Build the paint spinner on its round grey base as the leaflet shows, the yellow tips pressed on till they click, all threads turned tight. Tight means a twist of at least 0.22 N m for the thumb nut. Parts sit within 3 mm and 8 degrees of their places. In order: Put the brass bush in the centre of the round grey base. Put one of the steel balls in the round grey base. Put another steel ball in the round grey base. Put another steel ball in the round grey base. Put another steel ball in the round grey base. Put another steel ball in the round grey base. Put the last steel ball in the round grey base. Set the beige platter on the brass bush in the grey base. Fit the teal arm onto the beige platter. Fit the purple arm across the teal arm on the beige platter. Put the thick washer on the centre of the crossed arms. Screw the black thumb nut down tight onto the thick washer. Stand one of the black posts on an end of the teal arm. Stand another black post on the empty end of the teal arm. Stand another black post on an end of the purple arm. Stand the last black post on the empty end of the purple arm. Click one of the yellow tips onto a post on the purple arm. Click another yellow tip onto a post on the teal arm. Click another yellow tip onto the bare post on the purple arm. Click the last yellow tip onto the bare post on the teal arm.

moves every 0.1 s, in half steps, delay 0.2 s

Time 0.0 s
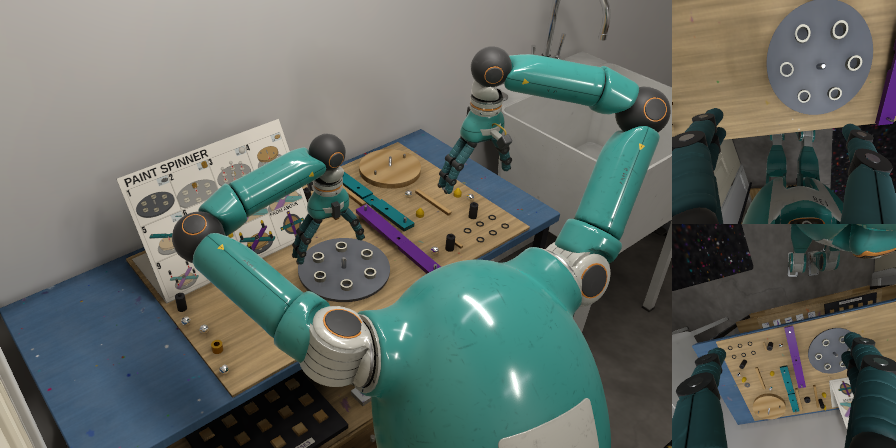C539 R565709537500600501411500455126t500425646i512574647m488574647e638672532 L491752534500600500589500545126t500575645i512426647m488426647e434708488

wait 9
L498500499t500499500i500501500m500501500
L486506492t500491500i500509500m500509500
L469512481500502500500t500488500i500512500m500512500
L444520469499506502500t500489500i500511500m500511500
L425526457499508502500t500492500i500511500m500511500
L411530449499508502500t500493500i500511500m500511500
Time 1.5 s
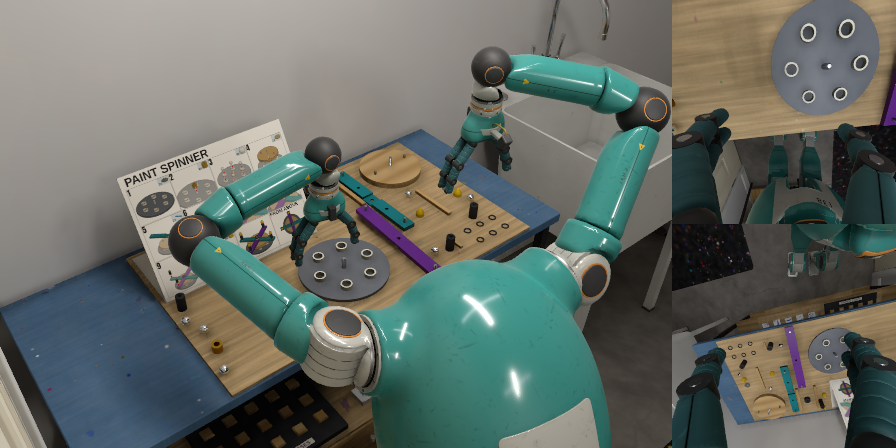C539 R565709537500600501411500455126t500425646i512574647m488574647e638672532 L488753532500600500589500545116t500567646i512434647m488434647e431709485

L404532444499510504500t500494500i500511500m500511500
L402534443499512504500t500494500i500511500m500511500
L402536443499512504500t500494500i500511497m500511497e468500392
L402536443499512504500t500493499i500511492m500511492e479490392
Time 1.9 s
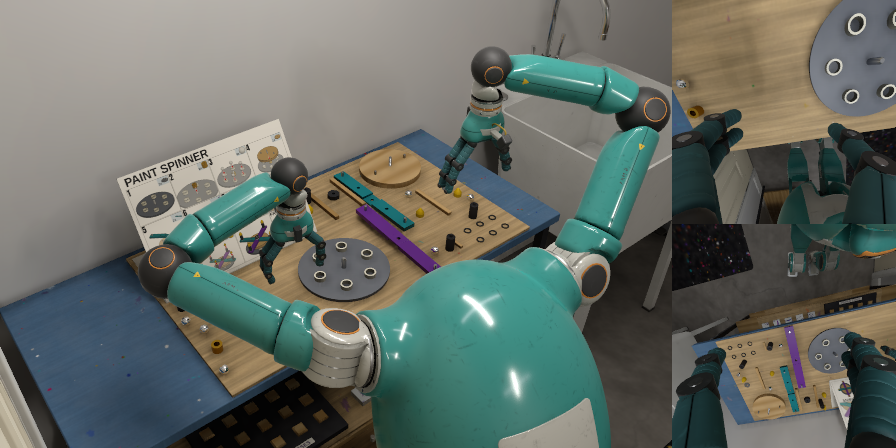C539 R565709537500600501411500455126t500425646i512574647m488574647e638672532 L469759522498600499592502539093t500558646i512447647m488447647e421713468

L402534443499512504500t500492500i500512487m500512487
L404534444499510504500t500491497i500510487m500510487
L405534447499510504500t500491494i500504493m500504493
L415530453499508504500t500491491i500502496m500502496
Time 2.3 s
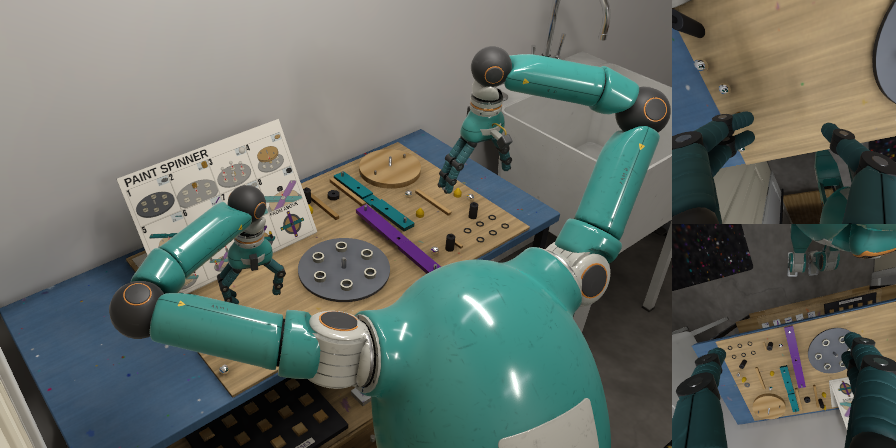C539 R565709537500600501411500455126t500425646i512574647m488574647e638672532 L448767510496600499595504530070t500550646i512462640m488462640e415712444

L430524459499506502500t500491489i500501498m500501498
L447518470499504502500t500496494
L463512481t500497495
L482506491t500498496
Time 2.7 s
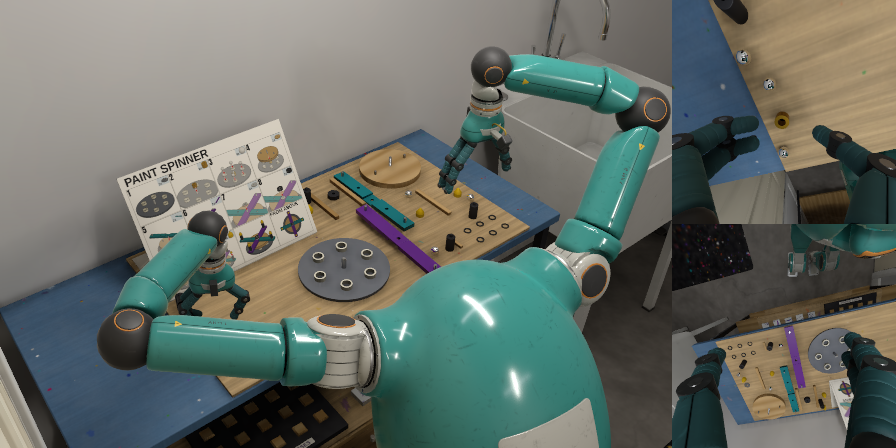C539 R565709537500600501411500455126t500425646i512574647m488574647e638672532 L430773499494600499597506524053t500538637i512468631m488468631e416709428

Lt500497499i500501500m500501500
Lt500497501i500503499m500503499
Lt500499499i500499500m500499500
L500500500i500499500m500499500
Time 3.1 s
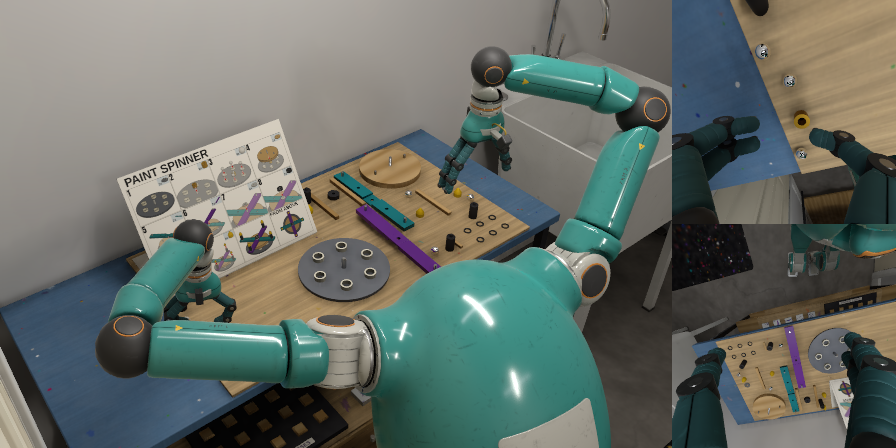C539 R565709537500600501411500455126t500425646i512574647m488574647e638672532 L424775497493600498597507524048t500534631i512469631m488469631e417708424

hold
hold
L510510497t500496499i500505500m500505500
L520522497
L529536497
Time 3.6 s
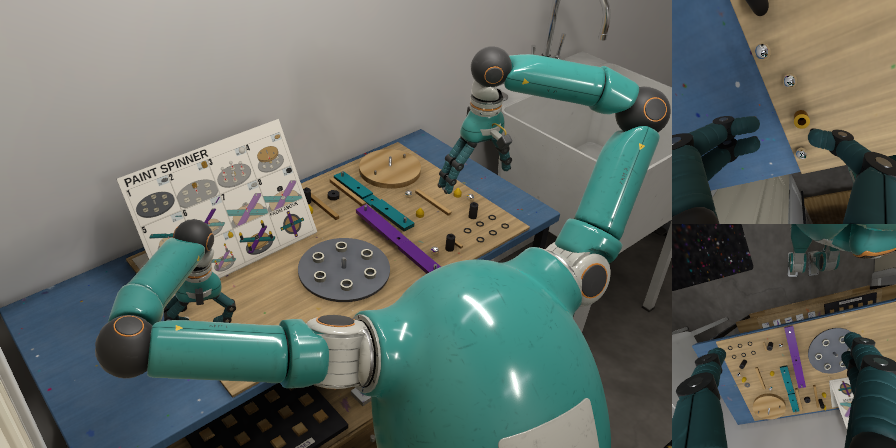C539 R565709537500600501411500455126t500425646i512574647m488574647e638672532 L425775497493600498597507524047t500533630i512469630m488469630e417708424

L529546497t500495500i500505500m500505500
L521552496500498500500i500505500m500505500
L512552498t500496500i500505500m500505500
L504542500t500497500i500505500m500505500
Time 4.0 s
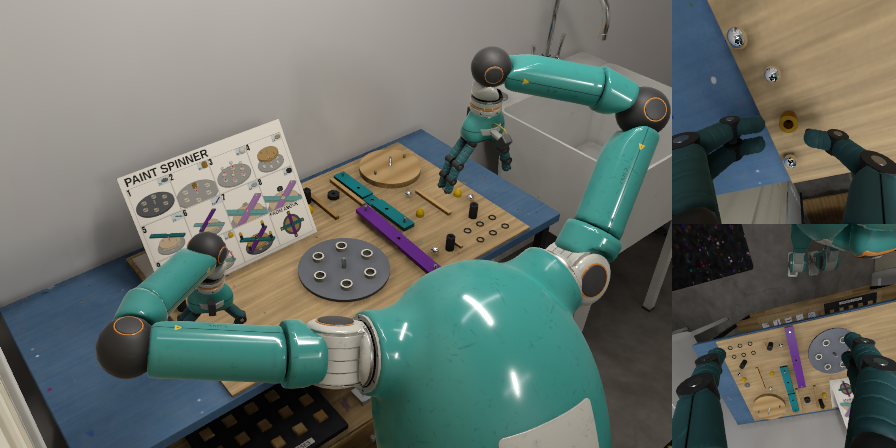C539 R565709537500600501411500455126t500425646i512574647m488574647e638672532 L430783496493600498597507524035t500527629i512475630m488475630e416710425

L500528500t500497500i500505500m500505500
L500514500t500497500i500505500m500505500
Lt500497500i500505500m500505500
L500500500t500496500i500505500m500505500
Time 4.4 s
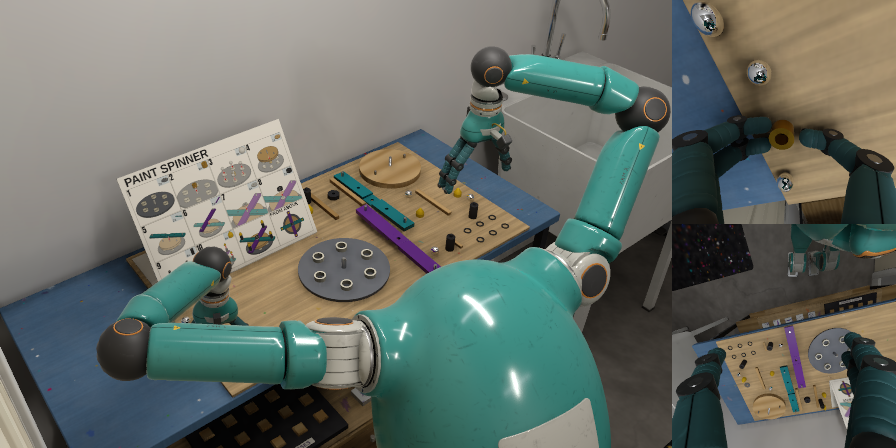C539 R565709537500600501411500455126t500425646i512574647m488574647e638672532 L431791495493600498597507524026t500523630i512481630m488481630e415713427

Lt500496500i500505500m500505500
Lt500496500i500505500m500505500
Lt500501500i500505500m500500501
Lt500497498i500502499m500502499
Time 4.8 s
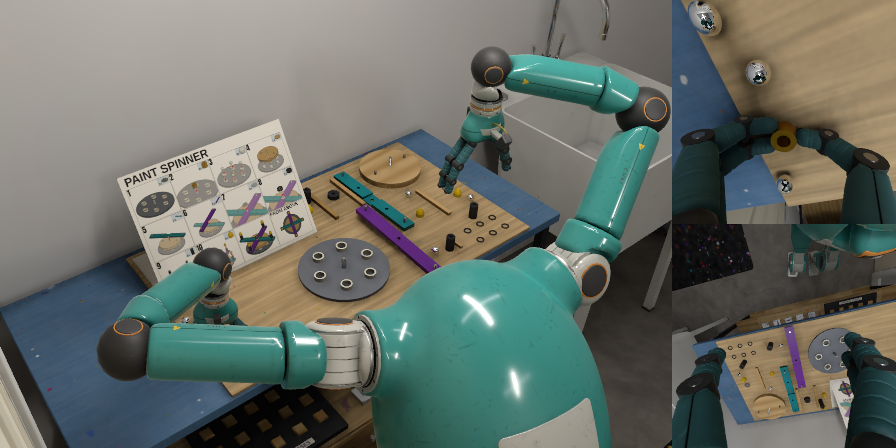C539 R565709537500600501411500455126t500425646i512574647m488574647e638672532 L431791495493600498597507524017t500520630i512486630m488486630e415714427

Lt500494496i500504497m500505497
L500498500t500493496i500503497
L500488500
L505474504t500493497i500505498m500507497
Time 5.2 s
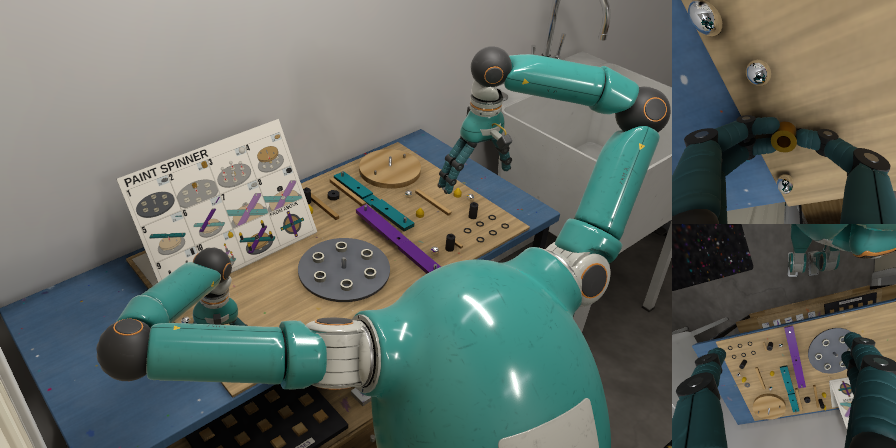C539 R565709537500600501411500455126t500425646i512574647m488574647e638672532 L431791495493600498597507524015t500519629i512487630m488487630e415714427

L521464522
L542462541e495506550
L562468560
L577476572
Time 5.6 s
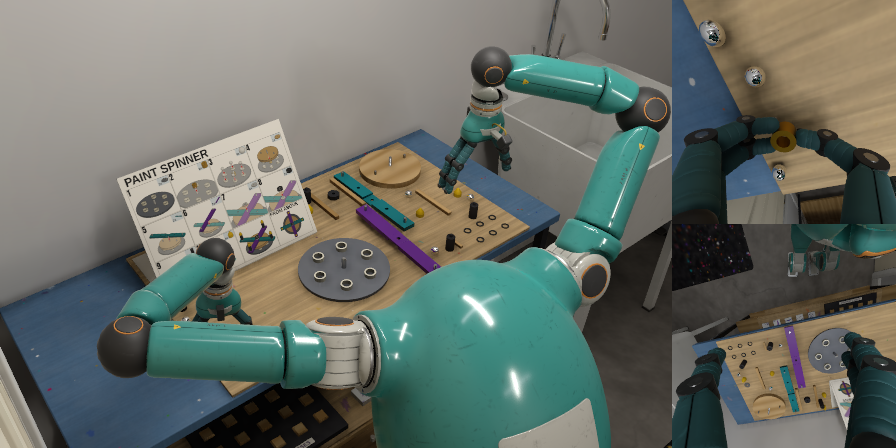C539 R565709537500600501411500455126t500425646i512574647m488574647e638672532 L434786498493600499597507524014t500518629i512487630m488487631e415713428

L583484577
L583486579
L583488577e522520612
L583488577e532512612
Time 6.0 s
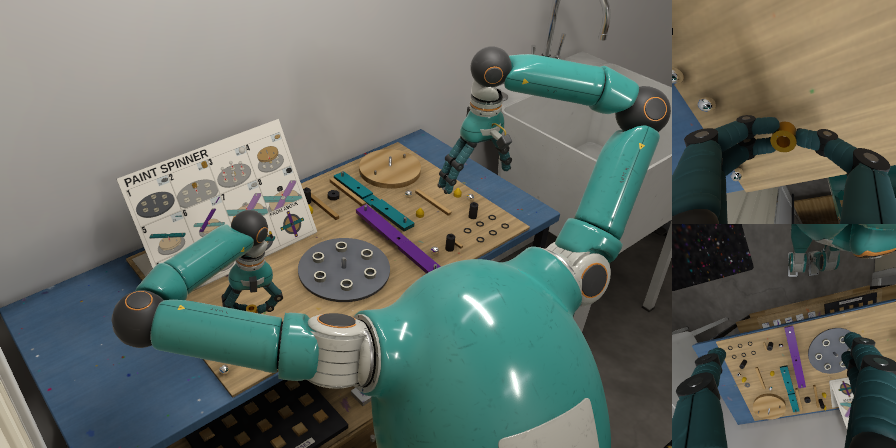C539 R565709537500600501411500455126t500425646i512574647m488574647e638671532 L451781514493600498597507524014t500518629i512487631m488487631e415719448

L583488577e542510610
L583488577
L583490579
L583490579
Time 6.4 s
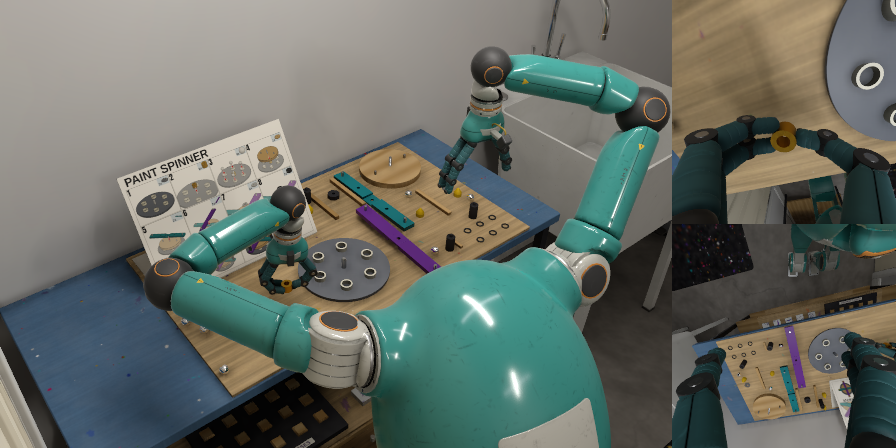C539 R565709537500600501411500455126t500425646i512574647m488574647e638672532 L469778530493600498597507524014t500518629i512487631m488487631e422722473

L581490576
L579490573t500492497i500506497m500508496
L571496565i500507496
L558502554t500491496m500509495
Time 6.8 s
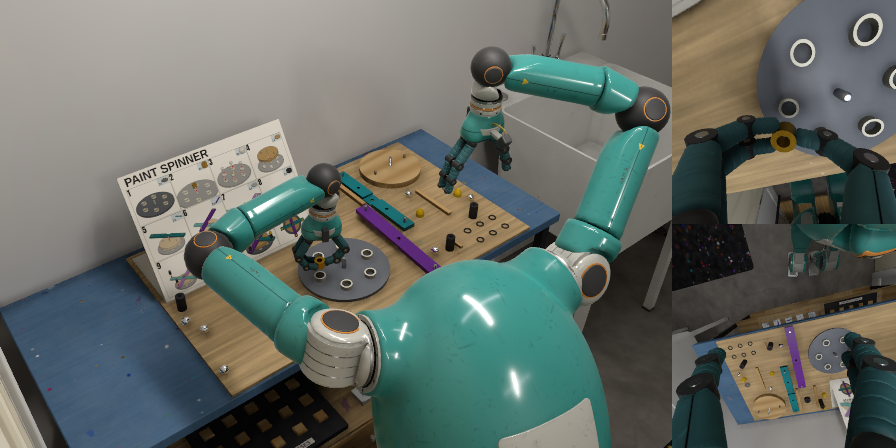C539 R565709537500600501411500455126t500425646i512574647m488574647e638672532 L487776547493600498597507524014t500518629i512487631m488487631e436723493

L538510535i500508496
L520516519
L508512507
hold
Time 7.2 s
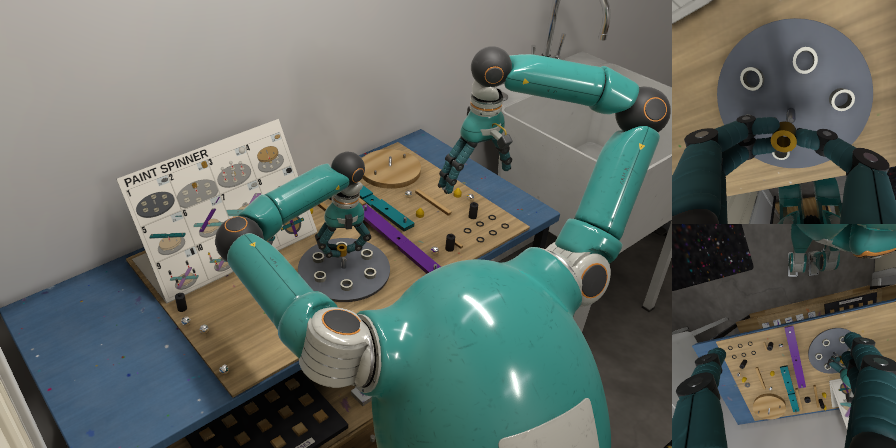C539 R565709537500600501411500455126t500425646i512574647m488574647e638672532 L498777556493600498597508524014t500518629i512488631m488487631e449724504

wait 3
L500502500
L499506502
L501510503
L501510503
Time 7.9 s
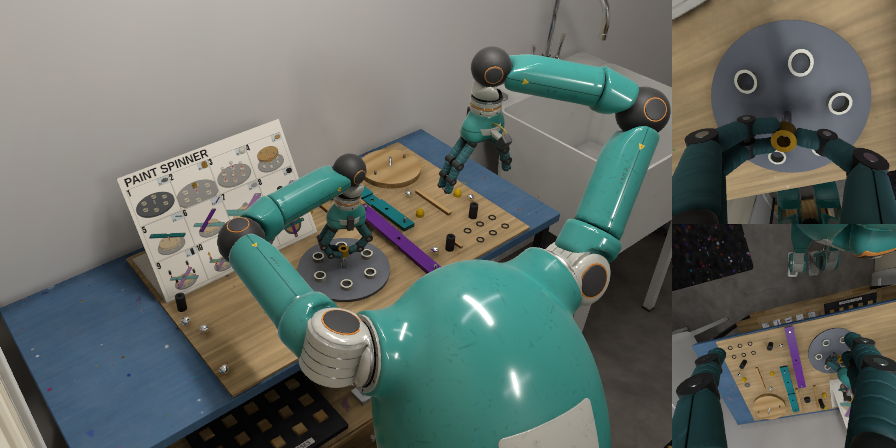C539 R565709537500600501411500455126t500425646i512574647m488574647e638672532 L498779557493600498597507524014t500518629i512488631m488487631e450725505

L499512502
L499512502
L500512500
L500510500
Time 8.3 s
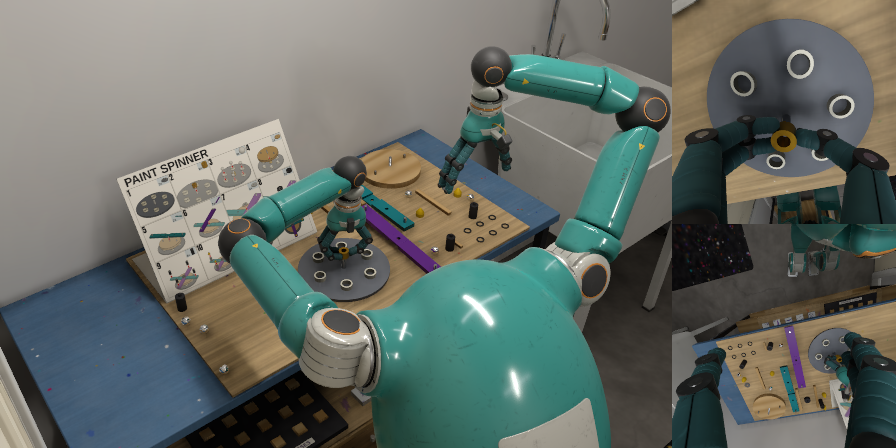C539 R565709537500600501411500455126t500425646i512574647m488574647e638672532 L498781558493600498597507524014t500518629i512488631m488487631e450726505

L500510500
L500510500
L500512500499500502500
L500512500
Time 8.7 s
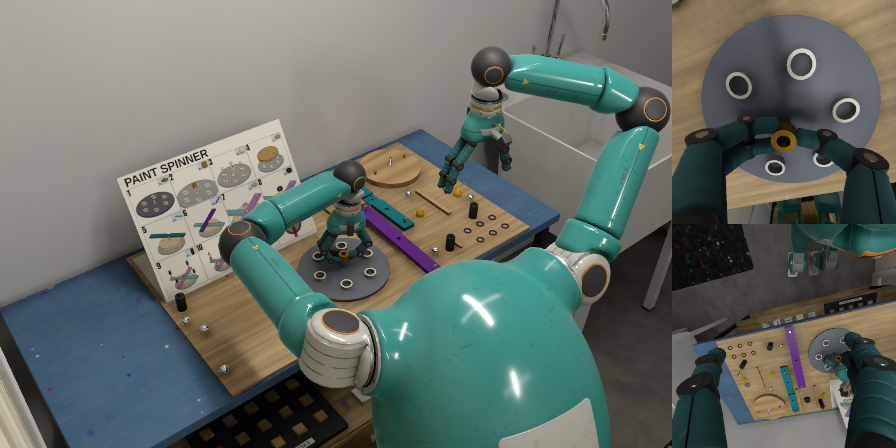C539 R565709537500600501411500455126t500425646i512574647m488574647e638672532 L498783558493600498597507524014t500518629i512488631m488487631e450727505

L500510500
L500510500
L500512500
L500512500
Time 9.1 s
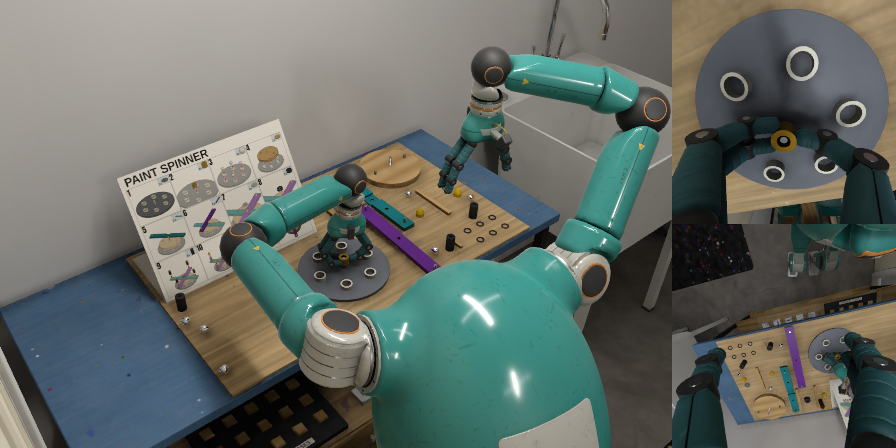C539 R565709537500600501411500455126t500425646i512574647m488574647e638672532 L498786558492600498597508524014t500518629i512488631m488487631e450728505

L500510500
L500510500
L500508500
Lt500491496i500508495m500510494
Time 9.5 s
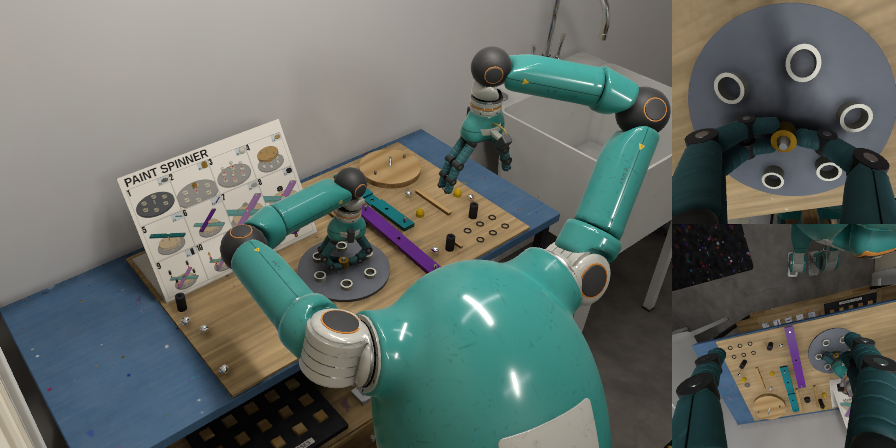C539 R565709537500600501411500455126t500425646i512574647m488574647e638672532 L498788558492600498597508524014t500518629i512488631m488487631e450730505

hold
L500502500
hold
Lt500495498i500504498m500505497
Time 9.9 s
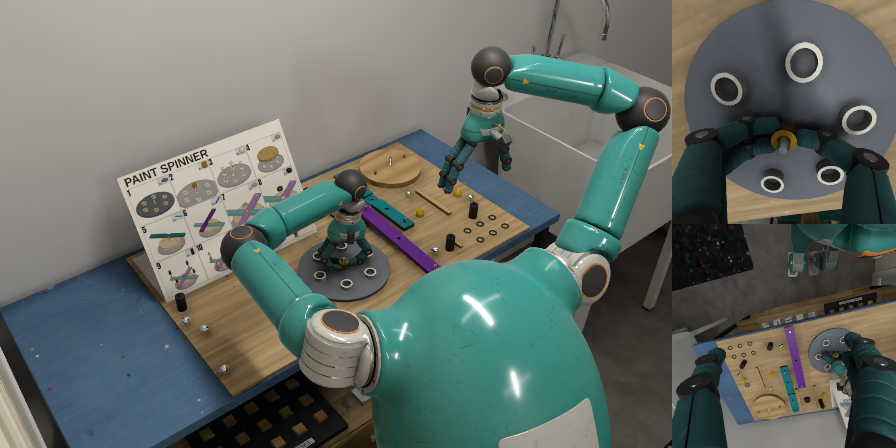C539 R565709537500600501411500455126t500425646i512574647m488574647e638672532 L498789558492600498597508524014t500518630i512488630m488487631e450730505

L500500500t500499500i500501500m500501500
Lt500502500i500498500m500498500
L500498500t500503500i500497500m500497500
L500494500t500504500i500496500m500496500
L500486500t500508500i500490500m500491500
L500470500t500510500i500486500m500487500
L498450499t500507500
L479436487
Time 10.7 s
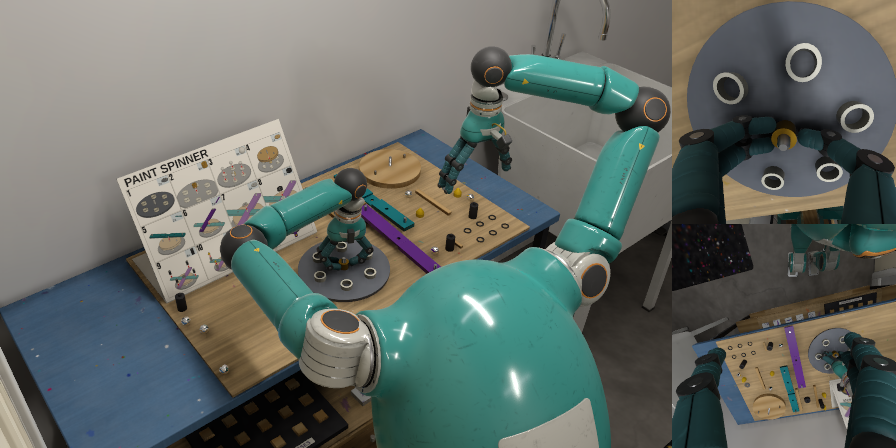C539 R565709537500600501411500455126t500425646i512574647m488574647e638672532 L498788558492600498597508524024t500523630i512483631m488482631e450729505

L451434467500498500500
L424452448501496498500
L407480437501494498500
L398502431498494499500
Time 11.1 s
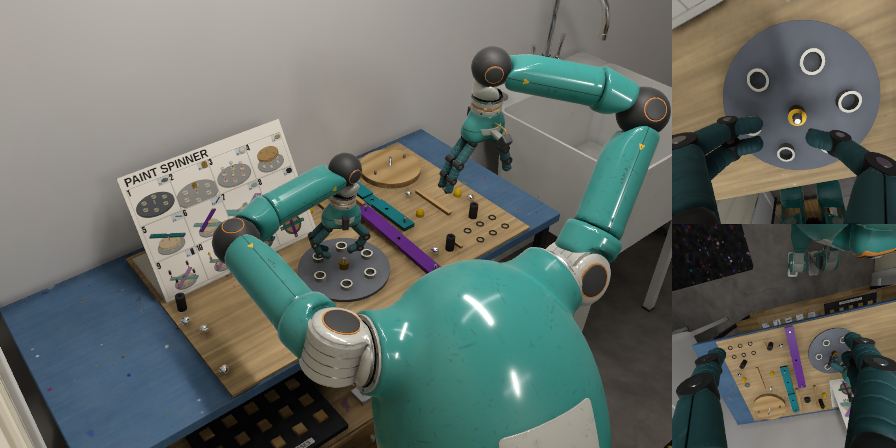C539 R565709538500600501411500455126t500425646i512574647m488574647e638672532 L493775554492600498597508525042t500530630i512471631m488472631e446723502

L398510433498494499500e427494408
L398514433498494499500
L400516432499494497500
L398514431501494498500
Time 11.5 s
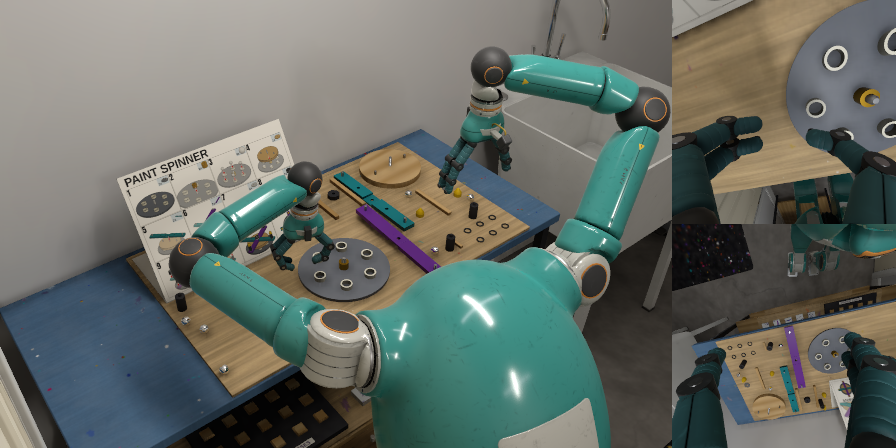C539 R565709537500600501411500455126t500425646i512574647m488574647e638672532 L472774541493600499595507529042t500530630i512471631m488471631e429721484

L398514433500494500500
L400514434
L400516434498496499500
L407514437501494498500
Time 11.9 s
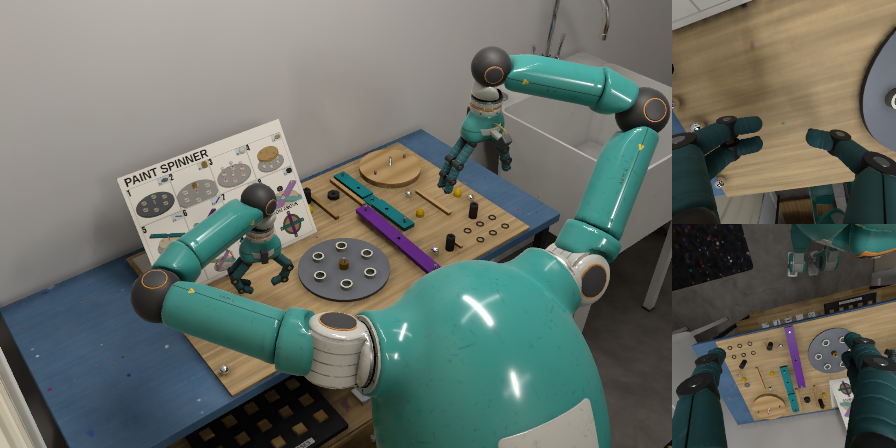C539 R565709537500600501411500455126t500425646i512574647m488574647e638672532 L450777526495600499594506533042t500530630i512471631m488471631e417720461

L417512445e495476421
L435508457500498500500e501478444
L454506471
L473506481
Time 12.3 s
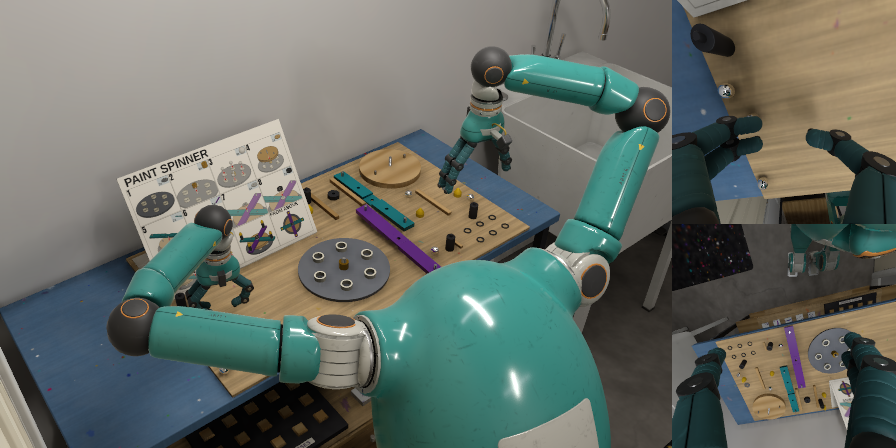C539 R565709537500600501411500455126t500425646i512574647m488574647e638672532 L430780513496600499593504536042t500530630i512471631m488471631e414717441

L488502493
hold
hold
hold
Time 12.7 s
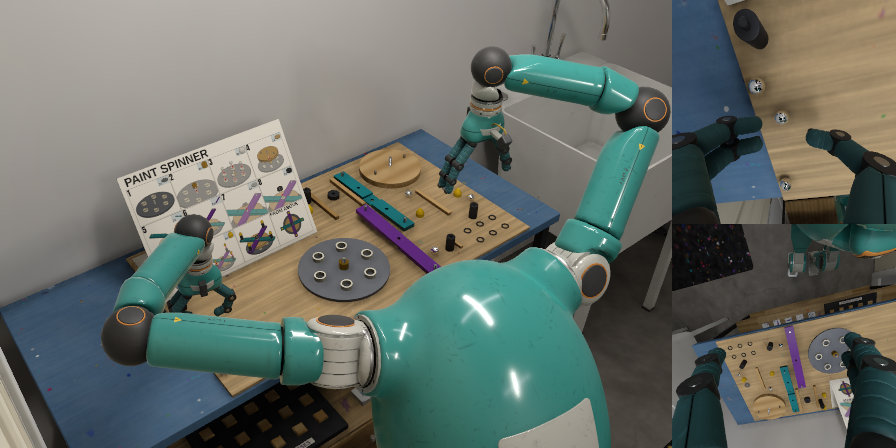C539 R565709537500600501411500455126t500425646i512574647m488574647e638672532 L423781508496600498593505537042t500530630i512471631m488471631e415715436

hold
L498512499t500493500i500505500m500505500
L497526501
L497540501i500505500m500505500
L498544499i500505500m500505500
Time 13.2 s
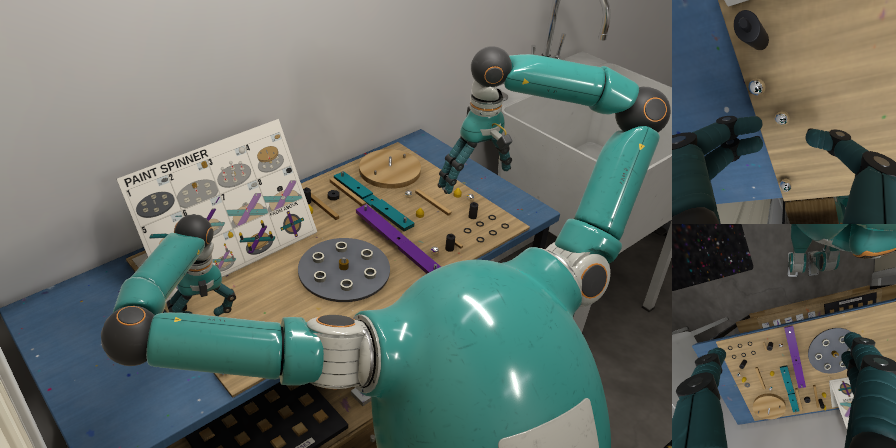C539 R565709537500600501411500455126t500425646i512574647m488574647e638672532 L423782508496600498593505537040t500529630i512472631m488472631e414715436

L498538499t500499500i500505500m500505500
L500528500t500499500i500505500m500505500
L500514500t500498500i500505500m500505500
Lt500497500i500505500m500505500
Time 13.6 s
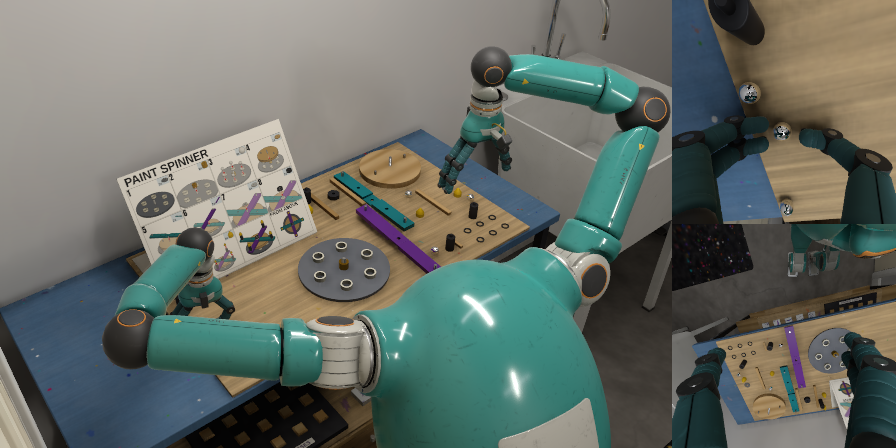C539 R565709537500600501411500455126t500425646i512574647m488574647e638672532 L423790508496600498593505537028t500523630i512478631m488478631e414718437

Lt500496500i500505500m500505500
Lt500496500i500505500m500505500
Lt500496500i500505500m500505500
Lt500496500i500505500m500505500
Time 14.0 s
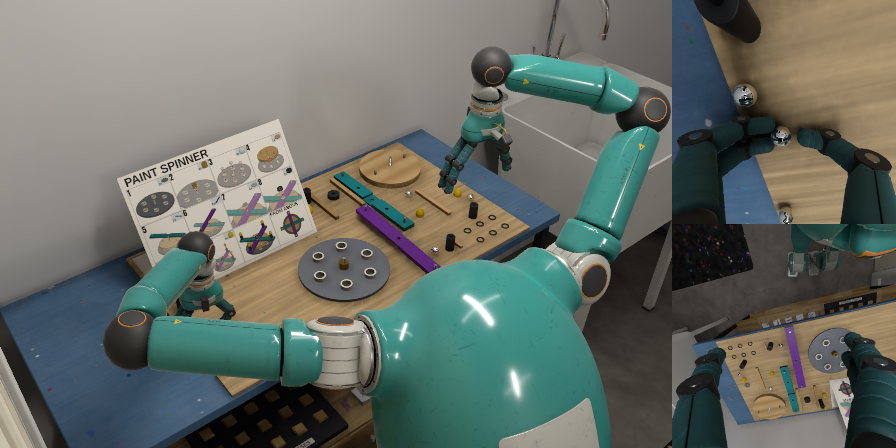C539 R565709537500600501411500455126t500425646i512574647m488574647e638672532 L423792508496600498593505536020t500521630i512484631m488484631e414719437

Lt500496500i500505500m500505500
Lt500499499i500501499m500501499
Lt500496498i500503498m500503498
Lt500494495i500505496m500505496
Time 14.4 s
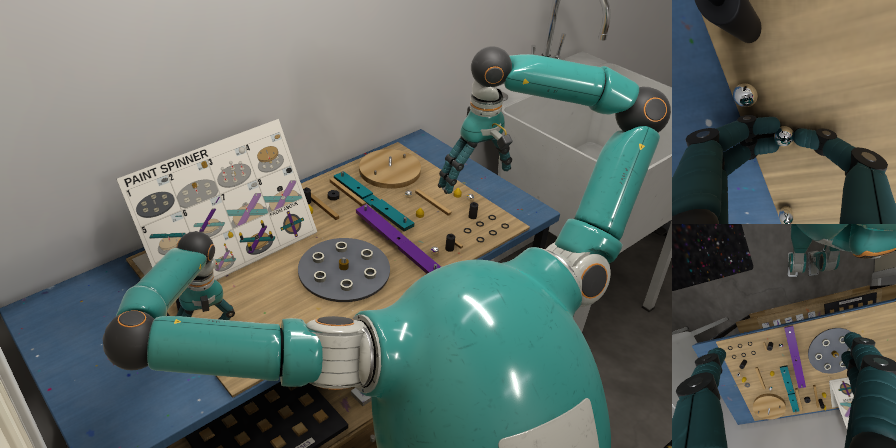C539 R565709537500600501411500455126t500425646i512574647m488574647e638672532 L423792508496600498593505537012t500518630i512488631m488489631e414719437

L500498500t500493496
L502486501t500492496i500507497m500507497
L506472507t500493497
L524464525m500506498
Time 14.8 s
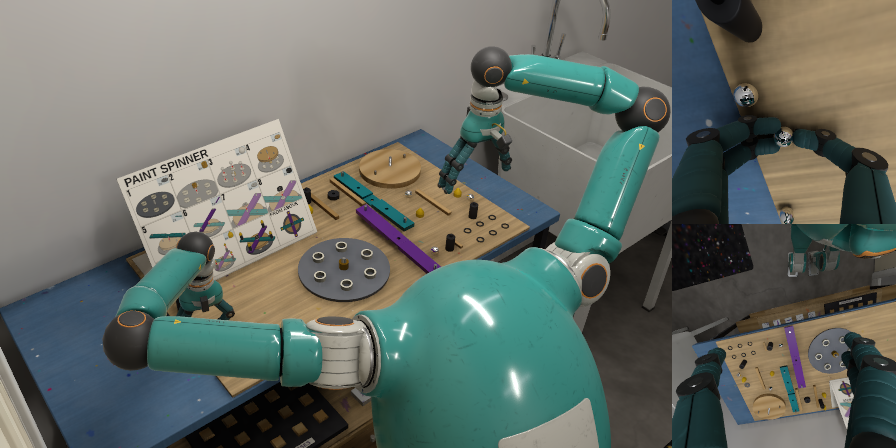C539 R565709537500600501411500455126t500425646i512574647m488574647e638672532 L423792508496600498593505537010t500517628i512489630m488489630e414719437

L549464545
L569474564
L579484577e511518597
L584492581e518516604
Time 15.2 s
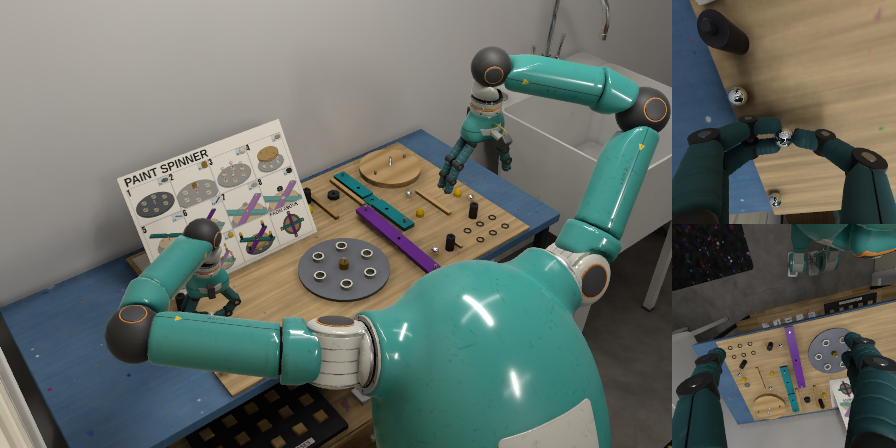C539 R565709537500600501411500455126t500425646i512574647m488574647e638672532 L428785513495600498593505537010t500516629i512489630m488490630e414719442

L586494582
L584496579
L586494580
L586496580
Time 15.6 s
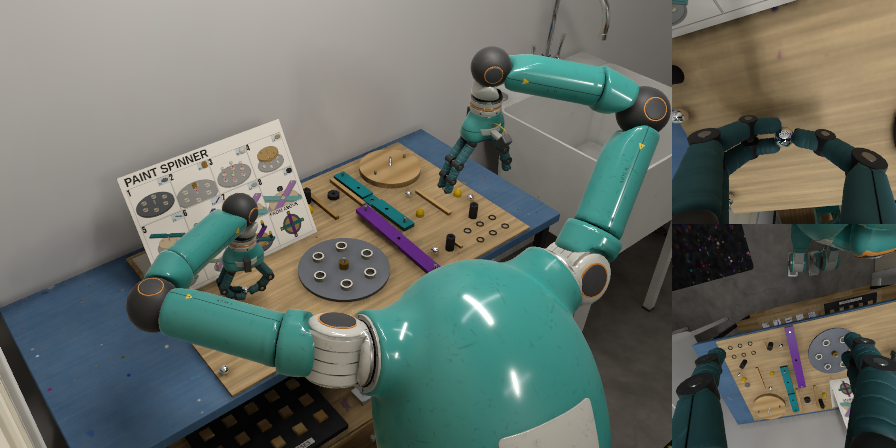C539 R565709537500600501411500455126t500425646i512574647m488574647e638671532 L446783530495600498593505537010t500516629i512489630m488490630e418723463

L586496582
L584496581
L581498576
L572500568
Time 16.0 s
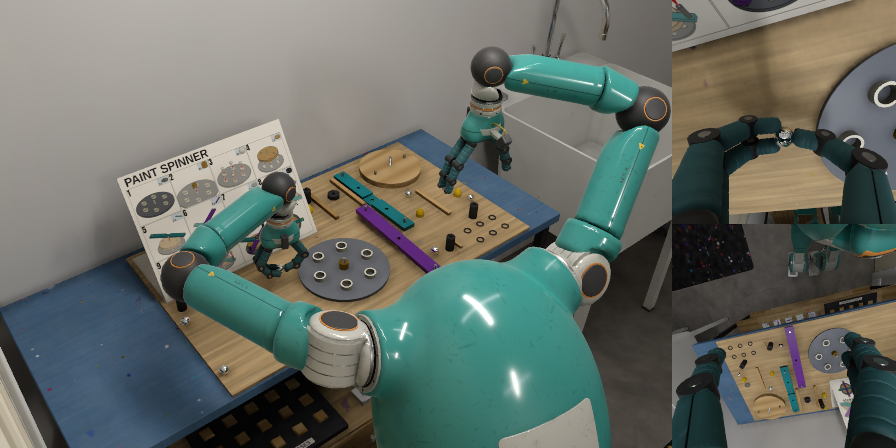C539 R565709537500600501411500455126t500425646i512574647m488574647e638671532 L464782547495600498593505537010t500516629i512489630m488490631e429726484

L559504556
L541512538
L522518520
L508514507
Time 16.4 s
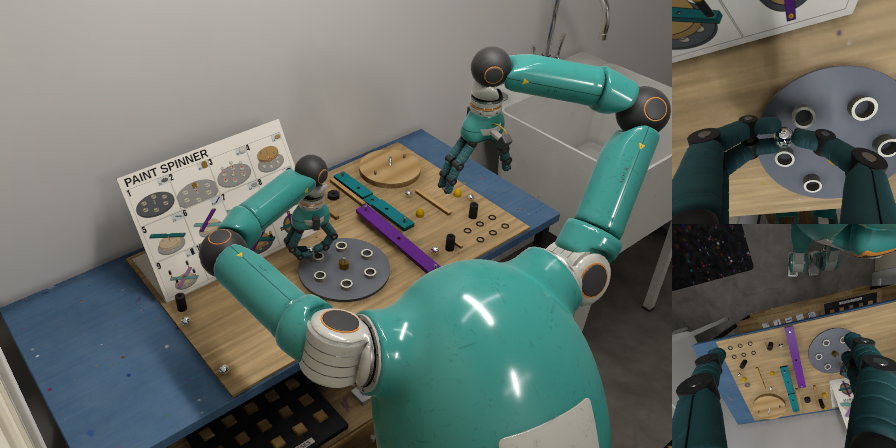C539 R565709537500600501411500455126t500425646i512574647m488574647e638671532 L480782562495600498593505537010t500516629i512489630m488490631e443727500

hold
hold
hold
hold
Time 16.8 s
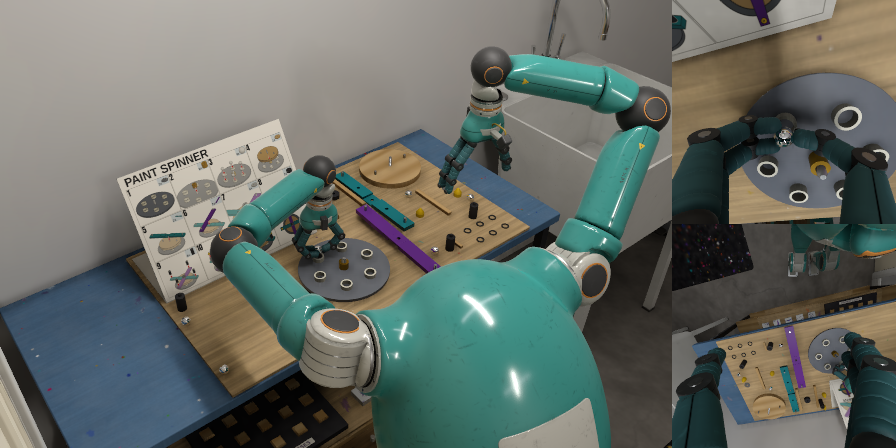C539 R565709537500600501411500455126t500425646i512574647m488574647e638671532 L483785564495600498593505536010t500516629i512489630m488490631e446728502

L500508500
L498516499
L498514499
hold
hold
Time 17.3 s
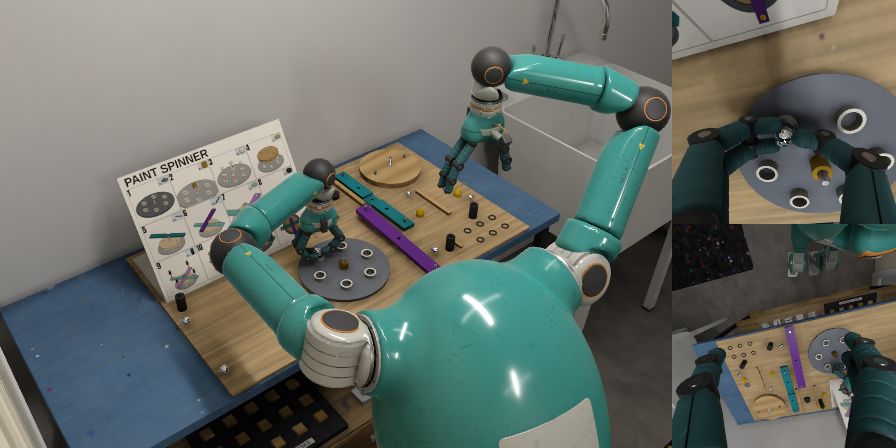C539 R565709537500600501411500455126t500425646i512574647m488574647e638671532 L483787564495600498593505537010t500516629i512489630m488490631e446729502

Lt500495498i500505497m500505497
L500498500t500498499i500502499m500502499
L500496500t500501500i500499500m500499500
L500496500t500502500i500498500m500498500
L500490500t500503500i500497500m500497500
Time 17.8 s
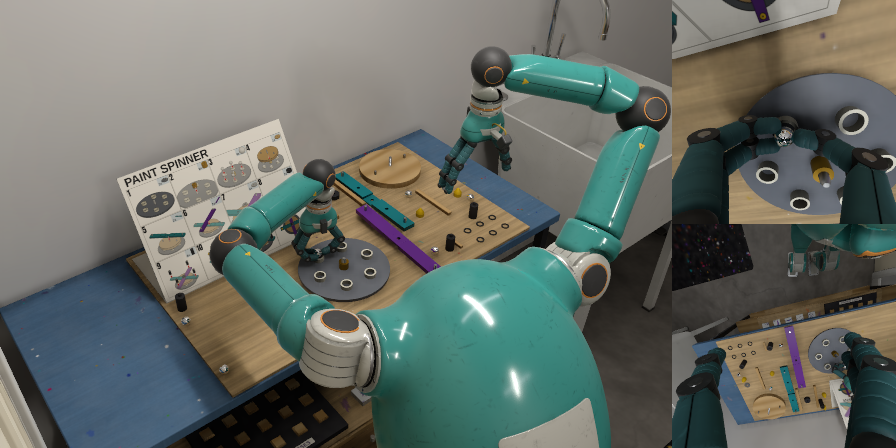C539 R565709537500600501411500455126t500425646i512574647m488574647e638671532 L483787564495600498593505536011t500517629i512489631m488490631e446730502

L500482500t500504500i500496500m500496500
L494464498t500511500i500485499m500485499
L485454490t500511500i500485500m500484500
L456456469t500507500
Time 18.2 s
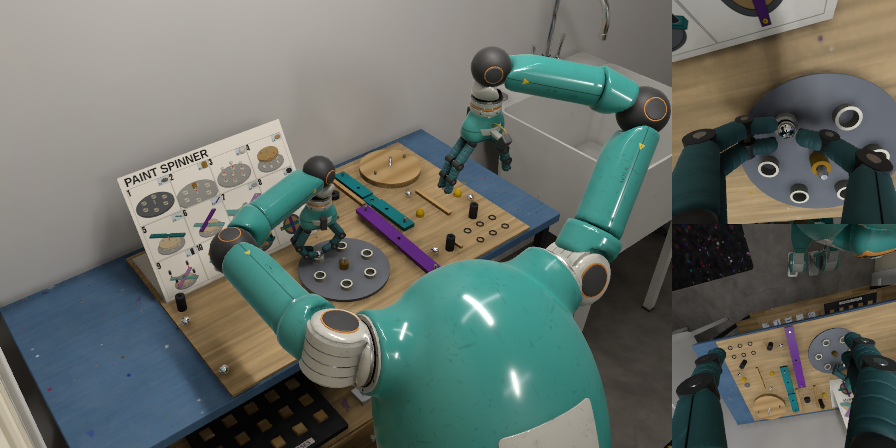C539 R565709537500600501411500455126t500425646i512574647m488574647e638671532 L483784564495600498593505537019t500521629i512485631m488486631e446728502

L430470448m500494500
L413486437
L408500433498500499500
L408508433
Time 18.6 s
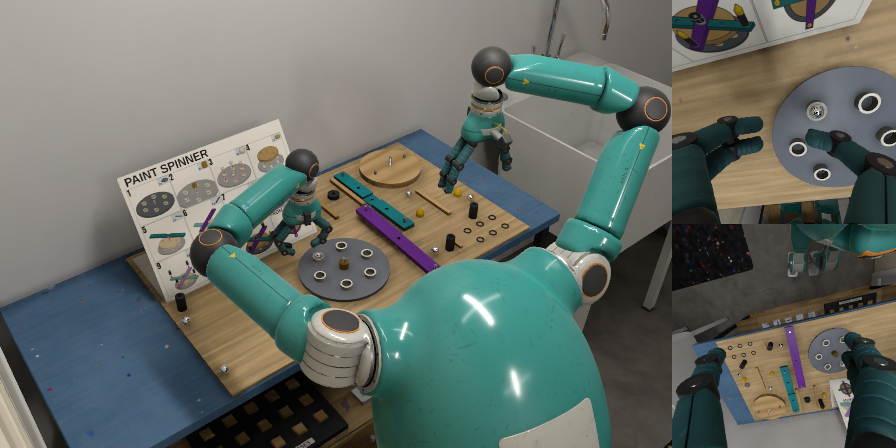C539 R565709537500600501411500455126t500425646i512574647m488574647e638671532 L471775557495600499593505537041t500530629i512472631m488471631e438724495

L408508433e446490416
L407508432
L407510432
L408508435
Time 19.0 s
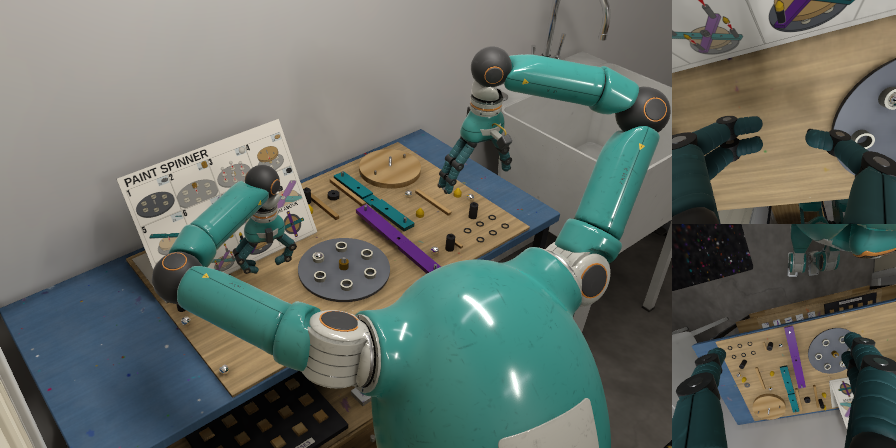C539 R565709537500600501411500455126t500425646i512574647m488574647e638672532 L451777542496600498593505537042t500530629i512471631m488471630e424723478

L408510433
L408510433
L413508437
L422508443
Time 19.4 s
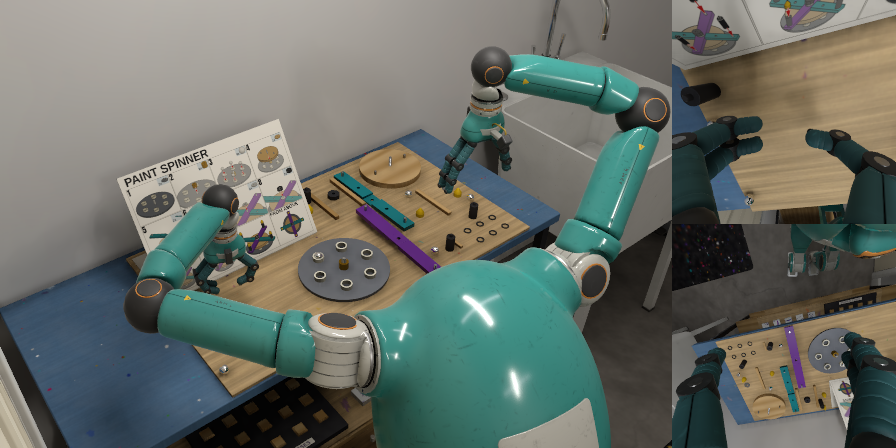C539 R565709537500600501411500455126t500425646i512574647m488574647e638672532 L431779528496600498593505537042t500530629i512471631m488471630e417721459

L433506452
L451504465
L468502478
L483502489
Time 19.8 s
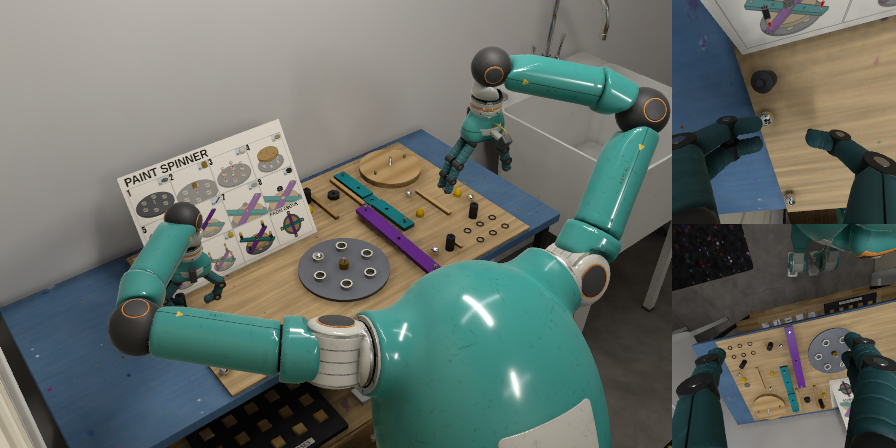C539 R565709537500600501411500455126t500425646i512574647m488574647e638672532 L415780516496600498593505537042t500530629i512471631m488471630e414719444

L495502496
hold
hold
hold
L498512499t500494500i500505500m500505500
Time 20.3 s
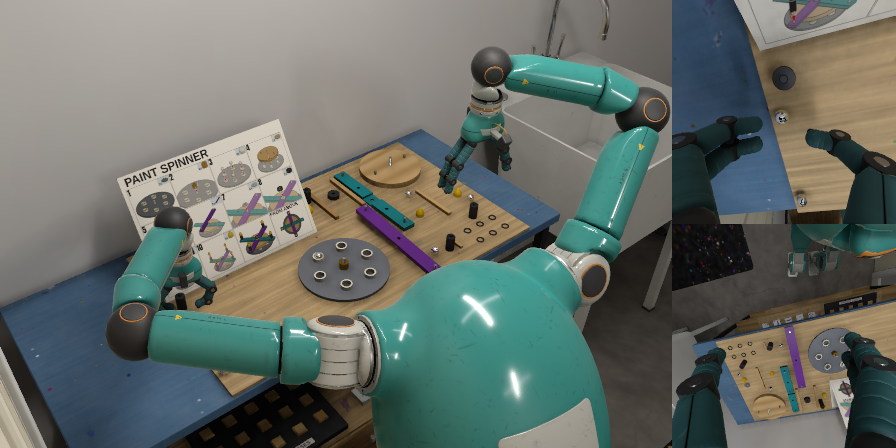C539 R565709537500600501411500455126t500425646i512574647m488574647e638672532 L412781514496600498593505537042t500530629i512471631m488471630e414718441

L496526500
L496540500i500505500m500505500e499506502
L498546499i500505500m500505500
L500538500t500499500i500505500m500505500
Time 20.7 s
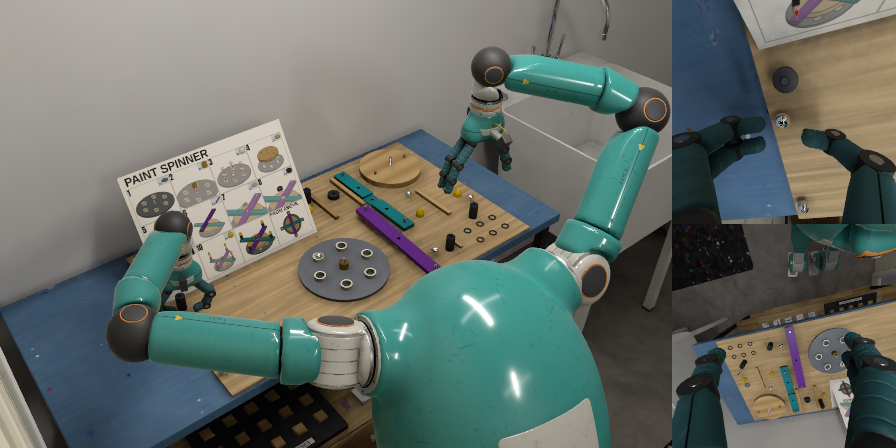C539 R565709537500600501411500455126t500425646i512574647m488574647e638672532 L412784514496600498593505537033t500525629i512475631m488475630e414719441

L500528500502498501500t500498500i500505500m500505500
L500514500t500497500i500505500m500505500
Lt500497500i500505500m500505500
Lt500497500i500505500m500505500
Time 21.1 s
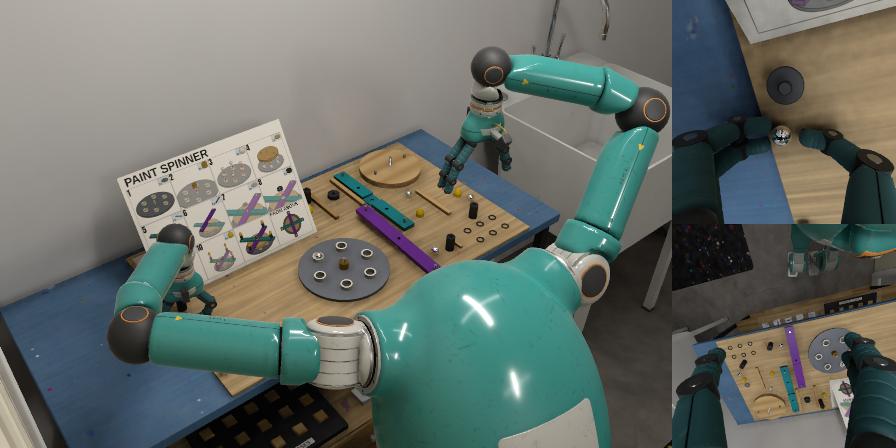C539 R565709537500600501411500455126t500425646i512574647m488574647e638672532 L412792514495600498593505537026t500523629i512481631m488480630e414721441

Lt500496500i500505500m500505500
Lt500496500i500505500m500505500
Lt500496500i500505500m500505500
Lt500496500i500505500m500505500
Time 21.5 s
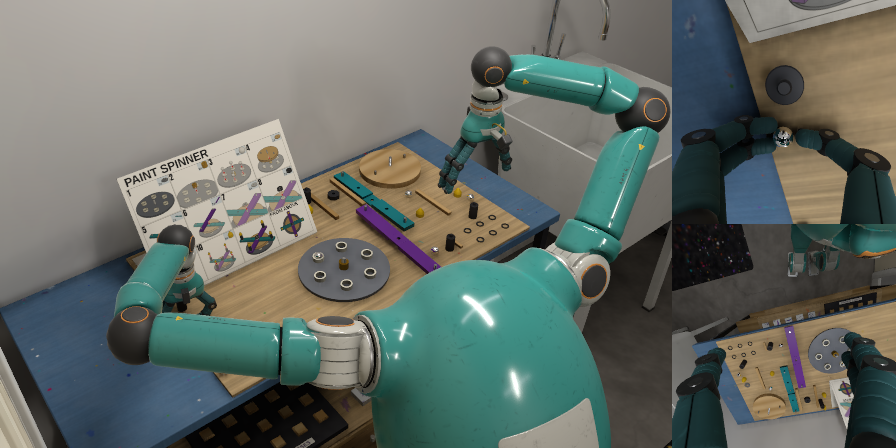C539 R565709537500600501411500455126t500425646i512574647m488574647e638672532 L412792514495600499593505537016t500519629i512486631m488486630e414721441

Lt500499499i500501499m500501499
Lt500497498i500502498m500502498
Lt500494496i500504496m500504496
L500498500t500493497i500505497m500505497
L500484500t500492497i500506497m500506497
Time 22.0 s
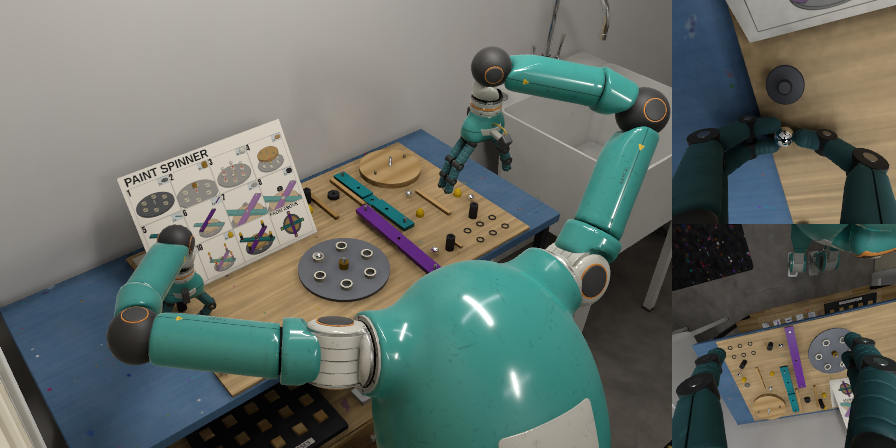C539 R565709537500600501411500455126t500425646i512574647m488574647e638672532 L412792514495600498593505537012t500518629i512489631m488489631e414721441

L503466503i500506498m500506498
L520450515
L542444530
L567456548
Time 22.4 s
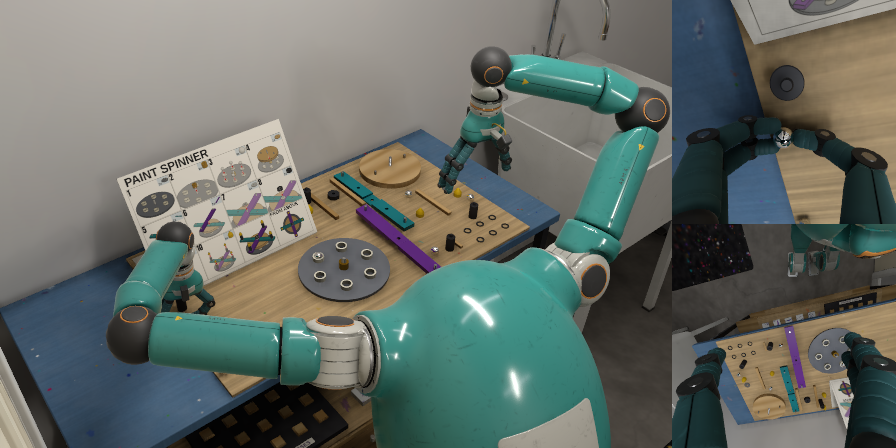C539 R565709537500600501411500455126t500425646i512574647m488574647e638672532 L412789514495600499593505537010t500516628i512489630m488489630e414720441

L587472563
L595486569
L595494570e520512590
L596496571e527510593
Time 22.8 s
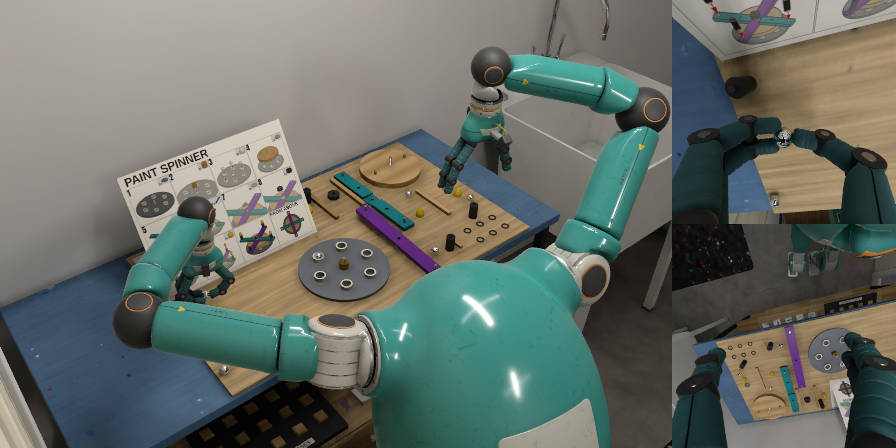C539 R565709537500600501411500455126t500425646i512574647m488574647e638672532 L425779524495600499593505537010t500516628i512489630m488489630e415720451

L597496569e534510593
L595498569
L595498569
L595496569
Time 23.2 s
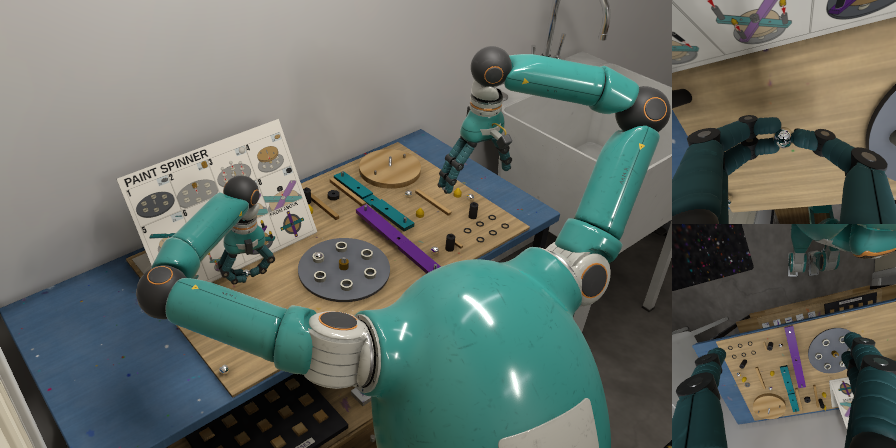C539 R565709537500600501411500455126t500425646i512574647m488574647e638672532 L446778539495600498593505537010t500516628i512489630m488489630e421723470

L597498569
L597496569500502500500
L595496569
L595500569
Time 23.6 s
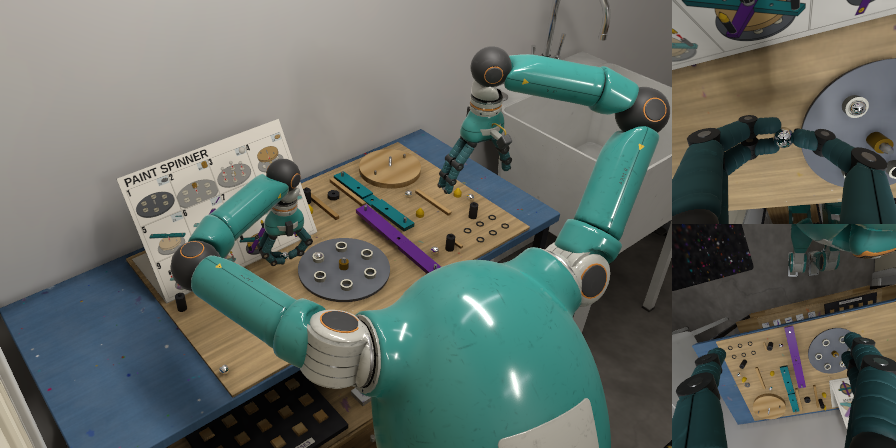C539 R565709537500600501411500455126t500425646i512574647m488574647e638672532 L467778553495600498593505537010t500516628i512489630m488489630e433725490

L592504565
L580512558
L564522545
L539530526
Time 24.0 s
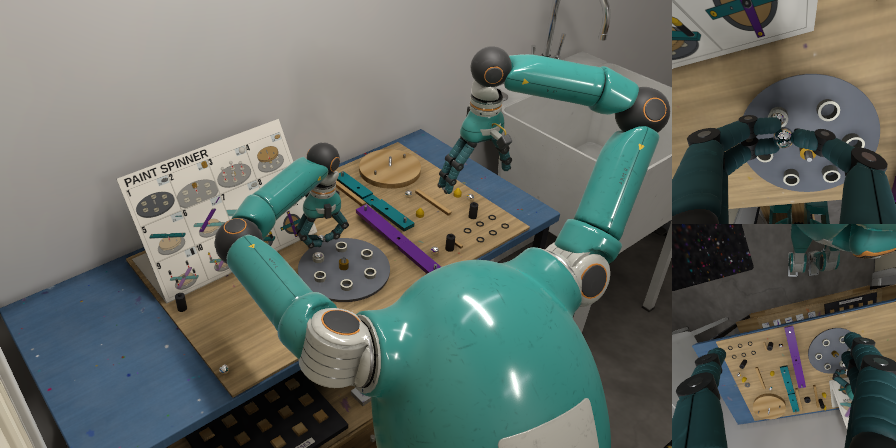C539 R565709537500600501411500455126t500425646i512574647m488574647e638672532 L487778568495600498593505537010t500516628i512489630m488489630e451725506

L515532510501500498500
L499520502
hold
L500500500
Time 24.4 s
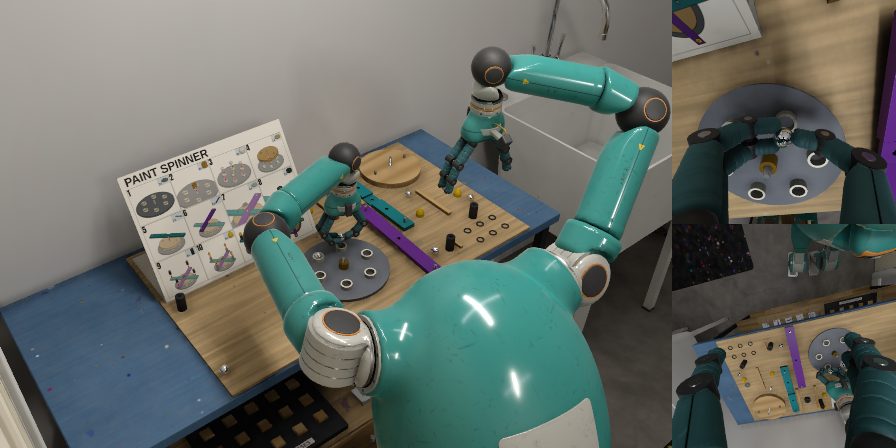C539 R565709537500600501411500455126t500425646i512574647m488574647e638672532 L497783574495600498593505537010t500516628i512489630m488489630e461727511

hold
hold
hold
L500504500
L500510500
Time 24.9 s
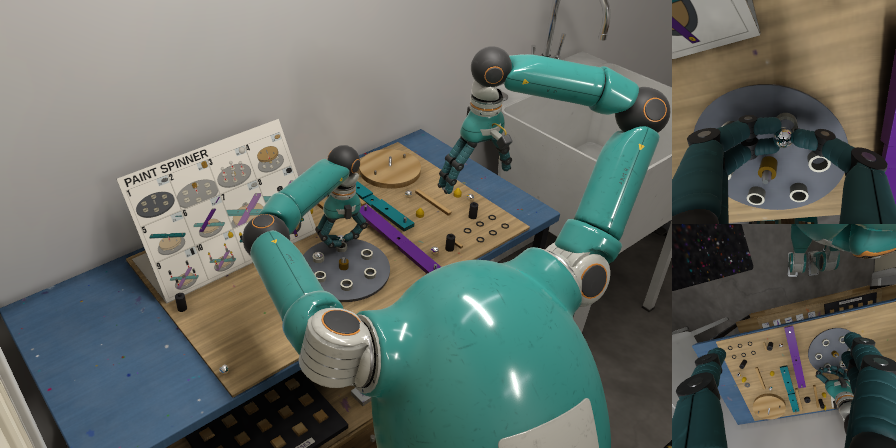C539 R565709537500600501411500455126t500425646i512574647m488574647e638672532 L497784574496600498593505537010t500516628i512489630m488489630e461728511

L502514501
L500512500
L501506498
hold
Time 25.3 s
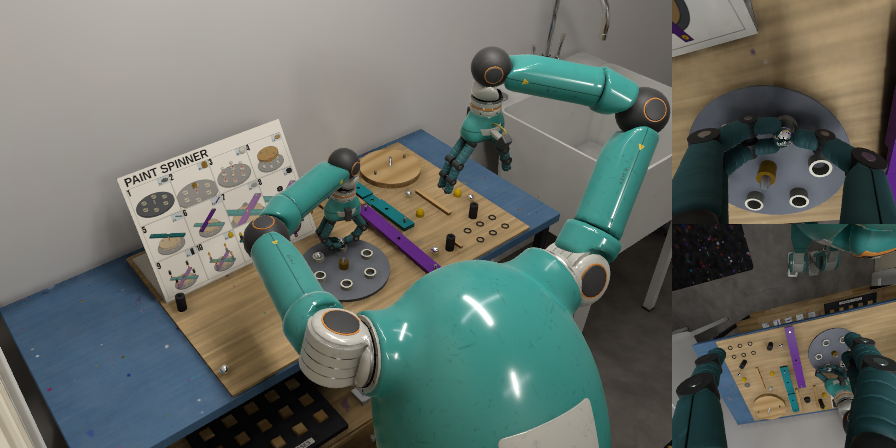C539 R565709537500600501411500455126t500425646i512574647m488574647e638672532 L497786574496600498593505537010t500516628i512489630m488489630e461729511

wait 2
Lt500497499i500503499m500503499
Lt500500501i500501500m500501500
L500498500t500502500i500499500m500499500
L500496500t500503500i500497500m500497500
L500490500t500504499i500496499m500496499
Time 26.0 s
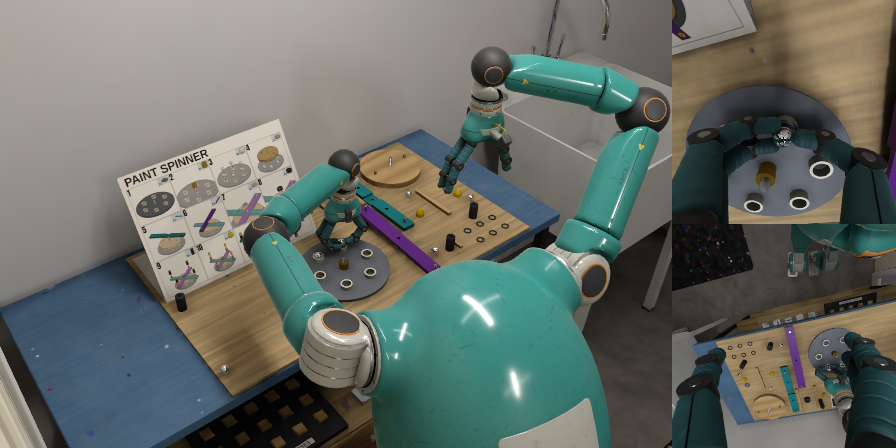C539 R565709537500600501411500455126t500425646i512574647m488574647e638672532 L497787574496600498593505537011t500517629i512489631m488489631e461729511

L498482499t500506501i500491500m500491500
L491470490t500504500i500492500
L479460477t500501500i500495500m500495500
L457456452t500499500
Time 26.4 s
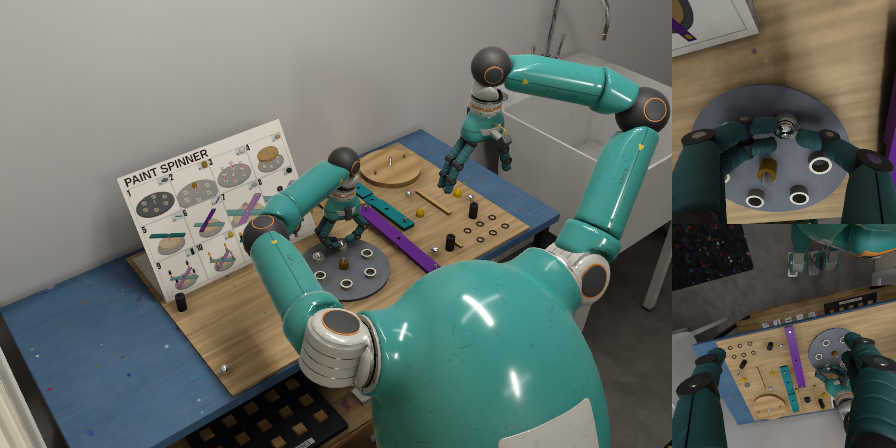C539 R565709537500600501411500455126t500425646i512574647m488574647e638672532 L497785574496600498593505537020t500521629i512484630m488484630e461728511

L439460432
L427466419
L424470415
L425472414
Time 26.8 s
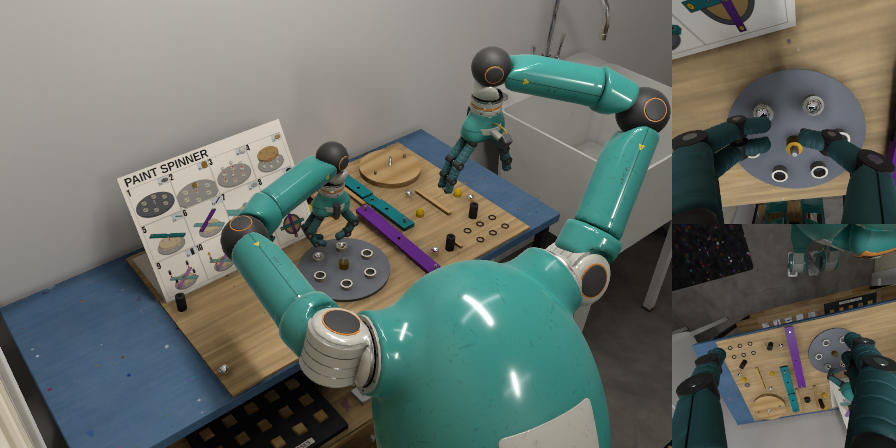C539 R565709537500600501411500455126t500425646i512574647m488574647e638672532 L488776565496600499593505537026t500522629i512480631m488480630e449724504

L426474416
L433478426
L446482437
L460486454499500502500
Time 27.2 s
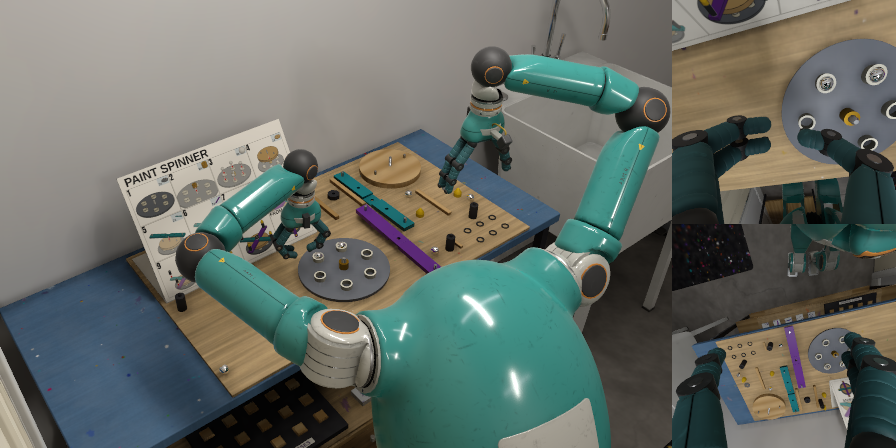C539 R565709537500600501411500455126t500425646i512574647m488574647e638672532 L472770547496600499593504537026t500522629i512480631m488480630e431721488

L473490470
L486496486
L495500496
hold
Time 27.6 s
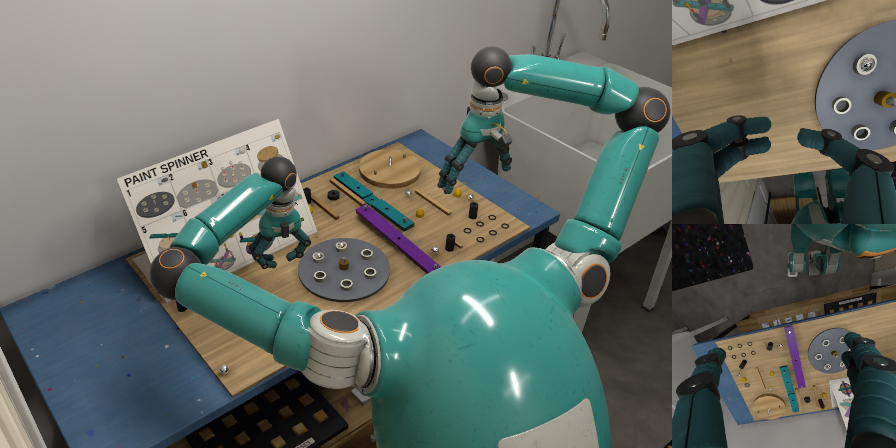C539 R565709537500600501411500455126t500425646i512574647m488574647e638672532 L463766536495600499593505537026t500522629i512480631m488480630e424719476

hold
B501498504
B504491514
B507483526
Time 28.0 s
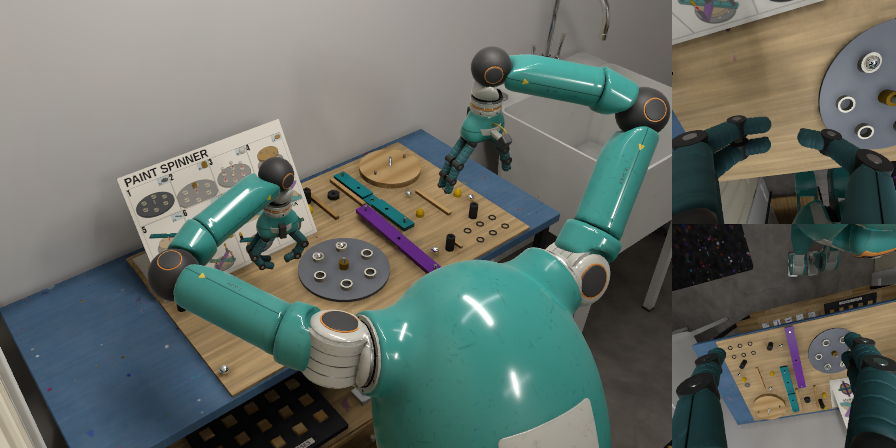C539 R565709537500600501411500455126t500425646i512574647m488574647e638672532 L462766536495600498593505537026t500522629i512480631m488480630e423719476

B510476536
B511473541
B511475539
B508481530
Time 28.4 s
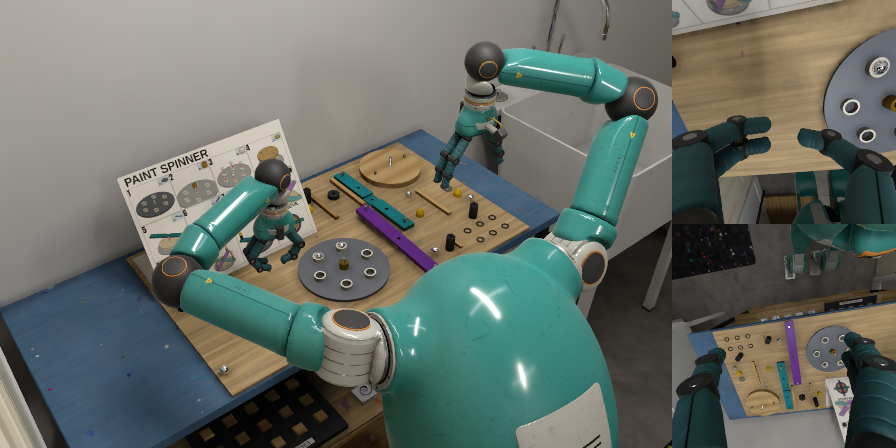C539 R563709544500600501415500448126t500425646i512574647m488574647e636672542 L460766534495600498589505544026t500522629i512480631m488480630e426719472

B505490517
B502495509
B502492513
B504483525
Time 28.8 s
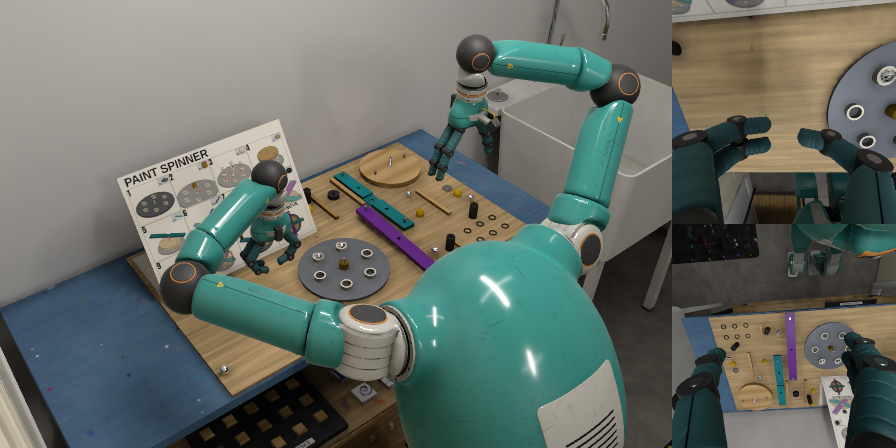C539 R560709551500600501419500442126t500425646i512574647m488574647e633672556 L459766533495600497586505551026t500522629i512480631m488480630e430719467

B506475535
B507472540
B507474537
B505480529
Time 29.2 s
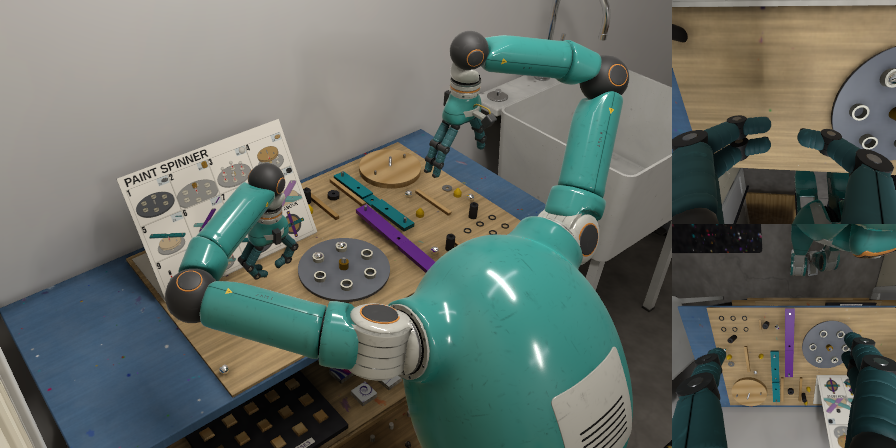C539 R558709556500600501424500435126t500425646i512574647m488574647e630672566 L458766530496600497581505558026t500522629i512480631m488479630e434719463

B503489517
hold
hold
hold
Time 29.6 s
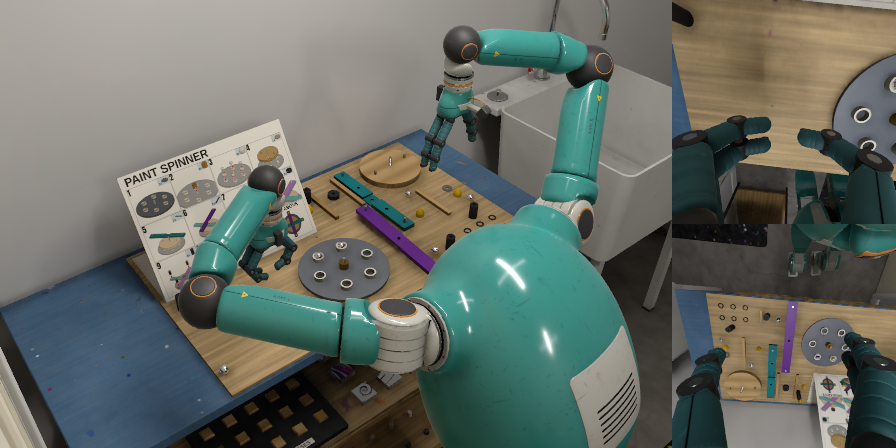C539 R556709561500600501429500430126t500425646i512574647m488574647e626672578 L458766528496600497577505564026t500522629i512480631m488480630e440719458

hold
hold
hold
hold
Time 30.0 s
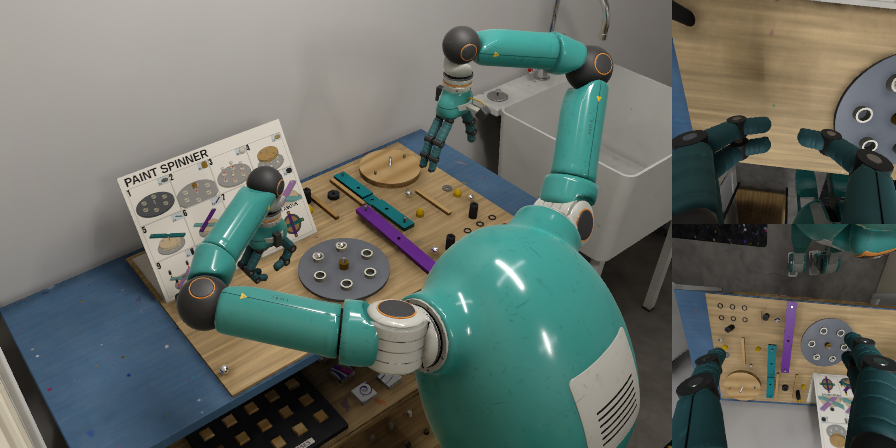C539 R555709561500600501429500430126t500425646i512574647m488574647e626672578 L458766527496600497577505564026t500522629i512480631m488480630e440719458

L493504484t500504500i500496500m500496500
L486510466t500508501i500492500m500492500
L475518440500502500500
L466524419t500505500
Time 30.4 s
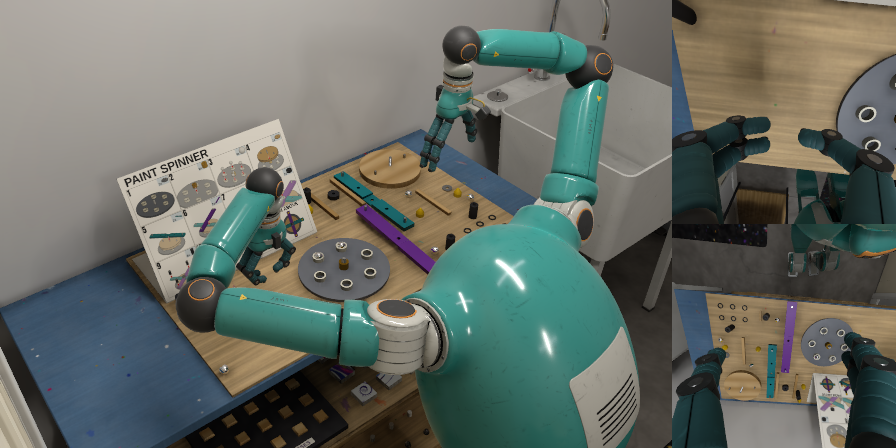C539 R555709561500600501429500430126t500425646i512574647m488574647e626672578 L457767525496600497577505564029t500524629i512478631m488478630e439719457

L457530403500504500500
L455530398
L455530398500504500500
L456530400500504500500
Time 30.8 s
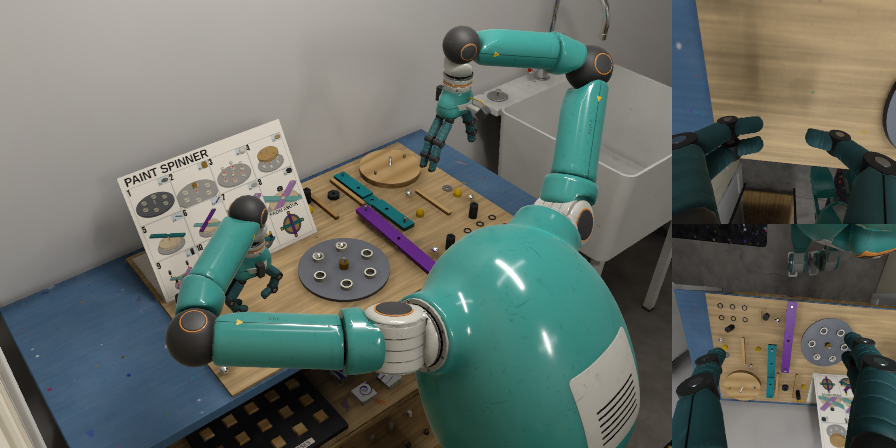C539 R555709561500600501429500430126t500425646i512574647m488574647e626672578 L449773507496600497578505562041t500530630i512472631m488472631e439719439

L461528409
L469524423498502499500
L477516445
L483510463
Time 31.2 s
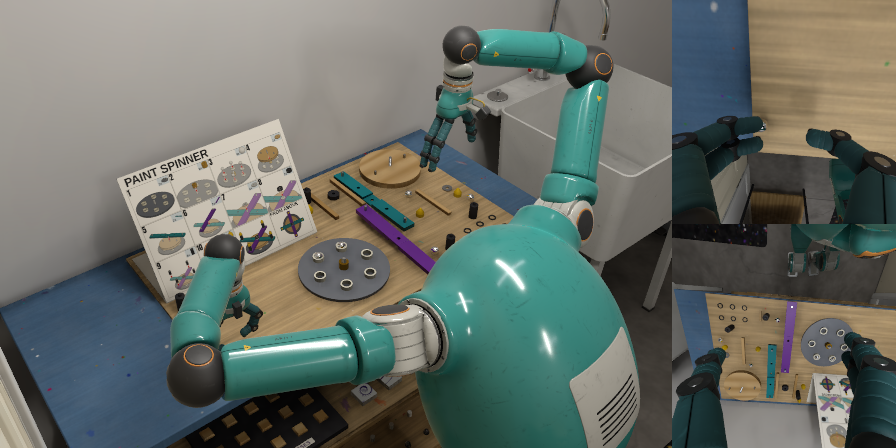C539 R555709560500600501429500430126t500425646i512574647m488574647e626672578 L440779487496600497580505560042t500530630i512472631m488472631e444715416

L490506481500500500500
hold
hold
L500500500
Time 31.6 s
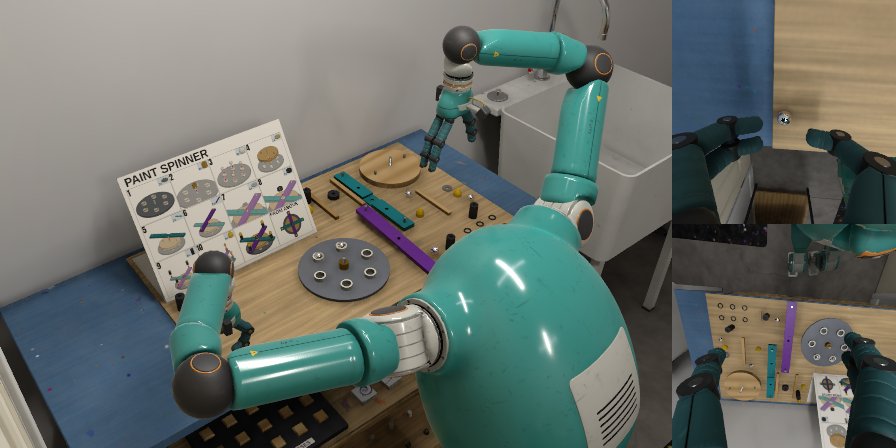C539 R555709561500600501429500430126t500425646i512574647m488574647e626672578 L437781480496600497580505560042t500530630i512472631m488472631e448712408

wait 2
L500512500t500493500i500505500m500505500
L500526500
L502540501i500505500m500505500
L502544501i500505500m500505500
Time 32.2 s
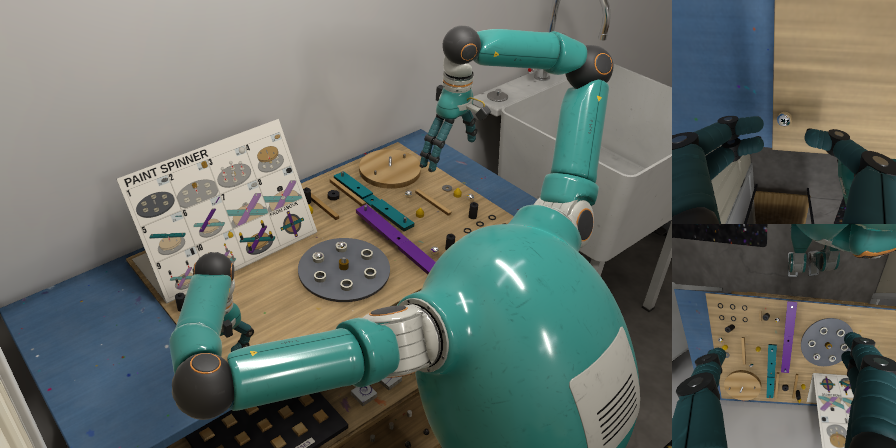C539 R555709561500600501429500430126t500425646i512574647m488574647e626672578 L437783480496600497580505560037t500527630i512474631m488474631e448712408

L502538501t500499500i500505500m500505500
L500528500t500498500i500505500m500505500
Lt500497500i500505500m500505500
L500504500t500497500i500505500m500505500
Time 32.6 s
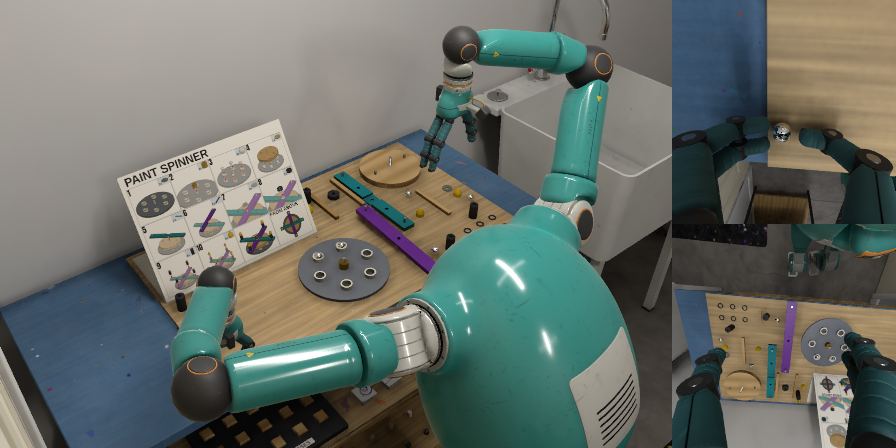C539 R555709561500600501429500430126t500425646i512574647m488574647e626672578 L437791480496600497580505560027t500523630i512480631m488479630e447715409

Lt500496500i500505500m500505500
Lt500496500i500505500m500505500
Lt500496500i500505500m500505500
Lt500496500i500505500m500505500
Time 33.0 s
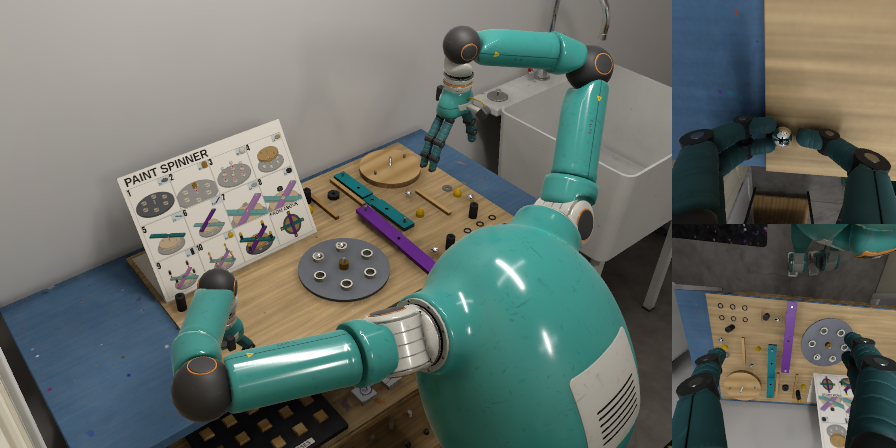C539 R555709561500600501429500430126t500425646i512574647m488574647e626672578 L437792480496600497580505560018t500520629i512485631m488485630e446716409

Lt500501500i500505500m500501500
Lt500499499i500501499m500501499
L498502499t500496498i500502498m500503498
Lt500493497i500504497m500505497
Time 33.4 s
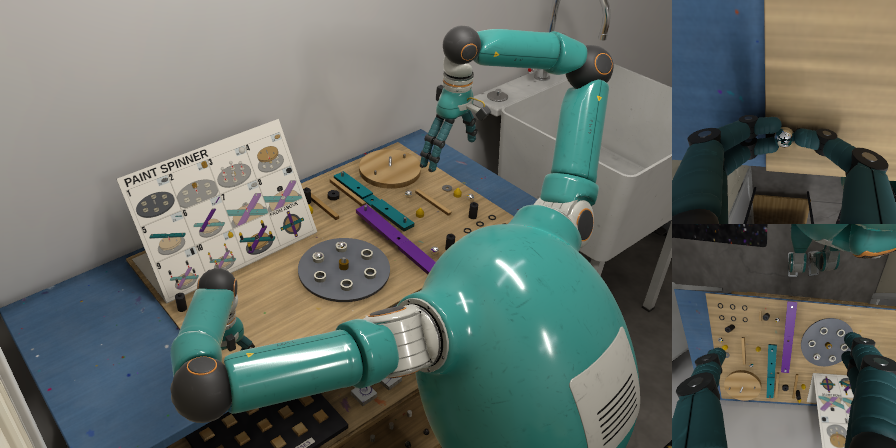C539 R555709561500600501429500430126t500425646i512574647m488574647e626672578 L437792480496600497580505560013t500519629i512490631m488488631e447716409

L500498500t500492496i500505497m500506497
L500486500t500492497i500506497m500507497
L504470506
L518464529e492494520
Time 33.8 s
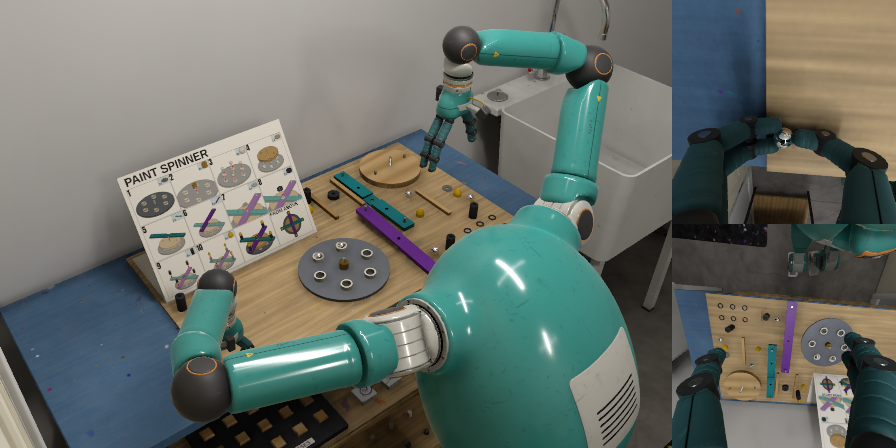C539 R555709561500600501429500430126t500425646i512574647m488574647e626672578 L437792480496600497580505560010t500516628i512490630m488488630e446716409

L536466555
L553474577
L563484590
L567490596
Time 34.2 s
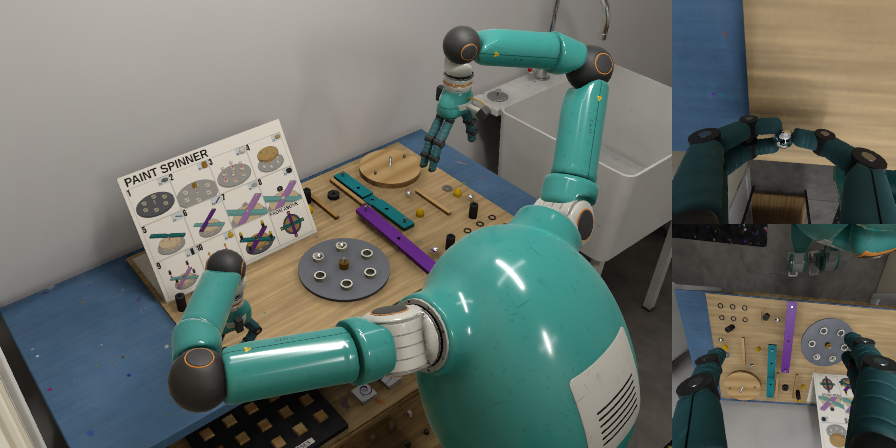C539 R555709560500600501429500430126t500425646i512574647m488574647e626672578 L442784488496600497580505560010t500516629i512490630m488489630e445715414

L566494598
L564496597e487524618
L565496595
L567494596501500498500
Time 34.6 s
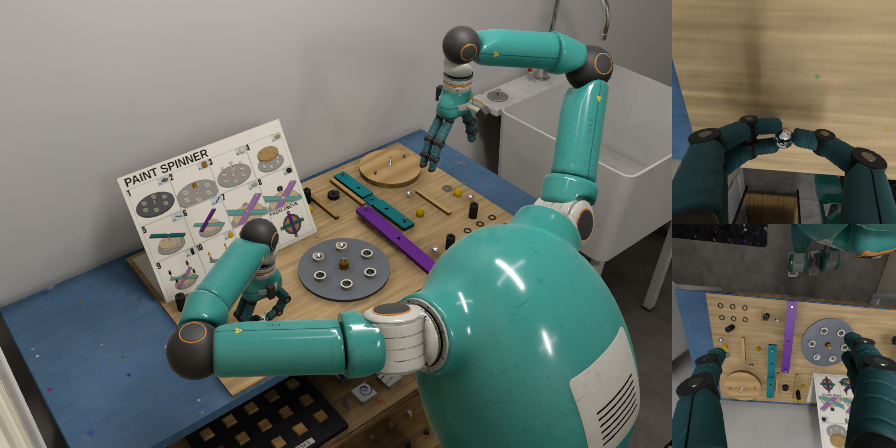C539 R555709561500600501429500430126t500425646i512574647m488574647e626672578 L457783508496600497580505560010t500516629i512490630m488489630e439724436

L567494596
L565496595
L562498592
L558500581
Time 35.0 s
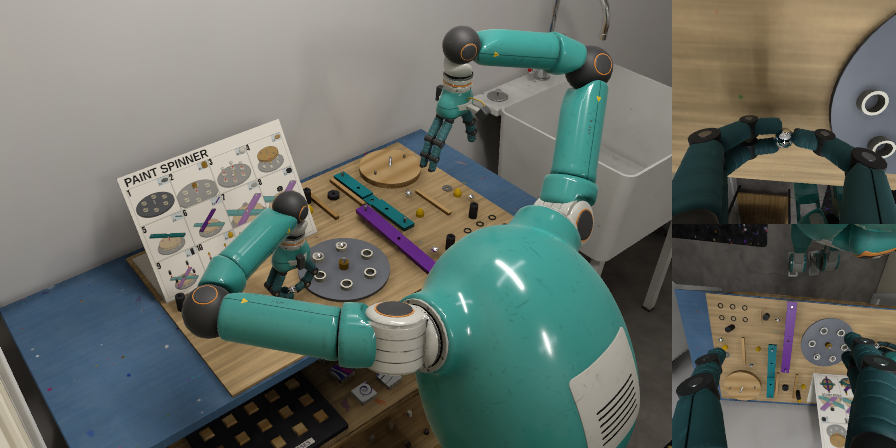C539 R555709561500600501429500430126t500425646i512574647m488574647e626672578 L471781529496600497580505560010t500516629i512490630m488489630e440728461

L548504567
L531512545
L516518526
L505514509
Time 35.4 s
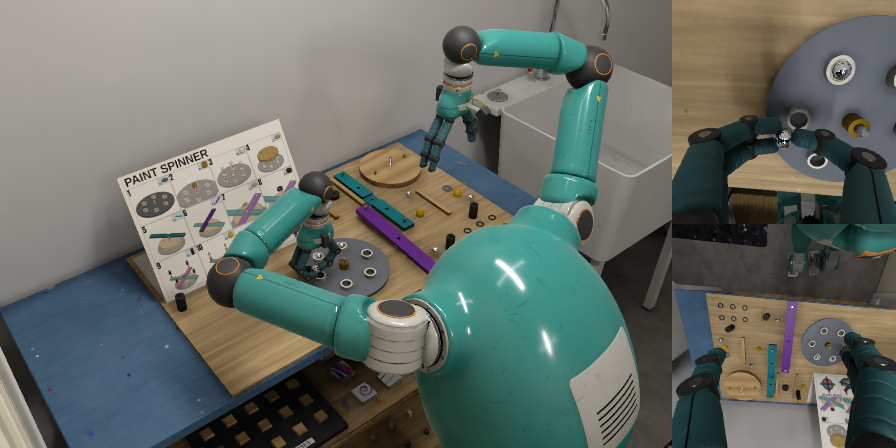C539 R555709561500600501429500430126t500425646i512574647m488574647e626672578 L483782545496600496580505560010t500516629i512490630m488489630e447729481

hold
hold
hold
hold
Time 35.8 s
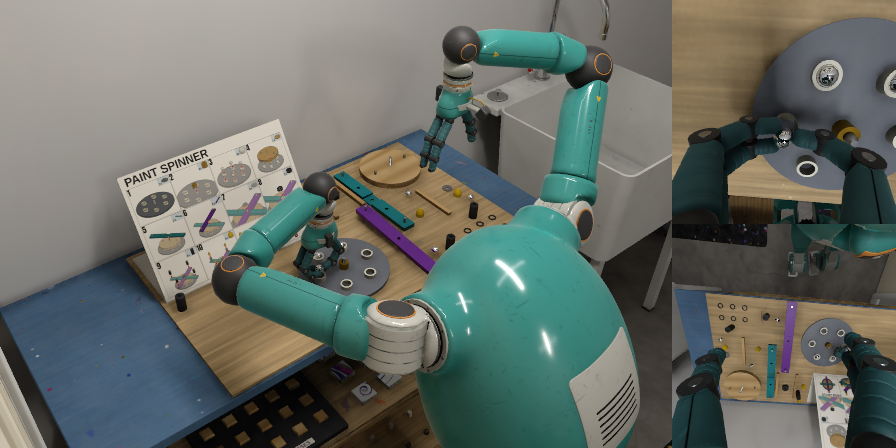C539 R555709561500600501429500430126t500425646i512574647m488574647e626672578 L484784547496600497580505560010t500516629i512490630m488489630e449731485

L500510500
L500518500
L500516500
hold
hold
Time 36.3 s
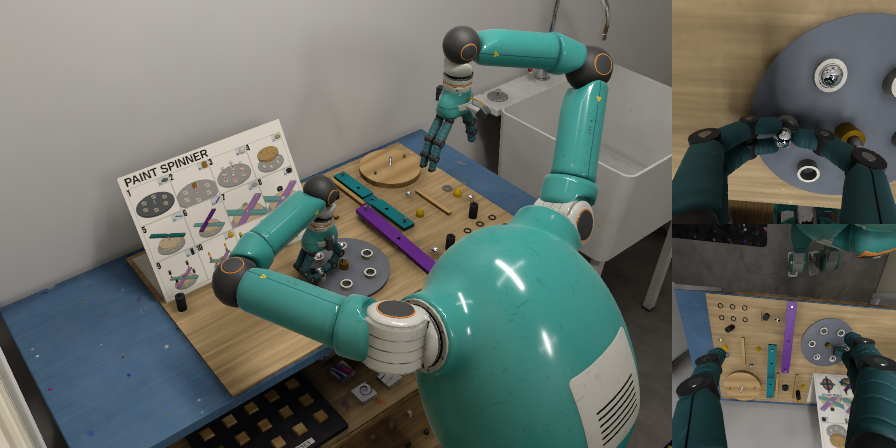C539 R555709561500600501429500430126t500425646i512574647m488574647e626672578 L484787547496600497580505560010t500516629i512490630m488489630e449732484

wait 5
Li500505498m500508496
hold
hold
hold
L500500500t500495498i500504498m500506497
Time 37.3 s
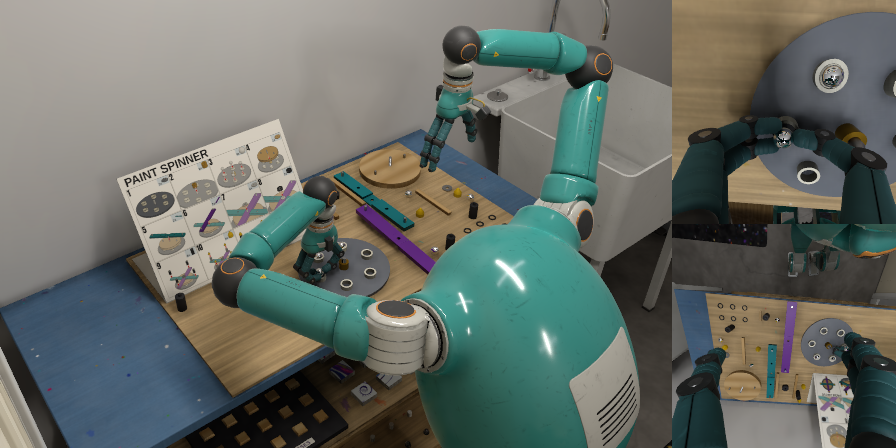C539 R555709561500600501429500430126t500425646i512574647m488574647e626672578 L484787547496600497580505560010t500516629i512490630m488489630e449732484

L500498500t500498499i500501499m500502499
Lt500501500i500499500m500499500
L500496500t500502500i500498500m500498500
L500490500t500503500i500497500m500497500
L499482497t500504500i500496500m500496500
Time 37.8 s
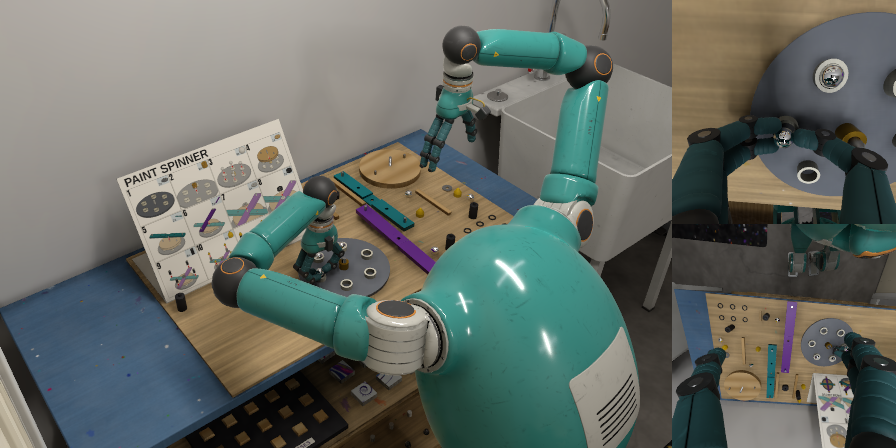C539 R555709561500600501429500430126t500425646i512574647m488574647e626672578 L484787547496600497580505560012t500517629i512489630m488488631e449732484

L494468489500498500500t500506500i500491500m500492500
L485454472500494500500t500503500m500494500
L472448446500486500500t500501500i500495500
L460448422501478498500t500499500
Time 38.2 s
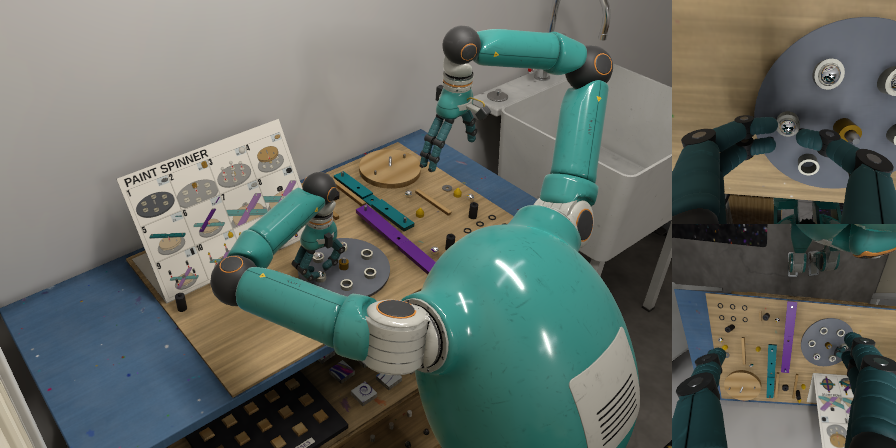C539 R555709561500600501429500430126t500425646i512574647m488574647e626672578 L484783546496600497580505560021t500521629i512485631m488483631e448730483

L452450405501472498500e465464400
L450454400501468498500
L451456398501466498500
L451458398501464498500
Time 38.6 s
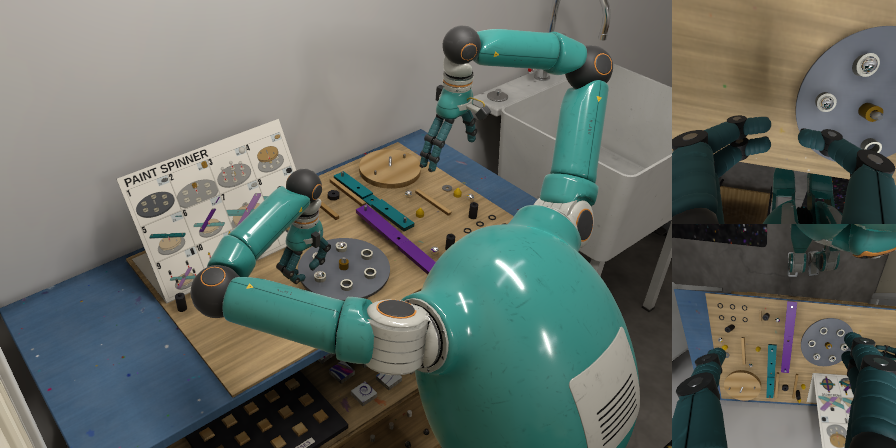C539 R555709561500600501429500430126t500425646i512574647m488574647e626672578 L476771531497600498570503571026t500522629i512480631m488480631e442724468

L451456398501462498500
L450456400501464498500
L450456400500466500500
L451458403500470500500
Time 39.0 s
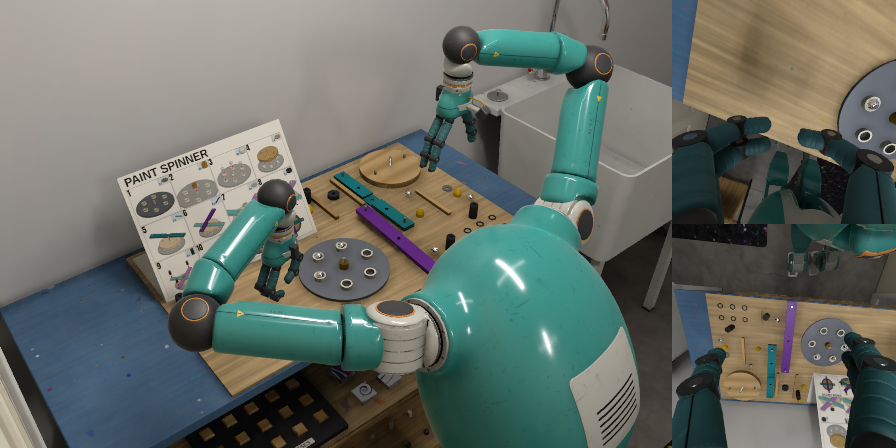C539 R555709561500600501429500430126t500425646i512574647m488574647e626672578 L465762509499600499549501587026t500522629i512480631m488479631e439716441

L458462412498476499500
L463468425498482499500
L472476446500488500500
L480484464500494500500
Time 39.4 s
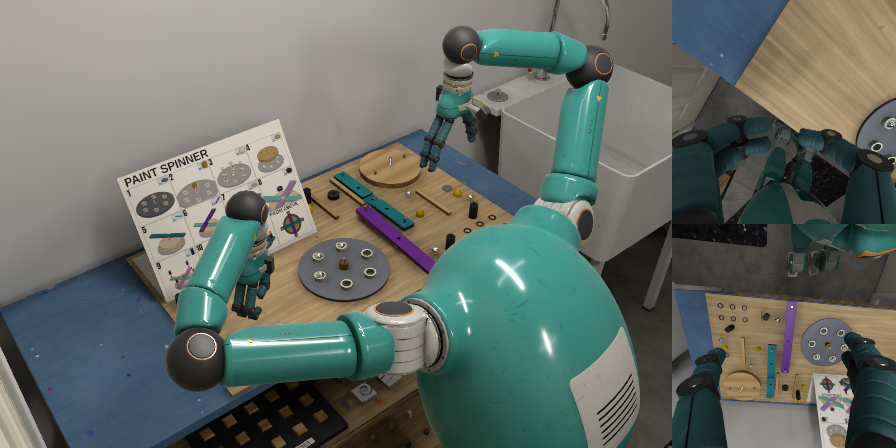C539 R555709560500600501429500430126t500425646i512574647m488574647e626672578 L454753489499600500528500596026t500522629i512480631m488479631e445708416

L490492483
hold
L500500500
hold
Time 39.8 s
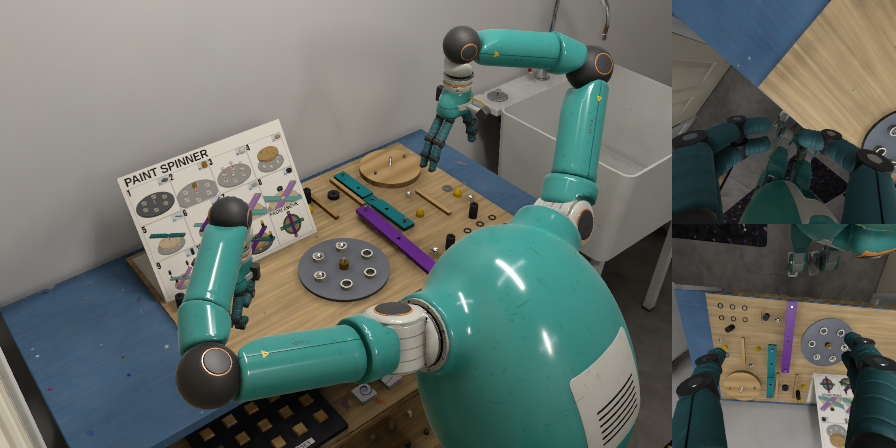C539 R555709561500600501429500430126t500425646i512574647m488574647e626672578 L450749480500600500523500597026t500522629i512480631m488479631e451704407

hold
R502500501
R504500506
R506502511502500501500
R510502517501500503500e518504499
R516504524501500503500e525506497
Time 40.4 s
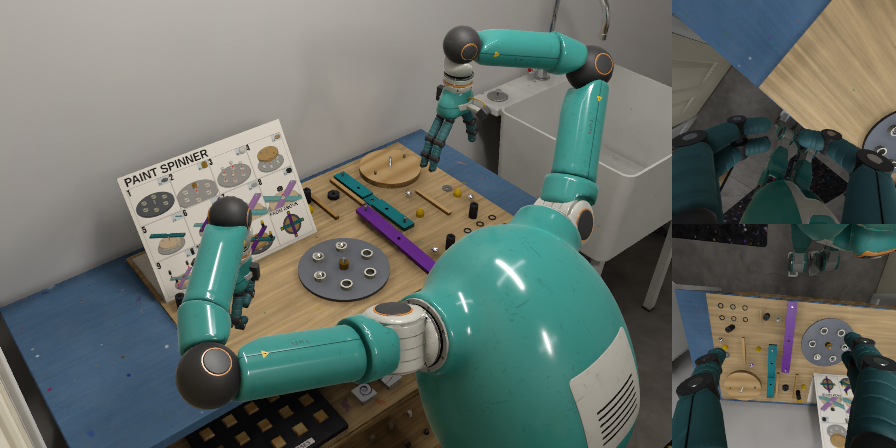C539 R556709561500600501429500430126t500425646i512574647m488574647e626672578 L450749480500600500523500597026t500522629i512480631m488479631e451704407

R519506527503500503500e530510499
R522508531503498503500e532516502
R525510534502498505500e535518503
R528514537500496504500e539524505
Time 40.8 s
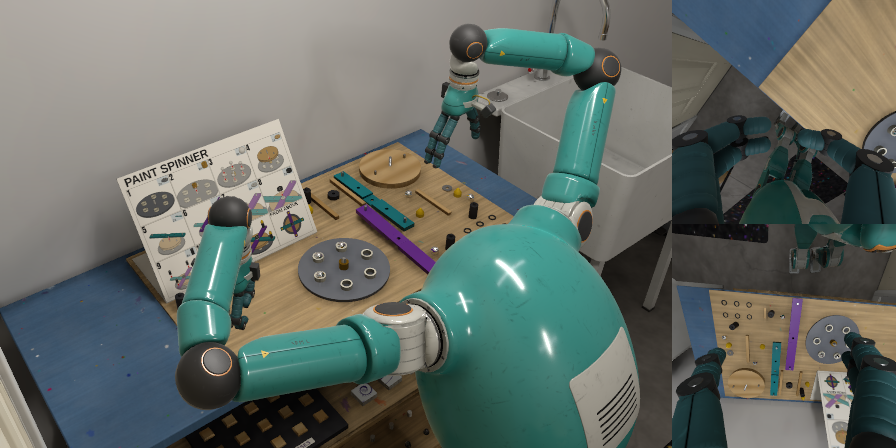C539 R559710566498600502429500430126t500425646i512574647m488574647e631674578 L450749480500600500523500597026t500522629i512480631m488479631e451704407

R530518538500494504500e539528505
R529522540499494504500e537534509
R528526537498492506500e536538512
R527532535496488505500e535542514
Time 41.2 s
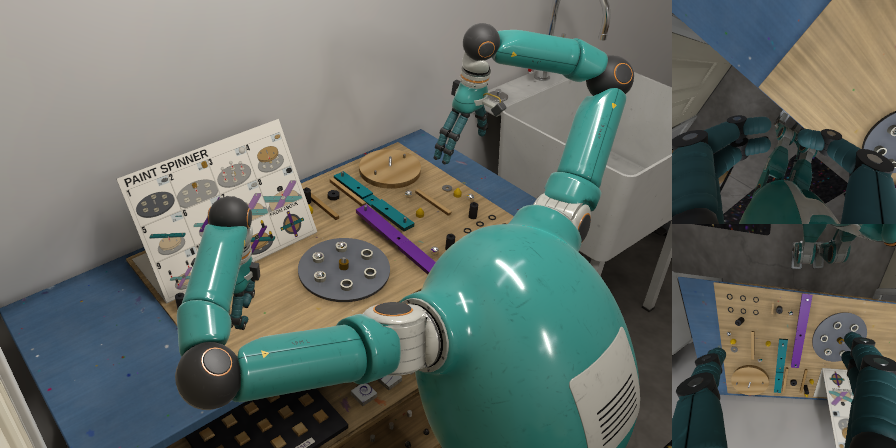C539 R565713574494600503431498428126t500425646i512574647m488574647e639679579 L450749480500600500523500597026t500522629i512480631m488479631e451704407

R522538531496484505500e529546518
R515544528496482505500e521550522
R509548521494478504500e514550523
R503552514492474503500e507552526
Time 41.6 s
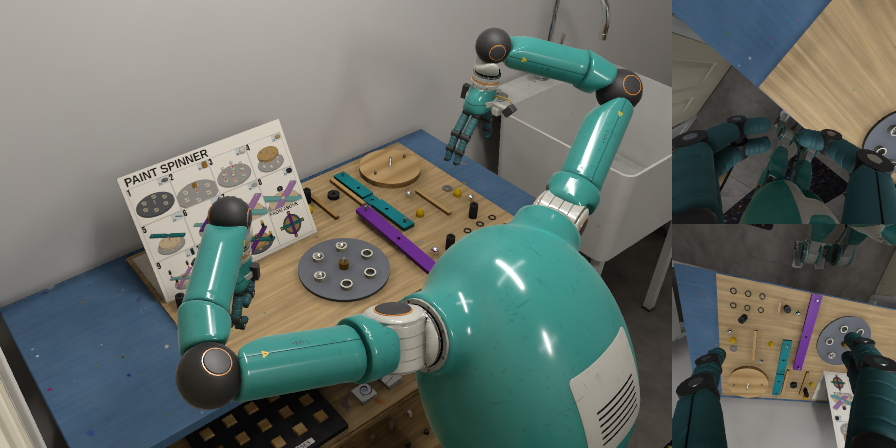C539 R571719581490599499437493423126t500425646i512574647m488574647e647688582 L450749480500600500523500597026t500522629i512480631m488479631e451704407

R494552509495470502500
R487554501495466502500e487550532
R483554493495464502500e479554535
R477550488495462502500e471550536
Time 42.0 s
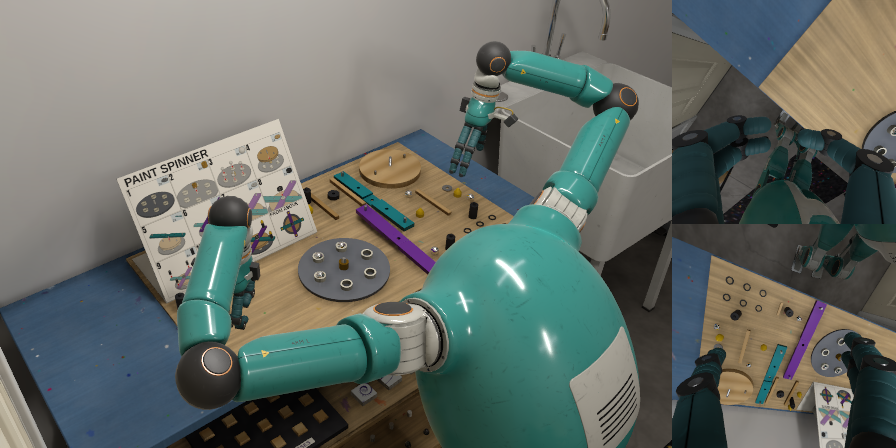C539 R571730585487599493453487413126t500425646i512574647m488574647e648699588 L450749480500600500523500597026t500522629i512480631m488479631e451704407

R473548482496460500500e465540533
R470544477498458499500e457532532
R470540473500458500500e456524528
R470536473500458500500e455520525
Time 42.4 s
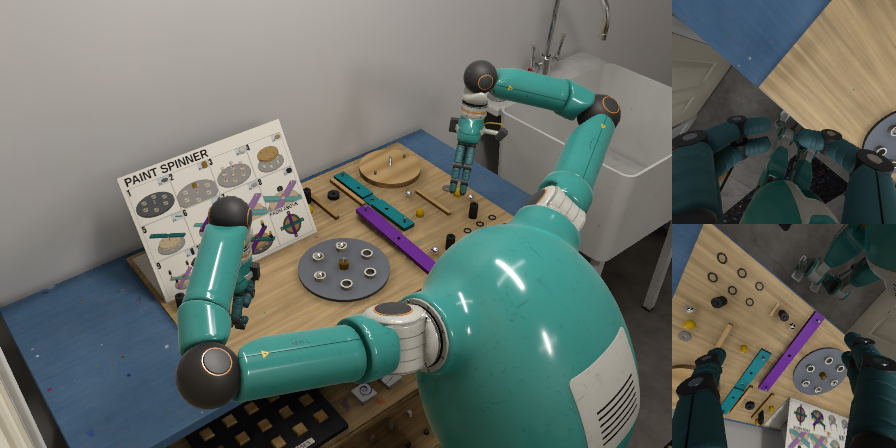C539 R567741583489598485479483404126t500425646i512574647m488574647e643710595 L450749480500600500523500597026t500522629i512480631m488479631e451704407

R471534471503460499500e452516524
R473528470503462497500e451510521
R477524471503464497500e453504515
R482522475503466497500e457502515
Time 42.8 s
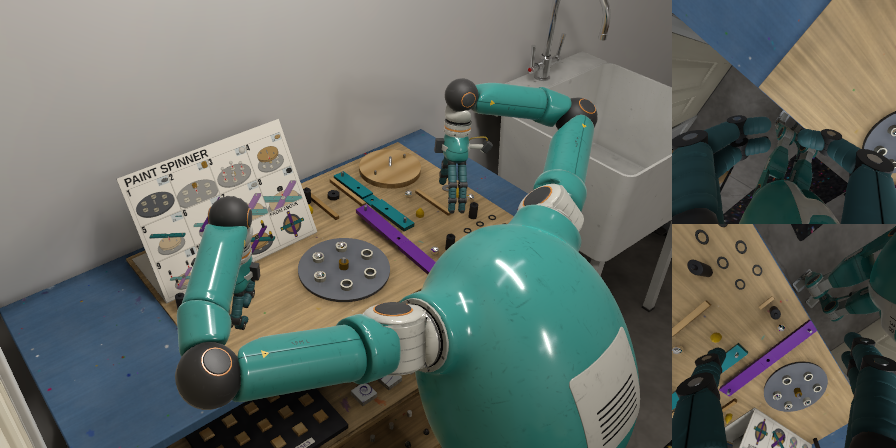C539 R560749577495599483510484402126t500425646i512574647m488574647e632715601 L450749480500600500523500597026t500522629i512480631m488479631e451704407

R485518479505468498500e463496511
R487514480505472498500e466494510
R490512483503478497500e469496507
R493510486503482499500e477496504
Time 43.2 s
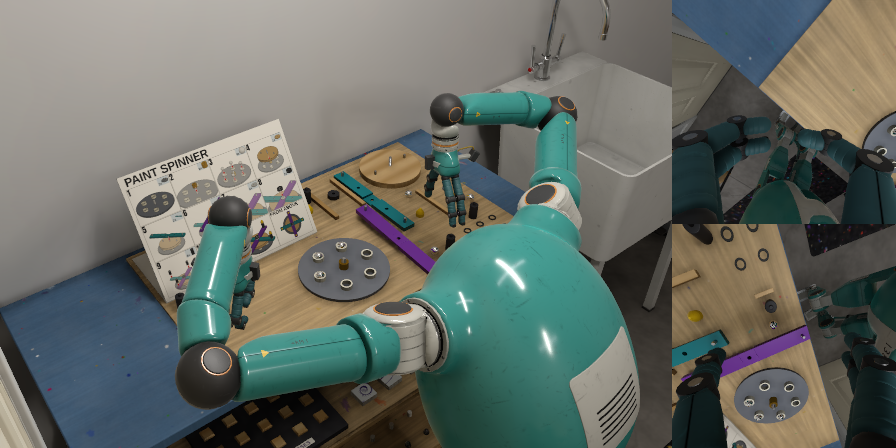C539 R556754572502599486534486407126t500425646i512574647m488574647e623715604 L450749480499600500523500597026t500522629i512480631m488479631e451704407

R496506490503486499500e486492503
R497506492501492498500
hold
hold
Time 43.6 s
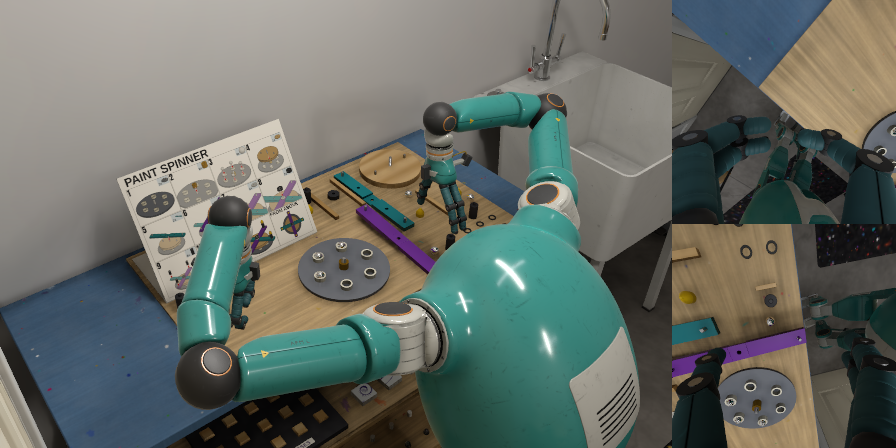C539 R555756569505599489547488413126t500425646i512574647m488574647e617714605 L450749480499600500523500597026t500522629i512480631m488479631e451704407

hold
R501514503t500507500i500493500m500493500
R500534504t500512500i500488500m500488500
R499558508t500511500i500489500m500489500
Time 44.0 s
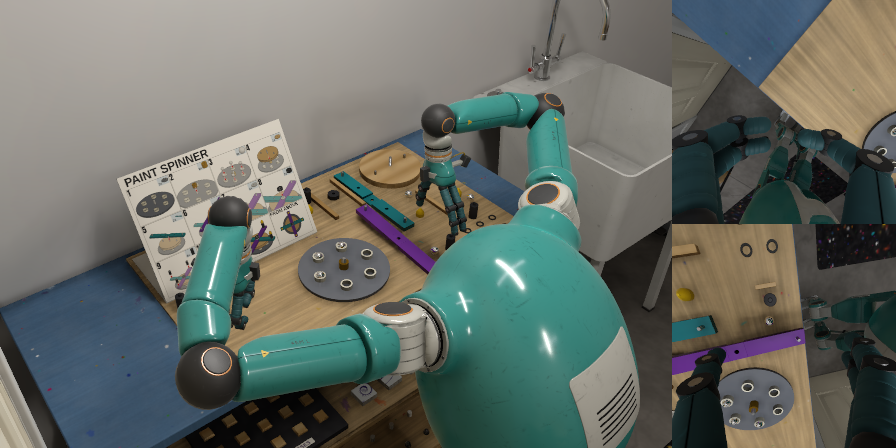C539 R554757568506599489548488413126t500425646i512574647m488574647e616714606 L450749480500600500523500597026t500522629i512480631m488479631e451704407

R498574510t500509499i500490499m500490499
R498578510t500507500i500489500m500489500
R499570508501498503500t500506500i500489500m500489500
R500554506t500506500i500488500m500488500
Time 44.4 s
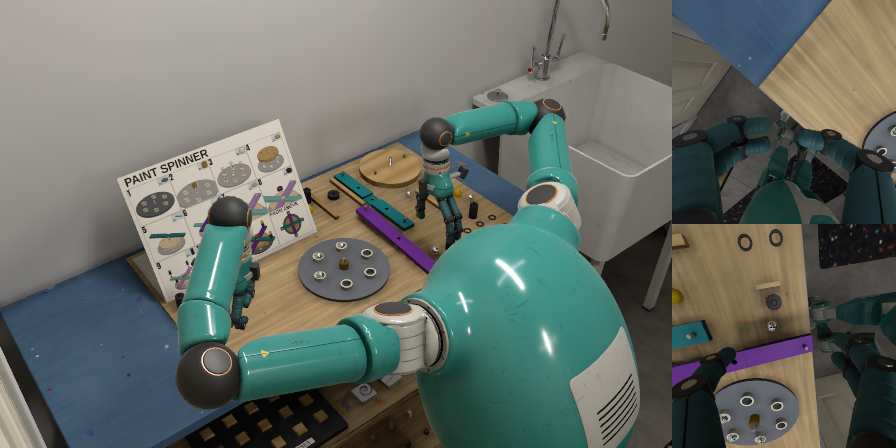C539 R554768570506599489548488413106t500438646i512560647m488560647e618719606 L450749480500600500523500597026t500522629i512480631m488479631e451704407

R500536504t500507500i500489498m500489498
R501518503t500507500i500489493m500489493
Rt500508500i500488487m500488487
R500500500t500508498i500488486m500488486
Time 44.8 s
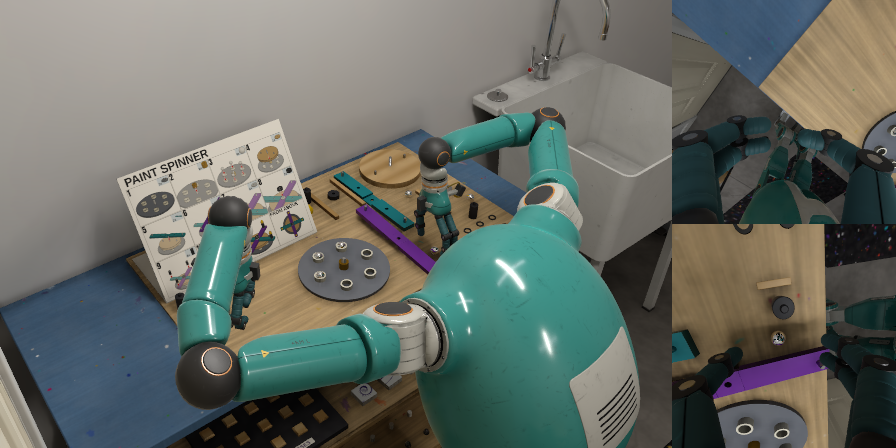C539 R554780572506599490549488413084t500446646i512546646m488546646e619724606 L450749480500600500523500597026t500522629i512480631m488479631e451704407

Rt500509494i500491490m500491490
Rt500509491i500496496m500496496
Rt500510488i500498499m500498499
Rt500511490
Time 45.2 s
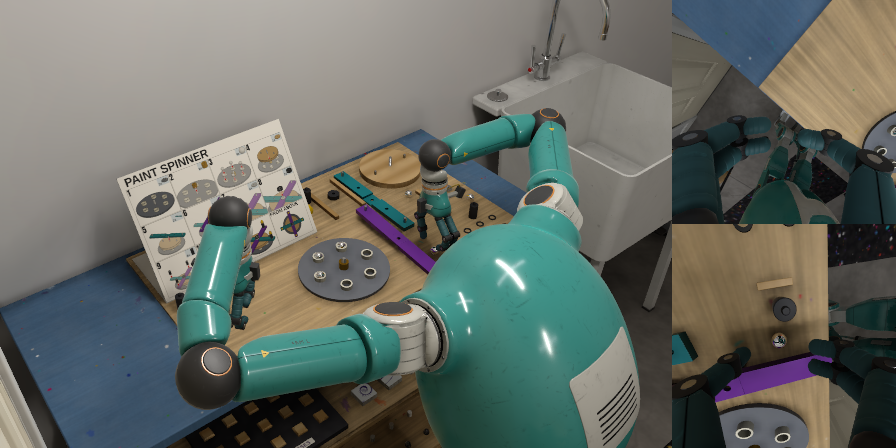C539 R554781572506599490549489413058t500456644i512531632m488531632e619724606 L450749480500600500523500597026t500522629i512480631m488479631e451704407

Rt500509499i500495499m500495499
Rt500496504i500499500m500499500
Rt500498500
R499502502t500500494i500497500m500497500
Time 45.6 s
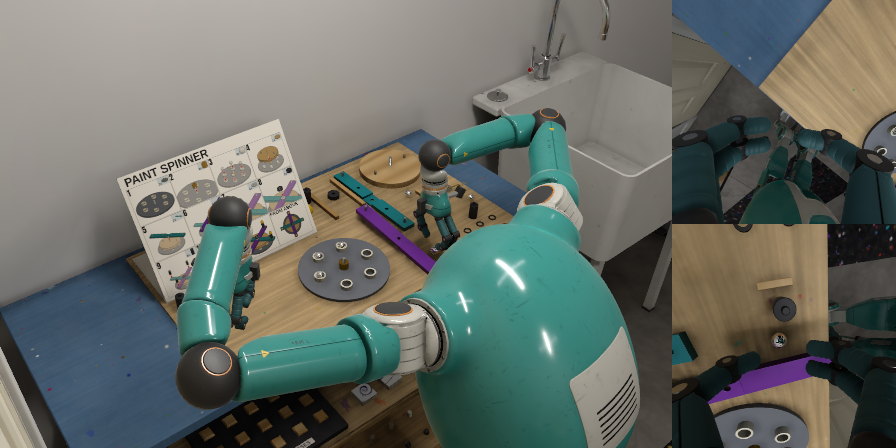C539 R554781572506599490549489413043t500469632i512529631m488529631e619724606 L450749480500600500523500597026t500522629i512480631m488479631e451704407

R500510504500502500500t500504494i500495500m500495500
R502522505t500504497
R502534505i500495500m500495500
R503542503498500499500t500506500i500495500m500495500
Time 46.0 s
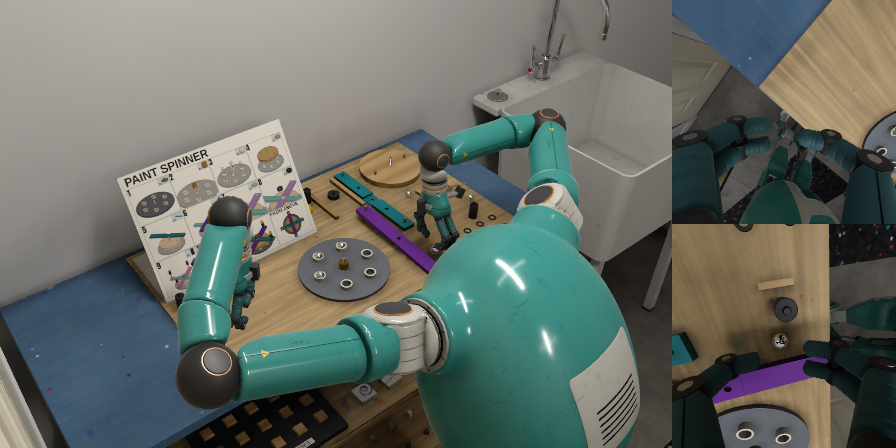C539 R554782572505599490548489413040t500468630i512526631m488526631e619725606 L450749480500600500523500597026t500522629i512480631m488479631e451704407

R502536501i500495500m500495500
R500524500t500505500i500495500m500495500e500504500
R500512500t500505500i500495500m500495500
Rt500504500i500495500m500495500
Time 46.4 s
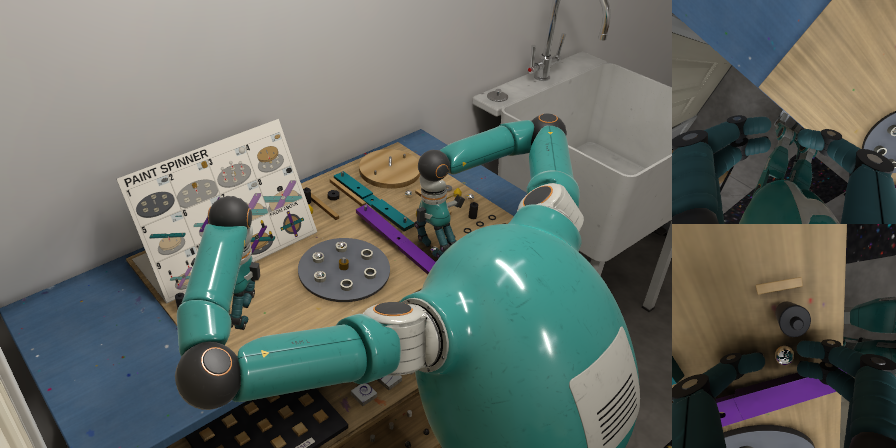C539 R555789573506599489548488413029t500474630i512520631m488520631e620728606 L450749480500600500523500597026t500522629i512480631m488479631e451704407

Rt500504500i500495500m500495500
Rt500504500i500495500m500495500
Rt500505500i500495500m500495500
Rt500505501i500495500m500495500
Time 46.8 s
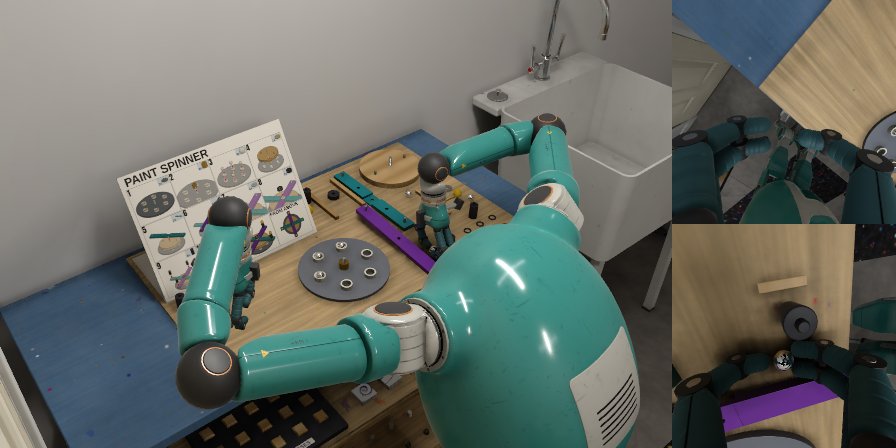C539 R554790573506599490548488413019t500478629i512514631m488514631e620728606 L450749480500600500523500597026t500522629i512480631m488479631e451704407

Rt500500501i500495500m500500499
Ri500495500m500500499
Rt500503499i500498499m500497498
Rt500507497i500497497m500494497
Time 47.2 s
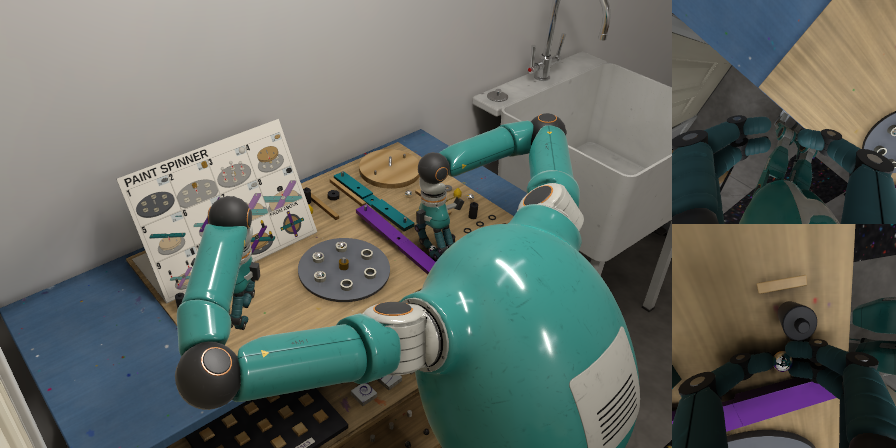C539 R554790573505599490548488413012t500481630i512509631m488511631e620728606 L450749480500600500523500597026t500522629i512480631m488479631e451704407

R500500500t500509496i500496496m500492497
R501488498
R496470499t500507497
R477452497t500506498i500497499m500494498
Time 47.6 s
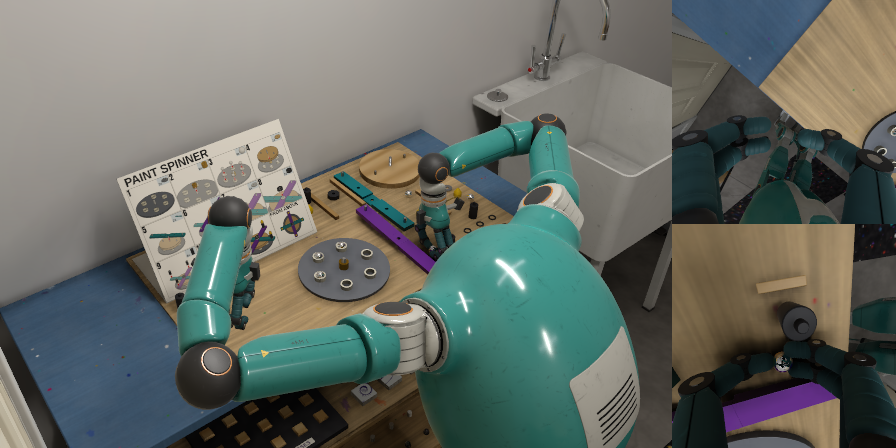C539 R554791573506599489548488413010t500482629i512508630m488511631e620728606 L450749480500600500523500597026t500522629i512480631m488479631e451704407

R452444496
R420458489
R396478486i500496498m500493497
R386494484
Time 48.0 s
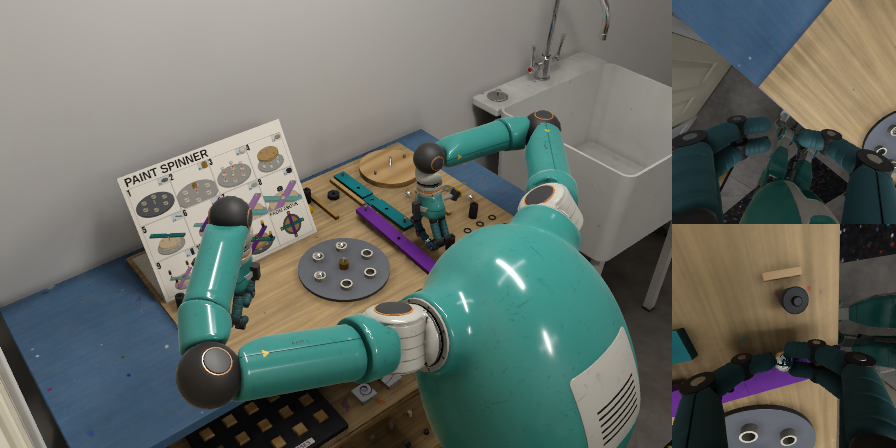C539 R550782572506599489548488413010t500483629i512508631m488511631e615726607 L450749480499600500523500597026t500522629i512480631m488479631e451704407

R388500483502500501500
R401506484t500506497m500493496
R419510487t500507496i500495497m500492496
R447518494t500508496
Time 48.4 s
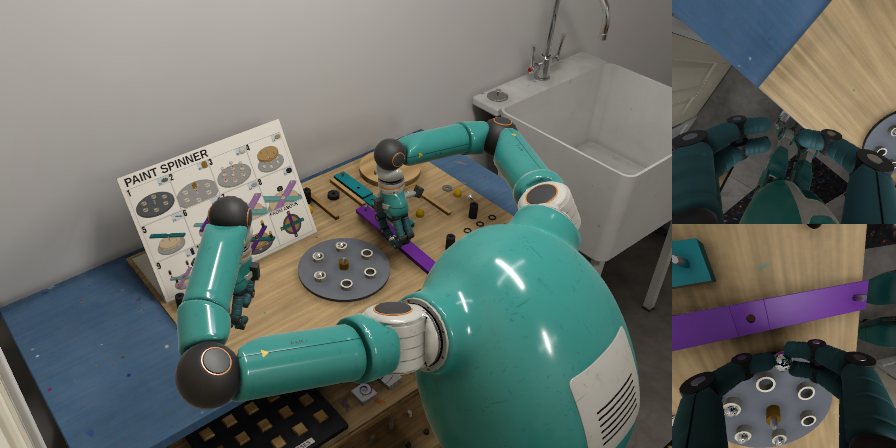C539 R526779570506599489548487413010t500483629i512508631m488511632e590731606 L450749480499600500523500597026t500522629i512480631m488479631e451704407

R473520498
R490514498
hold
hold
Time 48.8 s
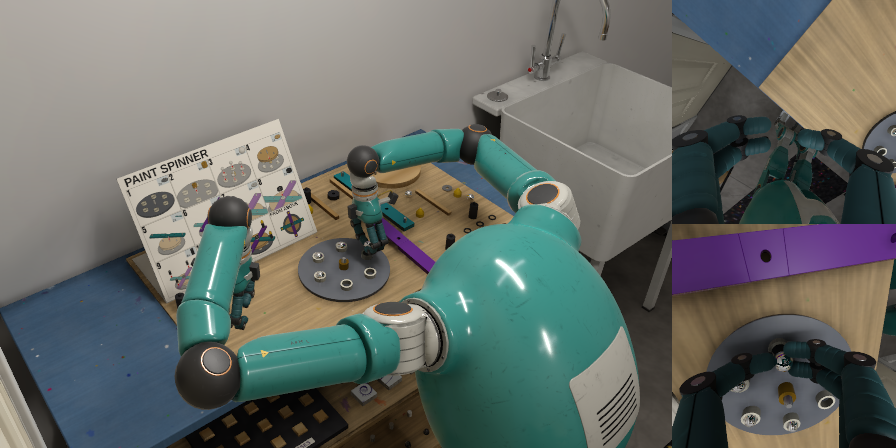C539 R514782568506599489548488413010t500483629i512508631m488511631e578733603 L450749480500600500523500597026t500522629i512480631m488479631e451704407

hold
hold
R499506502
R499512502
R498514499
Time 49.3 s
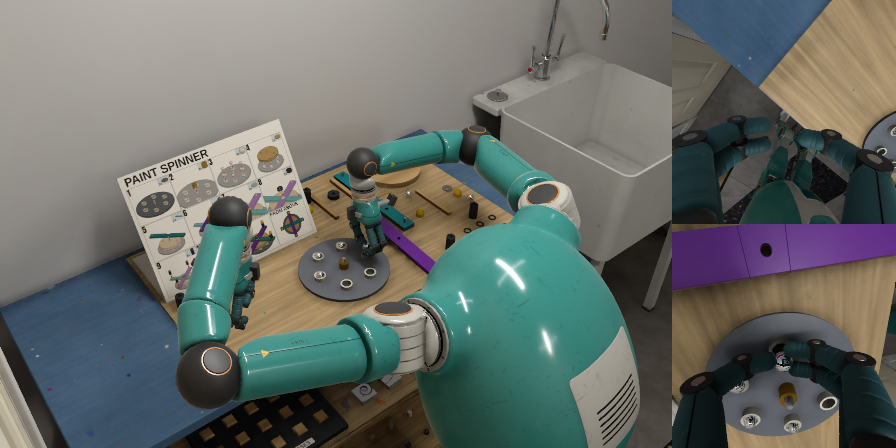C539 R513783568505599490548488413009t500483629i512508631m488511631e578734603 L450749480500600500523500597026t500522629i512480631m488479631e451704407

R498512499
hold
hold
Rt500506498i500496498m500493497
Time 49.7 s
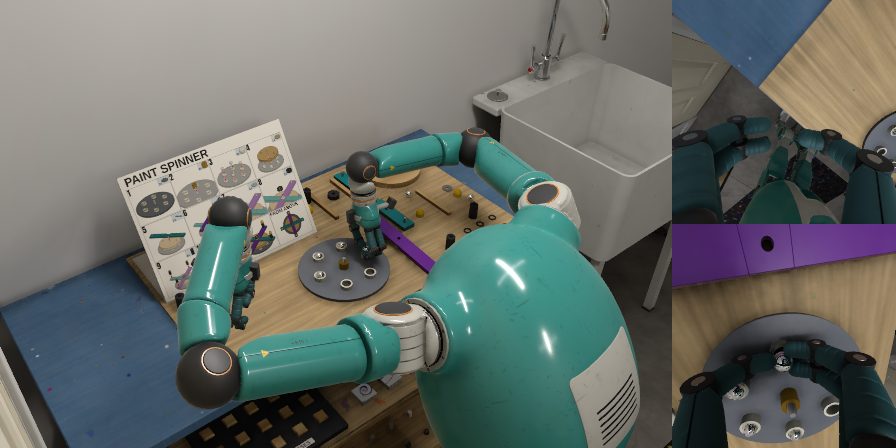C539 R513785568505599490548488413009t500483629i512508631m488511631e578735603 L450749480500600500523500597026t500522629i512480631m488479631e451704407

R500500500t500502499i500499499m500498499
R500498500t500499500i500501500m500501500
R500496500t500498500i500502500m500502500
R500490500t500497500i500503500m500503500
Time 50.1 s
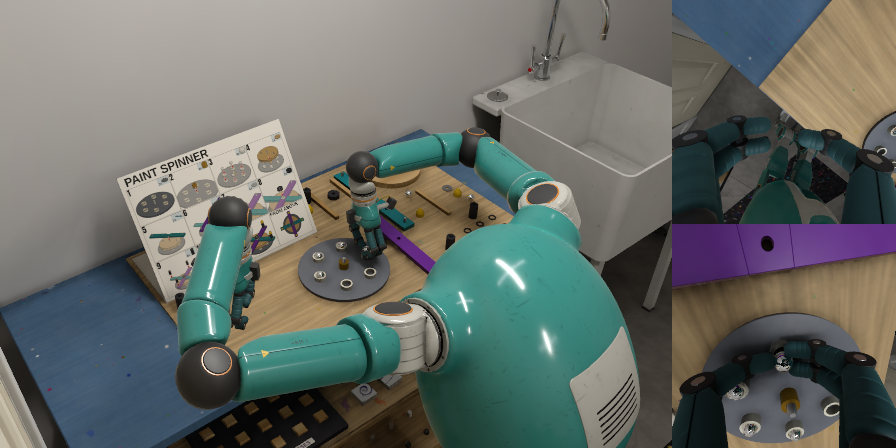C539 R513785568505599490548488413010t500483629i512509631m488512632e578735603 L450749480500600500523500597026t500522629i512480631m488479631e451704407

R503480503t500496500i500504500m500504500
R509470521500506500500t500490500i500515500m500512499
R518468542500512500500t500494500i500513500m500510499
R532476571502524501500t500498500
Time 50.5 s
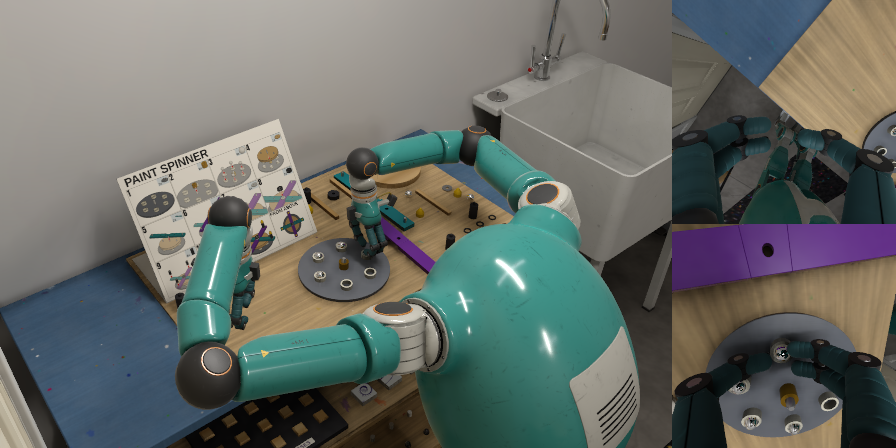C539 R514782569505599490548488413018t500479629i512512631m488515632e578734603 L450749480500600500523500597026t500522629i512480631m488479631e451704407

R544488595503536499500
R549498608504546500500e584478517
R550504611504552500500
R550504611504554500500
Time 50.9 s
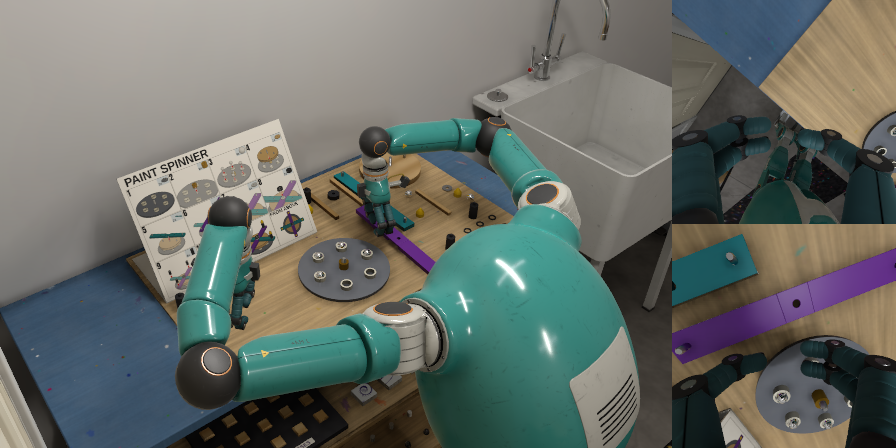C539 R521778585503599490528490405032t500475629i512524631m488524631e589730606 L450749480500600500523500597026t500522629i512480631m488479631e451704407

R549504608504554500500
R551506609504554500500
R549506608504550500500
R543504597505540498500
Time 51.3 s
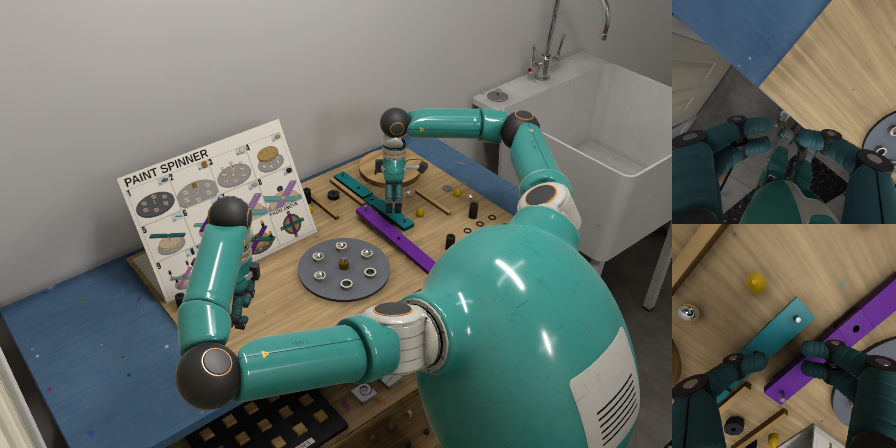C539 R533779609499600492488492401032t500475629i512524631m488524631e605727608 L450749480500600500523500597026t500522629i512480631m488479631e451704407

R536504581503528499500
R527504561503518499500
R518502540
R510500519503502499500
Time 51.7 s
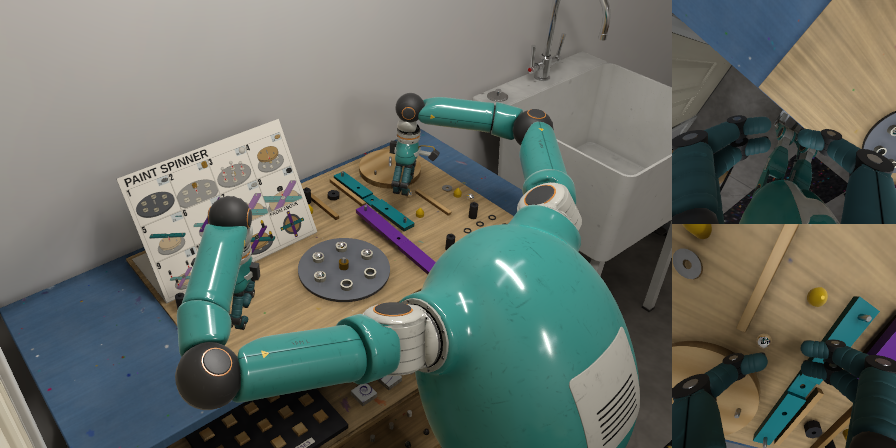C539 R542780629498600494462494408032t500475629i512524631m488524631e612725607 L450749480500600500523500597026t500522629i512480631m488479631e451704407

hold
hold
R498500499
hold
hold
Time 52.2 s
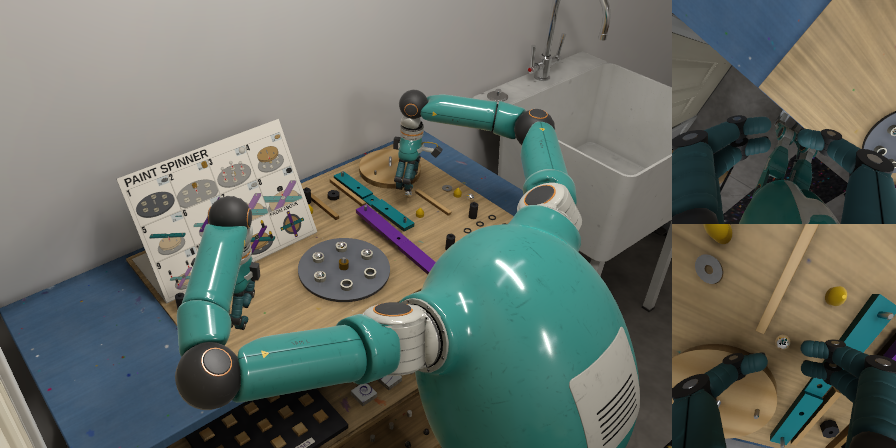C539 R544780632498600496460495408032t500475629i512524631m488524631e613725607 L450749480500600500523500597026t500522629i512480631m488479631e451704407

hold
R500512500499502502500
R502526501
R504538501
R502544501
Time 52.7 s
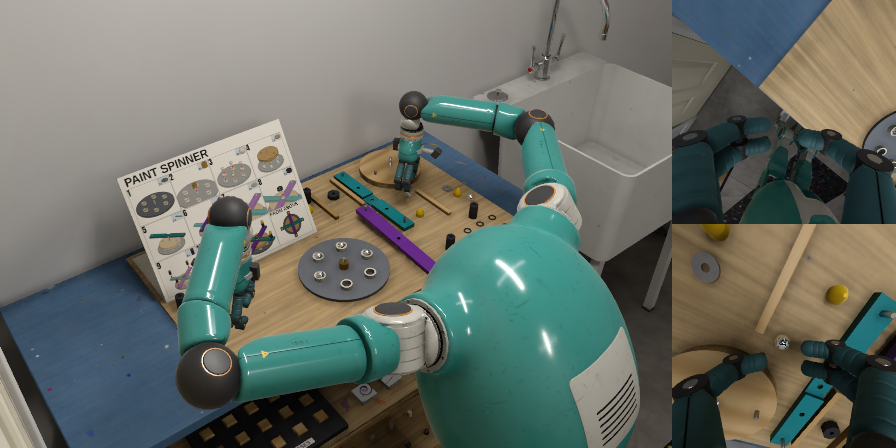C539 R544781632498600495460495409032t500475629i512524631m488524631e613726607 L450749480500600500523500597026t500522629i512480631m488479631e451704407

R500538500
R500526500
R500512500
hold
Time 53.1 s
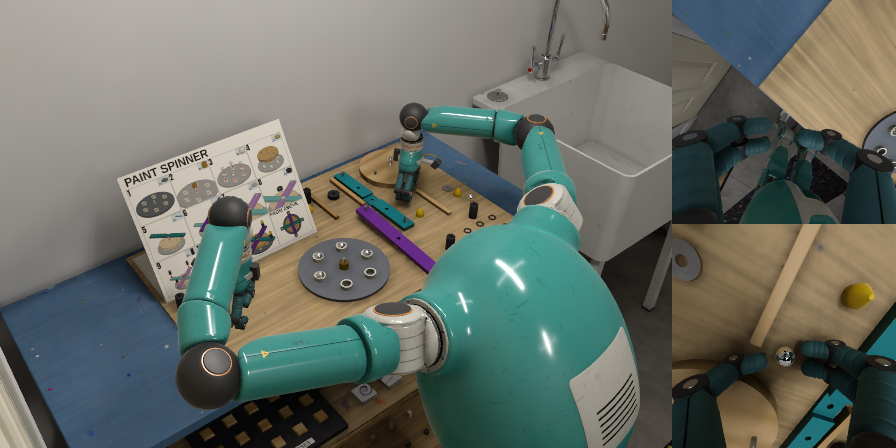C539 R544789633498600495460495409032t500475629i512524631m488524631e614729607 L450749480500600500523500597026t500522629i512480631m488479631e451704407

hold
Rt500506501i500495500m500494500
hold
Ri500495500
Rt500503500i500495500m500494500
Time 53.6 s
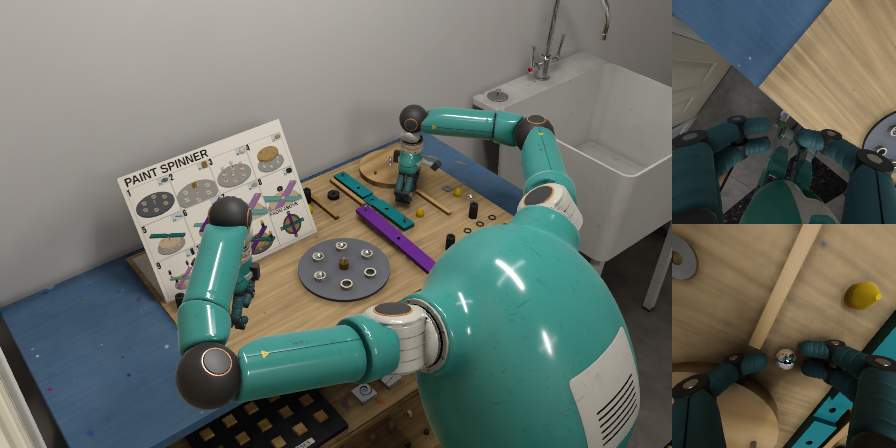C539 R544790633498600496460495409031t500476629i512523631m488524631e614729607 L450749480500600500523500597026t500522629i512480631m488479631e451704407

Ri500495500m500494500
Rt500502500i500495500m500494500
Rt500503500i500495500m500494500
Rt500504500i500495500m500494500
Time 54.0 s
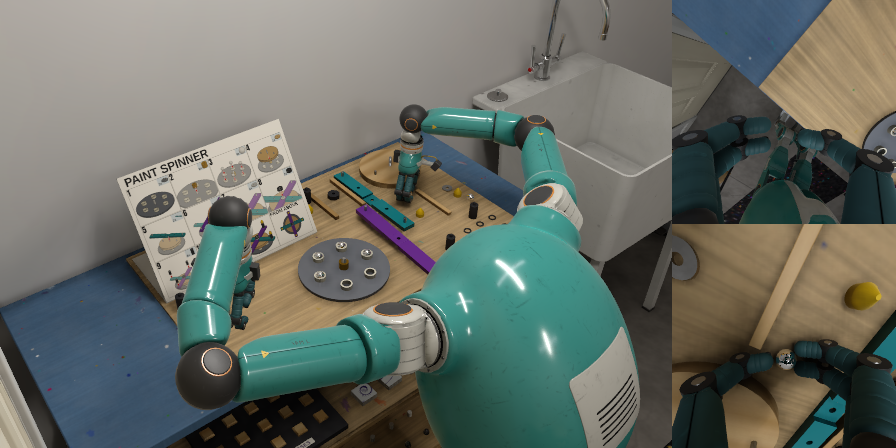C539 R544790633498600496460495409019t500481630i512517631m488516631e614729607 L450749480500600500523500597026t500522629i512480631m488479631e451704407

Rt500504500i500495500m500494500
Rt500501499i500499499m500499499
Rt500503497i500497497m500497497
Rt500506496i500495496m500495496
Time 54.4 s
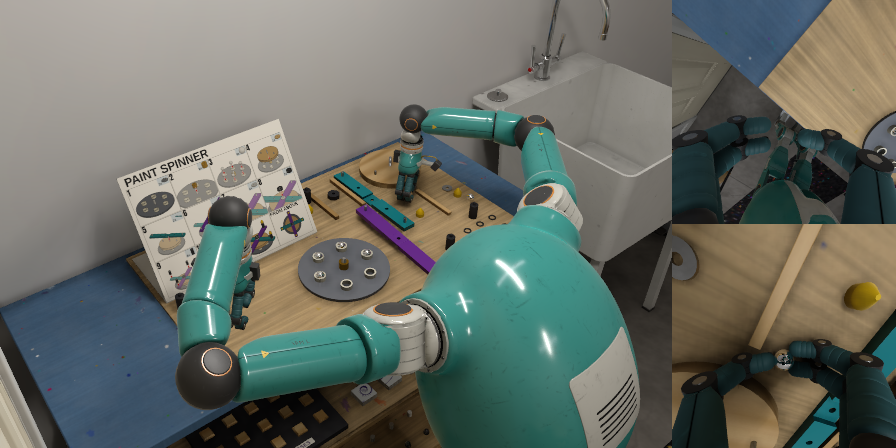C539 R544790633498600496460495409012t500483630i512513631m488511632e614729607 L450749480500600500523500597026t500522629i512480631m488479631e451704407

Rt500507496i500494497
Rt500508497i500494498m500494497
R500500500
Ri500493497
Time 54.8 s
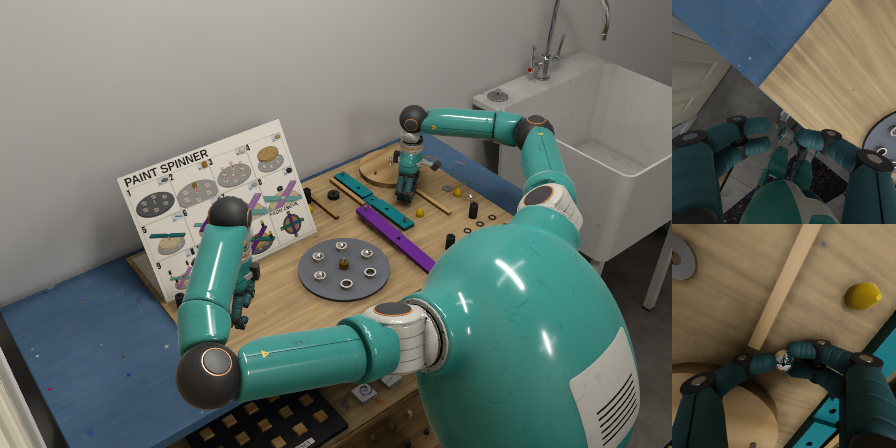C539 R544790632498600495460495409010t500484628i512512630m488510630e614730607 L450749480500600500523500597026t500522629i512480631m488479631e451704407

hold
R498492499
R499476497
R489462478500498500500
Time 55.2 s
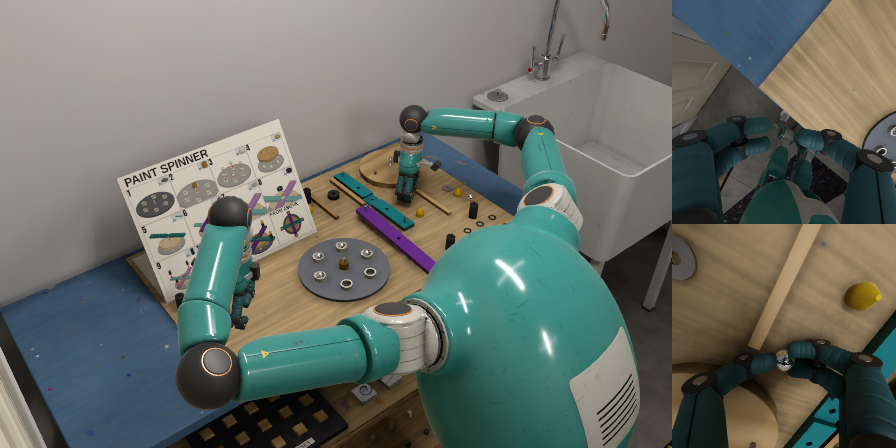C539 R544790632498600496460495409010t500484629i512512631m488510630e614729607 L450749480500600500523500597026t500522629i512480631m488479631e451704407

R474460446500496500500
R459466414500492500500e482486501
R451476396500488500500
R447484390500486500500
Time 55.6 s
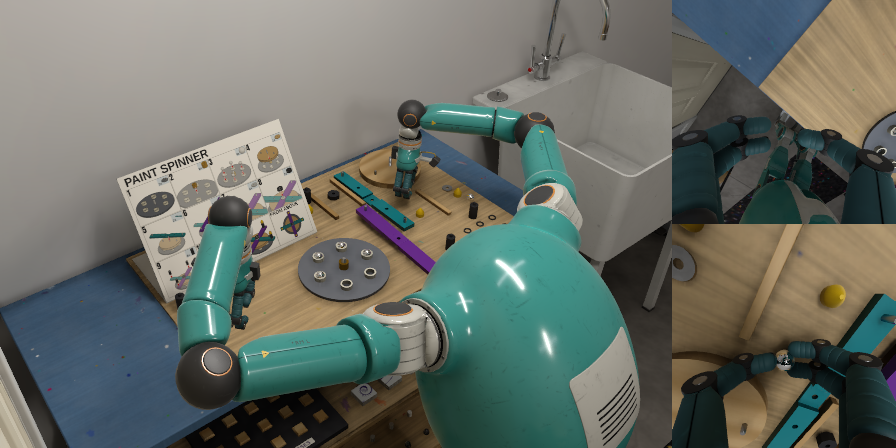C539 R541784627498600495461495408010t500484629i512512631m488510630e613727607 L450749480500600500523500597026t500522629i512480631m488479631e451704407

R448490388498486499500
R450490389498486499500
R448490388500484500500
R448492388500484500500
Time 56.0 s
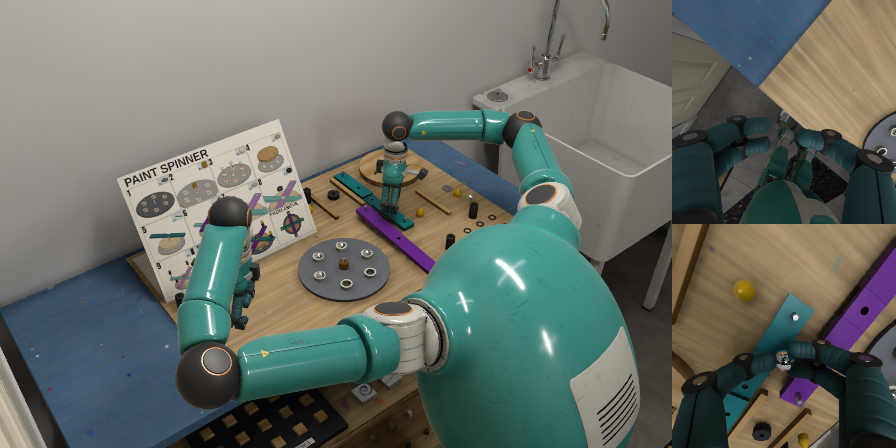C539 R530780604498600495470495405010t500484629i512512631m488510630e605727608 L450749480500600500523500597026t500522629i512480631m488479631e451704407

R448492388500484500500
R448490388498484499500e412502482
R448490388497484501500
R448492388499484502500
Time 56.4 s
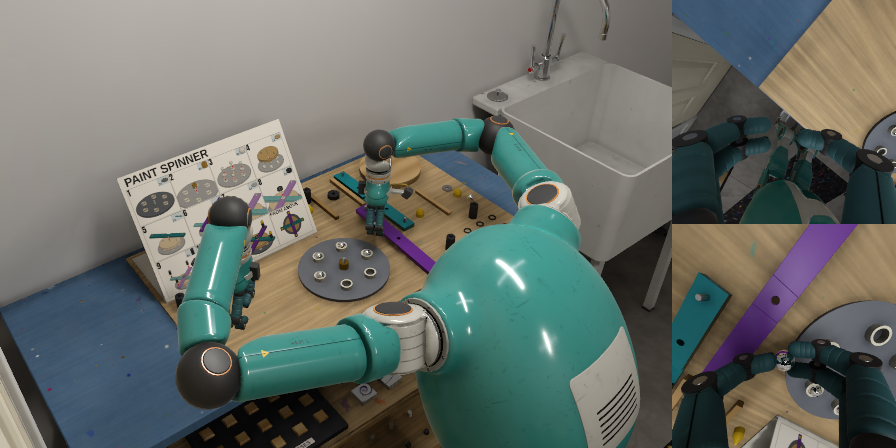C539 R518778580499600496481496402010t500484629i512512631m488510630e588730606 L450749480500600500523500597026t500522629i512480631m488479631e451704407

R448494388500486500500
R451500396500488500500
R459510410500490500500
R472522437499494502500
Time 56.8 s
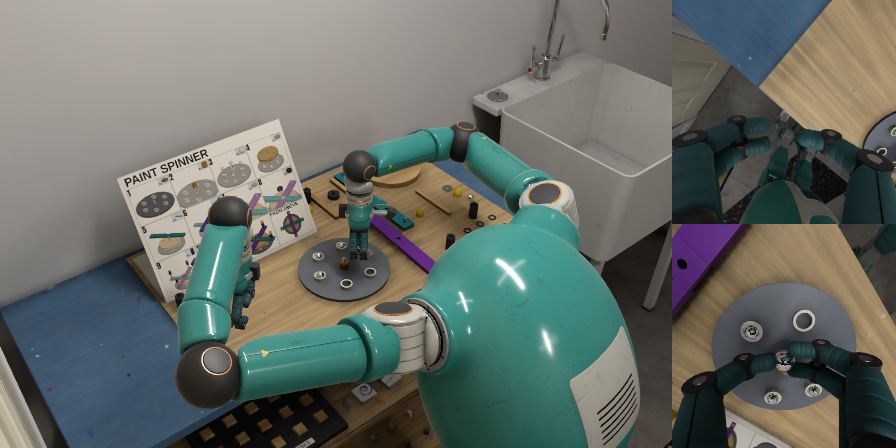C539 R506777556500600495492495400010t500484629i512512631m488510630e567730599 L450749480499600500523500597026t500522629i512480631m488479631e451704407

R487532469
R495528491497498501500
R498514499
hold
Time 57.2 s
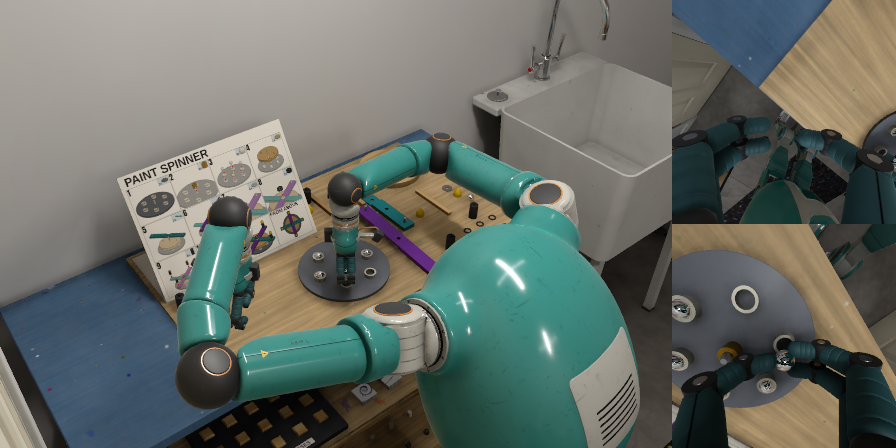C539 R500781542500600495497495400010t500484629i512512631m488510630e556733592 L450749480500600500523500597026t500522629i512480631m488479631e451704407

hold
hold
hold
R503506499
R503512499
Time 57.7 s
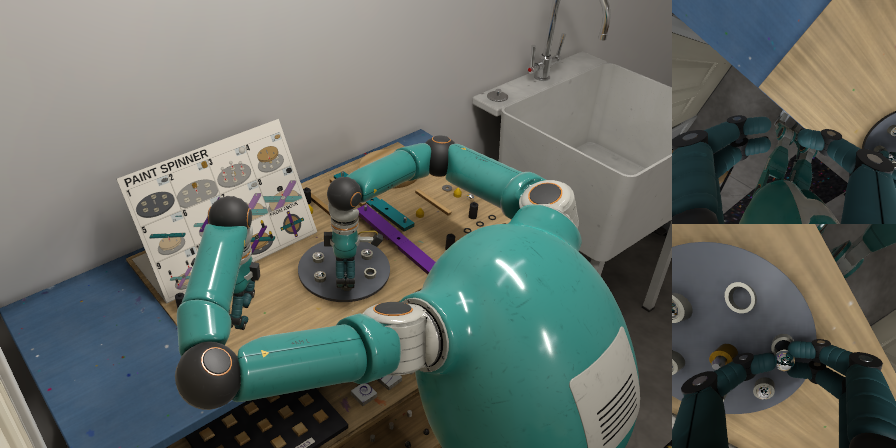C539 R499783542500600494498494400010t500484629i512512631m488510630e556734592 L450749480500600500523500597026t500522629i512480631m488479631e451704407

R503514499
R503512499
R500508500
hold
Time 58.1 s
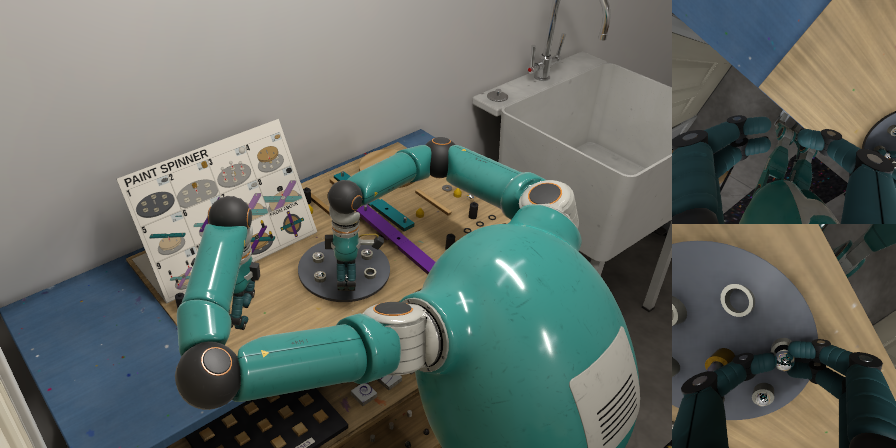C539 R500785542500600495498495400010t500484629i512512631m488510630e556735592 L450749480500600500523500597026t500522629i512480631m488479631e451704407

R500500500
hold
Rt500505498i500494497m500496498
Rt500502499i500498499m500499499
R500498500t500499500i500501500m500501500
Rt500498500i500502500m500502500
R500496500t500497500i500503500m500503500
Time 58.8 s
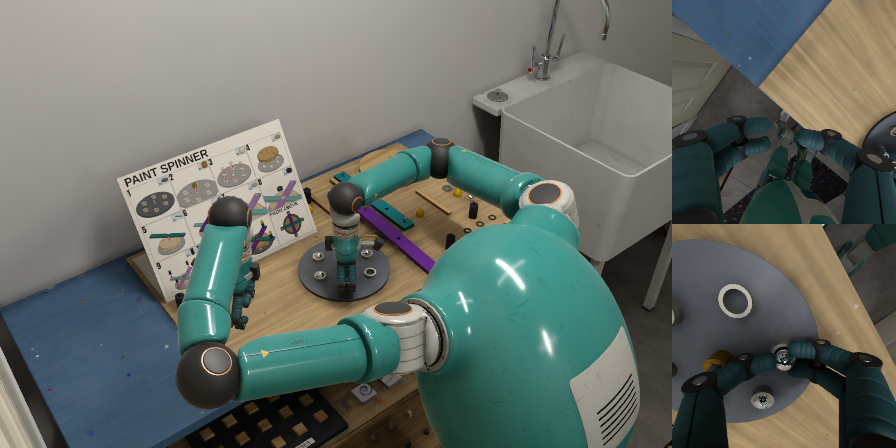C539 R500786542500600494498494400010t500484629i512512631m488510630e556735592 L450749480500600500523500597026t500522629i512480631m488479631e451704407

R500490500t500496500i500504500m500504500
R500480500t500488500i500513499m500515499
R499464502i500514500m500516500
R504448506502496501500i500511500
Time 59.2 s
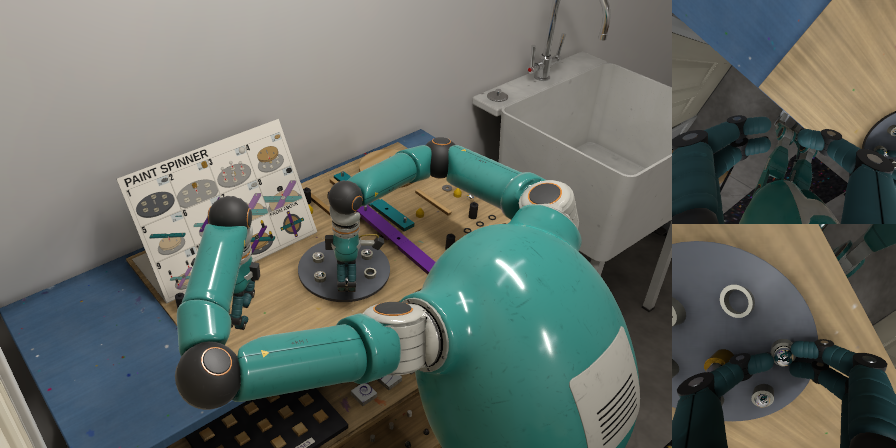C539 R500785542500600494498494400017t500481629i512515631m488513631e556735592 L450749480500600500523500597026t500522629i512480631m488479631e451704407

R523436524501486498500i500505500
R544436546501474498500m500502500
R563456569500464500500
R576480580500460500500
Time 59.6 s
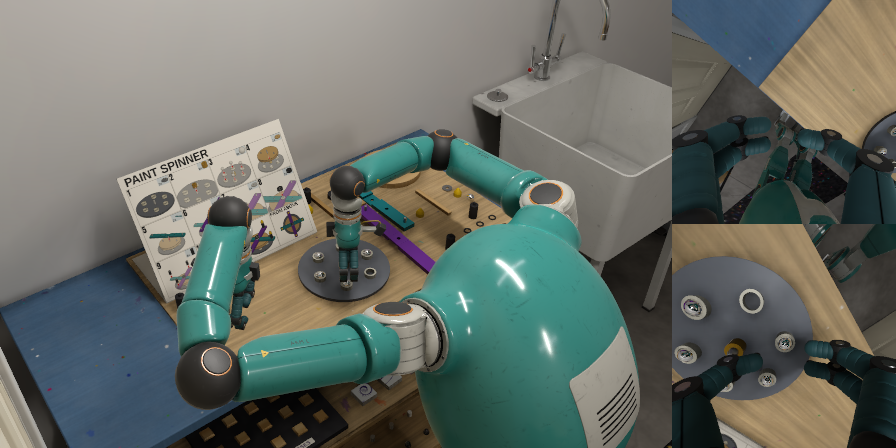C539 R502774544500600495503495400041t500470629i512528631m488528631e558729594 L450749480500600500523500597026t500522629i512480631m488479631e451704407

R580498584498456499500
R580506584499452497500
R580508584501450498500
R580508584501448498500
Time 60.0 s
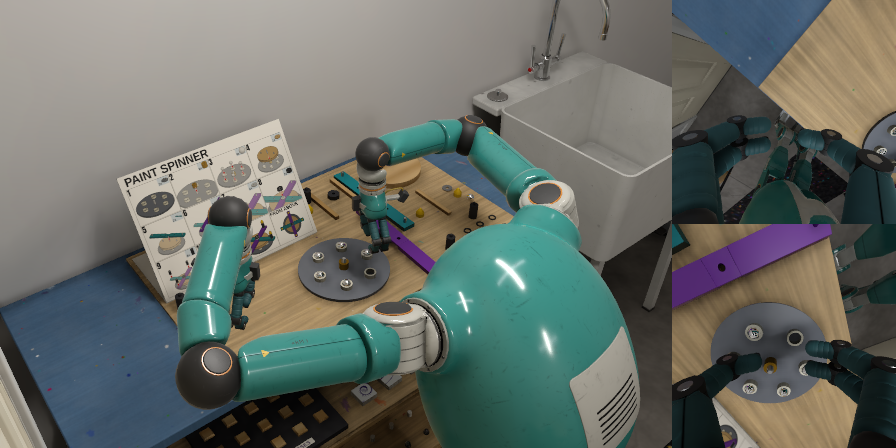C539 R517768559501600495531495405042t500470629i512529631m488529631e576726603 L450749480500600500523500597026t500522629i512480631m488479631e451704407

R582510585500446500500
R582510585500444500500
R580508584500444500500e608478494
R580508584499444497500e607470487
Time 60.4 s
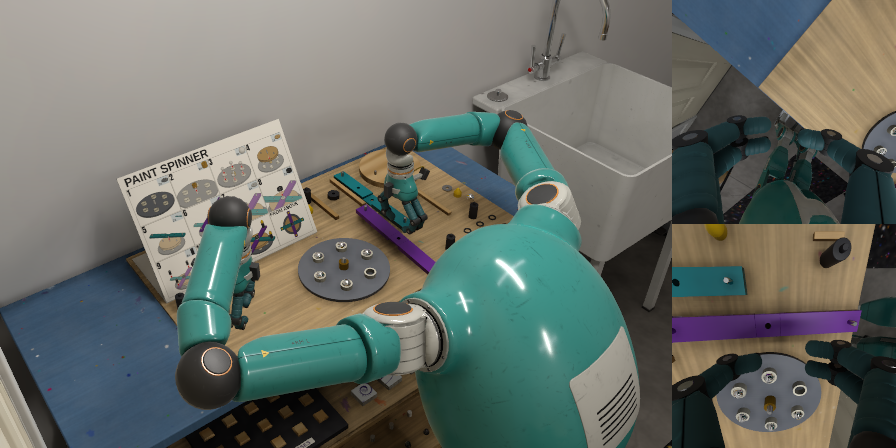C539 R535770577503600496564495424042t500470629i512529631m488529631e601726608 L450749480500600500523500597026t500522629i512480631m488479631e451704407

R580510584500446500500
R580510584500446500500
R580510584500448500500
R580508584500452500500
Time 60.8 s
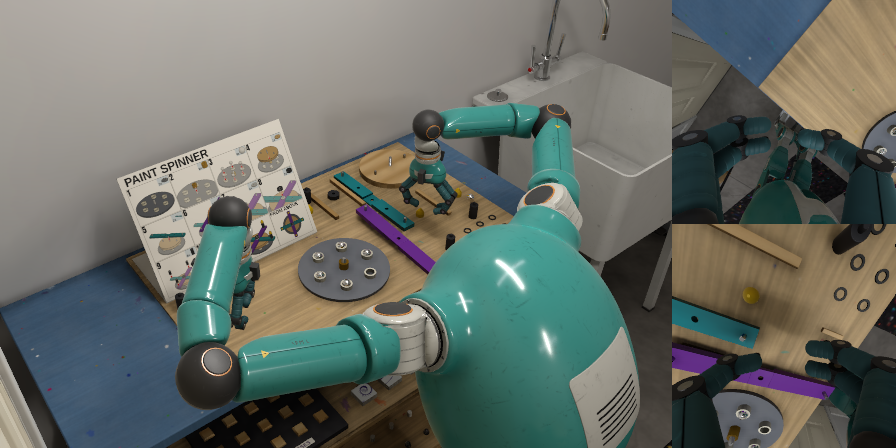C539 R553772595504600498589495456042t500470629i512529631m488529631e624720605 L450749480500600500523500597026t500522629i512480631m488479631e451704407

R580510584500456500500
R579512582500458500500
R570514572500466500500
R557514557500474500500
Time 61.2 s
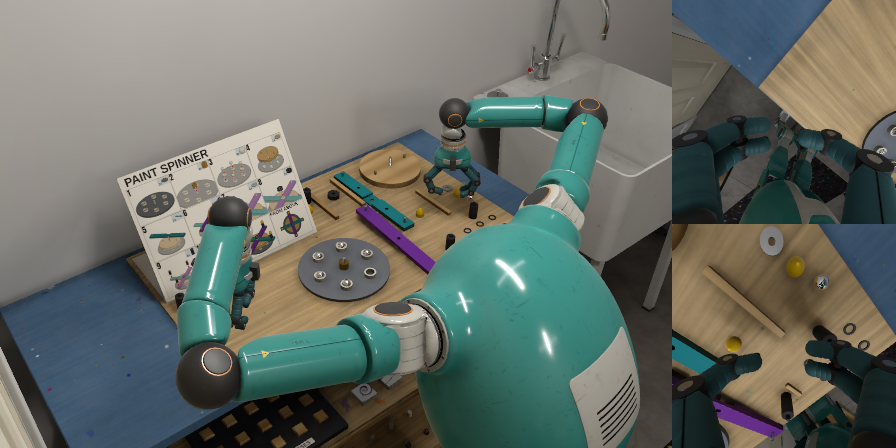C539 R571774613505600499599495490042t500470629i512529631m488529631e640713597 L450749480500600500523500597026t500522629i512480631m488479631e451704407

R536518538500484500500
R520522521502492501500
R508516507
hold
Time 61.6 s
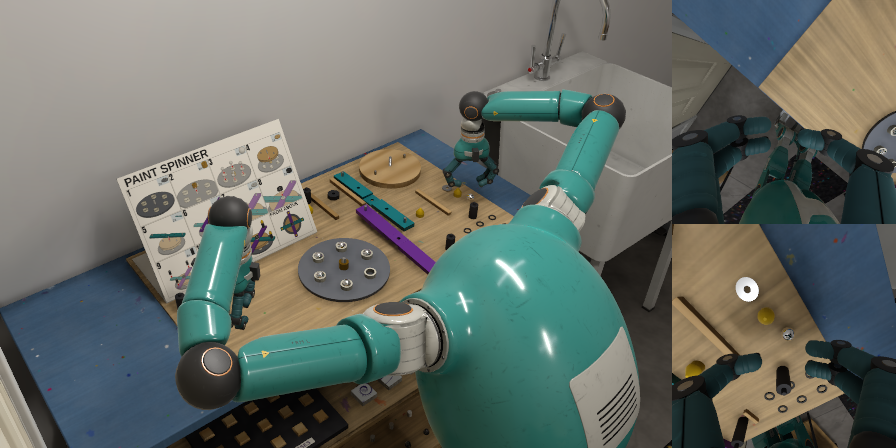C539 R584777626505600500599495509042t500470629i512529631m488529631e646708593 L450749480500600500523500597026t500522629i512480631m488479631e451704407

R500500500
hold
hold
R500512500t500507500i500495500m500495500
R500526500498500499500
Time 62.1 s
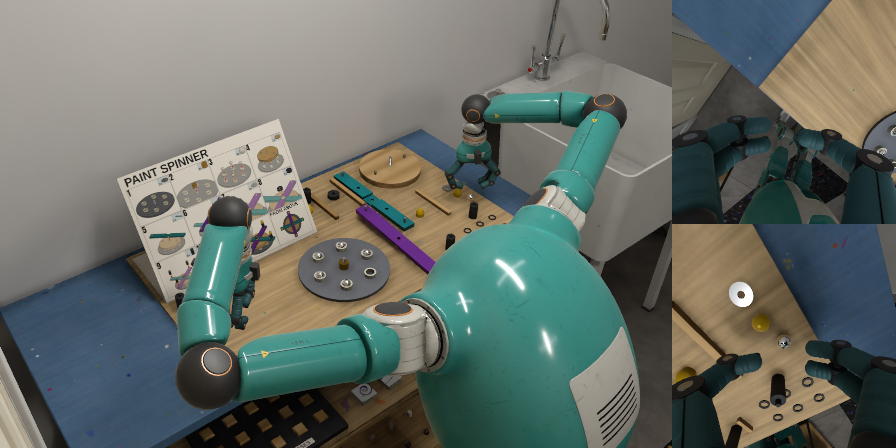C539 R585779627505600501599495511042t500470629i512529631m488529631e646708592 L450749480500600500523500597026t500522629i512480631m488479631e451704407

R500540500i500495500m500495500
R500546500i500495500m500495500
R501540498i500495500m500495500
R501528498t500501500i500495500m500495500
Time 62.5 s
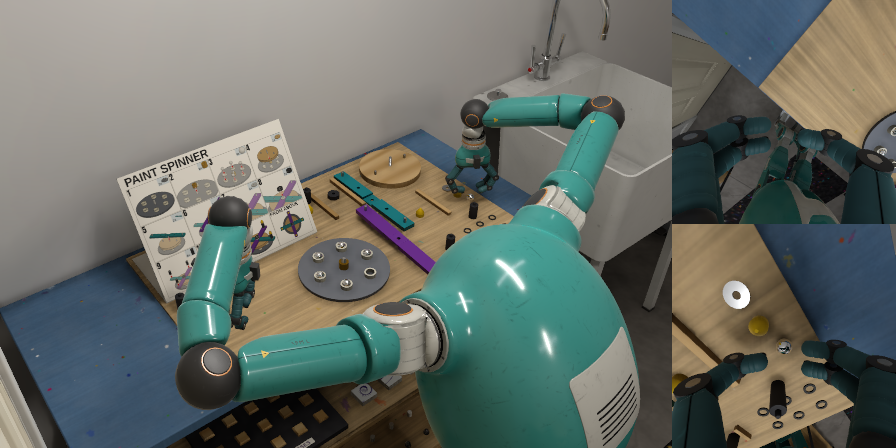C539 R585784627505600500599495511031t500476629i512524631m488524630e646710593 L450749480500600500523500597026t500522629i512480631m488479631e451704407

R500514500t500502500i500495500m500495500
Rt500503500i500495500m500495500
R500502500t500503501i500495500m500495500
Rt500504500i500495500m500495500
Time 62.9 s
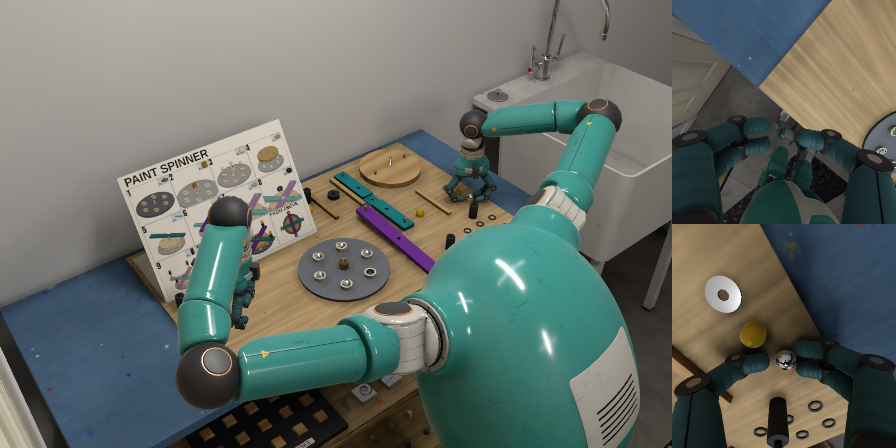C539 R585790627505600500599495511024t500477629i512519631m488519630e645712594 L450749480500600500523500597026t500522629i512480631m488479631e451704407

Rt500504500i500495500m500495500
Rt500504500i500495500m500495500
Rt500504500i500495500m500495500
Rt500500501i500499500m500499500
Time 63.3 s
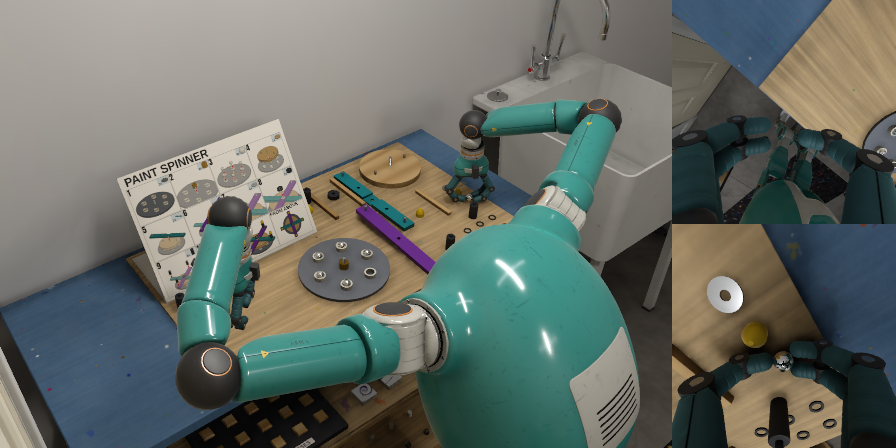C539 R585790627505600500599495511015t500481629i512513631m488513631e645712594 L450749480500600500523500597026t500522629i512480631m488479631e451704407

Rt500503498i500498498m500498498
Rt500506497i500496497m500496497
R502500501t500508496i500495496m500494496
R500484500t500507497i500495497
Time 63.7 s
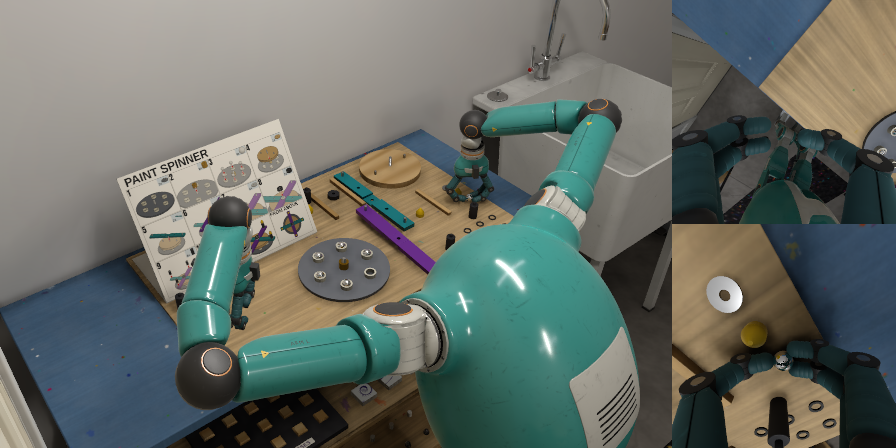C539 R585790627505600500599495511012t500482629i512511631m488511631e645712594 L450749480500600500523500597026t500522629i512480631m488479631e451704407

R496466499t500507497i500494498m500493497
R481448482t500507497
R464440460
R443450438i500494497
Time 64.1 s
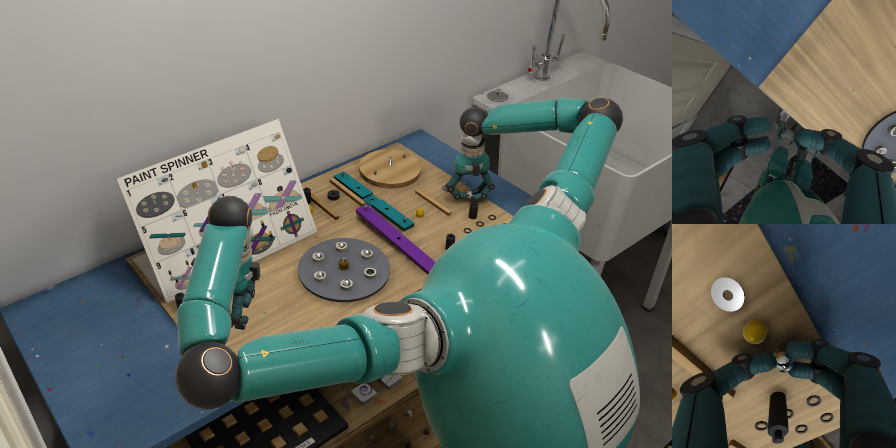C539 R585787627505600500599495511010t500483629i512510630m488511630e645711594 L450749480500600500523500597026t500522629i512480631m488479631e451704407

R428468421501500498500e462520526
R420482414
R419488411
R420492410
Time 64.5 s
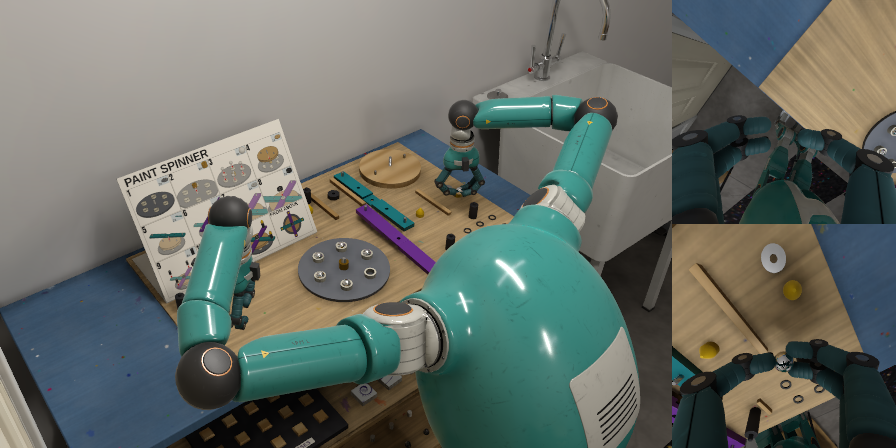C539 R573777615505600501599495510010t500483629i512510630m488511630e642712596 L450749480500600500523500597026t500522629i512480631m488479631e451704407

R420490410
R419490411500498500500
R417490411
R419492411
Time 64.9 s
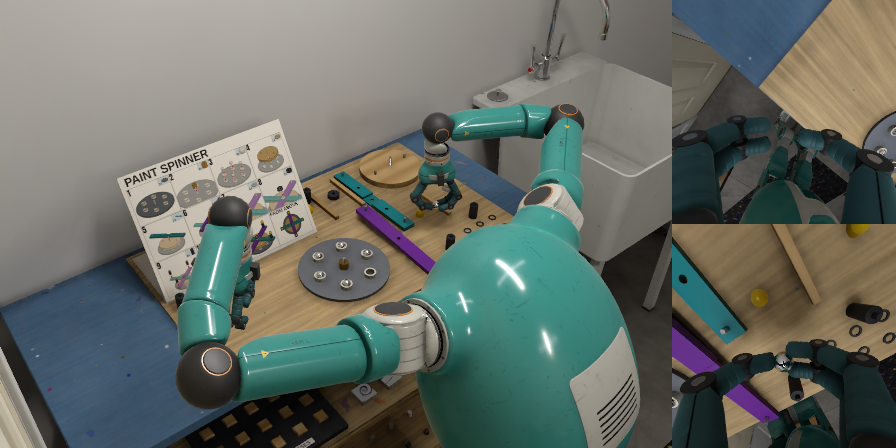C539 R556775595506600501599494510010t500483629i512510630m488511630e626721604 L450749480499600500523500597026t500522629i512480631m488479631e451704407

R420492410499500502500e380508503
R420492410e380488493 Le503496499
R420492410e376486480
R420498410500500500500e381480474
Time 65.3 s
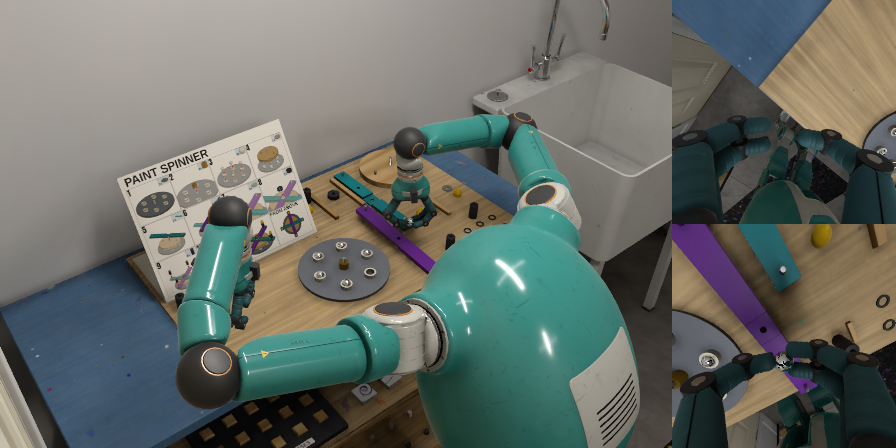C539 R538773576505600501599495511010t500483629i512510630m488511630e600727608 L450749480499600500523500597026t500522629i512480631m488479631e450705407

R424510415e391488467
R441528433
R459544453
R482550475
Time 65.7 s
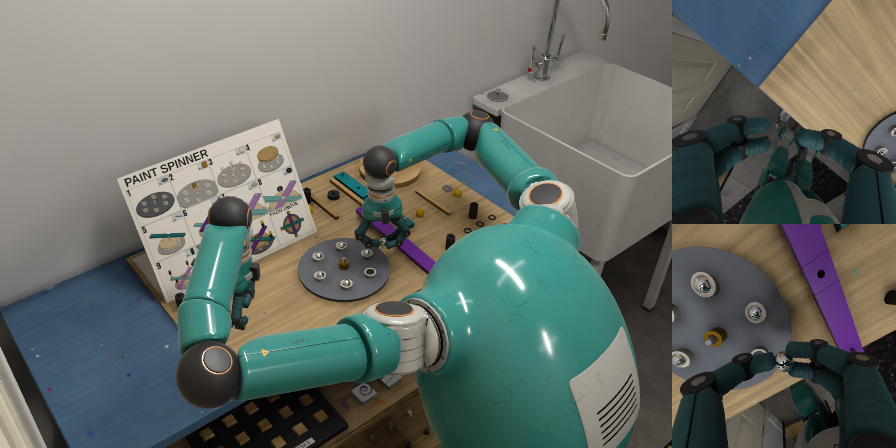C539 R520773558506600501599494511010t500483629i512510630m488511630e574724603 L450749480500600500523500597026t500522629i512480631m488479631e451704407

R494538493
R500522500
hold
hold
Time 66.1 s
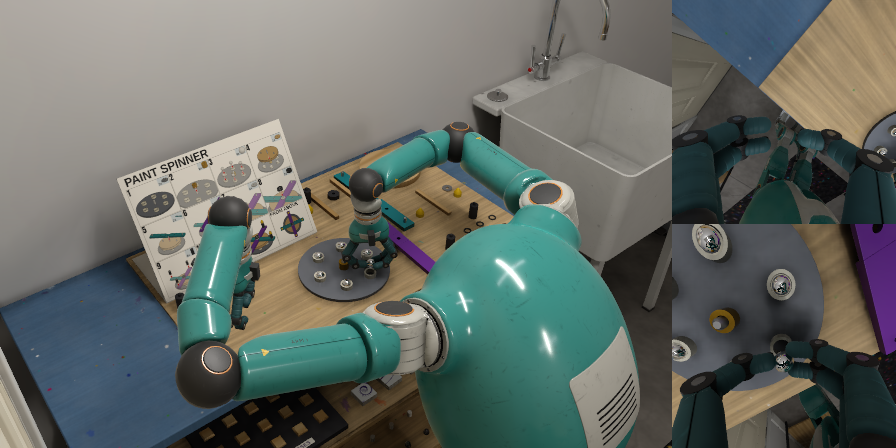C539 R515782551506600501599494511010t500483629i512510630m488511630e567729599 L450749480500600500523500597026t500522629i512480631m488479631e451703407

hold
hold
R500506500
R498510499
R498514499
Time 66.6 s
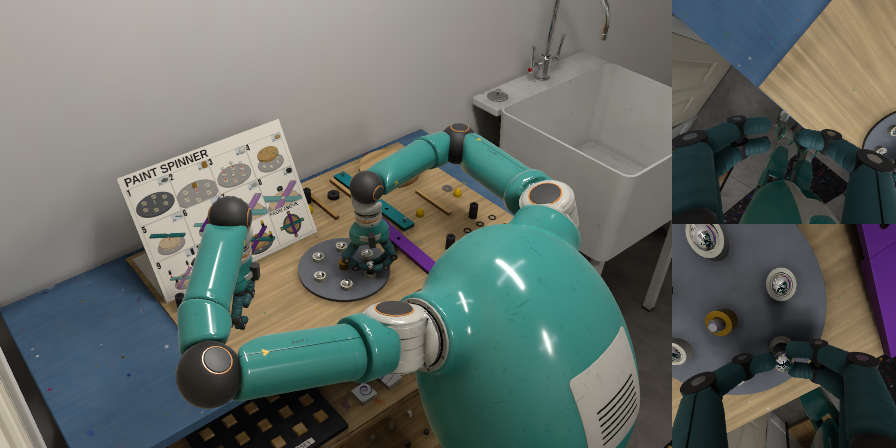C539 R515783551505600501599495511010t500483629i512510630m488511630e567730599 L450749480500600500523500597026t500522629i512480631m488479631e451703406

R500512500
R500508500
hold
hold
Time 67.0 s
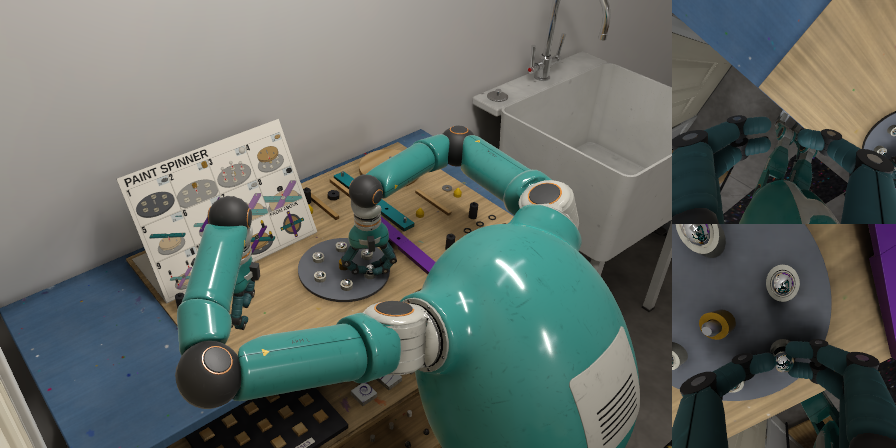C539 R514786551505600500599495511010t500483629i512510630m488511630e567731599 L450749480500600500523500597026t500522629i512480631m488479631e451703406

Rt500504499i500497499m500497499
R500500500t500500501i500499500m500499500
R500498500t500498500i500501500m500501500
R500496500t500497500i500503500m500503500
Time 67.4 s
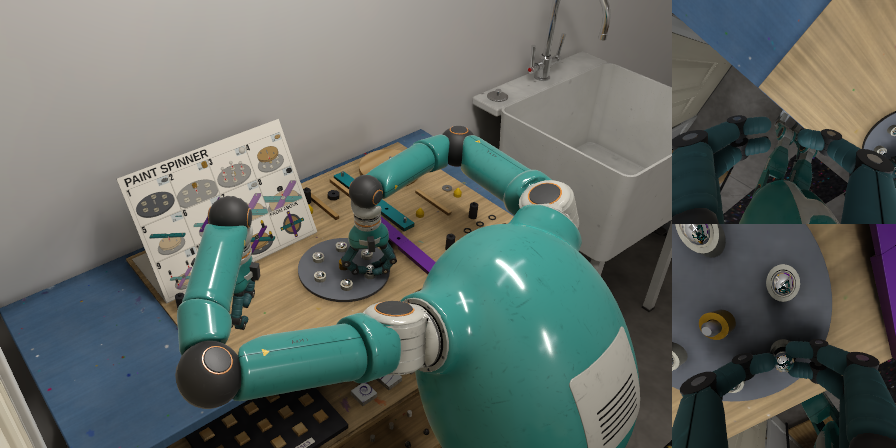C539 R514786551505600501599495511010t500483629i512510631m488511631e567732599 L450749480500600500523500597026t500522629i512480631m488479631e451703407

R499490502t500496499i500504499m500504499
R499480502t500493499i500511499m500510499
R501462503t500486501i500518500m500517500
R501446507500502500500t500484507i500524509m500523509
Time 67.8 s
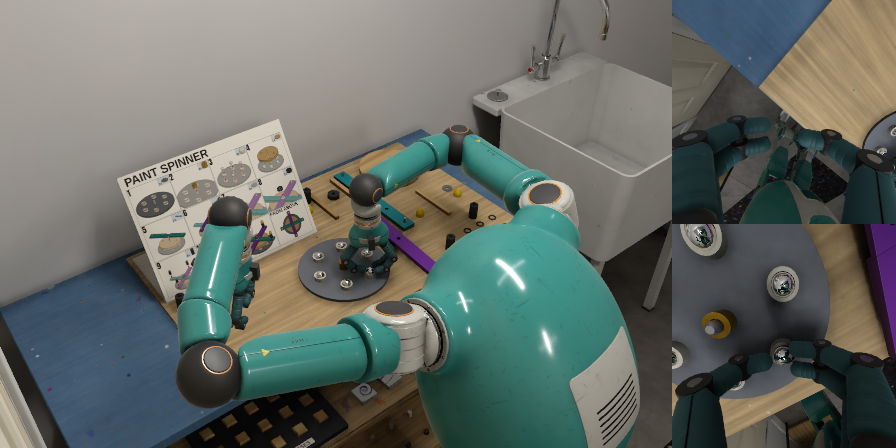C539 R514784551505600501599495511017t500479629i512513631m488514631e567731599 L450749480500600500523500597026t500522629i512480631m488479631e451703406

R508434533501510503500t500478516i500524516m500524516
R514434562500518504500t500476515i500525514m500525514
R522454589500522504500t500477509i500522507m500522507
R525478605499526504500t500485503i500515502m500515502
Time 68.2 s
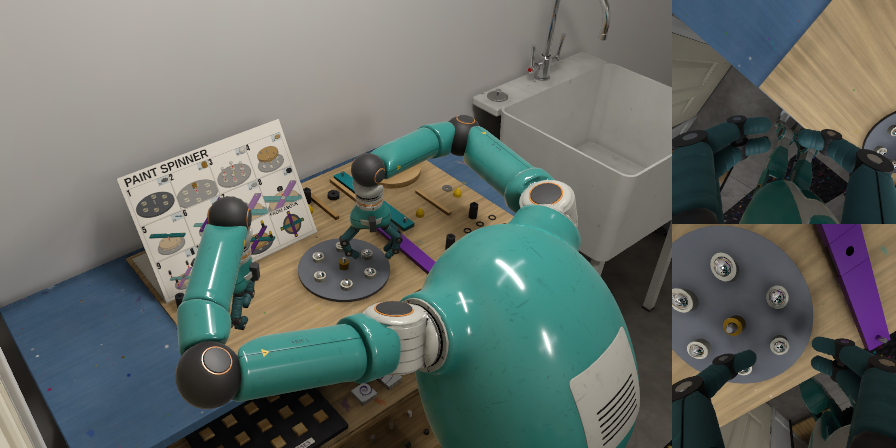C539 R515772556504600501600496506066t500458640i512541642m488541643e569725600 L450749480500600500523500597026t500522629i512480631m488479631e451703406

R526494612500528506500
R525500614501530507500i500504500
R527504614501532507500
R527506614501532507500e571492507
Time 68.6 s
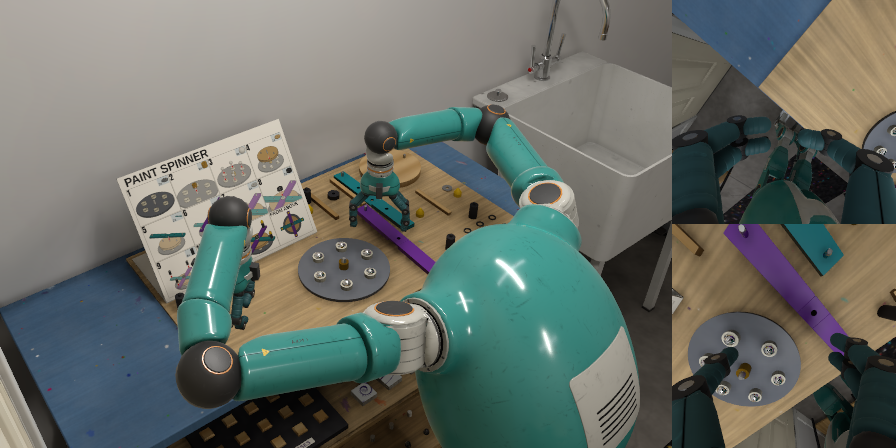C539 R521767578499600500599501487103t500439646i512559647m488559647e587721606 L450749480500600500523500597026t500522629i512480631m488479631e451703406

R526504612503532508500e561490503
R527504610503534508500e554492500
R526504612504534506500
R526504612504532506500
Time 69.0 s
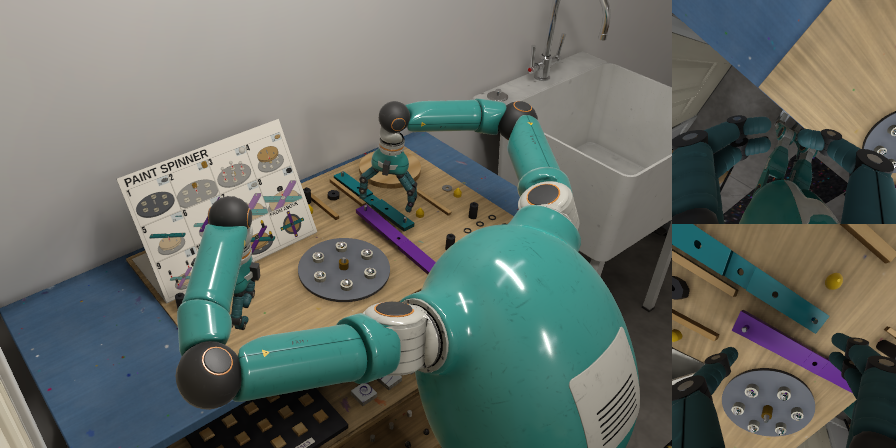C539 R527768603494600502593506463103t500439646i512560647m488559647e602720608 L450749480500600500523500597026t500522629i512480631m488479631e451704407

R524506611504530506500
R526504612506530507500
R525504609507528505500
R526504607505526504500
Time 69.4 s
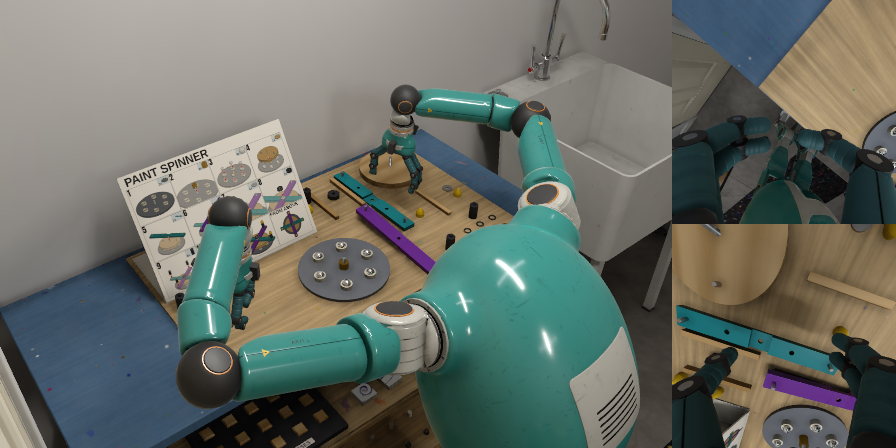C539 R533769627491599506581511443103t500439646i512560647m488559647e610720607 L450749480500600500523500597026t500522629i512480631m488479631e451704406

R521504597503520503500
R517504580503514503500
R511502558504510501500
R508500540
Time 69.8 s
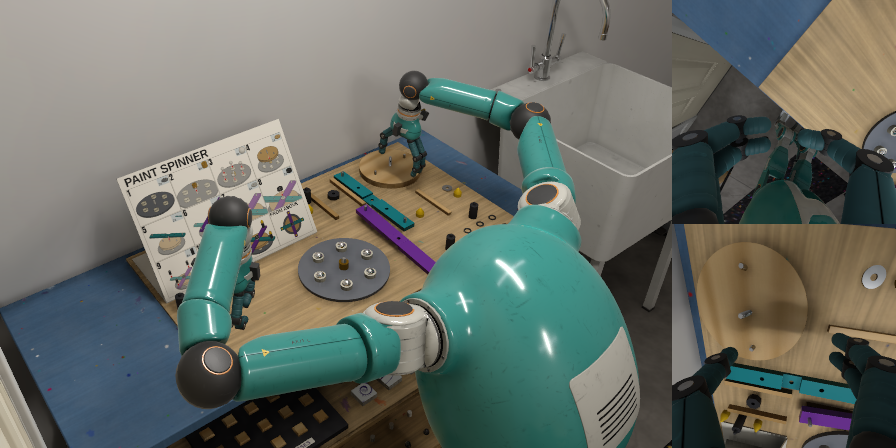C539 R539770649489599510570515430103t500439646i512560647m488559647e610721607 L450749480500600500523500597026t500522629i512480631m488479631e451704407

R505500519
hold
R500500500
hold
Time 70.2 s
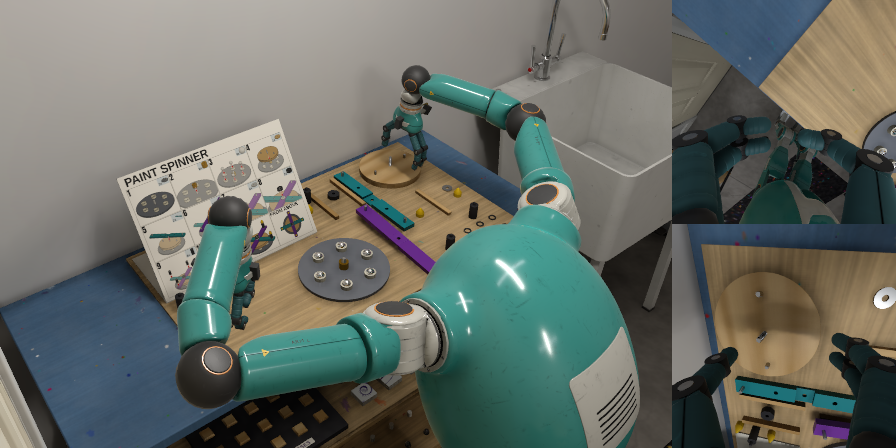C539 R541770656489599511567516428103t500439646i512560647m488559647e607721607 L450749480500600500523500597026t500522629i512480631m488479631e451704407

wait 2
R501516498
R501532498502502501500
R501548498
R500554500501502503500
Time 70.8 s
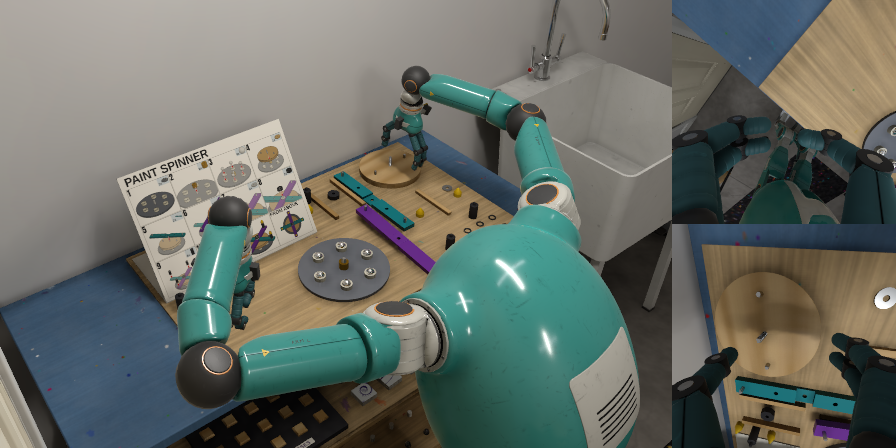C539 R541771656489599512567516428103t500439646i512560647m488559647e608722607 L450749480500600500523500597026t500522629i512480631m488479631e451704407

R501548498
R501532498
R500516500
hold
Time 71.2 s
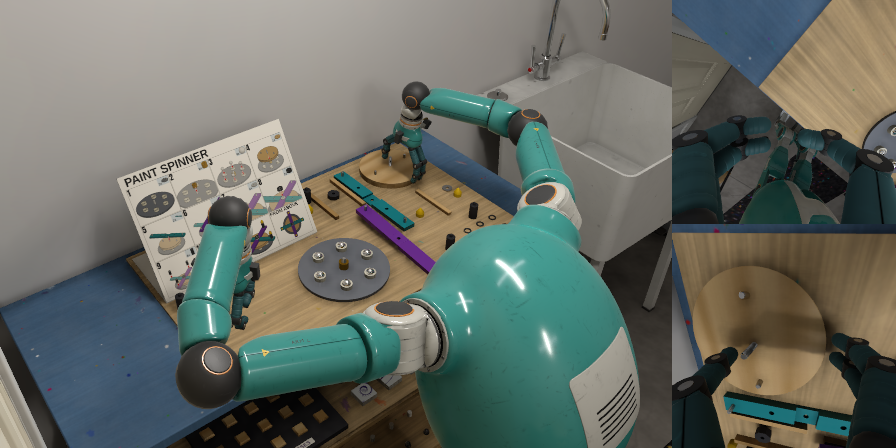C539 R541781656488598513566517427103t500439646i512560647m488559647e609726607 L450749480500600500523500597026t500522629i512480631m488479631e451704407

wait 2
Rt500506500i500495500m500496500
hold
Ri500495500m500495500
Ri500495500m500495500
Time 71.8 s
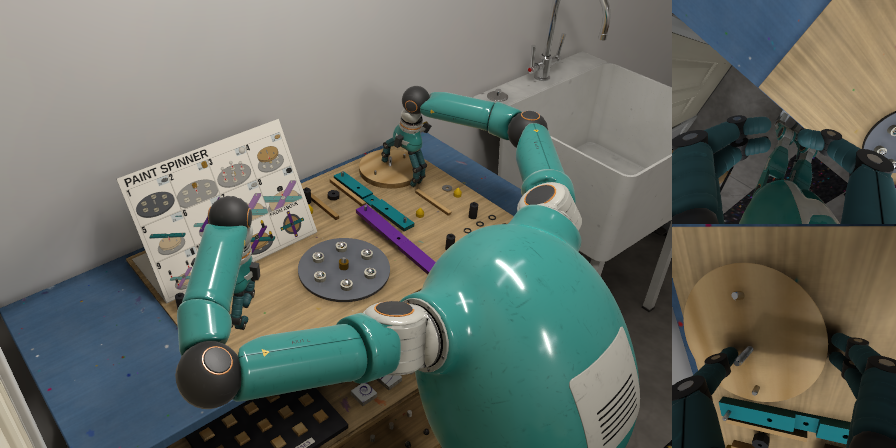C539 R541783656488598513566518427102t500440646i512559647m488559647e609727607 L450749480500600500523500597026t500522629i512480631m488479631e451704407

Ri500495500m500495500
Rt500501500i500495500m500495500
Rt500503500i500499500m500495500
Rt500502500i500497500m500497500
Rt500512500i500490500m500491500
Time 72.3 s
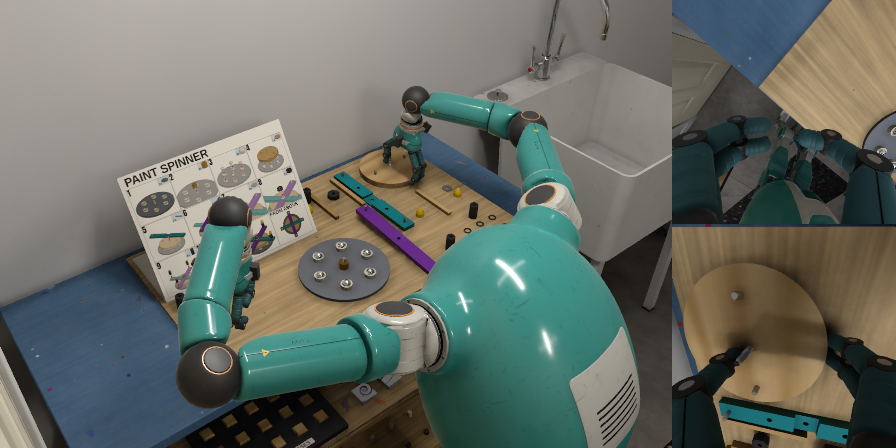C539 R541783656488598513566518427090t500445646i512553646m488552647e610727607 L450749480500600500523500597026t500522629i512480631m488479631e451704407

Rt500520500i500482500m500484500
Rt500523499i500481500m500481500
Rt500523498i500479499m500479499
Ri500478499
Rt500521499m500479499
R500500500502500501500
R500492500
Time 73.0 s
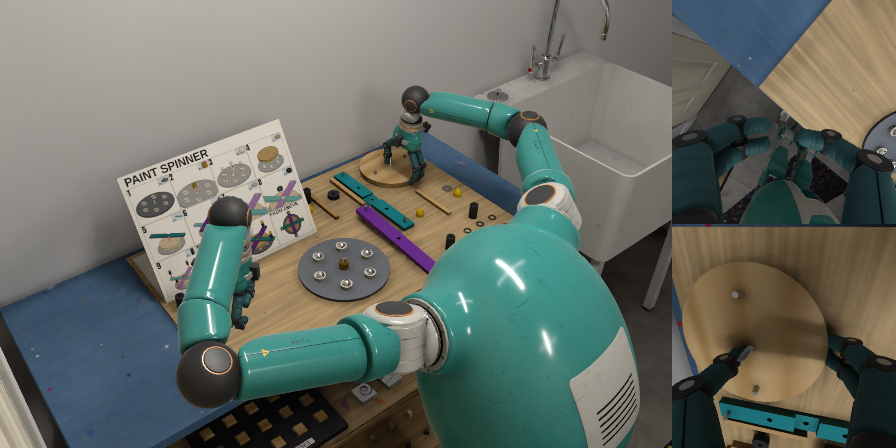C539 R541783656488599512566517427085t500449645i512552646m488551646e609727607 L450749480500600500523500597026t500522629i512480631m488479631e451704407

R500474500
R495454485502496501500
R487440458502488501500
R477442428502478501500e516472498
R470458404500470500500e514476497
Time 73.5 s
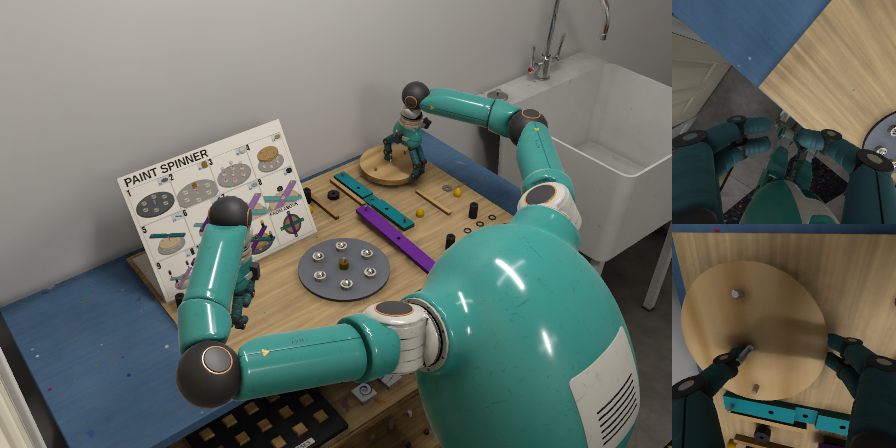C539 R541779655489599513567517428085t500449645i512552646m488551647e610725607 L450749480500600500523500597026t500522629i512480631m488479631e451704407

R463478388497462501500e507486499
R464490386499456502500
R463494384500452500500
R463492384498450499500
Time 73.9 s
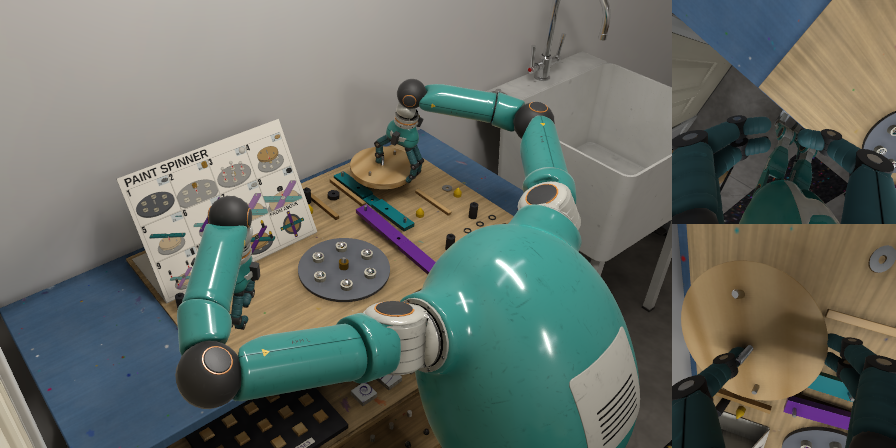C539 R534770636486598510581518444085t500449645i512552646m488551647e612720607 L450749480500600500523500597026t500522629i512480631m488479631e451704407

R461492383498450499500
R463494384497450501500
R463494384497450501500
R463492384500450500500
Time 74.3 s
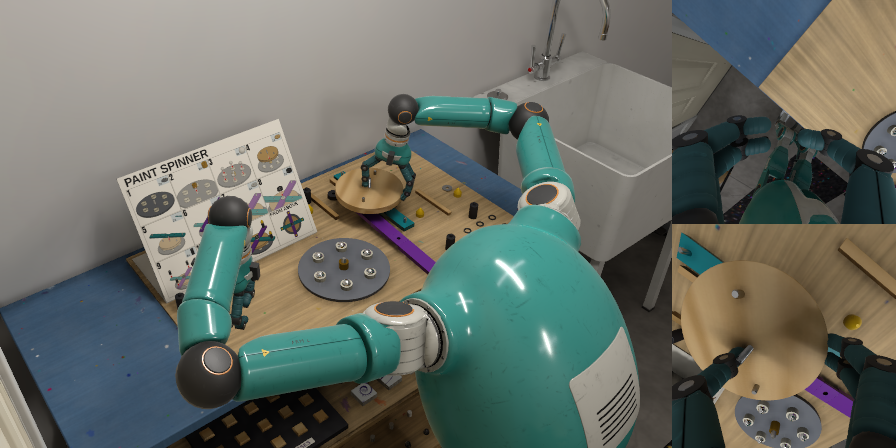C539 R525769611484599505596517476085t500449645i512552646m488551647e608721607 L450749480500600500523500597026t500522629i512480631m488479631e451704407

R462492386500454500500e437500496
R462494386500456500500
R464498393499462502500
R470502404497470501500
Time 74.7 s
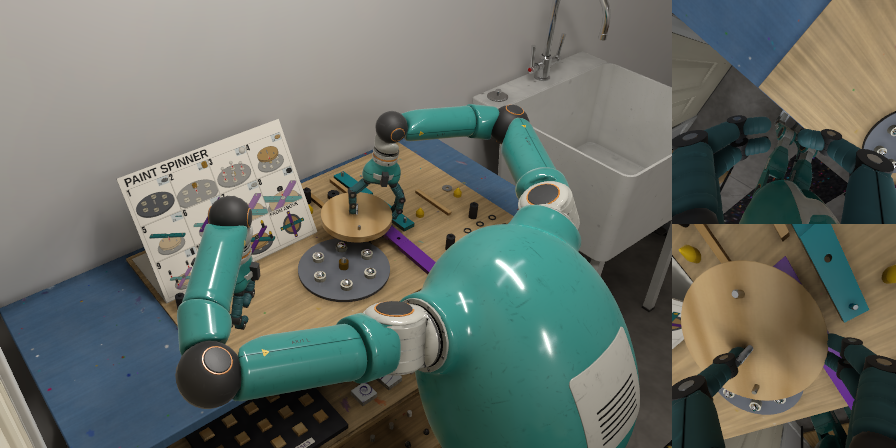C539 R517768586484599499598516512085t500449645i512552646m488551647e596722607 L450749480500600500523500597026t500522629i512480631m488479631e451703407

R477506428497480501500
R486514455500490500500
R494516478500496500500
R499508493
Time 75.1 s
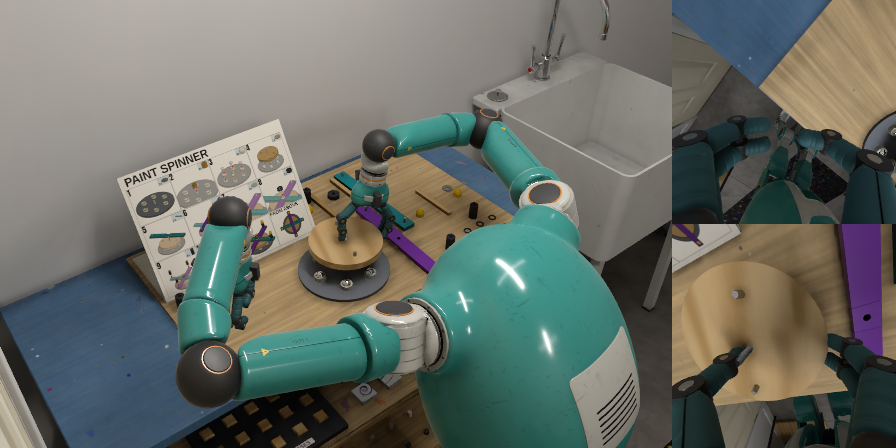C539 R510769565485599495593516534085t500449645i512552646m488551647e582724605 L450749480500600500523500597026t500522629i512480631m488479631e451703407

hold
R500498500499500502500
R500498500
R500498500499500502500
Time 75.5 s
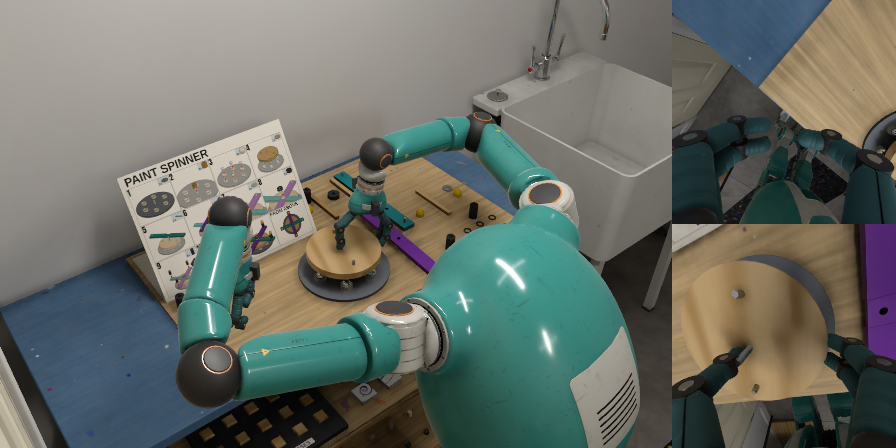C539 R509771563485599495592516536085t500449645i512552646m488551647e579725604 L450749480500600500523500597026t500522629i512480631m488479631e451703407

hold
hold
R500500500
R499504497498500499500
R500506496499500497500
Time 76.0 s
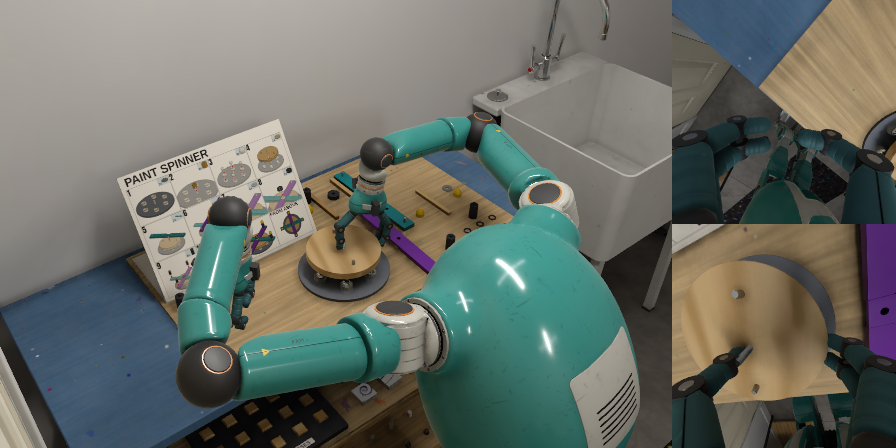C539 R509771562485599494592516536085t500449645i512552646m488551647e580725604 L450749480500600500523500597026t500522629i512480631m488479631e451703406

R500508496499500497500
R499508497
R500508500
R500508500
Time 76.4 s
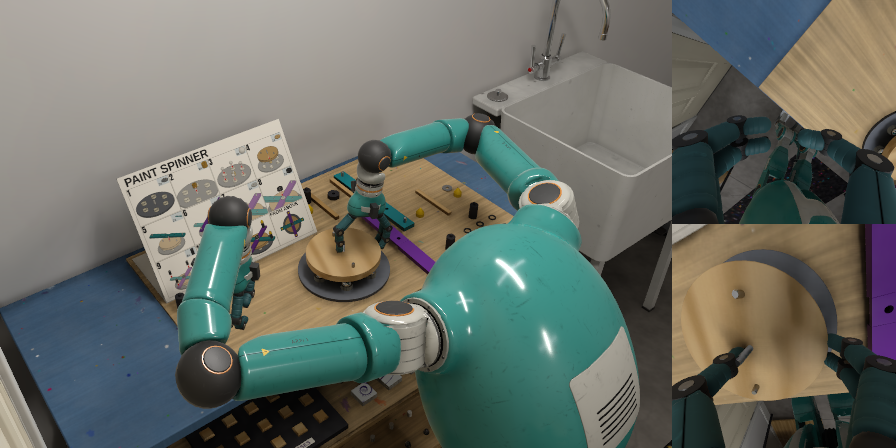C539 R508773562487599494592515536085t500449645i512552646m488551647e579726604 L450749480500600500523500597026t500522629i512480631m488479631e451703406

R500508500
R500508500
R500508500
R500510500
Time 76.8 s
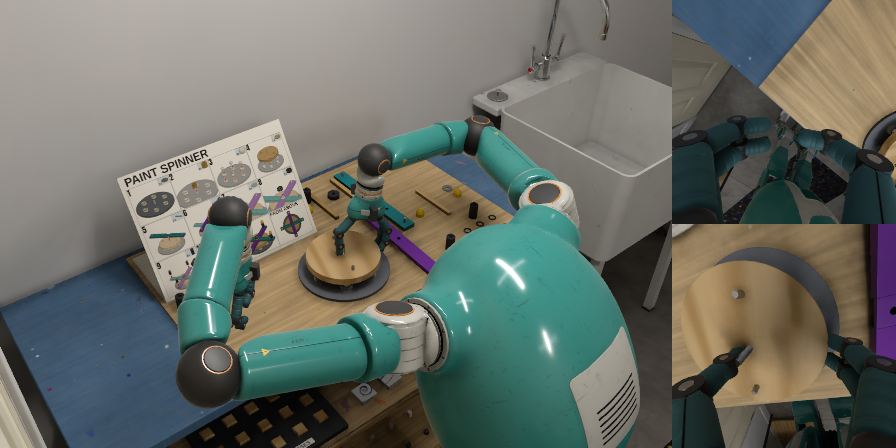C539 R508775562487599494592515536085t500449645i512552646m488551646e579727604 L450749480500600500523500597026t500522629i512480631m488479631e451703406

hold
hold
hold
Rt500516500i500484500m500485500
Rt500505500i500494500m500495500
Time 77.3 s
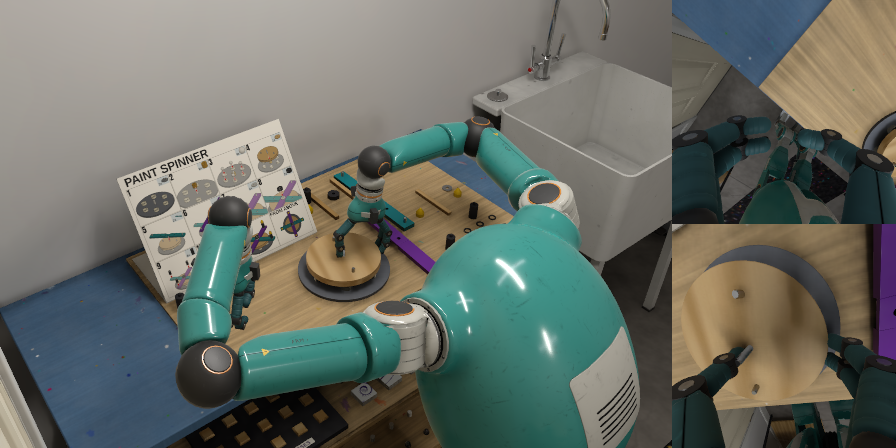C539 R509776562487599494592515536086t500449645i512552646m488551647e579728604 L450749480500600500523500597026t500522629i512480631m488479631e451703407

R500496500t500499500i500501500m500501500
R500494500t500498500i500502500m500502500
R500490500t500497500i500503500m500503500
R500484500t500496500i500503500m500504500
R499470502t500493500i500505500m500506500
R501456507t500495500m500504500
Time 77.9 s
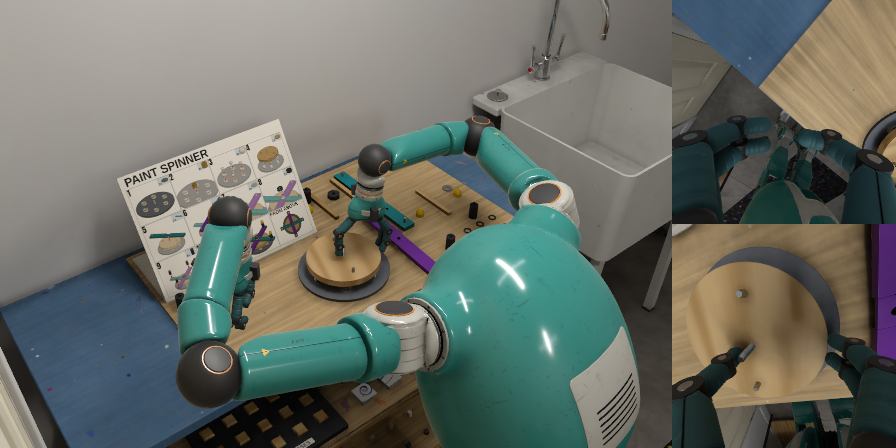C539 R508775562486599494592515536092t500446645i512555646m488554646e579728604 L450749480500600500523500597026t500522629i512480631m488479631e451703406

R510444528i500502500
R518442551
R523456565
R521480565
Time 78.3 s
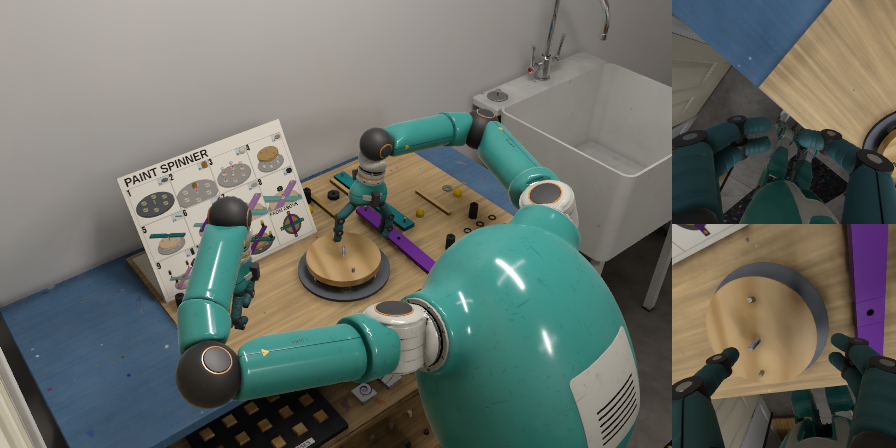C539 R510765566486599493592515536101t500441645i512559646m488559647e580723604 L450749480500600500523500597026t500522629i512480631m488479631e451703406

R516504545
R508516523
R503514508
hold
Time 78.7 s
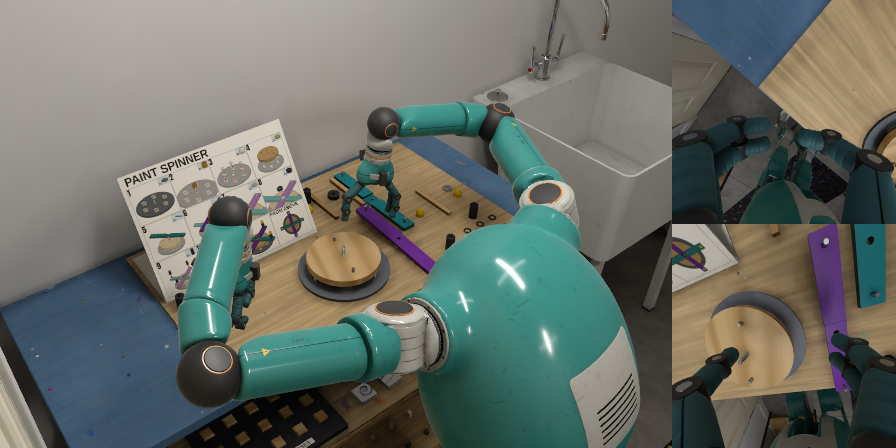C539 R514761577486599493592516536101t500441645i512559646m488559647e589721606 L450749480500600500523500597026t500522629i512480631m488479631e451703406

hold
Rt500511500i500505500m500505500
Rt500520502
Rt500519501m500505500
Rt500521499i500503500m500504500
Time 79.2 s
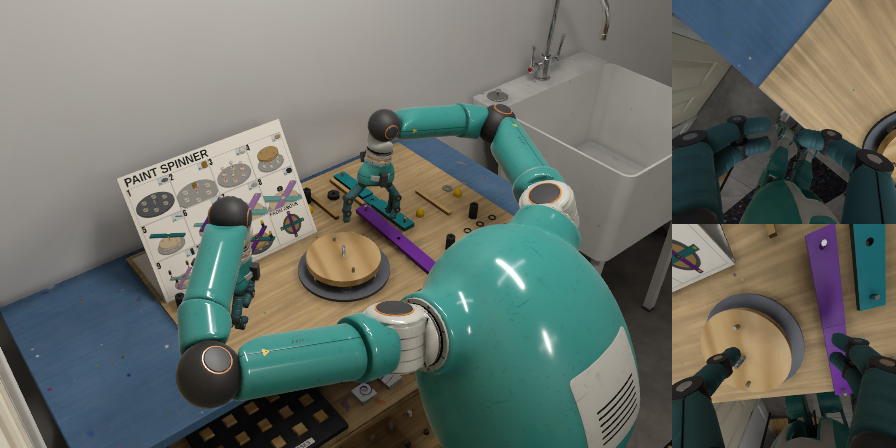C539 R514763578486599493592515536098t500446645i512561646m488561647e590721607 L450749480500600500523500597026t500522629i512480631m488479631e451703406

Rt500521498
Rt500520497i500502500
Rt500519495
Rt500518495
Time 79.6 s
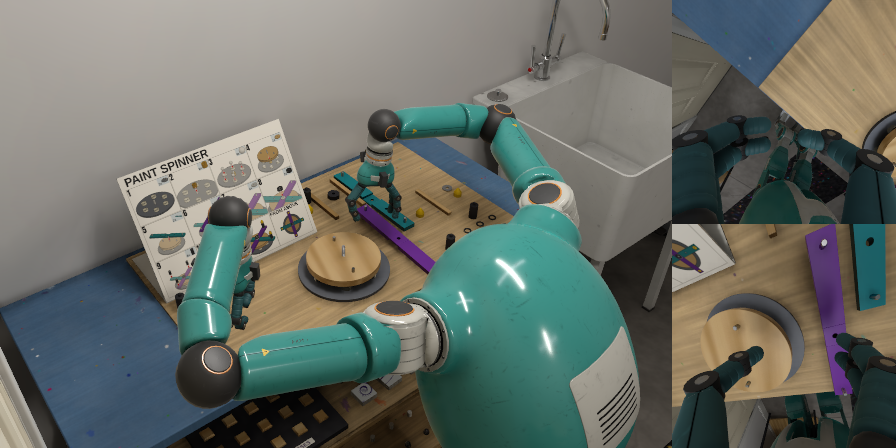C539 R514763578486599493592515536076t500472645i512565646m488566647e590721607 L450749480500600500523500597026t500522629i512480631m488479631e451703406

Rt500516495
Rt500514496
Rt500513496
Rt500513495
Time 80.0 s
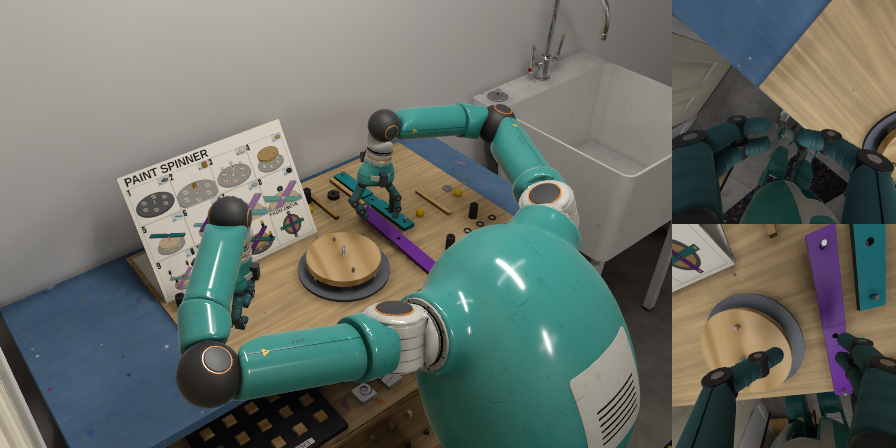C539 R514763578486599493592515536056t500493640i512566646m488566647e590721607 L450749480500600500523500597026t500522629i512480631m488479631e451703406

R501500503501502498500t500510496
R505504515501518496500
R508508527502536494500e510490502
R513512538502552494500
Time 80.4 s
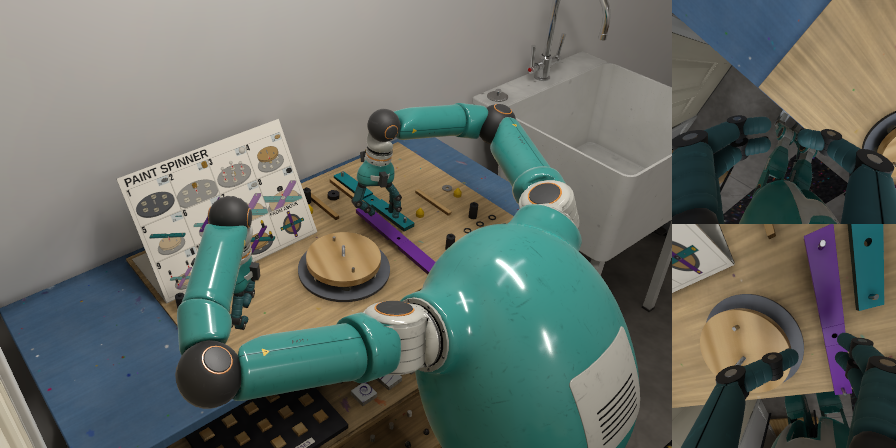C539 R515763578487599494593514534042t500507635i512566646m488566647e590721606 L450749480500600500523500597026t500522629i512480631m488479631e451703407

R512510539501560492500
R513510538501564492500
R512512535501564492500
R511512532499564491500
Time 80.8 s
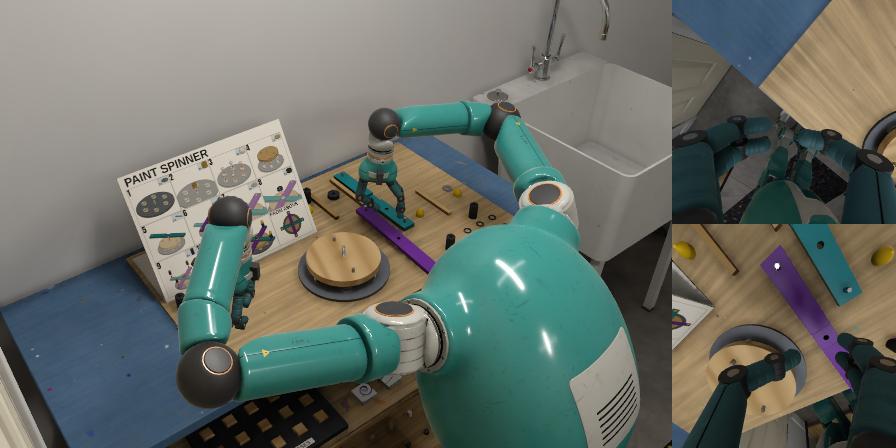C539 R517765586491600499599509495040t500508634i512566646m488566647e592720607 L450749480500600500523500597026t500522629i512480631m488479631e451704407

R511510532497564490500
R509508532497564490500
R509508532497564492500
R510510530496564494500
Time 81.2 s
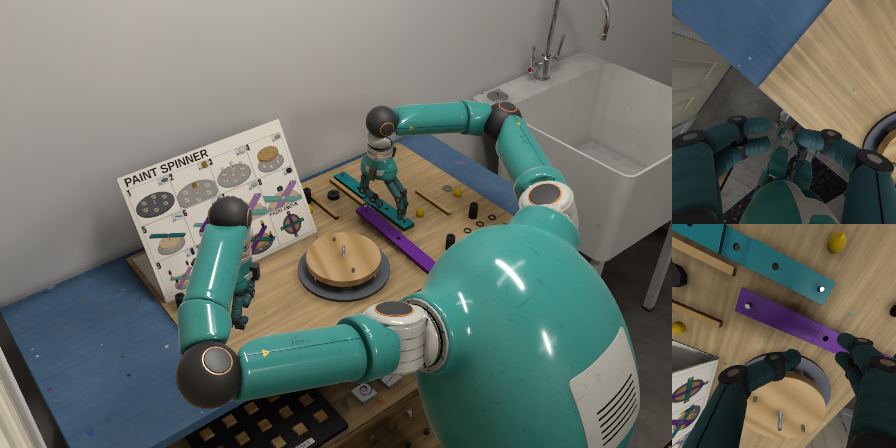C539 R520767593497600501586503450040t500509634i512566646m488566647e593720607 L450749480500600500523500597026t500522629i512480631m488479631e451704407

R511510530494564493500
R511508530494564493500e506496500
R510508530493564495500e513494501
R510508530493564497500
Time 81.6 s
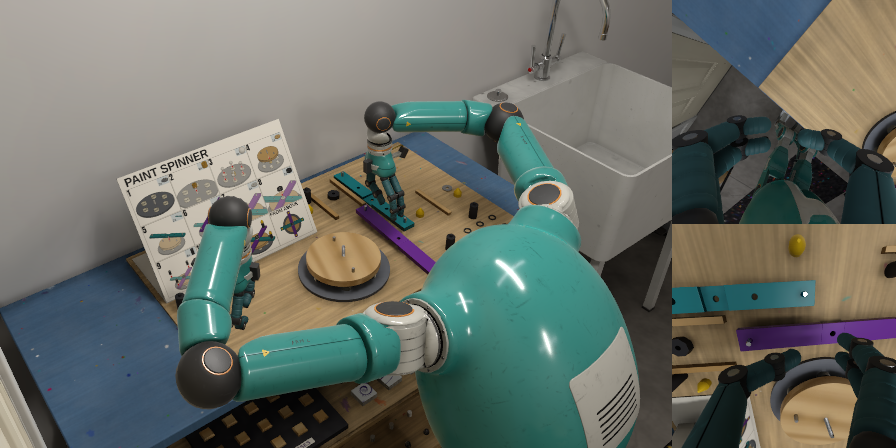C539 R522769600502600496553496416040t500509634i512566646m488566647e594721607 L450749480500600500523500597026t500522629i512480631m488479631e451704407

R511510530493564497500
R511510532493564497500
R511510532494564500500
R513510531493564501500
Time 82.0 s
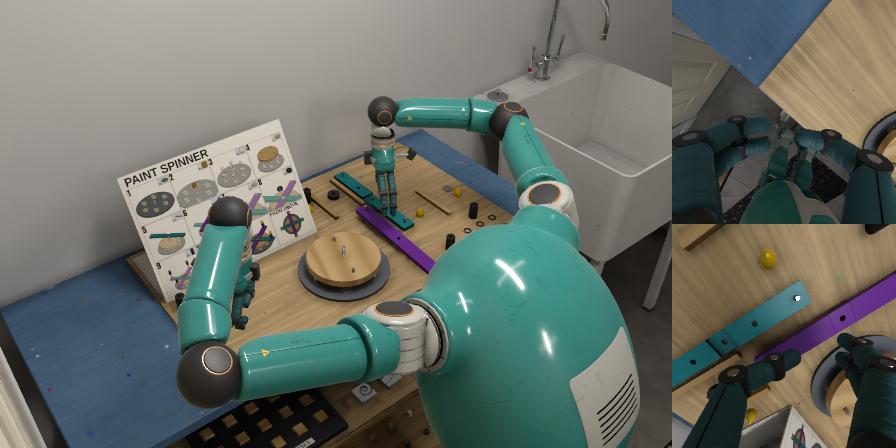C539 R525771606501599490508490401040t500509634i512566646m488566647e597720607 L450749480500600500523500597026t500522629i512480631m488479631e451704407

R513510533493564501500
R514510536493564501500
R513512538492564503500
R514512540493564506500
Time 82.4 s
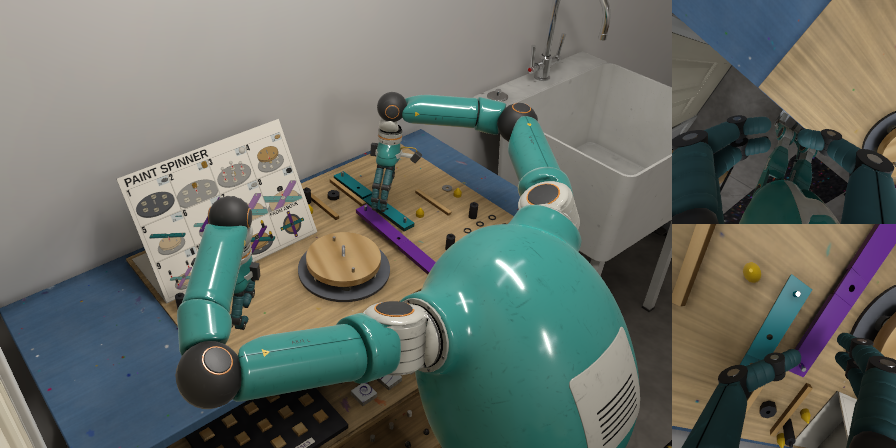C539 R527773613494599485462484409040t500509634i512566646m488566647e603721608 L450749480500600500523500597026t500522629i512480631m488479631e451704407

R516512541494560504500
R515510538497544503500
R513510531499526504500
R508506518499512502500
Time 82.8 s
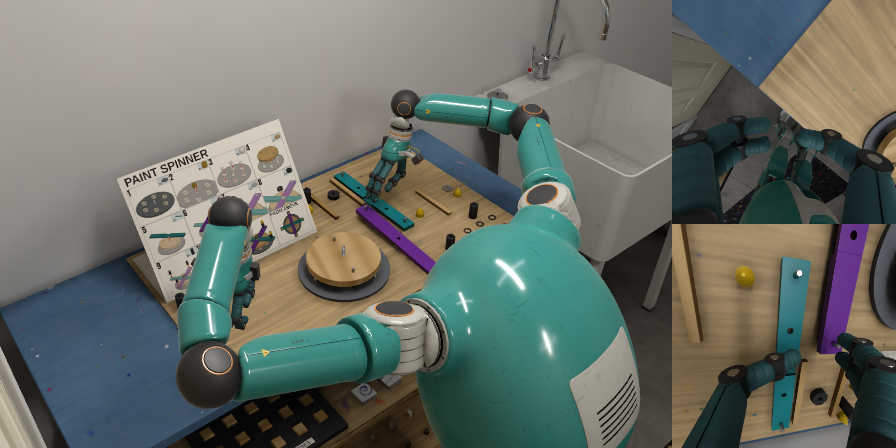C539 R531776622484598485426478436040t500509634i512566646m488566647e610722607 L450749480500600500523500597026t500522629i512480631m488479631e451704407

hold
hold
hold
hold
R500516500
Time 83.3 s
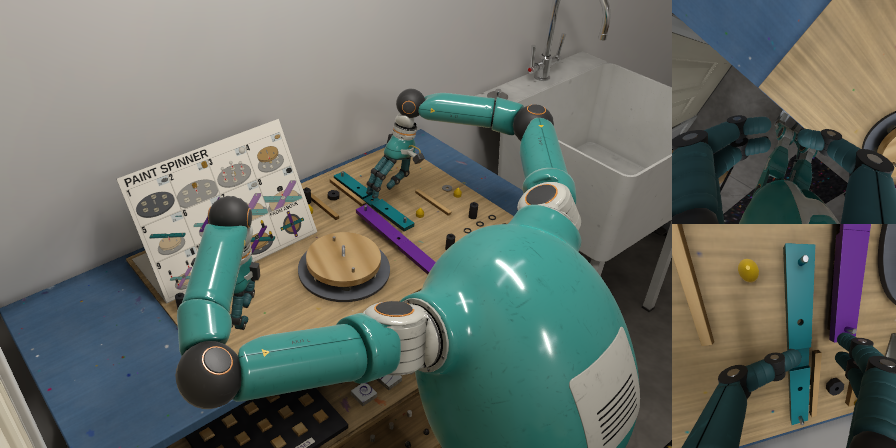C539 R532777625481597486422477443040t500509634i512566646m488566647e612722607 L450749480500600500523500597026t500522629i512480631m488479631e451704407

R500534500
R500550500502500501500
R500554500502502501500
R500546500
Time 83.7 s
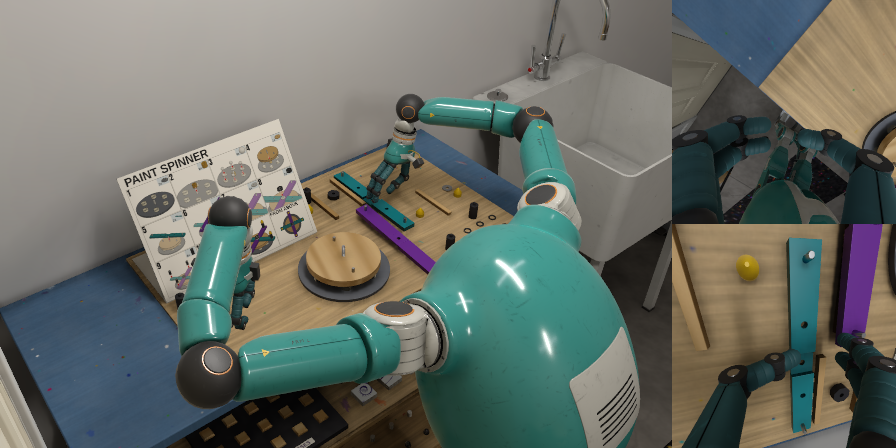C539 R532781625481597486422477442040t500509634i512566646m488566647e612724607 L450749480500600500523500597026t500522629i512480631m488479631e451704407

R500532500
R500516500
hold
Rt500499501
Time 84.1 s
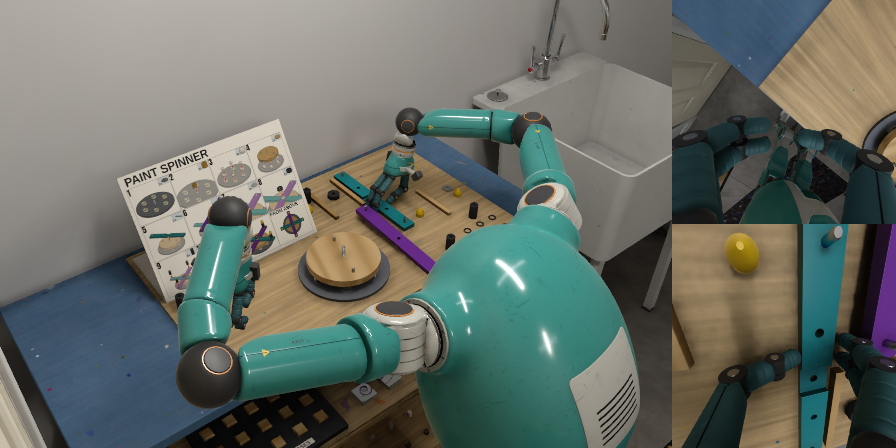C539 R532790625481597487421477443040t500509633i512566646m488566647e612727607 L450749480500600500523500597026t500522629i512480631m488479631e451704407

Rt500497504
Rt500498503i500492500m500493500
Rt500509492i500490501m500491501
R501504498t500511489i500490501m500491501
Rt500510490i500489500m500491500
Ri500486501m500489500
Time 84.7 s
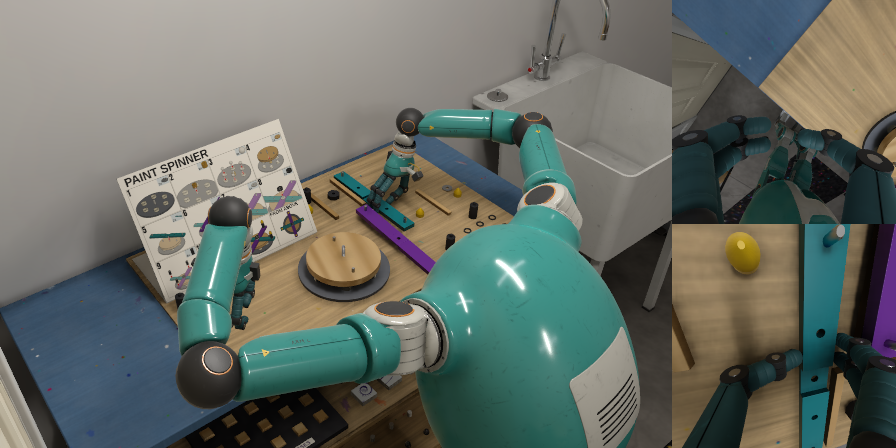C539 R532790625481597487421477443033t500511633i512560646m488561647e612728607 L450749480500600500523500597026t500522629i512480631m488479631e451704407

Rm500488501
hold
hold
hold
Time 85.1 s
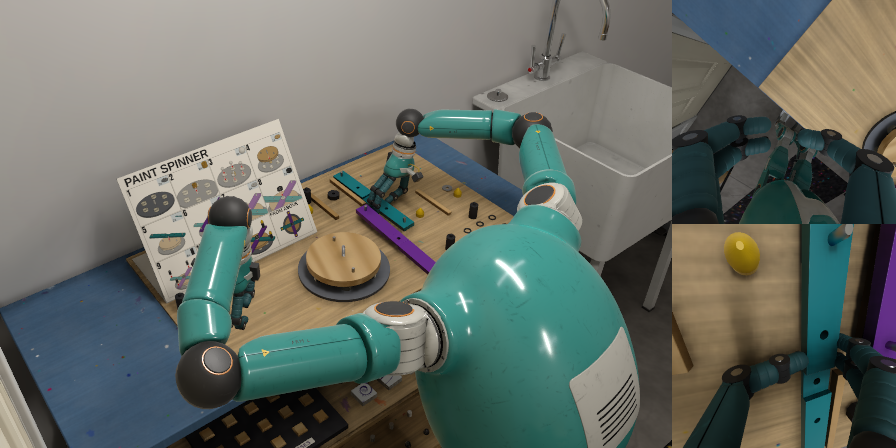C539 R532790625481597487421477443029t500514629i512560646m488560646e612728607 L450749480500600500523500597026t500522629i512480631m488479631e451704407

hold
Rt500512483i500482501m500483501
Rt500513482m500482501
Rt500512483
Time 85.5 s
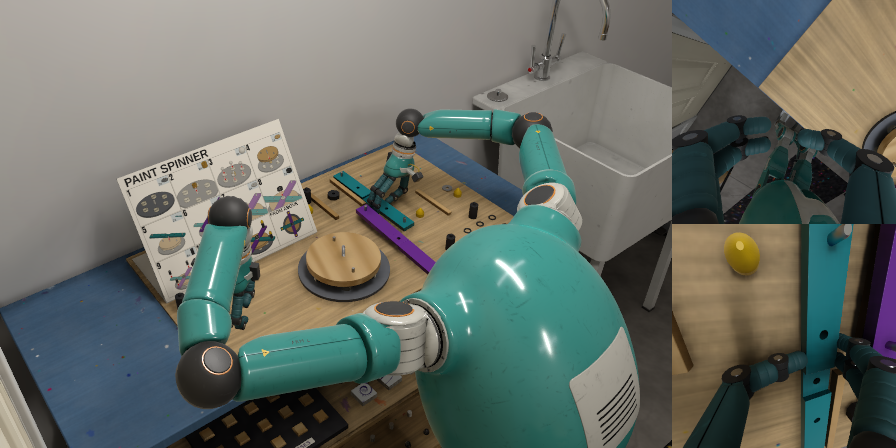C539 R532790625481597487421477443029t500514629i512560646m488560646e612728607 L450749480500600500523500597026t500522629i512480631m488479631e451704407

Ri500481502
Rt500511487
Rm500482502
hold
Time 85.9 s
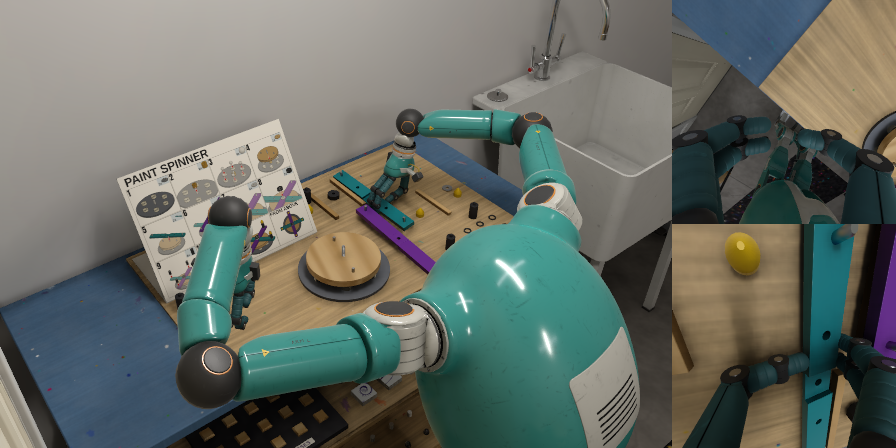C539 R532790625481597487421477443029t500515626i512561646m488561646e612728607 L450749480500600500523500597026t500522629i512480631m488479631e451704407

hold
hold
R500486500
R500468500500496500500
R499450502500484500500
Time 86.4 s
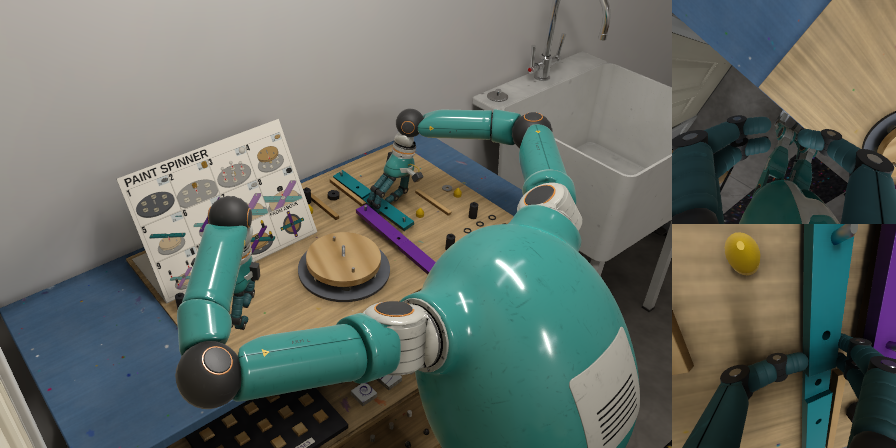C539 R532790625481597487421477443030t500514627i512561646m488561646e612728607 L450749480500600500523500597026t500522629i512480631m488479631e451704407

R497440501499468502500e489474500
R496442499499450502500
R496450494499438502500
R494460487497434501500
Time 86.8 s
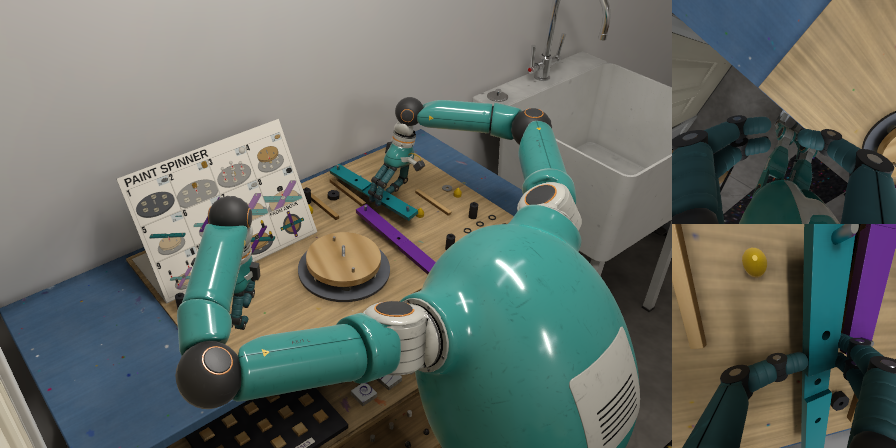C539 R532781625483597485429477434029t500514627i512560646m488560646e611724607 L450749480500600500523500597026t500522629i512480631m488479631e451704407

R492462484497434501500
R491468479497432501500
R490472477497432501500
R489478474497432501500
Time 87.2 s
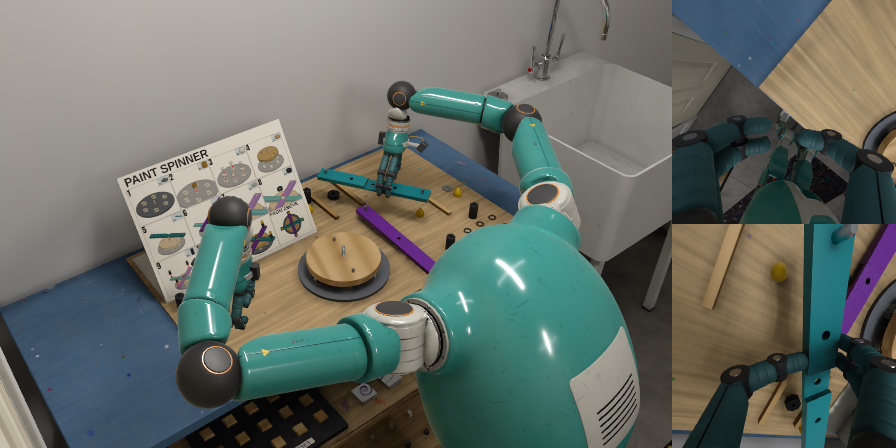C539 R531771622491597477467476409029t500514627i512560646m488560646e604722608 L450749480500600500523500597026t500522629i512480631m488479631e451703407

R488484471497434501500
R489488470498434499500
R489490470498434499500e465486495
R489492470498432499500e466470493
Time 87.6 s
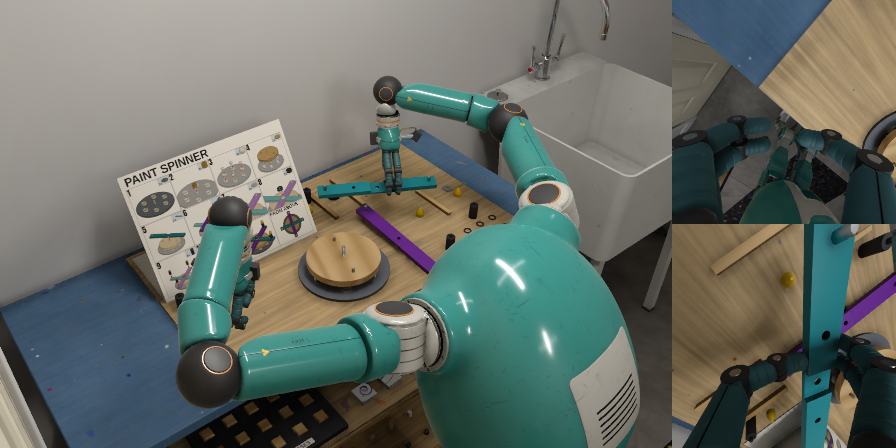C539 R529767617503597474516474405029t500514627i512560646m488560646e596721607 L450749480500600500523500597026t500522629i512480631m488479631e451703407

R489494470496432499500e467466491
R489494470496434499500e470466490
R489498470498434499500e470468490
R489498470498434499500e474474490
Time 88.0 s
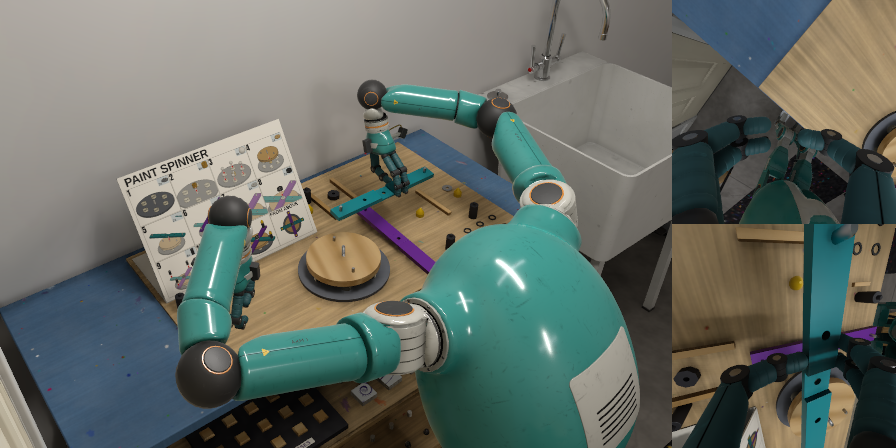C539 R527765610516596478560473424029t500514627i512560646m488560646e589716606 L450749480499600500523500597026t500522629i512480631m488479631e451703407

R489500470496432499500e472476489
R490500472496432499500e477474488
R490500470498432499500
R490498470498434499500e480480490
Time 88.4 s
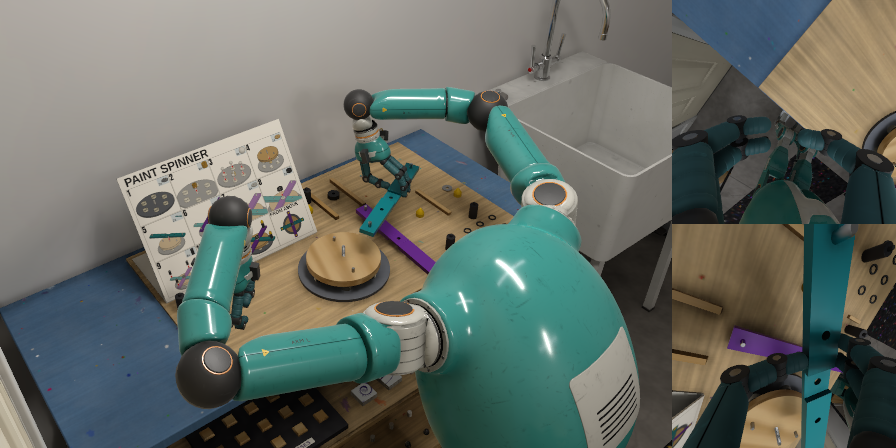C539 R524765604526596487588471463029t500514627i512560646m488560646e582710604 L450749480500600500523500597026t500522629i512480631m488479631e451704407

R490500470499434497500e483476489
R490500470501434498500
R490502470499434497500
R492500471499434497500
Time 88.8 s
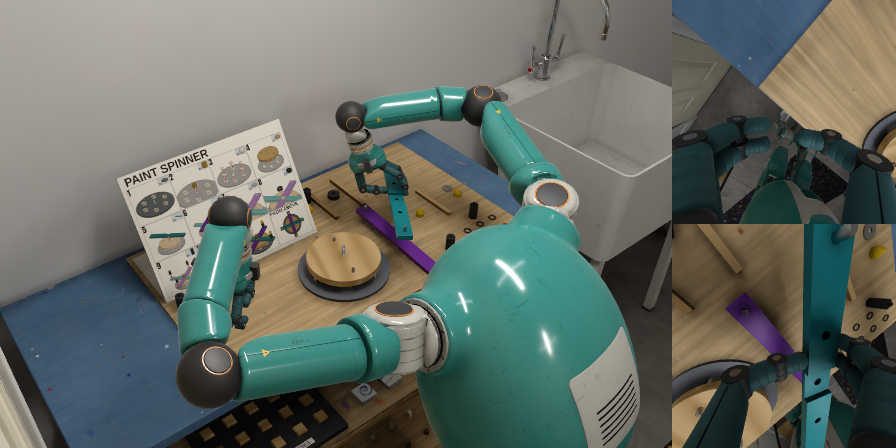C539 R522765598530595501595470510029t500514627i512560646m488560646e578706601 L450749480500600500523500597026t500522629i512480631m488479631e451704407

R492500471501434498500
R492500471500434500500
R492500471499434497500
R492500471499434497500e497492497
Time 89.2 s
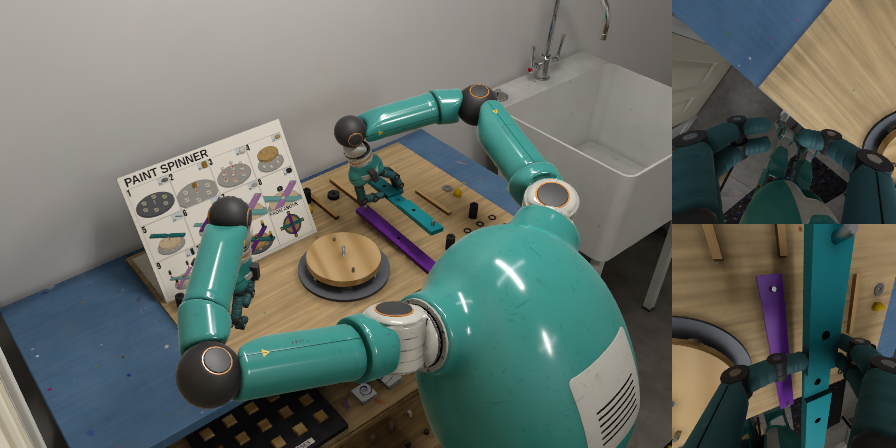C539 R520765592527595517578468554029t500514627i512560646m488560646e575705600 L450749480500600500523500597026t500522629i512480631m488479631e451704407

R492502471501434498500e499492497
R494502472500434500500e503494499
R495502470500432500500e504496500
R492498471500432500500
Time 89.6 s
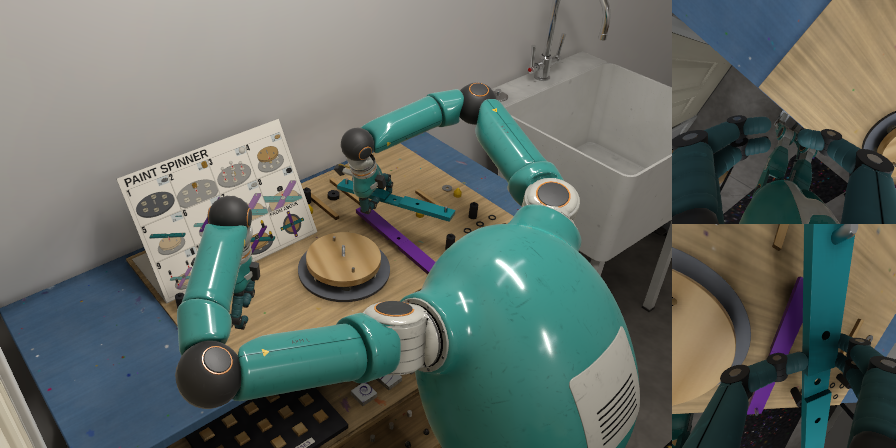C539 R518765586517594529542467585029t500514627i512560646m488560646e575704600 L450749480500600500523500597026t500522629i512480631m488479631e451703407

R492500471501434498500
R494500472500434500500
R494502472500434500500
R494500472502434501500
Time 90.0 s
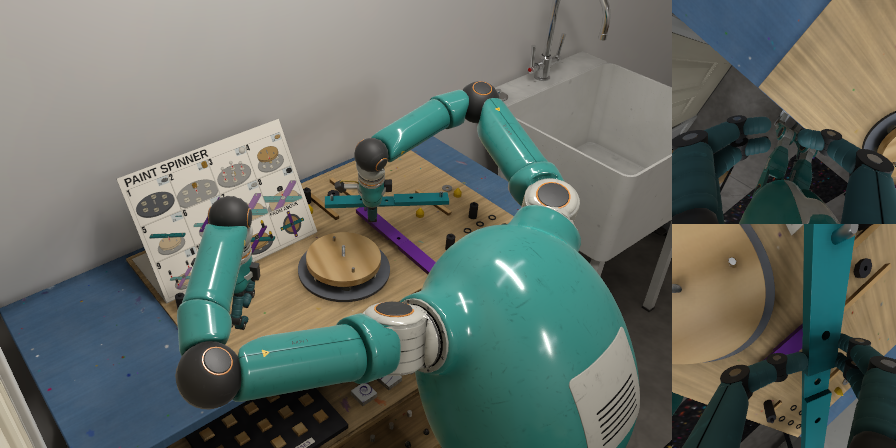C539 R516766580501594534495466594029t500514627i512560646m488560646e576703600 L450749480500600500523500597026t500522629i512480631m488479631e451704407

R493500469502434501500
R491502468500432500500
R490502470500434500500
R492500471499434502500
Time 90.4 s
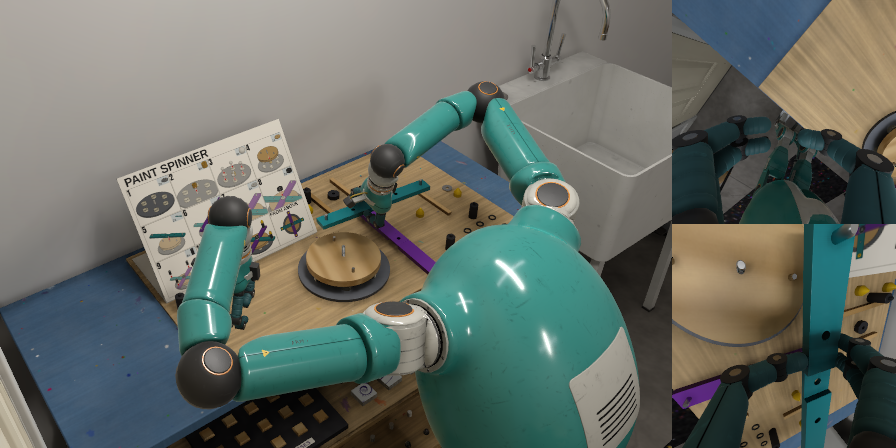C539 R514766573484593532451464580029t500514627i512560646m488560646e580704602 L450749480500600500523500597026t500522629i512480631m488479631e451704407

R493502469499434502500
R491502468499432502500
R488502465501432503500
R488504465501434503500
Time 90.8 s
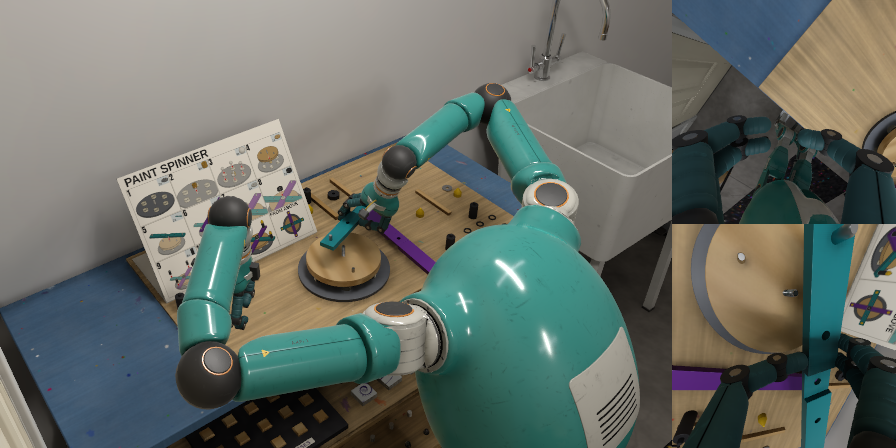C539 R512766567470593520419464546029t500514627i512560646m488560646e585706603 L450749480500600500523500597026t500522629i512480631m488479631e451704407

R489504463499432502500e509508504
R488506461499432502500e503510503
R486508460499436502500e493514501
R489516468499452502500e489514500
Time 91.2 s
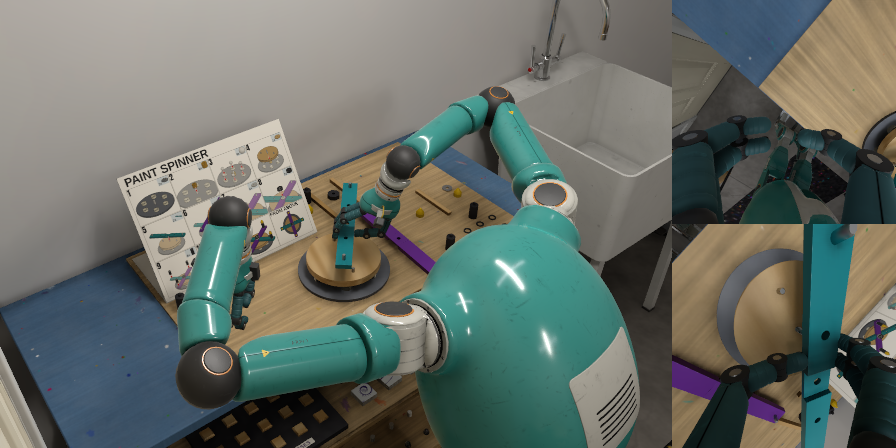C539 R509767559462593503407462501029t500514627i512560646m488560646e587709604 L450749480500600500523500597026t500522629i512480631m488479631e451704407

R491518479499470502500e491514501
R496514488500484500500
hold
R500500500
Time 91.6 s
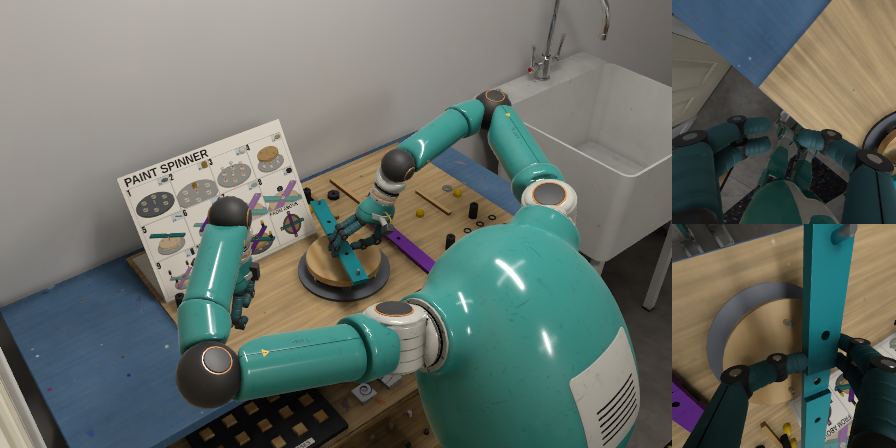C539 R506770552463592490413461468029t500514627i512560646m488560646e585712605 L450749480500600500523500597026t500522629i512480631m488479631e451704407

hold
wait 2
R504500501
R507500503
R509500504498500499500
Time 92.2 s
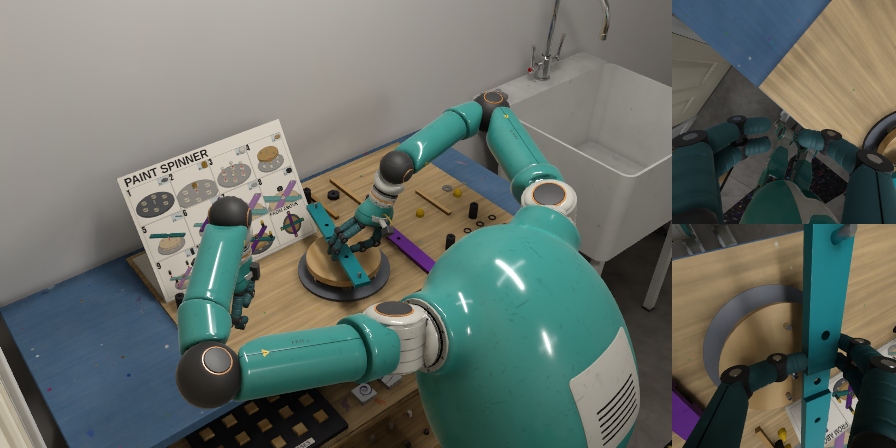C539 R506771551463592489414461466029t500514627i512560646m488560646e585712605 L450749480500600500523500597026t500522629i512480631m488479631e451704407

R509500504499500497500
R509500506
R509500506499500497500
R510502506
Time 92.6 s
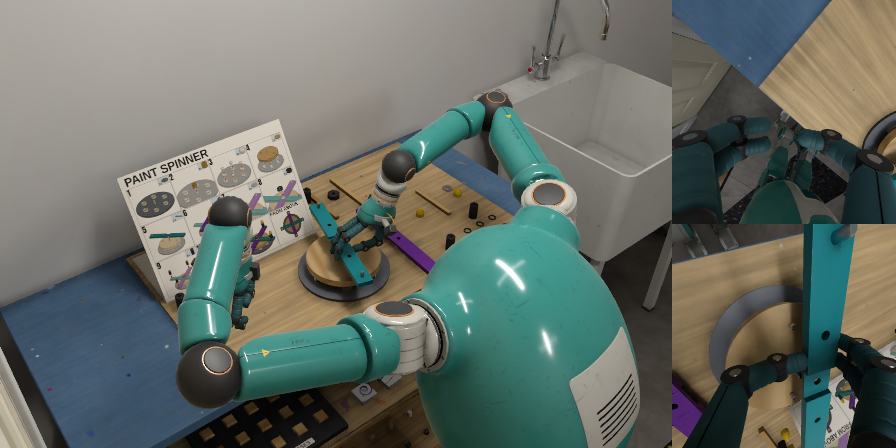C539 R508771552464592488414462466029t500514627i512560646m488560646e586712605 L450749480500600500523500597026t500522629i512480631m488479631e451704407

R510502506
R507504503501502498500
R504508501
R502510501500500500500
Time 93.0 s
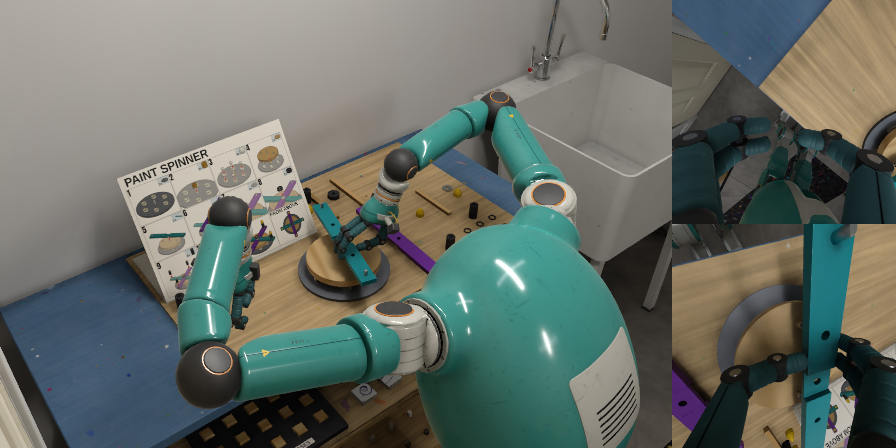C539 R510771553465593488413463467029t500514627i512560646m488560646e589712605 L450749480500600500523500597026t500522629i512480631m488479631e451704407

R502510501
R500510500
R501510498
R501512498
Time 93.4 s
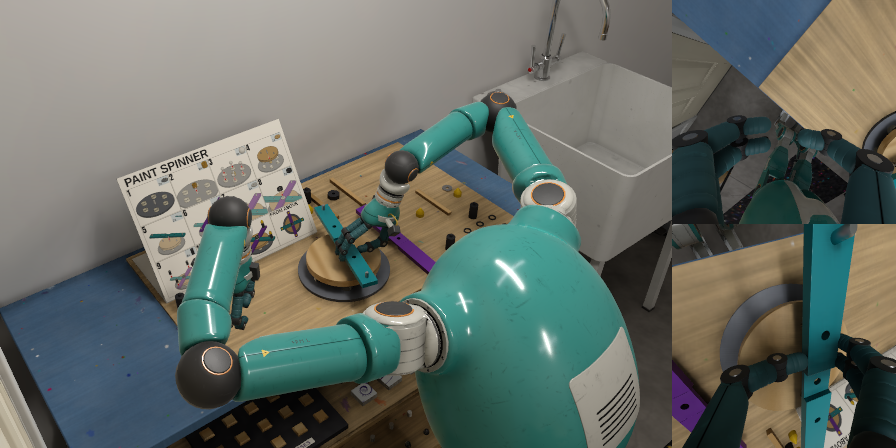C539 R510773553465593488413463467029t500514627i512560646m488560646e589713606 L450749480500600500523500597026t500522629i512480631m488479631e451704407

R500512500
R500510500
R498508499
R498510499
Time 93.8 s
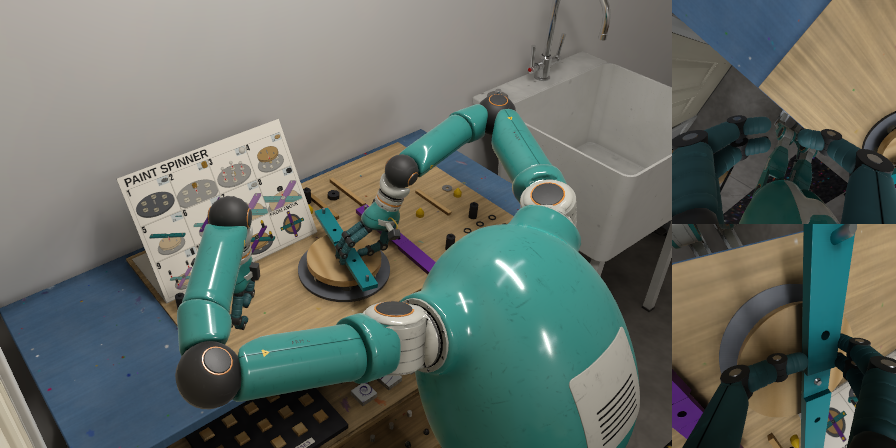C539 R511776553465593488413463467029t500514627i512560646m488560646e589715606 L450749480500600500523500597026t500522629i512480631m488479631e451704407

R500510500
R502510501
R500510500
R500512500
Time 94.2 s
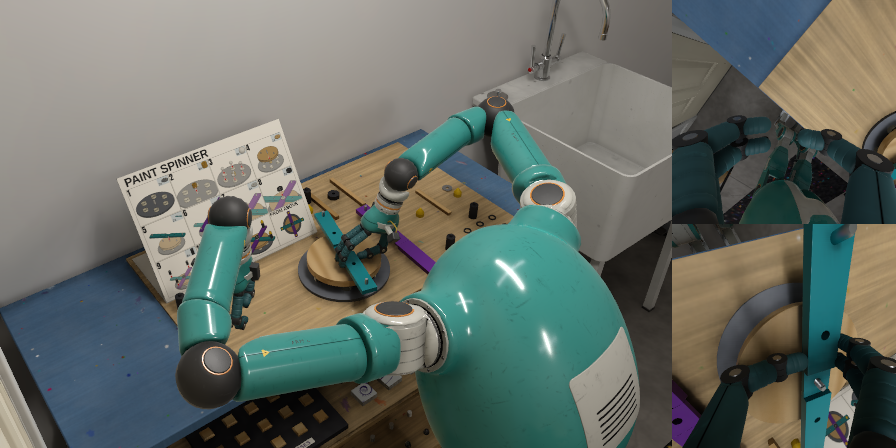C539 R510778553465593488413463467029t500514627i512560646m488560646e588716606 L450749480500600500523500597026t500522629i512480631m488479631e451704407

R500510500
R500508500
hold
hold
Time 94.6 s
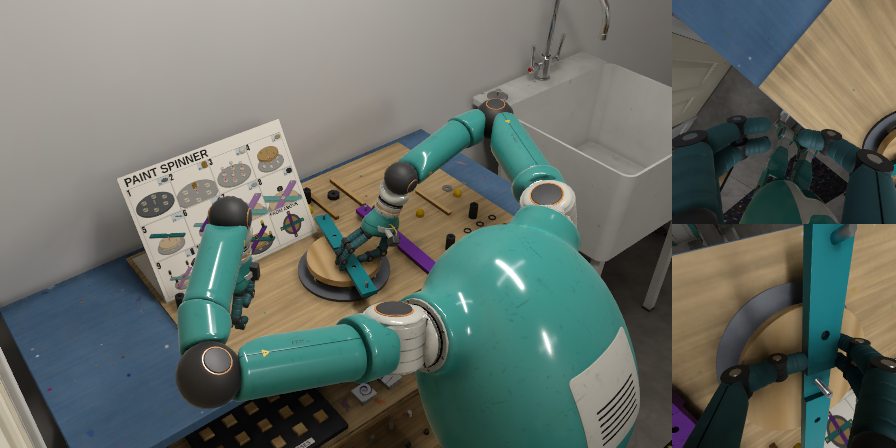C539 R510780553465593488413463467029t500514627i512560646m488560646e588718606 L450749480500600500523500597026t500522629i512480631m488479631e451704407

Rt500500501i500504501m500504501
Rt500500501i500500502m500500502
Rt500499500i500497503m500497503
Rt500499500i500496503m500496503
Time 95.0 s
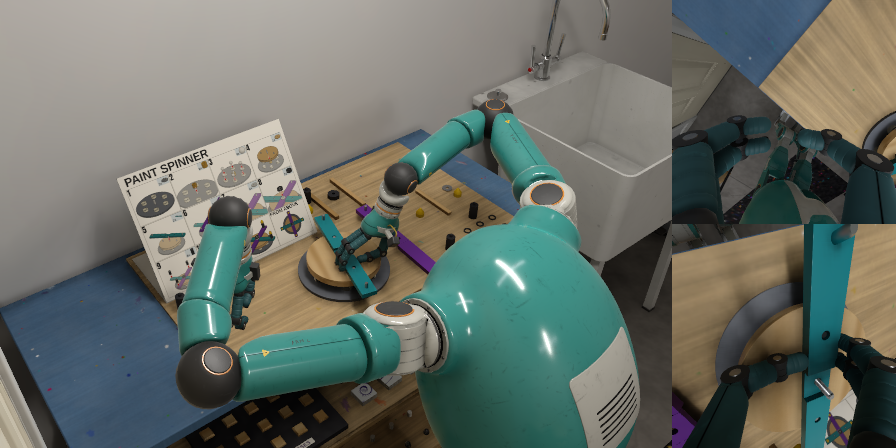C539 R510780553465593488413463467030t500515626i512562646m488562646e588718606 L450749480500600500523500597026t500522629i512480631m488479631e451704407

Ri500497503m500498503
Ri500501501m500502501
Ri500506499m500508499
Ri500513496m500513496
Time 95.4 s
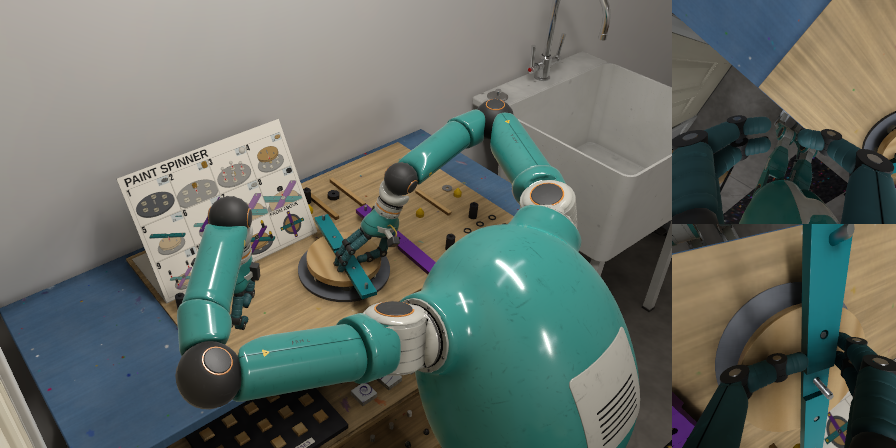C539 R510780553465593488413463467031t500514626i512562649m488562649e588718606 L450749480500600500523500597026t500522629i512480631m488479631e451704407

Ri500519493m500515494
R500500500i500510496m500506497
Ri500499500m500499500
hold
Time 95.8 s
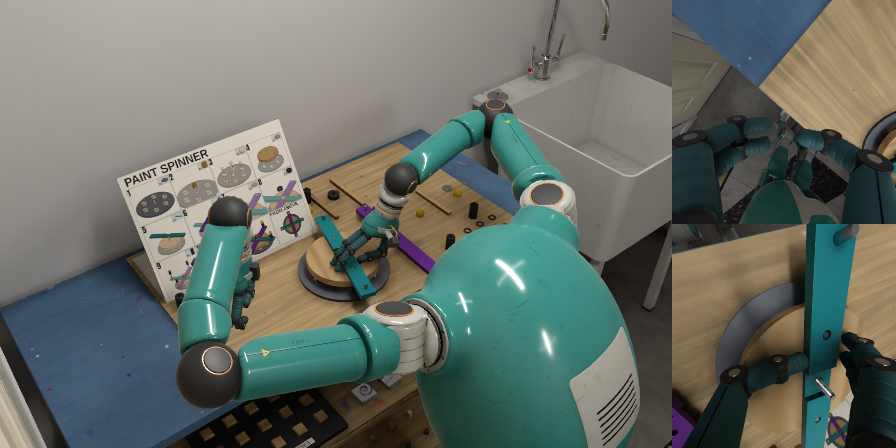C539 R510781553465593488413463467043t500514627i512574646m488574646e588718606 L450749480500600500523500597026t500522629i512480631m488479631e451704407

R500498500i500495502
R500492500m500498501
R502480501
R505462504i500499501e510470497
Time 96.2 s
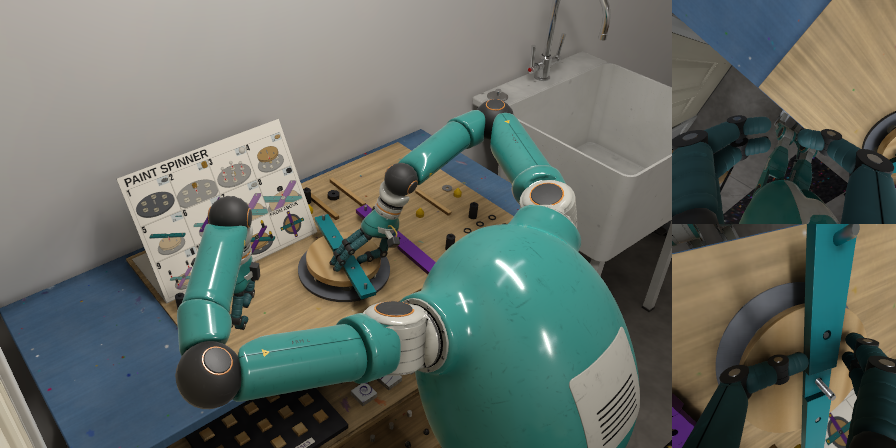C539 R510781553465593488413463467042t500514627i512574646m488574646e588718606 L450749480500600500523500597026t500522629i512480631m488479631e451704407

R510444508
R522432515
R532430522
R529442520
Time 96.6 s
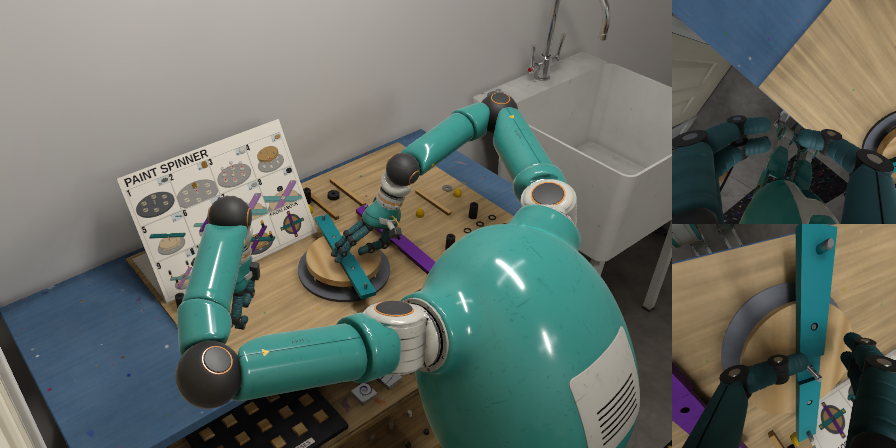C539 R511773554465593488413463467041t500514626i512573646m488572647e590712606 L450749480500600500523500597026t500522629i512480631m488479631e451703406

R520462515
R510482508
hold
R500500500
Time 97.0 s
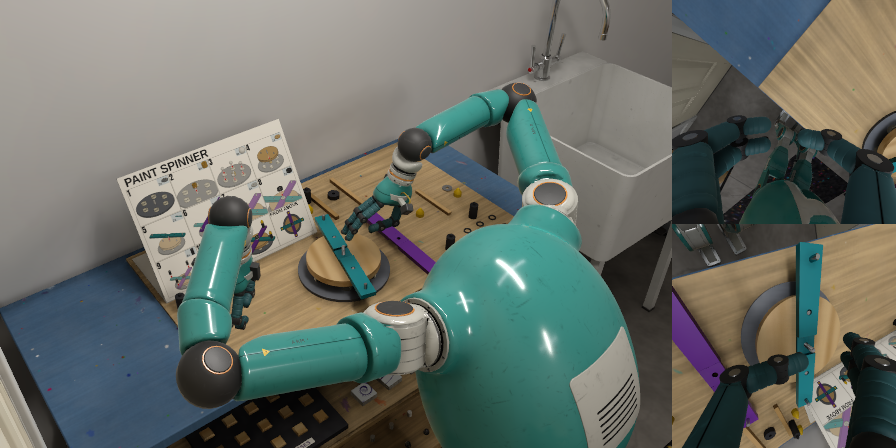C539 R517761558465593488413463467041t500514626i512572647m488572647e599707605 L450749480500600500523500597026t500522629i512480631m488479631e451703407

hold
Rt500486507i500485500m500485500
Rt500441519i500476500m500476500
Rt500437519i500488499m500488499
Rt500440511i500507499m500507499
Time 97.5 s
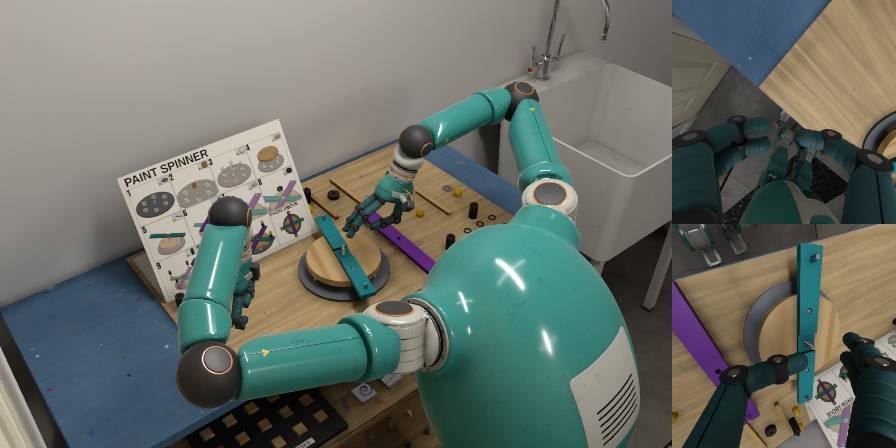C539 R518760558465593488413463467040t500512628i512569647m488569647e600706605 L450749480500600500523500597026t500522629i512480631m488479631e451703406

Rt500454500i500521500m500521500
Rm500517500
hold
hold
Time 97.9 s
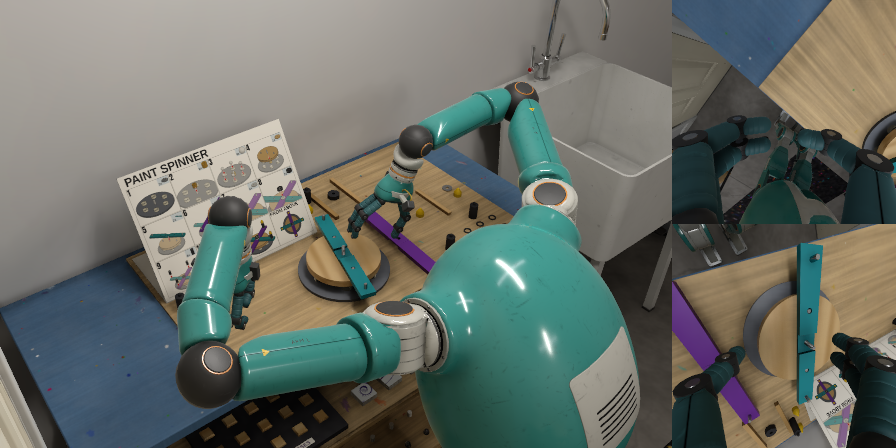C539 R518760558465593488413463467108t500440648i512565647m488565647e600706605 L450749480500600500523500597026t500522629i512480631m488479631e451703407

Rt500499500
R502502501501504498500t500505501i500495500m500496500
R509506506500524496500t500513500i500487500m500488500
R516510509500548494500m500488500
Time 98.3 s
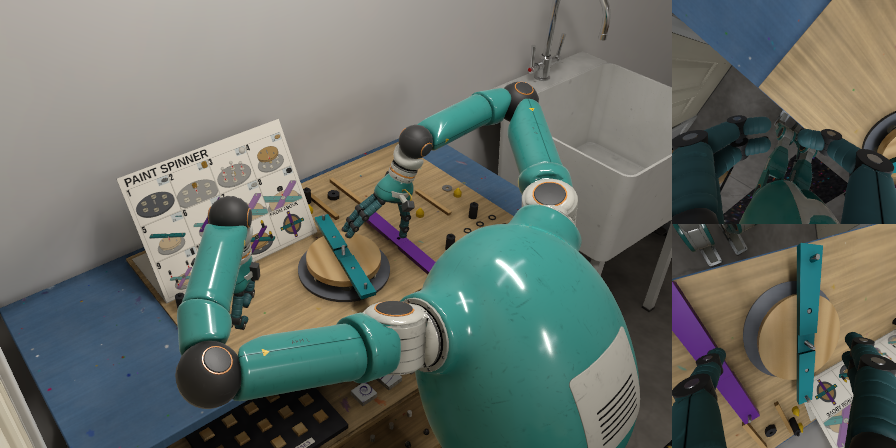C539 R518760558465593488413463467126t500425645i512575647m488574647e600706605 L450749480500600500523500597026t500522629i512480631m488479631e451703407

R519514512501562492500t500509499i500490499m500489499e491482494
R517514511501566492500t500506499i500490499m500489499e484484496
R515512510499568491500t500505500i500490500m500489500e476488495
R516510509497568490500t500505500i500489500m500488500
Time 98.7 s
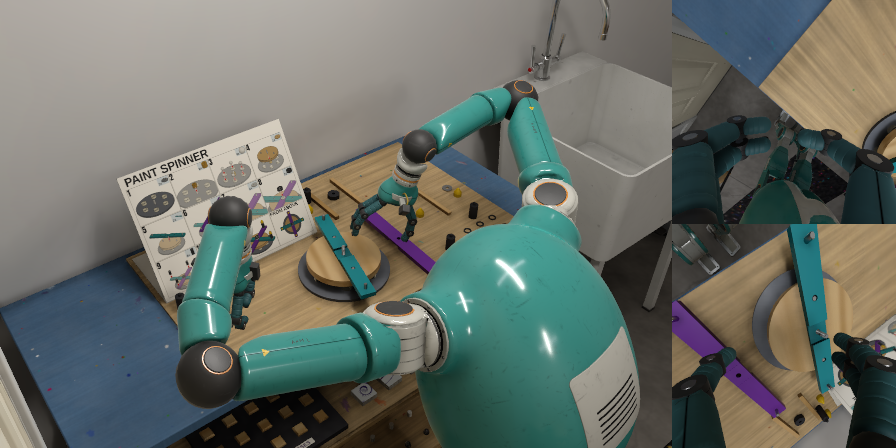C539 R521762560467594498406467495106t500438646i512561647m488561647e599704605 L450749480500600500523500597026t500522629i512480631m488479631e451704407

R516512509497568492500t500506500i500488498m500487496
R513510510497570492500t500508500i500489495m500488493
R513510510494570493500t500509500i500488489m500486486
R511510509494568493500t500509499i500487486m500489488
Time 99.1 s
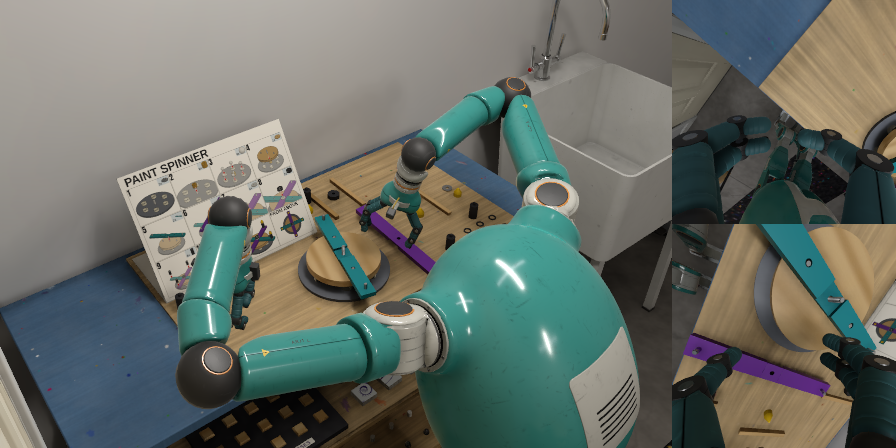C539 R524765562475596510413473542086t500444645i512548646m488546646e594703604 L450749480500600500523500597026t500522629i512480631m488479631e451704407

R513510510493568495500t500509495i500495493m500496493e486498497
R511510509493568497500t500509492i500496494m500498497e491496496
R513510510493568497500t500510488e496498499
R513510510493568497500t500511491i500500499e501504503
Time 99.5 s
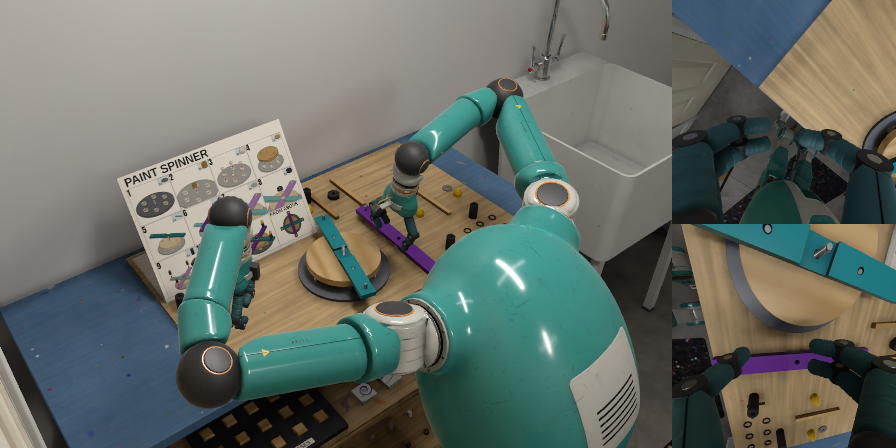C539 R527767564487598515444480580060t500455644i512532633m488531632e590703604 L450749480500600500523500597026t500522629i512480631m488479631e451703407

R513510512492568499500t500510498i500495498m500495497e507504503
R513512510491568501500t500499499i500500499m500500499e512504503
R515512510492568503500t500499496i500500499e520502504
R515510510492568503500t500500498i500498499m500498500e522506505
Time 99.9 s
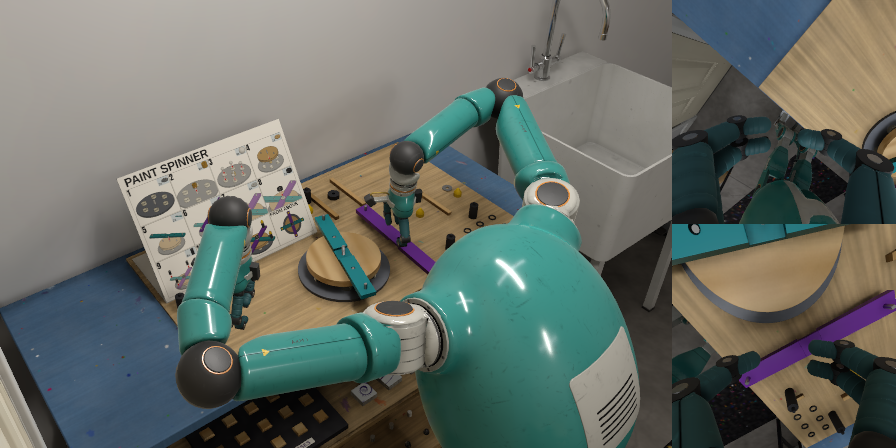C539 R530769566496599513490486599045t500469633i512531631m488530631e591703604 L450749480500600500523500597026t500522629i512480631m488479631e451703406

R517510511492568503500t500508498i500493498m500493498e525504503
R516512513494568504500t500500499i500501501m500501501e525506503
R518514514495566507500i500503501e532502502
R521516513495564507500
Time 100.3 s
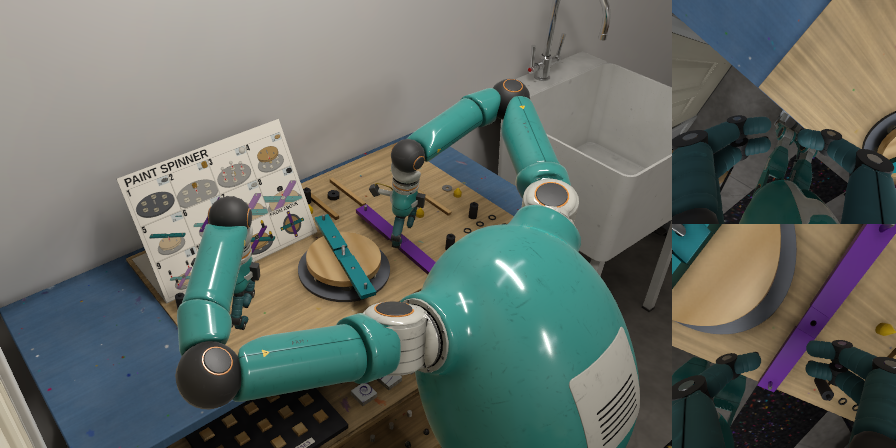C539 R534772568499600508540493591041t500470631i512528630m488528630e595704605 L450749480500600500523500597026t500522629i512480631m488479631e451704407

R523514513496550505500
R520514515499532504500m500501500
R513510510499516502500
hold
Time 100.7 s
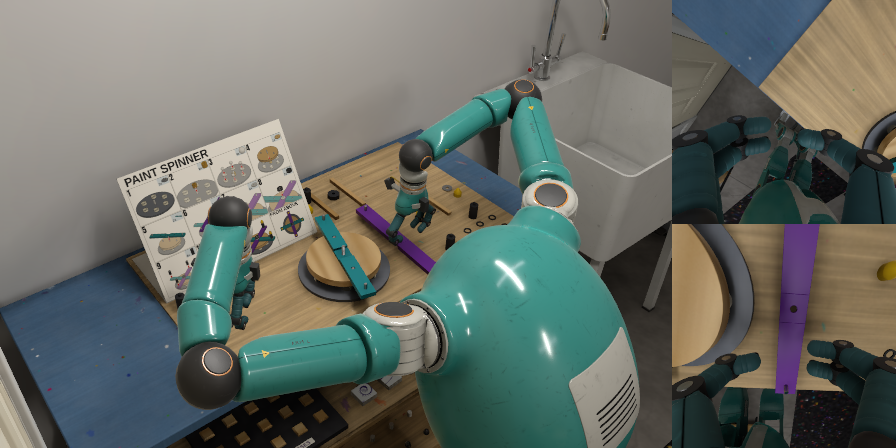C539 R538775571497600505576499565045t500468630i512531631m488530631e603705605 L450749480500600500523500597026t500522629i512480631m488479631e451704407

hold
hold
hold
R499516497
R499534497
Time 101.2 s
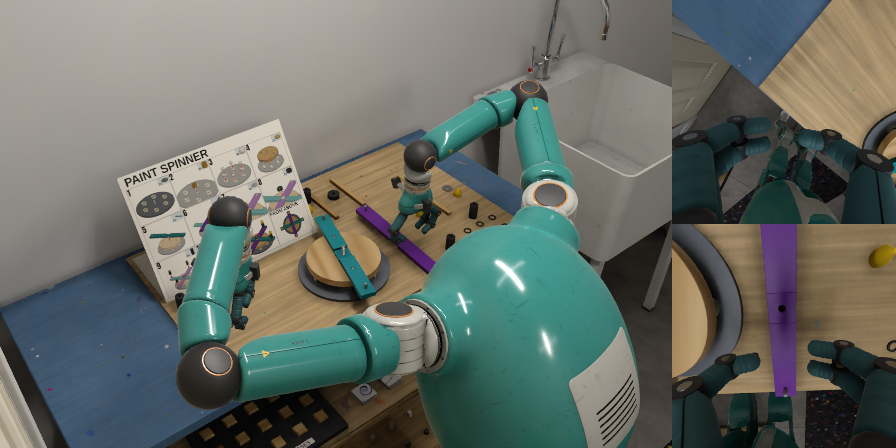C539 R540776572497600505581500559046t500468630i512531631m488531631e605705605 L450749480500600500523500597026t500522629i512480631m488479631e451704407

R499548497497502501500
R499554497
R501548498
R501532498
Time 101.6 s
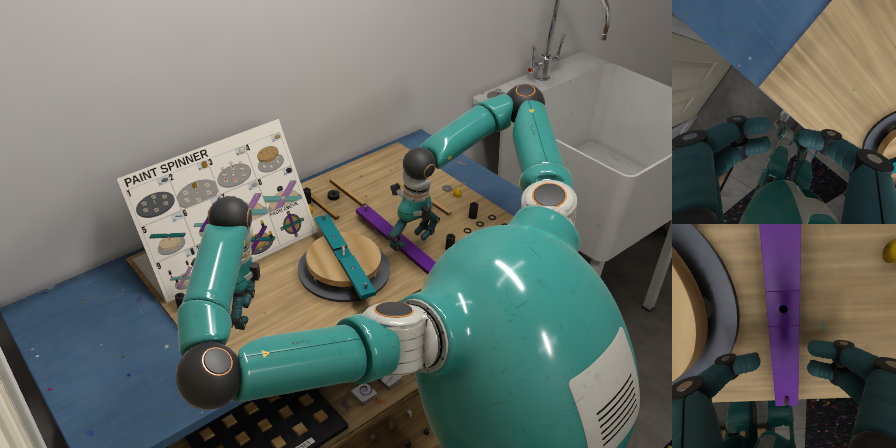C539 R539782572497600504581500559046t500468630i512531631m488531631e604709606 L450749480500600500523500597026t500522629i512480631m488479631e451704407

R500516500
hold
hold
hold
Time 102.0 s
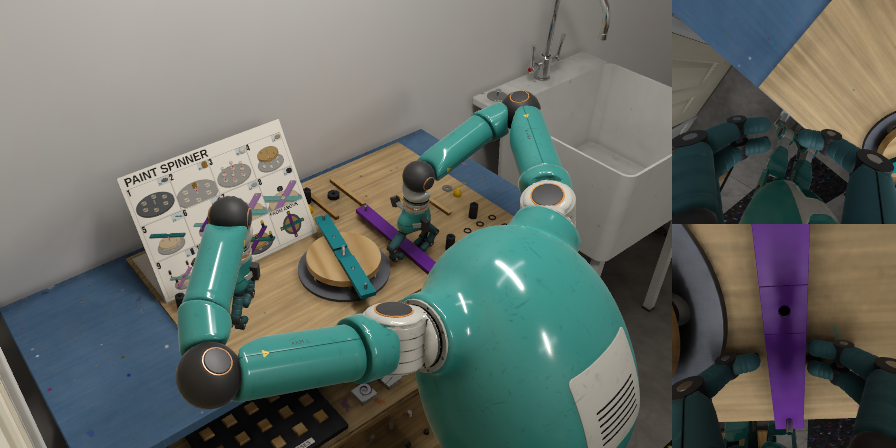C539 R540790572497600504581501558046t500468630i512531631m488531631e603713607 L450749480500600500523500597026t500522629i512480631m488479631e451704407

Rt500503500i500495500m500495500
hold
Rt500506500i500495500m500495500
Rt500505500i500495500m500495500
Rt500504500i500495500m500495500
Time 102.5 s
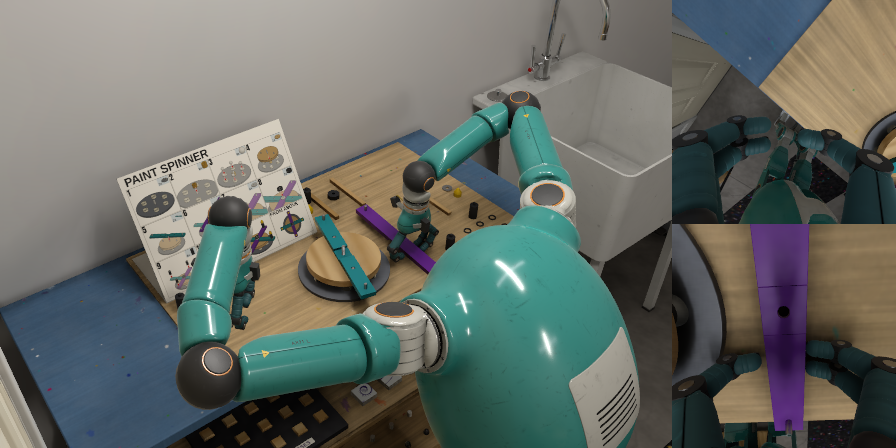C539 R540790572496600504581501558041t500470630i512528631m488528631e603713607 L450749480500600500523500597026t500522629i512480631m488479631e451704407

Rt500503500i500495500m500495500
Rt500499499i500499499m500499499
Rt500505497i500495498m500496498
Rt500511494i500491495m500491495
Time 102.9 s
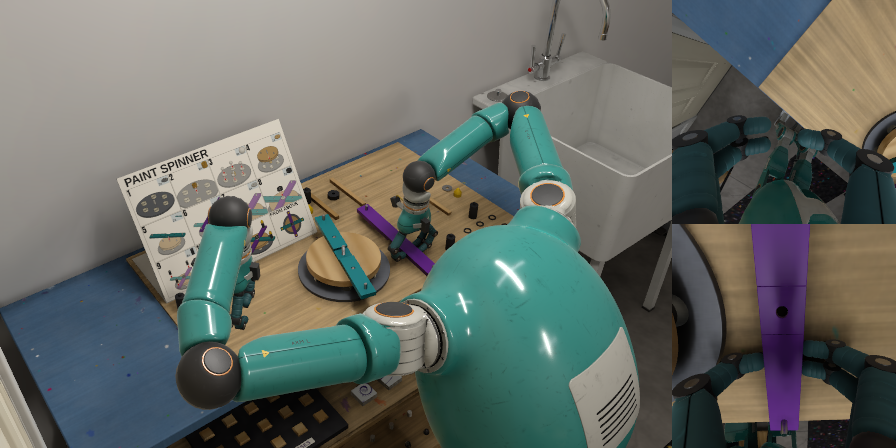C539 R540790572496600504581501558033t500474630i512524631m488523631e603713607 L450749480500600500523500597026t500522629i512480631m488479631e451704407

Rt500516492i500487494m500488494
Rt500514494
Rt500515494i500486495m500487495
hold
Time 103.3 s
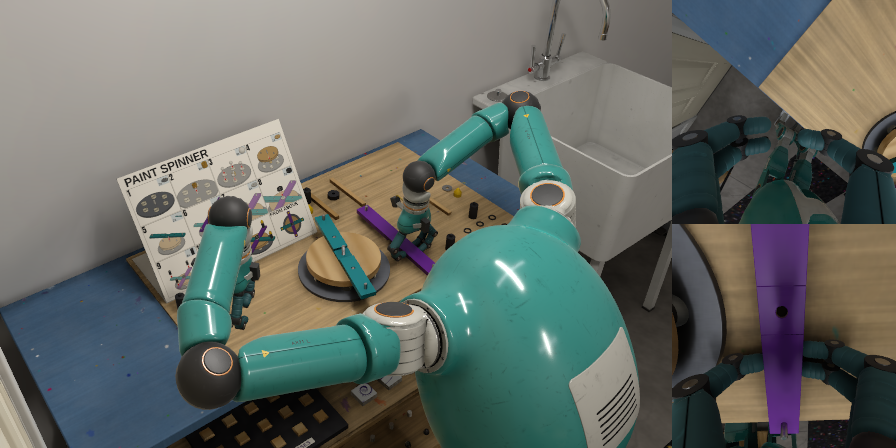C539 R540790572496600504581501558030t500475628i512523630m488522630e603713607 L450749480500600500523500597026t500522629i512480631m488479631e451704407

hold
Rt500515493
R500492500
R500478500
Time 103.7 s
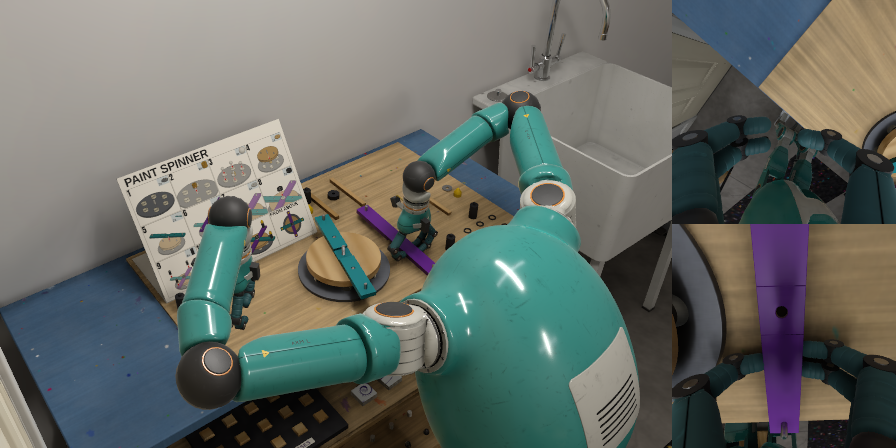C539 R540790572496600504581501558030t500475629i512523630m488522630e603713607 L450749480500600500523500597026t500522629i512480631m488479631e451704407

R498456499500492500500e506472496
R498432499500480500500e512462492
R494422500500464500500e512462492
R486426497500448500500e501470492
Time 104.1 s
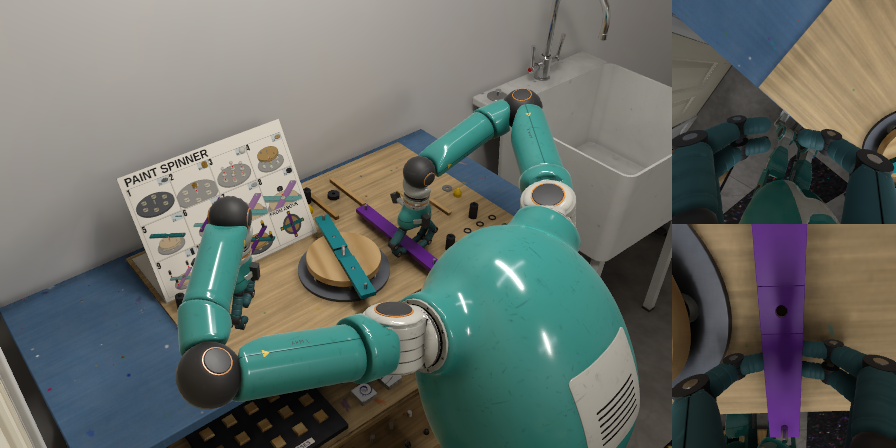C539 R540785572496600504580501560030t500475629i512523631m488522630e604710606 L450749480500600500523500597026t500522629i512480631m488479631e451704407

R473436493500438500500e483476493
R460450488498434499500e467482495
R450468484498434499500
R445484482500434500500
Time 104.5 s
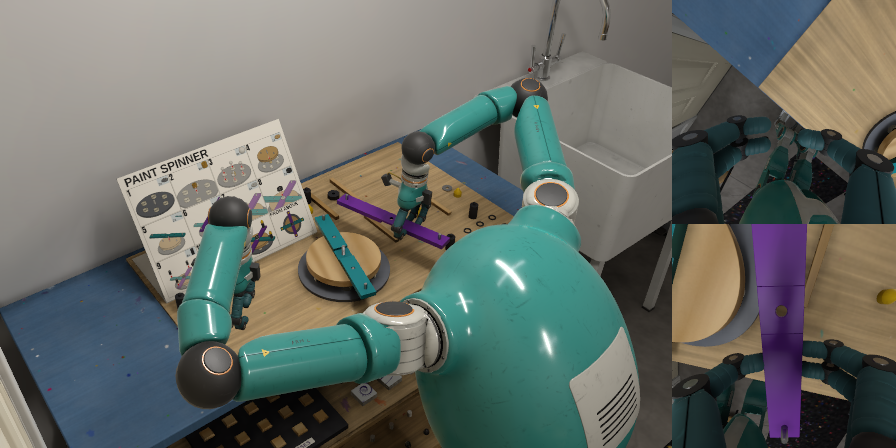C539 R536769571495600502554501584030t500475629i512523631m488522630e604703605 L450749480500600500523500597026t500522629i512480631m488479631e451704407

R440494482500436500500
R438500482500436500500
R437506479497436501500
R434510478499440502500
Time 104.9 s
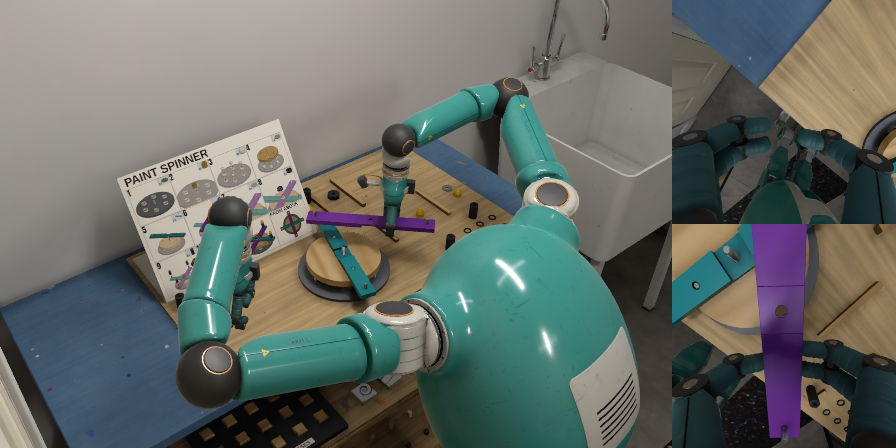C539 R525765567495600500508501600030t500475629i512523631m488522630e592703604 L450749480500600500523500597026t500522629i512480631m488479631e451704407

R445516482499454502500e445510486
R464522488500474500500
R483518495500488500500
hold
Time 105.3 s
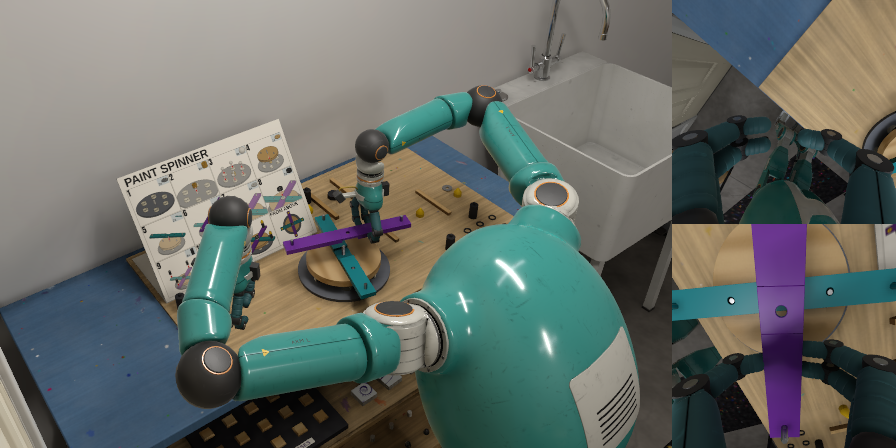C539 R511767563496600497466501594030t500475629i512522631m488522630e578707602 L450749480500600500523500597026t500522629i512480631m488479631e451704407

hold
hold
Ri500486493m500488495
hold
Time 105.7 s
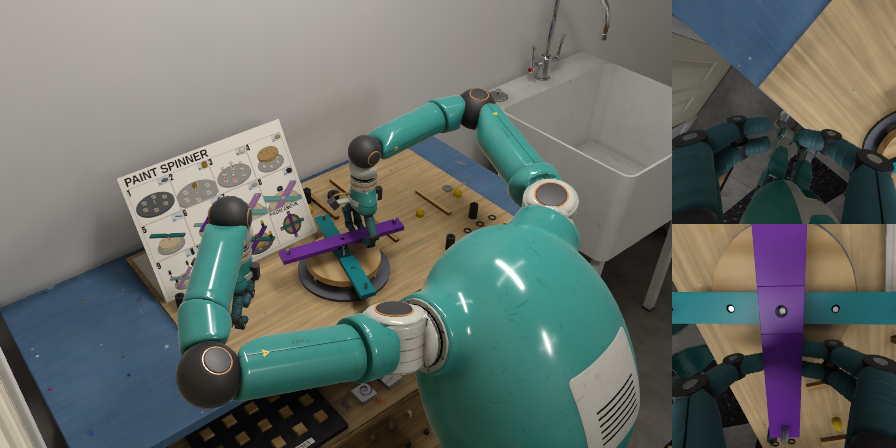C539 R509769563496600497461501592030t500475629i512522631m488522630e575708601 L450749480500600500523500597026t500522629i512480631m488479631e451704407

hold
R500502500499500502500
R503506499
R503510499501502503500
R502512501
R500512500
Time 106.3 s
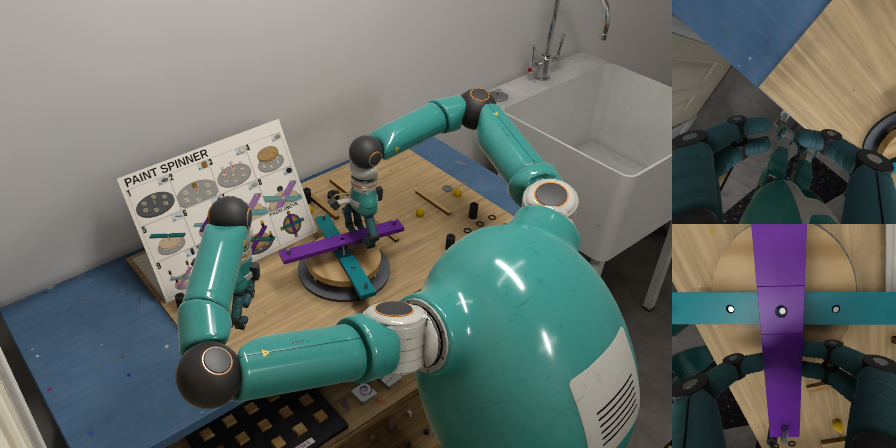C539 R509770563495600497461501592030t500475629i512522630m488522630e576708601 L450749480500600500523500597026t500522629i512480631m488479631e451704407

R500510500
R500510500501500503500
R500510500
R501510498501502503500
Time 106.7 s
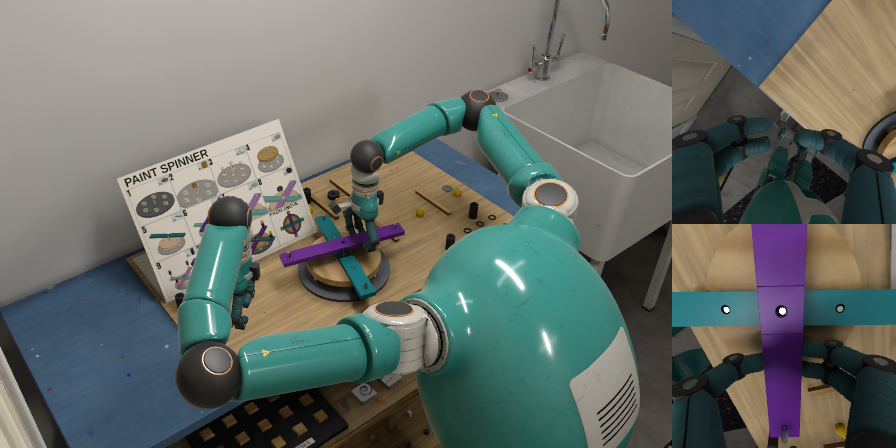C539 R509772563495600497462500593030t500475629i512522630m488522630e576709601 L450749480500600500523500597026t500522629i512480631m488479631e451704407

R501510498
R500512500
R500512500
R500510500
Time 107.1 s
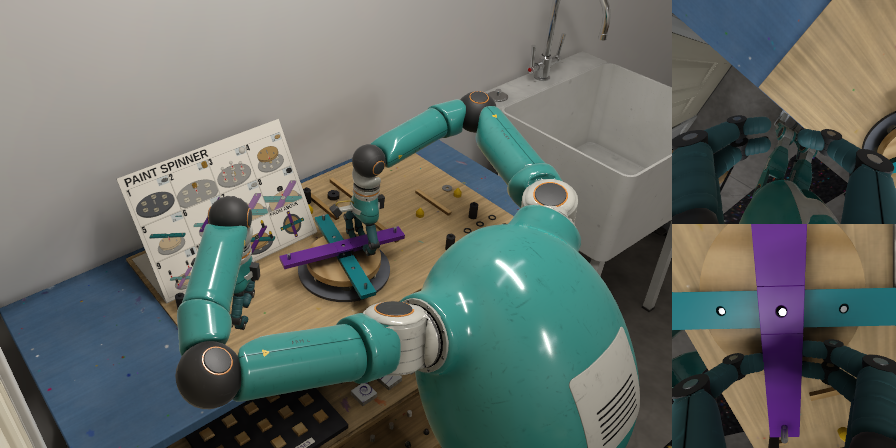C539 R509775563493600498463499593030t500475629i512522630m488522630e576710602 L450749480500600500523500597026t500522629i512480631m488479631e451704407

R500510500
R500512500
R500512500
R500508500
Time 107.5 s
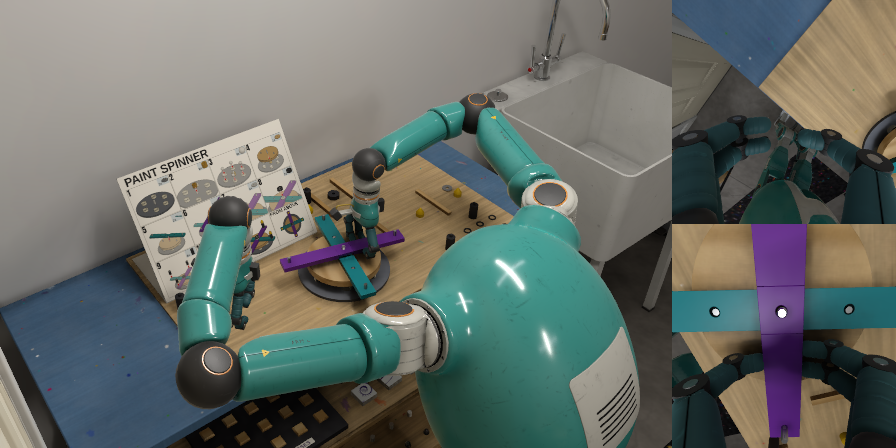C539 R509777563493600498463499593030t500475629i512522630m488522630e576712602 L450749480500600500523500597026t500522629i512480631m488479631e451704407

hold
hold
R500496500
R500492500503500499500
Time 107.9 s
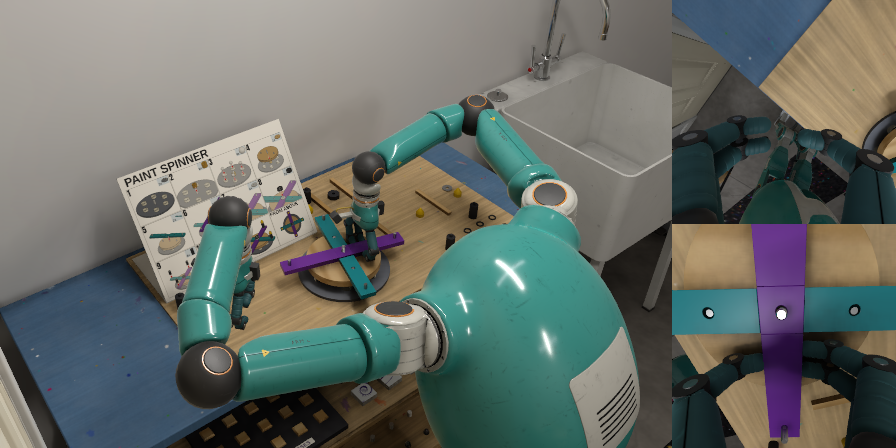C539 R509779563493600498463499593030t500475629i512522630m488522630e576713602 L450749480500600500523500597026t500522629i512480631m488479631e451704407

R502496501
R502502501
R500504500
hold
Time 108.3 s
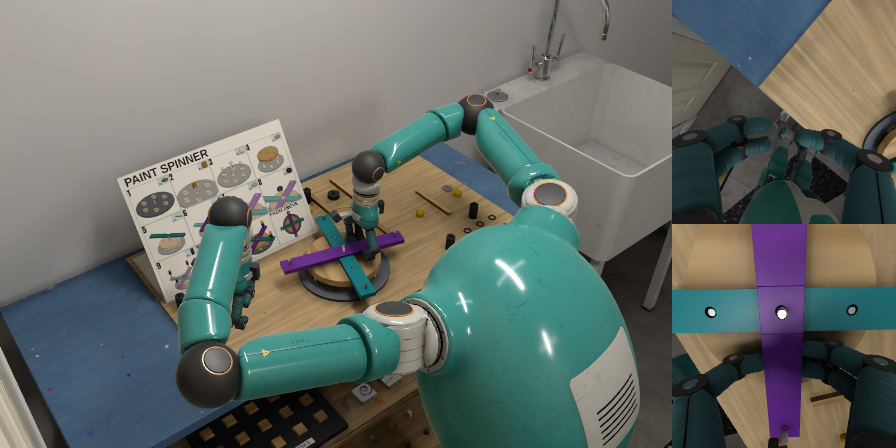C539 R509778563494600500463498593030t500475629i512522630m488522630e575712602 L450749480500600500523500597026t500522629i512480631m488479631e451704407

R496500499t500515494i500485492m500488496
R496500499
hold
R500502500
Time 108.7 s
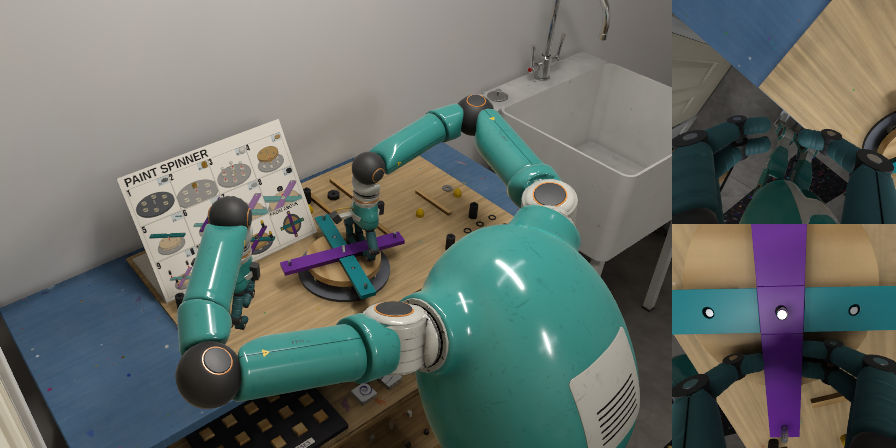C539 R509779563494600500463498593030t500475629i512522630m488522630e575712602 L450749480500600500523500597026t500522629i512480631m488479631e451704407

R500504500
R500506500
hold
hold
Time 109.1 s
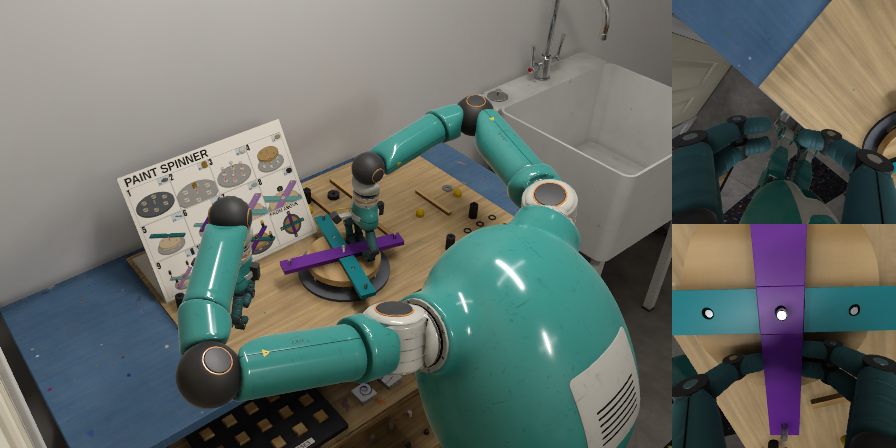C539 R509779563494600500463498593030t500475629i512522630m488522630e575713602 L450749480500600500523500597026t500522629i512480631m488479631e451704407

R500498500499500497500
R500492500500500496500
R502494501501500496500
R504500501
R502502501
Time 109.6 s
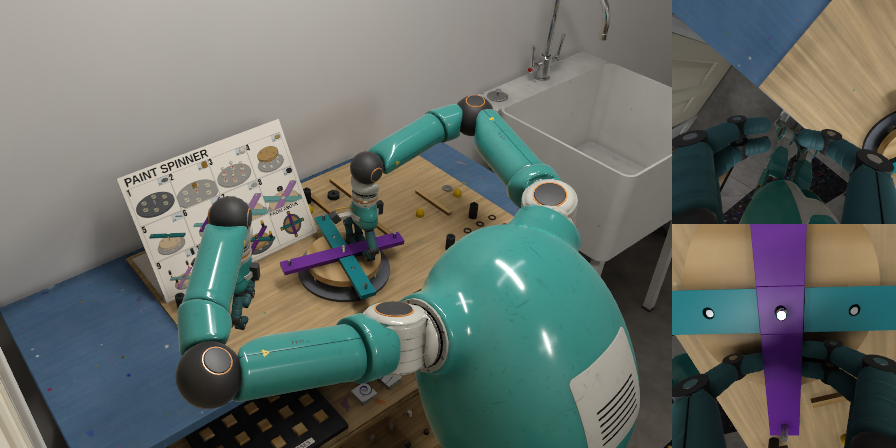C539 R509779563495600499463499593030t500475629i512522630m488522630e574712602 L450749480500600500523500597026t500522629i512480631m488479631e451704407

R498502499
R494500498
hold
R498500499
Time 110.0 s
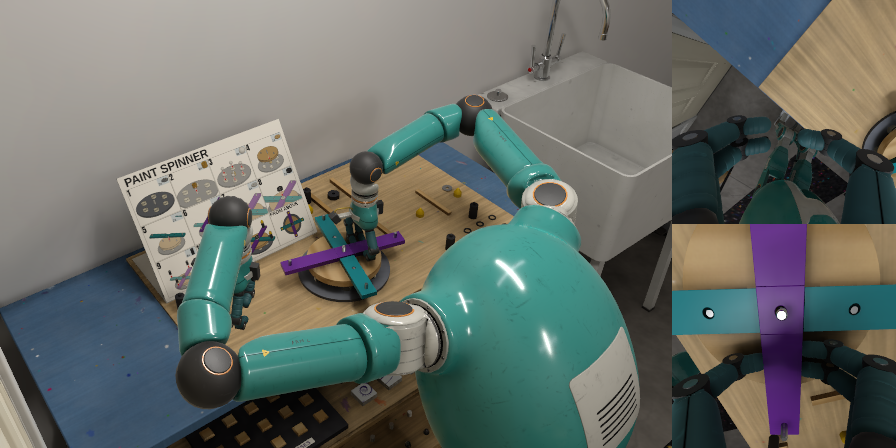C539 R510779563496600500463499593030t500475629i512522630m488522630e574712601 L450749480500600500523500597026t500522629i512480631m488479631e451704407

R500502500
R500504500
R500504500
R500504500
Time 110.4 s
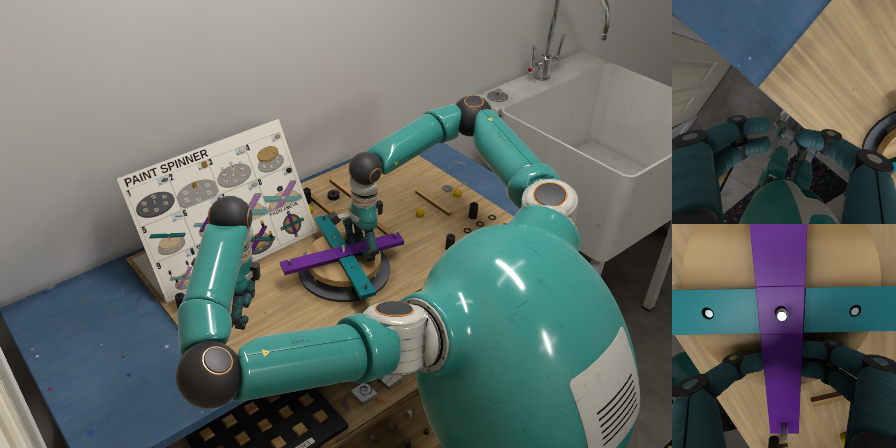C539 R509779563496600500463499593030t500475629i512522630m488522630e574713601 L450749480500600500523500597026t500522629i512480631m488479631e451704407

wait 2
R500498500501500498500
R500492500501498496500
R501494503
R503498503
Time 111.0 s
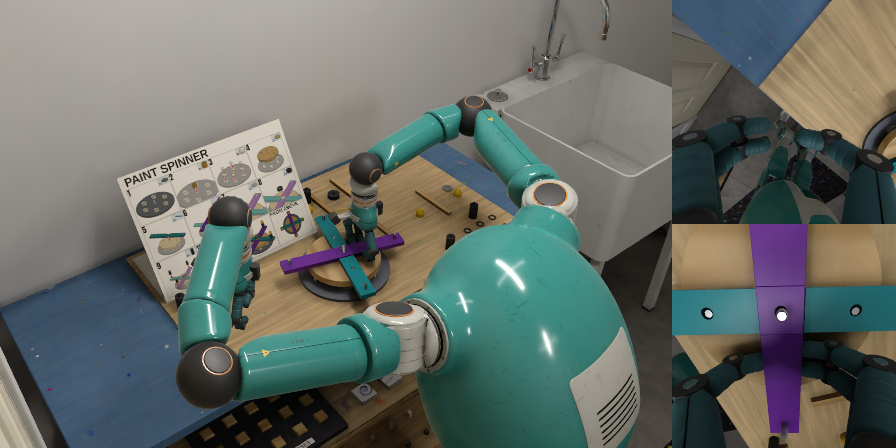C539 R509779563497600500463499593030t500475629i512522630m488522630e574713601 L450749480500600500523500597026t500522629i512480631m488479631e451704407

R502502501
R499502497
R495502496
R495500496
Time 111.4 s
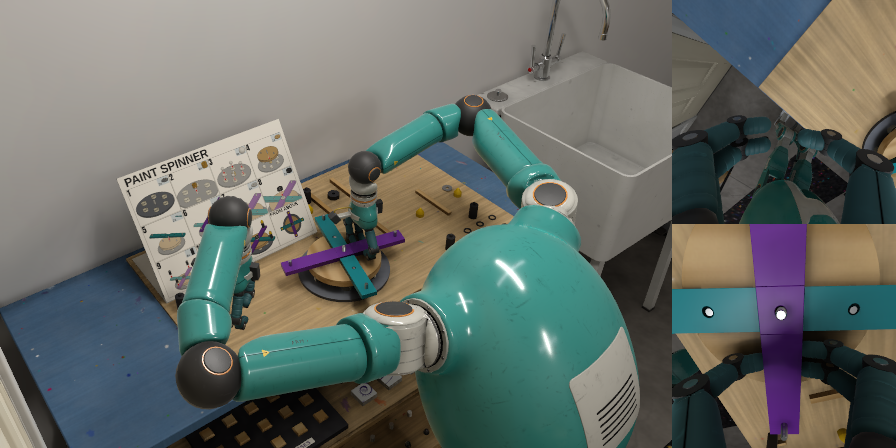C539 R510778563498600500462499593030t500475629i512522630m488521630e574712601 L450749480500600500523500597026t500522629i512480631m488479631e451704407

R498500499
R500502500500500500500
R500504500
R500506500
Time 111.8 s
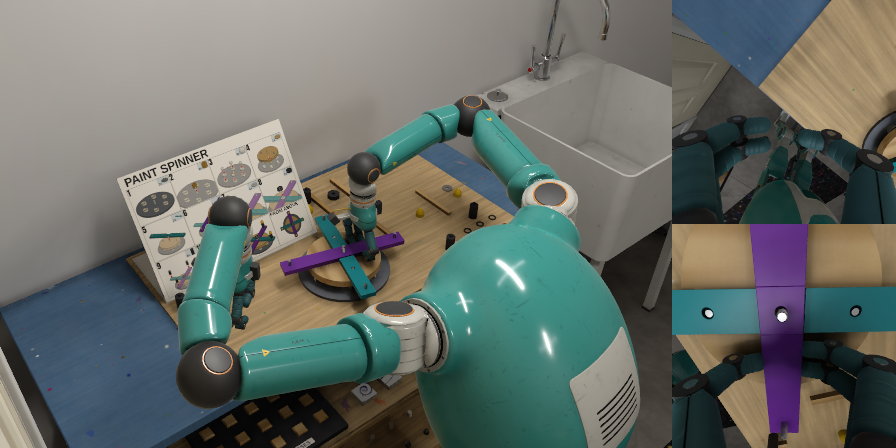C539 R509779563498600500462499593030t500475629i512522630m488521630e573712601 L450749480500600500523500597026t500522629i512480631m488479631e451704407

hold
hold
hold
Rt500508497i500492497m500494498
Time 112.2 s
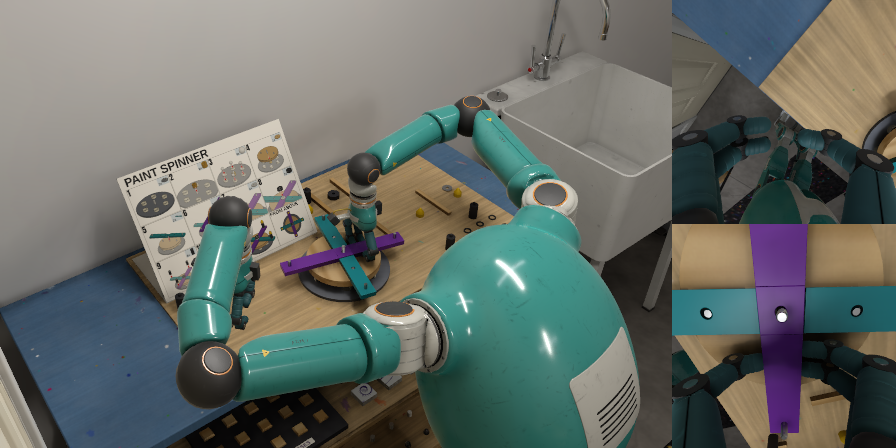C539 R509779563498600500462499593030t500475629i512522630m488522630e573713601 L450749480500600500523500597026t500522629i512480631m488479631e451704407

R500502500t500500501i500499500m500499500
Rt500498500i500501500m500501500
R500500500t500497500i500502500m500503500
R500494500t500496500i500503500m500504500
R502484501t500494501i500506500m500507500
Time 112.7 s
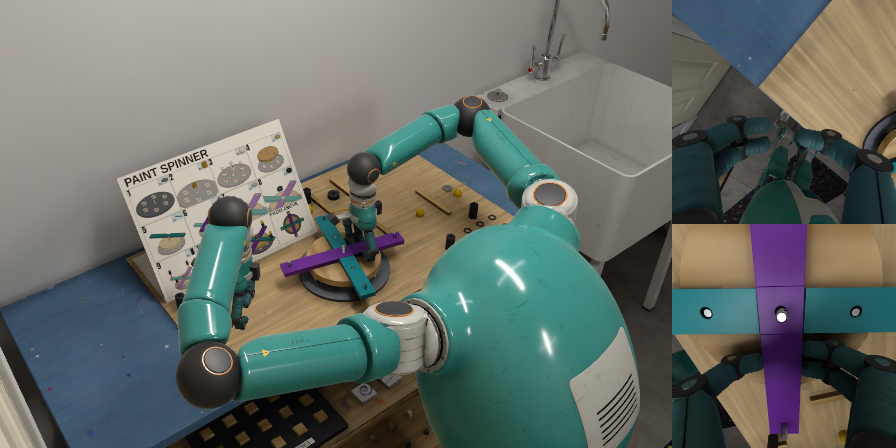C539 R509779563498600500462499593033t500473629i512524631m488523630e573713601 L450749480500600500523500597026t500522629i512480631m488479631e451704407

R505466504t500496500
R512454513500502500500t500499500e519470501
R530458542500506500500e548472511
R551470570501510498500e578482521
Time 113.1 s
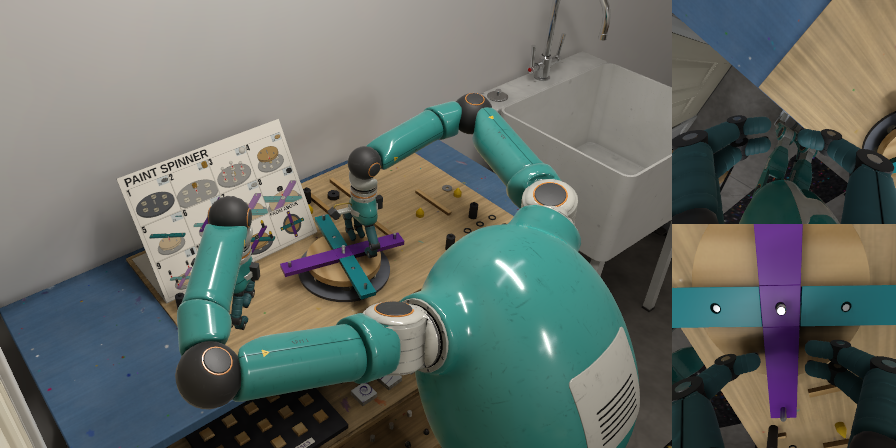C539 R510774563498600500462499593044t500468630i512529631m488529631e574711601 L450749480500600500523500597026t500522629i512480631m488479631e451704407

R566486587501514498500e596494524
R571500591498518499500e601498517
R572508594498520499500
R572512594501520498500
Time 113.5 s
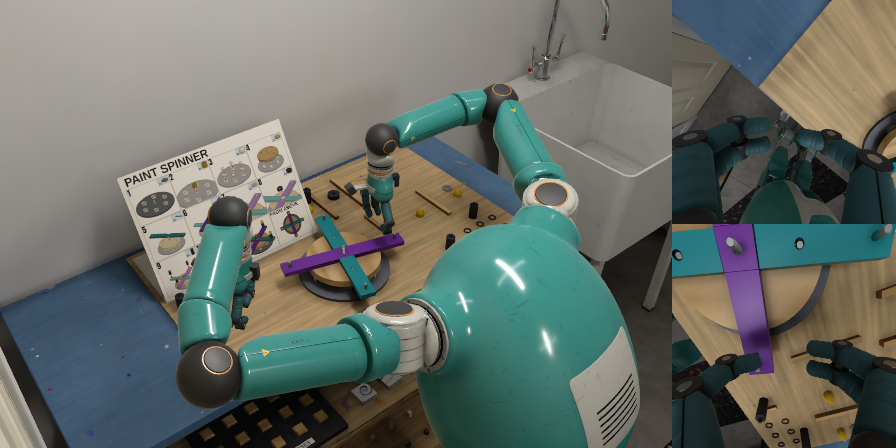C539 R522769578498600501471499596044t500469630i512530631m488530631e589707604 L450749480500600500523500597026t500522629i512480631m488479631e451704406

R572512594501520498500
R570510593501522498500
R570510593501522498500
R570510593501522498500
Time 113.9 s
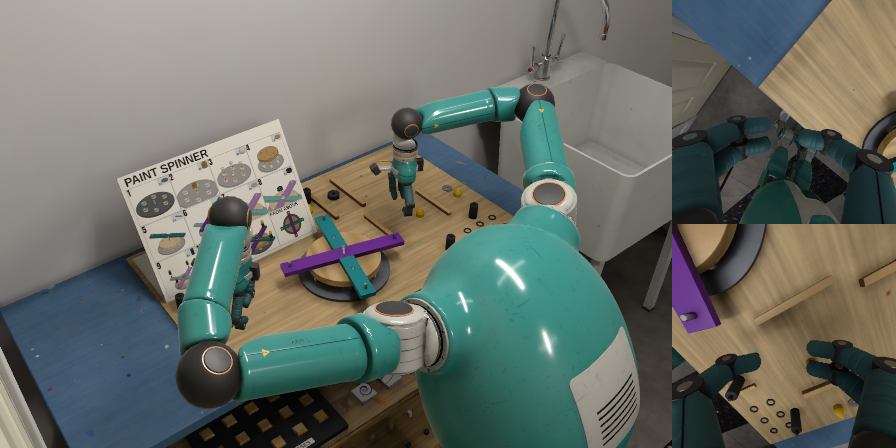C539 R538771598499600500485500599044t500469630i512530631m488530631e610708605 L450749480500600500523500597026t500522629i512480631m488479631e451703406

R572512594500522500500e558494485
R571512591500520500500
R570512593500518500500
R567514590499518497500
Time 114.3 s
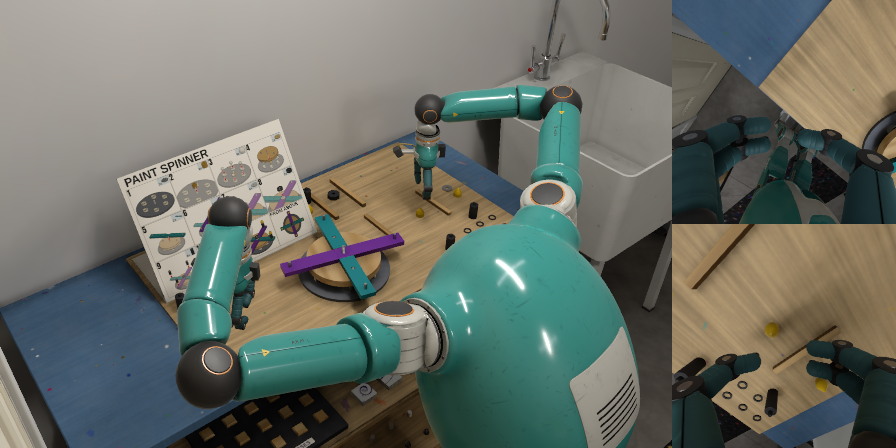C539 R554773618499600500502500600044t500469630i512530631m488530631e624708603 L450749480500600500523500597026t500522629i512480631m488479631e451704406

R560514580501514498500
R549516565500510500500
R534520544500506500500
R519522523
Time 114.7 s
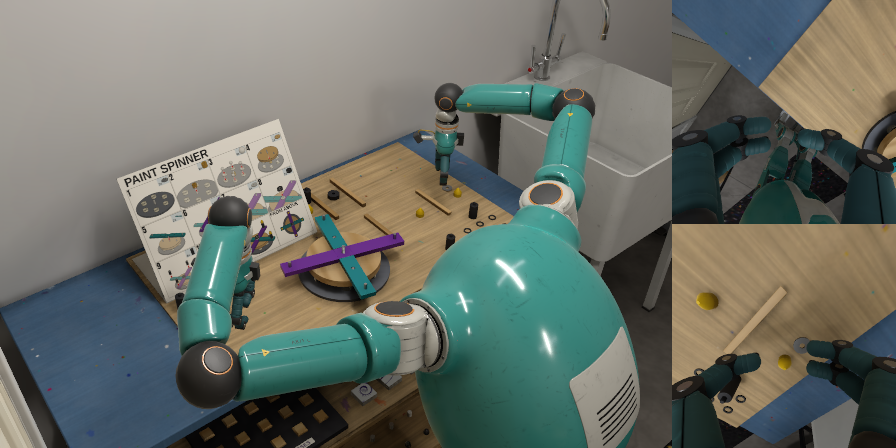C539 R568776636500600500513500599044t500469630i512530631m488530631e631708600 L450749480500600500523500597026t500522629i512480631m488479631e451704406

R507514509503502499500
hold
hold
hold
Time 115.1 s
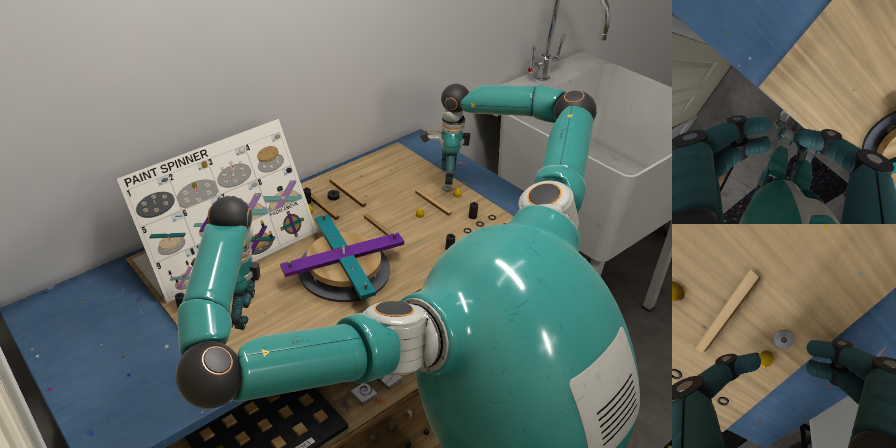C539 R572780641500600500516500599044t500469630i512530631m488530631e632710600 L450749480500600500523500597026t500522629i512480631m488479631e451704407

hold
R498514499
R501530498
R501542498
R500546500
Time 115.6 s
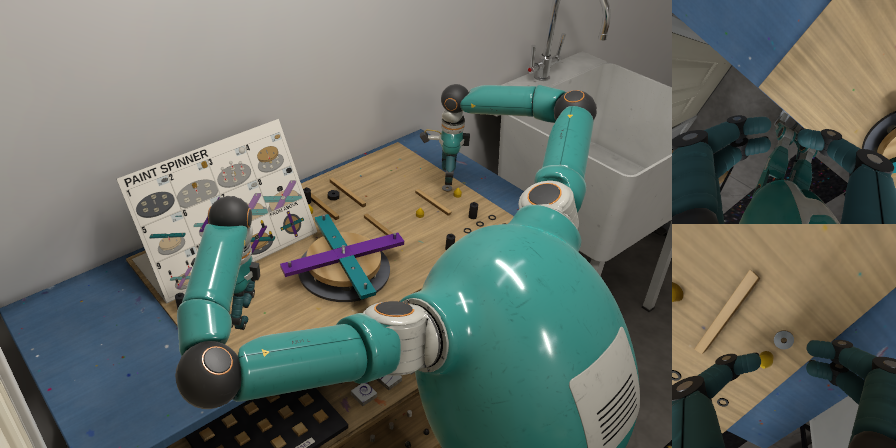C539 R572780641500600500516500599044t500469630i512530631m488530631e632710600 L450749480500600500523500597026t500522629i512480631m488479631e451704407

R500540500
R501528498
R500514500
hold
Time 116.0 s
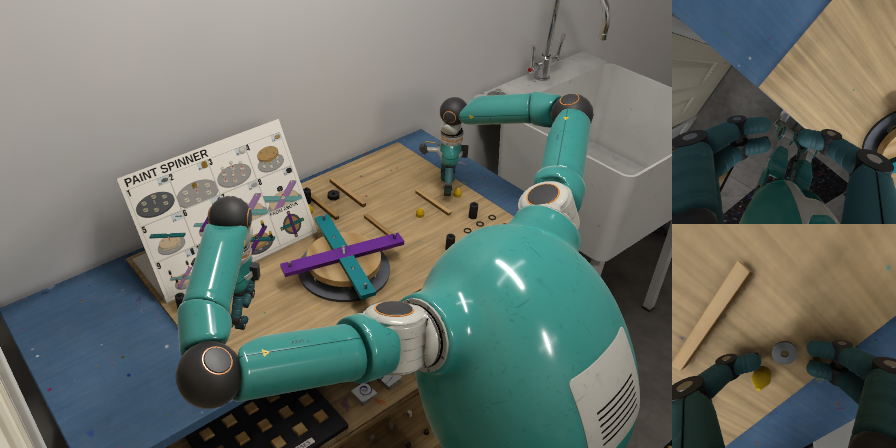C539 R572789641500600500516500599044t500469630i512530631m488530631e631712601 L450749480500600500523500597026t500522629i512480631m488479631e451704407

R501506498
Rm500500501
Rt500507500i500496501m500496501
R501504498
Rm500495500
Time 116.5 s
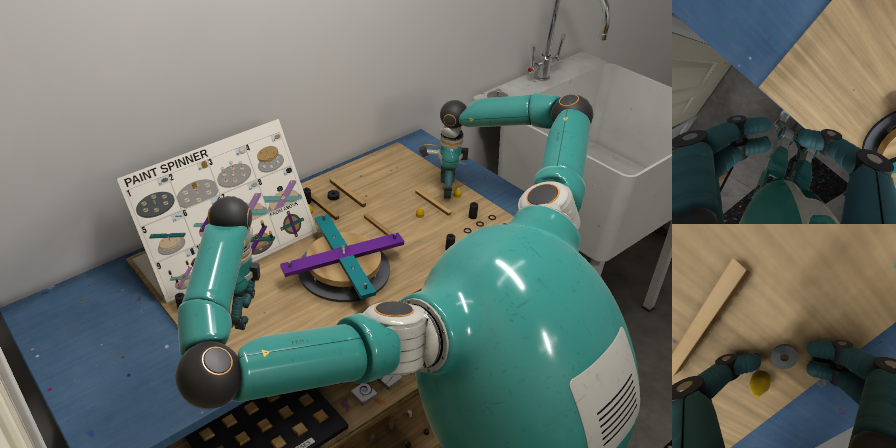C539 R572790641500600501516499599044t500469629i512530630m488530630e631713601 L450749480500600500523500597026t500522629i512480631m488479631e451704407

Ri500495500m500495500
R500502496t500501500i500495500m500495500
Rt500501500m500495500
Rt500502500i500495500m500495500
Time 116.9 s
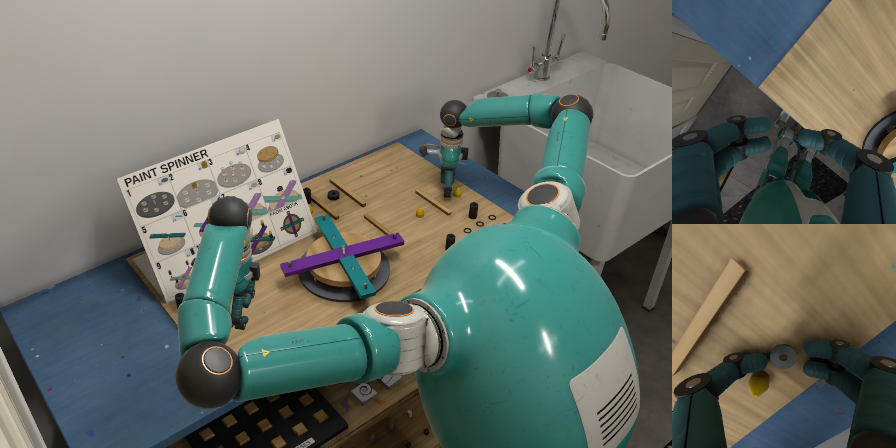C539 R572790641500600501516499599034t500475629i512527630m488526630e631713601 L450749480500600500523500597026t500522629i512480631m488479631e451704407

Rt500502500i500496500m500495500
Rt500503500i500496500m500495500
Rt500503500i500496500m500495500
Rt500503500i500496500m500495500
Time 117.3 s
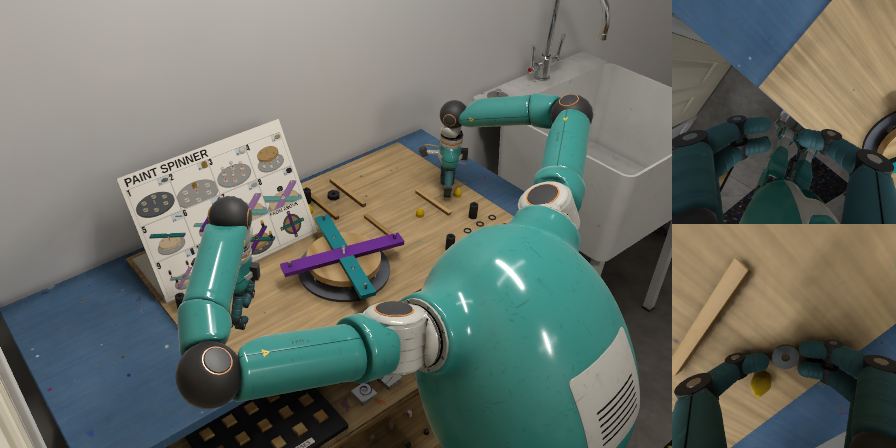C539 R572791641500600500516500599027t500477629i512522630m488520630e631713601 L450749480500600500523500597026t500522629i512480631m488479631e451704407

R501502503t500503500i500496500m500495500
Rt500504500i500496500m500495500
R500502500t500499500i500496501m500501500
Rt500501499i500499500m500499499
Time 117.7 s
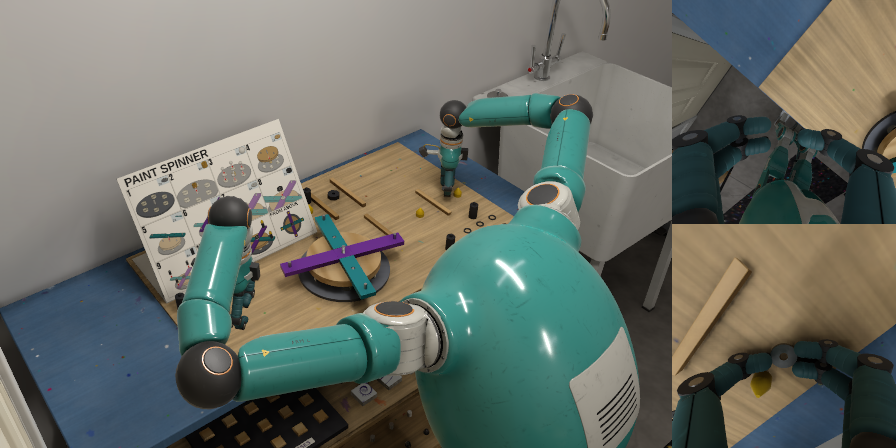C539 R572791641500600500516500599019t500480629i512517630m488515630e631713601 L450749480500600500523500597026t500522629i512480631m488479631e451704407

Rt500503498i500498499m500498499
Ri500499499m500498499
Rt500504498i500497499m500497499
Rt500504499
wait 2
R499484497
R495464491
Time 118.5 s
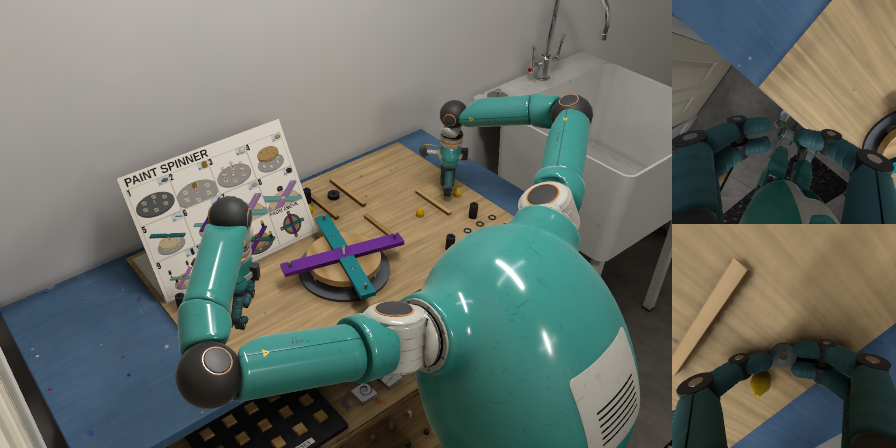C539 R572790641500600500516500599018t500480629i512517630m488515630e631713601 L450749480500600500523500597026t500522629i512480631m488479631e451704407

R475448471
R455442445
R439444426
R432450417
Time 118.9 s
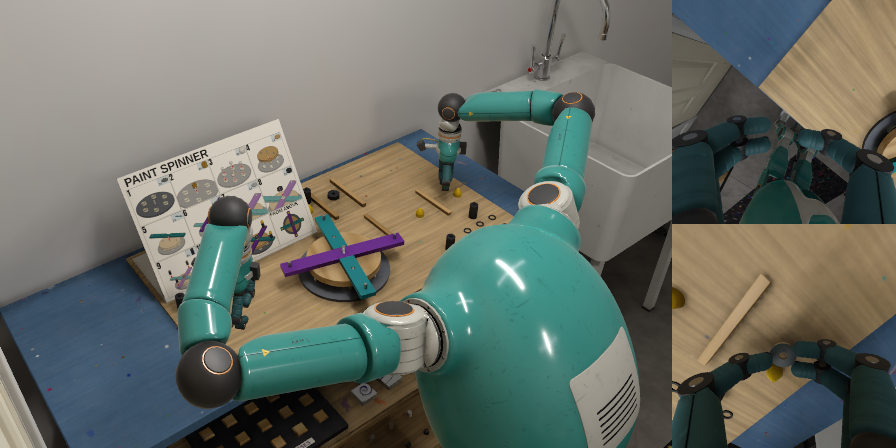C539 R568783636500600500516500599018t500480630i512517631m488514630e632711601 L450749480500600500523500597026t500522629i512480631m488479631e451704407

R430454411
R432456412e457490511
R439462421e453486509
R447468433
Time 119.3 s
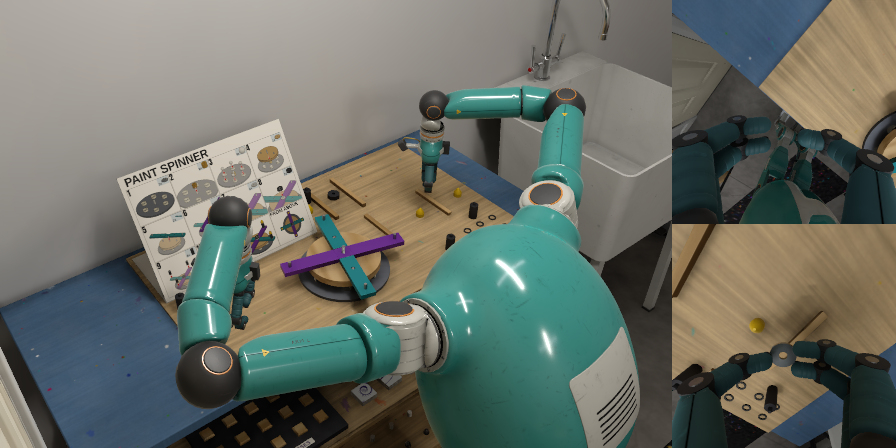C539 R553772618500600500516500599018t500480630i512517630m488514630e627709602 L450749480500600500523500597026t500522629i512480631m488479631e451704407

R459476451
R474486468
R487494484500500500500
R496498494
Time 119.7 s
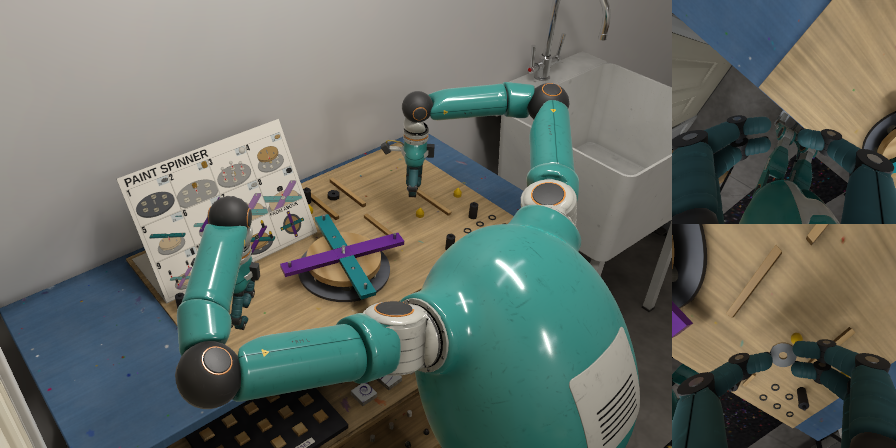C539 R543766605500600500516500599018t500480630i512517630m488514630e617707604 L450749480500600500523500597026t500522629i512480631m488479631e451704407

hold
hold
B500500501
B501501511
B502503527
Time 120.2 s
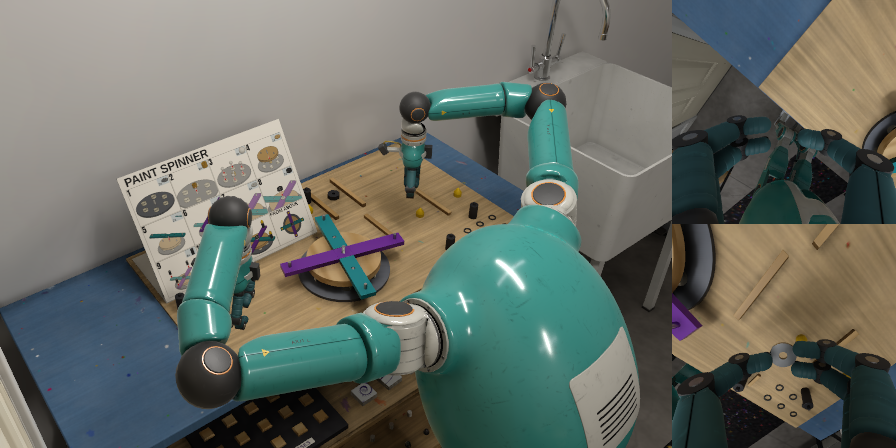C539 R542765604500600500516500599018t500480630i512517630m488514630e616707604 L450749480500600500523500597026t500522629i512480631m488479631e451704407

B504504540
B504504541
B503503529
hold
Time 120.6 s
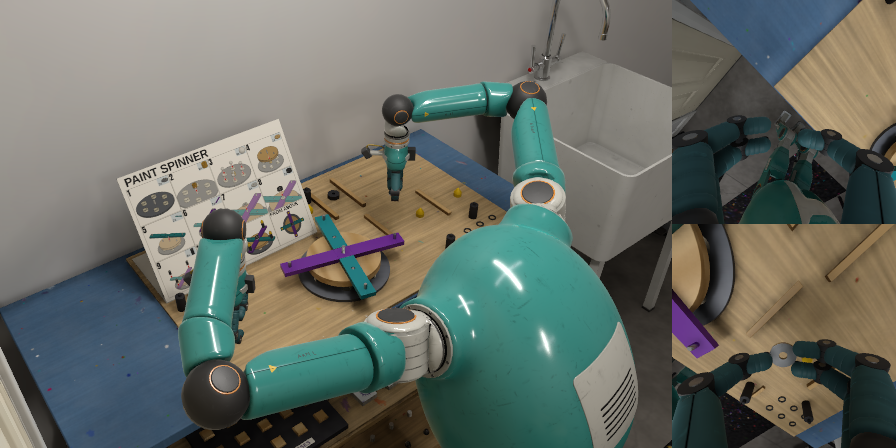C539 R529765600500600500507500600018t500480630i512517630m488514630e605707607 L448749469500600500514500599026t500522629i512480631m488479631e454704398

hold
hold
hold
hold
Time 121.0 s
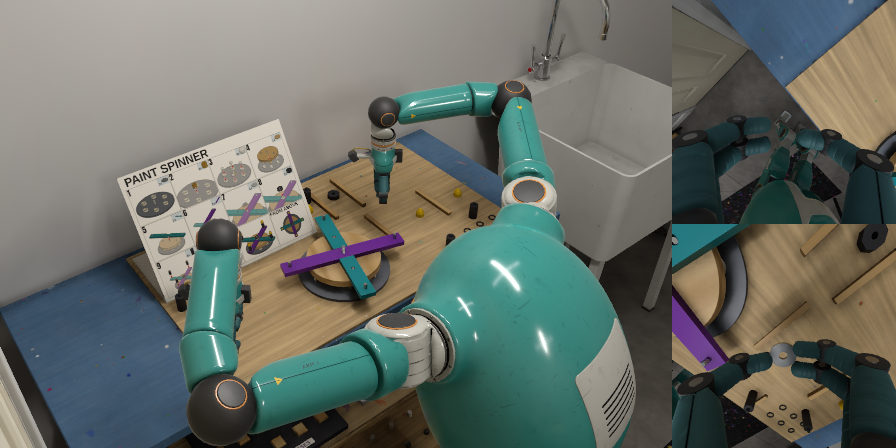C539 R524765599500600500504500600018t500480630i512517630m488514630e597707608 L447749465500600500511500599026t500522629i512480631m488479631e457704392

R500494500
R500486500t500506497i500495498m500495499
R497486497t500509495i500493496m500493497
R494490489t500510495i500492496
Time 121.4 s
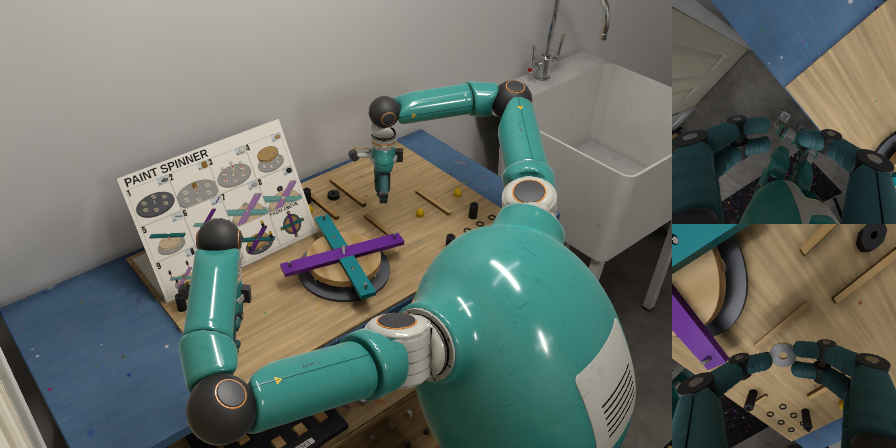C539 R524764599500600500504500600018t500480630i512517630m488514630e597707608 L447749465500600500511500599026t500522629i512480631m488479631e457704392

R490492481t500511494m500492496
R485494472
R474496453
R463500436
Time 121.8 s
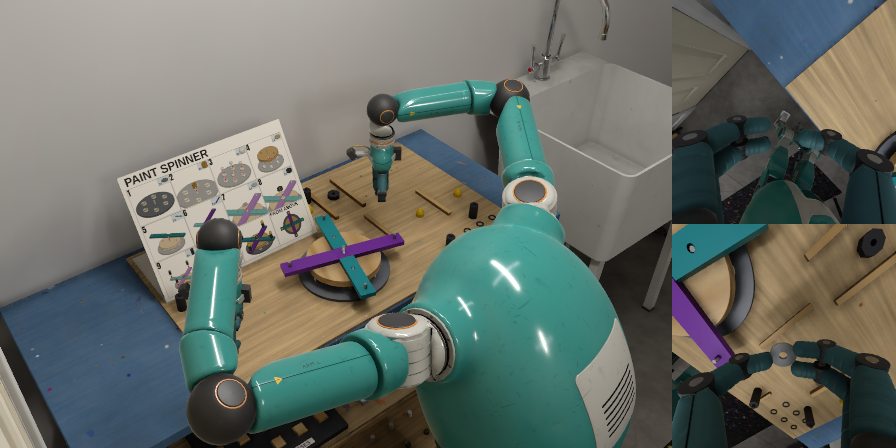C539 R522762596500600500504500600018t500480630i512516630m488514631e596706608 L447749465500600500511500599026t500522629i512480631m488479631e457704392

R455504419
R449506408e418498489
R448508406e413492480
R449510408e414498478
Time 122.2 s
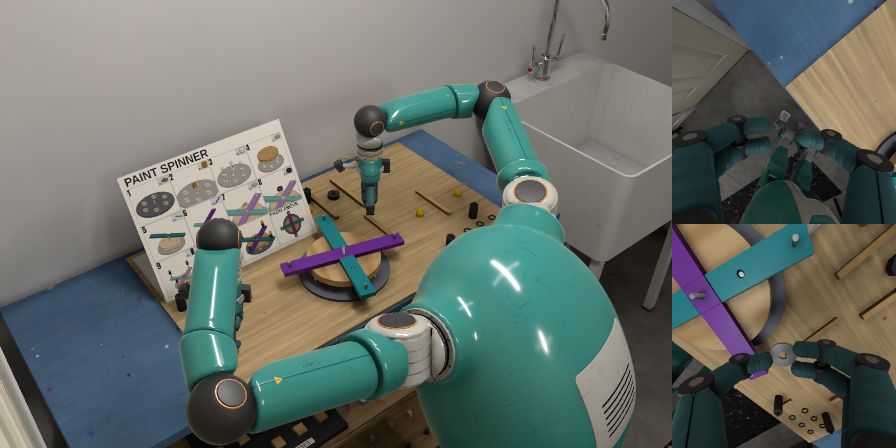C539 R514762581500600500504500600018t500480630i512516630m488514631e585706608 L447749465500600500511500599026t500522629i512480631m488479631e457704392

R457514420
R465512436
R478518459
R487520478
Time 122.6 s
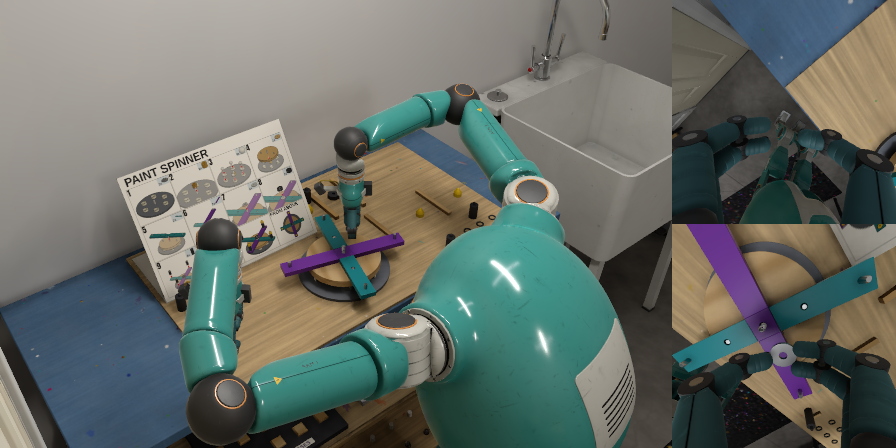C539 R503765563500600500504500600018t500480630i512516630m488514631e567706603 L447749465500600500511500599026t500522629i512480631m488479631e457704392

R495514491
hold
hold
R502500501
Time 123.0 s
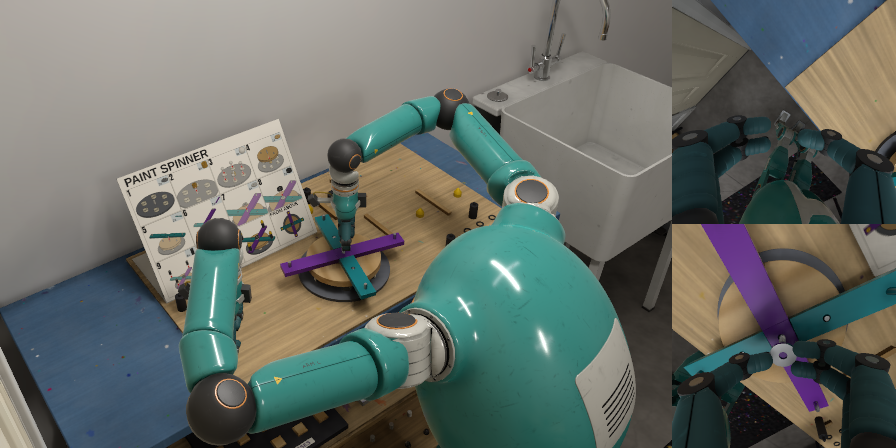C539 R500768559500600500504500600018t500480630i512516630m488514631e560708601 L447749465500600500511500599026t500522629i512480631m488479631e457704392

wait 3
R498502499
R496506500
R494510500501500498500
R494510500499500497500
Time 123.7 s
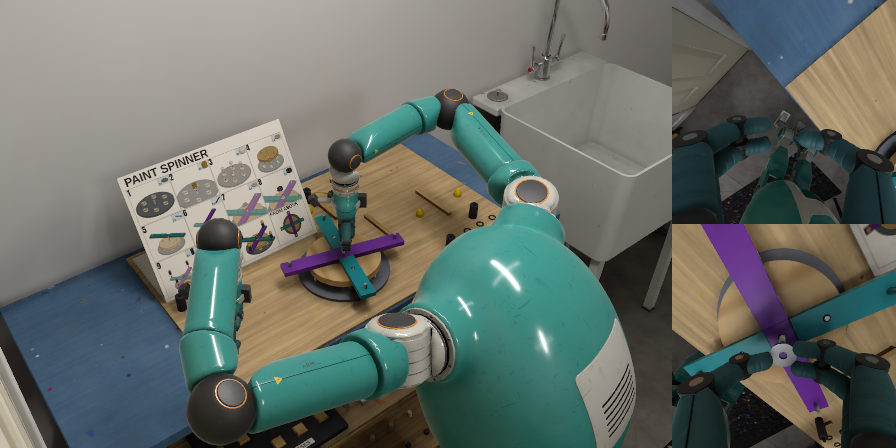C539 R500768559500600500504500600018t500480630i512516630m488514631e561708601 L447749465500600500511500599026t500522629i512480631m488479631e457704392

R496510499
R498512499499500497500
R500512500499500497500
R500512500
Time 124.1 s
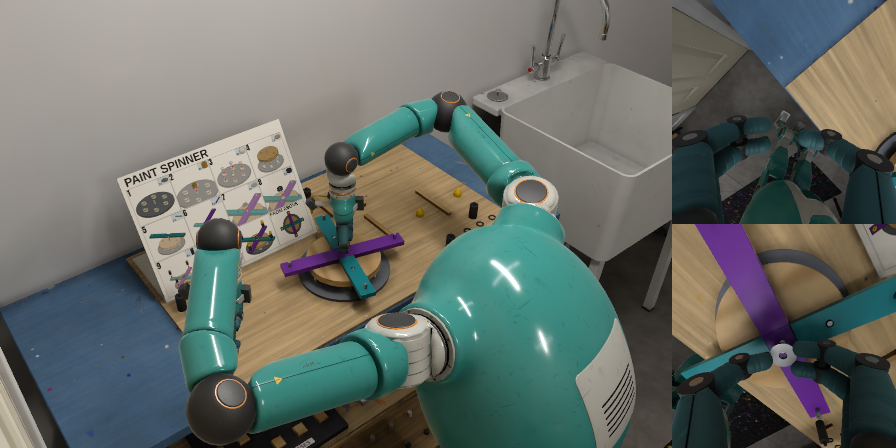C539 R499770559501600499504501600018t500480630i512516630m488514631e559709601 L447749465500600500511500599026t500522629i512480631m488479631e457704392

R500510500498500499500
R500512500
R500512500498500499500
R501512498
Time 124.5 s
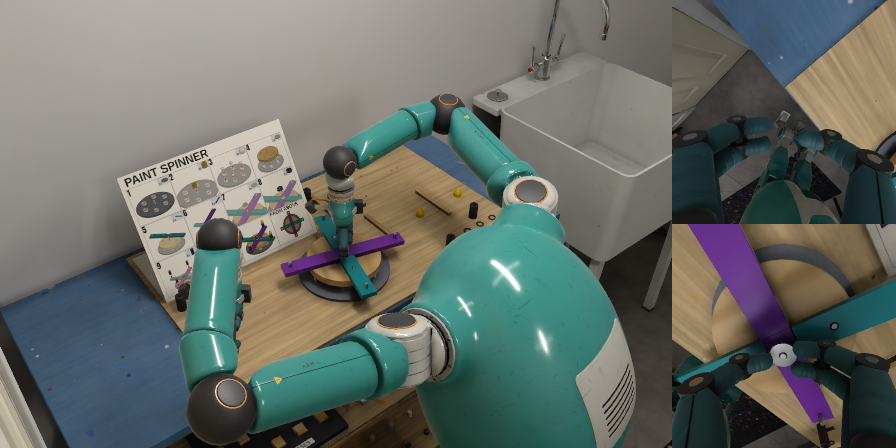C539 R499773559503600498504502600018t500480630i512516630m488514631e559711601 L447749465500600500511500599026t500522629i512480631m488479631e457704392

R500510500
R500510500
R500508500
hold
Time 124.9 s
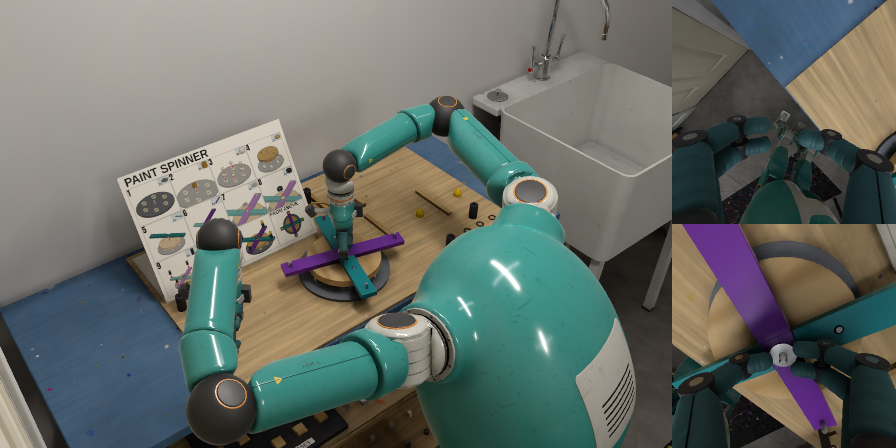C539 R499775559503600497504502600018t500480630i512516630m488514631e558712601 L447749465500600500511500599026t500522629i512480631m488479631e457704392

R500500500
hold
hold
hold
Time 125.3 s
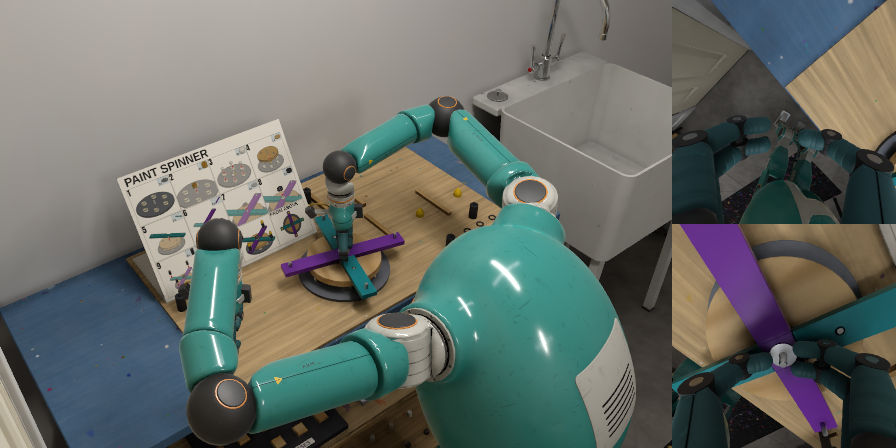C539 R499776558503600497504502600018t500480630i512516630m488514631e558713601 L447749465500600500511500599026t500522629i512480631m488479631e457704392

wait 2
Rt500508496i500494498m500494497
R500498500t500502499i500498499m500498499
Rt500499500i500501500m500501500
R500496500t500497500i500503500m500503500
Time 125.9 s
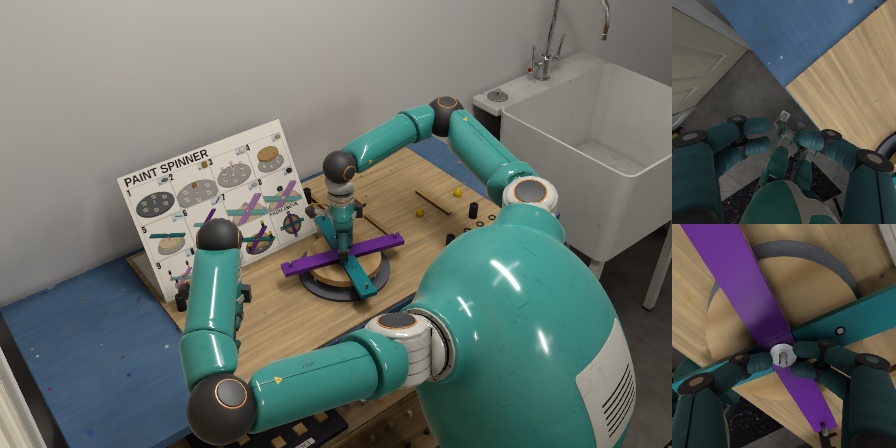C539 R499776558503600497504502600018t500480630i512516630m488514631e558713601 L447749465500600500511500599026t500522629i512480631m488479631e457704392

R500488500t500496500i500504500m500504500
R499476502t500492500i500509500m500511500
R499456504t500487501i500516503m500518502
R499440513501498498500t500486505i500516506m500518505
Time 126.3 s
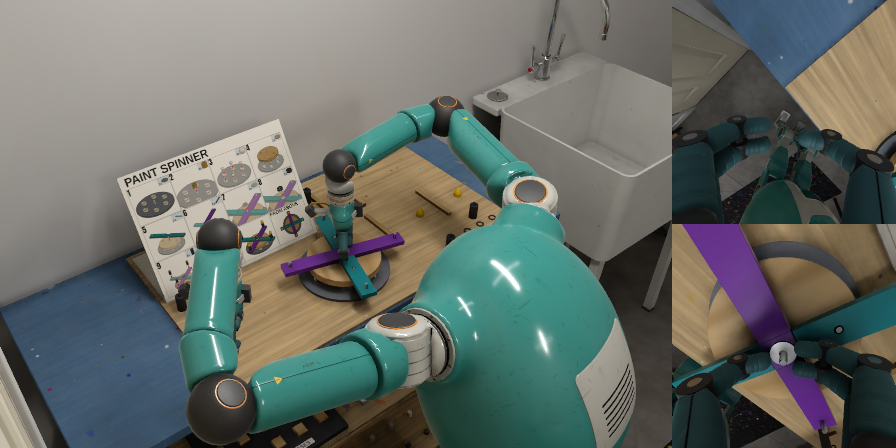C539 R499775558503600497504502600023t500478630i512519631m488516631e558712601 L447749465500600500511500599026t500522629i512480631m488479631e457704392

R496438548503492499500
R490452584502486501500m500506503
R488480610502484501500t500499501
R488506620502482501500
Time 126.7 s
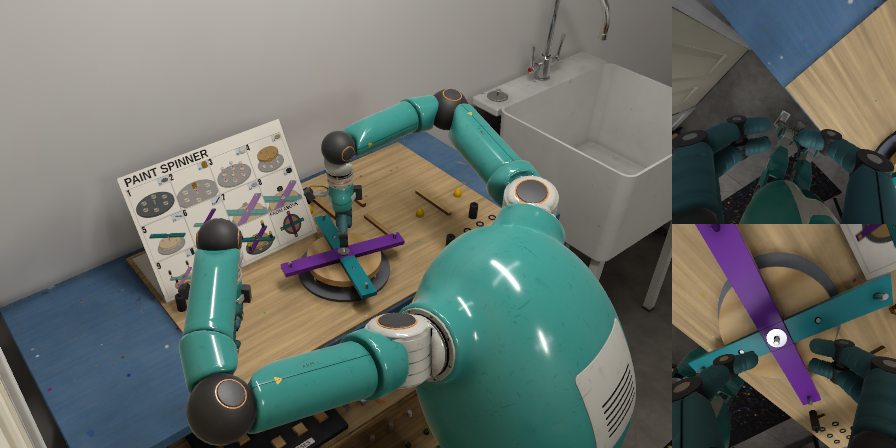C539 R499763563503600498501502600054t500463634i512535636m488534635e560707601 L447749465500600500511500599026t500522629i512480631m488479631e457704392

R487520622504480501500
R487524622505478504500e522514511
R488524620505478504500e510510506
R488526620504478501500
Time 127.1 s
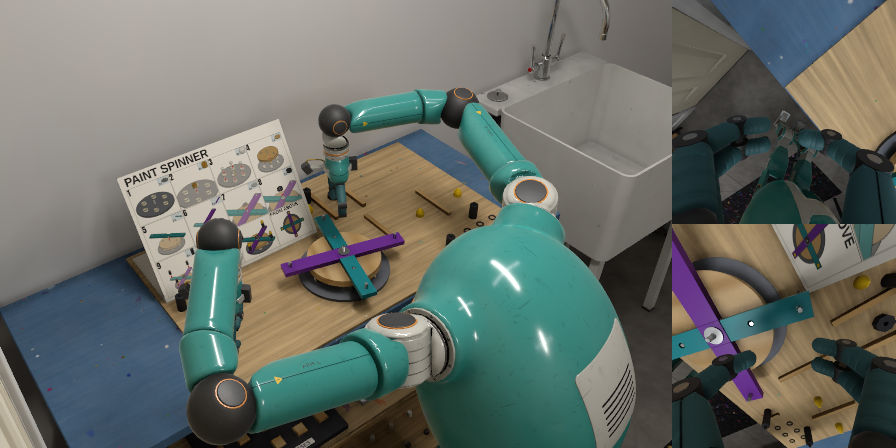C539 R497762588503600500488500599057t500462635i512536636m488536636e567709604 L447749465500600500511500599026t500522629i512480631m488479631e457704392

R486528620504480501500
R488532616503482503500
R489536601503484503500
R491540581503488503500
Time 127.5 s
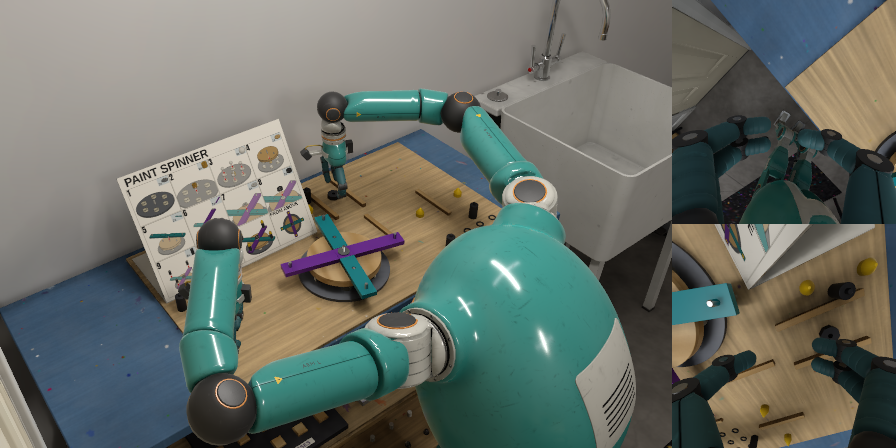C539 R495768614501600503473498596057t500463635i512536636m488536636e567713605 L447749465500600500511500599026t500522629i512480631m488479631e457703392

R494540547504492501500
R497536518
R499524504
hold
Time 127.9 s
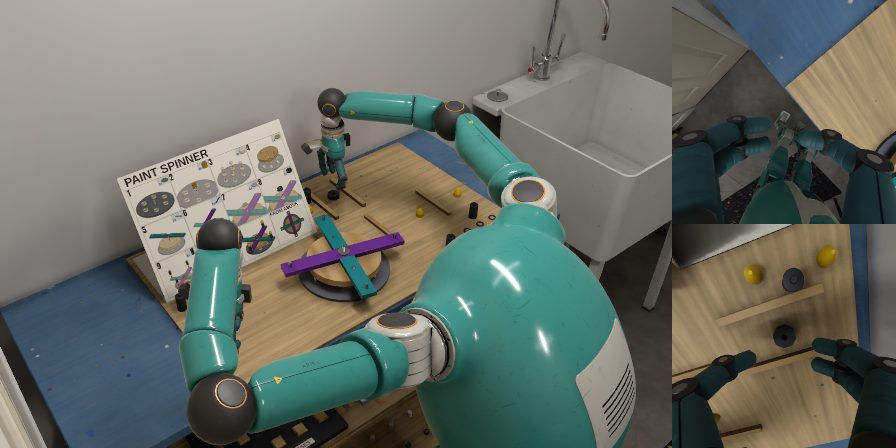C539 R494776632499600504465496593057t500463635i512536636m488536636e564718604 L447749465500600500511500599026t500522629i512480631m488479631e457703392

hold
hold
hold
R499512497499500502500t500505495i500495494m500495494
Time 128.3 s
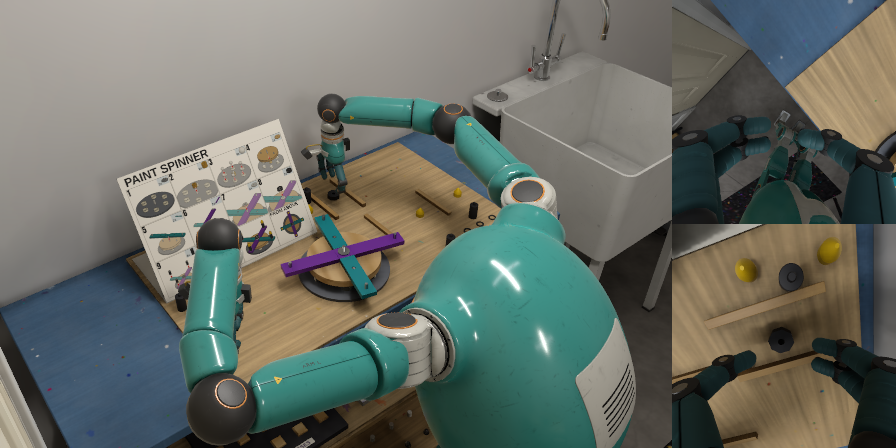C539 R493779632499600505464495593057t500463635i512536636m488536636e564719604 L447749465500600500511500599026t500522629i512480631m488479631e457703392

R498526495
R498540495t500504495i500495495m500495495
R500546496m500498499
R501540498499500502500t500501499
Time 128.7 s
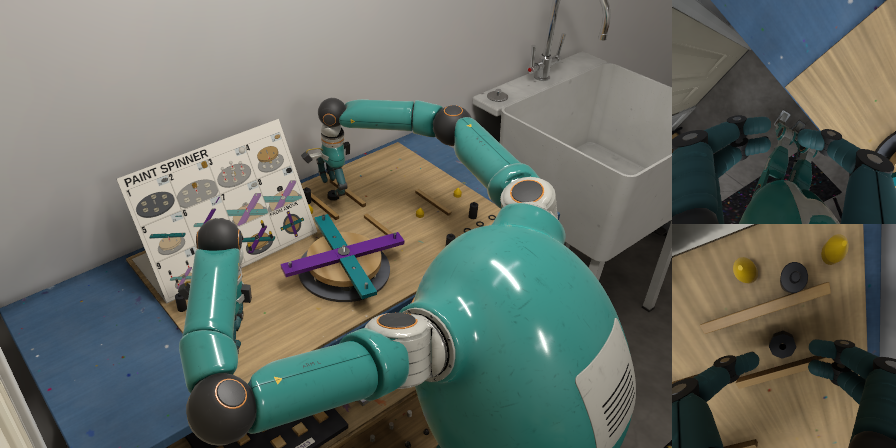C539 R493782632498600505464495593047t500467631i512532631m488532631e564721605 L447749465500600500511500599026t500522629i512480631m488479631e457703392

R501528498t500501501
R500512500t500501502i500497499m500497499
R500504500t500501500i500499500m500499500
Ri500498499m500497499
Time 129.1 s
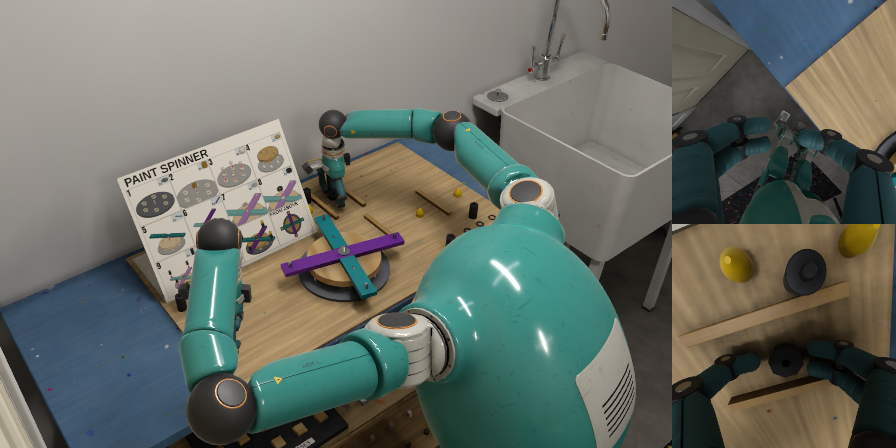C539 R493790631498600504464495593045t500468630i512530630m488530631e564725605 L447749465500600500511500599026t500522629i512480631m488479631e457703392

Rt500505498i500496499m500496499
Rt500505500i500496501m500496501
Rt500505500i500496501m500496501
Rt500504501i500496501m500496501
R500500500t500503500i500495500m500495500
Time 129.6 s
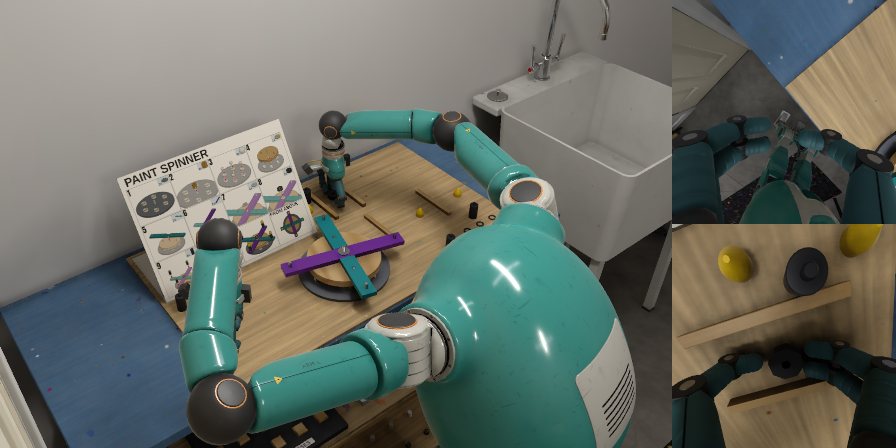C539 R493790631498600504464495593037t500472629i512526630m488526630e564725605 L447749465500600500511500599026t500522629i512480631m488479631e457703392

Ri500495500m500495500
Rt500503500i500495500m500495500
Rt500498500i500495500m500498500
Rt500501499i500498499m500498499
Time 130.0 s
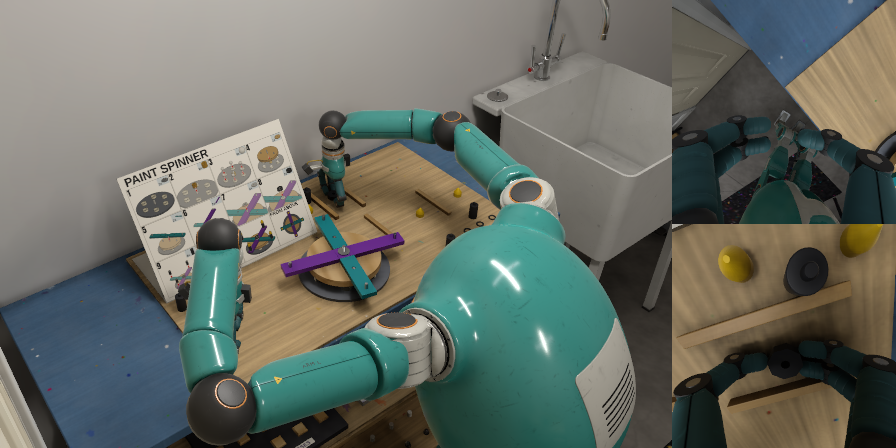C539 R493790631498600504464495593029t500476630i512522631m488521631e564725605 L447749465500600500511500599026t500522629i512480631m488479631e457703392

Rt500507496i500495497m500494497
Rt500513493i500492495m500491495
Rt500510496i500494497m500493497
Rt500510496i500492497m500492497
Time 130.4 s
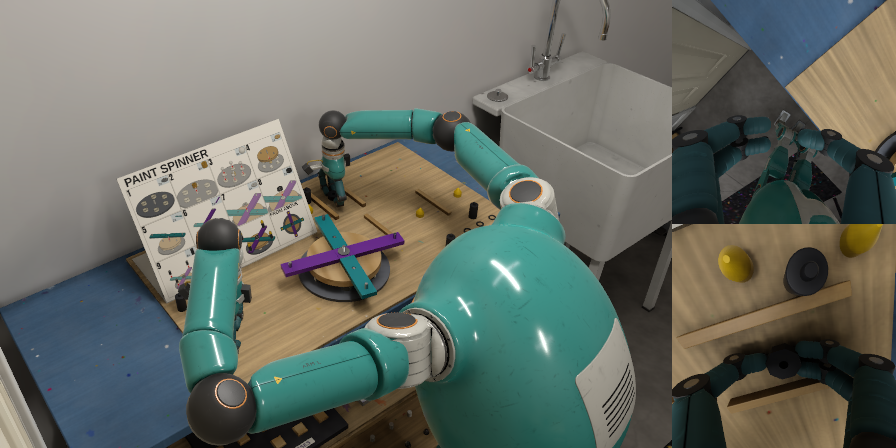C539 R493790631498600504464495593025t500476629i512519630m488519630e564725605 L447749465500600500511500599026t500522629i512480631m488479631e457703392

hold
Rt500510496i500491497
Rm500491497
Rt500511496 Lt500500501i500499500
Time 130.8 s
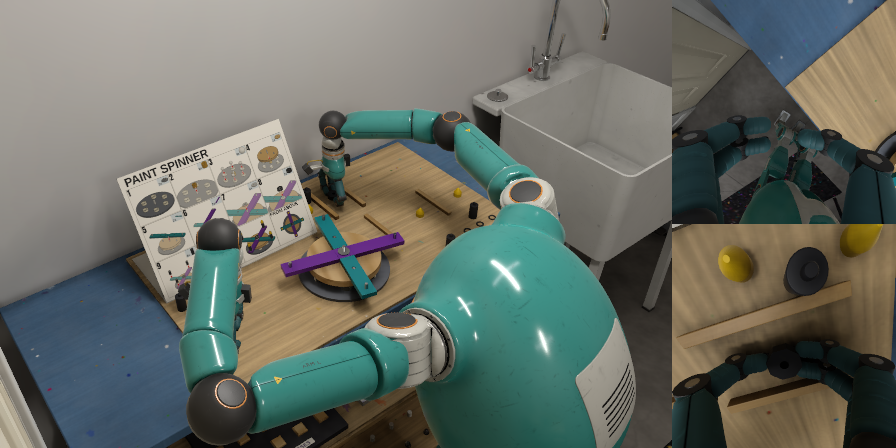C539 R493790631498600504464495593024t500477629i512519630m488518630e564725605 L447749465500600500511500599026t500522629i512480631m488479631e457703392

Ri500491496 Lt500506507i500494506m500494506
Lt500520515i500477515m500477515
Lt500541516i500459516m500459516
Lt500544509i500455509m500455509
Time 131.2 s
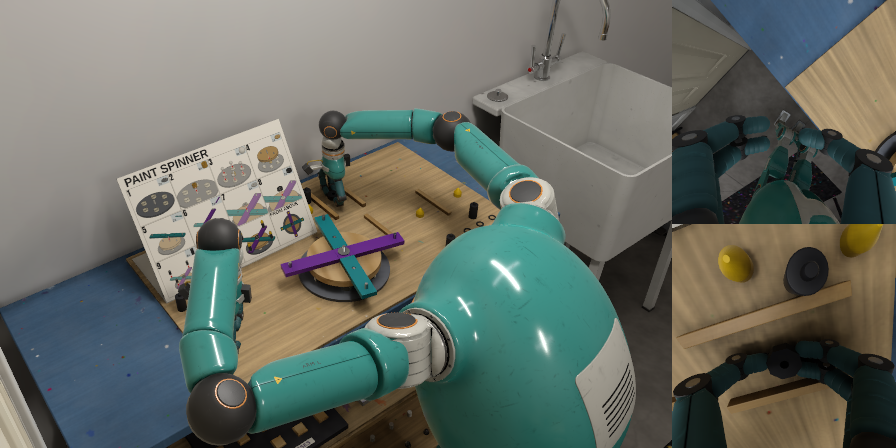C539 R493790631498600504464495593024t500478629i512519630m488518631e564725605 L447749465500600500511500599032t500525633i512476634m488476634e457703392

Lt500532502
Lt500517498i500484498m500484498
hold
hold
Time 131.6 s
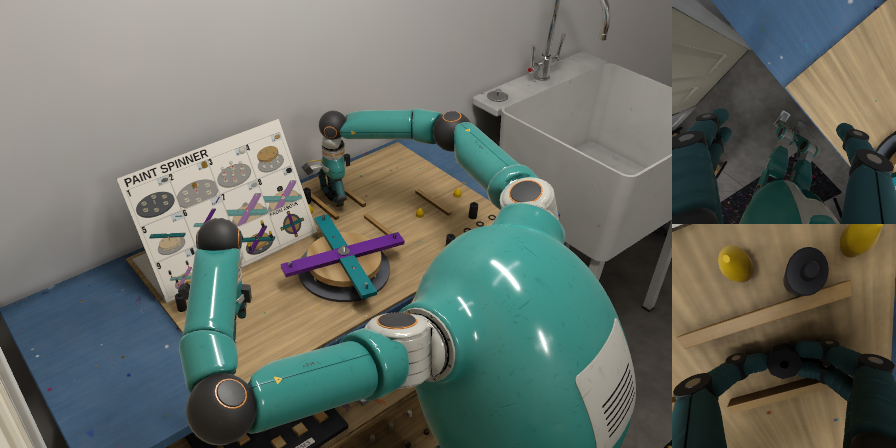C539 R493790631498600504464495593024t500478629i512519630m488518631e564725605 L447749465500600500511500599125t500571646i512430647m488430647e457703392

R500486500 L503502514501498498500t500496500i500505500m500504500
R500468500 L507506531500496496500t500488500i500513500m500512500
R500444500500496500500 L513510553499494491500t500488500m500512500
R500426496500490500500t500511494i500490495m500490495 L518512574499492487500t500490500i500511500m500511500
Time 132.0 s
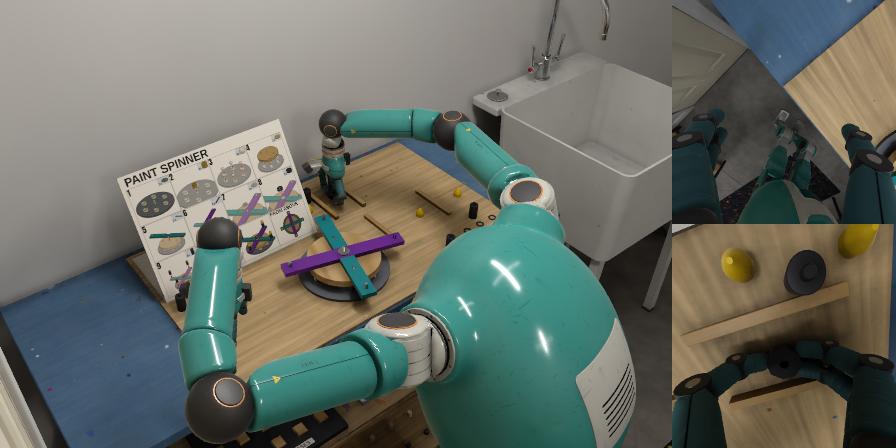C539 R493788631498600505464495593024t500478629i512519630m488518631e564724605 L448749467501600500510500600126t500572646i512430647m488429647e456704393

R502412475500482500500t500512494 L523516593499488482500t500493500i500512500m500511500
R505410450501474498500 L526518606500484478500t500494500i500512500m500511500
R509430424501466498500i500489495 L527518610501482477500t500495500i500512500m500511500
R513454404498464499500t500513494m500489495e525468503 L527520610502482475500t500494500i500512500m500511500e473526599
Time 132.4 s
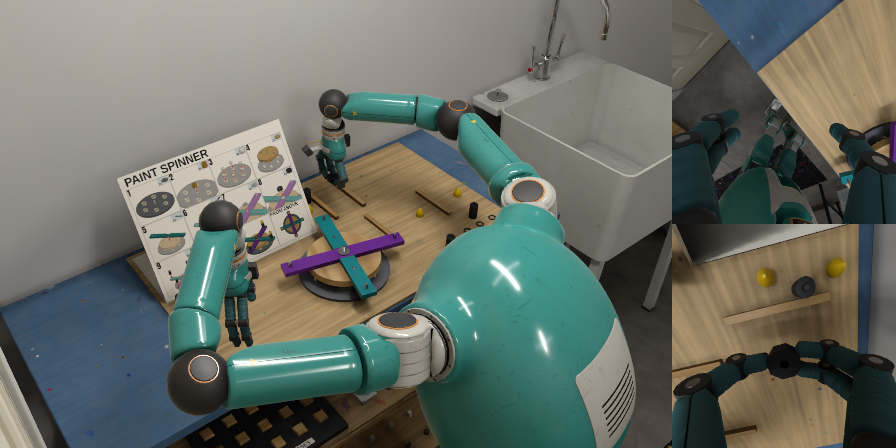C539 R493772627497600504455495589024t500478629i512519630m488518630e566717605 L452752484512599499502500600097t500559646i512445647m488444647e446710408

R514474391498462499500 L527520610502482473500t500493500i500512500m500511500
R513486389498460499500 L526518607504480474500t500491500i500511500m500511500
R513494387498458499500 L528520608507480473500t500491500i500505500m500505500
R513494387498458499500 L527522610509480473500t500491500i500504500m500505500
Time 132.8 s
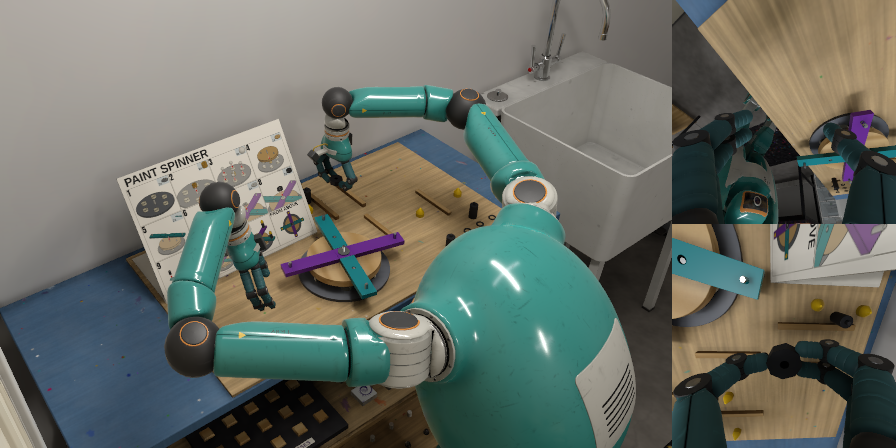C539 R495762606496600504432494574024t500478629i512519630m488518630e571711606 L459756508531595502489501599076t500552646i512460647m488457647e440716431

R511494386498460499500 L526524607508480475500t500491500m500504500
R511498388498462499500 L526526606507482477500t500491500
R512502395498468499500e474492490 L524536596506484479500t500499499i500504499m500504499
R511506403498472499500 L520544584507486483500t500498500i500501500m500501500
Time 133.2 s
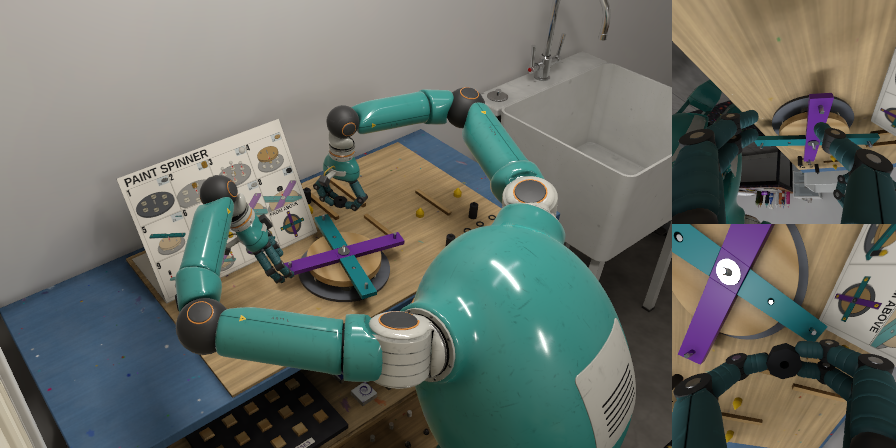C539 R498761582495600503413495550024t500478629i512519630m488518630e570709605 L465761531547587512474500597060t500541646i512464647m488464647e440724449

R509516424500478500500 L512550555507490488500t500496499i500502500m500503500
R506524448500486500500 L507552526506492491500t500491499i500505500m500505500
R504528474498494499500 L501542509t500498500i500499500m500499500
R501524492 L499528502503498499500
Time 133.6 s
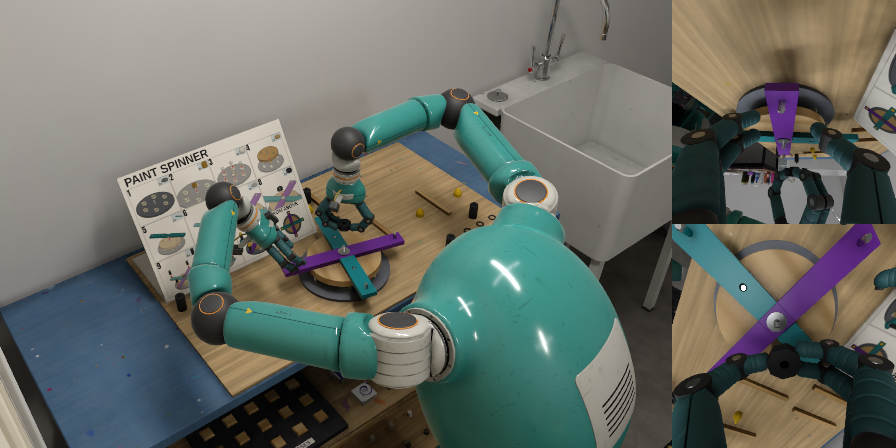C539 R499764563495600502406495532024t500478629i512519630m488518630e564709603 L470771546556581519466501594053t500537646i512467646m488466647e443732461

R500514500498498499500 L500514500
L501506498
hold
R500500500
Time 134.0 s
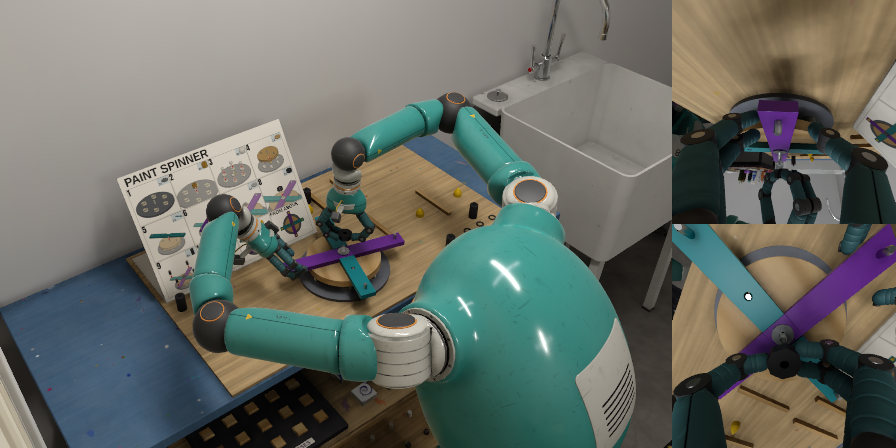C539 R499768561496600501405495530024t500478629i512519630m488518630e562711603 L470776547557580522465500594053t500536646i512466646m488465647e443736460

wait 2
R499502497
R498504495
R497504492
R497504490
R497506490
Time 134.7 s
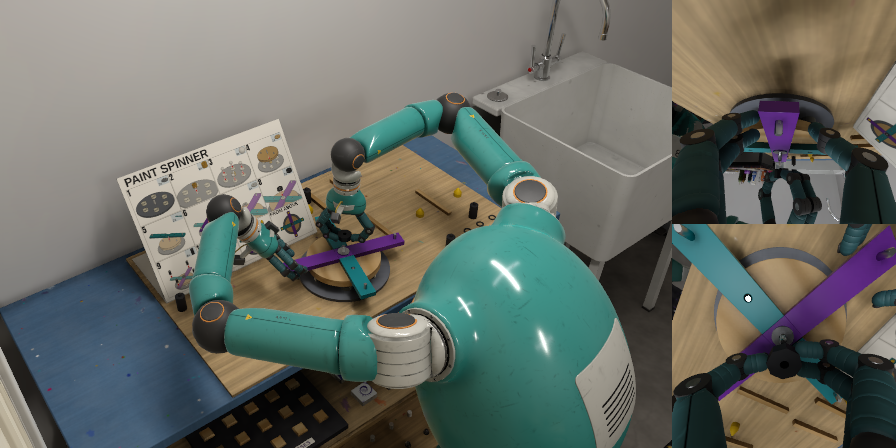C539 R499768560496600501405495530024t500478629i512519630m488518630e562712603 L470776547557580522465500594053t500536646i512466646m488465647e443736460

R499508493
R500508496
R499508497
R498510499
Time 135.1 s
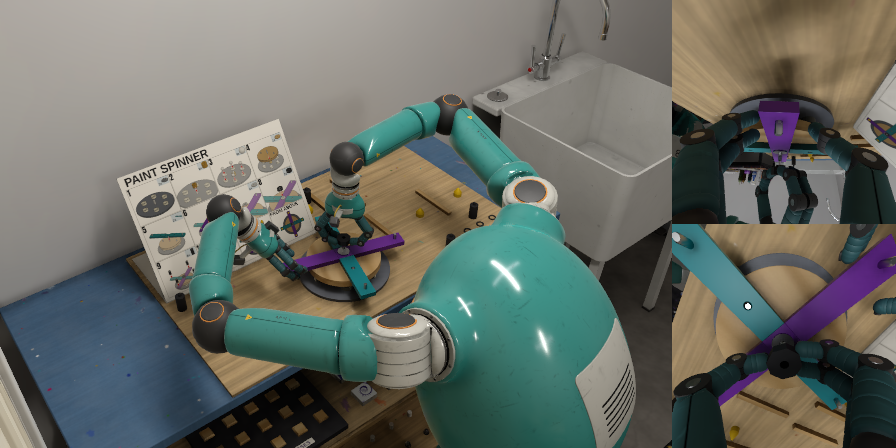C539 R499770559496600501405495530024t500478629i512519630m488518630e560712602 L470776547557580522465500594053t500536646i512466646m488465647e443736460

R500512500
R500512500
R500510500
R500510500
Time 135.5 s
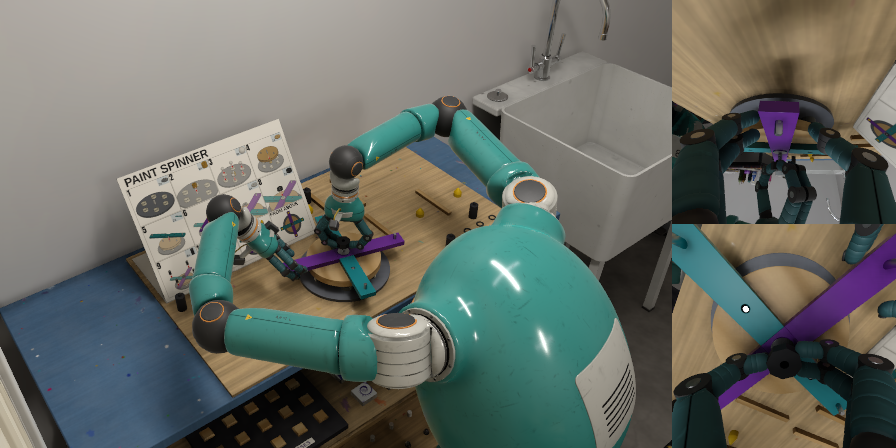C539 R498772558496600501405495530024t500478629i512519630m488518630e560713602 L470776547557580522465500594053t500536646i512466646m488465647e443736460

R500510500
R500508500
hold
R500500500
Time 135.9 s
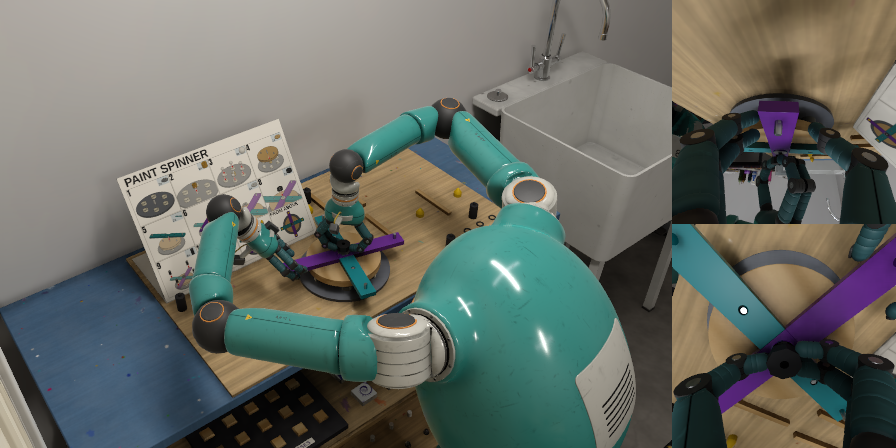C539 R498774558496600501405495530024t500478629i512519630m488518630e560715602 L470776547557580522465500594053t500536646i512466646m488465647e443736460

hold
hold
hold
hold
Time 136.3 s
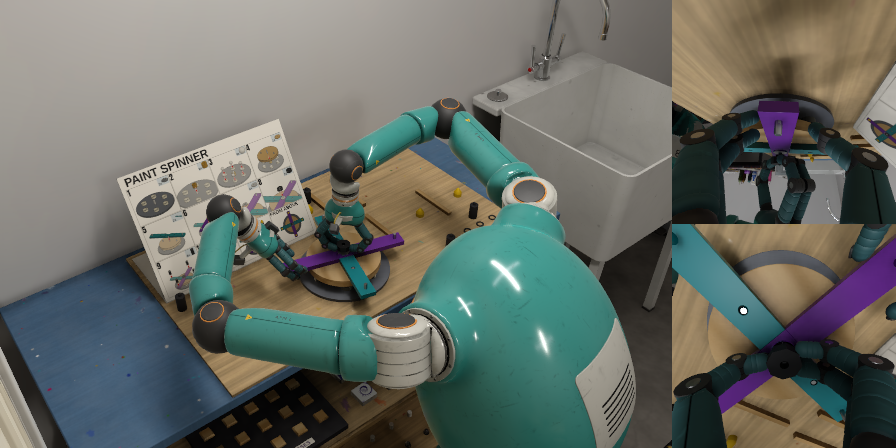C539 R498774558496600501405495530023t500478629i512519630m488518630e560715602 L470776547557580522465500594053t500536646i512466646m488465647e443736460

hold
R500500500502546501500
R500500500502592501500
R500500500500610500500
R499502502500612500500e493490495
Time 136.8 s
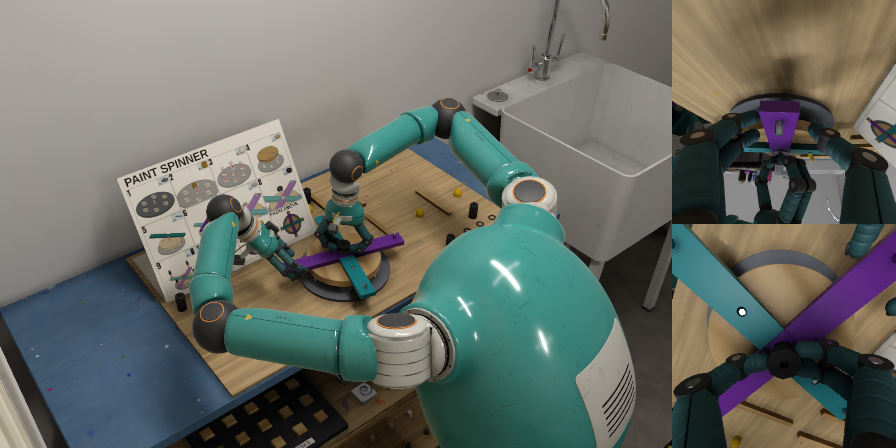C539 R498774558496600502409495542023t500478629i512519630m488518630e559714602 L470776547557580522465500594053t500536646i512466646m488465647e443736460

R499502502502612501500
R500500500502612501500
R500500500502612501500
R499502502502612501500
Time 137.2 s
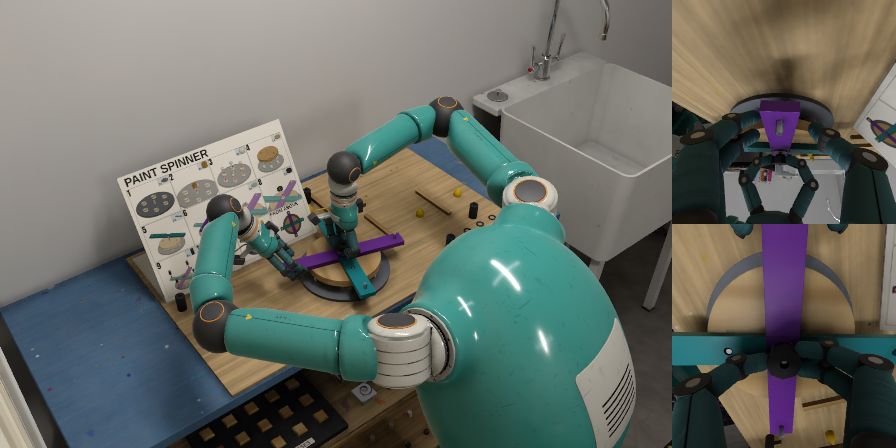C539 R498774559498600504469495595023t500478629i512519630m488518630e558713601 L470776547556580522465500594053t500536646i512466646m488465647e443736460

R499502502502612501500e495490496
R499500502500612500500
R500500500500612500500
R501502503502612501500
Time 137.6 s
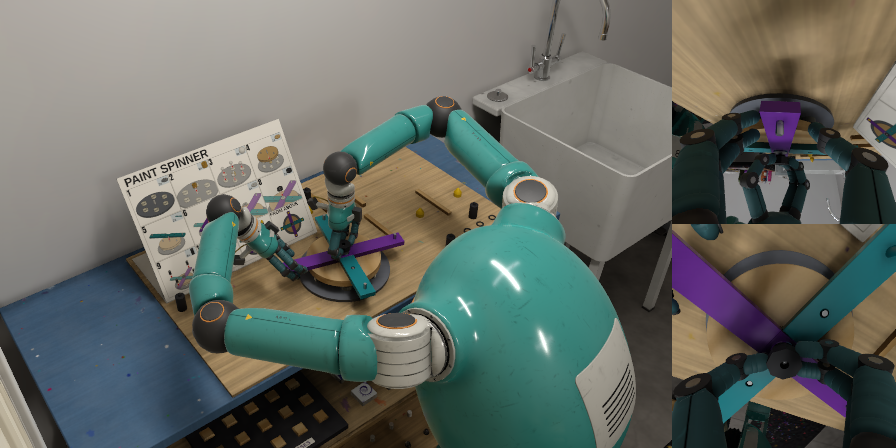C539 R498774559502600504549495587023t500478629i512519630m488518630e556712600 L470776547557580522465500594053t500536646i512466646m488465647e443736460

R502502501502612501500e503488499
R502500501502612501500
R500502500500612500500
R500502500500612500500
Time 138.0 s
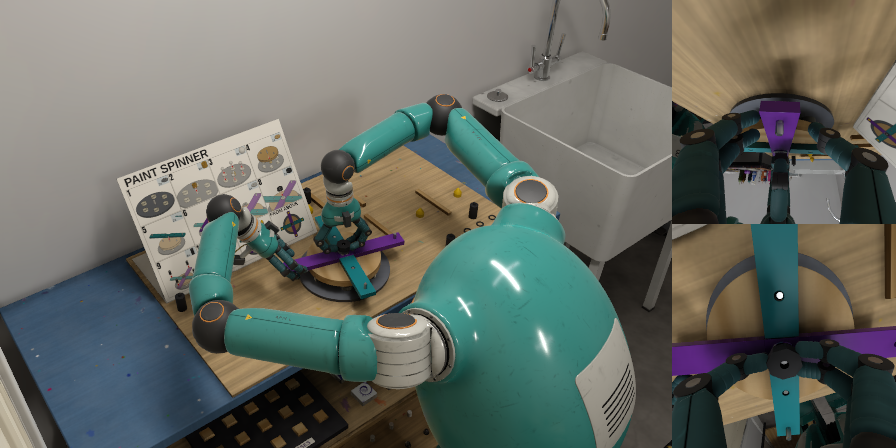C539 R499774559504600501597496523023t500478629i512519630m488518630e557710600 L470776547557580522465500594053t500536646i512466646m488465647e443736460

R502502501500612500500
R502502501500612500500e508488501
R502502501500612500500
R500502500502612501500
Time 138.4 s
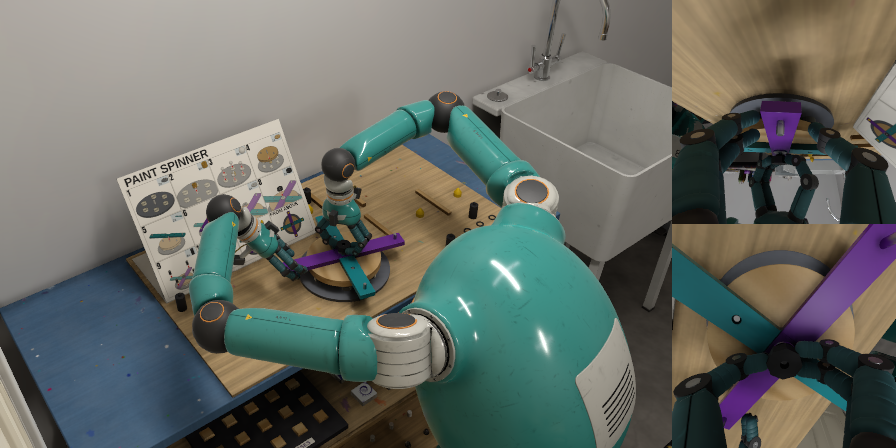C539 R499774559503600498583496444023t500478629i512519630m488518630e558709601 L470776547557580522465500594053t500536646i512466646m488465647e443736460

R500502500501610498500
R500502500500612500500e506482500
R500502500500612500500
R500502500502604501500
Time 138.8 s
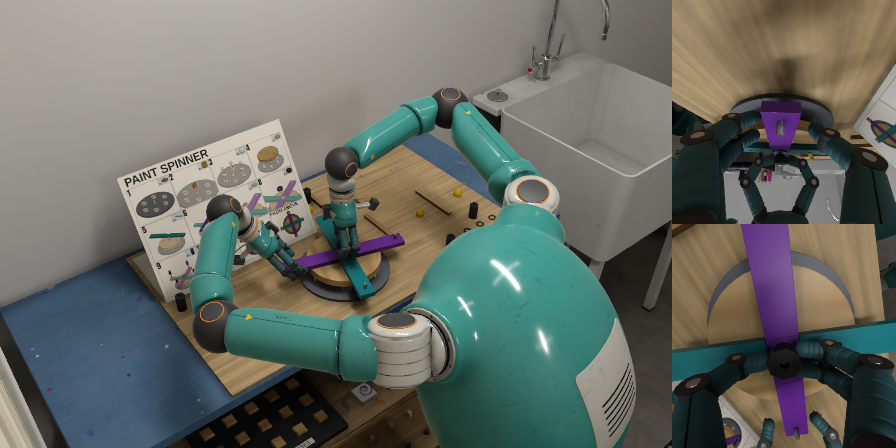C539 R499774558500600496515496401023t500478629i512519630m488518630e560707601 L470776547557580522465500594053t500536646i512466646m488465647e443736460

R500502500500566500500
R500502500500524500500
hold
hold
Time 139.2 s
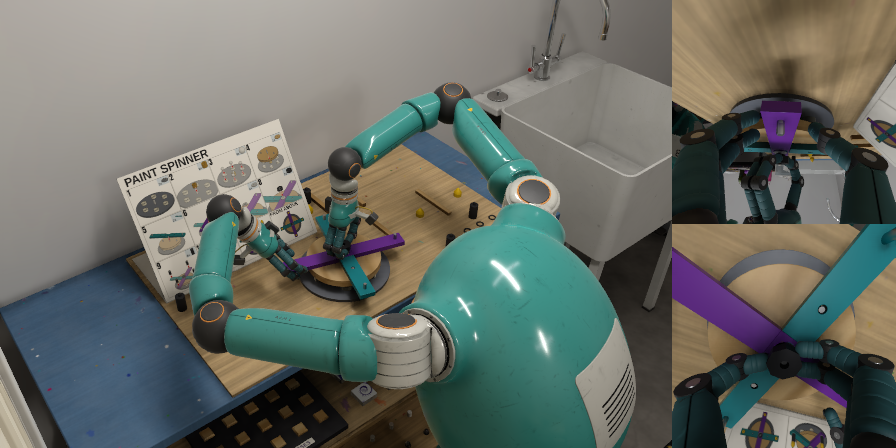C539 R499774558497600496449496414023t500478629i512519630m488518630e561704600 L470776547557580522465500594053t500536646i512466646m488465647e443736460

R500502500500502500500t500510496i500491496m500492497
R500502500500496500500t500503499i500497499m500497499
R500502500501454498500t500499500i500501500m500501500
R500502500501408498500t500498500i500502500m500502500
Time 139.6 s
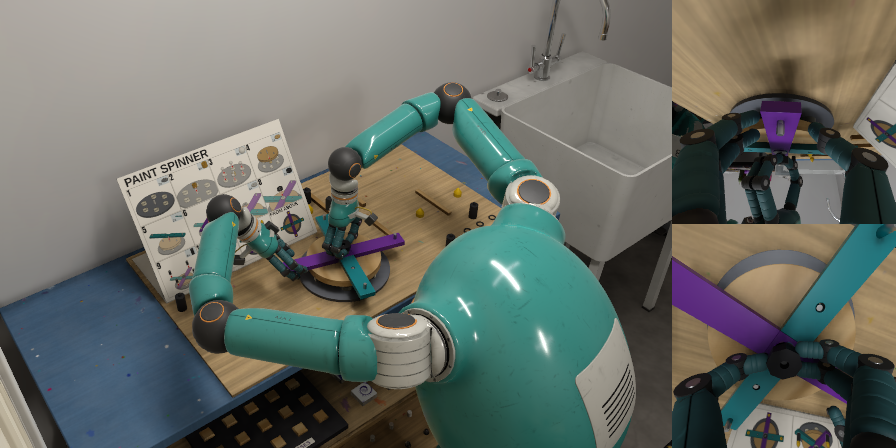C539 R499774558497600497446495416024t500478629i512519630m488518630e561704600 L470776547557580522465500594053t500536646i512466646m488465647e443736460

R500502500500386500500t500497500i500503500m500503500
R499500502500380500500t500496500i500504500m500504500e494510500
R500500500500380500500t500496500i500505500m500507500
R500500500500382500500t500498500
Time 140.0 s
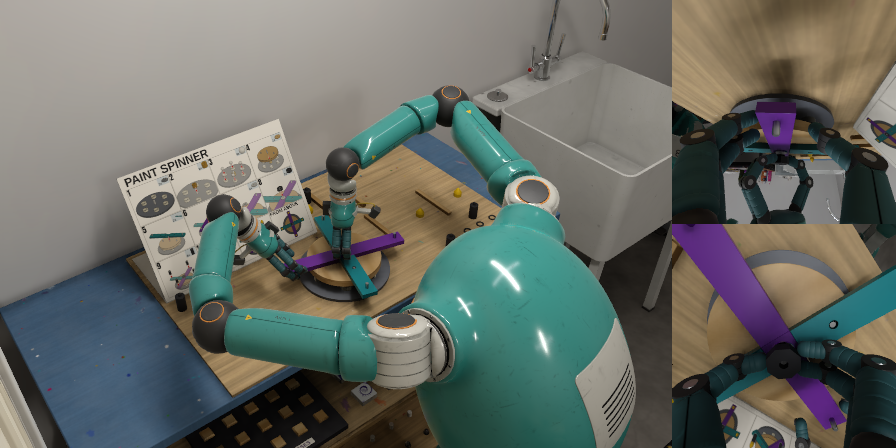C539 R499774558499600497498497400028t500475629i512521630m488520630e560706601 L470776547557580522465500594053t500536646i512466646m488465647e443736460

R500500500500382500500m500503500
R497498501500382500500e491506496
R498500499500382500500
R498500499500382500500
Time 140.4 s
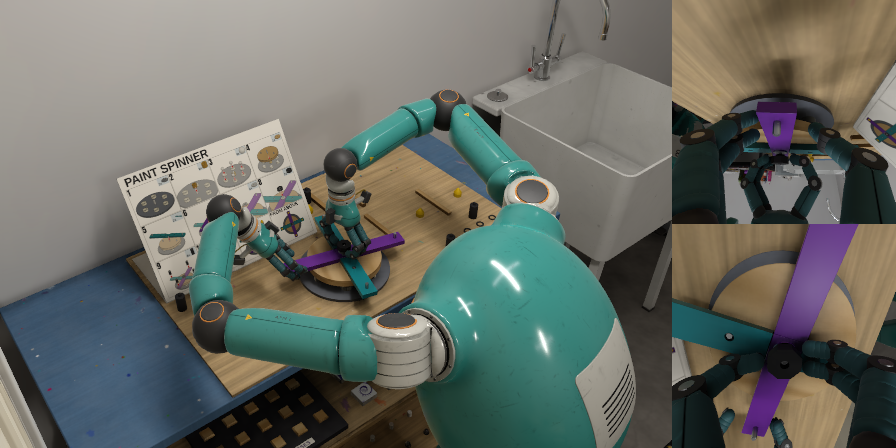C539 R499774559502600498576497435037t500472629i512526630m488527631e559709601 L470776547557580522465500594053t500536646i512466646m488465647e443736460

R500502500498382499500
R500500500497382501500e498504499
R500500500499382502500
R498498499499382502500
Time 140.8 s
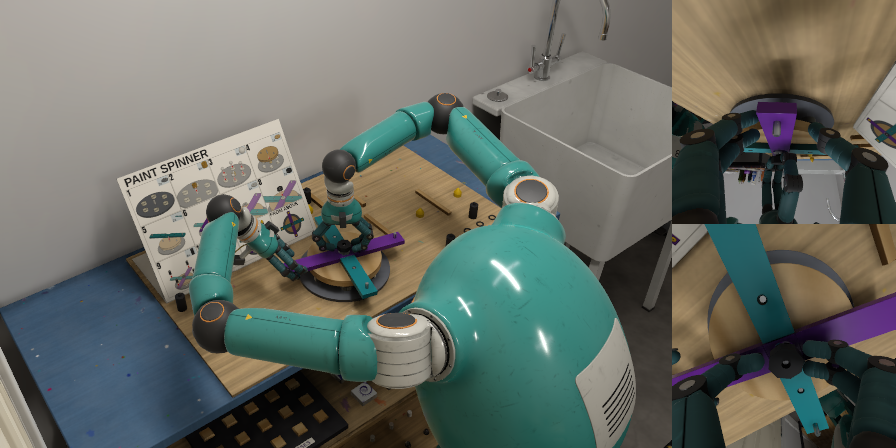C539 R499774559502600501599497516037t500472629i512526630m488527631e557711600 L470776547557580522465500594053t500536646i512466646m488465647e443736460

R501500498498382499500
R501500498498382499500
R500502500498382499500e505504504
R500500500498382499500
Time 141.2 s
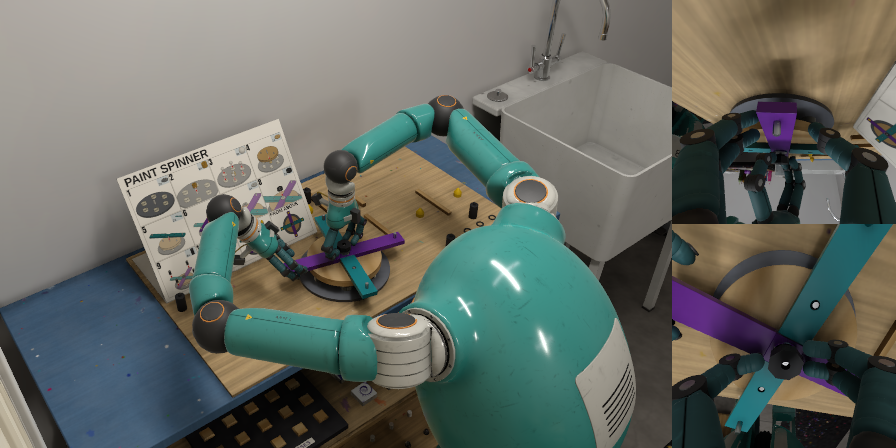C539 R498774559501600502551498586037t500472629i512526630m488527631e558712601 L470776547557580522465500594053t500536646i512466646m488465647e443736460

R501498498498380499500
R501500498498382499500
R500502500498382499500e502504501
R500500500498382499500
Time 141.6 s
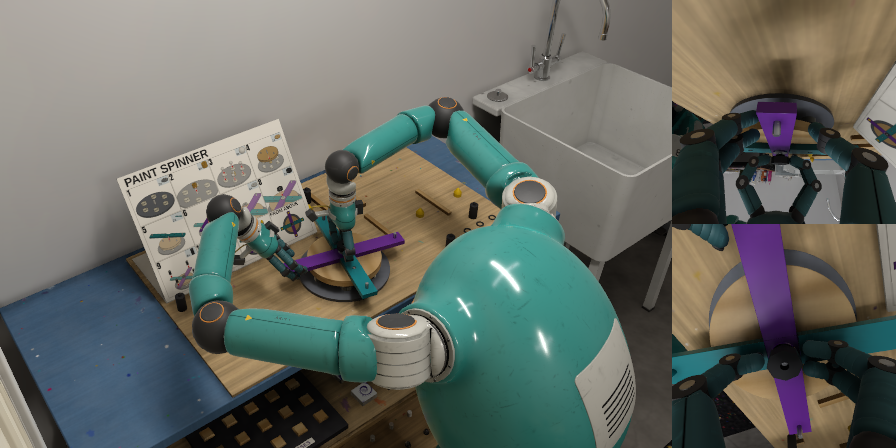C539 R498774558499600501466498594037t500472629i512526630m488527631e558714601 L470776547557580522465500594053t500536646i512466646m488465647e443736460

R500500500498382499500
R502502501498382499500
R499500502500382500500
R500500500500390500500e498502499
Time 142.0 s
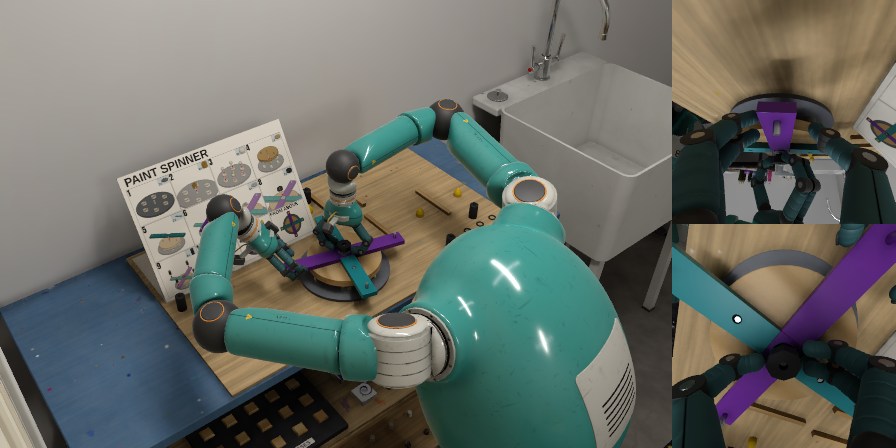C539 R499774558499600500406499534037t500472629i512526630m488527631e558716602 L470776547557580522465500594053t500536646i512466646m488465647e443736460

R500500500501430498500
hold
R500500500500496500500
hold
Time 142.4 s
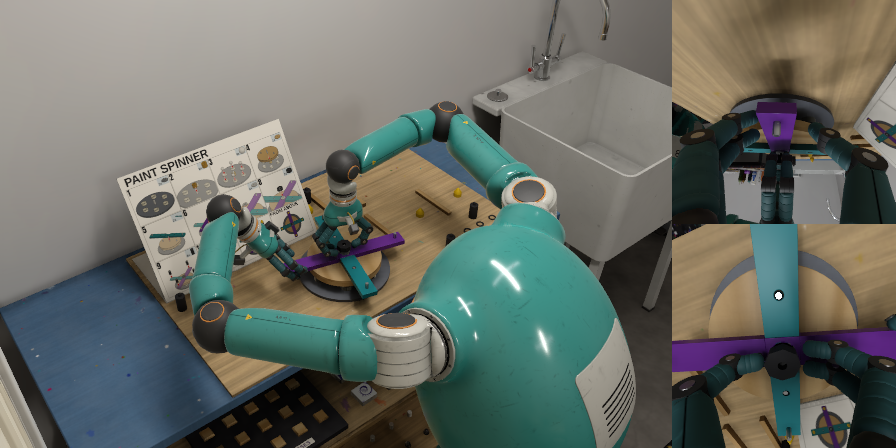C539 R499774558499600500407500463037t500472629i512526630m488527631e558717602 L470776547557580522465500594053t500536646i512466646m488465647e443736460

Rt500506500i500496500m500496500
R500500500500504500500t500507500i500495500m500495500
R500500500500506500500m500495500
R500500500500506500500t500498500i500495500m500495500
R498500499500506500500i500495500m500495500
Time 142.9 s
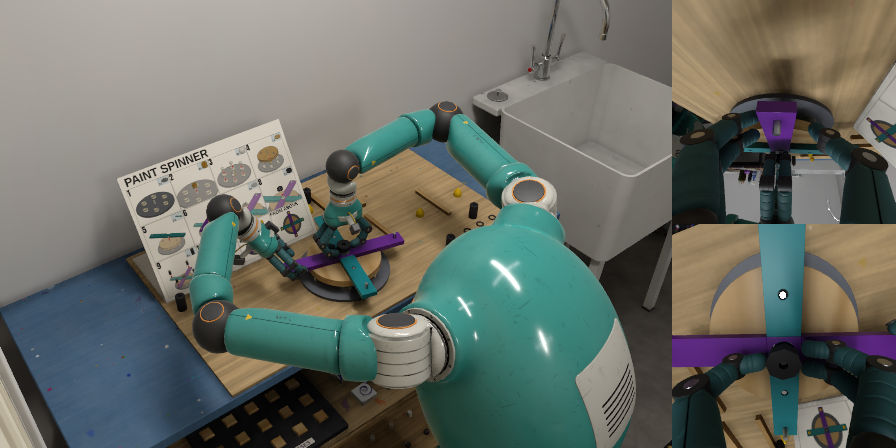C539 R499774558499600500407500462031t500476629i512523630m488524631e558717602 L470776547557580522465500594053t500536646i512466646m488465647e443736460

R498500499500508500500i500501500m500495500
R500500500500514500500i500502500m500495500
R500500500500552500500t500504499i500498499m500499499
R500500500500592500500t500509497i500493497m500496497
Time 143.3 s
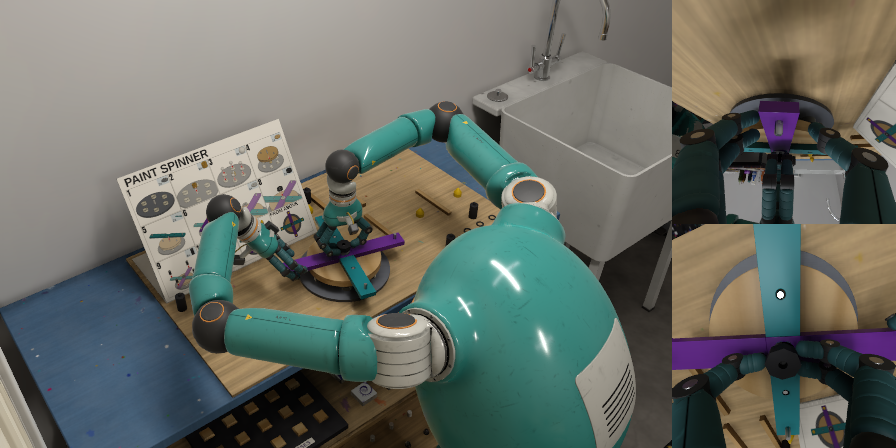C539 R498774558499600500406500467028t500474629i512520631m488519631e558717602 L470776547557580522465500594053t500536646i512466646m488465647e443736460

R501500498500612500500i500493498e497490497
R500500500500616500500t500508497i500494498m500493497
R500500500502616501500t500508496i500494498m500491496
R500500500503616499500t500510496i500493498m500490496
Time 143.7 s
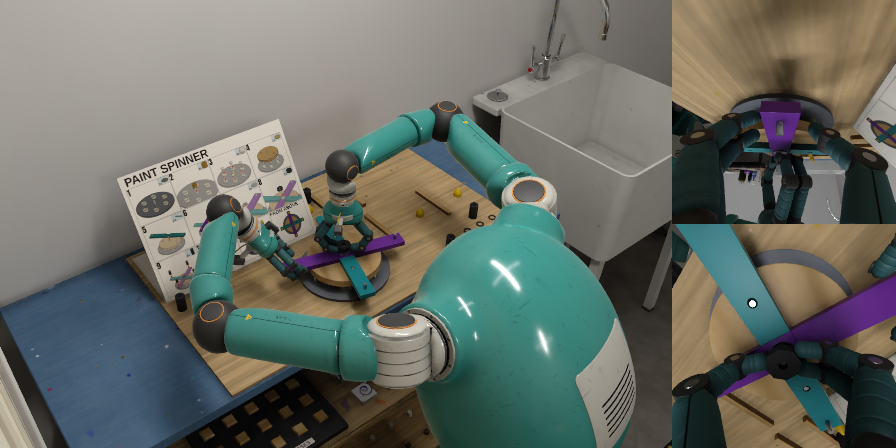C539 R499774558500600500403500523025t500477629i512518629m488519630e558716602 L470776547557580522465500594053t500536646i512466646m488465647e443736460

R500500500501616498500t500511495i500492497m500489495e499486497
R498500499500616500500t500512494i500491496m500488494
R500500500502618501500t500513494
R500500500502616501500t500514494i500489496m500486494
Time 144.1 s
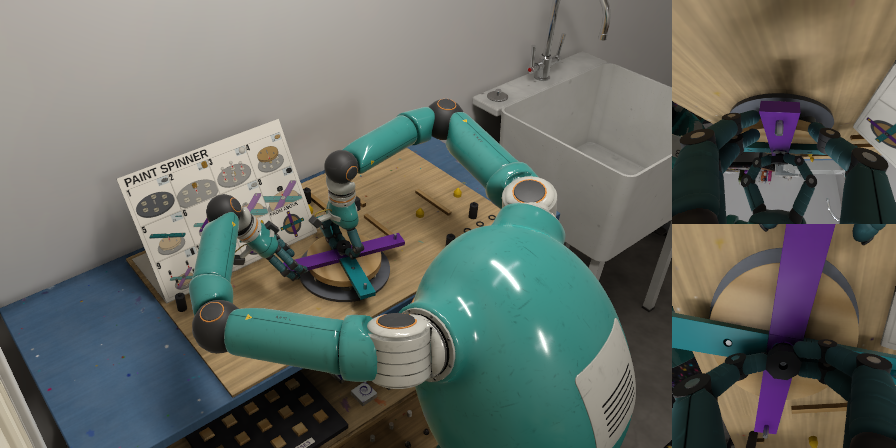C539 R498774558500600500454500589024t500477629i512517630m488519630e558714601 L470776547557580522465500594053t500536646i512466646m488465647e443736460

R500500500502616501500
R499500502500616500500e501488498
R499500502500616500500
R500500500501618498500
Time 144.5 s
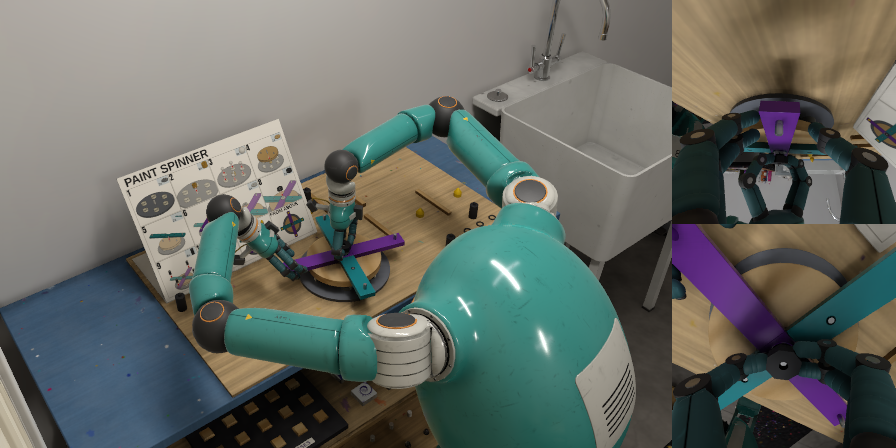C539 R498774558500600500538500593023t500478629i512517630m488519631e558713601 L470776547557580522465500594053t500536646i512466646m488465647e443736460

R500500500503618499500
R500500500502618501500e503488499
R500500500502616501500
R500500500500616500500
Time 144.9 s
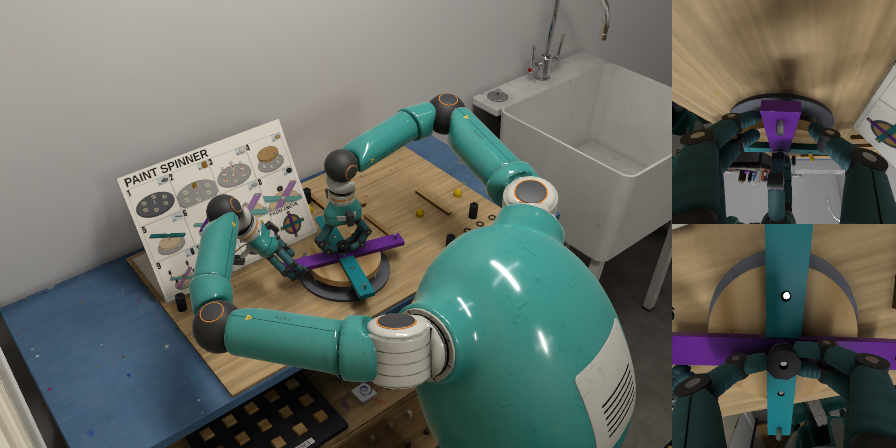C539 R499774559500600500595500531023t500478629i512517630m488519631e558711601 L470776547557580522465500594053t500536646i512466646m488465647e443736460

R500500500500616500500e503488499
R500500500502616501500
R500500500503618499500
R500500500501616498500
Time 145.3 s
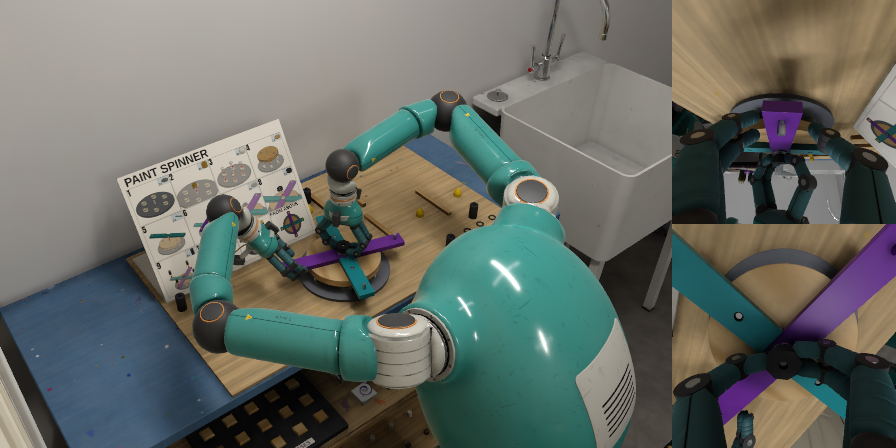C539 R499774559499600499586500449023t500478629i512517630m488519631e559708601 L470776547557580522465500594053t500536646i512466646m488465647e443736460

R500502500500616500500e503486499
R500502500502618501500
R500500500502618501500
R500500500500608500500
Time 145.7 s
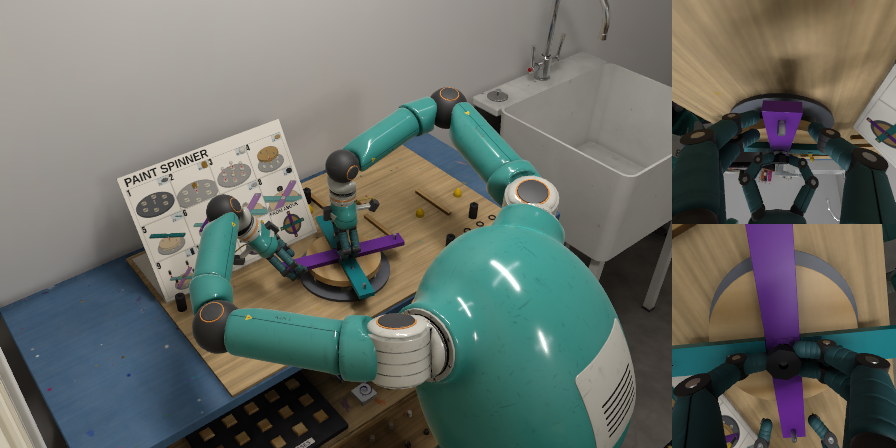C539 R499774558499600500517500402023t500478629i512517630m488519631e559706600 L470776547557580522465500594053t500536646i512466646m488465647e443736460

R499502502500568500500
R499500502500526500500t500512494i500491495m500487494
Rt500510495i500492496m500489494
Rt500510496m500489495
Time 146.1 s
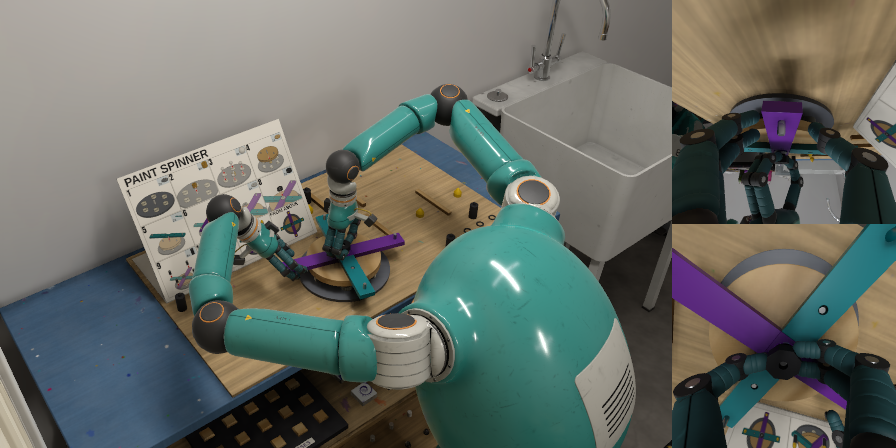C539 R499774558499600500448499415023t500477629i512516630m488518631e559704600 L470776547557580522465500594053t500536646i512466646m488465647e443736460

Rt500508497i500494498m500492497
R502500501500502500500t500503499i500498499m500497499
R502502501500496500500t500499500i500501500m500501500
R499502502500454500500t500498500i500502500m500502500e498498499
R499502502500408500500t500497500i500503500m500503500
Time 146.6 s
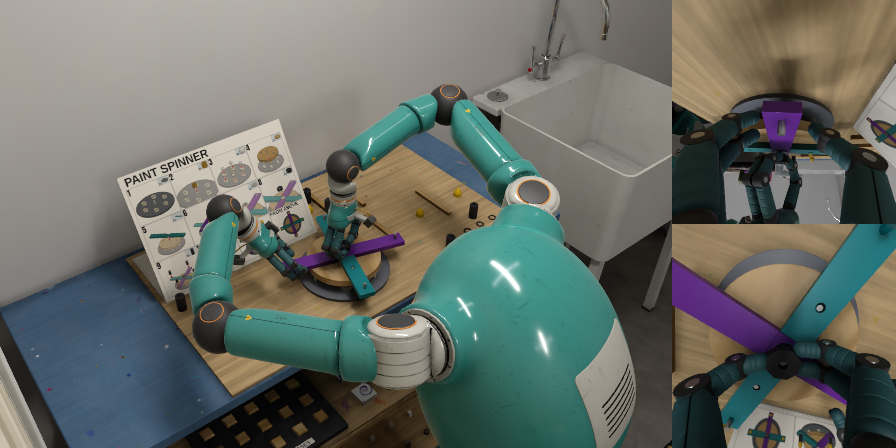C539 R499774558499600500445499416024t500477630i512517630m488519631e559704600 L470776547557580522465500594053t500536646i512466646m488465647e443736460

R500502500498388499500t500496500i500503500m500504500
R500502500499382497500t500494501i500508500m500506500
R498498499500380500500t500498499i500508499m500505499
R500500500498380499500t500500499i500505499m500503499e499508502
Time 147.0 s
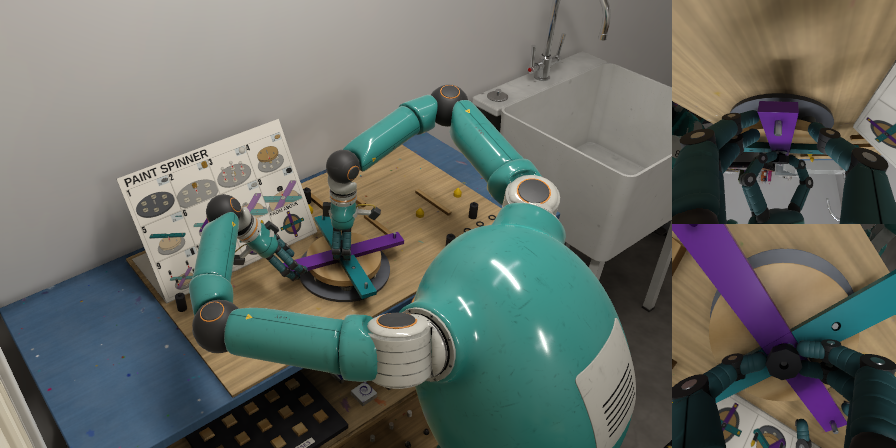C539 R499775559499600500497500400031t500474630i512521631m488522631e559705600 L470776547557580522465500594053t500536646i512466646m488465647e443736460

R500500500498382499500i500501500
R498500499497382501500t500501500
R498500499499380502500
R500500500500380500500e499508502
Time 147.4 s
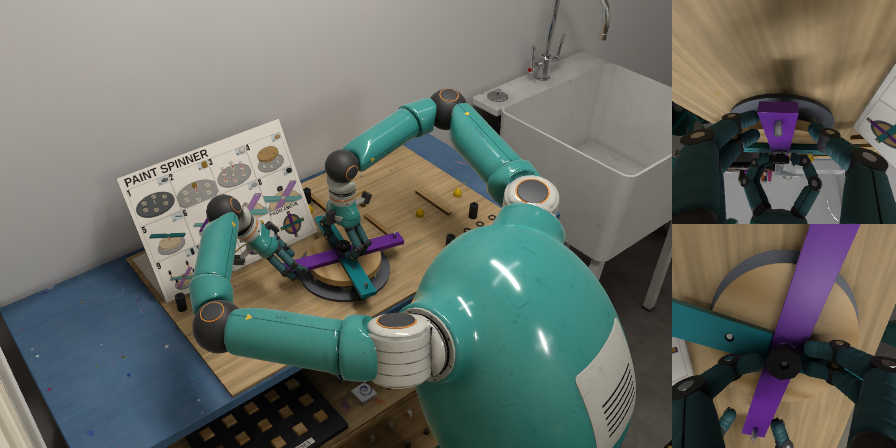C539 R499775559500600500575500434038t500472629i512527630m488526631e559708601 L470776547557580522465500594053t500536646i512466646m488465647e443736460

R500500500500382500500
R500500500498382499500
R500500500498380499500e498504499
R501500498500380500500
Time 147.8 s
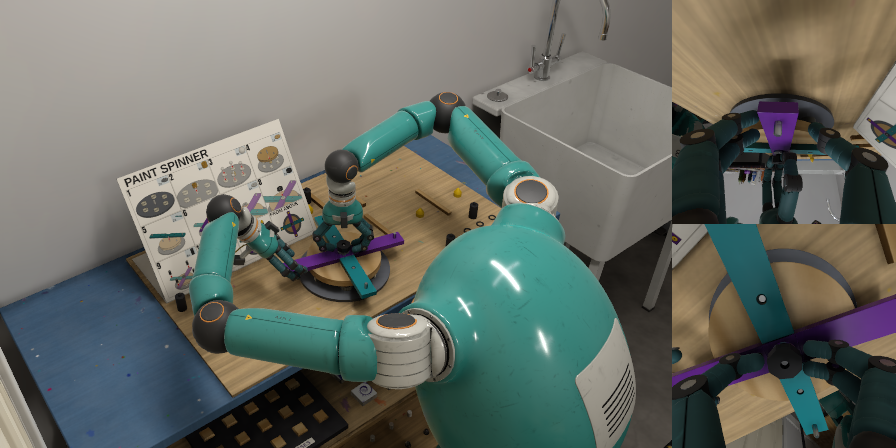C539 R498775559500600500599500516038t500472629i512527631m488527630e559710601 L470776547557580522465500594053t500536646i512466646m488465647e443736460

R499500497499380502500
R501502498497382501500
R500500500498380499500
R500498500500380500500e498502499
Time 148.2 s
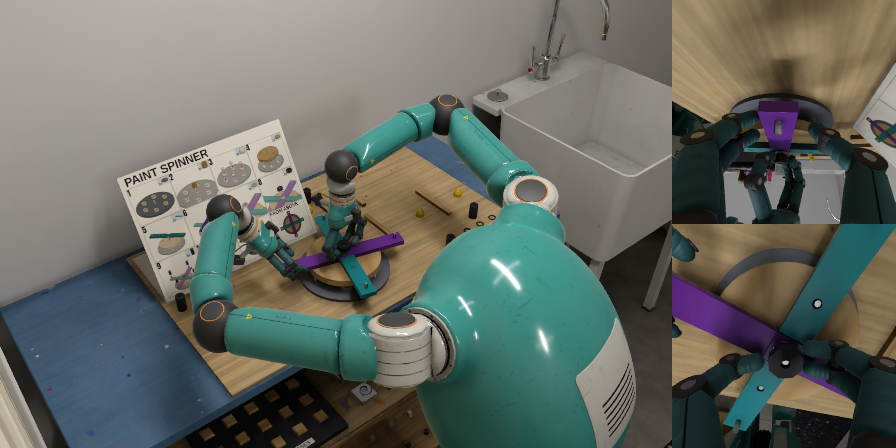C539 R498775558500600500550500587037t500472629i512527631m488527630e558712601 L470776547557580522465500594053t500536646i512466646m488465647e444736460

R500500500500382500500
R500500500498382499500
R500500500498382499500
R500500500497382501500
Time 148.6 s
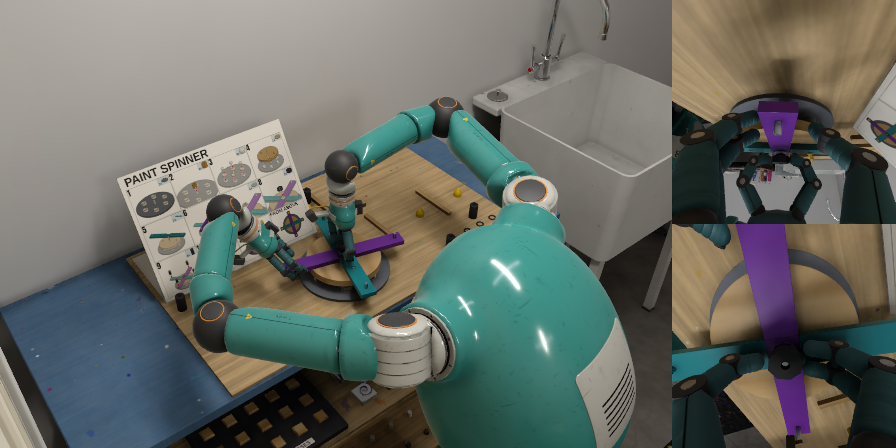C539 R498774558500600500465500594037t500472629i512527631m488527630e558714601 L470776547557580522465500594053t500536646i512466646m488465647e443736460

R501500498497380501500e503506503
R502500501500380500500
R502500501500382500500
R500500500500390500500e500502500
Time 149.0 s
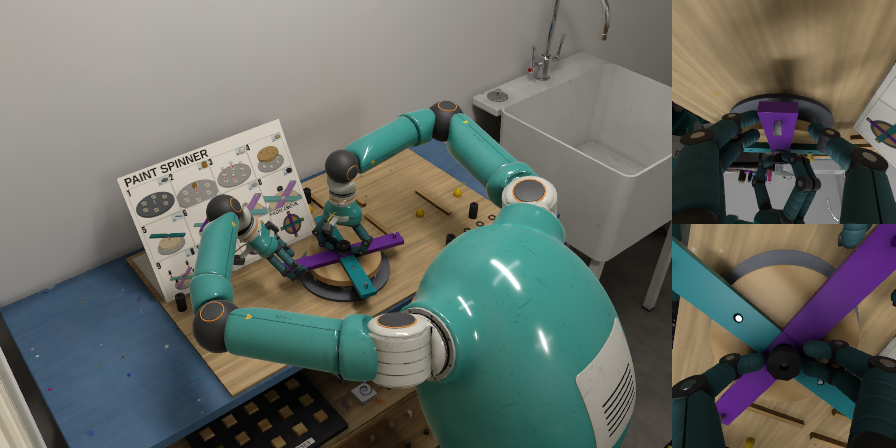C539 R499775558500600499405500532037t500472629i512527631m488527630e558716602 L470776547557580522465500594053t500536646i512466646m488465647e443736460

R500500500500430500500
hold
R500500500498496499500
hold
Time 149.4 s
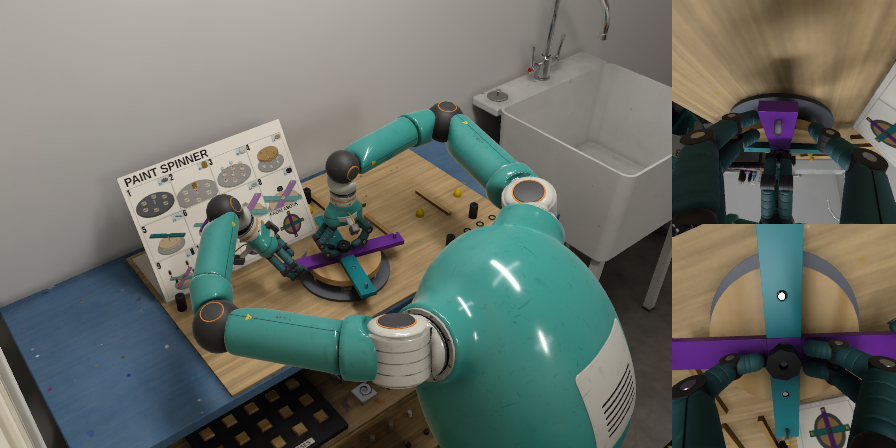C539 R499774558500600500408500461037t500472629i512527631m488527630e558717602 L470776547556580522465500594053t500536646i512466646m488465647e443736460

R500500500500500500500
R500500500t500504500i500496500m500496500
R500500500500504500500t500505500i500495500m500495500
R500500500500506500500i500495500m500495500
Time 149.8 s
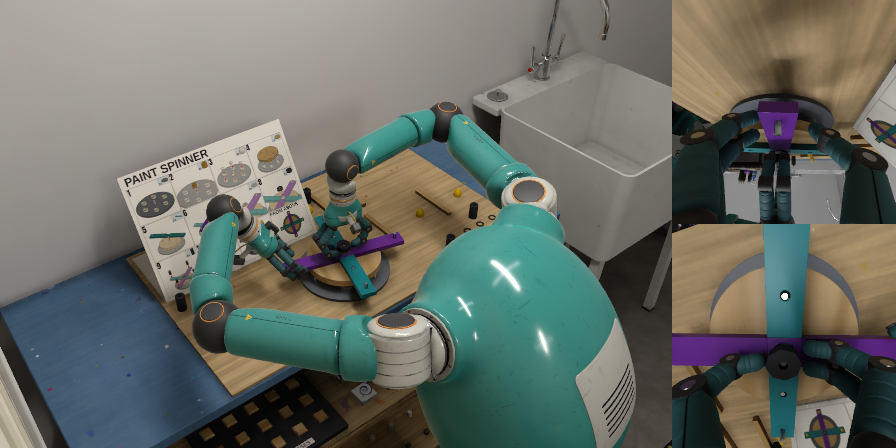C539 R499774558500600500409500459037t500472629i512527631m488527630e558717602 L470776547557580522465500594053t500536646i512466646m488465647e443736460

R500500500500506500500t500503500i500495500m500495500
R500500500500506500500t500498500i500495500m500495500
R500500500500508500500t500497500i500495500m500499500
R500500500500514500500i500495500m500501500
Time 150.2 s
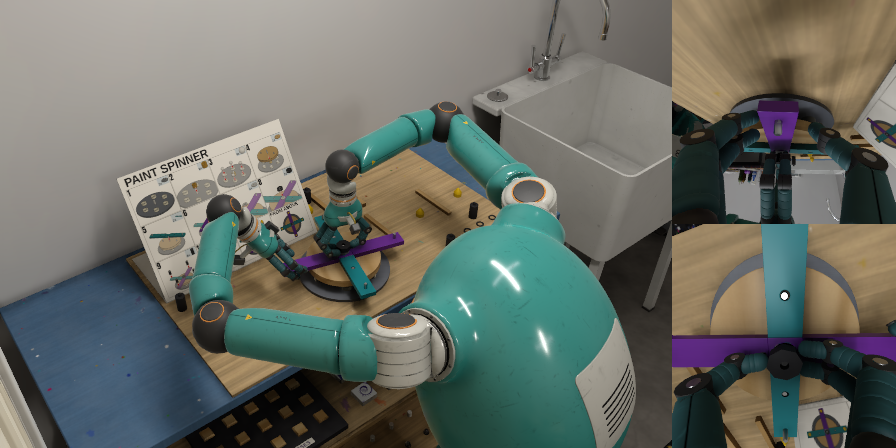C539 R499775558500600500408500462028t500476629i512521631m488522631e558717602 L470776547557580522465500594053t500536646i512466646m488465647e443736460

R500500500502552501500i500495500
R500500500502592501500t500504499i500499499m500497499
R499502502500612500500t500510497i500496497m500492497e499490497
R499502504500616500500t500514494i500492495m500488495
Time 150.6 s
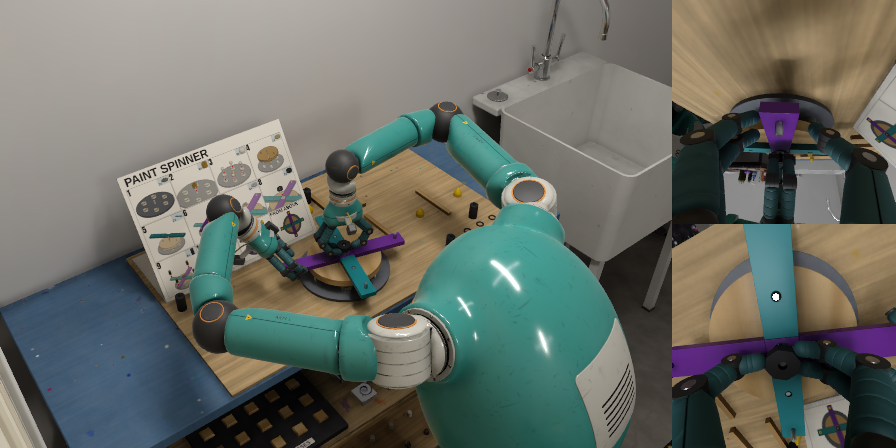C539 R499774558500600500402500480028t500473630i512517631m488521631e558717602 L470776547557580522465500594053t500536646i512466646m488465647e443736460

R501500503502618501500t500514493i500490494m500487494
R501500503502618501500t500514493i500490495m500486494
R501500503500618500500t500513494
R501500503500618500500e501486498
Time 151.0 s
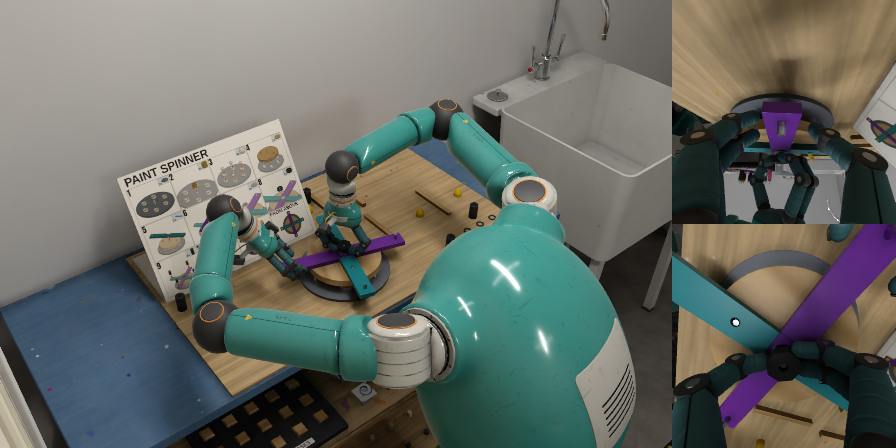C539 R498775558499600500420499560023t500478628i512515630m488520630e558715602 L470776547557580522465500594053t500536646i512466646m488465647e443736460

R502500501500618500500
R502500501500618500500
R502500501500618500500
R502500501502616501500
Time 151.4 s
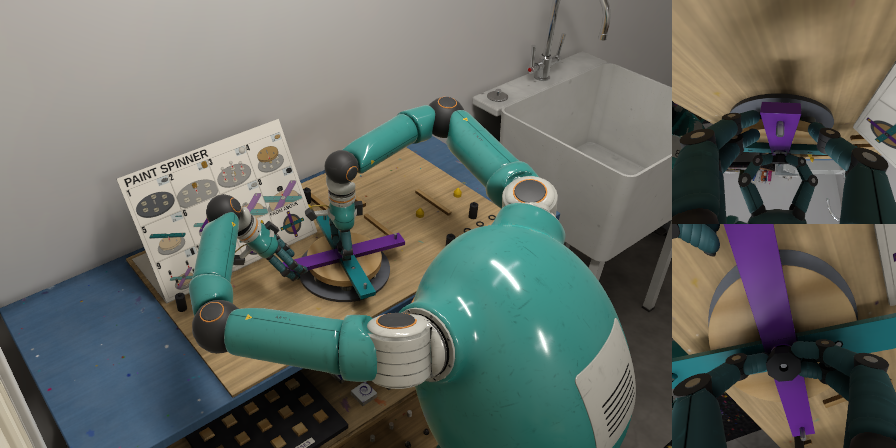C539 R498775559500600500494500600022t500478629i512515630m488520630e558713601 L470776547557580522465500594053t500536646i512466646m488465647e443736460

R503500499503616499500e501484498
R501500498502618501500
R501500498502618501500
R501500498500618500500
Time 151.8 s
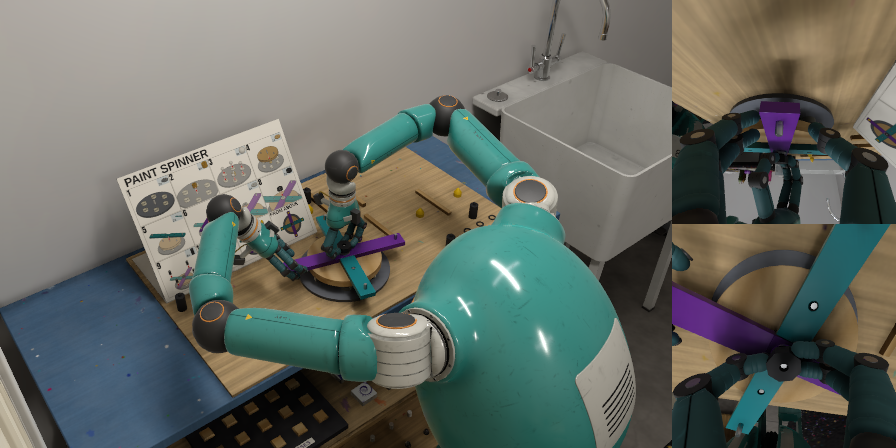C539 R498775559500600500572500569022t500478629i512515630m488520630e558712601 L470776547557580522465500594053t500536646i512466646m488465647e443736460

R501500498500616500500
R501500498502616501500e501488498
R499500497503618499500
R499500497502618501500
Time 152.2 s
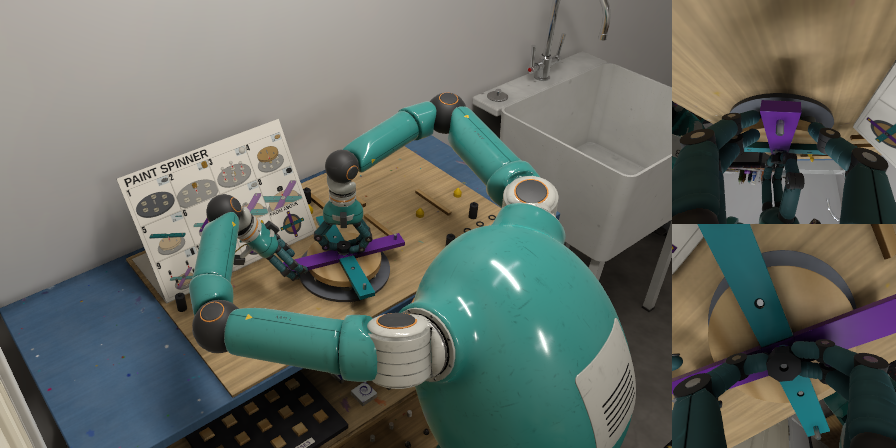C539 R499775559500600500599500490022t500478629i512515630m488520630e559710601 L470776547557580522465500594053t500536646i512466646m488465647e443736460

R498500499502618501500e498484495
R498500499500616500500
R498500499500618500500
R498500499502618501500
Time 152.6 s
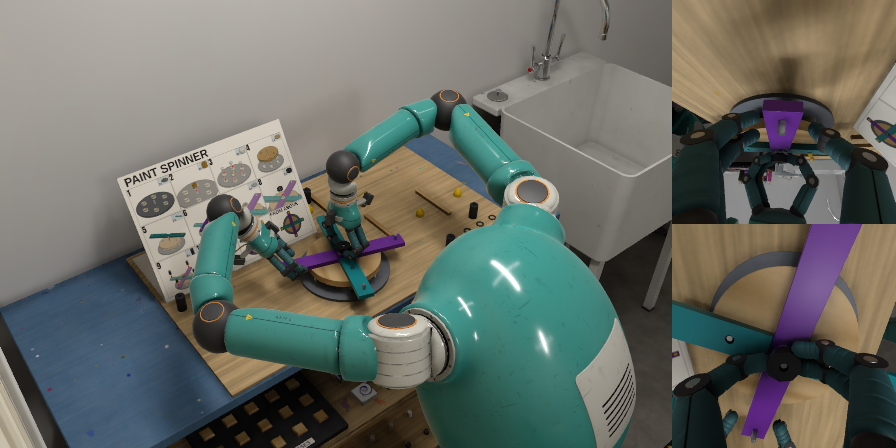C539 R499775559500600500556500417022t500478629i512515630m488520630e559707600 L470776547556580522465500594053t500536646i512466646m488465647e443736460

R497500501502618501500
R497500501502610501500e497486497
R497500501500570500500
hold
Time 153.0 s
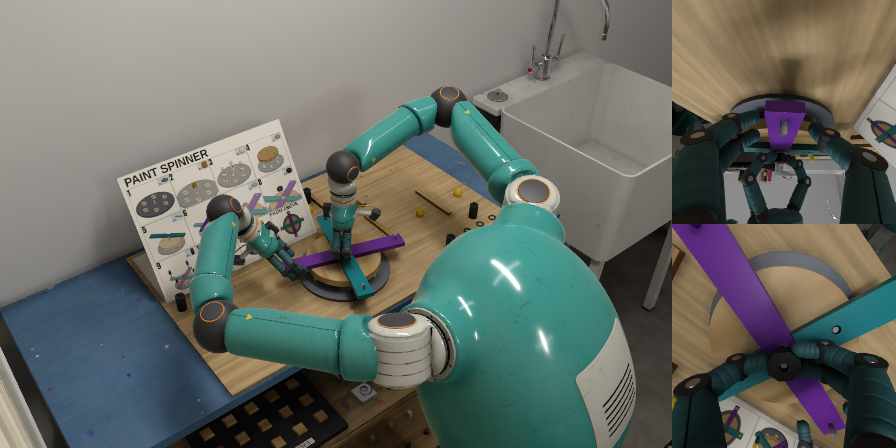C539 R499775558500600500474500404022t500478629i512515630m488520630e559706600 L470776547557580522465500594053t500536646i512466646m488465647e443736460

R499500504500504500500
hold
Rt500510495i500493497m500489495
R499500504501502498500t500503499i500497499m500496499
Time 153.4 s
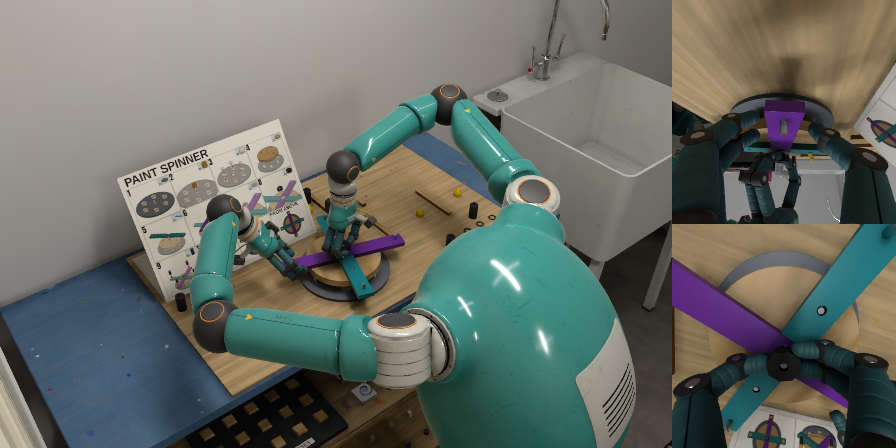C539 R499775558500600500445499416022t500478629i512515630m488520630e559704600 L470776547557580522465500594053t500536646i512466646m488465647e443736460

R499500504501496498500t500499500i500501500m500501500
R499502504500454500500t500498500i500502500m500502500
R499502504500408500500t500497500i500503500m500503500
R499502504498384499500t500496500i500504500m500504500
R499500502498380499500t500494501i500509500m500504500e499510502
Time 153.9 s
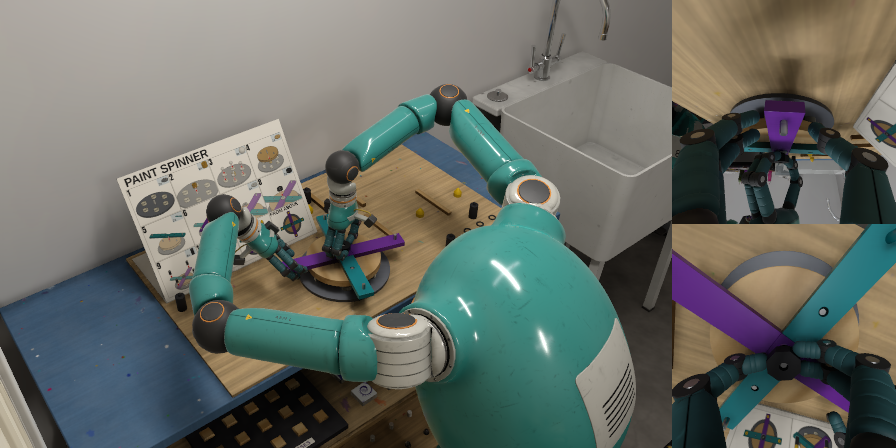C539 R499775558500600500456500410026t500476629i512517630m488522631e559705600 L470776547557580522465500594053t500536646i512466646m488465647e443736460

R500500500498382499500t500496500i500509499
R498500499498382499500t500499500
R500500500498380499500t500502500i500502500e501506503
R500500500500380500500
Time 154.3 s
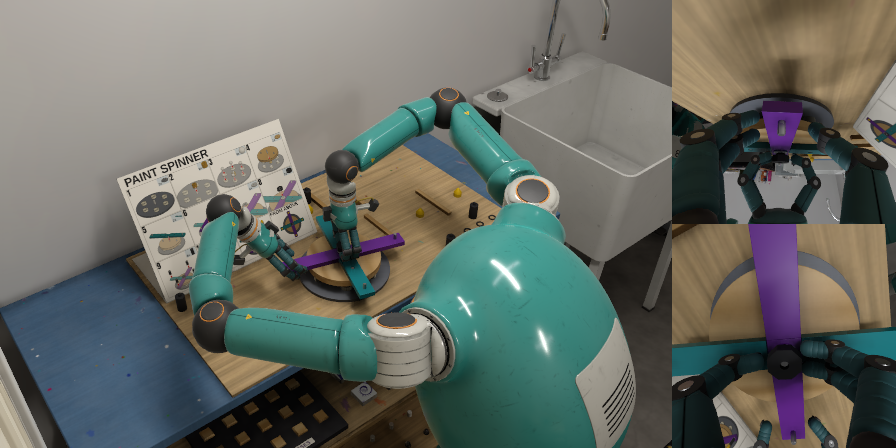C539 R499775559500600500539500408038t500471630i512525630m488526631e559707600 L470776547557580522465500594053t500536646i512466646m488465647e443736460

R500500500500380500500i500498501
R498500499498380499500
R498500499498382499500i500499500
R500500500497382501500e500504500
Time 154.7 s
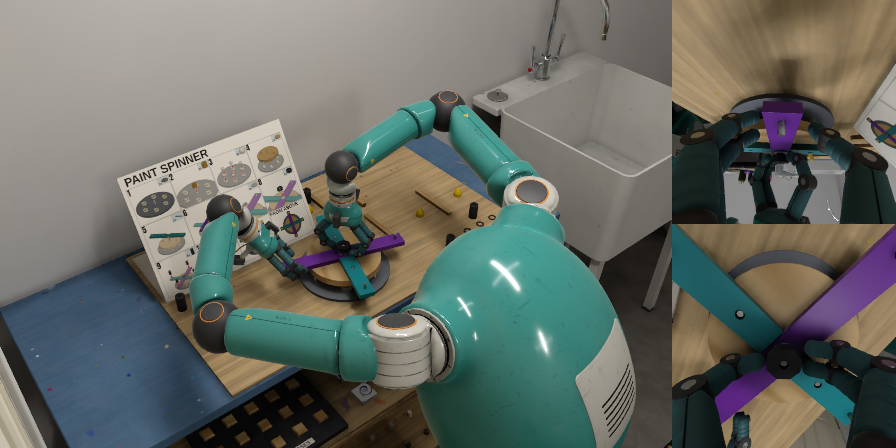C539 R499775559500600501596500473037t500472629i512527630m488526631e558709601 L470776547557580522465500594053t500536646i512466646m488465647e443736460

R500500500497382501500
R500498500498382499500
R501500498500380500500
R498500499500380500500
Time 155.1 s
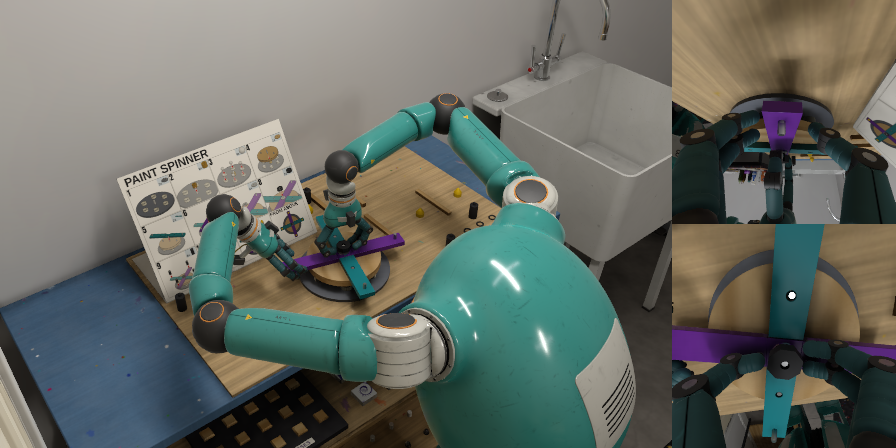C539 R498775559500600500583500556036t500473630i512526631m488526631e559711601 L470776547556580522465500594053t500536646i512466646m488465647e443736460

R500500500498382499500e498504499
R500500500498382499500
R500500500497380501500
R501502498498380499500
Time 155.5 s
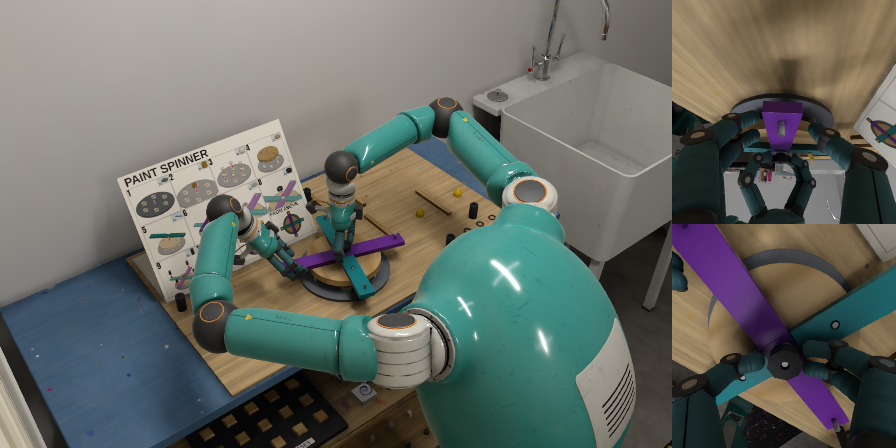C539 R498775558500600500509500600036t500473630i512526631m488526631e558713601 L470776547557580522465500594053t500536646i512466646m488465647e443736460

R501500498500382500500e498502499
R501500498500380500500
R500500500498380499500
R502500501498382499500
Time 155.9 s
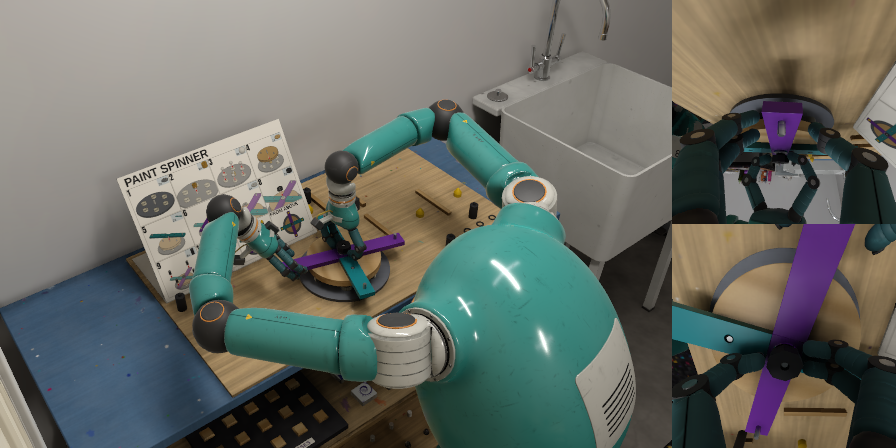C539 R498775558500600500429500570036t500473630i512526631m488526631e558715602 L470776547557580522465500594053t500536646i512466646m488465647e443736460

R500500500498380499500
R500500500500388500500e498502499
R500500500500430500500
R500500500500474500500
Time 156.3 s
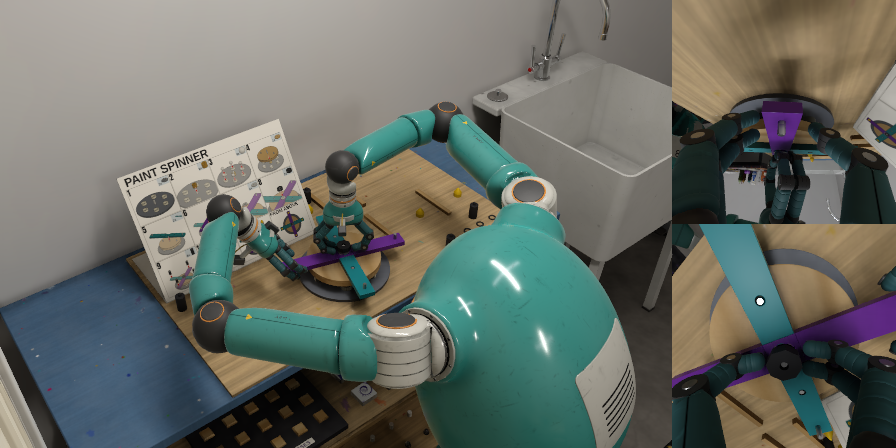C539 R499775558500600500401500489036t500473630i512526631m488526631e558717602 L470776547557580522465500594053t500536646i512466646m488465647e443736460

R500500500
hold
Rt500504500i500496500m500496500
R500500500500504500500t500505500i500495500m500495500
R500500500500506500500i500495500m500495500
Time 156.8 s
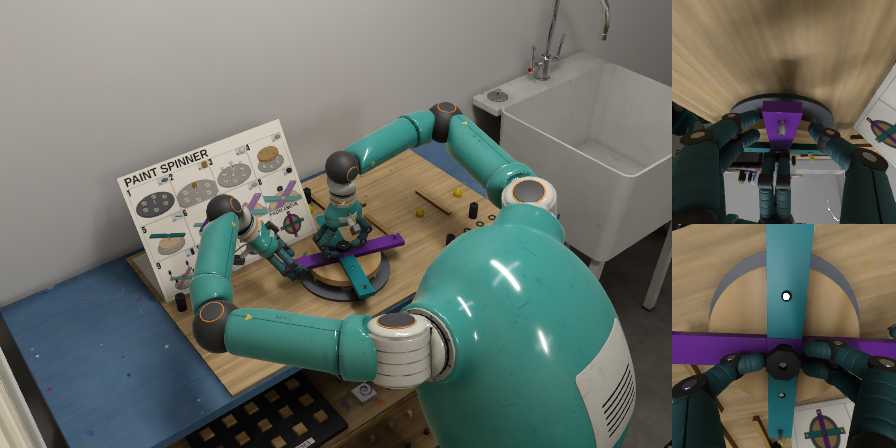C539 R499775558500600500409500459036t500473630i512526631m488526631e558717602 L470776547557580522465500594053t500536646i512466646m488465647e443736460

R500500500500506500500t500503500i500495500m500495500
R500500500500506500500t500498500i500495500m500495500
R500500500500508500500i500495500m500500499
R500500500500514500500i500495500
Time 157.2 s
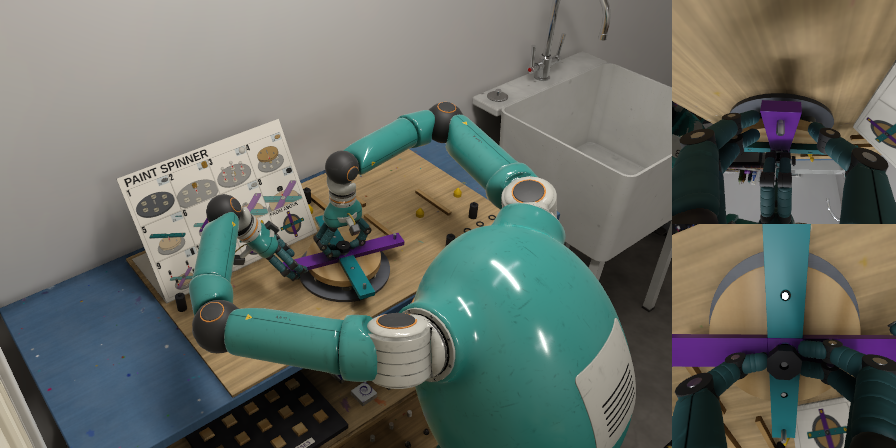C539 R499775558500600500407500462028t500477630i512521631m488522631e558717602 L470776547557580522465500594053t500536646i512466646m488465647e443736460

R500500500500552500500i500495500
R499500502500592500500t500504498i500499499m500497499
R499500502502612501500t500509496i500496497m500493498e499488497
R501500503503616499500t500512495i500493496m500490497
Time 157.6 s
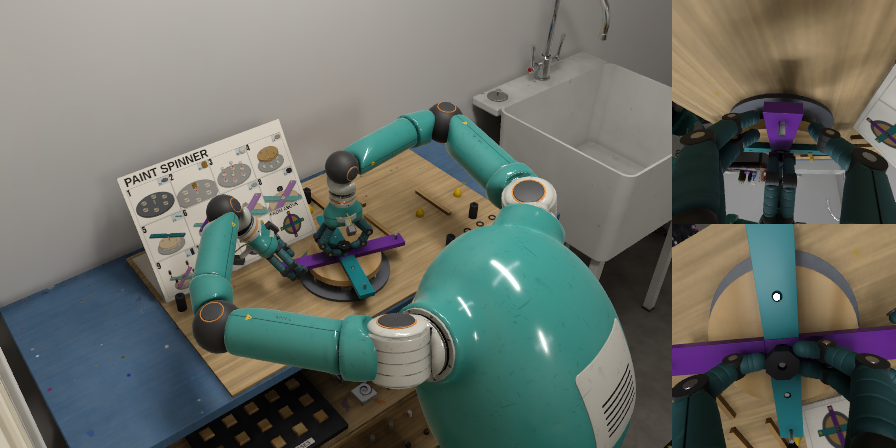C539 R499775558500600500402500480028t500474630i512516631m488521630e558717602 L470776547557580522465500594053t500536646i512466646m488465647e443736460

R501500503500618500500t500514494i500490495m500488496
R499500502500618500500m500488495
R501500503502618501500t500514493i500489494m500487494
R502500501502616501500e499488497
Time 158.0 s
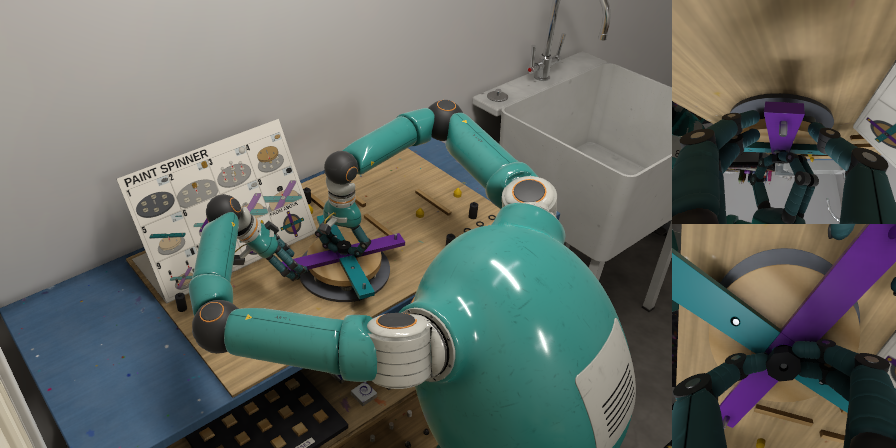C539 R498775558500600500420500560023t500477629i512516630m488520630e558715602 L470776547557580522465500594053t500536646i512466646m488465647e443736460

R502500501500618500500
R502500501500618500500
R502500501500616500500e501490498
R502500501502616501500
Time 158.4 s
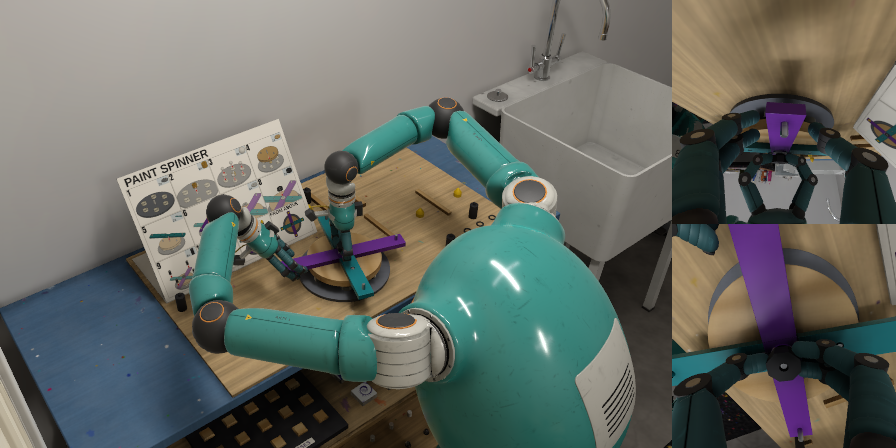C539 R498775559500600500494500600023t500478629i512516630m488519630e558714601 L470776547557580522465500594053t500536646i512466646m488465647e443736460

R502500501503618499500
R503500499502618501500
R501500498502618501500e501488498
R501500498500616500500
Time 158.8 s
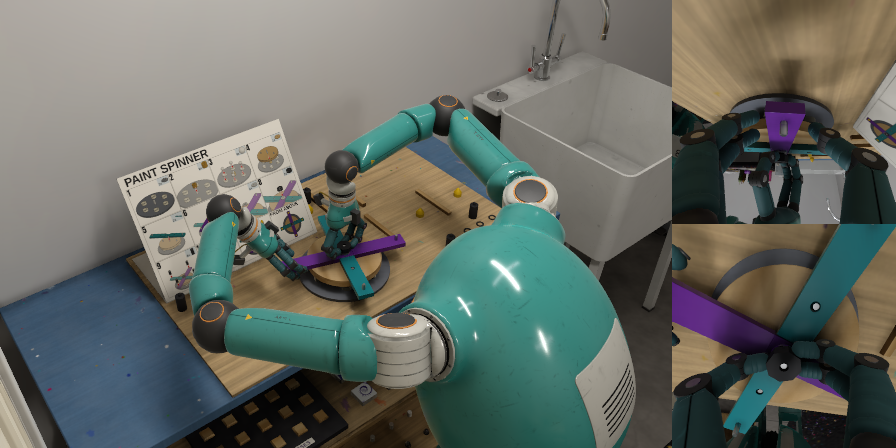C539 R499775559500600500572500569023t500478629i512516630m488519630e559712601 L470776547557580522465500594053t500536646i512466646m488465647e443736460

R501500498500616500500
R500500500502618501500e499490497
R500500500503616499500
R501500498501616498500
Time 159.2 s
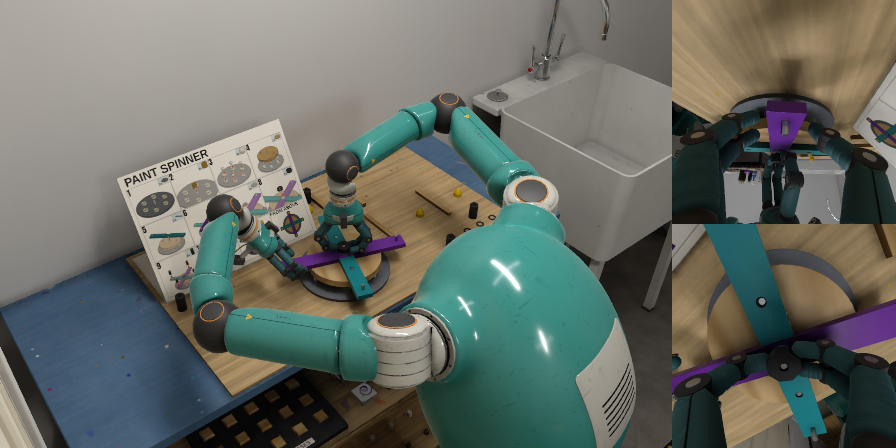C539 R499775559500600499599500490022t500478629i512516630m488519630e559710601 L470776547557580522465500594053t500536646i512466646m488465647e443736460

R500500500502618501500e500482496
R498500499502618501500
R498500499502618501500
R498500499500618500500
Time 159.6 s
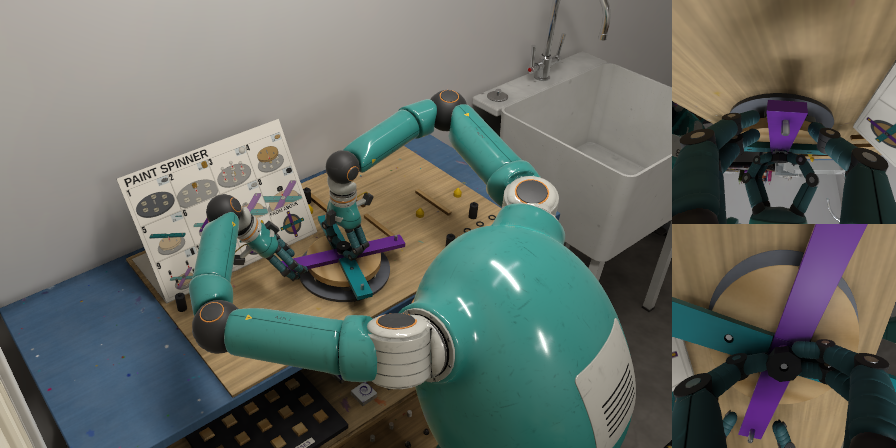C539 R499775559500600500556500417022t500478629i512516630m488519630e559708601 L470776547557580522465500594053t500536646i512466646m488465647e443736460

R498500499500618500500
R497500501503608499500e497486497
R499500502503568499500
R499500502500526500500
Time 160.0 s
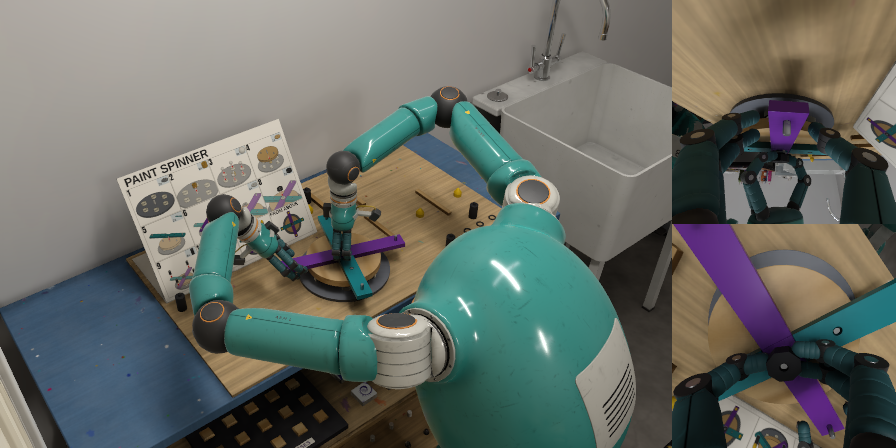C539 R499775558499600500474499404022t500478629i512516630m488519630e559706600 L470776547557580522465500594053t500536646i512466646m488465647e443736460

hold
Rt500512495i500490496
Rt500509496i500492497m500490496
R499500502500502500500t500503499i500497499m500496499
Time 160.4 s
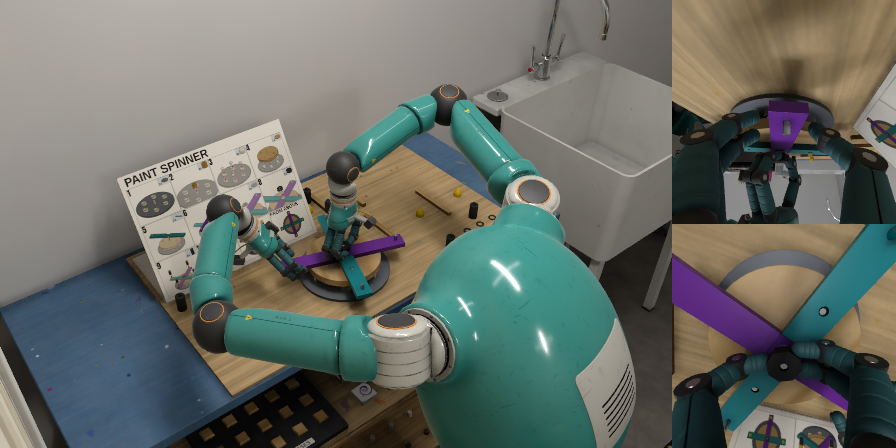C539 R499775558500600500445500416022t500478629i512516630m488519630e559704600 L470776547557580522465500594053t500536646i512466646m488465647e443736460

R499500502500496500500t500499500i500501500m500501500
R499500502500454500500t500498500i500502500m500502500
R499502504500408500500t500497500i500503500m500503500
R499502502498386499500t500496500i500504499m500504500
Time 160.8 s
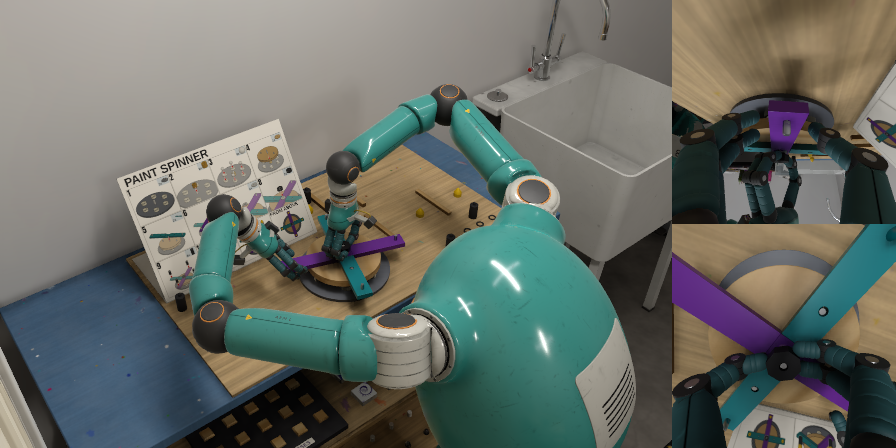C539 R499775558499600500449500414026t500476630i512517631m488521631e559704600 L470776547557580522465500594053t500536646i512466646m488465647e443736460

R500500500498382499500t500494501i500509499m500505500e501508503
R500500500498382499500t500497500i500509499
R500500500500382500500t500500499i500506500
R500502500500380500500t500502499i500501500
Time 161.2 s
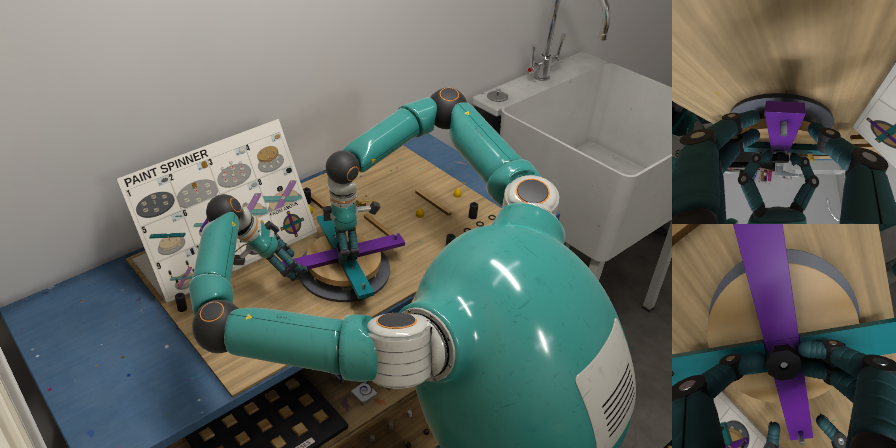C539 R499775559500600500529500404036t500471630i512524630m488525631e559707600 L470776547557580522465500594053t500536646i512466646m488465647e443736460

R500500500498380499500e501506503
R500500500498382499500
R498498499500380500500
R498498499500380500500
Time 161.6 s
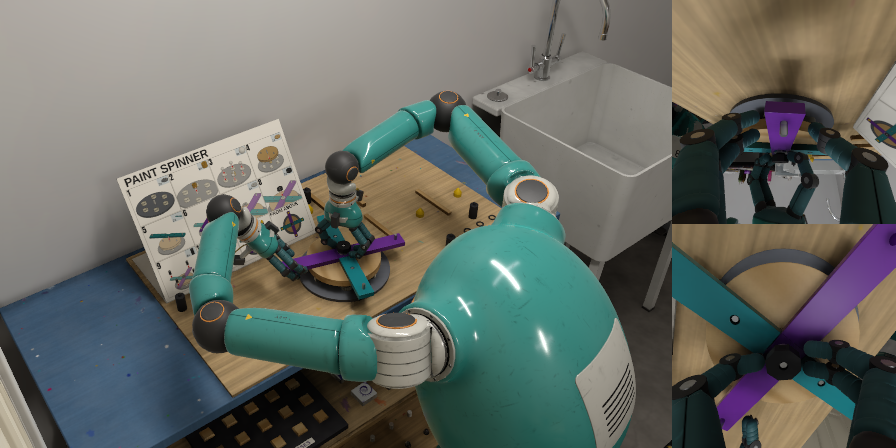C539 R499775559500600499592500462037t500472629i512527630m488527631e559709601 L470776547557580522465500594053t500536646i512466646m488465647e443736460

R500500500498380499500e501508503
R500502500498382499500
R498500499497382501500
R498500499497380501500e498506499
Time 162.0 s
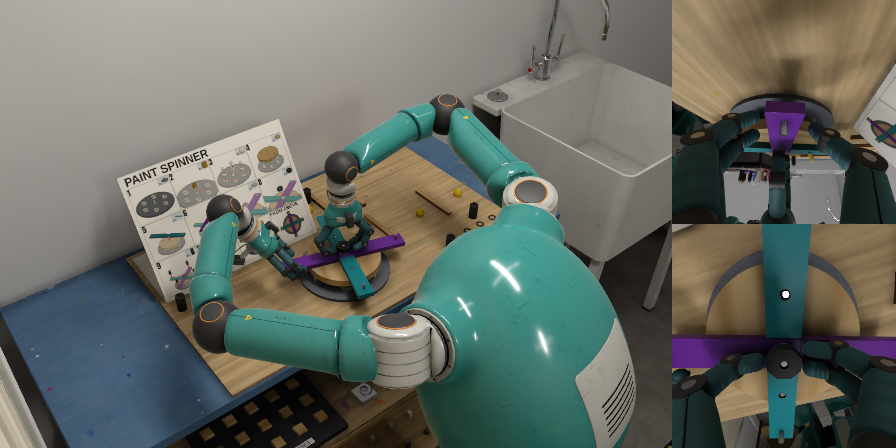C539 R499775559500600500588500548037t500473629i512527630m488527631e558711601 L470776547557580522465500594053t500536646i512466646m488465647e443736460

R500500500500380500500
R500500500500382500500
R501500498498382499500
R501500498498382499500e498504499
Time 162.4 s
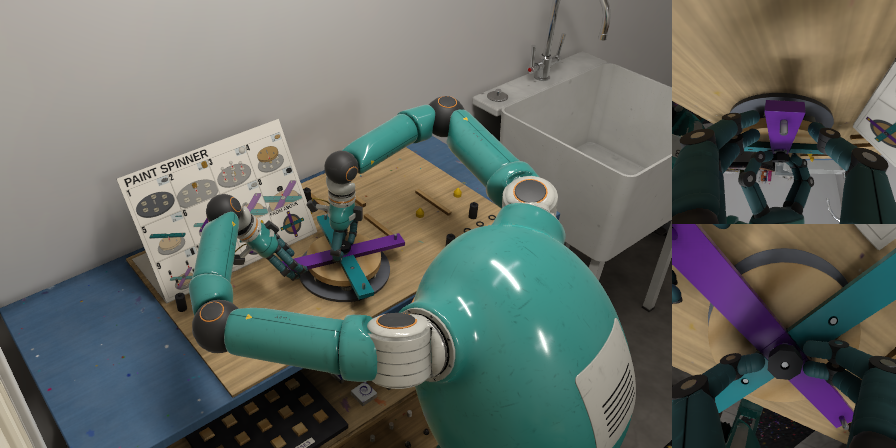C539 R498775558500600500519500598037t500473629i512527630m488527631e558713601 L470776547557580522465500594053t500536646i512466646m488465647e443736460

R501500498498380499500
R500500500497380501500
R500500500497380501500
R502500501500382500500
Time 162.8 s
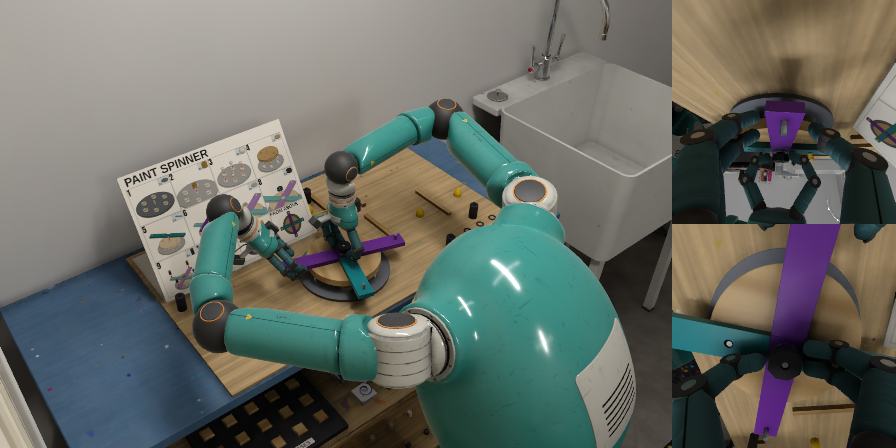C539 R498775558500600500437500577037t500473629i512527630m488527631e558714601 L470776547557580522465500594053t500536646i512466646m488465647e443736460

R501500498500382500500e498502499
R501500498498380499500
R500500500498388499500
R502502501500430500500
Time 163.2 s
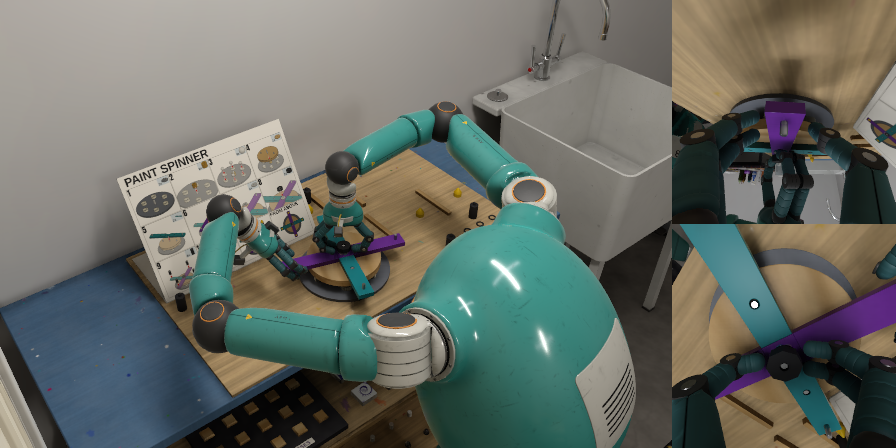C539 R499775558500600500400500500037t500473629i512527630m488527631e558717602 L470776547557580522465500594053t500536646i512466646m488465647e443736460

R500500500500474500500
hold
R500500500
Rt500504501i500496501m500496500
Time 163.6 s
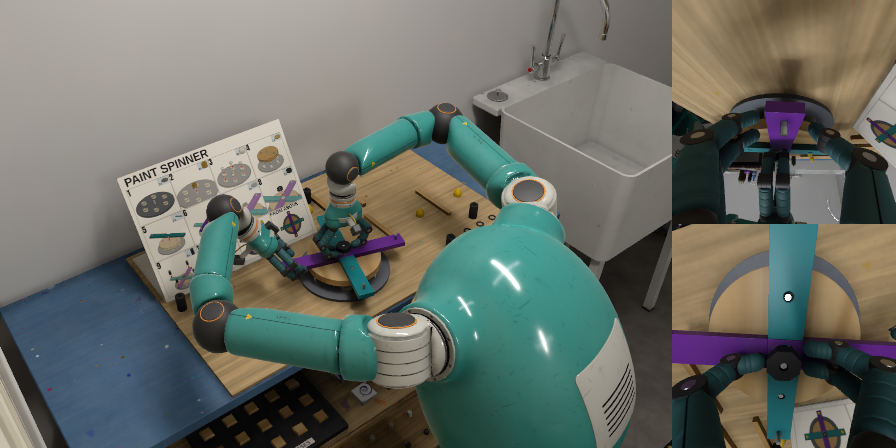C539 R499775558500600500409500459037t500473629i512527630m488527631e558718602 L470776547557580522465500594053t500536646i512466646m488465647e443736460

R500500500500502500500t500505501m500495500
R500500500500506500500i500495500m500495500
R500500500500508500500t500503500i500495500m500495500
R500500500500506500500t500497500i500495500m500498500
R500500500500506500500i500495500m500501500
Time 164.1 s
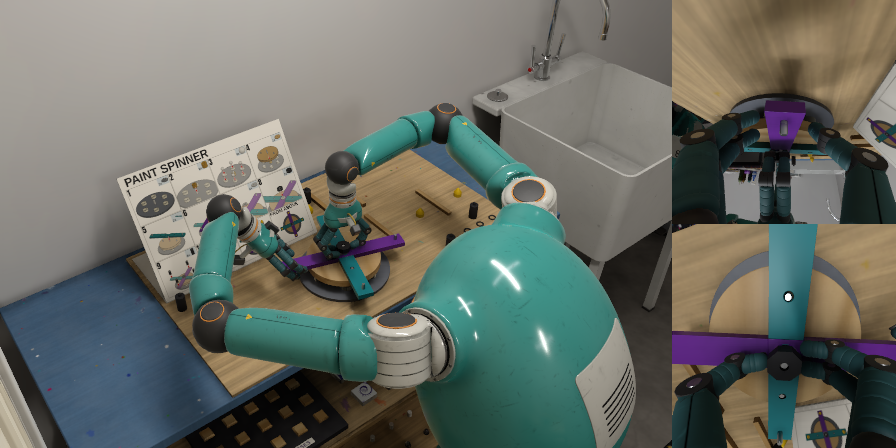C539 R499775558500600500408500461029t500477630i512523631m488523631e558718602 L470776547557580522465500594053t500536646i512466646m488465647e443736460

R500500500500514500500i500495500m500501500
R500500500500552500500i500495500e502494501
R499500502502594501500t500504499i500498499m500498499
R499500502502616501500t500510496i500495497m500493497
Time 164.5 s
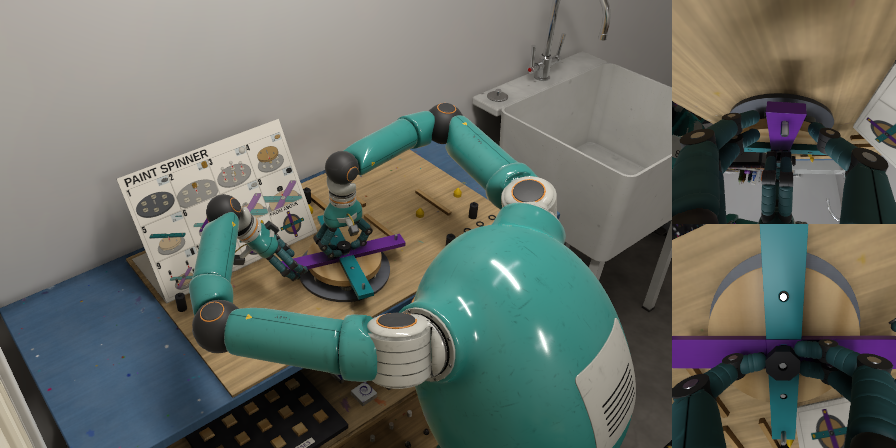C539 R499775558500600500406500467029t500474630i512518631m488522631e558718602 L470776547557580522465500594053t500536646i512466646m488465647e443736460

R499500504502618501500t500515493i500491494m500489495e499488497
R499500504500620500500t500514493i500489494m500488495
R499500504500620500500t500514493i500488494m500488495
R501498503502618501500
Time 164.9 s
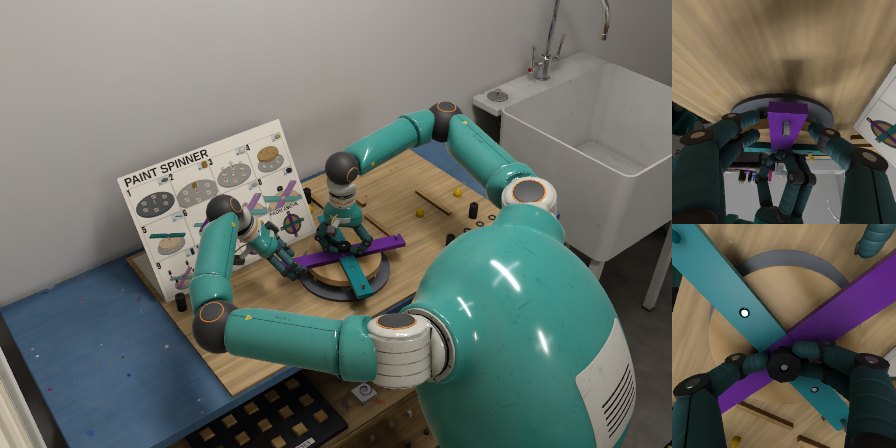C539 R499775558500600500409500542024t500477629i512516630m488521630e558716602 L470776547557580522465500594053t500536646i512466646m488465647e443736460

R501498503502618501500i500489495e501488498
R501500503500620500500
R501500503500620500500
R502500501500620500500e501488498
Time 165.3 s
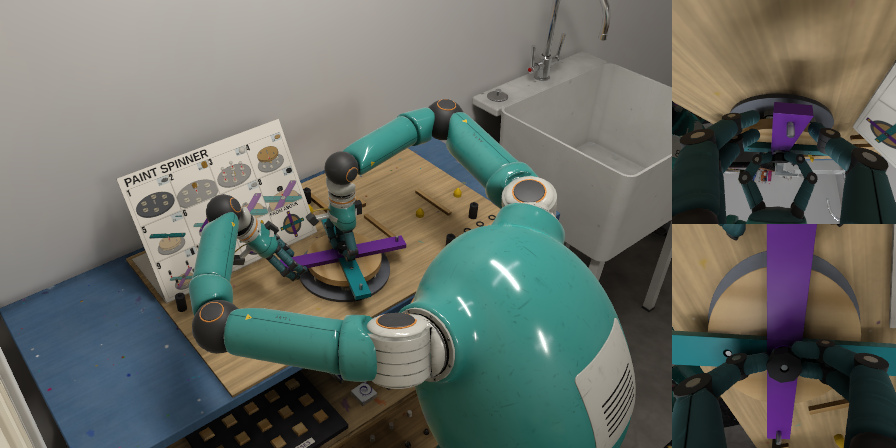C539 R498775558500600500474500597023t500478629i512515630m488520630e558714601 L470776547557580522465500594053t500536646i512466646m488465647e443736460

R502500501503618499500
R502498501503618499500
R503500499502616501500
R503500499501596503500
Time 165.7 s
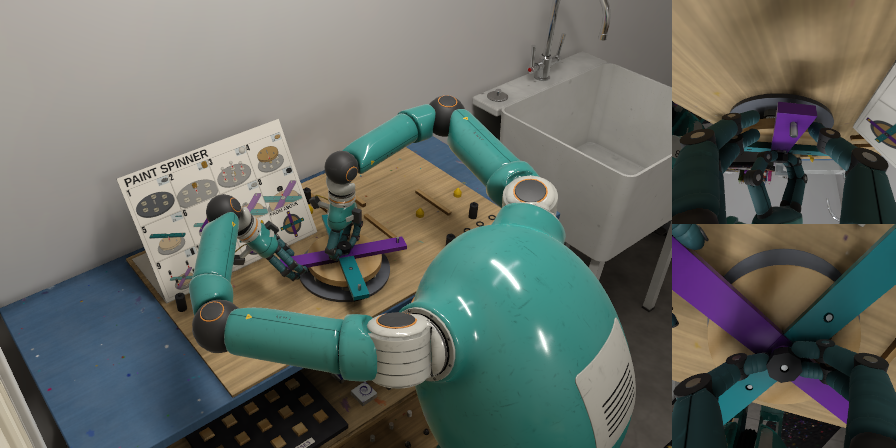C539 R498776559500600500558500581023t500478629i512516630m488520630e558712601 L470776547557580522465500594054t500536646i512466646m488465647e443736460

R503498499500574500500
R501498498500564500500e499490497
R501500498500562500500
R501498498500562500500
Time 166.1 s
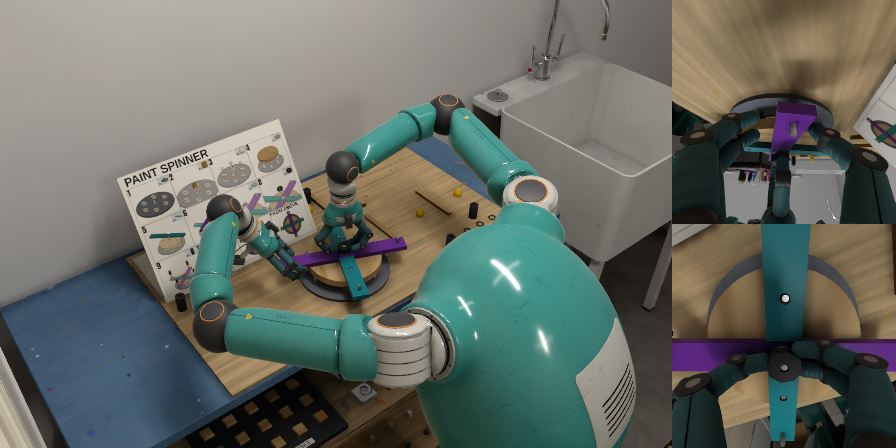C539 R499775559500600500597500523023t500478629i512516630m488520630e559712601 L470776547557580522465500594054t500536646i512466646m488465647e443736460

R501498498500562500500t500512495i500490495m500489496
R501500498502564501500t500513494i500489494m500488495
R501500498502564501500t500510496i500491496m500491496
R501500498500562500500t500509496i500492496e501488498
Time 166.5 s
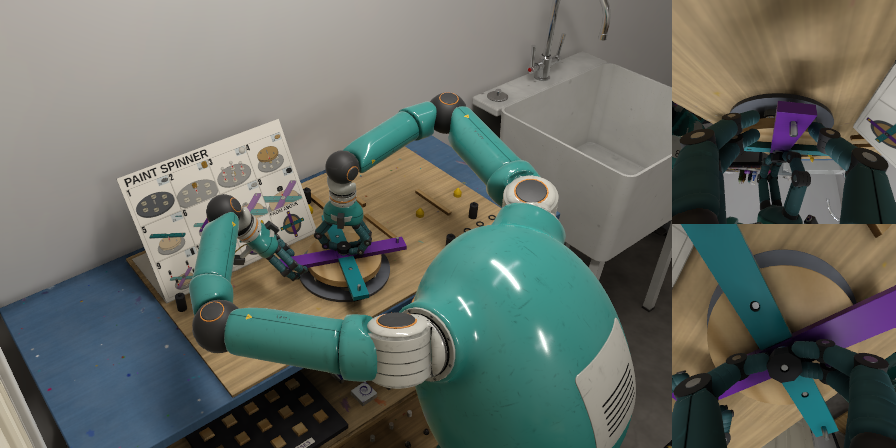C539 R499775559500600500597500477023t500478629i512516630m488520630e559710601 L470776547557580522465500594054t500536646i512466646m488465647e443736460

R501500498500562500500t500510495i500491495m500490496
R500500500501562498500t500512494i500490495m500489495
R498500499501562498500t500514493i500489494m500488494
R498500499502562501500t500512495i500490495m500489496
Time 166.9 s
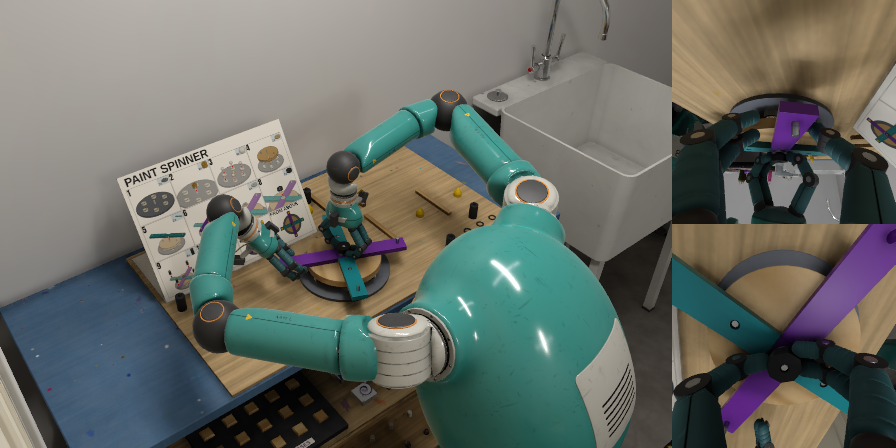C539 R499776559499600500576500435023t500478629i512516630m488520630e559708601 L470776547557580522465500594054t500536646i512466646m488465647e443736460

R498498499502562501500t500510496i500491496m500491496
R498498499500564500500t500511495i500490495m500490496
R498500499500564500500t500513494i500489494m500489495
R498500499502562501500m500488495e501488498
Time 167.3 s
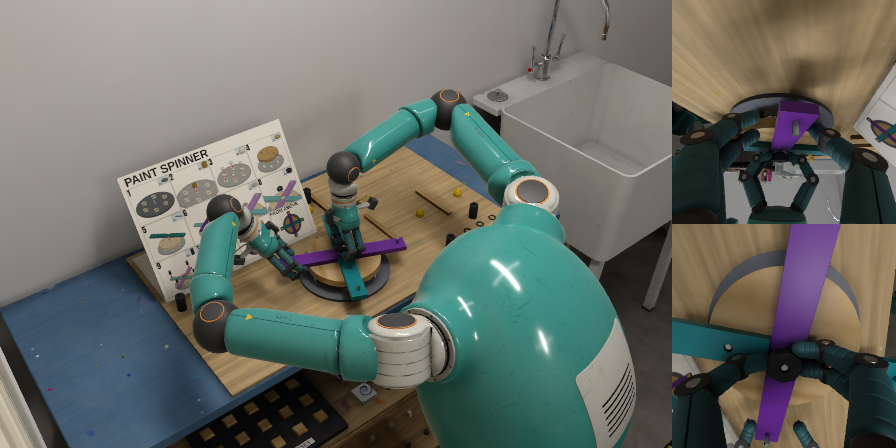C539 R499775559500600500540500408023t500478629i512516630m488520630e559708601 L470776547556580522465500594054t500536646i512466646m488465647e443736460

R498500499502562501500
R498500499500562500500
R498500499500564500500
R497500501500564500500
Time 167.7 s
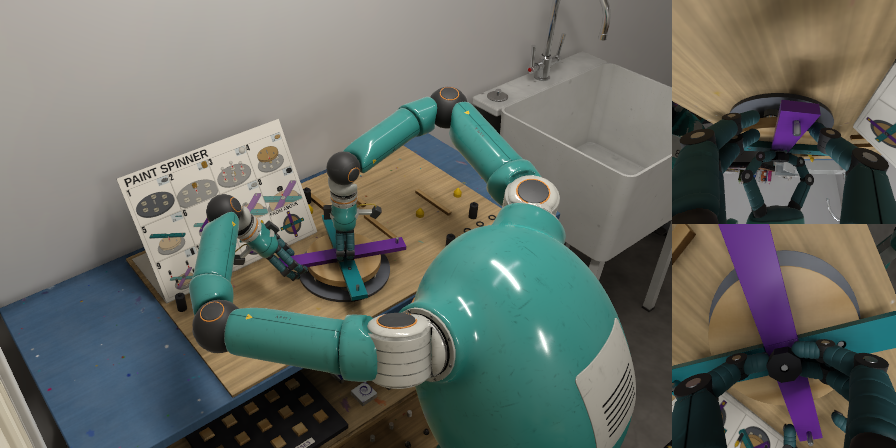C539 R499776558500600500494500400023t500478629i512516630m488520630e559706600 L470776547556580522465500594054t500537646i512466646m488465647e443736460

R497500501500558500500 Lt500499499
R497498501500538500500
hold
Lt500497500
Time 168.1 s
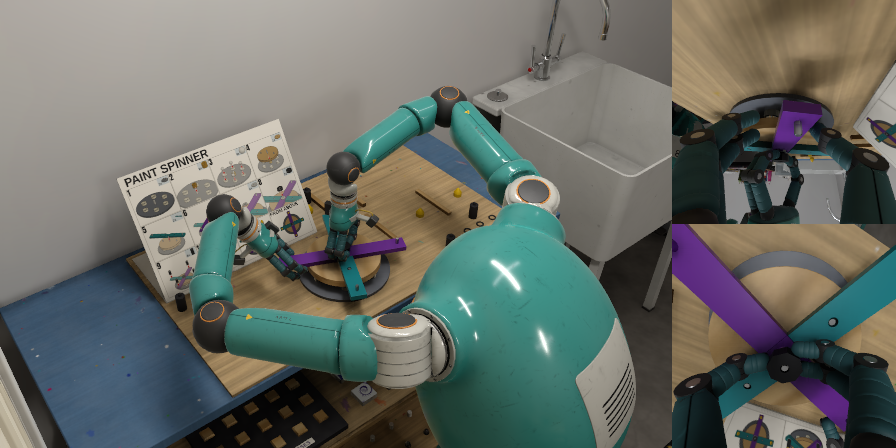C539 R499776558500600500452500412023t500478629i512515630m488520630e559706600 L470776547557580522465500594055t500538646i512466646m488465647e443736460

hold
hold
R500500500t500515493i500489495m500486494
Lt500498500
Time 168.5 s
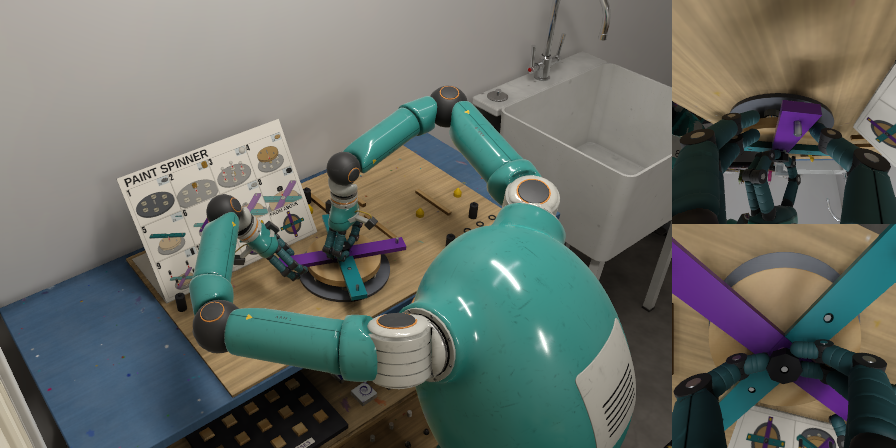C539 R499776558500600500446500416022t500478629i512514630m488520630e559705600 L470776547557580522465500594054t500537645i512466646m488465647e443736460

hold
hold
R500500500
hold
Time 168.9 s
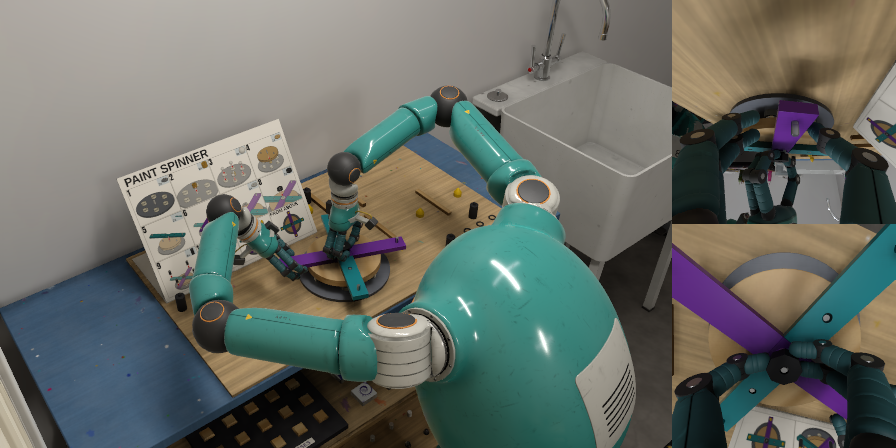C539 R500776558500600500446500416021t500479629i512513630m488520630e559705600 L470776547557580522465500594053t500535645i512466646m488465647e443736460

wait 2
Lt500500499
R497500501500502500500t500507497i500495498m500492497
R496500505500504500500t500499500i500499500m500499500 Lt500501500
R496500505500482500500t500499500i500501500m500501500
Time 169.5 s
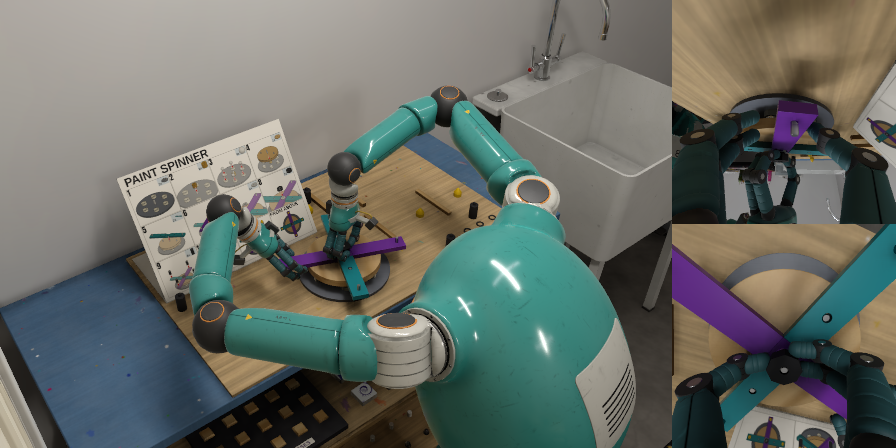C539 R500776558500600500446500416021t500479629i512513630m488520630e559705600 L470776547557580522465500594053t500535645i512466646m488465647e443736460

R496500505500440500500t500498500i500503500m500503500
R496500505500410500500t500497500i500503499m500504500
R499500504498398499500t500494500i500510499m500507500
R499500502498396499500i500512499m500505500e501508503
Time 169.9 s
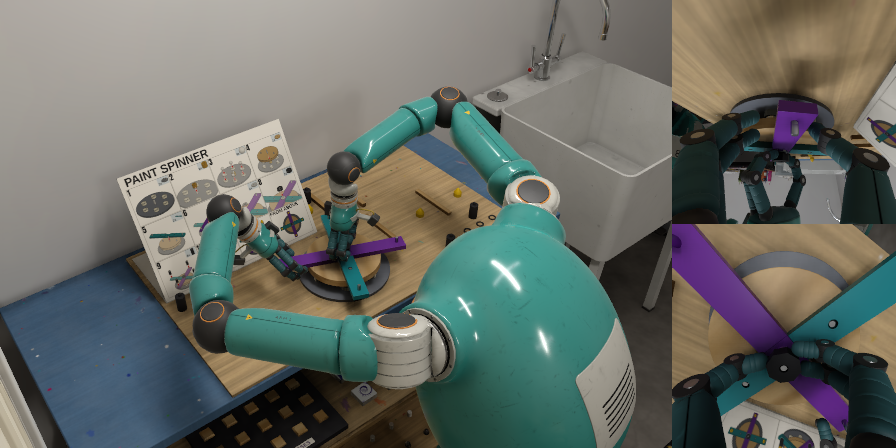C539 R499775558499600500470500404027t500475630i512516631m488523631e559706600 L470776547557580522465500594054t500536645i512466646m488465647e443736460

R499500502500396500500t500498500m500501500
R500500500500398500500t500501500i500504500
R500500500500398500500
R500502500500420500500
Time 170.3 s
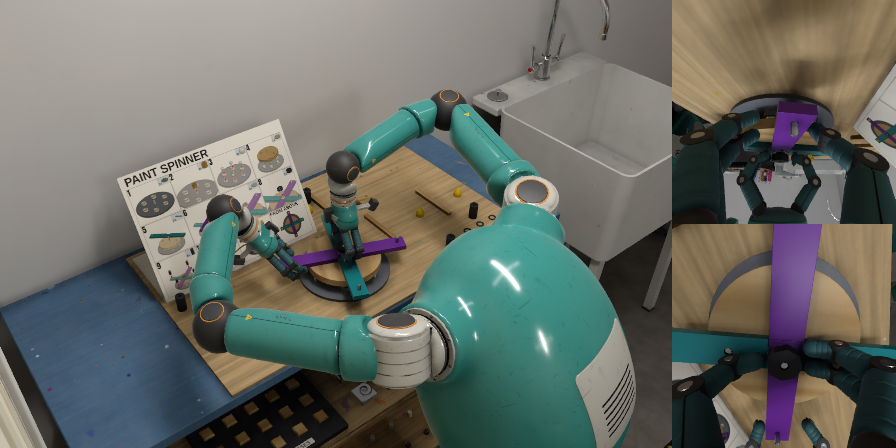C539 R499775559500600500545500411040t500471630i512528630m488527631e559708601 L470776547557580522465500594054t500536645i512466646m488465647e443736460

R500500500500460500500
hold
R500500500
R500500500500500500500
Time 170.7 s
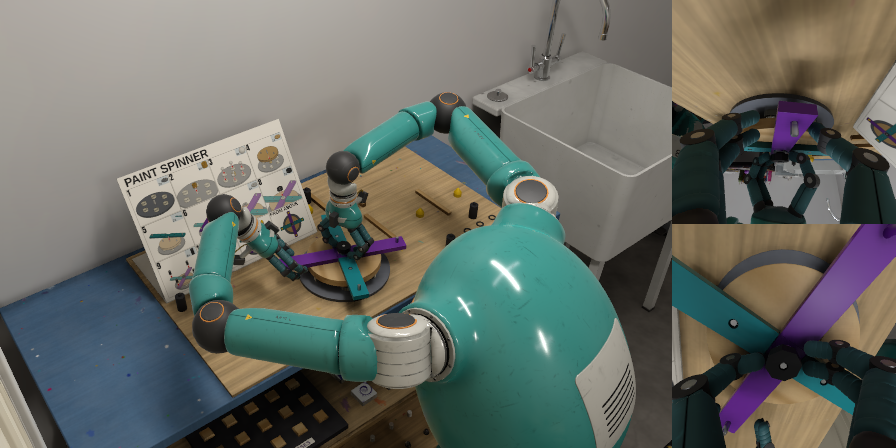C539 R499775559500600500580500440037t500472630i512527630m488526631e559710601 L470776547557580522465500594054t500536645i512466646m488465647e443736460

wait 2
R500500500500504500500t500506500i500495501m500495500
R500500500500506500500e499492497
R500500500500506500500i500495500m500495500
R500500500500506500500t500498500i500495500m500495500
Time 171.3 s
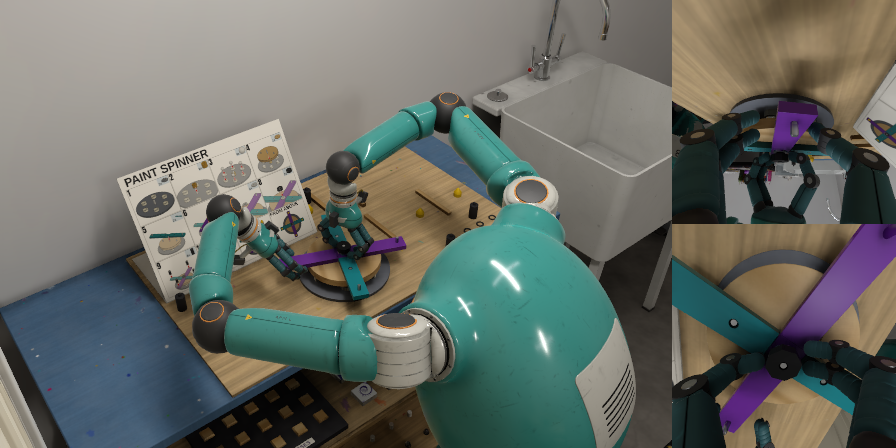C539 R499775559500600500579500439036t500473630i512526630m488526631e559710601 L470776547557580522465500594054t500536645i512466646m488465647e443736460

R500500500500506500500i500495500m500495500
R500500500500510500500i500495500m500500499
R500500500500532500500i500495500
R500500500500552500500i500495500
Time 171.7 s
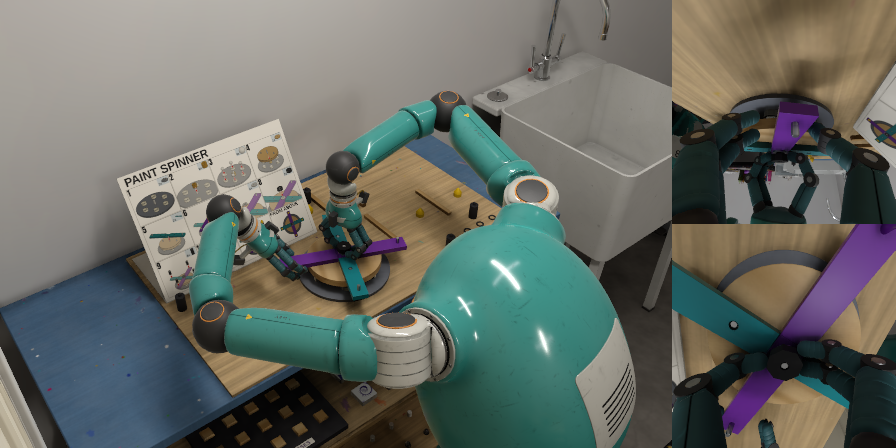C539 R499775559500600500577500436028t500475630i512520631m488520631e559709601 L470776547557580522465500594054t500536645i512466646m488465647e443736460

R500500500500562500500t500503499i500499499m500499500
R501500498500564500500t500508497i500496497m500494498
R498500499502564501500t500513494i500493495m500490496
R498500499502564501500t500513494i500492495m500489495e499490497
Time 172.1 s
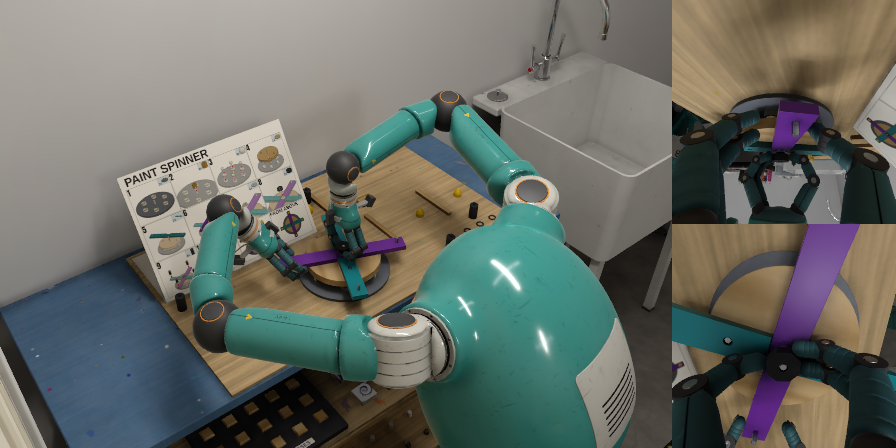C539 R499775559500600500552500414027t500474630i512516631m488522630e559709601 L470776547557580522465500594054t500536645i512466646m488465647e443736460

R498498499500564500500t500513494i500491495m500488495
R494498498500562500500i500492496
R492498499500548500500t500512494i500492497m500485494
R492498499500532500500t500512494 Lt500498500
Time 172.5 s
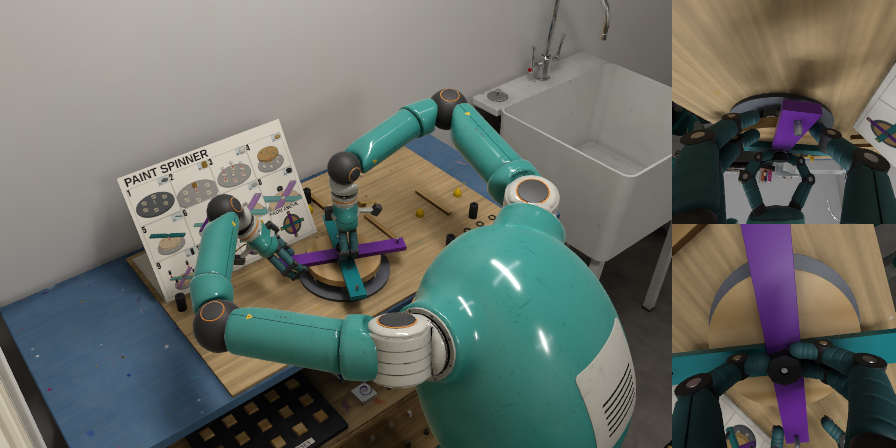C539 R500776559500600500507500400020t500479628i512513629m488521630e559708601 L470776547556580522465500594055t500537645i512466646m488465647e443736460

R493498501500526500500 Lt500497500
R498500499500492500500
Rt500513494m500484493
Lt500497500
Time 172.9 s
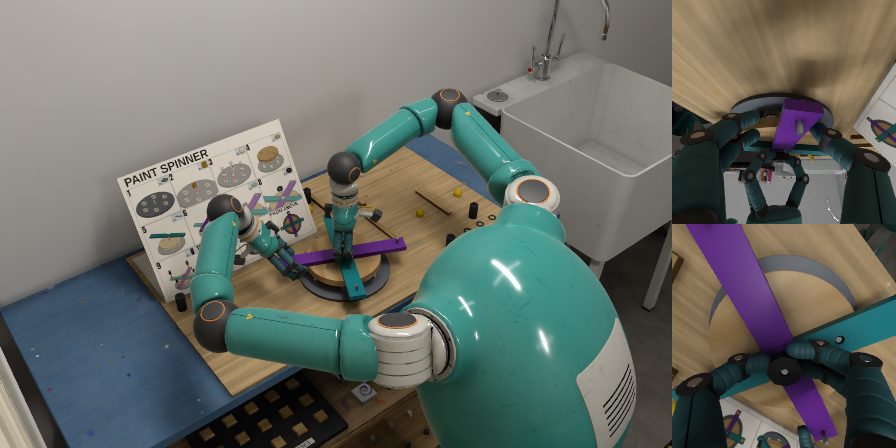C539 R500776558501600500480500402019t500480628i512511629m488521630e559707601 L470776547556580522465499594056t500538646i512466646m488465647e443736460

R496500500
Lt500498500
hold
R496500500500510500500
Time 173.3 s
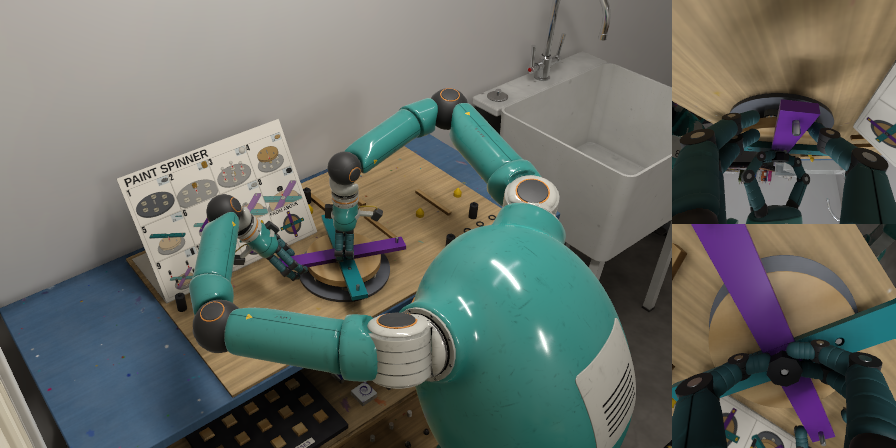C539 R500776558500600500487500401019t500480629i512511629m488521630e559707601 L470776547556580522465500594053t500536646i512466646m488465647e443736460

R496500499500536500500
R494500498500546500500 Lt500499499
R494500498500530500500
Ri500495498m500483493
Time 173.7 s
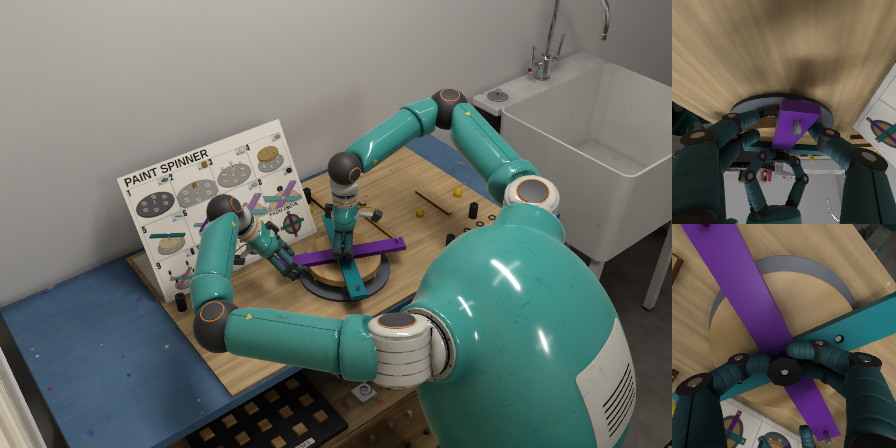C539 R500776558500600500476500403018t500480629i512510629m488521630e559707601 L470776547556580522465499594054t500536646i512466646m488465647e443736460

hold
R496500500500502500500 Lt500496499
L498500499t500496500
hold
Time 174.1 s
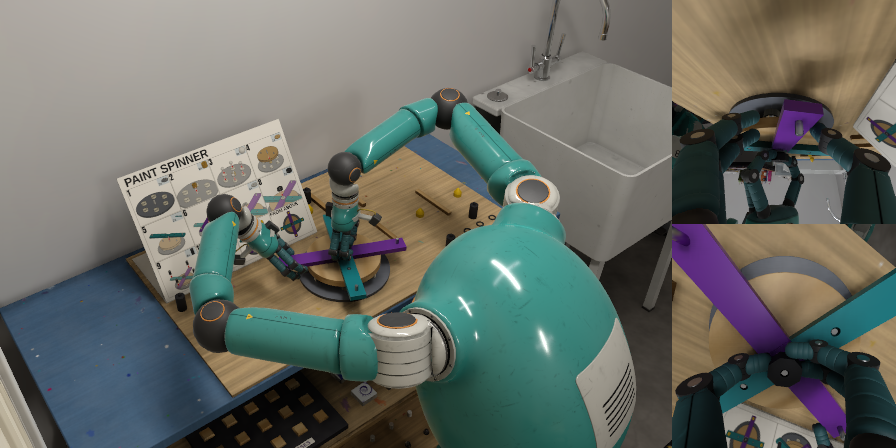C539 R500776558500600499464500407018t500480629i512509629m488521630e559707601 L470776547556580522465499594055t500538645i512466646m488465647e443736460

Lt500496500
L498498499i500499500
L498492499
Ri500497498m500483492 L499484497
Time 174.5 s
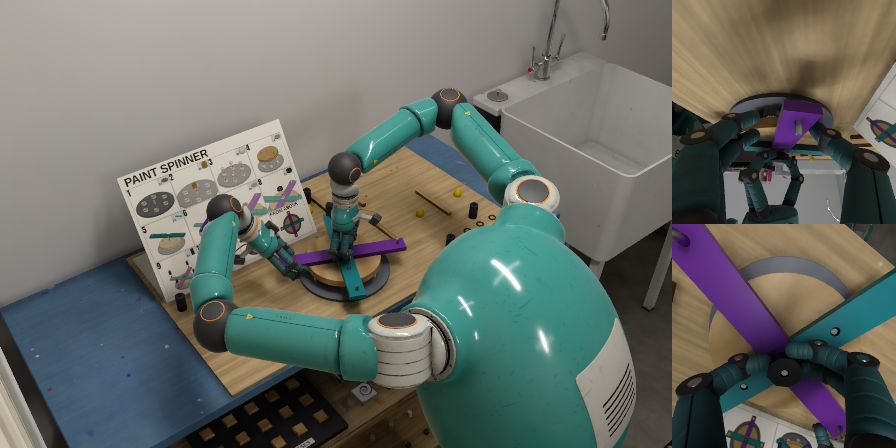C539 R500776558500600499464500407018t500480629i512509629m488521630e559707601 L470776547557580522465500594055t500537646i512466646m488465647e443736460

L495472496
L485464494
L463456490t500501500
L448456484t500503500
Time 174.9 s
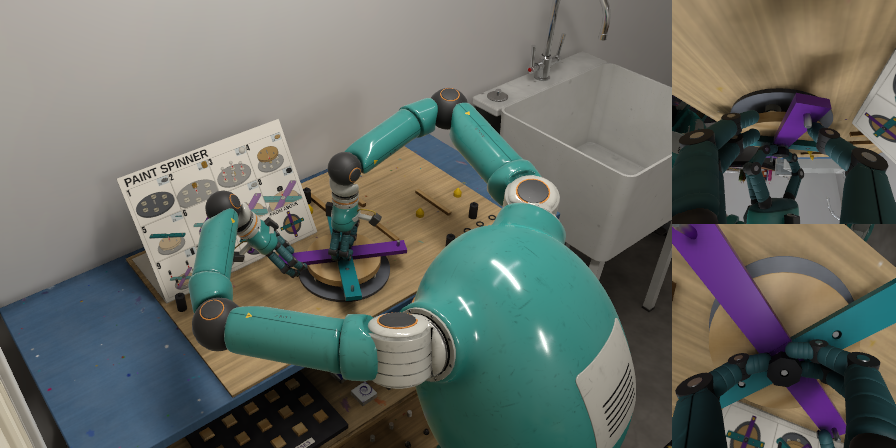C539 R500776558500600499464500407018t500480629i512510629m488520630e559707601 L469772547557580521465500594052t500534645i512465646m488465647e443734460

L445466482
L450474484
L462484487
L475490492
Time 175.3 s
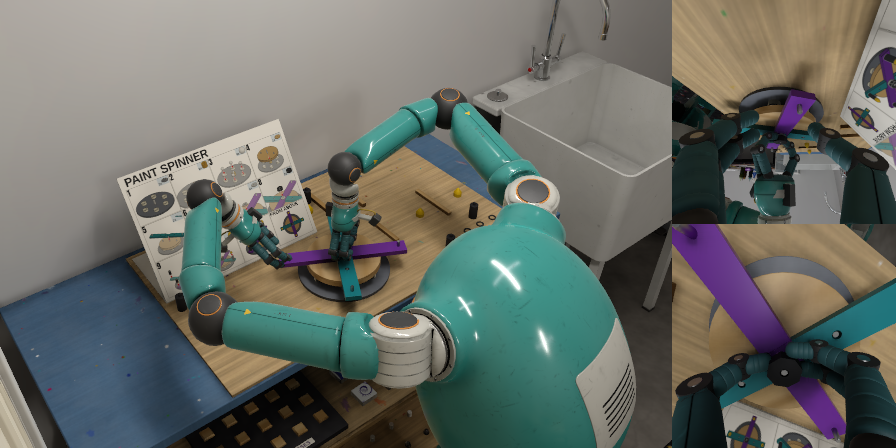C539 R500776558500600499463500407018t500480629i512510629m488521630e559707601 L460764544556580522465499594054t500536645i512465646m488465647e442730459

hold
hold
L500500500
hold
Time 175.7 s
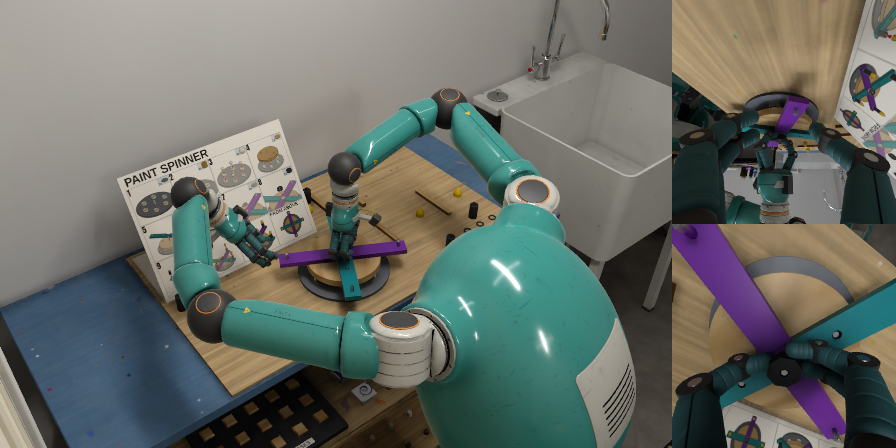C539 R500776558500600499463500407018t500480629i512510629m488521630e559707601 L454761542557579522465500594054t500536645i512465646m488465647e442728459

Rt500508496i500498499m500489495 L492502499499504502500t500499500i500501500m500501500
Rt500501500i500499500m500498500 L476506495497512507500t500496500i500503500m500503500
R495498502t500499500i500501500m500501500 L460512488496524516500t500499500i500501500m500502500
Rt500498500i500503500m500502500 L440516482495540524500t500498500i500502500m500502500
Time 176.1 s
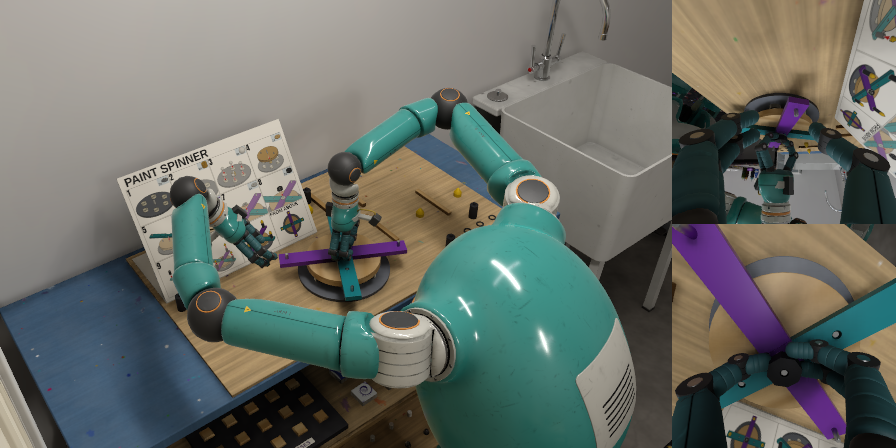C539 R500776558500600499463500407019t500479629i512510629m488521630e559707601 L453761541556580520467500594054t500536645i512465646m488465647e442728459

R495494502t500497500i500504500m500503500 L432516481494552532500t500493499i500506499m500506499
R495488502t500494501i500510500m500506500 L433516479495558535500t500499500i500501500m500501500
R499476504t500491501i500519500m500510500 L437516479498558536500t500494499i500504499m500505499
R511464511t500495501i500518499m500506500 L437516479504558538500t500501501i500500501m500500501
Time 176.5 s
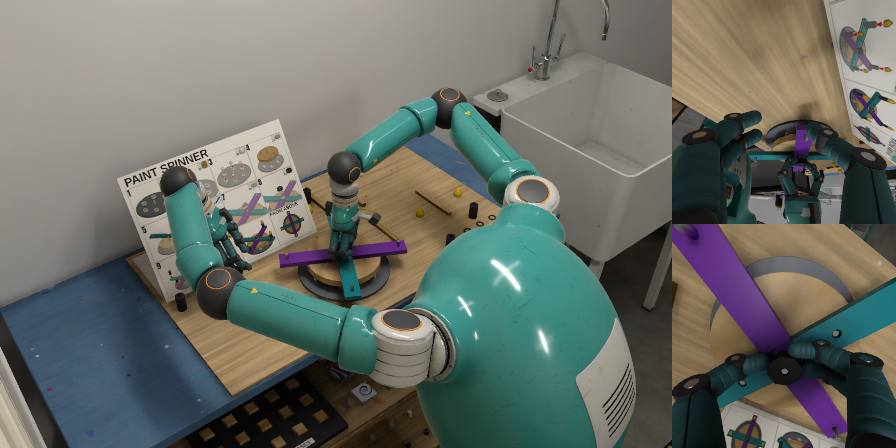C539 R500775558501600499463500407025t500476629i512513630m488524631e559707601 L441764537543590501498500600045t500531645i512469646m488469646e445723468

R530456523500502500500t500498500i500511500m500501500 L439514480508558538500
R555456540500504500500t500500499i500502500 L438514477512558535500
R574456556500506500500i500498501e594474523 L435516474514556534500t500501500m500499500
R584460564501506498500e608474520 L433518473516552530500
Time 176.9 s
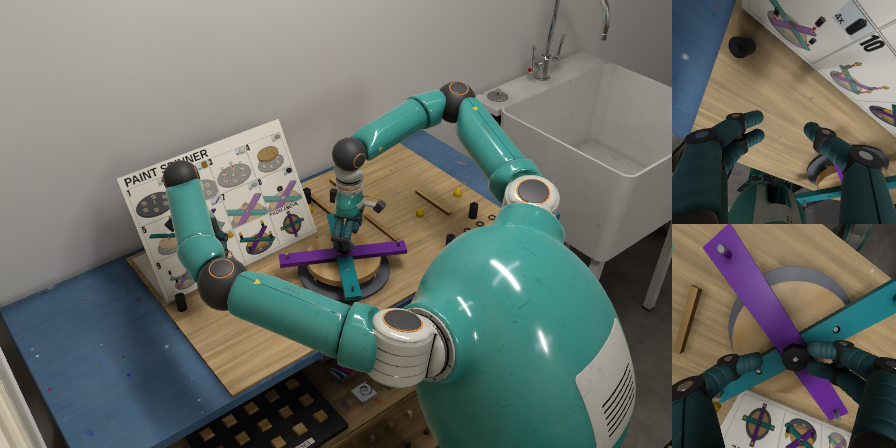C539 R504767561500600499462499407043t500470630i512531630m488530631e564704602 L426768533516598492540501592045t500531646i512469647m488470647e446720470

R588464566501506498500 L436516476514544523500
R587466567501508498500 L449514482510528513500
R589468568501508498500 L466508488506514507500
R589468568501508498500 L483504493
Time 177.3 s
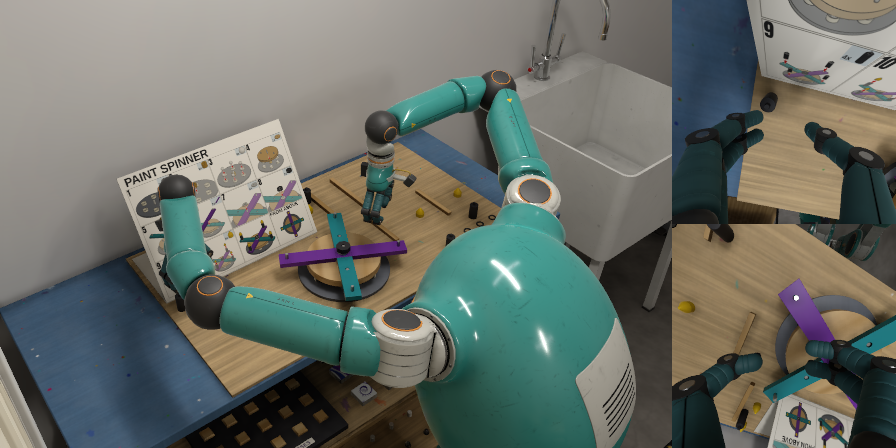C539 R523759574500600500458500409042t500470629i512529631m488529631e586699606 L412771527495600500569503572045t500532645i512469647m488469647e443720459

R585470562500508500500
R573472555500506500500 L500500500
R559478545
R542484534501502498500
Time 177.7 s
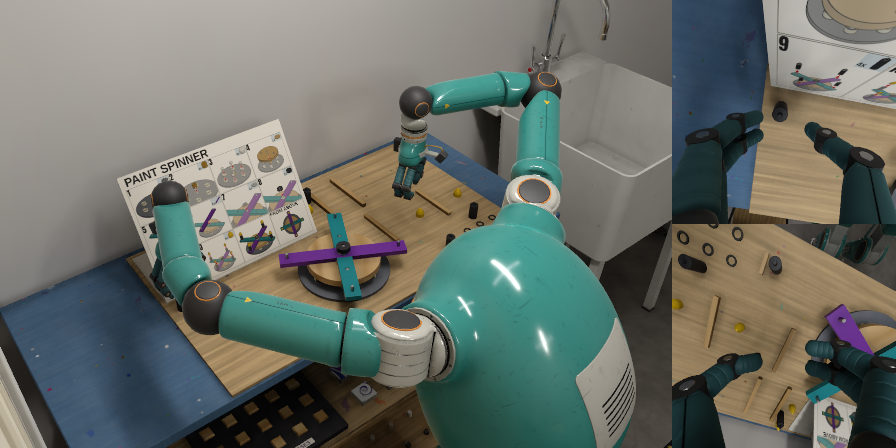C539 R542752588499600500452499412041t500470629i512528631m488529631e611699604 L409772526494600502572503570045t500532645i512469647m488469647e442721457

R526490521
hold
hold
R500500500
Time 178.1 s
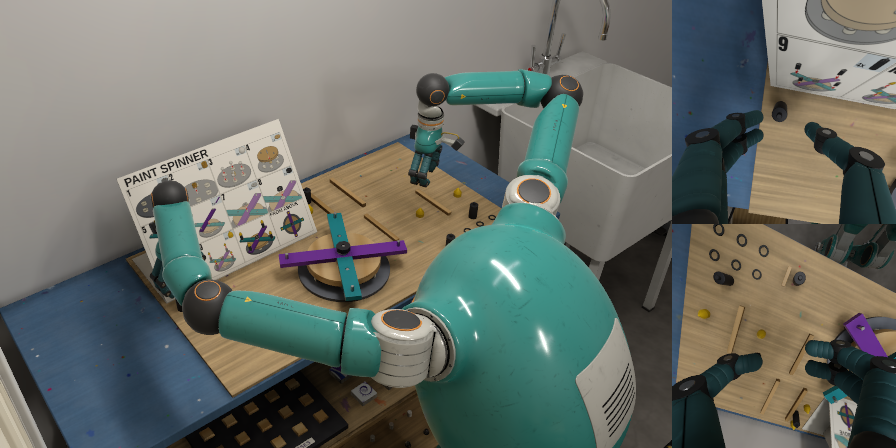C539 R550749594500600500451500413041t500470629i512528631m488529631e623700601 L409772526494600502572503570045t500532645i512469647m488469647e442720457

hold
L498504499t500495500i500506500m500505500
L494516500
L492532499t500495500i500506500m500506500
L492544499t500495500i500506500m500506500
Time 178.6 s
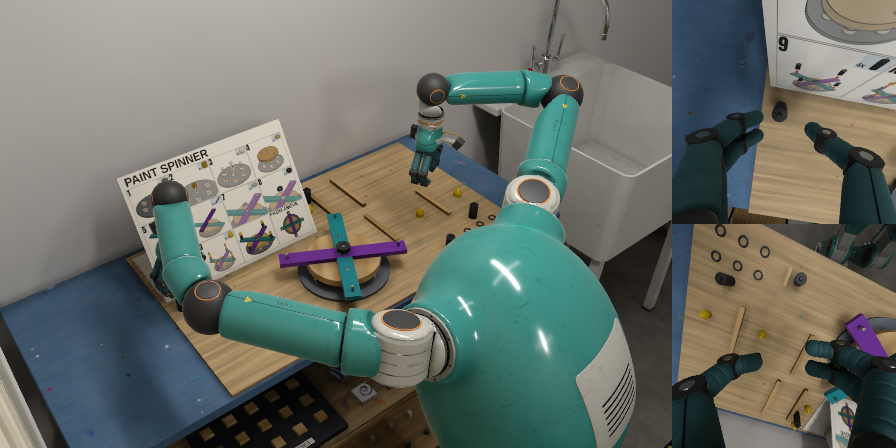C539 R550749594500600500451500413041t500470629i512528631m488529631e623700600 L409772526494600502572503570044t500531645i512470647m488470647e442721457

L494546500t500495500i500506500m500506500
L497538501t500495500i500506500m500506500
L500524500t500495500i500506500m500506500
L500512500t500495500i500506500m500506500
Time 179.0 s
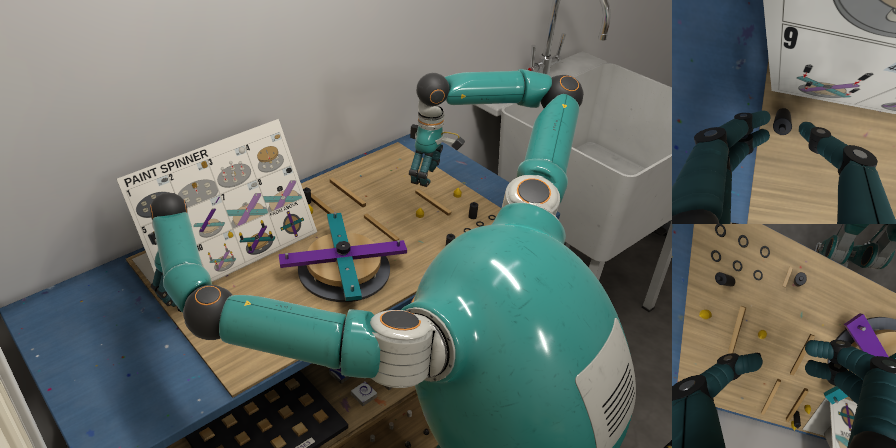C539 R550749594500600500451500413041t500470629i512528631m488529631e623700600 L407781526494600502572503570030t500524645i512478647m488477647e442725457

Lt500495500i500506500m500506500
Lt500495500i500506500m500506500
Lt500495500i500506500m500506500
Lt500497499i500503499m500503499
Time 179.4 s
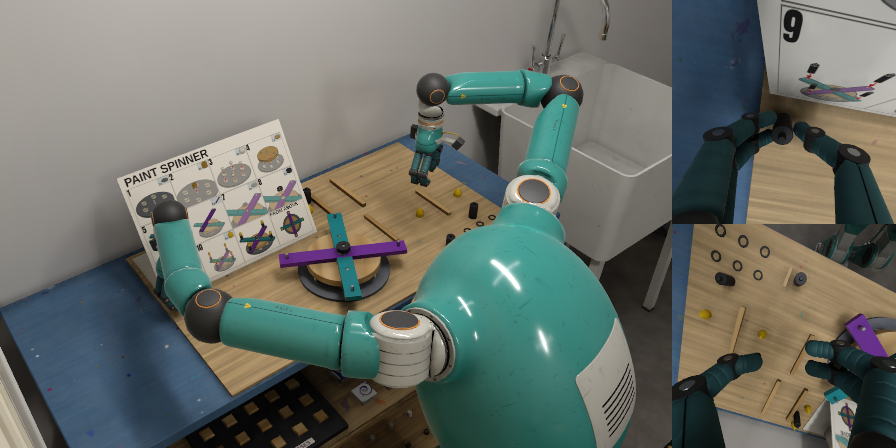C539 R550749594500600500451500413041t500470629i512528631m488529631e623700600 L407784526494600502572503570017t500519645i512485647m488484647e442726457

Lt500489495i500508496m500508496
Lt500482491i500514493m500514493
Lt500479489i500516492m500517492
Lt500480490m500516493
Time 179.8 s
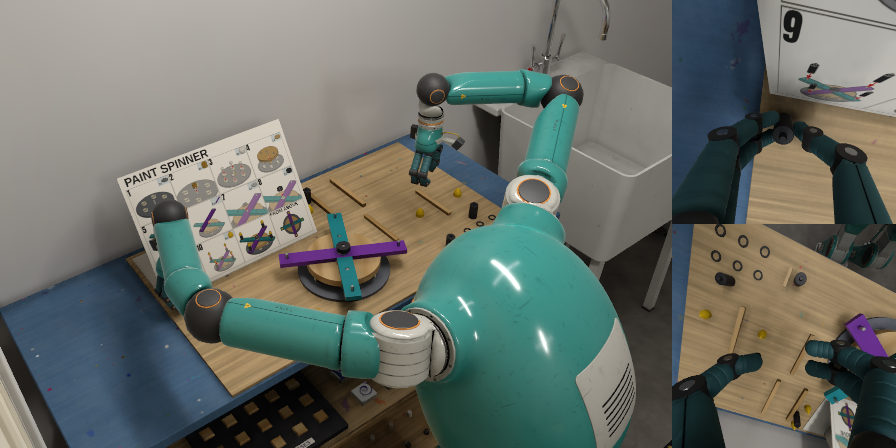C539 R550749594500600500451500413041t500470629i512528631m488529631e623700600 L407784526494600502572503570014t500517646i512487647m488486647e442726457

Li500516493m500516493
L500494500
L503478499m500517493
L518462499
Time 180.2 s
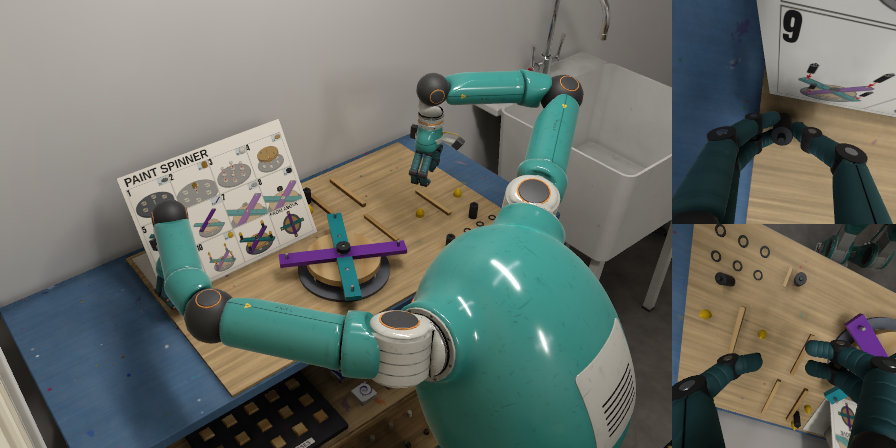C539 R550749594500600500451500413041t500470629i512528631m488529631e623700600 L407784526494600502572503570011t500515645i512488646m488487646e442726457

L550456499500498500500
L583458497500494500500
L605464497500492500500
L616472497500492500500
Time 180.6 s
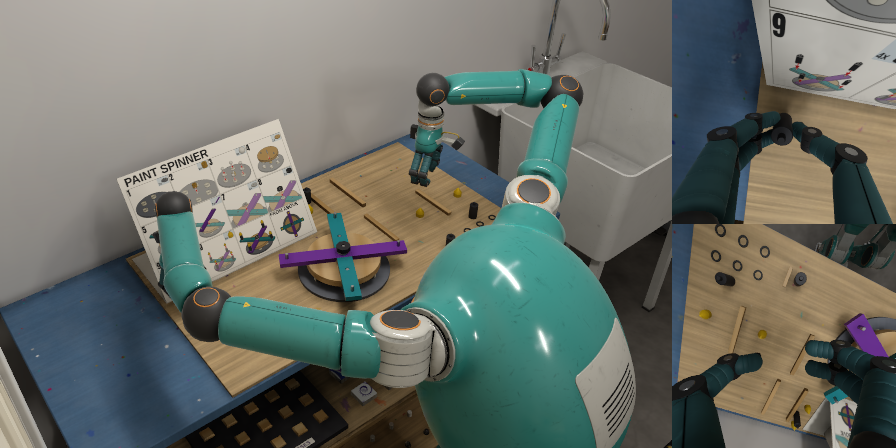C539 R550749594500600500451500413041t500470629i512528631m488529631e623700600 L412777526493600502571503570011t500515645i512488646m488487646e441723455

L620478497501492498500
L623480496499490497500
L620480497499488497500e503482510
L620480497499488497500
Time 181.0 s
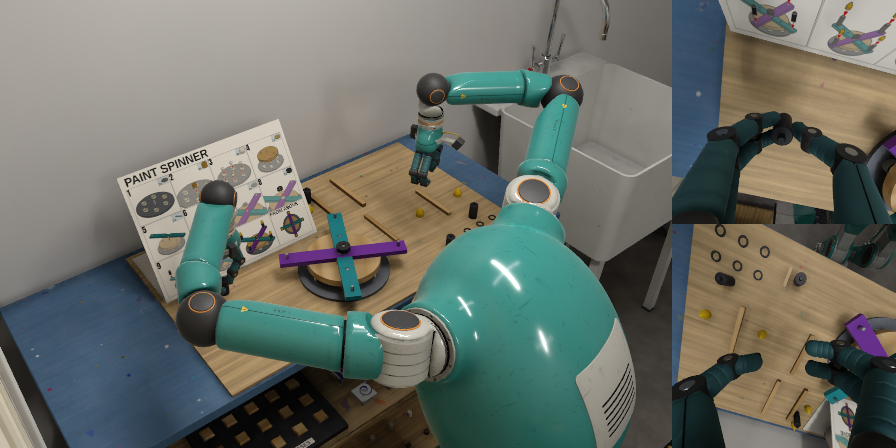C539 R550749594500600500451500413041t500470629i512528631m488529631e623700600 L436771525493600503567503574011t500515645i512488646m488487646e440720450

L620480497499490497500
L622478497498490499500
L622478497498490499500
L620480497501490498500
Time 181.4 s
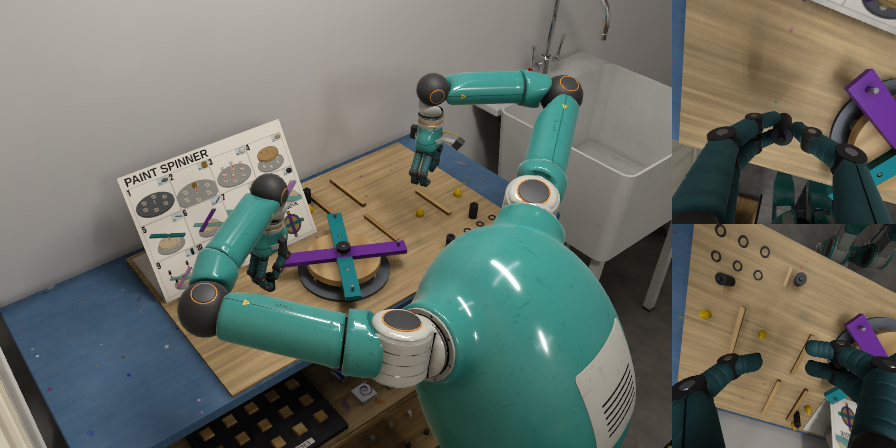C539 R550749594500600500451500413041t500470629i512528631m488529631e623700601 L462766524493600502561503579011t500515645i512488646m488487646e441717453

L620482497501490498500
L616484497498492499500
L600488497498492499500
L579496497
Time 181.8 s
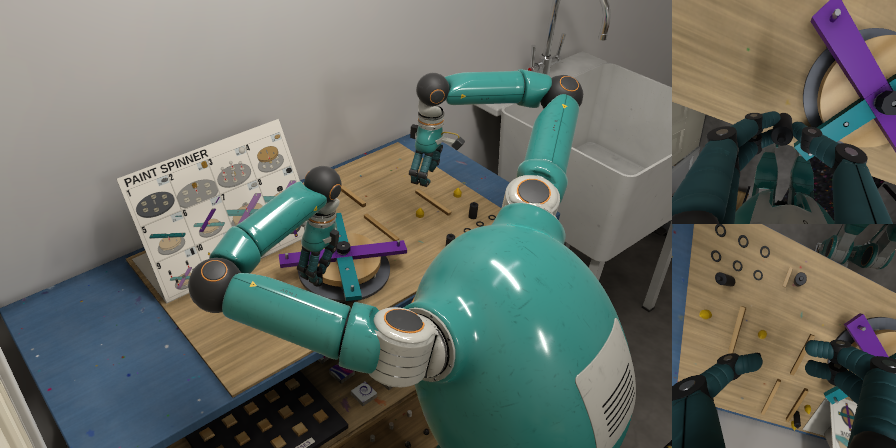C539 R550749594500600500451500413041t500470629i512528631m488529631e623700601 L488762523493600502555503584011t500515645i512488646m488487646e445713465

L550508499
L526514500e508500516
L511510500501498498500
hold
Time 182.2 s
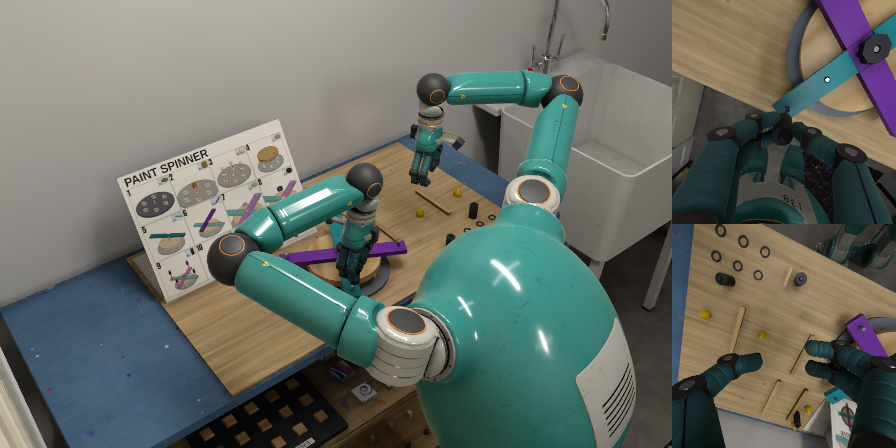C539 R550749594500600500451500413041t500470629i512528631m488529631e623700601 L505761523492600501552503585011t500515645i512488646m488487646e451711477

hold
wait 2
L497500501
L494502504498500499500
L491504505
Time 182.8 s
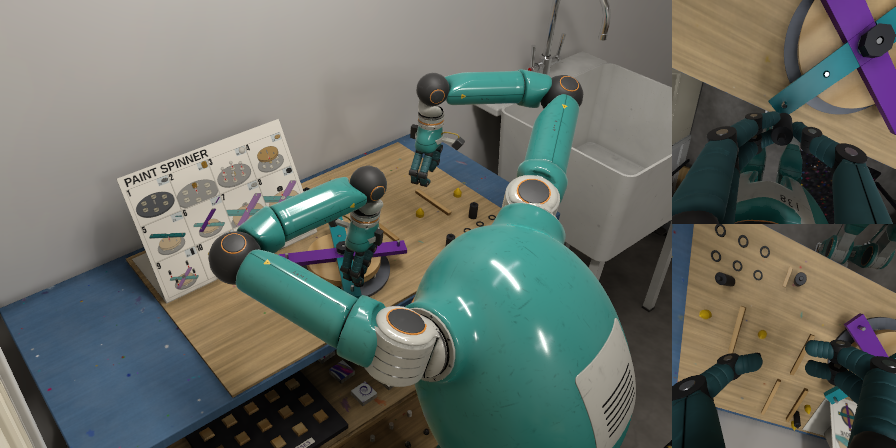C539 R550749594500600500451500413041t500470629i512528631m488529631e623700601 L507762523493600501551503586011t500515645i512488646m488487646e451711477

L491504505498500499500
L491502507498500499500
L491502507
L491504505497500501500
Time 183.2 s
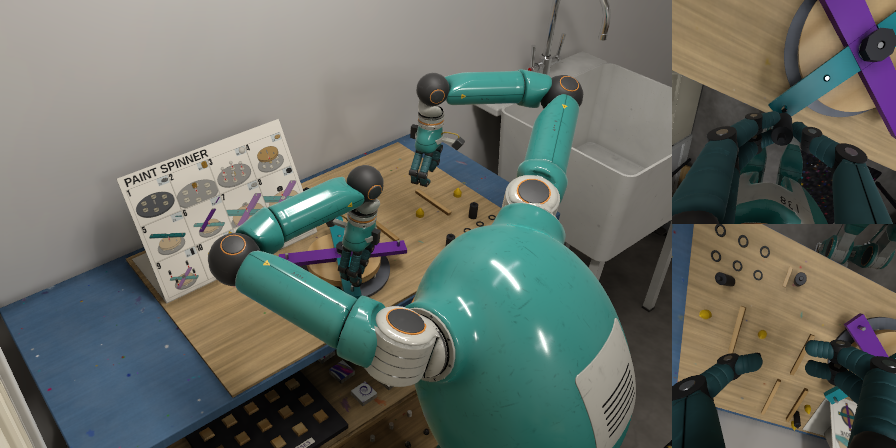C539 R550749594500600500451500413041t500470629i512528631m488529631e623700600 L505763524494600500551503586011t500515645i512488646m488487646e451712477

L492506503497500501500
L494508504
L497510503
L500510500
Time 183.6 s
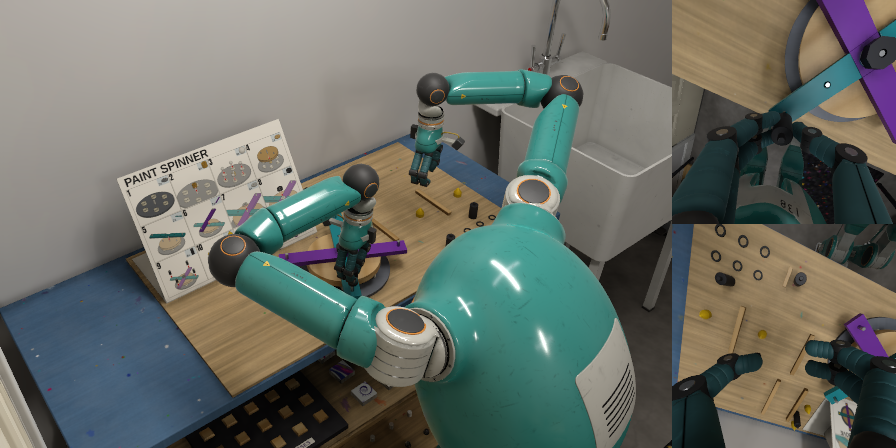C539 R550749594500600500451500413041t500470629i512528631m488529631e623700600 L503764525494600498551505586011t500515645i512488646m488487646e451712477

L501510498
L500510500
L500512500
L500512500
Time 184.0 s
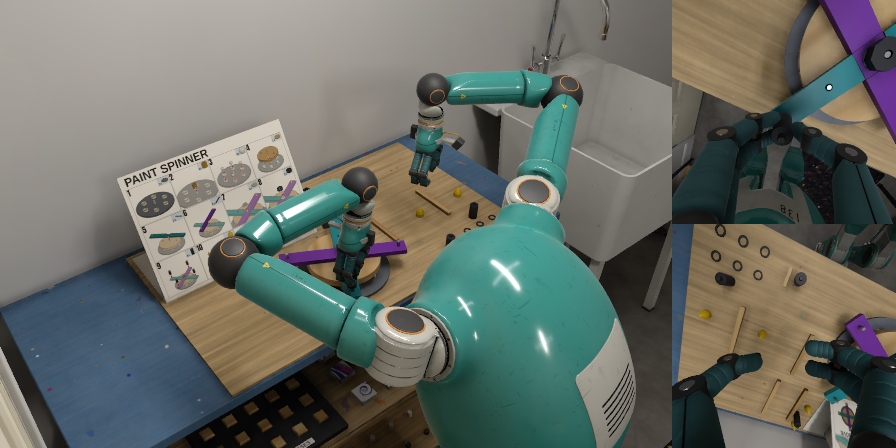C539 R550749594500600500451500413041t500470629i512528631m488529631e623700600 L503766525494600498551505586011t500515645i512488646m488487646e451714477

L500512500
L500508500
L500504500
hold
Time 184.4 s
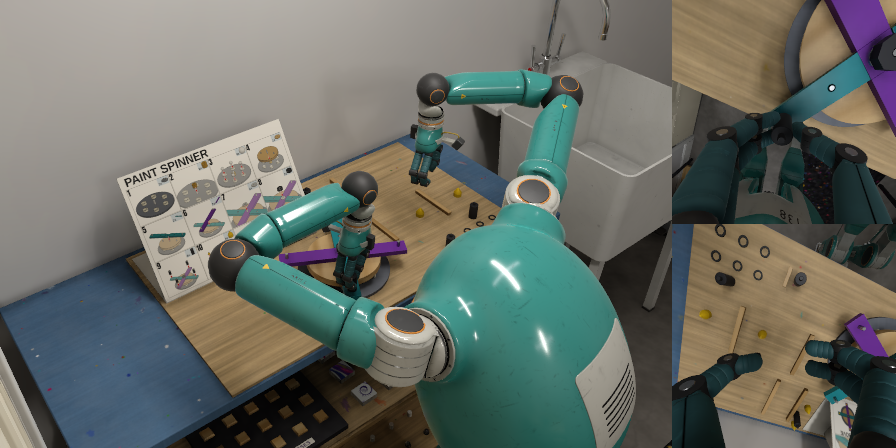C539 R550749594500600500451500413041t500470629i512528631m488529631e623700601 L503769525494600498551505586011t500515645i512488646m488487646e451715477

hold
Lt500484493i500514494m500515494
L500498500498500499500t500493498i500506498m500506498
Lt500501500i500499500m500499500
L500496500t500502500i500498500m500498500
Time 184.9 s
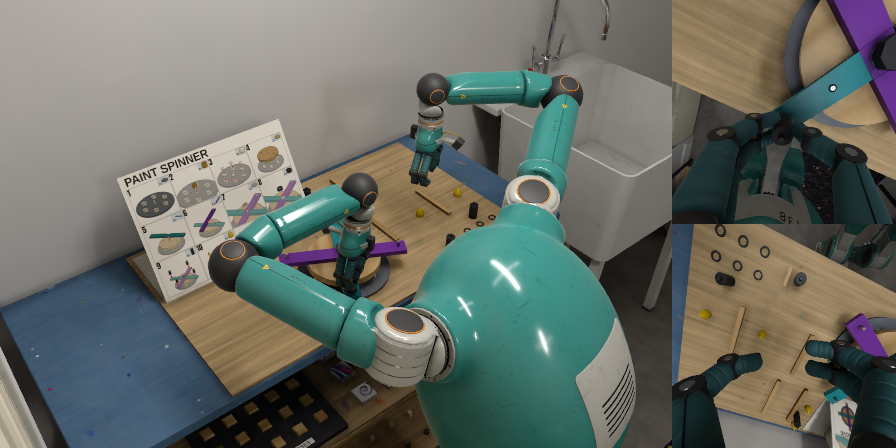C539 R550749594500600500451500413041t500470629i512528631m488529631e623700601 L503769525494600498551505586011t500516645i512488646m488487646e451716477

L500490500t500502500i500497500m500497500
L500480500t500503500i500496500m500496500
L495462502t500509500i500488500m500489500
L491446507t500508500i500490500m500491500
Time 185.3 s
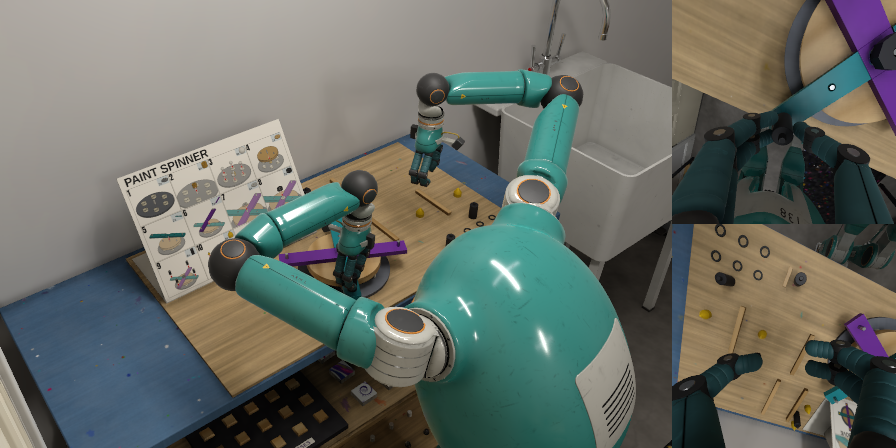C539 R550749594500600500451500413041t500470629i512528631m488529631e623700601 L503767525494600497551506586017t500519645i512485647m488484647e451715477

L480436513t500505500e504456491
L471434518m500498500e508436486
L473446519e505448487
L481464514
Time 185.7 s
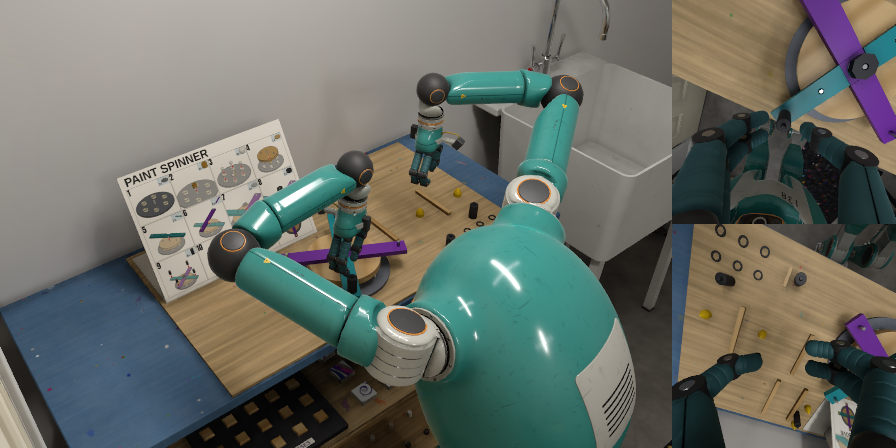C539 R550749594500600500451500413041t500470629i512528631m488529631e623700600 L500755527494600497551506586034t500526645i512475647m488475647e451709476

L488482508
hold
L500500500
hold
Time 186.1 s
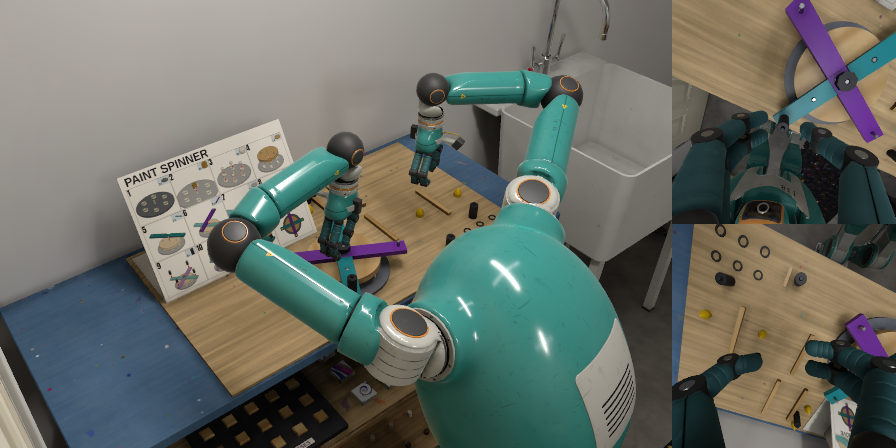C539 R550749594500600500452500413041t500470629i512528631m488529631e623700601 L496749530494600497551505586035t500526645i512475647m488475647e452701475

B500500499
B500500490
B500500473
B500499455
B500499443
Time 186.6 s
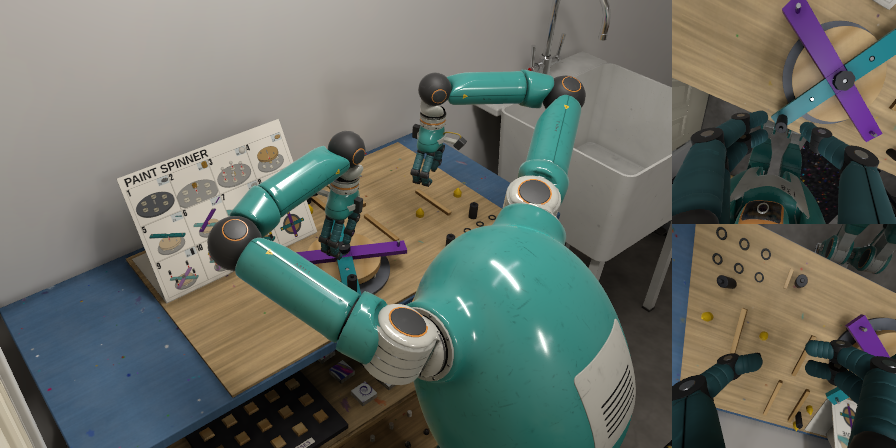C539 R552749595500600500450500414041t500470629i512528631m488529631e624700600 L497749531494600497553505585035t500526645i512475647m488475647e452701476

B500499438
B500499440
B500499450
B499500465
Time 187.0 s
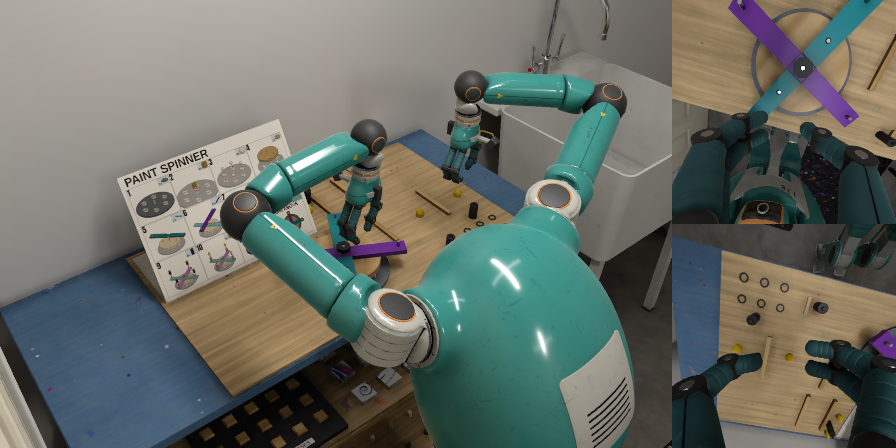C539 R574749597500600500436500423041t500470629i512528631m488529631e644700591 L509749544494600498566506575035t500526645i512475647m488475647e455701495

B499500484
B500500488
B501500477
B500499458
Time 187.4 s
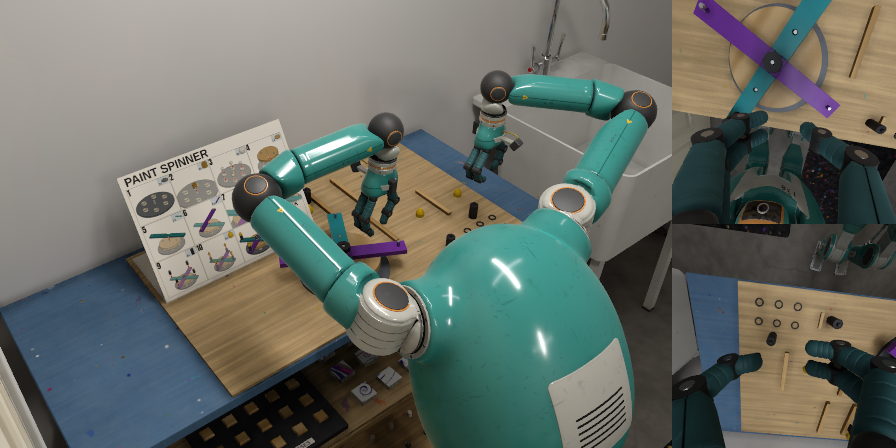C539 R586749596500600500429500429041t500470629i512528631m488529631e657700582 L516749549493600499573506568035t500526645i512475647m488475647e459701508

B500499444
B500499438
B500499440
B500499449
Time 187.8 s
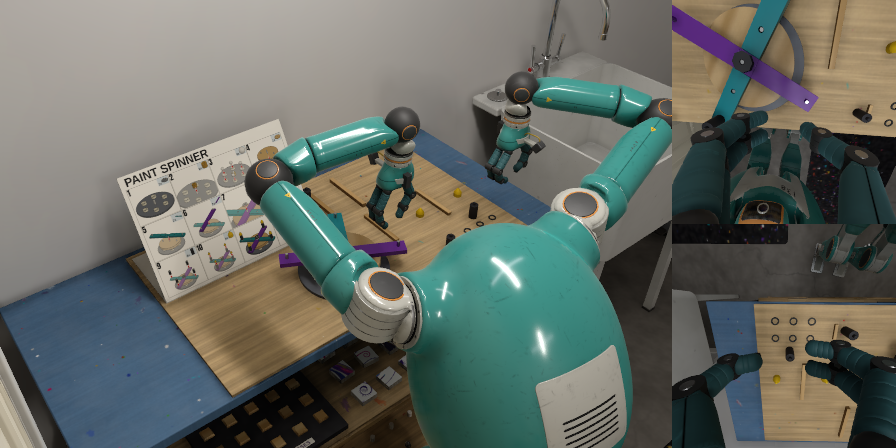C539 R602749594500600500421500439041t500470629i512528631m488529631e669700573 L527749556493600500581506558035t500526645i512475647m488475647e464701521

B500500464
B500500482
B500500489
B500500478
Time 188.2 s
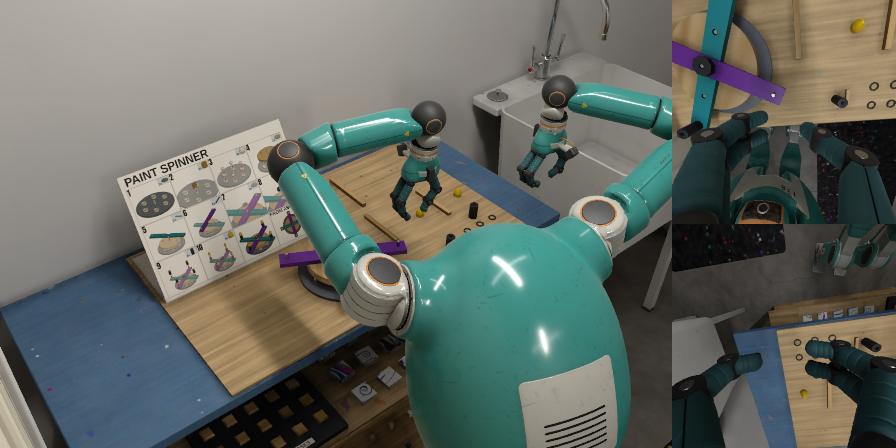C539 R619749589500600500413500451041t500470629i512528631m488529631e684700557 L540749562493600501588506547035t500526645i512475647m488475647e473701537

B500500460
B500499445
B501499439
B501499439
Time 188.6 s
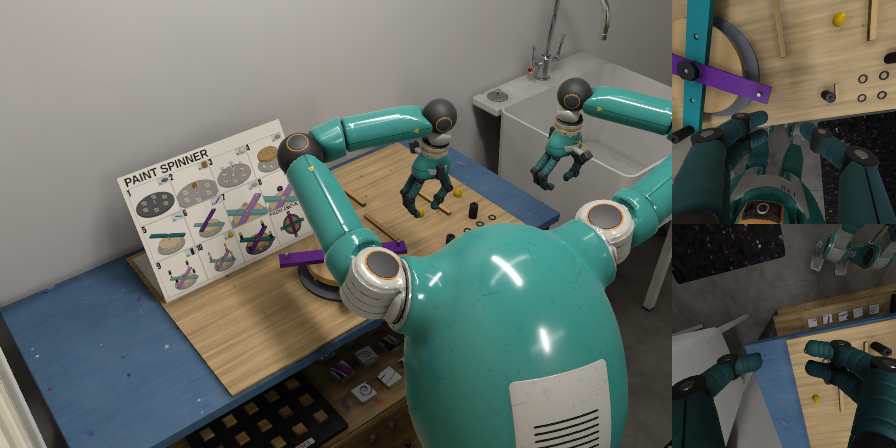C539 R628749585500600500409500458041t500470629i512528631m488529631e689700549 L547749564494600501592505539035t500526645i512475647m488475647e478701544

B500499447
B500499461
B500500479
hold
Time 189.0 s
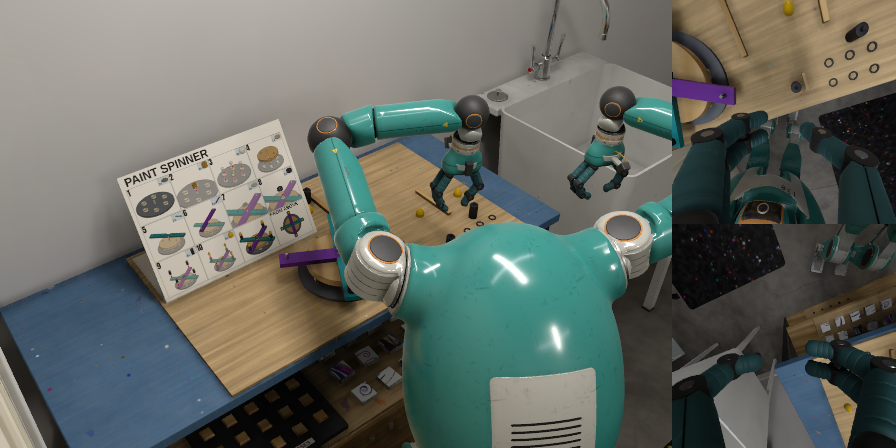C539 R647749574500600500403500474041t500470629i512528631m488529631e702700528 L564749568494600502597506523035t500526645i512475647m488475647e492701560

hold
hold
hold
L500502500t500501500i500499500m500499500
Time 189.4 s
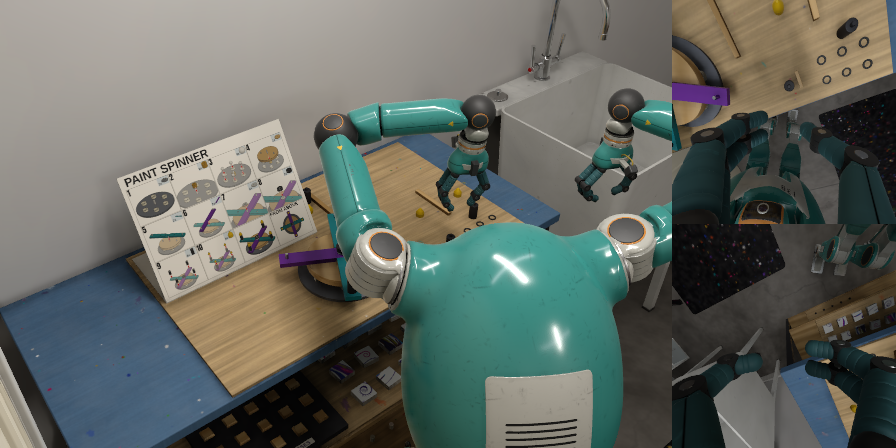C539 R649749573500600500403500476041t500470629i512528631m488529631e704700523 L566749568494600503598506521035t500526645i512475647m488475647e496701563

L498514506t500505500i500495500m500495500
L497532512498498499500
L499556519497496497500t500504500
L497572525497496497500
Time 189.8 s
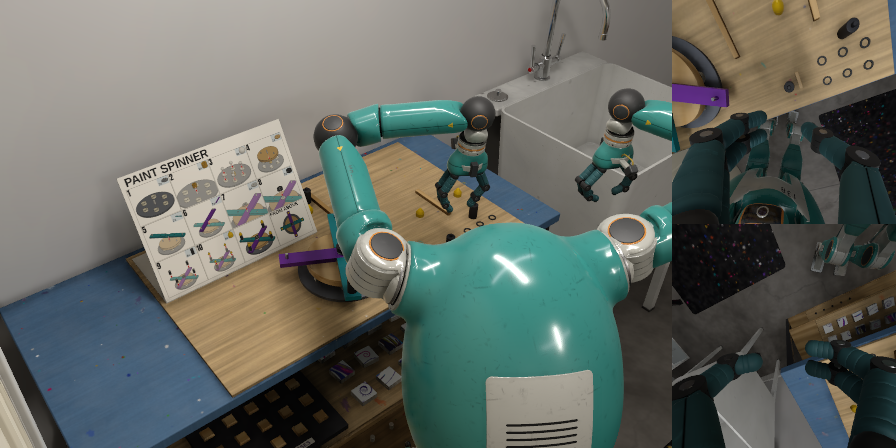C539 R649749573500600500403500476041t500470629i512528631m488529631e704700524 L565751569494600503598506521040t500529645i512472647m488472647e495702563

L496574526497496497500
L497568525497498497500
L497552518499498497500
L497536512
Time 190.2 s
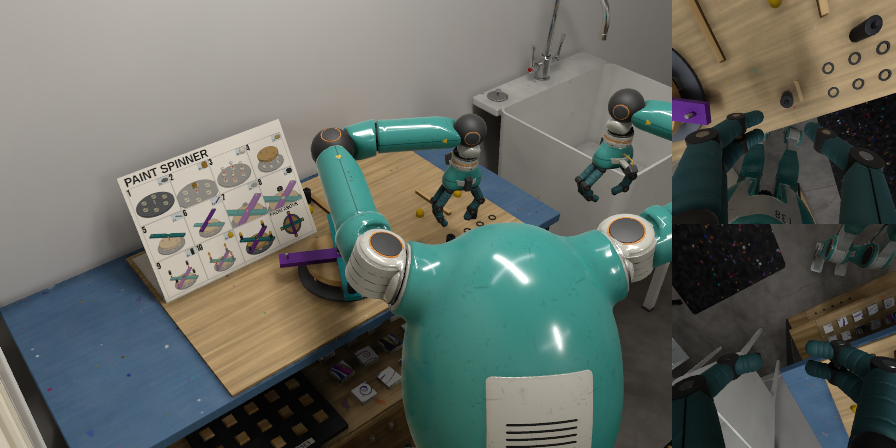C539 R649749573500600500403500476041t500470629i512528631m488529631e704700524 L565766574496600500597504524045t500531645i512470647m488470647e493711565

L500518506501500498500
hold
hold
hold
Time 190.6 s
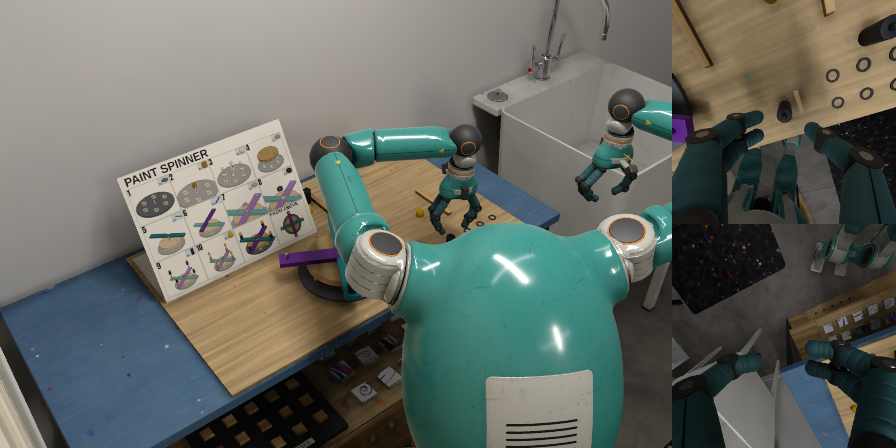C539 R649749573500600500403500476041t500470629i512528631m488529631e704700524 L564772576497600499597503524045t500531645i512470647m488470647e493716565

hold
L500512500t500495500i500505500m500505500
L502528501
L502542501t500495500i500505500m500505500
L502544501t500495500i500505500m500505500
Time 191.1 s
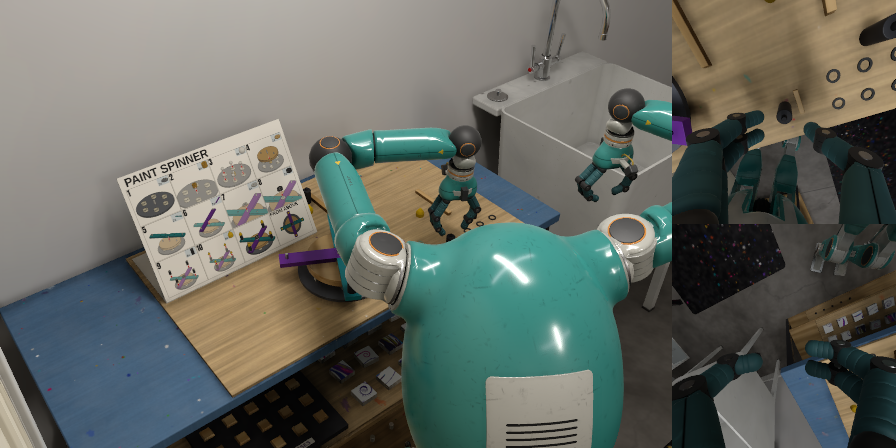C539 R649749573500600500403500476041t500470629i512528631m488529631e704700524 L564774576497600499597503524041t500529645i512472647m488472647e492717565

L502538501t500495500i500505500m500505500
L502528501t500495500i500505500m500505500
L500514500t500495500i500505500m500505500
Lt500495500i500505500m500505500
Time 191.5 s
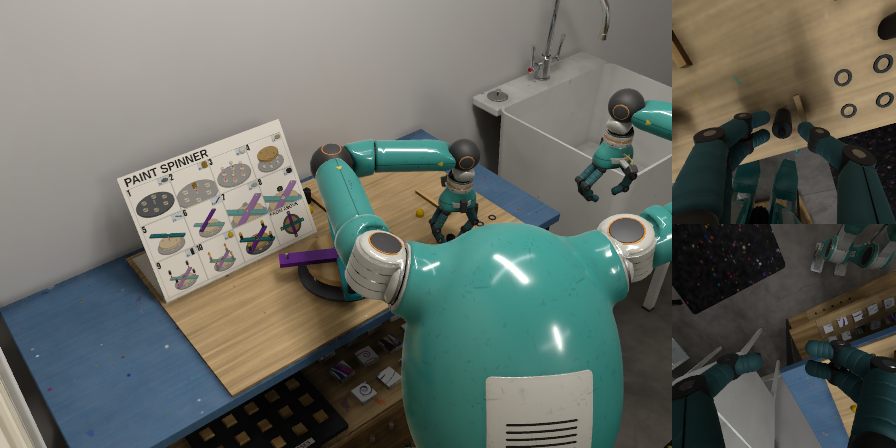C539 R649749573500600500403500476041t500470629i512528631m488529631e704700524 L565782576497600499597503524029t500523645i512478647m488478647e493722566

Lt500495500i500505500m500506500
L500500500t500495500i500505500m500506500
Lt500495500i500505500m500506500
Lt500501500i500501500m500503500
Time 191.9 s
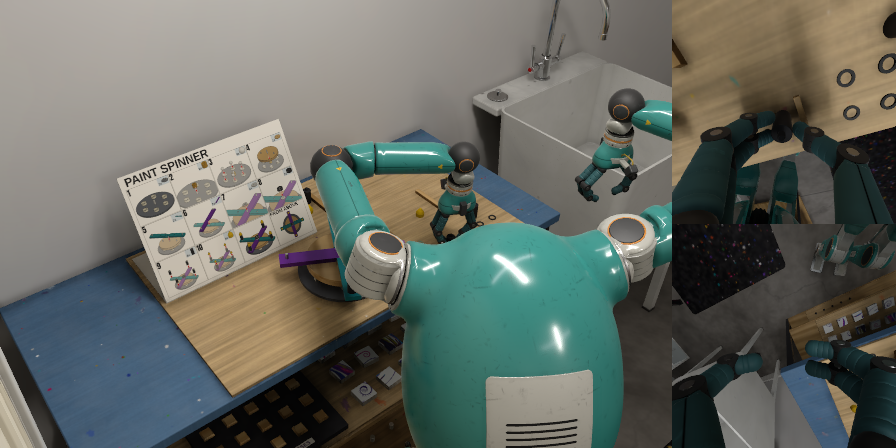C539 R649749573500600500403500476041t500470629i512528631m488529631e704700524 L565784576497600499597503524017t500517645i512483647m488484647e493723566

Lt500493497i500506497m500506497
Lt500485493i500512495m500512495
Lt500478489i500516493m500515493
Lt500479490
L500498500m500515494
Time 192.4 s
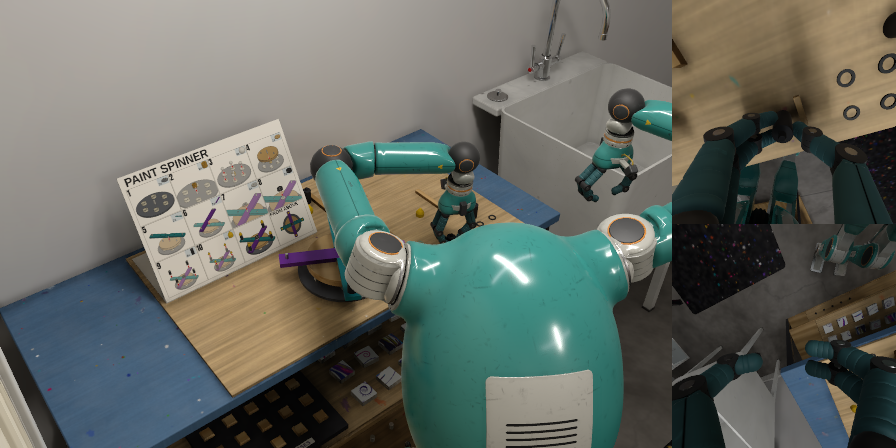C539 R649749573500600500403500476041t500470629i512528631m488529631e704700524 L565784576497600499597503524013t500516645i512485646m488487646e493723566

L497484501t500481491i500516494
L490468503
L465456505
L434454508
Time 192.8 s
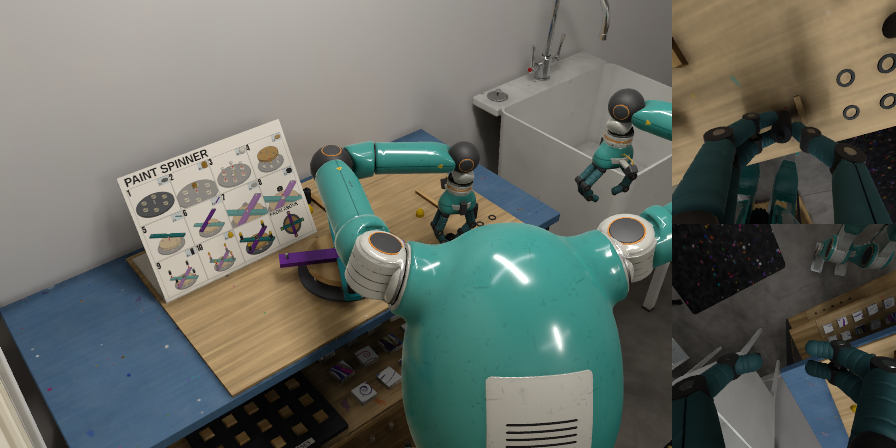C539 R649749573500600500403500476041t500470629i512528631m488529631e704700524 L565782576497600499597503524011t500514644i512485646m488487646e493722566

L407456512e420468463
L391462514
L386466516
L384470516
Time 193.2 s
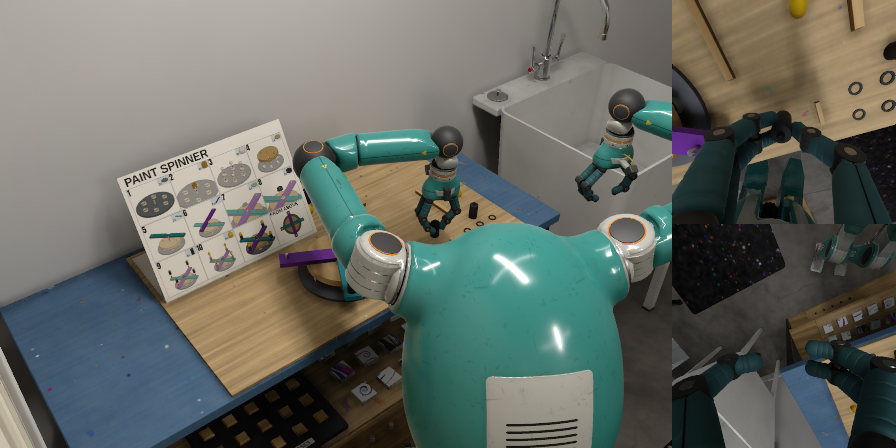C539 R649749573500600500403500476041t500470629i512528631m488529631e704700524 L552773578497600499597503524011t500514644i512485646m488487646e481716561

L384472516
L384472514499500502500
L384472516
L388474515e447484438
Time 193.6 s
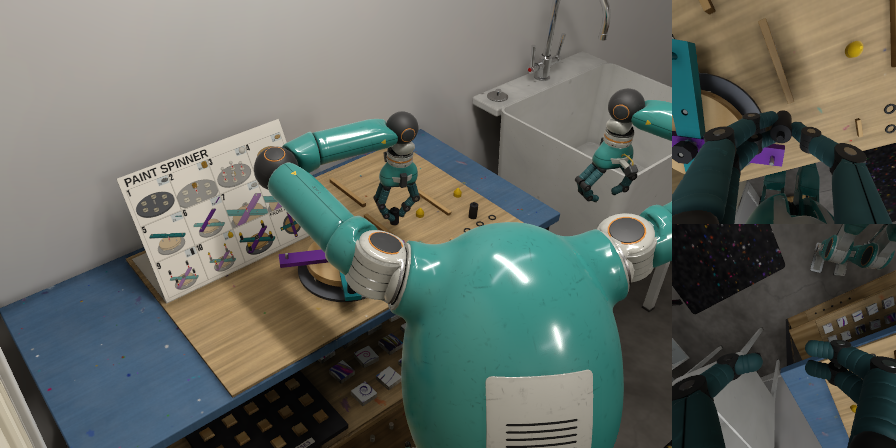C539 R649749573500600500403500476041t500470629i512528631m488529631e704700524 L527766582498600499597502524011t500514644i512485646m488487646e462713548

L400480513e460480443
L416486511e470488456
L442500509
L468512504
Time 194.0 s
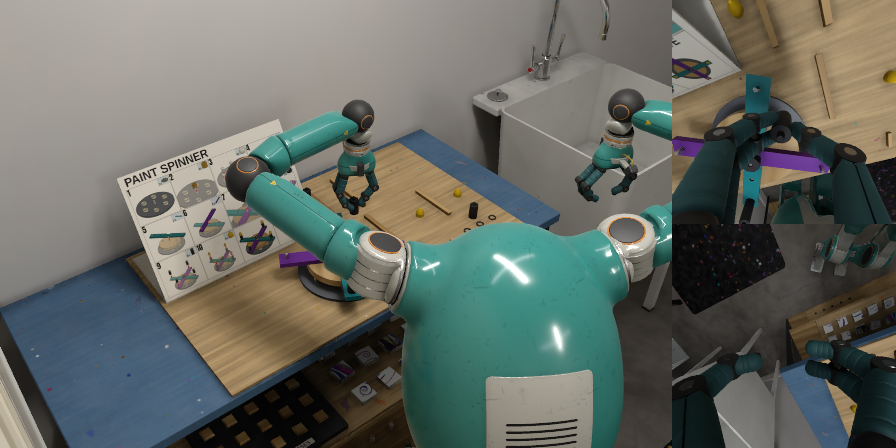C539 R649749573500600500403500476041t500470629i512528631m488529631e704700524 L503761585497600499597503524011t500514644i512485646m488487646e451710535

L487512501
hold
hold
hold
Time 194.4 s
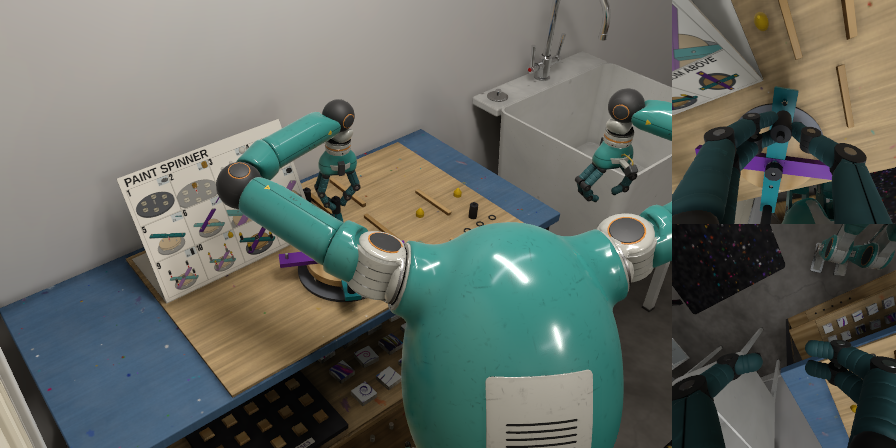C539 R649749573500600500403500476041t500470629i512528631m488529631e704700524 L495762586497600499597503524011t500514644i512485646m488487646e448710531

hold
L501502503
L500504506
L498504510
L498504510499500502500
L498506510
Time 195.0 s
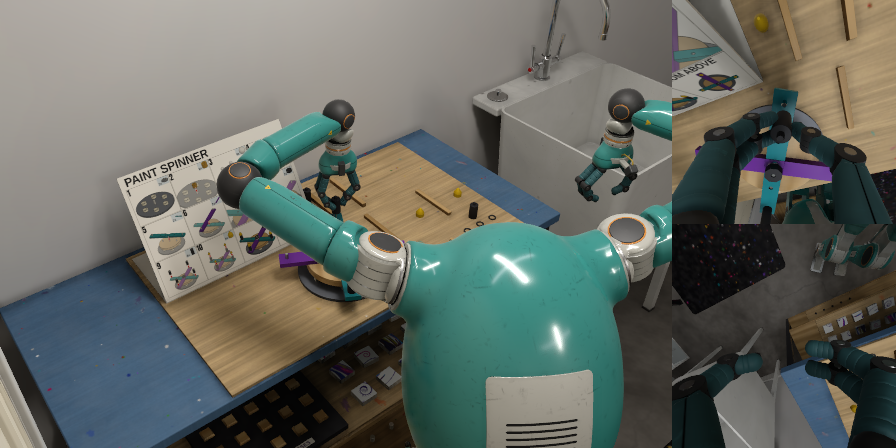C539 R649749573500600500403500476041t500470629i512528631m488529631e704700524 L495762587497600499597503524011t500514644i512485646m488487646e448710531

L498504510501500503500
L499506508
L500508506
L500510504499500502500
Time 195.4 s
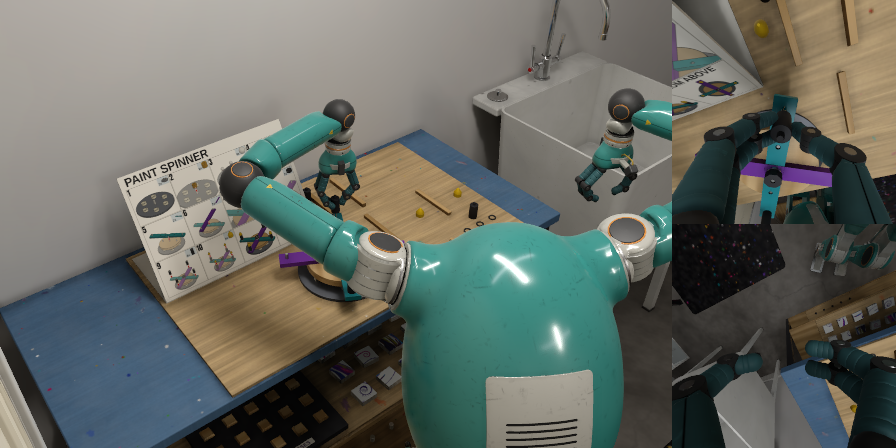C539 R649749573500600500403500476041t500470629i512528631m488529631e704700524 L494763589496600499597505524011t500514644i512485646m488487646e449711533

L501510503
L500510500
L500510500
L500510500
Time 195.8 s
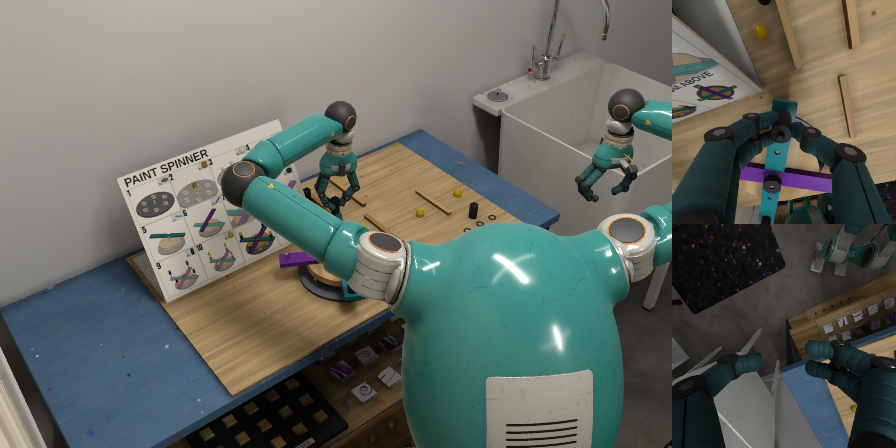C539 R649749573500600500403500476041t500470629i512528631m488529631e704700524 L494765590494600499597506524011t500514644i512485646m488487646e449712534

L500510500
L500512500
L500512500
L500508500
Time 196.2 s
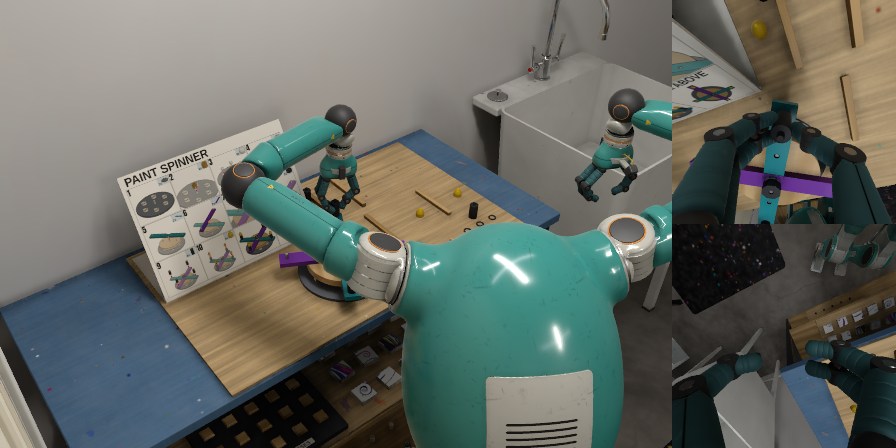C539 R649749573500600500403500476041t500470629i512528631m488529631e704700524 L494767590494600499597506524011t500514644i512485646m488487646e449712534

hold
hold
hold
Lt500490496i500509497m500508497
L500498500t500501500i500501500m500501500
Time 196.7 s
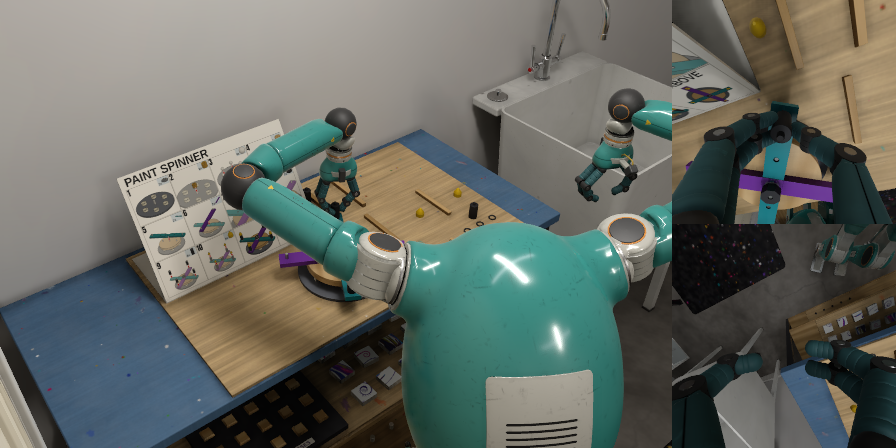C539 R649749573500600500403500476041t500470629i512528631m488529631e704700524 L494769590494600499597506524011t500514644i512485646m488487646e449713534

Lt500502500i500499500m500499500
L500496500t500502500i500497500m500497500
L500490500t500503500i500496500m500496500
L500480500t500508500i500492500m500490500
L500462506t500514500i500486500m500484500
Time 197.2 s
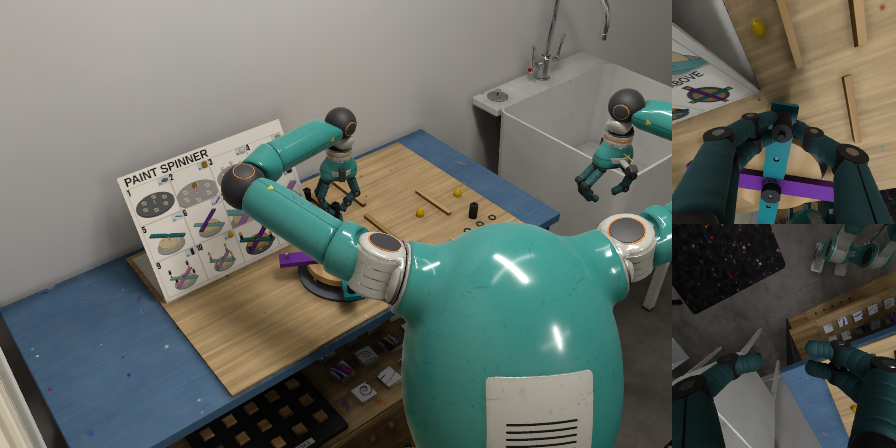C539 R649749573500600500403500476041t500470629i512528631m488529631e704700524 L494768590494600499597506524016t500517645i512484647m488486647e449713534

L500446517t500511500i500489500m500487500
L503448551498508499500
L504458581498520499500
L501478589496540499500
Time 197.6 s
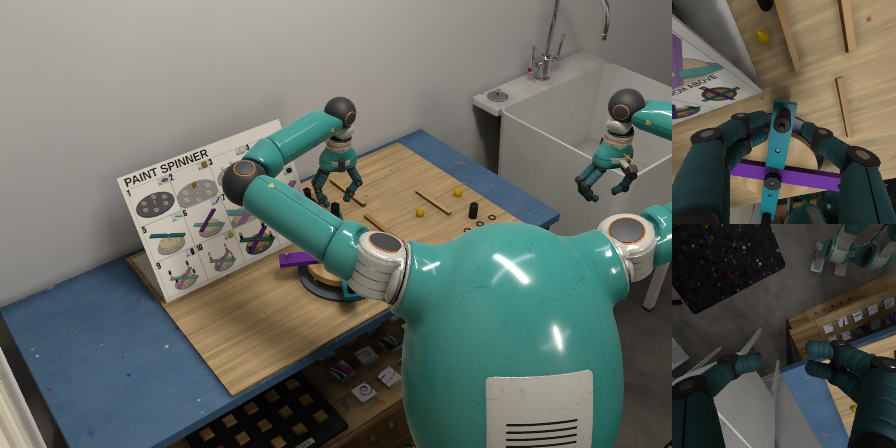C539 R649749573500600500403500476041t500470629i512528631m488529631e704700524 L494761592495600499597506524040t500529645i512472647m488472647e450711535

L496494580494558498500
L487508570494568498500
L477518568496566499500
L460536572498548499500
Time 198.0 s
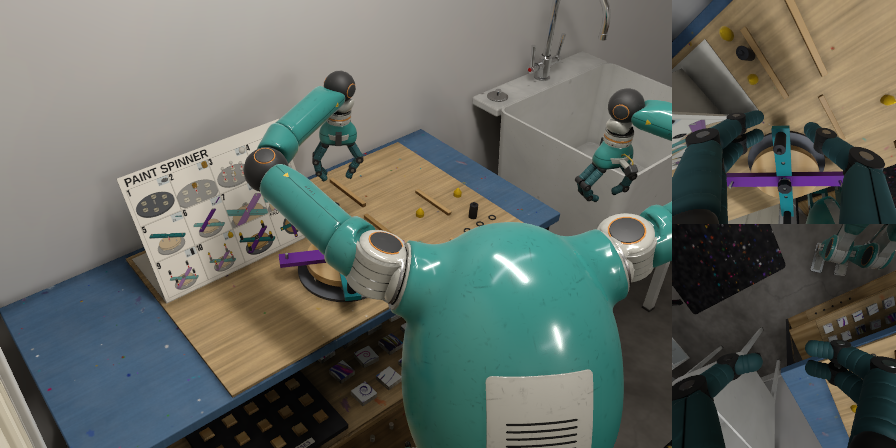C539 R649749573500600500403500476041t500470629i512528631m488529631e704700524 L494755609496600497600504497044t500531645i512470647m488469647e461711547

L443552572500528500500
L434560551
L435558523501504503500
L448546505
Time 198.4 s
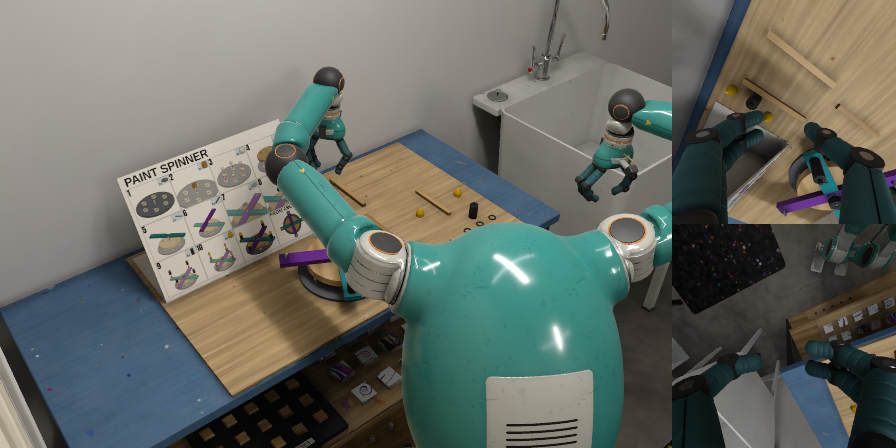C539 R649749573500600500403500476041t500470629i512528631m488529631e704700524 L486762624496600495592502462044t500531645i512470647m488469647e471715555

L465532497
L483516495
L494506498
hold
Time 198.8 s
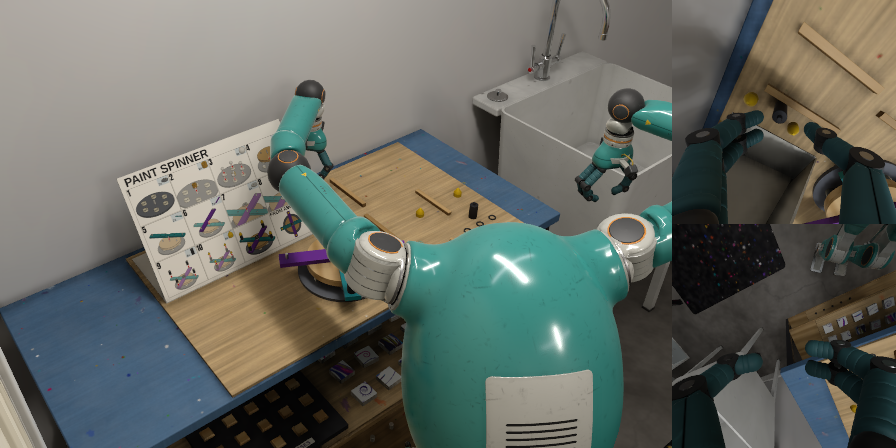C539 R649749573500600500403500476041t500470629i512528631m488529631e704700524 L475772626495600495592503460044t500531645i512470647m488469647e470719555

hold
hold
L500512500t500496501i500505500m500505500
L500528500
L500540500t500496500i500505500m500505500
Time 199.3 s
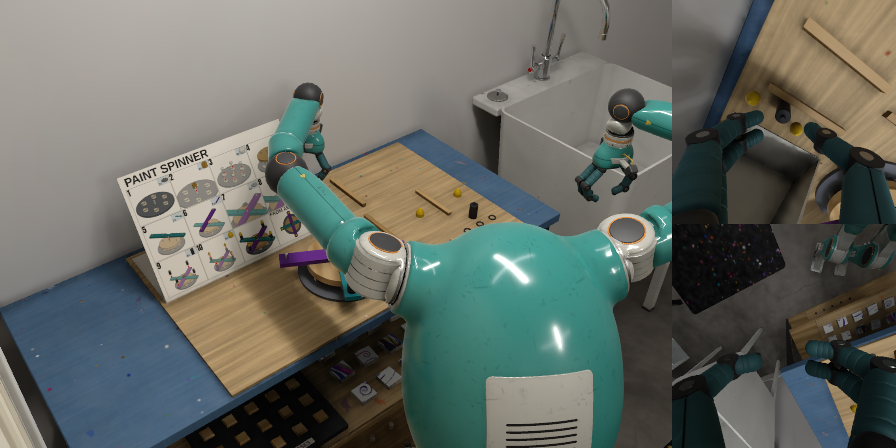C539 R649749573500600500403500476041t500470629i512528631m488529631e704700524 L475773626495600496592503460044t500531645i512470647m488469647e469720555

L500544500501500498500t500494500i500505500m500505500
L500538500t500494500i500505500m500505500
L500528500t500495500i500505500m500505500
L500514500t500495500i500505500m500505500
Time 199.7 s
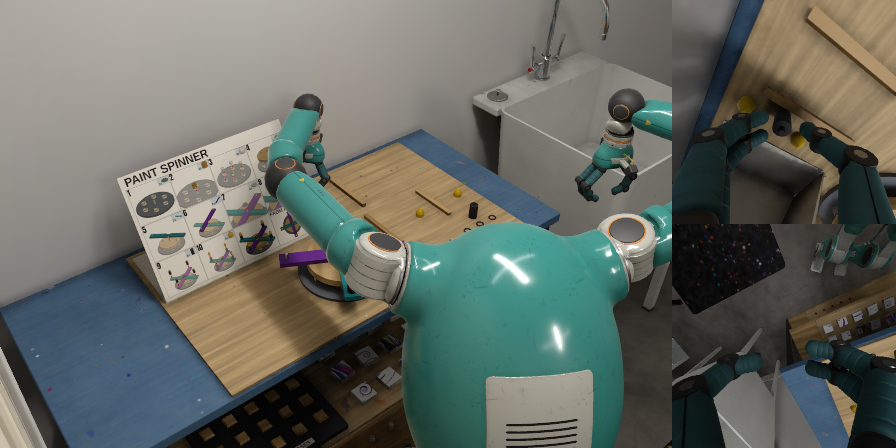C539 R649749573500600500403500476041t500470629i512528631m488529631e704700524 L475781626495600496592503460032t500525646i512476647m488476647e469723554

Lt500494500i500505500m500505500
Li500505500m500505500
Lt500495500i500505500m500505500
Lt500494500i500505500m500505500
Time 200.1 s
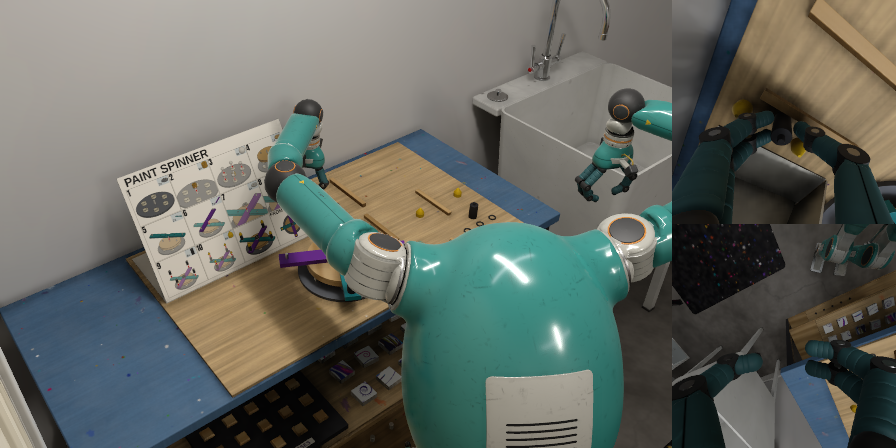C539 R649749573500600500403500476041t500470629i512528631m488529631e704700524 L475784626495600496592503460020t500518646i512482647m488481647e468725554

Lt500499500i500506500m500501500
Lt500496498i500503499m500503499
Lt500488494i500509496m500510496
Lt500480491i500513494m500515494
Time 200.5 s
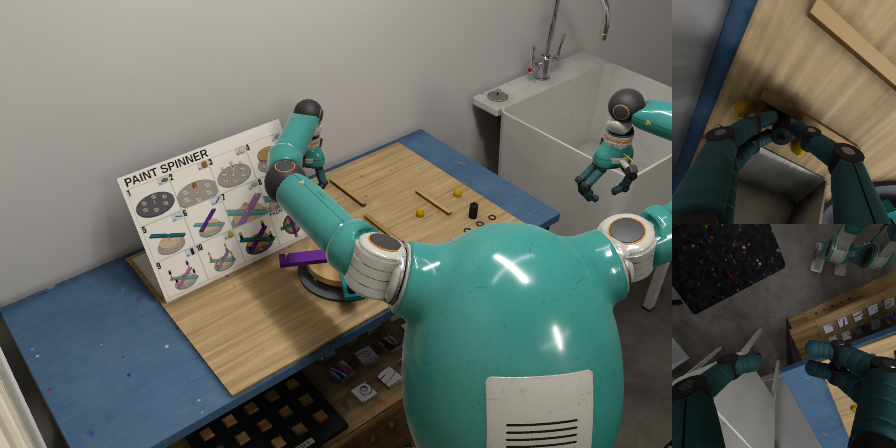C539 R649749573500600500403500476041t500470629i512528631m488529631e704700524 L475784626495600496592503460015t500516646i512486647m488483647e468725554

Lt500484493i500511495m500512495
L500496500
L501484498t500486494m500512496
L505470498
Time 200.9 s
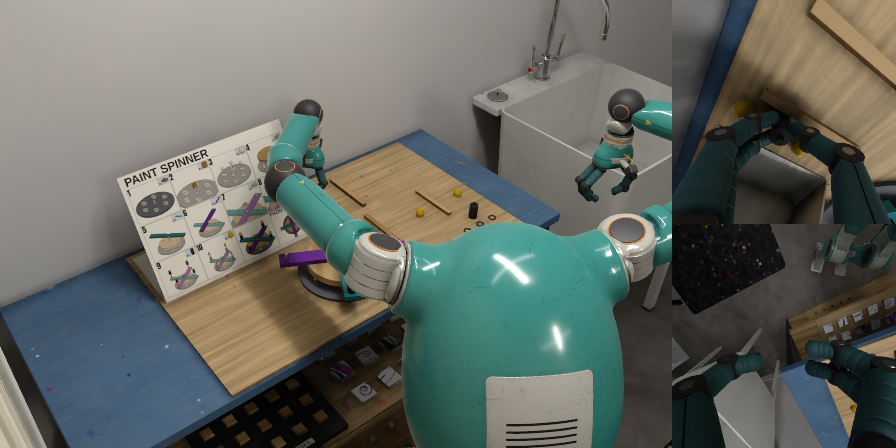C539 R649749573500600500403500476041t500470629i512528631m488529631e704700524 L475784626495600496592503460011t500514645i512487646m488485646e468725554

L528456490
L556446479e492468493
L582448468e492468493
L597456462
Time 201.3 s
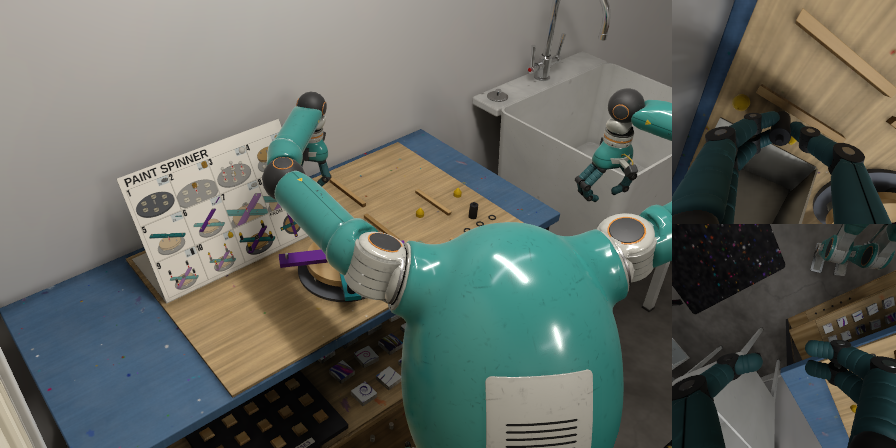C539 R649749573500600500403500476041t500470629i512528631m488529631e704700524 L479777624495600496592503460011t500514645i512487646m488485646e468722554

L607462459t500484493i500511496m500513495
L607462459t500482492i500513495m500514494
L606464456t500481490i500514494m500516493
L597462451498500499500
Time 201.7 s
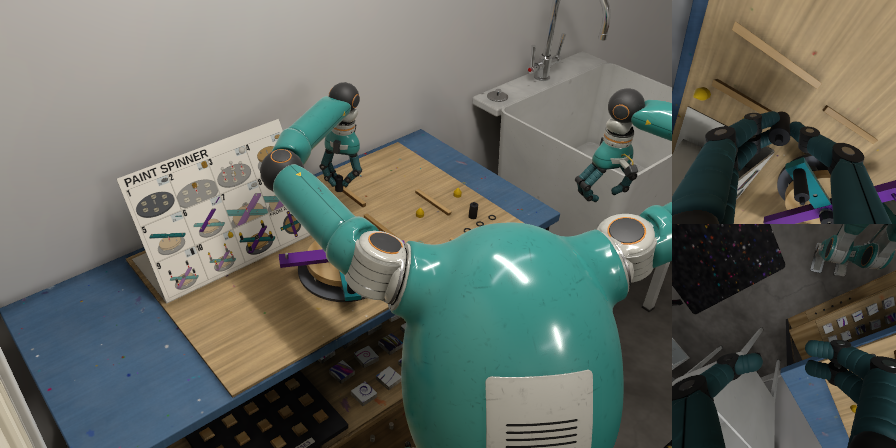C539 R649749573500600500403500476041t500470629i512528631m488529631e704700524 L500767616495600497592503460009t500513645i512487646m488485646e467717553

L569462431t500482491
L532466409
L481476404
L441488405
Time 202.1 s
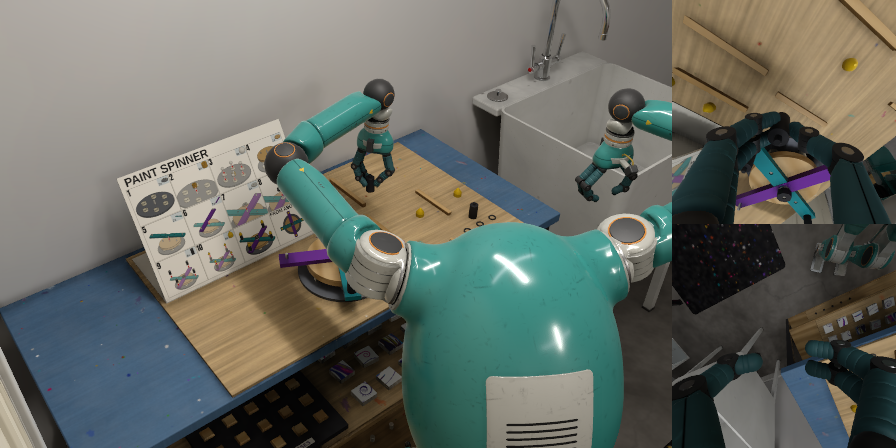C539 R650749573500600500403500476041t500470629i512528631m488529631e704700524 L517759603495600496592503460009t500512644i512488646m488485646e469713554

L423494408e420484416
L417494411e427478404
L417492411497500501500
L418494409
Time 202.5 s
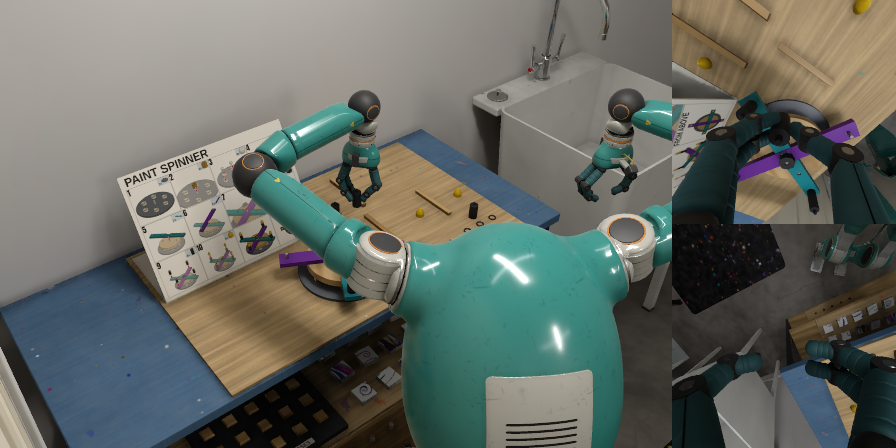C539 R649749573500600500403500476041t500470629i512528631m488529631e704700524 L506756583495600497592503460010t500513645i512488646m488484646e454710540

L417494411
L419494413
L418498415
L417506423t500484493i500511496m500515494
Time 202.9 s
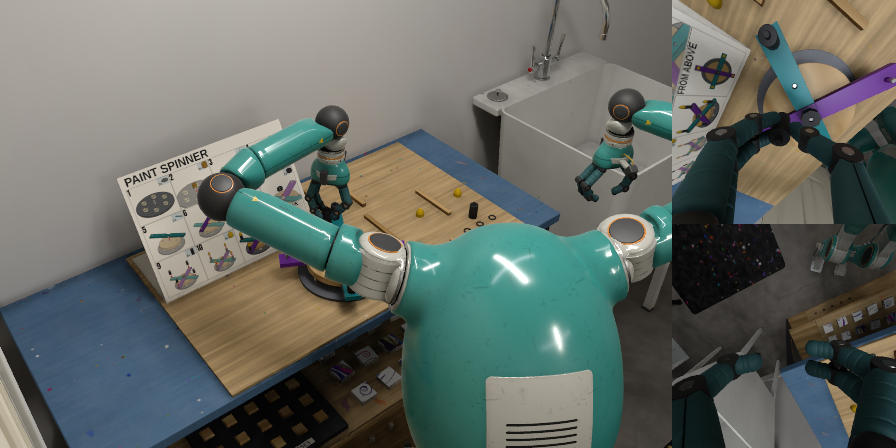C539 R649749573500600500403500476041t500470629i512528631m488529631e704700524 L488755564495600496592503460010t500513645i512488646m488484646e441706516

L424520443t500488495i500508497m500512495
L434532467
L452536489m500514495
L469528503
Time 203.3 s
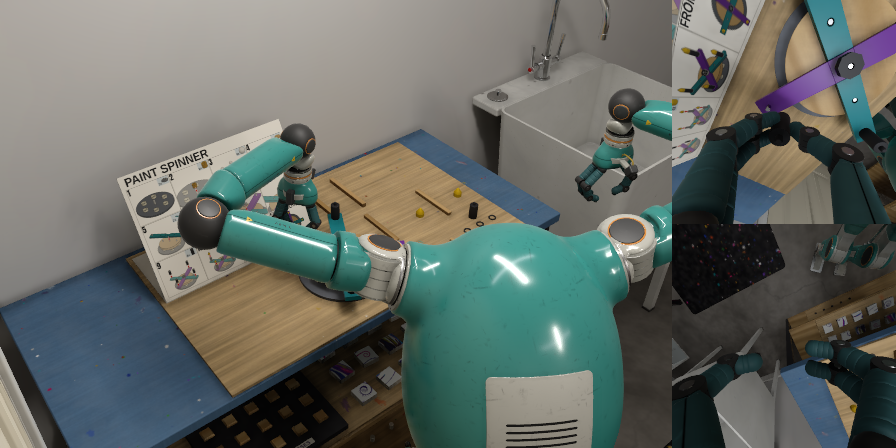C539 R649749573500600500403500476041t500470629i512528631m488529631e704700524 L471757550495600496592503460010t500513645i512488646m488484647e438700489

L485516505
hold
hold
hold
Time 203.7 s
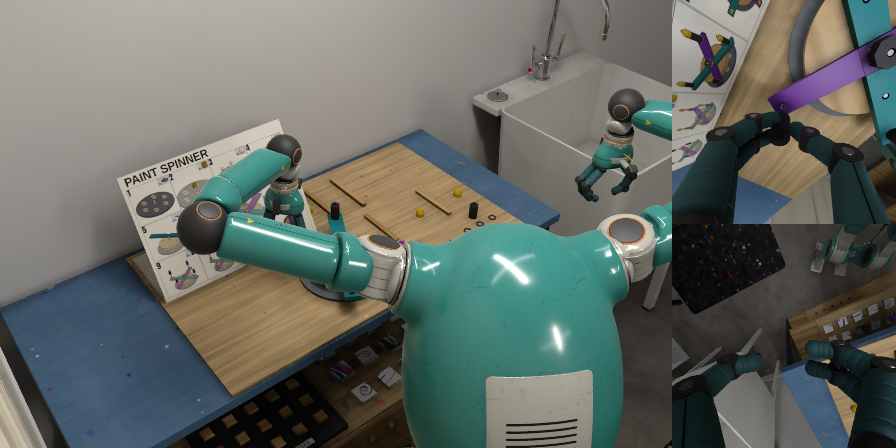C539 R649749573500600500403500476041t500470629i512528631m488529631e704700524 L465763549495600496592503460010t500513645i512488646m488484647e438699484

L500500500
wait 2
L502500501
L504502506502500501500
L505504509504500501500
L505504509
L506506507504500501500
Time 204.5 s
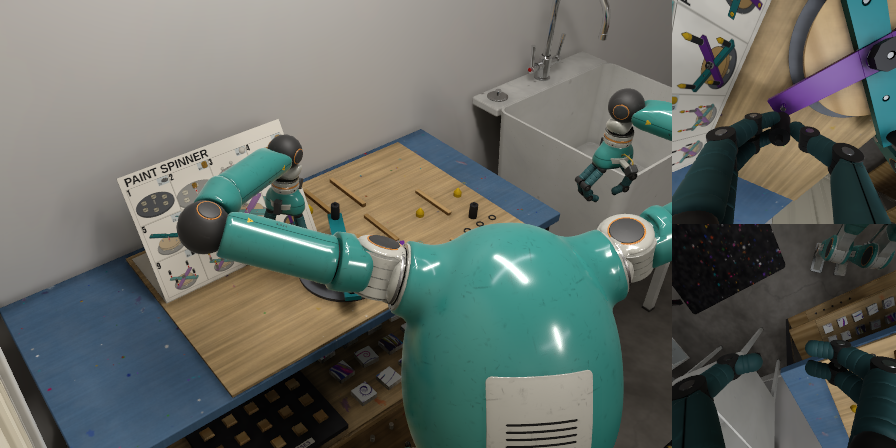C539 R649749573500600500403500476041t500470629i512528631m488529631e704700524 L466763550494600496592504460010t500513645i512488646m488484647e438699484

L504508506
L503508503502500501500
L501510503
L500512500
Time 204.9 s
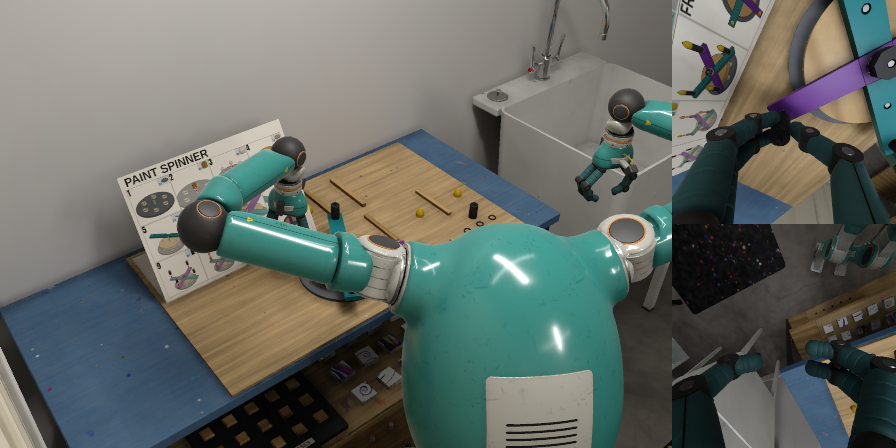C539 R649749573500600500403500476041t500470629i512528631m488529631e704700524 L467764552494600499592505460010t500513645i512488646m488484647e438700485

L500510500
L500510500
L500510500
L500512500
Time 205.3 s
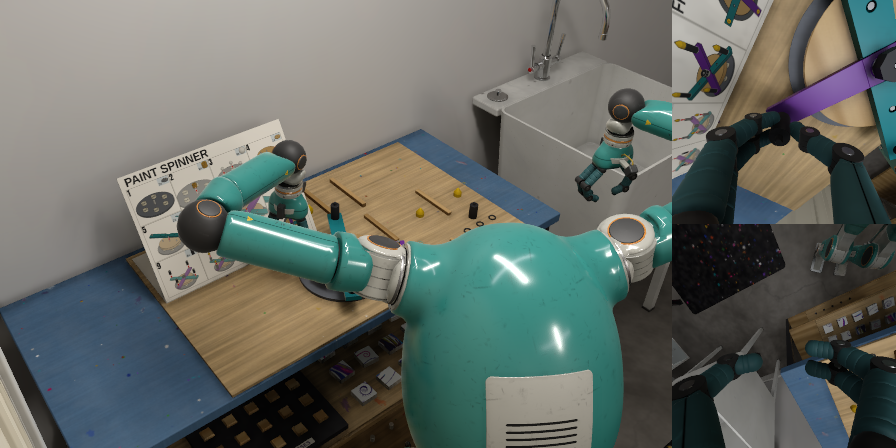C539 R649749573500600500403500476041t500470629i512528631m488529631e704700524 L467766552494600499592505460010t500513645i512488646m488484647e438700486

L500512500
L500508500
hold
hold
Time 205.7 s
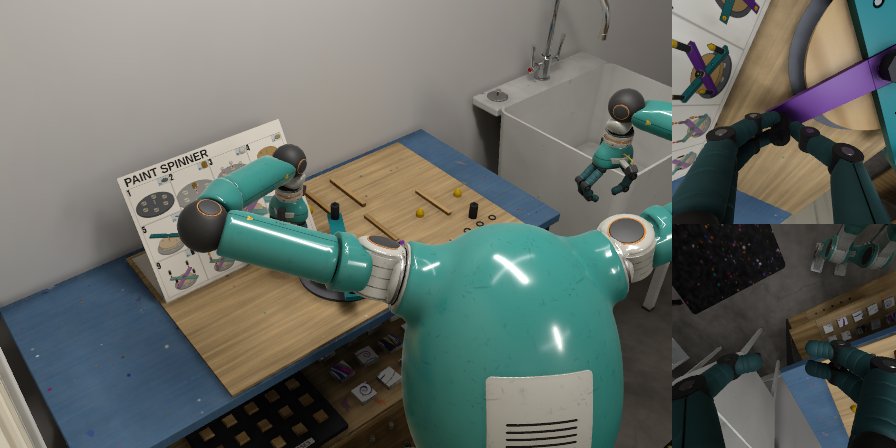C539 R649749573500600500403500476041t500470629i512528631m488529631e704700524 L467769552494600499592505460010t500513645i512488646m488484647e438700486

Lt500491496i500506498m500511496
Lt500497499i500502499m500504499
L500498500t500501500i500499500m500499500
L500496500t500502500i500498500m500498500
L500488500t500502500i500496500m500497500
L500480500t500503500i500495500m500496500
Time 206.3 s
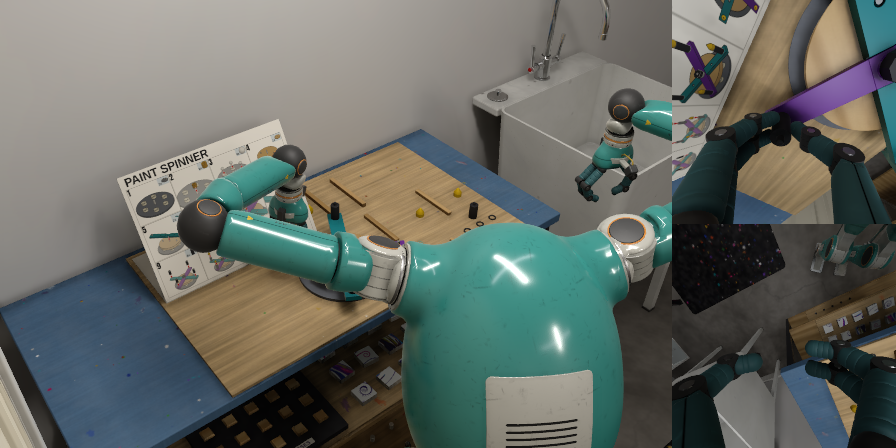C539 R649749573500600500403500476041t500470629i512528631m488529631e704700524 L467769552494600499592505460013t500515646i512487646m488483647e438700486

L502462501t500513499i500486500m500488499
L507444505t500514500i500486501m500488500
L536436519i500489500m500492500
L570444535501500498500
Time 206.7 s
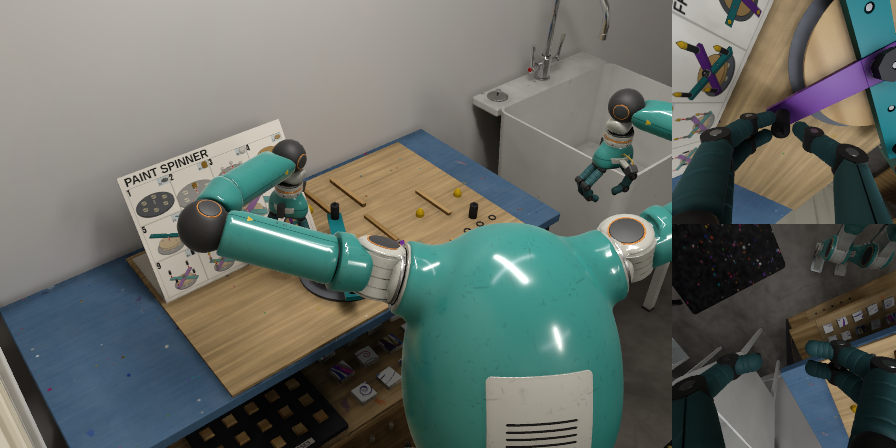C539 R649749573500600500403500476041t500470629i512528631m488529631e704700524 L467764552494600499592505460024t500520645i512481646m488478647e438699486

L593470548
L604498553t500501500e515522624
L610514553
L612518554
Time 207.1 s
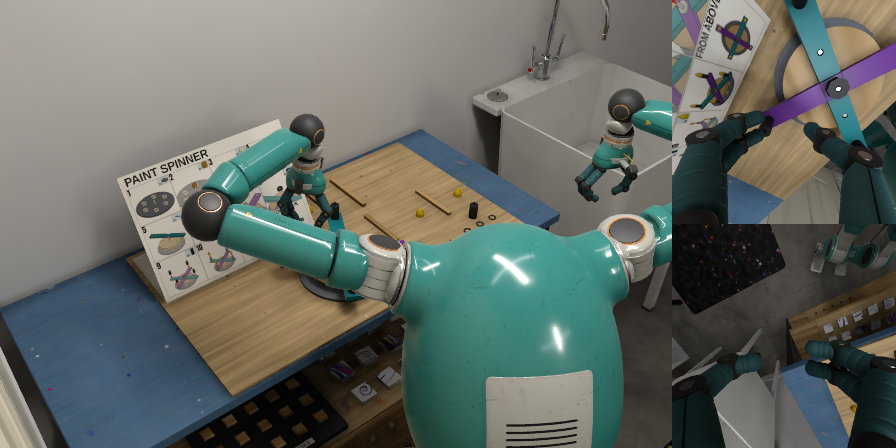C539 R649749573500600500403500476041t500470629i512528631m488529631e704700524 L480753558494600500592505461044t500531646i512470646m488470647e438703500

L609522555501500498500
L609522555501500496500
L610522553
L610522553
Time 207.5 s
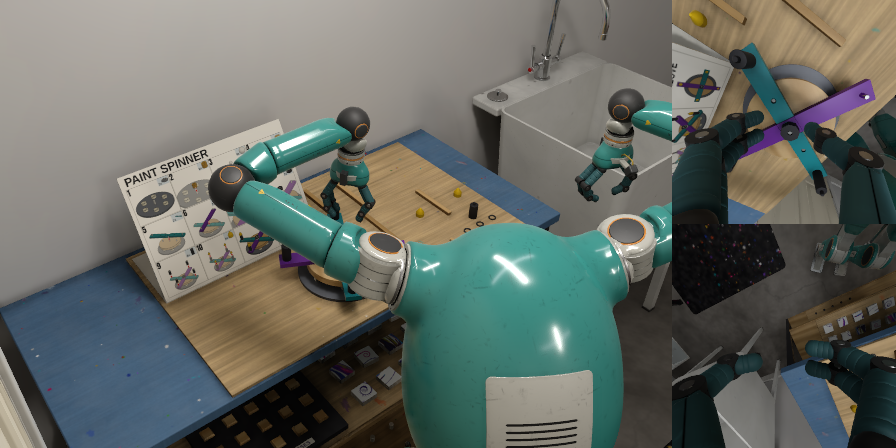C539 R649749573500600500403500476041t500470629i512528631m488529631e704700524 L504757570494600499592505461044t500531646i512470646m488470647e446708528

L609520555503500499500e584510586
L609520555
L610520553503500497500
L610524553
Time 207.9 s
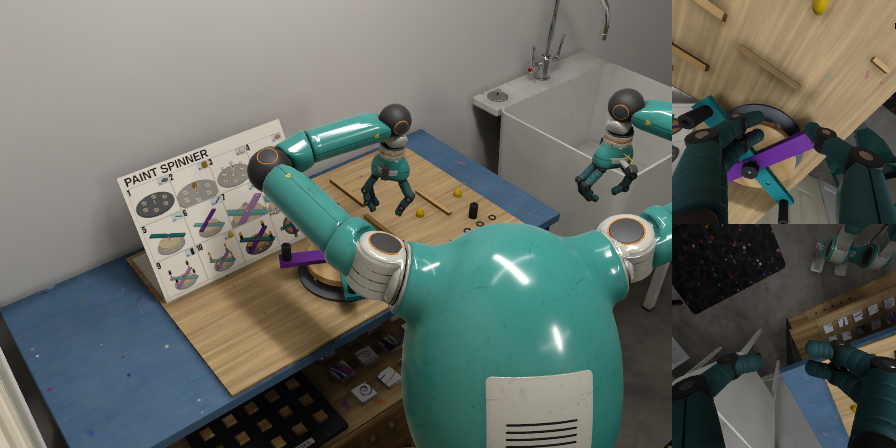C539 R649749573500600500403500476041t500470629i512528631m488529631e704700524 L527762581495600499592504461044t500531646i512470646m488470647e464712549

L609520555
L611522556
L609522555501500496500
L608520554
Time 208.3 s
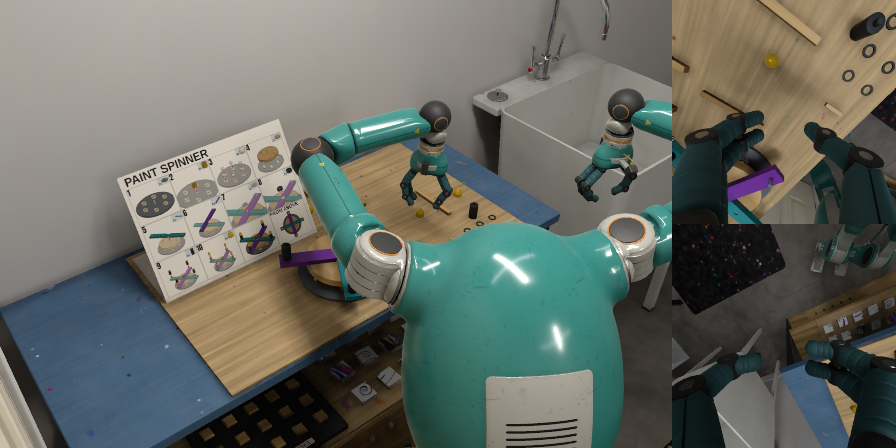C539 R649749573500600500403500476041t500470629i512528631m488529631e704700524 L551766593496600500592504461044t500531646i512470646m488470647e486715563

L595518547
L583516540
L561512531
L540508523
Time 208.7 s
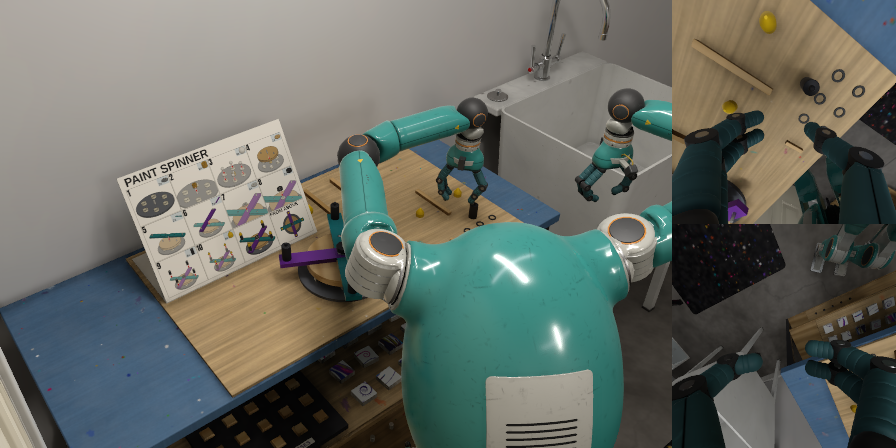C539 R649749573500600500403500476041t500470629i512528631m488529631e704700524 L574770604497600500592503461044t500531646i512470646m488470647e510718568

L519504512
hold
hold
hold
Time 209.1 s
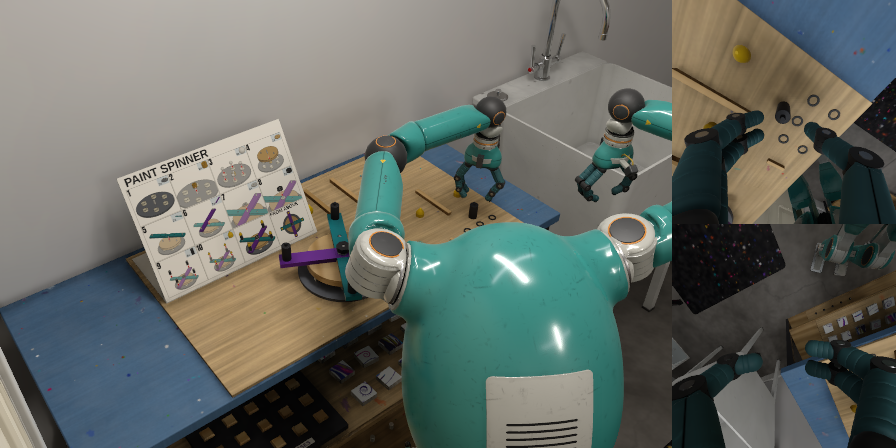C539 R649749573500600500403500476041t500470629i512528631m488529631e704700524 L584772608497600501592503461044t500531646i512470646m488470647e523719568

hold
L499512502t500495500i500504500m500506500
L497526501500502500500
L498540499t500495500i500504500
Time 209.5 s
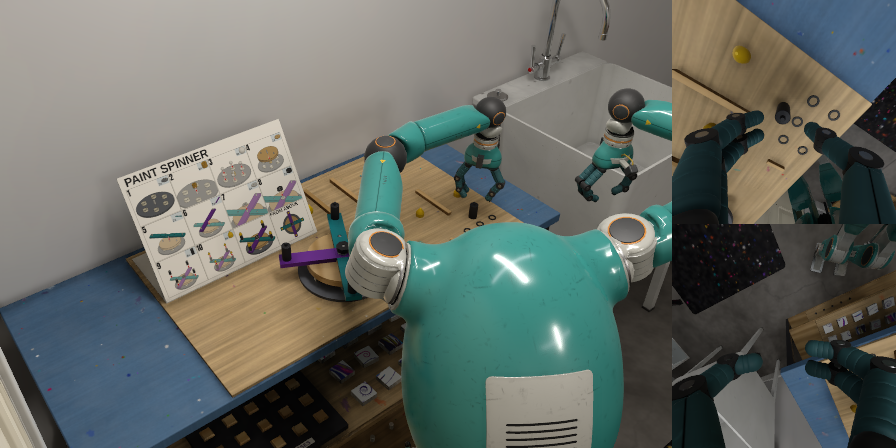C539 R649749573500600500403500476041t500470629i512528631m488529631e704700524 L584772608497600501592503461044t500531646i512470646m488470647e522719568

L500544500t500495500i500504500m500506500
L500540500t500495500i500504500m500506500
L500528500t500495500i500504500m500506500
L500514500t500495500i500504500m500506500
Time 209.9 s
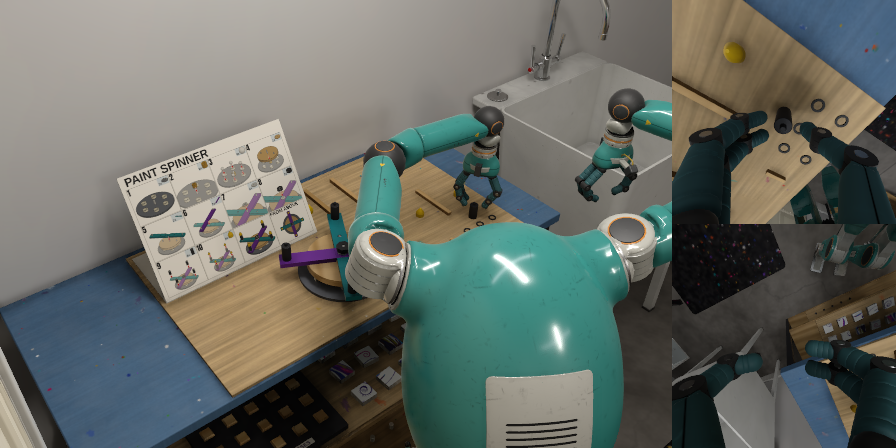C539 R649749573500600500403500476041t500470629i512528631m488529631e704700524 L583780609497600501592503460033t500526645i512474646m488476647e522723568

Lt500495500i500504500m500506500
Lt500495500i500504500m500506500
Lt500495500i500504501m500506500
Lt500500499i500504500m500501499
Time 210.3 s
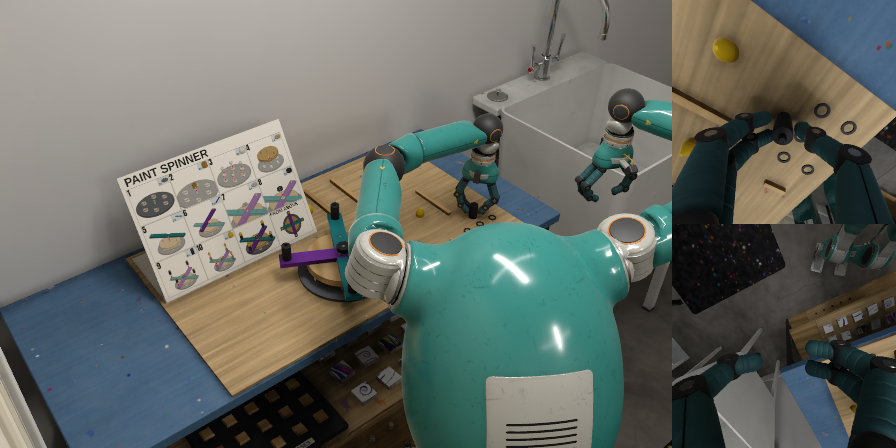C539 R649749573500600500403500476041t500470629i512528631m488529631e704700524 L583784609497600501592503460021t500519645i512479646m488483647e522725568

Lt500501500i500505500
Li500505500
Li500505500
Li500505500
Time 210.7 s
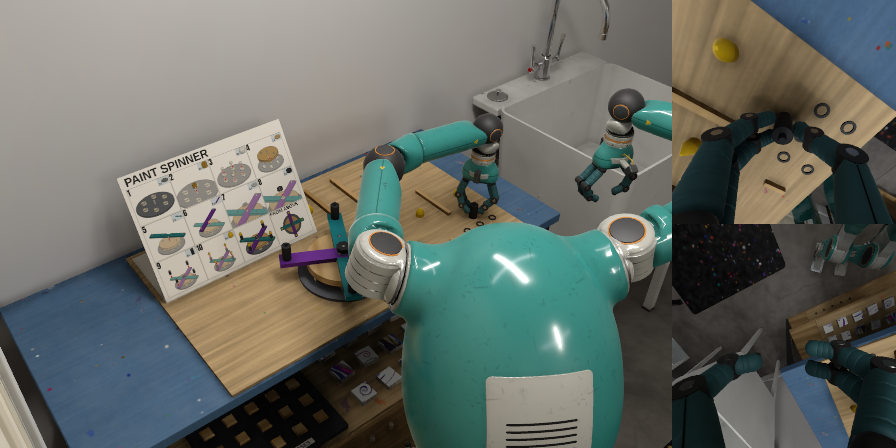C539 R649749573500600500403500476041t500470629i512528631m488529631e704700524 L583784609497600501592503460017t500518645i512484647m488485647e522725568

Li500505500
Lt500494498i500503499m500503499
Lt500488496i500507497m500507498
Lt500483493i500511495m500511496
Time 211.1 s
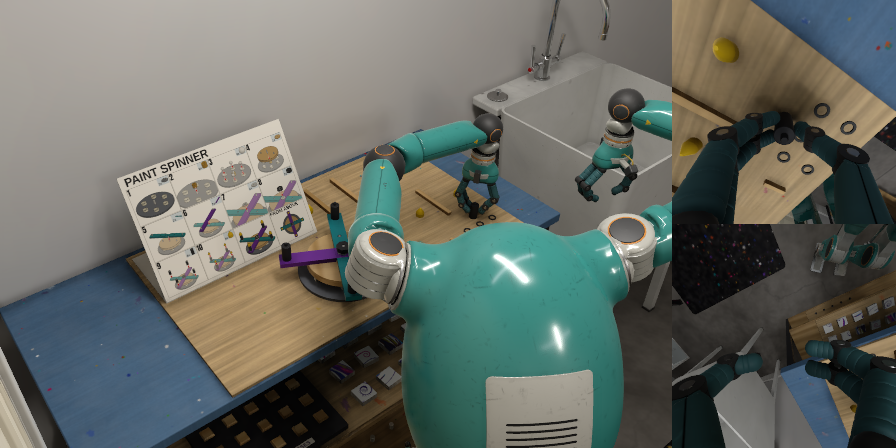C539 R649749573500600500403500476041t500470629i512528631m488529631e704700524 L583784609497600501592503460016t500519646i512488647m488485646e522725568

Lt500485494i500511495
Lt500485494i500512495m500512496
Lt500486494
hold
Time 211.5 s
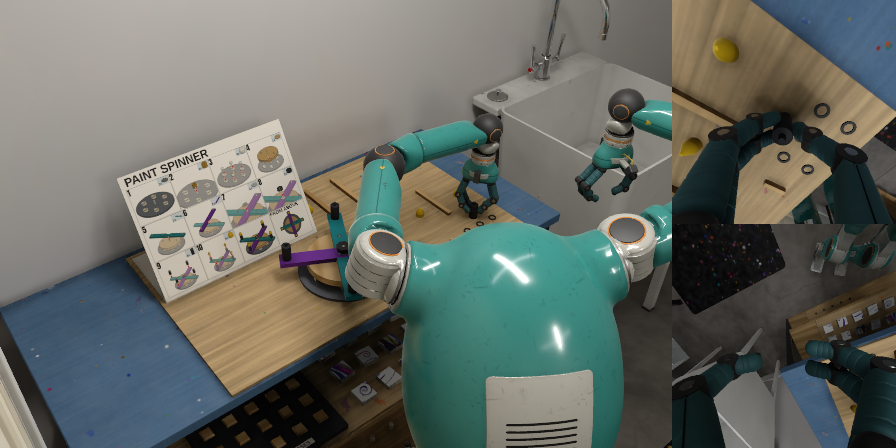C539 R649749573500600500403500476041t500470629i512528631m488529631e704700524 L583784609497600501592503460012t500516645i512488647m488486646e522725568

L500498500
L499484497
L494468493
L471456475
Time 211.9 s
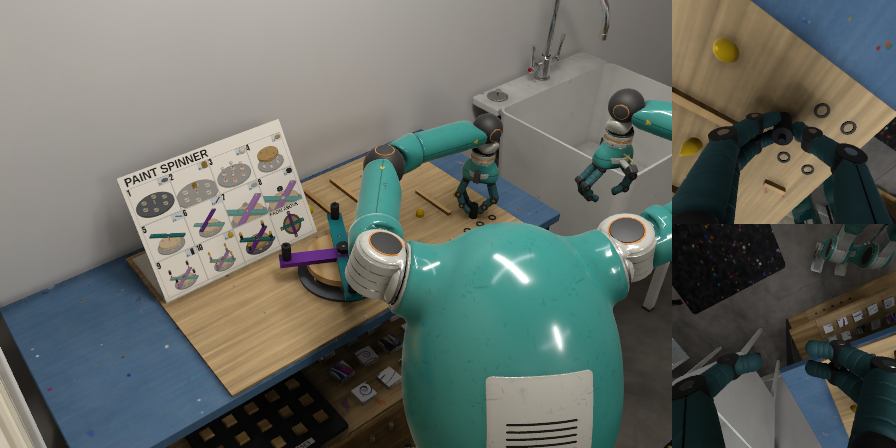C539 R649749573500600500403500476041t500470629i512528631m488529631e704700524 L583784609497600501592503460012t500516645i512489647m488486646e522725568

L446452452
L427454434t500485494i500512495m500512495
L417462423500500500500t500483493i500514494m500514494
L413468417t500481492i500516493m500516494
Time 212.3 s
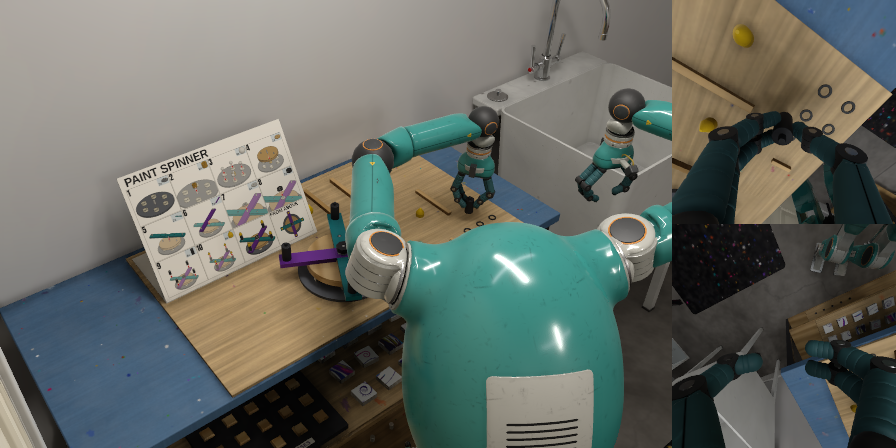C539 R650749573500600500403500476041t500470629i512528631m488529631e704700524 L578775603497600502592503460012t500516645i512489647m488486646e513720568

L411472417t500480491m500516493
L411472417e403476463
L410472418
L411472417
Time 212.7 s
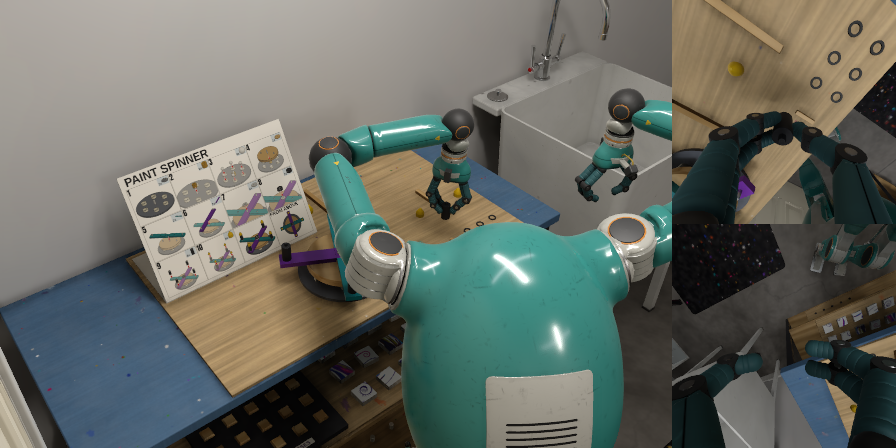C539 R649749573500600500403500476041t500470629i512528631m488529631e704700523 L560768587498600502592503460011t500516645i512489646m488487646e489717564

L412474419
L421480427
L434488439
L456502459
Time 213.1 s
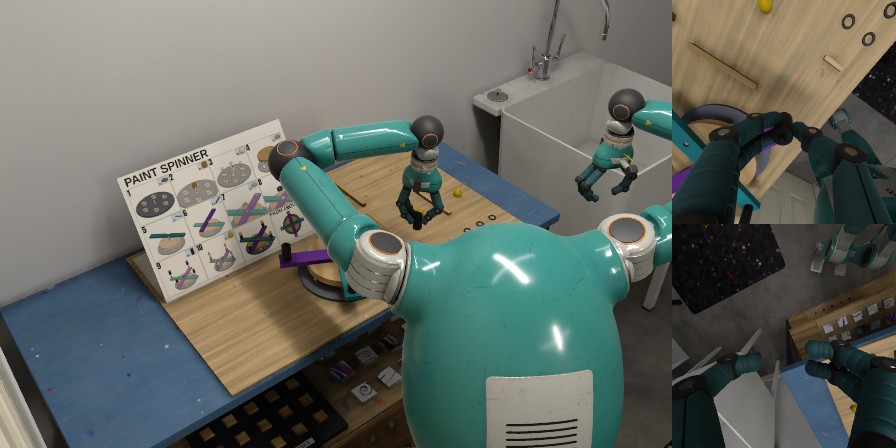C539 R649749573500600500403500476041t500470629i512528631m488529631e704700523 L540762569498600502592503460011t500516645i512489646m488487646e469712553

L476512475t500483493i500514494m500514494
L489512489t500485494i500512495m500513495
L497504497499500502500t500487494i500511495m500512495
L500500500
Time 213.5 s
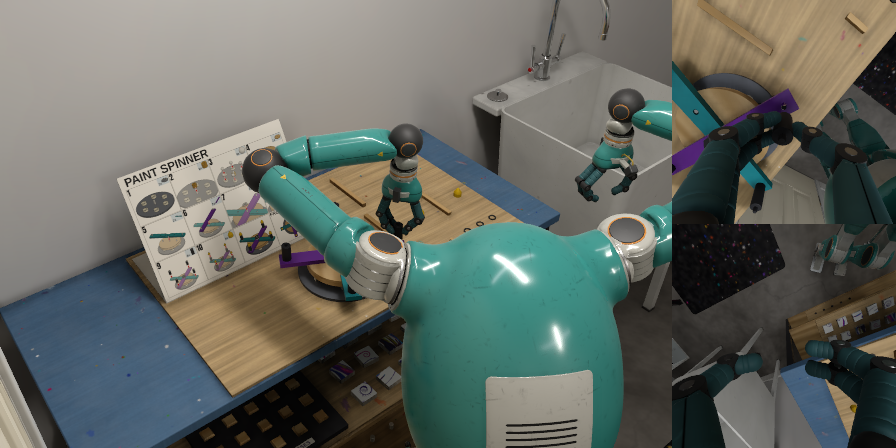C539 R649749573500600500403500476041t500470629i512528631m488529631e704700523 L530761560498600502592502460011t500516645i512489646m488487646e458711544

hold
hold
L501500503
L503502508
L504504510499500502500
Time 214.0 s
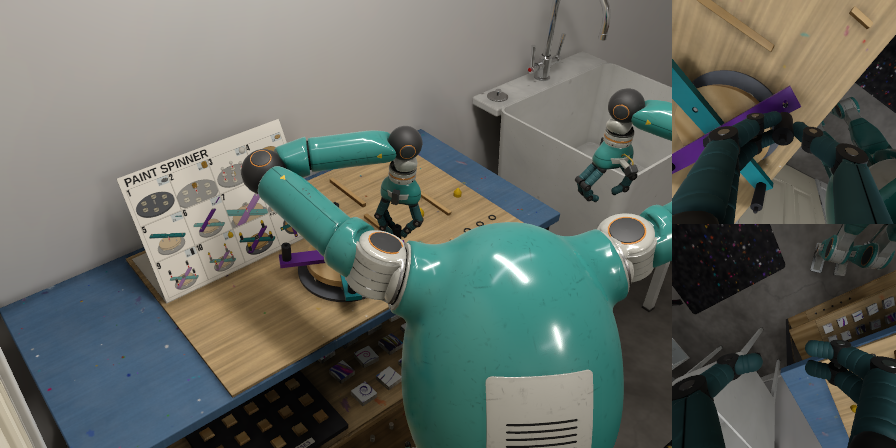C539 R649749573500600500403500476041t500470629i512528631m488529631e704700524 L530762559497600501592503460012t500517645i512489646m488487646e458711544

L505504509
L505502509499500502500
L504502510
L503504510497500501500
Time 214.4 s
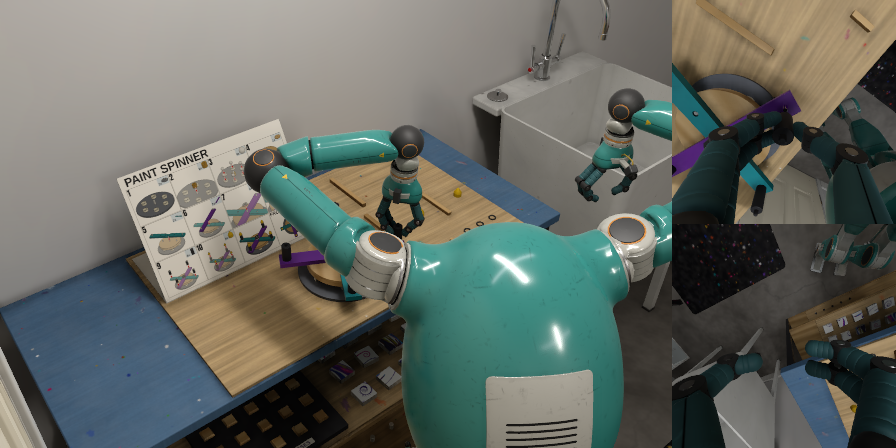C539 R649749573500600500403500476041t500470629i512528631m488529631e704700524 L531763561496600501592504460012t500517645i512489646m488487646e460712546

L501506507
L503508503499500502500
L501510503
L500510500
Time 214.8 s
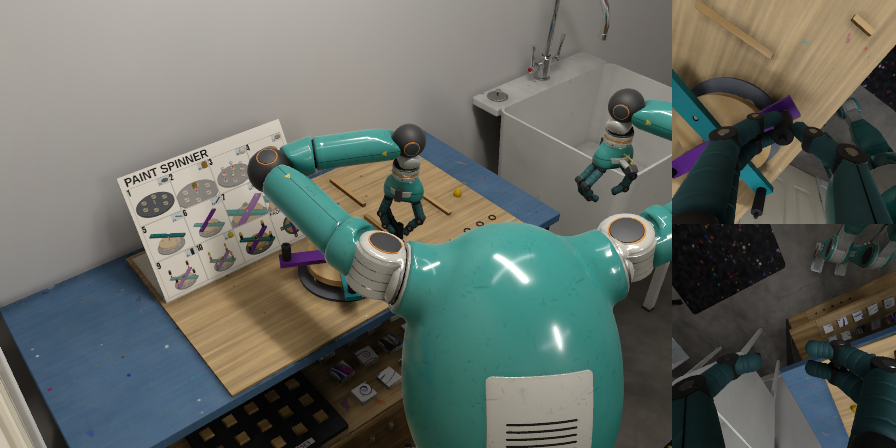C539 R649749573500600500403500476041t500470629i512528631m488529631e704700524 L531764563496600499592504460012t500517645i512489646m488487646e461713547

L500510500
L500510500
L500512500
L500512500e496500499
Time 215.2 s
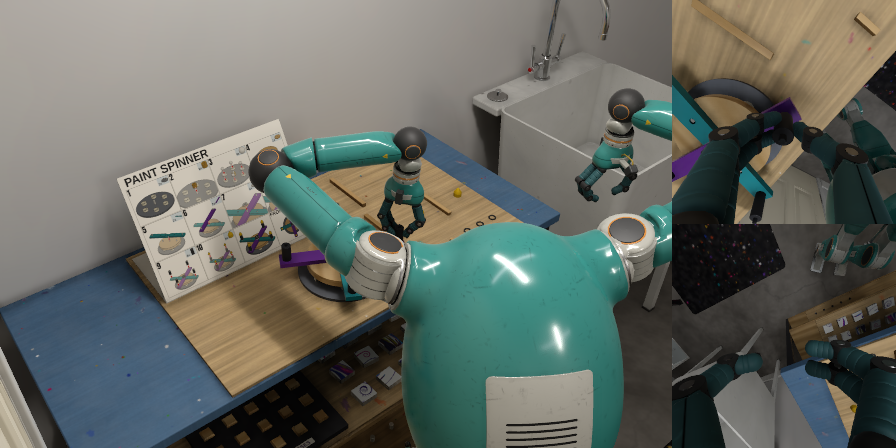C539 R649749573500600500403500476041t500470629i512528631m488529631e704700524 L531766563495600500592505460012t500517645i512489646m488487646e462714548

L500510500e496500499
L500506500
hold
hold
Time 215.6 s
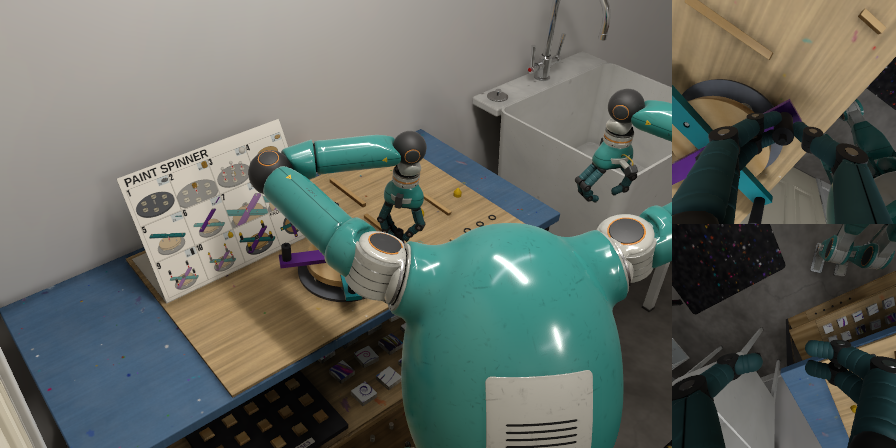C539 R649749573500600500403500476041t500470629i512528631m488529631e704700524 L531768563495600499592504460012t500517645i512489646m488487646e461714548

hold
Lt500489497i500508497m500509497
Lt500496499i500503499m500503499
L500498500t500501500i500499500m500499500
L500496500t500502499i500498500m500498500
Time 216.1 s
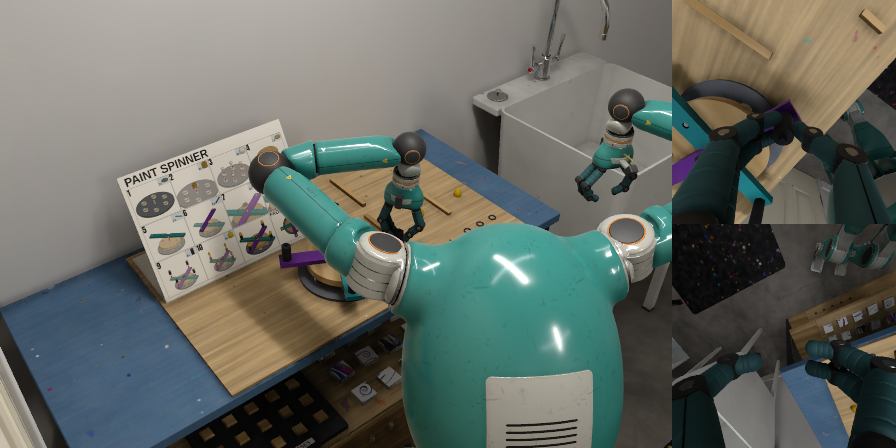C539 R649749573500600500403500476041t500470629i512528631m488529631e704700524 L531768563495600500592505460012t500517645i512489646m488487646e461714548

L500490500t500503500i500497500m500497500
L500480500t500504500i500496500m500496500
L501462503t500509500i500486500m500490500
L504448510t500507500i500488500
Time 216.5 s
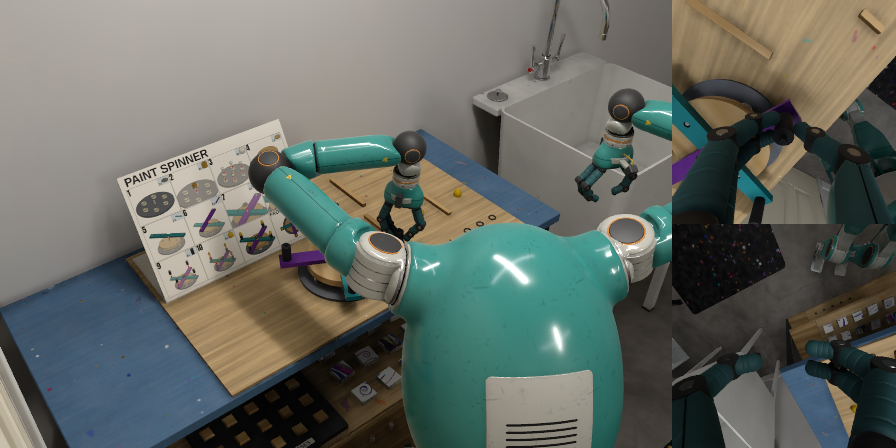C539 R649749573500600500403500476041t500470629i512528631m488529631e704700524 L531767563495600500591505460017t500520645i512487647m488485646e461714548

L513448533t500503500
L520460553i500497500
L519476555
L514492540
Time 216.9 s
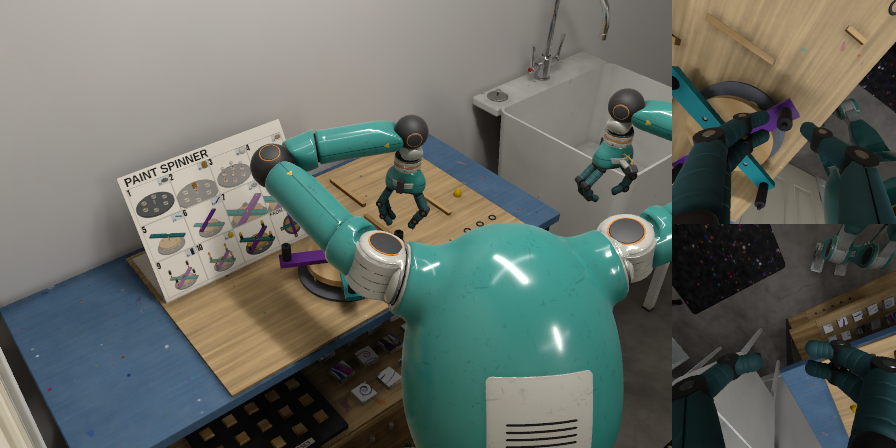C539 R649749573500600500403500476041t500470629i512528631m488529631e704700524 L533758566495600500592504460034t500527645i512475647m488476646e464710549

L507498520
L501500507
hold
hold
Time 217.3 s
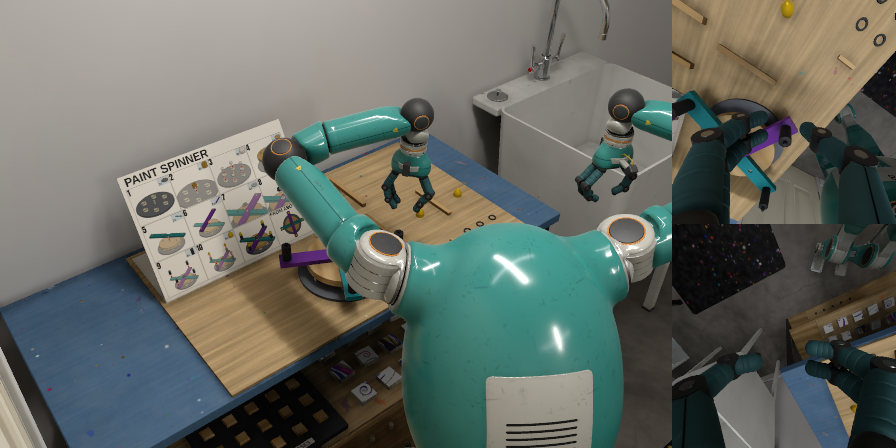C539 R649749573500600500403500476041t500470629i512528631m488529631e704700524 L536755575495600499592504460034t500526645i512475647m488475646e469710553

Lt500501500
Lt500508502i500493502m500493502
Lt500519504i500478504m500477504
Lt500537503i500462502m500464503
Lt500541498i500461498m500463499
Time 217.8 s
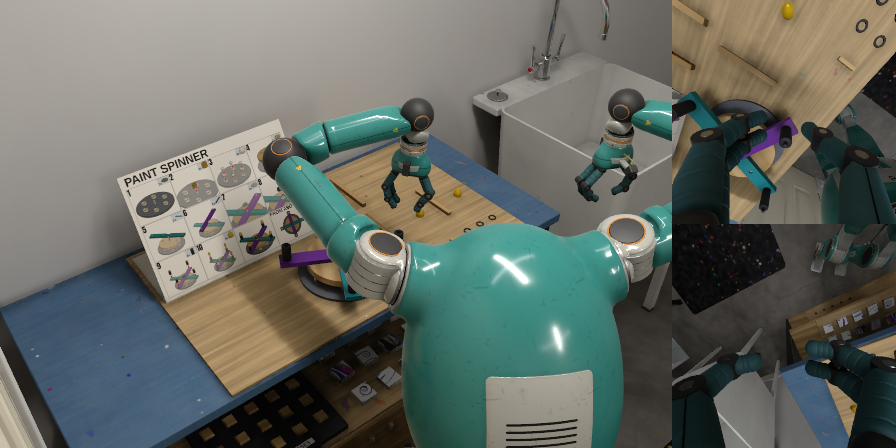C539 R649749573500600500403500476041t500470629i512528631m488529631e704700524 L536755575495600500592505460042t500530647i512471648m488471648e469710553

Lm500474496
Li500485496m500484496
Lt500506498
hold
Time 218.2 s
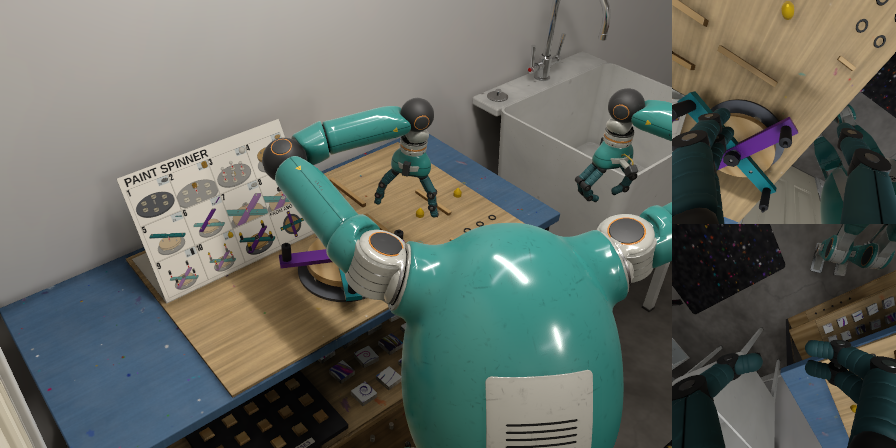C539 R649749573500600500403500476041t500470629i512528631m488529631e704700524 L536755575495600500592505460123t500572647i512431648m488432648e469710553

hold
L506508513500498500500t500495500i500504500m500504500e504494501
L511518526500496500500t500487500i500512500m500512500e511502509
L517530543500492500500i500512500m500512500
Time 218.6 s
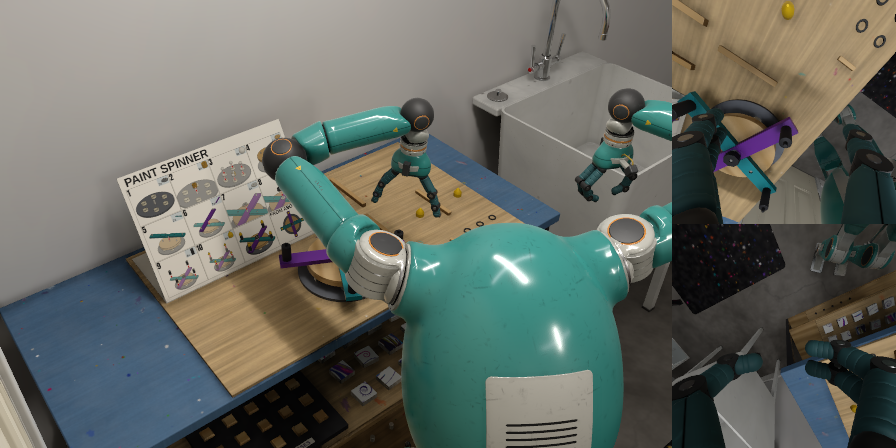C539 R649749573500600500403500476041t500470629i512528631m488529631e704700524 L536755575495600500592505460126t500575645i512427646m488427647e469710553

L520542558502486501500t500490500i500511500m500511500
L527546573503482499500t500493500i500511500m500511500
L531554579503480499500t500494500i500512500m500511500
L530556581504480501500t500495500i500512500m500511500
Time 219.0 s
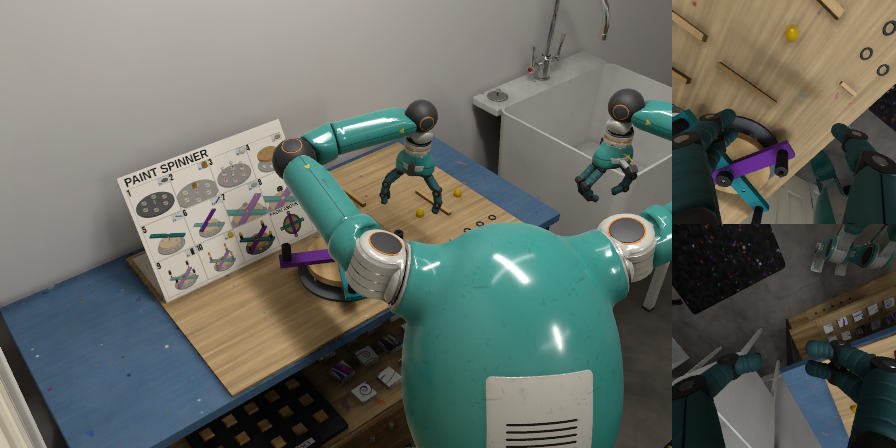C539 R649749573500600500403500476041t500470629i512528631m488529631e704700524 L540762586495600500594505467104t500561646i512441647m488441647e473712556

L529554578504480501500t500494499i500512497m500511498
L526548569502484501500t500493499i500512492m500511493
L520540558503490499500t500492500i500513487m500512489
L515530543503494499500t500491498i500512487m500512486
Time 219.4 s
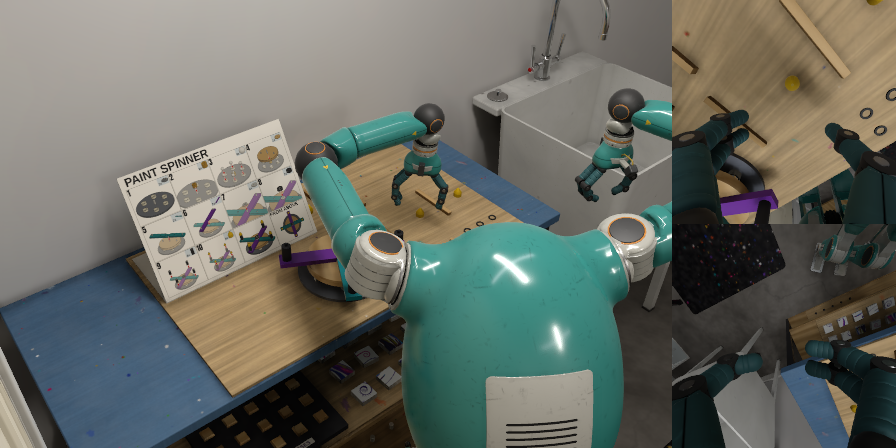C539 R649749573500600500403500476041t500470629i512528631m488529631e704700524 L546774602494600500598506482082t500554646i512456645m488455646e485719563

L510520528t500491495i500509491m500510490
L505508515t500490491i500503496m500503494
L502502505t500490488i500502499m500503498
Lt500488489
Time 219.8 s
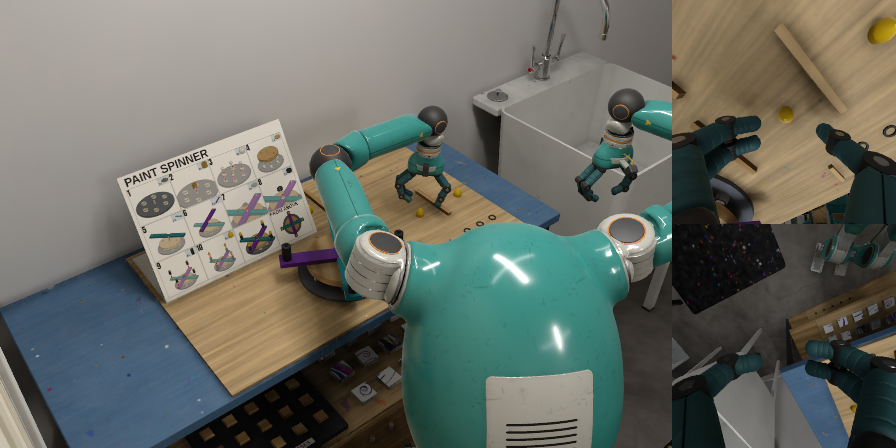C539 R649749573500600500403500476041t500470629i512528631m488529631e704700524 L549780611494600500599506485056t500543642i512470631m488470632e492722565

Lt500493497i500502499m500503499
Lt500497504i500506498m500506498
Lt500504503i500501500m500501500
Lt500500496i500499501m500499501
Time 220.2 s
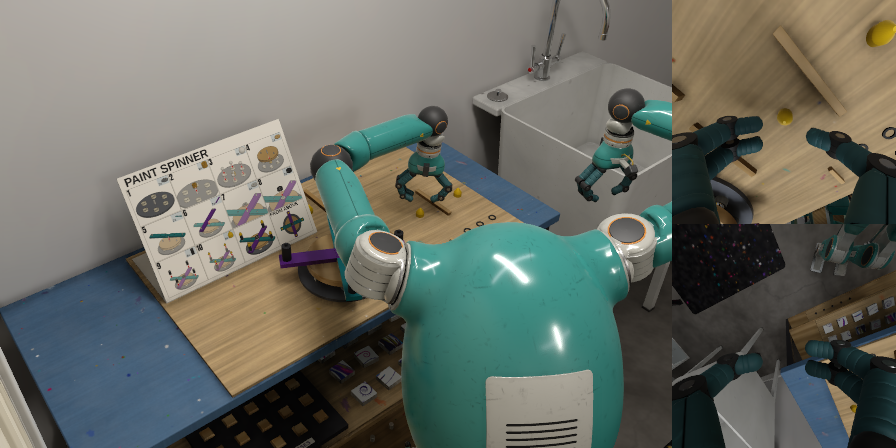C539 R649749573500600500403500476041t500470629i512528631m488529631e704700524 L549780611494600501599506485042t500531632i512472630m488472630e493723566

Lt500498494i500497501
L500502500i500502501m500503501
L501512498t500498499i500505500m500505500
L501526496t500494500m500505500
L501540496i500505500m500505500
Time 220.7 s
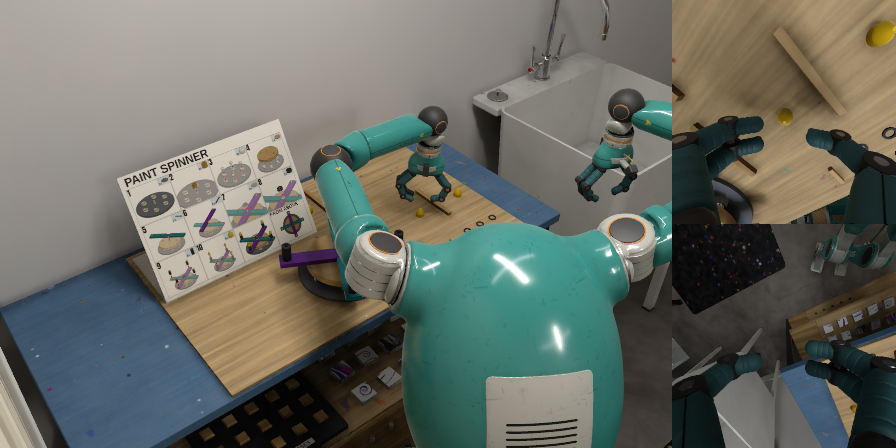C539 R649749573500600500403500476041t500470629i512528631m488529631e704700524 L549780611494600501599506485041t500530630i512473631m488473631e493723566

L501546498502498501500i500505500m500505500
L500538500t500497500i500505500m500505500
L500526500500500500500t500497500i500505500m500505500
L500514500t500496500i500505500m500505500
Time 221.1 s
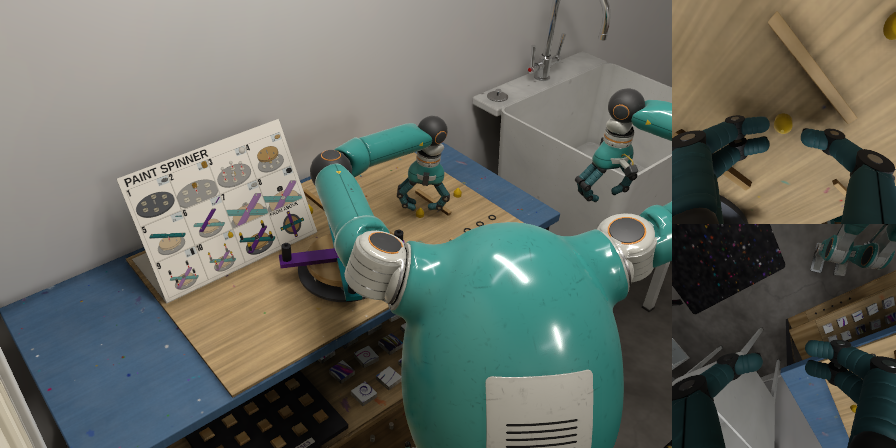C539 R649749573500600500403500476041t500470629i512528631m488529631e704700524 L549787610494600501599506486029t500525630i512479631m488479631e492726566

Lt500496500i500505500m500505500
Lt500496500i500505500m500505500
Lt500496500i500505500m500505500
Lt500495500i500505500m500505500
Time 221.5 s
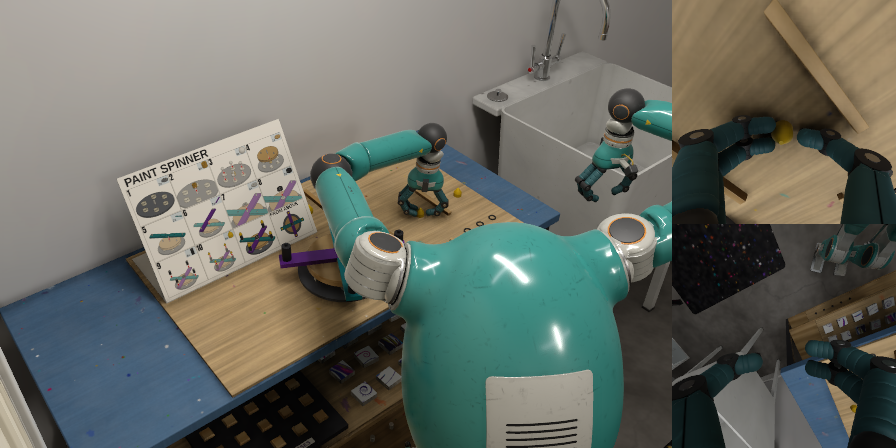C539 R649749573500600500403500476041t500470629i512528631m488529631e704700524 L549791610494600501599506486019t500521630i512485631m488485631e493728566

Lt500498500i500505500m500505500
Lt500496497i500504498m500504498
Lt500490493i500508494m500508494
Lt500484489i500512491m500512491
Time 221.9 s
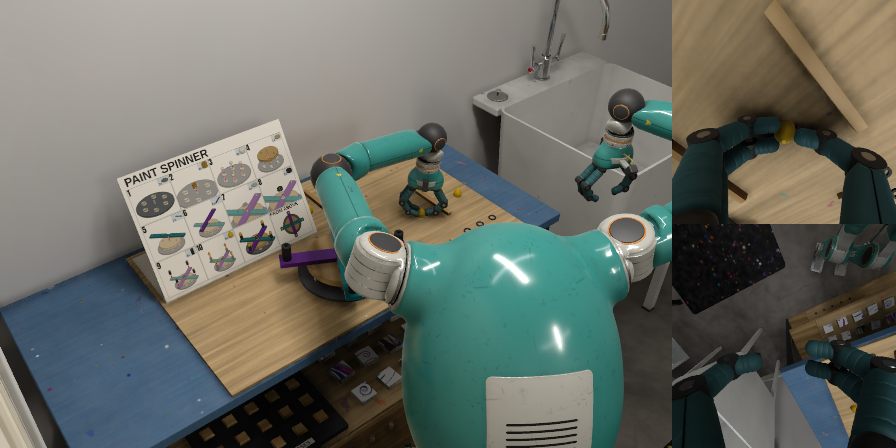C539 R649749573500600500403500476041t500470629i512528631m488529631e704700524 L549790610494600501599506486013t500518631i512488632m488488632e493728565

Lt500484490i500513491
Lt500483490i500515491m500515491
hold
Rt500504500i500496500m500496500 L500498500
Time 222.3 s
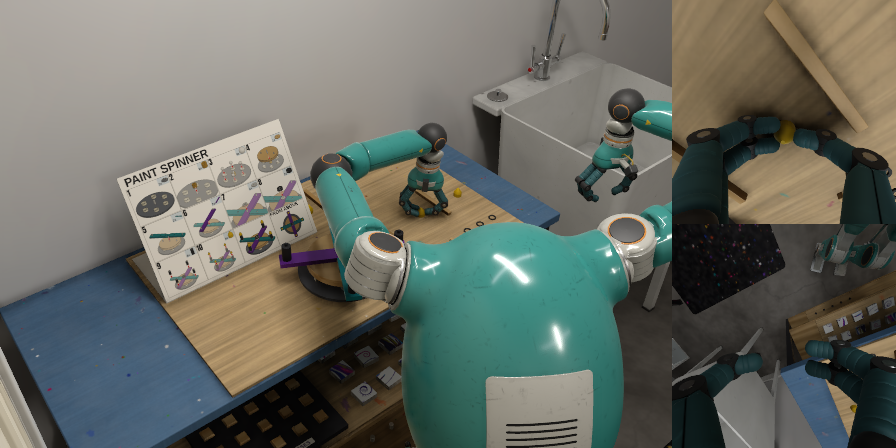C539 R649749573500600500403500476041t500470629i512528631m488529631e704700524 L549791610494600501599506486012t500517629i512488631m488489631e493728566

Rt500512500i500488500m500488500 L500484500
Ri500488500m500488500 L495468496
Rt500509500i500493500m500493500 L472456478500496500500
Rt500505500i500495500m500495500 L446454459500492500500
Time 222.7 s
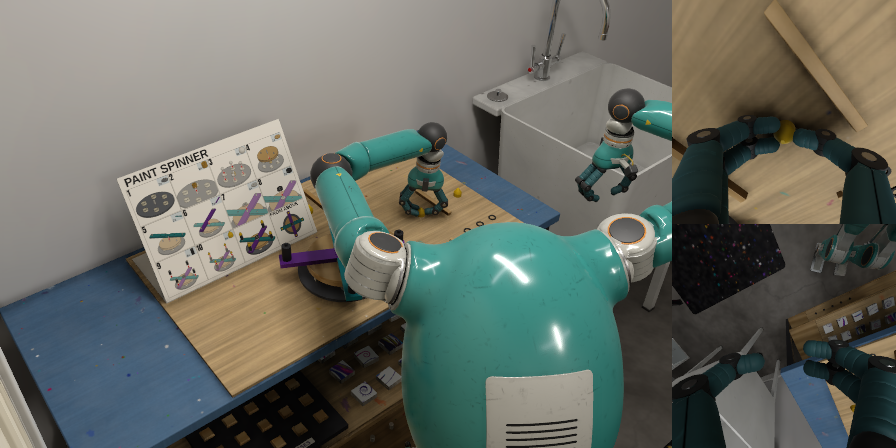C539 R649749573500600500403500476034t500474629i512525631m488525631e704700524 L549789610494600501599506486012t500517629i512488632m488488631e493728566

Rt500497499i500497499m500497499 L425458446500488500500
Rt500497500i500498500m500497500 L414464435500486500500
Rt500499499i500498499m500498499 L409468431497484501500
Rt500506498i500495498m500495498 L407470430497482501500e411470436
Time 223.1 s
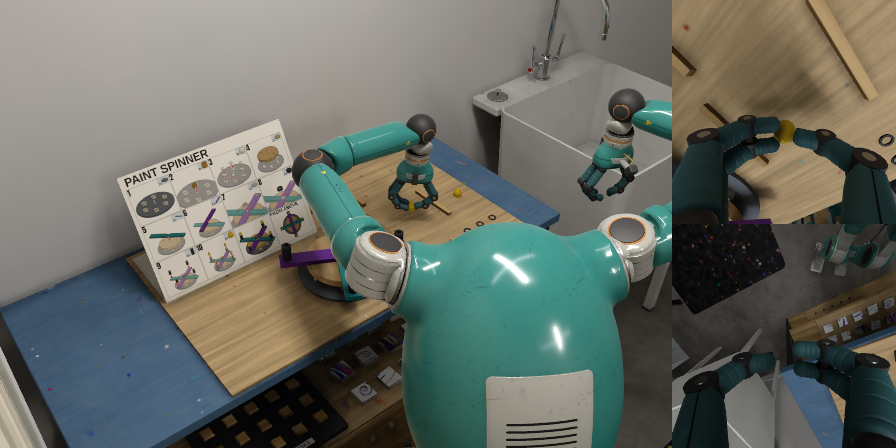C539 R649749573500600500403500476017t500482629i512516631m488516631e704700524 L539780603494600501599506491012t500517629i512488632m488488631e480722561

Rt500504500i500499500m500499500 L407472430498482499500
Rt500503499i500498499m500498499 L407472430500480500500
Rt500500501i500502501m500502501 L407470430499480502500
Rt500500501 L407472430497480501500
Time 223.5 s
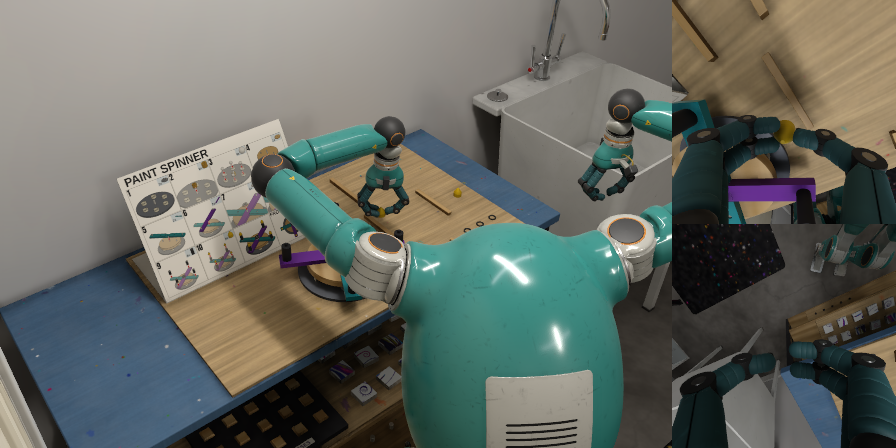C539 R650749573500600500403500476012t500484628i512513629m488513630e704700524 L519773588494600500600506504012t500517629i512488632m488488631e460717547

L407470430498480499500
L407472430498480499500t500484491i500516490
L409472431497482501500
L409472431497482501500
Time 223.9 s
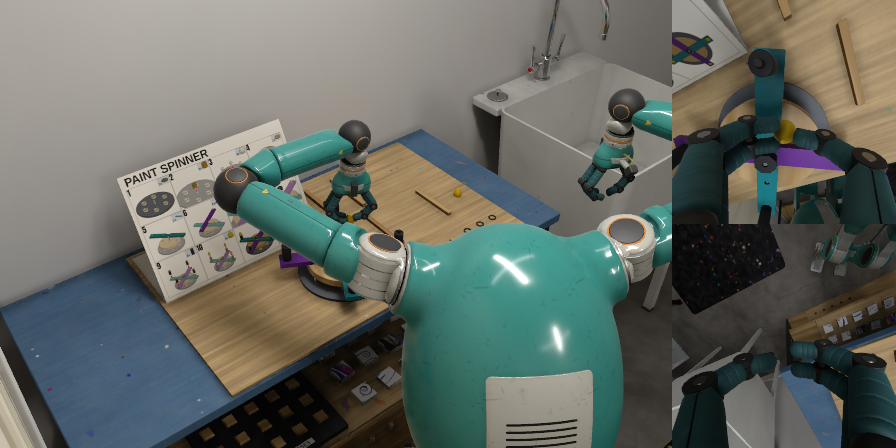C539 R649749573500600500403500476013t500484629i512514630m488514630e704700524 L499767573494600500598506519012t500517629i512488632m488488631e445711526

L412474434500484500500
L417478438500486500500
L430484448497490501500
L449492460497494501500
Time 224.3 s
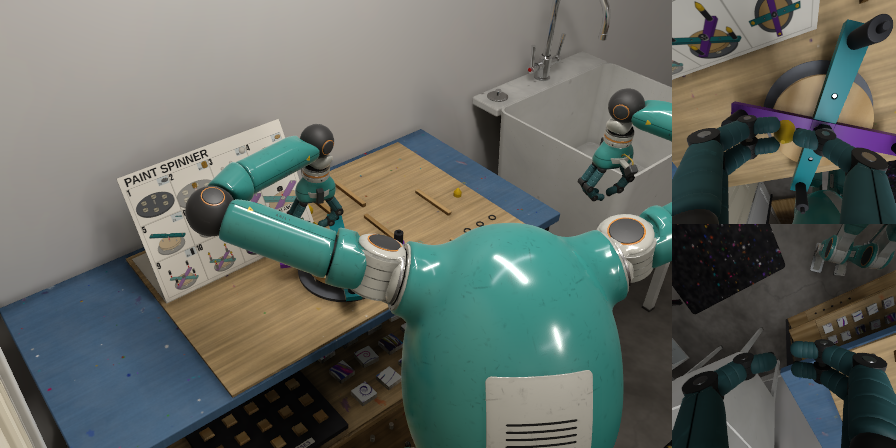C539 R649749573500600500403500476013t500484629i512514630m488514630e704700524 L479761558495600499595505532012t500517629i512488632m488489631e437704499

L468504477
L485512490500498500500
L493512497
L498504499
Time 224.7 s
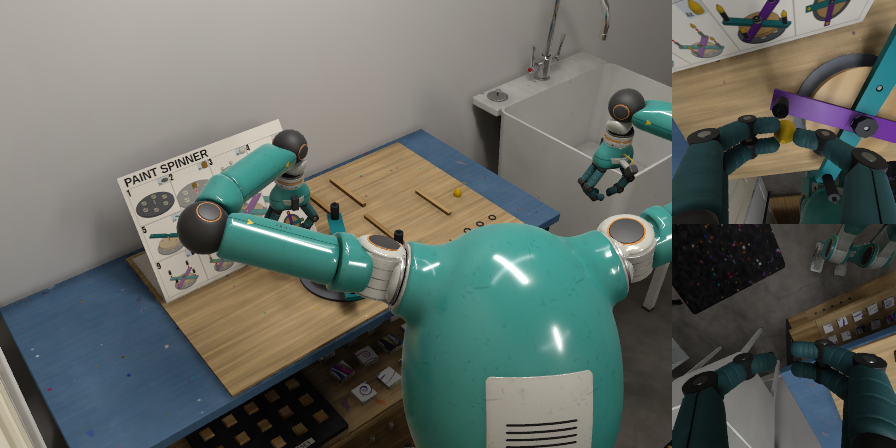C539 R649749573500600500403500476013t500484629i512514630m488514630e704700524 L468759549494600498593506536012t500517629i512488632m488489631e438699483

L500500500
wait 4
R497500501 Lt500484492i500516489m500516490
R482502501
R464506505500496500500
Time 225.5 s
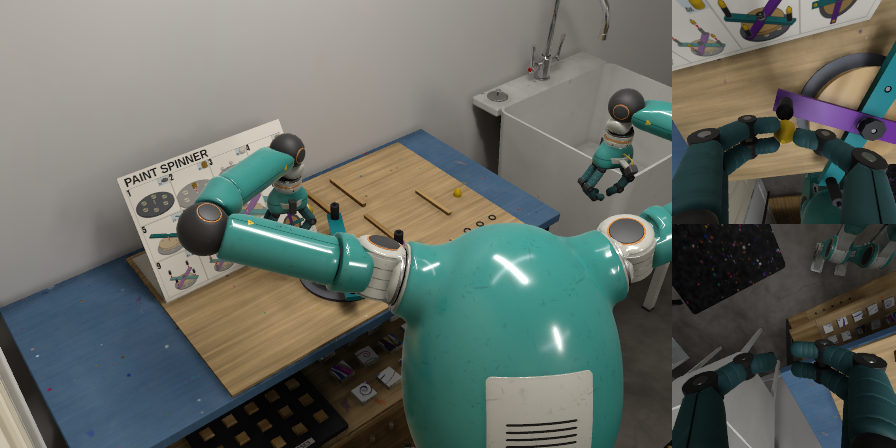C539 R649749573500600500403500476013t500484629i512514630m488514630e704700524 L467761549495600498593506537012t500517629i512488632m488489631e438699483

R435512511496478499500
R412514514493458497500
R401516516489444496500
R402516514490436494500e424496599
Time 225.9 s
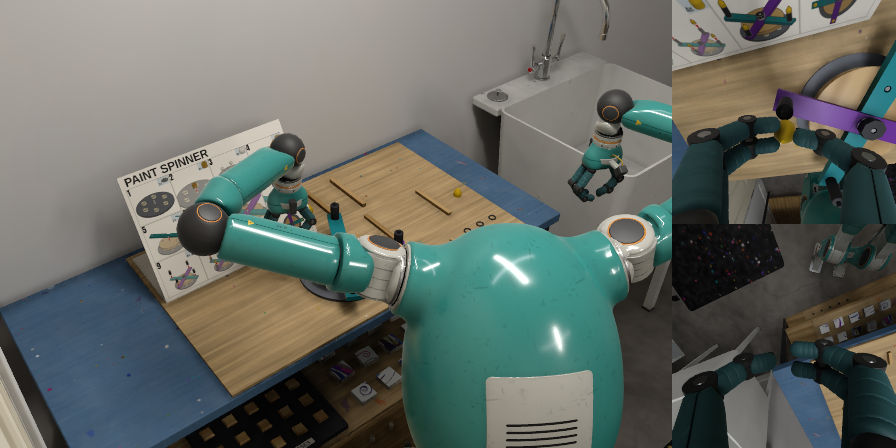C539 R642750574501600499405500470013t500484629i512514630m488514630e700700531 L467761549494600498593506537012t500517630i512488632m488489632e438699483

R406516514490434494500e417496589
R409514513492432493500
R413514512493432491500
R418512512493432491500
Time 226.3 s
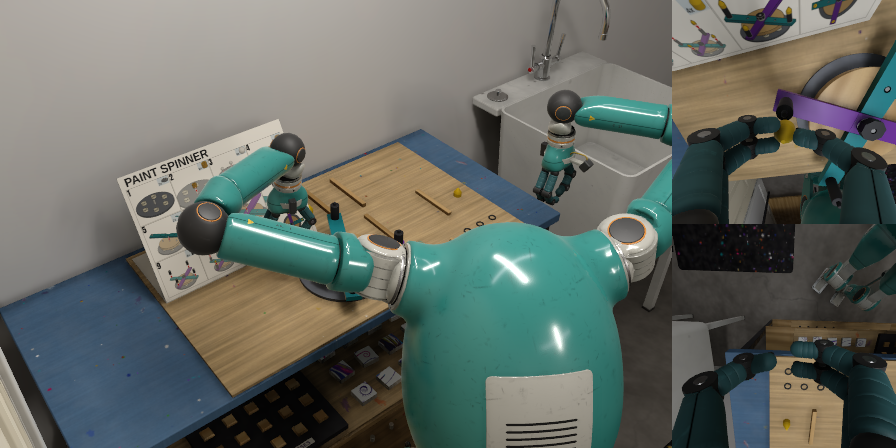C539 R621753577507599493428500431013t500484629i512514630m488514630e684699552 L467761549494600498593506537012t500517630i512488632m488489632e438698483

R423512510496434490500
R425512511497434490500
R425512509498434488500e408488530
R428512508501432487500e410478520
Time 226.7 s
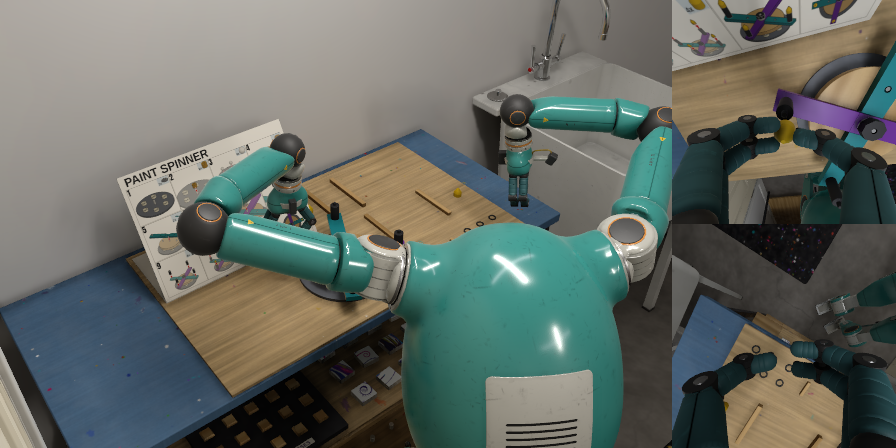C539 R603756580519598494470500404013t500484629i512514630m488514630e664701567 L467761549494600498593506537012t500517630i512488632m488489632e438699483

R428510508503432488500e414486515
R431512506502434490500e419486508
R432514507504434491500e426478501
R434510508506432490500e430482498
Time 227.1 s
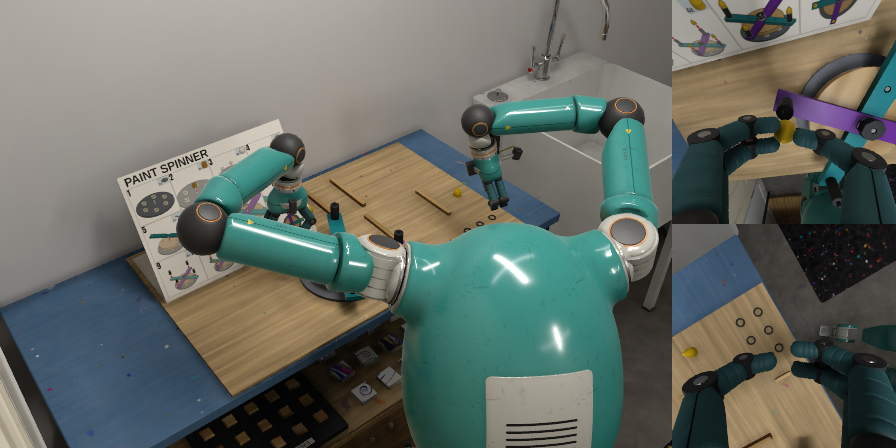C539 R588758583528596506520500402013t500484629i512514630m488514630e645699572 L467761549494600498593506537012t500517630i512488632m488489632e438698483

R435510506508432490500
R435514506507432492500
R435512506509432493500
R437512507510434496500 Lt500485492i500517488m500516489
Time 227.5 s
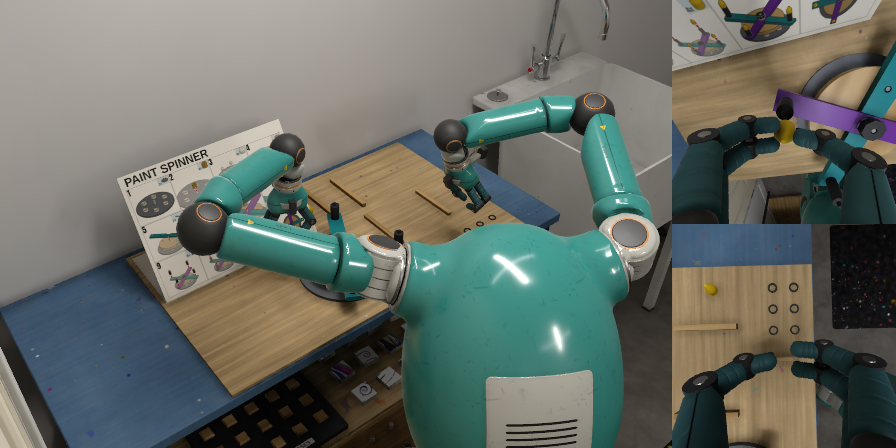C539 R573761585529593524565500424013t500484629i512514630m488514630e629696573 L467761549495600498593506537012t500517630i512488632m488489632e438699483

R437510507510434496500
R437512507512432496500
R437512507512432498500
R439512508511432500500
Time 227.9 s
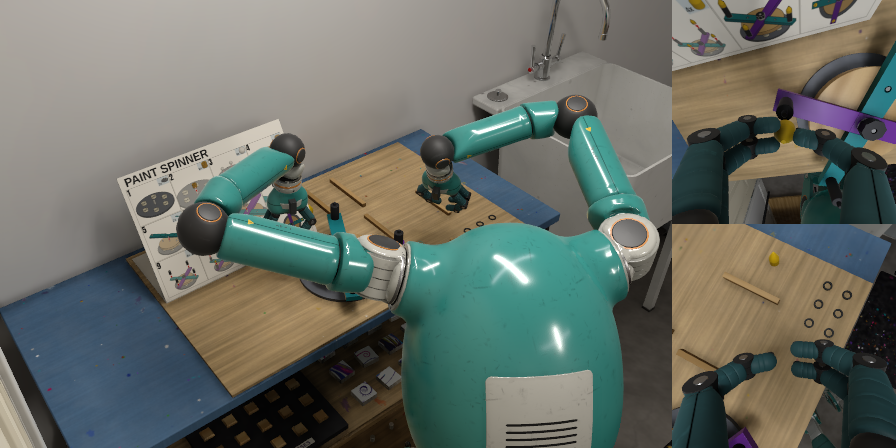C539 R559763587517589542593500464013t500484629i512514630m488514630e621698573 L467761549495600498593506537012t500517630i512488632m488489631e438699483

R437510507512432503500
R436510504511432504500
R436508498510432506500
R437504492510434506500
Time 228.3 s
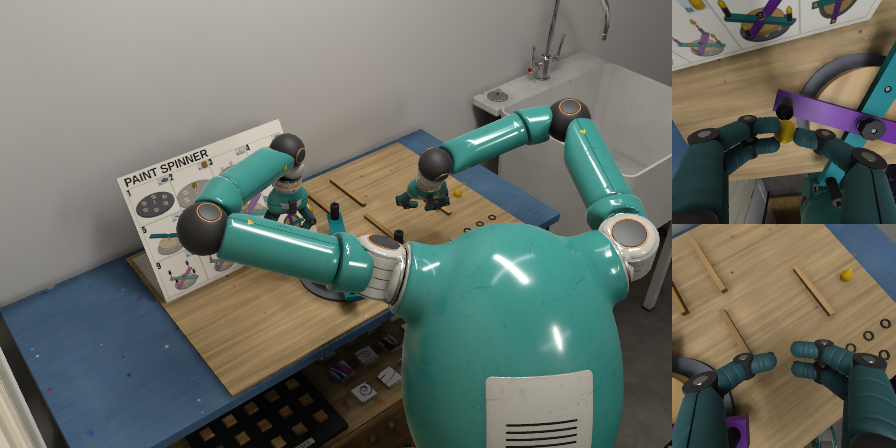C539 R545766590493584553599499514013t500484629i512514630m488514630e619700573 L467761549495600498593506537012t500517630i512488632m488489631e438699483

R436500483510434508500
R438498473509432510500
R441492463508432512500
R444488456506432511500
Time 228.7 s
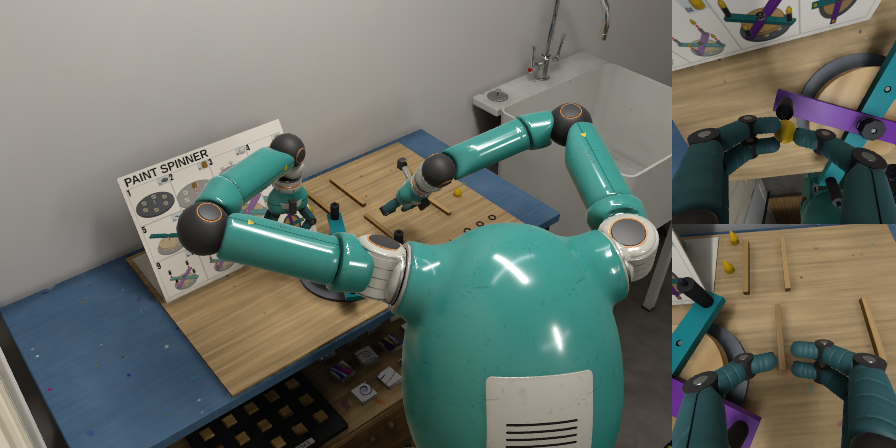C539 R530767588464579549580499560013t500484629i512514630m488514630e621704574 L467761549495600498593506537012t500517630i512488632m488489631e438699483

R449486451504432510500e512506503
R449486445504432512500e508500501
R448486442501434513500
R447486440499434513500
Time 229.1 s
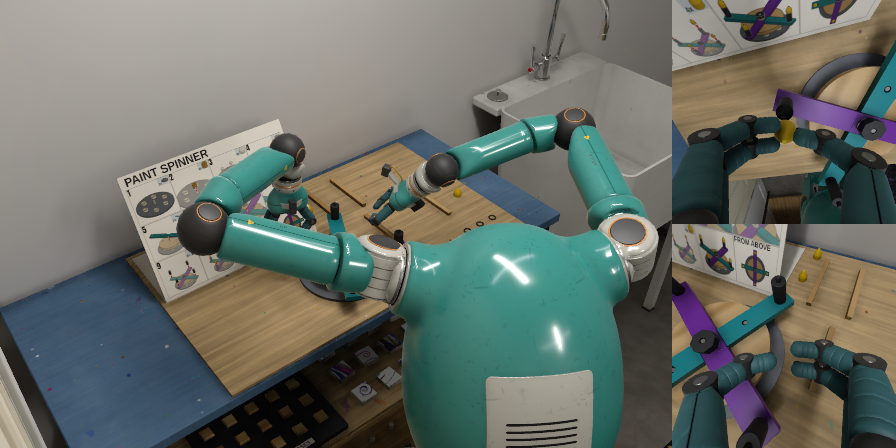C539 R517764579438574528541500591013t500484629i512514630m488514630e624706575 L467761549495600498593506537012t500517630i512489632m488489631e438699483

R444490436499436513500
R441496433499438513500e461576506
R451512439497446512500e462596504
R466530450496456509500
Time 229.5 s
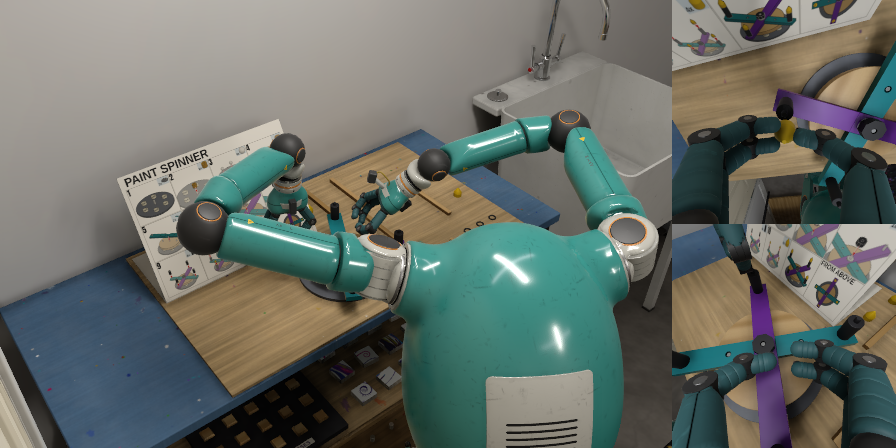C539 R505761565426567496494500600013t500484629i512514630m488514630e620709575 L467761549495600498593506537012t500517630i512489632m488489631e438698483

R481532467500474506500
R491530479
R497518490
hold
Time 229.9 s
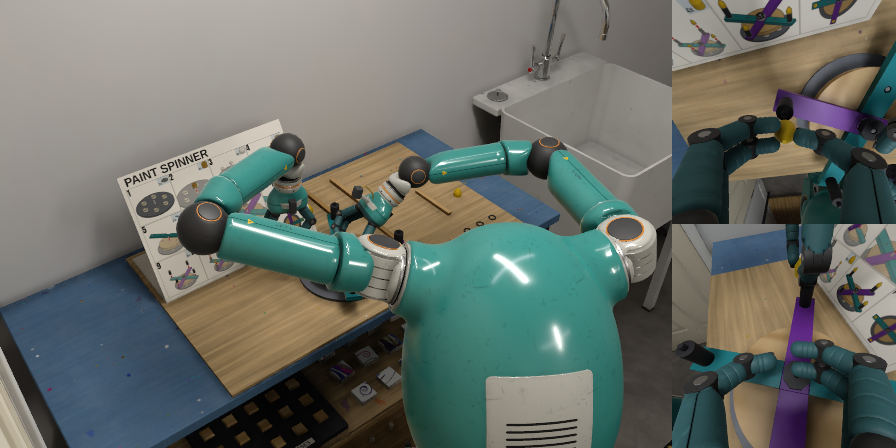C539 R497766554427562472464500593013t500484629i512514630m488514630e613726576 L467761549495600498593506537012t500517630i512489632m488489631e438698483

hold
hold
hold
R500506500
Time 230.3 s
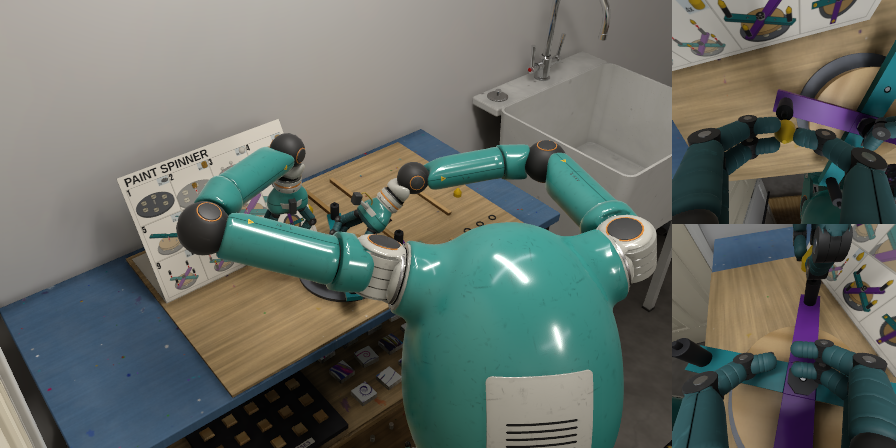C539 R496768553427562472464500593013t500484629i512514630m488514630e612727575 L467761549495600498593506537012t500517630i512489632m488489631e438698483

R500516500
R500528500m500501501
R503536499
R505540498m500503504
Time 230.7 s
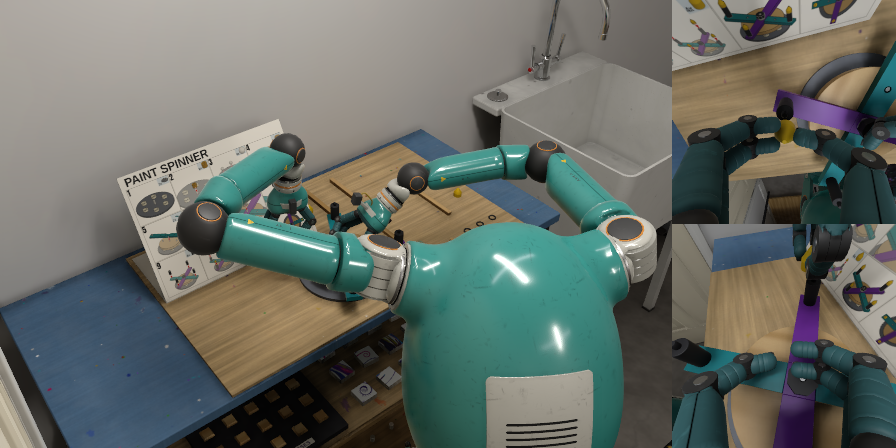C539 R496768553427562472464499593013t500484629i512514630m488514629e612728575 L467761549495600498593506537012t500517630i512489632m488489631e438698483

R505540498
R505540498m500504507
hold
Rm500505508
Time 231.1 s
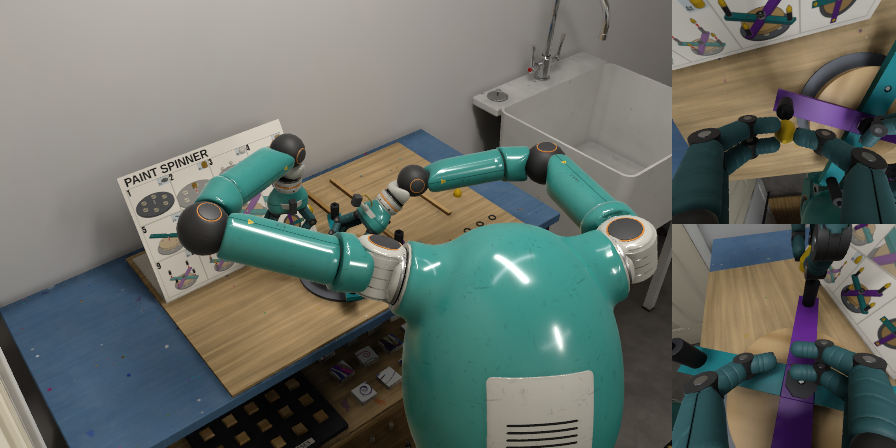C539 R496769553426561473464497593012t500484629i512514630m488513626e612728575 L467761549494600498593506537012t500517630i512489632m488489631e438698483

Rm500506509
Rm500506510
Rm500507510
R505542498m500508511 L495504507
Rm500509511 L492506510
Rm500510511 L491506511
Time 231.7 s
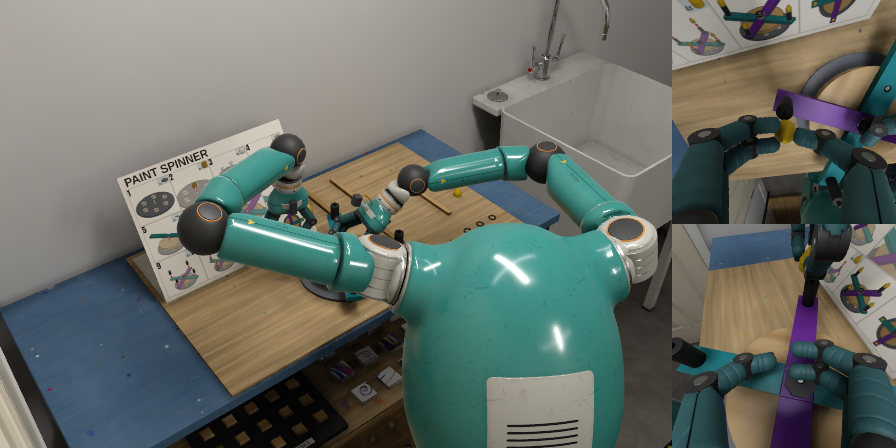C539 R496769553426561473464497593012t500484629i512514630m488512627e612728575 L467761549494600498593506537012t500517630i512489632m488489631e438698483

R506542496m500511511 L494506510
Rm500512512 L494508509
Rm500512512 L495510507
R503542497m500513512 L496512505
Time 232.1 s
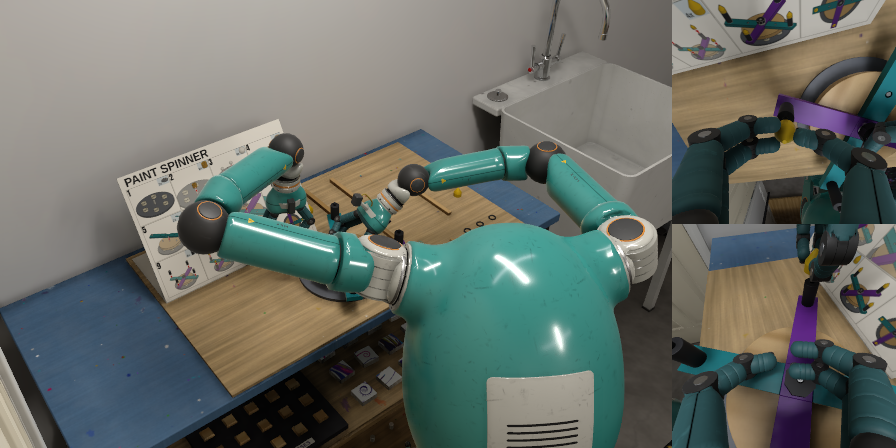C539 R496769554426561473464497593012t500484629i512514630m488512628e612728575 L466762550494600498593506537012t500517630i512489632m488489631e438699484

Rm500514512 L497512503
R503542497 L497512501
Rm500515512 L497512501
L499514502
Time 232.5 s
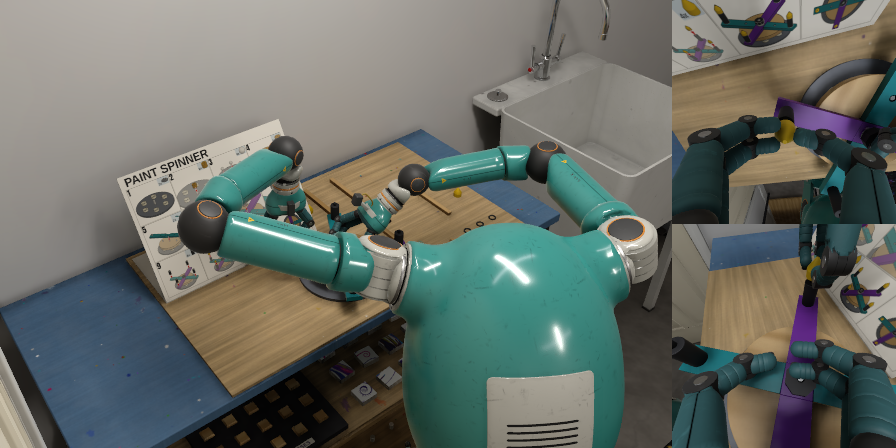C539 R496769553426561473464497593012t500484630i512514630m488512629e612728575 L466764551494600498593506537011t500517630i512489631m488489631e438699485

Rm500515511 L499516502
Rm500516511 L499518502
R501542498 L499522502
L499524502
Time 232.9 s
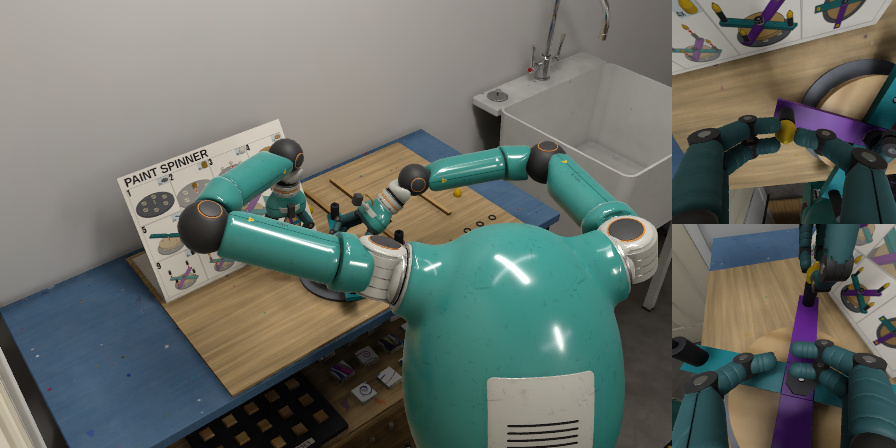C539 R496769553426561473464497593013t500484630i512514630m488513629e612728575 L466765551494600499593506537012t500518630i512489631m488489631e438699485

Rm500516511 L499522502
Lt500482489i500514492m500514492
Rm500516511
hold
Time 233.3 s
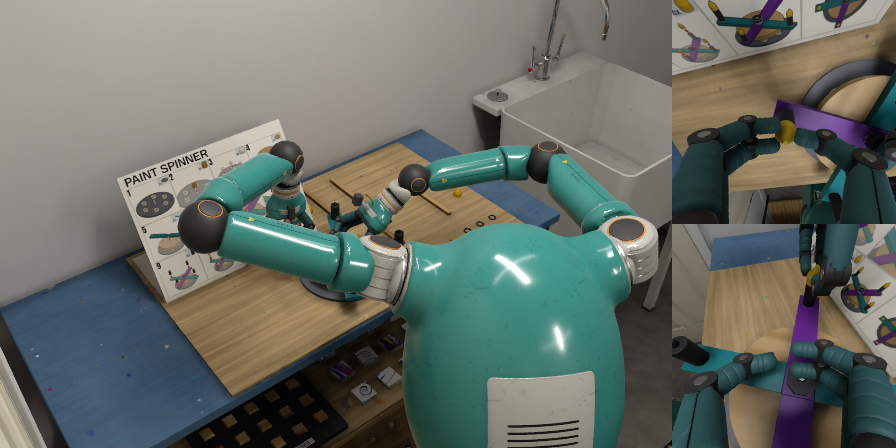C539 R496768553426561473464497593013t500484629i512514630m488514629e612728575 L466766551494600499593506537012t500518630i512489630m488489630e438699485

Rm500517511
L497518501t500489495i500509496m500509496
L497514501t500498499i500502499m500502499
L497510501t500501500i500499500m500499500
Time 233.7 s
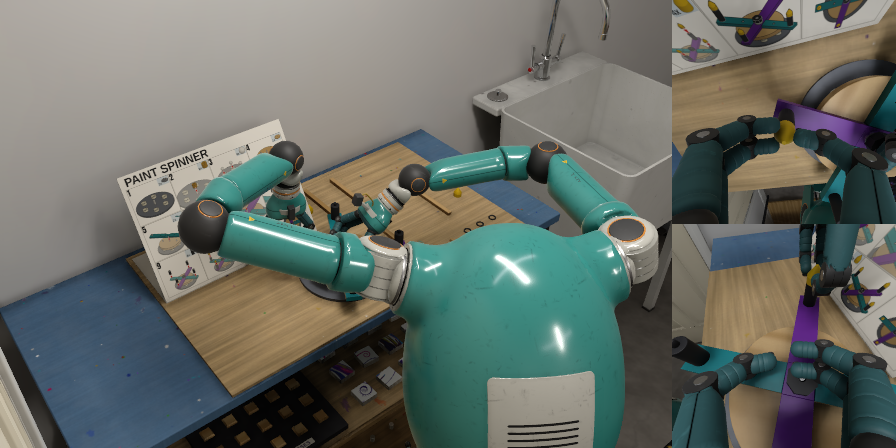C539 R496768553426561473464497593013t500484629i512514630m488514629e612728575 L466766551494600499593506537012t500517629i512488630m488489630e438699485

Rm500517511 L499504502t500503500i500498500m500498500
L499498502t500504500i500496500m500496500
L497490501t500507501i500492500m500491500
R503540499m500517511 L497478501t500508500i500487500m500488500e499506497
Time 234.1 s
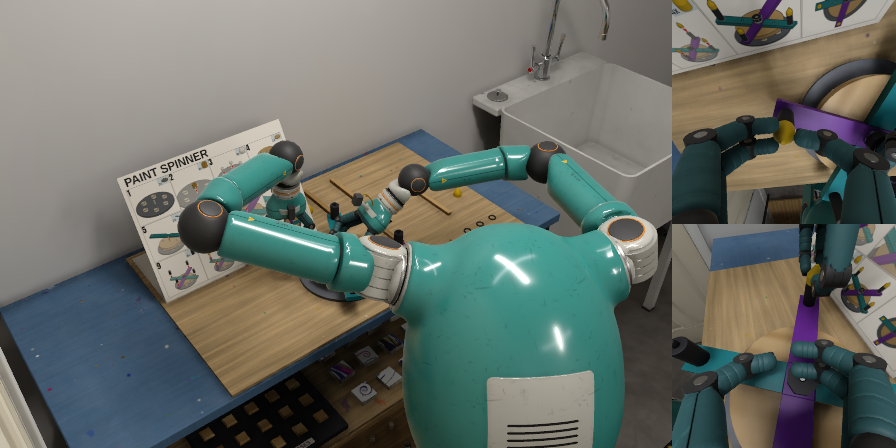C539 R496768553426561473464497593013t500484629i512514630m488514629e612728575 L466766551494600498593506537015t500519629i512487630m488487630e438699485

L499460504t500505500i500490500
L504448521t500503500i500494500
L518446552
L532456580498504499500
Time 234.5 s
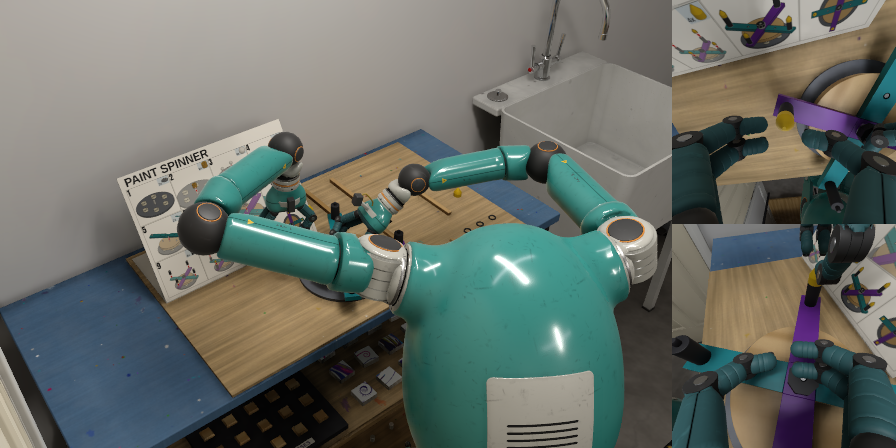C539 R496768553426562473464497593014t500484629i512514630m488515630e613728575 L466759551494600498593506537033t500526629i512475630m488476630e438700485

L540476598498510499500
L541494603498522499500
L535502590496542500500e525518605
Rm500516511 L529504578494558500500
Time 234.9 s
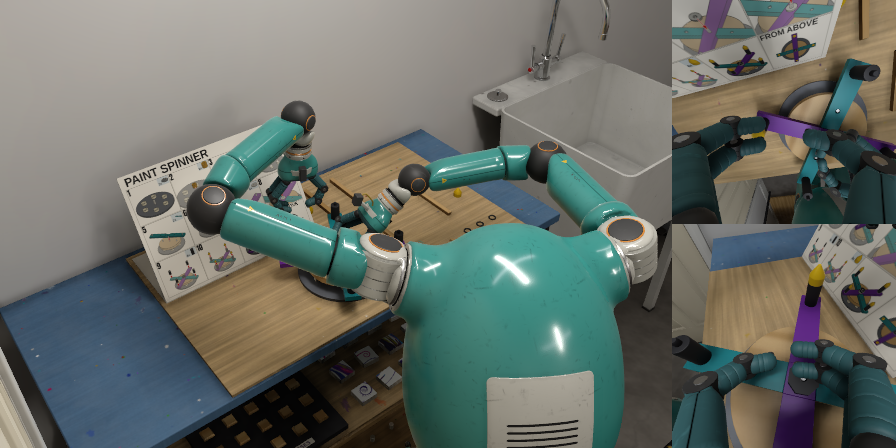C539 R496768553426562473464497593014t500484629i512514630m488515630e613728575 L474751568495600498595506532036t500527629i512474630m488475630e438704503

L526508569494564500500
L524514564494564500500
L523516561496564500500
Rm500515511 L521522560495564502500
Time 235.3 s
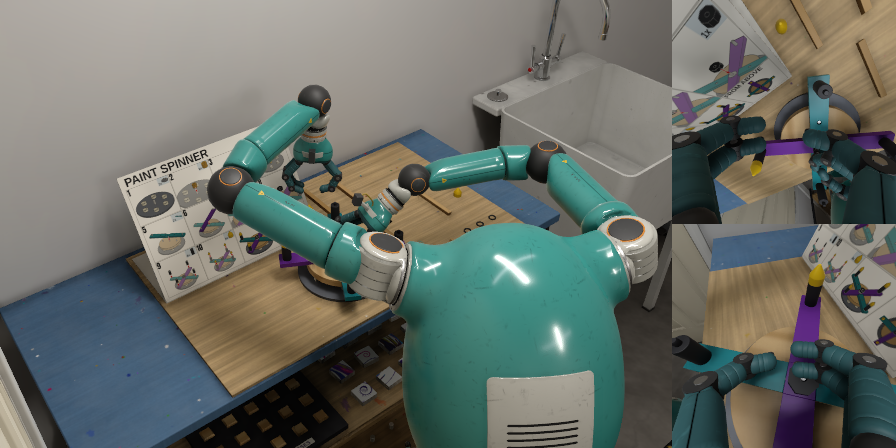C539 R496768553426562473464497593014t500484629i512514630m488515630e613728575 L481752584494600495599506490036t500527629i512474630m488475630e444708524

L522528563495566502500
L523538565495562502500
L525552572497550503500
L517566576499536504500
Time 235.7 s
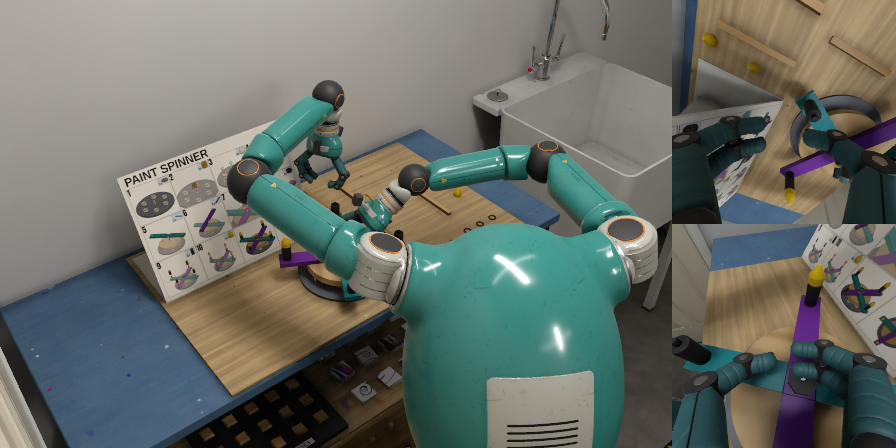C539 R496768553426562473464497593014t500484629i512514630m488515630e613728575 L486757597490599495583505445036t500527629i512474630m488475630e452712537

L500578575e540530544
L476578559500506500500e524528525
L450562534
L440544510
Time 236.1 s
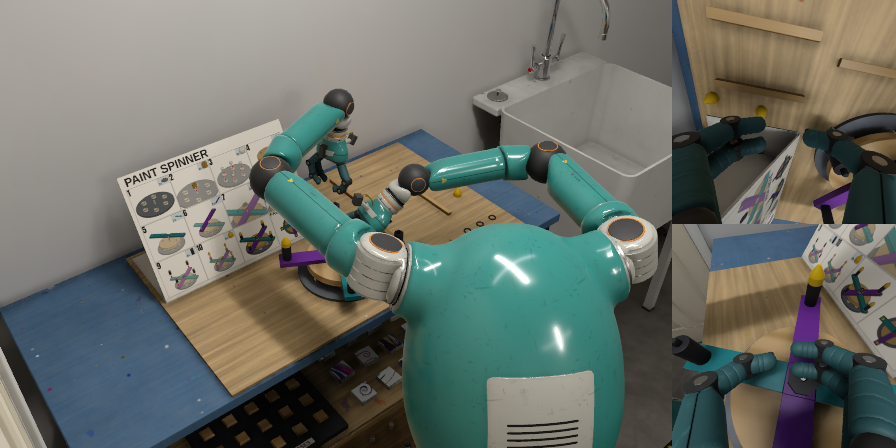C539 R496768553426561473464497593013t500484629i512514630m488515630e613728575 L488771612487599495569506428036t500527629i512474630m488475630e461718548

L446528500503498499500
L464518498
hold
hold
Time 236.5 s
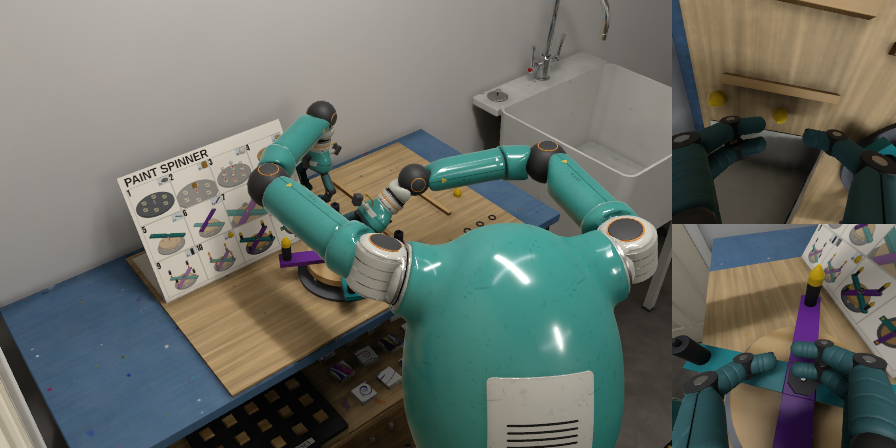C539 R496768553426562473464497593013t500484629i512514630m488515630e613728575 L478779614487599496569506428036t500527629i512474630m488475630e460722547

Rm500515511
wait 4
L495504502
L494506504
hold
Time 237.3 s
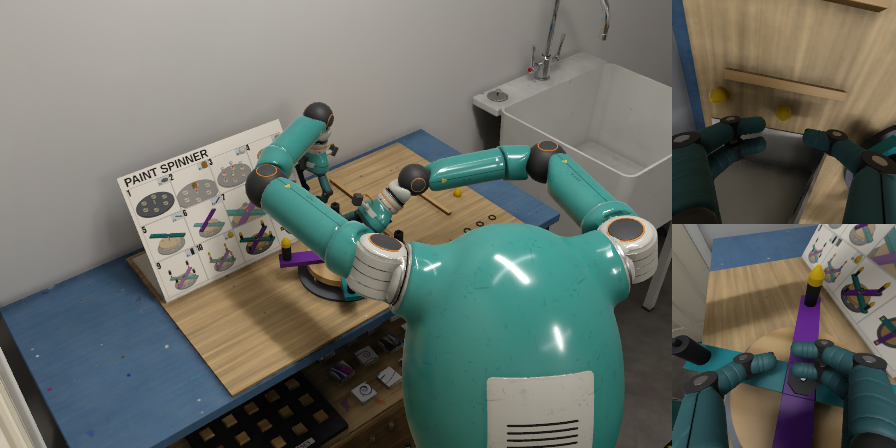C539 R496768553426561473464497593013t500484629i512514630m488515630e613728575 L477779614487599496569506428036t500527629i512474630m488475630e459722546

hold
hold
L497516501t500498500i500501500
L499530502t500495498i500503499m500503499
L499544504t500496500i500503500m500503500
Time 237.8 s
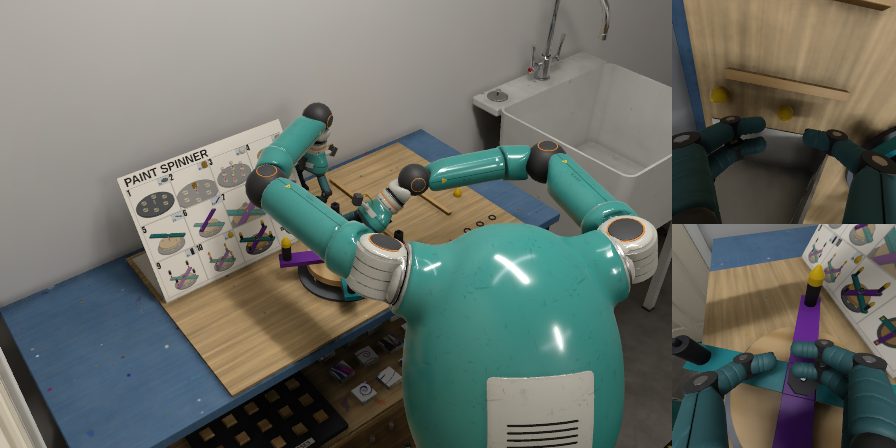C539 R496768553426561473464497593013t500484629i512514630m488515630e613728575 L476780614487599496569506428036t500527629i512474630m488475630e459722547

L499548504t500496499i500503499m500503499
L497542501t500492497i500506498m500506498
L497530503t500501500i500501500m500501500
L497516503t500497499i500504499m500504499
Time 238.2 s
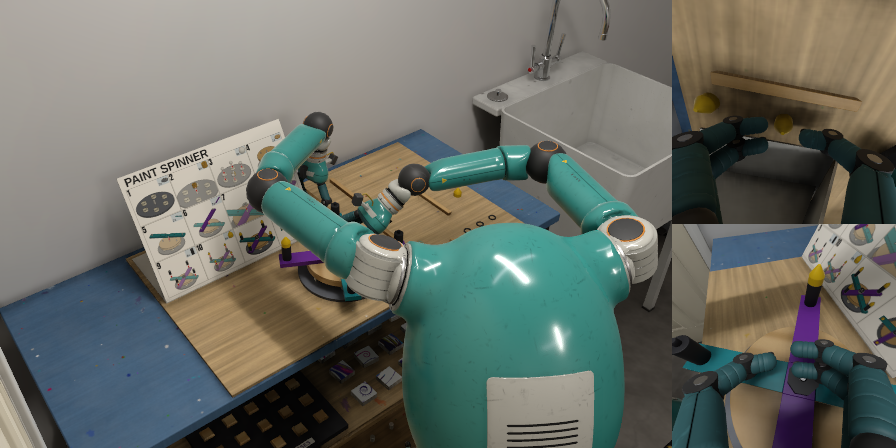C539 R496768553426561473464497593013t500484629i512514630m488515630e613728575 L476787614487599496569506428029t500523629i512477630m488477630e459726547

Lt500504503i500498502m500498502
hold
hold
Lt500496500i500504500m500504500
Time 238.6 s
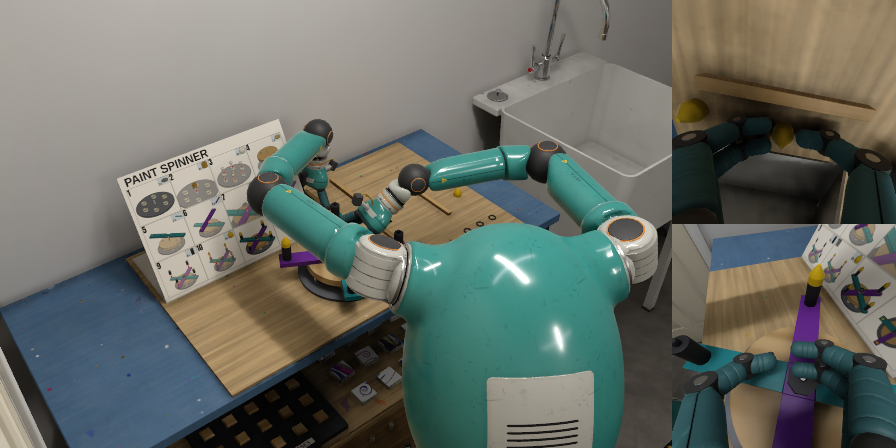C539 R496768553426562473464497593013t500484629i512514630m488515630e613728575 L476791615487599496569506428023t500520628i512480629m488480629e459728547

Lt500494500i500505500m500505500
Li500505500
Lt500496500i500505500m500505500
Li500505500m500505500
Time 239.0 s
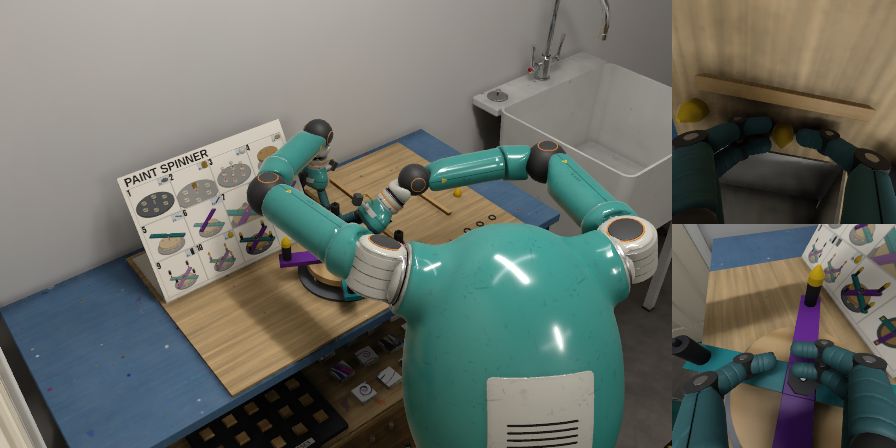C539 R496768553426561473464497593013t500484629i512514630m488515630e613728575 L476791615487599496569506428021t500519630i512481631m488481630e459727547

Lt500498500i500505500m500505500
L499504502t500502500i500505500m500499500
Li500505500
Li500505500m500499499
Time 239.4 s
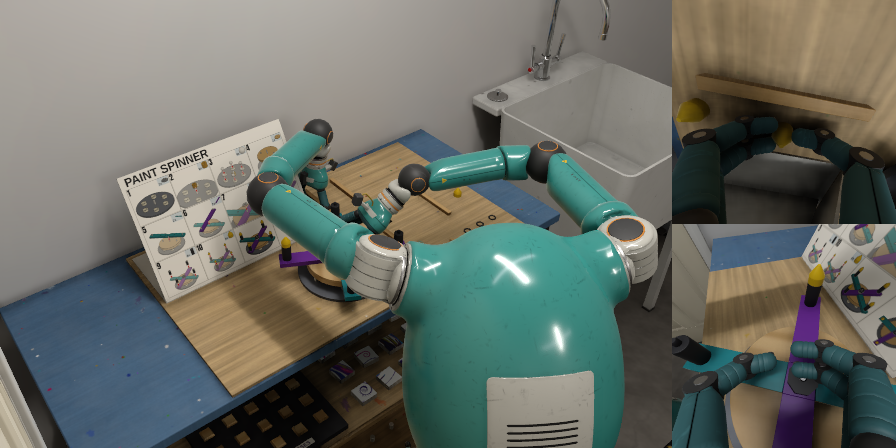C539 R496768553426561473464497593013t500484629i512514630m488515630e613728575 L476791615487599496569506428013t500516630i512487631m488485631e459727547

Lt500494497i500503498m500506498
Lt500489494i500505496m500509496
Lt500491495i500503497m500507497
Lt500491496m500508497
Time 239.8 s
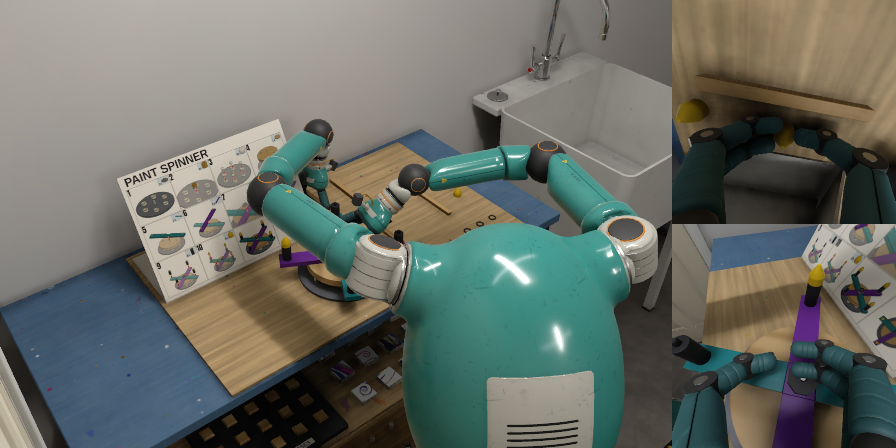C539 R496768553426561473464497593013t500484629i512514630m488515630e613728575 L476791615487599496569506428013t500518630i512491631m488485630e459727547

hold
Lt500490495i500503499m500509496
Li500504498m500510495
Lt500490494i500505498m500511495
L497502503t500489494m500512494
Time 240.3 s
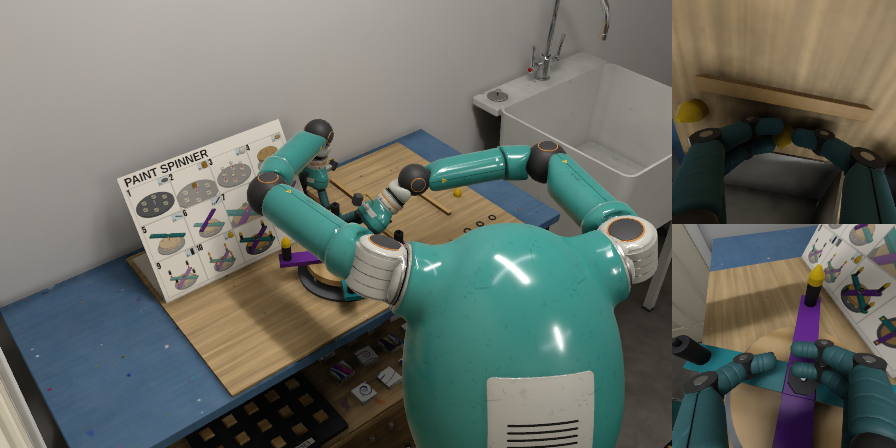C539 R496768553426561473464497593013t500484629i512514630m488515630e613728575 L476791614487599496569506428011t500516630i512491629m488484631e459727547

R501534498 L497488503
R500526500 L497466503t500488493i500506497
R500518500 L497436501m500513493
R500510500 L497412501
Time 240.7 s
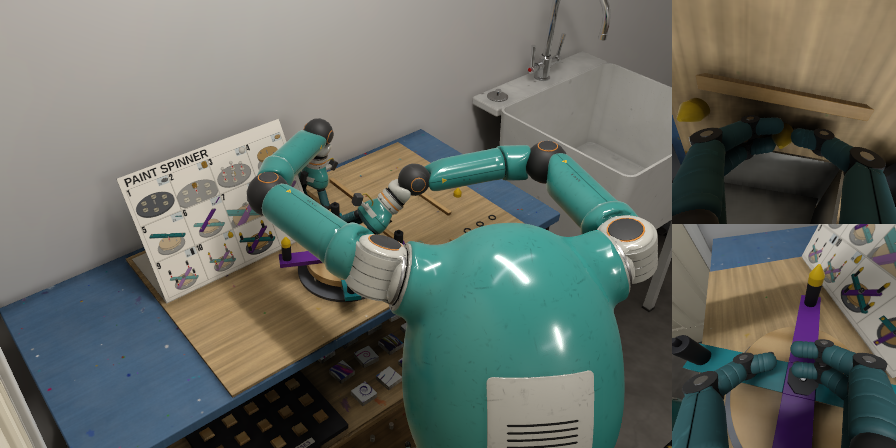C539 R496768553426562473464497593013t500484629i512514630m488515630e613727575 L476790615487599496569506428011t500515630i512491630m488484631e459727547

R497504501 L500394500t500487492i500507496m500514492
R499494502 L500388500t500486491i500508496m500515491
R515480506498502499500m500512505 L504386495499500502500
R537468509500504496500m500506502 L514390486e512438498
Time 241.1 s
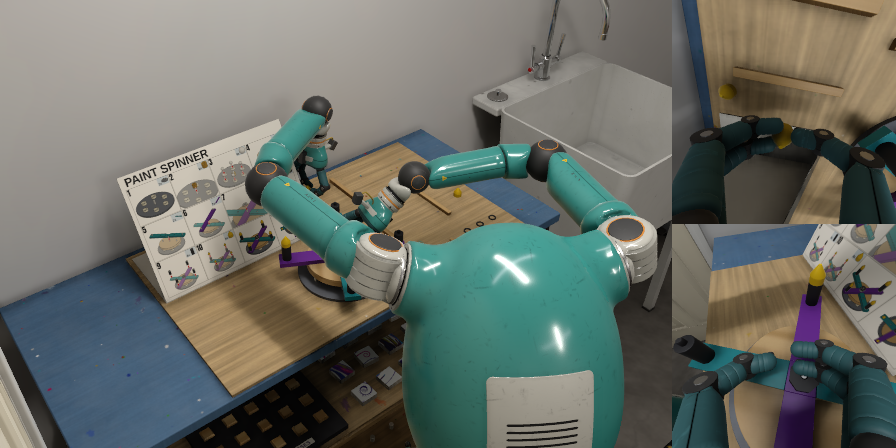C539 R497767553427563472464499593015t500484629i512514630m488517634e613727575 L476772615488599496569506428011t500515630i512491630m488484631e459719547

R571466511503506493500m500494495e524476505 L537410467t500485491i500509496m500517491e503432486
R598472514505510487500m500489493e583442508 L558436448t500488493i500506497m500514492e495436474
R612482515504516484500m500489492e596428502 L564474442e493454475
R614484516505516483500m500493495e597432494 L558502446t500486491i500507496m500516491
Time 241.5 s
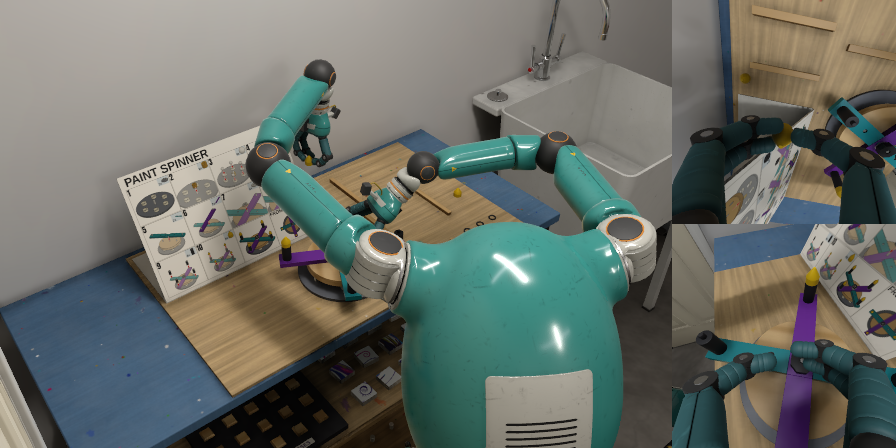C539 R505762555429566475466500594019t500484629i512514630m488527639e620722577 L480749611487599497569507428010t500515630i512491630m488484631e461706545

R614490516504516480500e590448487 L538522464t500485490i500508496m500517490
R616490517505518478500m500498499e588450479 L520526482t500483489i500510495m500518489
R614490516503520477500e586456474 L509520493
R614490516503520475500e586456468
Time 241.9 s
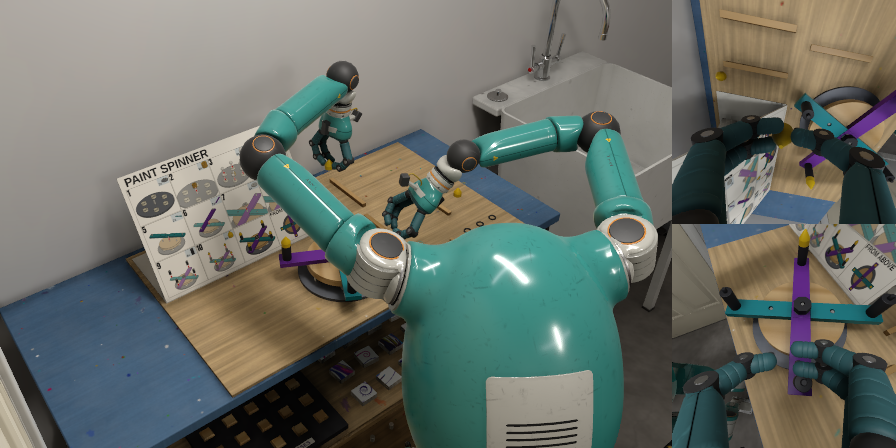C539 R529758558435574485478500597014t500484629i512514630m488516631e640708575 L491747601486599497569507428010t500515630i512492630m488484631e459701541

R614486518503520475500e582458462 Lt500485490i500508496m500517490
R616490517502520475500e577468458 Lt500488492i500506497m500515491
R614488518500520474500e572474456
R614486518499522471500e571474453
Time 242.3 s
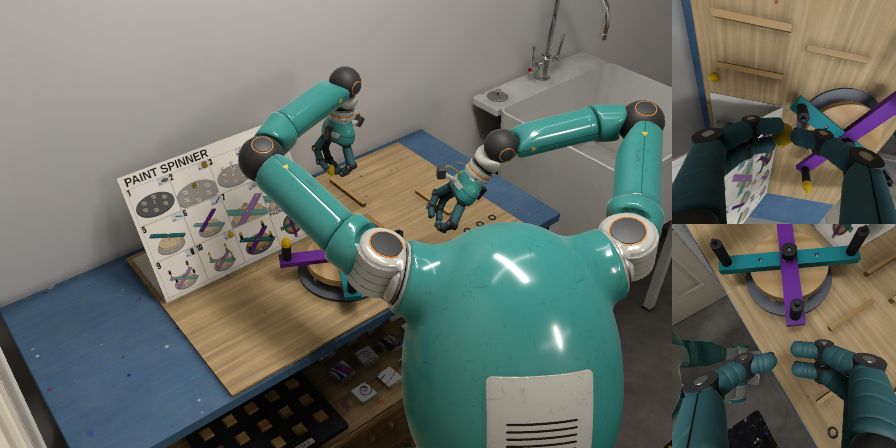C539 R554756561446584496493500600013t500484629i512514630m488515631e659699568 L493749600487599496569506428010t500515630i512492631m488484631e458701541

R614488516498522473500e563480450
R614488516498522473500e564486448
R614488518497522475500e560492447
R614488518495520474500e556496447
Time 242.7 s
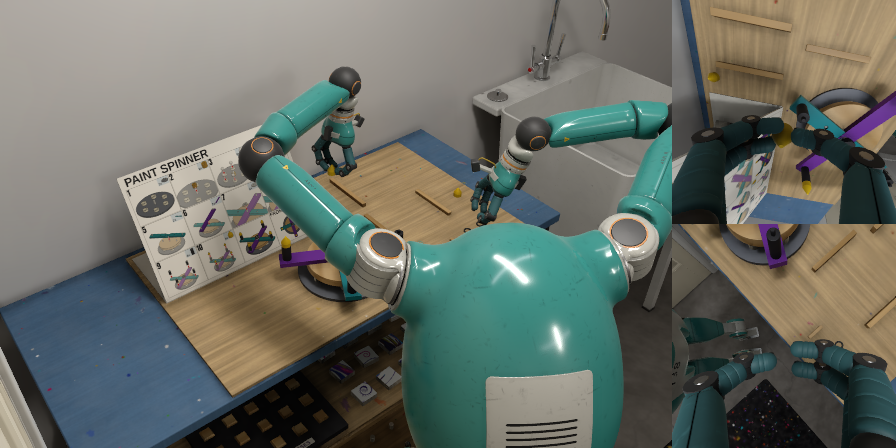C539 R579753564462593503509500600013t500484629i512514630m488515631e675694558 L493749600487599496569506428010t500515630i512492631m488484631e458702541

R614488518495520474500
R613488520494520476500
R613488520494518478500
R615488519493518480500
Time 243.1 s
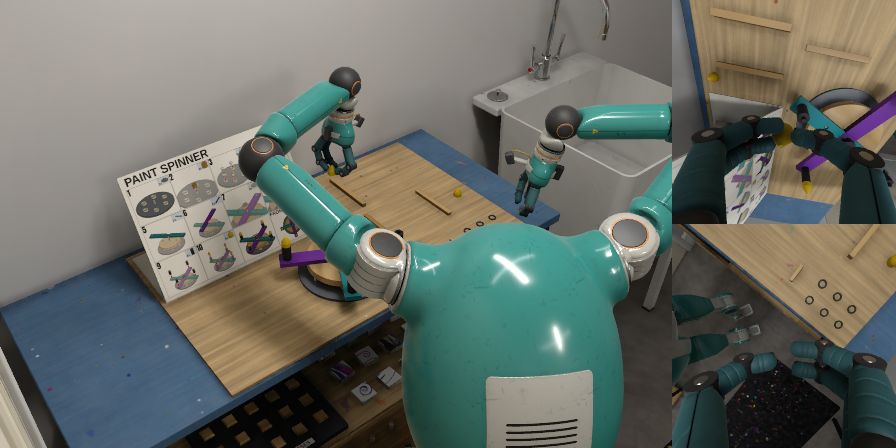C539 R604751567480598505525501597013t500484629i512514630m488515631e688693546 L493749600487599496569506428010t500515630i512492631m488484631e458702541

R613488520493518480500
R609488518492516482500
R599490516493512484500 Li500505498
R585492515496508490500
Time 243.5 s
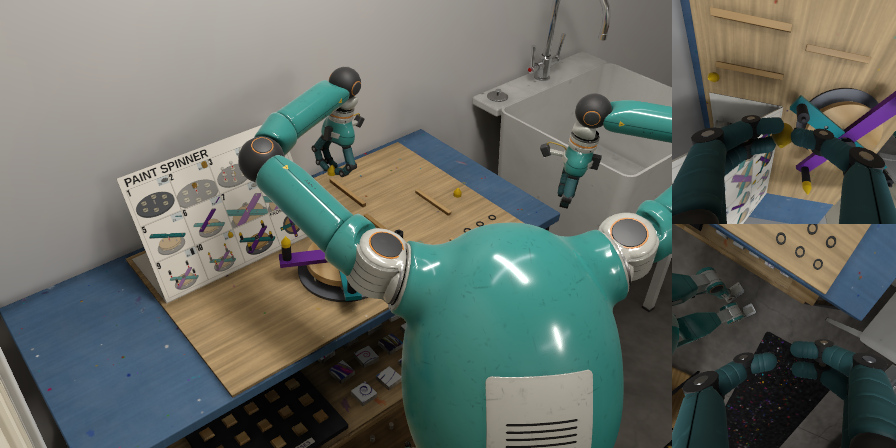C539 R629749570494600502538501592013t500484629i512514630m488515631e697696534 L493749600487599496569506428010t500515630i512492631m488484631e458702541

R560494511497506492500
R540496508
R520498504
hold
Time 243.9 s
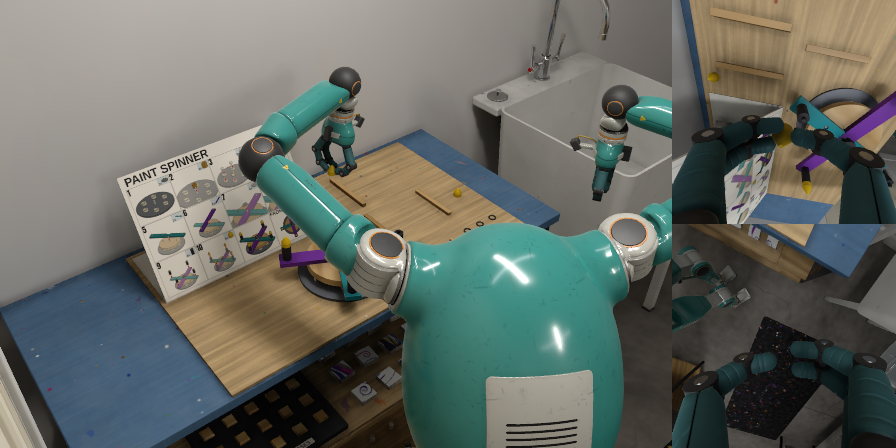C539 R647747572501600498545502589013t500484629i512514630m488515631e702698526 L493749600487599496569506428010t500515630i512492631m488484631e458702541

hold
R500500500 Lt500488493m500516490
hold
hold
L500498500
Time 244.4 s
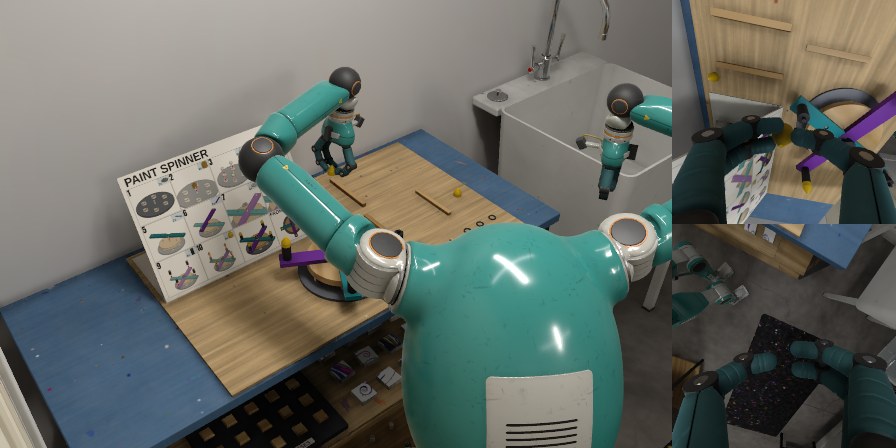C539 R650747573502600497545501589013t500484629i512514630m488515631e703699525 L492749600487599496569506428010t500515630i512492631m488484631e458702541

L503498499
L503498499
hold
hold
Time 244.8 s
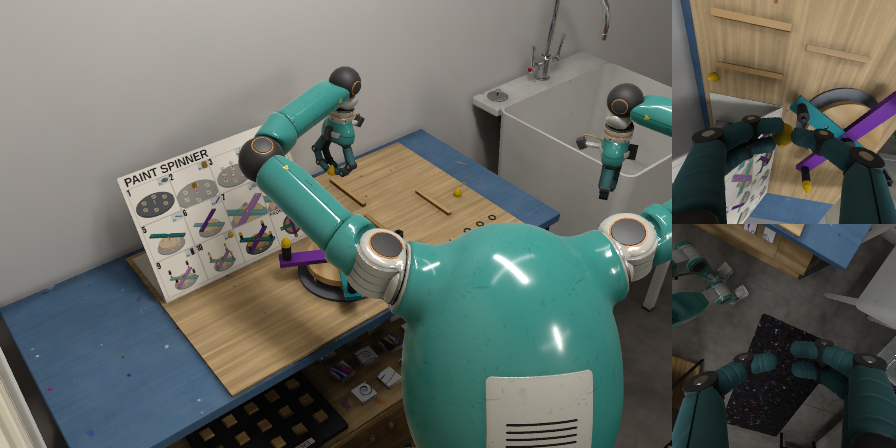C539 R650747573502600498545501589013t500484629i512514630m488515631e703699525 L493749600487599496569506428010t500516630i512492631m488485631e458702541

hold
B500500505
B500500518
B500500535
B499500551
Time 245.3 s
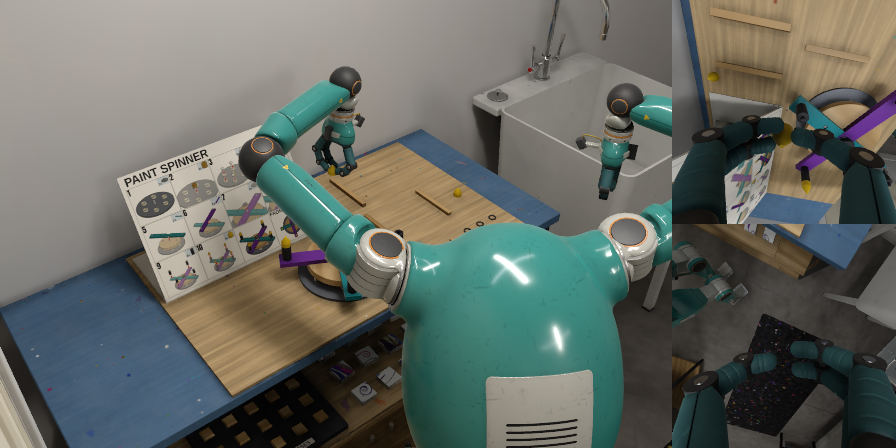C539 R650747573502600498545501589013t500484629i512514630m488515631e702699526 L492749599487599496570506429010t500516630i512492631m488485631e458702541

B499500560
Li500504498m500516489 B499500562
B499499556
B499499545
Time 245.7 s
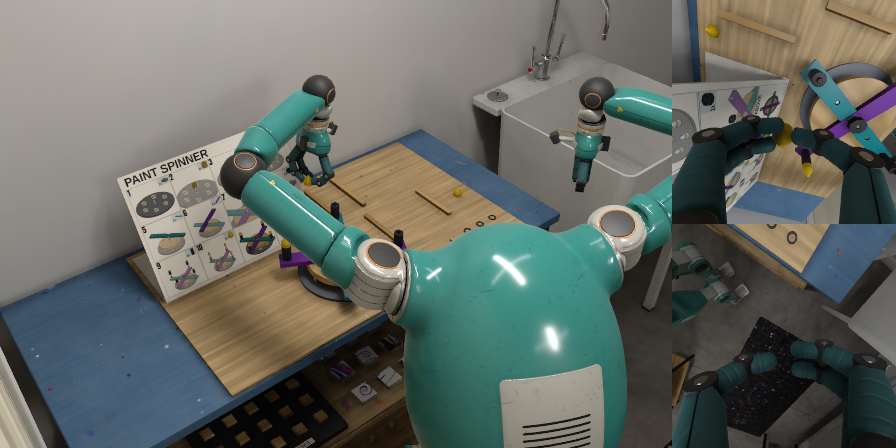C539 R635747582503600498532501595013t500484629i512514630m488515631e694699542 L475749586488599494579506439010t500516630i512492631m488485631e450702524

B500500529
B500500513
B500500514
B500500528
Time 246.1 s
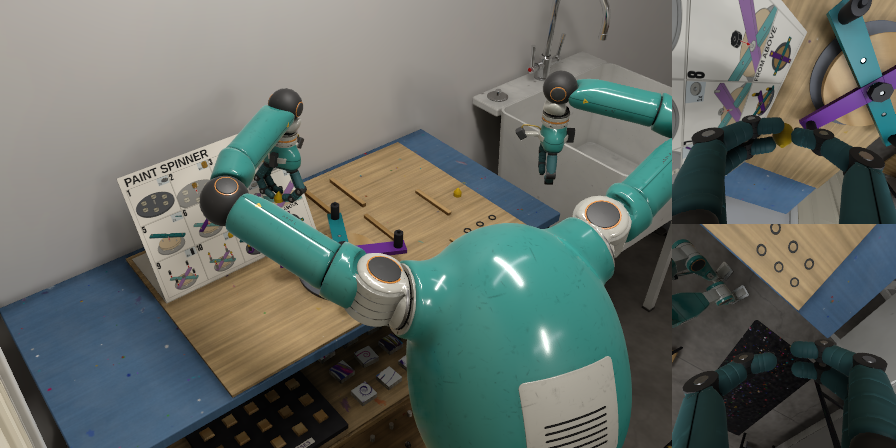C539 R620747589503600498519501598013t500484629i512514630m488515631e683699558 L461749571489599493587506450010t500516631i512492631m488485631e444702506

B499500547
B499500558
Li500503499 B499500563
B499500560
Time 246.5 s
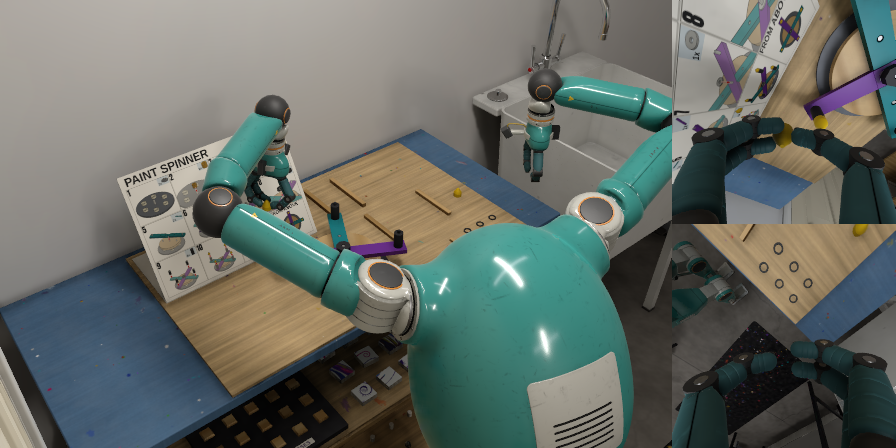C539 R610747592503600498511501599013t500484629i512514630m488515631e676699566 L453749562489599492590506457010t500516631i512492631m488485631e442702495

B499500550
B500500534
B500500516
hold
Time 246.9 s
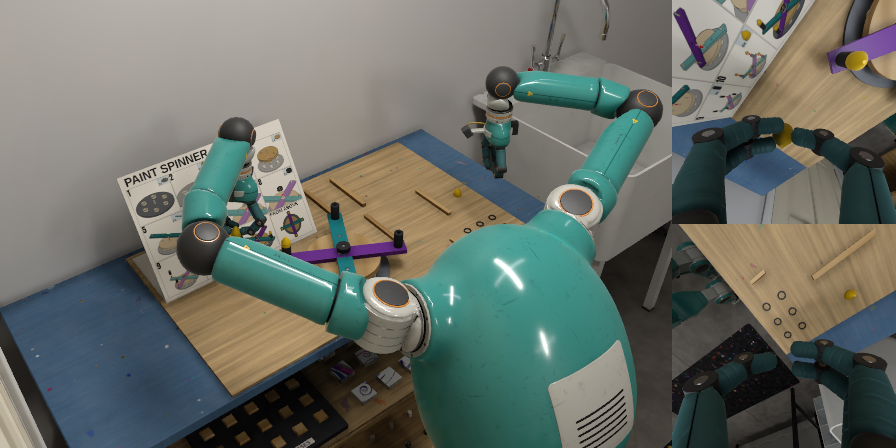C539 R588747596503600499493501600013t500484629i512514630m488515631e658699582 L439749539491599490596506474010t500516631i512492631m488485631e439702471

hold
hold
hold
hold
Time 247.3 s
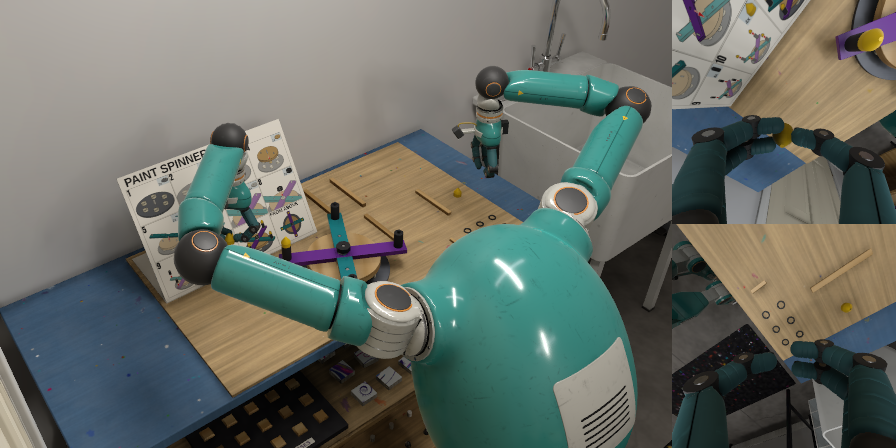C539 R585747597503600499491501600013t500484629i512514630m488515631e655699584 L438749535491599490597506476010t500516631i512492631m488485631e439702467

R486504492499498502500 L509490499500496500500
R468506483500496506500 L520480497500490500500
R445512469498492514500 L543484494500470500500
R426516459496490520500 L564494491500450500500
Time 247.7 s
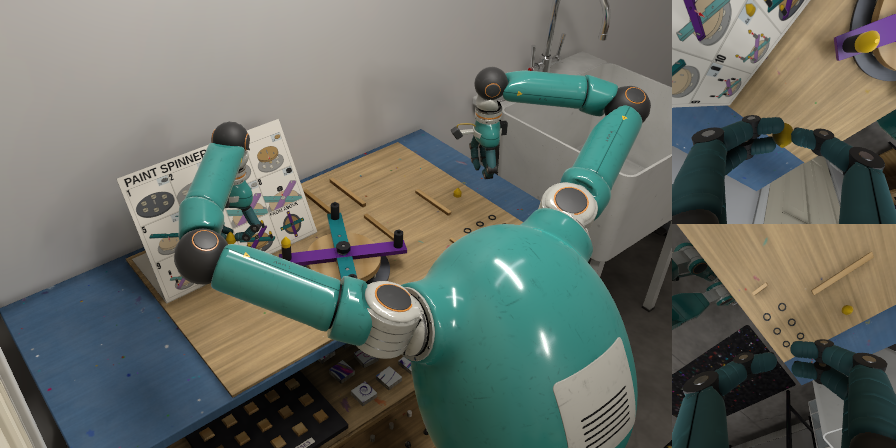C539 R583747595502600499490501599013t500484629i512514630m488515631e654699584 L439747535491599490597506478010t500516631i512492631m488485631e440701467

R410520451494486526500 L573502491500438500500
R402522448494482530500 L568504491498434499500t500486491i500504499m500517487
R400522444493480534500e464500520 L564506491499432497500t500484490i500505499m500518487
R398522444490480537500e462502519 L559508492501432498500t500483489i500507498m500519486
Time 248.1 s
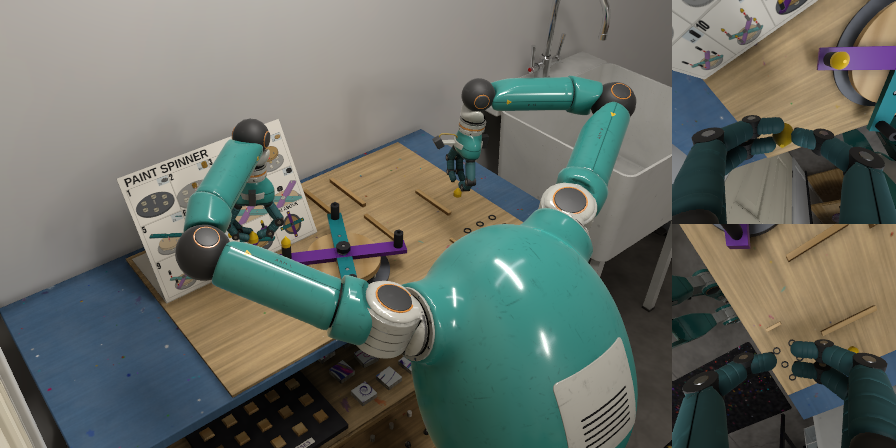C539 R566751587487599496481501598013t500484629i512514630m488515631e648698588 L452746533495599487599507515010t500516631i512492631m488485631e440700468

R398522444487478538500e459512522 L558508491500432500500
R400524444485478537500e454516523 L555508492500432500500t500483488i500506497
R399524446484478539500 L554506494501434498500e504486495
R396524447482478538500 L553506491501434498500
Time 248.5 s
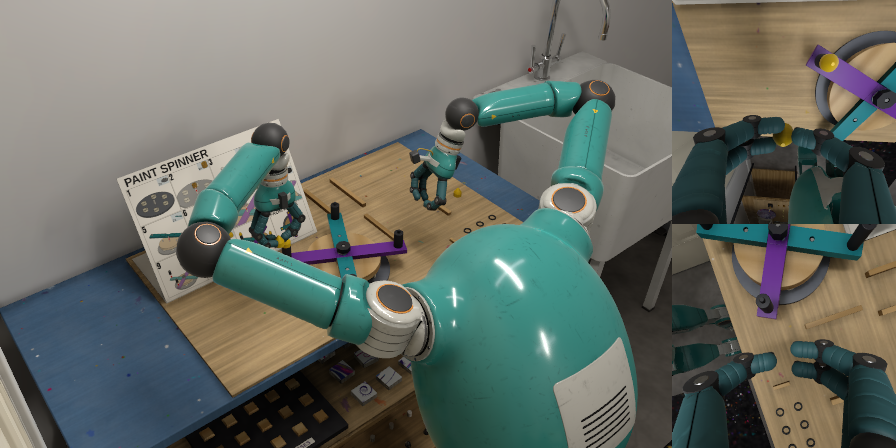C539 R543755575464592486465501594013t500484629i512514630m488515631e638700593 L465748531502599487579507561010t500516631i512492631m488485631e441698469

R396522447481478536500 L553506491500432500500
R396524447483480532500 L553508491498432499500
R398524448484484530500 L555508492498432499500
R405524451485486526500e421550514 L558508491501432498500
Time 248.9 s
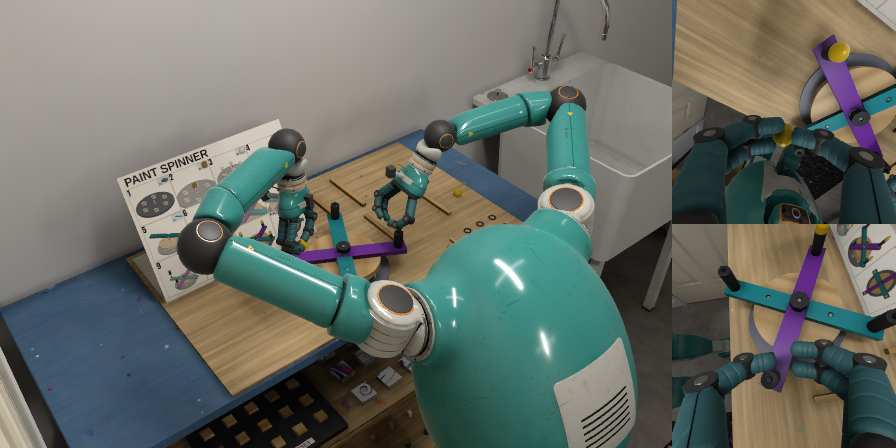C539 R520760563446578468450501587013t500484629i512514630m488515631e625706599 L477749530508599490541506591010t500516631i512492631m488485631e441696468

R421524460488488519500e428544508 L558508491501434498500
R439522469490492513500e443538503 L560510490500434500500e508480501
R463524481494496509500 L565514489500432500500
R481518493 L566514492500434500500
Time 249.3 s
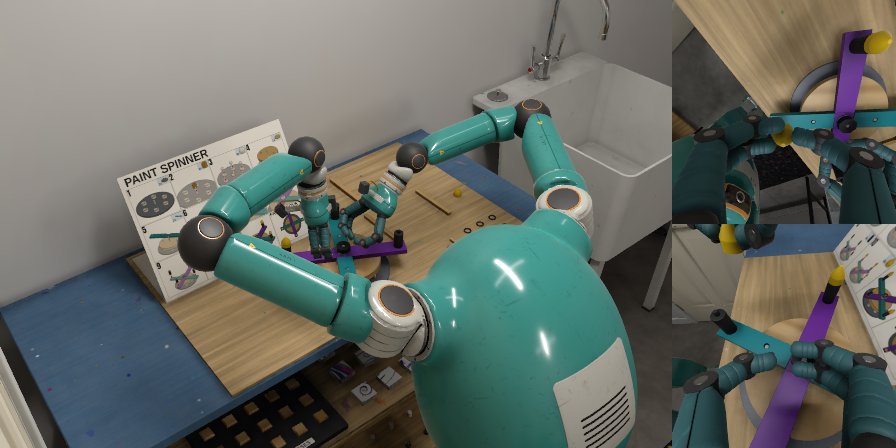C539 R501765554439565455441501581013t500484629i512514630m488515631e608716603 L489751528513599495492506600010t500516631i512492631m488485631e442694467

R496518499 L560528490499440497500
L550532494501450498500
L527532496500470500500
R500500500 L510526497500488500500
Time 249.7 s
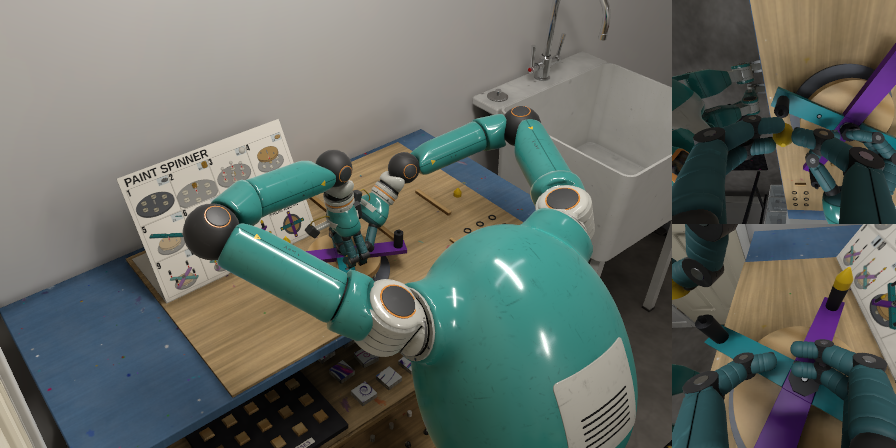C539 R498768552437562453440500580013t500484629i512514630m488514630e603721603 L503756526513599501449506586010t500516631i512492631m488485631e444690470

L500516500
L500506500501498498500
L500500500
hold
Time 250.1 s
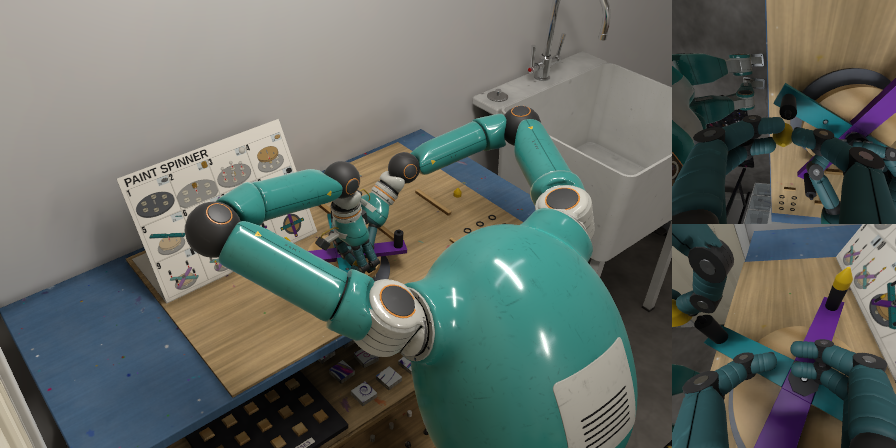C539 R497768552437562454441500580013t500484629i512514630m488514630e603721603 L505760526513599503441506581010t500516631i512492631m488485631e445691473

Rm500501501
hold
hold
hold
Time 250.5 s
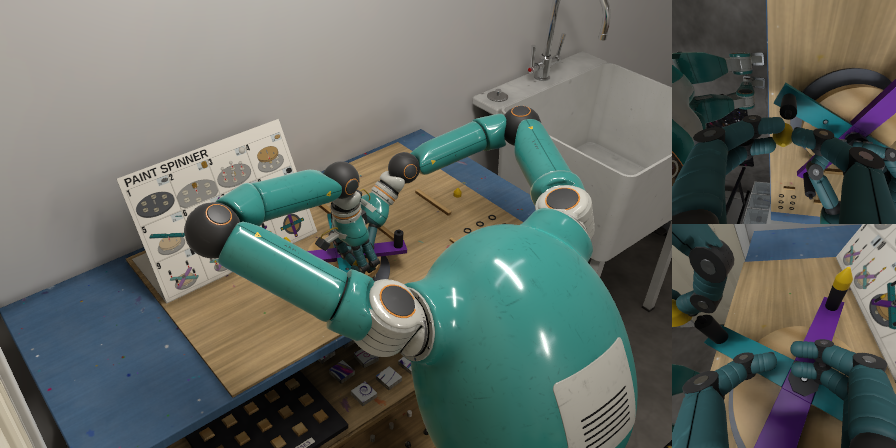C539 R498768552437562454441500580013t500484629i512514630m488515630e603721603 L505760526514599503441506580010t500516631i512492631m488485631e444691472

R500508500
R500518500
R500528500
R503538499
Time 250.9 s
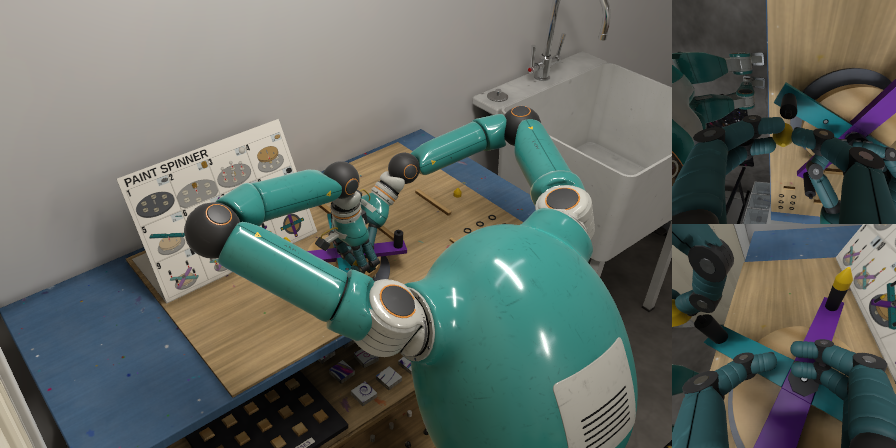C539 R497768552437562454441499580013t500484629i512514630m488514630e603721603 L505760525514599503441506580010t500516631i512492631m488485631e444691472

R504540500m500504504
Rm500505506
hold
R509538499m500506508
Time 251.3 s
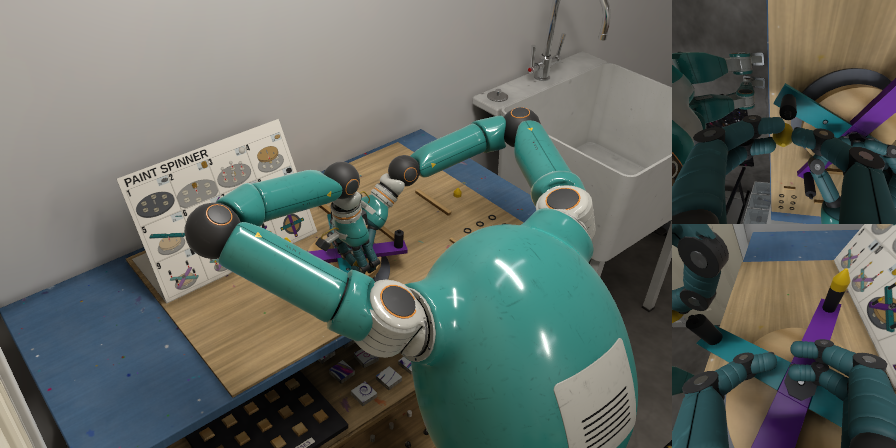C539 R496769552435561455441497580011t500484629i512514630m488511625e603722603 L505760525514599503441506580010t500516631i512492631m488485631e444691472

Rm500507509
Rm500508509
Rm500509510
R507540499m500510511 L495500502499500502500
Rm500511511 L493504501498500506500
Rm500512512 L491506501498500510500
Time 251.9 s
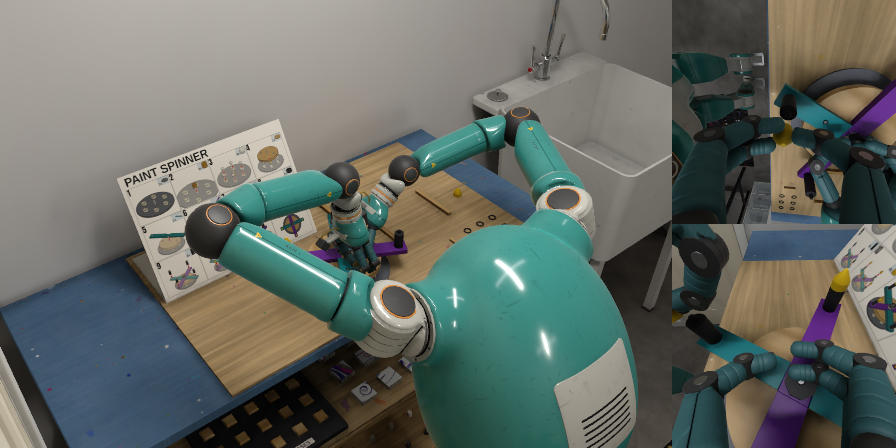C539 R497769552435562455441496580012t500484629i512514630m488512626e603721603 L506760525514599503441506580010t500516631i512492631m488485631e444691472

R506542500m500513512 L489506500497500512500
Rm500513513 L490504498497500512500
R507540499m500514513 L490506498497500512500
Rm500515513 L491508501498500510500
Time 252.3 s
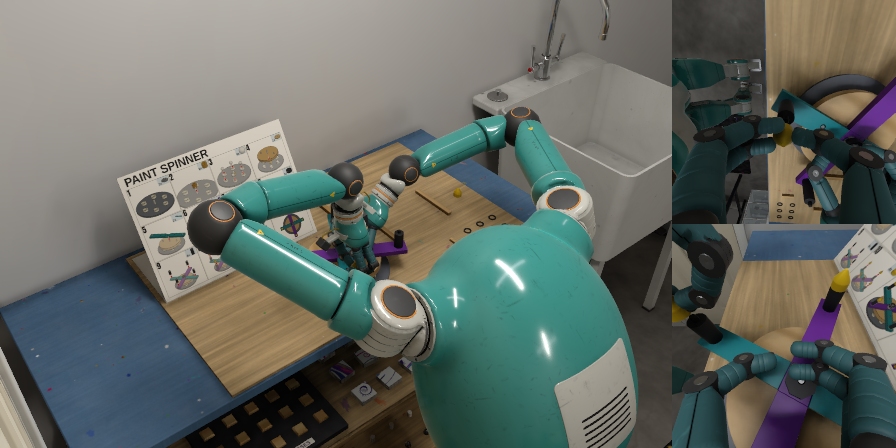C539 R497769552435562455441496580012t500484629i512514630m488512627e603721603 L504761525507600501440503580010t500516631i512492631m488485630e445690474

R505542498 L495512502498500506500
Rm500515512 L499512504e505496509
R505540498m500516512 L497512503
L497512503
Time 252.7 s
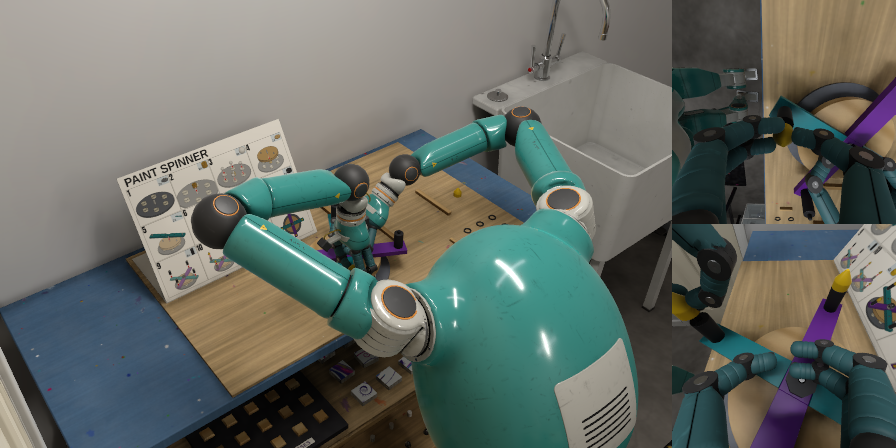C539 R497769552435562455441496580012t500484629i512514630m488512629e603721603 L503763524500600500440500580010t500516631i512492631m488485630e447690477

Rm500517512 L497514501
L497518501
L497522501
Rm500517511 L496526500i500511492m500516493
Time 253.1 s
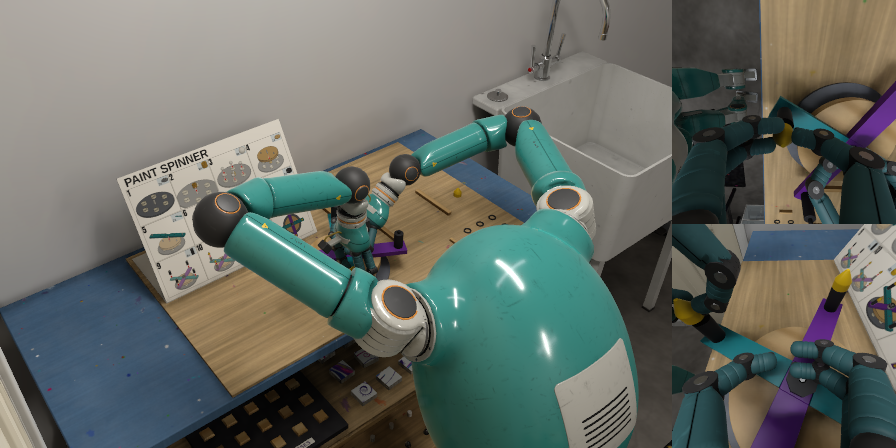C539 R497768552435562455441496580012t500484629i512514630m488513629e603721603 L503764524500600500440500580010t500516630i512492631m488485630e447689477

L496530500
Rm500517511 L496532500
Rm500517511 Li500507497m500518492
hold
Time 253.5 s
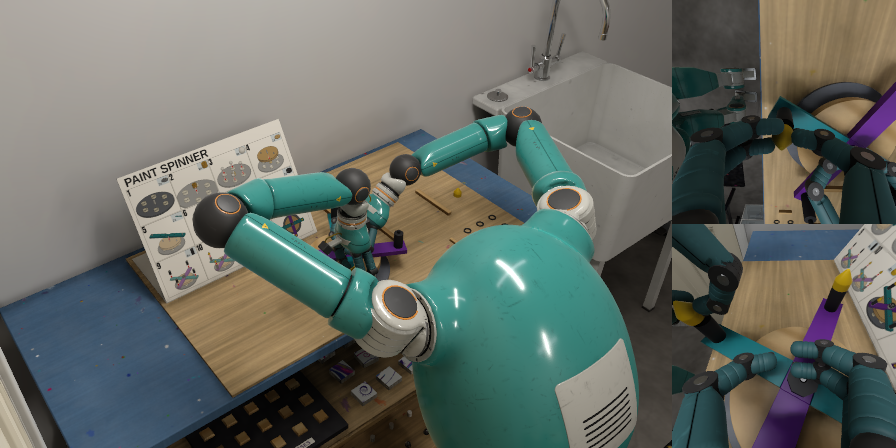C539 R497768552435562455441496580013t500484629i512514630m488514629e603721603 L503765525500600501440499580009t500515629i512495627m488484630e447690478

Rm500518511
hold
L497516497
L497512497
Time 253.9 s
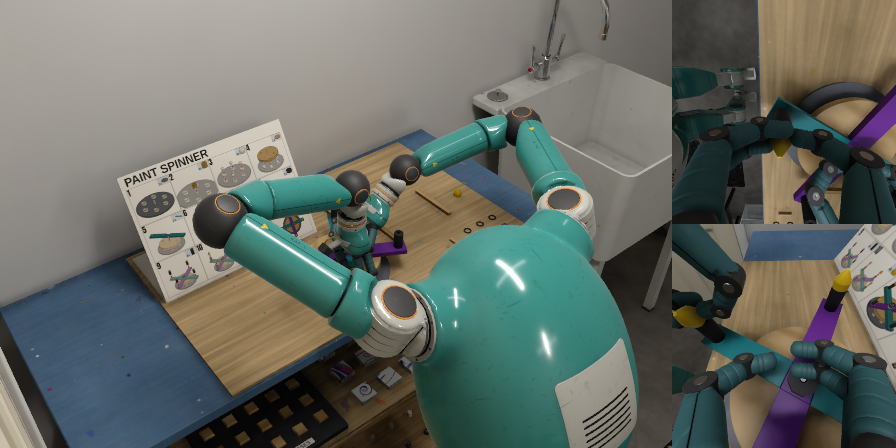C539 R497768552435562455441497580013t500484629i512514630m488514629e603721603 L503766525500600501440499580005t500514628i512500623m488483630e447691478

L497510497
L497506497
Rm500519511 L496504499
hold
hold
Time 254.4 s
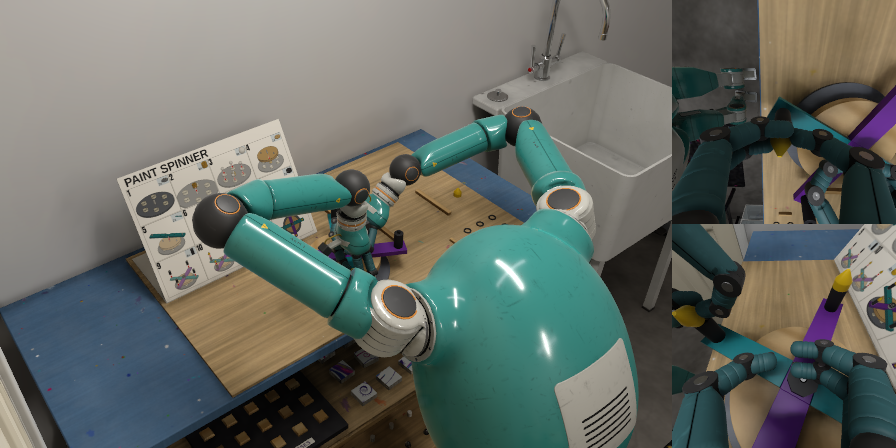C539 R497768552435562455441497580013t500484629i512514630m488514629e603721603 L503766525500600501440500580005t500514629i512501624m488483631e447690478

L498506499
hold
hold
L494506498514500476500
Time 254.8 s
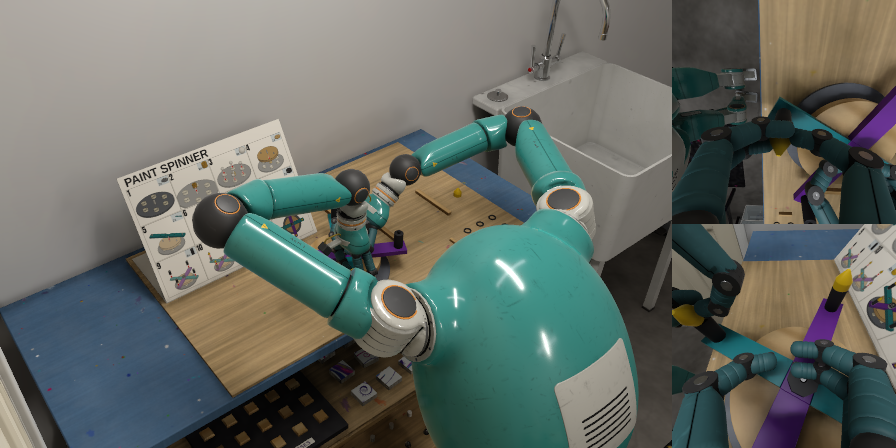C539 R497768552435562455441497580013t500484629i512514630m488514629e603721603 L503766525500600500440500580005t500514629i512501624m488483631e447690478

Rm500520511 L494508498527500450500
L491510496534500438500t500484490i500502500m500520491
L493510497532502442500e476548372
L494508500521500463500e492528419
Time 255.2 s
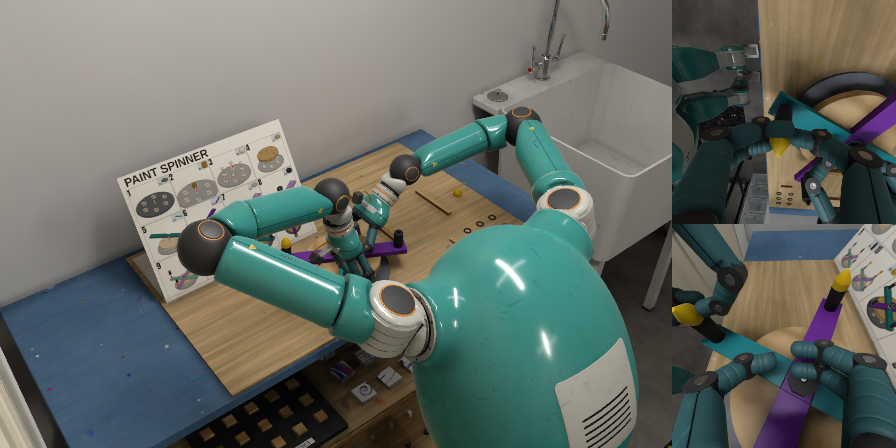C539 R497768552435562455441497581013t500484629i512514630m488514629e603721603 L503766524523597513441503580004t500513629i512501624m488483631e441695466

hold
hold
hold
L497510501
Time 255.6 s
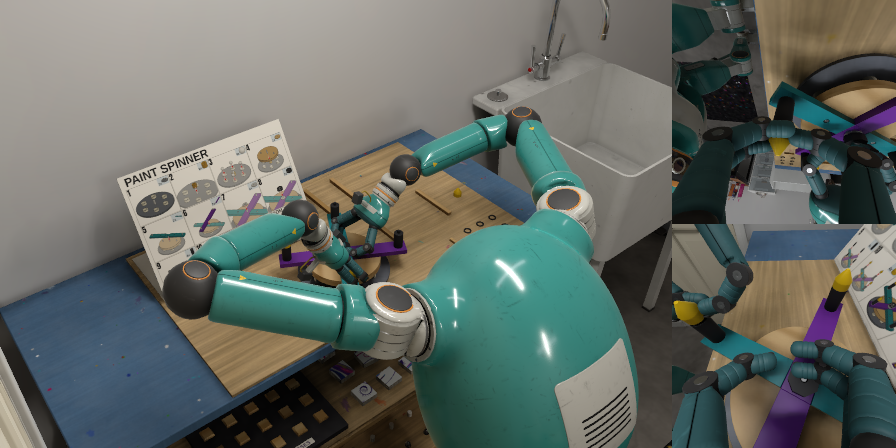C539 R497768552435562455441497581013t500484629i512514630m488514629e603721603 L503766525543587525442506581004t500513629i512502625m488482632e438702448

L497514501
L498516499
L498518499
L498520499
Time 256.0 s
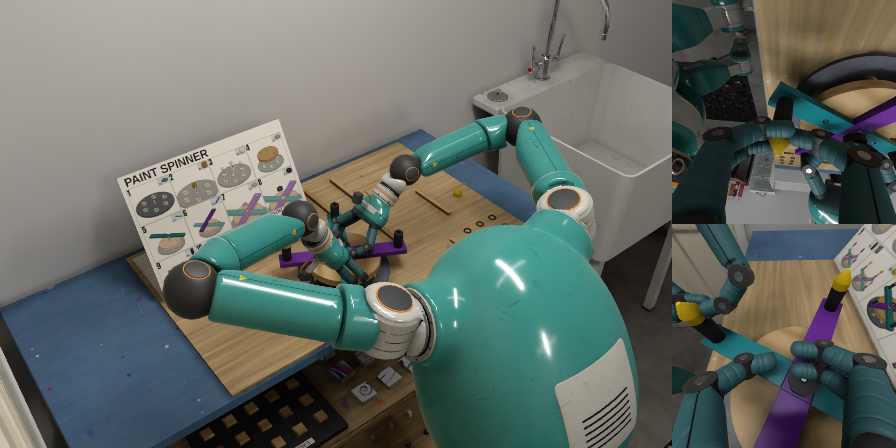C539 R497768552435562455441497581013t500484629i512514630m488514629e603721603 L503766525543587525441505581004t500513629i512502625m488482632e438702448

L499522497
hold
hold
R502534501t500491500i500509500m500529509 L497512497t500492495i500501500m500511496
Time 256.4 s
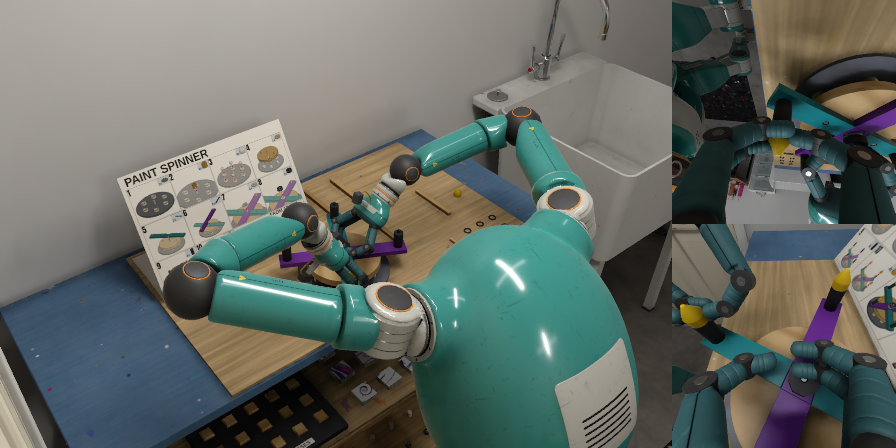C539 R497768552435562455441497580013t500484629i512514630m488514629e603721603 L503767525543587525441505581004t500513629i512502625m488482632e438702449

R502526501t500486501i500514500m500537507 L497510497t500499500i500501500m500501500
R499518502m500540506 L499506497t500501500i500498500m500499500
R495510507m500539506 L501500498t500502499i500496500m500497500
R495504507m500534504 L500494500t500503499i500495500m500496500
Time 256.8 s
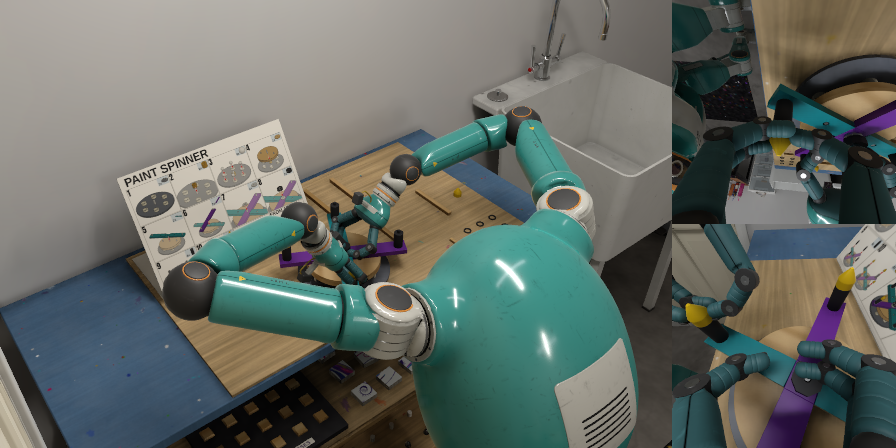C539 R498768551437562454440498580030t500475630i512523630m488521630e603721603 L502767525543587525441506581005t500514630i512502625m488482632e438703448

R500496506m500522501 L497486501t500508501i500486503m500492500
R510474517499506497500t500500499m500486497 L491474494t500512500i500480504m500489499
R524472538502516494500m500477496 L481466488499496504500t500509500i500480504m500494499
R539484563509532489500m500477496 L460464475494488510500i500486503m500500499
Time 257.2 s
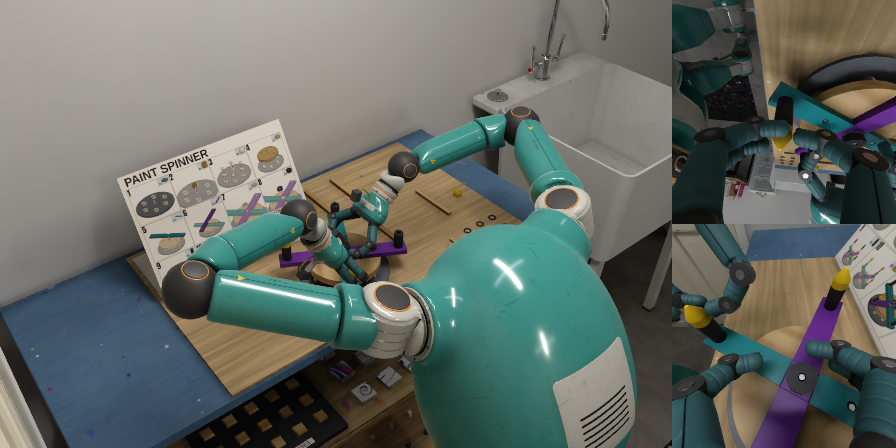C539 R498767553437563454441500581054t500470630i512528630m488554635e603721603 L502765525543587524442506581018t500519630i512493626m488476632e438702448

R554502584511546483500e562440491 L437464464490482515500i500492502
R560510591511554478500e558446489 L419468454484476519500
R557516588510560474500m500497499e546460488 L412474450480470524500i500498501
R552516586509562473500e530468490 L409478448477468525500
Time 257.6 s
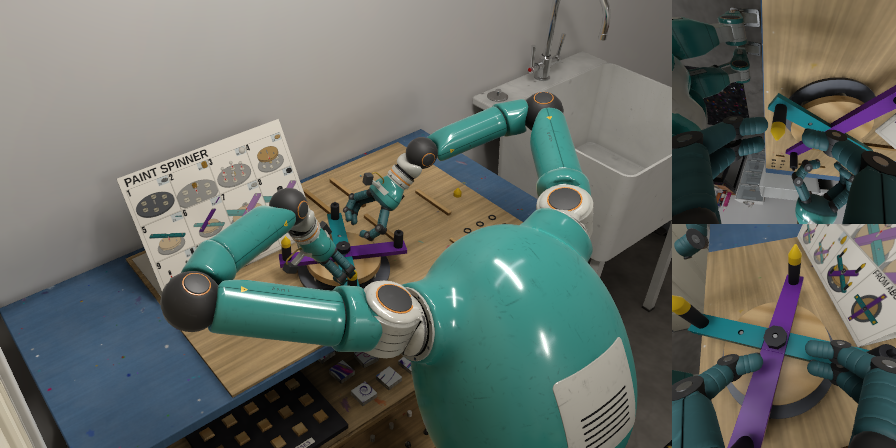C539 R507765568434571475464499593042t500470629i512528630m488530631e614711602 L491757518533591524433505574035t500527629i512476630m488474631e440699439

R551518581507562473500 L408482450475468524500
R549514576502562473500 L410480451475470524500
R551516572500562472500 L413482454477472521500
R554514569498562473500 L422484458479476515500
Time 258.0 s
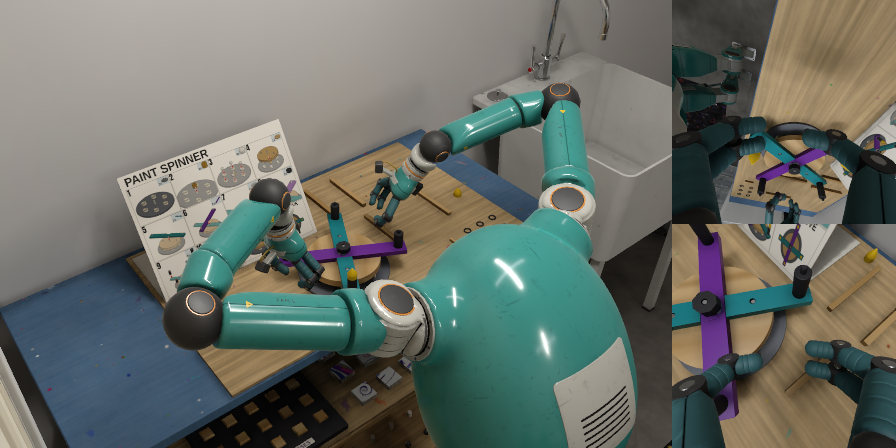C539 R520768586445583507509498600041t500470629i512528630m488528630e622704599 L472752507512598513417503556035t500527629i512475631m488474631e443698429

R556514566495562474500 L434486465485482511500
R559514563491564475500e494490498 L452490474491490507500
R562514560488564476500e494490498 L468494483494496504500
R567514557487562478500e501496498 L483498493
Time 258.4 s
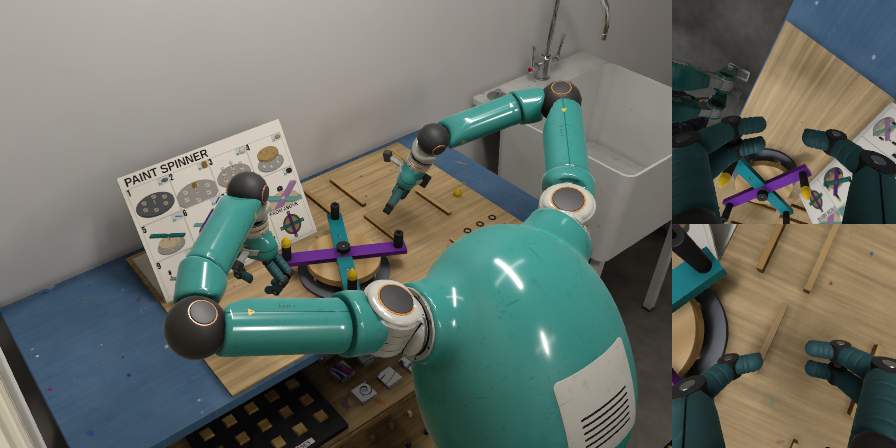C539 R532771601469592523552496585041t500470629i512528630m488528630e622703599 L456748498501600502410500543035t500527629i512475631m488474631e444699425

R572514557485560479500 L494500498
R576516559481562482500
R579514560482562486500
R587516561481562488500
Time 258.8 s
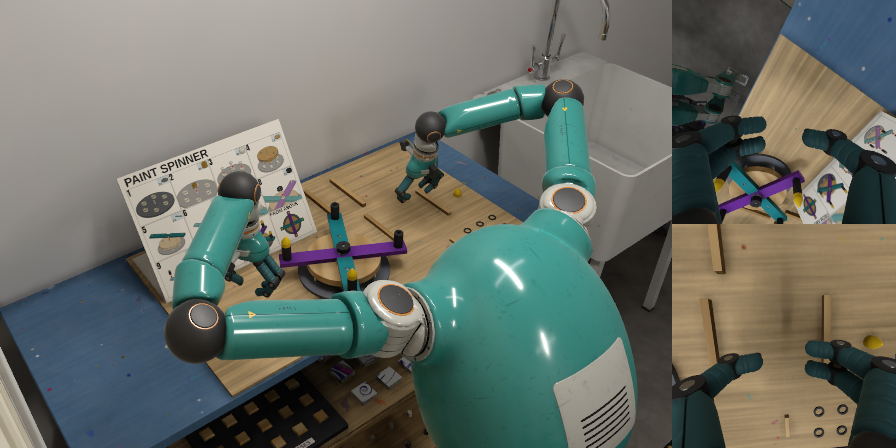C539 R548774613494598520584494554041t500470629i512528630m488528630e623702599 L453748497500600500409500542035t500527629i512475631m488474631e444699423

R591516563480558490500
R583516557481550493500e528506494
R571514548486538497500
R552508536493524497500
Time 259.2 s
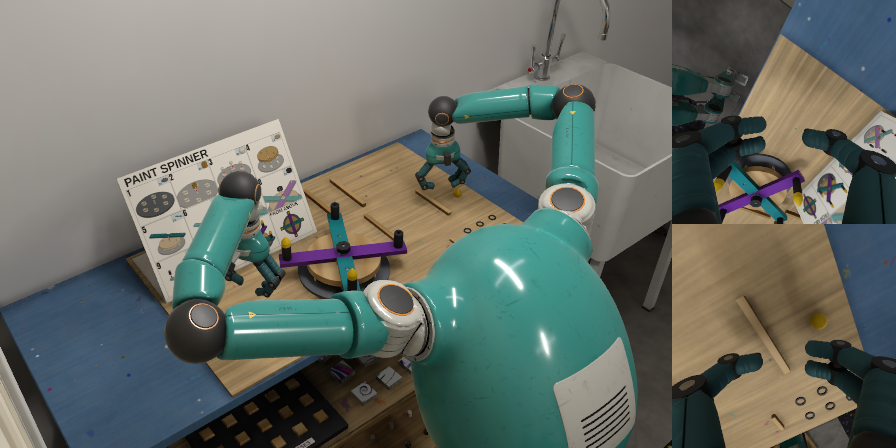C539 R568777626507600504599492513041t500470629i512528630m488528630e630704598 L453748497500600500409500542035t500527629i512475631m488474631e444699423

R535506525496512499500
R518504514
hold
hold
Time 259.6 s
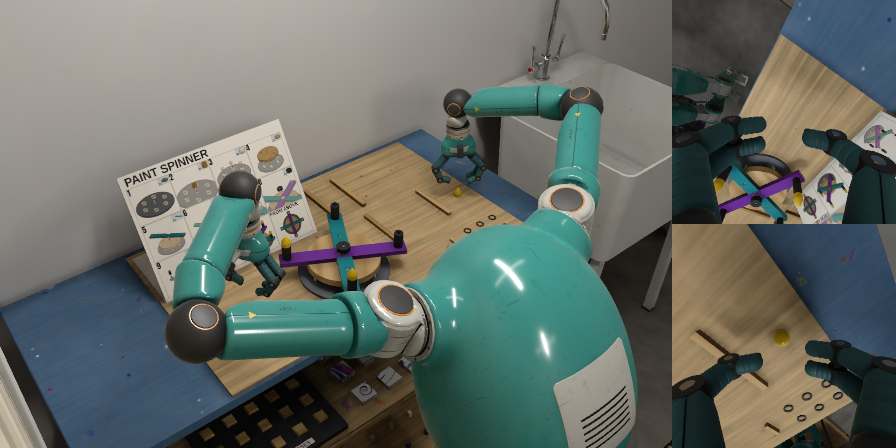C539 R578779633509600497600491498041t500470629i512528630m488528630e634705597 L453748497500600500409500542035t500527629i512475631m488474631e444699423

hold
hold
hold
R496512499502500501500t500505500i500495500m500495500
R494526498503500503500
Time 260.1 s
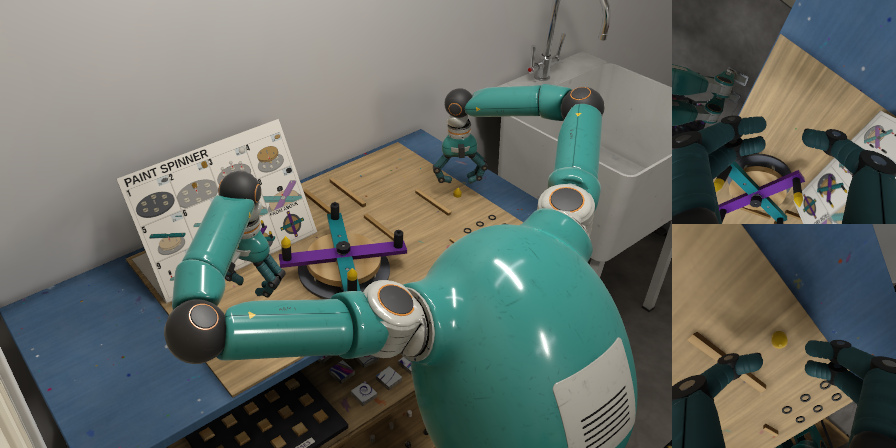C539 R578779633509600497600491498041t500470629i512528630m488528630e635705597 L453748497500600500409500542035t500527629i512475631m488474631e444699423

R496538499503500503500i500495500m500495500
R498542499503500503500t500503500i500495500m500495500
R499536497501500503500i500495500m500495500
R500524500t500502500i500495500m500495500
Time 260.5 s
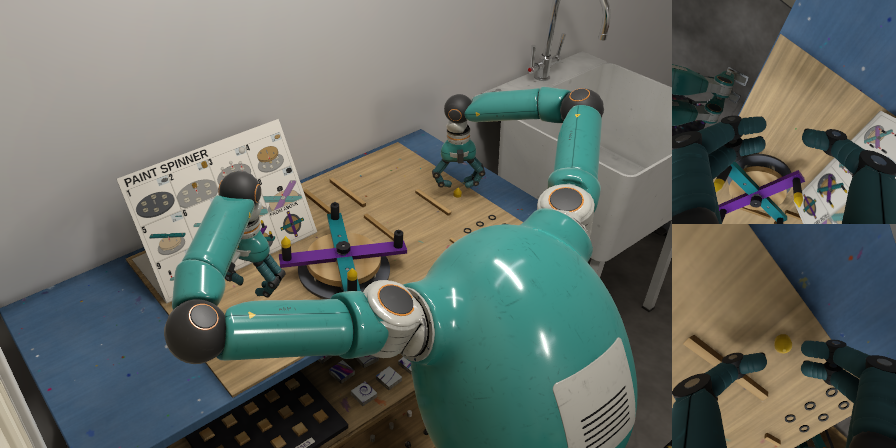C539 R577784633507600499600493498032t500475629i512524630m488524630e635707597 L453748497500600500409500542035t500527629i512475631m488474631e444699423

R500512500t500503500i500495500m500495500
Rt500504500i500495500m500495500
Rt500504500i500495500m500495500
Rt500504500i500495500m500495500
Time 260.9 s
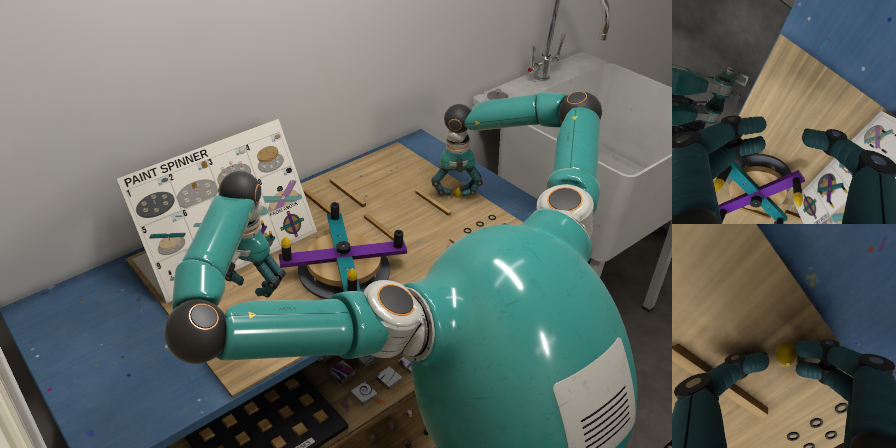C539 R577789633506600500600494498024t500477629i512518630m488518630e634709598 L453748497500600500409500542035t500527629i512475631m488474631e444699423

Rt500504500i500495500m500495500
Rt500504500i500495500m500495500
Rt500499500i500500501m500495500
Rt500505496i500496497m500496497
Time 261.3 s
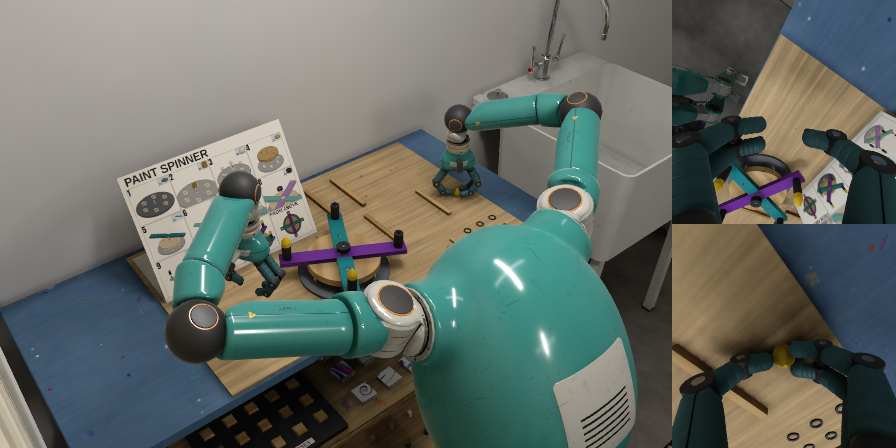C539 R577789632506600500600494498014t500482630i512513631m488513630e634709597 L453748497500600500409500542035t500527629i512475631m488474631e444699423

Rt500512492i500491494m500492494
Rt500513492i500491494m500491494
Rt500511495i500491495m500492495
Rt500512495i500489495m500490495
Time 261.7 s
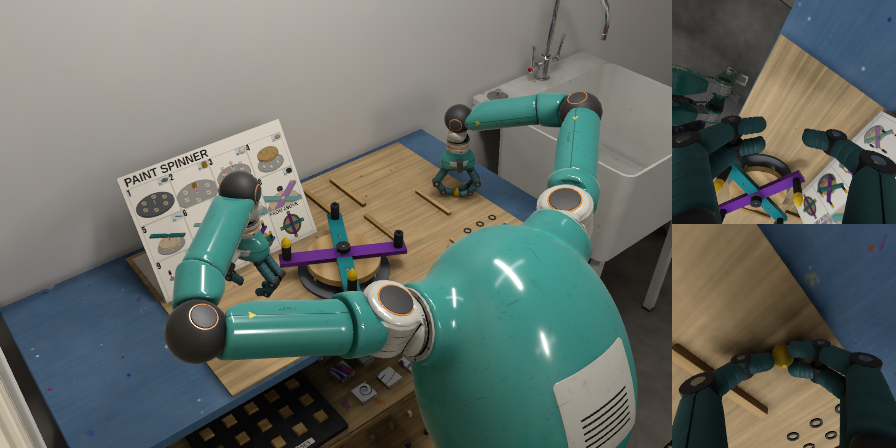C539 R577789632506600500600494498012t500483629i512512631m488512631e634709597 L453748497500600500409500542035t500527629i512475631m488474631e444699423

R500498500t500512494m500489494 L499500504t500496500i500504500m500504500
R500486500i500489494 L500502515497510501500t500492500i500507500m500508500
R497472497t500512493i500488493 L503506531495522502500t500496499i500503499m500503499
R484458476m500488492 L507510552491540505500t500499500i500503500m500503500e484480571
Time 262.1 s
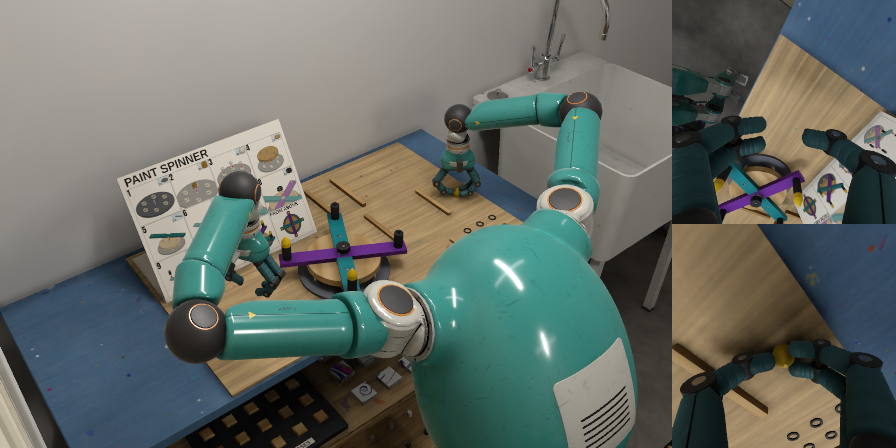C539 R577789632506600500600494498012t500483629i512512631m488512631e634709597 L453748497500600500409500542034t500526629i512476631m488475631e444699424

R469452453t500513493 L507512568488554508500t500499500i500505500m500505500e482480592
R457454429i500487492m500487492 L506510571488562513500i500504501e485486595
R449460413 L507512568488564513500t500497500i500504500m500505500e490494589
R443462406 L507510563492564514500t500496500e496496578
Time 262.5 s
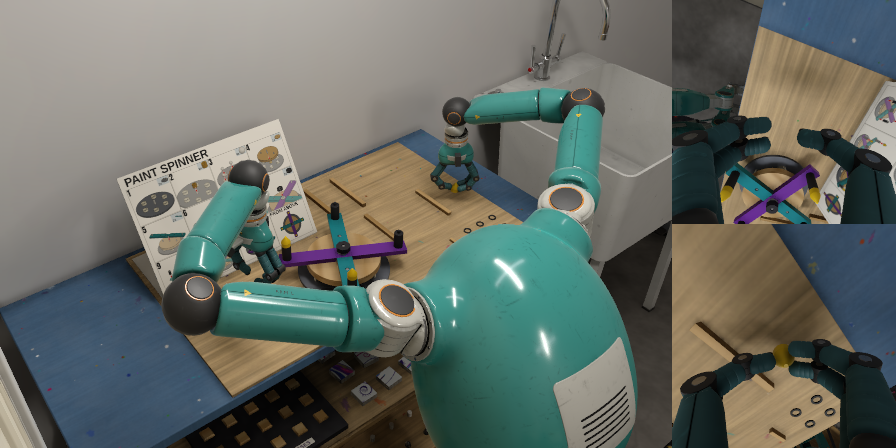C539 R574781627506600500600494498012t500483629i512512631m488512631e635706597 L454749507495600494424500565024t500522629i512481630m488480631e441696438

R444466404499502497500t500514492i500486492m500486491 L507510559493564517500t500496500i500502500e500498569
R442466403 L508508555495564517500t500498499i500503499m500503499e503496557
R442466403 L509510553496564516500t500493496i500508497m500508497e504498549
R444466404 L512512550498564516500t500499500i500501500m500501500e505498541
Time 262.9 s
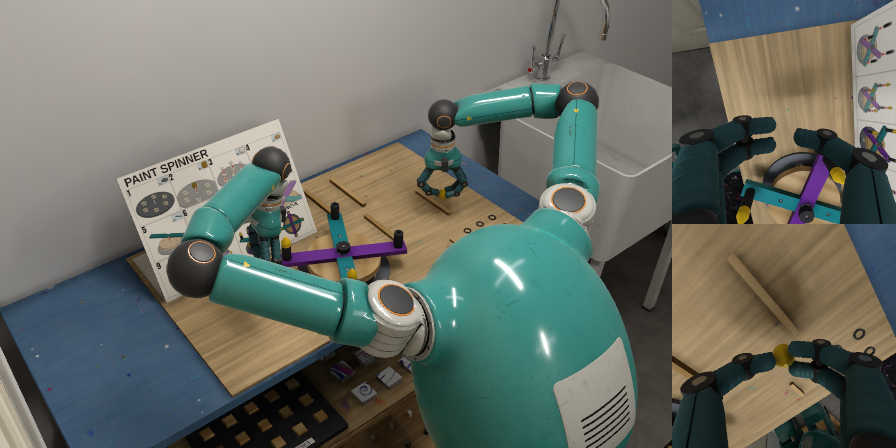C539 R562773608506600500600494497012t500483629i512512631m488512631e630702597 L455752521481598492462500593016t500518629i512485631m488485630e440695455

R444468404e432474498 L515512549501564518500i500498501m500498501
R444468404498500499500e427470494 L518508546504564517500
R444468404e422470490 L521510543504564517500t500501501
R446470409 L526510538507564516500
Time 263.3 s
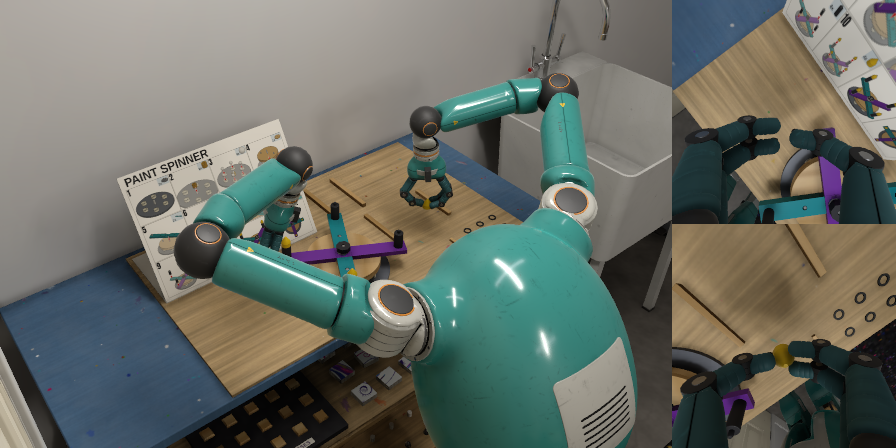C539 R549766587507600500600493497011t500483629i512512631m488512631e617696598 L457754532468595503509500600010t500515628i512488630m488488630e441695465

R450476415 L530510538509564515500
R457484429 L533510535510564513500
R466490445 L535510531512564513500
R480504468 L539510526514564512500
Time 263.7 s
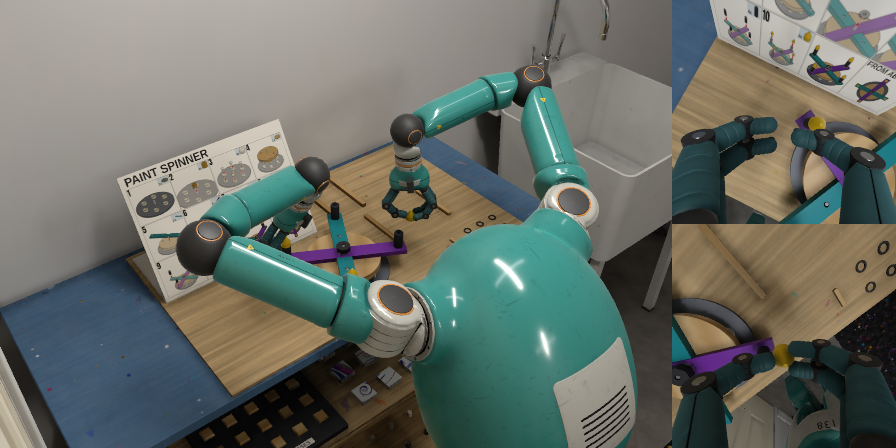C539 R537760568507600499600493497011t500483629i512512631m488512631e600691595 L462756542463590524554500584013t500516629i512485631m488486630e441696467

R492512484 L542512524514564508500e490512470
R498510495 L543510522515564506500e491510464
L545510518517564507500
L548510515517564505500
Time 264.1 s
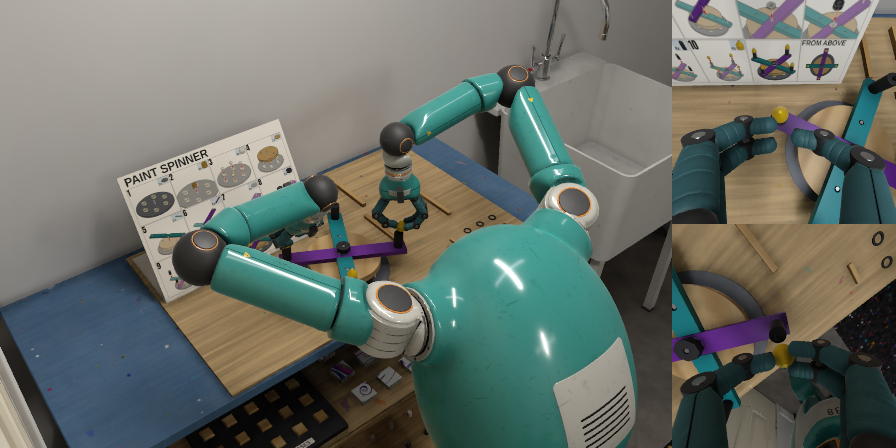C539 R532759559507600499600493497011t500483629i512512631m488512631e592690593 L471758548473584548587500549013t500516629i512485631m488486630e440699464

L550510514517566500500
L552512515518566499500
Ri500486491m500486490 L553512517519564497500e495516481
L557514519515564495500e496508499
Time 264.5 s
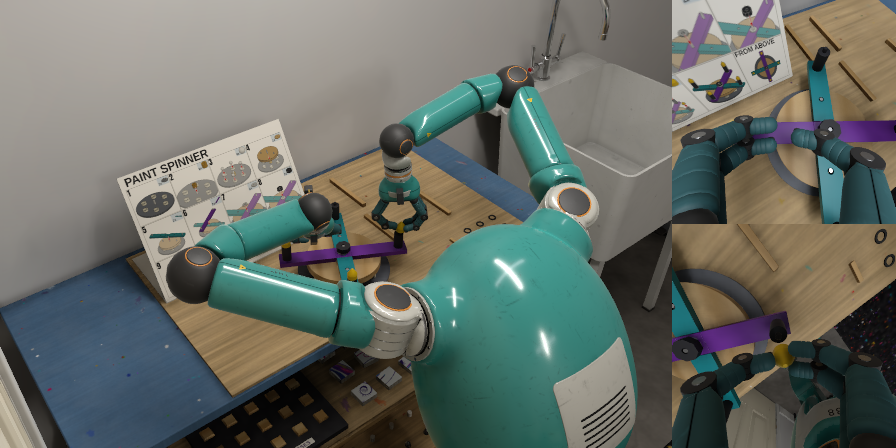C539 R532760559507600498600493497011t500483629i512512631m488512631e592690594 L482760552498576565600500503013t500516629i512485631m488486630e438703457

R500500500 L559514519516564493500
L559516519514558493500
R500502500 L551520518511548494500
L533520513509530495500
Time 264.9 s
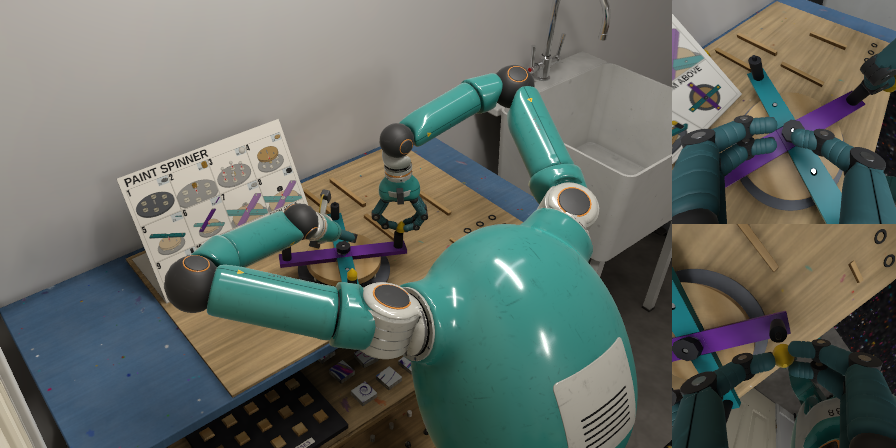C539 R532760559507600498600493497011t500483629i512512631m488512631e592690594 L495763556532568566590500457013t500516629i512485631m488486630e437706456

L517520507505514498500
L506512500
hold
hold
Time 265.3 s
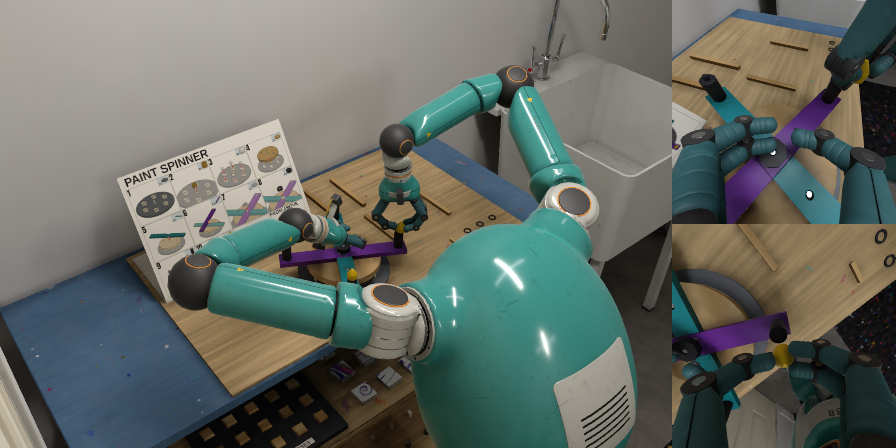C539 R532760559507600498600493497011t500483629i512512631m488512631e592690594 L503767559550562561577500437013t500516629i512485631m488486630e436711462

hold
L500506500
L500518500
L500526500
L499528502
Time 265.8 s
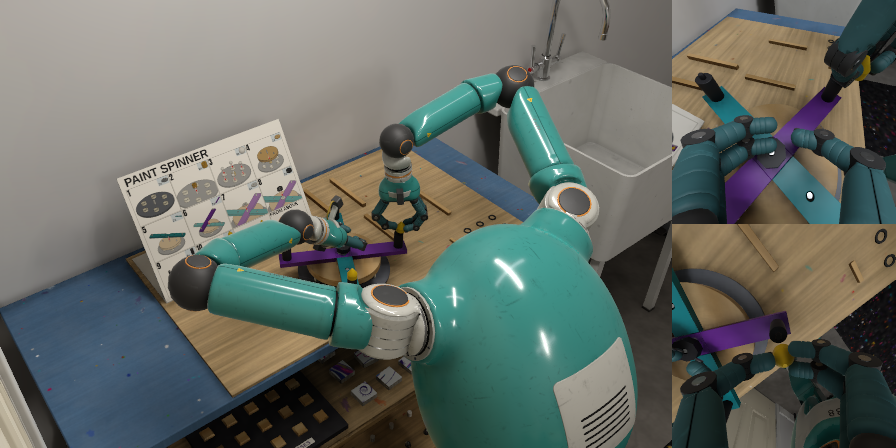C539 R532760559507600498600493497011t500483629i512512631m488512631e592690594 L503768559550562561577500436013t500516629i512485631m488486630e436711462

L500530500
L500532496
Rt500514493m500485489 L500532494m500496505
Lm500495507
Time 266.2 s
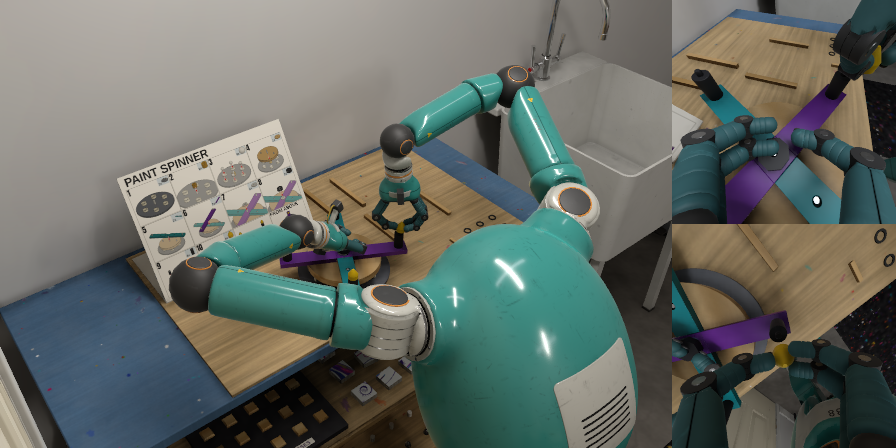C539 R532760559507600498600493497011t500483629i512512631m488512631e592690594 L503770560549561562577502436012t500516629i512485631m488488627e436713463

Lm500494508
hold
Lm500493509
R499500504 L498534495m500492510
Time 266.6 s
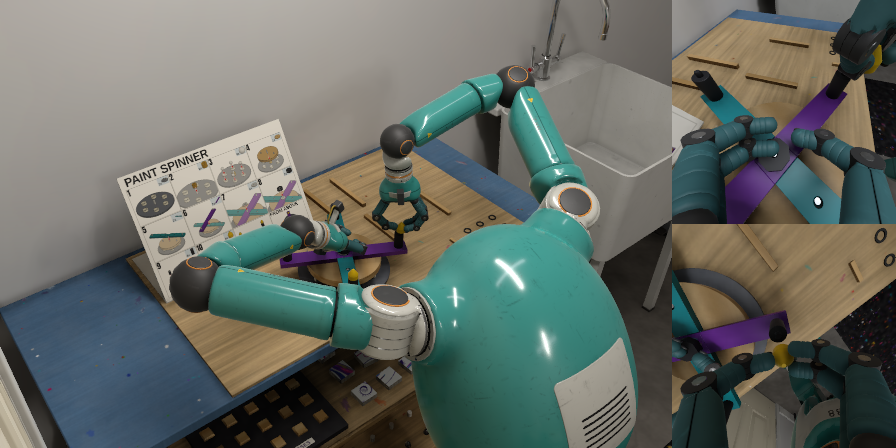C539 R532760559507600498600493497011t500483630i512512631m488511631e592690594 L503770560549561562577503436012t500516629i512485631m488488626e436713463

R497502507501500498500 L500536496
R496502511503500499500 L500538496m500490511
R495502513503500499500 L500538494m500489511
R495504513503500499500 Lm500488512
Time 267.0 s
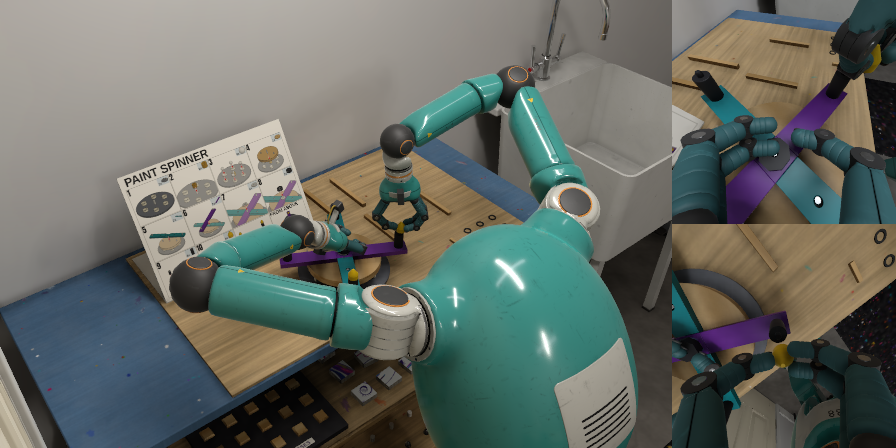C539 R532760560507600499600493497011t500483630i512511631m488511631e592690594 L503770560549561562577504436012t500516629i512485631m488489627e436713463

R495504513503500499500 Lm500487512
R496504511503500499500 Lm500487512
R496506509503500499500 Lm500486512
R498510506503500499500i500488493m500486490 Lm500485512
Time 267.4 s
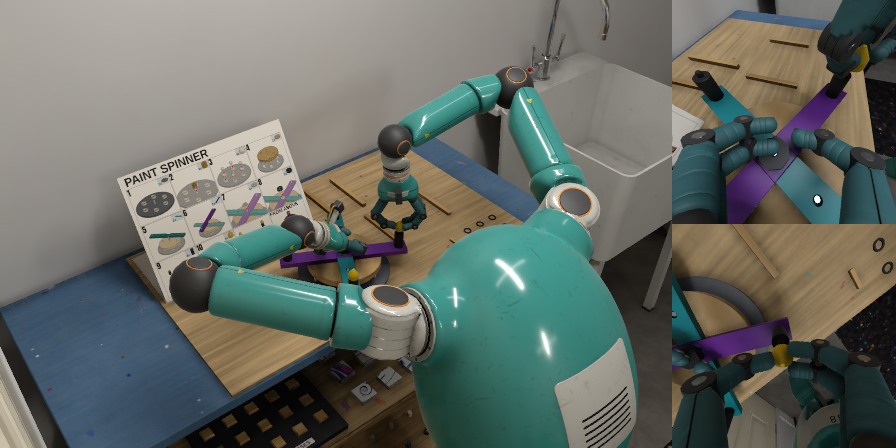C539 R531761562508600501600492497011t500483630i512511631m488511630e592691594 L503770559549561562577504436012t500516629i512485631m488488628e436713463

R499510504 Lm500484513
R497510503t500516491
R497512503
R499512504 Lm500484512
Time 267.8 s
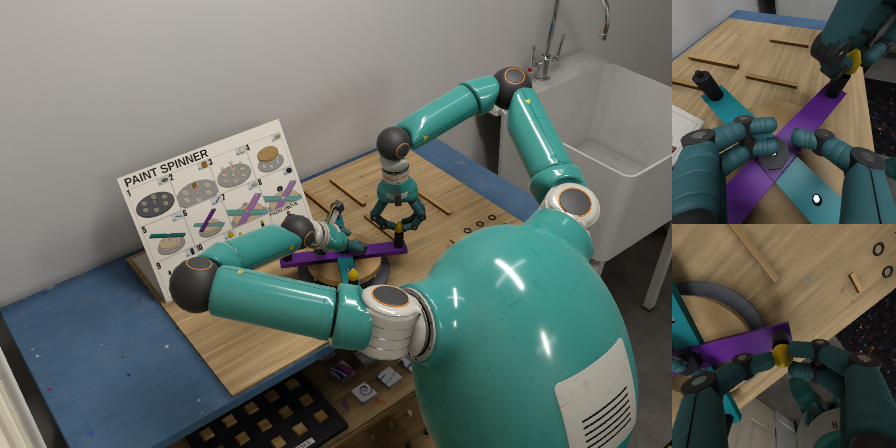C539 R531762563509600502600491496011t500483630i512511631m488511630e591691594 L503770559549561562577504436012t500516629i512485631m488488628e436713463

R499516504 L499538497m500484512
R499520504 Lm500483512
R499524504
R501528503t500516490m500487493
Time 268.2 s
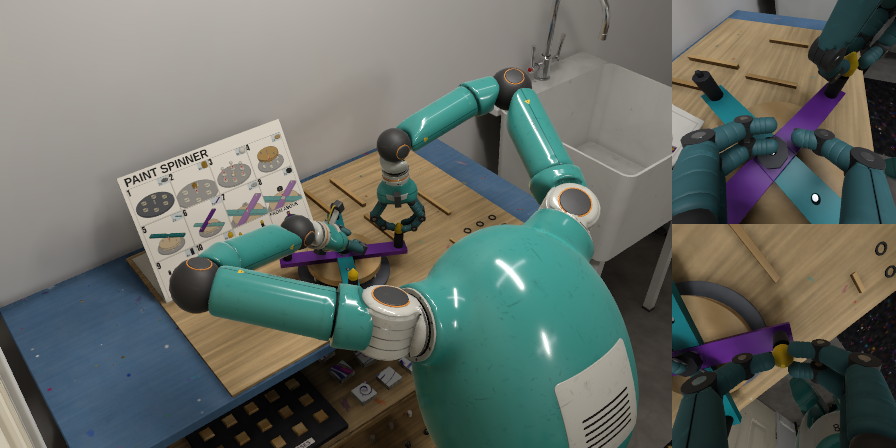C539 R531763563508600503600492496011t500483630i512512630m488511630e591692594 L503770559549561562577504436013t500516629i512485631m488487629e436713463

R500532504e493510501 Lm500483511
R500532504e493510501
Re497504501
hold
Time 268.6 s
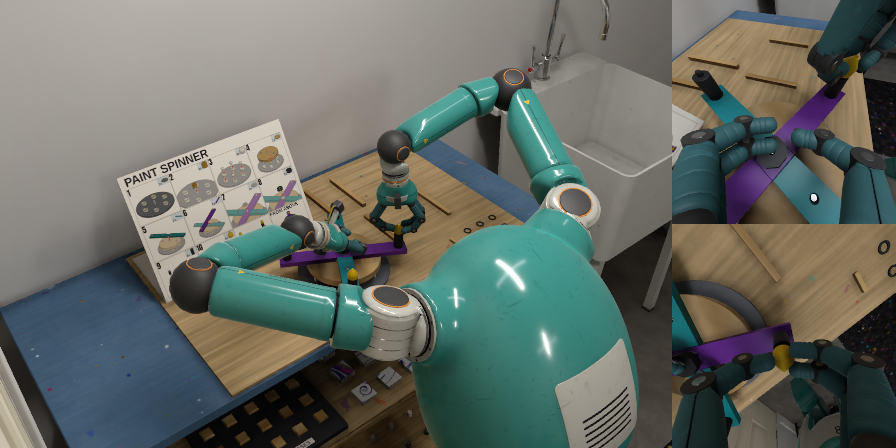C539 R531765563508600503600492496012t500484628i512513629m488512631e590692594 L503770559549561562577504436013t500516629i512485631m488486629e436713463

hold
R501514503t500511494i500488495m500489495 L498532499m500483511
R501510503t500504498i500496498m500496498 L498524499
R500506504t500499500i500501500m500501500 L500516500m500483511
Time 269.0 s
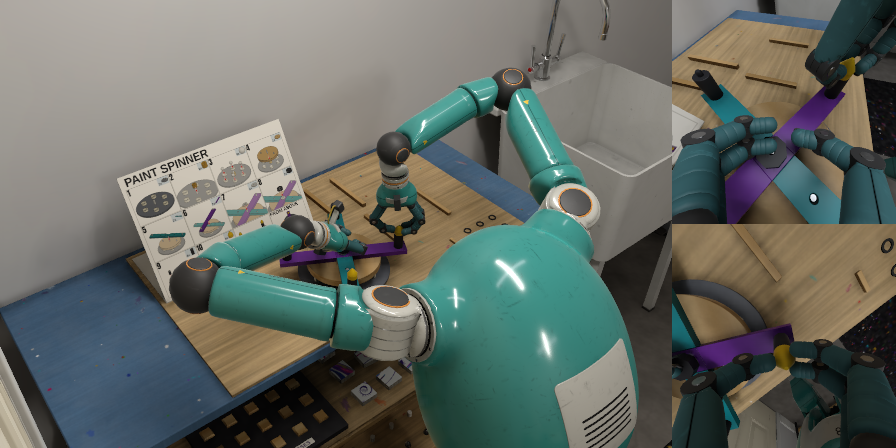C539 R531765563508600503600492496012t500484628i512513630m488513630e590692594 L503770559549561562577504436013t500516629i512485631m488486629e436713463

R501502503t500498500i500502500m500502500 L499510502
R501494503t500496500i500504500m500504500 L499502504
R499482502t500495501i500505500m500505500 L497494503
R499464504t500491502i500510500m500511500 L489480491496498500500m500488505
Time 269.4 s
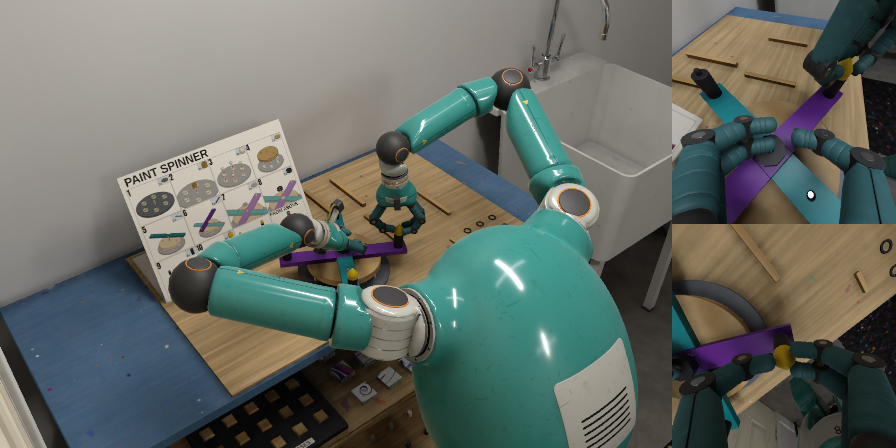C539 R531765563509600502600491496013t500483628i512514630m488513630e590692594 L503769558549562561577502436014t500516629i512485631m488484632e436713462

R501448507t500493502 L478466474492494503500
R518438531 L461458448485488509500m500508495
R534440559 L444464426476482516500m500513492e510452422
R548464584i500502500 L434468413468478520500m500513492e515456420
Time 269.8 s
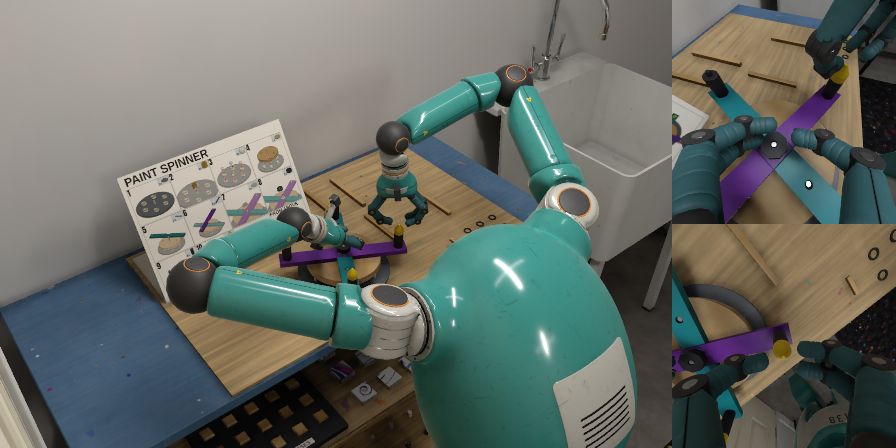C539 R531758564509600502600491496030t500475629i512522630m488522630e592689593 L501765556547565560579500438021t500516629i512485631m488470640e436710458

R557492599 L431474410461474521500e517464431
R561510605 L427476408457470521500e517470442
R560518602 L426478410455470521500m500502499
R558518601 L426478410454470518500
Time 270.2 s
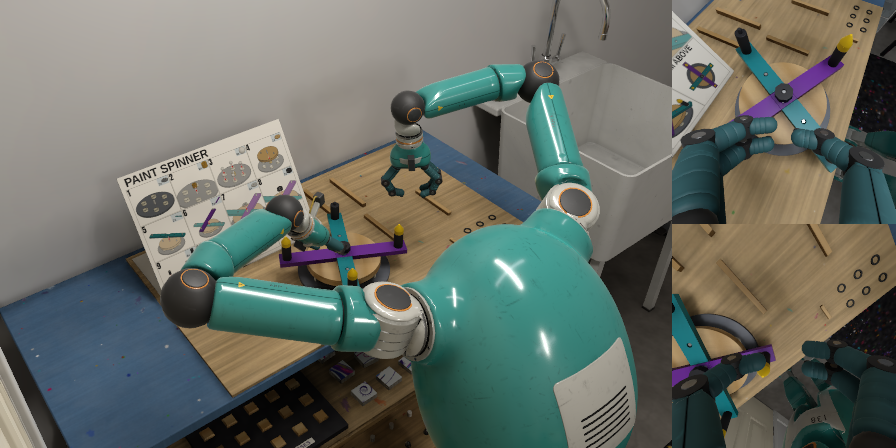C539 R541749580508600502600492497035t500473630i512525630m488525630e608688595 L487757539528581551588500452014t500516629i512485631m488484632e439701442

R557518599 L426478410454470514500
R553516588e546512497 L424478409454472512500
R544514574 L426478412458474509500
R531510556500500500500 L433480419464478505500
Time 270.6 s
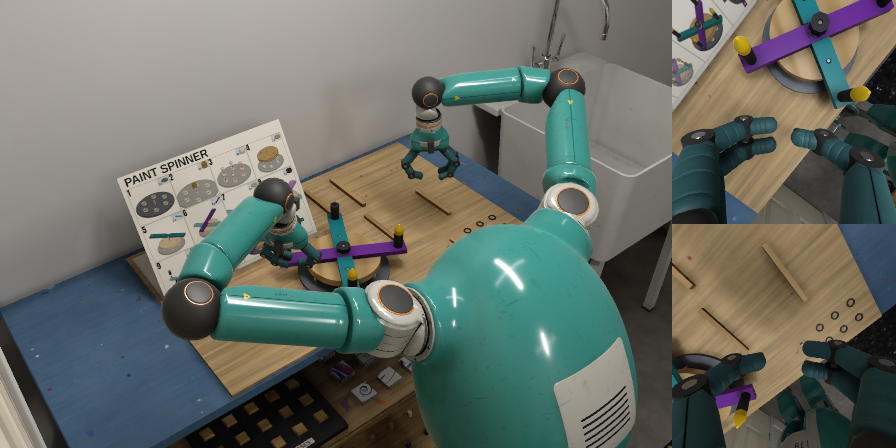C539 R554753602508600502600492497035t500473630i512526630m488525630e623694596 L471753519509596526596499473013t500516629i512485631m488485631e442698433

R521508539 L443486432471482503500
R510504519 L457490450481490503500
R502502505 L470492466491496501500
L486496481496498500500
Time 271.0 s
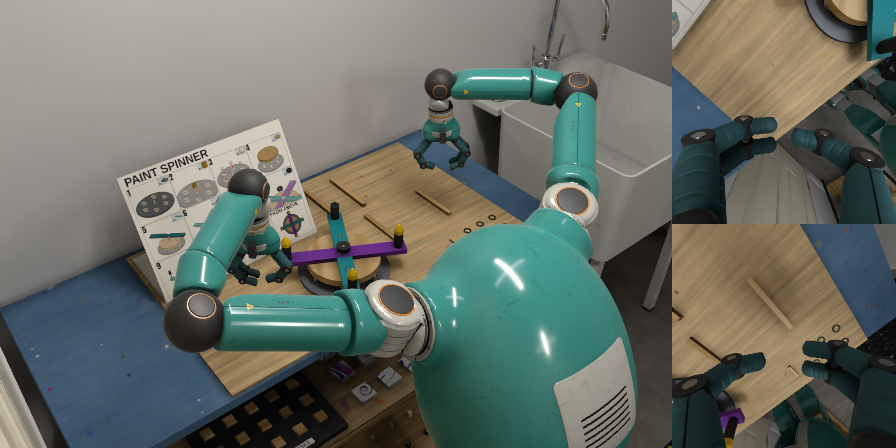C539 R562755614509600502600492496035t500473630i512526630m488525630e629696595 L456748501502600501599498489013t500516629i512485631m488485631e443698427

L496500494
R500502500
hold
hold
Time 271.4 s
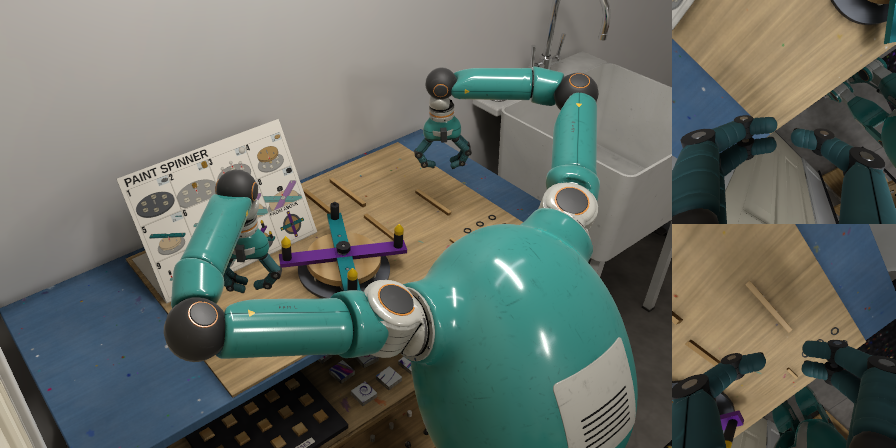C539 R563755615509600502600491497035t500473630i512526630m488525630e629696595 L453747496502600497600498491013t500516629i512485631m488485631e444699424

hold
B500500505
B500500518
B500499536
B501499551
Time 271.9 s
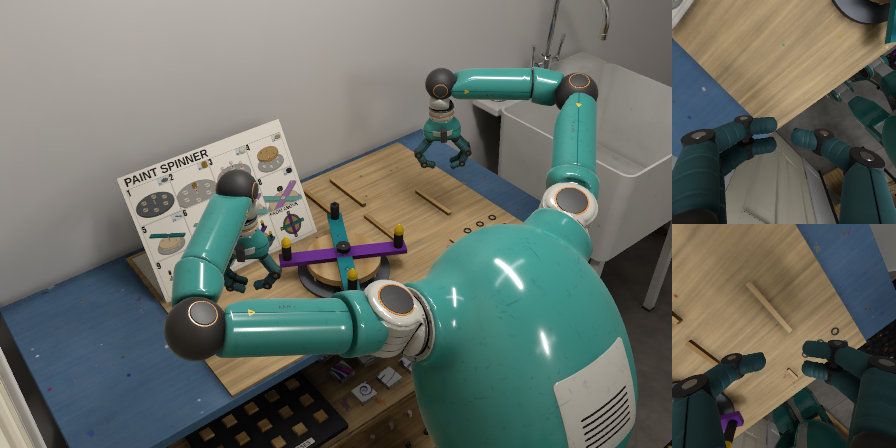C539 R562755615509600502600491497035t500473630i512526630m488525630e628696596 L452747496502600497600498492013t500516629i512485631m488485631e444699424

B501499558
B501499556
B501499545
B500500528
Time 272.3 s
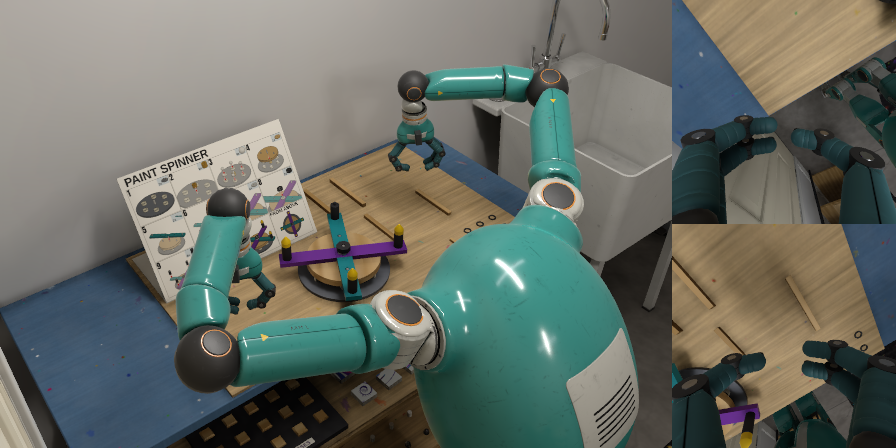C539 R543755612508600503599491510035t500473630i512526630m488525630e611696602 L450747479502600497600498505013t500516629i512485631m488485631e452699407

B500500513
B500500515
B500499531
B500499549
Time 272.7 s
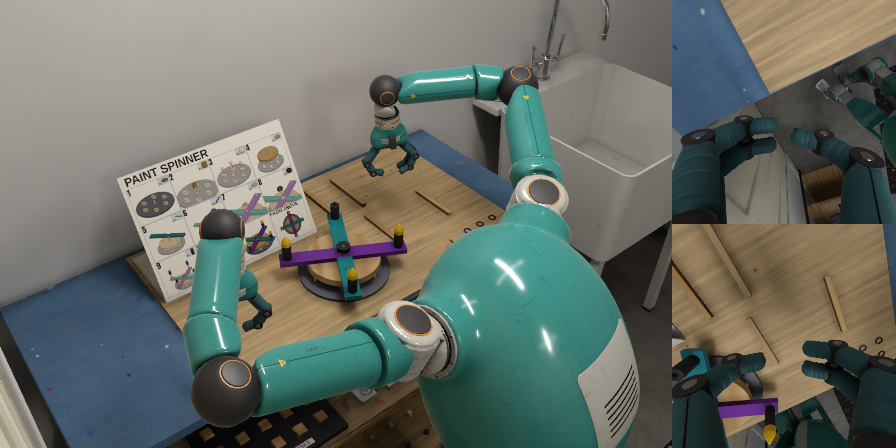C539 R529755609508600504598491520035t500473630i512526630m488525630e598696605 L450747467502600498599498515013t500516629i512485631m488485631e459699395

B501499557
B501499557
B500499548
B500500532
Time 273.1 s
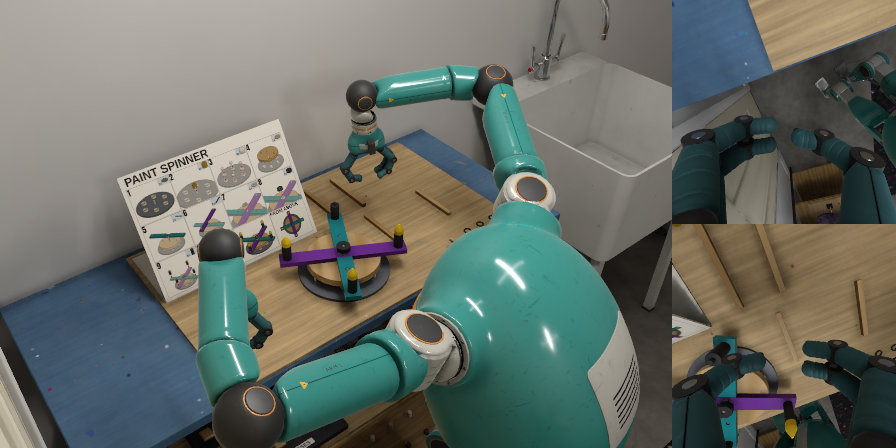C539 R513755602507600505594491532035t500473630i512526630m488525630e581696607 L452747452503600498596498527013t500516629i512485631m488485631e469699382

B500500515
B500500513
B500499528
B501499546
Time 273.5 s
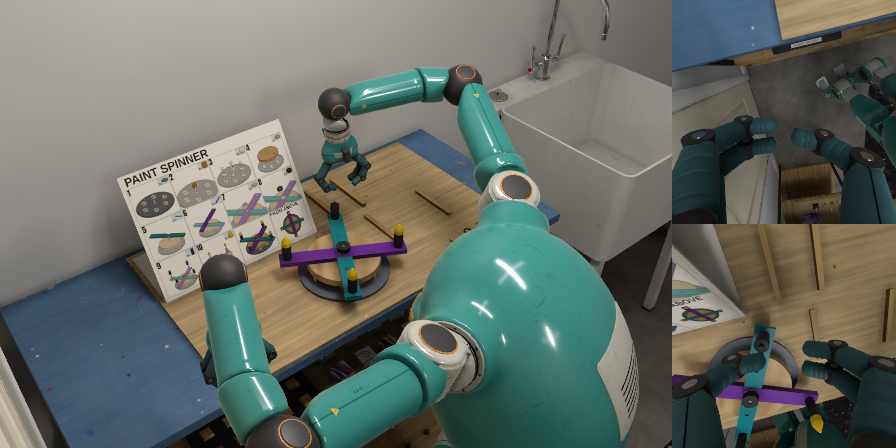C539 R499755595507600506590491542035t500473630i512526630m488525630e567696607 L454747439503600498593498537013t500516629i512485631m488485631e479699371

B501499557
B500499557
B500499550
B500499534
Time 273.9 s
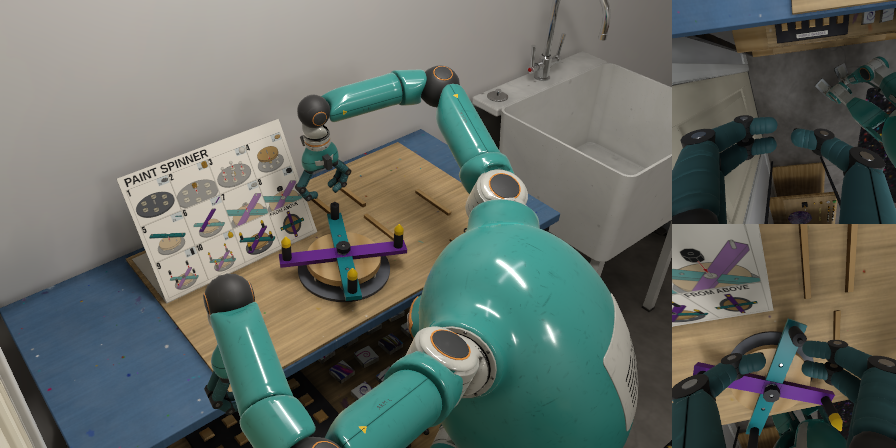C539 R485755586506600507585491552035t500473630i512526630m488525630e551696606 L459747426503600499588498548013t500516629i512485631m488485631e491699361

B500500515
hold
hold
hold
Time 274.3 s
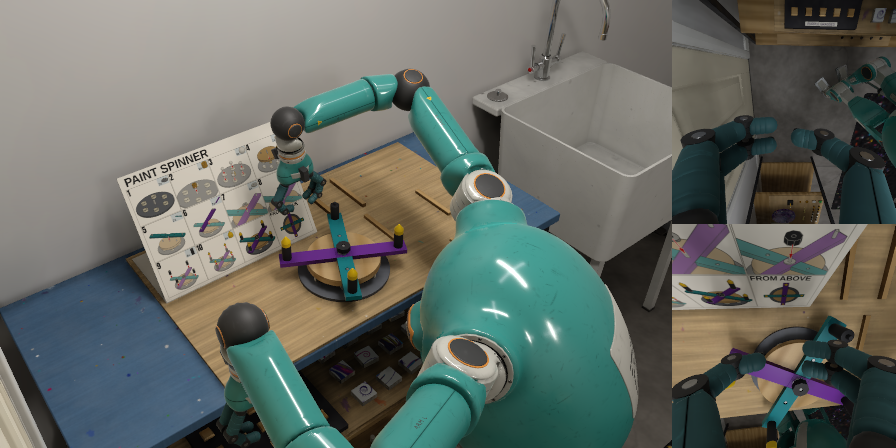C539 R473755576505600507579491561035t500473630i512526630m488525630e537696603 L465747414503600499582498557013t500516629i512485631m488485631e504699353

hold
hold
R500482500500502500500t500502499
R502466505500508500500t500501500i500499500m500499500
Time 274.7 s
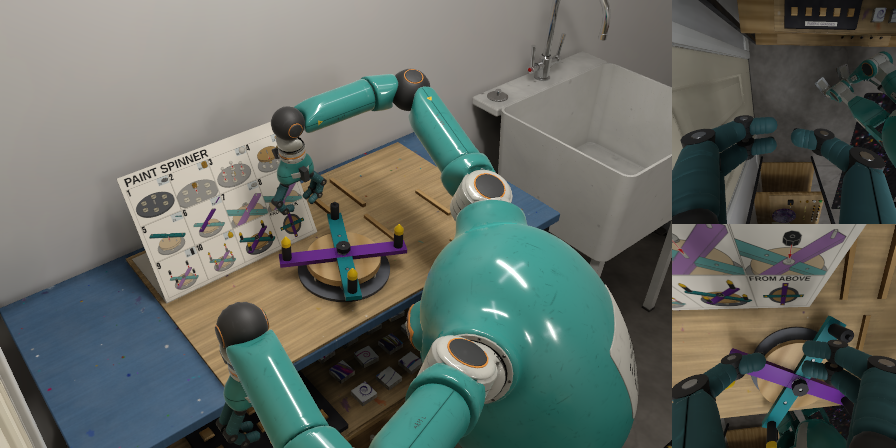C539 R474755576505600507579491561035t500473630i512526630m488525630e537696603 L464747414503600499582498557013t500516629i512485631m488485631e504699353

R516462526500526500500
R529472551498546499500
R538496565498560499500
R541520568498566499500
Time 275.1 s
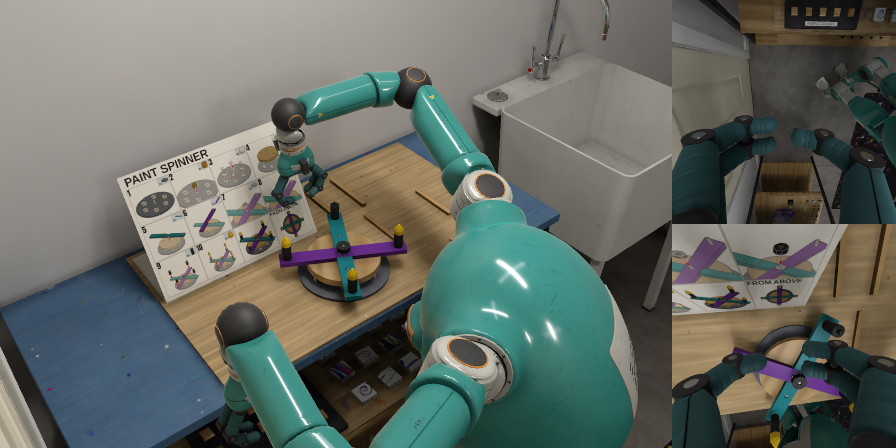C539 R475750578506600507584491554034t500474630i512525630m488525630e539695603 L464748414503600499582498557013t500516629i512485631m488485631e504699353

R538532565500566500500
R536534560500566500500
R535534557499566502500
R533532557499566502500
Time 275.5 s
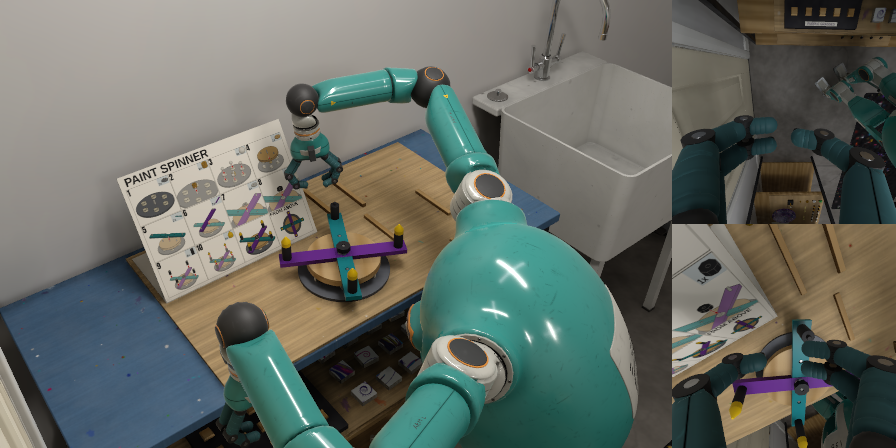C539 R484752592508600501599492510033t500474630i512525630m488524630e550698608 L464747414503600499582498557013t500516629i512485631m488485631e504699353

R532530554499566502500
R530530553499566502500
R525530555499566502500
R520530558499566502500
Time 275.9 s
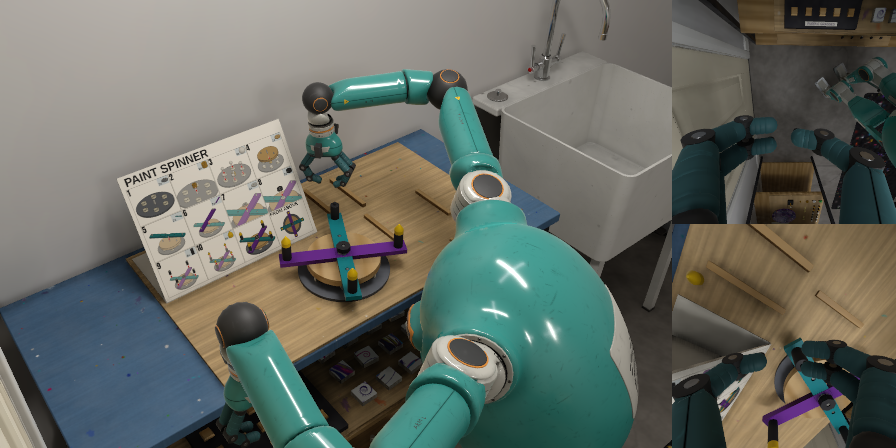C539 R491759604507600496592493461033t500474630i512525630m488524630e561701611 L464747414503600499582498557013t500516629i512485631m488485631e504699353

R511530558499566502500
R504530560501566503500
R492530562501566503500
R481530563501566503500e481500499
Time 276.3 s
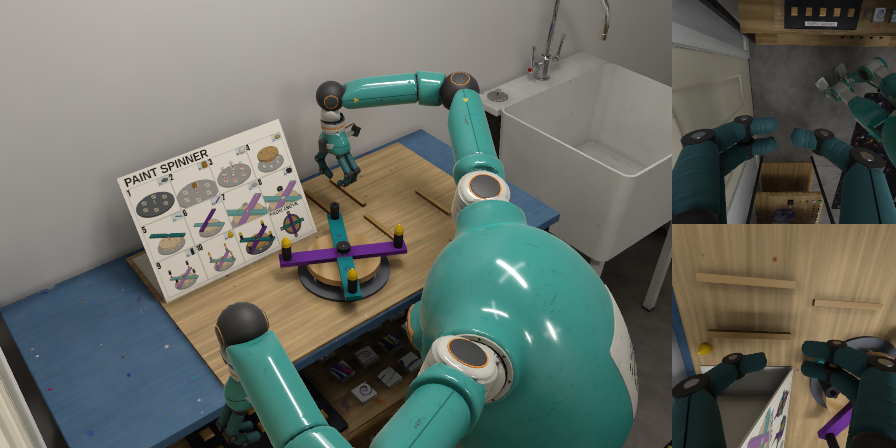C539 R496765616502600493563493422033t500474630i512525630m488524630e567703612 L464747414503600499582498557013t500516629i512485631m488485631e504699353

R466530562501564503500
R455526559503564503500
R443530557501566503500
R429528547501562503500
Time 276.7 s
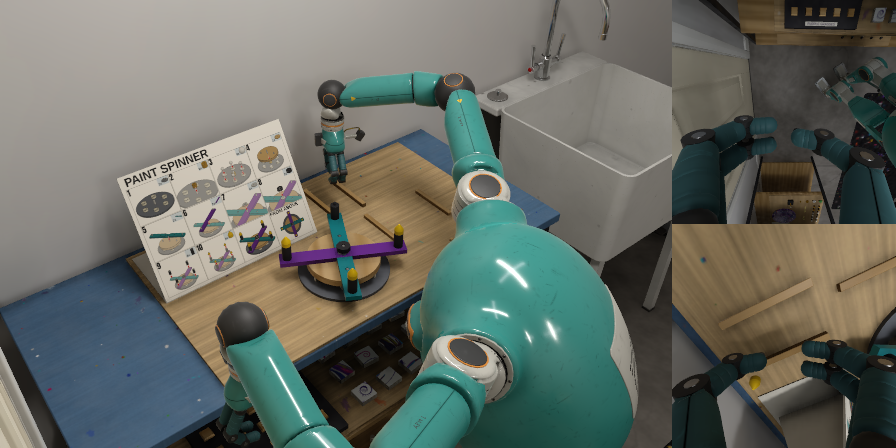C539 R492772629497600493518493402033t500474630i512525630m488524630e563704612 L464747414503600499582498557013t500516629i512485631m488485631e504699353

R423522514504544501500
R428512482504524501500
R447504470e458498485
R468500472
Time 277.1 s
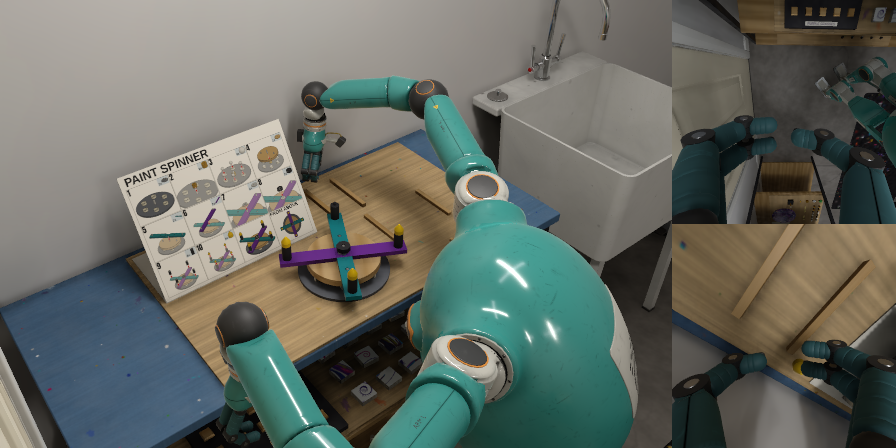C539 R478777639493600495476493403033t500474630i512525630m488524630e548707610 L464747414503600499582498557013t500516629i512485631m488485631e504699353

R485498483500500500500
hold
hold
hold
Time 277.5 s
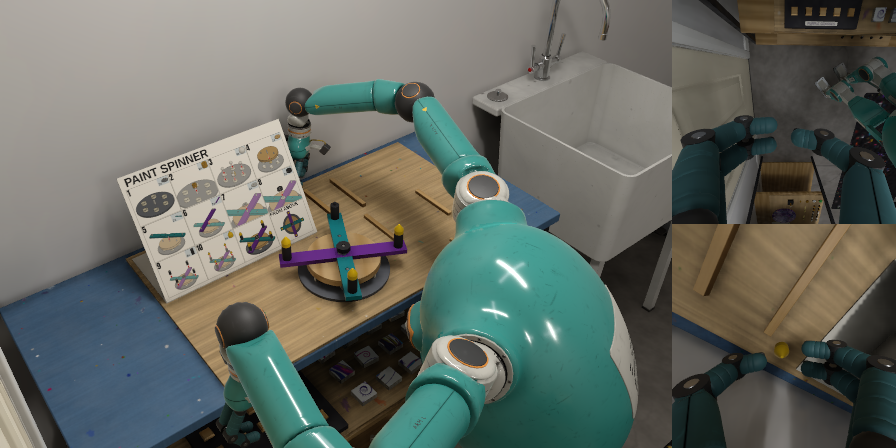C539 R470778633493600496472494404033t500474630i512525630m488524630e541707608 L464747414503600499582498557013t500516629i512485631m488485631e504699353

hold
R490512504
R479524509
R477538510
R481548510
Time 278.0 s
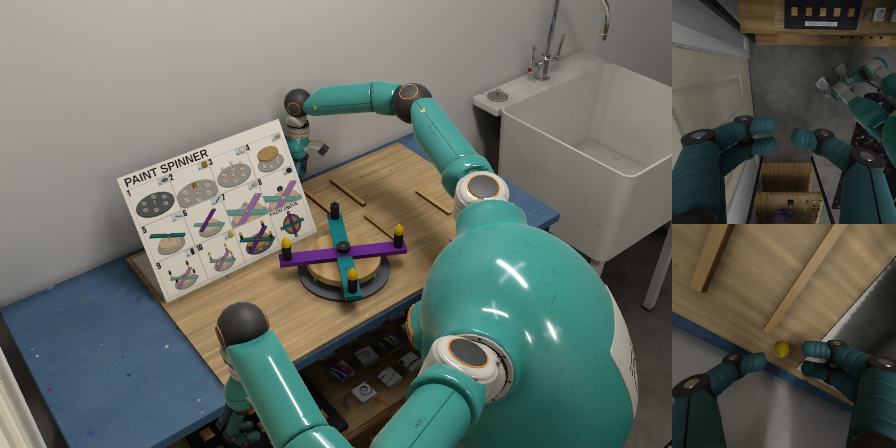C539 R468779634493600496472494404033t500474630i512525630m488524630e540707608 L464747414503600499582498557013t500516629i512485631m488485631e504699353

R489544506
R497530503
R500514500
hold
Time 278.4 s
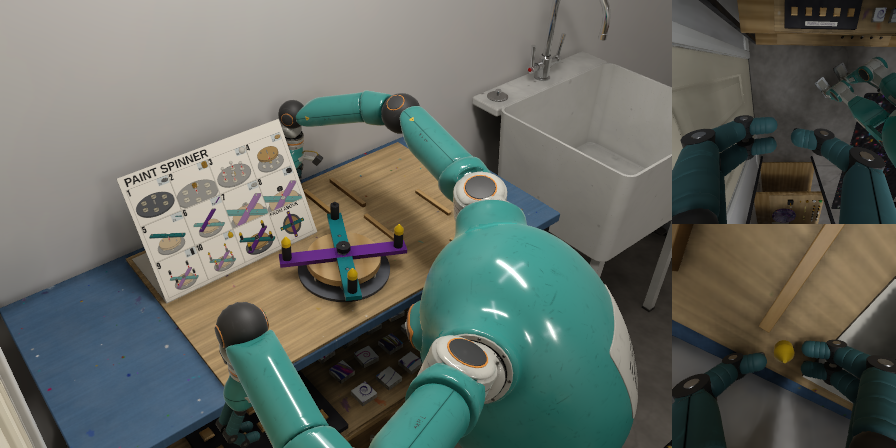C539 R465788636493600496472494404033t500474630i512525630m488524630e534713606 L464748414503600499582498557013t500516629i512485631m488485631e504699353

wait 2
Rt500504500i500495500m500495500
hold
Rm500495500
Rt500503499i500495500m500495500
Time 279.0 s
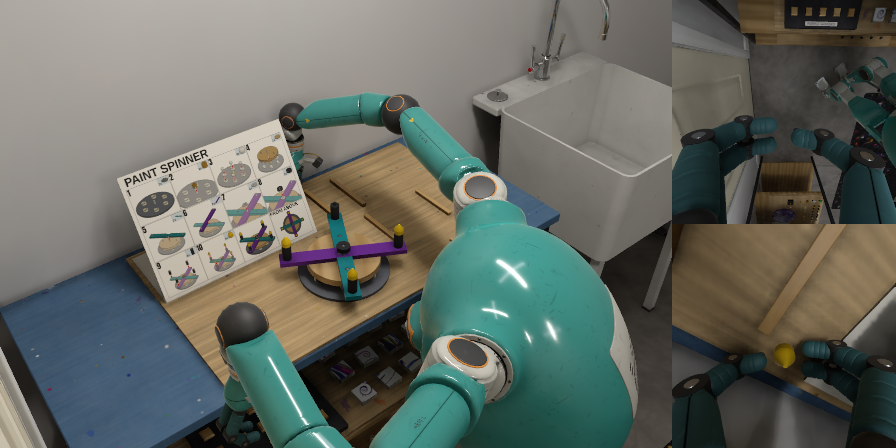C539 R465789636493600496472494404032t500475630i512524630m488523630e533714606 L464747414503600499582498557013t500516629i512485631m488485631e504699353

Ri500496500m500495500
Rt500503500i500495500m500495500
Rt500503500i500495500m500495500
Rt500504500i500496500m500495500
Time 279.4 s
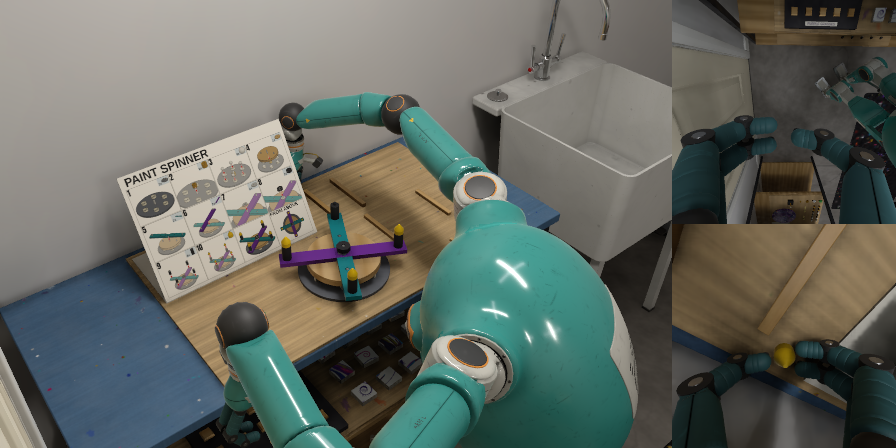C539 R465789636493600496472494404021t500479629i512518630m488517630e533714606 L464747414503600499582498557013t500516629i512485631m488485631e504699353

Rt500504500i500495500m500495500
Rt500504500i500495500m500495500
Rt500502499i500498499m500498499
Rt500508494i500493495m500493495
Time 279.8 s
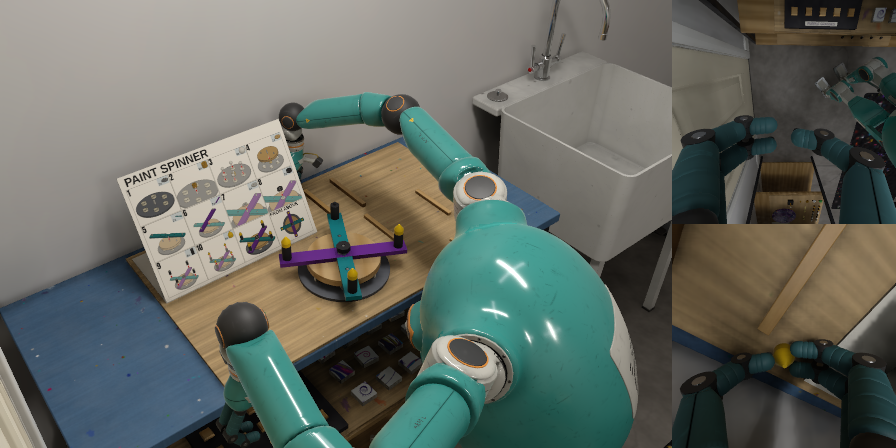C539 R465789636493600496472494404014t500482630i512514631m488512631e533714606 L464747414503600499582498557013t500516629i512485631m488485631e504699353

Rt500514490i500489492m500489492
Rt500515490i500487492m500488492
Rt500517490i500486492m500486492
hold
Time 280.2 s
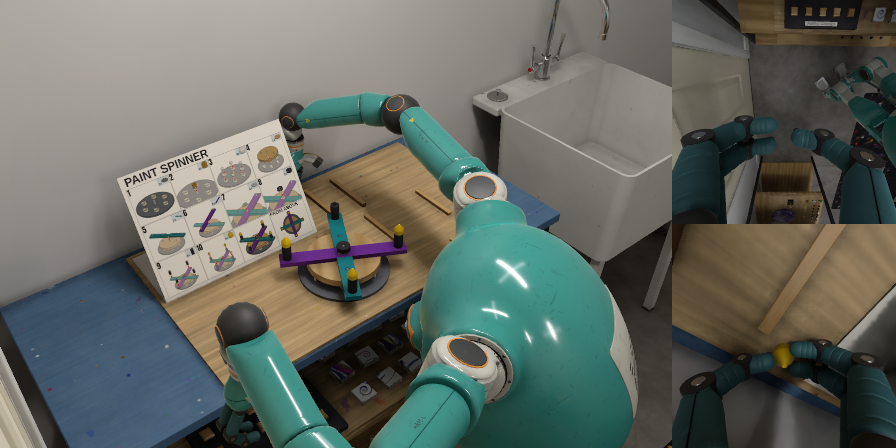C539 R465789636493600496472494404013t500483629i512513630m488512631e534714606 L464748414503600499582498557013t500516629i512485631m488485631e504699353

hold
R500486500
R506468502
R532454511
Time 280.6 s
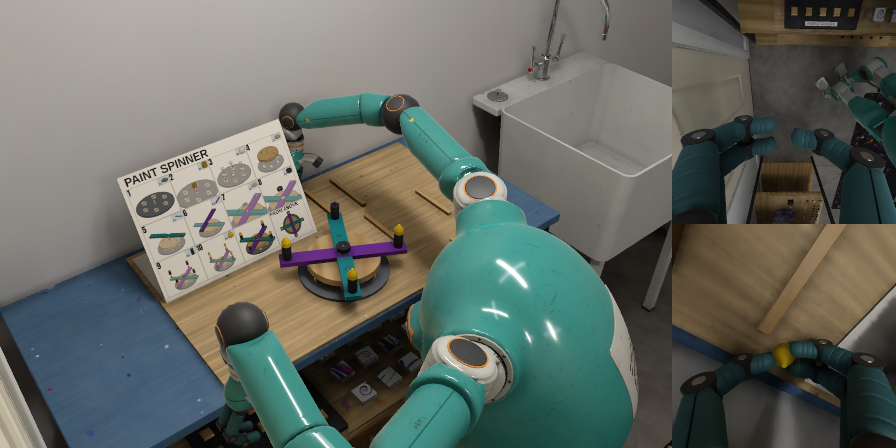C539 R465789636493600496472494404013t500483630i512514631m488512631e534714606 L464747414503600499582498557013t500516629i512485631m488485631e504699353

R563450519
R591454526
R604456520500496500500
R593448490500478500500
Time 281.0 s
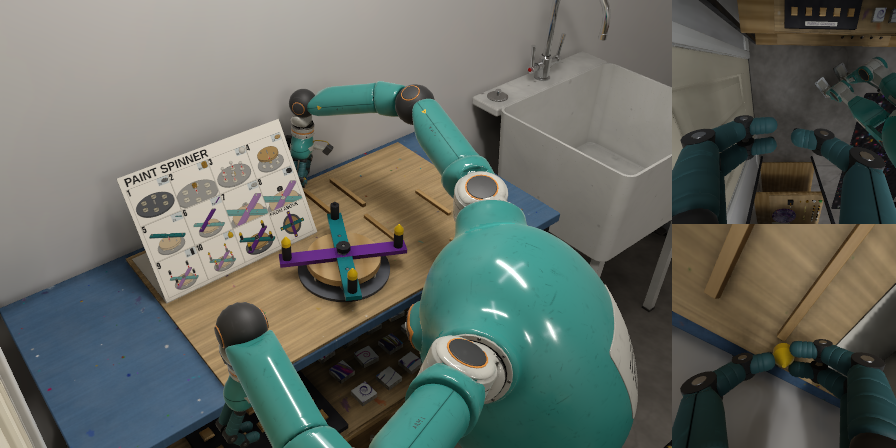C539 R474779638493600496472494404012t500483630i512514631m488512631e542709608 L464747414503600499582498557013t500516629i512485631m488485631e504699353

R571434453498460499500
R540430423498448499500
R514430406498444499500
R499436396499452497500
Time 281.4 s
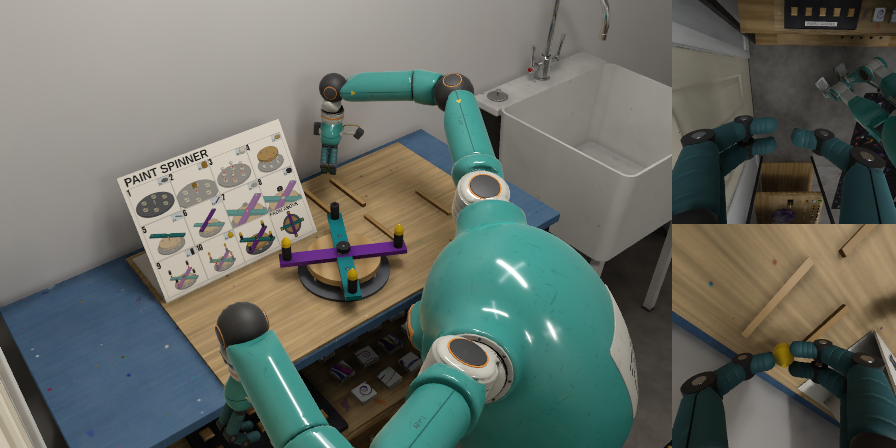C539 R492767633493600495491494401012t500483630i512514631m488512631e564704612 L464747414503600499582498557013t500516629i512485631m488485631e504699353

R494444392499466497500
R493466389498482499500
R497488391
R497510410
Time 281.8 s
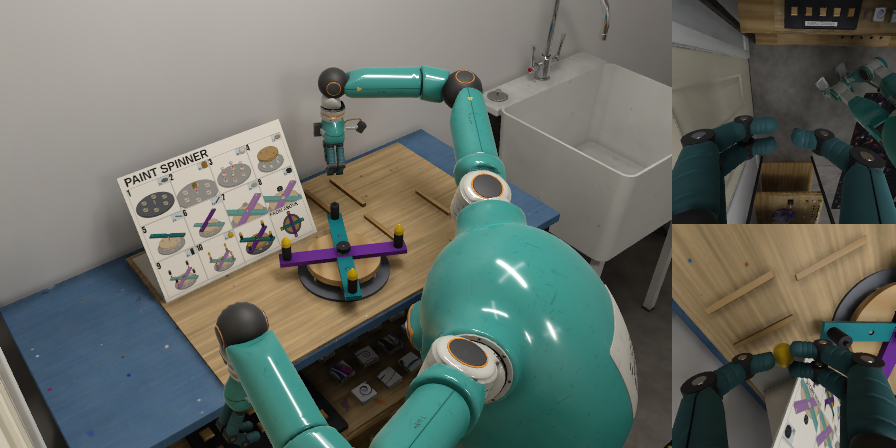C539 R492755611495600494522495402012t500483630i512514631m488512631e568702612 L464747414503600499582498557013t500516629i512485631m488485631e504699353

R497524432
R497524454e488494497
R497516469500500500500
R500508485
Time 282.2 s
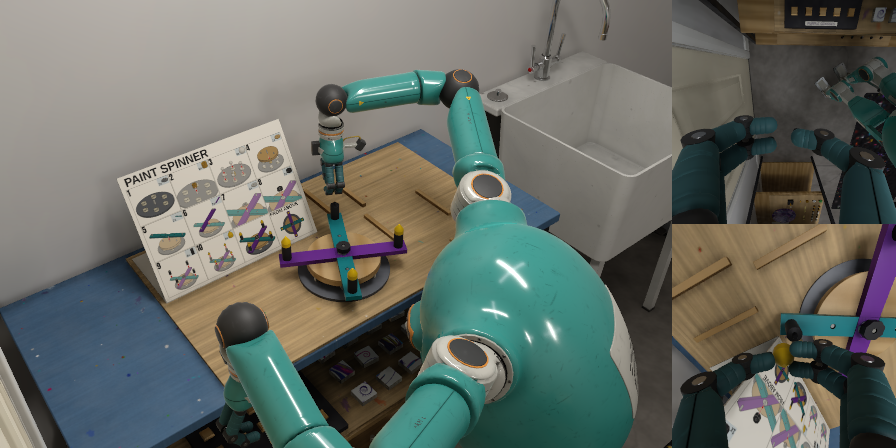C539 R491758593495600493522494403012t500483630i512514631m488512631e566701611 L464748414503600499582498557013t500516629i512485631m488485631e504699353

hold
hold
hold
hold
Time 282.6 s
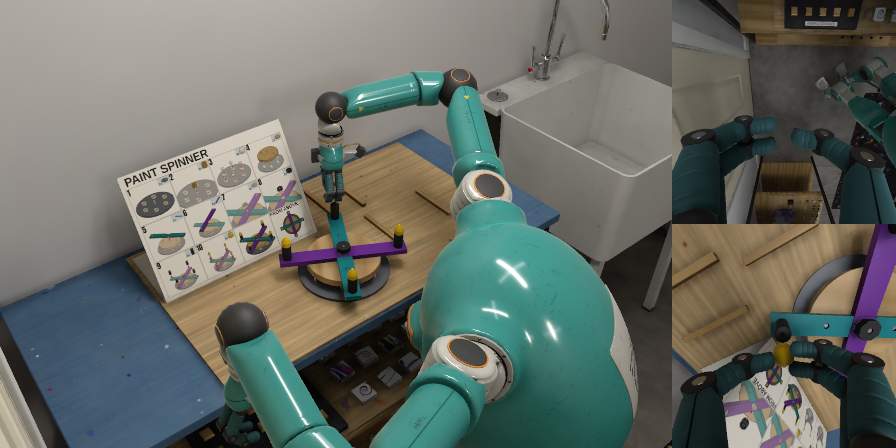C539 R491759590495600493522494403012t500483630i512514631m488512631e565700611 L464747414503600499582498557013t500516629i512485631m488485631e504699353

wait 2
L500498500
L501484503
L503470510
L510470539504504501500
L518480572507508505500
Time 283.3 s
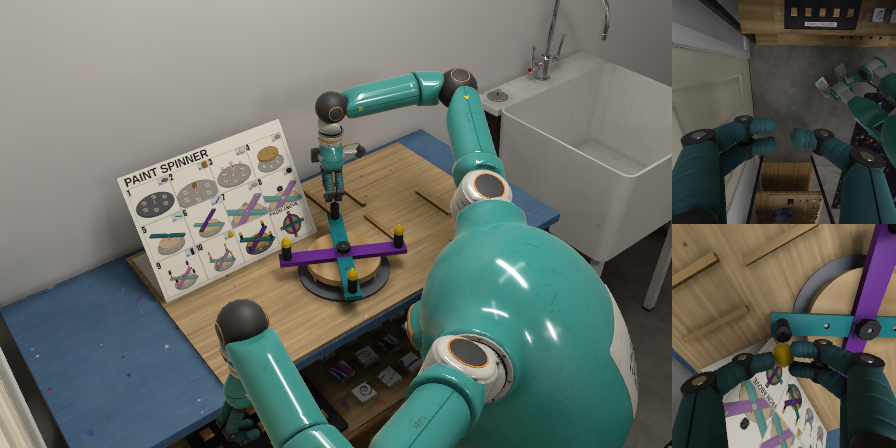C539 R491759590495600493522494403012t500483630i512514631m488512631e565700611 L464745414503600499582498557013t500516629i512485631m488485631e503699353

L525492598510510508500
L528504608514512508500
L529512611516514509500e457480543
L529516611518516509500
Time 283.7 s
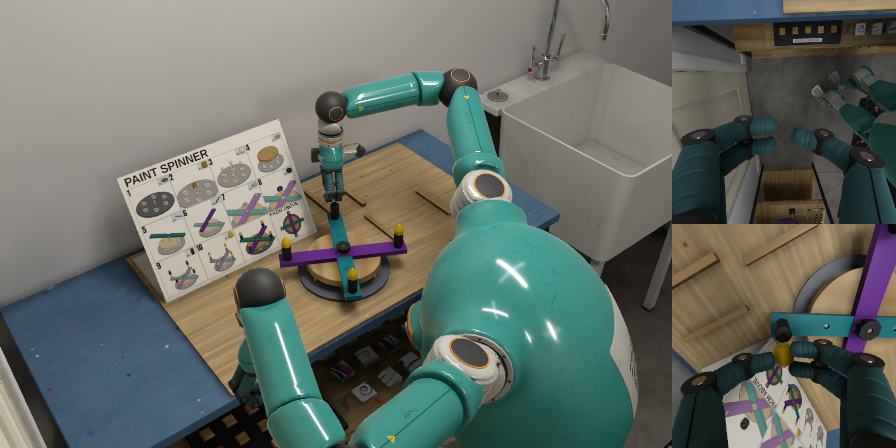C539 R491759590495600493522494403012t500483630i512514631m488512631e565700611 L469742431499600504586499552013t500516629i512485631m488485631e497696359

L529516611520518510500
L531516612520518508500
L529516611522518509500
L529516611525518508500e457494563
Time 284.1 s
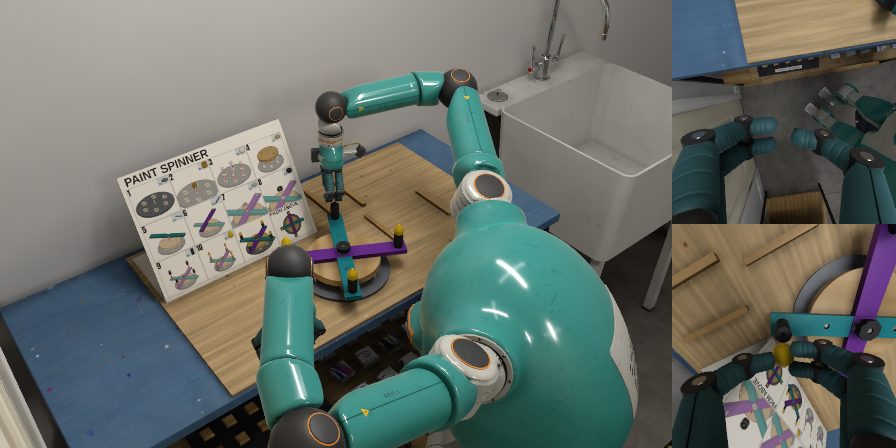C539 R491759590495600493522494403012t500483630i512514631m488512631e565700611 L475745455493598517591499541013t500516629i512485631m488485631e487692369

L529516611525520508500e459496565
L527514610525520508500e460500572
L527516610526520506500e461508575
L527516610526520506500
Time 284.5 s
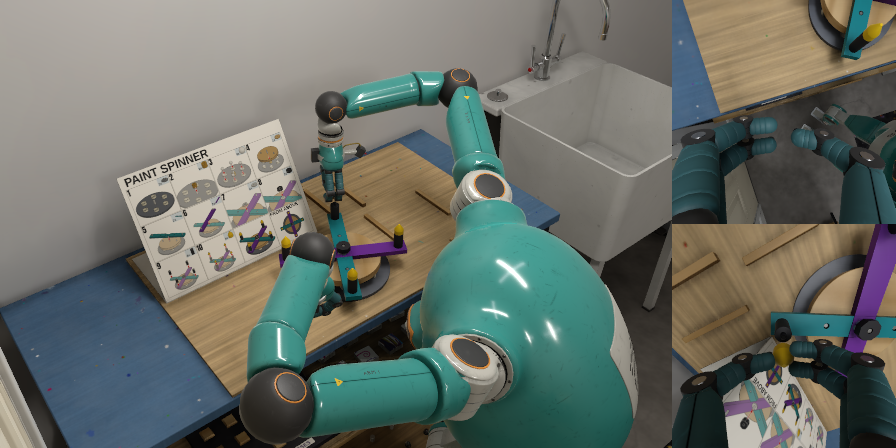C539 R491759590495600493522494403012t500483630i512514631m488512631e565700611 L481748480491594534596499527013t500516629i512485631m488485631e477691384

L526514612526520504500
L526514612525518503500
L524516611525518503500e473526584
L524516611525518503500e478528582
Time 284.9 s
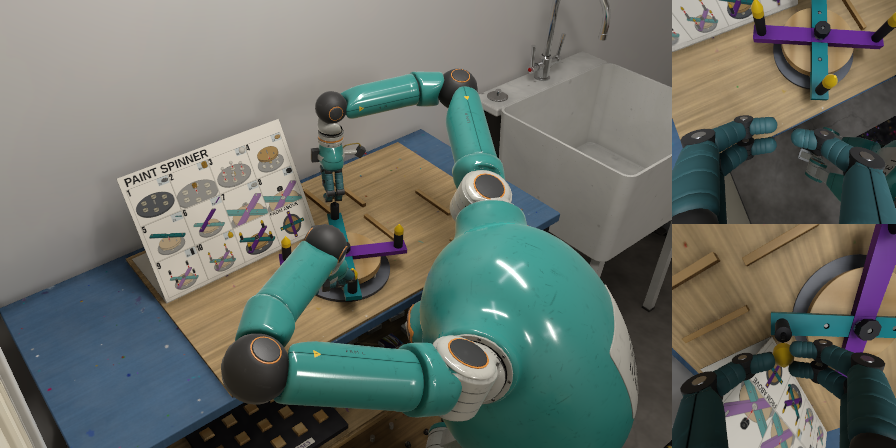C539 R491759590495600493522494403012t500483630i512514631m488512631e565700611 L488751504495586551599499513013t500516629i512485631m488485631e469694401

L524516611525518502500e482534581
L524518611523518501500
L523516613522516500500
L523516613522514500500
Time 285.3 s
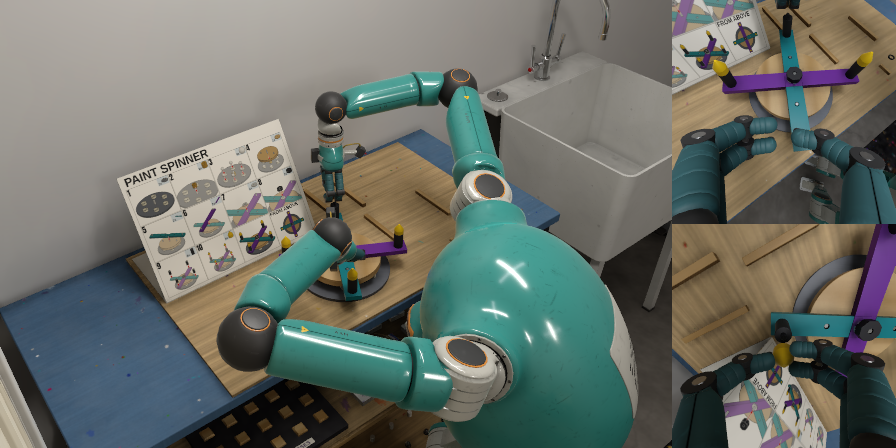C539 R491759590495600493522494403012t500483630i512514631m488512631e565700611 L494754528501576565600499499013t500516629i512485631m488485631e464700420

L523520609520514499500
L521526599517512500500e510544577
L514532577513508501500
L508534555511506500500
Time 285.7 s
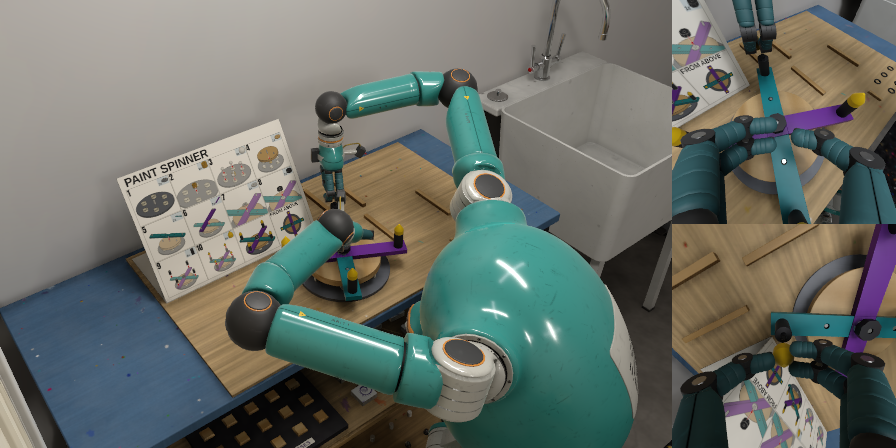C539 R491759590495600493522494403012t500483630i512514631m488512631e565700611 L500758552510567574599499487013t500516629i512485631m488485631e463710438

L501534529
L499528508
L497516501
L498506499
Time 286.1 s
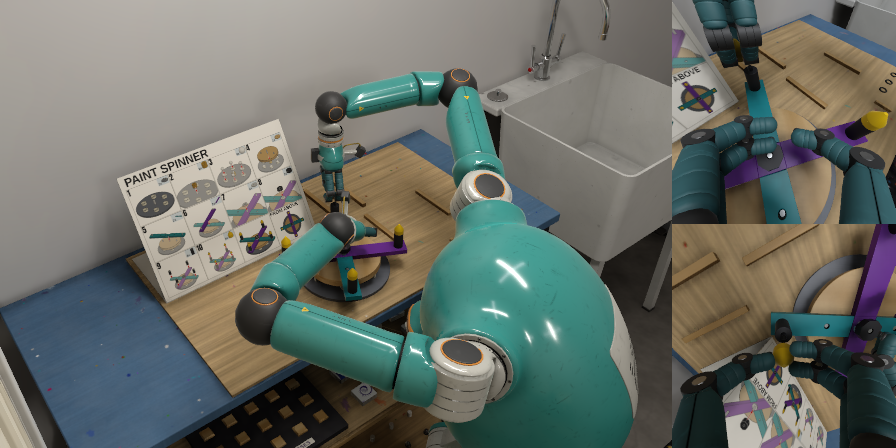C539 R491759590495600493522494403012t500483630i512514631m488512631e565700611 L502765561513562577599500484013t500516629i512485631m488485631e465718448

hold
hold
L500502500
L500512500
L500522500
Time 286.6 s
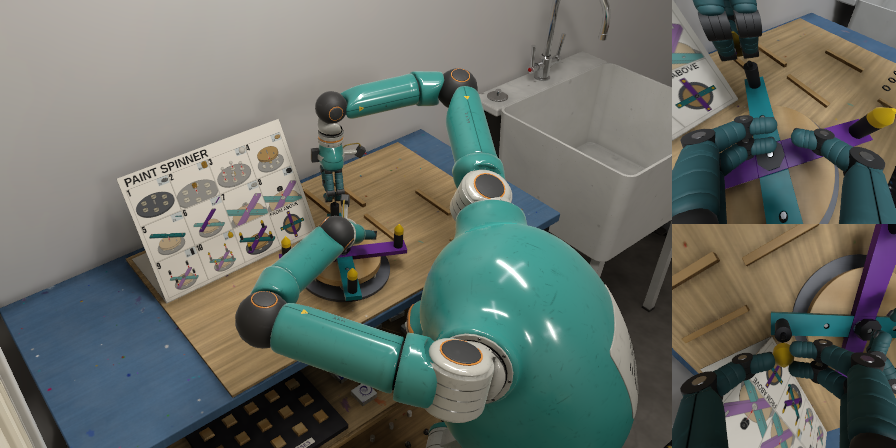C539 R491759590495600493522494403012t500483630i512514631m488512631e565700611 L502766561513562577599500484013t500516629i512485631m488485631e465720448

L500526500
L500526500
L500526500
L501530498m500498502
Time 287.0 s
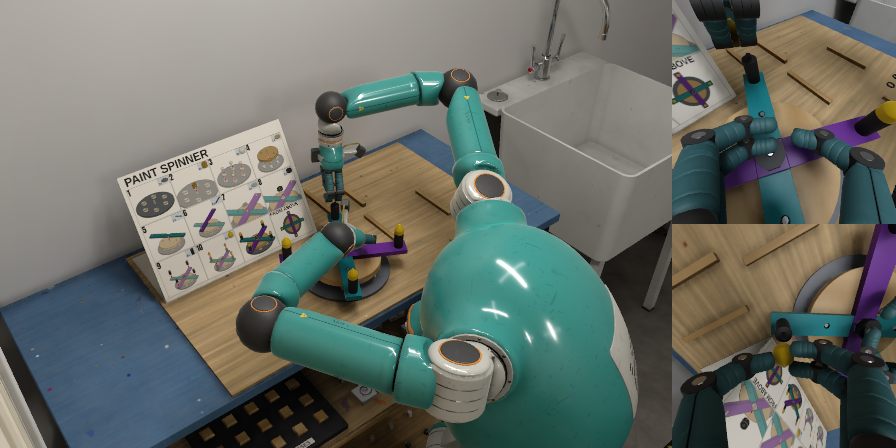C539 R491759590495600493522494403012t500483630i512514631m488512631e565700611 L502770562513562578599500484013t500516629i512485631m488486629e465722448

Lm500498503
L501528498497500497500m500497505
Lm500497506
Lm500496506
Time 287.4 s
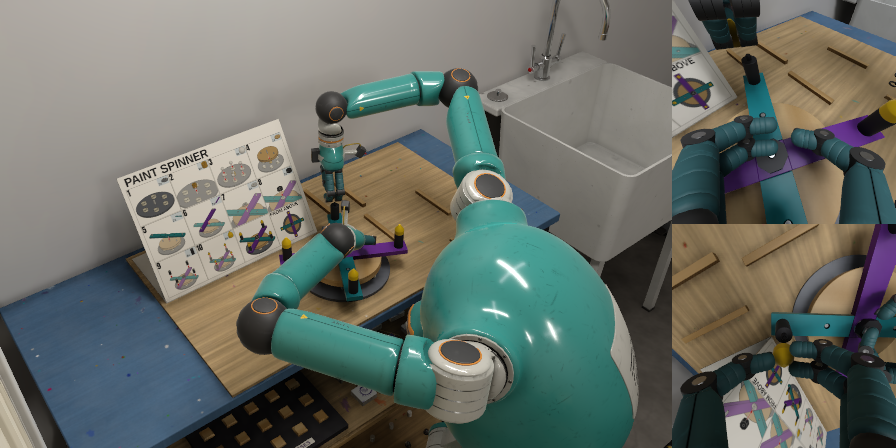C539 R491759590495600493522494403012t500483630i512514631m488512631e565700611 L502770562512561578599502483012t500516629i512485631m488487627e465723449

Lm500495507
R502502501 L501532496m500495507
R504506501 L501536496m500494508
R506508502501500498500 L501538498m500494508
R507508503 Lm500494509
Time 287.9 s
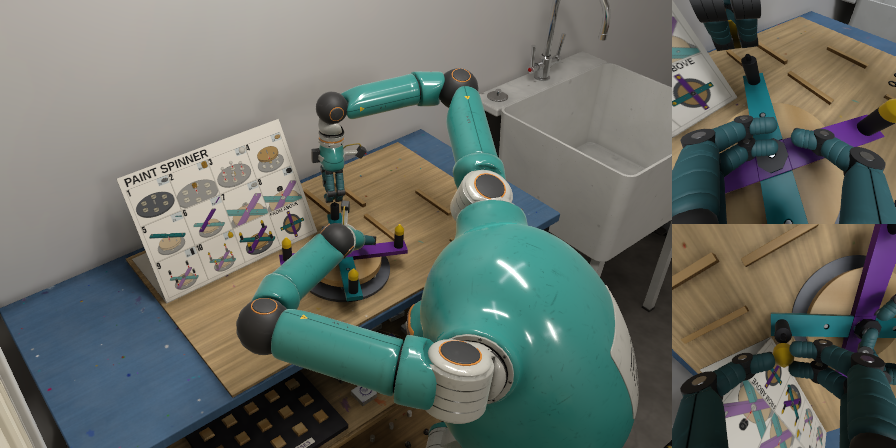C539 R491759590495600493522494403012t500483630i512514631m488512631e566700611 L502770562512561578599502483012t500516629i512485631m488487627e465723448

R506508502501500498500 Lm500493509
R504510501 L501540498m500492510
R502512501 Lm500491510
R501512503 Lm500491511
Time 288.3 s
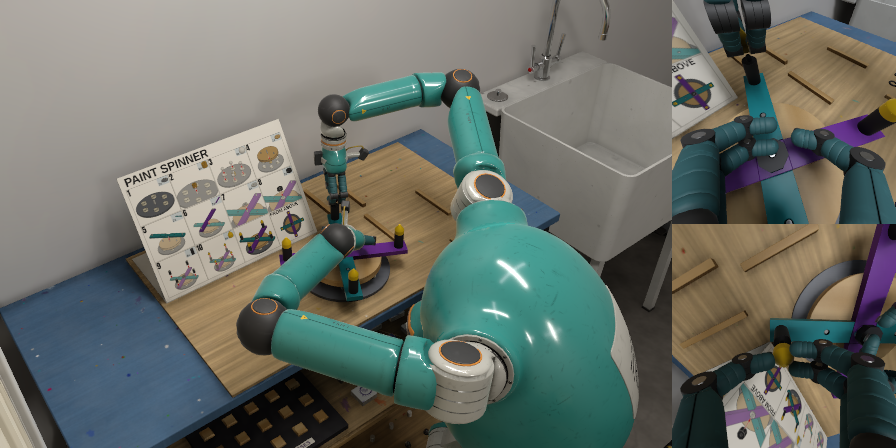C539 R493761590496600494522495403012t500483630i512514631m488512631e566701611 L502770562512561578599502483012t500516629i512485631m488487628e465724448

R499512504 Lm500490511
R497512503 Lm500489511
R497514501
R499516502 Lm500488511
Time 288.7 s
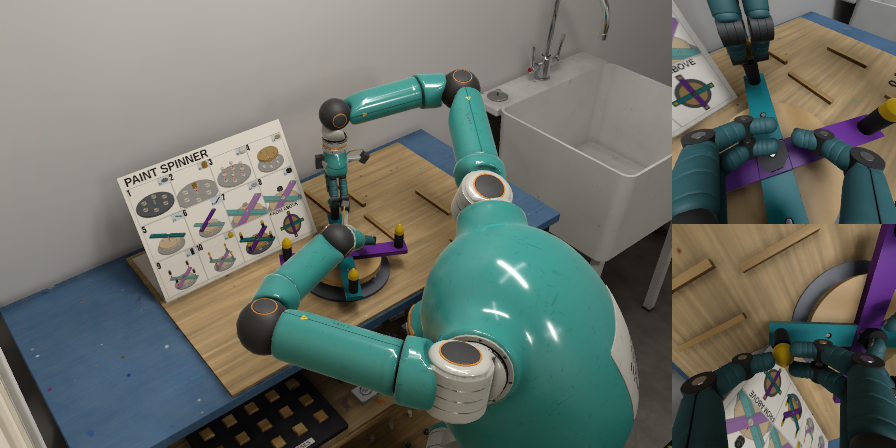C539 R493763590496600494522495403012t500483630i512514631m488512631e567701611 L502770562512561578599502483012t500516629i512485631m488488629e465724448

R499518502 Lm500488511
R499520502 Lm500487511
R499524502
R499524502 Lm500486511
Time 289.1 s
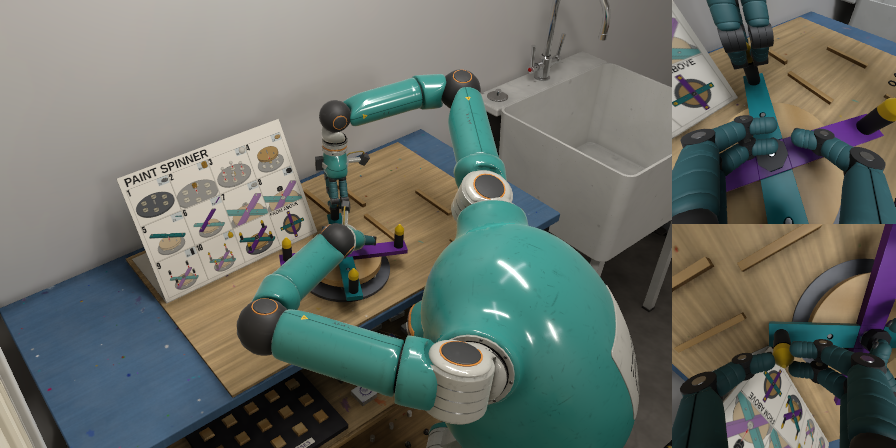C539 R493764590496600494522495403013t500483630i512514630m488512631e567701611 L502770561512561578599502483012t500516629i512485631m488487629e465723448

hold
R499520502 Lm500486511
hold
Lm500486511
Rt500513493i500489495m500489495 Lt500504500i500496500m500481511
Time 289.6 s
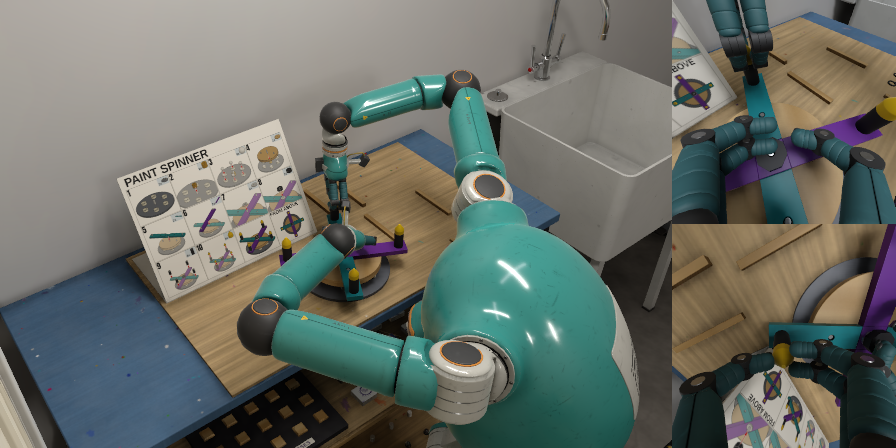C539 R493765590495600494522495403013t500482629i512513630m488511630e567701612 L502770561512561578599502483013t500516629i512485631m488486629e465724448

R501516503t500505498i500496499m500496499 L499534502t500513500i500487500m500470509
R501510503t500499500i500501500m500501500 L499528502t500516502i500485500m500467508
R501506503t500498500i500502500m500502500 L497520503m500463506
R499500502501500498500t500496501i500504500m500504500 L490512503m500463505
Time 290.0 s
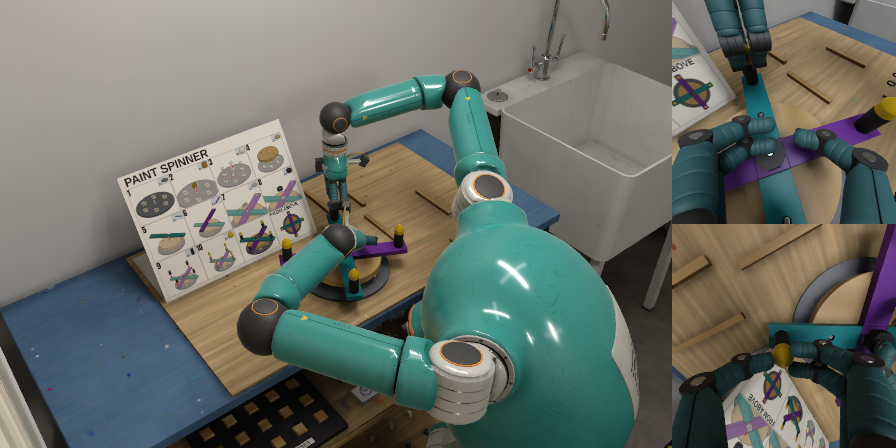C539 R493765590496600494522495403013t500482629i512513630m488511630e567701612 L503770561512561578599502483020t500520629i512481631m488484630e465723448

R497492501t500495501i500505500m500505500 L488504504t500502500m500464504
R496482500t500488501i500512500m500515500 L489496500m500472502
R500468500t500489500i500514500m500516500 L496464494501500498500t500500499m500507498
R505456493500498500500 L492446477498496499500m500520496
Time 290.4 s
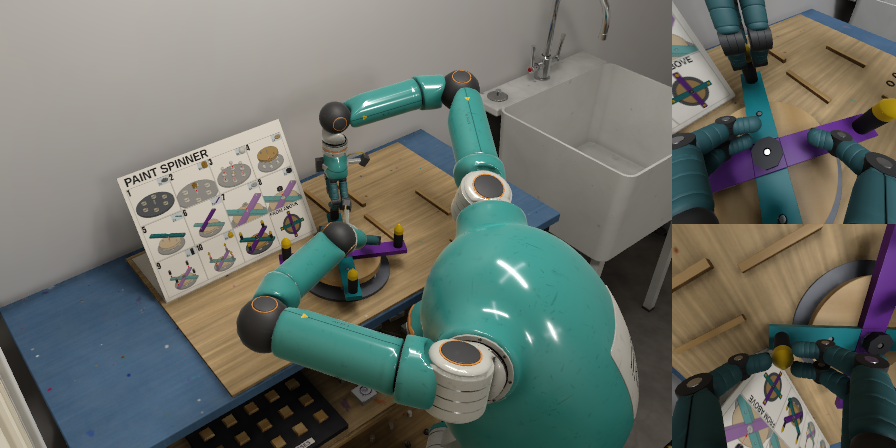C539 R493765590497600494522495403019t500479629i512516630m488515630e566702611 L502770561512563577599501484054t500532631i512470631m488452635e465723449

R517446474503492499500t500497500 L479448446493488501500t500500499m500521496e492444456
R529442454506486496500 L465460417487482501500m500513497
R536454443509486495500 L457474398485476500500t500500501
R536474443508488497500 L456486394483474500500t500500501
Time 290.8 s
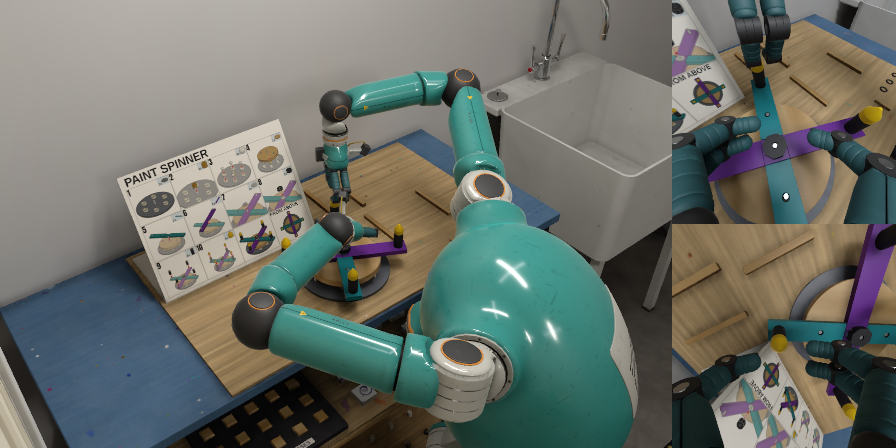C539 R495756588497600495525496403044t500468629i512529630m488530630e567700611 L500761556509564576599500488048t500532630i512470631m488463632e464715443

R529486456503492497500 L456492394478470500500t500499500e501454423
R521492470501496498500 L455492393477468499500m500501500
R510498485501498498500 L455492393475466497500t500500499
L455494393476466495500
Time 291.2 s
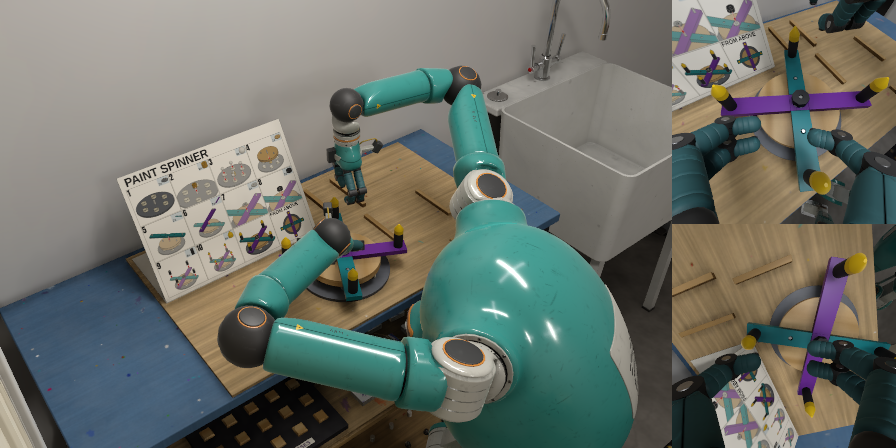C539 R502748576499600500533500406045t500468630i512530630m488530630e567698611 L490757533495573568600500507046t500532631i512470631m488469631e463706426

L455494393474464494500e518464429
L457494392475462492500e522466434
L461492389476462490500e526472431
L465492389477462488500e528476431
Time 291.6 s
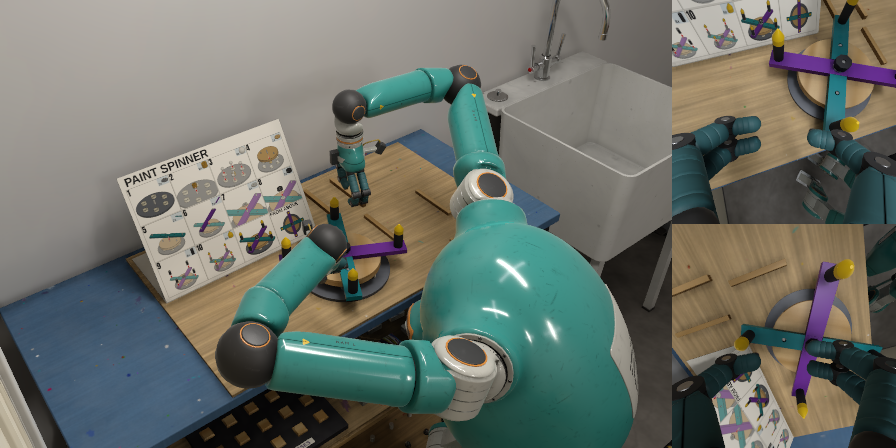C539 R503748574500600500534500406045t500468630i512530630m488530630e567698611 L480755510482583552595500532045t500532630i512470631m488469631e465698410

L470494387477460487500e530484432
L475492386478460485500e533488429
L480492384479462483500e537492431
L484490384481462484500e540496432
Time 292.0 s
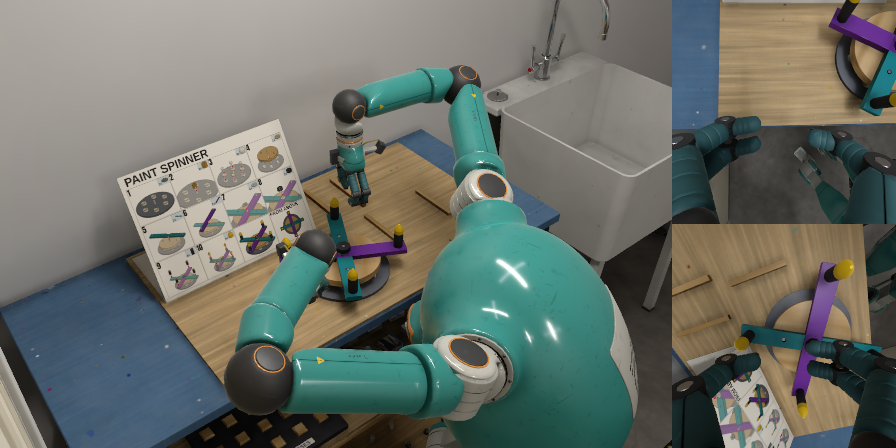C539 R503748574500600500534500406045t500468630i512530630m488530630e567698611 L472753486477592532582500558045t500532630i512470631m488469631e471693394

L487492383481464482500e544502429
L489494383484464481500e548508429
L486492384486466481500e553510428
L489492383488468482500e557512433
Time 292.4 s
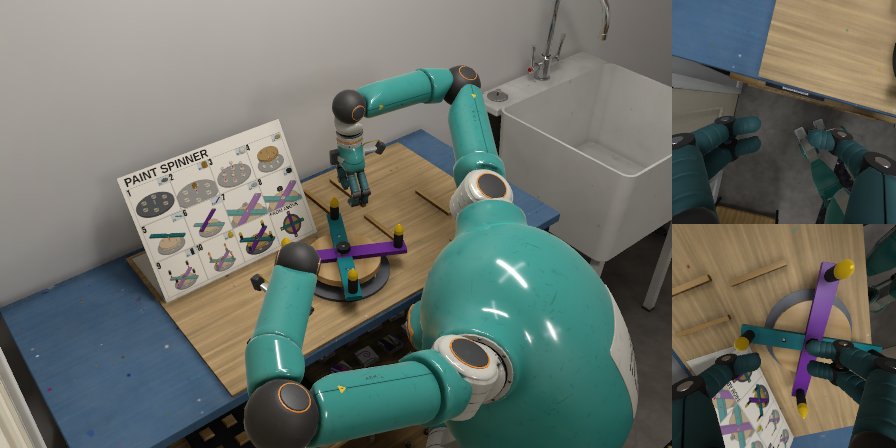C539 R503748574500600500534500406045t500468630i512530630m488530630e567698611 L468751461482597514563500578045t500532630i512470631m488469631e480692378

L489492383490470483500
L489492388491474485500
L489494399493478486500
L491494415496482490500
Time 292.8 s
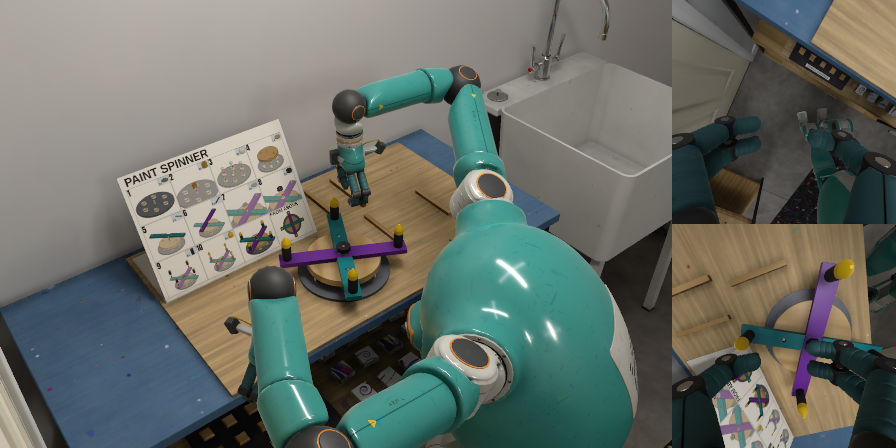C539 R503748574500600500534500406045t500468630i512530630m488530630e567698611 L466749435493600503543500590045t500532630i512470631m488469631e492695363

L494496439496490494500
L495498459497496497500
L496498479498498499500
R500500500 L499500493
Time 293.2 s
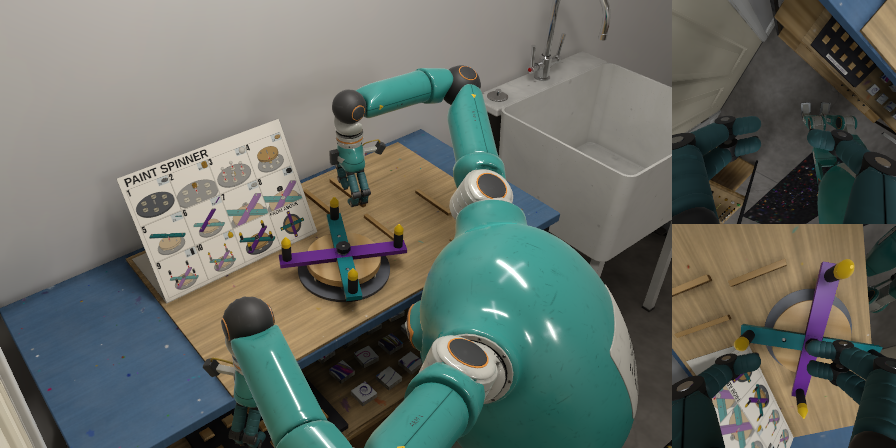C539 R503748574500600500534500406045t500468630i512530630m488530630e567698611 L464748417501600500531500595045t500532630i512470631m488469631e503699354

hold
hold
hold
R505488504500502500500
R514476514500504500500
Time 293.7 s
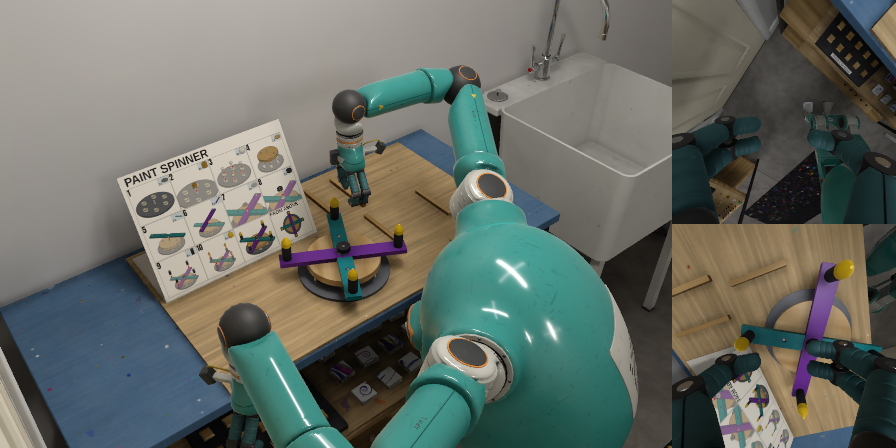C539 R503748574500600500534500406045t500468630i512530630m488530630e567698611 L464748414501600499530501595045t500532630i512470631m488469631e504699353

R531472534500514500500
R554476554500526500500
R567480568500538500500
R575484576500546500500e588538497
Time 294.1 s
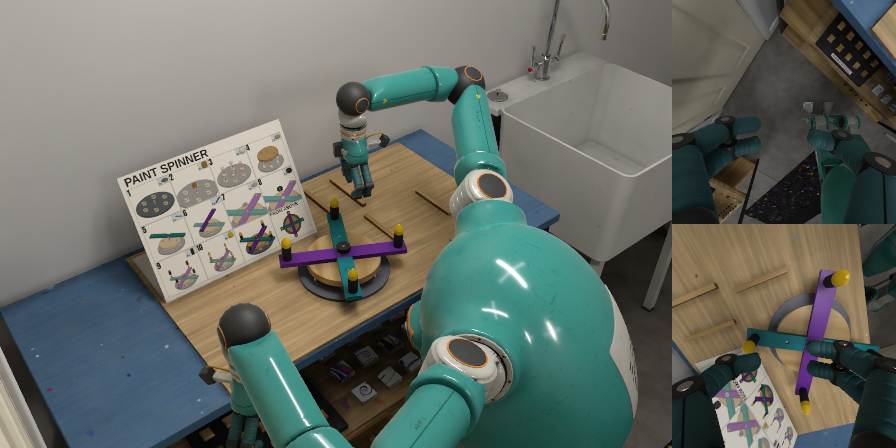C539 R507744578500600500529500404045t500468630i512530630m488530630e571699611 L464748414501600499530501595045t500532630i512470631m488469631e504699353

R576486578501550498500e585542493
R573488575501548498500
R566490567503538499500e568518482
R553492556503528499500e560502479
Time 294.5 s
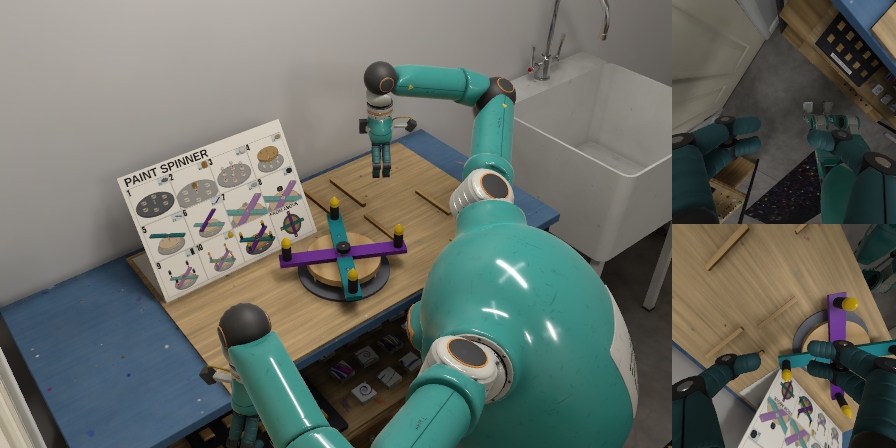C539 R522740593500600499498499400045t500468630i512530630m488530630e590707610 L464748414501600499530501595045t500532630i512470631m488469631e504699353

R539494542501516498500e542490480
R526496526500506500500e528490485 L500500500
R512498513500502500500e514494493
hold
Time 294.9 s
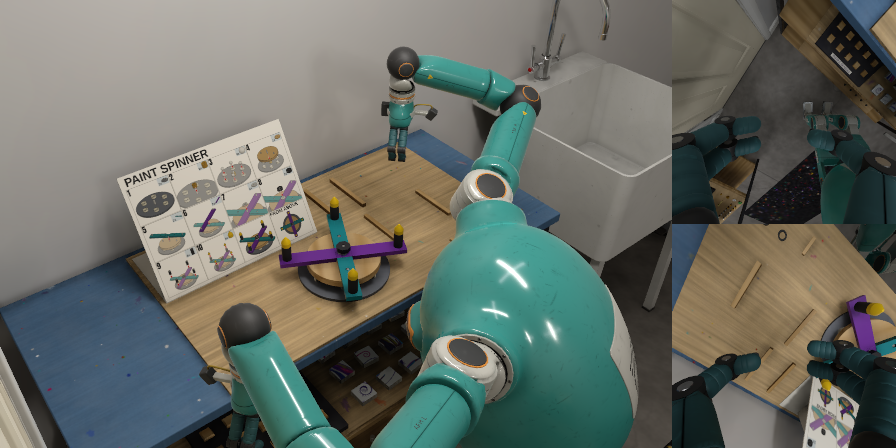C539 R535739605500600500476500403045t500468630i512530630m488530630e603708606 L464748414501600499530501595045t500532630i512470631m488469631e504699353

R500500500
hold
hold
hold
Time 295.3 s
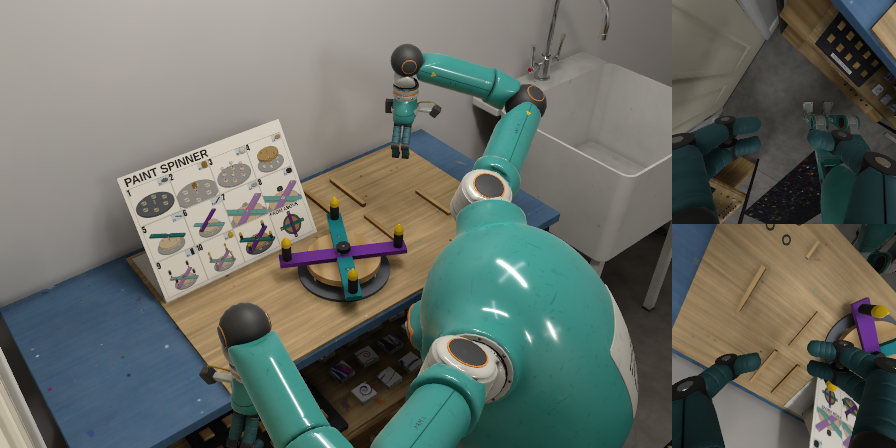C539 R536738607500600500475500403045t500468630i512530630m488530630e605707605 L464748414501600499530501595045t500532630i512470631m488469631e504699353

hold
hold
hold
hold
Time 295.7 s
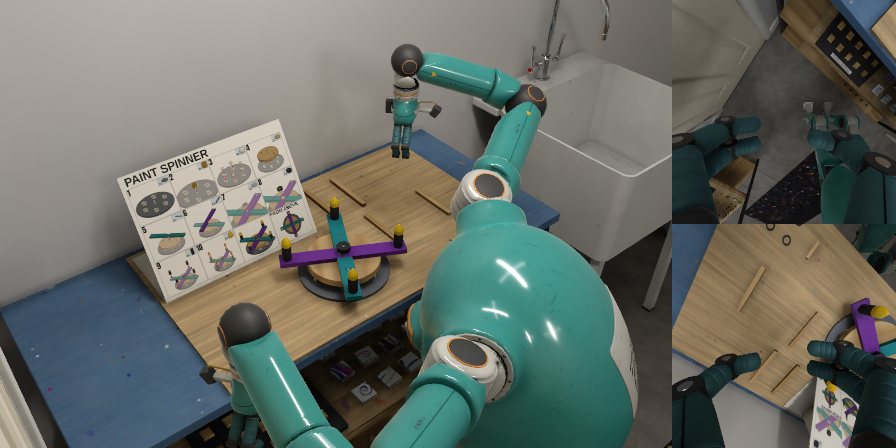C539 R537738607500600500475500403045t500468630i512530630m488530630e605707605 L464748414501600499530501595045t500532630i512470631m488469631e504699353

hold
hold
hold
hold
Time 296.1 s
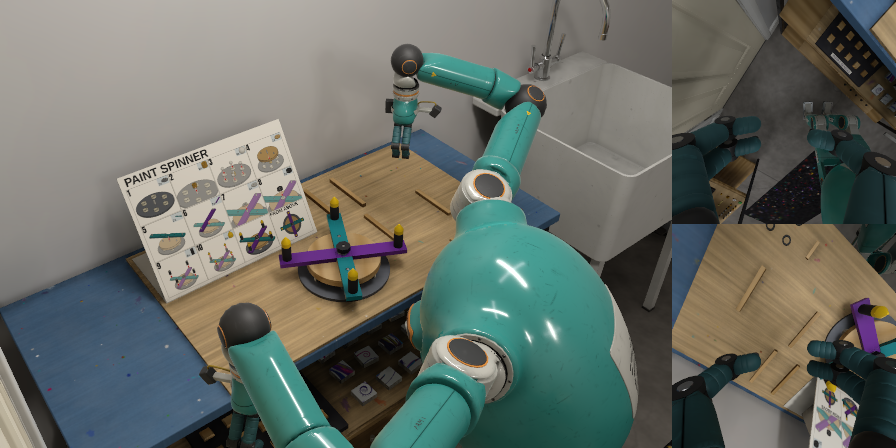C539 R536738607500600500475500403045t500468630i512530630m488530630e605707605 L464748414501600499530501595045t500532630i512470631m488469631e504699353

done
